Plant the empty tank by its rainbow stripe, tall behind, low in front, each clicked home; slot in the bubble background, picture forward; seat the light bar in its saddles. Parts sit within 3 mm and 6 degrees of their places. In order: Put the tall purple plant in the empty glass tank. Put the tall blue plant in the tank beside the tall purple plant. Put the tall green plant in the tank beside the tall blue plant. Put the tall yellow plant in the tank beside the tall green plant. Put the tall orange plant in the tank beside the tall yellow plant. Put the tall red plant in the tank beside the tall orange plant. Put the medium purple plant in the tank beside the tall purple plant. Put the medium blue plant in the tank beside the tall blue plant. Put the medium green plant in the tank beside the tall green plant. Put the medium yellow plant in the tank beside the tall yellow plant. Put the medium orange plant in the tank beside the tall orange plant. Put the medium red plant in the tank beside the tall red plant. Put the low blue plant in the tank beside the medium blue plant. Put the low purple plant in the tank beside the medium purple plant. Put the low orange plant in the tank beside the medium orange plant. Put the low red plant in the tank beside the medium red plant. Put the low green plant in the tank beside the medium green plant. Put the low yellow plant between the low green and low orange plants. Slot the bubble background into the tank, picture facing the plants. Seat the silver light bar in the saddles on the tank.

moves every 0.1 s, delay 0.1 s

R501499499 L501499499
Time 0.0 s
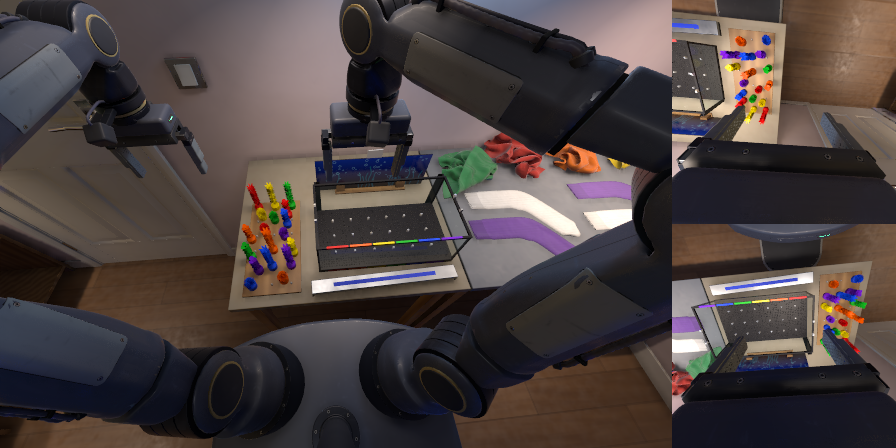C557 R513586333500600500400500492110e566531276 L420593342500600500400500492110e420534264

B501495498
B502484491
B504469483
B505455476
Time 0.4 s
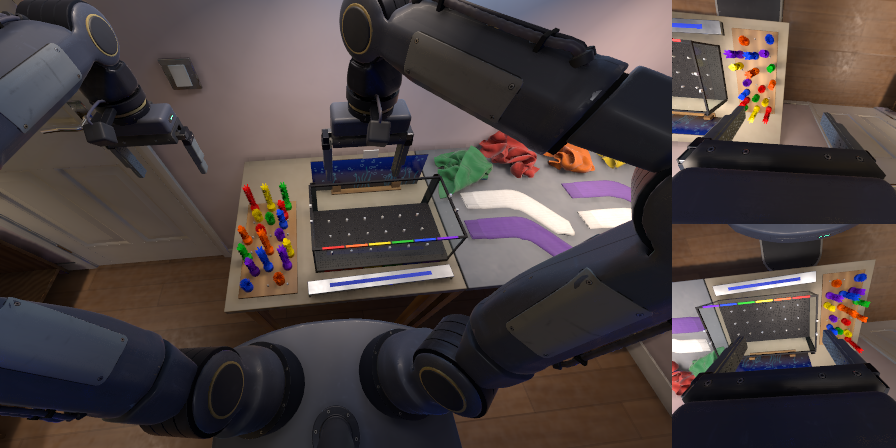C557 R513586333501600500400501492110e566531276 L420593342501600500400501492110e420534263

B506447472
B506443469
R499500498 B506446471
L498500498 B505453475
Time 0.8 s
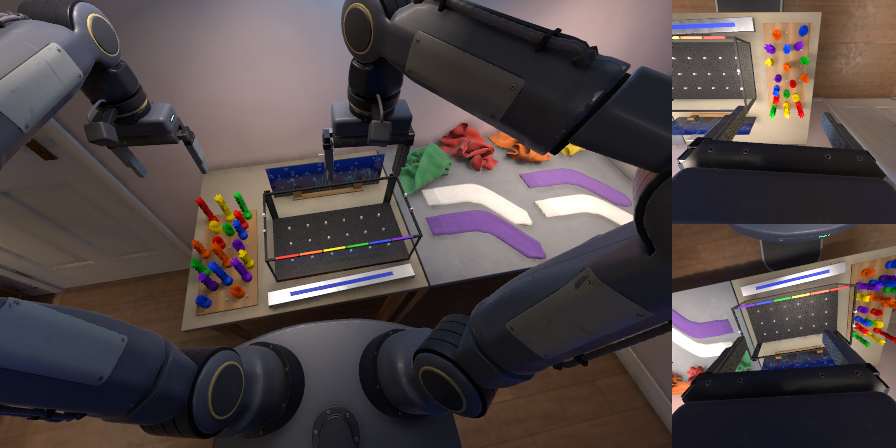C557 R513587333500600500400500492110e565531276 L420593342500600500400500492110e419534264

B504464480
B502479488
hold
hold
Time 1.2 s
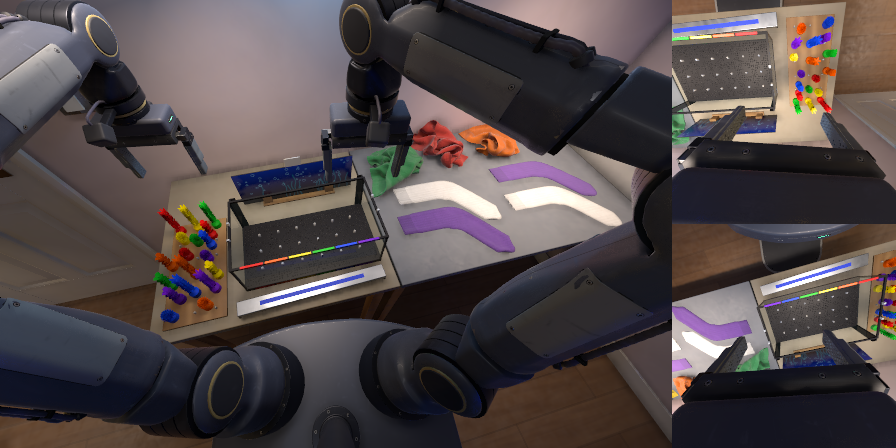C557 R512587333500600500400500492110e564531276 L419593342500600500400500492110e418534263

hold
hold
hold
hold
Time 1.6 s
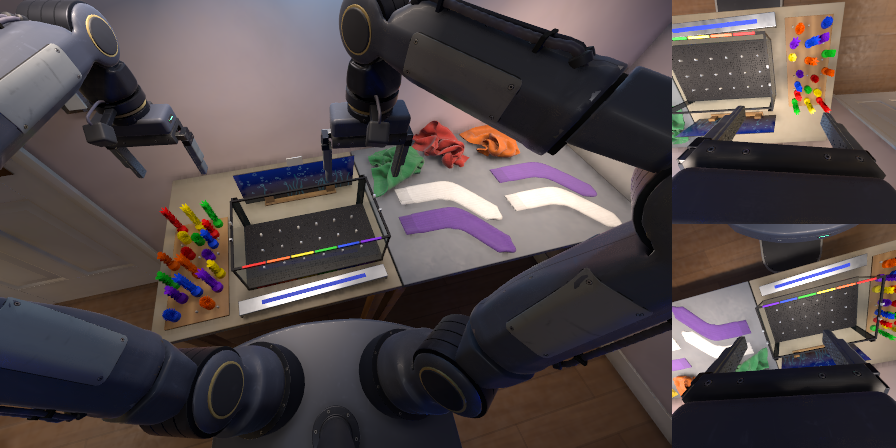C557 R513587333500600500400500492110e566531276 L420593342500600500400500492110e420534264

hold
hold
R513499501 L500508493500503500460
R527499503 L499519487500507500460
R541500504 L498530481500511500460
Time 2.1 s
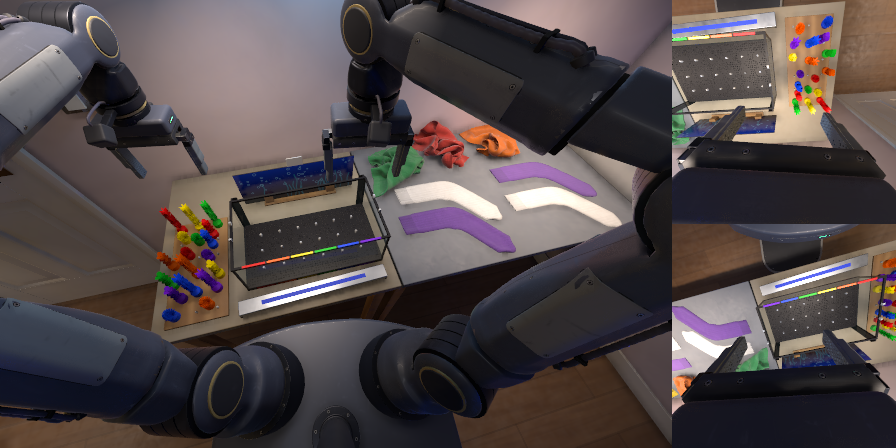C557 R514587334500600500400500492110e567532275 L420595341500600500400500493110e420534263

R548500505 L498536477500514500500
R553500506 L498540475500515500460
R553499507 L497541475501515500460
R553499507 L496541474501515500472
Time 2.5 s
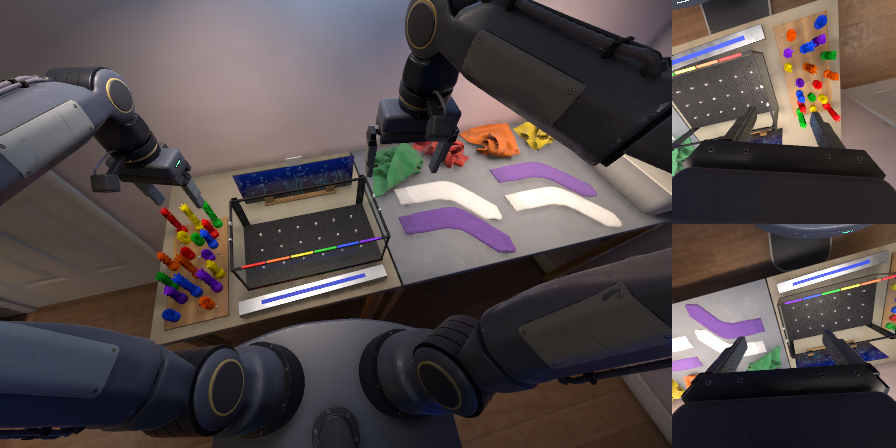C557 R537587337500600500400500492110e574532267 L418612331500600500401500515070e419533255

R553500506 L496540474500514500500
R552500506 L497540475500514500500
R552499507 L498540475500515500500
R552499506 L498536477500514500500
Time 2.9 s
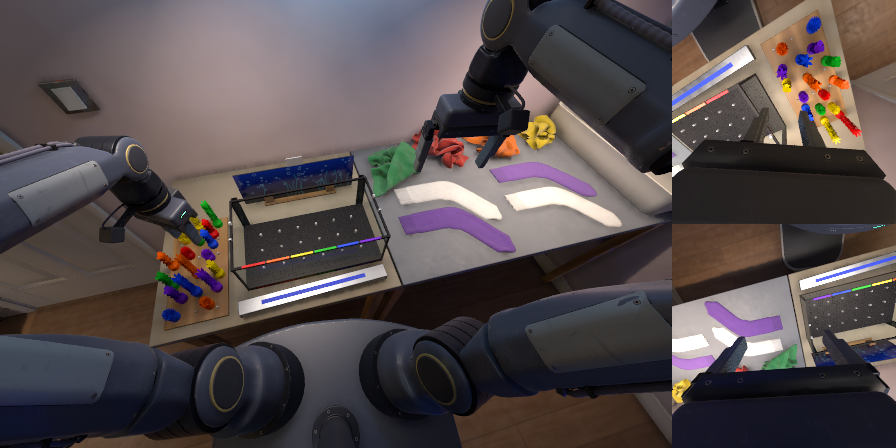C557 R557587339500600500400500492110e576533264 L417628322500600500406500534042e419533253

R552500506 L498531480500512500500
R550500506 L498525484500509500500
R544499506 L498517489500506500500
R534499504 L499508494
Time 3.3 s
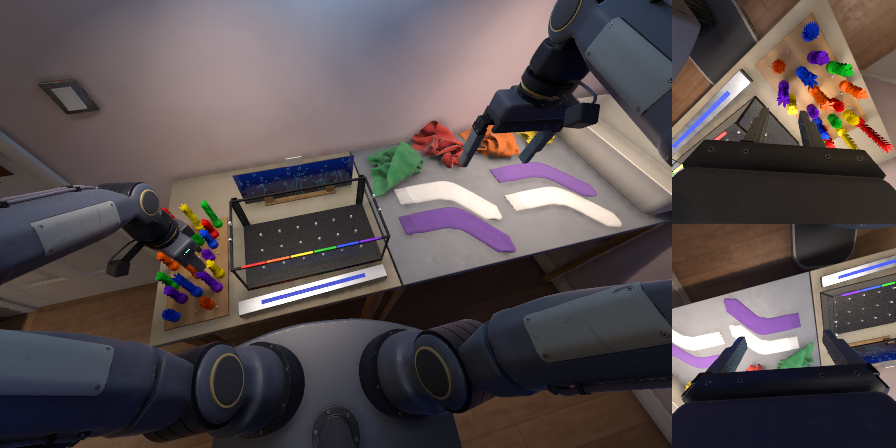C557 R581587343500600500400500492110e576533265 L416643313500600500414500552042e418533254

R523500502 L500502497
R512500500
hold
hold
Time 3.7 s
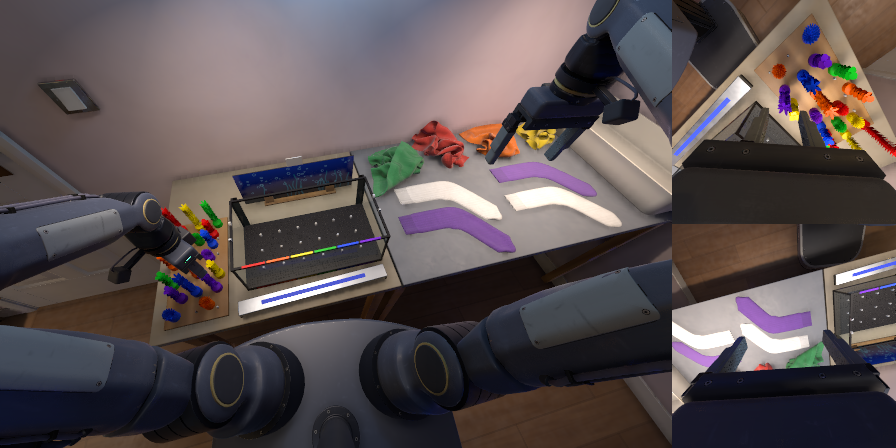C557 R590587344500600500400500492110e576533267 L416644312500600500415500552042e418533254

R499499499
hold
hold
R499499498
L500499498
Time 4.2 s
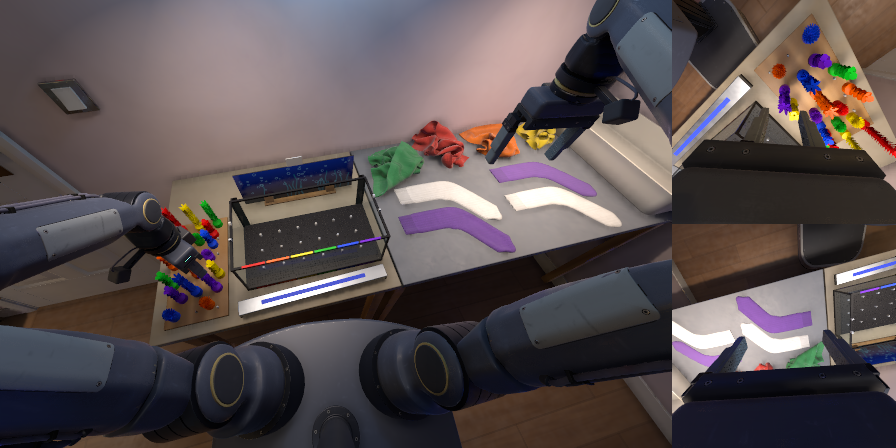C557 R590587344500600500400500492110e576533267 L416644312500600500415500552042e418533254

R500498498
hold
hold
hold
L499511500
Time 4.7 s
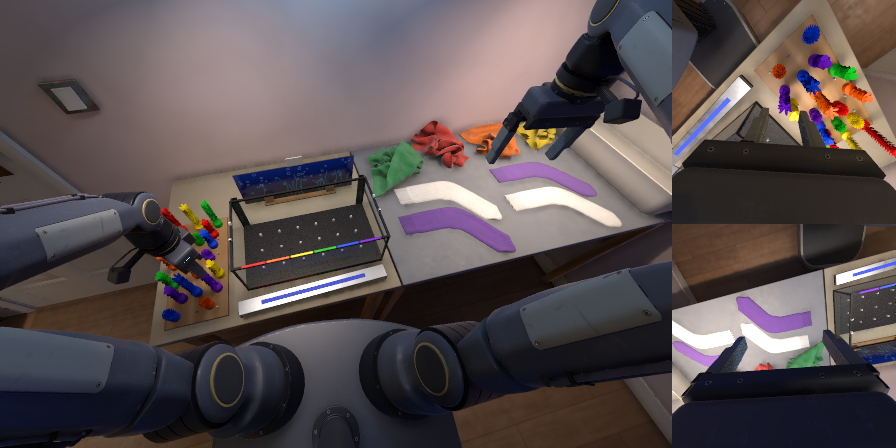C557 R590586344500600500400500492110e576533267 L416644312500600500415500552042e418533254

L498523500500501501500
L499530500
L500528500501500500476
L500518499
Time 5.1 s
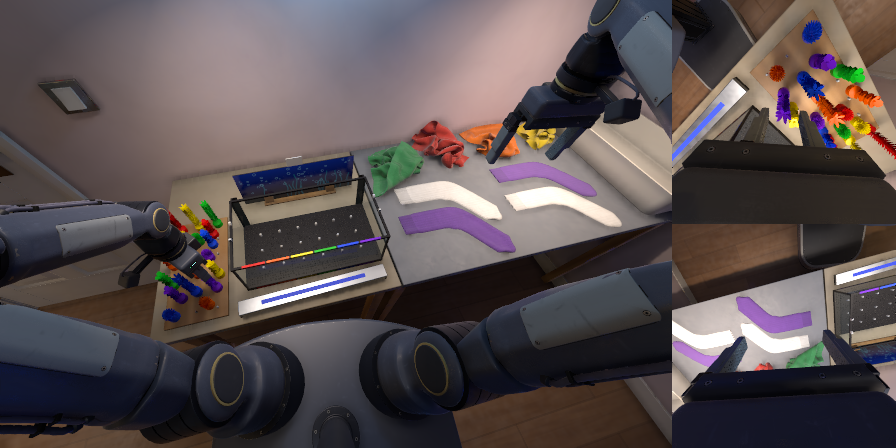C557 R590586344500600500400500492110e576533267 L415654312500600500415500553042e416535264

L500508498
hold
hold
hold
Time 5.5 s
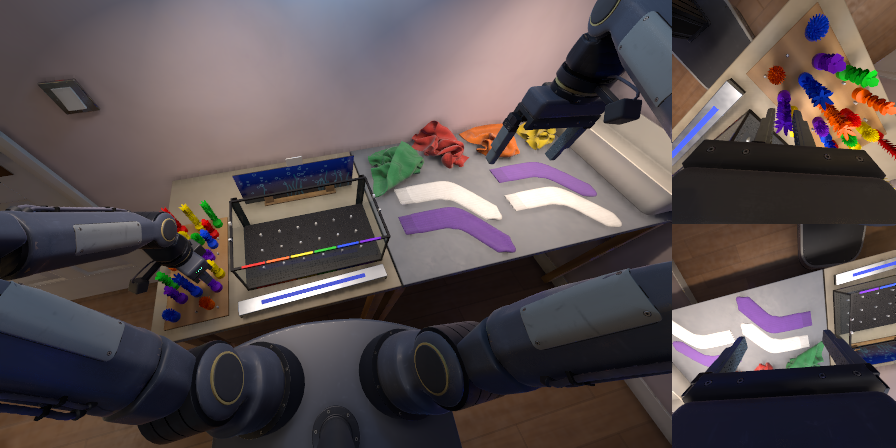C557 R590586344500600500400500492110e576533267 L415658312500600500415500553024e416536266

L500500500500500500492
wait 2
L500500499
hold
L500493499
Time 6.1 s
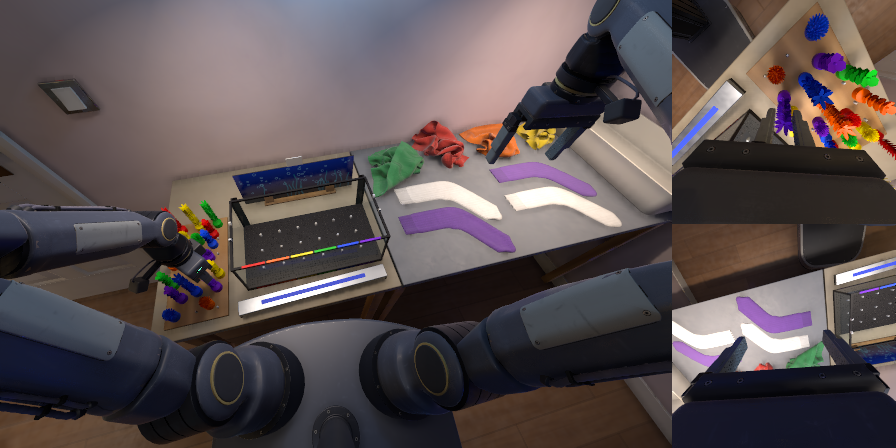C557 R590586344500600500400500492110e576533267 L415658313500600500415500553024e415536266

L500480499
L500465499
L501453499
L505448502
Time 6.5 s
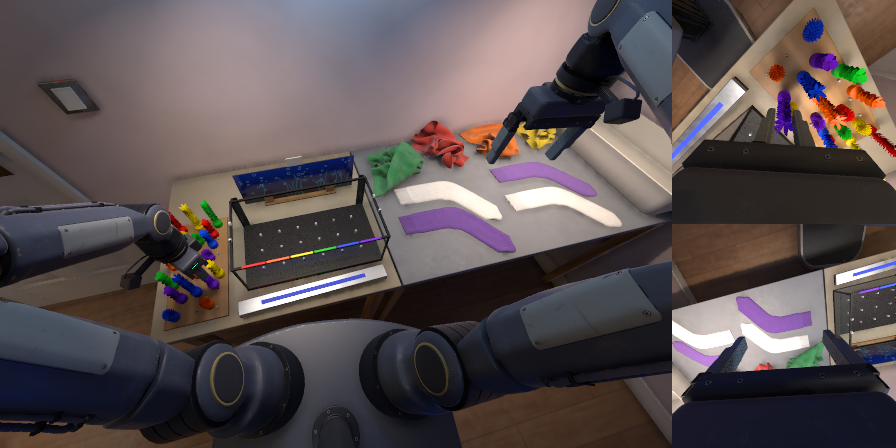C557 R590586344500600500400500492110e576533267 L415647312500600501415500553024e418533254

R500500499 L510446506
L518451510
L527457515
L534466520
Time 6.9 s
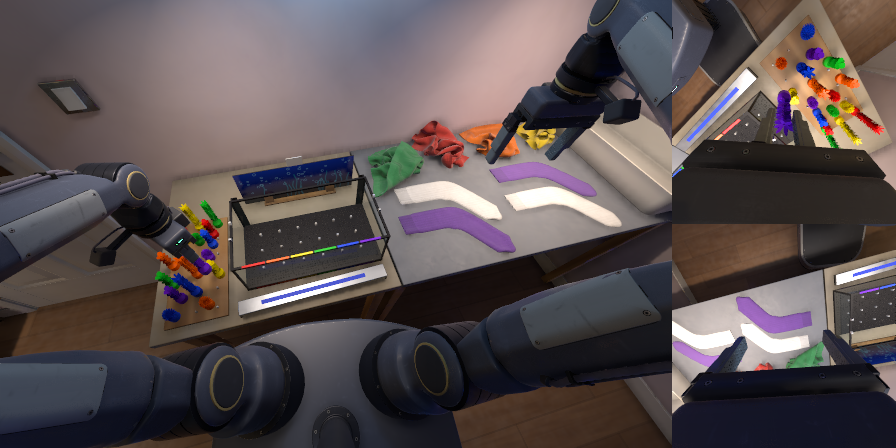C557 R590586344500600500400500492110e576533267 L420628315500600501415499553024e420533245

L541474525
L545484526
L547491527
L546496527
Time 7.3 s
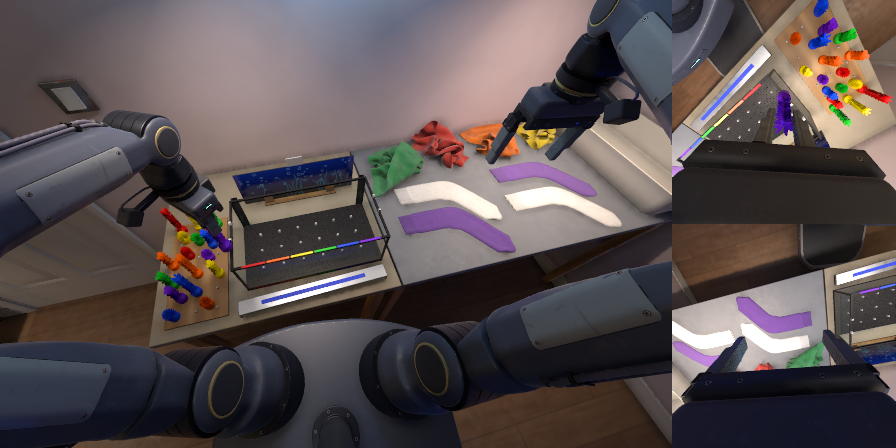C557 R590586344500600500400500492110e576533267 L439616327499600500415499553024e419533257

L546500527
L547502528
L548503528
L547503528
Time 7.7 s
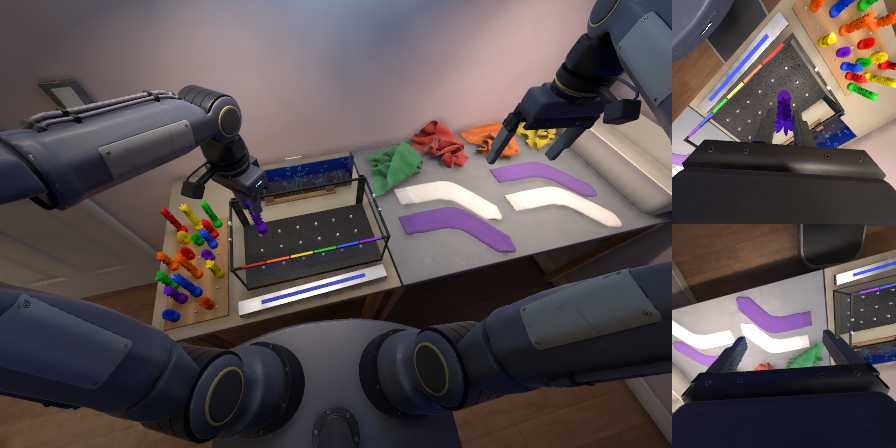C557 R590586344500600500400500492110e576533266 L459616339500600500415500553024e425535275

L546504527
L546506527
L546508527
L545510527
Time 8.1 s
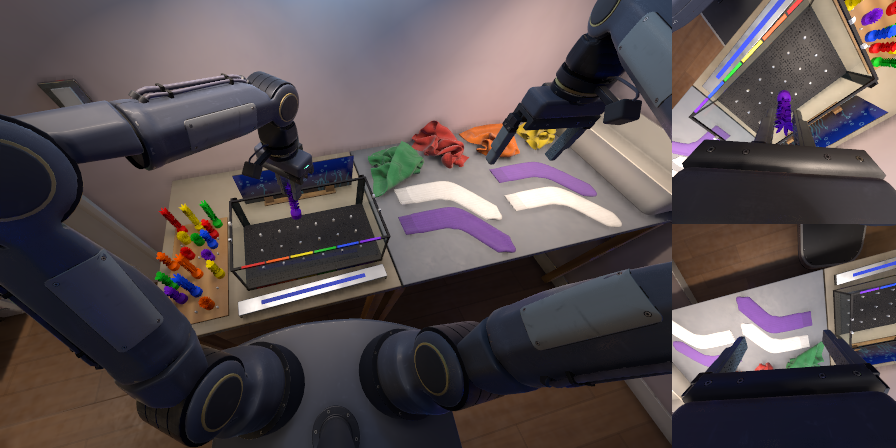C557 R590587343500600500400500492110e576533266 L479618351499600500415500553024e436540292

L545512527
L544516526
L543520526
L539526524
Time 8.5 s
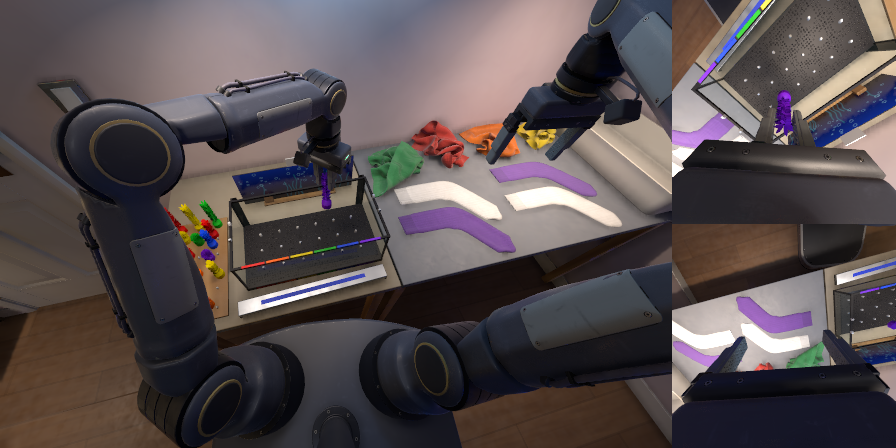C557 R590587343500600500400500492110e576533266 L497623361499600500415500553024e447546303

L533533521
L525539516
L514542509
L506539504
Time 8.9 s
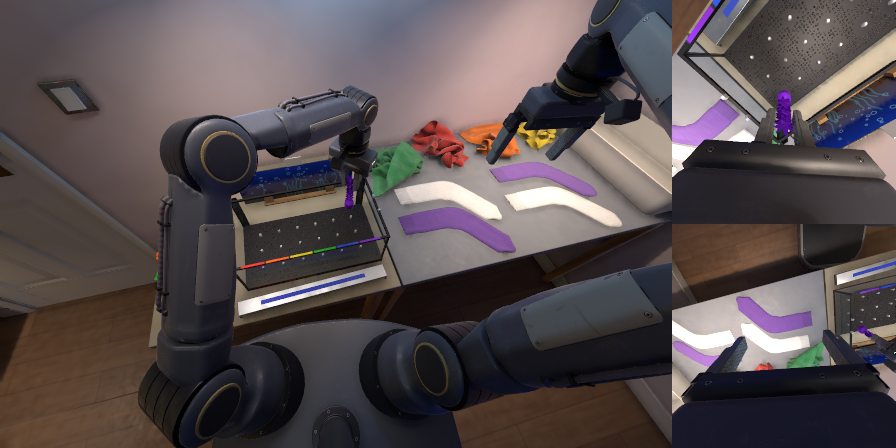C557 R589587343500600500400500492110e576533266 L513639370499600500415500553024e462560315

L501530501
L499518499
hold
hold
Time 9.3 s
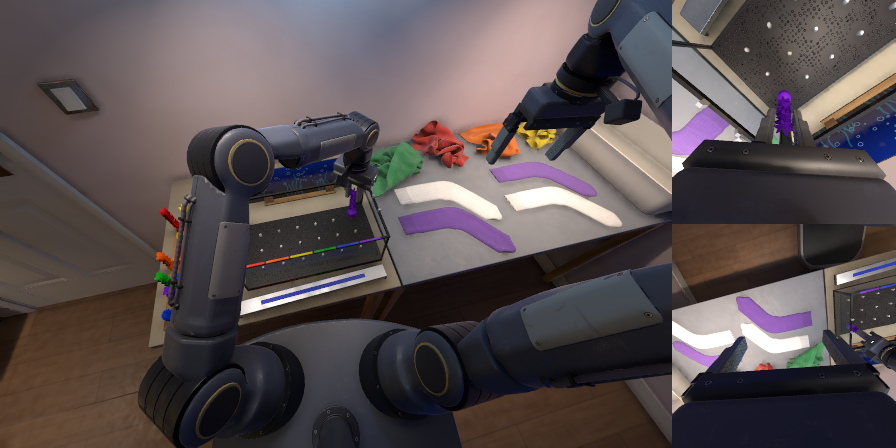C557 R589587343500600500400500492110e576533266 L514651371500600500415500553024e464564318

hold
L499499499
hold
L498499499
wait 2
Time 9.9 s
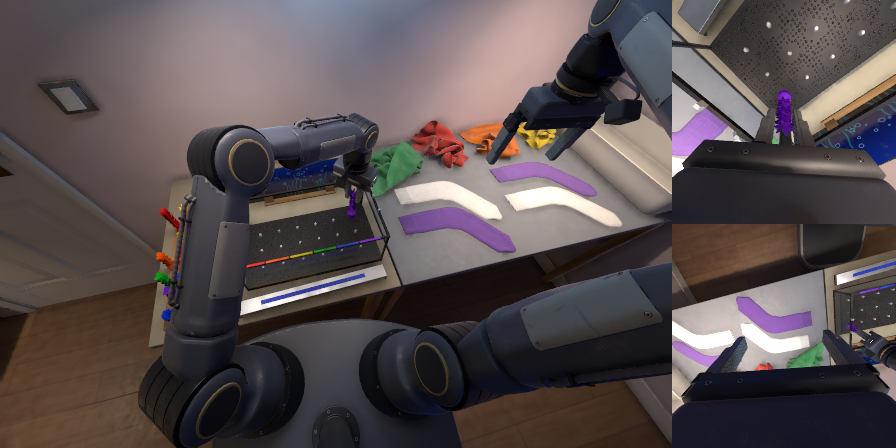C557 R589587343500600500400500492110e576533266 L513651371500600500415500553024e464563318

hold
L499501499
L499503500
L498506500
L499508500
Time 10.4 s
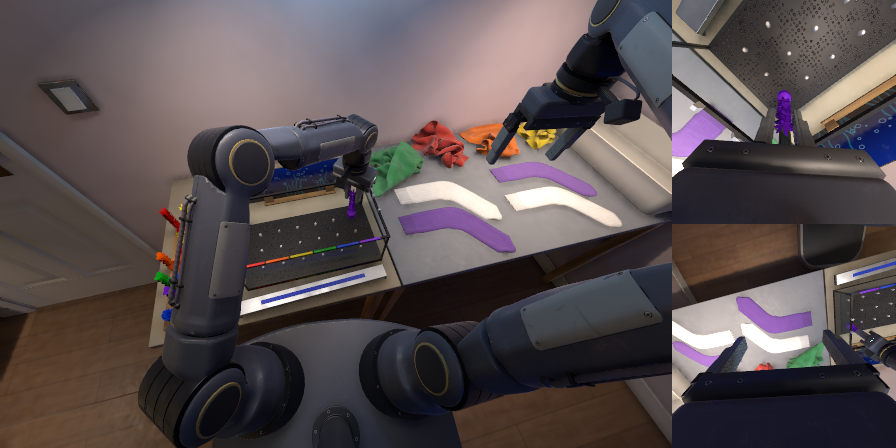C557 R589587343500600500400500492110e576533266 L513652372500600500415500553024e464564318

L499510499
L499510499
L499511499
L499512499
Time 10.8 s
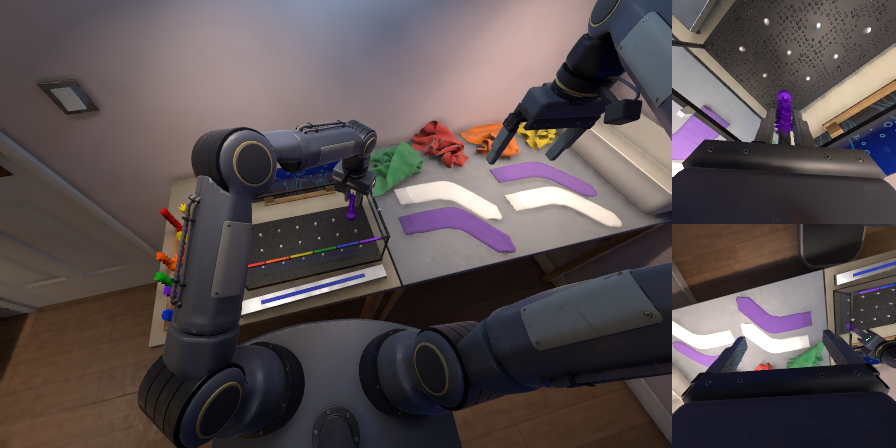C557 R589586343500600500400500492110e576533266 L513656372500600501415500553024e464566319

hold
hold
hold
L498513498
hold
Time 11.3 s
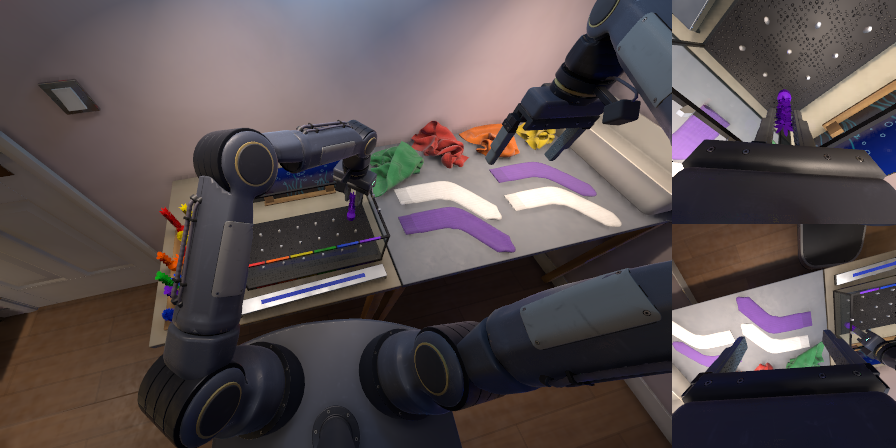C557 R590587344500600500400500492110e576533267 L514656372500600501415500553024e464566320

L498515498
L498517498
hold
hold
L498508498
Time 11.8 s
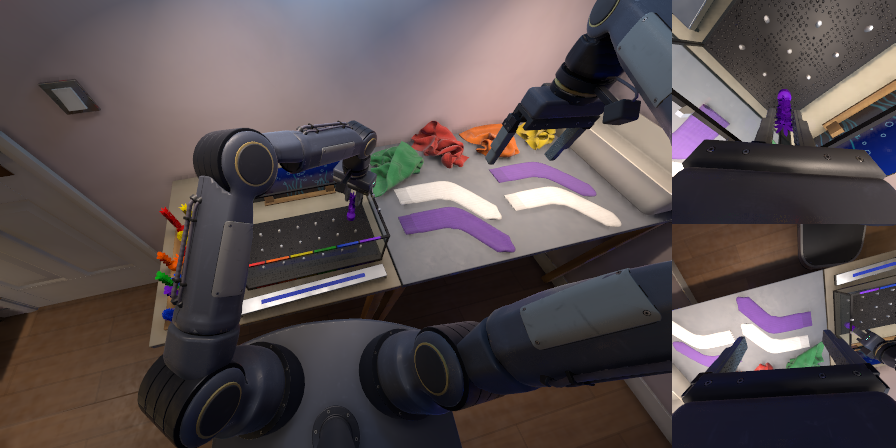C557 R590587344500600500400500492110e576533267 L514656373500600501415500552024e464566320

L498502498499501500518
L498500497
hold
L498500498499500501500
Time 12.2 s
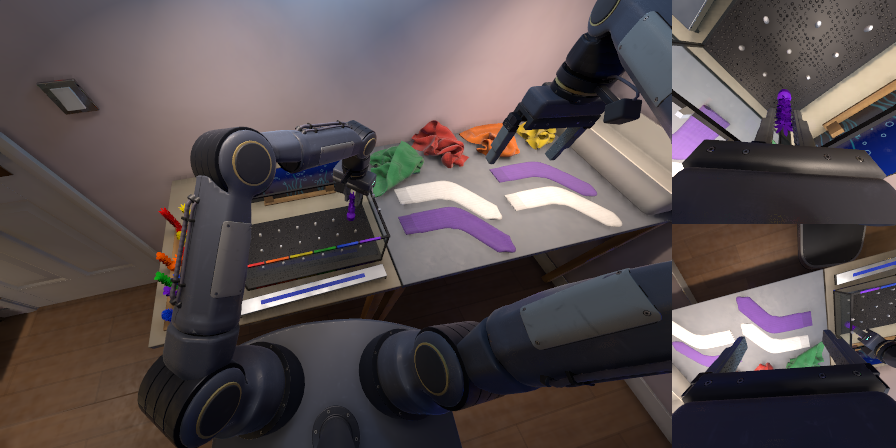C557 R590586343500600500400500492110e576533266 L513656372500600501415500553029e464565319

L499499499
hold
L499497499
L499487499
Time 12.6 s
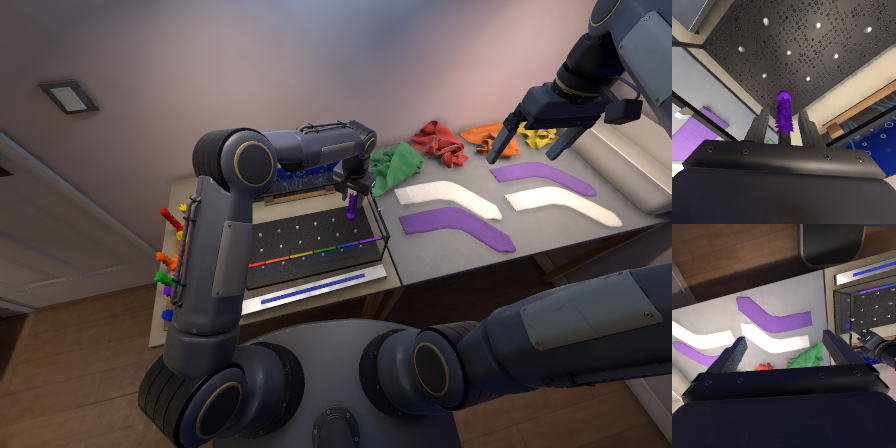C557 R589586343500600500400500492110e576533266 L513656372500600500415499553042e464565319

L498474498
L494461495
L487455491
L476458485
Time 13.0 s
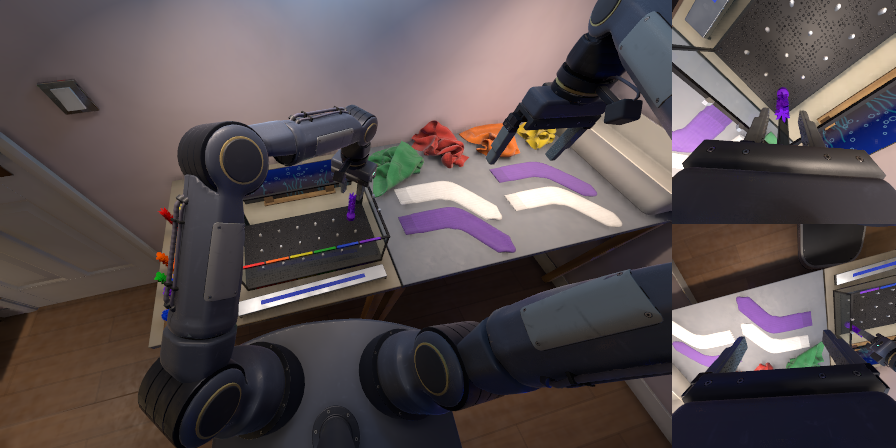C557 R589586343500600500400500492110e576533266 L510641370500600500415499553042e460558314

L466466481
L459475477
L456484474
L454492473
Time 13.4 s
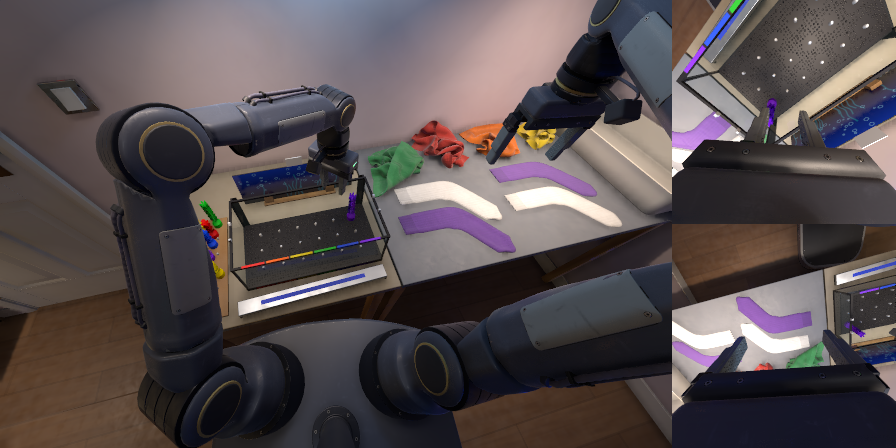C557 R589586343500600500400500492110e576533266 L497630362500600501415499553042e450549306

L452497473
L453500473
L453503473
L454505473
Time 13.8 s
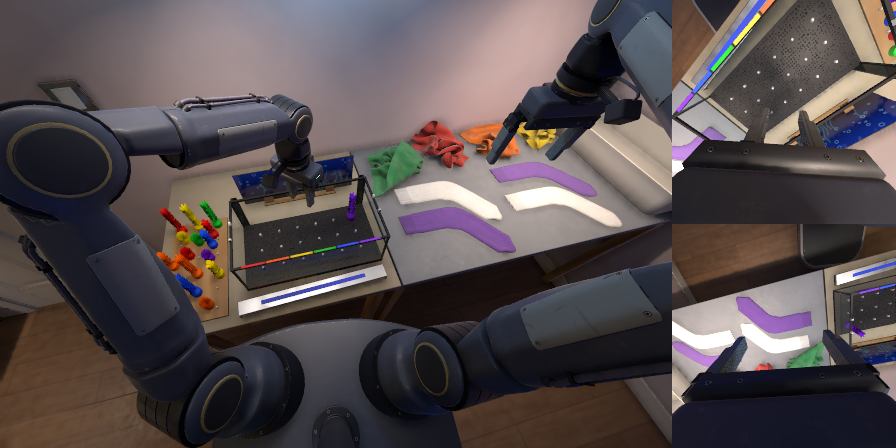C557 R590586343500600500400500492110e576533266 L475630350500600501415500553042e433539291

L453507473
L454508474
L454509473
L454509473
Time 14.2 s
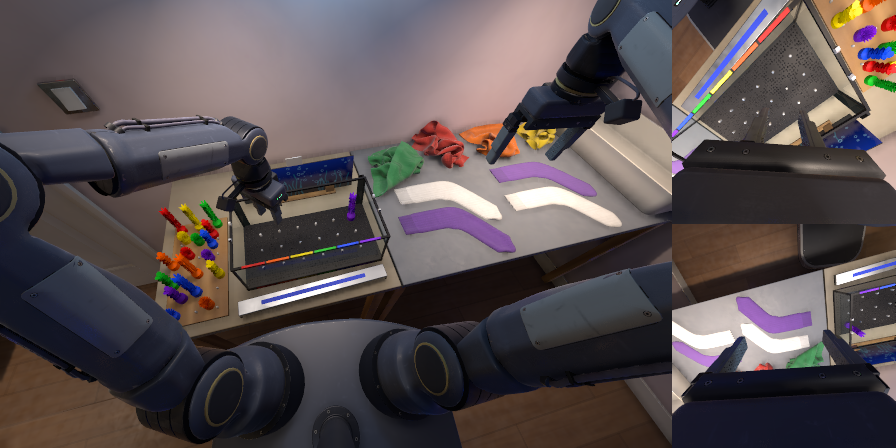C557 R590586343500600500400500492110e576533266 L454633339500600501415500553042e424536278

L454509473
L453509473
L454509473
L455509474
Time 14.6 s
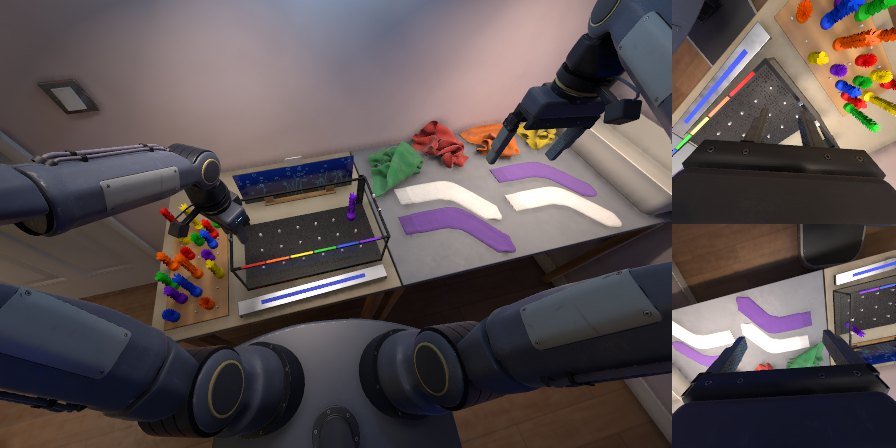C557 R590586343500600500400500492110e576533267 L434637328500600501415500553042e419534265

L455509474
L454509474
L455509474
L458508475
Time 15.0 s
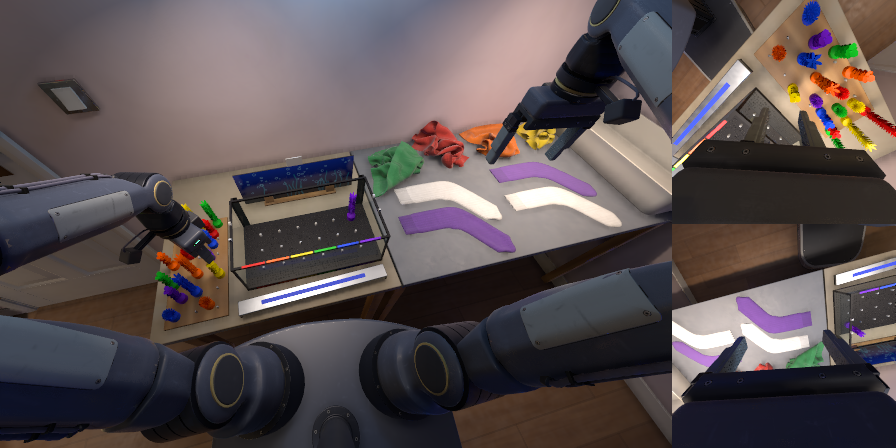C557 R590586344500600500400500492110e576533267 L415642317500600500415500553042e417534256

L463507478
L471506482
L479504487
L490501494
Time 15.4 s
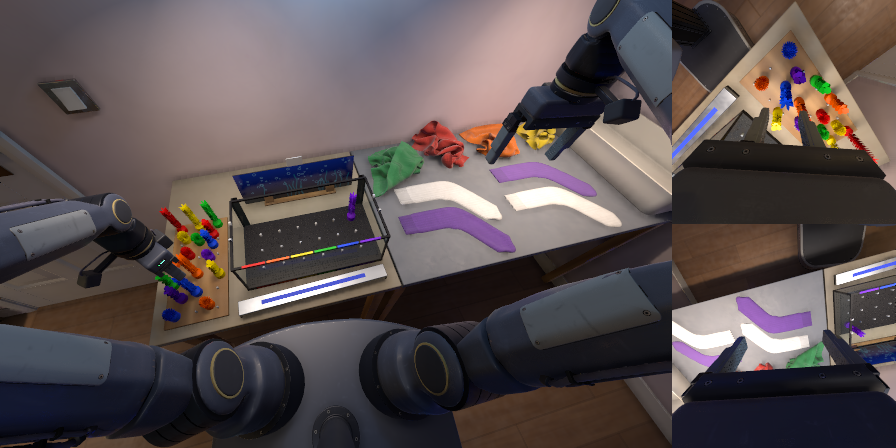C557 R590586344500600500400500492110e576533267 L402644310500600500415500553042e418534253

hold
hold
hold
hold
hold
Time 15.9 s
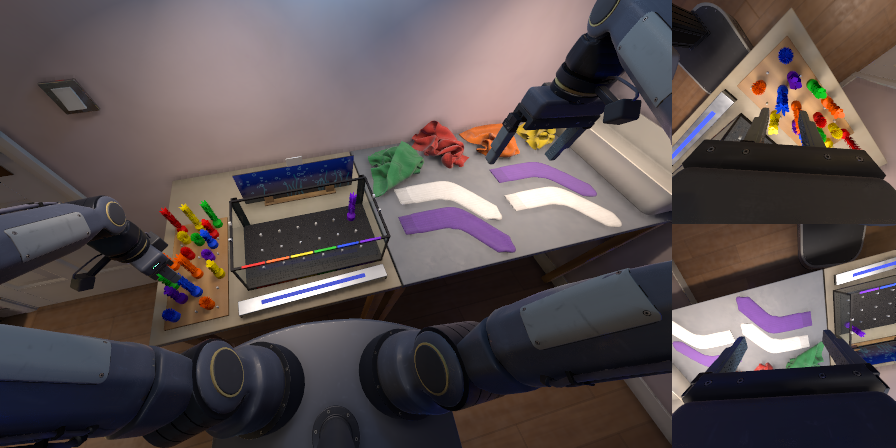C557 R590586344500600500400500492110e576533267 L401644309500600500415500553042e418534253

L501500499
hold
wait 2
L501511499
L502523500
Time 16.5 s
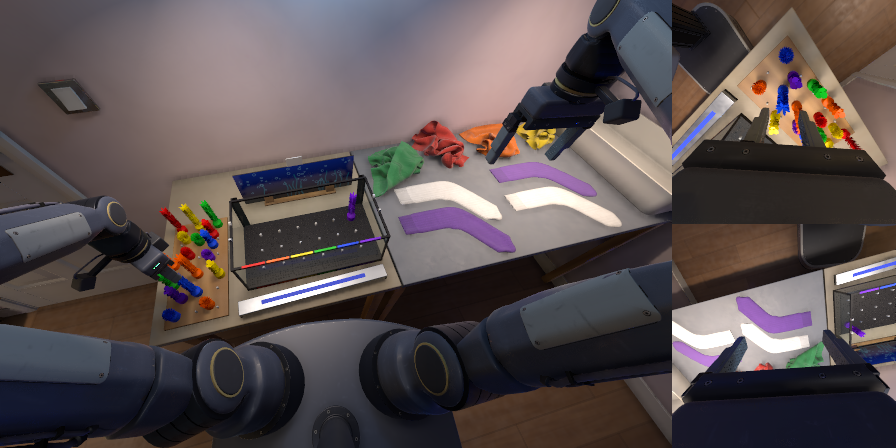C557 R590586344500600500400500492110e576533267 L401645310500600500415499553042e417534255

L502528500
L501528499500500500476
L500518499
L500508499
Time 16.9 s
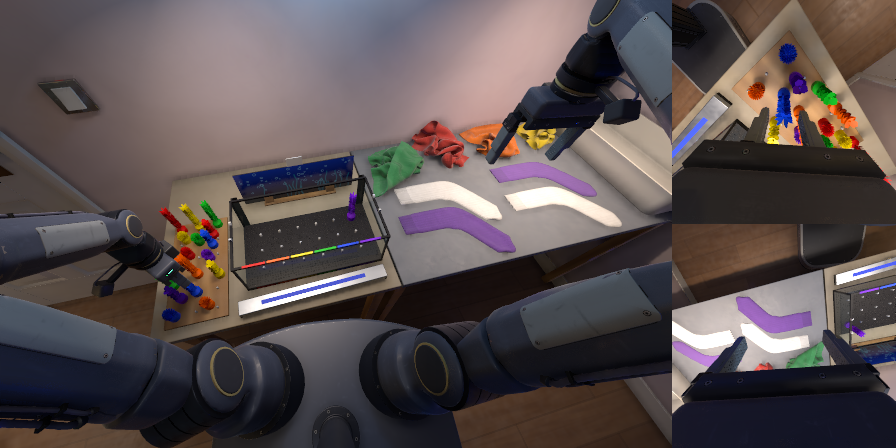C557 R590586344500600500400500492110e576533267 L402657310500600500415500553042e414536264

L500502499
hold
hold
hold
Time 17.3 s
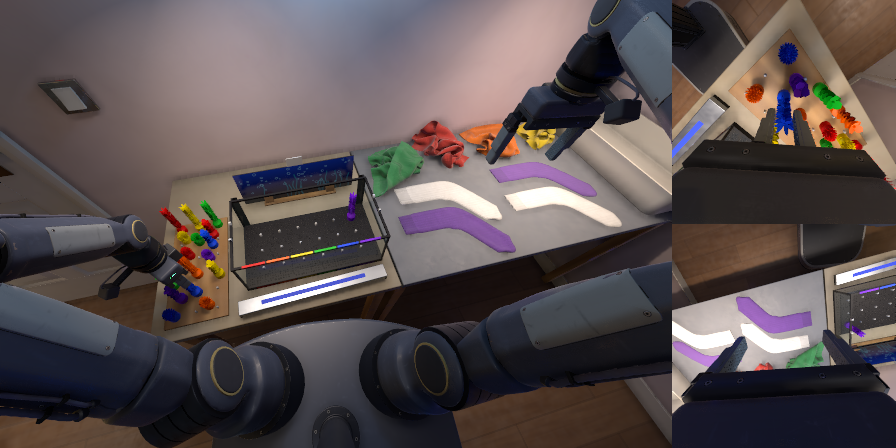C557 R590586344500600500400500492110e576533267 L402658310500600500415500553024e413537264

hold
L500487499500500500490
L501473499
L503459500
L505451502
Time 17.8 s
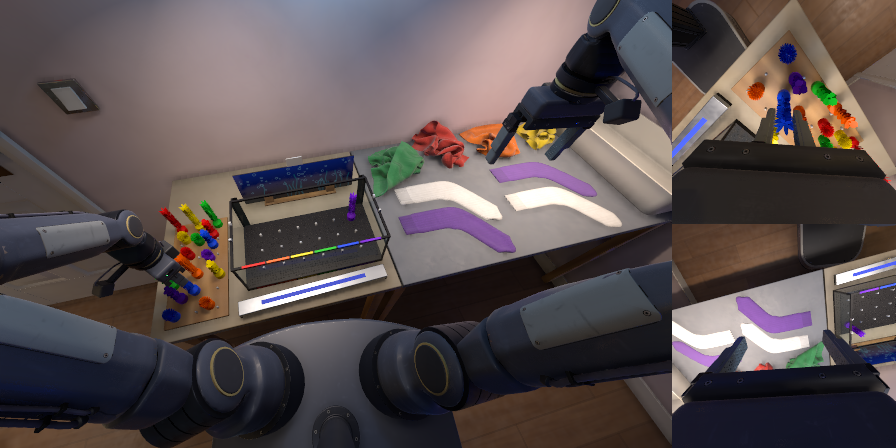C557 R590586343500600500400500492110e576533266 L402651309500600500415500553024e417534255

L511450506
L516451510
L524455514
L531461518
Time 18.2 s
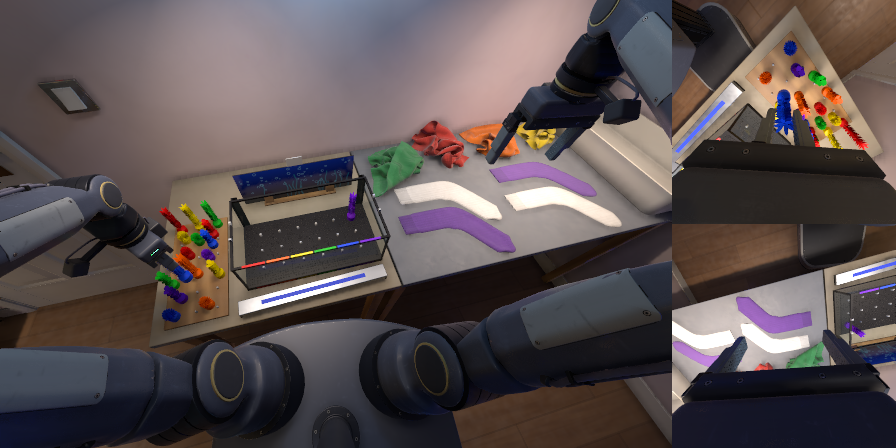C557 R590586344500600500400500492110e576533267 L406632312499600500415499553024e420533246

L536470521
L539477524
L543484526
L544491526
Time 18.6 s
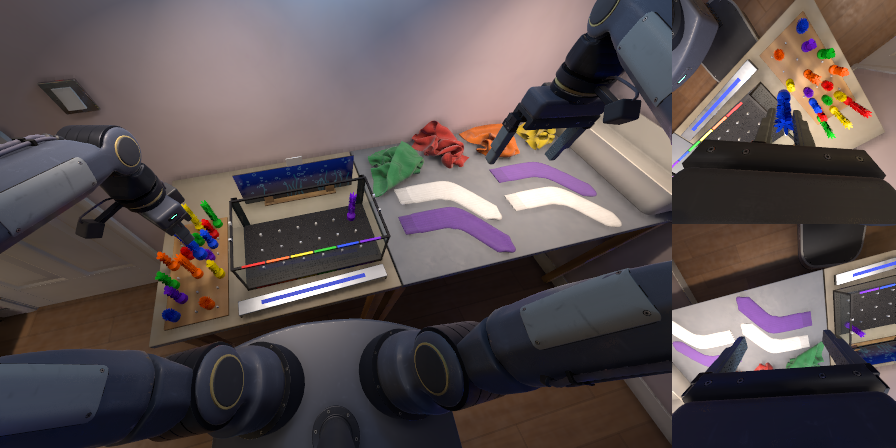C557 R590586344500600500400500492110e576533267 L424617323499600500415499553024e419533250

L545496527
L546499528
L546502528
L545505526
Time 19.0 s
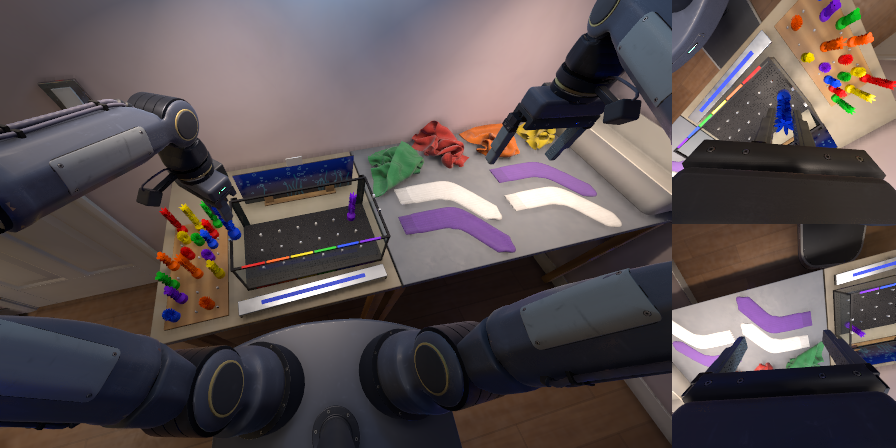C557 R590587344500600500400500492110e576533267 L443616335499600499415500553024e420534266

L545507526
L545509527e512510543
L544510527
L543511526
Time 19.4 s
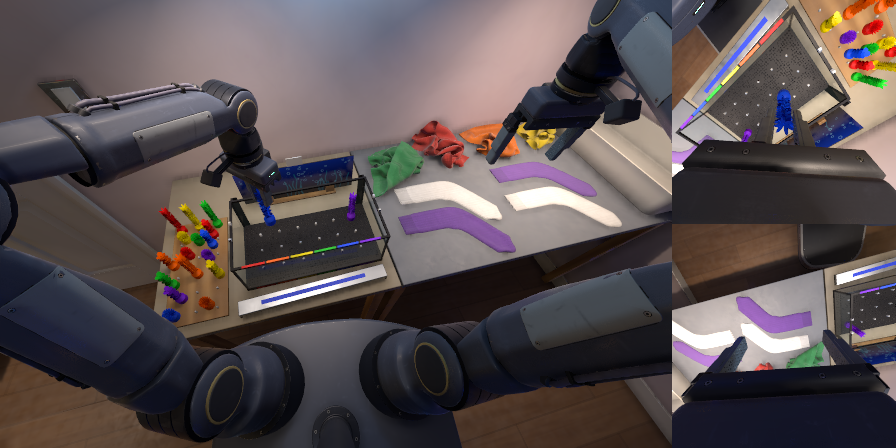C557 R590586343500600500400500492110e576533266 L463619347499600500415500553024e426538285

L542513525
L543515526
L541518525
L541522525
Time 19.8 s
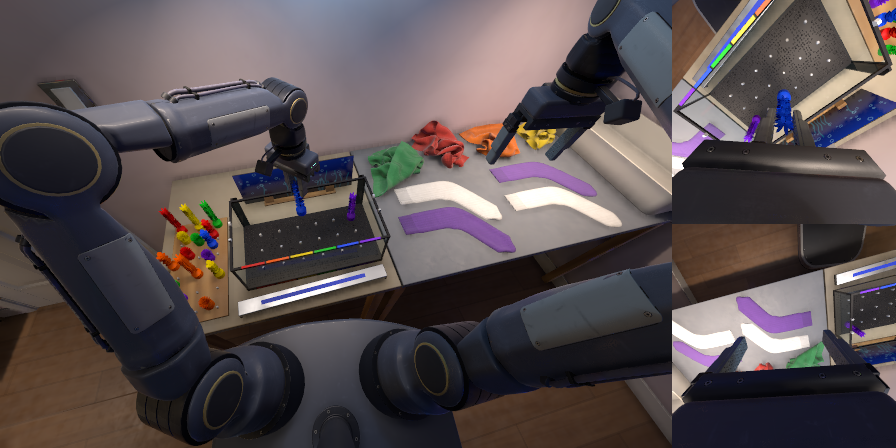C557 R590586343500600500400500492110e576533266 L482625358499600500415500553024e438545301

L536527522
L532533519
L522538513
L511539507
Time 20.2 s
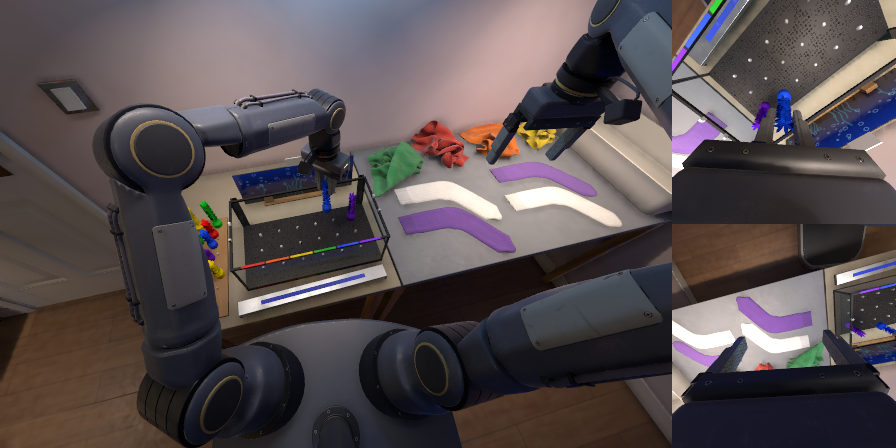C557 R590587343500600500400500492110e576533266 L497638367499600499415500553024e449555312

L504533503
L500522500
L499511499
hold
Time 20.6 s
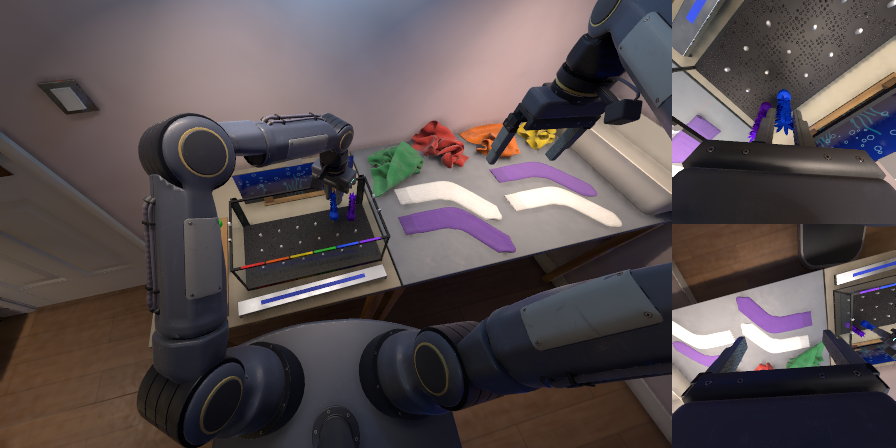C557 R590587343500600500400500492110e576533266 L499651369500600500415500553024e452559316

hold
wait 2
L498499498
hold
L498499499
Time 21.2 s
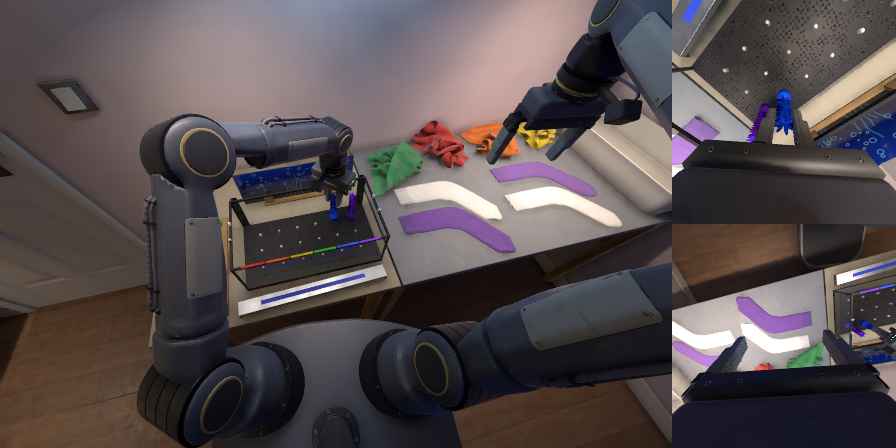C557 R590587343500600500400500492110e576533266 L499651369500600500415500553024e451559316

hold
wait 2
L499501499
L499503499
L499506499
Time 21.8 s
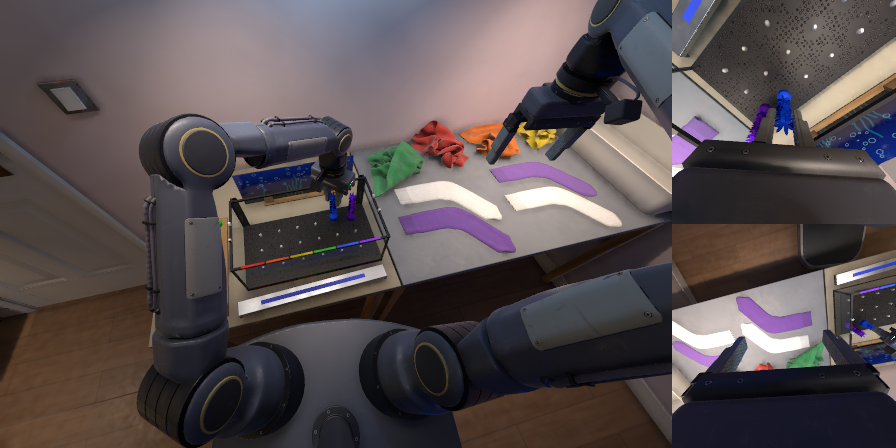C557 R590587343500600500400500492110e576533266 L499652369500600500415500553024e451559316

L499508499
L499509499
L499511499
L499513499
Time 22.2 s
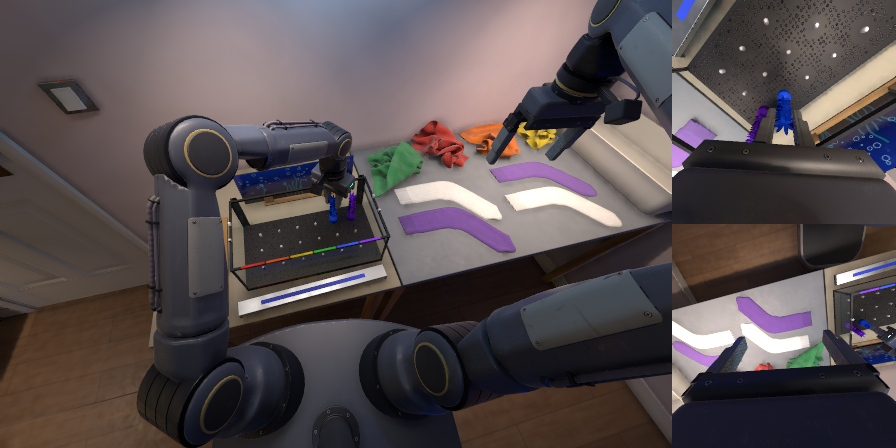C557 R590587343500600500400500492110e576533266 L499656369500600500415500553024e452561317

L499515499
L499516499
hold
L498516499
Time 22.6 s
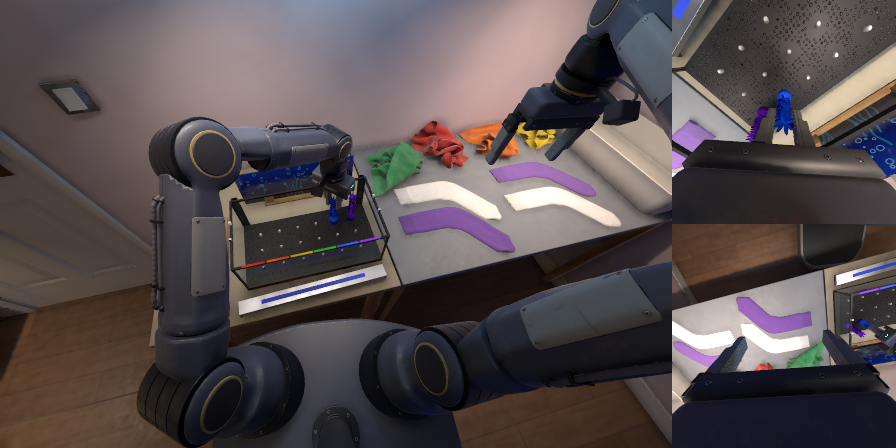C557 R590587344500600500400500492110e576533267 L499656370500600500415500553024e452561319

hold
L498514499
L498508499
L498501499500500500518
L499500499
hold
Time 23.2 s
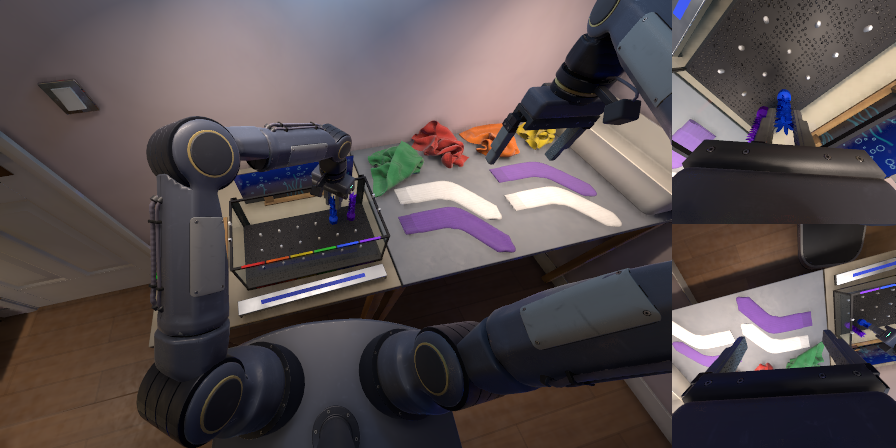C557 R590587344500600500400500492110e576533267 L499656369500600500415500553024e452561317

L499499499
hold
hold
L499497498
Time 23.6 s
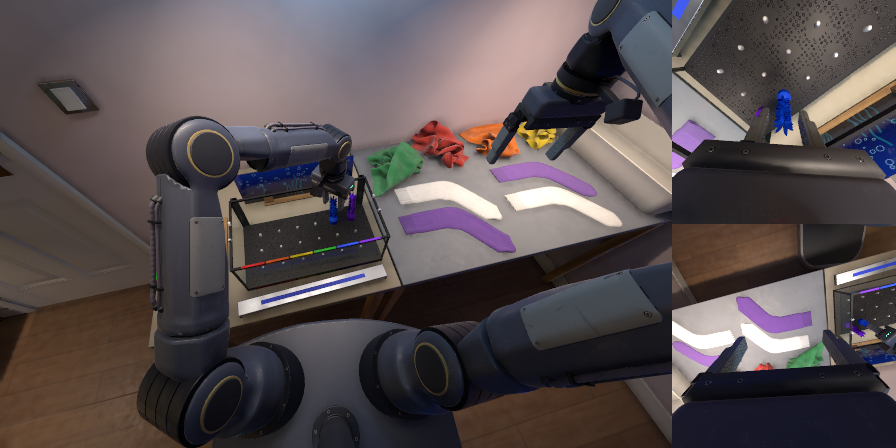C557 R590586343500600500400500492110e576533266 L499656369500600500415500553042e452561317

L499487499
L499475499
L496462499
L491454498
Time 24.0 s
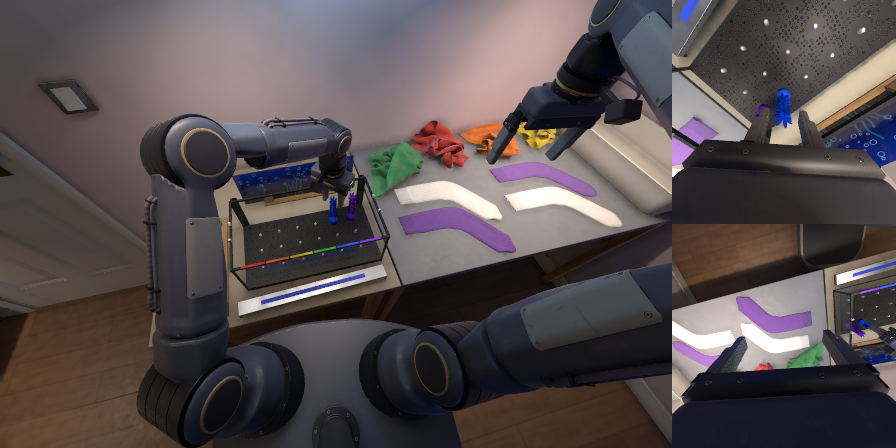C557 R590586343500600500400500492110e576533266 L498649369500600500415500553042e450557314

L483451498
L474457498
L463465499
L455476498e471490486
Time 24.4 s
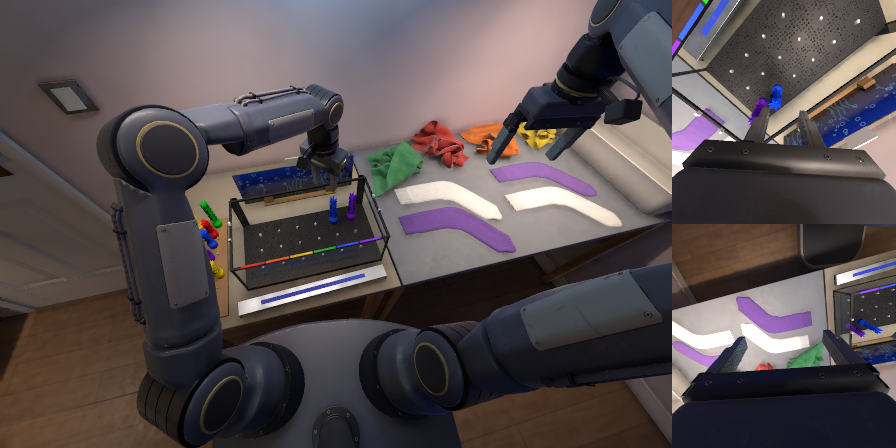C557 R590587343500600500400500492110e576533266 L492631368500600500415500553042e445551309

L449486498
L448495498
L449502498
L448506498
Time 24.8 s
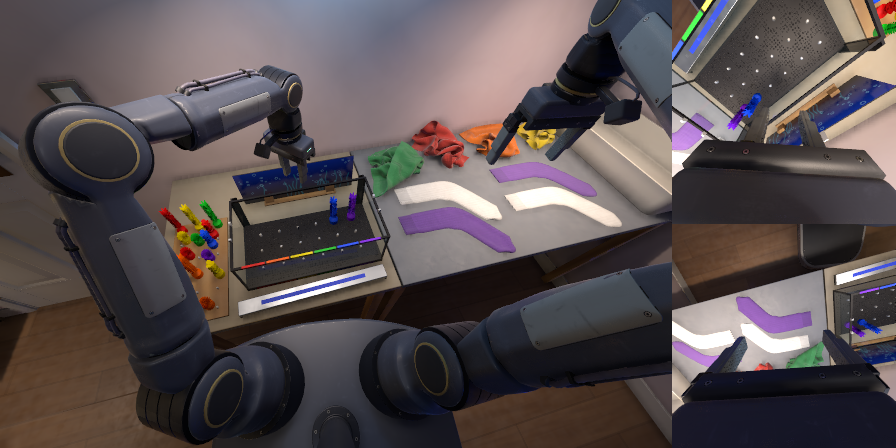C557 R590587343500600500400500492110e576533266 L469625368500600500415500553042e431547301

L447510498
L449512498
L449514498
L451516498
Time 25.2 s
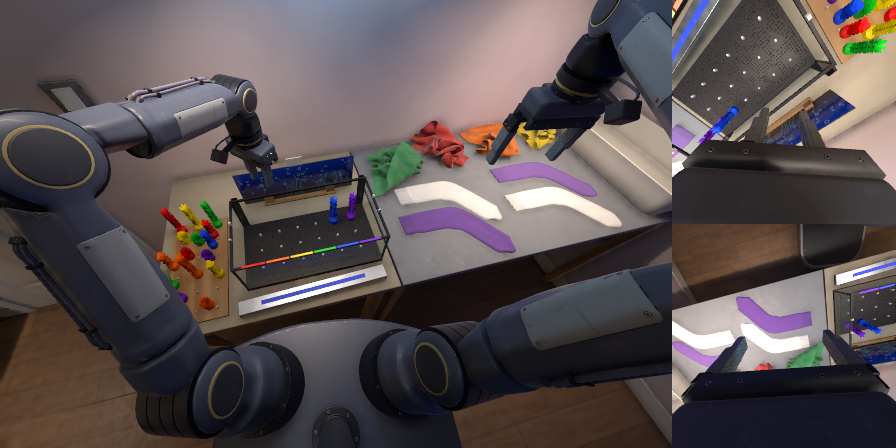C557 R590587343500600500400500492110e576533266 L447629368500600500415500553042e421547297

L449517498
L450516498
L450516497
L452516498
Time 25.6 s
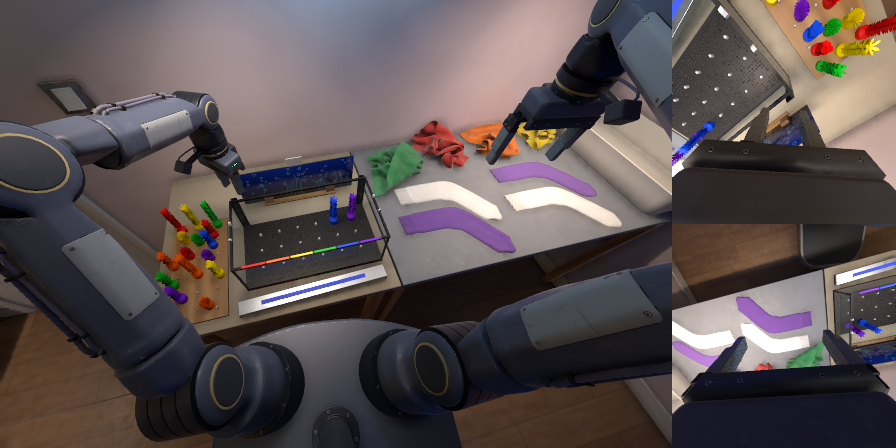C557 R590587343500600500400500492110e576533266 L425637368500600500415500553042e414549295

L454515498
L460513498
L469510498
L478507499
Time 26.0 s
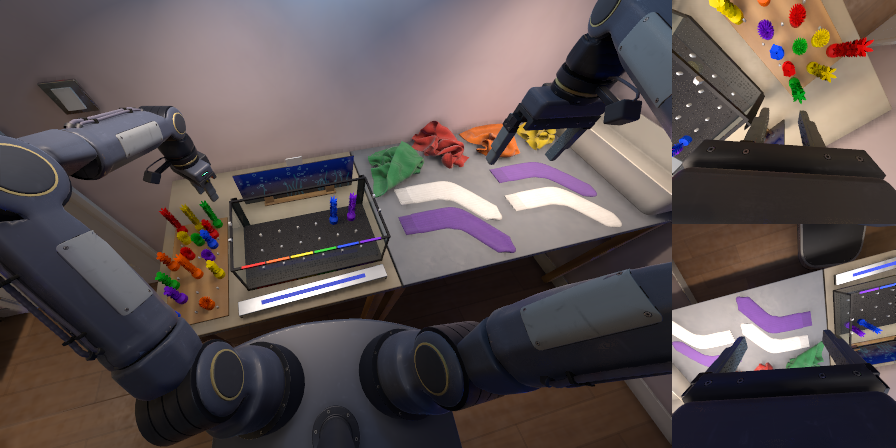C557 R590587343500600500400500492110e576533266 L406643367500600500415500553042e408553295

L489503499
hold
hold
hold
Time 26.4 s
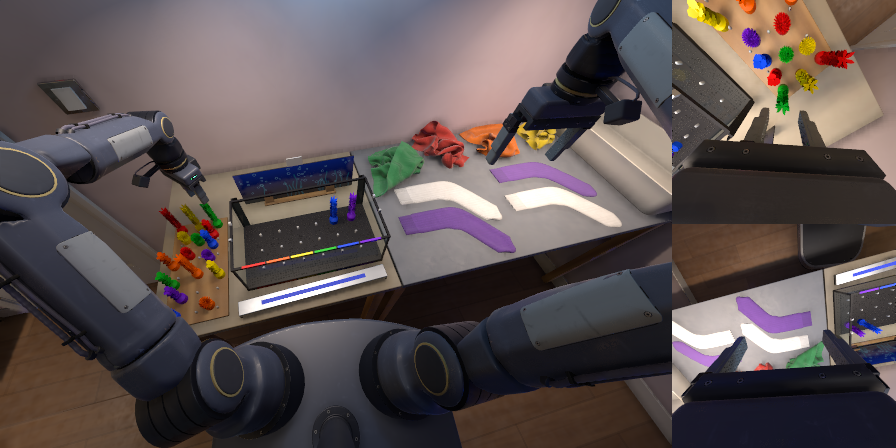C557 R590587343500600500400500492110e576533266 L402645367500600500415500553042e407554296

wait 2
L501500500
hold
L501499499
hold
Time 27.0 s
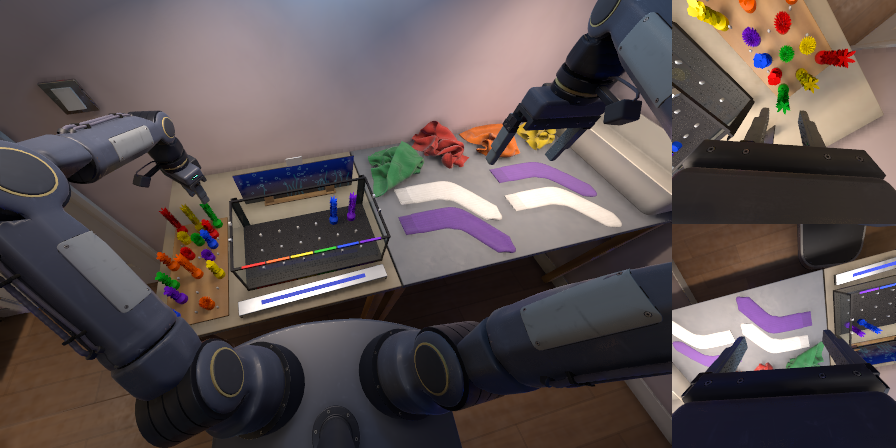C557 R590587343500600500400500492110e576533266 L403645367500600500415500553042e407554296

hold
L500511498
L501523498
L500530498
L500528499500500500475
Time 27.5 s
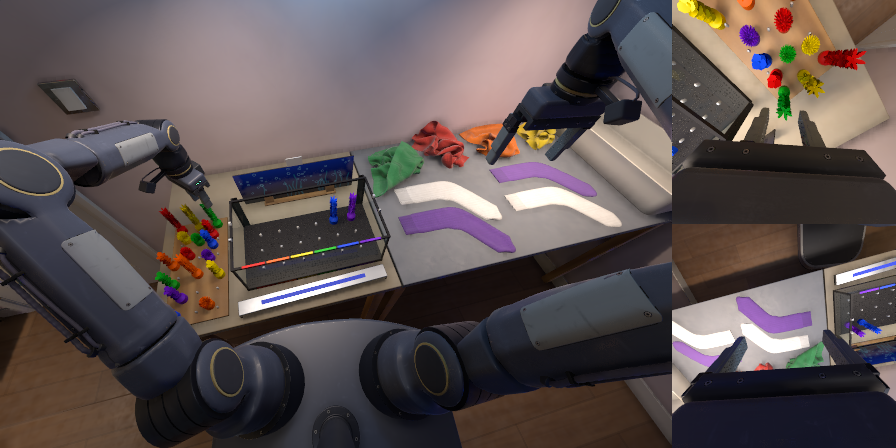C557 R590587343500600500400500492110e576533266 L403653367500600500415500553042e406556298

L500518499
L500508499
L500502499
hold
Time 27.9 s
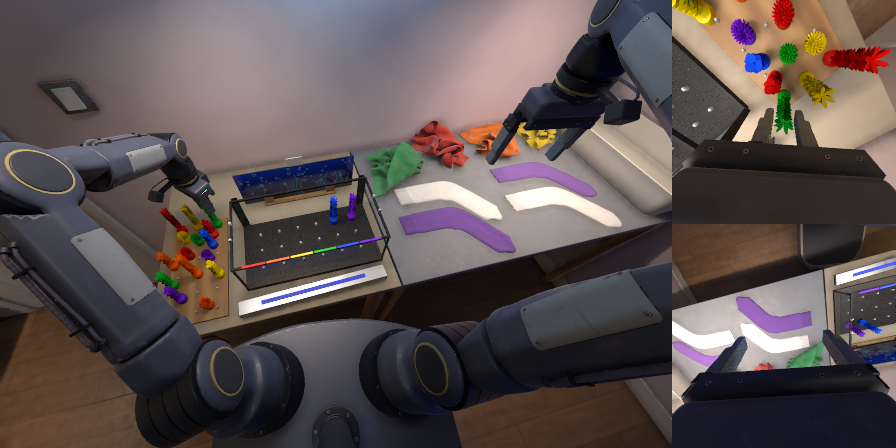C557 R590587343500600500400500492110e576533266 L403658367500600500415500553024e406558300

hold
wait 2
L500488499500500500490
L500474499
L502460499e502488486
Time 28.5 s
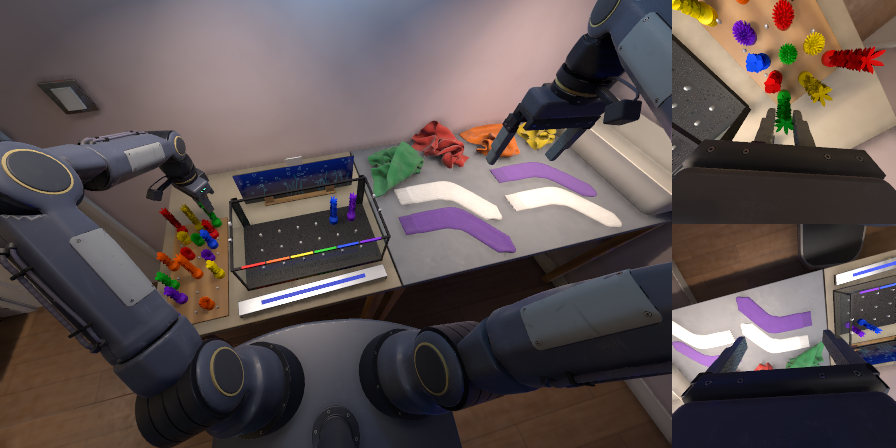C557 R590587343500600500400500492110e576533266 L403653367500600500415500553024e407556298

L503451499
L507448498
L515450499
L524453499
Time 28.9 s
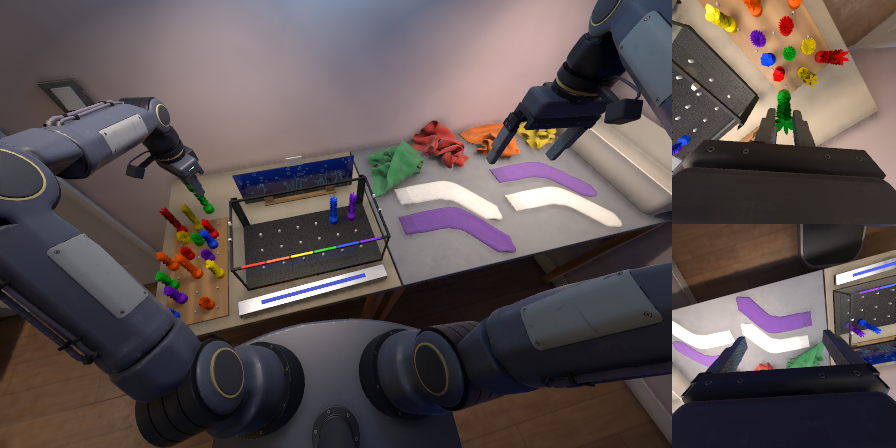C557 R590586343500600500400500492110e576533266 L406631367500600500415500553024e409550292

L531460499
L540468498
L546476498
L551485498
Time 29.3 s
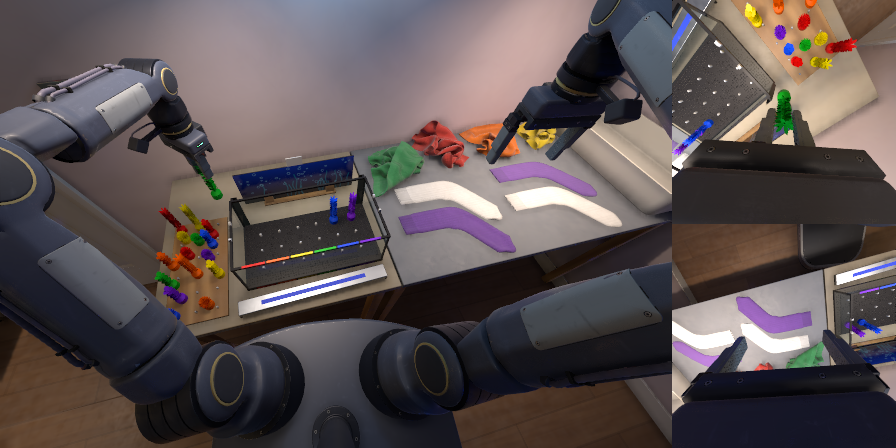C557 R590586343500600500400500492110e576533266 L423617367500600500415500553024e416545290

L551492498
L553497498
L553500498
L552504498
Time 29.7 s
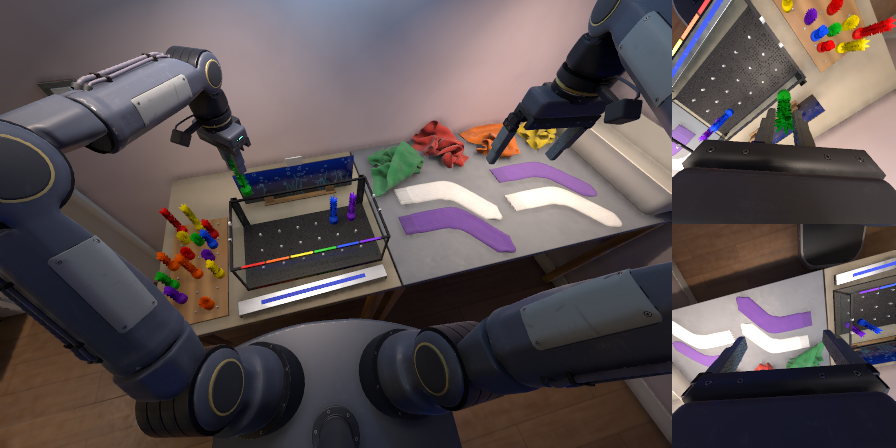C557 R590586343500600500400500492110e576533266 L445616366499600500415500553024e422543292

L551506499
L550510499
L549515499
L546522498
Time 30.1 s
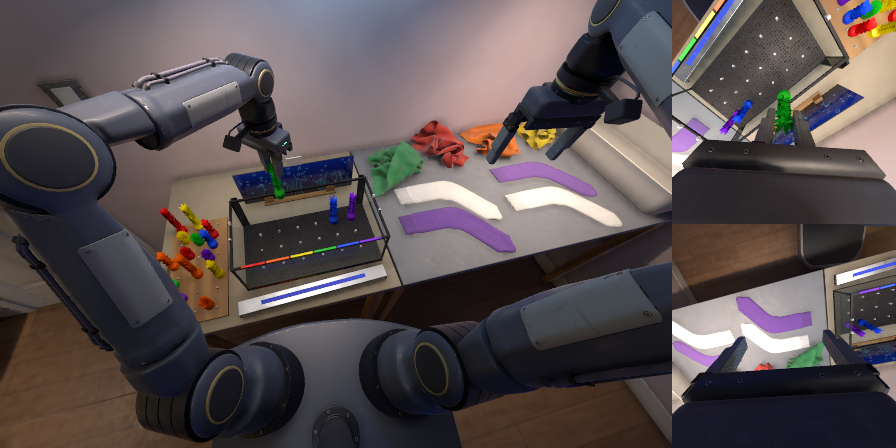C557 R590586343500600500400500492110e576533266 L467620366499600500415500553024e431545298

L541528498
L534536498
L525542499e511514520
L515544499
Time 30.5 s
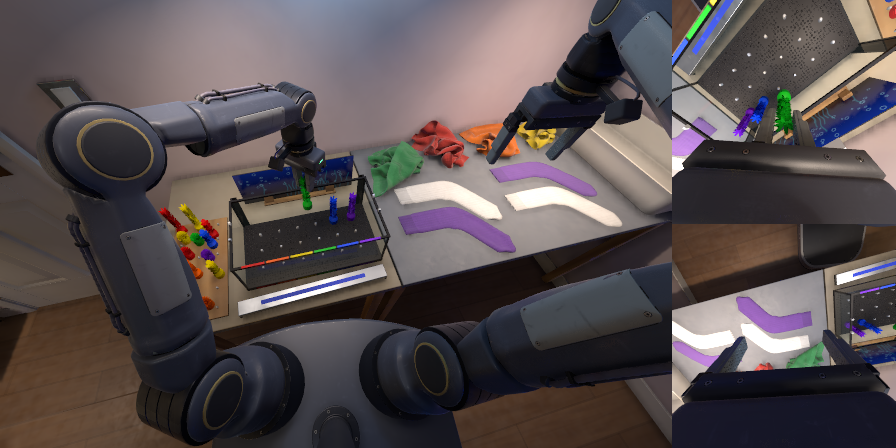C557 R590587343500600500400500492110e576533266 L483636365499600500415500553024e438550307

L506541499
L501532499
L499522499
L499510499
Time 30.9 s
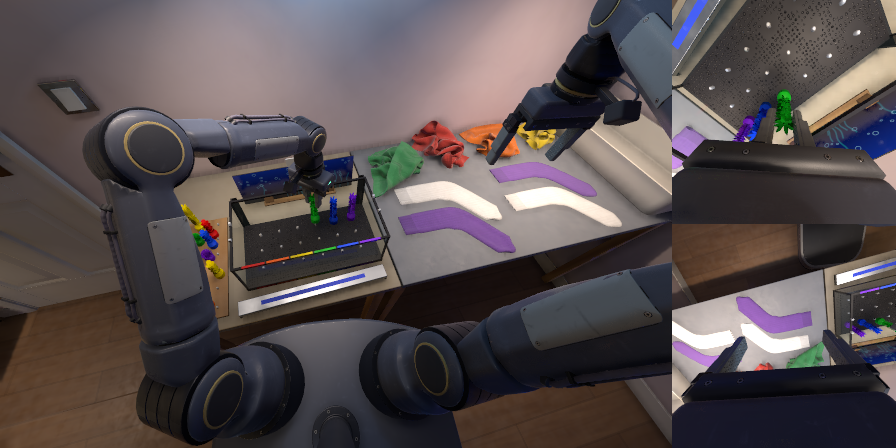C557 R590587343500600500400500492110e576533266 L484651365500600500415500553024e441555312

hold
hold
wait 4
L499499498
hold
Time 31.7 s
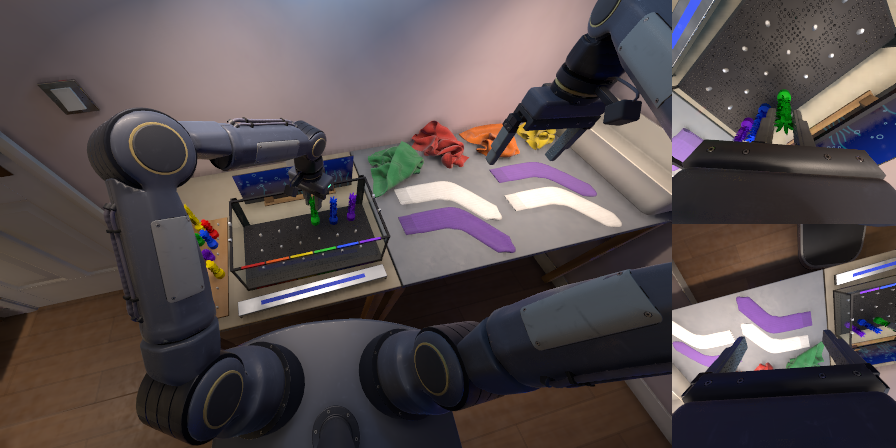C557 R590587343500600500400500492110e576533266 L484651365500600500415500553024e441555312

L499499499
hold
hold
L499501499
L499503500
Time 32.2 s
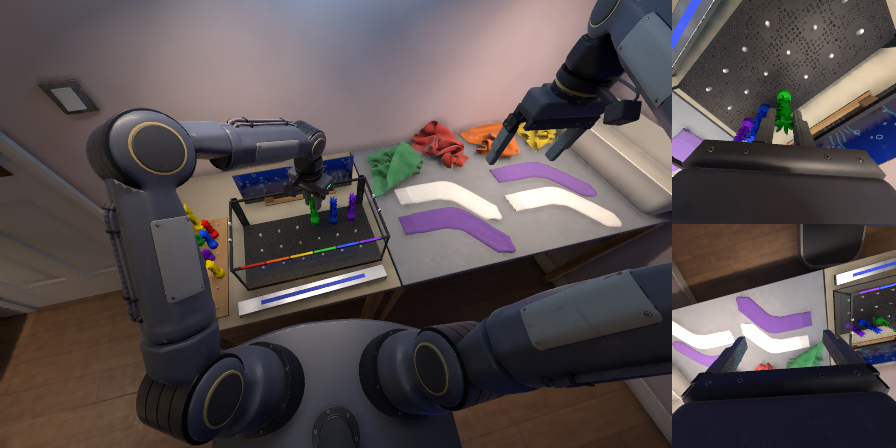C557 R590587343500600500400500492110e576533266 L484651365500600500415500553024e440555312

L499506500
L500508499
L500510499
L499511499
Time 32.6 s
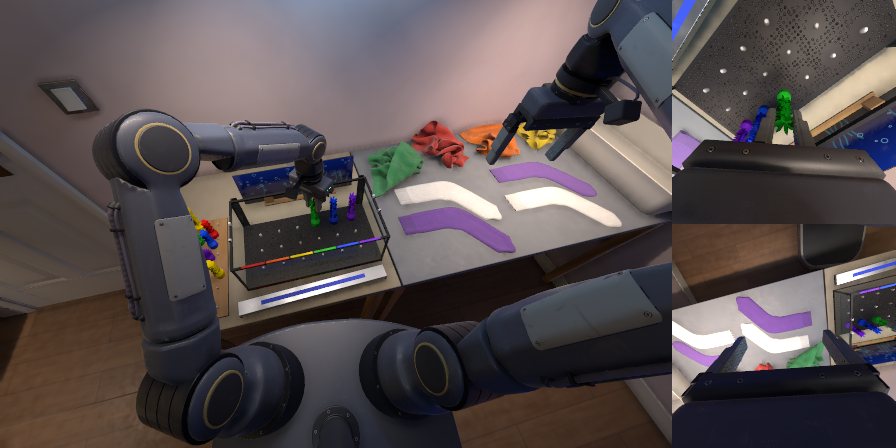C557 R590587343500600500400500492110e576533266 L484655365500600500415500553024e441556314

L499512499
L499515499
L499516500
hold
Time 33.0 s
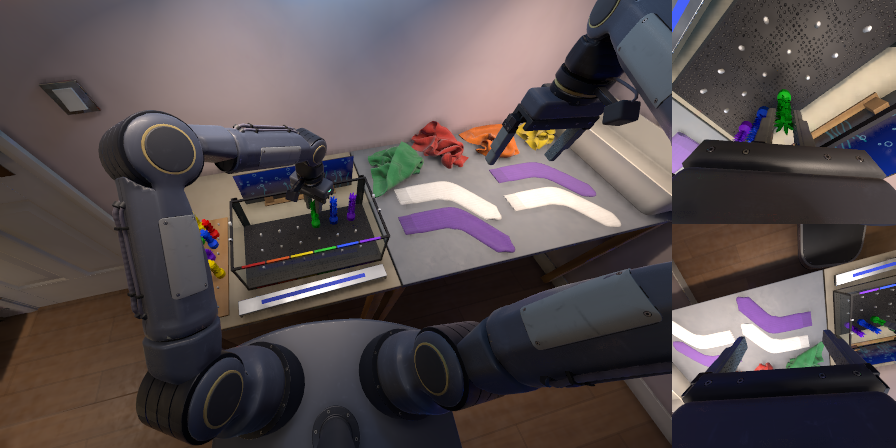C557 R590587344500600500400500492110e576533267 L484656366500600500415500553024e441557315

hold
hold
L499508499
L499502499500500500518
L499500499
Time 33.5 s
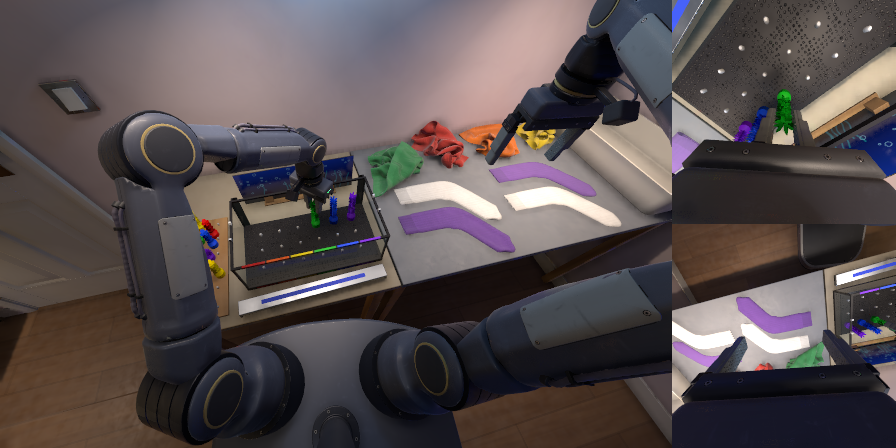C557 R590587344500600500400500492110e576533267 L484656366500600500415500553024e441557315

hold
hold
hold
hold
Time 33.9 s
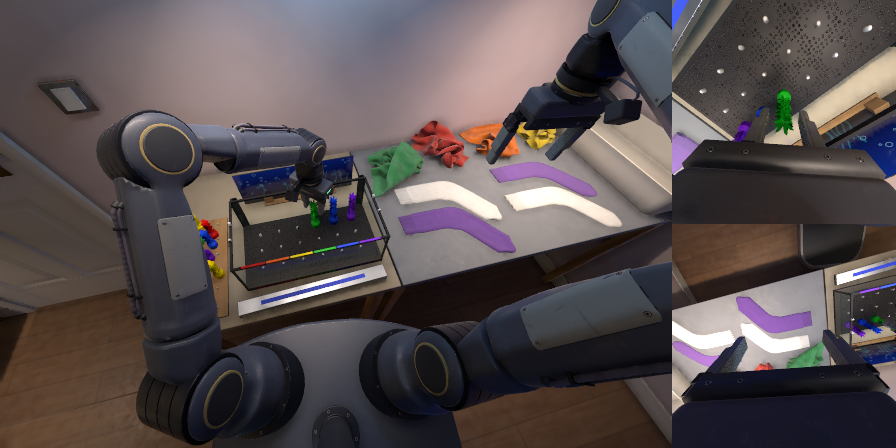C557 R590587343500600500400500492110e576533266 L484656365500600500415500553042e441557314

L499497499
L499487499
L498474499
L493461499
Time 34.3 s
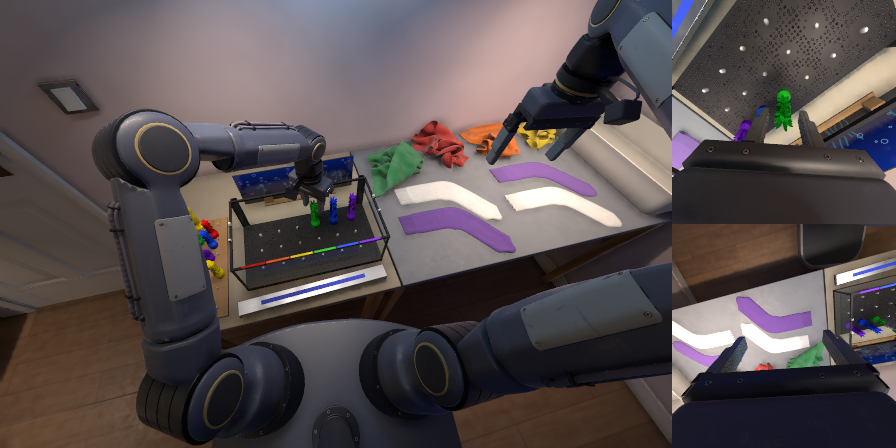C557 R590587343500600500400500492110e576533266 L484651365500600500415500553042e440554312

L484455498
L471459498
L459470498
L451482498
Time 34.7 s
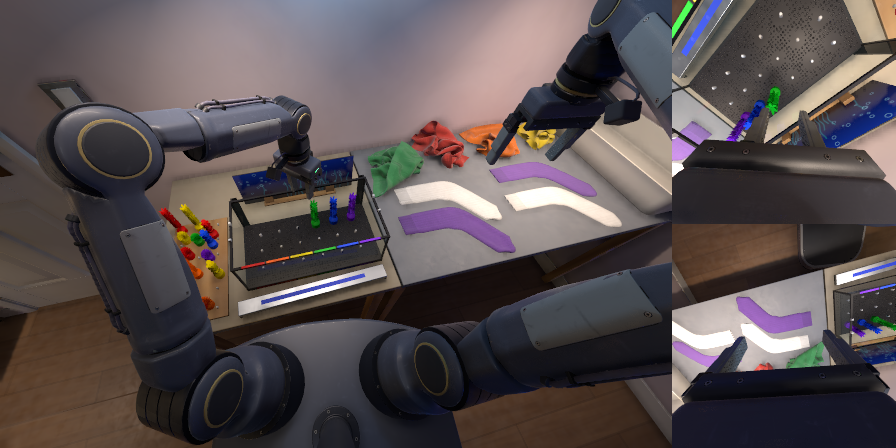C557 R590587343500600500400500492110e576533266 L475636365500600500415500553042e436549305

L447491498
L446499497
L447504497
L447507497
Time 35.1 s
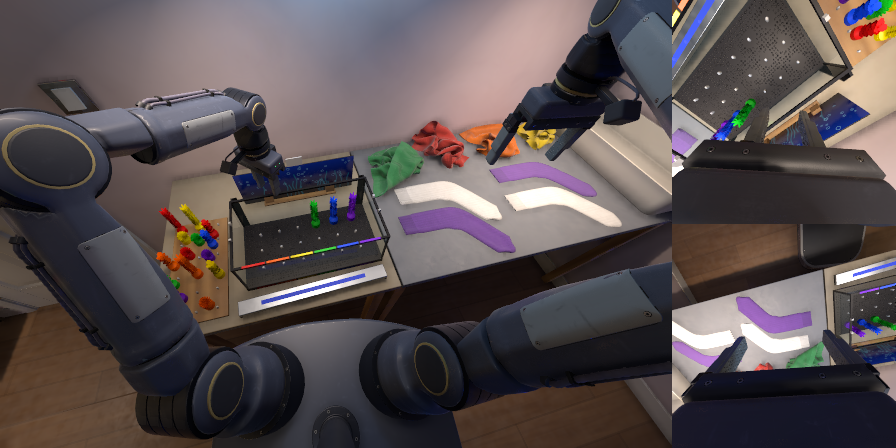C557 R590587343500600500400500492110e576533266 L450633365500600500415500553042e423546297

L447509497e478504491
L447510497
L447510498
L448509498
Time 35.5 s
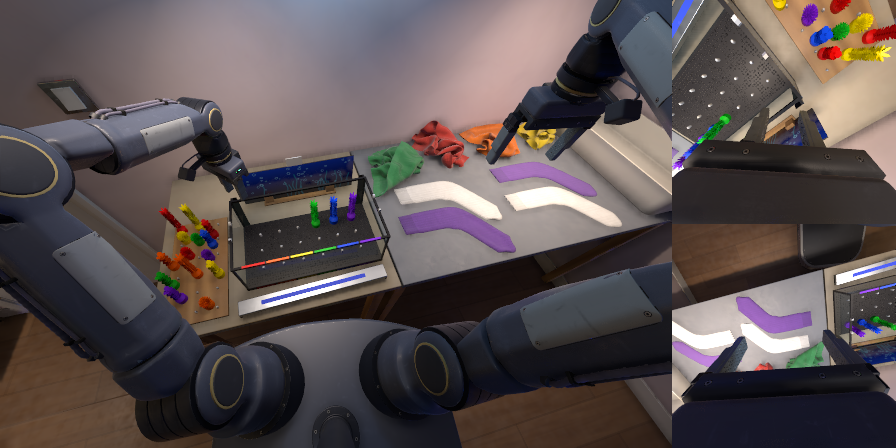C557 R590586343500600500400500492110e576533266 L427637364500600500415500553042e414548293

L448509497
L447509497
L448510498
L451510498
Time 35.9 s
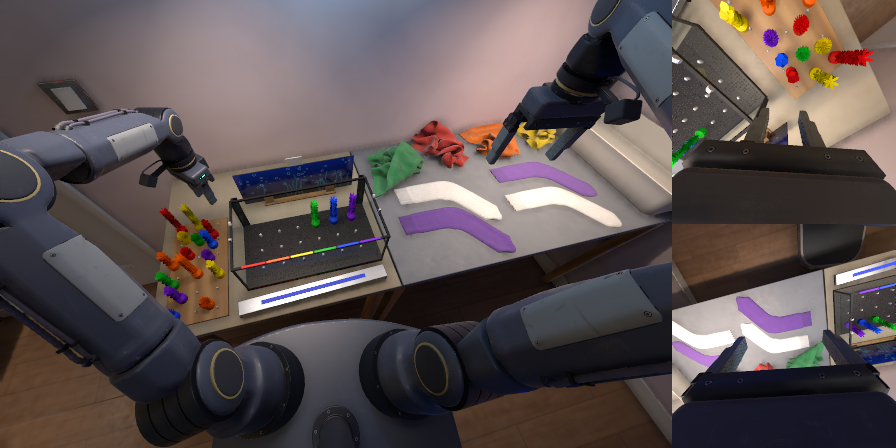C557 R590586343500600500400500492110e576533266 L407641364500600500415500553042e409550292

L457508498
L467506498
L478503498
L489501498
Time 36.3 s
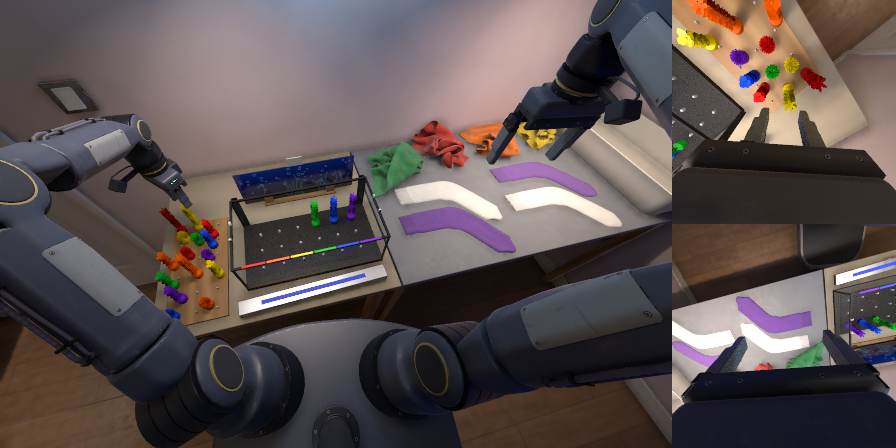C557 R590586343500600500400500492110e577533266 L390644363500600500415500553042e403554292

hold
hold
hold
hold
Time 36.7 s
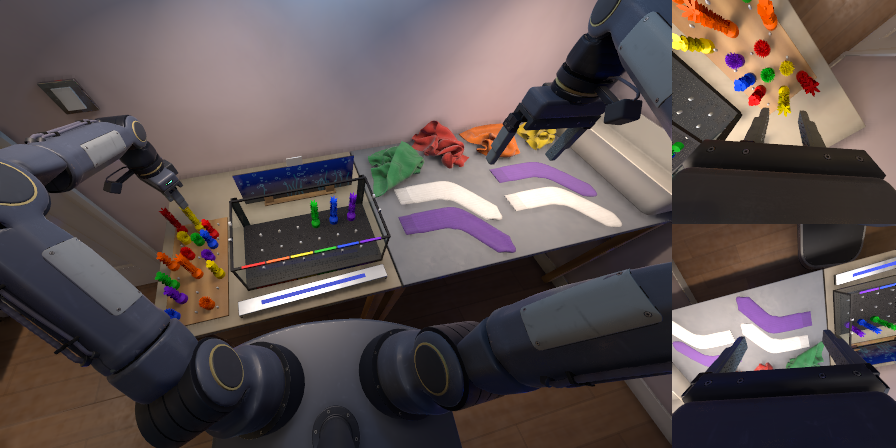C557 R590586343500600500400500492110e576533266 L389645363500600500415500553042e402555292

hold
L502500500
hold
hold
hold
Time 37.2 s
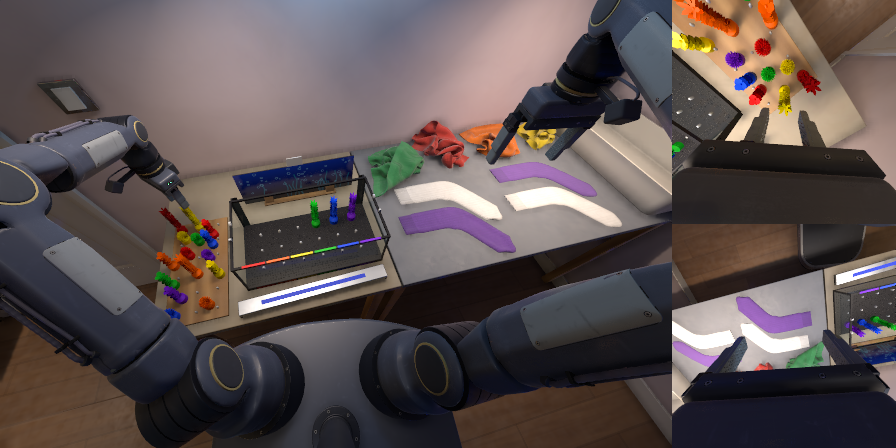C557 R590586343500600500400500492110e576533266 L389645363500600500415500553042e403555292

L499511500
L499522501
L499528500
L499528499500500500474
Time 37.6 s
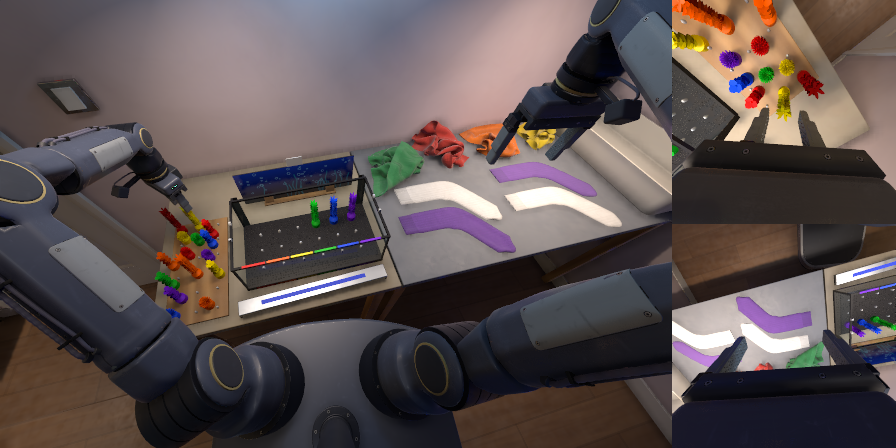C557 R590586343500600500400500492110e576533266 L389653364500600500415500553042e401558295

L500518499
L500508499
hold
L500500499
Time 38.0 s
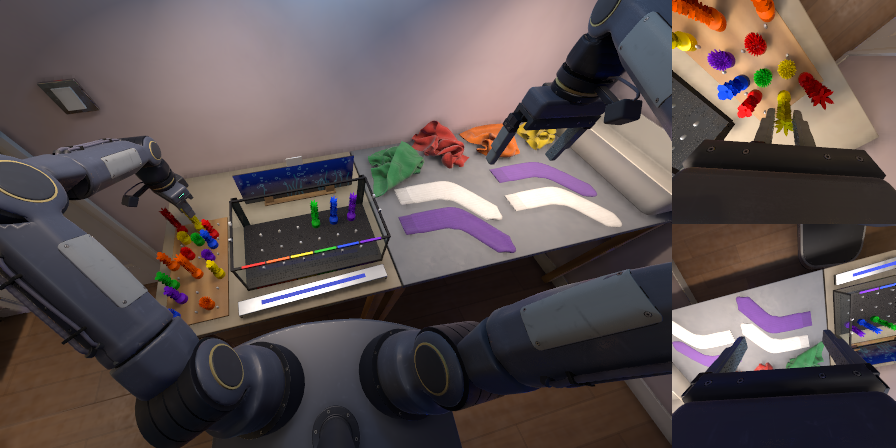C557 R590586343500600500400500492110e576533266 L389658364500600500415500553024e401560297

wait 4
L501487499
L501472499
L504457499
L509449499
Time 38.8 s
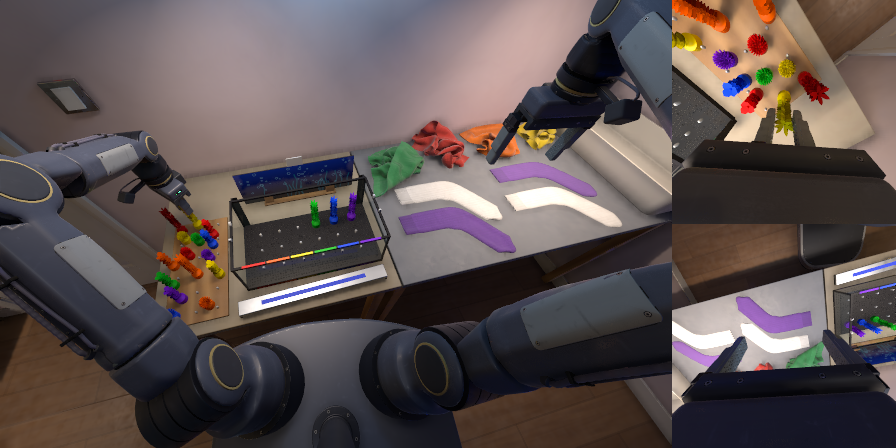C557 R590586343500600500400500492110e576533266 L389650363500600500415500553024e402556294

L517447499
L525452499
L534458499
L542464498
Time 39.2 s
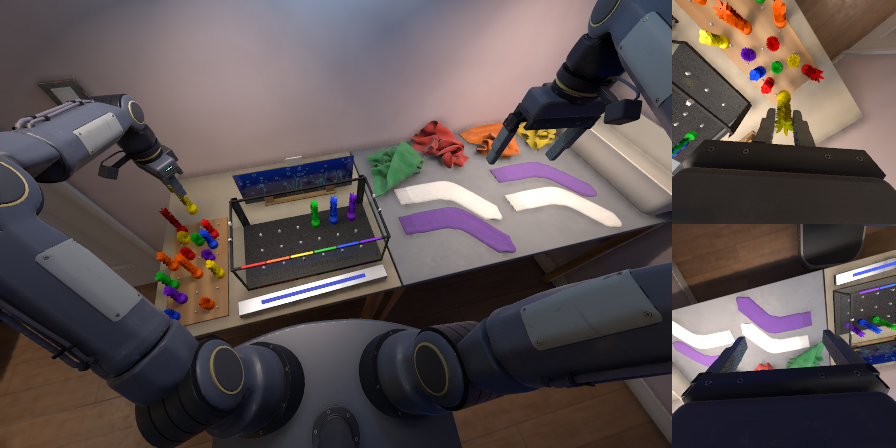C557 R590586343500600500400500492110e576533266 L397629364500600500415500553024e408548288

L548473498e512489493
L551480498e511492497
L553487498
L556491498
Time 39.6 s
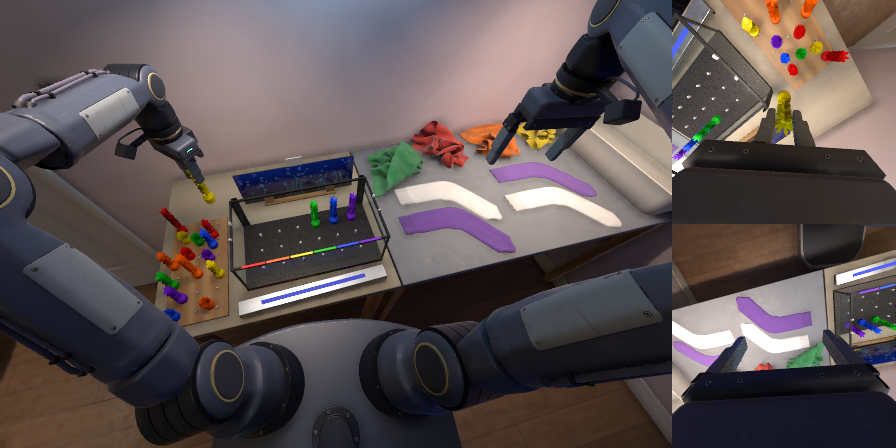C557 R590587343500600500400500492110e576533266 L418618363500600500415500553024e414544286

L556496498
L554500498
L556505498
L554510498
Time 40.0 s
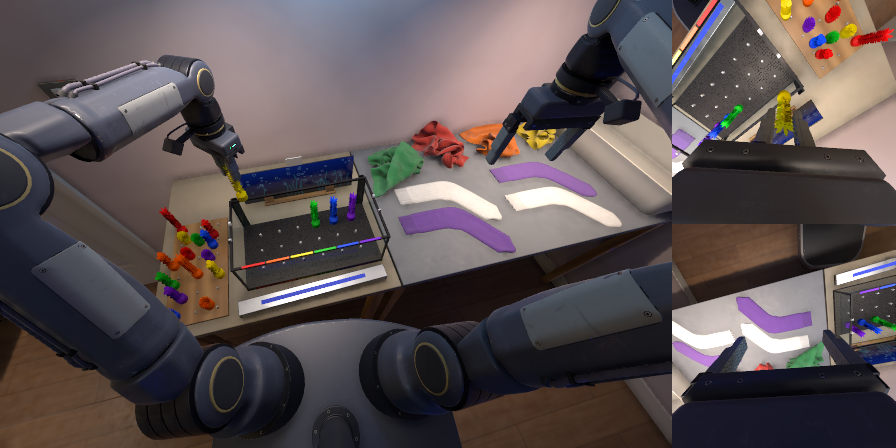C557 R590587343500600500400500492110e576533266 L442617362500600500415500553024e421543290

L550518498
L546527498
L536536499
L527544499
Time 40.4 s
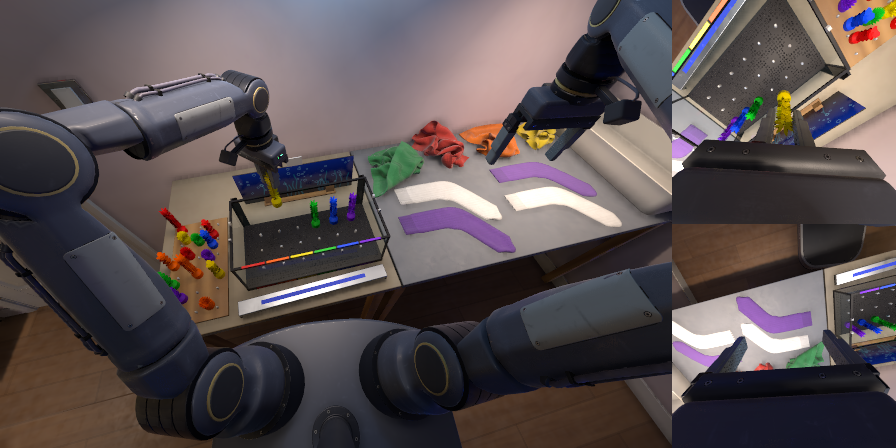C557 R590587343500600500400500492110e576533266 L463627362499600500415500553024e428545298

L516547499
L508546499
L502535498
L500524498
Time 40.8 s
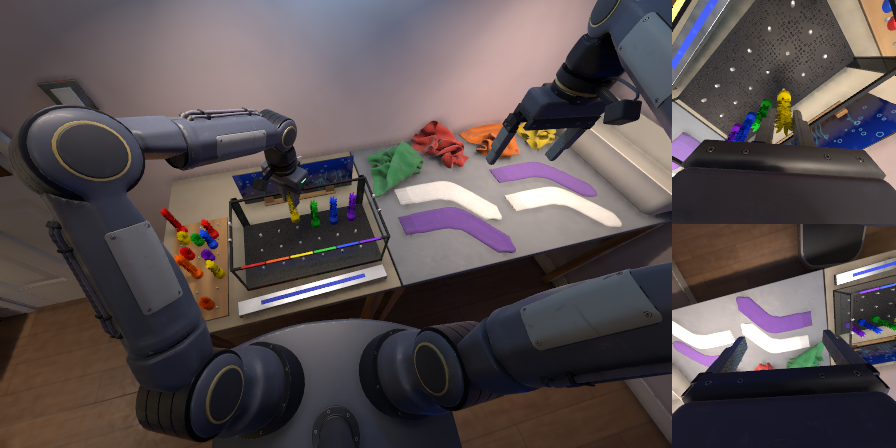C557 R590587343500600500400500492110e576533266 L470647362500600499415500553024e431551306

L500511499
L499504499
hold
L499499499
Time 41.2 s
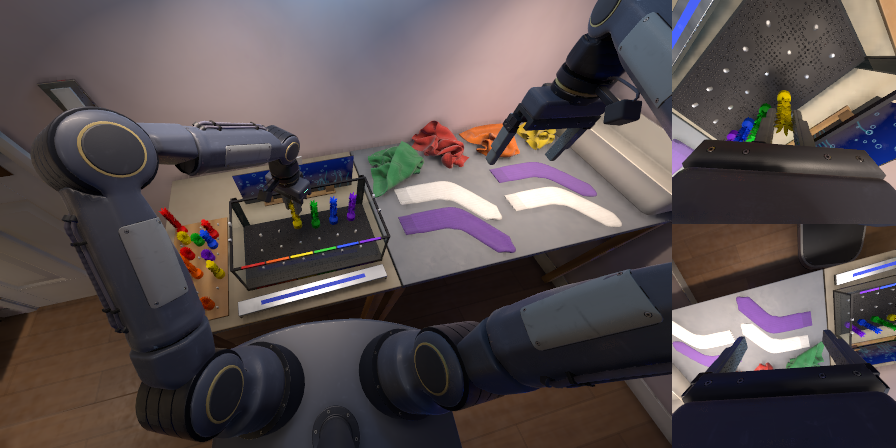C557 R590587343500600500400500492110e576533266 L470652362500600500415500553024e431552307

hold
hold
L499499499
L498499499
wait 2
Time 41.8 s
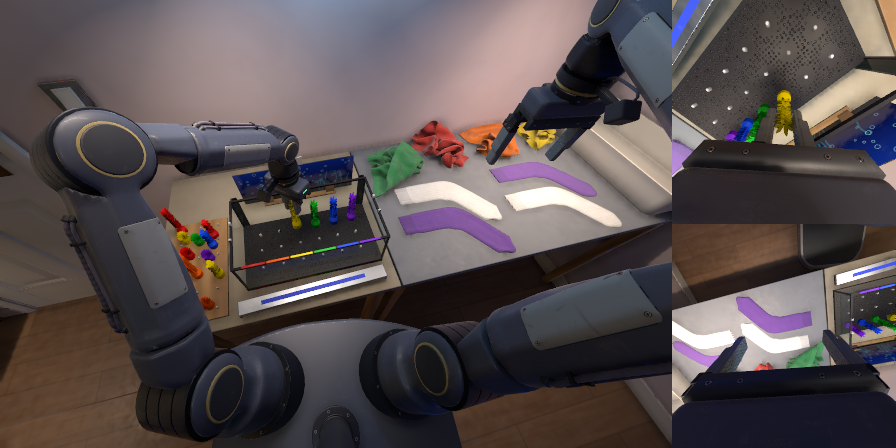C557 R590587343500600500400500492110e576533266 L469651362500600500415500553024e431552307

hold
L500501499
L500503499
L500505499
L500508499
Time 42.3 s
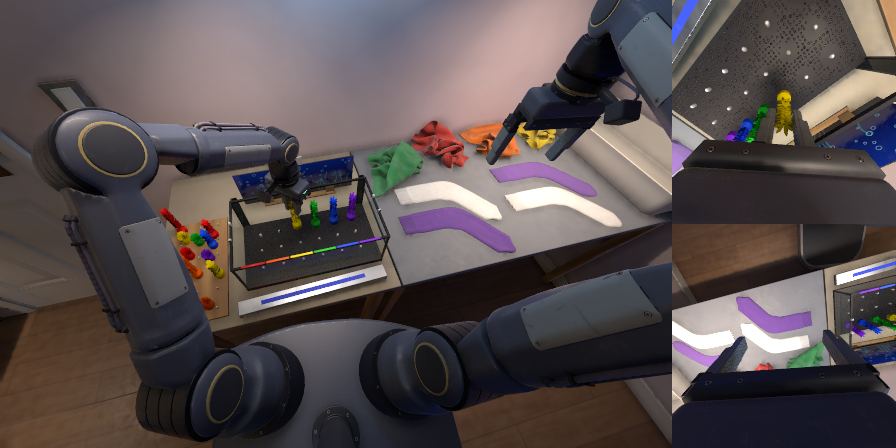C557 R590587343500600500400500492110e576533266 L470653362500600500415500553024e431552308

L499510499
L499511499e498506505
L500513499e498507506
L500515499
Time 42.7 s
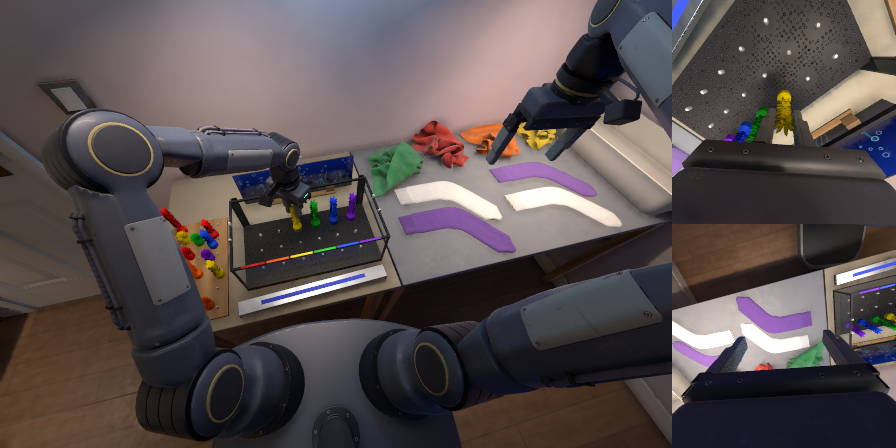C557 R590586343500600500400500492110e576533267 L470656362500600500415500553024e431554310

L500516499
L499516499500500500500
hold
hold
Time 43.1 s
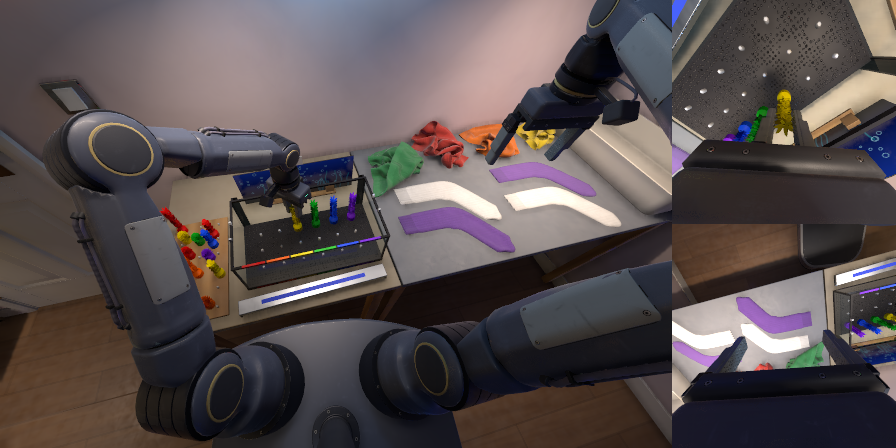C557 R590587344500600500400500492110e576533267 L470656363500600501415500552024e431554310

L499508499499500500490
L499502499499500500518
L500500499
hold
hold
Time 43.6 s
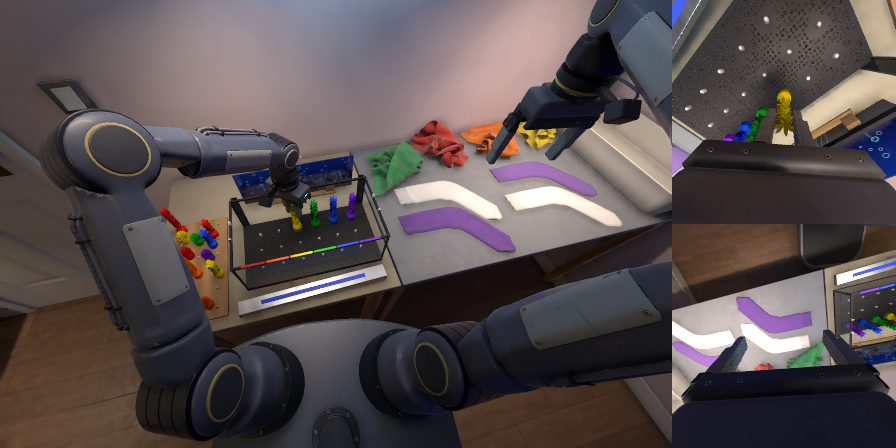C557 R590586344500600500400500492110e576533266 L470656362500600500415500552038e431554309

L499496498
L499487498
L498475498
L494463496
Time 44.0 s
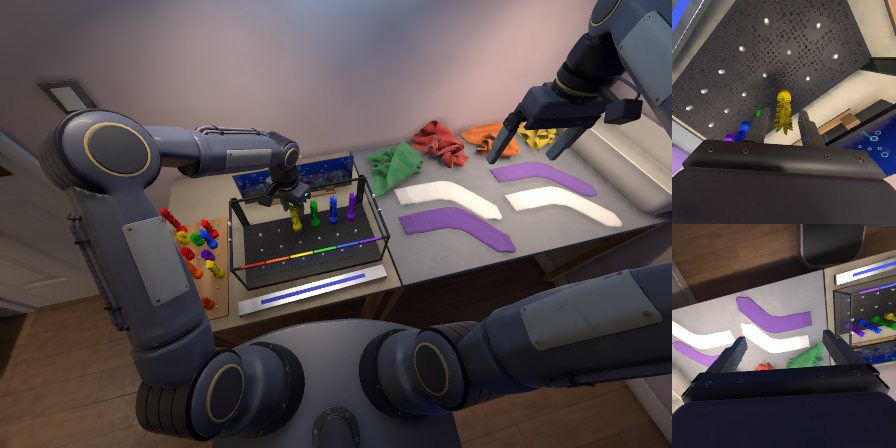C557 R590586343500600500400500492110e576533266 L469653361500600500415500552042e430551306

L487458491
L475462485
L464471479
L458483476
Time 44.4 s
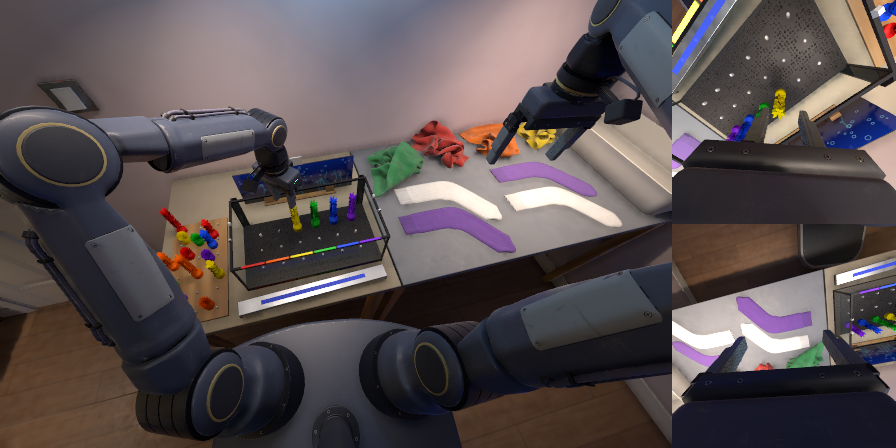C557 R590586343500600500400500492110e576533266 L462637357500600500415500553042e424544294

L455491475
L455498475
L455502474
L456506474
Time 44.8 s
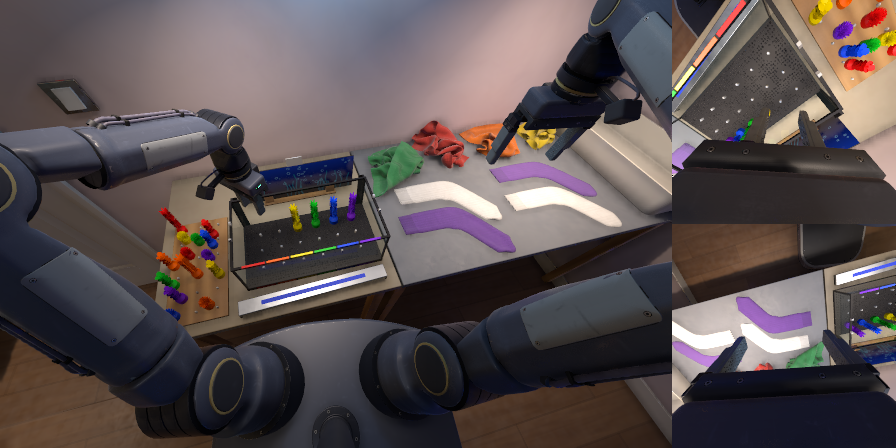C557 R590586343500600500400500492110e576533266 L443634347501600500415500553042e417539280

L454508474500500501500
L455509475
L456510475
L457511475
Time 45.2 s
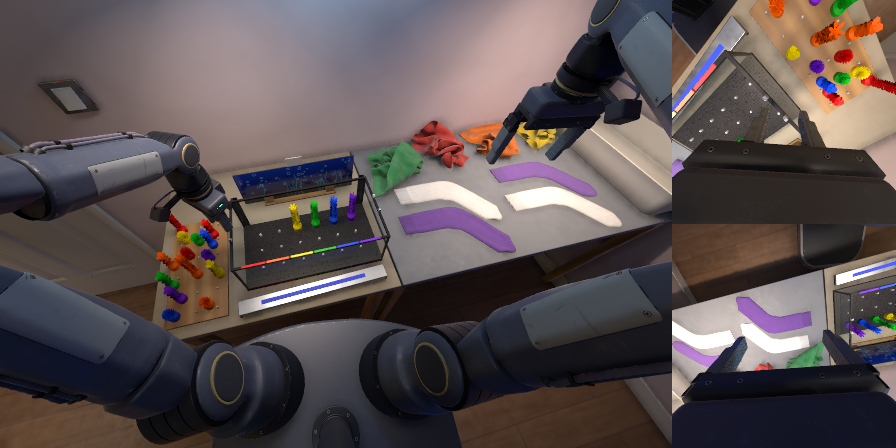C557 R590586343500600500400500492110e576533267 L423637336500600500415500553042e414537269

L456513474
L460512477
L464510480
L472507483
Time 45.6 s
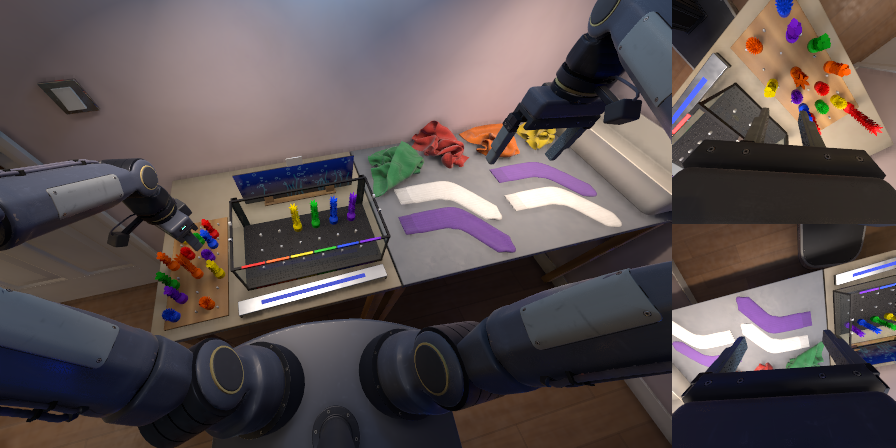C557 R590586344500600500400500492110e576533267 L405643327500600500415500553042e412537264

L481505488
L491502494
hold
hold
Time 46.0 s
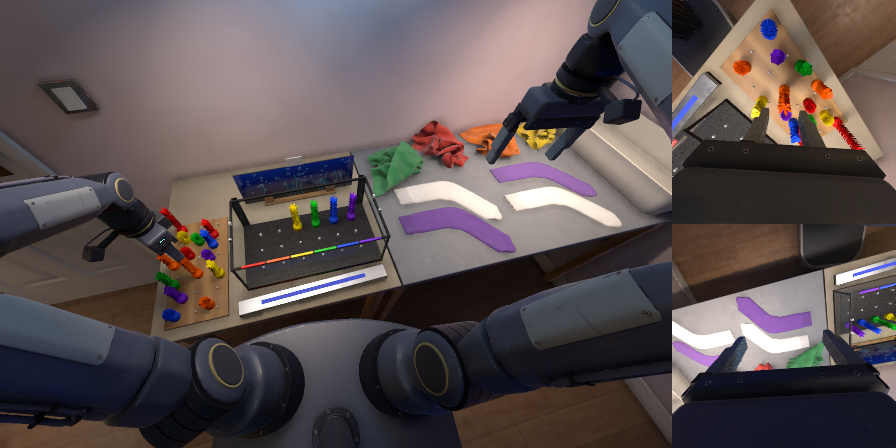C557 R590586344500600500400500492110e576533267 L399645323500600500415500553042e412537263

L500500499
L500502499
L500511499
L500522500
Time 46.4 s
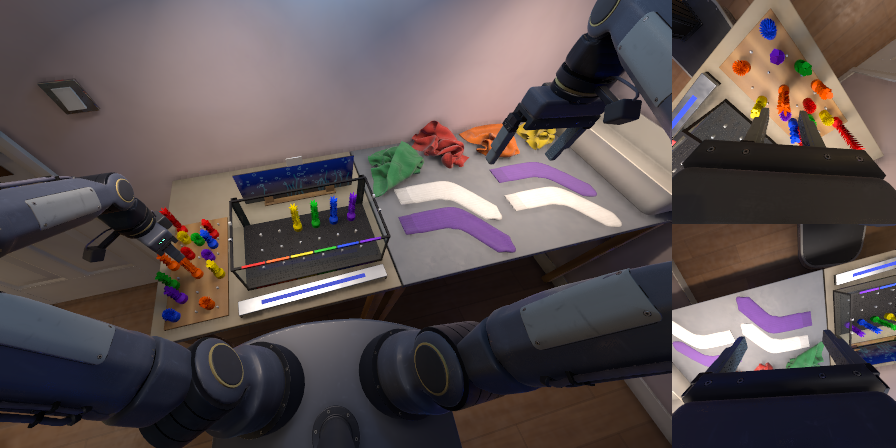C557 R590586344500600500400500492110e576533267 L399647323500600500415500553042e411538264

L500528500
L500528499500500500474
L500518499
L500508499
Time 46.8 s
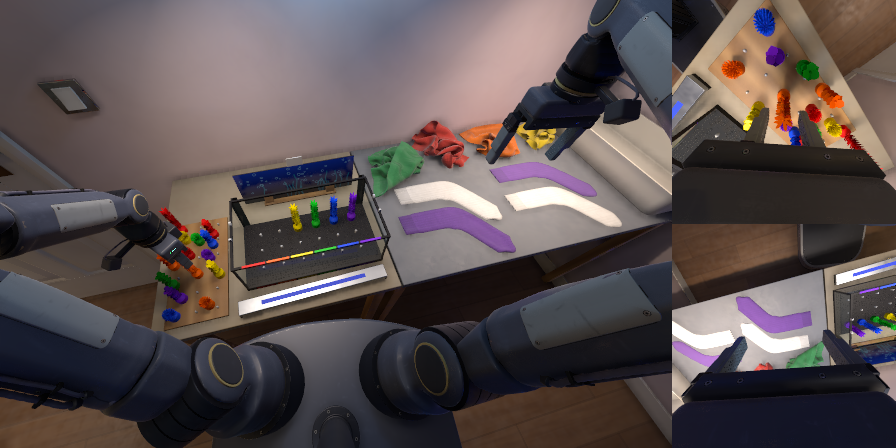C557 R590586343500600500400500492110e576533266 L399658323500600500415500553042e408541271

L500502499
hold
hold
hold
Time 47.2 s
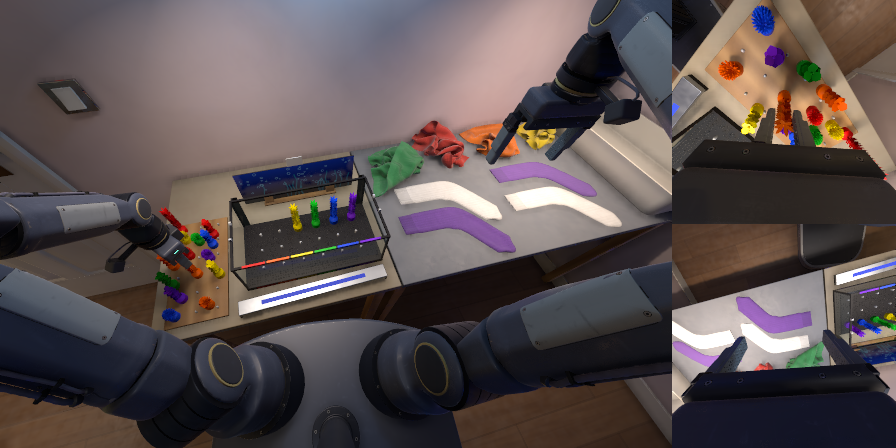C557 R590586343500600500400500492110e576533266 L398658323500600500415500553024e407541271

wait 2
L500485499
L501470500
L503457501
L507449503
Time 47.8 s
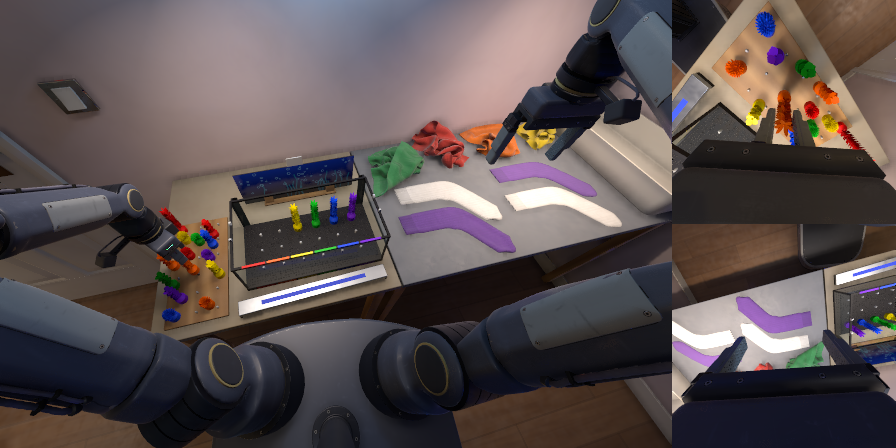C557 R590586343500600500400500492110e576533266 L399647323500600500415500552024e411538265

L512446506
L519450510
L527454516
L534461521
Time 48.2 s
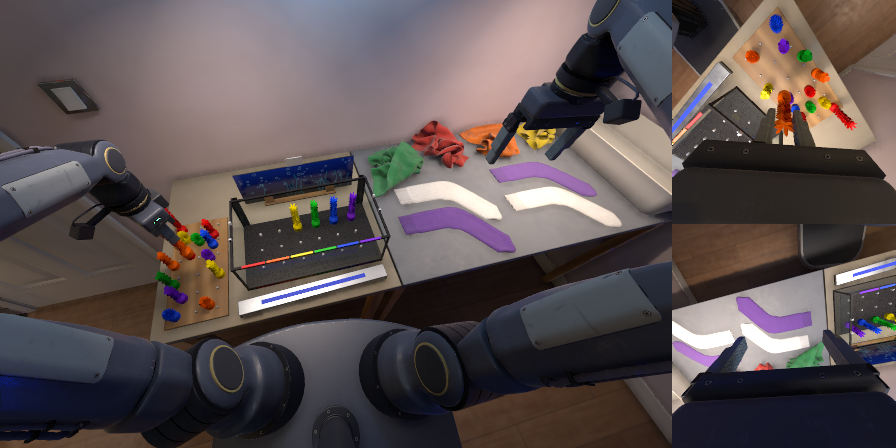C557 R590586344500600500400500492110e576533267 L407625328500600500415500553024e416535257

L540471525
L544480527
L545488528
L547494529
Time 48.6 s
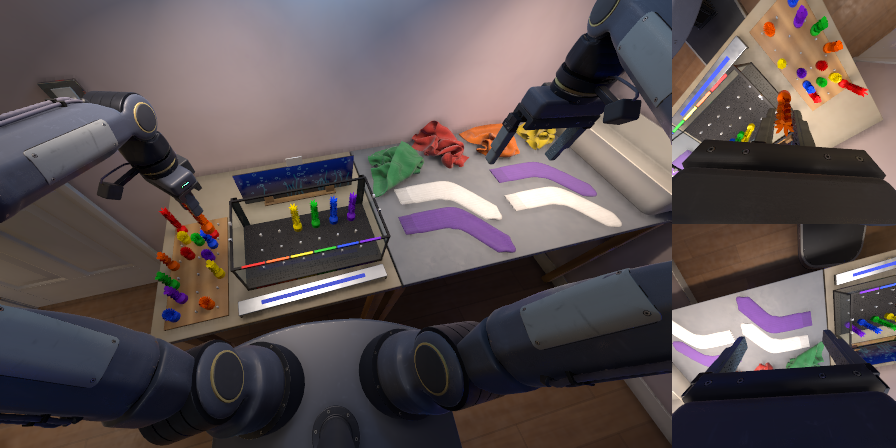C557 R590586344500600500400500492110e576533267 L425616340500600500415500553024e416536265

L547502529e501509536
L547509528e503511540
L543520526
L538530523
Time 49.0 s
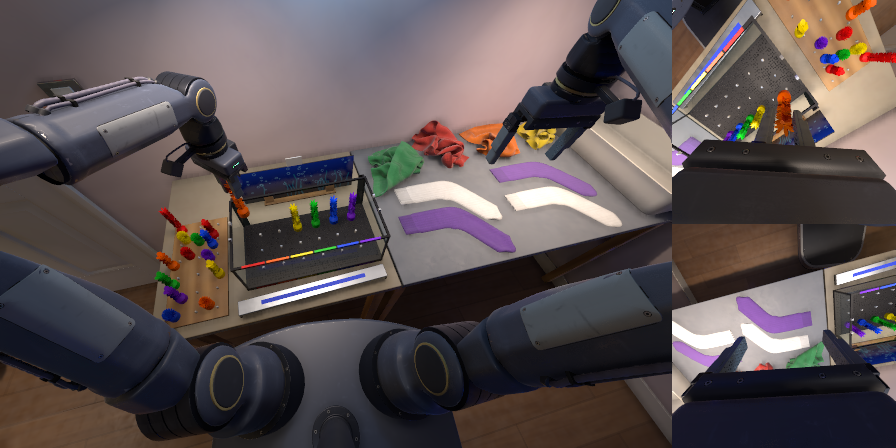C557 R590586343500600500400500492110e576533266 L445620352500600499415500553024e418540282

L529541518
L521548513
L511550507
L504547502
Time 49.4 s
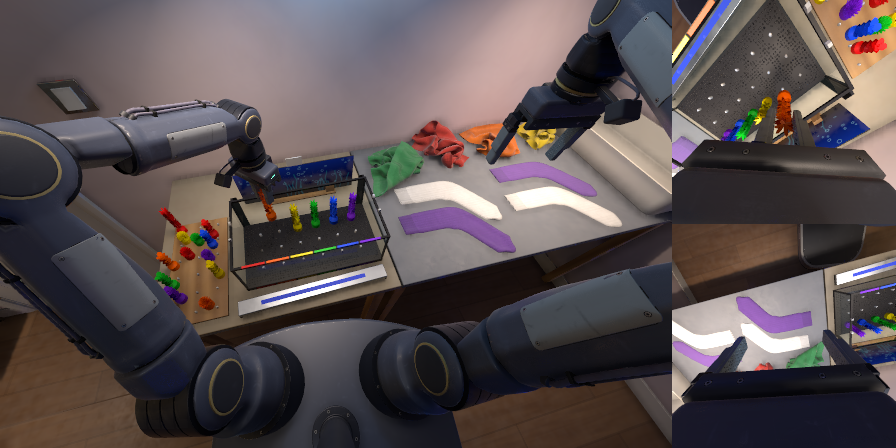C557 R590586343500600500400500492110e576533266 L454637358500600500415500553024e421545293

L501537499
L500525499
L499513499
hold
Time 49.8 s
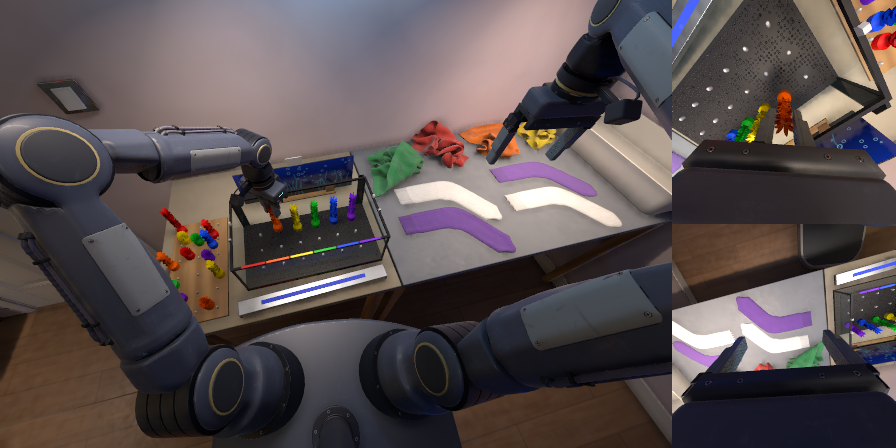C557 R590586343500600500400500492110e576533266 L455652358500600500415500553024e422550301

hold
hold
L500501498
L501503498
L501506498
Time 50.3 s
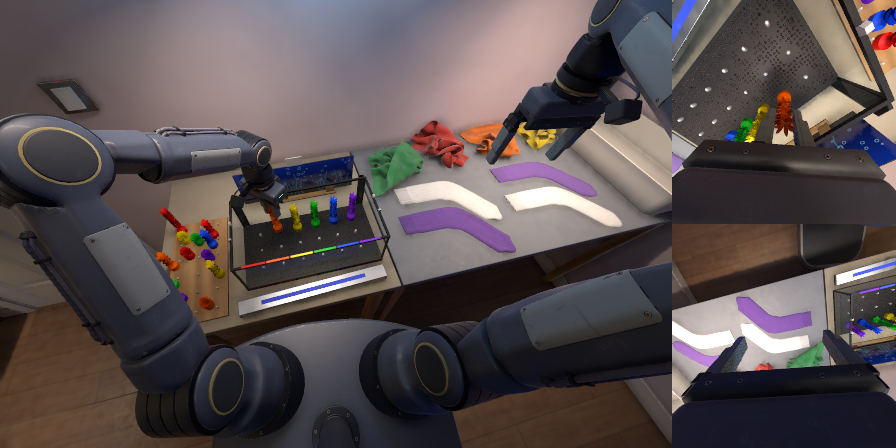C557 R590586343500600500400500492110e576533266 L455652358500600500415500553024e422550302

L500508499
L499510499
L499511499
L499512499
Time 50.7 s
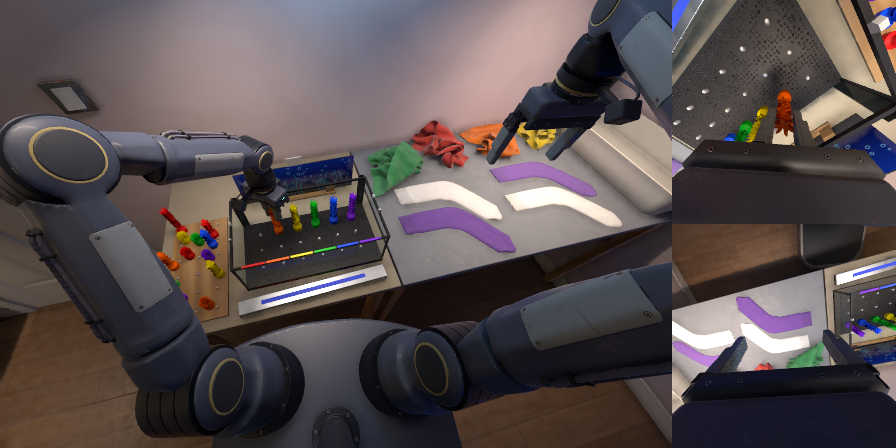C557 R590586343500600500400500492110e576533266 L455656358500600500415500553024e422552303

L500515499500500500490
L499516499
hold
hold
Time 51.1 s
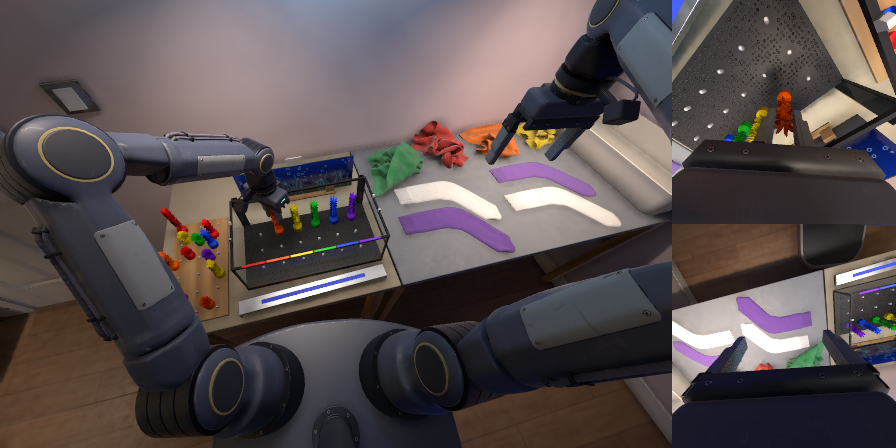C557 R590587344500600500400500492110e576533267 L455657359500600501415500552024e422552305

hold
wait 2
L499508498
L499502498500500500519
L500500498
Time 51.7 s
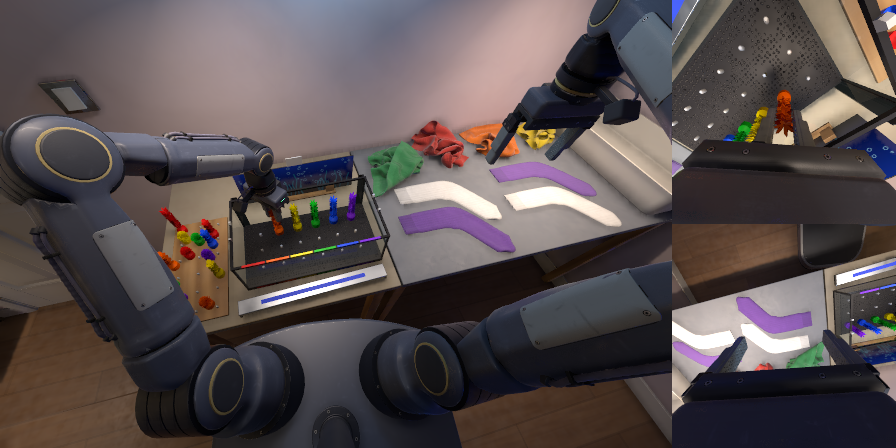C557 R590586344500600500400500492110e576533267 L455656358500600500415500553024e422552304

hold
hold
hold
hold
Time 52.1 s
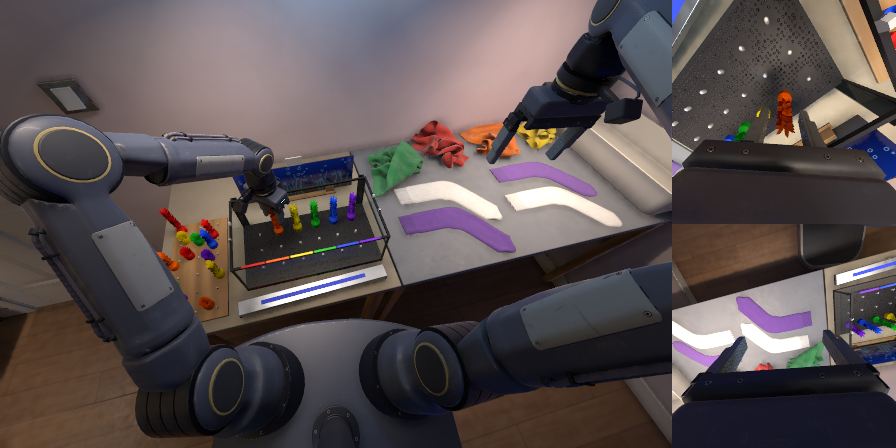C557 R590586343500600500400500492110e576533266 L455656358500600500415500553043e422552303

L499497499
L499486499
L497474500
L487463500
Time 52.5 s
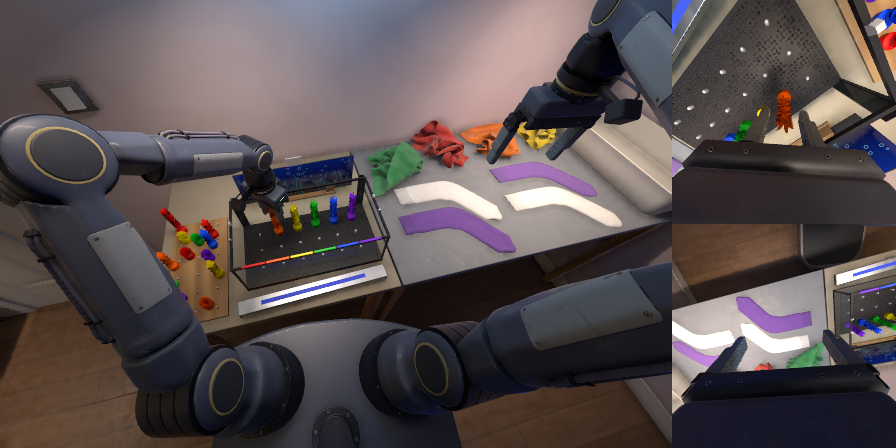C557 R590586343500600500400500492110e576533266 L455651358500600500415500552043e422549301

L474460499
L461469499
L451480500
L447491500
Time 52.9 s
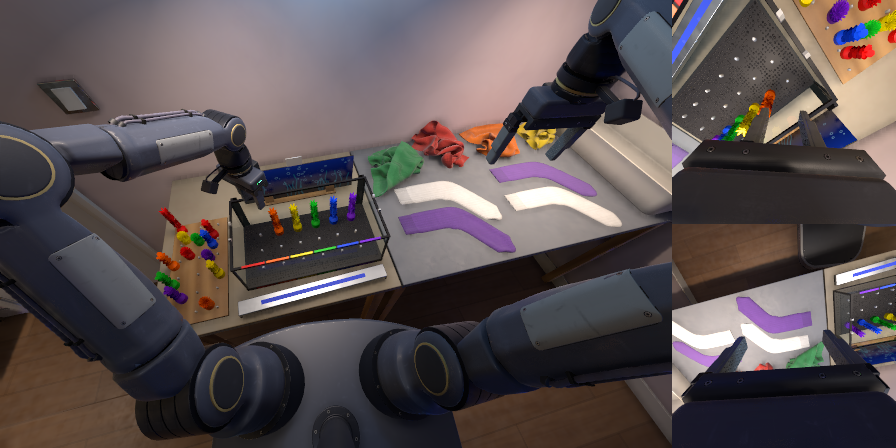C557 R590586343500600500400500492110e576533266 L439638358500600500415500553043e416545291

L445496501
L444501500e481506494
L444504500
L446506500
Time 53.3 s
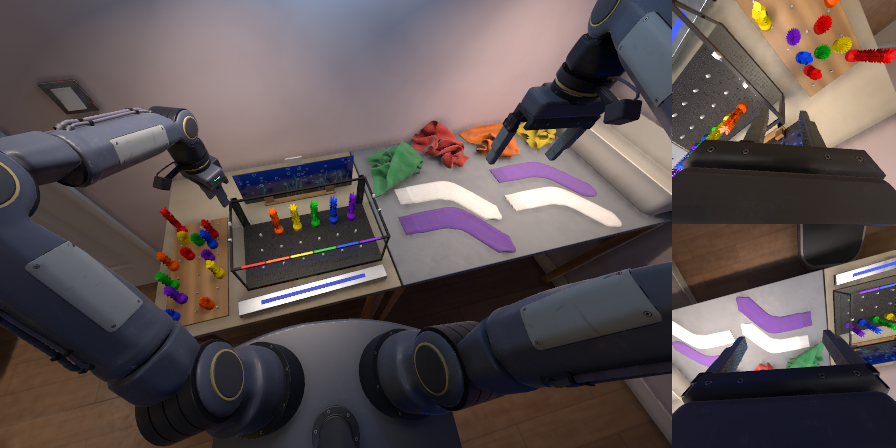C557 R590587343500600500400500492110e576533266 L416638359500600500415500553043e409547287

L446507501500500500500
L445509501
L445510500
L449509499
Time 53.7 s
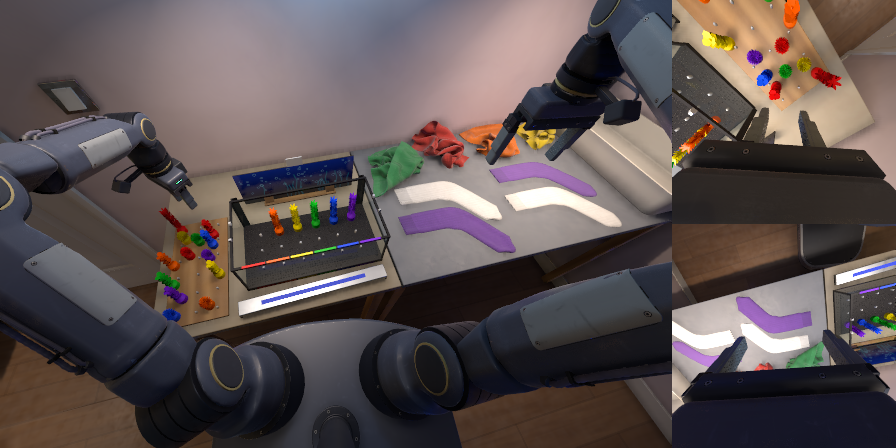C557 R590587343500600500400500492110e576533266 L392642360501600500415500553043e402552288

L454508500
L466506500
L476504500
L487502499
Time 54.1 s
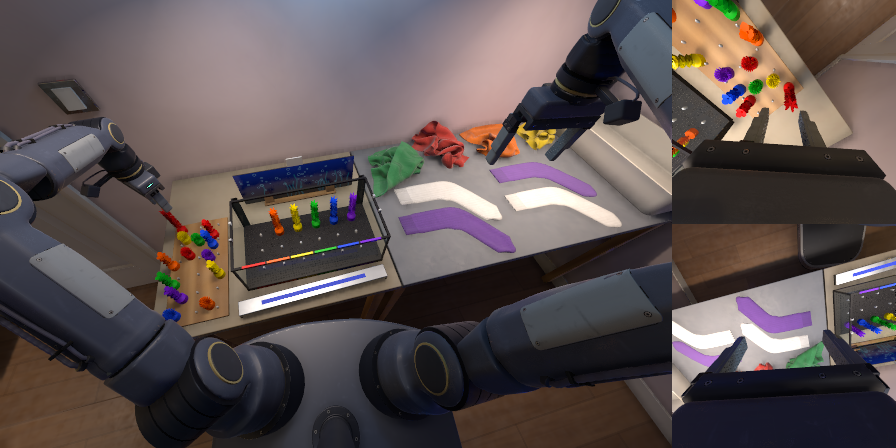C557 R590587343500600500400500492110e577533266 L376645360501600500415500553043e397558290

hold
hold
hold
hold
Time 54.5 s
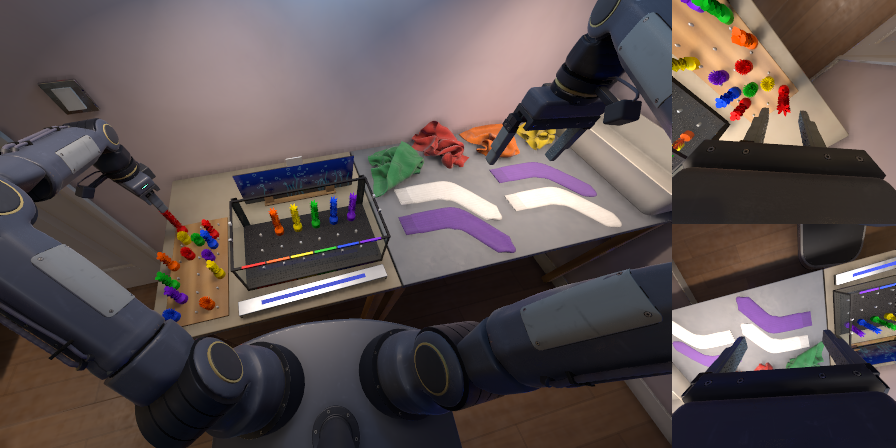C557 R590587343500600500400500492110e576533266 L375645360500600500415500553043e397558290

hold
L502499500
hold
hold
hold
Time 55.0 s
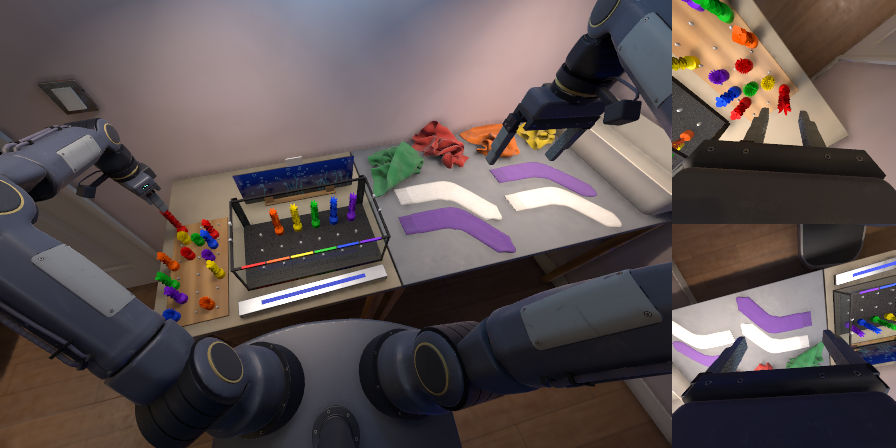C557 R590587343500600500400500492110e576533266 L376645360500600500415500553043e397558290

L500512500
L501523500
L501529500
L500527499500500500474
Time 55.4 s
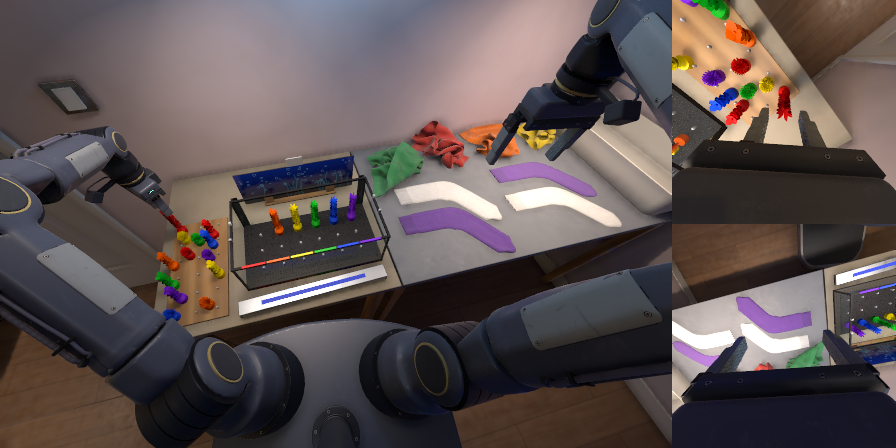C557 R590587343500600500400500492110e576533266 L376653361500600500415500553043e396561292

L500518499
L500508499
hold
hold
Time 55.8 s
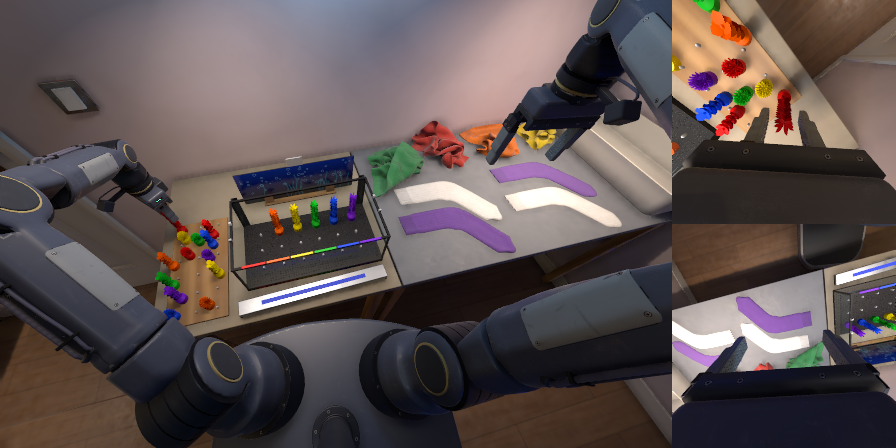C557 R590587343500600500400500492110e576533266 L376659361500600500415500553027e395563294

hold
hold
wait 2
L501486499500500500490
L502472499
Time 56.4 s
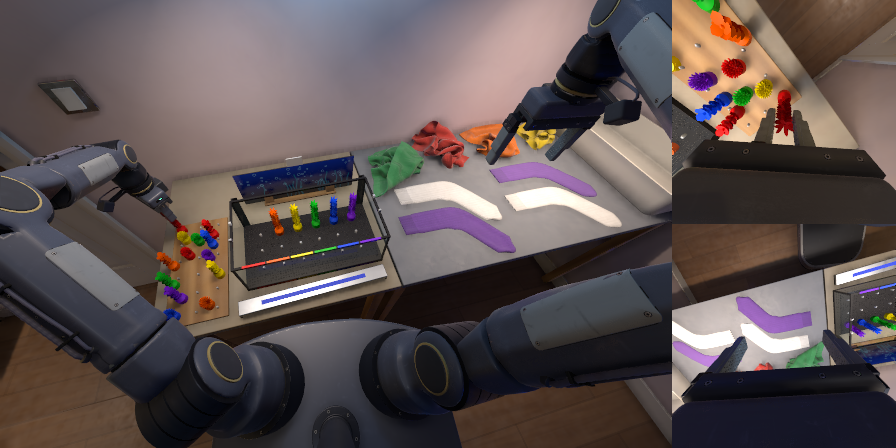C557 R590587343500600500400500492110e577533266 L376657361500600500415500553024e395562293

L508460499
L516453498
L527454497
L536459496
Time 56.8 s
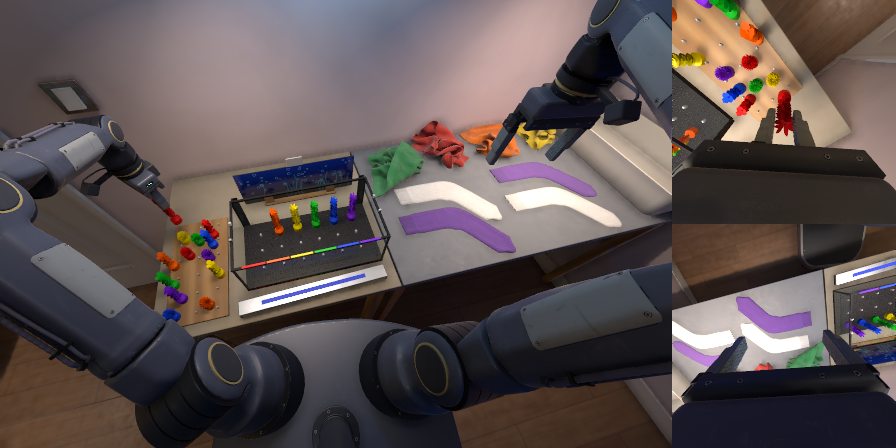C557 R590587343500600500400500492110e577533266 L380641360500600500415500553024e399556290

L542465495e514482486
L545471495500500500500
L548475495
L550478495
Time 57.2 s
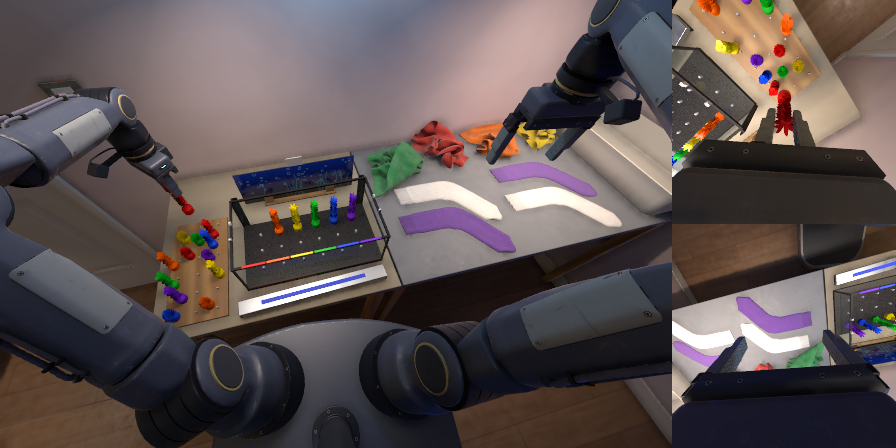C557 R590586343500600500400500492110e576533266 L401625358500600500415500553024e407546283

L551481495
L551484495
L553489495
L552496495
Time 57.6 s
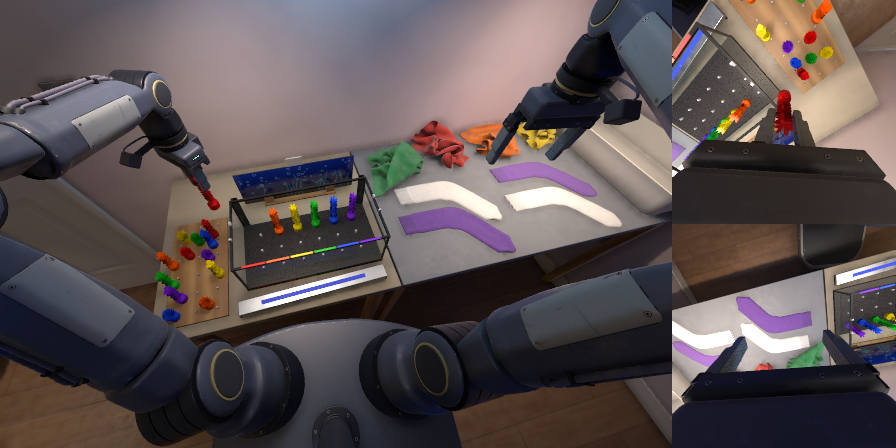C557 R590586343500600500400500492110e576533266 L423619357500600500415500553024e413542281

L546512495
L538529496
L524542497
L512549498
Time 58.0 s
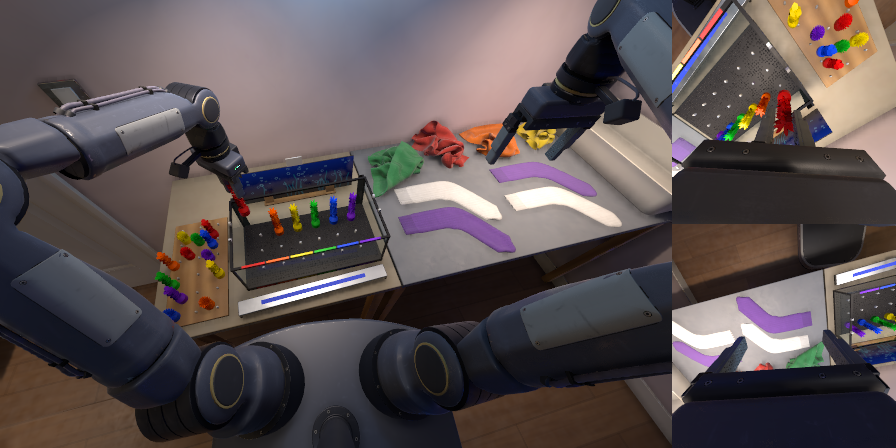C557 R590587343500600500400500492110e576533266 L440629355500600500415500553024e416543286

L504550499
L500545499
L500535499
L499524499
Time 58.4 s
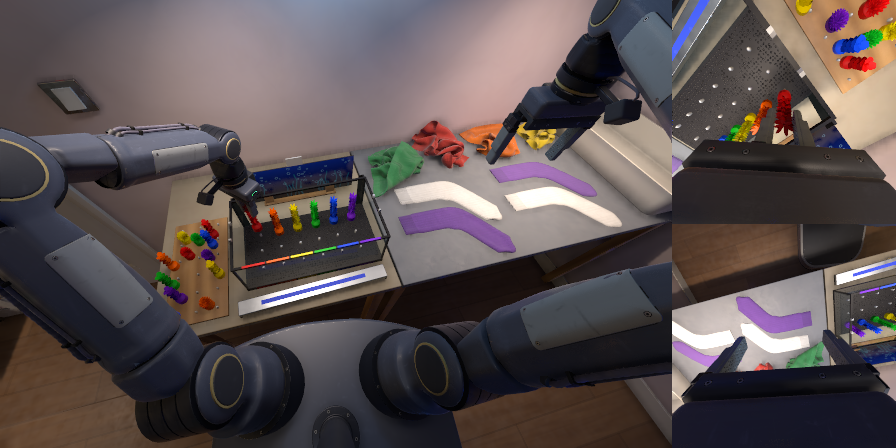C557 R590587343500600500400500492110e576533266 L441649355500600500415500553024e415548294

L500511499
hold
hold
hold
hold
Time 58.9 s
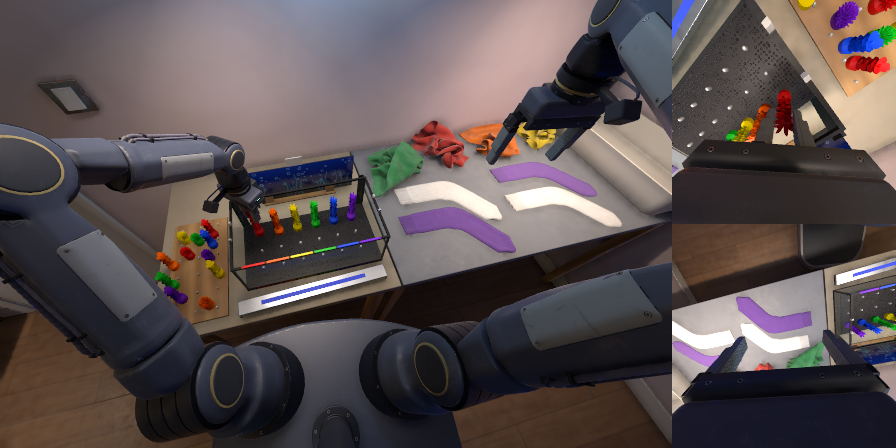C557 R590587343500600500400500492110e576533266 L441652355500600500415500553024e415549295

L499499499
hold
L499499499
L499499499
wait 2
L500501499
L500503499
L500506499
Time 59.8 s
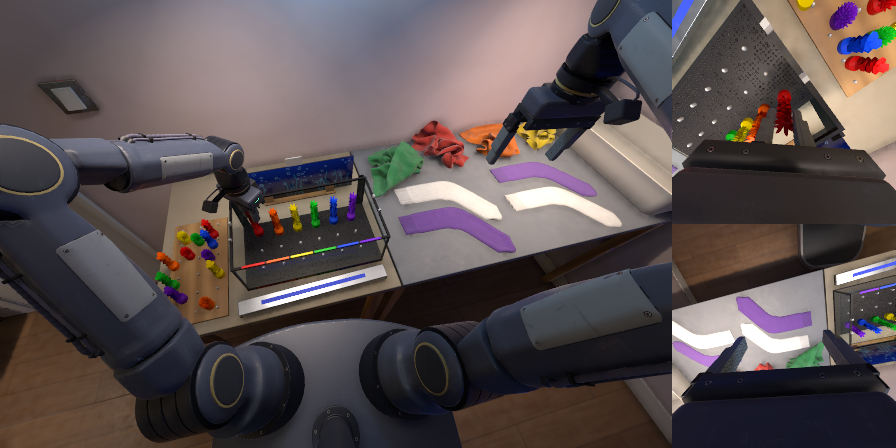C557 R590587343500600500400500492110e576533266 L441653355500600500415500553024e415549296

L500508499e497506505
L500510499
L500511499
L500512499
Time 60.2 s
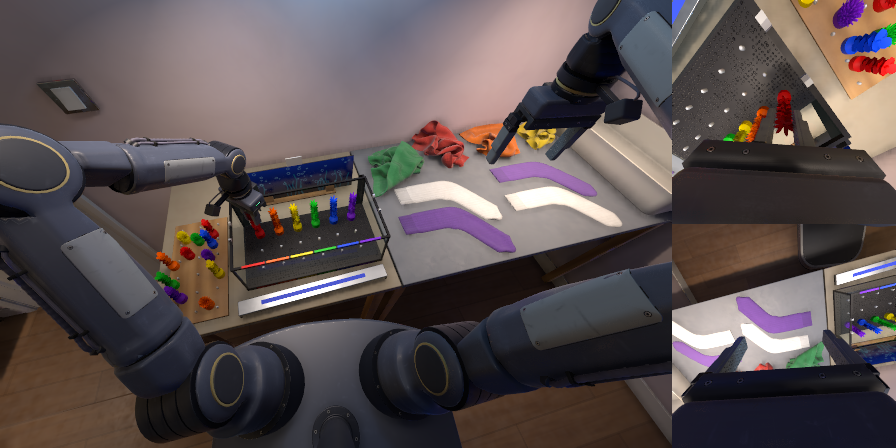C557 R590586343500600500400500492110e576533266 L441656355500600500415500553024e415551298

L500515499
L500516499
hold
hold
L499508499
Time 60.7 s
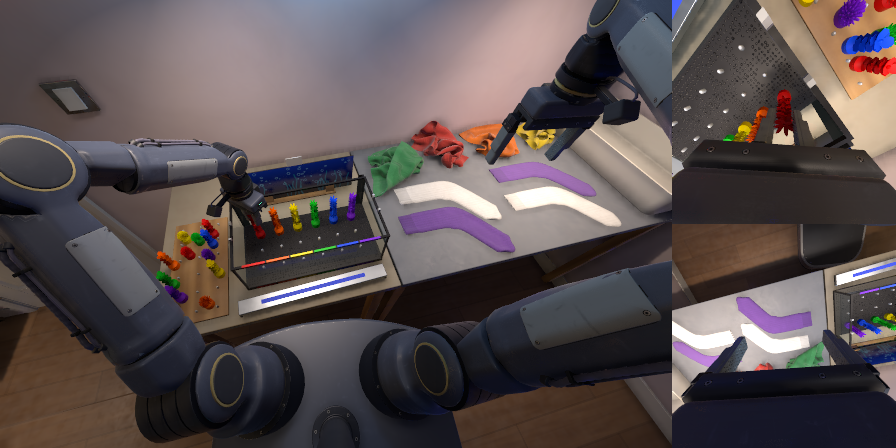C557 R590587344500600500400500492110e576533267 L441656356500600500415499553024e414551299

L499502499500500499518
L500501499
L500500499
hold
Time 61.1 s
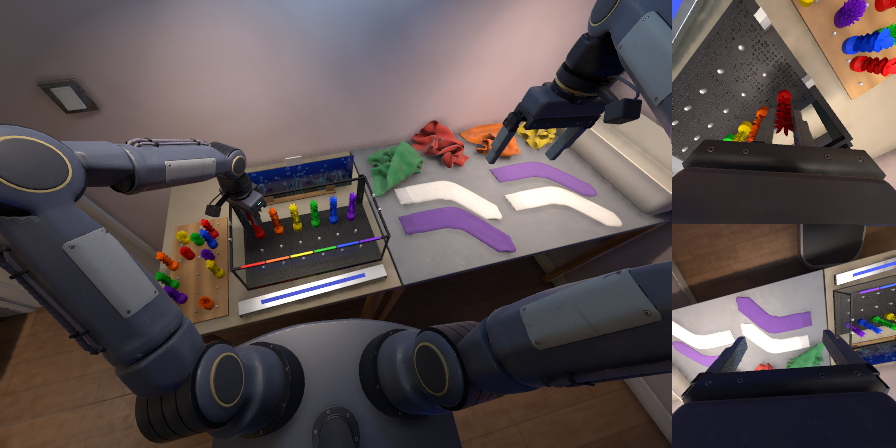C557 R590586344500600500400500492110e576533267 L441656355500600500415500553024e415551298

hold
hold
L500497498
L500487498
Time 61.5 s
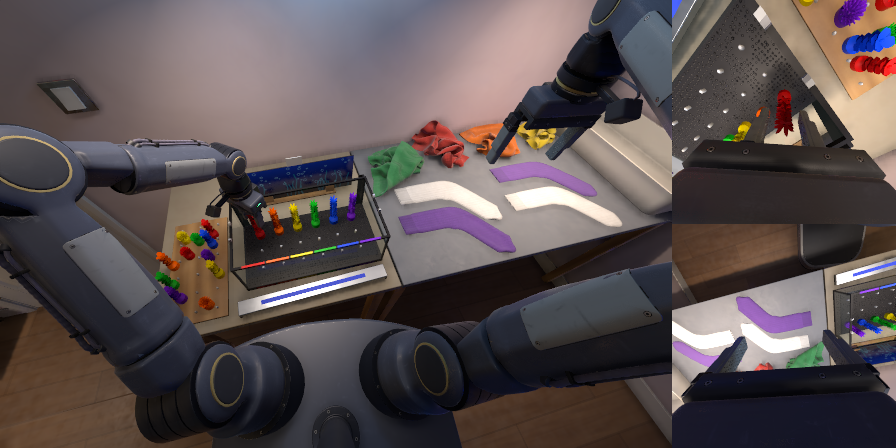C557 R590586343500600500400500492110e576533266 L441656355500600500415500553042e414550297

L499475498
L495463494500498500500
L489458488500495500500
L480465478500490500500
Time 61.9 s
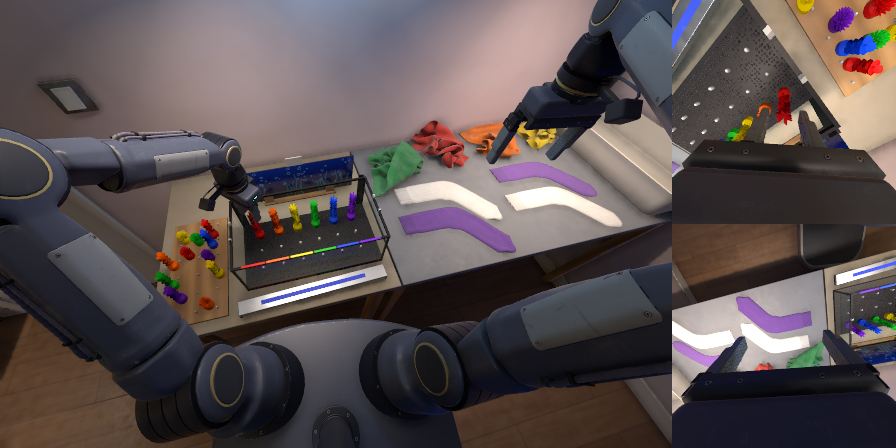C557 R590586343500600500400500492110e576533266 L439644353500600500414500551042e414545288

L471476469500486500500
L465490463500484500500
L465501462499484500500
L465509462499483500500
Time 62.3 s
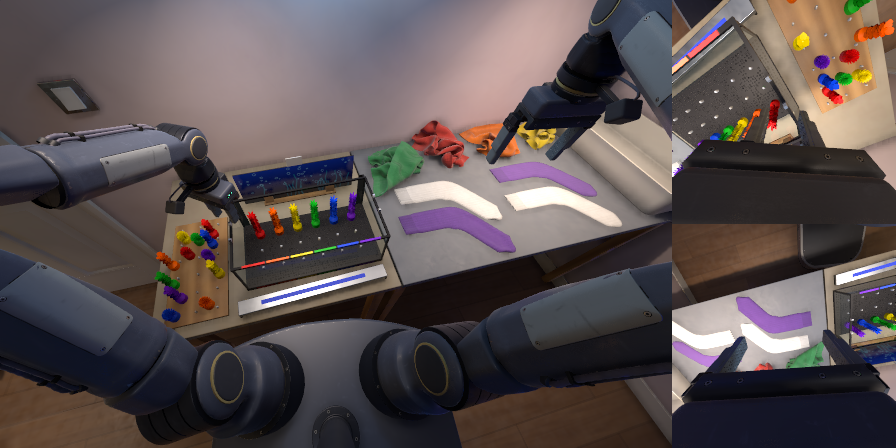C557 R590586343500600500400500492110e576533267 L427636340500600501405500532042e413538271

L465513463500484500500
L466516463500484500500
L467518464500484500500
L466520463500484500500
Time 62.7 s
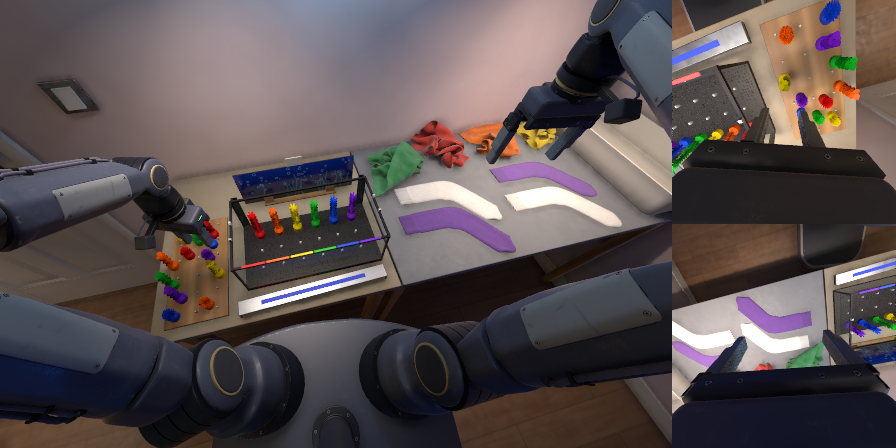C557 R590586344500600500400500492110e576533267 L412642325501600500400500508042e413536261

L466520464499485500500
L469519466499486501500
L473517470500487501500
L479512477500490500500
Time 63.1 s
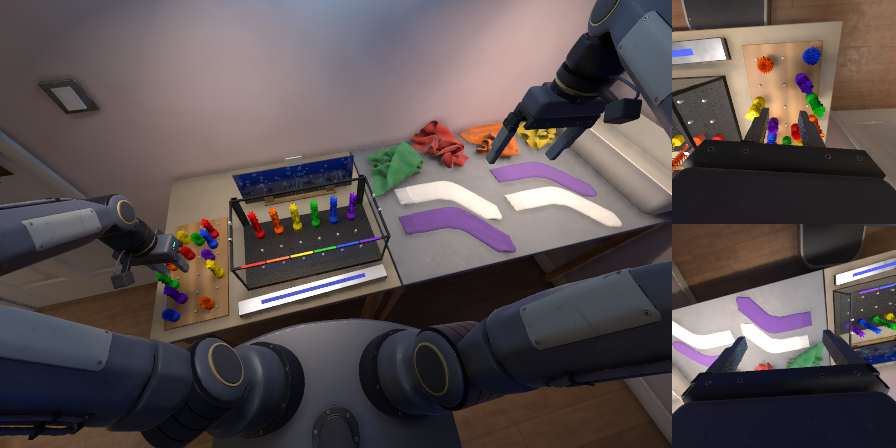C557 R590586344500600500400500492110e576533267 L398651310500600500401500486042e413536258

L486508484500493500500
L493504492
L498501496
hold
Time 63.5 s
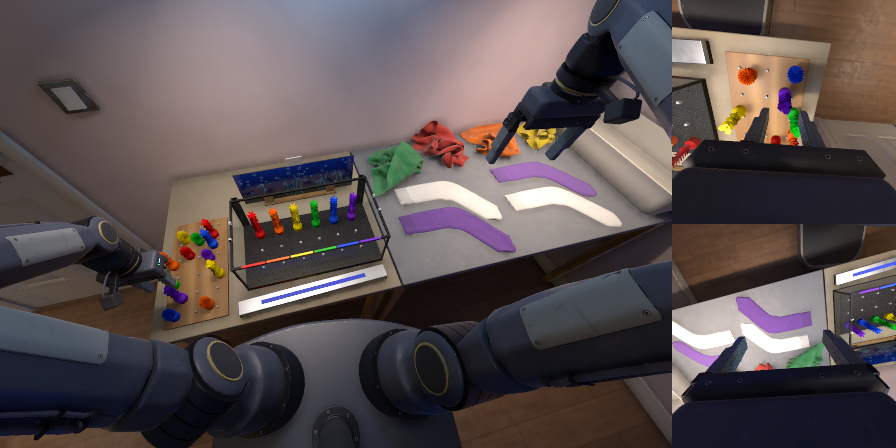C557 R590586344500600500400500492110e576533267 L393654305500600500403500477042e413536258

hold
L500507500
L500515500
L500519499
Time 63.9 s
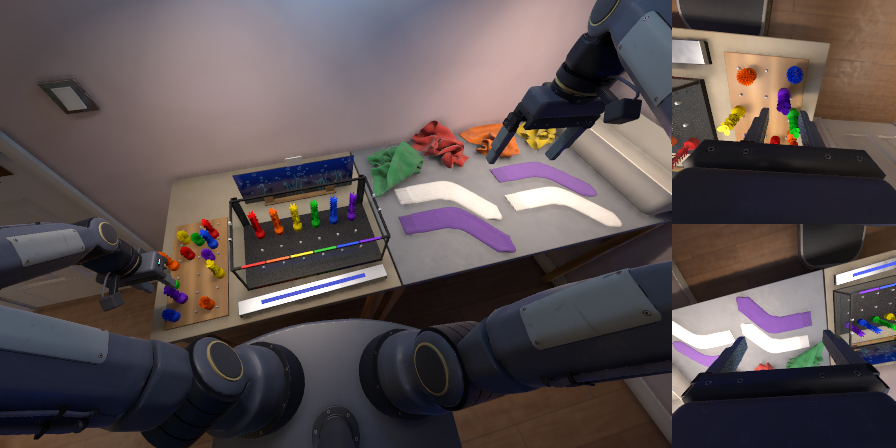C557 R590586344500600500400500492110e576533267 L393656305500600500403500478042e411537260

L500518499500499500474
L500512499
L500505499
hold
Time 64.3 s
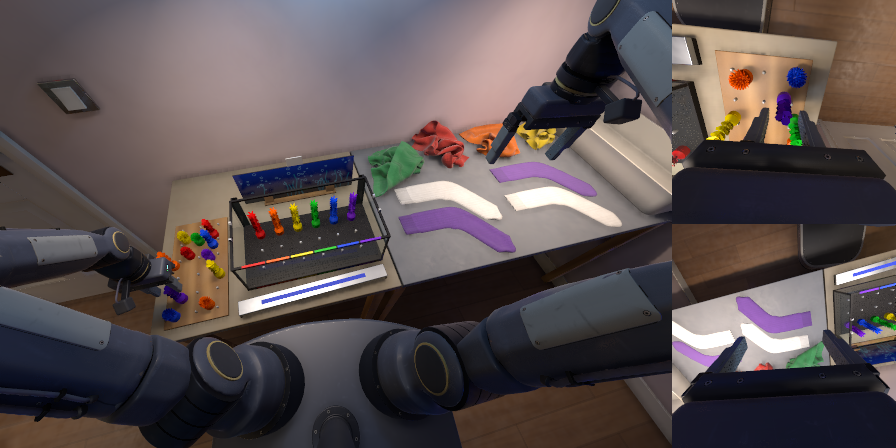C557 R590586344500600500400500492110e576533267 L393663305500600500403500477042e408539264

hold
hold
hold
hold
hold
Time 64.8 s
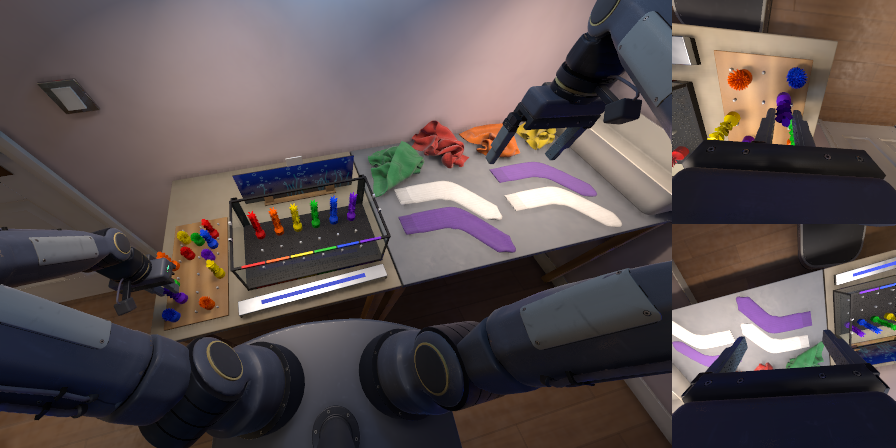C557 R590586344500600500400500492110e576533267 L393663305500600500403500477024e408539264

L501487499
L501472500
L504458501
L508451502
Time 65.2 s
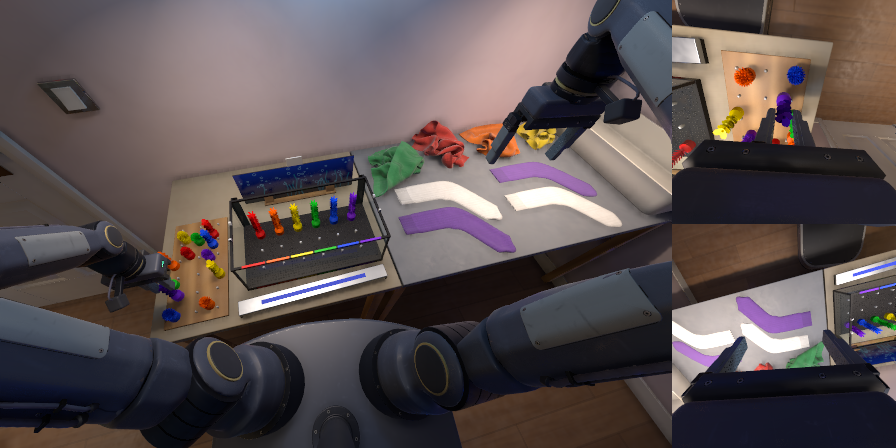C557 R590586344500600500400500492110e576533267 L393655305500600500403500477024e411537260

L516449506
L524452509
L532459513
L539466516
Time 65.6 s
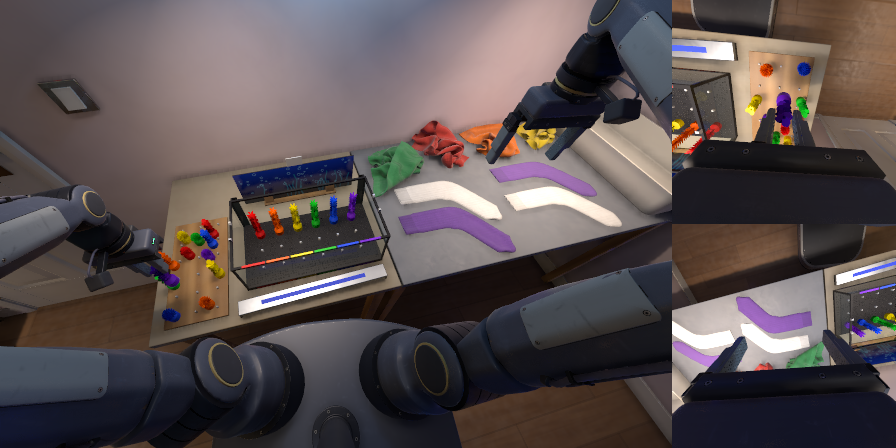C557 R590586344500600500400500492110e576533267 L403632309500600500403500477024e421533245

L545474519
L547482520
L549488521
L549492521
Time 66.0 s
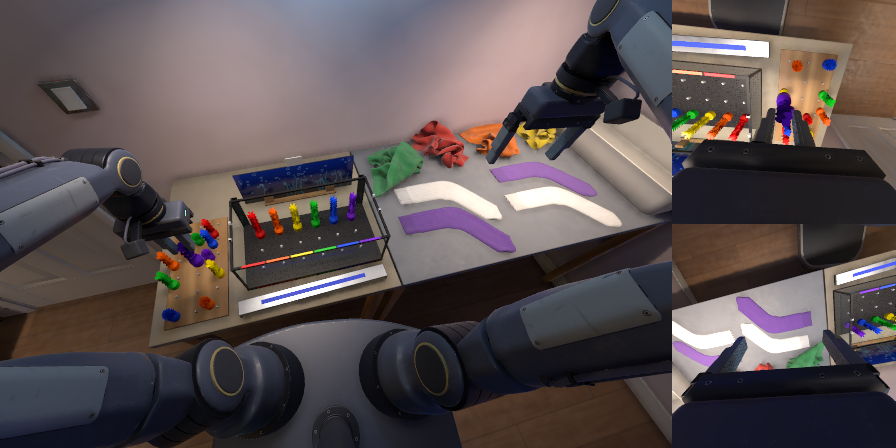C557 R590586344500600500400500492110e576533267 L423624318500600500403499477024e420533247

L549497521
L551500521
L550502521
L551503521
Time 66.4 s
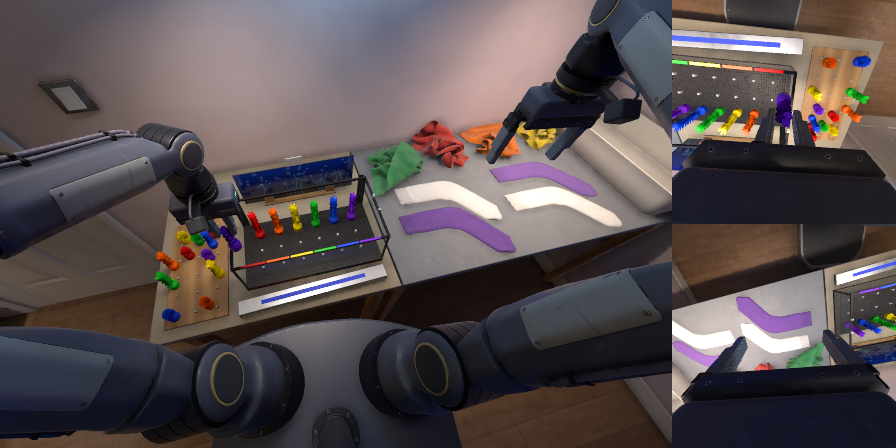C557 R590586344500600500400500492110e576533267 L445623327500600500403500477024e417534261

L550504521e501508545
L550504521
L550505521
L549505520
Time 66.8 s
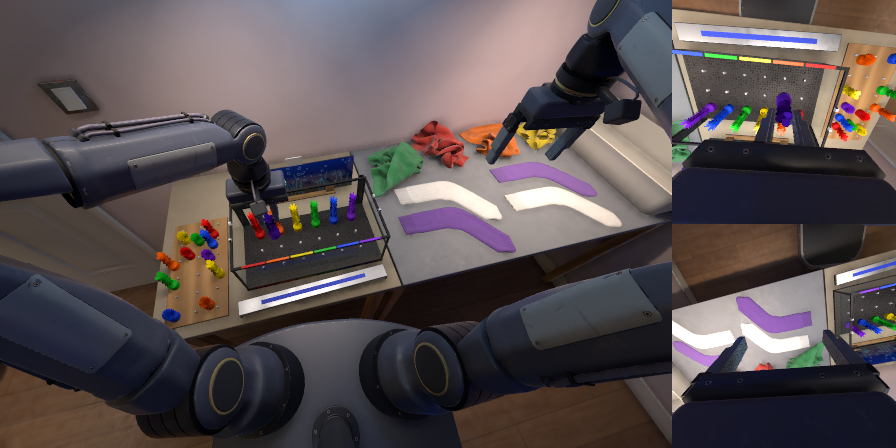C557 R590587343500600500400500492110e576533266 L464625336500600500403500477024e419537276

L550506521
L550508521
L548510521
L547512520
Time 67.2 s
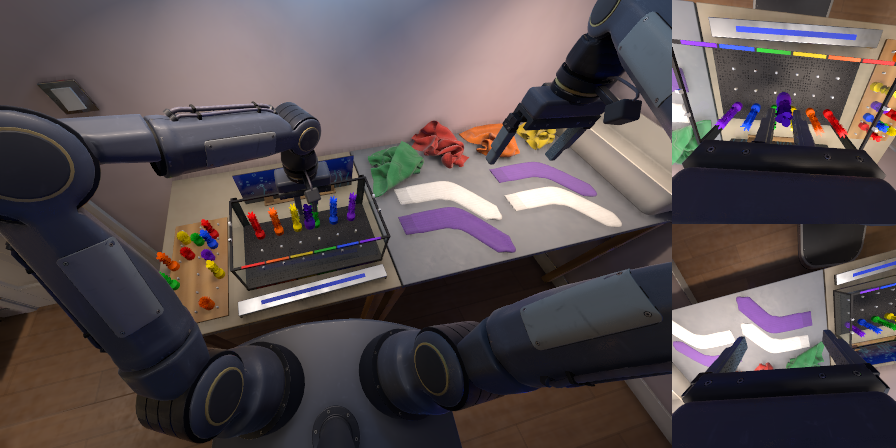C557 R590587343500600500400500492110e576533266 L486629345500600500403500477024e429542294

L547515520e533521534
L546518519
L542524518
L538530516
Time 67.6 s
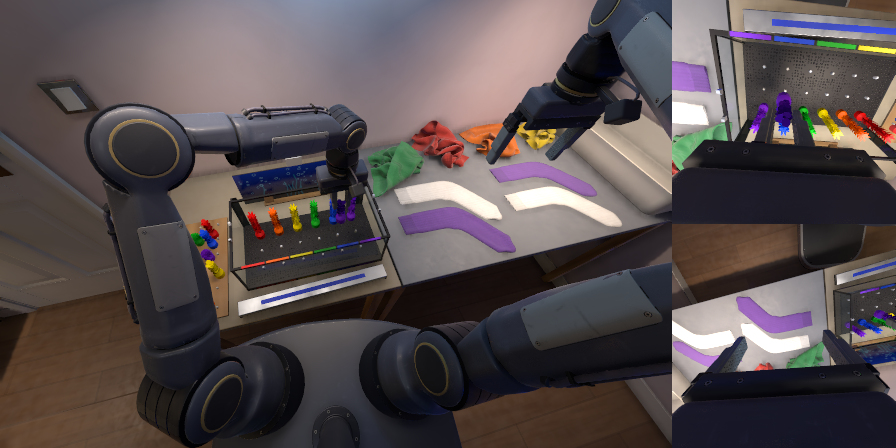C557 R590587343500600500400500492110e576533266 L509638354500600500403499477024e448554311

L526537512
L514540507
L505533502
L500523500
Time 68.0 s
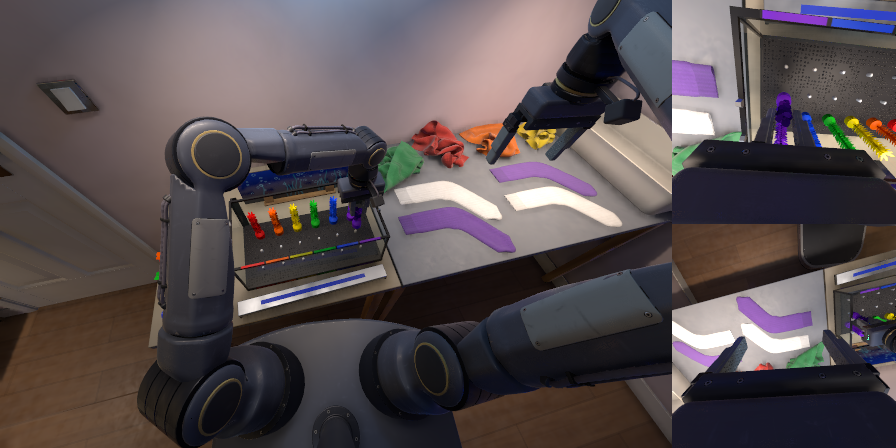C557 R589587343500600500400500492110e576533266 L517653358500600500403500477024e457563318

L499512499
hold
hold
hold
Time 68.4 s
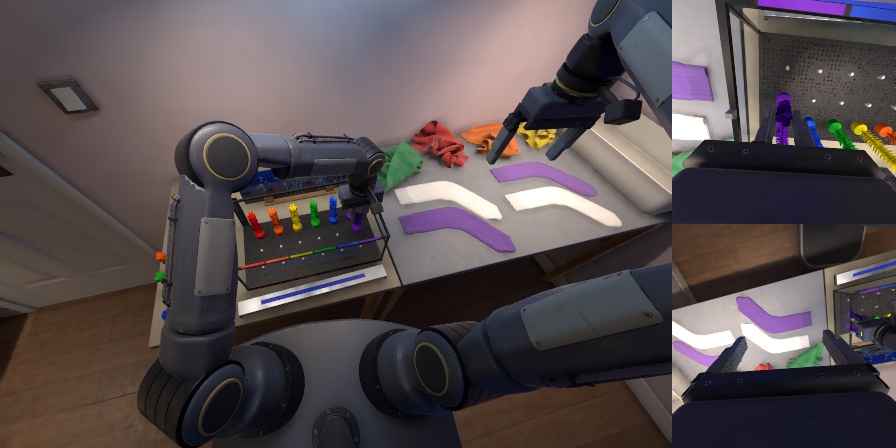C557 R589587343500600500400500492110e576533266 L517657358500600500403500477024e458564319

hold
L497501500
L496503500
L497506500
L499508499
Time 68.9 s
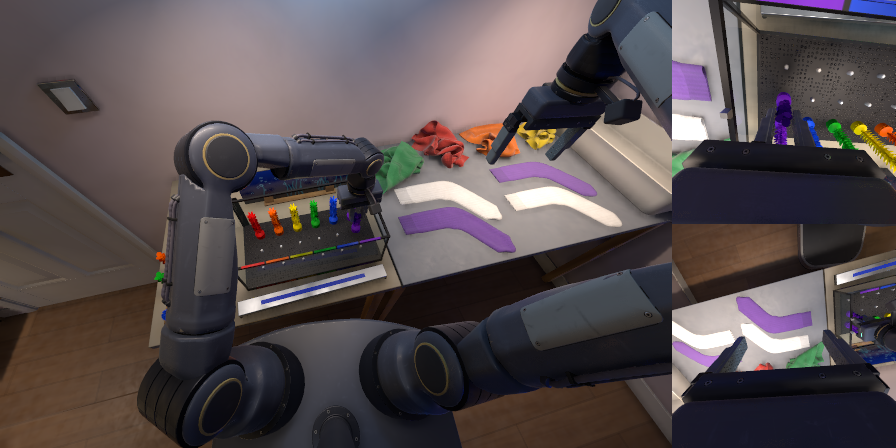C557 R589587343500600500400500492110e576533266 L516658358500600500403500477024e458564319

L499509499e500507505
L499510499
L499512499
L499515499
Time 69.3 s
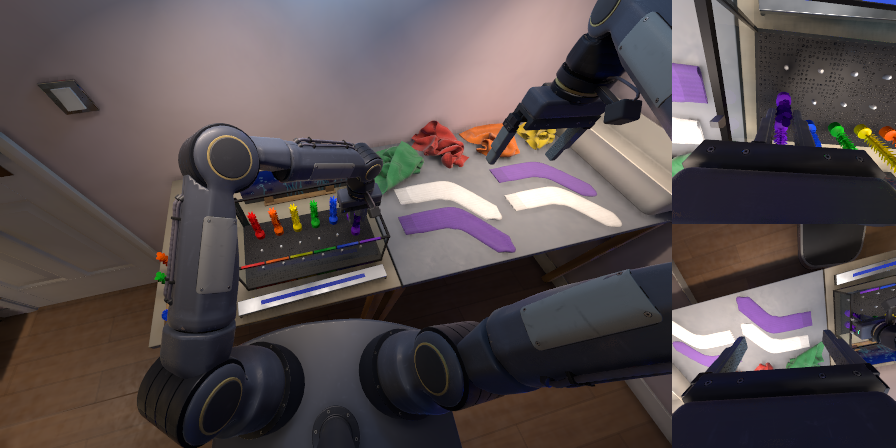C557 R590587343500600500400500492110e576533266 L516661359500600500403500477024e458566321

L499516499
hold
hold
L498508499
L498502499500500500518
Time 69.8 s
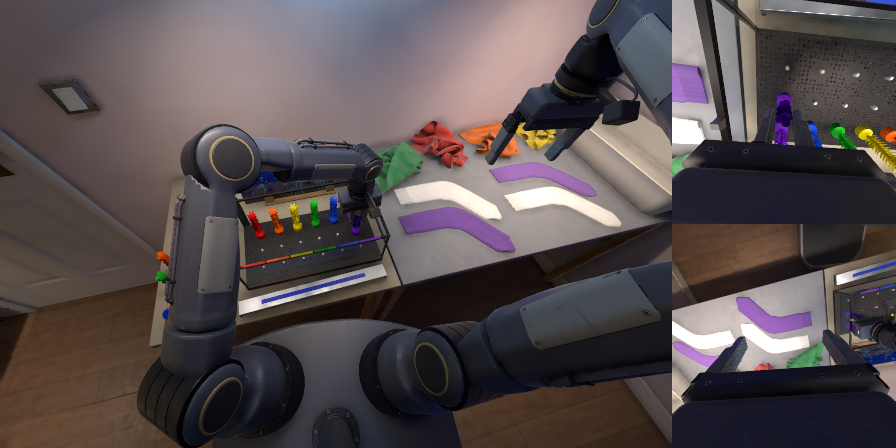C557 R590587344500600500400500492110e576533267 L517661359500600500403500477024e458566321

L498500499
hold
hold
hold
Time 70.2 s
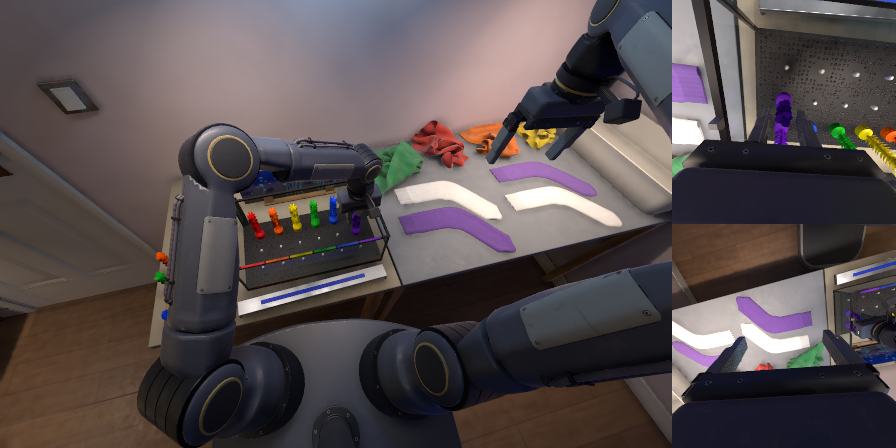C557 R590586343500600500400500492110e576533266 L516662358500600500403500477042e458566320

hold
L499497499
L499487499
L497475499
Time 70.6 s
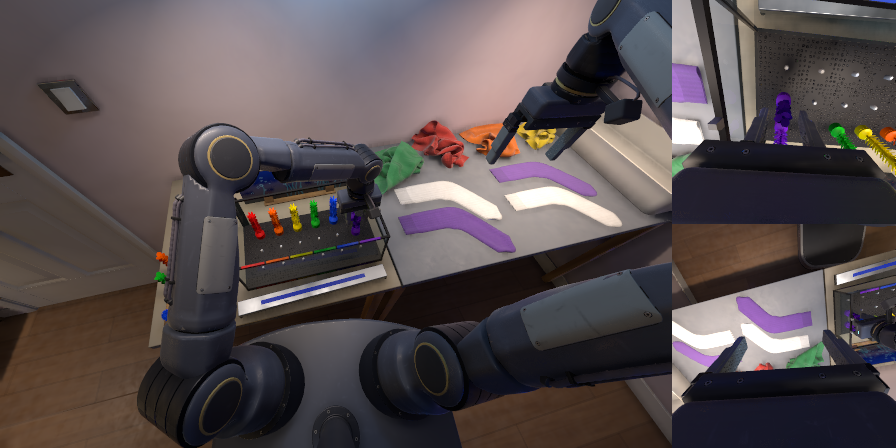C557 R589586343500600500400500492110e576533266 L516661358500600500403500477042e458566320

L487466498
L475462496
L462468495e467481486
L455476495
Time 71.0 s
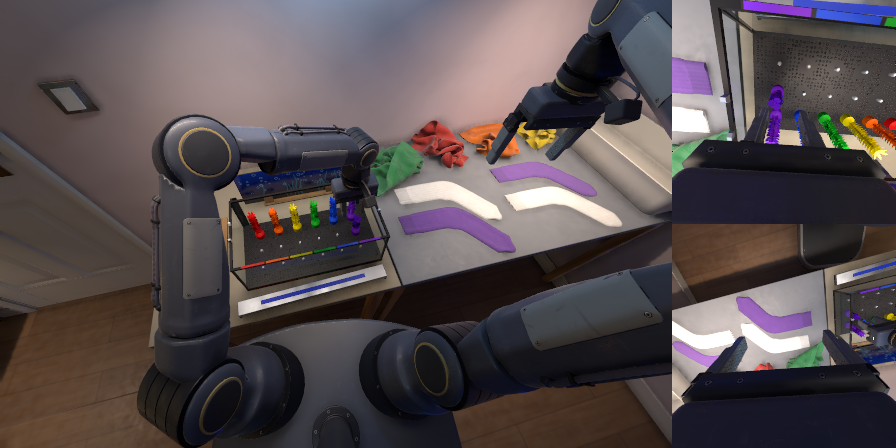C557 R589587343500600500400500492110e576533266 L509646357500600501403501477042e447556314

L450482494
L449486493
L448490493
L448492494
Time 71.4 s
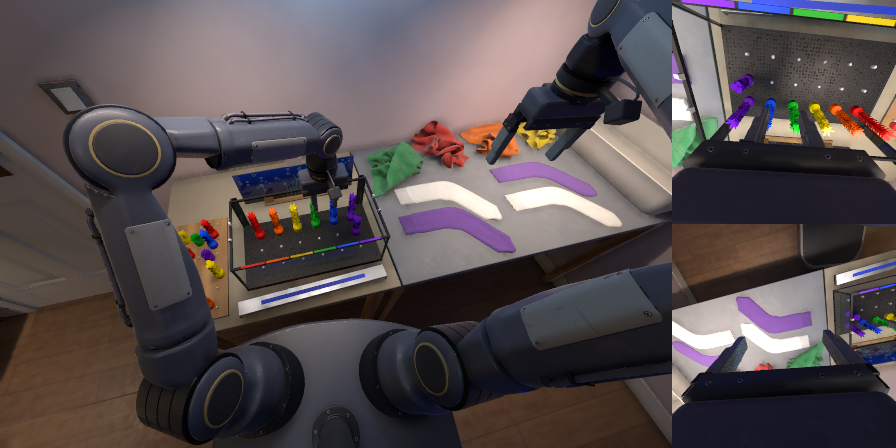C557 R590587343500600500400500492110e576533266 L488639355501600501403501477042e432550305

L447494494
L448495494e472495479
L447496494e473496479
L447497494
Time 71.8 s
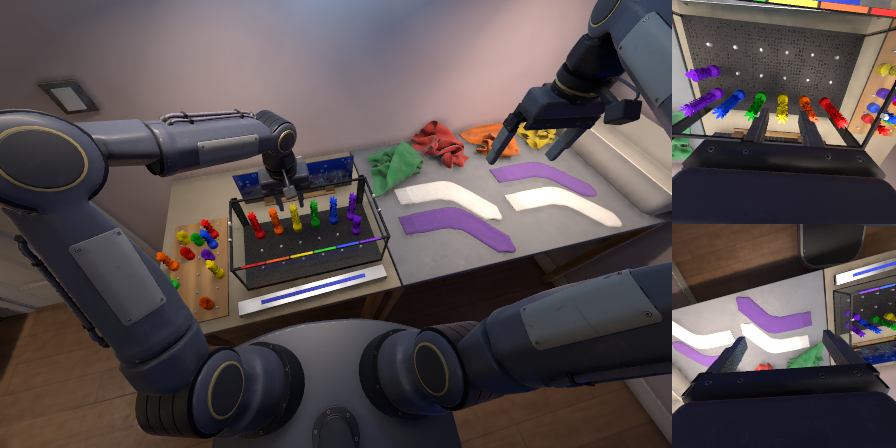C557 R590586343500600500400500492110e576533266 L468637354500600501403501477042e423547297

L448498494
L449499494
L447501494
L448503494
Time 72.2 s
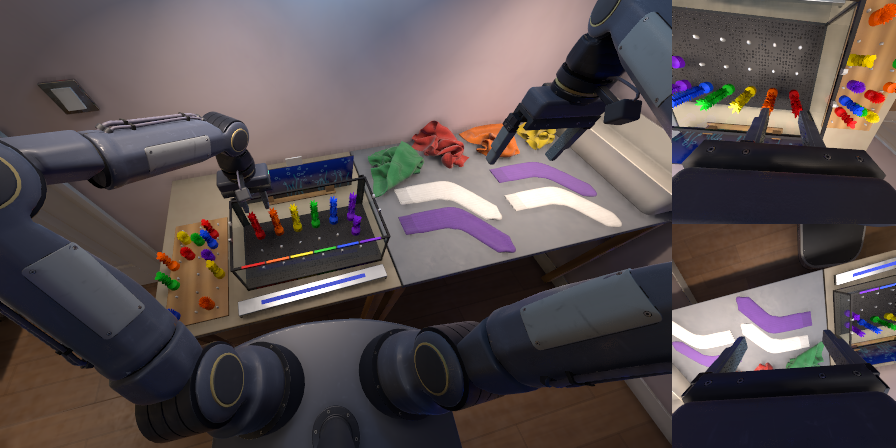C557 R590587343500600500400500492110e576533266 L443636351501600501403501477042e412544285

L449505494
L449507494
L449512494
L453518494
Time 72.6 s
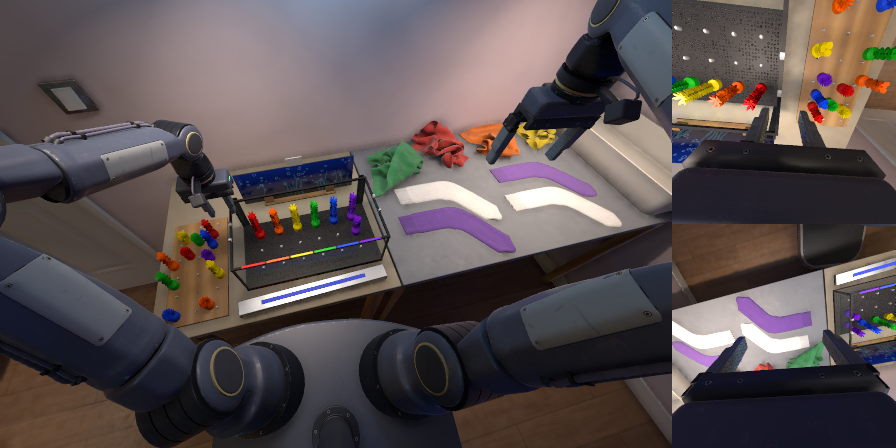C557 R590586343500600500400500492110e576533266 L421639349501600500403501477042e407545280

L461524495e485511503
L469528496e485513506
L482526497e489512508
L492520498
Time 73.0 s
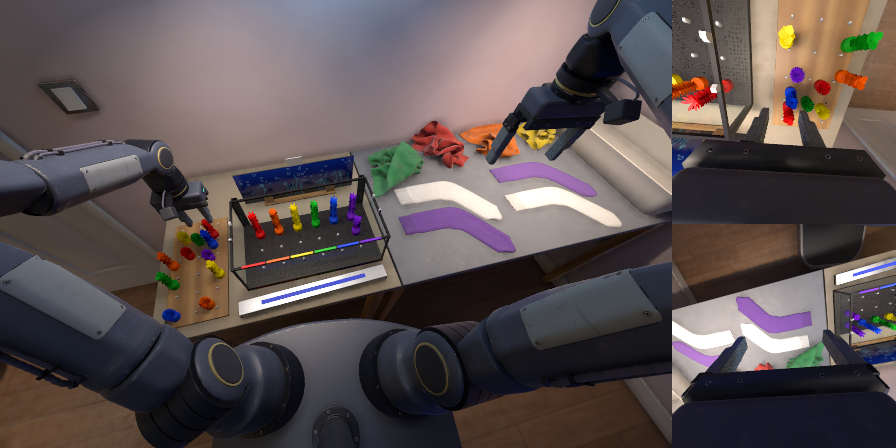C557 R590587343500600500400500492110e576533266 L405650348501600500403501477042e401550282

L499510499
hold
hold
L500499499
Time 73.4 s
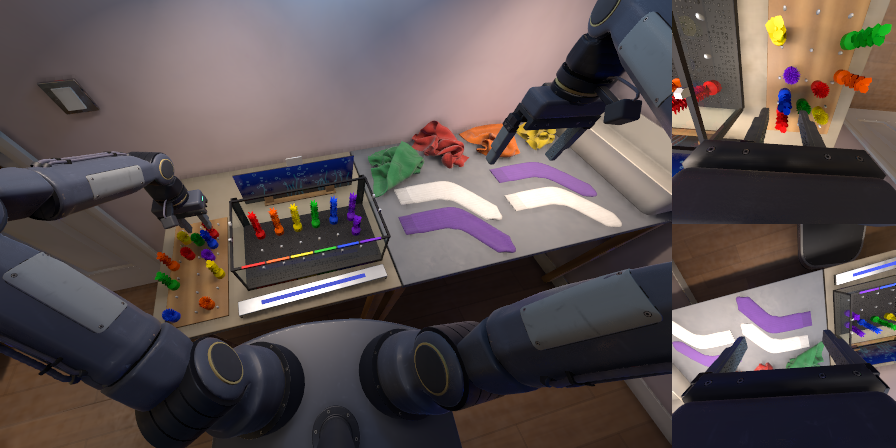C557 R590586343500600500400500492110e576533266 L404654348500600500403500477042e401550283

L500501499
L499509500
L499518500
L499523499
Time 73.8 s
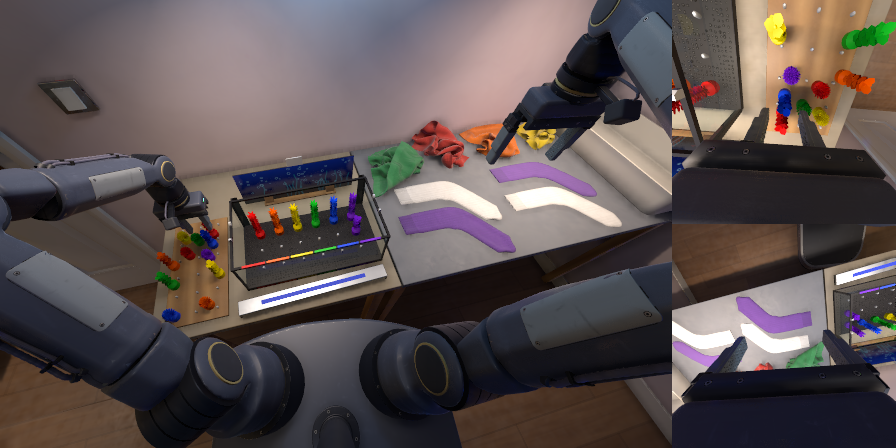C557 R590586343500600500400500492110e576533266 L404658348500600500403500477042e400552285

L500522499500500500474
L500515499
L500507499
hold
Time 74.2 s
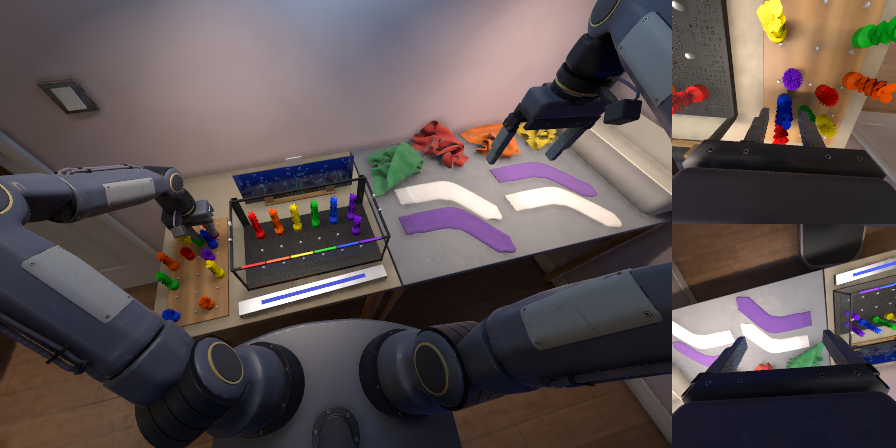C557 R590586343500600500400500492110e576533266 L404665348500600500403501477036e399555288

hold
hold
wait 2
L500499499500500501490
hold
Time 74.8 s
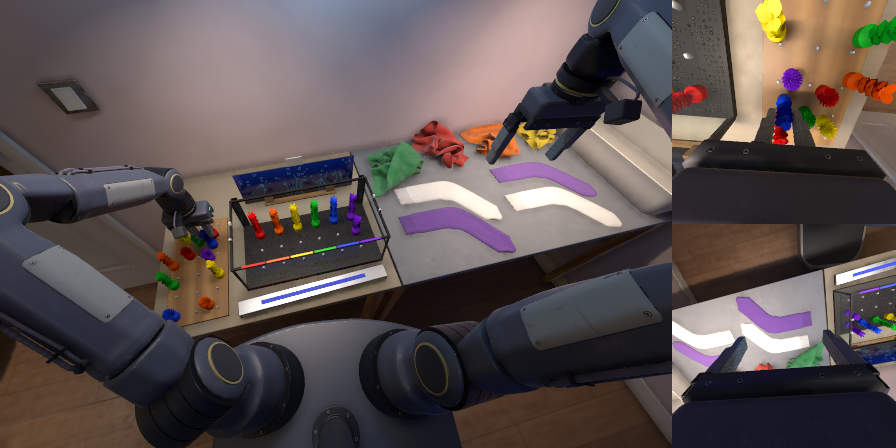C557 R590586343500600500400500492110e576533266 L404665348500600500403500477024e399555288

hold
L501487500
L501473500
L503459499
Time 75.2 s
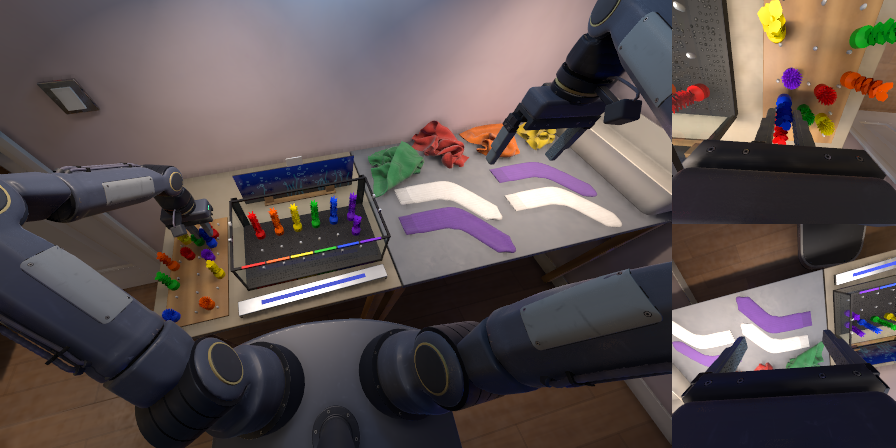C557 R590586343500600500400500492110e576533266 L404660348499600500403499477024e400553286

L506451499
L511448500
L517449501
L525454501
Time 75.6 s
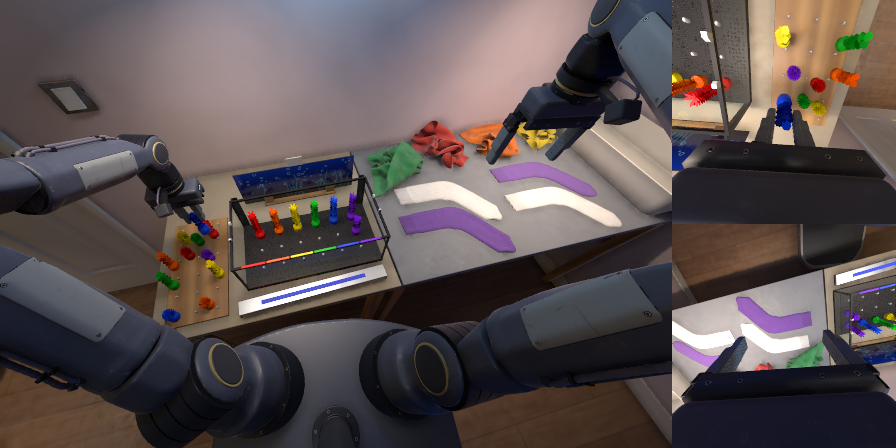C557 R590586343500600500400500492110e576533266 L408639348499600500403500477024e405545278

L533459501
L541467502e509494497
L546475503
L550483503
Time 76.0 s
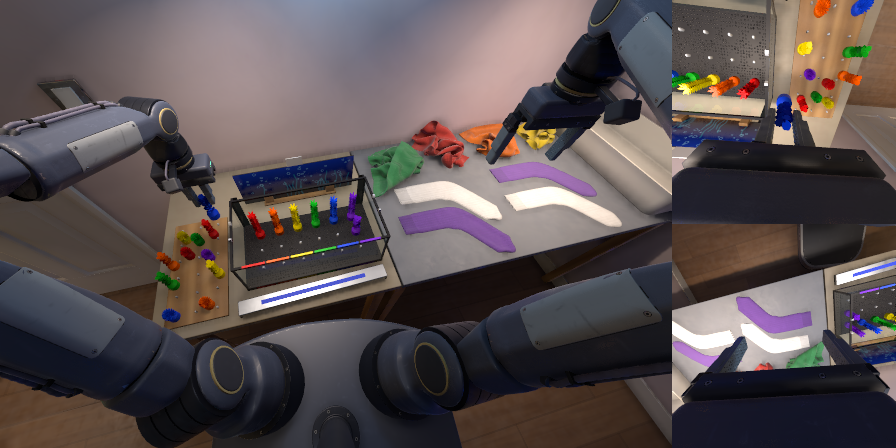C557 R590586343500600500400500492110e576533266 L422625349499600500403499477024e409542276

L552491503
L554497503
L554501503
L552505503
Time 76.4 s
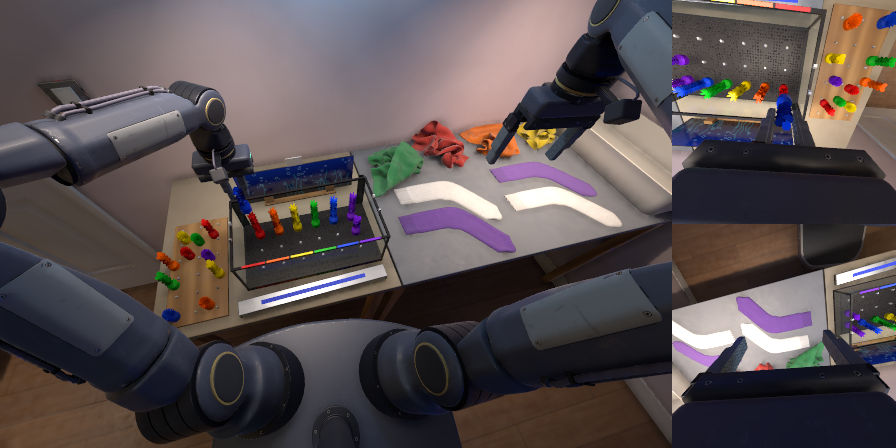C557 R590586343500600500400500492110e576533266 L448622351499600500403499477024e415541283

L553507503
L553509503
L550511503e518509528
L551514503e520511529
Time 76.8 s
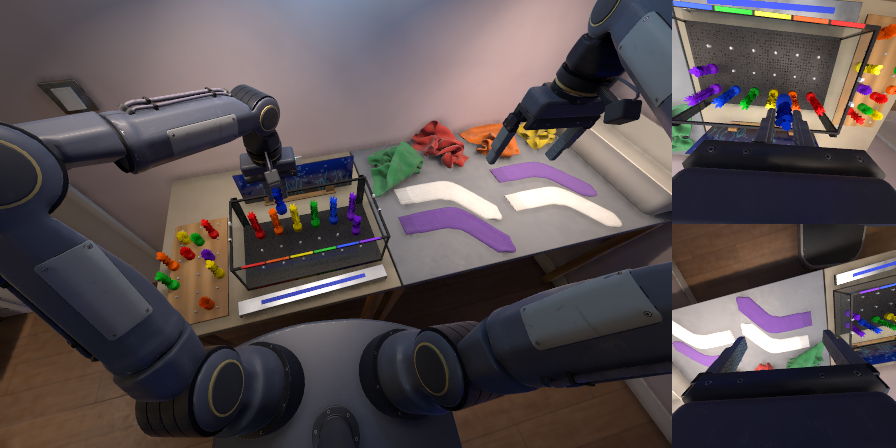C557 R590586343500600500400500492110e576533266 L467625352499600500403499477024e421543291

L550516503
L548520503
L546525502
L540531502
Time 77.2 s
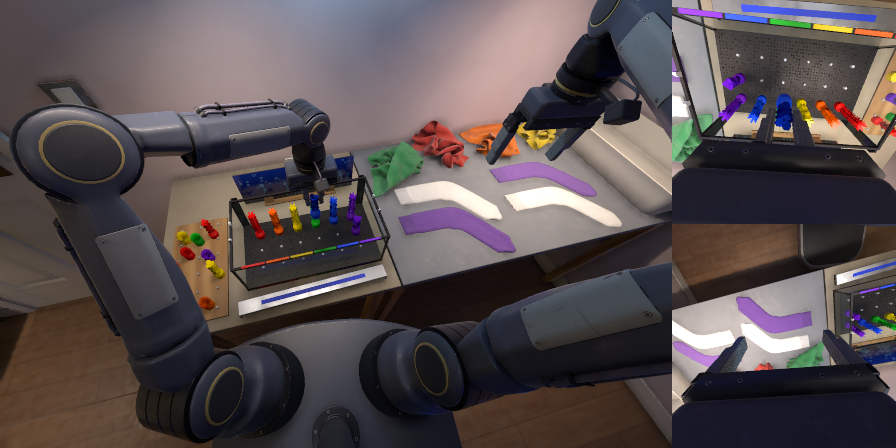C557 R590587343500600500400500492110e576533266 L491635354499600500403499477024e435550306

L533537502
L522540500
L511540500
L503533499e505516514
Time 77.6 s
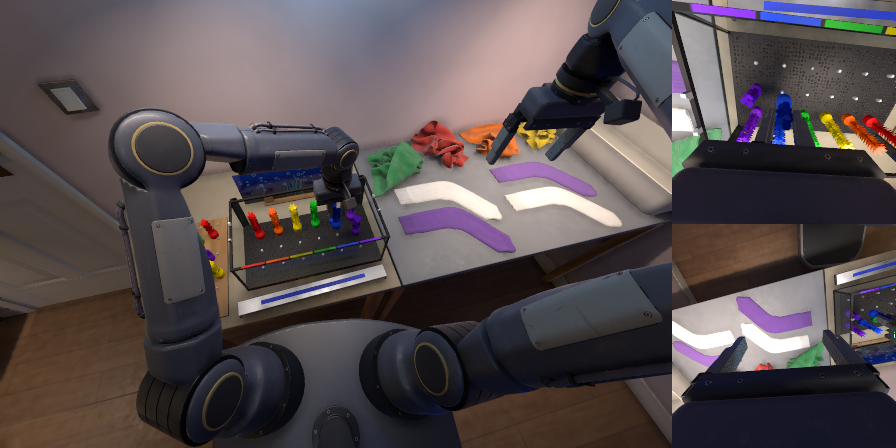C557 R590587343500600500400500492110e576533266 L502653354499600500403499477024e445557315

L499522499
L499511499500500499500
hold
hold
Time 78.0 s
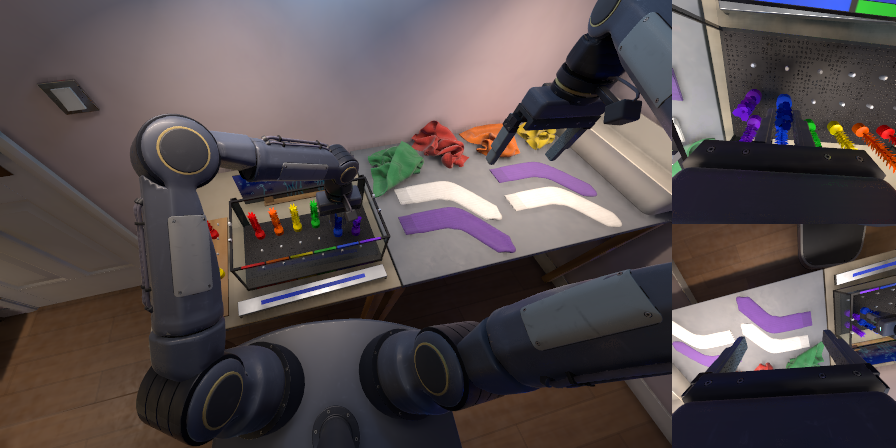C557 R590587343500600500400500492110e576533266 L502659354500600500403500477024e445561317

hold
L498500499
L498503500
L498506500
L499508499
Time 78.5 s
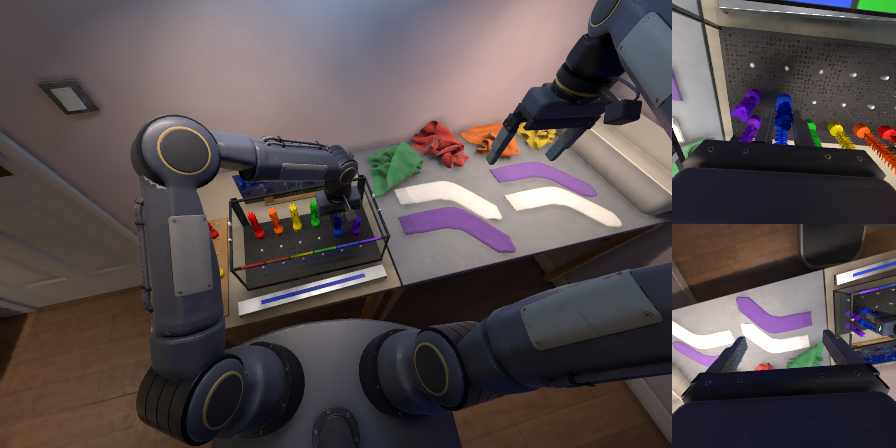C557 R590587343500600500400500492110e576533266 L502660355500600500403500477024e446561318

L499509499
L499511499
L499512499
L499515499
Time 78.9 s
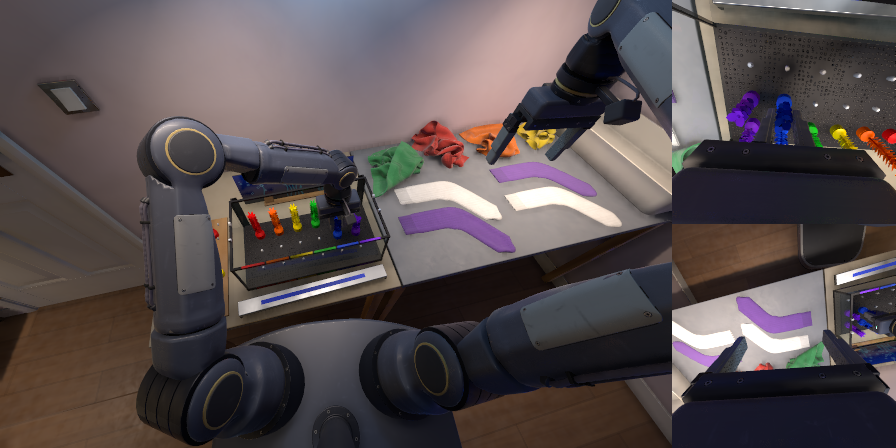C557 R590587343500600500400500492110e576533267 L502663355500600500403500477024e446563319

L499516499
hold
hold
L498508499
L498502499500500500519
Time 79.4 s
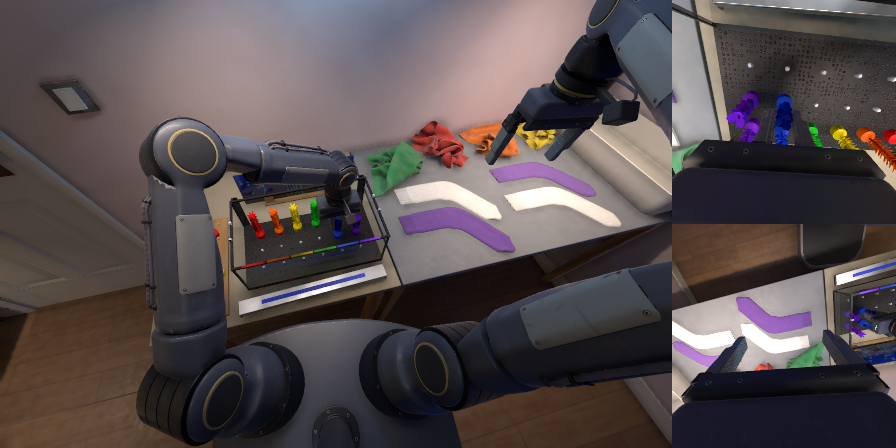C557 R590587344500600500400500492110e576533267 L502663355500600500403500477024e447563320

L499501499
L499500499
hold
hold
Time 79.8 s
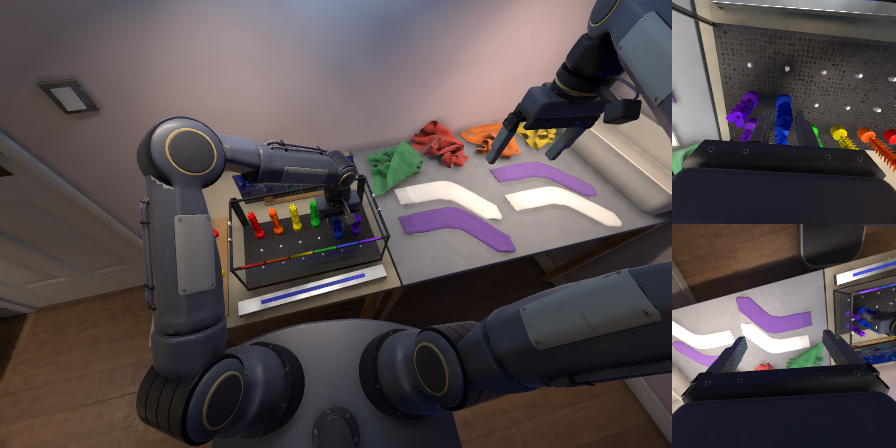C557 R590587343500600500400500492110e576533266 L502664355500600500403500477043e446562319

hold
L499497499
L499487499
L497475498
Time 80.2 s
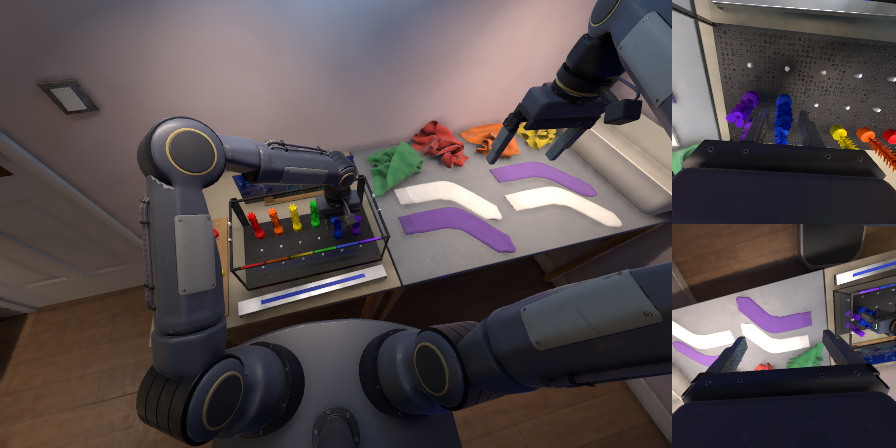C557 R590587343500600500400500492110e576533266 L502663355500600500403500477043e446561318

L489464495
L478460491
L466465487e469479476
L458473485e465482474
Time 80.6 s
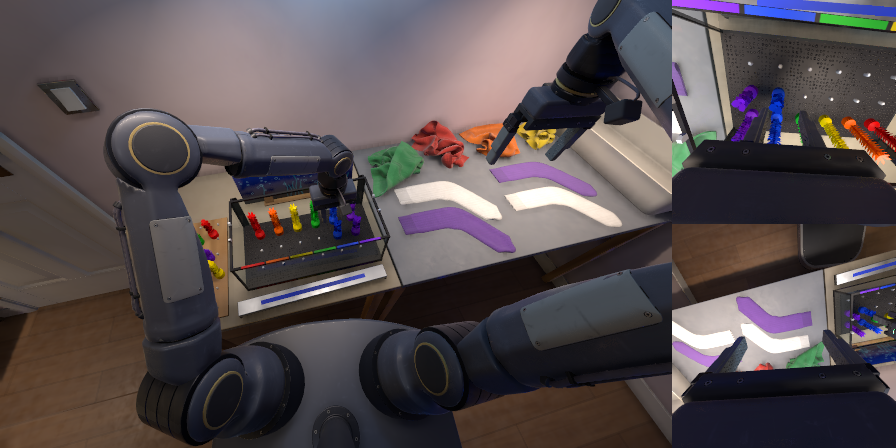C557 R590587343500600500400500492110e576533266 L496648352500600500403500477043e437552309

L453480484
L451484482
L450488482
L450491482
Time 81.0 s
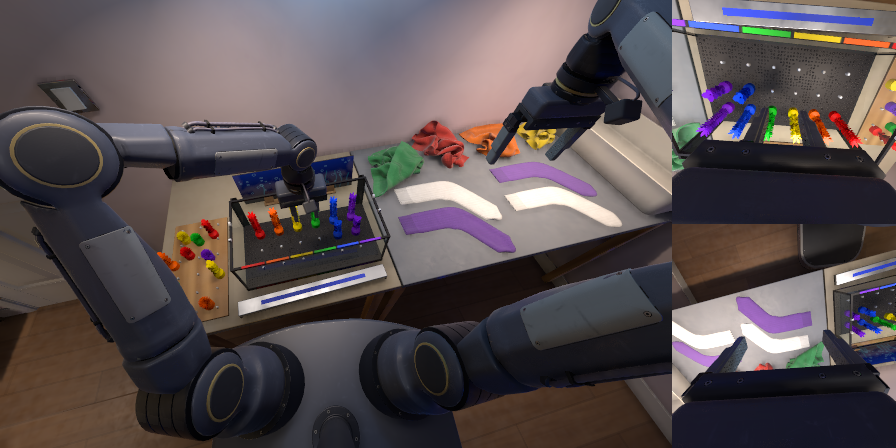C557 R590587343500600500400500492110e576533266 L476639346500600500403500477043e423545295

L450494482
L450495482
L449496482
L451497482
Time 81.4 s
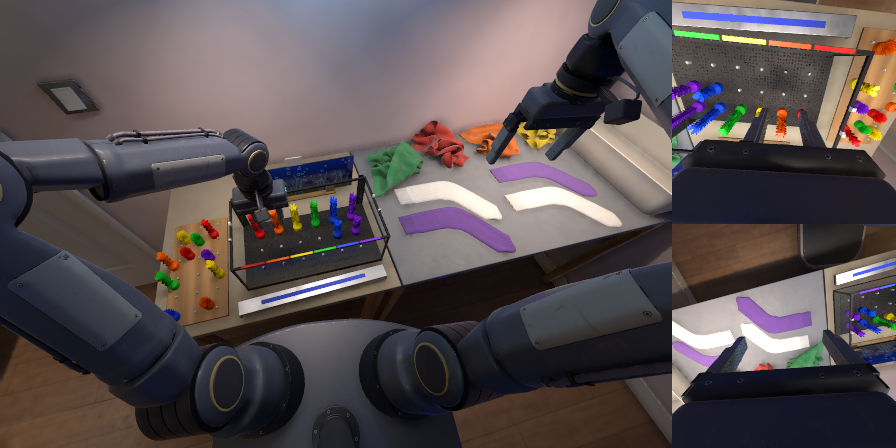C557 R590586343500600500400500492110e576533266 L454637338500600500403501477043e415540279

L449497482
L450498482
L450499481
L451500482
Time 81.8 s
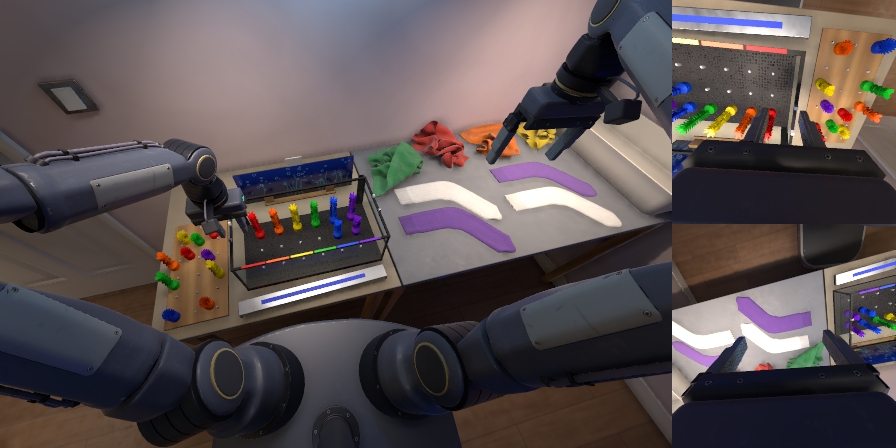C557 R590586343500600500400500492110e576533267 L432636331500600500403501477043e413537265

L450501482
L450503482
L449506482
L452508483
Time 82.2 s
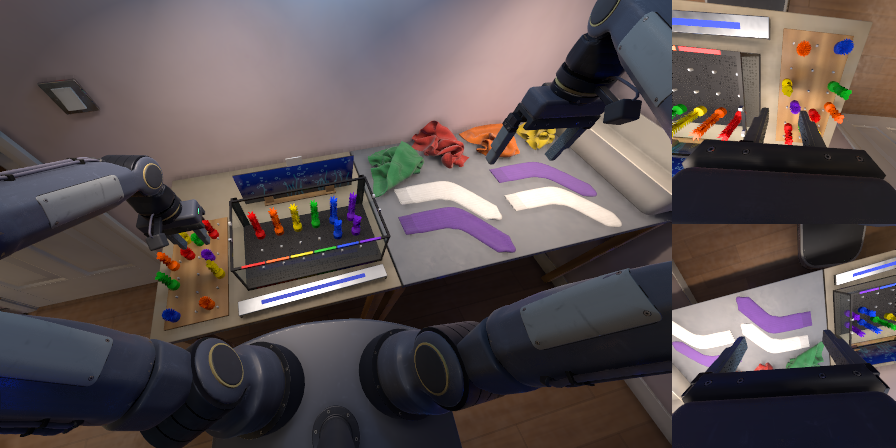C557 R590586344500600500400500492110e576533267 L411637324501600500403501477043e413536258

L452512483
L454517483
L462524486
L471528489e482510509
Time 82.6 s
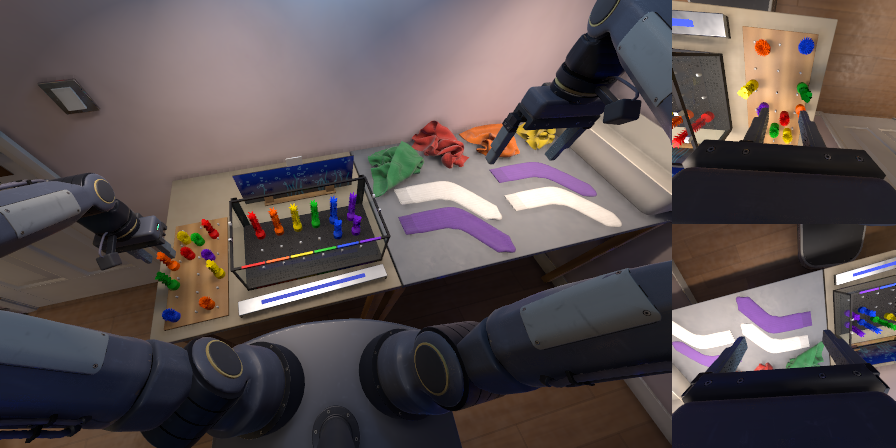C557 R590586344500600500400500492110e576533267 L391644317501600500403501477043e410538259

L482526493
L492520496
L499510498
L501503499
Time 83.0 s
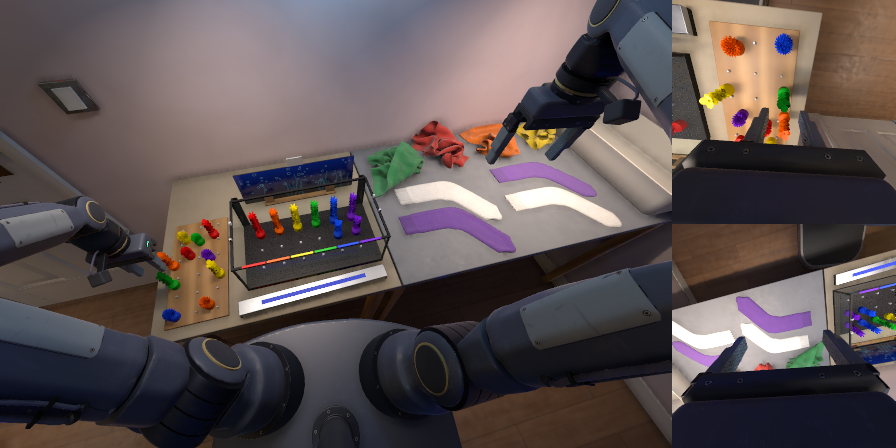C557 R590587344500600500400500492110e576533267 L384654315500600500403500477043e405541263

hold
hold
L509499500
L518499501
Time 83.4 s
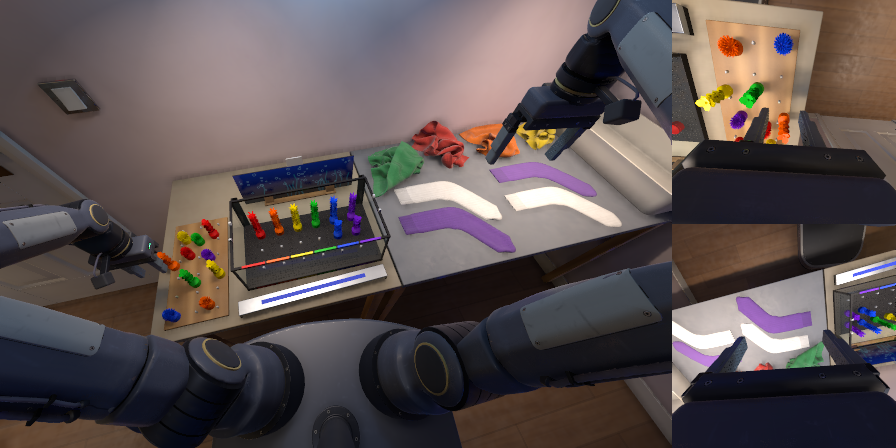C557 R590586344500600500400500492110e576533267 L384654315500600500403500477043e405541263

L526499502
L528499503
L525500502
L517500501
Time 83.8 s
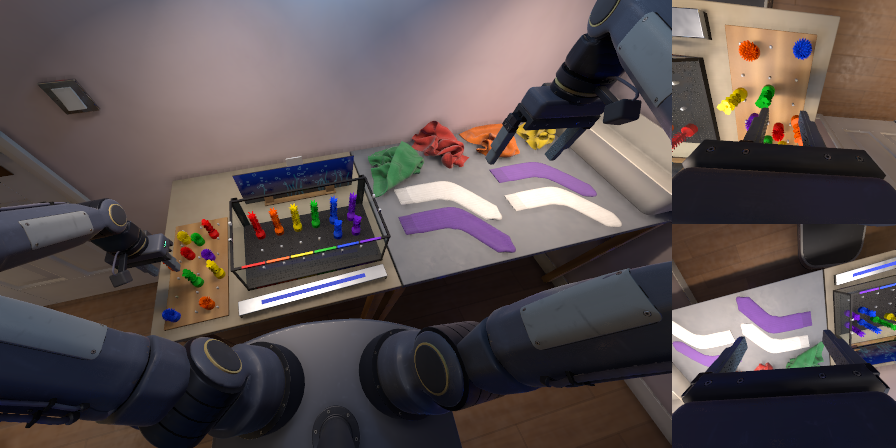C557 R590587344500600500400500492110e576533267 L395654316500600500403500477043e407539263

L509499500
hold
hold
hold
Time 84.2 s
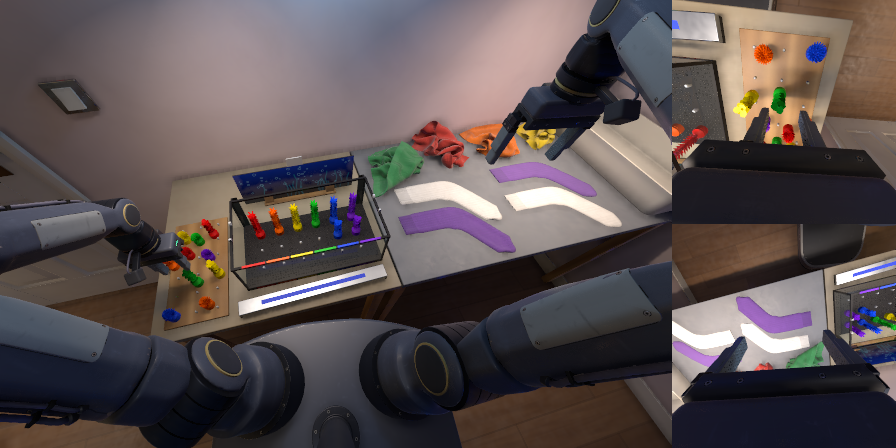C557 R590587344500600500400500492110e576533267 L398654316500600500403500477043e408539263

L504500500
L508500500
L506499500
L502499499
hold
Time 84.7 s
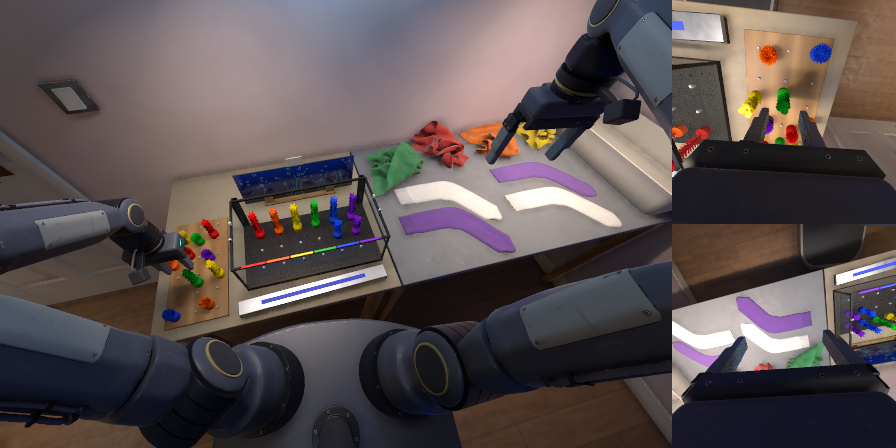C557 R590587344500600500400500492110e576533267 L400654317500600500403500477043e408539263

hold
L500509499
L501519499
L501523499
L500522499500500500473
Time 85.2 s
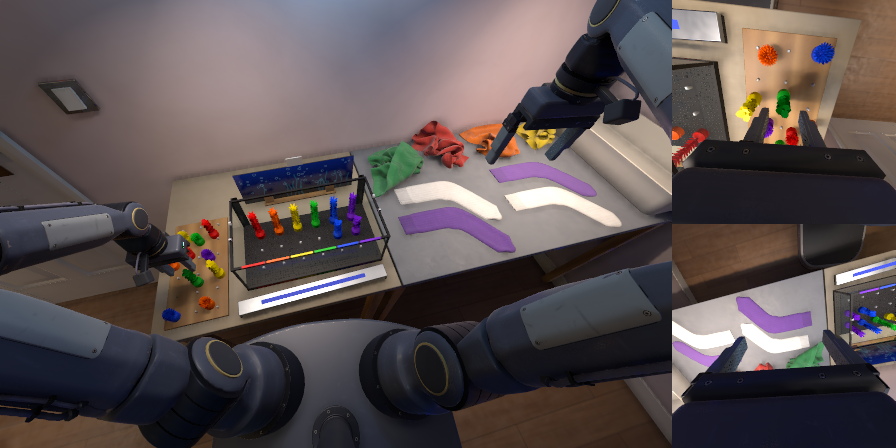C557 R590587344500600500400500492110e576533267 L400658317500600500403500477043e406541266

L500515499
L500507499
hold
hold
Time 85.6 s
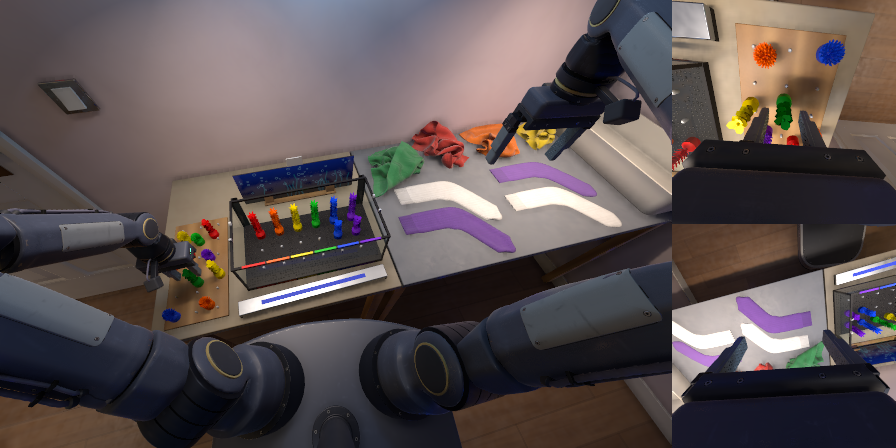C557 R590587343500600500400500492110e576533266 L401665317500600500403500477031e403544270

hold
hold
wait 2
L501486499500500500490
L501471500
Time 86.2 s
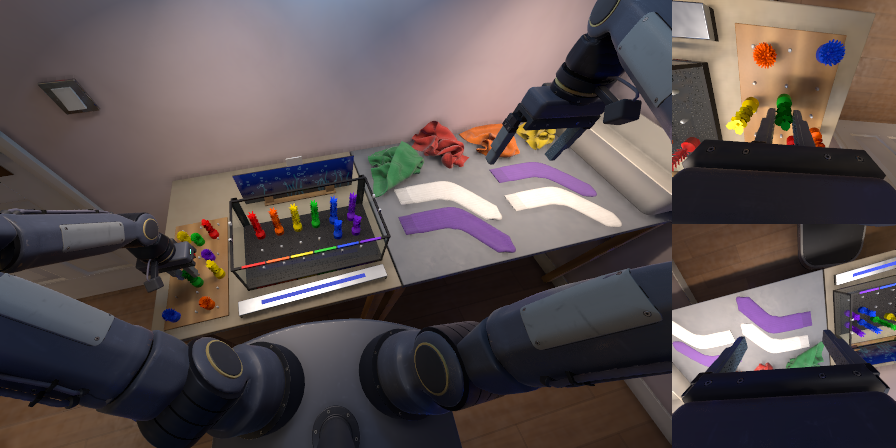C557 R590587343500600500400500492110e576533266 L401665317500600500403500477024e404543269

L503457501
L507450501
L514448504
L520449507
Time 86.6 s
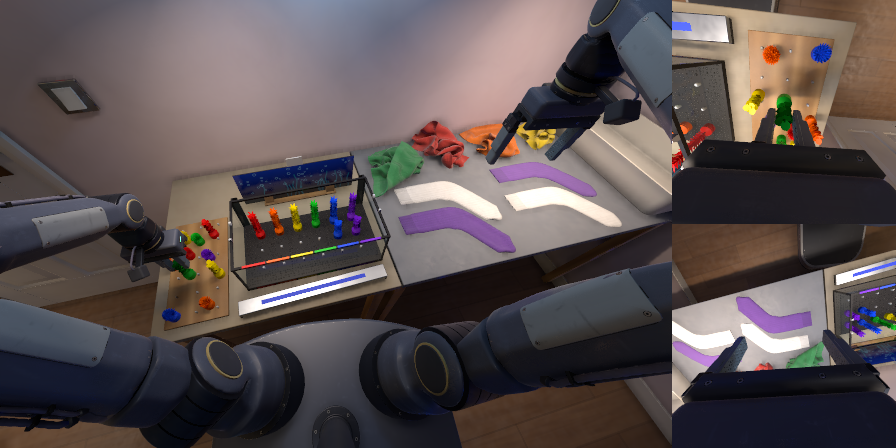C557 R590587343500600500400500492110e576533267 L403646317500600500403500477023e413536257

L529455511
L536462513
L542470516
L546479518
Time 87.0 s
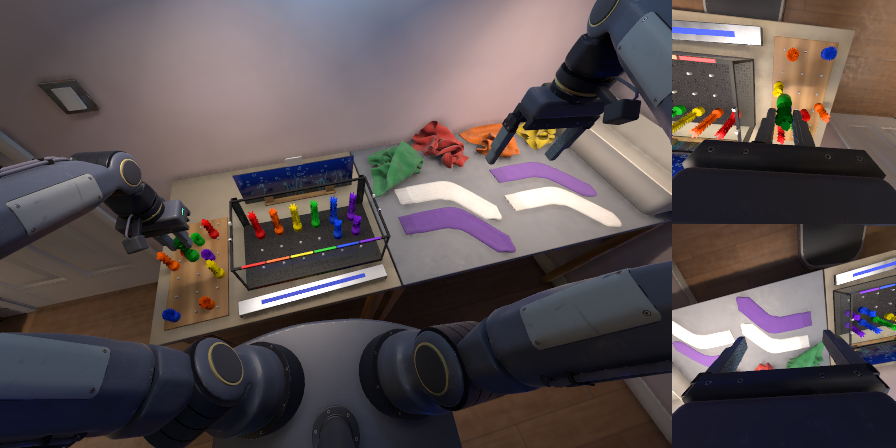C557 R590587344500600500400500492110e576533267 L414629322500600500403500477023e417534253

L550487520
L551493519
L550498519
L552502520e496509539
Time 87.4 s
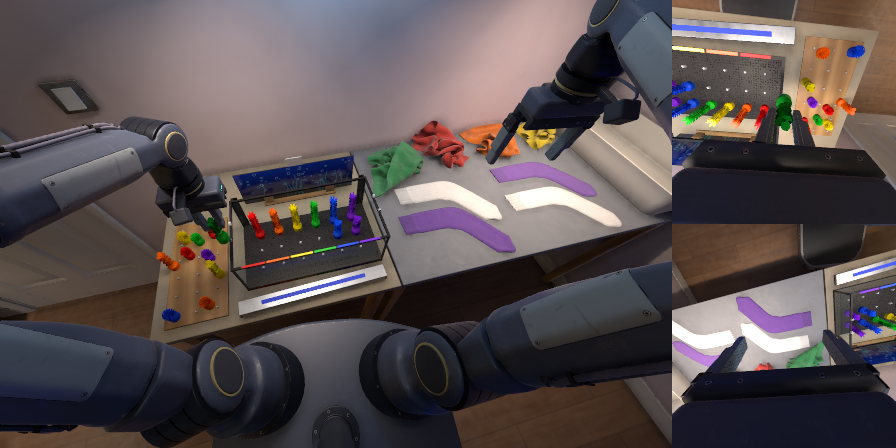C557 R590587344500600500400500492110e576533267 L437623331500600499403500477023e415536264

L551506520e499511542
L550508520e505511544
L551511519e512512545
L549514518e516513544
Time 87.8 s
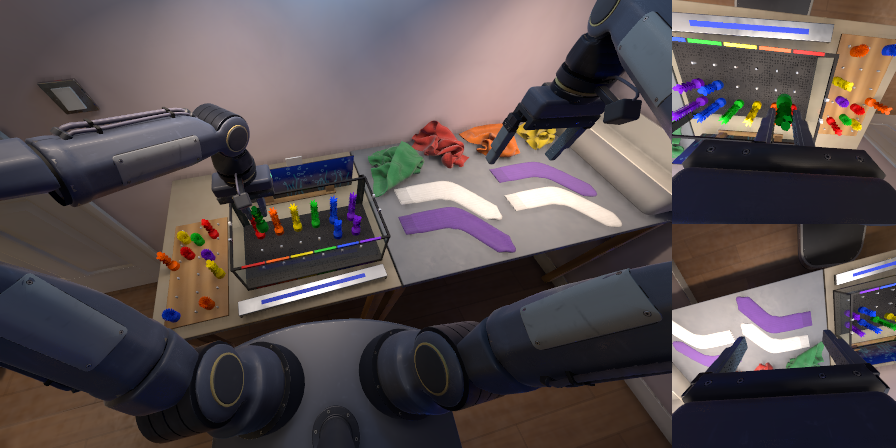C557 R590586343500600500400500492110e576533266 L460626340500600499403500477023e417541283

L547520518
L544525517
L539533515
L531540512
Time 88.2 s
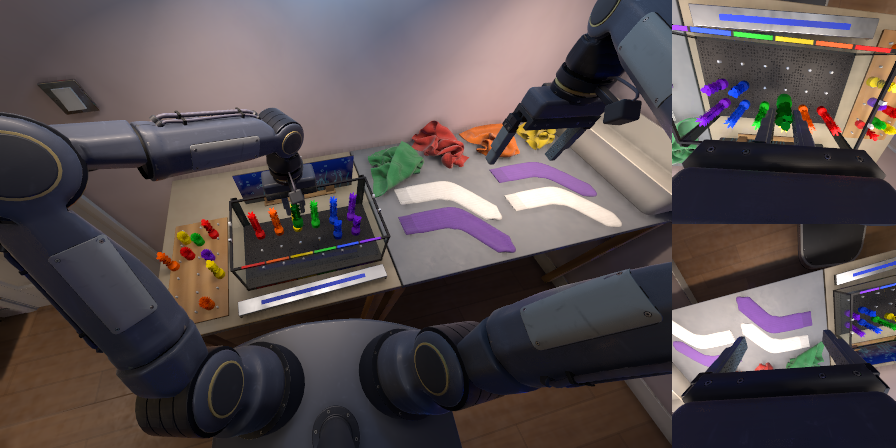C557 R590587343500600500400500492110e576533266 L480635348500600499403500477023e427548301

L520544508
L510543504
L503535501e505516517
L500524499
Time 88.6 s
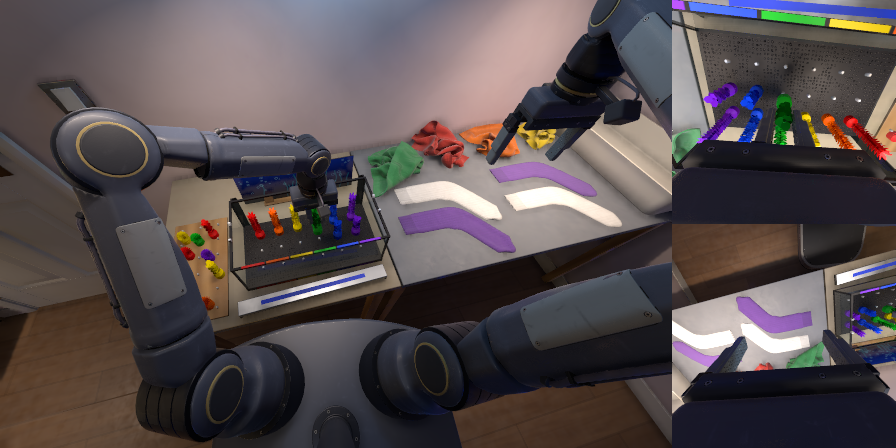C557 R590587343500600500400500492110e576533266 L488654351500600499403500477023e433556312

L499512498
hold
hold
hold
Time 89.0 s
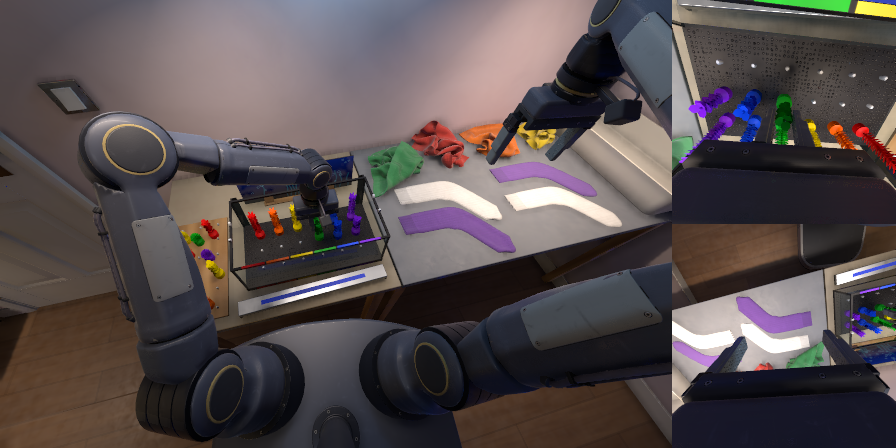C557 R590587343500600500400500492110e576533266 L488659351500600500403500477023e434557313

L498501500
L498503501
L498506500
L499508499
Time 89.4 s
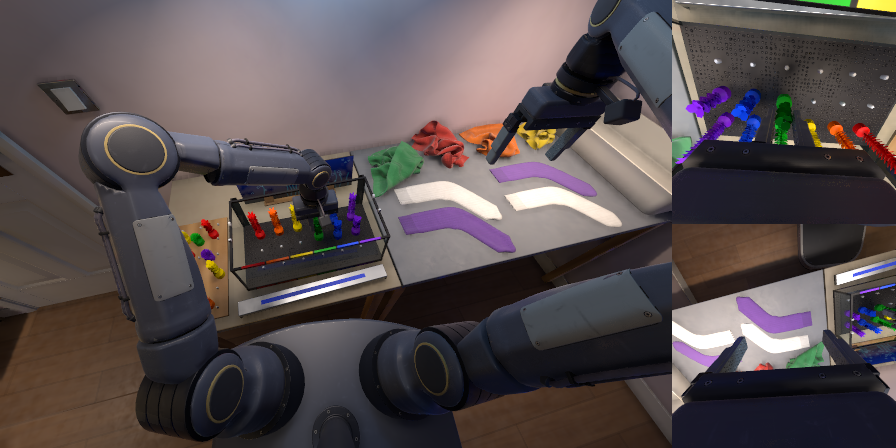C557 R590587343500600500400500492110e576533266 L487660351500600500403500477023e434558314

L499510499
L499511499
L499512499
L499514499
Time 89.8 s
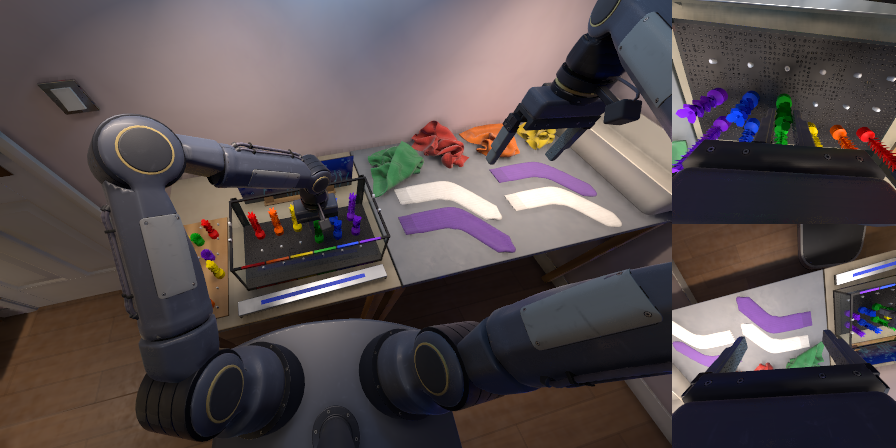C557 R590587343500600500400500492110e576533267 L487663352500600500403500477023e435559315

L499515499
hold
hold
hold
L498508499
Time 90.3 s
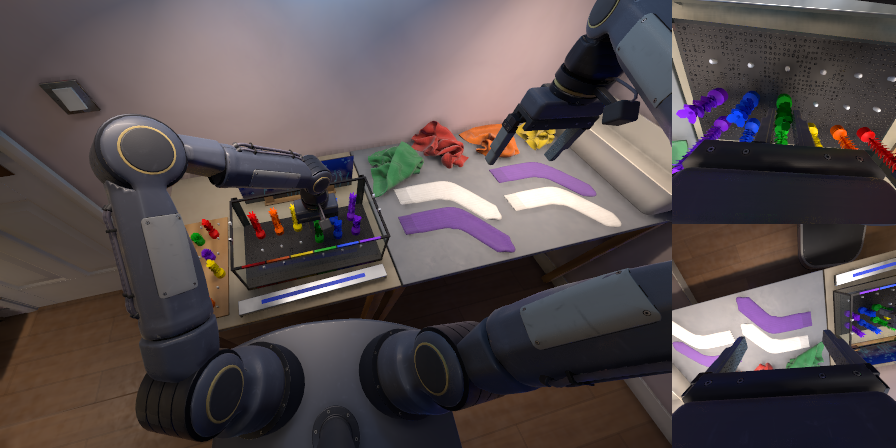C557 R590587344500600500400500492110e576533267 L488663352500600500403500477023e435559316

L498502499500500500519
L499500499
hold
hold
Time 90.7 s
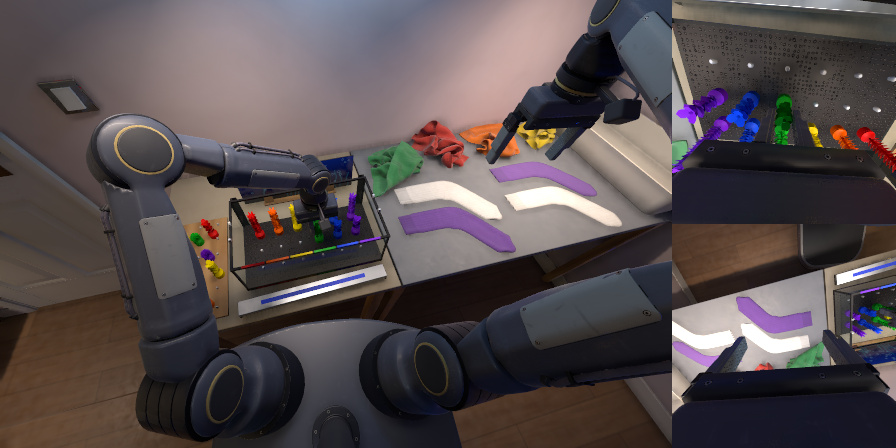C557 R590586344500600500400500492110e576533266 L487663351500600500403500477032e435559315

hold
hold
L499497499
L499487499
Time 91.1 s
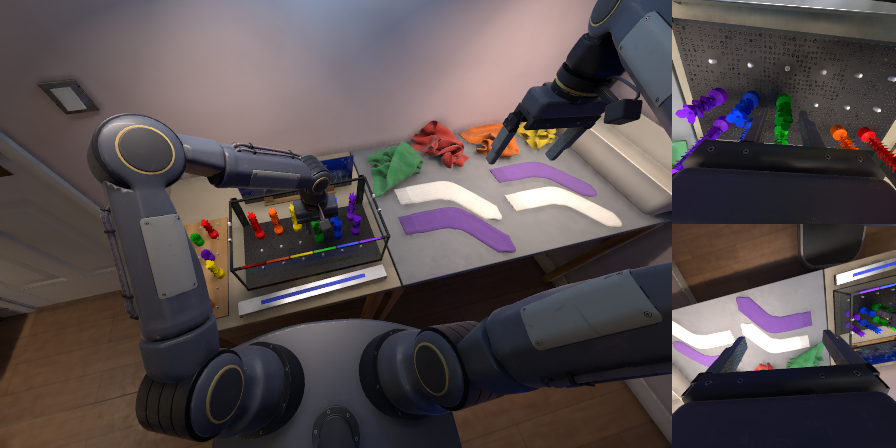C557 R590586343500600500400500492110e576533266 L487663351500600500403500477042e435559315

L497474498
L488464494e485484481
L477458490e477481473
L465463485e472479467
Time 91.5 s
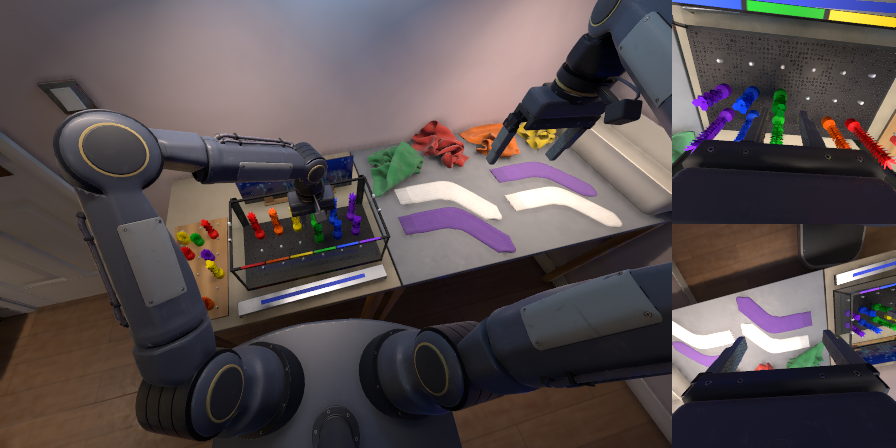C557 R590587343500600500400500492110e576533266 L484652350500600500403500477042e431554310

L458471482e472480464
L453479480e473483461
L451484480e476485460
L450486479e479486458
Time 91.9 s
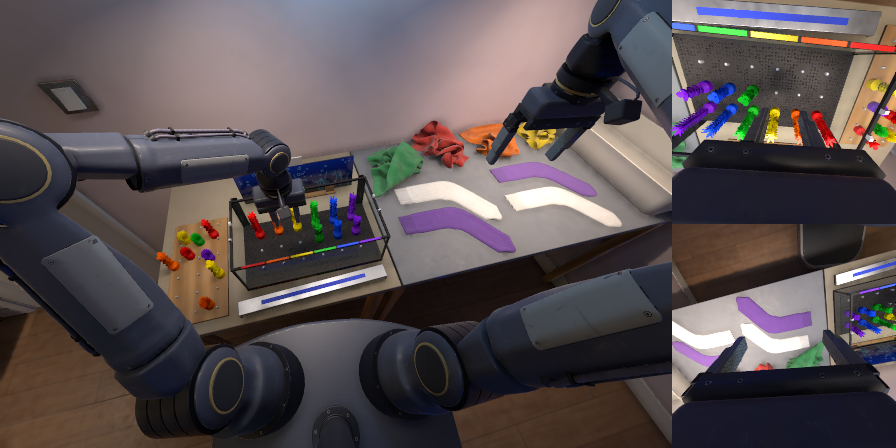C557 R590586343500600500400500492110e576533266 L463639342500600501403500477042e417544289

L451489479
L449492479
L448494479
L448497478
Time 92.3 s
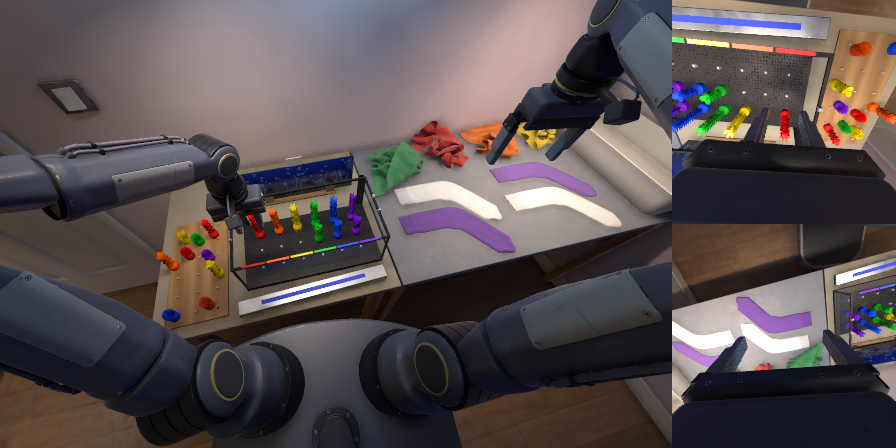C557 R590587343500600500400500492110e576533266 L442636333501600500403501477042e412539271

L450502479
L453511480
L457520482
L467530486
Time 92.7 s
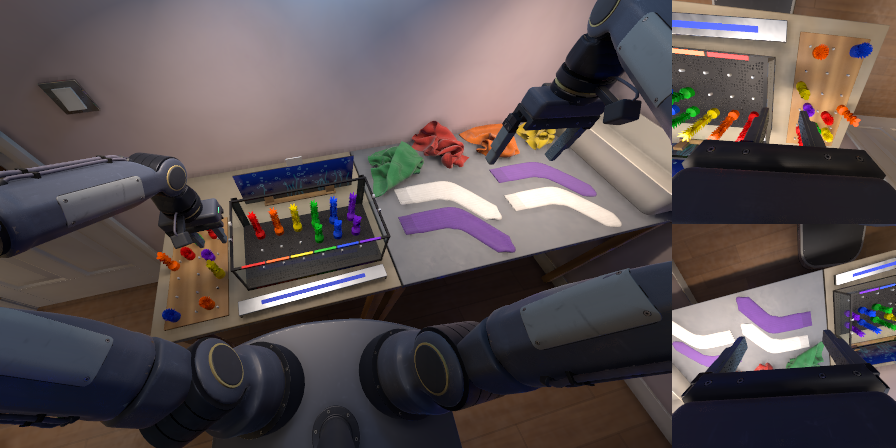C557 R590587344500600500400500492110e576533267 L423639326501600500403501477042e412537262

L477536490
L488531495
L495523497
L499512498
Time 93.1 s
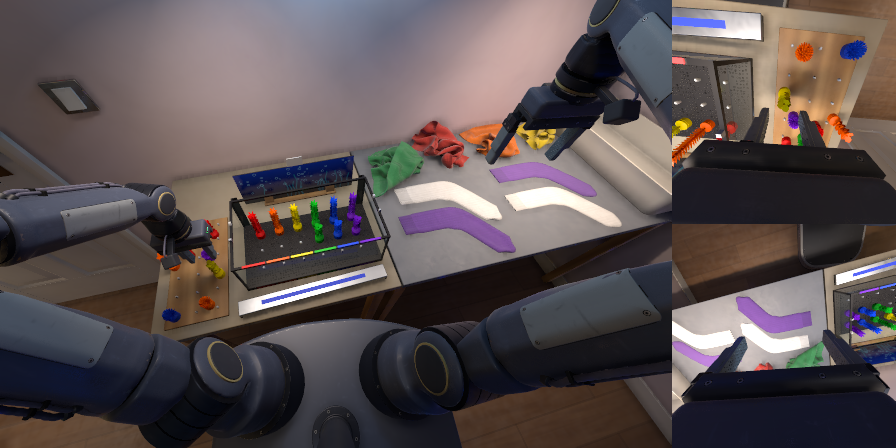C557 R590587344500600500400500492110e576533267 L415653323501600500403501477042e407540267

hold
hold
hold
L501509500
L501519500
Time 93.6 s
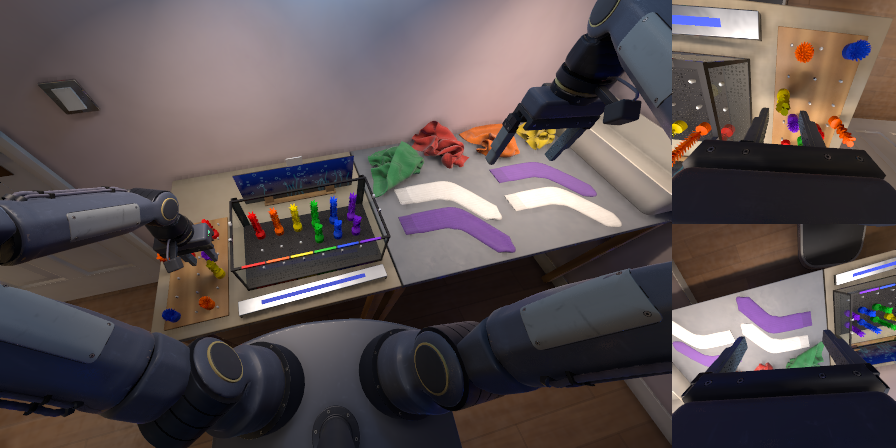C557 R590587344500600500400500492110e576533267 L415655323500600500403500477042e406541269

L500523500
L500522499500500500473
L500515499e492509510
L500507499
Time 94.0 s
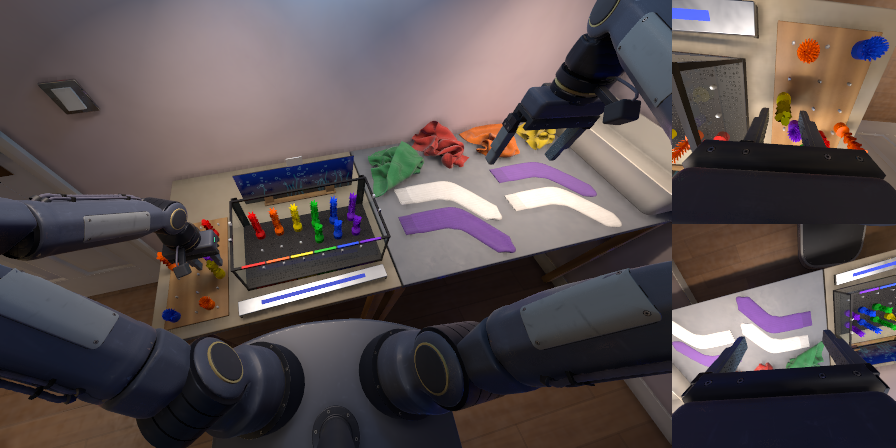C557 R590587343500600500400500492110e576533266 L415664323500600500403500477042e403545275

hold
hold
hold
hold
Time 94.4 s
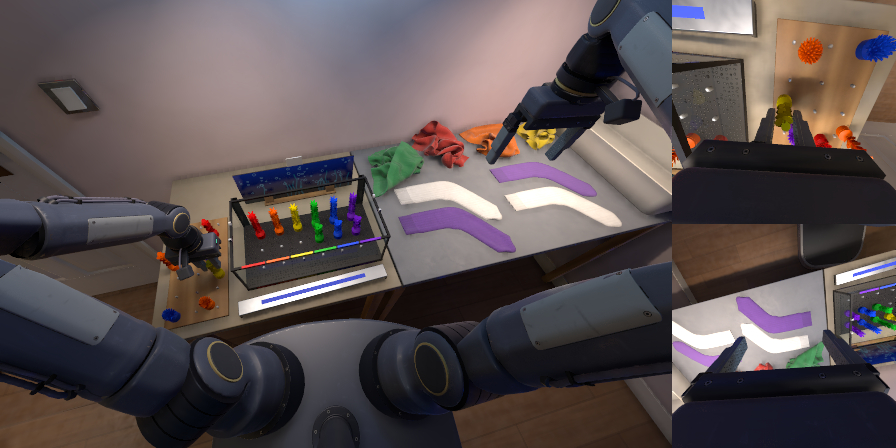C557 R590586343500600500400500492110e576533266 L415665323500600500403500477024e403545275

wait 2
L500486499
L500472499
L502458500
L504449501
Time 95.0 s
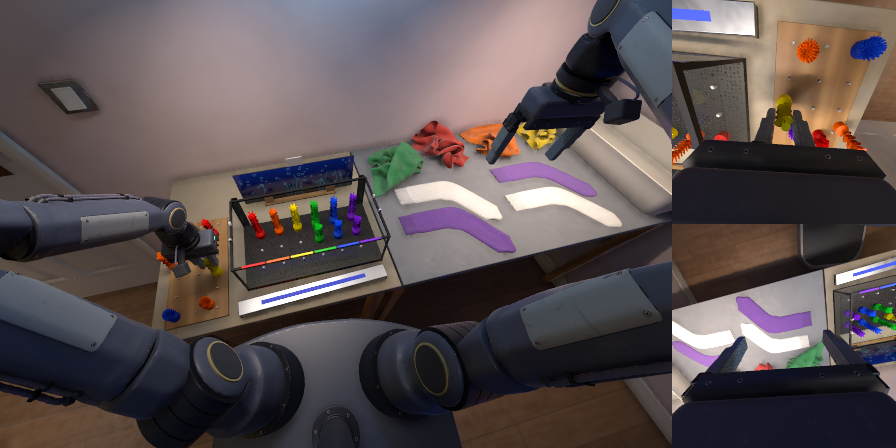C557 R590586343500600500400500492110e576533266 L415660323500600500403500477024e405543271

L507446502
L511445504
L519449507
L526456510
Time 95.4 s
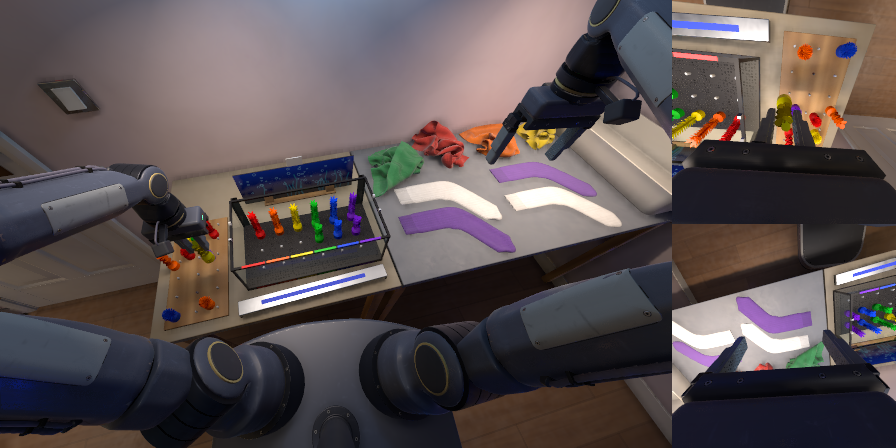C557 R590586344500600500400500492110e576533267 L418634325500600500403500477024e414535257

L536466515
L543480518
L548495520
L550506521
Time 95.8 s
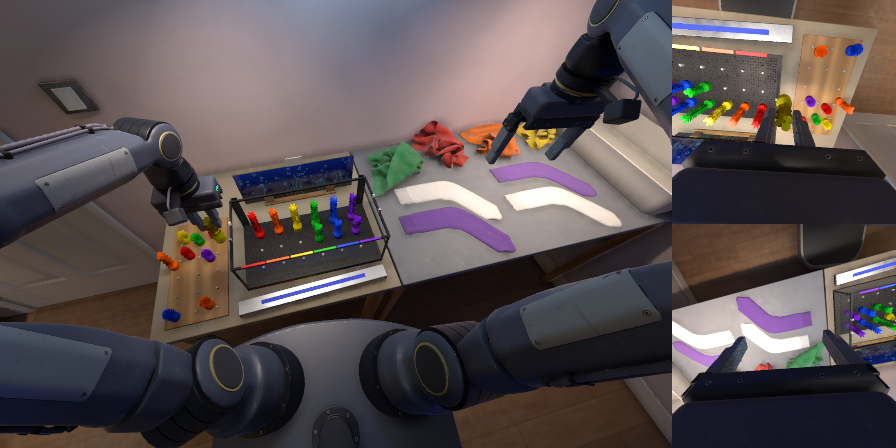C557 R590586344500600500400500492110e576533267 L435622331500600500403500477024e414536263

L549515520
L547520519e501514547
L545524518e505516548
L542528518e511517547
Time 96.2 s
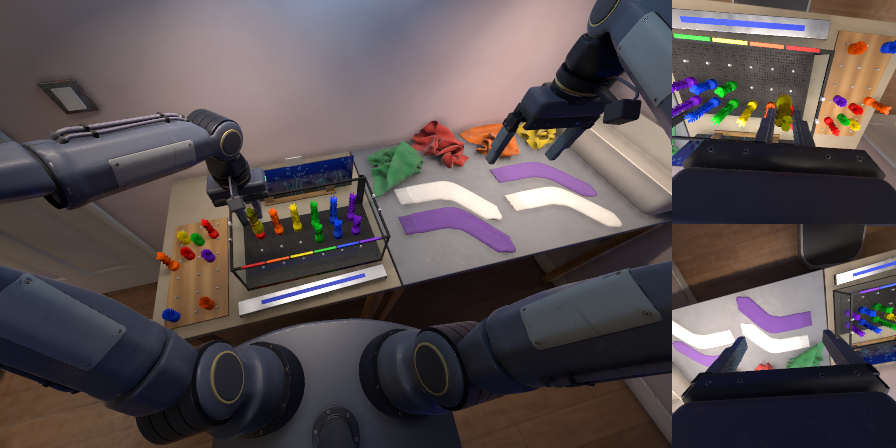C557 R590587343500600500400500492110e576533266 L456629340500600500403500477024e414542284

L538533516e515518545
L532538513e516519541
L521542508e513519534
L511542504e509518527
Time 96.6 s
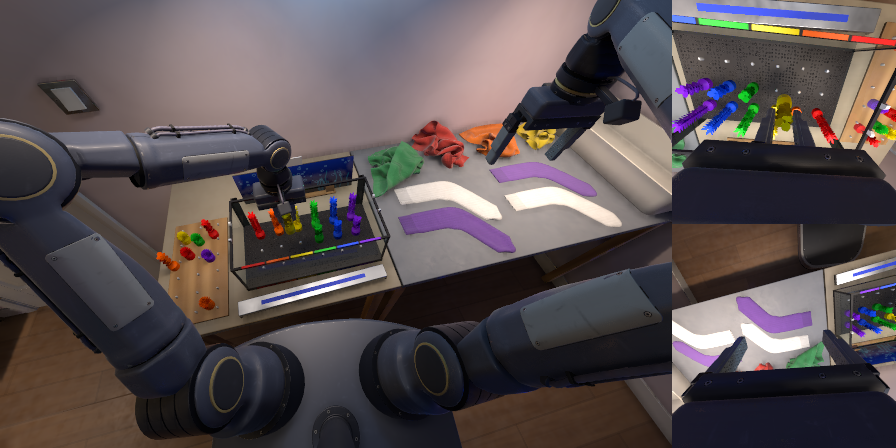C557 R590587343500600500400500492110e576533266 L471645347500600500403500477024e421550301

L503534501e505514519
L500524499e503510512
L499512499
L499503499
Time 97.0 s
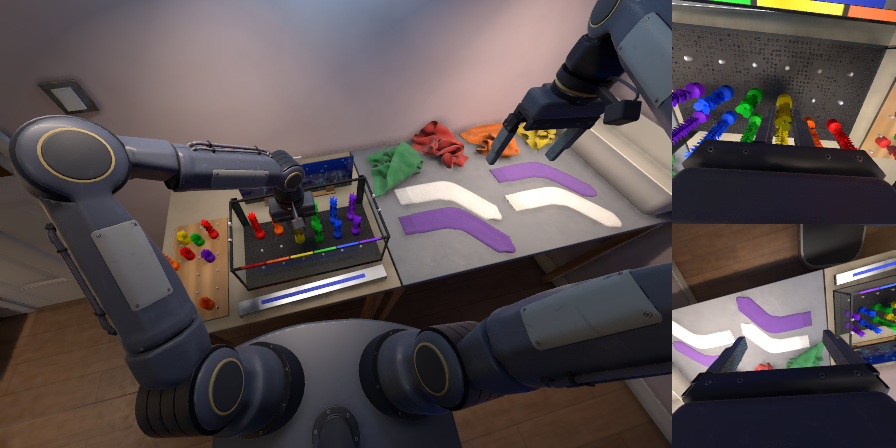C557 R590587343500600500400500492110e576533266 L473658347500600500403500477024e423554307

hold
hold
L499501499
L499503499
L499506499
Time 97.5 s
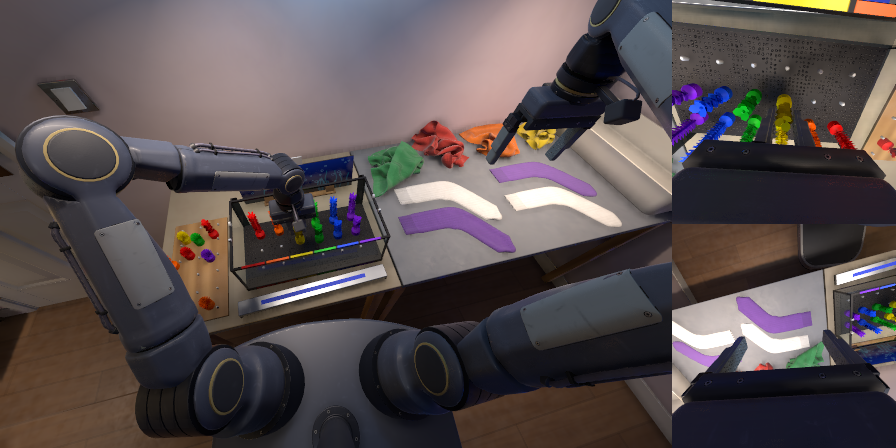C557 R590587343500600500400500492110e576533266 L473659348500600500403500477024e423555307

L499508499
L500510499
L500511499
L500511499
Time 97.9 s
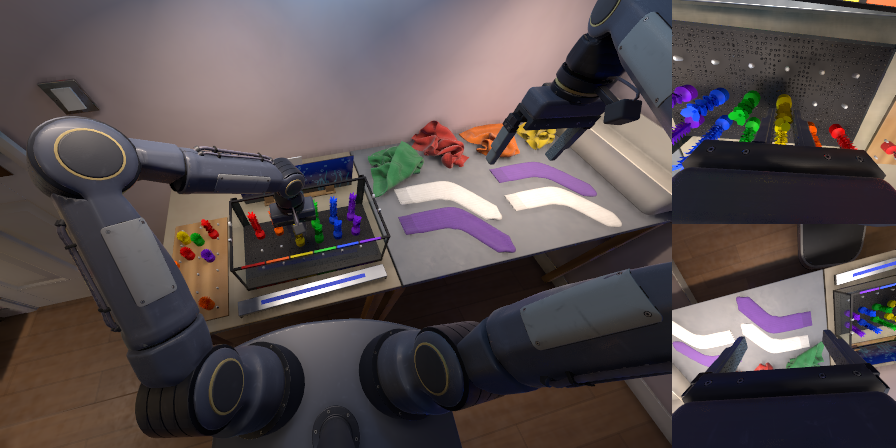C557 R590587343500600500400500492110e576533266 L473663348500600500403500477024e424557309

L499514499
L499515499
hold
hold
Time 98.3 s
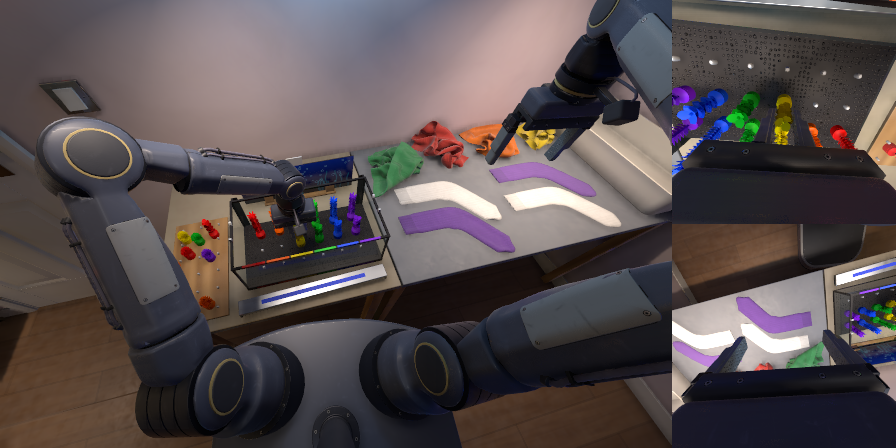C557 R590587344500600500400500492110e576533267 L473663348500600501403500477024e424557311

hold
L499507499
L499502499500500500518
L499500499
hold
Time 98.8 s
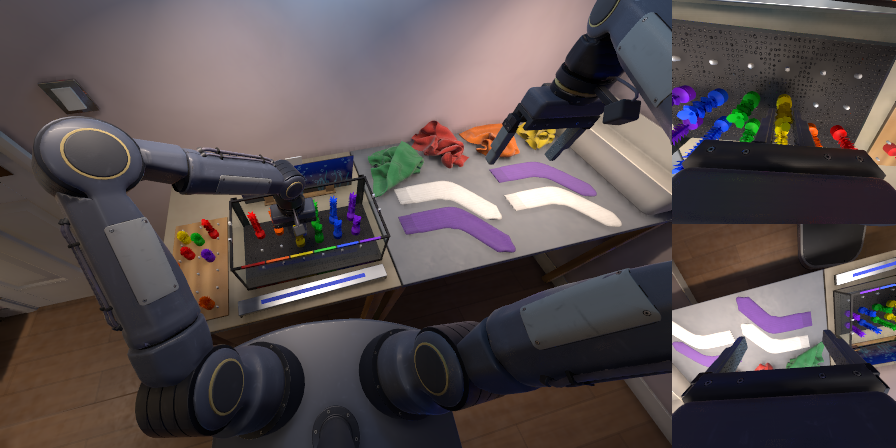C557 R590587344500600500400500492110e576533267 L473663348500600500403500477024e424556309

hold
hold
hold
L500497499
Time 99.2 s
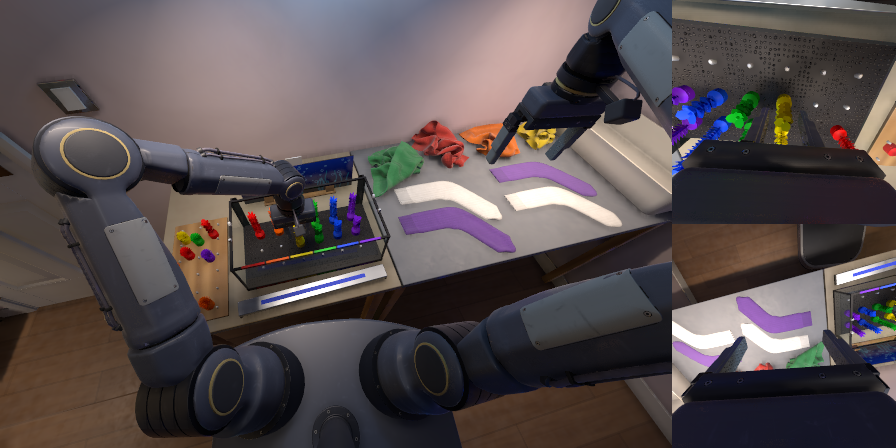C557 R590586343500600500400500492110e576533266 L473663348500600500403500477042e424556309

L500488499
L499475499
L496462498
L492454497e489484476
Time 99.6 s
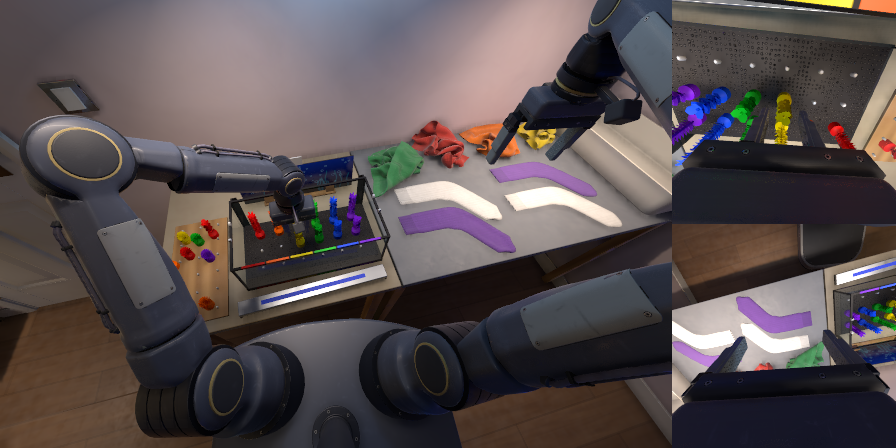C557 R590586343500600500400500492110e576533266 L473658347500600501403500477042e423554306

L483452496e485484472
L474456494
L464466492
L456477490
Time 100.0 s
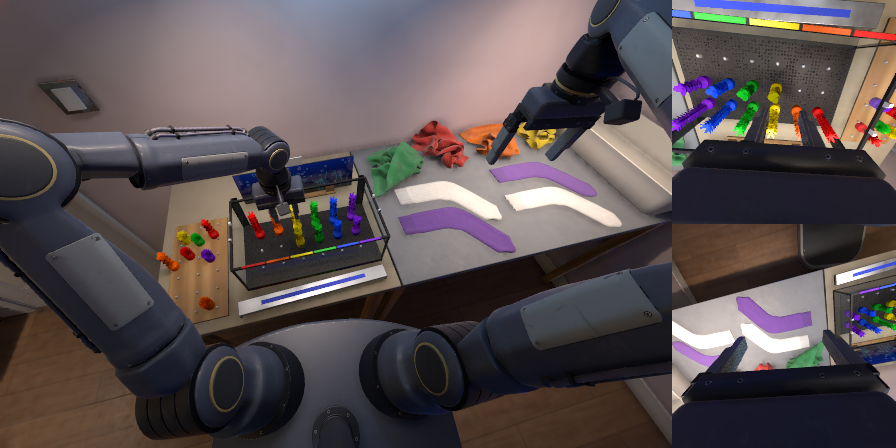C557 R590587343500600500400500492110e576533266 L465637346500600501403501477042e416545290

L451488489
L449496489
L449503489
L449508489
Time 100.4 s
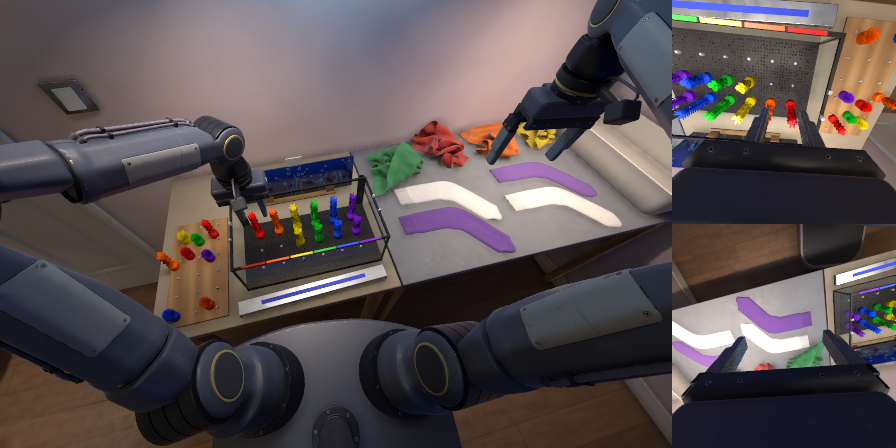C557 R590587343500600500400500492110e576533266 L446633342500600501403501477042e411542279

L450511489
L450514489
L451516489
L452517489e489505493
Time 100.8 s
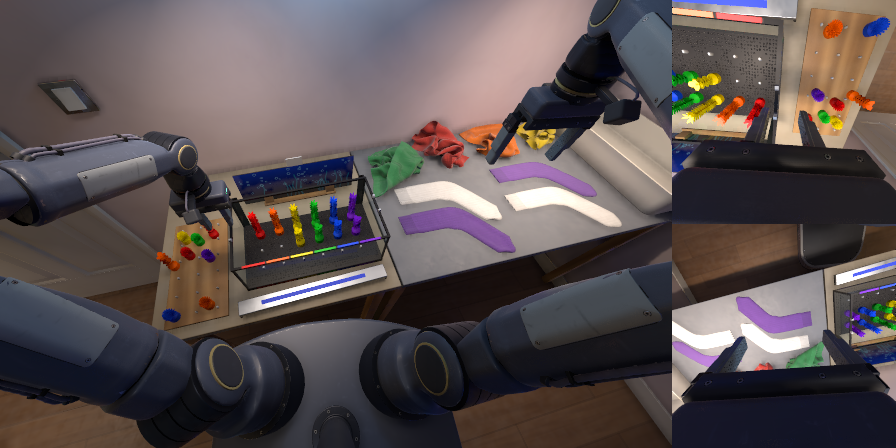C557 R590587343500600500400500492110e576533267 L422638338501600500403501477042e407541270

L452517489e488507495
L451518490
L452518490
L453517490
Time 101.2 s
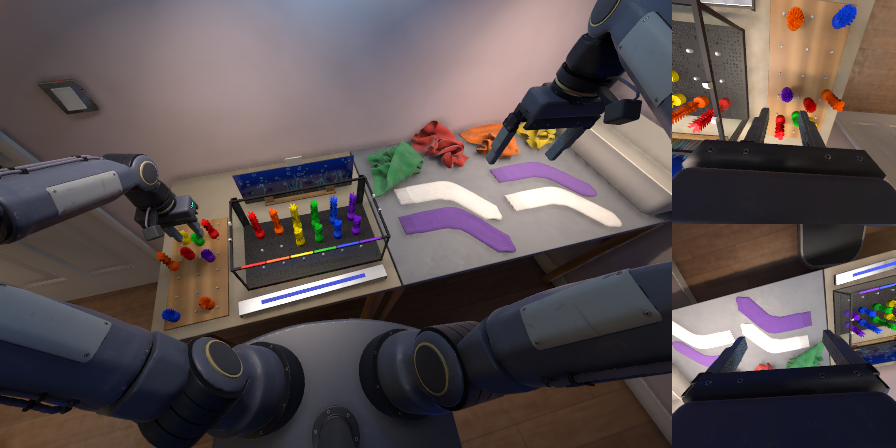C557 R590586343500600500400500492110e576533267 L401646334501600500403501477042e402544268

L455516490
L461514491500500501500
L471511492
L481507495
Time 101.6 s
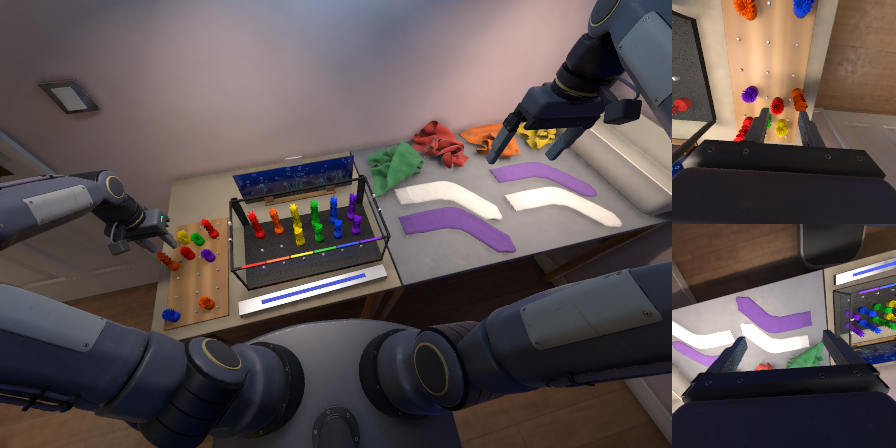C557 R590586343500600500400500492110e577533267 L383653330500600500403500477042e397547269

L490503497
hold
hold
hold
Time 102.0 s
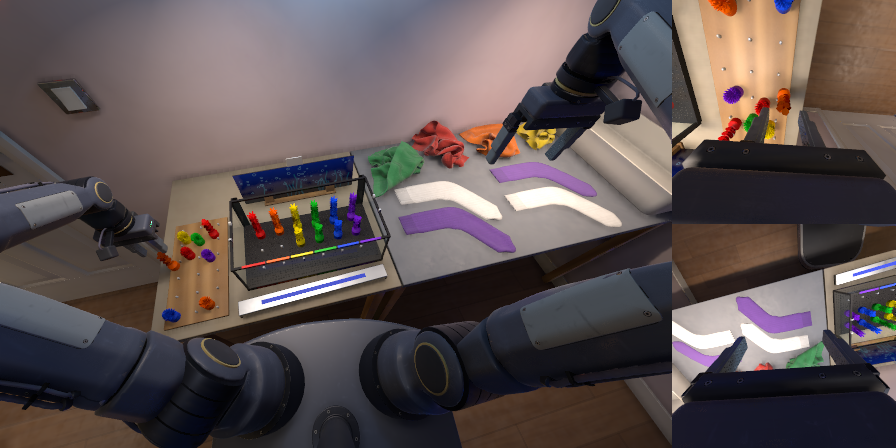C557 R590586343500600500400500492110e576533266 L379654329500600500403500477042e396548269

hold
hold
L502499500
hold
hold
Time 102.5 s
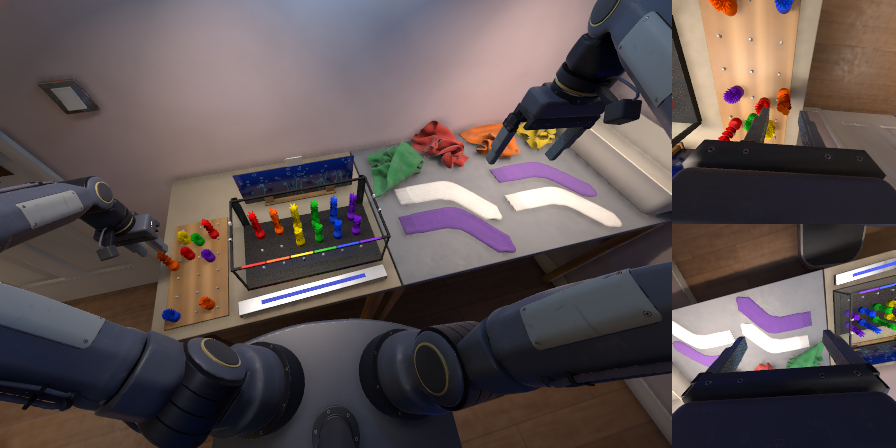C557 R590586343500600500400500492110e576533266 L380654329500600500403500477042e397548269

L500500499
hold
L500501499
L499509499
L499518499
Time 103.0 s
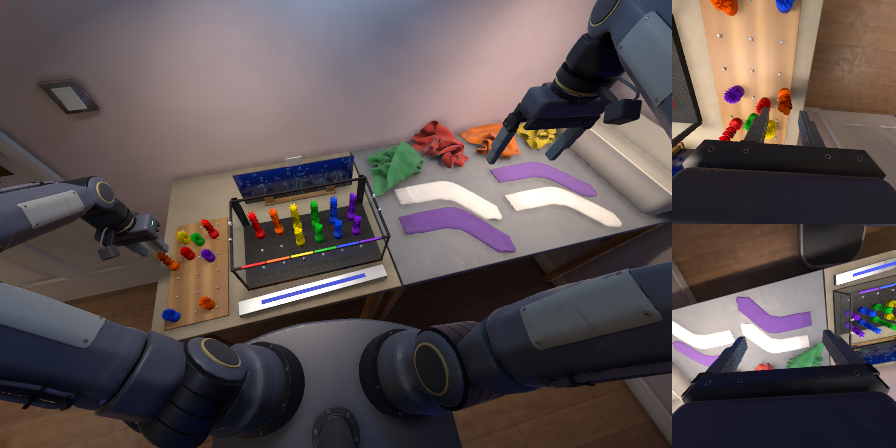C557 R590586343500600500400500492110e576533267 L379655329500600500403500477042e396549270

L499522499
L500521499500500500474
L500515499e491510505
L500507500
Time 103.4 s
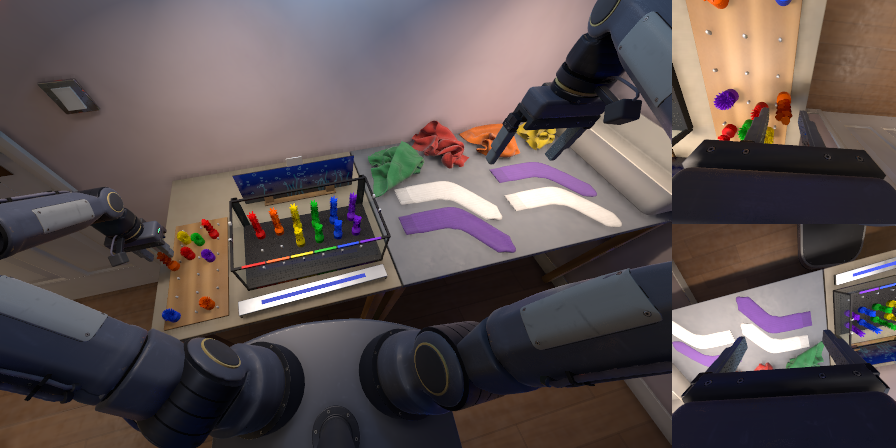C557 R590586343500600500400500492110e576533266 L379664329500600500403500477042e392553273

hold
hold
hold
hold
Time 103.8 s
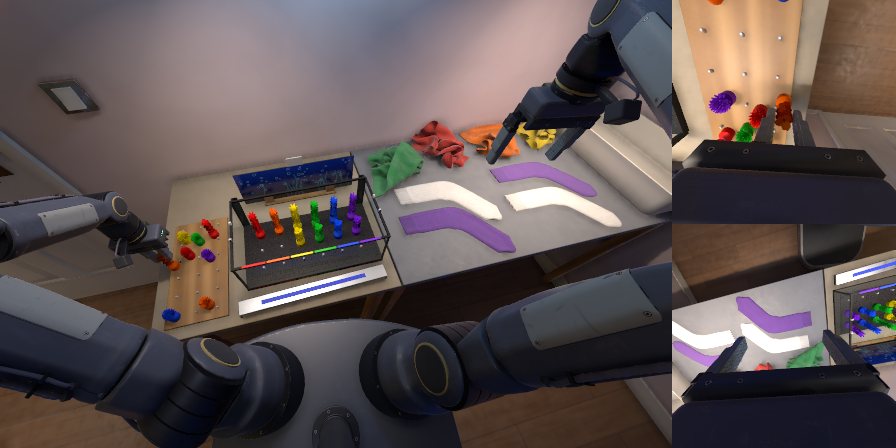C557 R590586343500600500400500492110e576533266 L379665330500600500403500477024e392554273

hold
L501487499
L502472499
L508459500
L516453502
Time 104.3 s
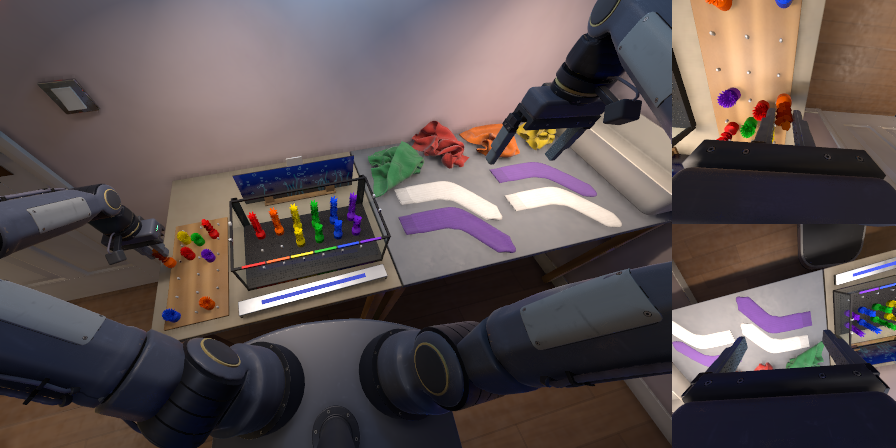C557 R590586343500600500400500492110e577533266 L380655330500600500403500477024e396548269

L526453504
L535458506
L542464507
L545469508
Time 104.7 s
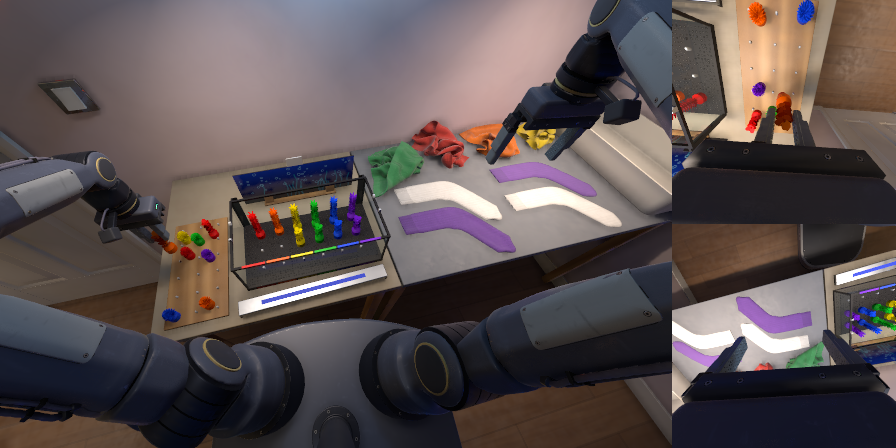C557 R590586343500600500400500492110e576533267 L394637332500600500403500477024e405541264

L547474508
L549477509
L551480509
L552483509
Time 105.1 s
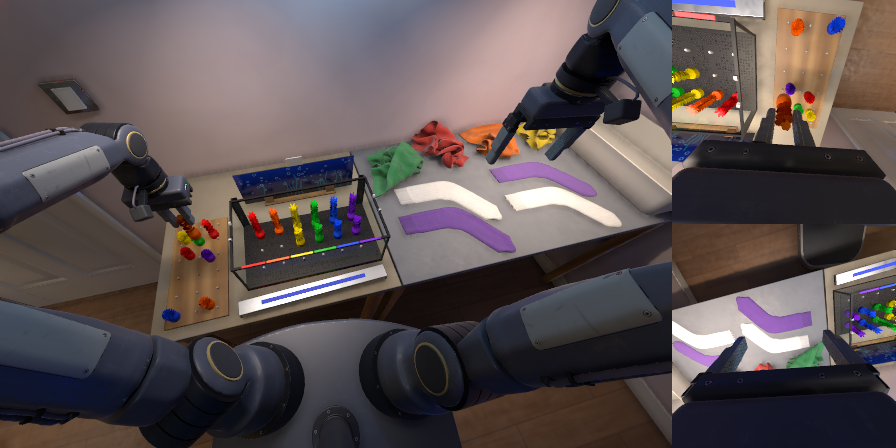C557 R590586344500600500400500492110e576533267 L415627336499600500403499477024e410538264

L553487509
L553492509e499505519
L553499510
L551507510
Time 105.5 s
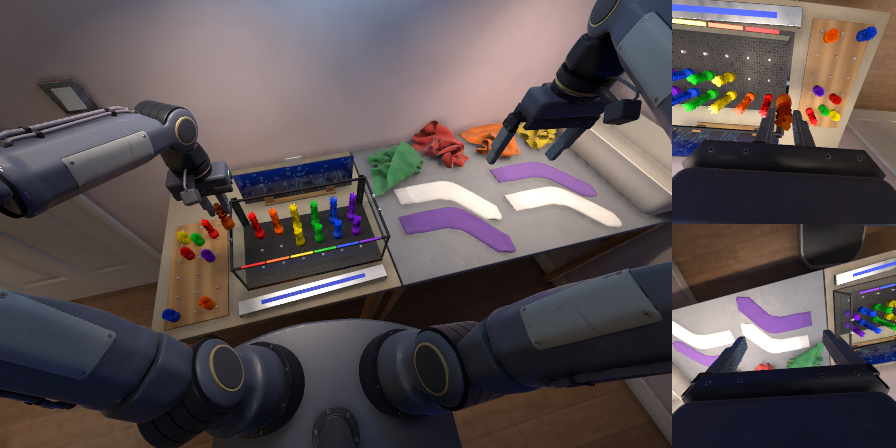C557 R590586344500600500400500492110e576533267 L438623341499600500403499477024e410540272

L547520508
L542532507
L529542505
L520548503
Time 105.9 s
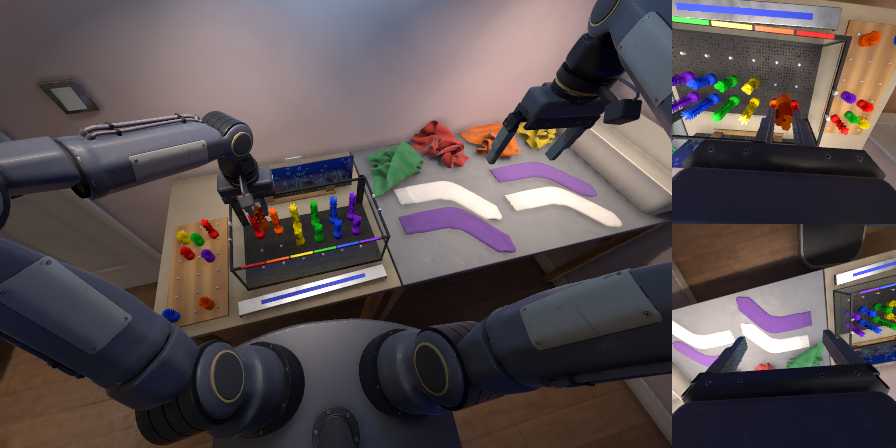C557 R590586343500600500400500492110e576533266 L456636344499600500403499477024e413545287

L510548501
L505546500
L501536499e498516521
L500523499
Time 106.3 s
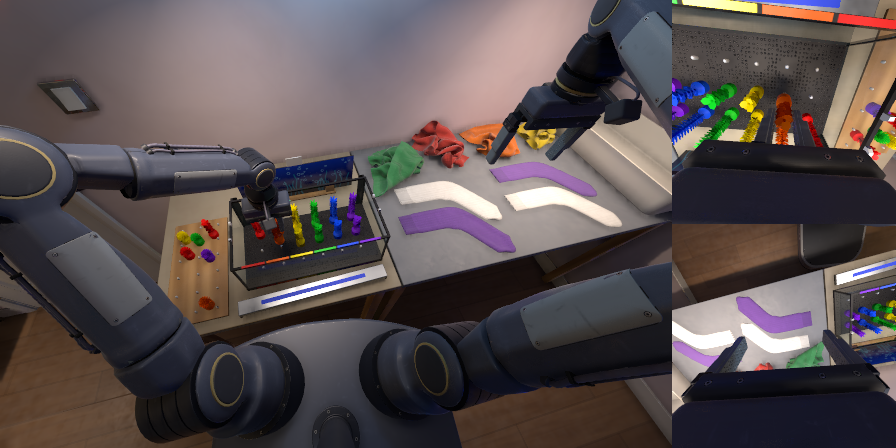C557 R590587343500600500400500492110e576533266 L459655344500600500403500477024e414552299

L499512499
hold
hold
hold
hold
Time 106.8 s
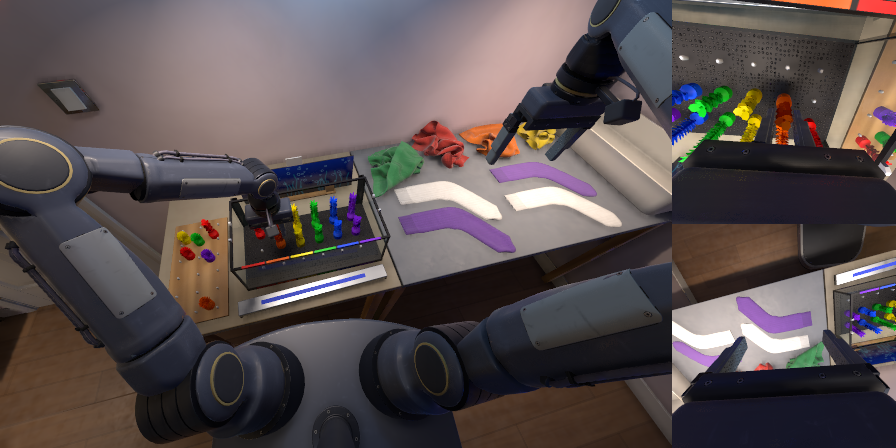C557 R590587343500600500400500492110e576533266 L459659344500600500403500477024e414553300

hold
L499499499
hold
hold
L499500499
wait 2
L500501499
L499503499
L499506499
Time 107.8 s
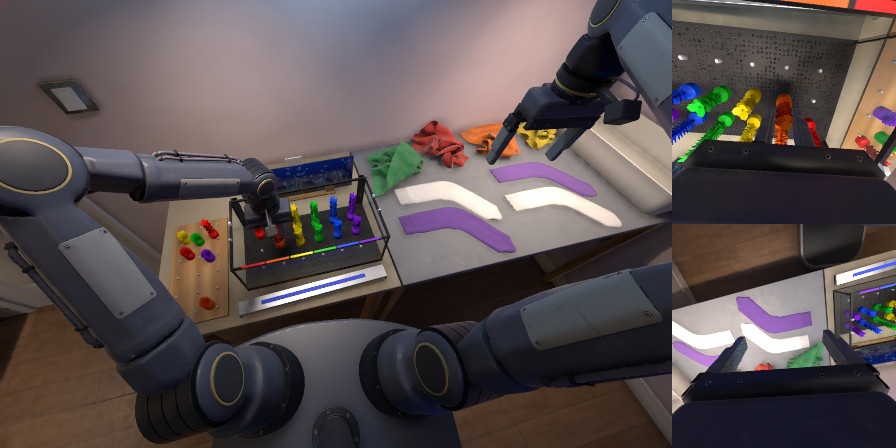C557 R590587343500600500400500492110e576533266 L458659344500600500403500477024e414554301

L500508499
L500510499
L499510499
L500511499
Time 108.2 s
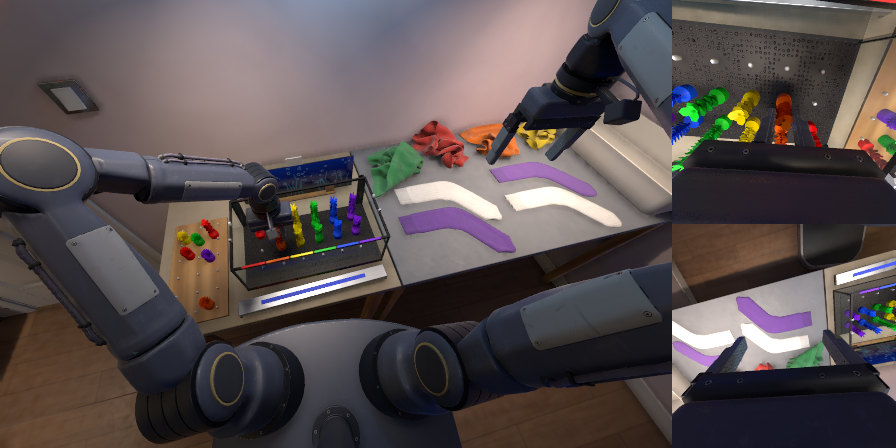C557 R590587343500600500400500492110e576533266 L458663344500600500403500477024e414555303

L500514499
L499514499
hold
hold
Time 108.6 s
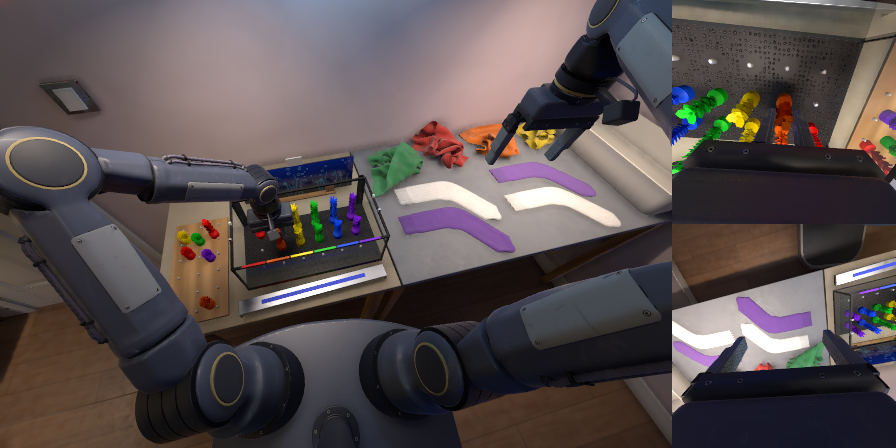C557 R590587344500600500400500492110e576533267 L458664345500600500403500477024e414555304

hold
L499507498
L499502499500500500518
L499501499
hold
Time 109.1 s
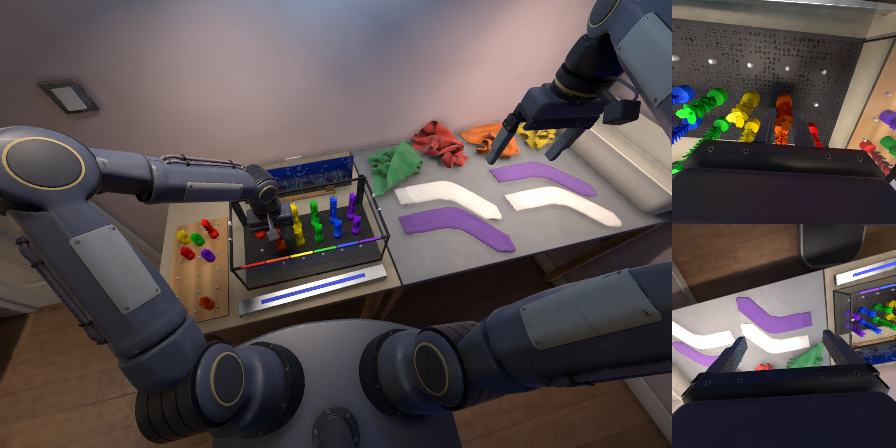C557 R590587344500600500400500492110e576533267 L458663344500600500403500477024e414555303

hold
hold
L500499498
L500497498
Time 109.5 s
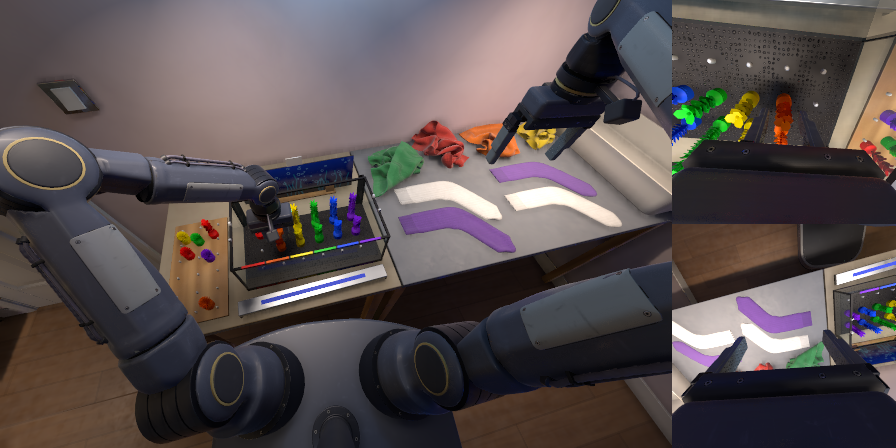C557 R590586343500600500400500492110e576533266 L458664344500600500403500477042e414555303

L500487499
L499476500
L495464500
L490456501
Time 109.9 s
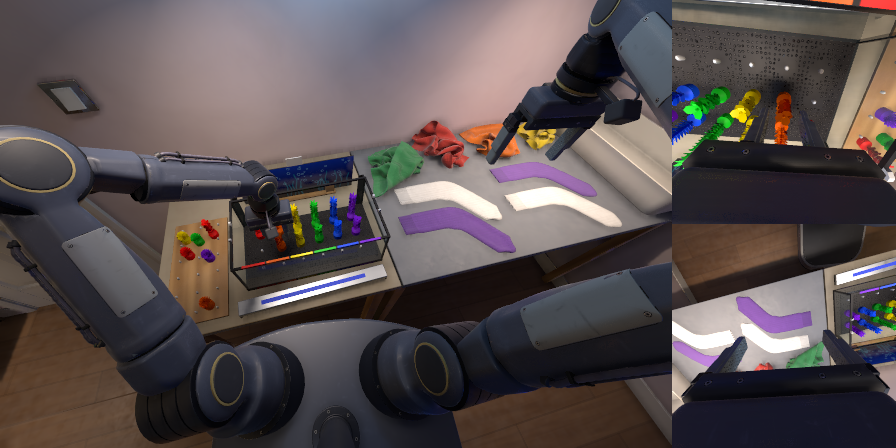C557 R590587343500600500400500492110e576533266 L458657344500600500403500477042e413551297

L480457503
L471464506e488492477
L461476508e486498481
L455486509
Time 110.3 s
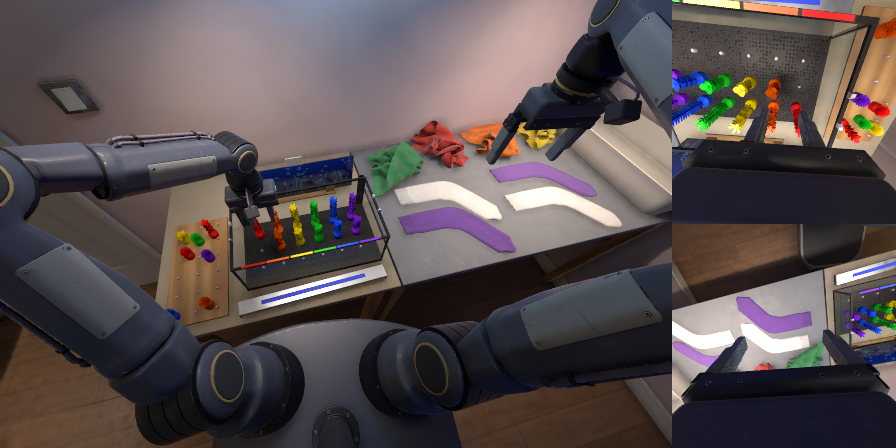C557 R590587343500600500400500492110e576533266 L448640347500600501403500477042e409547287

L452494510
L451501510
L450506510
L451508510
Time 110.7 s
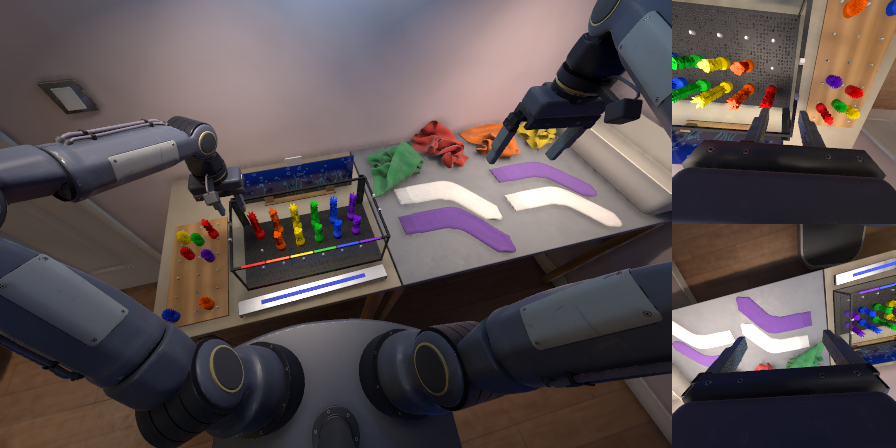C557 R590586343500600500400500492110e576533266 L427638352500600500403500477042e404548283

L453512510
L455517509
L464523507
L473526505e486518510
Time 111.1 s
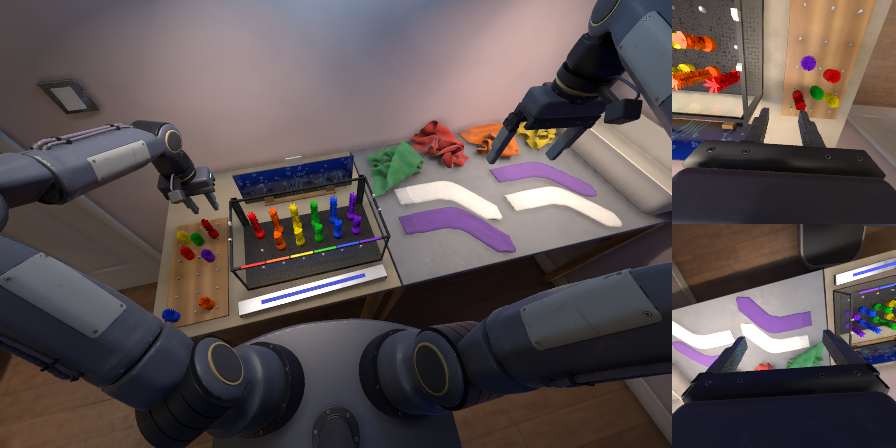C557 R590586343500600500400500492110e576533266 L410643356500600500403500477042e400552285

L484524503
L494518501
L499510499
L500503499
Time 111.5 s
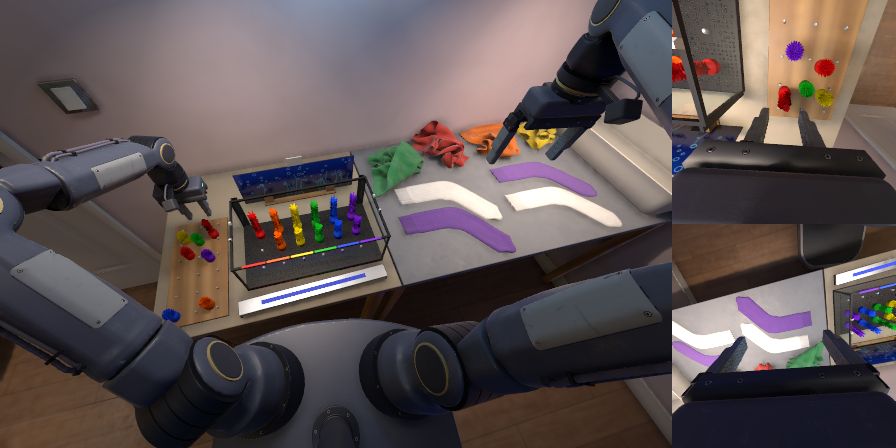C557 R590586343500600500400500492110e576533266 L402654357500600500403500477042e396558288

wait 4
L501499499
hold
hold
hold
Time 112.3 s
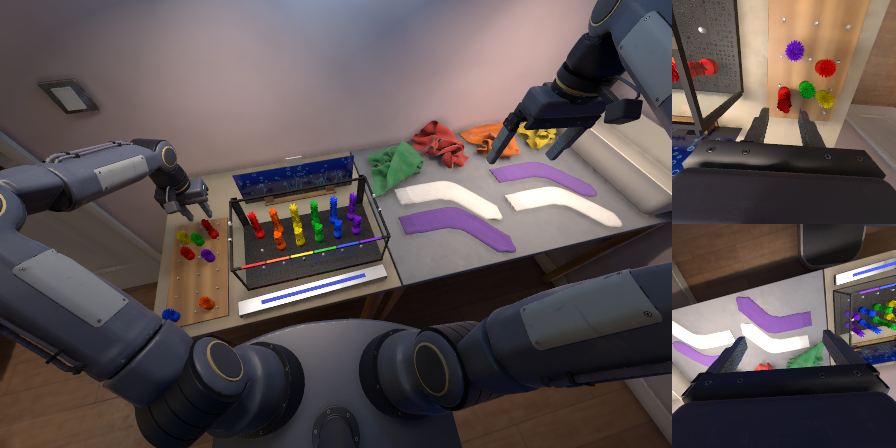C557 R590586343500600500400500492110e576533266 L402654357500600500403500477042e396558288

L501507498
L501515497
L500520498
L500518499500500500474
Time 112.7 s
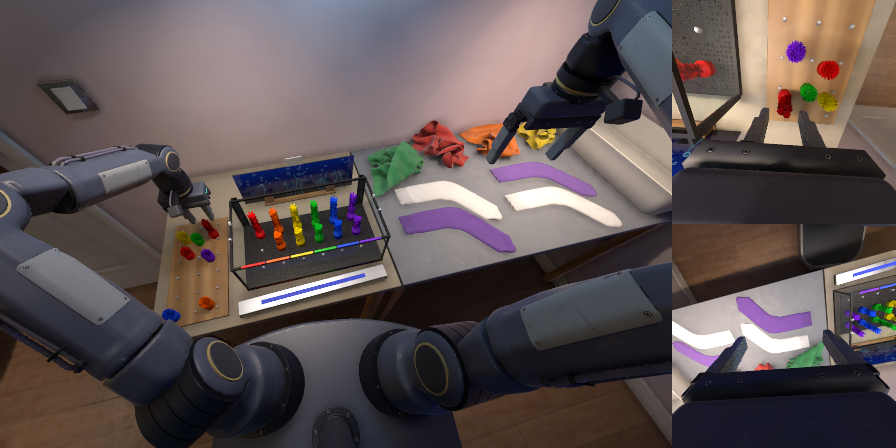C557 R590586343500600500400500492110e576533266 L402659357500600500403500477042e395560290

L500512499
L500505499
L500501499
hold
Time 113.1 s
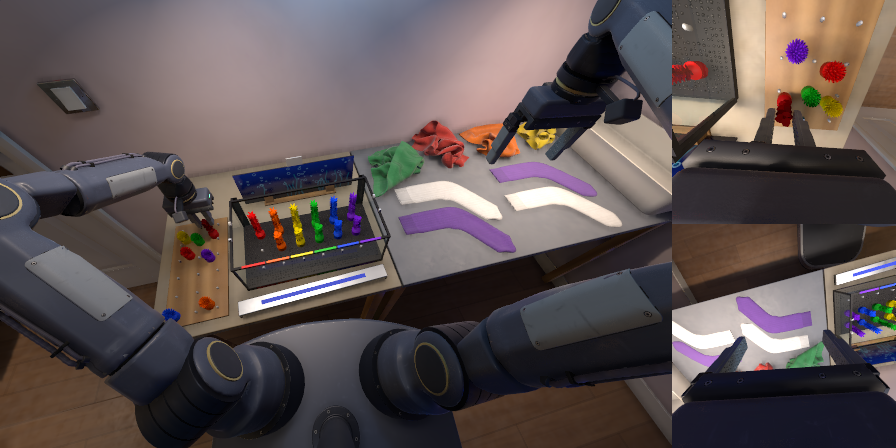C557 R590586343500600500400500492110e576533266 L402663357500600500403500477024e394561291

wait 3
L500487499
L501473499
L504459498
L507452497e508482484
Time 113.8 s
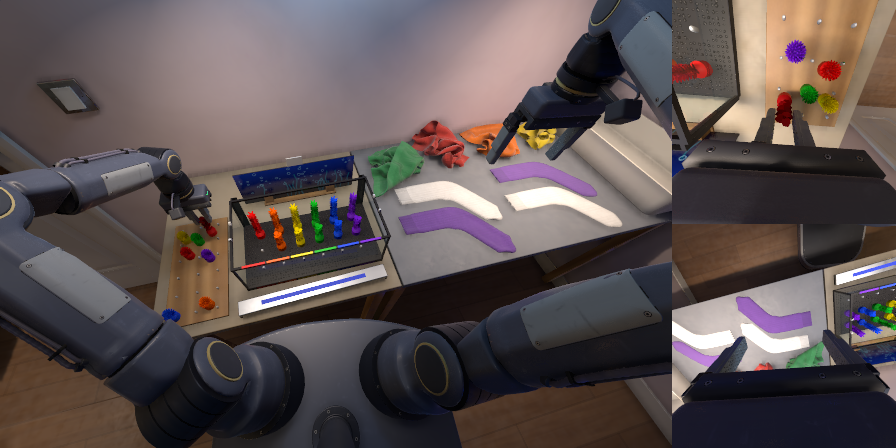C557 R590586343500600500400500492110e576533266 L402655357500600500403500477024e396557288

L514448494e510480483
L520451491e513480483
L528454489e515480484
L534461486e515483485
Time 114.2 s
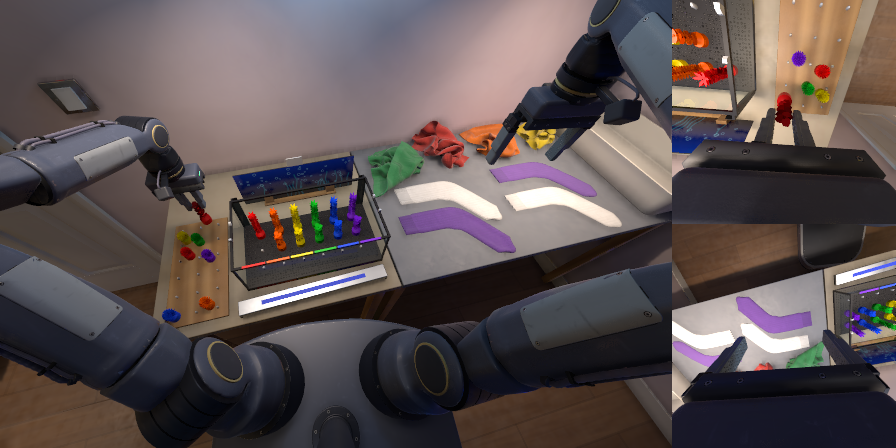C557 R590587343500600500400500492110e576533266 L409634354500600501403500477024e402548280

L539466485
L543473483
L546485482
L546499482
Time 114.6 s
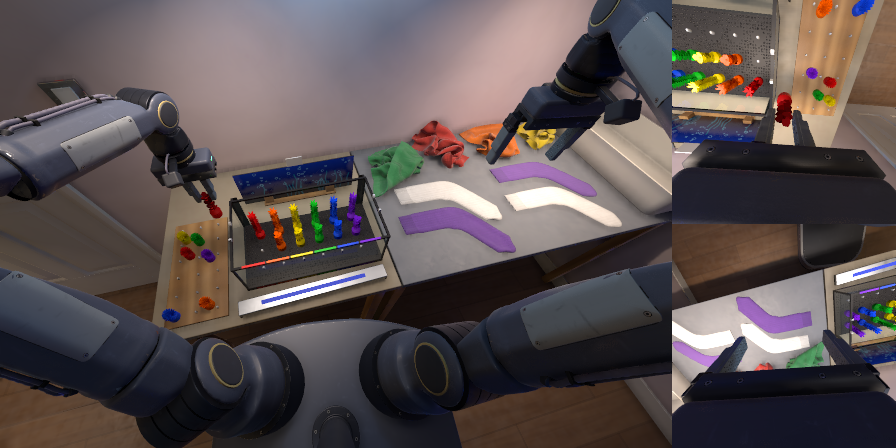C557 R590586343500600500400500492110e576533266 L426621348500600501403500477024e408542274

L539518485
L530536487
L518547492
L511550495
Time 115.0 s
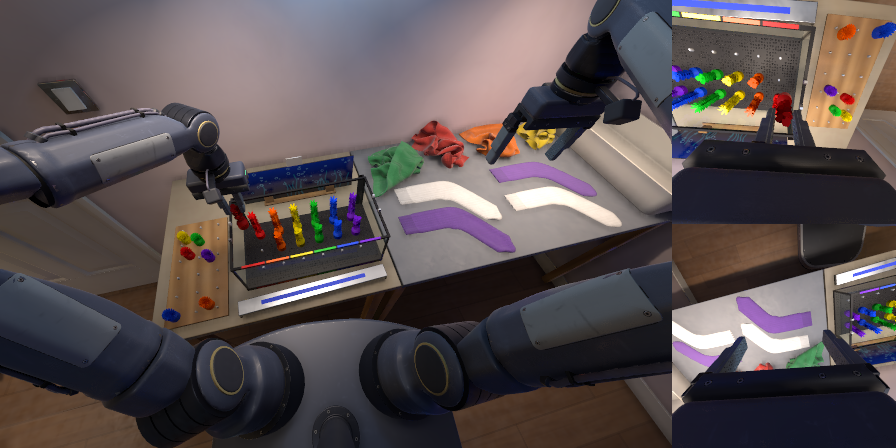C557 R590586344500600500400500492110e576533267 L441629342499600500403500477024e409542276

L506548497e493516526
L502544498
L500534499
L500523499
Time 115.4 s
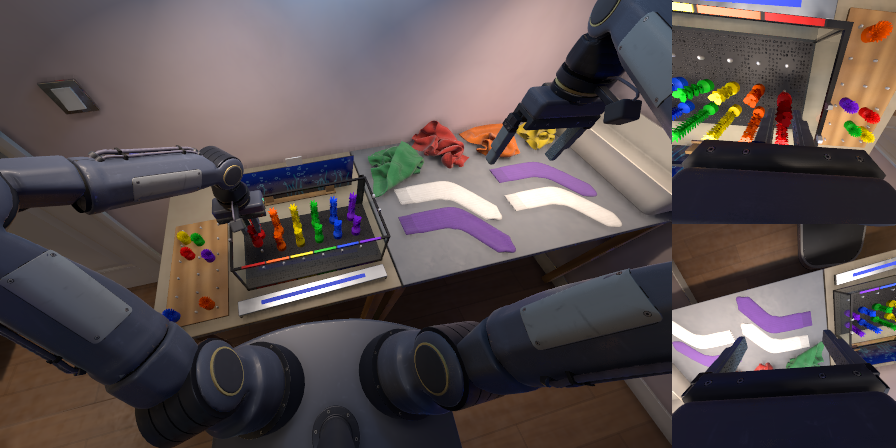C557 R590586343500600500400500492110e576533266 L444652341500600500403500477024e407549289

L500511499
hold
hold
hold
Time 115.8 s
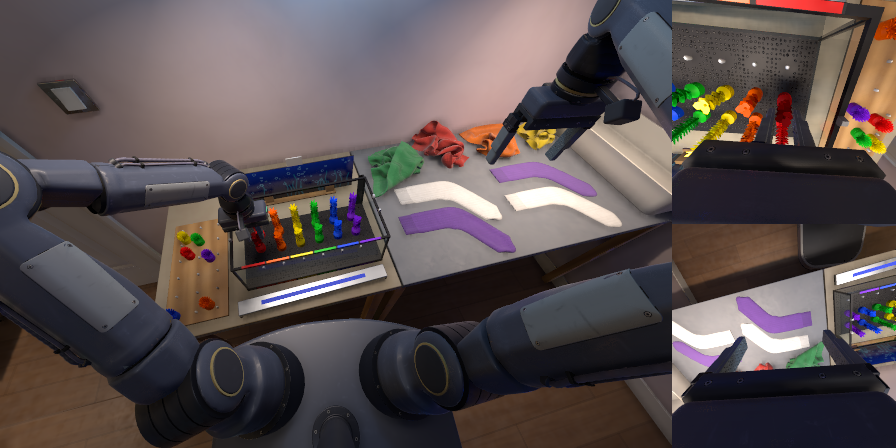C557 R590586343500600500400500492110e576533266 L444656341500600500403500477024e407550291

hold
hold
L499499499
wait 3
L500501499
L500503499
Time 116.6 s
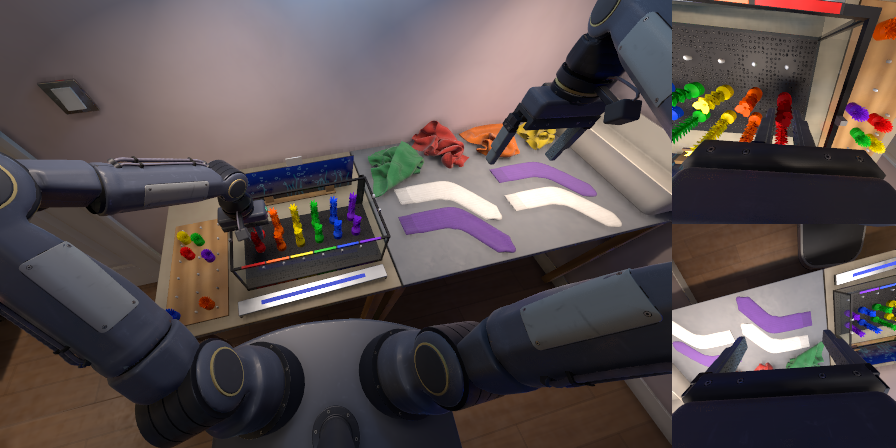C557 R590586343500600500400500492110e576533266 L444656341500600500403500477024e407550291

L501506499
L500509499
L500510499
L500511499
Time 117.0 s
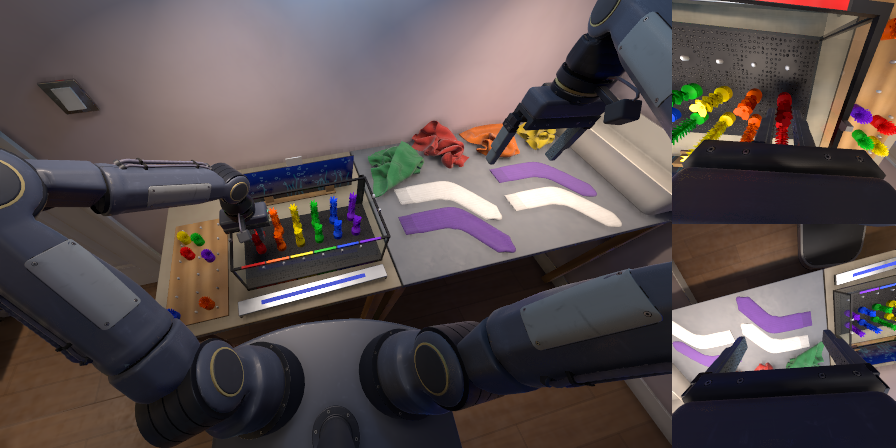C557 R590586343500600500400500492110e576533266 L444660341500600500403500477024e407552293

L500511499
L500513499
L500514499
L499514498
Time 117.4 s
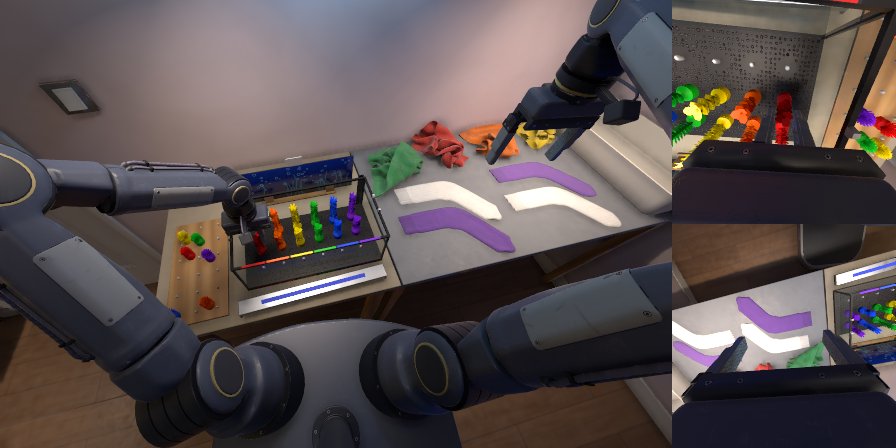C557 R590587344500600500400500492110e576533267 L444661342499600501403499477024e407552295

hold
hold
L500506498
L500502498499500499518
L500500498
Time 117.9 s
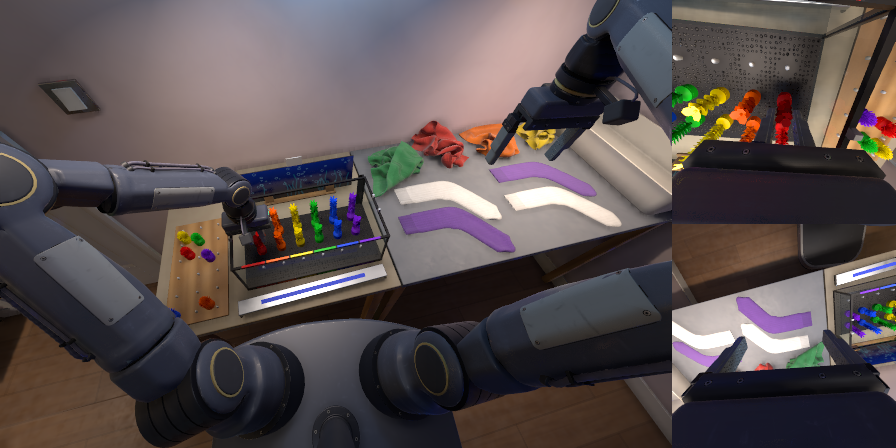C557 R590587344500600500400500492110e576533267 L444661341499600501403500477024e407552294

hold
hold
L500497499
L500487499
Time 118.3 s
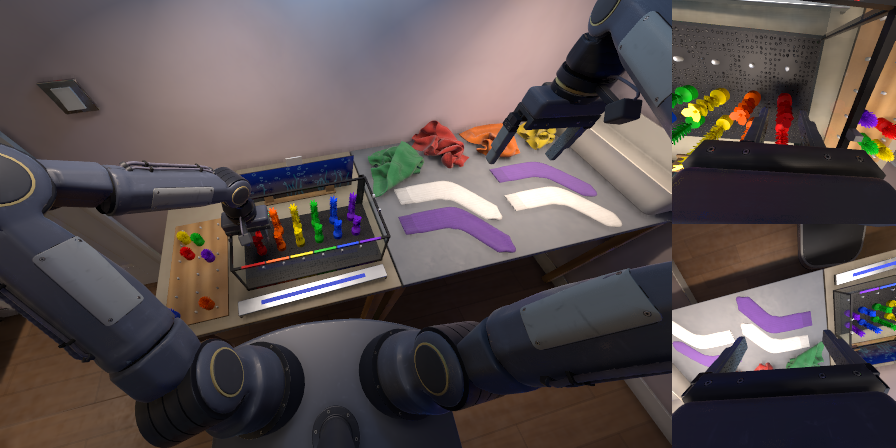C557 R590586343500600500400500492110e576533266 L444661341500600500403500477042e407552293

L499475499
L497463497e499487477
L494454494
L486453487499500500500
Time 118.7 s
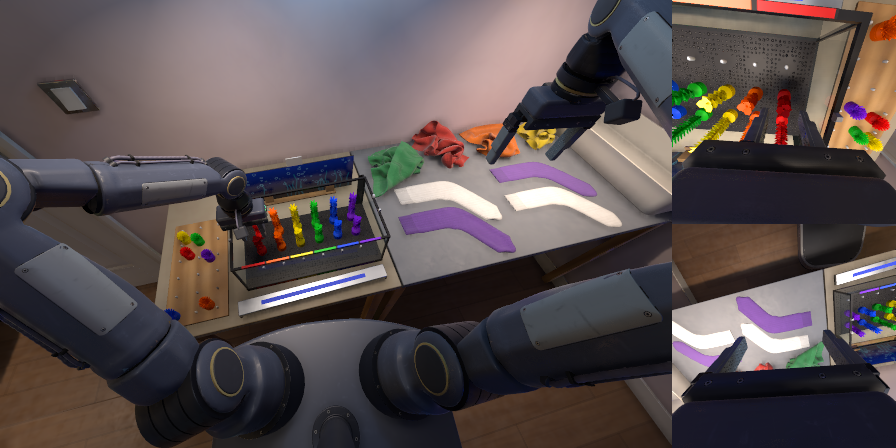C557 R590586343500600500400500492110e576533266 L443649340500600500403500477042e407546283

L479460480497500500500
L472475472497500499500
L465489466497500499500
L462502464496500499500
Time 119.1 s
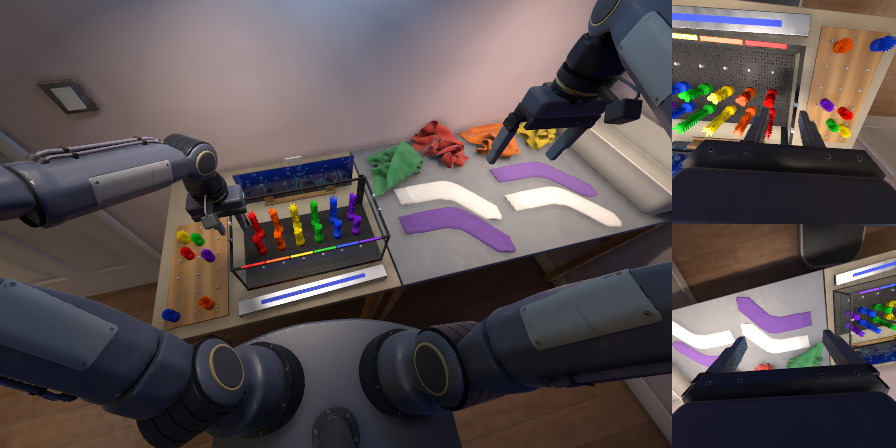C557 R590586343500600500400500492110e576533266 L433635331501600497403500477042e409539265

L462511464496500499504
L464518466496500500500
L466521467496500500500
L466523467497500500500
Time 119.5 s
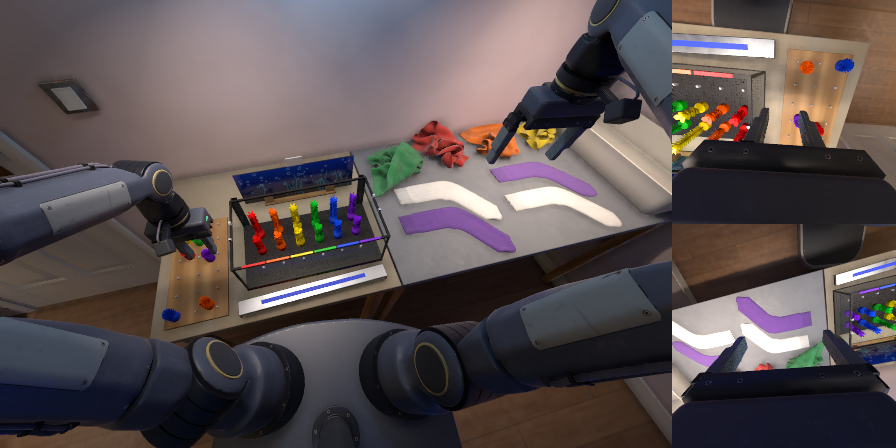C557 R590586344500600500400500492110e576533267 L417640316502600491403500477046e411536257

L467525467497500499500
L467526468497500499500
L468527469497500500500
L470525471497500500500
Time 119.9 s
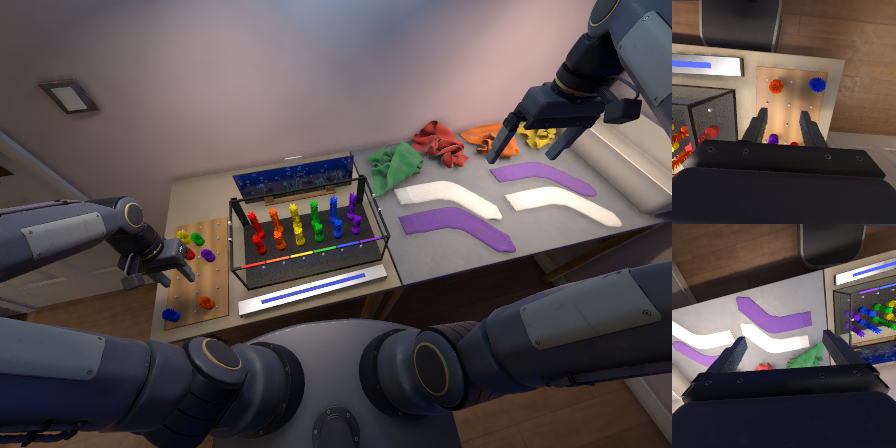C557 R590586344500600500400500492110e576533267 L403652303504599487403501477046e409538257

L473522474497500500500
L479517480
L486511486499500500500
L493505492
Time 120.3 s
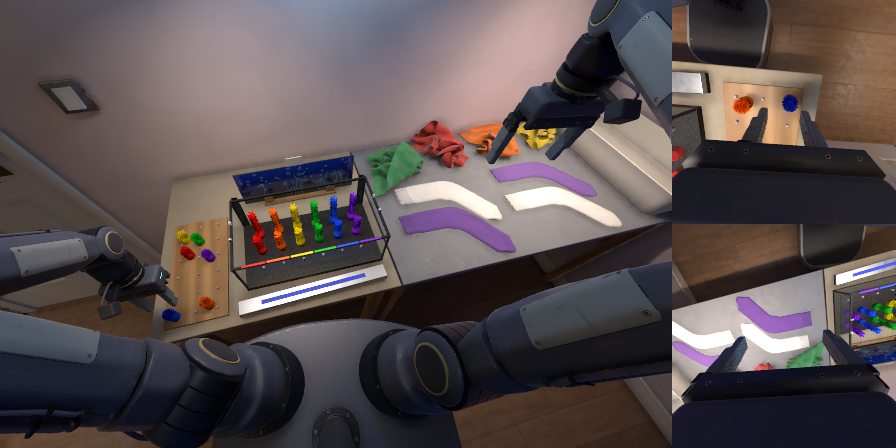C557 R590586344500600500400500492110e576533267 L393660293504599484403500477046e405540258

hold
hold
hold
hold
hold
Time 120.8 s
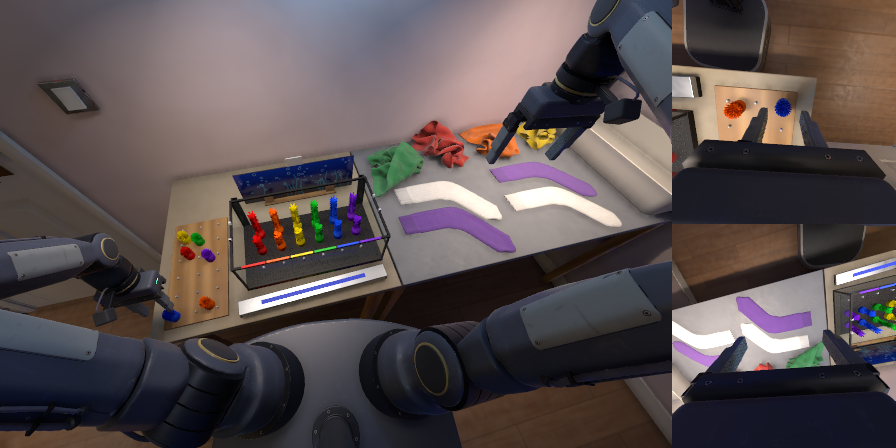C557 R590586344500600500400500492110e576533267 L391661292504598483403500477046e405540258

L501500500
hold
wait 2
L500512498e489507504
L500525498e480514510
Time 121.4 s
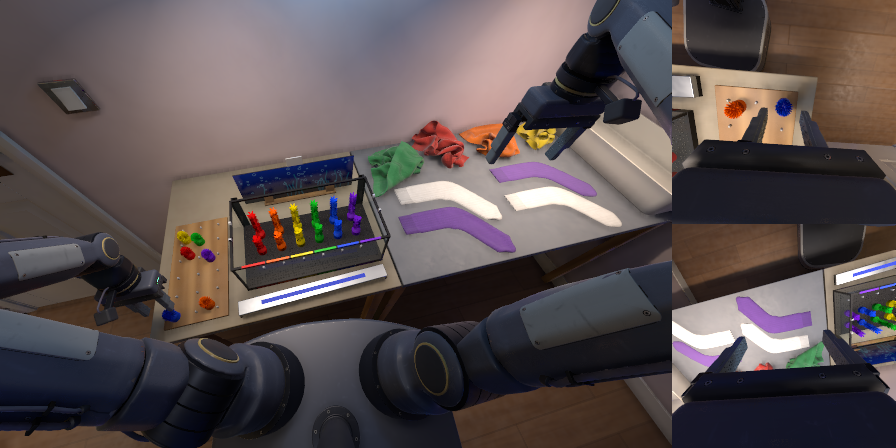C557 R590586344500600500400500492110e576533267 L391662293504599483403500477046e403542259

L500531498
L501529499500500500477
L501519499
L500509499
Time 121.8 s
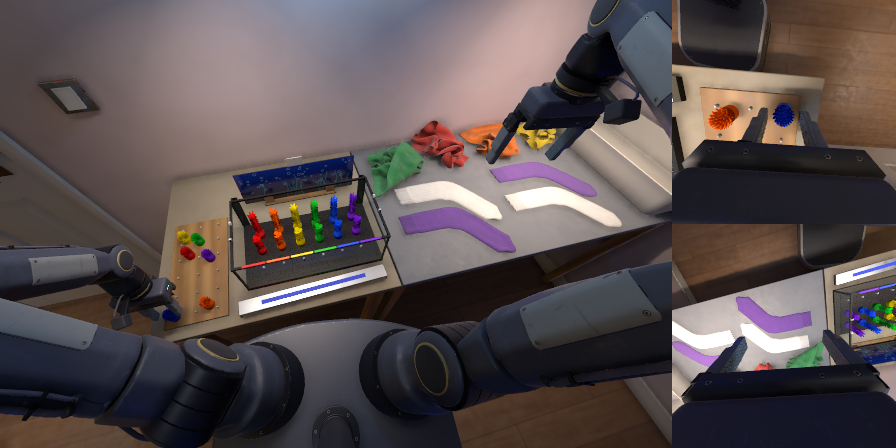C557 R590586344500600500400500492110e576533267 L392674292505598483403501477046e395548265

L500502499
L500500499
hold
hold
hold
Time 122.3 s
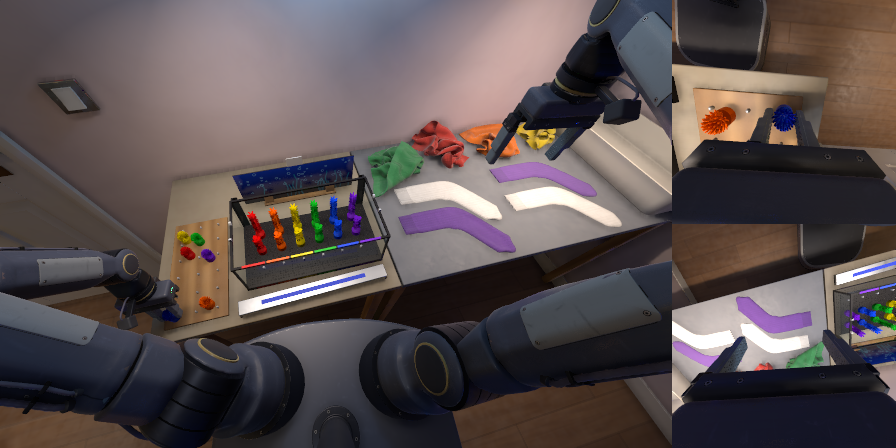C557 R590586344500600500400500492110e576533267 L392676292504598483403500477031e394549266

hold
L500487499
L501472500
L506457501
L512449503
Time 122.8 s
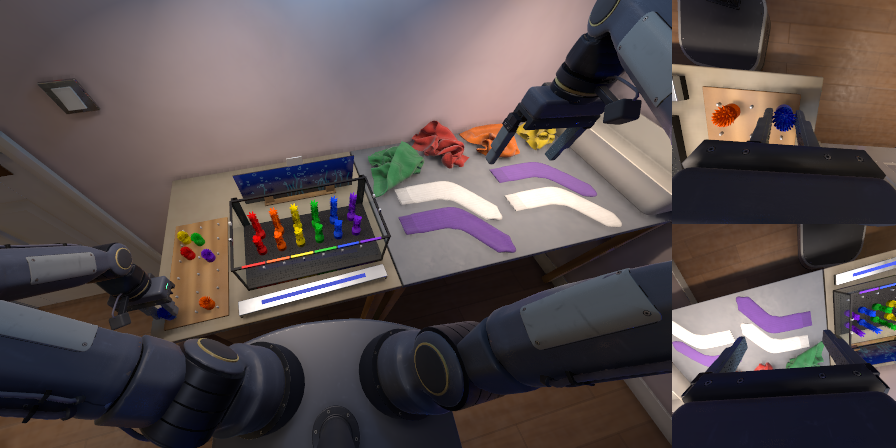C557 R590586344500600500400500492110e577533267 L392665293504599483403500477031e402543260

L521448508
L529453512
L537462515
L542469517
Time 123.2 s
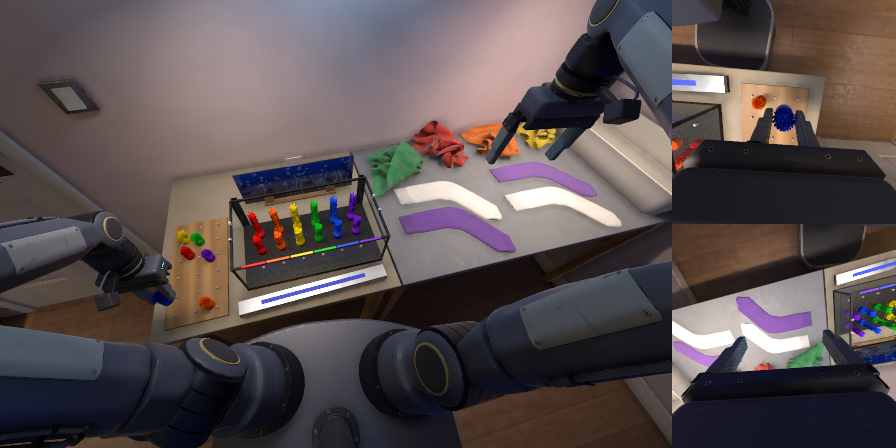C557 R590586344500600500400500492110e576533267 L404645298504599483403500477031e416534251

L546476519
L549481520
L550486520
L551489521
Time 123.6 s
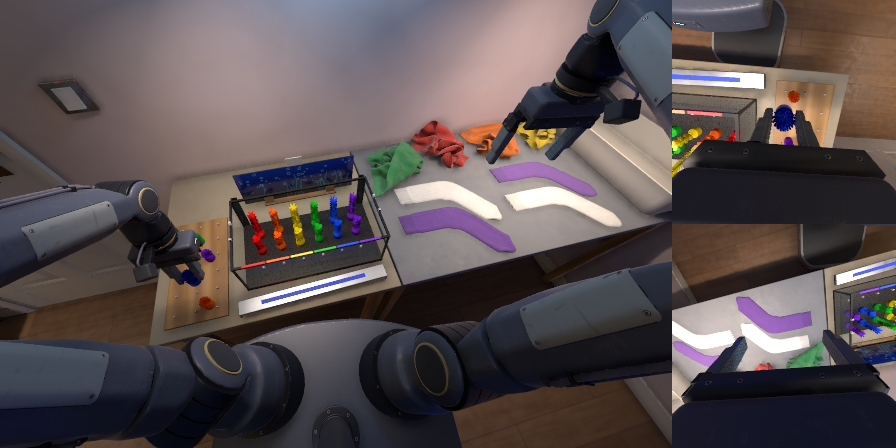C557 R590586344500600500400500492110e576533267 L425637306503598483403500478031e416534252

L551493522
L551495522e483511535
L552497522
L552498521
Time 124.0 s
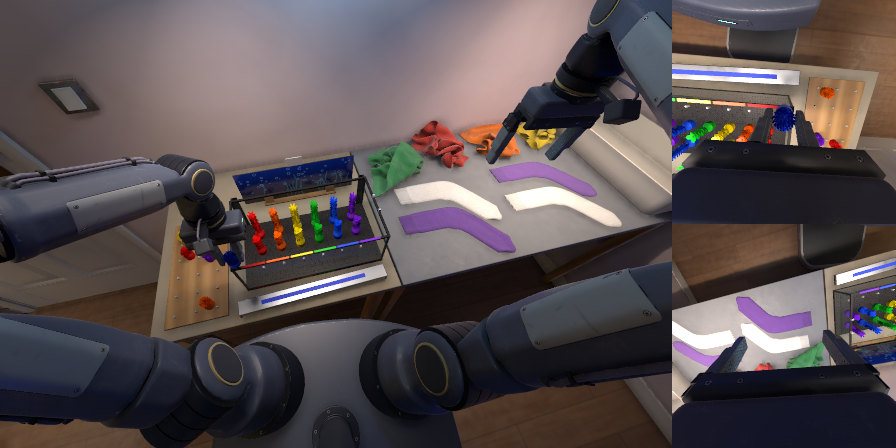C557 R590586344500600500400500492110e576533267 L444634314504598483403500478031e412537262

L552500521
L553501522
L552503522
L551505521e520517549
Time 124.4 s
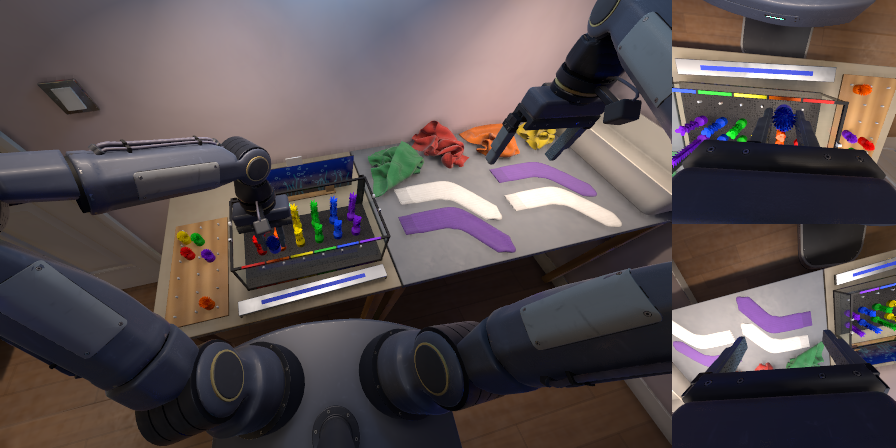C557 R590587343500600500400500492110e576533266 L469635325504598483403500478031e414545288

L551509521e525519548
L549513520e530520543
L547518519e533521539
L544524519e534523536
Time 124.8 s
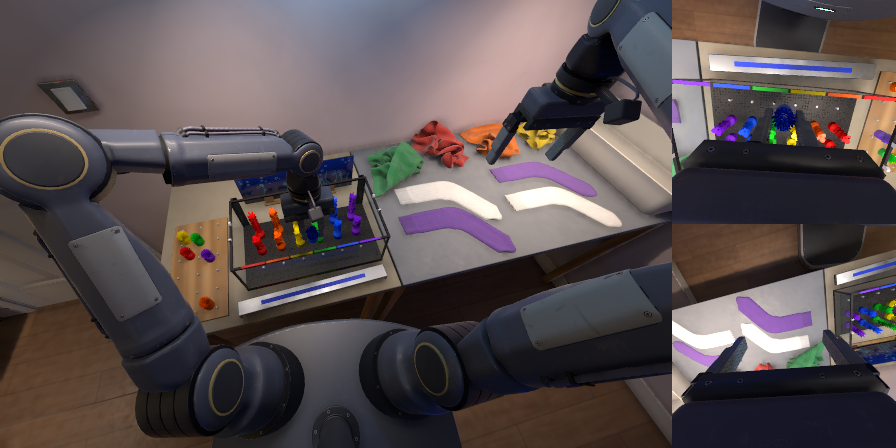C557 R590586343500600500400500492110e576533266 L491640334504598483403500477031e426553307

L538533517e533525533
L530540513e529526529
L520546508e523527525
L509545505e515524519
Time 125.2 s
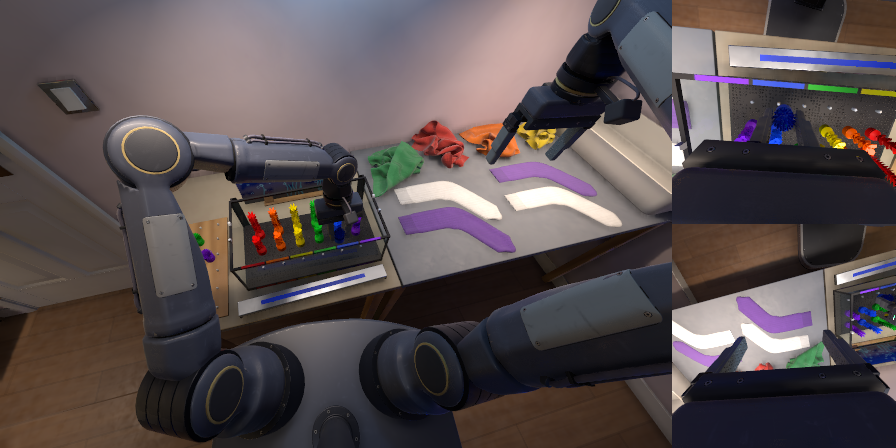C557 R590587343500600500400500492110e576533266 L505657339504598483403500478031e439564320

L502537502e508519513
L499525500
L498513499
hold
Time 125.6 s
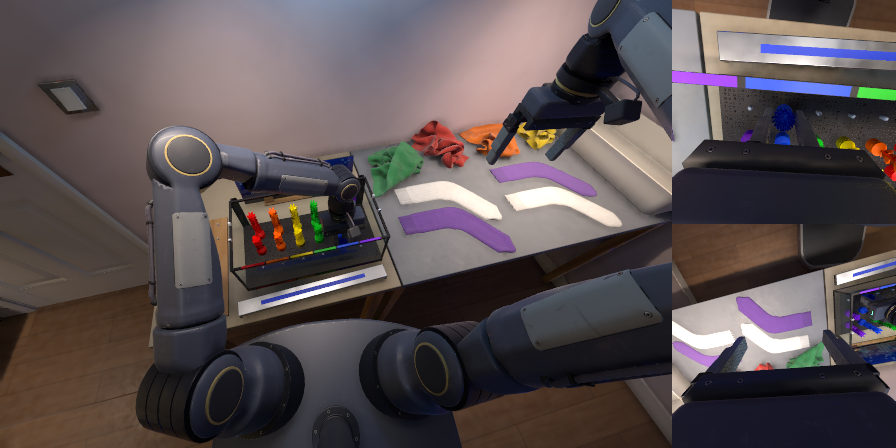C557 R590587343500600500400500492110e576533266 L506669340504598483403500477031e442570324

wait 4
L499499499
hold
hold
L498501498
L498503498
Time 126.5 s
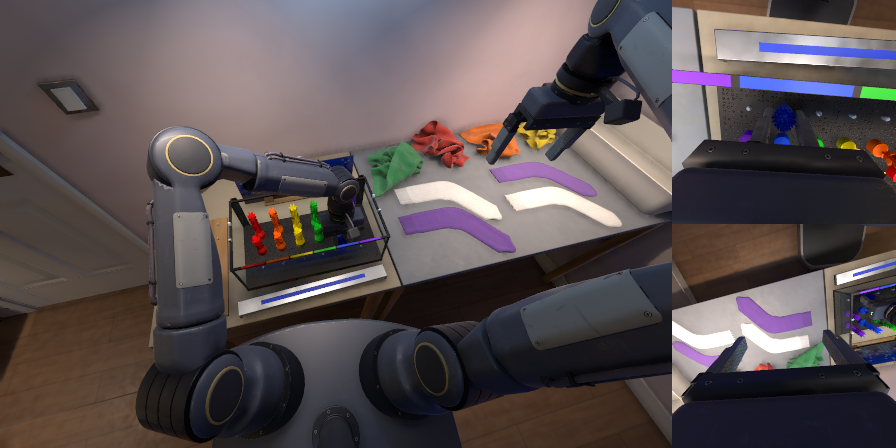C557 R590587343500600500400500492110e576533266 L506669340504598483403500478031e442570324

L498506499
L499508499
L499509499
L499511499
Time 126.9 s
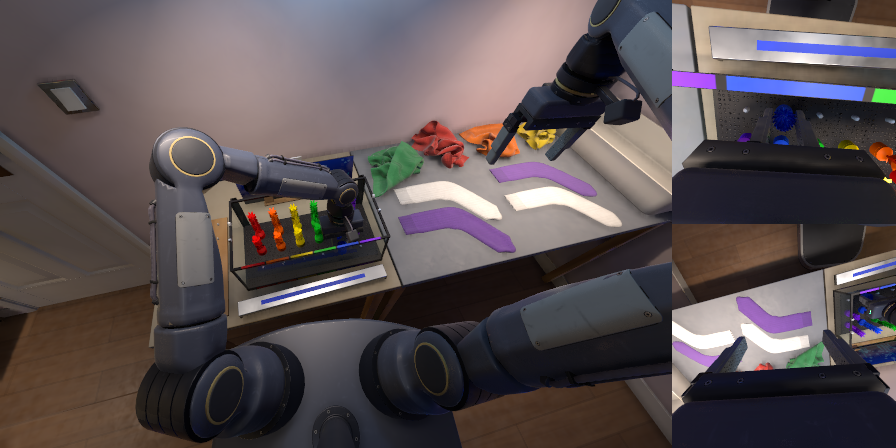C557 R590587343500600500400500492110e576533266 L505673340504598483403500478031e442572325

L499511499
L499513499
L498513499
hold
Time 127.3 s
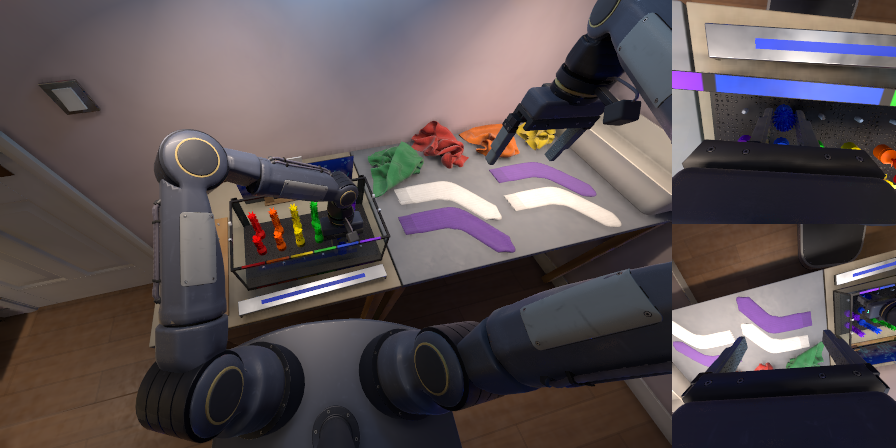C557 R590587344500600500400500492110e576533267 L506674341505598483403501478031e443573326

hold
hold
L498507499
L498502499500499501515
L498500499
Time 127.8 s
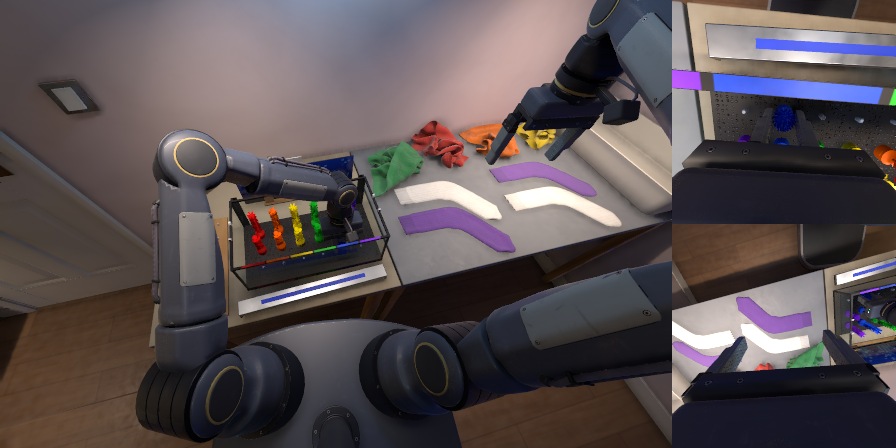C557 R590587344500600500400500492110e576533267 L505674340505598483403501477031e442572325

hold
hold
L500497498
L499487498
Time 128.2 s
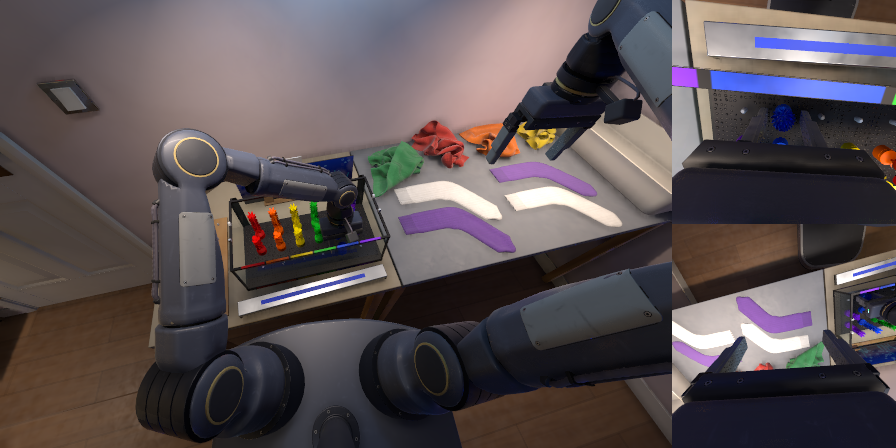C557 R590586343500600500400500492110e576533266 L505674340504598483403500477046e443572325

L498474499e492489493
L491462499500501500500e484483488
L482456498500501499500
L472457498500501498500
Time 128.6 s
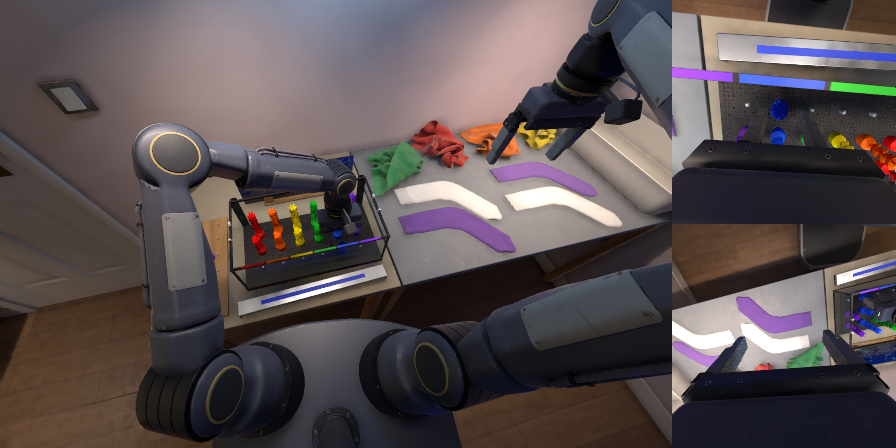C557 R590587343500600500400500492110e576533266 L502659339504598483403501478046e436565319

L463463498500502498500
L456471497500503499500
L452475496500502499500e463485472
L452480496500502498500
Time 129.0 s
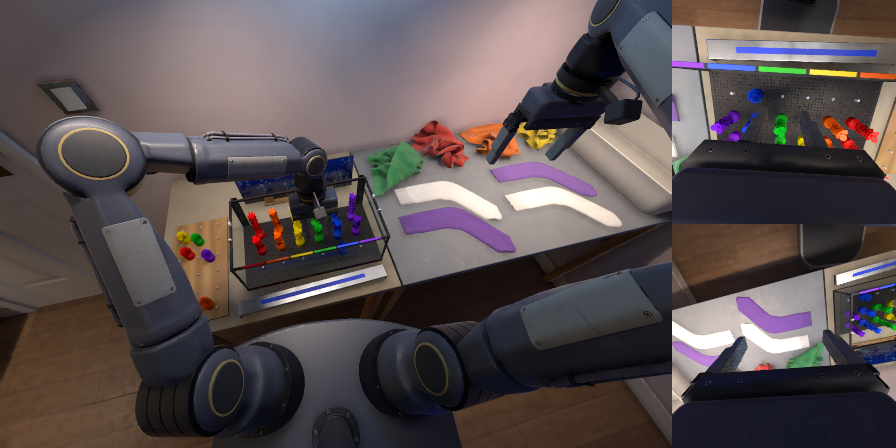C557 R590587343500600500400500492110e576533266 L484646339507598484402503481046e421556308

L449482497500503498500
L448485497500503498500
L449487497500502498500
L448489497500502498500e476494469
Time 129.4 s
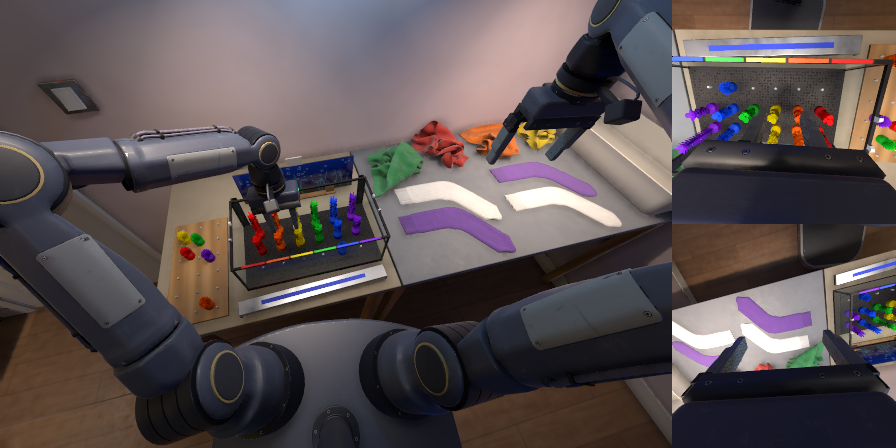C557 R590587343500600500400500492110e576533266 L462639338509598484401507484046e409551293

L449491497500503498500e479496471
L447493497500503498500e483496472
L448495497501503498500e486497475
L447499497501502498500
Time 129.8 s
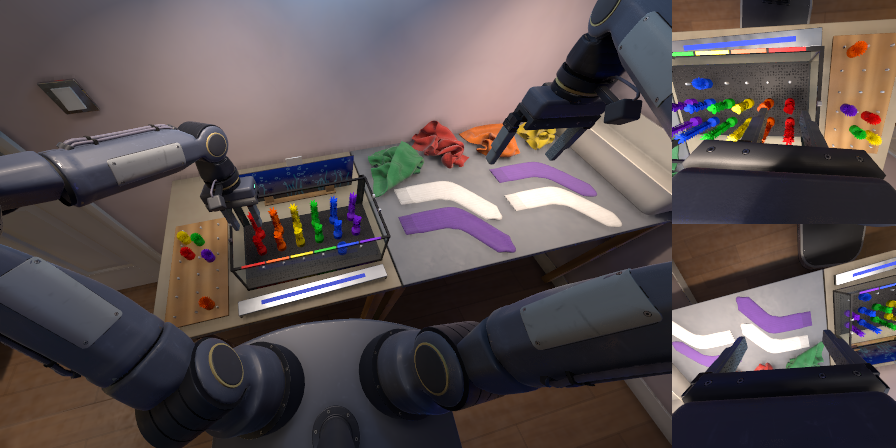C557 R590586343500600500400500492110e576533266 L440636337512598484401511489046e401549281

L448503496500502498500
L448508496500503498500
L450514497500503498500
L457524498500502498500
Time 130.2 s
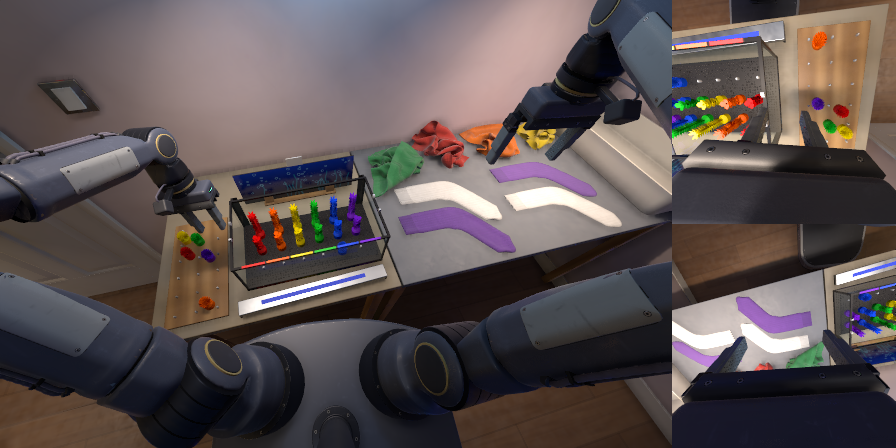C557 R590586343500600500400500492110e576533267 L418639337516597483401514492046e396551276

L462533497500502499500e481519503
L474538498
L483540498501501500500
L492532499
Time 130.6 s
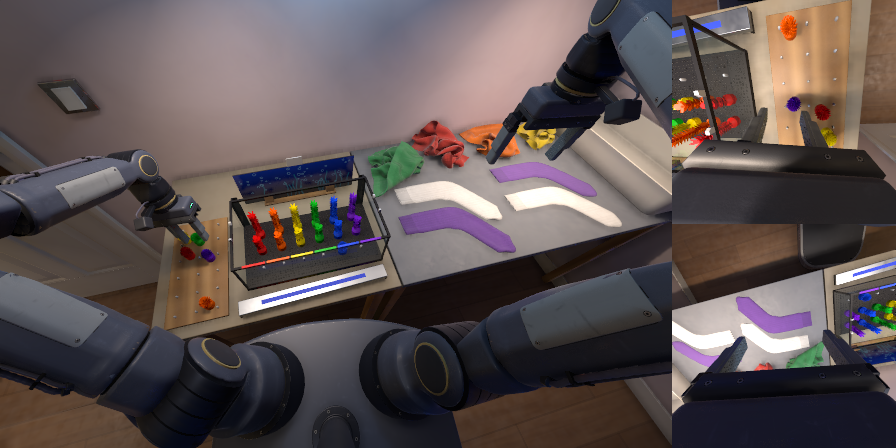C557 R590586343500600500400500492110e577533266 L405655336517597483401516495046e389559278

L498521499
L500511499
hold
hold
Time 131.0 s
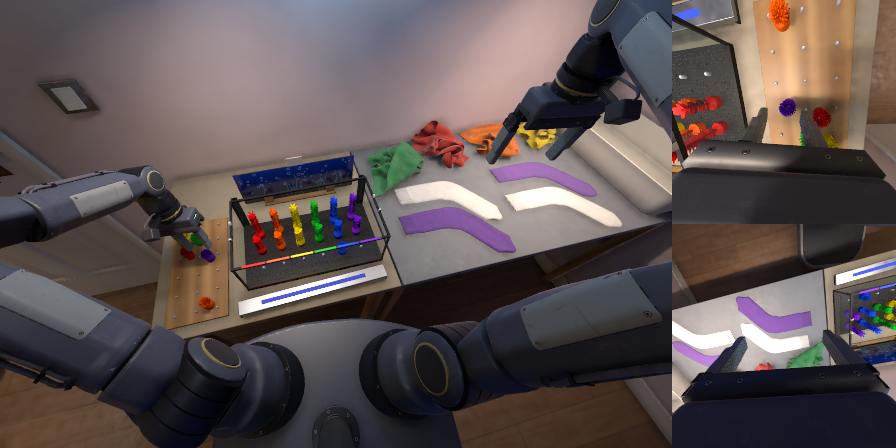C557 R590586343500600500400500492110e576533266 L404661336517597484401516495046e387562280

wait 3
L501499499
hold
L501499500
hold
hold
L500511498
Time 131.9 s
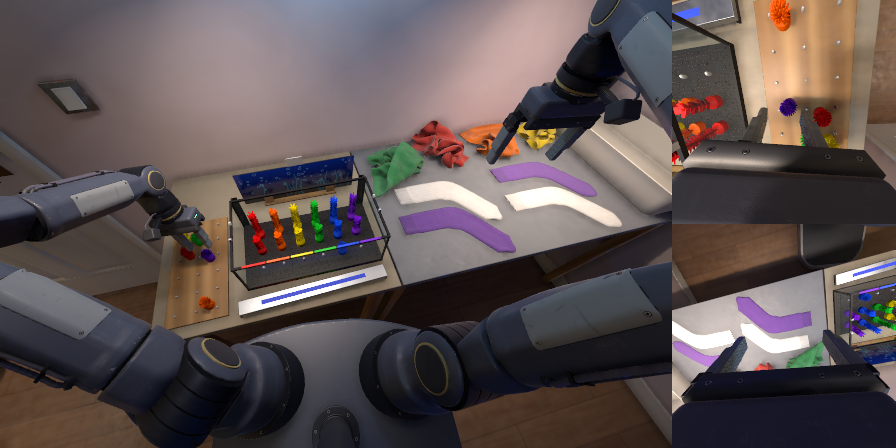C557 R590586343500600500400500492110e576533266 L405661336516597484401516495046e387562280

L500523498
L500529498
L500527499500500500477e492517509
L500519499
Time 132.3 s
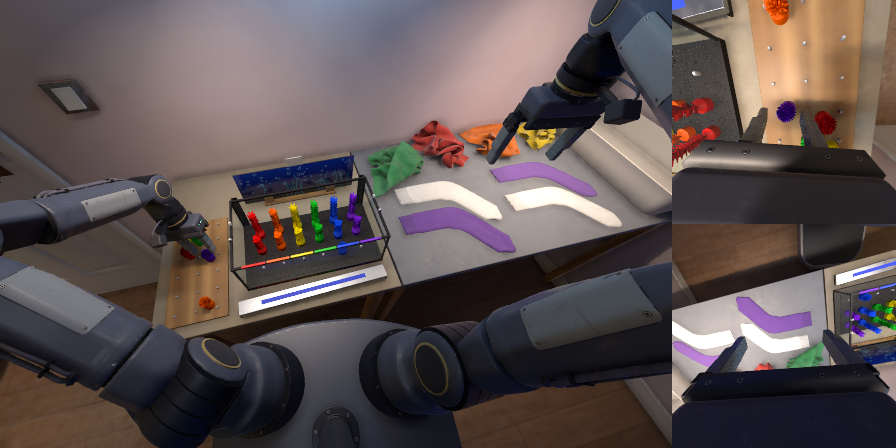C557 R590586343500600500400500492110e576533266 L405671336517597483401516495046e385568284

L500508499
L500502499
hold
hold
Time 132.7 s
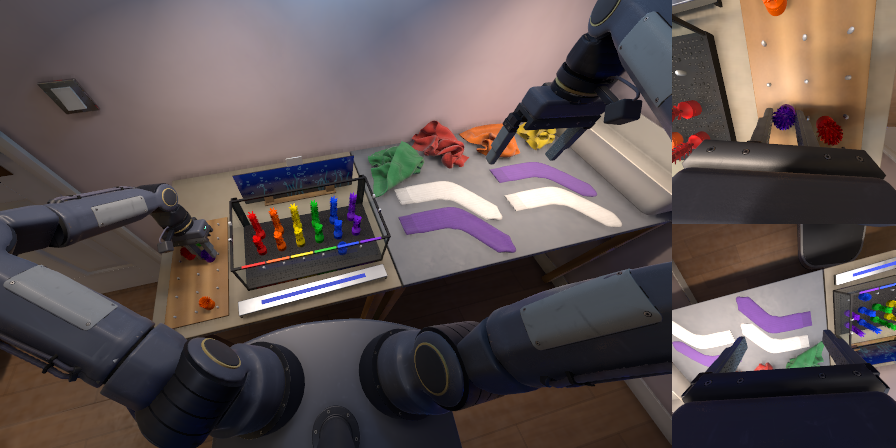C557 R590586343500600500400500492110e576533266 L405675336516597483401516495030e384569285

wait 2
L501487499500500500490
L501472500
L503458500
L507449500
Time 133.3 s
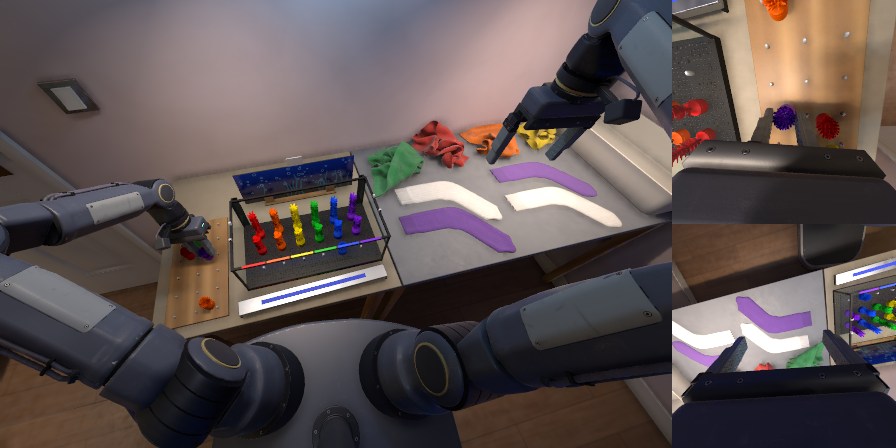C557 R590586343500600500400500492110e577533266 L405667336516597483401516494030e387563281

L513447500500499500500e514475484
L519448500e515478486
L528454500500499499500e516481491
L536458502500499499500e517483495
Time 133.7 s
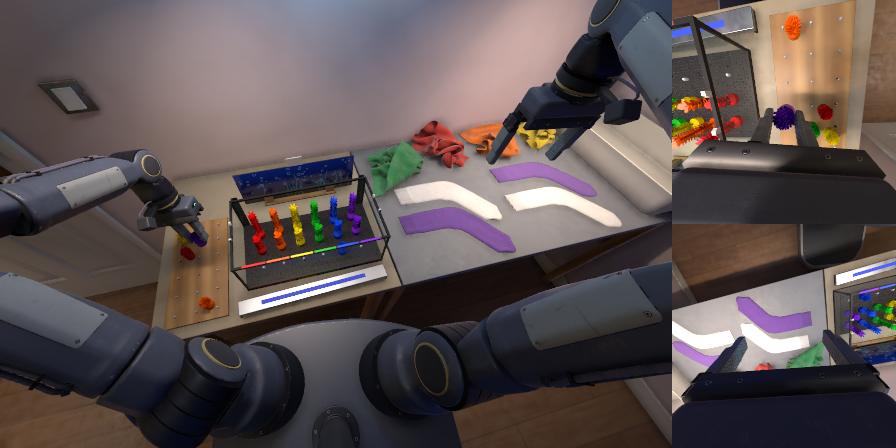C557 R590586343500600500400500492110e576533266 L411645336516597484401516493030e394552275

L542467502500498500500e515487501
L548475503500498500500
L552482503500498500500
L553489503500497499500
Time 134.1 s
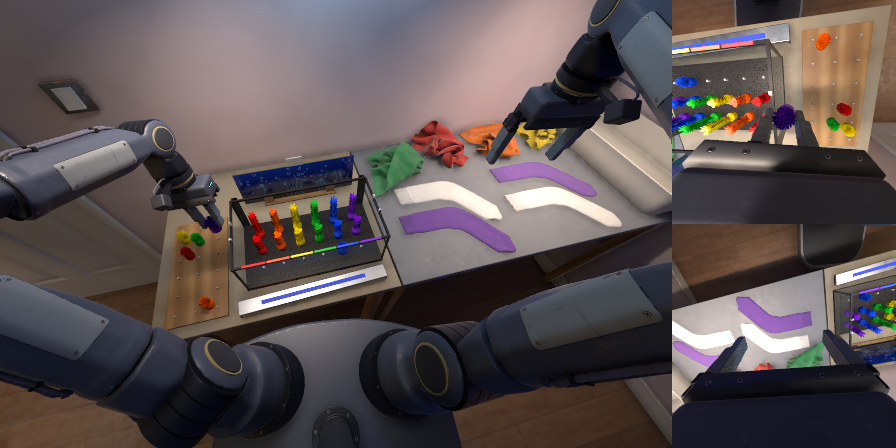C557 R590587343500600500400500492110e576533266 L430632338517597484402515491030e400548277

L554494503500497499500
L555498503500498500500
L555502503500498500500e511507527
L555505503500498499500e512509530
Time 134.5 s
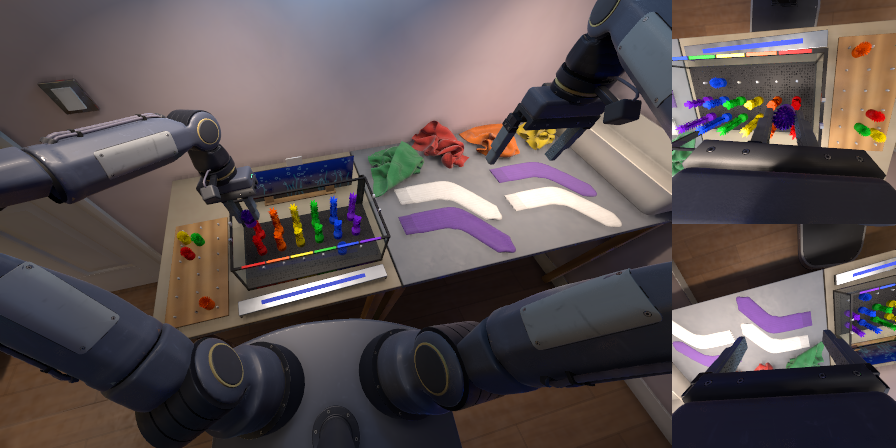C557 R590586343500600500400500492110e576533266 L454630339517597485402515487030e405549286

L554508503500497499500e516508531
L555509503e521508532
L555510503501498500500e525509532
L553511503501497500500
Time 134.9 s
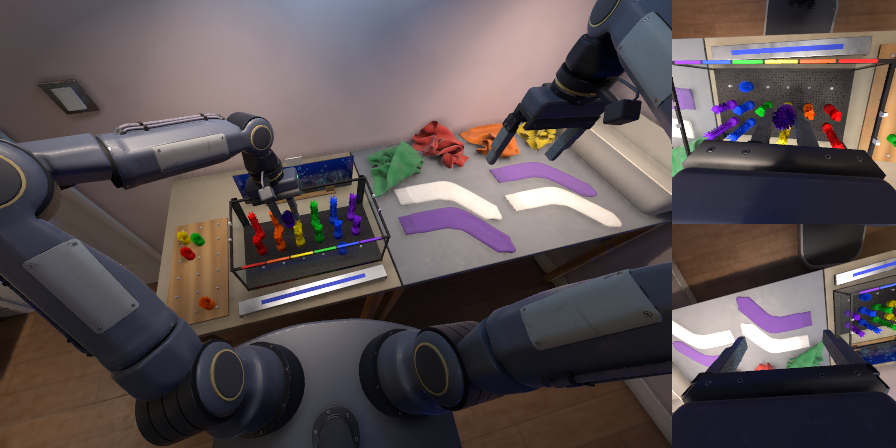C557 R590587343500600500400500492110e576533266 L477634340518597485402515484030e414553300

L552514503
L551516503500498499500
L550520503500497499500
L547523503e535518526
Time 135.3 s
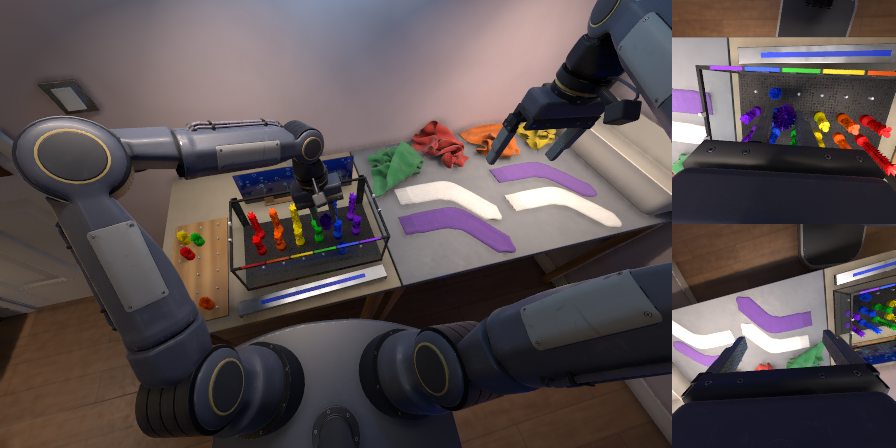C557 R590587343500600500400500492110e576533266 L500640342518597485403515480030e429558312

L543530503501498500500e534521525
L537536502
L526540501501499499500
L514540500
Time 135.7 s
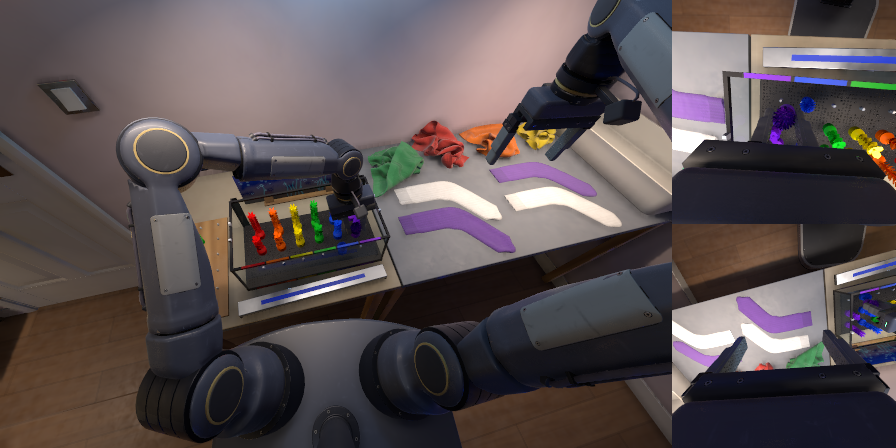C557 R590587343500600500400500492110e576533266 L518655343518597486404515478030e443567322

L504534500
L500523500
L499512499
hold
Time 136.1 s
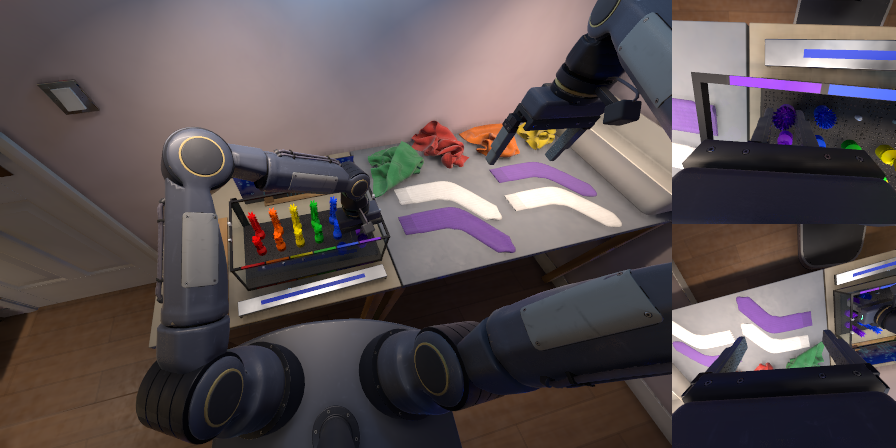C557 R590587343500600500400500492110e576533266 L521668343519597487404516478030e446572325

hold
hold
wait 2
L498499499
hold
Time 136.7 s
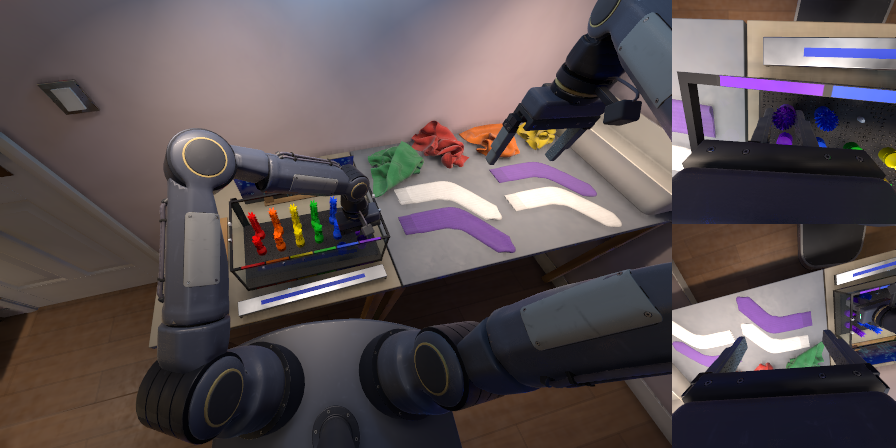C557 R590587343500600500400500492110e576533266 L520668343519597487404516478030e446572325

hold
L499499499
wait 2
L499501500
L500503500
L500506499
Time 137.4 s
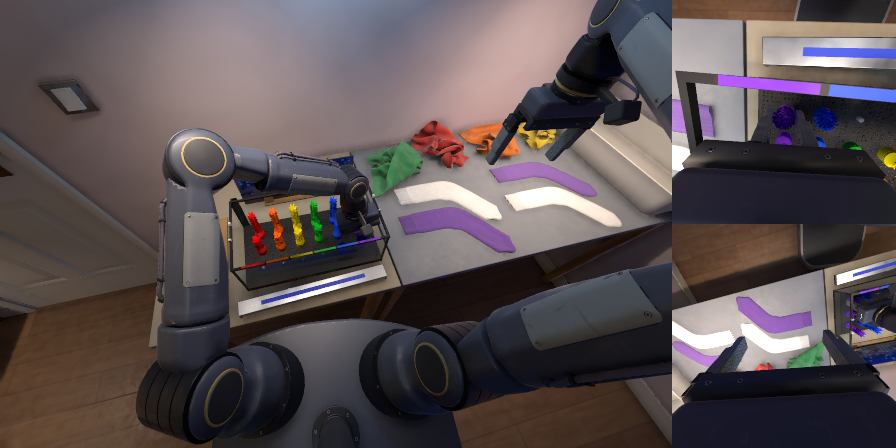C557 R590587343500600500400500492110e576533266 L520669343519597487404516478030e446572325

L500508499
L499509499e500508504
L499510499
L499511499
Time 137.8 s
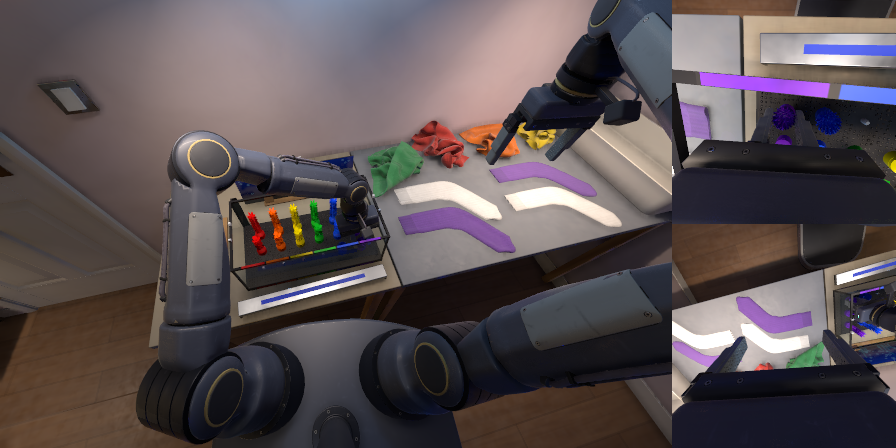C557 R590587343500600500400500492110e576533266 L520673343519597487404516478030e447575326

L499513499
L499514499
hold
hold
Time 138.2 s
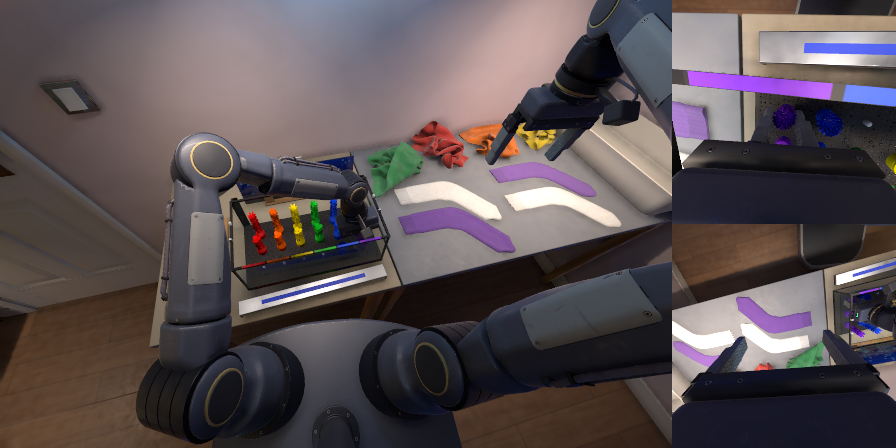C557 R590587344500600500400500492110e576533267 L521673344520597487404517478030e447575327

hold
L499516499
L499517499
L499517499
hold
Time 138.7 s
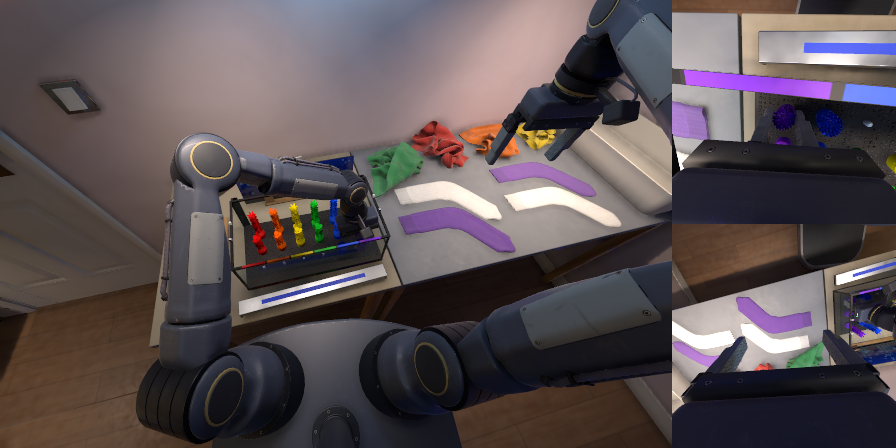C557 R590587344500600500400500492110e576533267 L521673344520597487404517478030e447576328

hold
L499509499
L499502499500499501516
L499500499
hold
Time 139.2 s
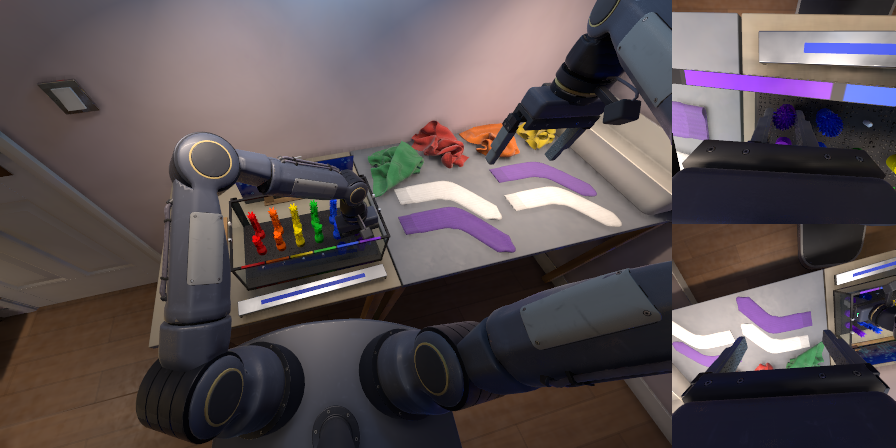C557 R590587344500600500400500492110e576533266 L520673344520597487404517477030e447575326

hold
hold
hold
L499497499
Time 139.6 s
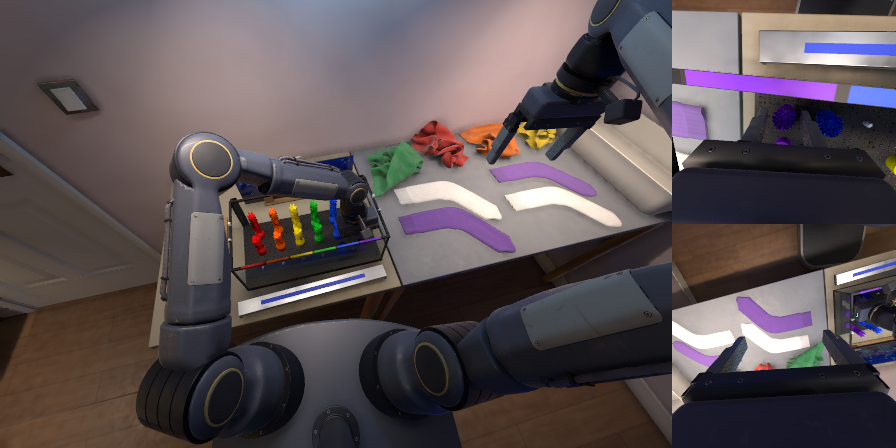C557 R590587343500600500400500492110e576533266 L520673343519597487404516477046e447575326

L499486499
L498474498
L492462496e486482489
L485455493e480478485
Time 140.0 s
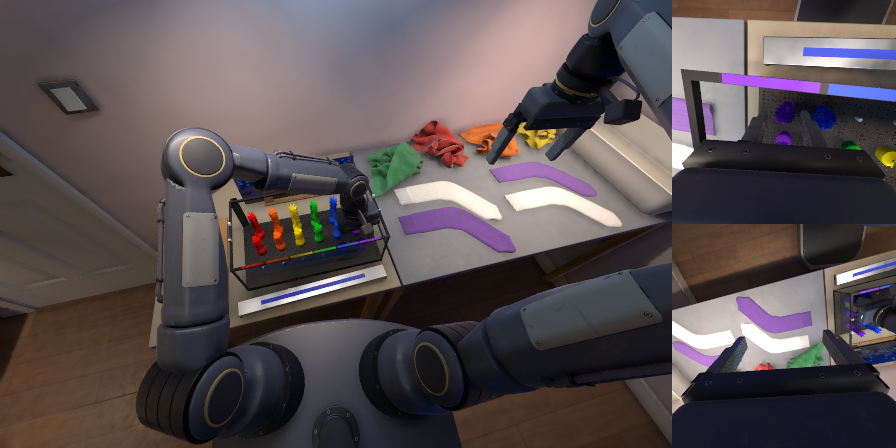C557 R589587343500600500400500492110e576533266 L519663343519597487404516477046e444569323

L475455489500500501500e474474480
L467460485499501502500
L459468482
L456475481499500502500
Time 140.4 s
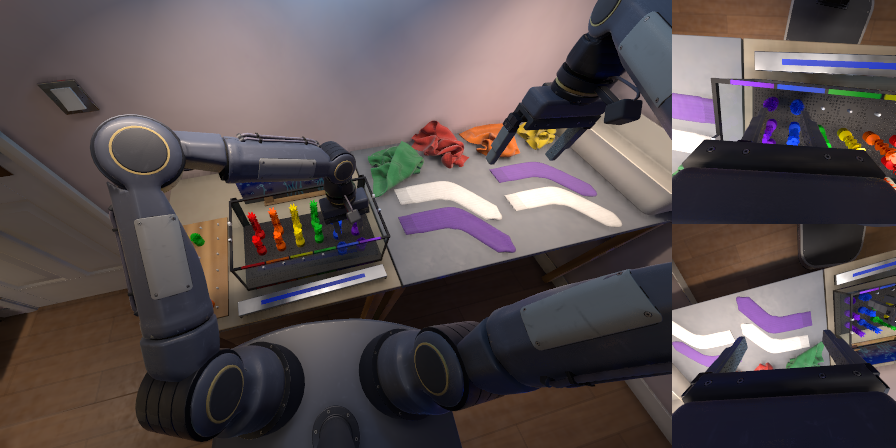C557 R590587343500600500400500492110e576533266 L506646338517598487404514478046e431558313

L453480480
L452483479499500502500
L449487478499500503500e469484463
L450490478e472486462
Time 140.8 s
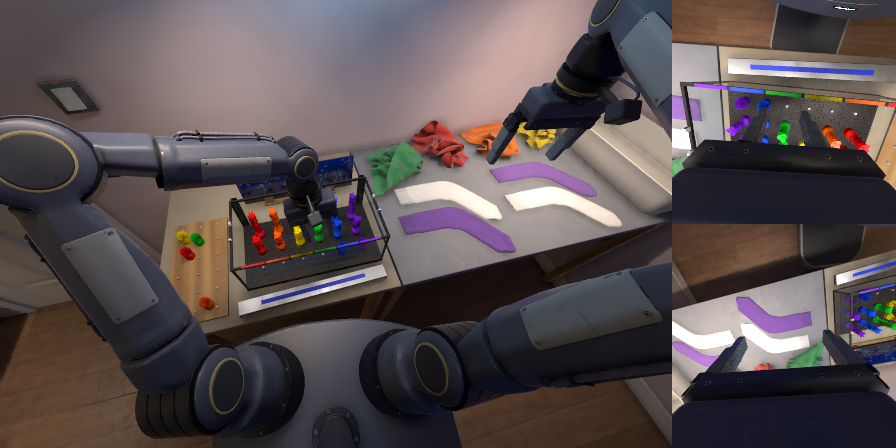C557 R590586343500600500400500492110e576533266 L485638329514598486403511477046e418549297

L450492479499500502500e476486459
L449493478499500502500e482486456
L450495478499500503500
L450497478499500503500
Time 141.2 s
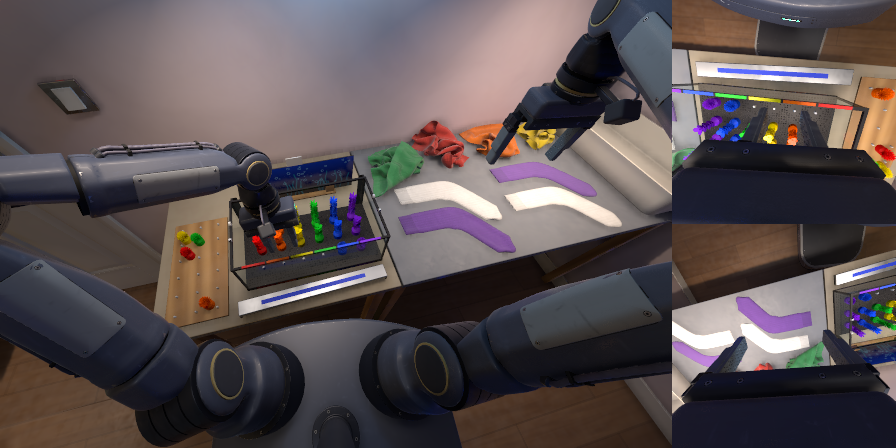C557 R590586343500600500400500492110e576533266 L464636321512598485403508477046e409542278

L449499478499500502500
L449500479499500502500
L450503479499500503500
L450506478499500503500
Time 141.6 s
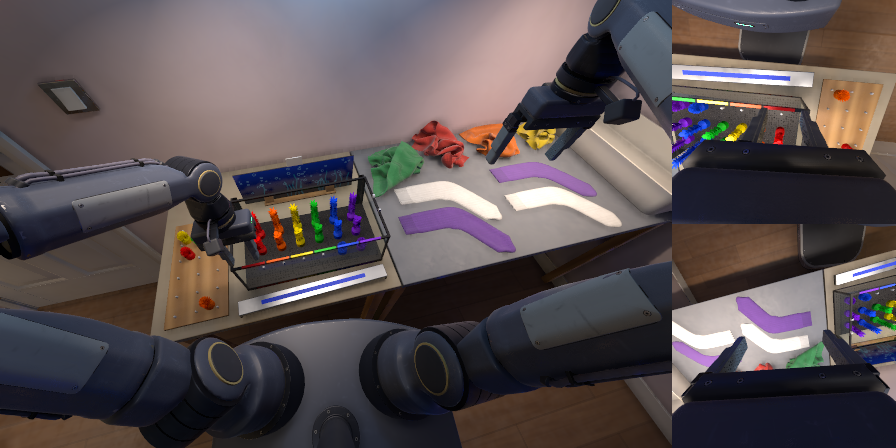C557 R590586344500600500400500492110e576533267 L442636312509598484403505477046e411537260

L451511479
L451516479500500502500
L456523481500500503500
L461530483
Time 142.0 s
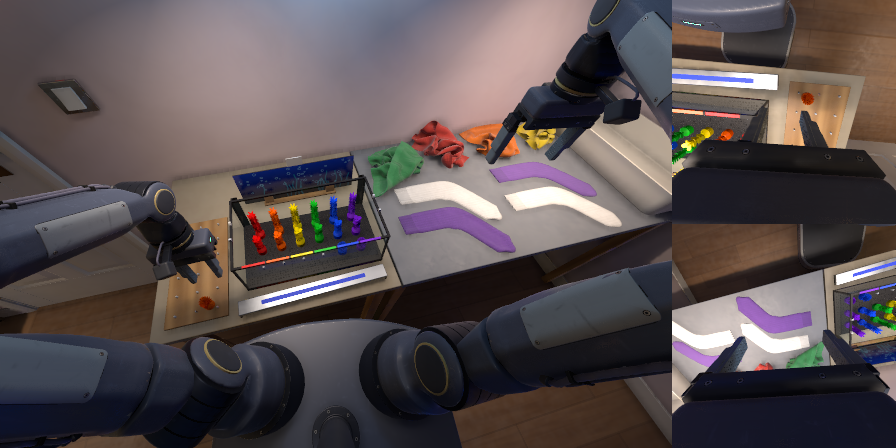C557 R590586344500600500400500492110e576533267 L422643304506598484403502477046e415535253

L470536487499501502500
L480538491
L490532496e476515517
L497523498e482512512
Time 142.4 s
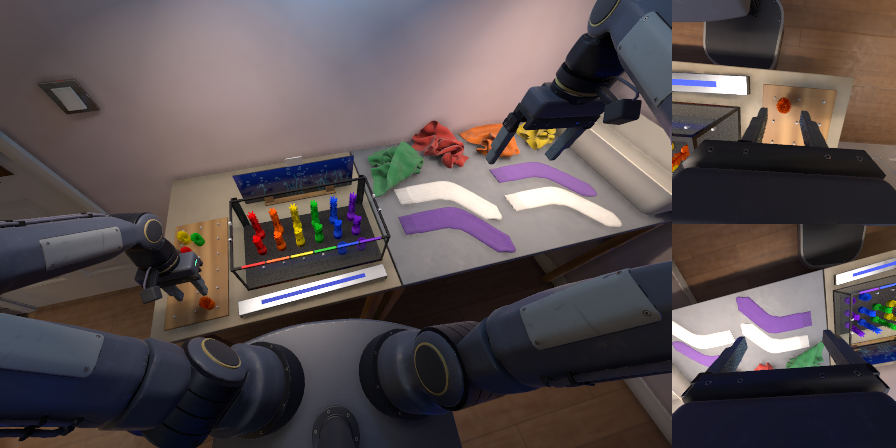C557 R590586344500600500400500492110e576533267 L413658300505598483403501477046e405540260

L500511499e491506507
hold
hold
L500500499
L500502499
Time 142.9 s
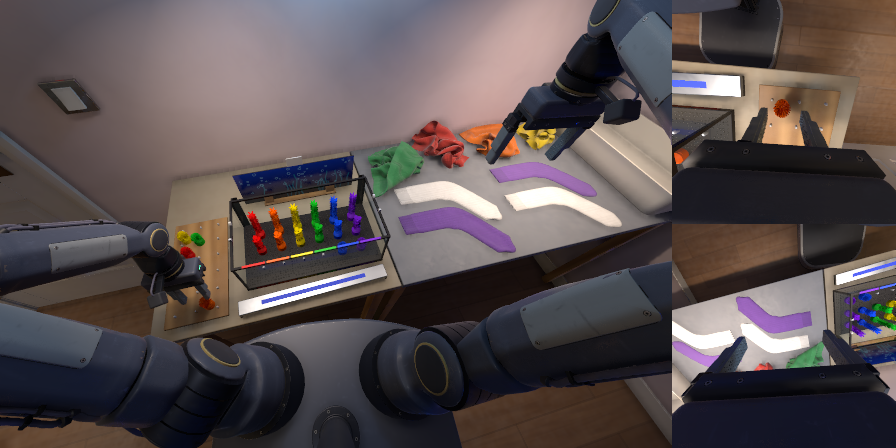C557 R590586344500600500400500492110e576533267 L412661300504598483403500477046e403542262

L501512500
L501523500
L501529500
L500529500501500500475
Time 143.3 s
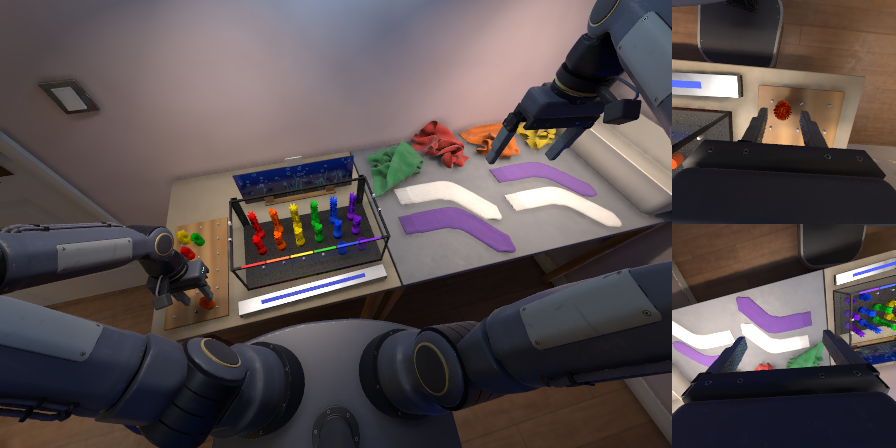C557 R590586344500600500400500492110e576533267 L413668300504598483403500477046e398547268

L500520499
L500509499
L500502499500500501500
hold
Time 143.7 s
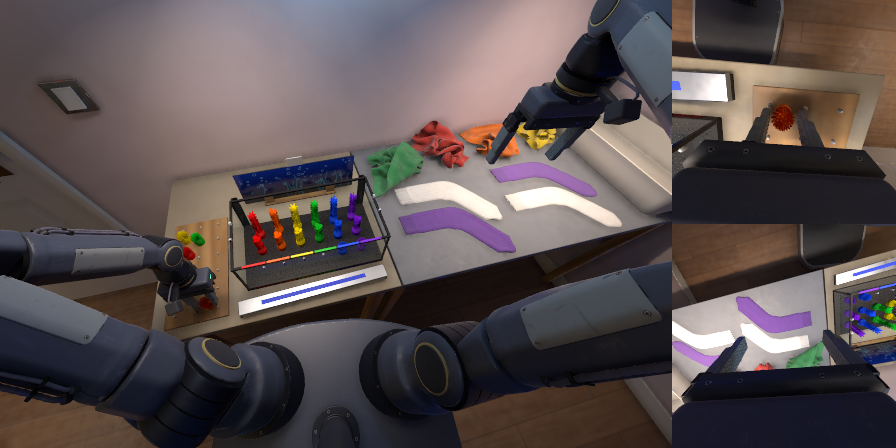C557 R590586343500600500400500492110e576533267 L413675300504599483403500477032e395550272

hold
hold
hold
L501488499
L501475499
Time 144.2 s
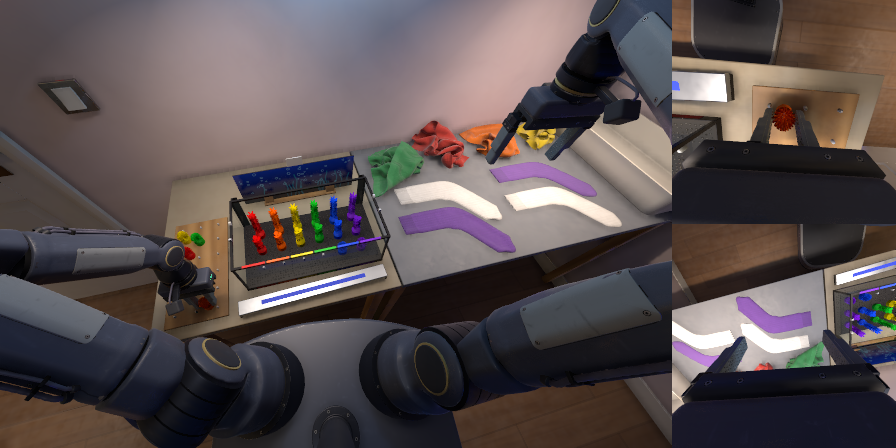C557 R590586344500600500400500492110e576533267 L413675300504598483403500477031e396549271

L502461500
L504452501
L509448505
L514449508
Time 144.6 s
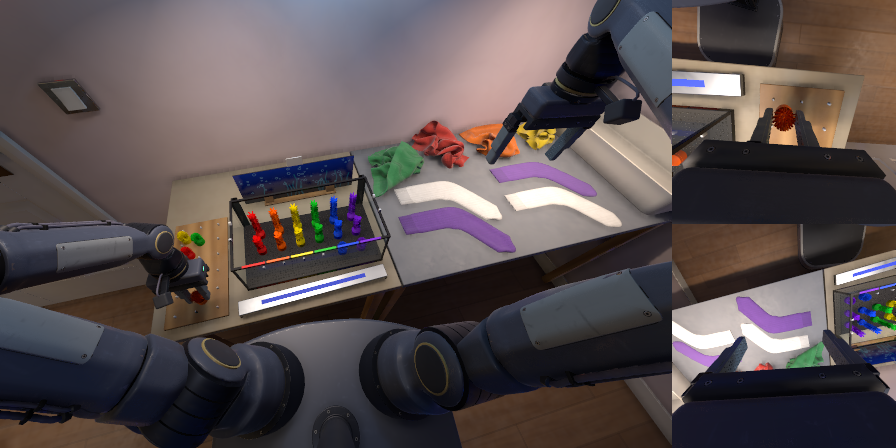C557 R590586344500600500400500492110e576533267 L414657301503599483403500477031e408538259

L521455512
L528460516
L534469520
L539478523
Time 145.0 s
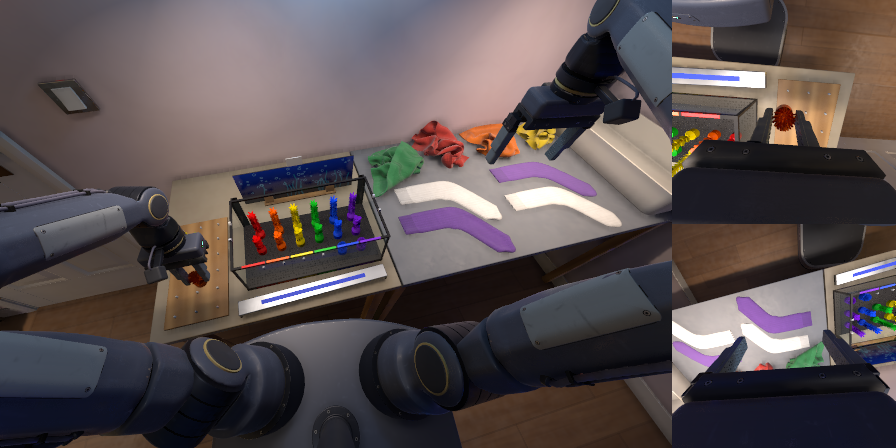C557 R590586344500600500400500492110e576533267 L424639307503599483403499478031e414535254

L543487526e483510527
L543494527
L543503527
L543511526
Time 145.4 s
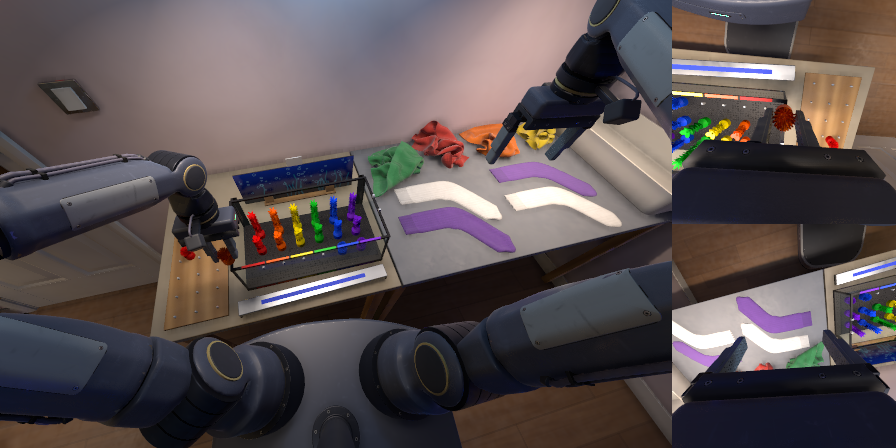C557 R590586344500600500400500492110e576533267 L442634318503598483403500477031e408540270

L539522523
L533531519
L524540514
L515545509
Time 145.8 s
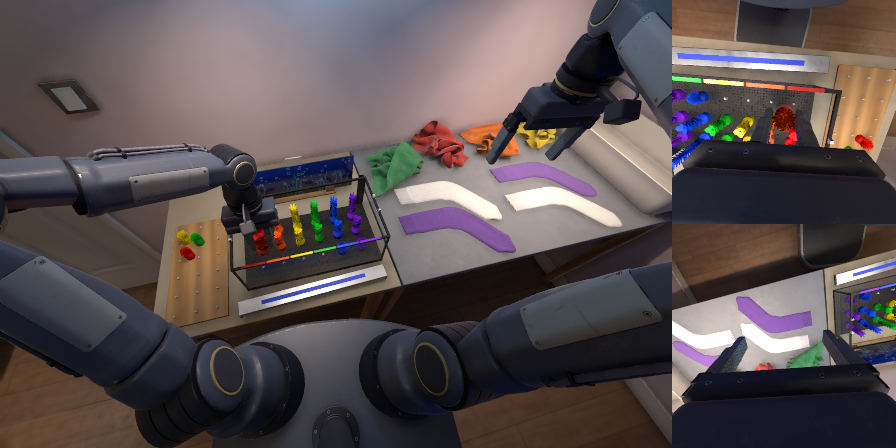C557 R590587343500600500400500492110e576533266 L457643327503598482403499478031e408547287

L509547505e501525535
L504543502
L500532500
L499521499
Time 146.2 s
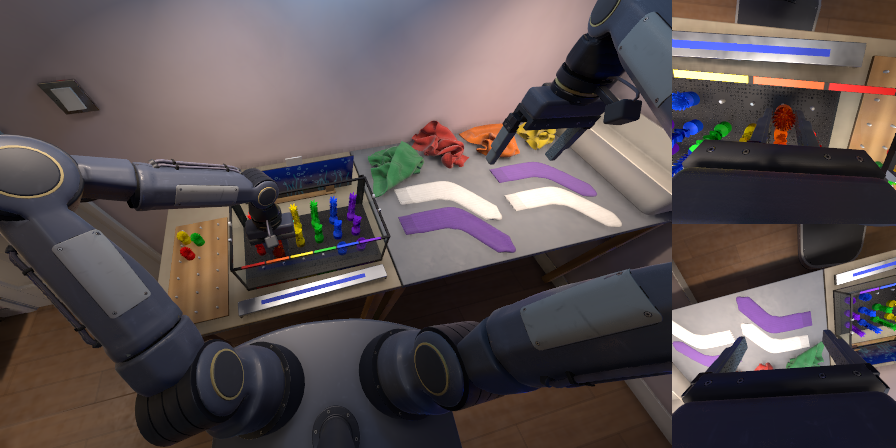C557 R590587343500600500400500492110e576533266 L462664330504598483403500477031e410559304

L499510499
L500503499
hold
hold
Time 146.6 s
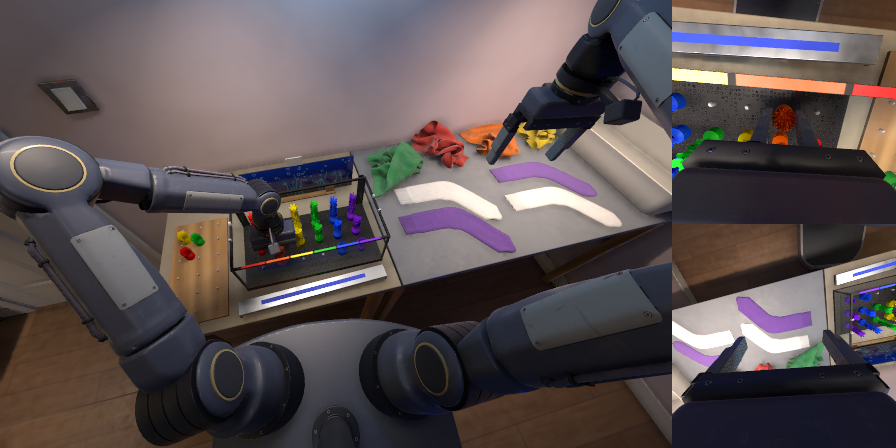C557 R590587343500600500400500492110e576533266 L461669330504599483403500477031e410560305

L500501499
L501503499
L501506499
L501508499
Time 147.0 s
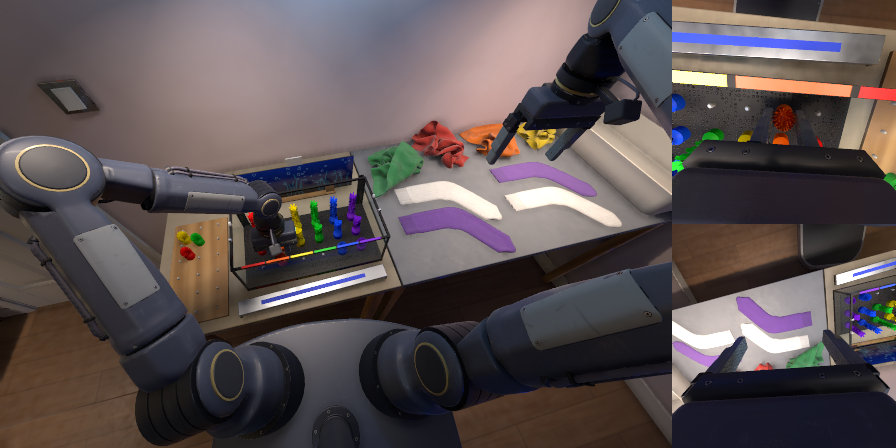C557 R590587343500600500400500492110e576533266 L462670330504598483403500478031e410561306

L500509499
L499511499
L499513499
L500516499
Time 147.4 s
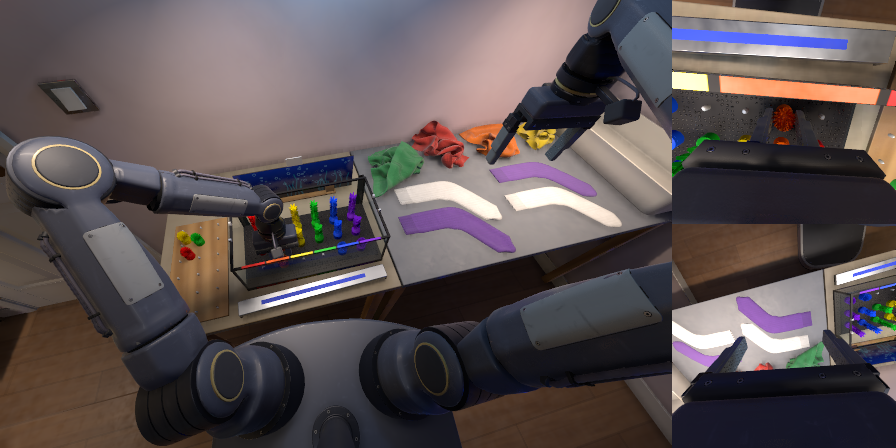C557 R590587343500600500400500492110e576533267 L462673330504599483403500478031e411563309

L500517499
hold
hold
hold
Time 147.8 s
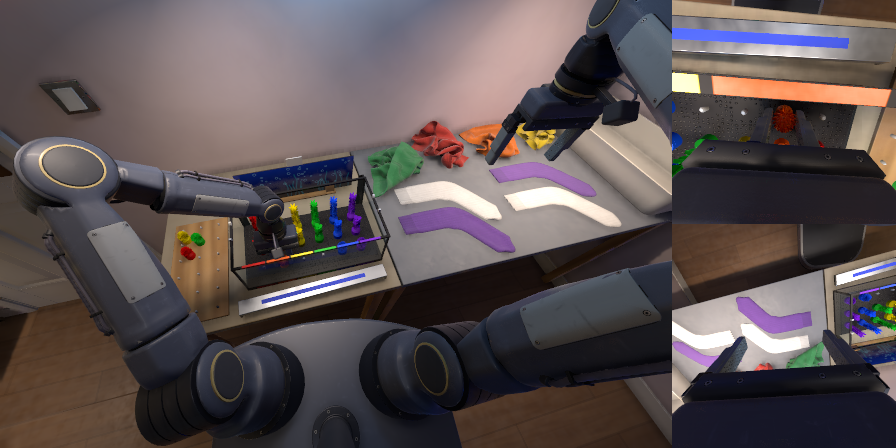C557 R590587344500600500400500492110e576533267 L462674330504598483402500478031e411564310

L500507499
L500501499500499500515
L500500499
hold
hold
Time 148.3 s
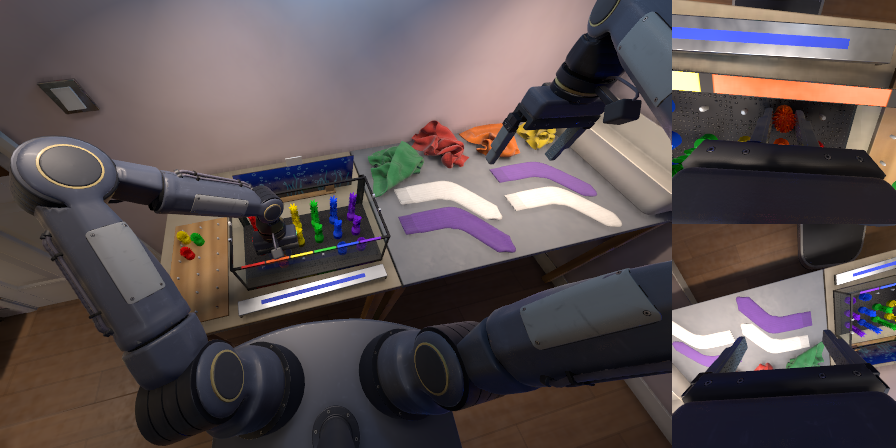C557 R590586344500600500400500492110e576533266 L462674330504598483403500477044e411563309

L499497499
L499487499e495495493
L499474499
L497460499
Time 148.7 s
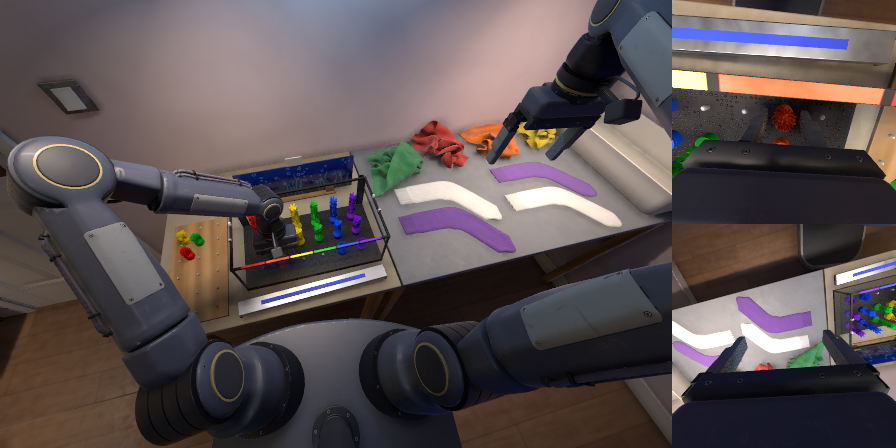C557 R590586343500600500400500492110e576533266 L462671330504598483403500477046e410561306

L494451499
L487450500
L479452501499500501500
L469457502499500502500e492484468
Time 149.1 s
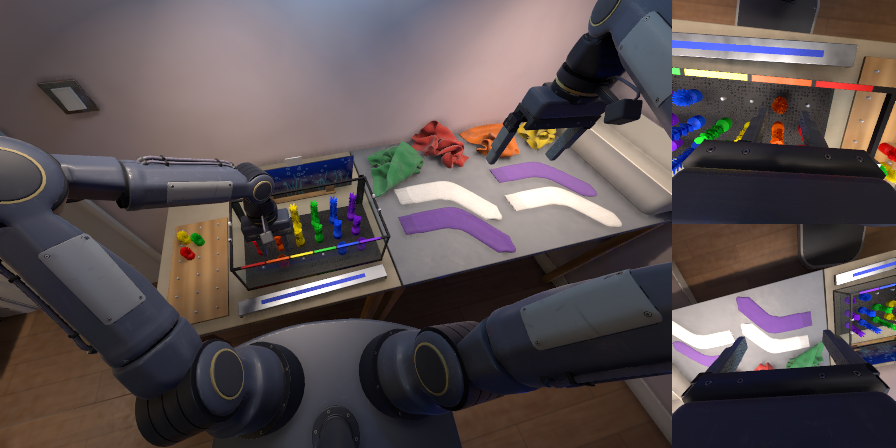C557 R590586343500600500400500492110e576533266 L458651330503599483403500477046e408550291

L462465503499500503500e492489471
L454474504499500503500e493492475
L450482504499500503500
L447491505499500503500
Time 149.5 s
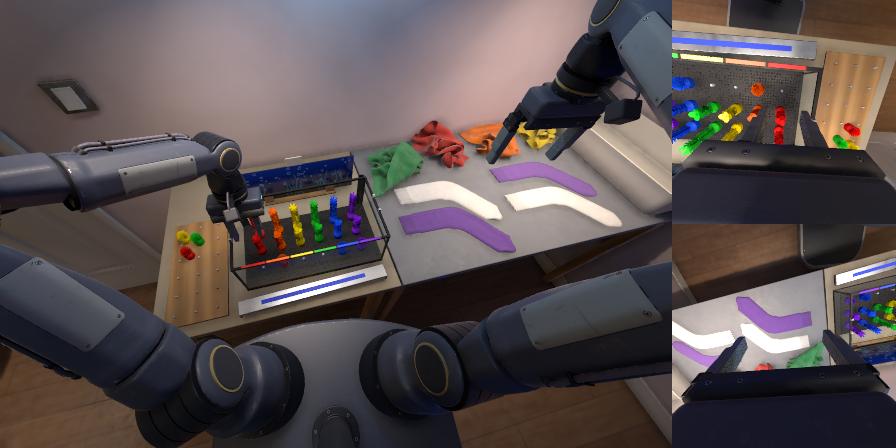C557 R590586343500600500400500492110e576533266 L443637332500598482403496477046e405546282

L446498505499500504500
L445504504499500504500
L447508504500500504500
L447512504500500504500e487510501
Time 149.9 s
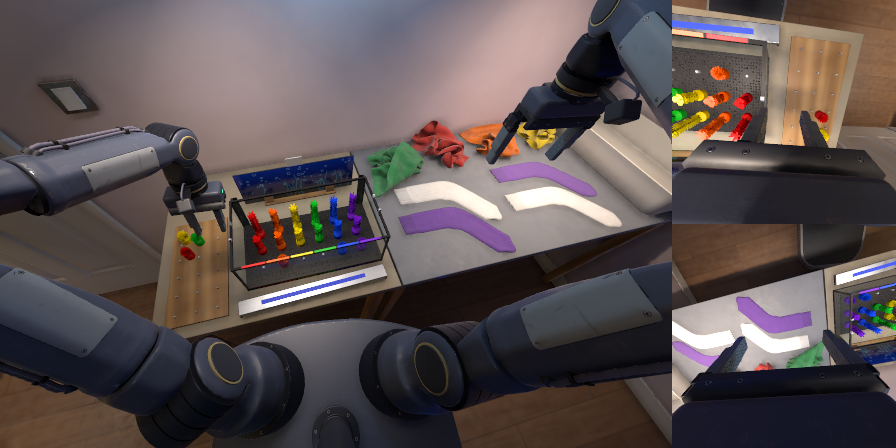C557 R590586343500600500400500492110e576533266 L417636334495598481403491477046e402547277

L449516504499500503500
L451523504499500503500
L458529504500500503500
L469535503500500503500
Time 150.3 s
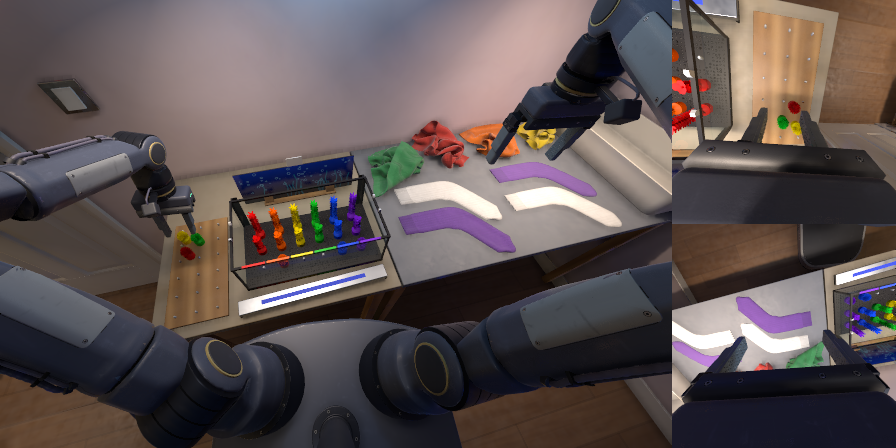C557 R590586343500600500400500492110e576533266 L396645337491597479404486477046e395553280

L479537501
L489531500
L495522500
L500510500
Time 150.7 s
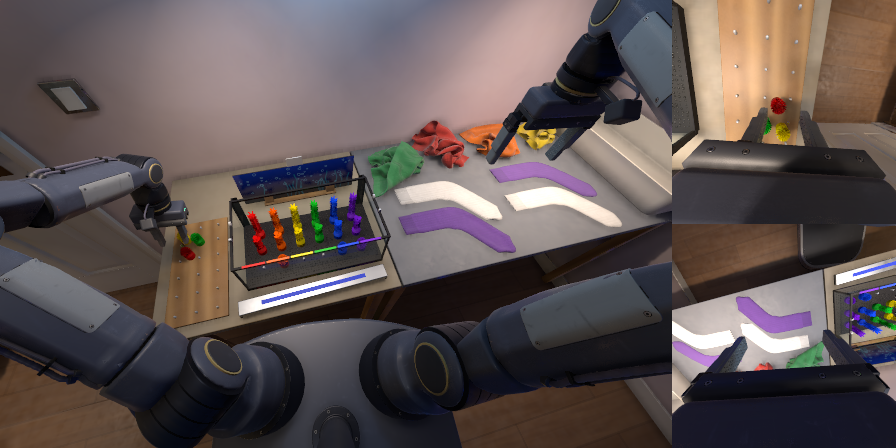C557 R590586343500600500400500492110e577533266 L388659337489597479404484477046e392559284

L501503499
hold
L500499499
L500501500
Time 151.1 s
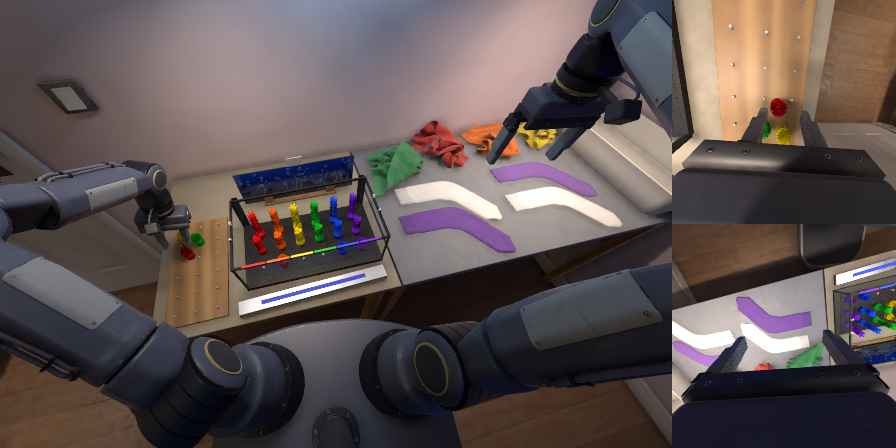C557 R590586343500600500400500492110e576533266 L388661337489597479404484477046e391560285

L501511500e495508504
L501522499e492514508
L500528499
L500527499500500500475
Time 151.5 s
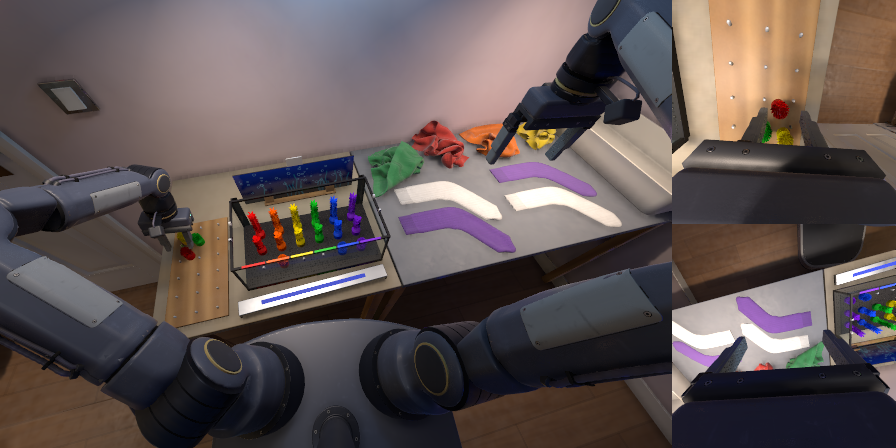C557 R590587343500600500400500492110e576533266 L388668338489597479404484477046e389565288

L500519499
L501508499
L500502499
hold
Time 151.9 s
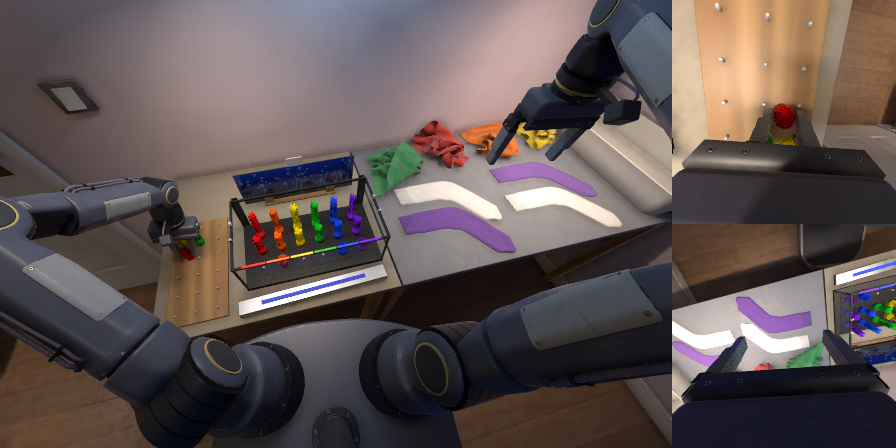C557 R590587343500600500400500492110e576533266 L388675338489597479404484477031e388567290

hold
hold
hold
L501488499
L502474499
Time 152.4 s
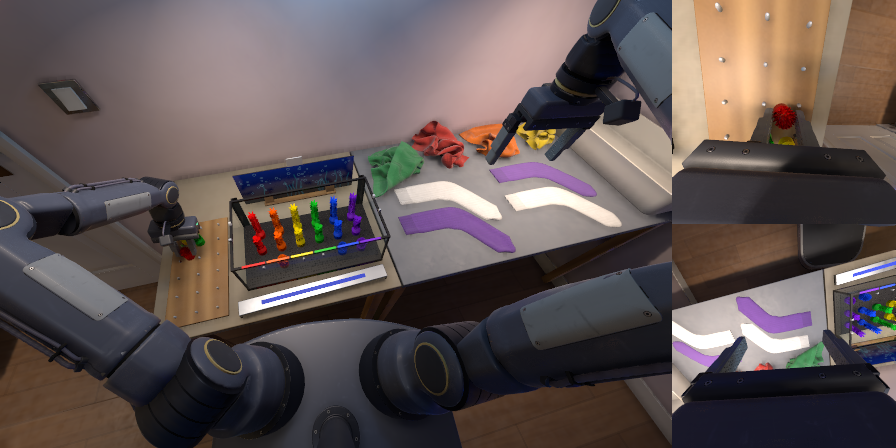C557 R590587343500600500400500492110e577533266 L388673337489597479404484477031e389566289

L507460498
L513452497
L522451495e514475482
L529455493500500500500
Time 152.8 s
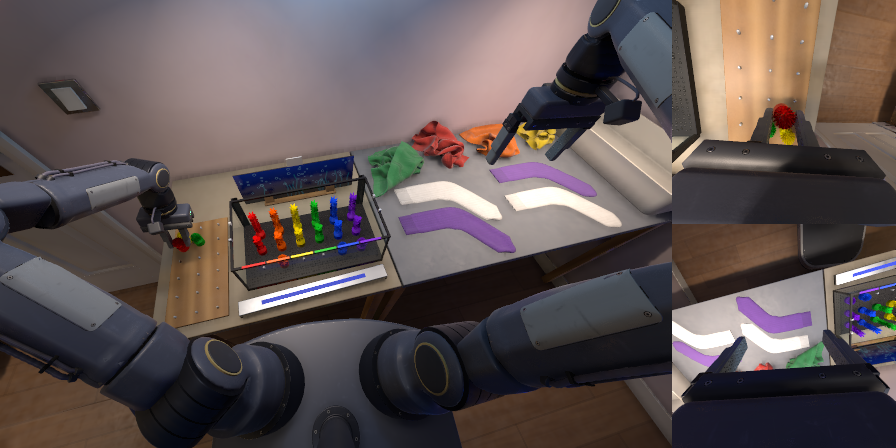C557 R590587343500600500400500492110e576533266 L392657337489597480404484477031e392558284

L535460492
L540465492
L543469491
L545471491
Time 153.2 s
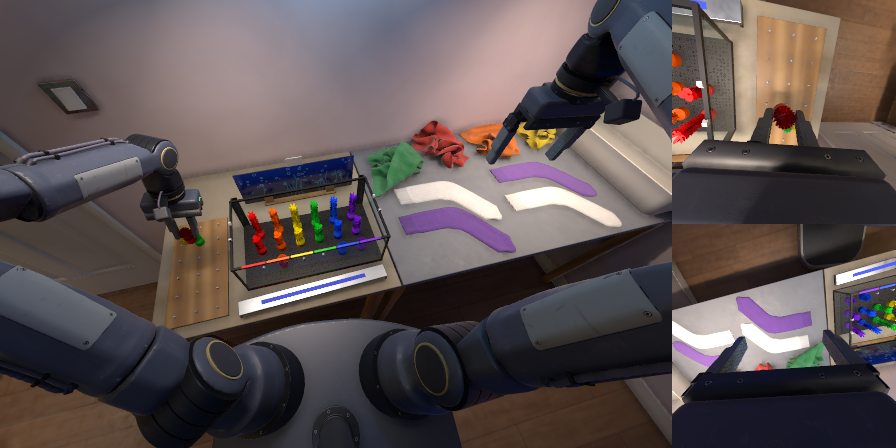C557 R590586343500600500400500492110e576533266 L407640334488597480404484477031e400549278

L547475491
L549481490
L550492490e507498506
L549505490e504503514
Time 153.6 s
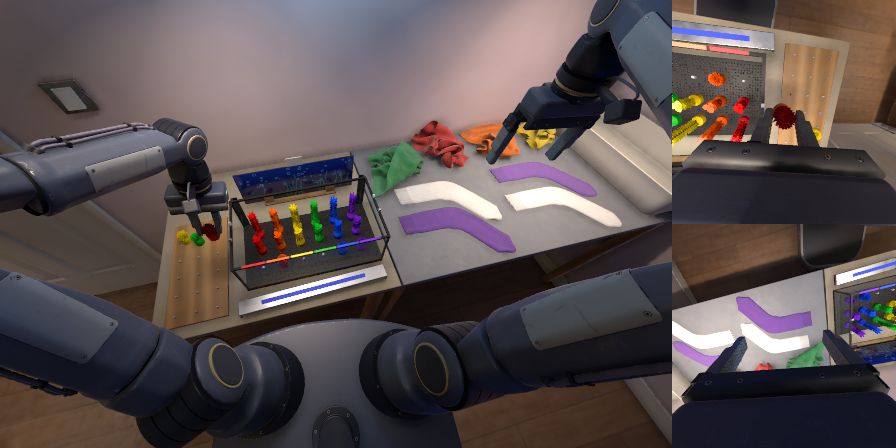C557 R590586343500600500400500492110e576533267 L431631329488597480404484477031e407543276

L540523491
L531538493
L521548495
L513550497
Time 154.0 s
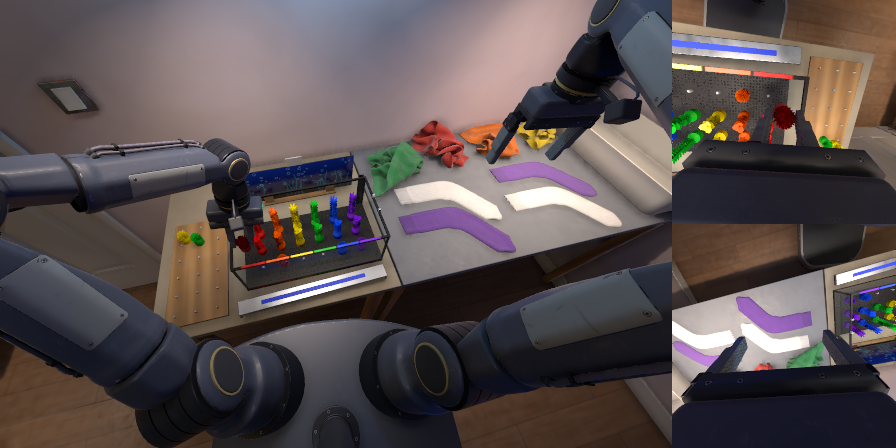C557 R590586343500600500400500492110e576533266 L445646327488597479404484478031e408548288

L506548498e497523531
L502544499e496523528
L500534499
L500522499
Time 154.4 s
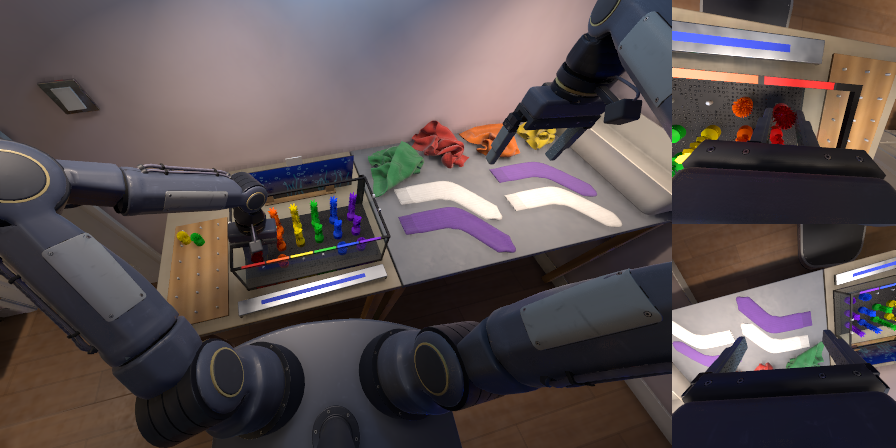C557 R590587343500600500400500492110e576533266 L447665326489597479404484477031e407557300

L500511499
hold
hold
hold
L500501500
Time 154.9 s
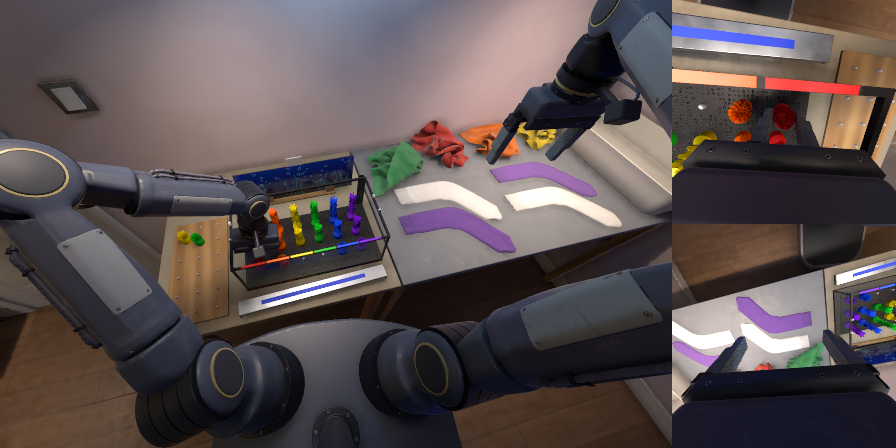C557 R590587343500600500400500492110e576533266 L447668326489597480404484477031e407559302

L501503500
L501506500
L500509499
L500510499
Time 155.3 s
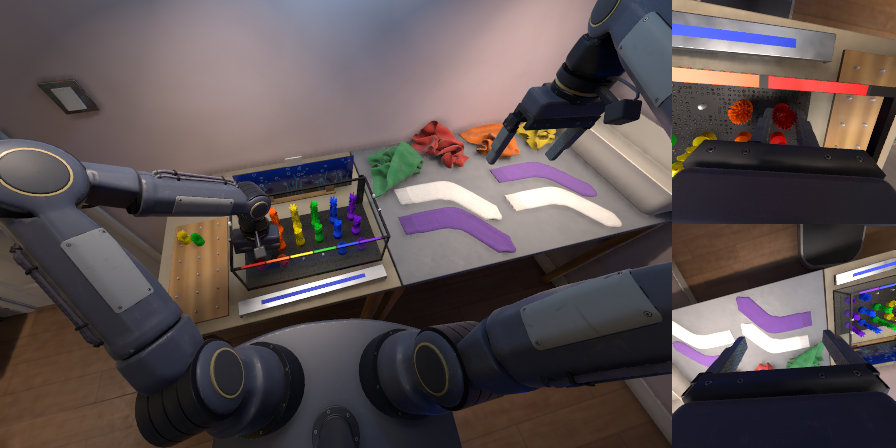C557 R590587343500600500400500492110e576533266 L447670326489597479404484477031e407560304

L500510499
L500512499
L500514499
L500515499
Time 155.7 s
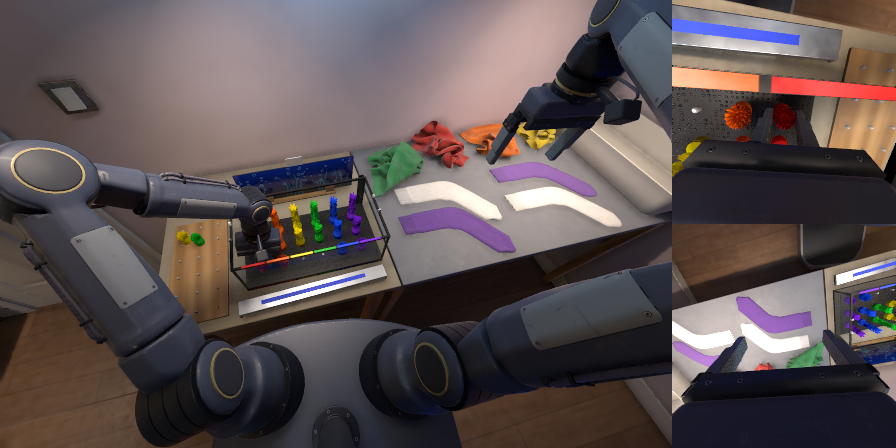C557 R590587344500600500400500492110e576533267 L447673327488597479404483477031e408562306

hold
hold
hold
L500507500
L500501500501500498515
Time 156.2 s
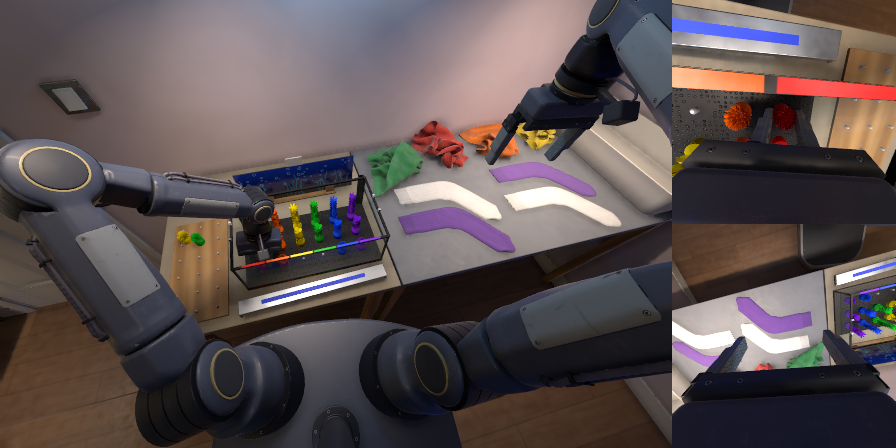C557 R590587344500600500400500492110e576533267 L447673327487597479404482478031e408562307

L500500500
hold
hold
hold
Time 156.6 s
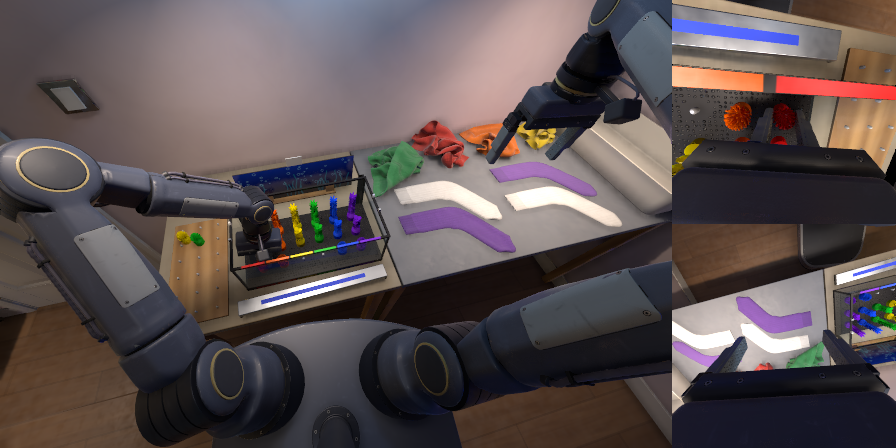C557 R590586344500600500400500492110e576533267 L447673326487597479404482478036e408562306

hold
L500497499
L500487499
L500476499e496489486
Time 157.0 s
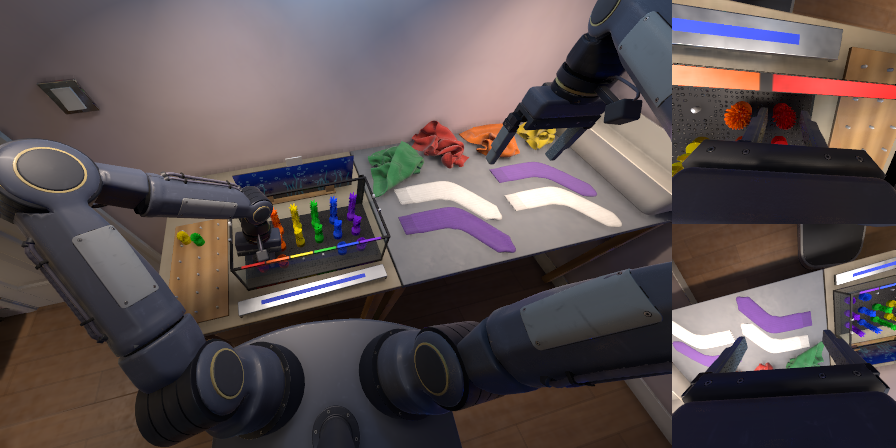C557 R590586343500600500400500492110e576533266 L447672326488597479404484478046e408560304

L500463498
L499454499
L498448500500499500500
L496448501500498499500
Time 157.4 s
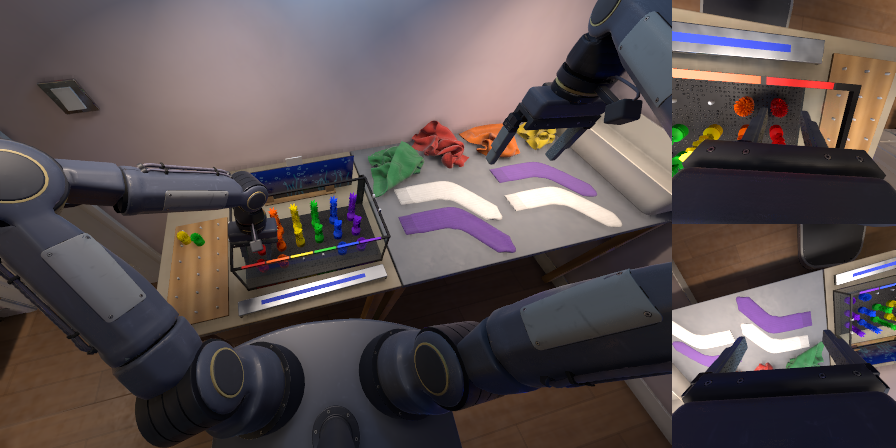C557 R590586343500600500400500492110e576533266 L447655327489597480404484477046e408551292

L492450502500497499500
L486452505500495499500e499486471
L475462509501491499500e496491476
L465474513501487498500e494495481
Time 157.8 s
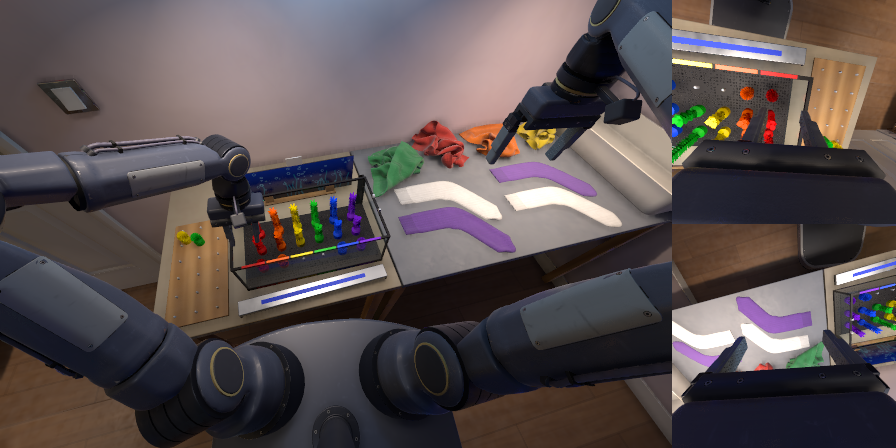C557 R590586343500600500400500492110e576533267 L442634329491598480405486471046e408544280

L459492516502485497500e491501490
L457509517502485497500
L459521516502485497500
L461526515502485497500
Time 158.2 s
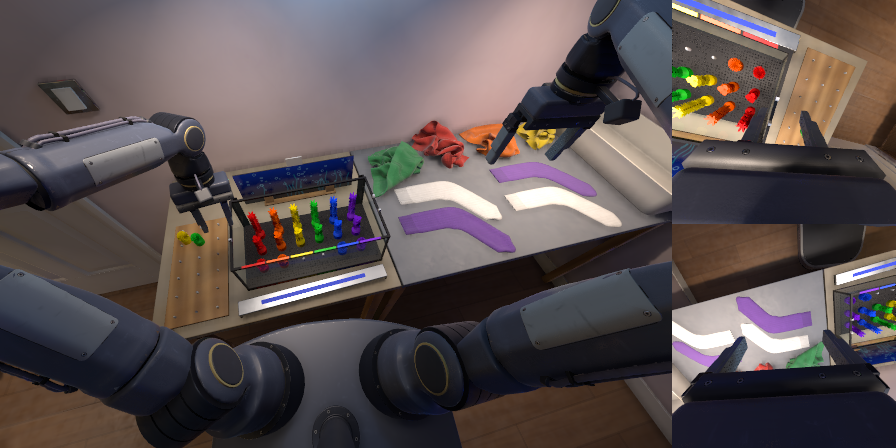C557 R590587344500600500400500492110e576533267 L427632335499598481412490454046e404545277

L462530515502486498500
L463532515502487498500
L464532515502487498500
L465531514502487498500
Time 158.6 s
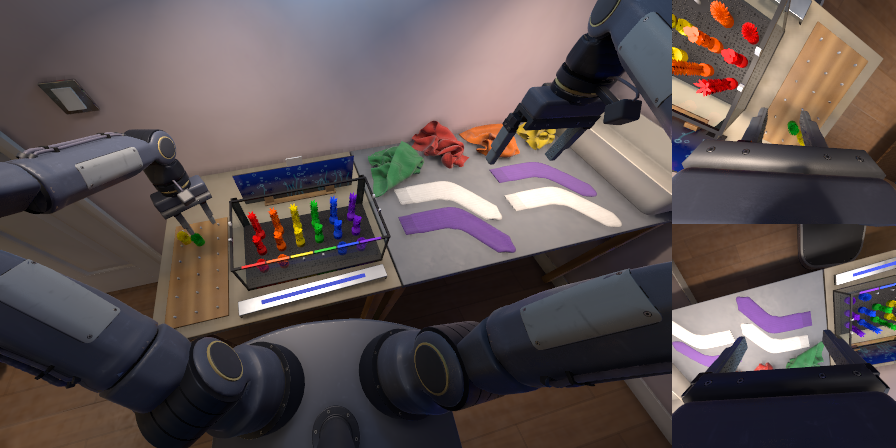C557 R590587343500600500400500492110e576533266 L409646343508598484425495434046e396554283

L468530513502488498500
L472526511502490498500e484523509
L478520508502492499500
L485513505501495500500
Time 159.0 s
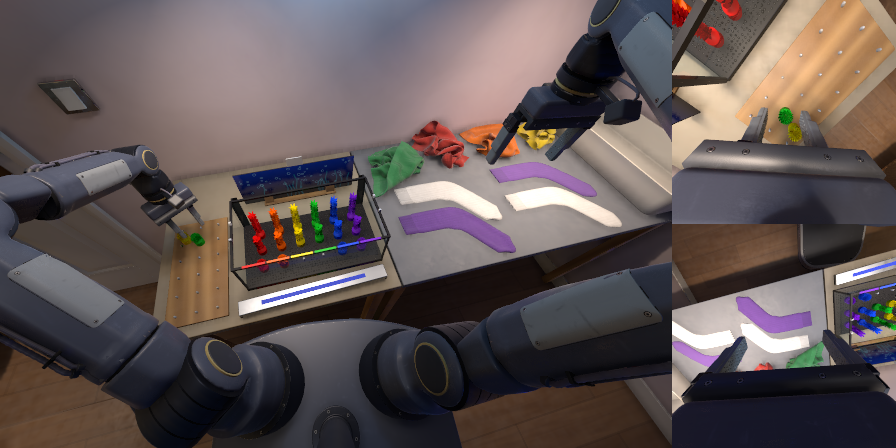C557 R590586343500600500400500492110e576533266 L395658349514598488437499422046e390563287

L493506503501497500500
hold
hold
hold
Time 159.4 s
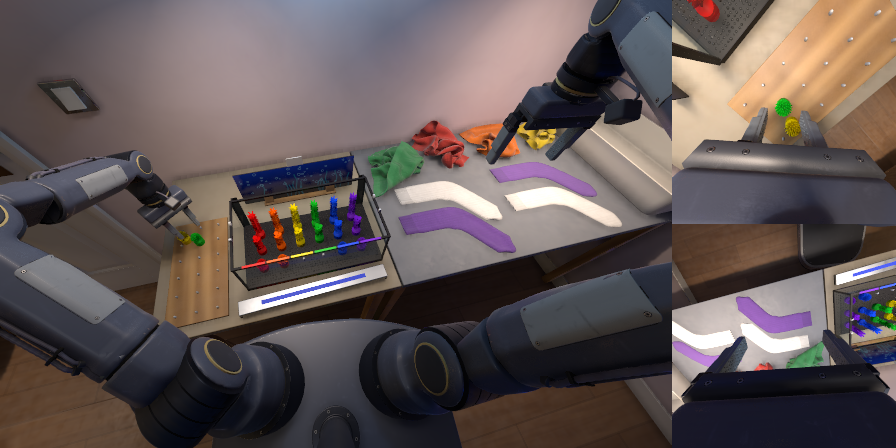C557 R590586343500600500400500492110e576533266 L392661350514598490441500420046e389565288

hold
hold
L502499499
hold
hold
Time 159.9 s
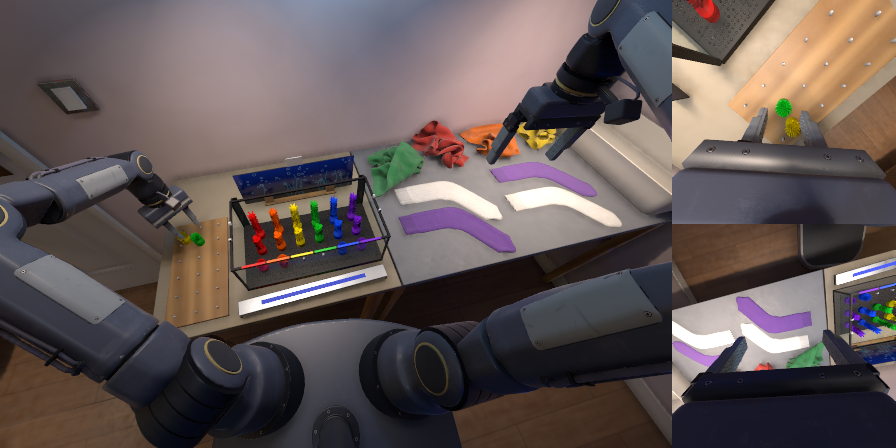C557 R590586343500600500400500492110e576533266 L393661350514598490440500420046e389564288

hold
L500512500
L499525500
L499531499
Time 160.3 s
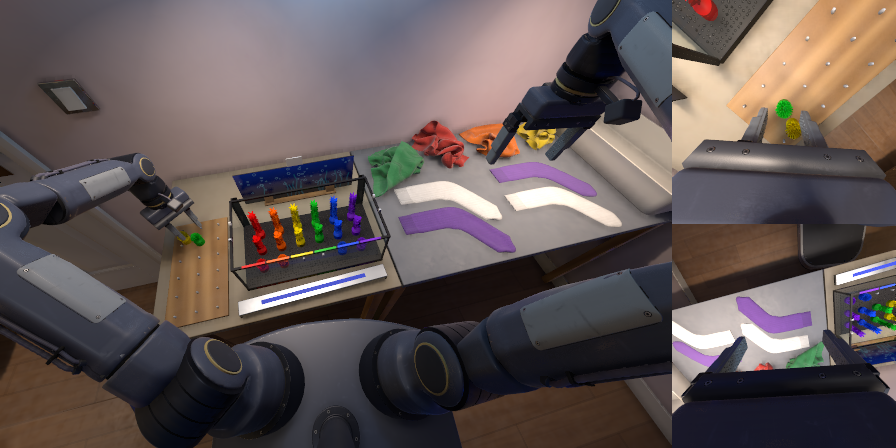C557 R590586343500600500400500492110e576533266 L393666350514598490440500420046e388567290

L500528499500500500476
L500519499
L500509500
hold
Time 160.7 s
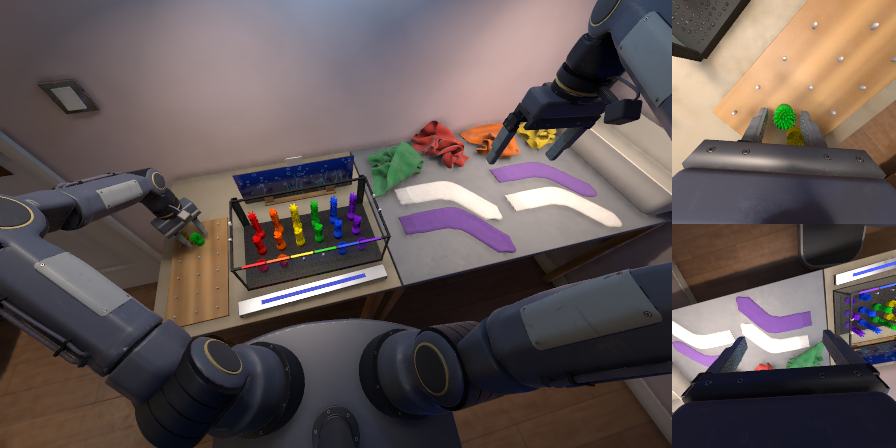C557 R590586343500600500400500492110e577533266 L393675350514598490440500420033e387572293

L501500499
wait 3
L500500499500500500490
hold
hold
L500487499
L501473499e503487491
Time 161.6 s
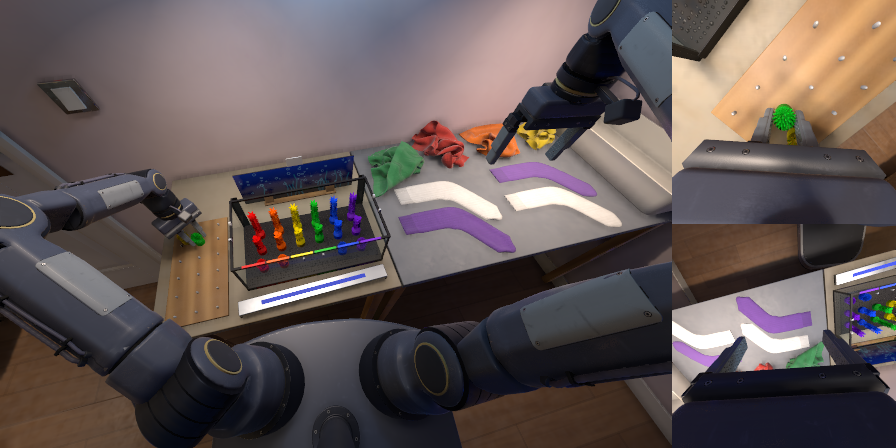C557 R590586343500600500400500492110e576533266 L393675350514598489440500420030e387571292

L504458499500501500500e506480487
L507450498500502500500e509477486
L513447498500503500500
L519451496500504500500
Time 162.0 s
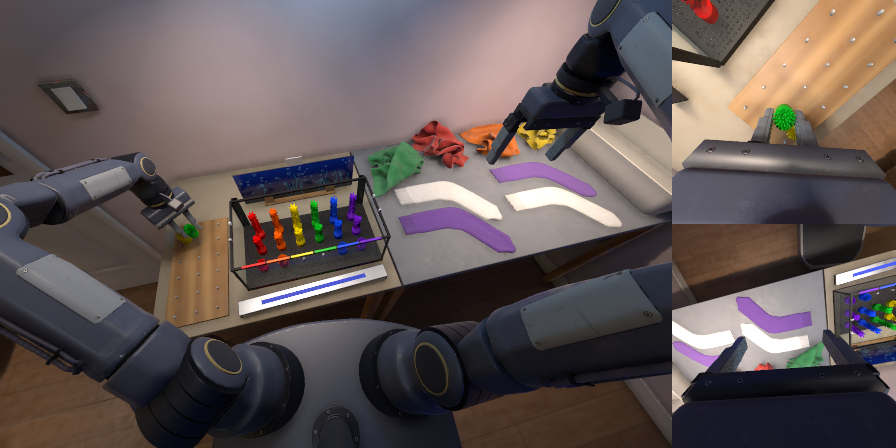C557 R590586343500600500400500492110e576533266 L395657350514599490439500421030e391561286

L528455496500505500500
L535461494500507500500
L543467494500509500500
L547476493499509499500
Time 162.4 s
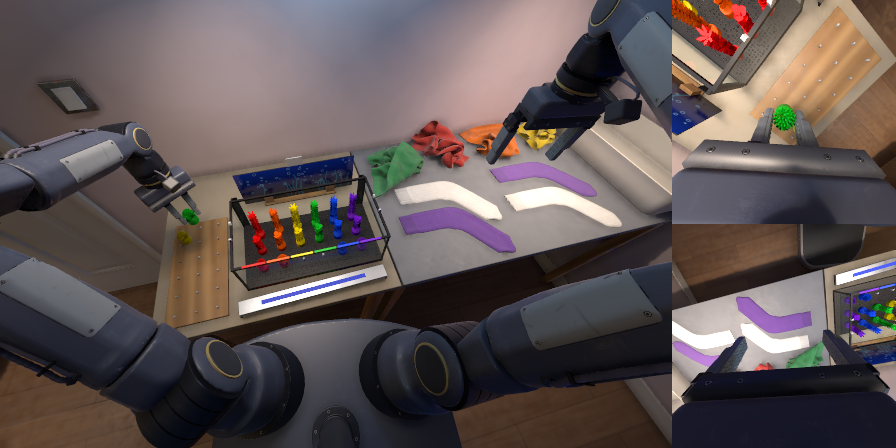C557 R590586343500600500400500492110e576533266 L407639348512599489432500427030e398551281

L551483493499510499500e511492500
L552490492500511500500e509495503
L553495492500511500500
L553499492500510500500
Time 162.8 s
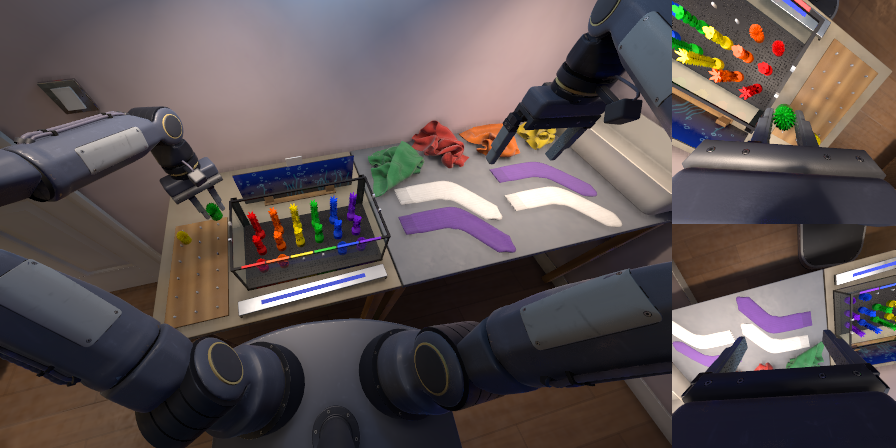C557 R590586343500600500400500492110e576533266 L429632345510599486421500438030e403548282

L553503492500511499500
L552505493500511499500
L553507493500511499500
L552509492501510500500e513507525
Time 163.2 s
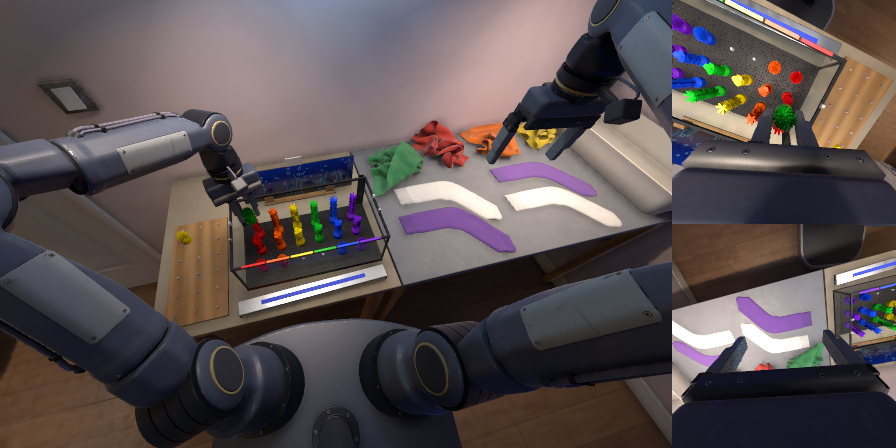C557 R590586343500600500400500492110e576533266 L452634342508598484413500451030e409549290

L551512492501510500500
L550515492500510499500
L549520493500510499500
L546525494500509500500
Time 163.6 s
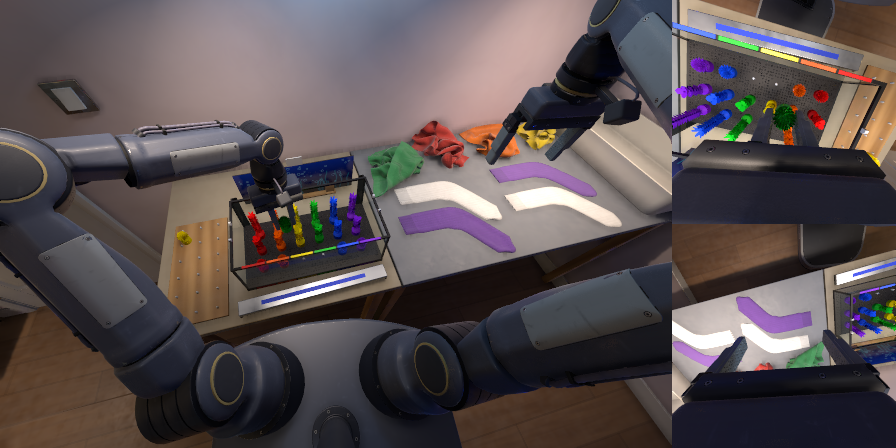C557 R590587343500600500400500492110e576533266 L474640339506598484406500465030e417553303

L539533494500508500500
L532539495500507499500e522523531
L520542496501504499500e516524526
L510541498501502500500e512522521
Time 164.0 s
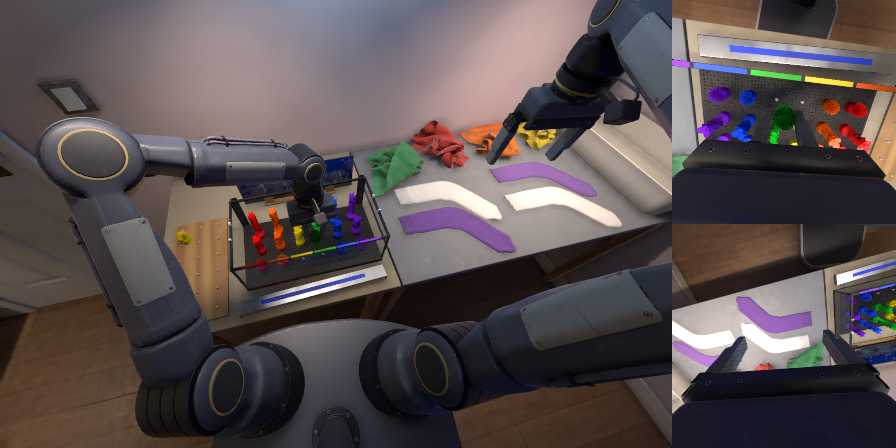C557 R590587343500600500400500492110e576533266 L490655337504598482403500476030e427562315

L503534498
L501523499
L499511499
L499503499
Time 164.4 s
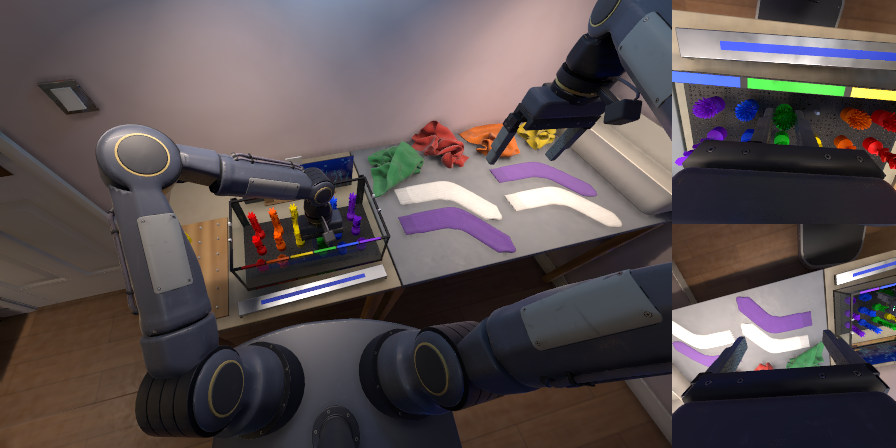C557 R590587343500600500400500492110e576533266 L491668336504598483403500477030e430567320

hold
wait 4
L498499499
hold
hold
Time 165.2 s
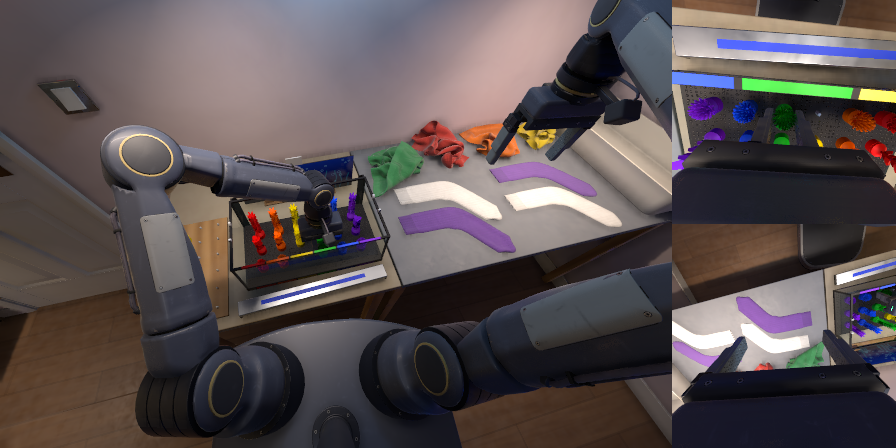C557 R590587343500600500400500492110e576533266 L491669336504599483403500477030e429567320

hold
L500501500
L500503501
L499506500
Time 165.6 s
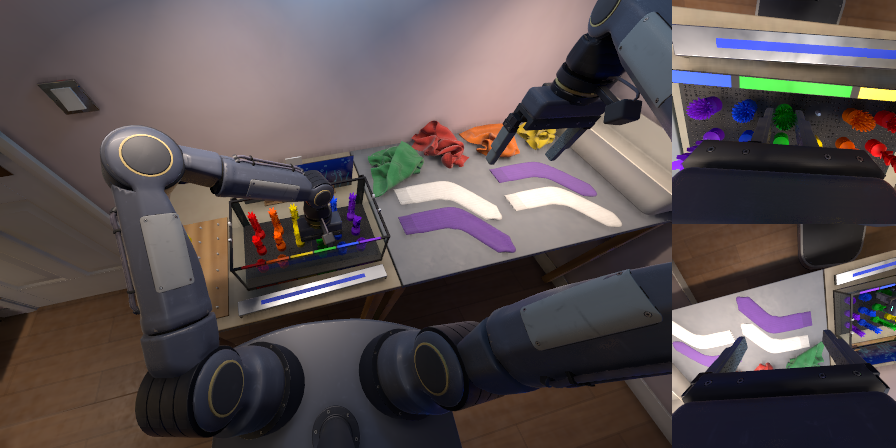C557 R590587343500600500400500492110e576533266 L491669337504598483403500477030e430568320

L499508499
L499510499
L500510499
L500512500
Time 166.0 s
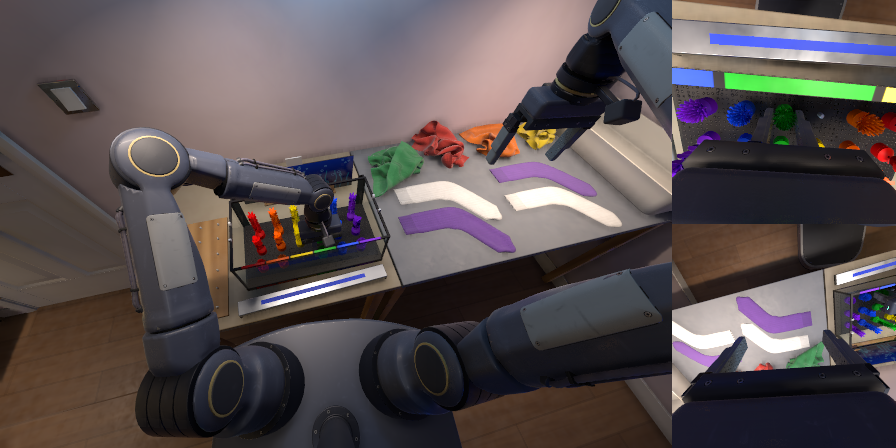C557 R590587343500600500400500492110e576533266 L491673337503598483403500477030e431569321

L500515499
L499516499
hold
hold
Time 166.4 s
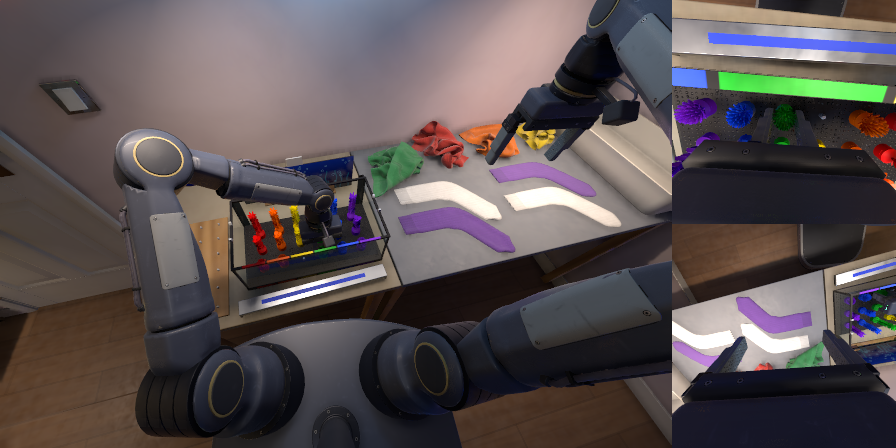C557 R590587344500600500400500492110e576533267 L491674338504598483403500478030e431570323

L499514499
L499513499
L499507499
L499501499500500500516
L499500499
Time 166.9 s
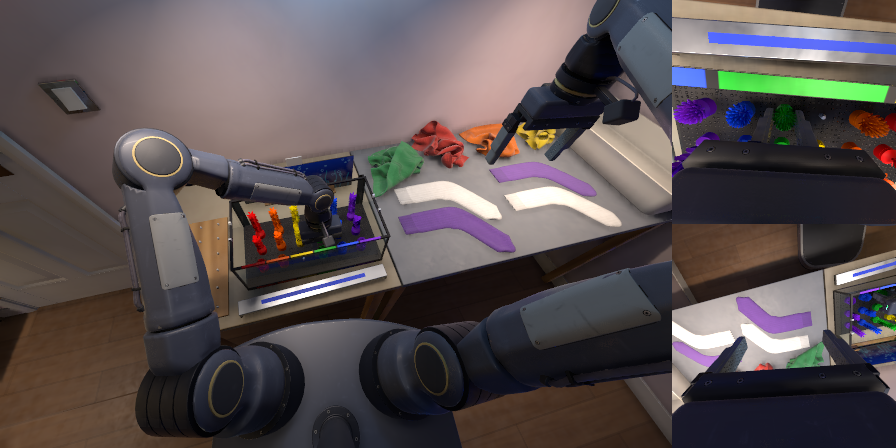C557 R590587344500600500400500492110e576533267 L491674337504598483403500477030e431570322

hold
hold
hold
hold
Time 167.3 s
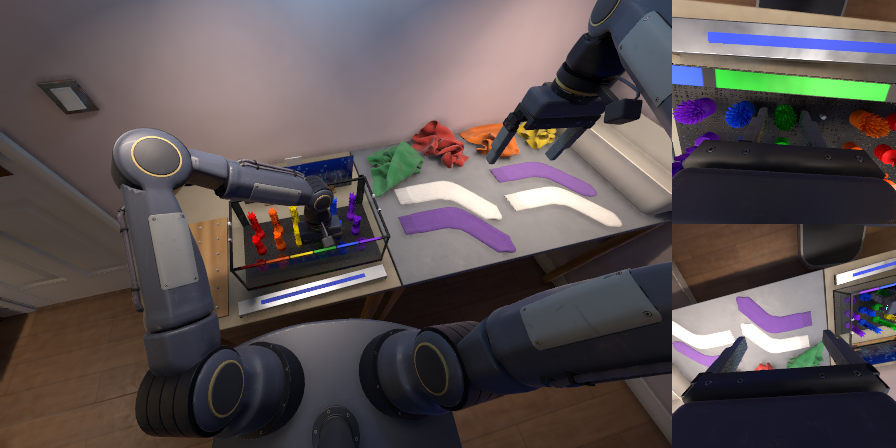C557 R590586343500600500400500492110e576533266 L491674337504598483403500477046e431570321

L499497499
L499485499
L498472499e492488490
L493459500e486482483
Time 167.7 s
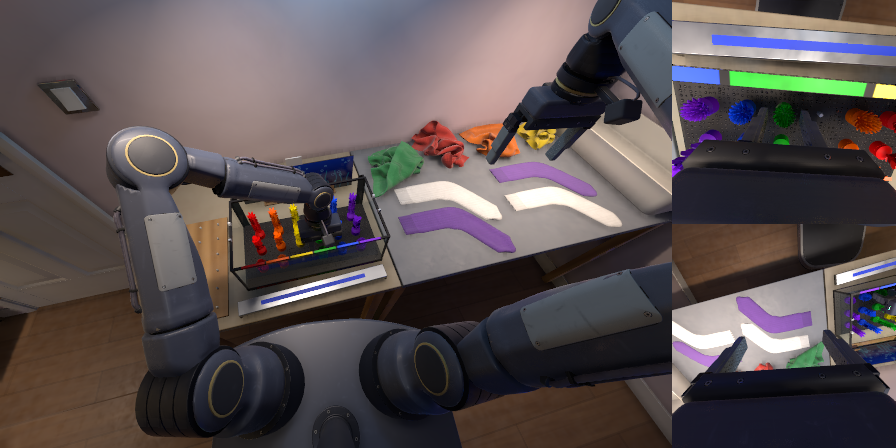C557 R590586343500600500400500492110e576533266 L491668337504598483403500477046e429566319

L485452501e482478477
L474452502e477477473
L464459503e474480472
L456468504e473484471
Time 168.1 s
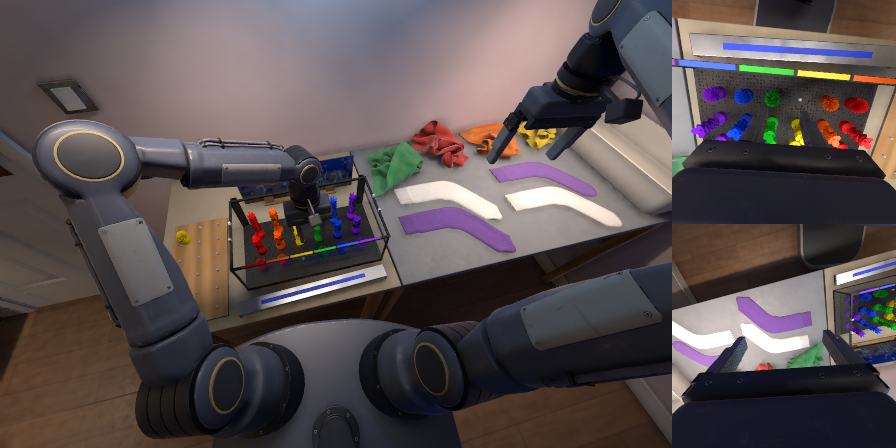C557 R590586343500600500400500492110e576533266 L480648338504599483403500477046e420557308

L450474505e473488471
L447480505
L446484506
L446489506
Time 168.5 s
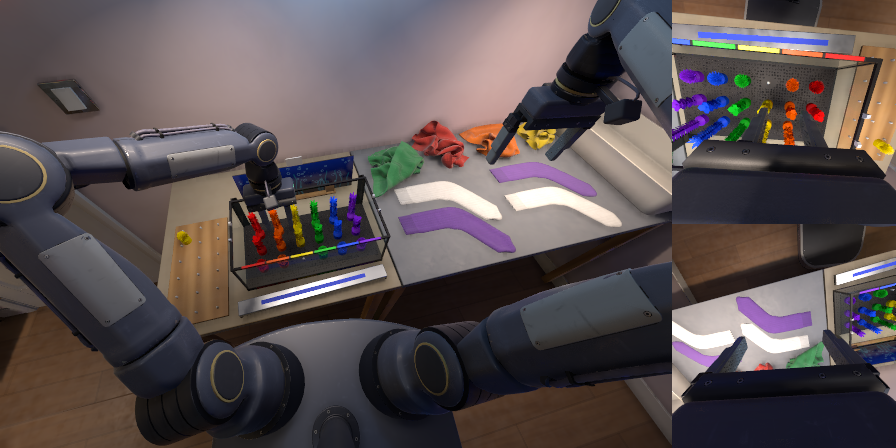C557 R590587343500600500400500492110e576533266 L458639341504598483403500477046e409552295

L445492506
L444494506e483501482
L445496506e484503485
L443498506e486504488
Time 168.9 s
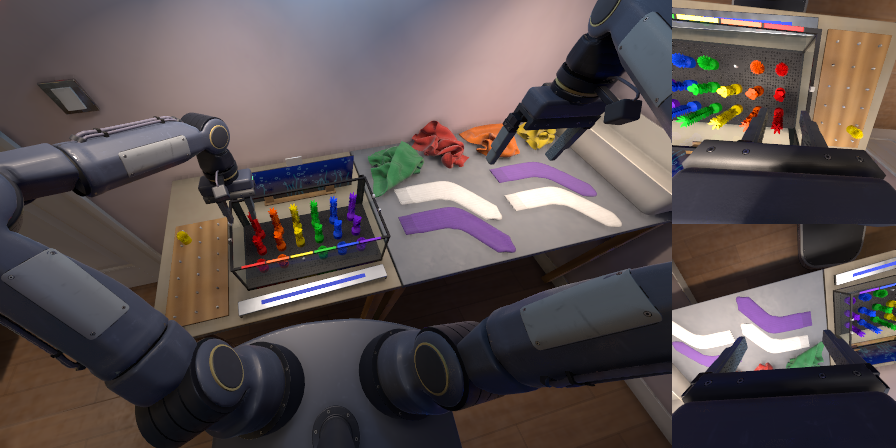C557 R590586343500600500400500492110e576533266 L435636344504598483403500477046e402551287

L443500506e487505491
L444503506e487507494
L446505505e487509497
L446509506e486513500
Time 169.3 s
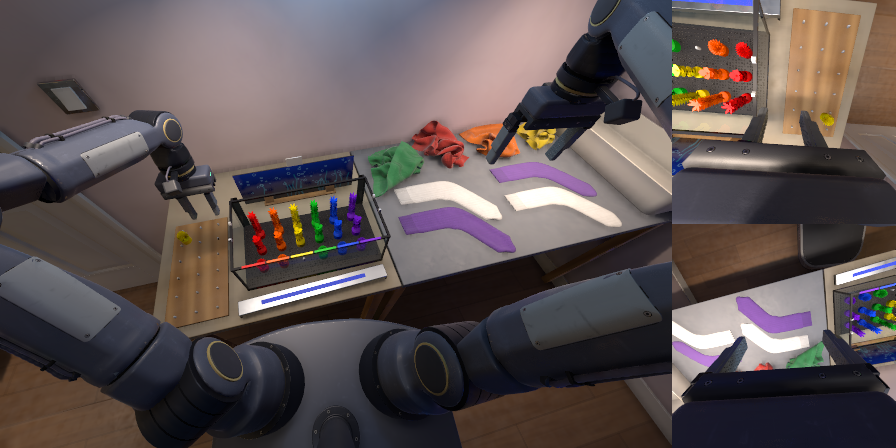C557 R590586343500600500400500492110e576533266 L411637347504598483403500477046e396554284

L445514506
L449521505
L455527505
L464535504
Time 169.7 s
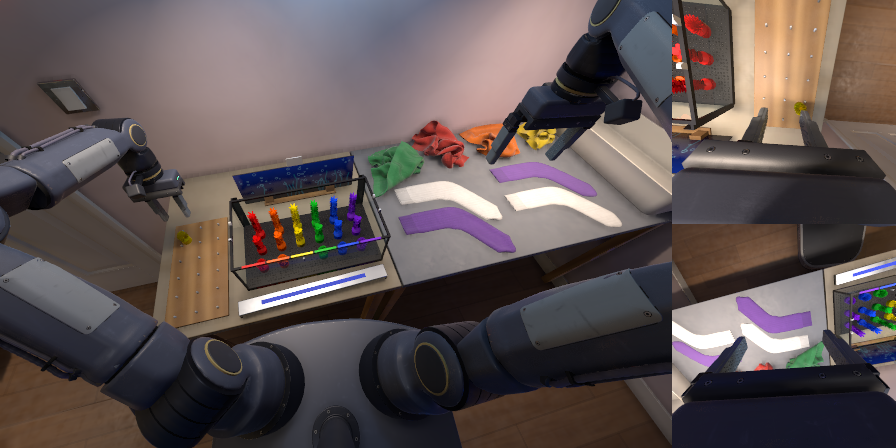C557 R590586343500600500400500492110e576533266 L389646350504598483403500477046e390562286

L475539502
L487533501
L496523500e493514505
L500512499
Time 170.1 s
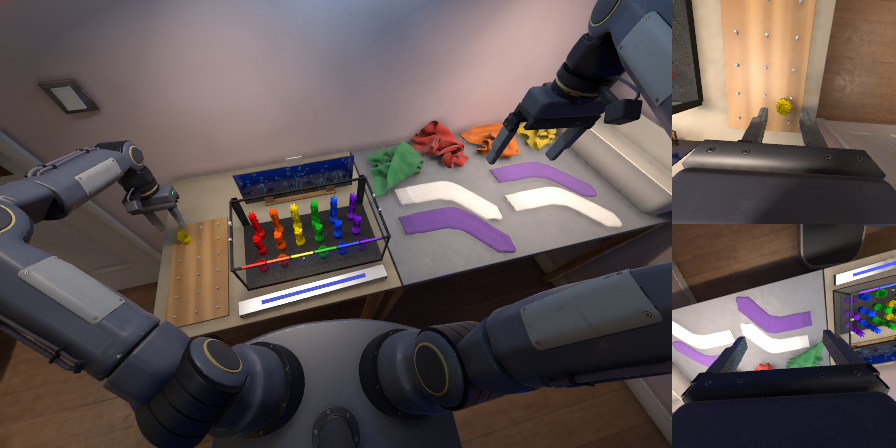C557 R590586343500600500400500492110e577533266 L381660351504598483403500477046e386570290

L500503499
hold
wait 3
L501499499
L502499499
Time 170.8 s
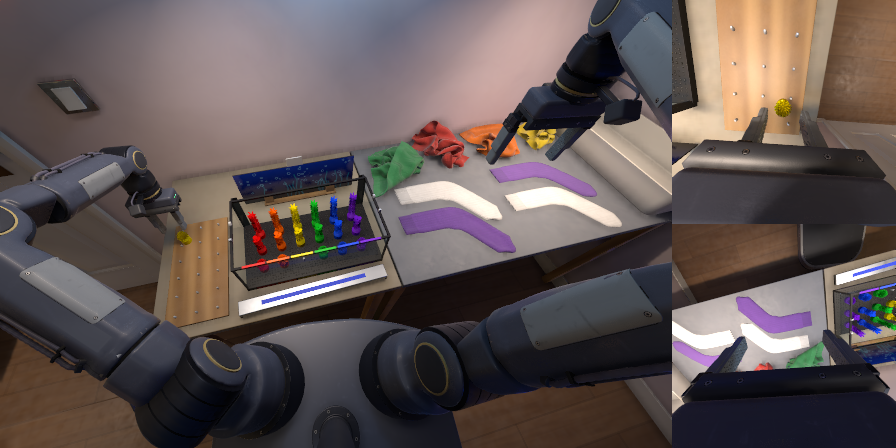C557 R590586343500600500400500492110e577533266 L381661351504598483403500477046e386571290

hold
hold
hold
L500512499
L500525499
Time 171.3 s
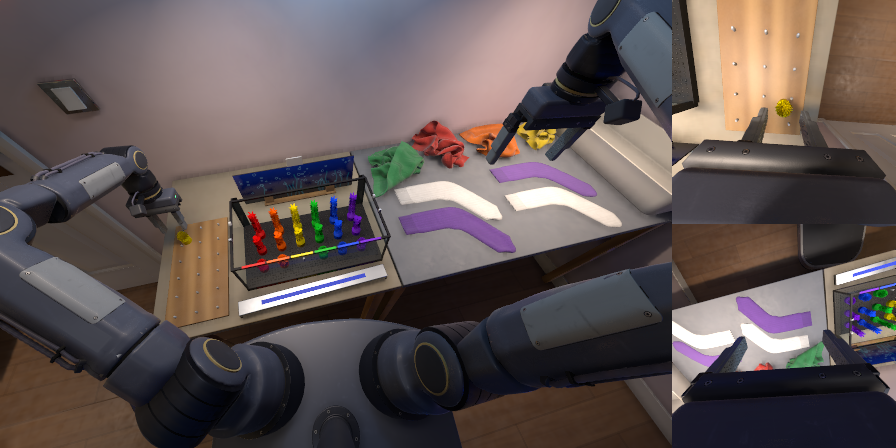C557 R590586343500600500400500492110e576533266 L382661351504598483403500477046e385572290

L500531499
L500528500500500500476
L500520499
L501510499
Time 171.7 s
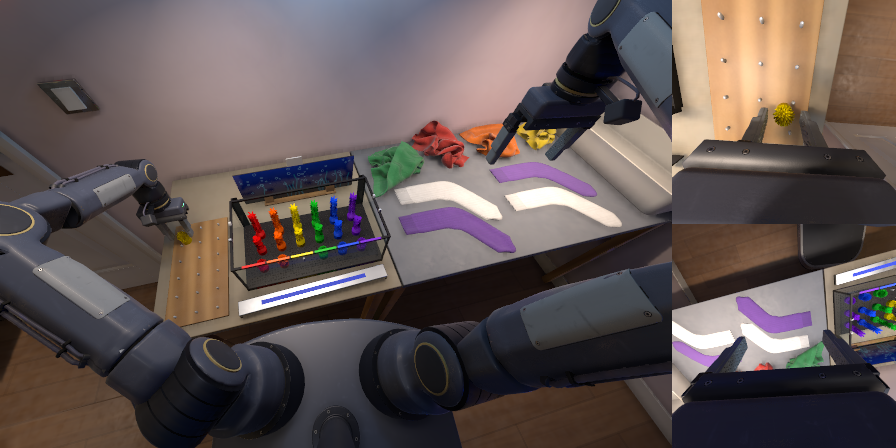C557 R590586343500600500400500492110e577533266 L382674351504598483403500477046e384578293

hold
hold
hold
hold
hold
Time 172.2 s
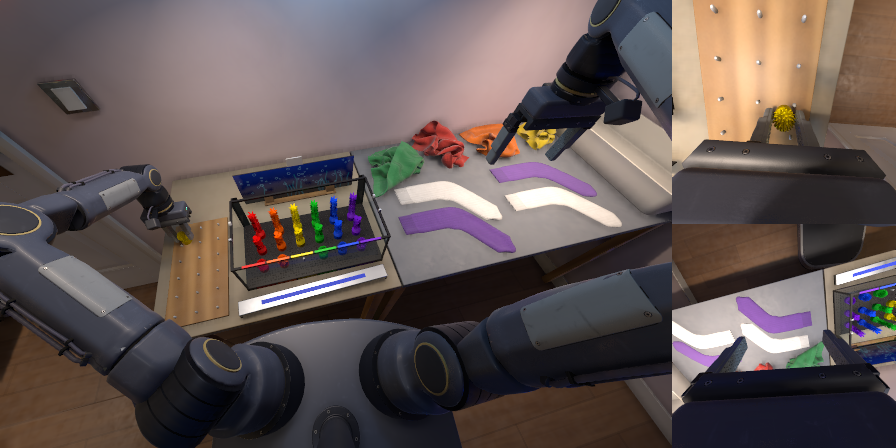C557 R590586343500600500400500492110e577533266 L382676351504598483403500477031e384578294

L500487500
L501473499
L504459499e505480489
L507453497e507478488
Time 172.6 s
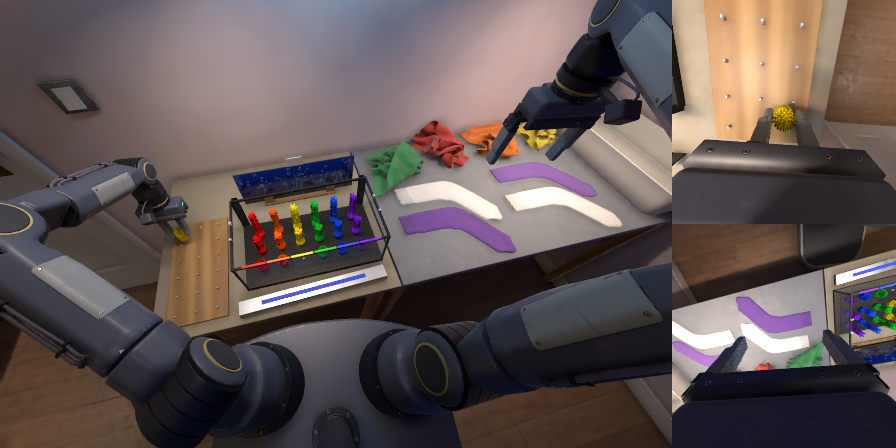C557 R590586343500600500400500492110e577533266 L382668351504598483403500477031e385575292

L513451496e510475488
L521452496e513474488
L530457494e514475489
L537463492
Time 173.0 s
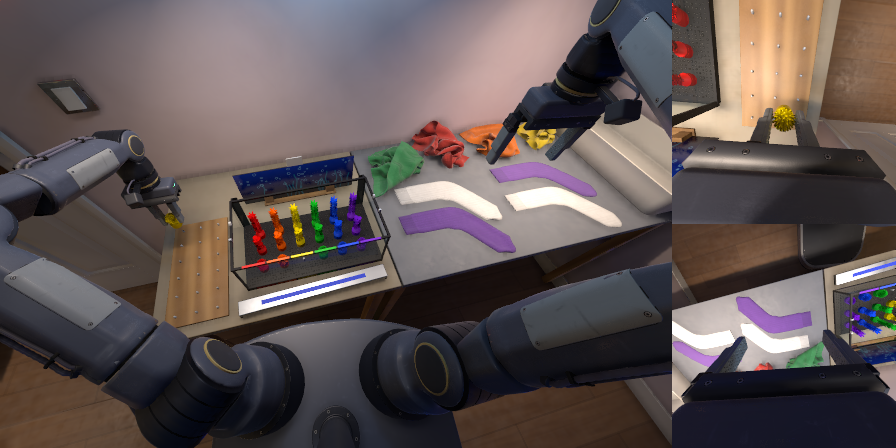C557 R590586343500600500400500492110e576533266 L391645349504598483403500477031e390561285

L542470491
L546477491
L549483491
L551487490
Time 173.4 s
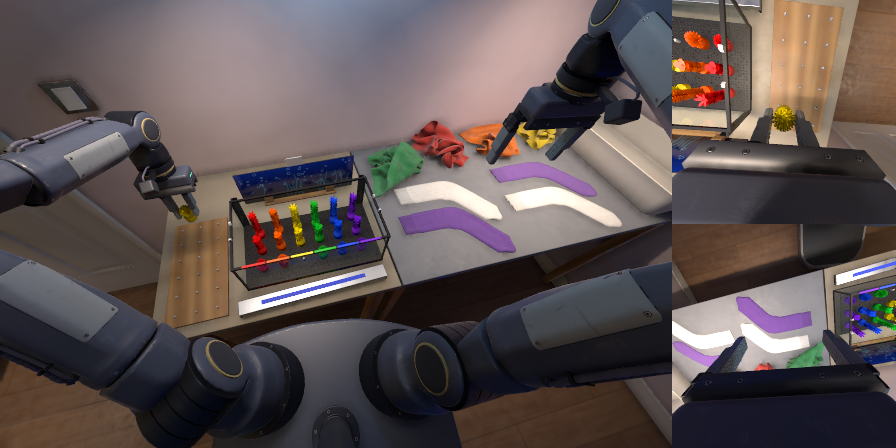C557 R590586343500600500400500492110e576533266 L408636346504598483403500477031e396554282

L551492489e510492500
L552495489e509494503
L551498490e510496506
L551501490e511497510
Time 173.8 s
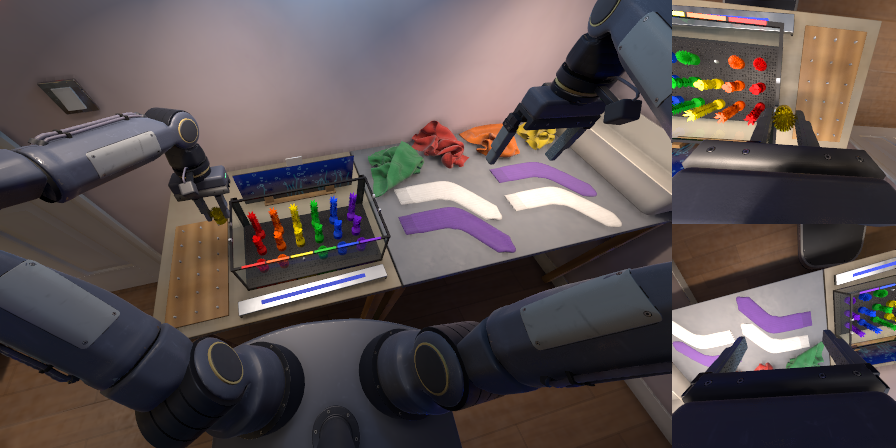C557 R590586343500600500400500492110e576533266 L430633342504598483403500477031e401550282

L552504490e511499513
L550506490e511501516
L550511490e512504520
L550515490e514506524
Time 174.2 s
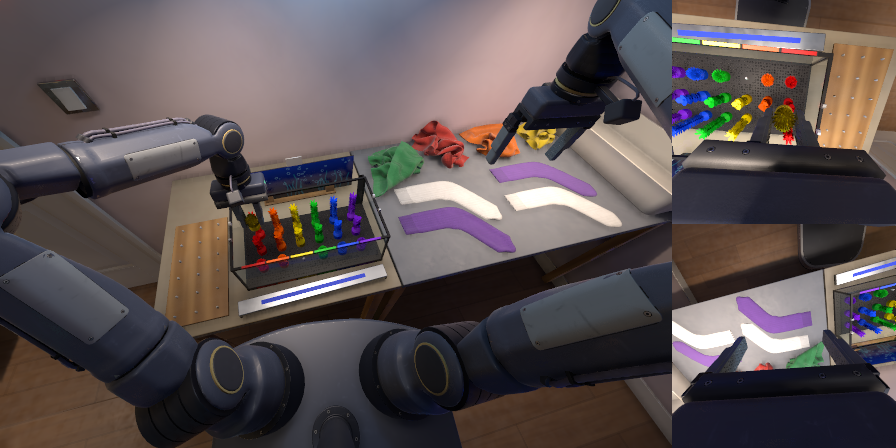C557 R590586343500600500400500492110e576533266 L454636337504598483403500477031e407549290

L547522491e515509527
L541528492e516511529
L533536493e515515530
L525542494e514518530
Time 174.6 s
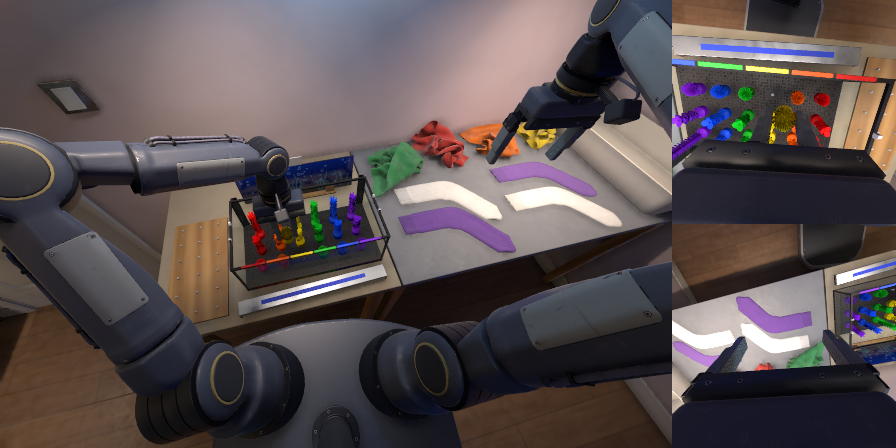C557 R590587343500600500400500492110e576533266 L472648334504598483403500477031e414554302

L515544496e511521527
L507540498e508520522
L502533498e505516517
L500522499e503511511
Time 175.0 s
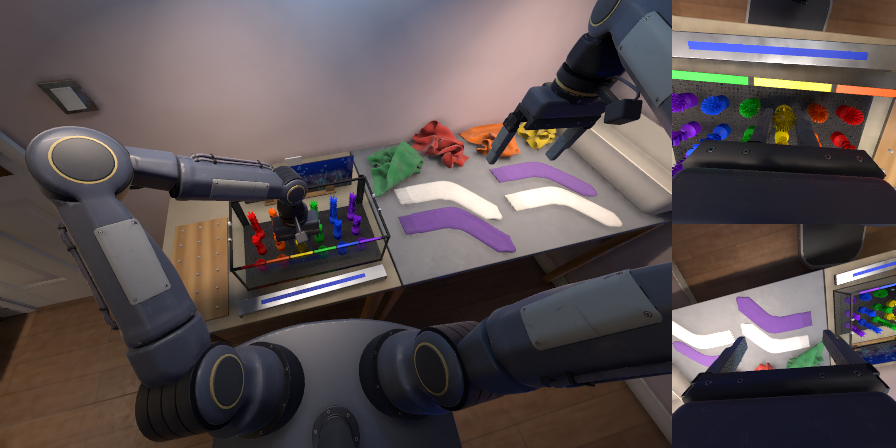C557 R590586343500600500400500492110e576533266 L477666333504598482403500477031e418563312

L499511499
L499503499
hold
hold
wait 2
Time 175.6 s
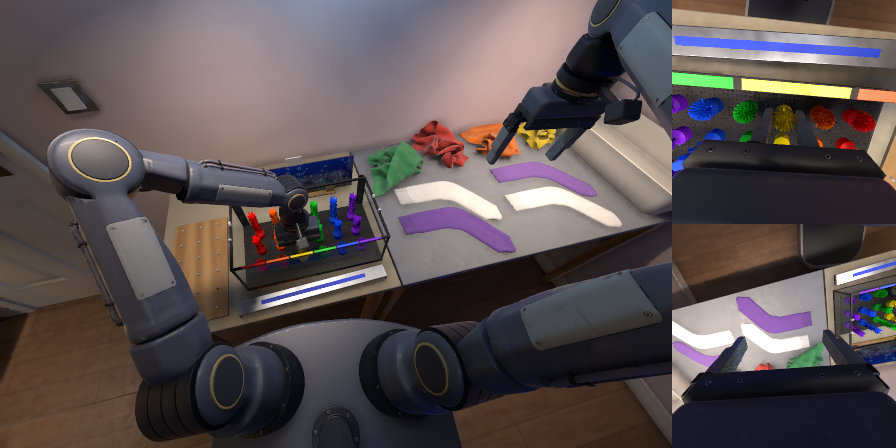C557 R590587343500600500400500492110e576533266 L477669333504598483403500477031e419564314

hold
L499500500
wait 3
L499501498
L499503498
L499506498
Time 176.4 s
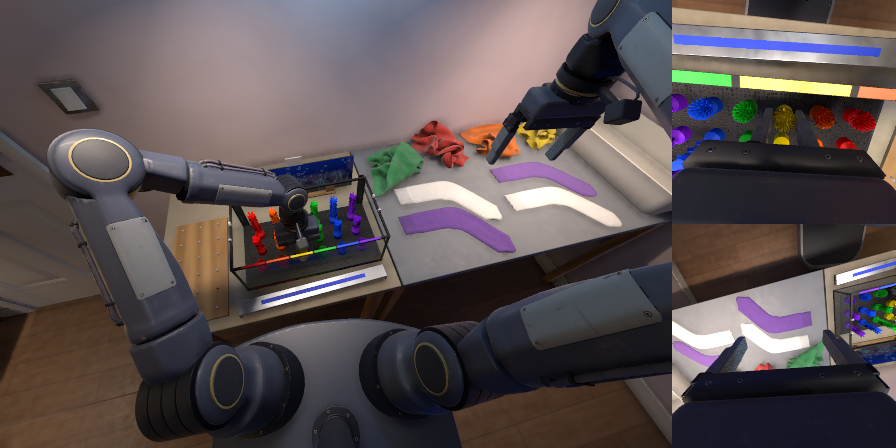C557 R590587343500600500400500492110e576533266 L476669333504598483403500477031e419564314

L500508499
L500510499
L500511499
L499512499
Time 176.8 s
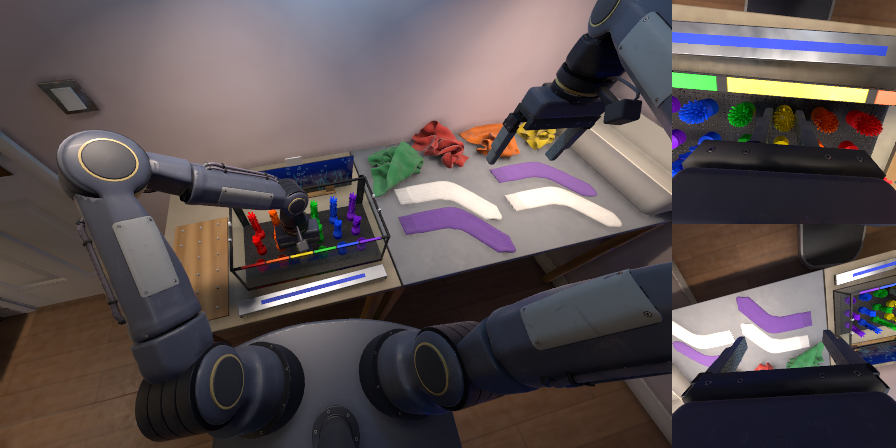C557 R590587343500600500400500492110e576533266 L476673333504598483403500477031e420566316

L499514499
L499516499
hold
hold
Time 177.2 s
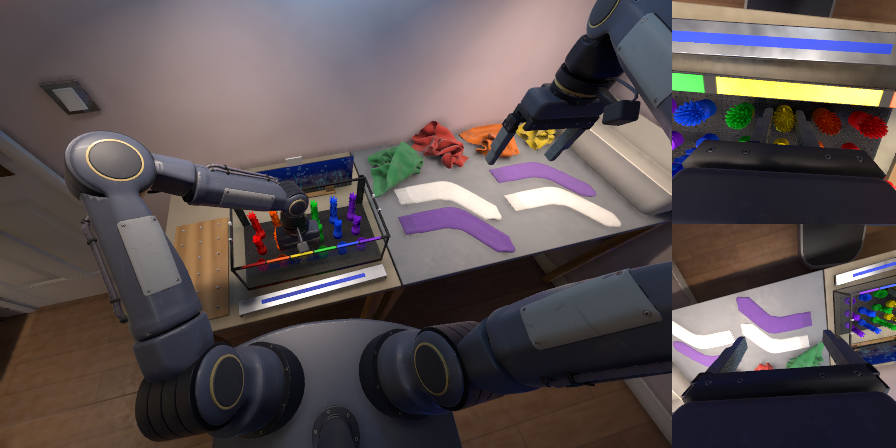C557 R590587344500600500400500492110e576533267 L476674334504598483403500478032e420567317

hold
L499507498
L499501498500499500515
L499500498
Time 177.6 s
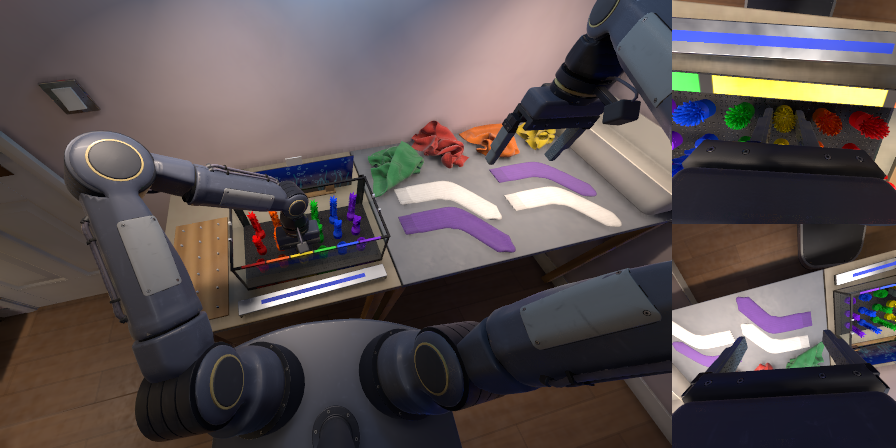C557 R590587344500600500400500492110e576533267 L476674333504598483403500477031e420567316

hold
hold
L500499499
hold
L500497500
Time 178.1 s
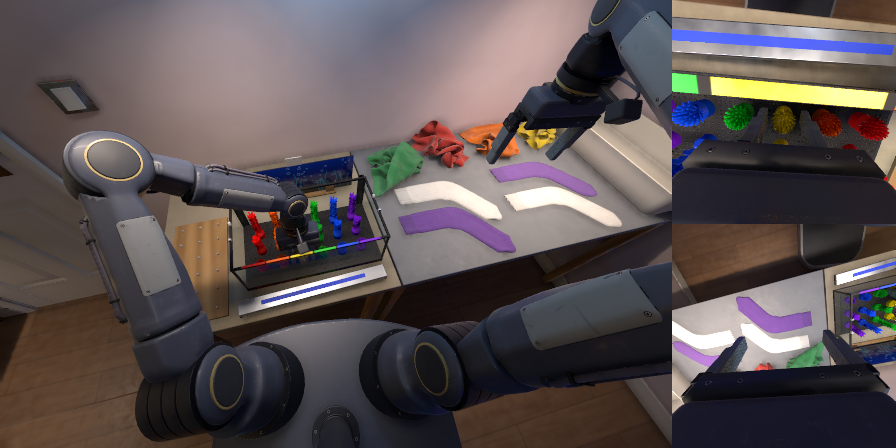C557 R590586343500600500400500492110e576533266 L476674333504598483403500477046e420566316

L500487500
L499474500501501500500e494489489
L499460503501503500500e492484484
L498452507501506500500e494482482
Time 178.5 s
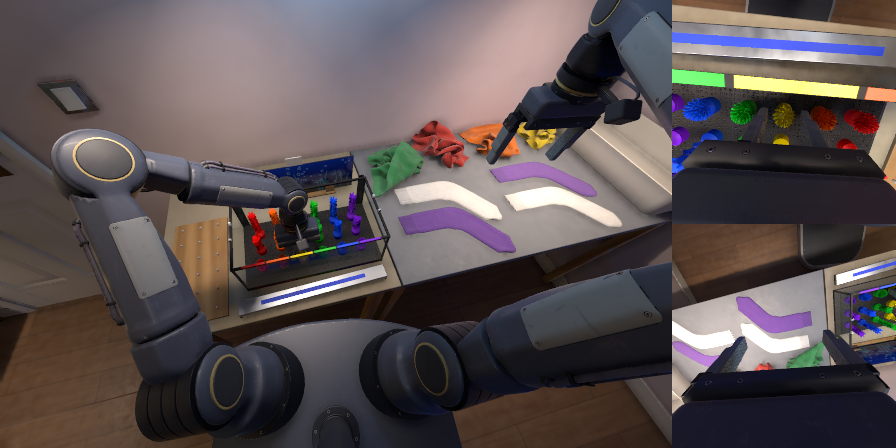C557 R590587343500600500400500492110e576533266 L476666333504599483402500478046e418562311

L498452514501510499500
L497455521501515499500
L496464524501517499500
L496472526502518499500
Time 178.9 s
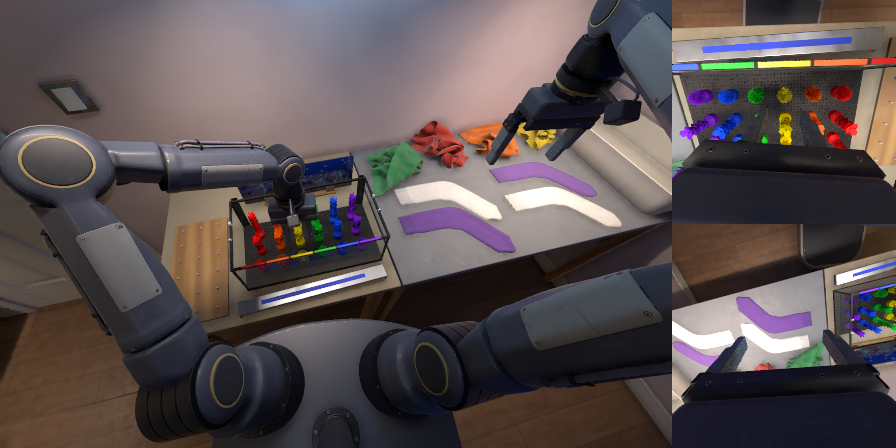C557 R590587343500600500400500492110e576533266 L475647341502599485400502495046e416557307

L496480526502518499500
L496484525502518499500
L496486526502518499500e502511511
L496488526502518499500
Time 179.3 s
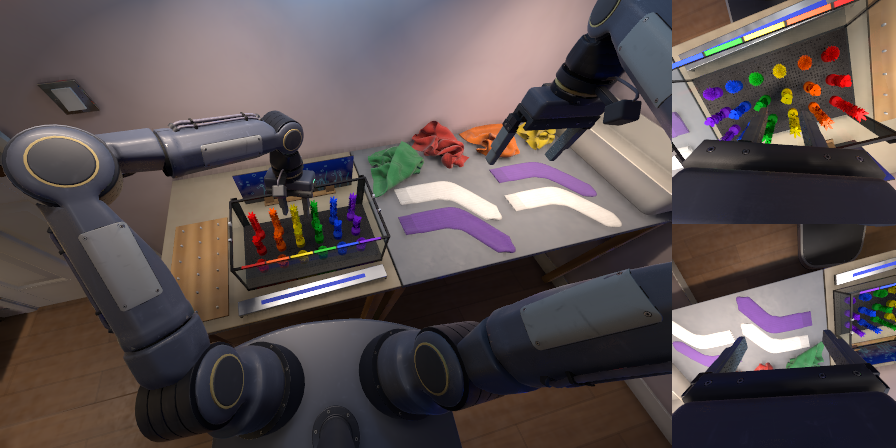C557 R590587343500600500400500492110e576533266 L474638352500599487403503522046e417560310

L496491526502518499500
L496492525502518499484
L496493526503518499500
L496494526503518499500
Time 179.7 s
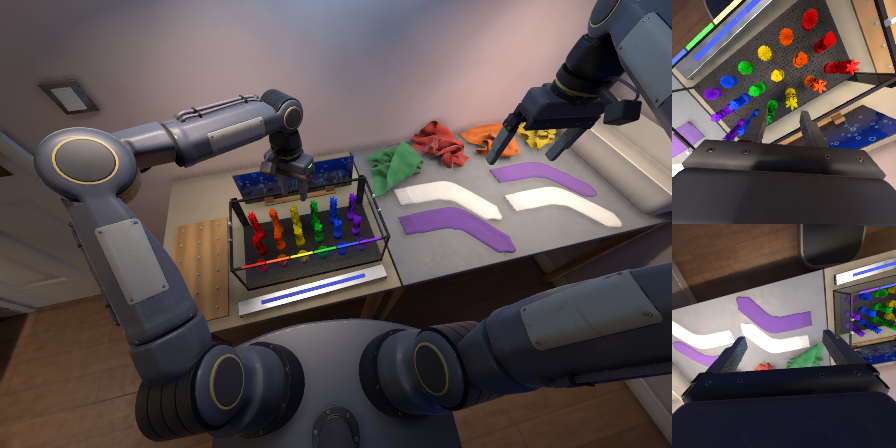C557 R590587343500600500400500492110e576533266 L472634364499599489412504548046e420564314

L496495525502518499500
L496496526502518499500
L496497527503518499500
L496497526503518499500e509515512
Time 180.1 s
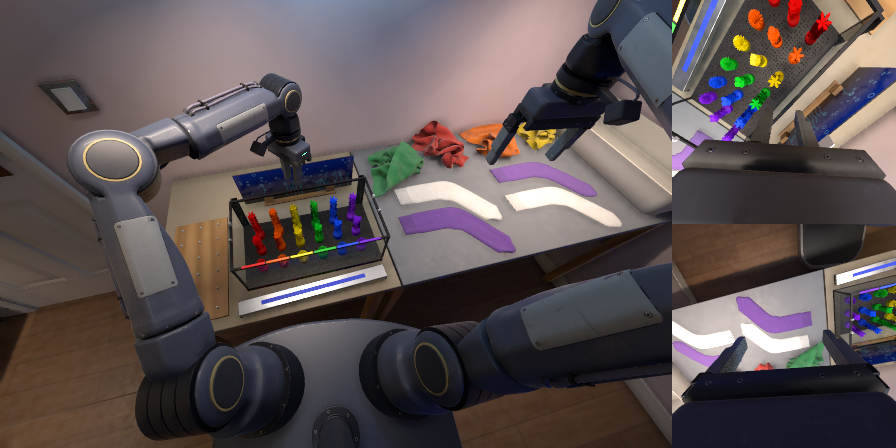C557 R590587343500600500400500492110e576533266 L471632376498600493428504570030e424569319

L497497526502518499500
L497499525502518499500
L496499526503519499500
L496499525503518499500
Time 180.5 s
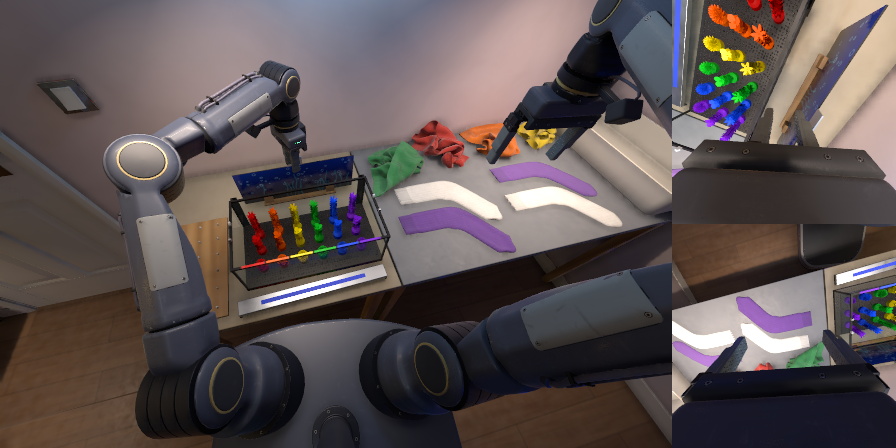C557 R590586343500600500400500492110e576533266 L470631387499600496450503587030e429575324

L496499524502516499500
L497499522502515499500
L498500516502512499500
L499500510502508500500
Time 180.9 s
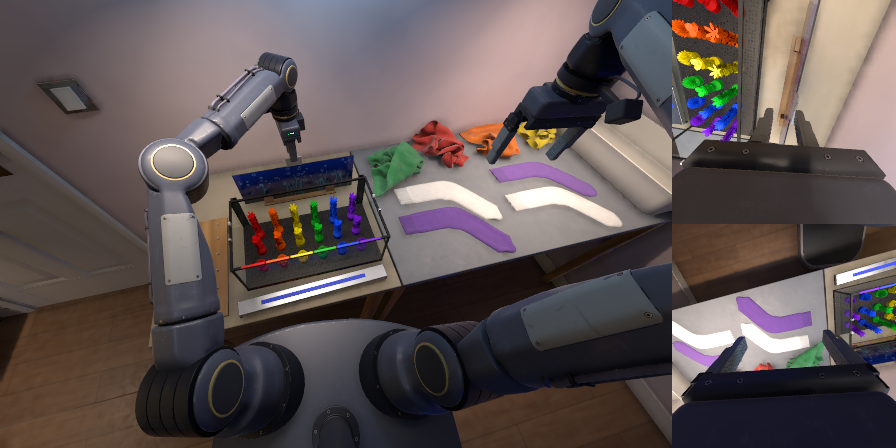C557 R590586343500600500400500492110e576533266 L468631398500600499472501596030e436580328

L498499505501504500500
L499499501
hold
hold
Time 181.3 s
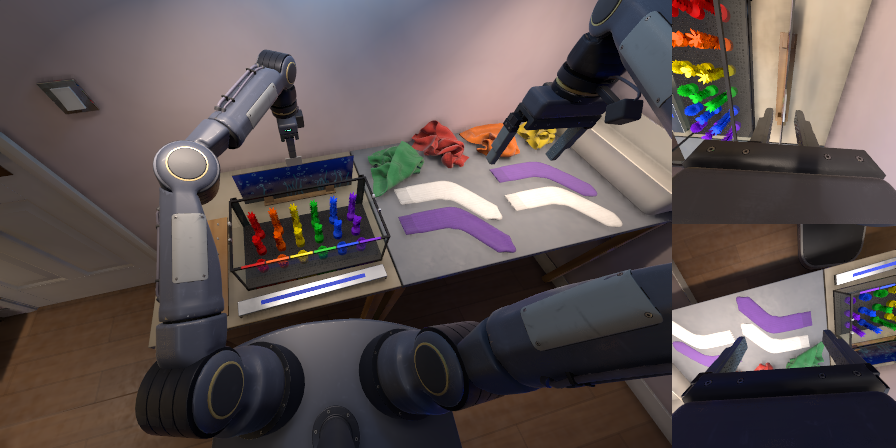C557 R590586343500600500400500492110e576533266 L468631400500600500477500597030e437581328

L499508499
L499518499
L499523499
L499521499500499500470
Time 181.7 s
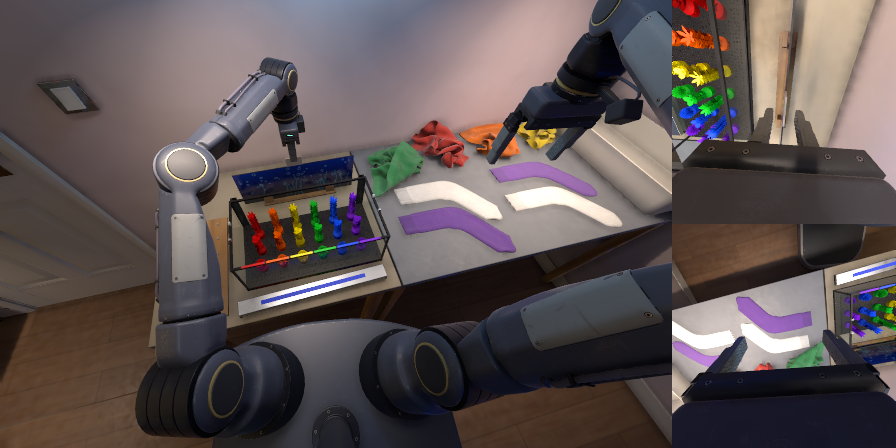C557 R590586343500600500400500492110e576533266 L468638400500600500477500597030e435583329

L500514499
L500507499
L499502499
hold
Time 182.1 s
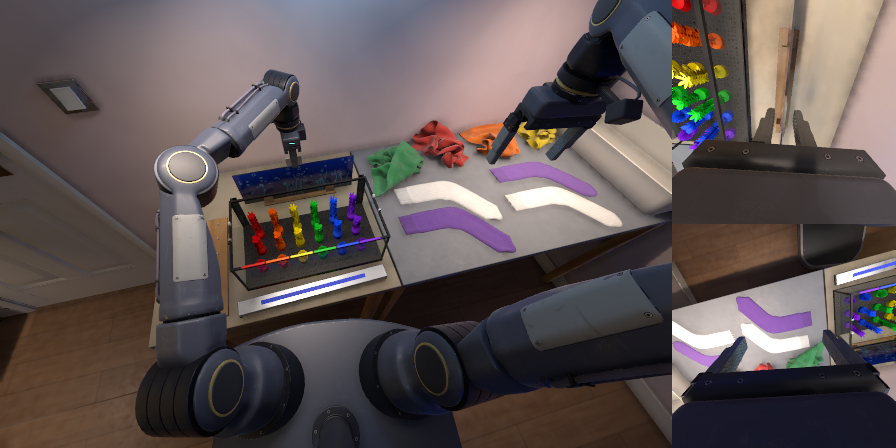C557 R590586343500600500400500492110e576533266 L468642400500600500477500597012e435584329

hold
hold
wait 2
L499486498
L499472498e505494499
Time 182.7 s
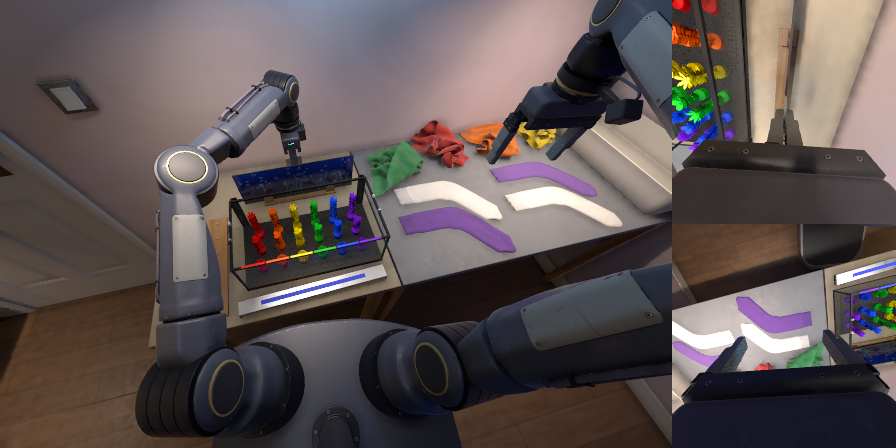C557 R590586343500600500400500492110e576533266 L468642400500600500477500597002e435584329

L500460497
L501455496
L502454492
L503455487
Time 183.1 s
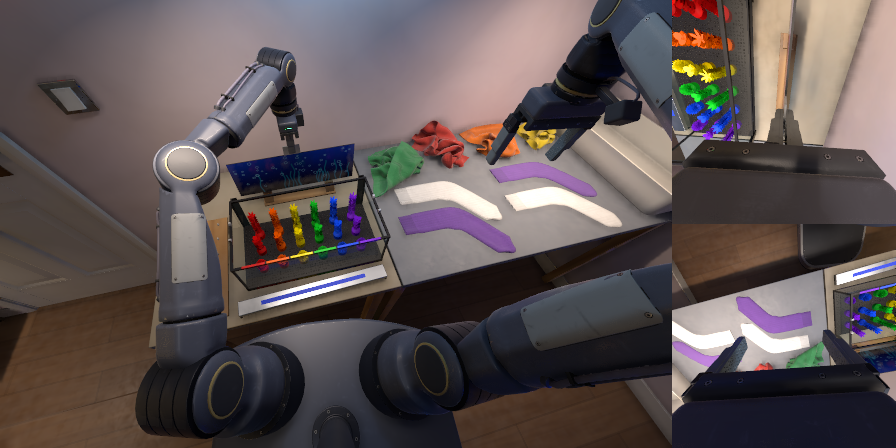C557 R590587343500600500400500492110e576533266 L469625399500600500477500597002e439578327

L503457481
L504460476
L506463472
L507467469e487480485
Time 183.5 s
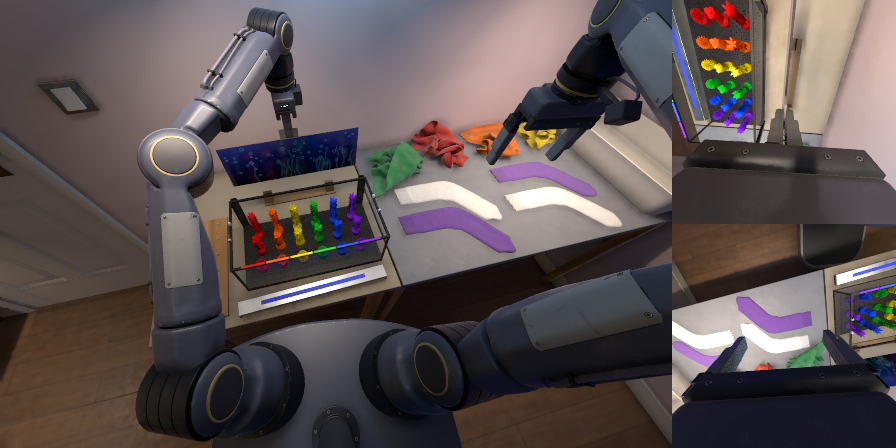C557 R590587343500600500400500492110e576533266 L470607391500600500476500597002e438568321

L507479466e481483485
L507491466e479486484
L504505477
L501514490
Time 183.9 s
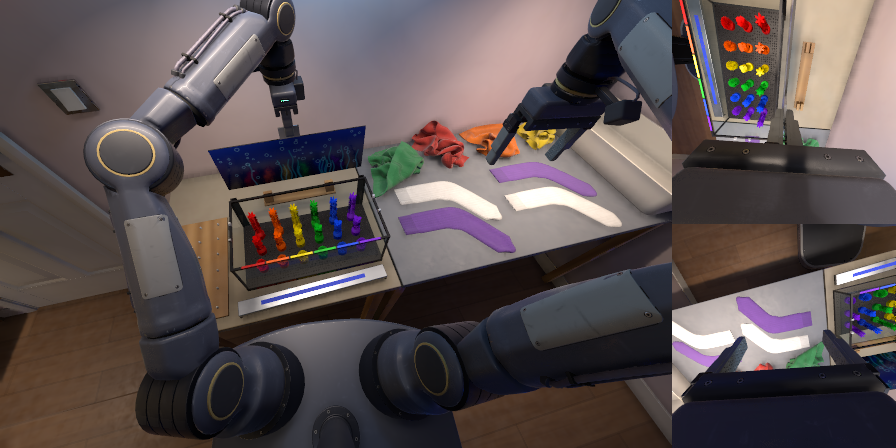C557 R590586343500600500400500492110e576533266 L474600378500600500477500597002e429561315

L500512497
L500504499
hold
hold
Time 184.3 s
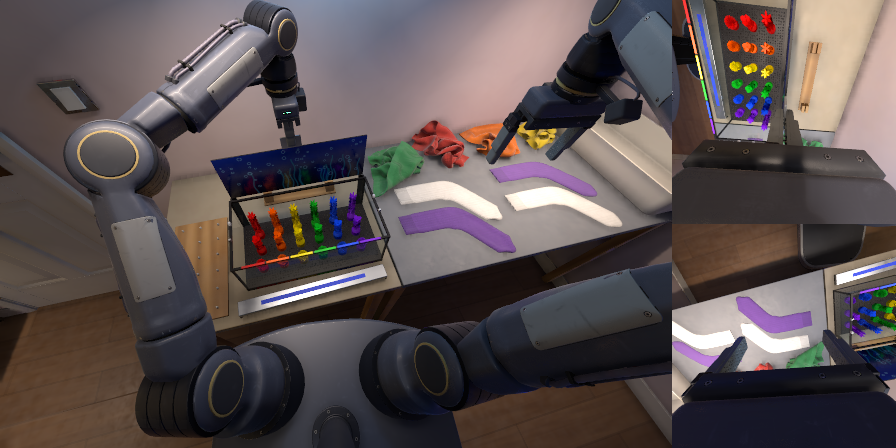C557 R590586343500600500400500492110e576533266 L474604377500600500476500597002e428562315

L499501499500501500500
L499504500
L499507499
L499509499
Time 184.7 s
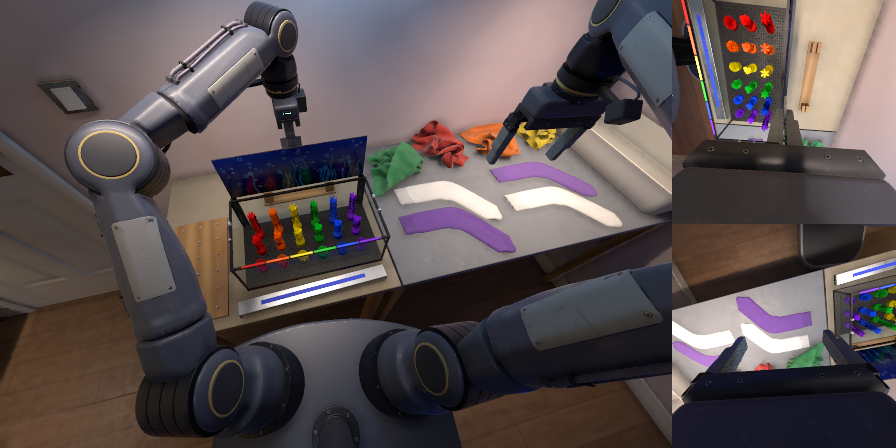C557 R590586343500600500400500492110e576533266 L474605377500600500477500597002e428562316

L499506499
hold
hold
hold
L499510498
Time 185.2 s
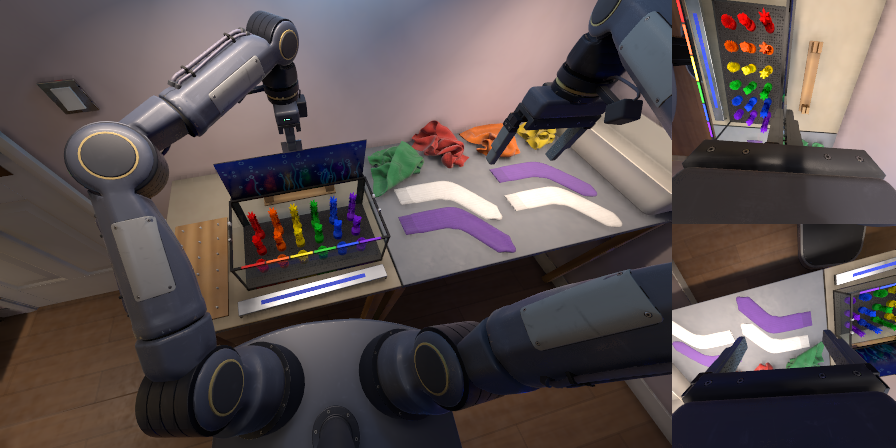C557 R590586343500600500400500492110e576533266 L474608377500600500477500597002e427563316

L499522498
L500530499
L500534499
L499535499e491513506
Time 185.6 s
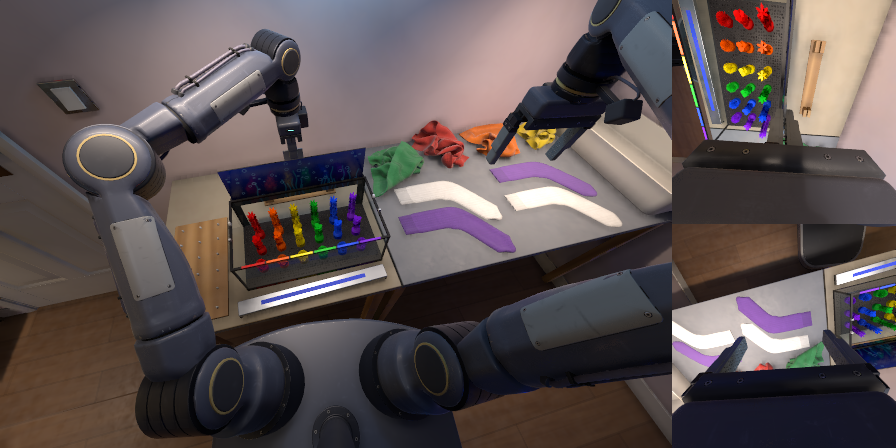C557 R590586343500600500400500492110e576533266 L474618377500600500477500597002e424565317

L499535499e491515507
L500535499
L500533499
L500528499
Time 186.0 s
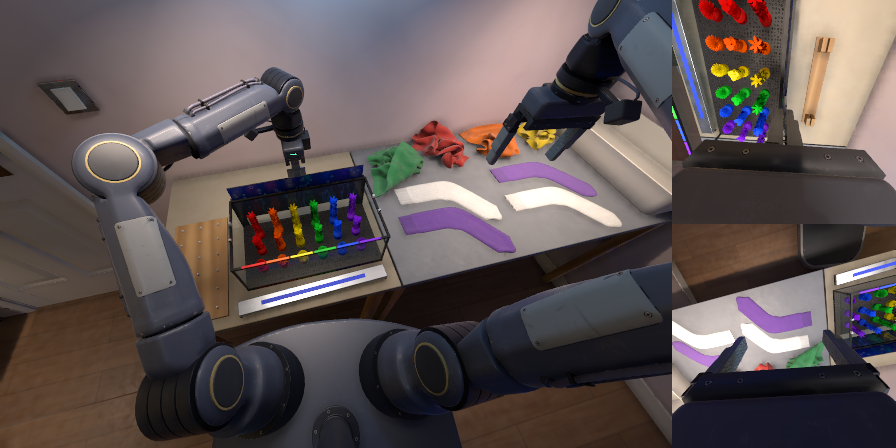C557 R590587343500600500400500492110e576533266 L474634377500600500477500597002e421571319

L499522498
L499513498
L499508499
hold
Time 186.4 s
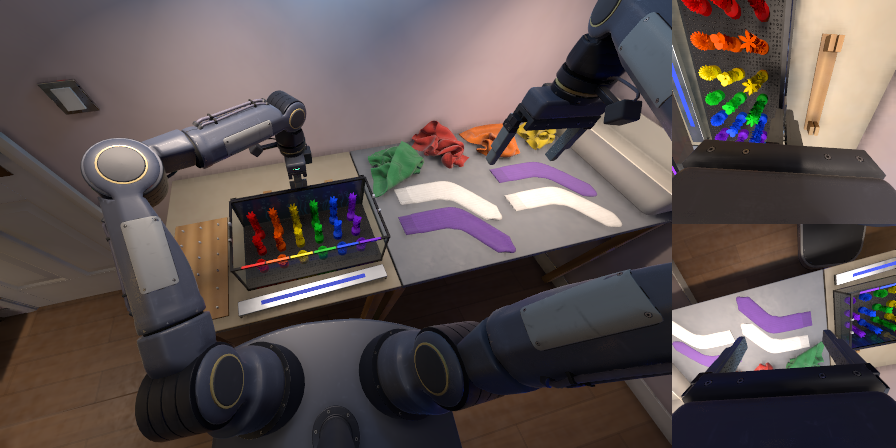C557 R590587343500600500400500492110e576533266 L474642377500600500477500597002e420574320

hold
hold
L500500499
L500500499500500500528
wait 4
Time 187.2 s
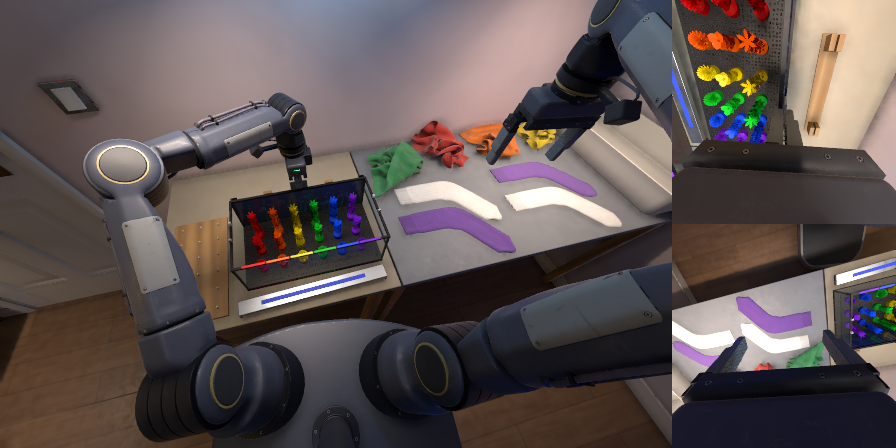C557 R590587343500600500400500492110e576533266 L474643377500600500477500597013e420574321

hold
L499497499
L499487499
L500475498501500500540
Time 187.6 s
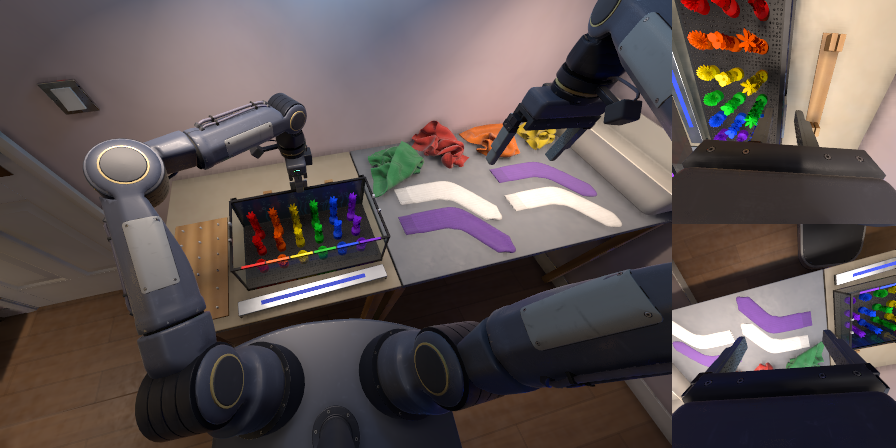C557 R590587343500600500400500492110e576533266 L474642377500600500477500597030e420573320

L502463492501500500540e501486492
L503457483500500500540e499483488
L504464470500500500540
L507475458500499500540
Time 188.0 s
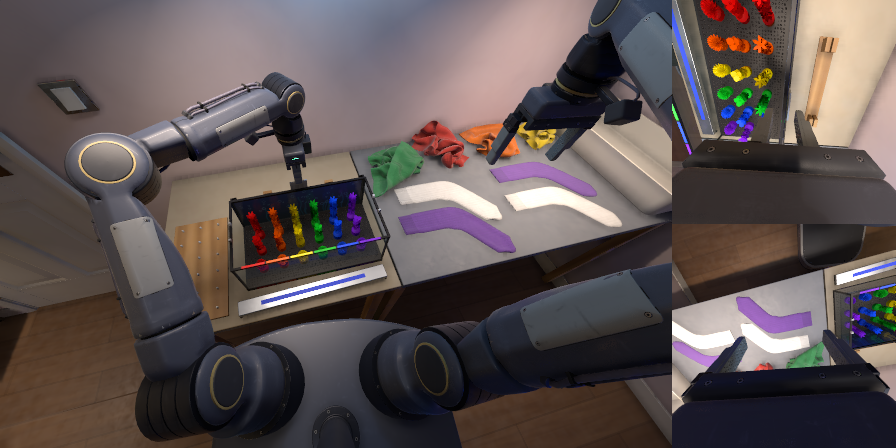C557 R590586343500600500400500492110e576533266 L475626372500600500477500597038e419565314

L509487451500499500540
L509495448499499500528e489482478
L509501448e489486480
L509504448e492486480
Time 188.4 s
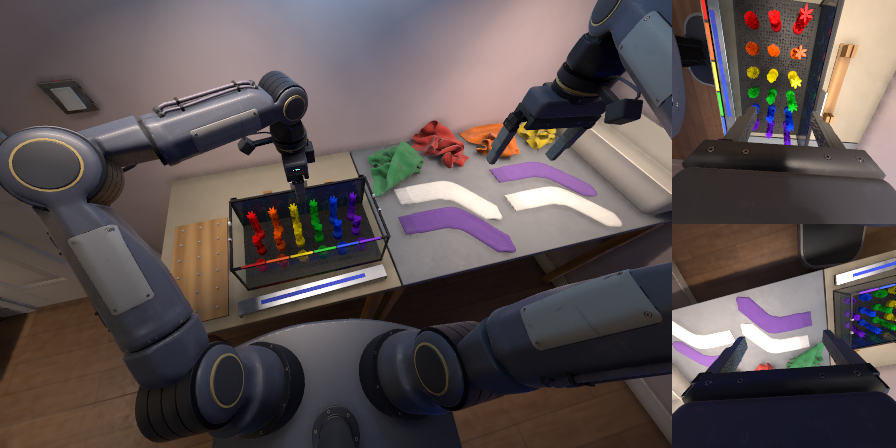C557 R590586343500600500400500492110e576533266 L478622351500600500476499597088e415556304

L510506448e494486480
L509508449e496487482
L509511449500499499500e498488483
L509513450
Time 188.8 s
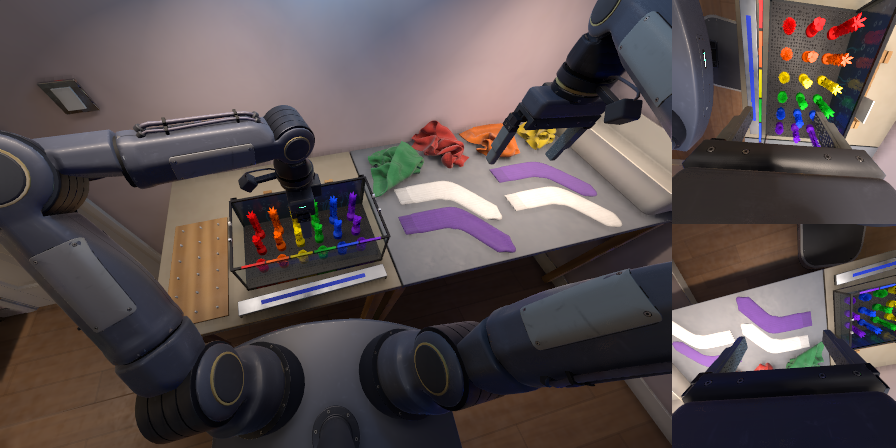C557 R590586343500600500400500492110e576533266 L482625329500600501476499597088e413550296

L509519453499499500500
L508525456
L507534462
L505541472e511507518
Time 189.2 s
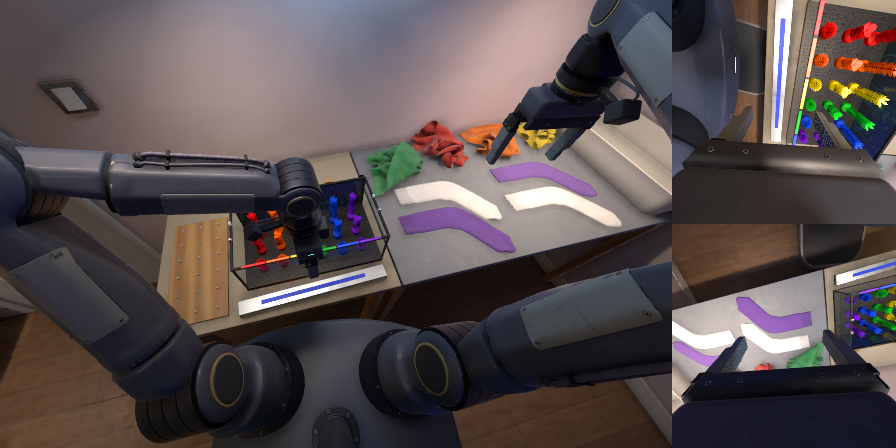C557 R590587343500600500400500492110e576533267 L486633312500600500475500597088e415547293

L503547481e514514528
L502548490e517517531
L501546495e518518530
L500543497e518520528
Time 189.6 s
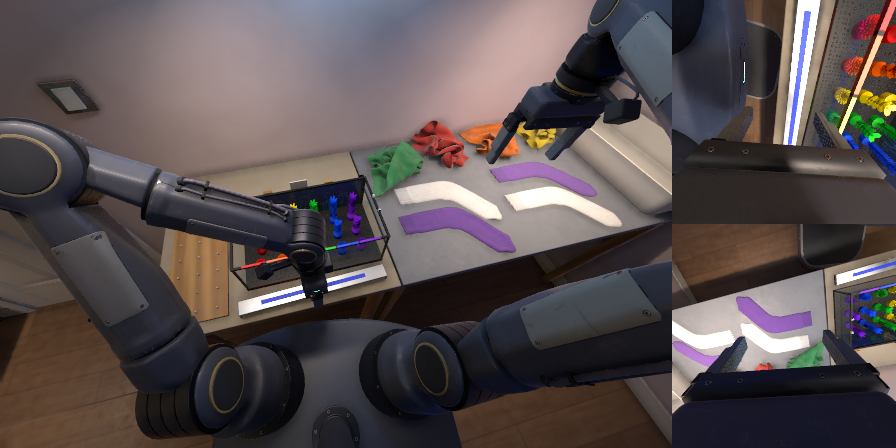C557 R590586344500600500400500492110e576533266 L487655303500600500475500597088e424554307

L499531499e513516521
L499522499
L499511499
hold
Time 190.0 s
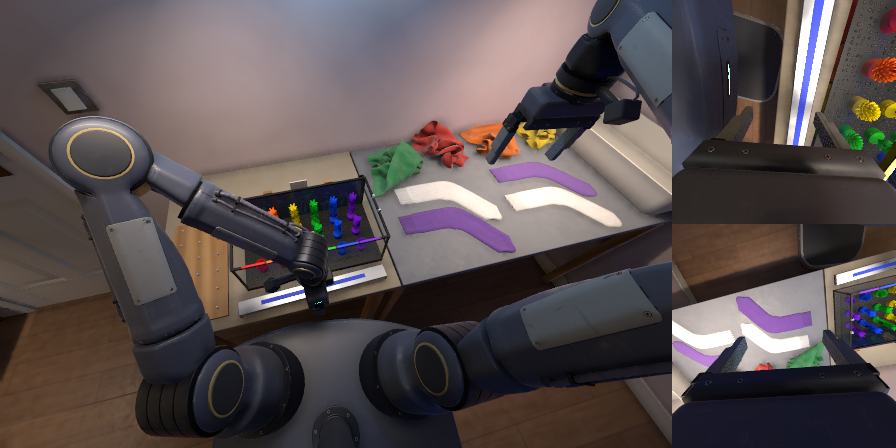C557 R590587343500600500400500492110e576533266 L487668303500600500475500597088e428560314

hold
L498507506
L497516511
L498523508
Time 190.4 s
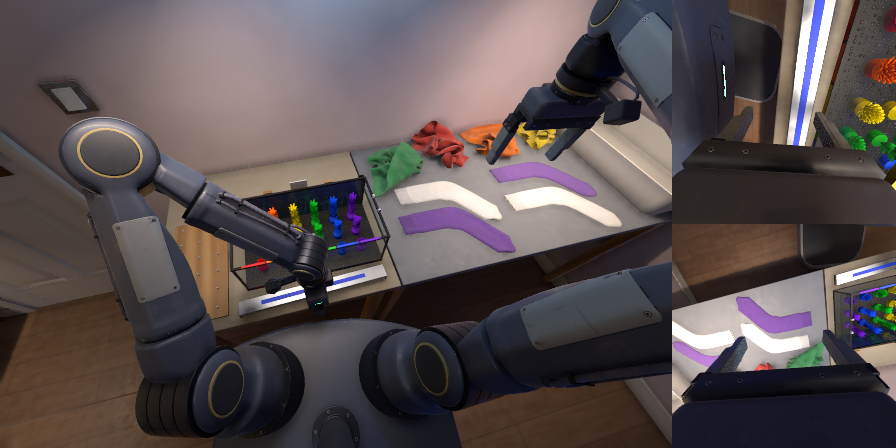C557 R590587343500600500400500492110e576533267 L487671305500600500475500597088e428562316

L499524501500499500460
L500517499501500500460
L500508499501500500460
L499502499500500500460
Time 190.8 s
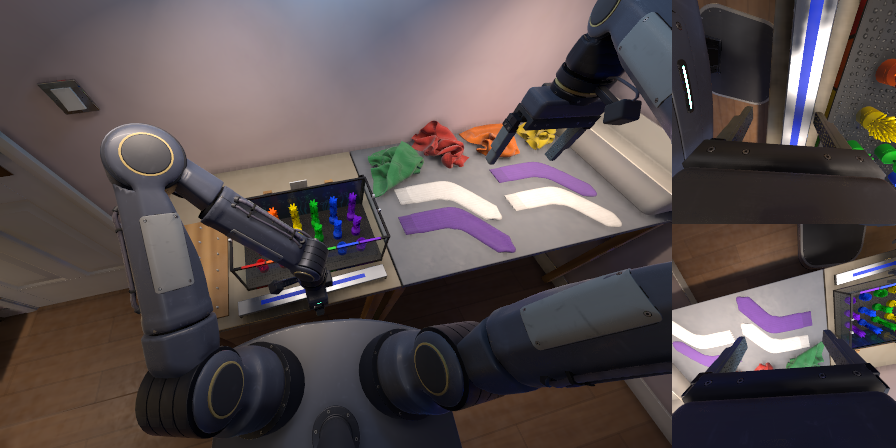C557 R590587343500600500400500492110e576533266 L487679306500600500474500597075e432567320

L499500499500500500465
hold
hold
hold
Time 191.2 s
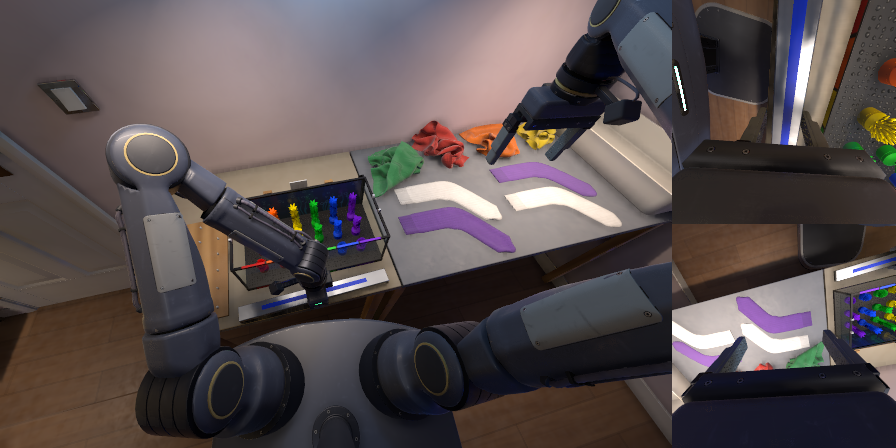C557 R590587343500600500400500492110e576533266 L487679306500600500474500597043e432567320

hold
hold
L500488498
L500475498500500500490
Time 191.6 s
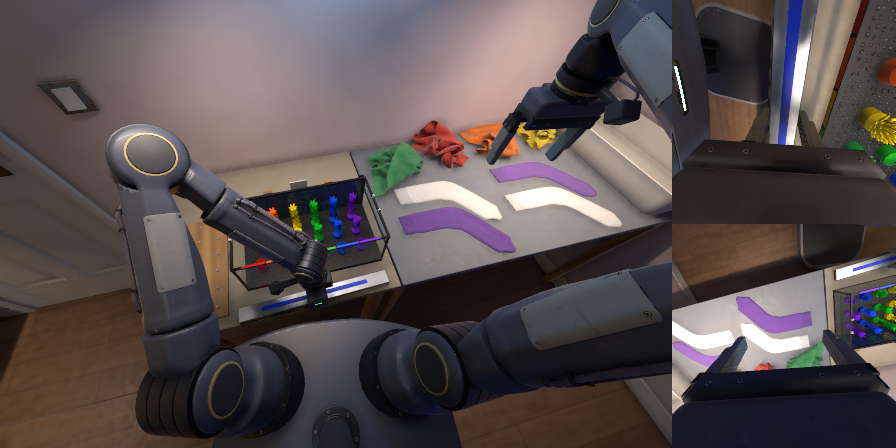C557 R590587343500600500400500492110e576533266 L487678306499600500474500597040e431566319

L500463499e482479479
L499455500e478477474
L499453501e479477471
L499453502e481479470
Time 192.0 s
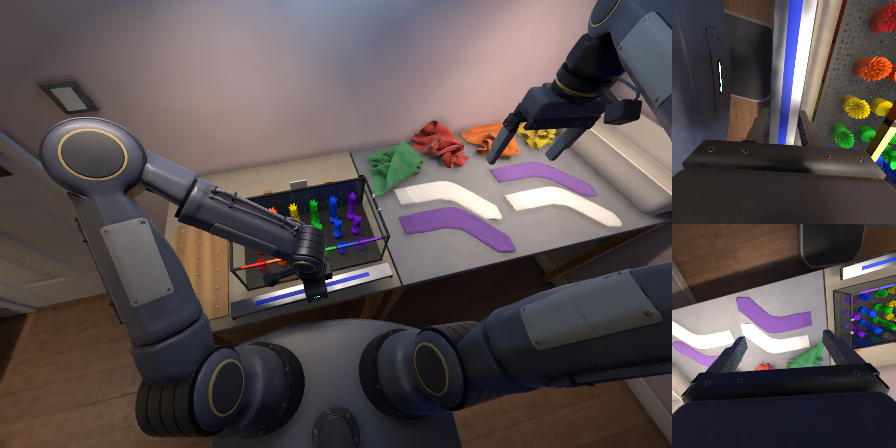C557 R590587343500600500400500492110e576533266 L487660306499600500474500597039e423556309

L499454506
L498455512
L497458519
L496464525
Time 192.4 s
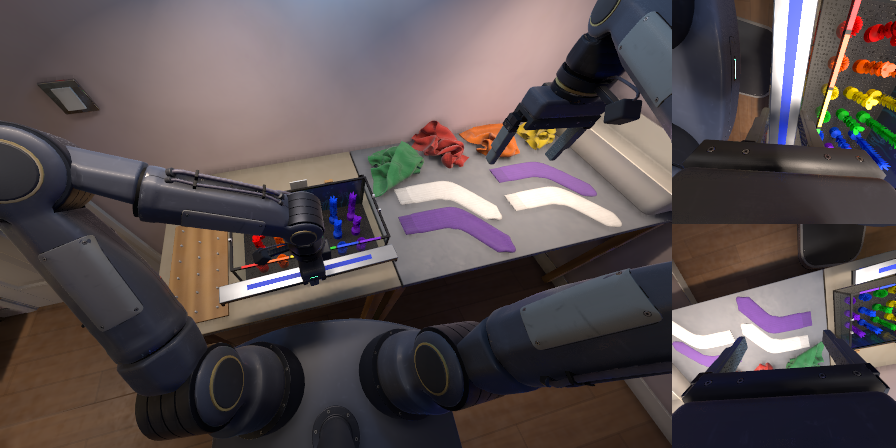C557 R590586343500600500400500492110e576533267 L486641311500600500474500597039e417549297

L495469532500501500500
L493474537e493506503
L493479540501501499500
L493485542
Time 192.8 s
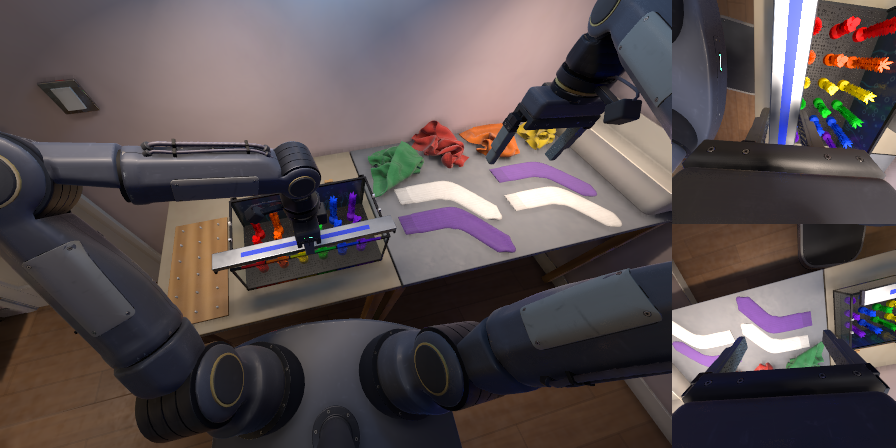C557 R590586343500600500400500492110e576533266 L484630327500600499476501597039e414551297

L493491543
L493497542
L494510536501501501500
L495521526e502518521
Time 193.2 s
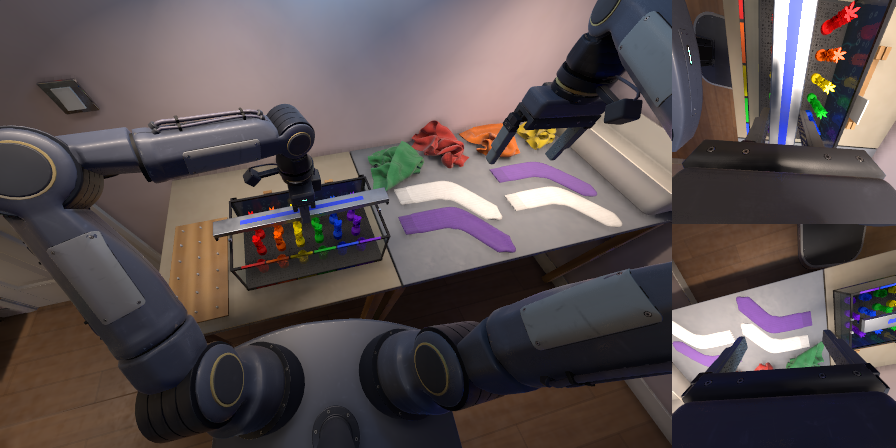C557 R590586343500600500400500492110e576533266 L481629345500600500477500597039e416556304

L497523515
L499518505
L500509500
L500502498
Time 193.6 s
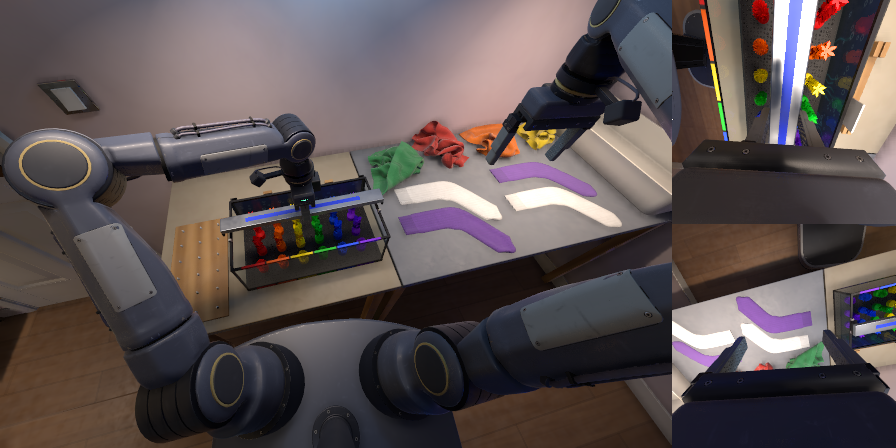C557 R590587343500600500400500492110e576533266 L480638349500600500477500597039e416561309

hold
hold
L500503500
L500508500
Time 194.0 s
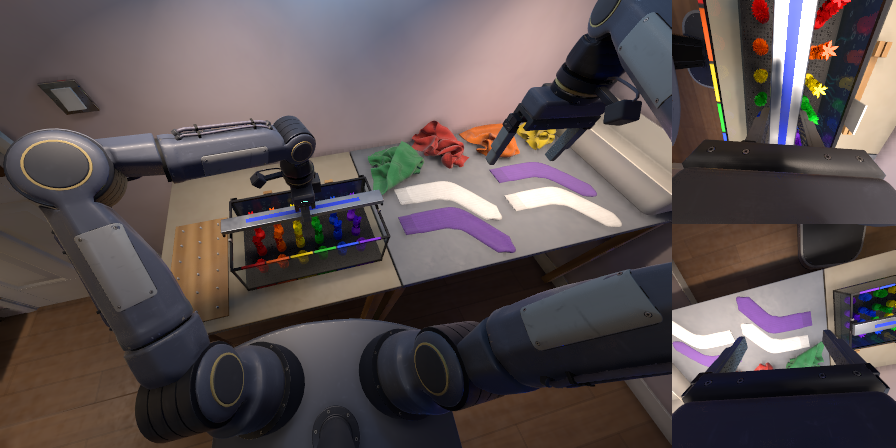C557 R590587343500600500400500492110e576533266 L480638349500600500477500597039e416561309

L500510499
L499510498
L499509499
L500508499
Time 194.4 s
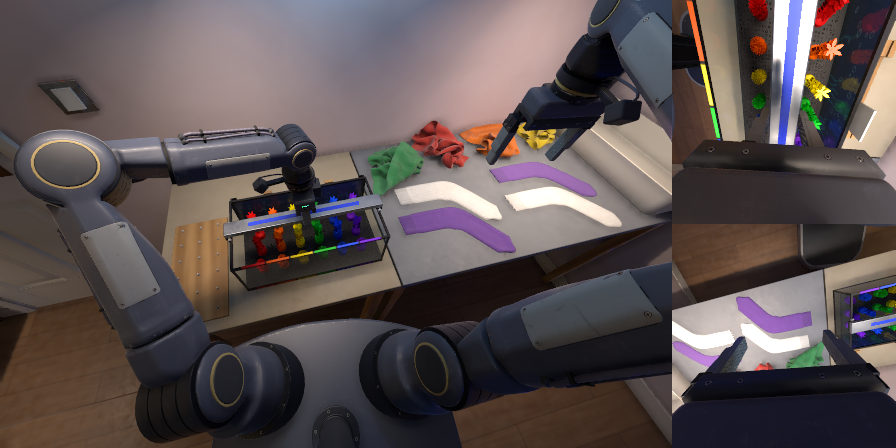C557 R590587343500600500400500492110e576533266 L480643349500600500477500597039e416563311

L500505499
hold
hold
L499500499
L499500499500500500520
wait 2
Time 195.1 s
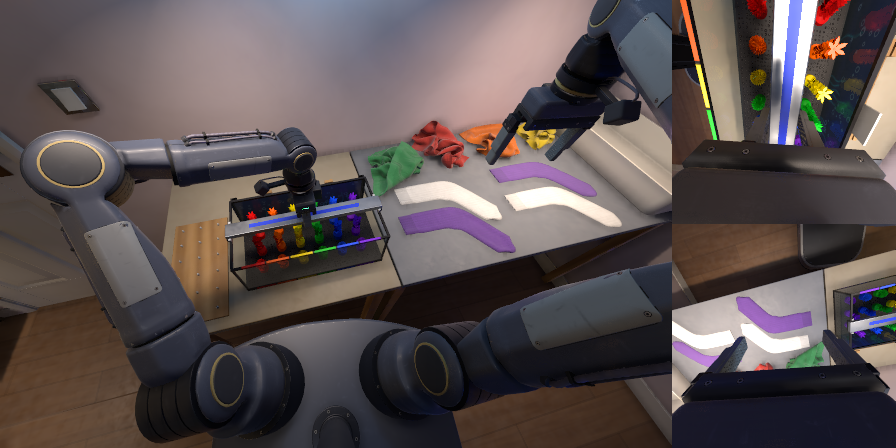C557 R590587343500600500400500492110e576533266 L480644349500600500477500597039e416563311

hold
hold
hold
L500497499
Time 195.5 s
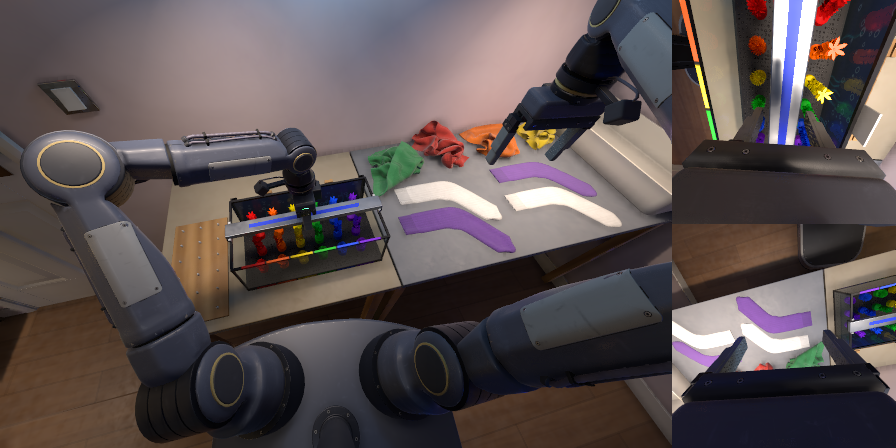C557 R590587343500600500400500492110e576533266 L480645349500600500477500597059e416563311

L500489499
L499479498
L497467496
L494459493e494486483
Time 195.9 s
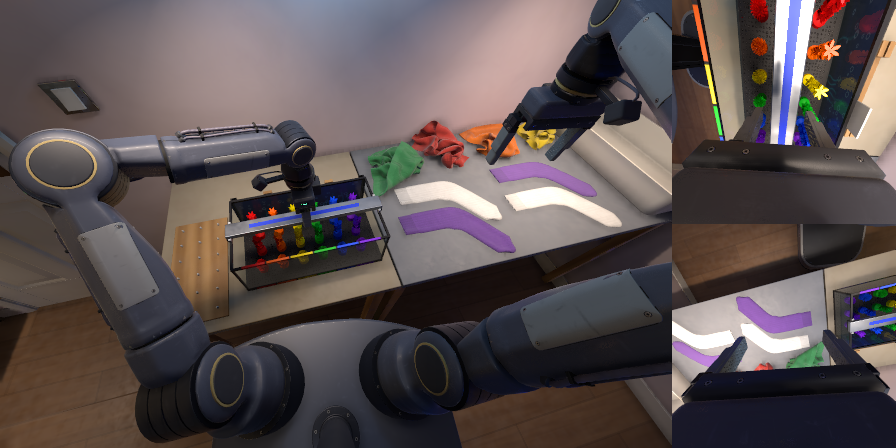C557 R590587343500600500400500492110e576533266 L480636349499600500477500597059e416559308

L487461484
L479467476
L473476469
L471484466
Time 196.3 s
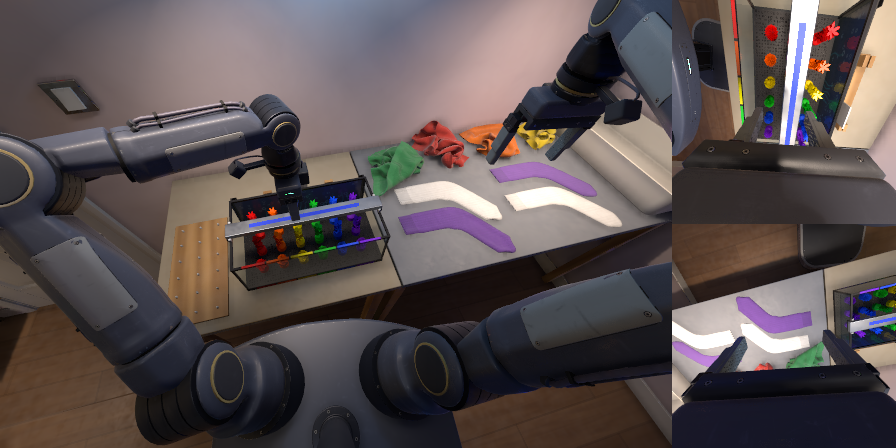C557 R590587343500600500400500492110e576533266 L472622340500600501477499597059e409551294

L473491468
L476495472e489488462
L482498479
L487499485
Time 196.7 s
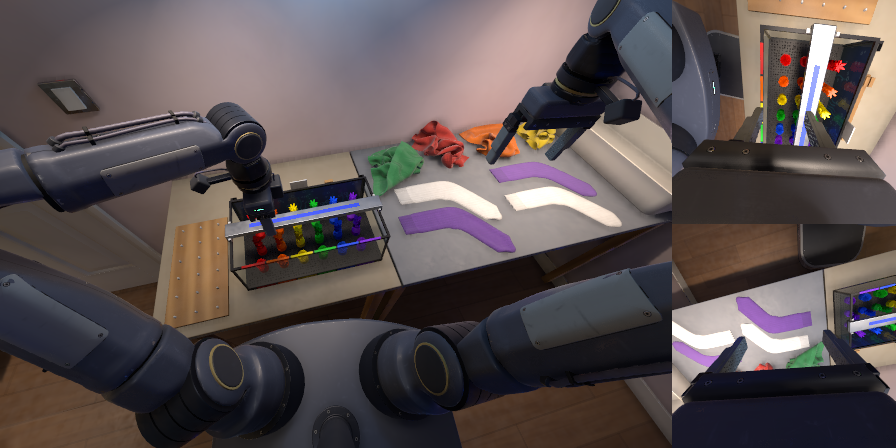C557 R590586344500600500400500492110e576533267 L462620329500600500477499597059e405545277

L494499492
hold
L499500499
hold
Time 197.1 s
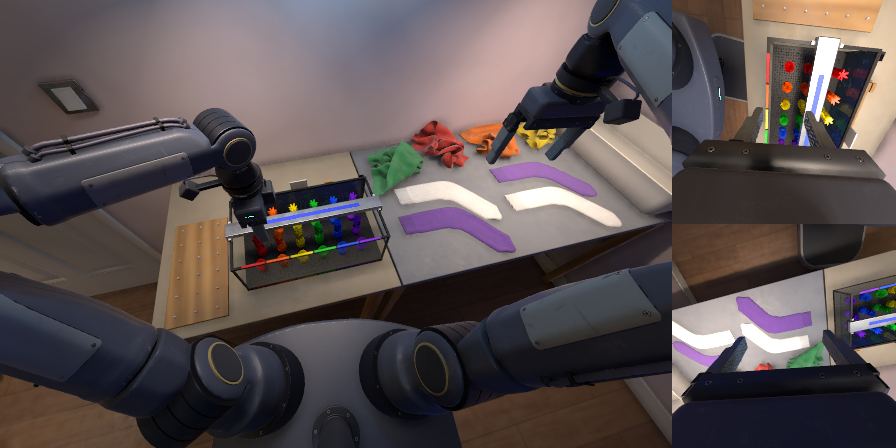C557 R590586344500600500400500492110e576533267 L460619327500600500477500597059e405544274

hold
L500499499
hold
hold
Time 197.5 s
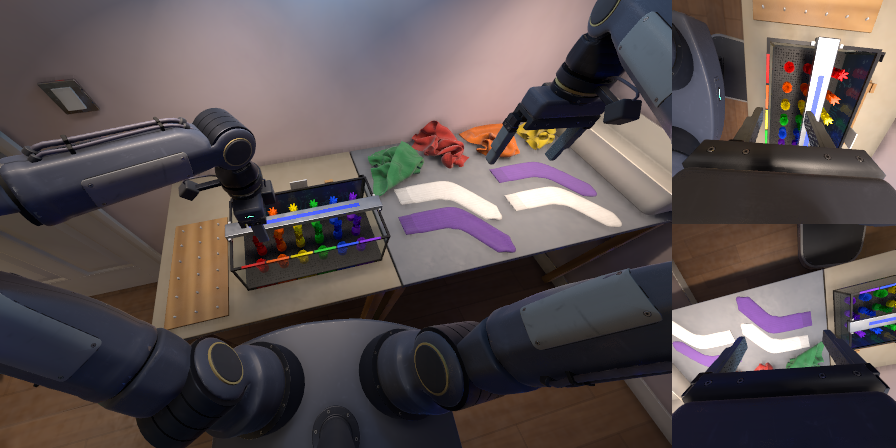C557 R590586343500600500400500492110e576533266 L460619327500600500477500597059e405544274

hold
hold
hold
hold
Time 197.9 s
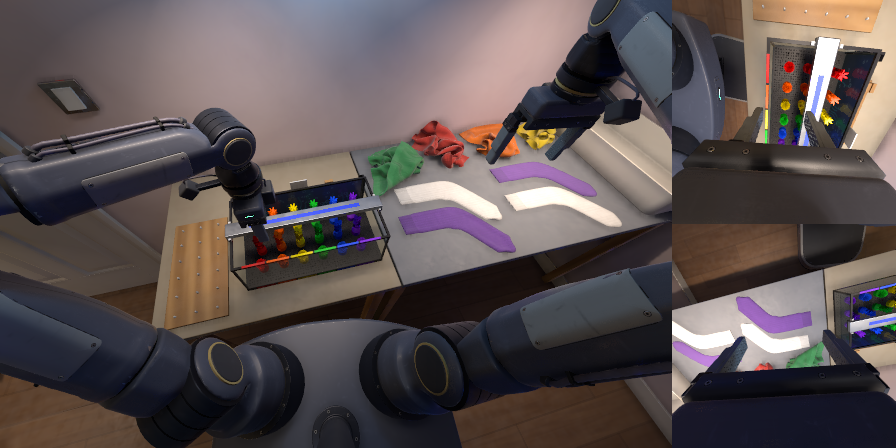C557 R590586343500600500400500492110e576533266 L460619327500600500477500597059e405544274

done
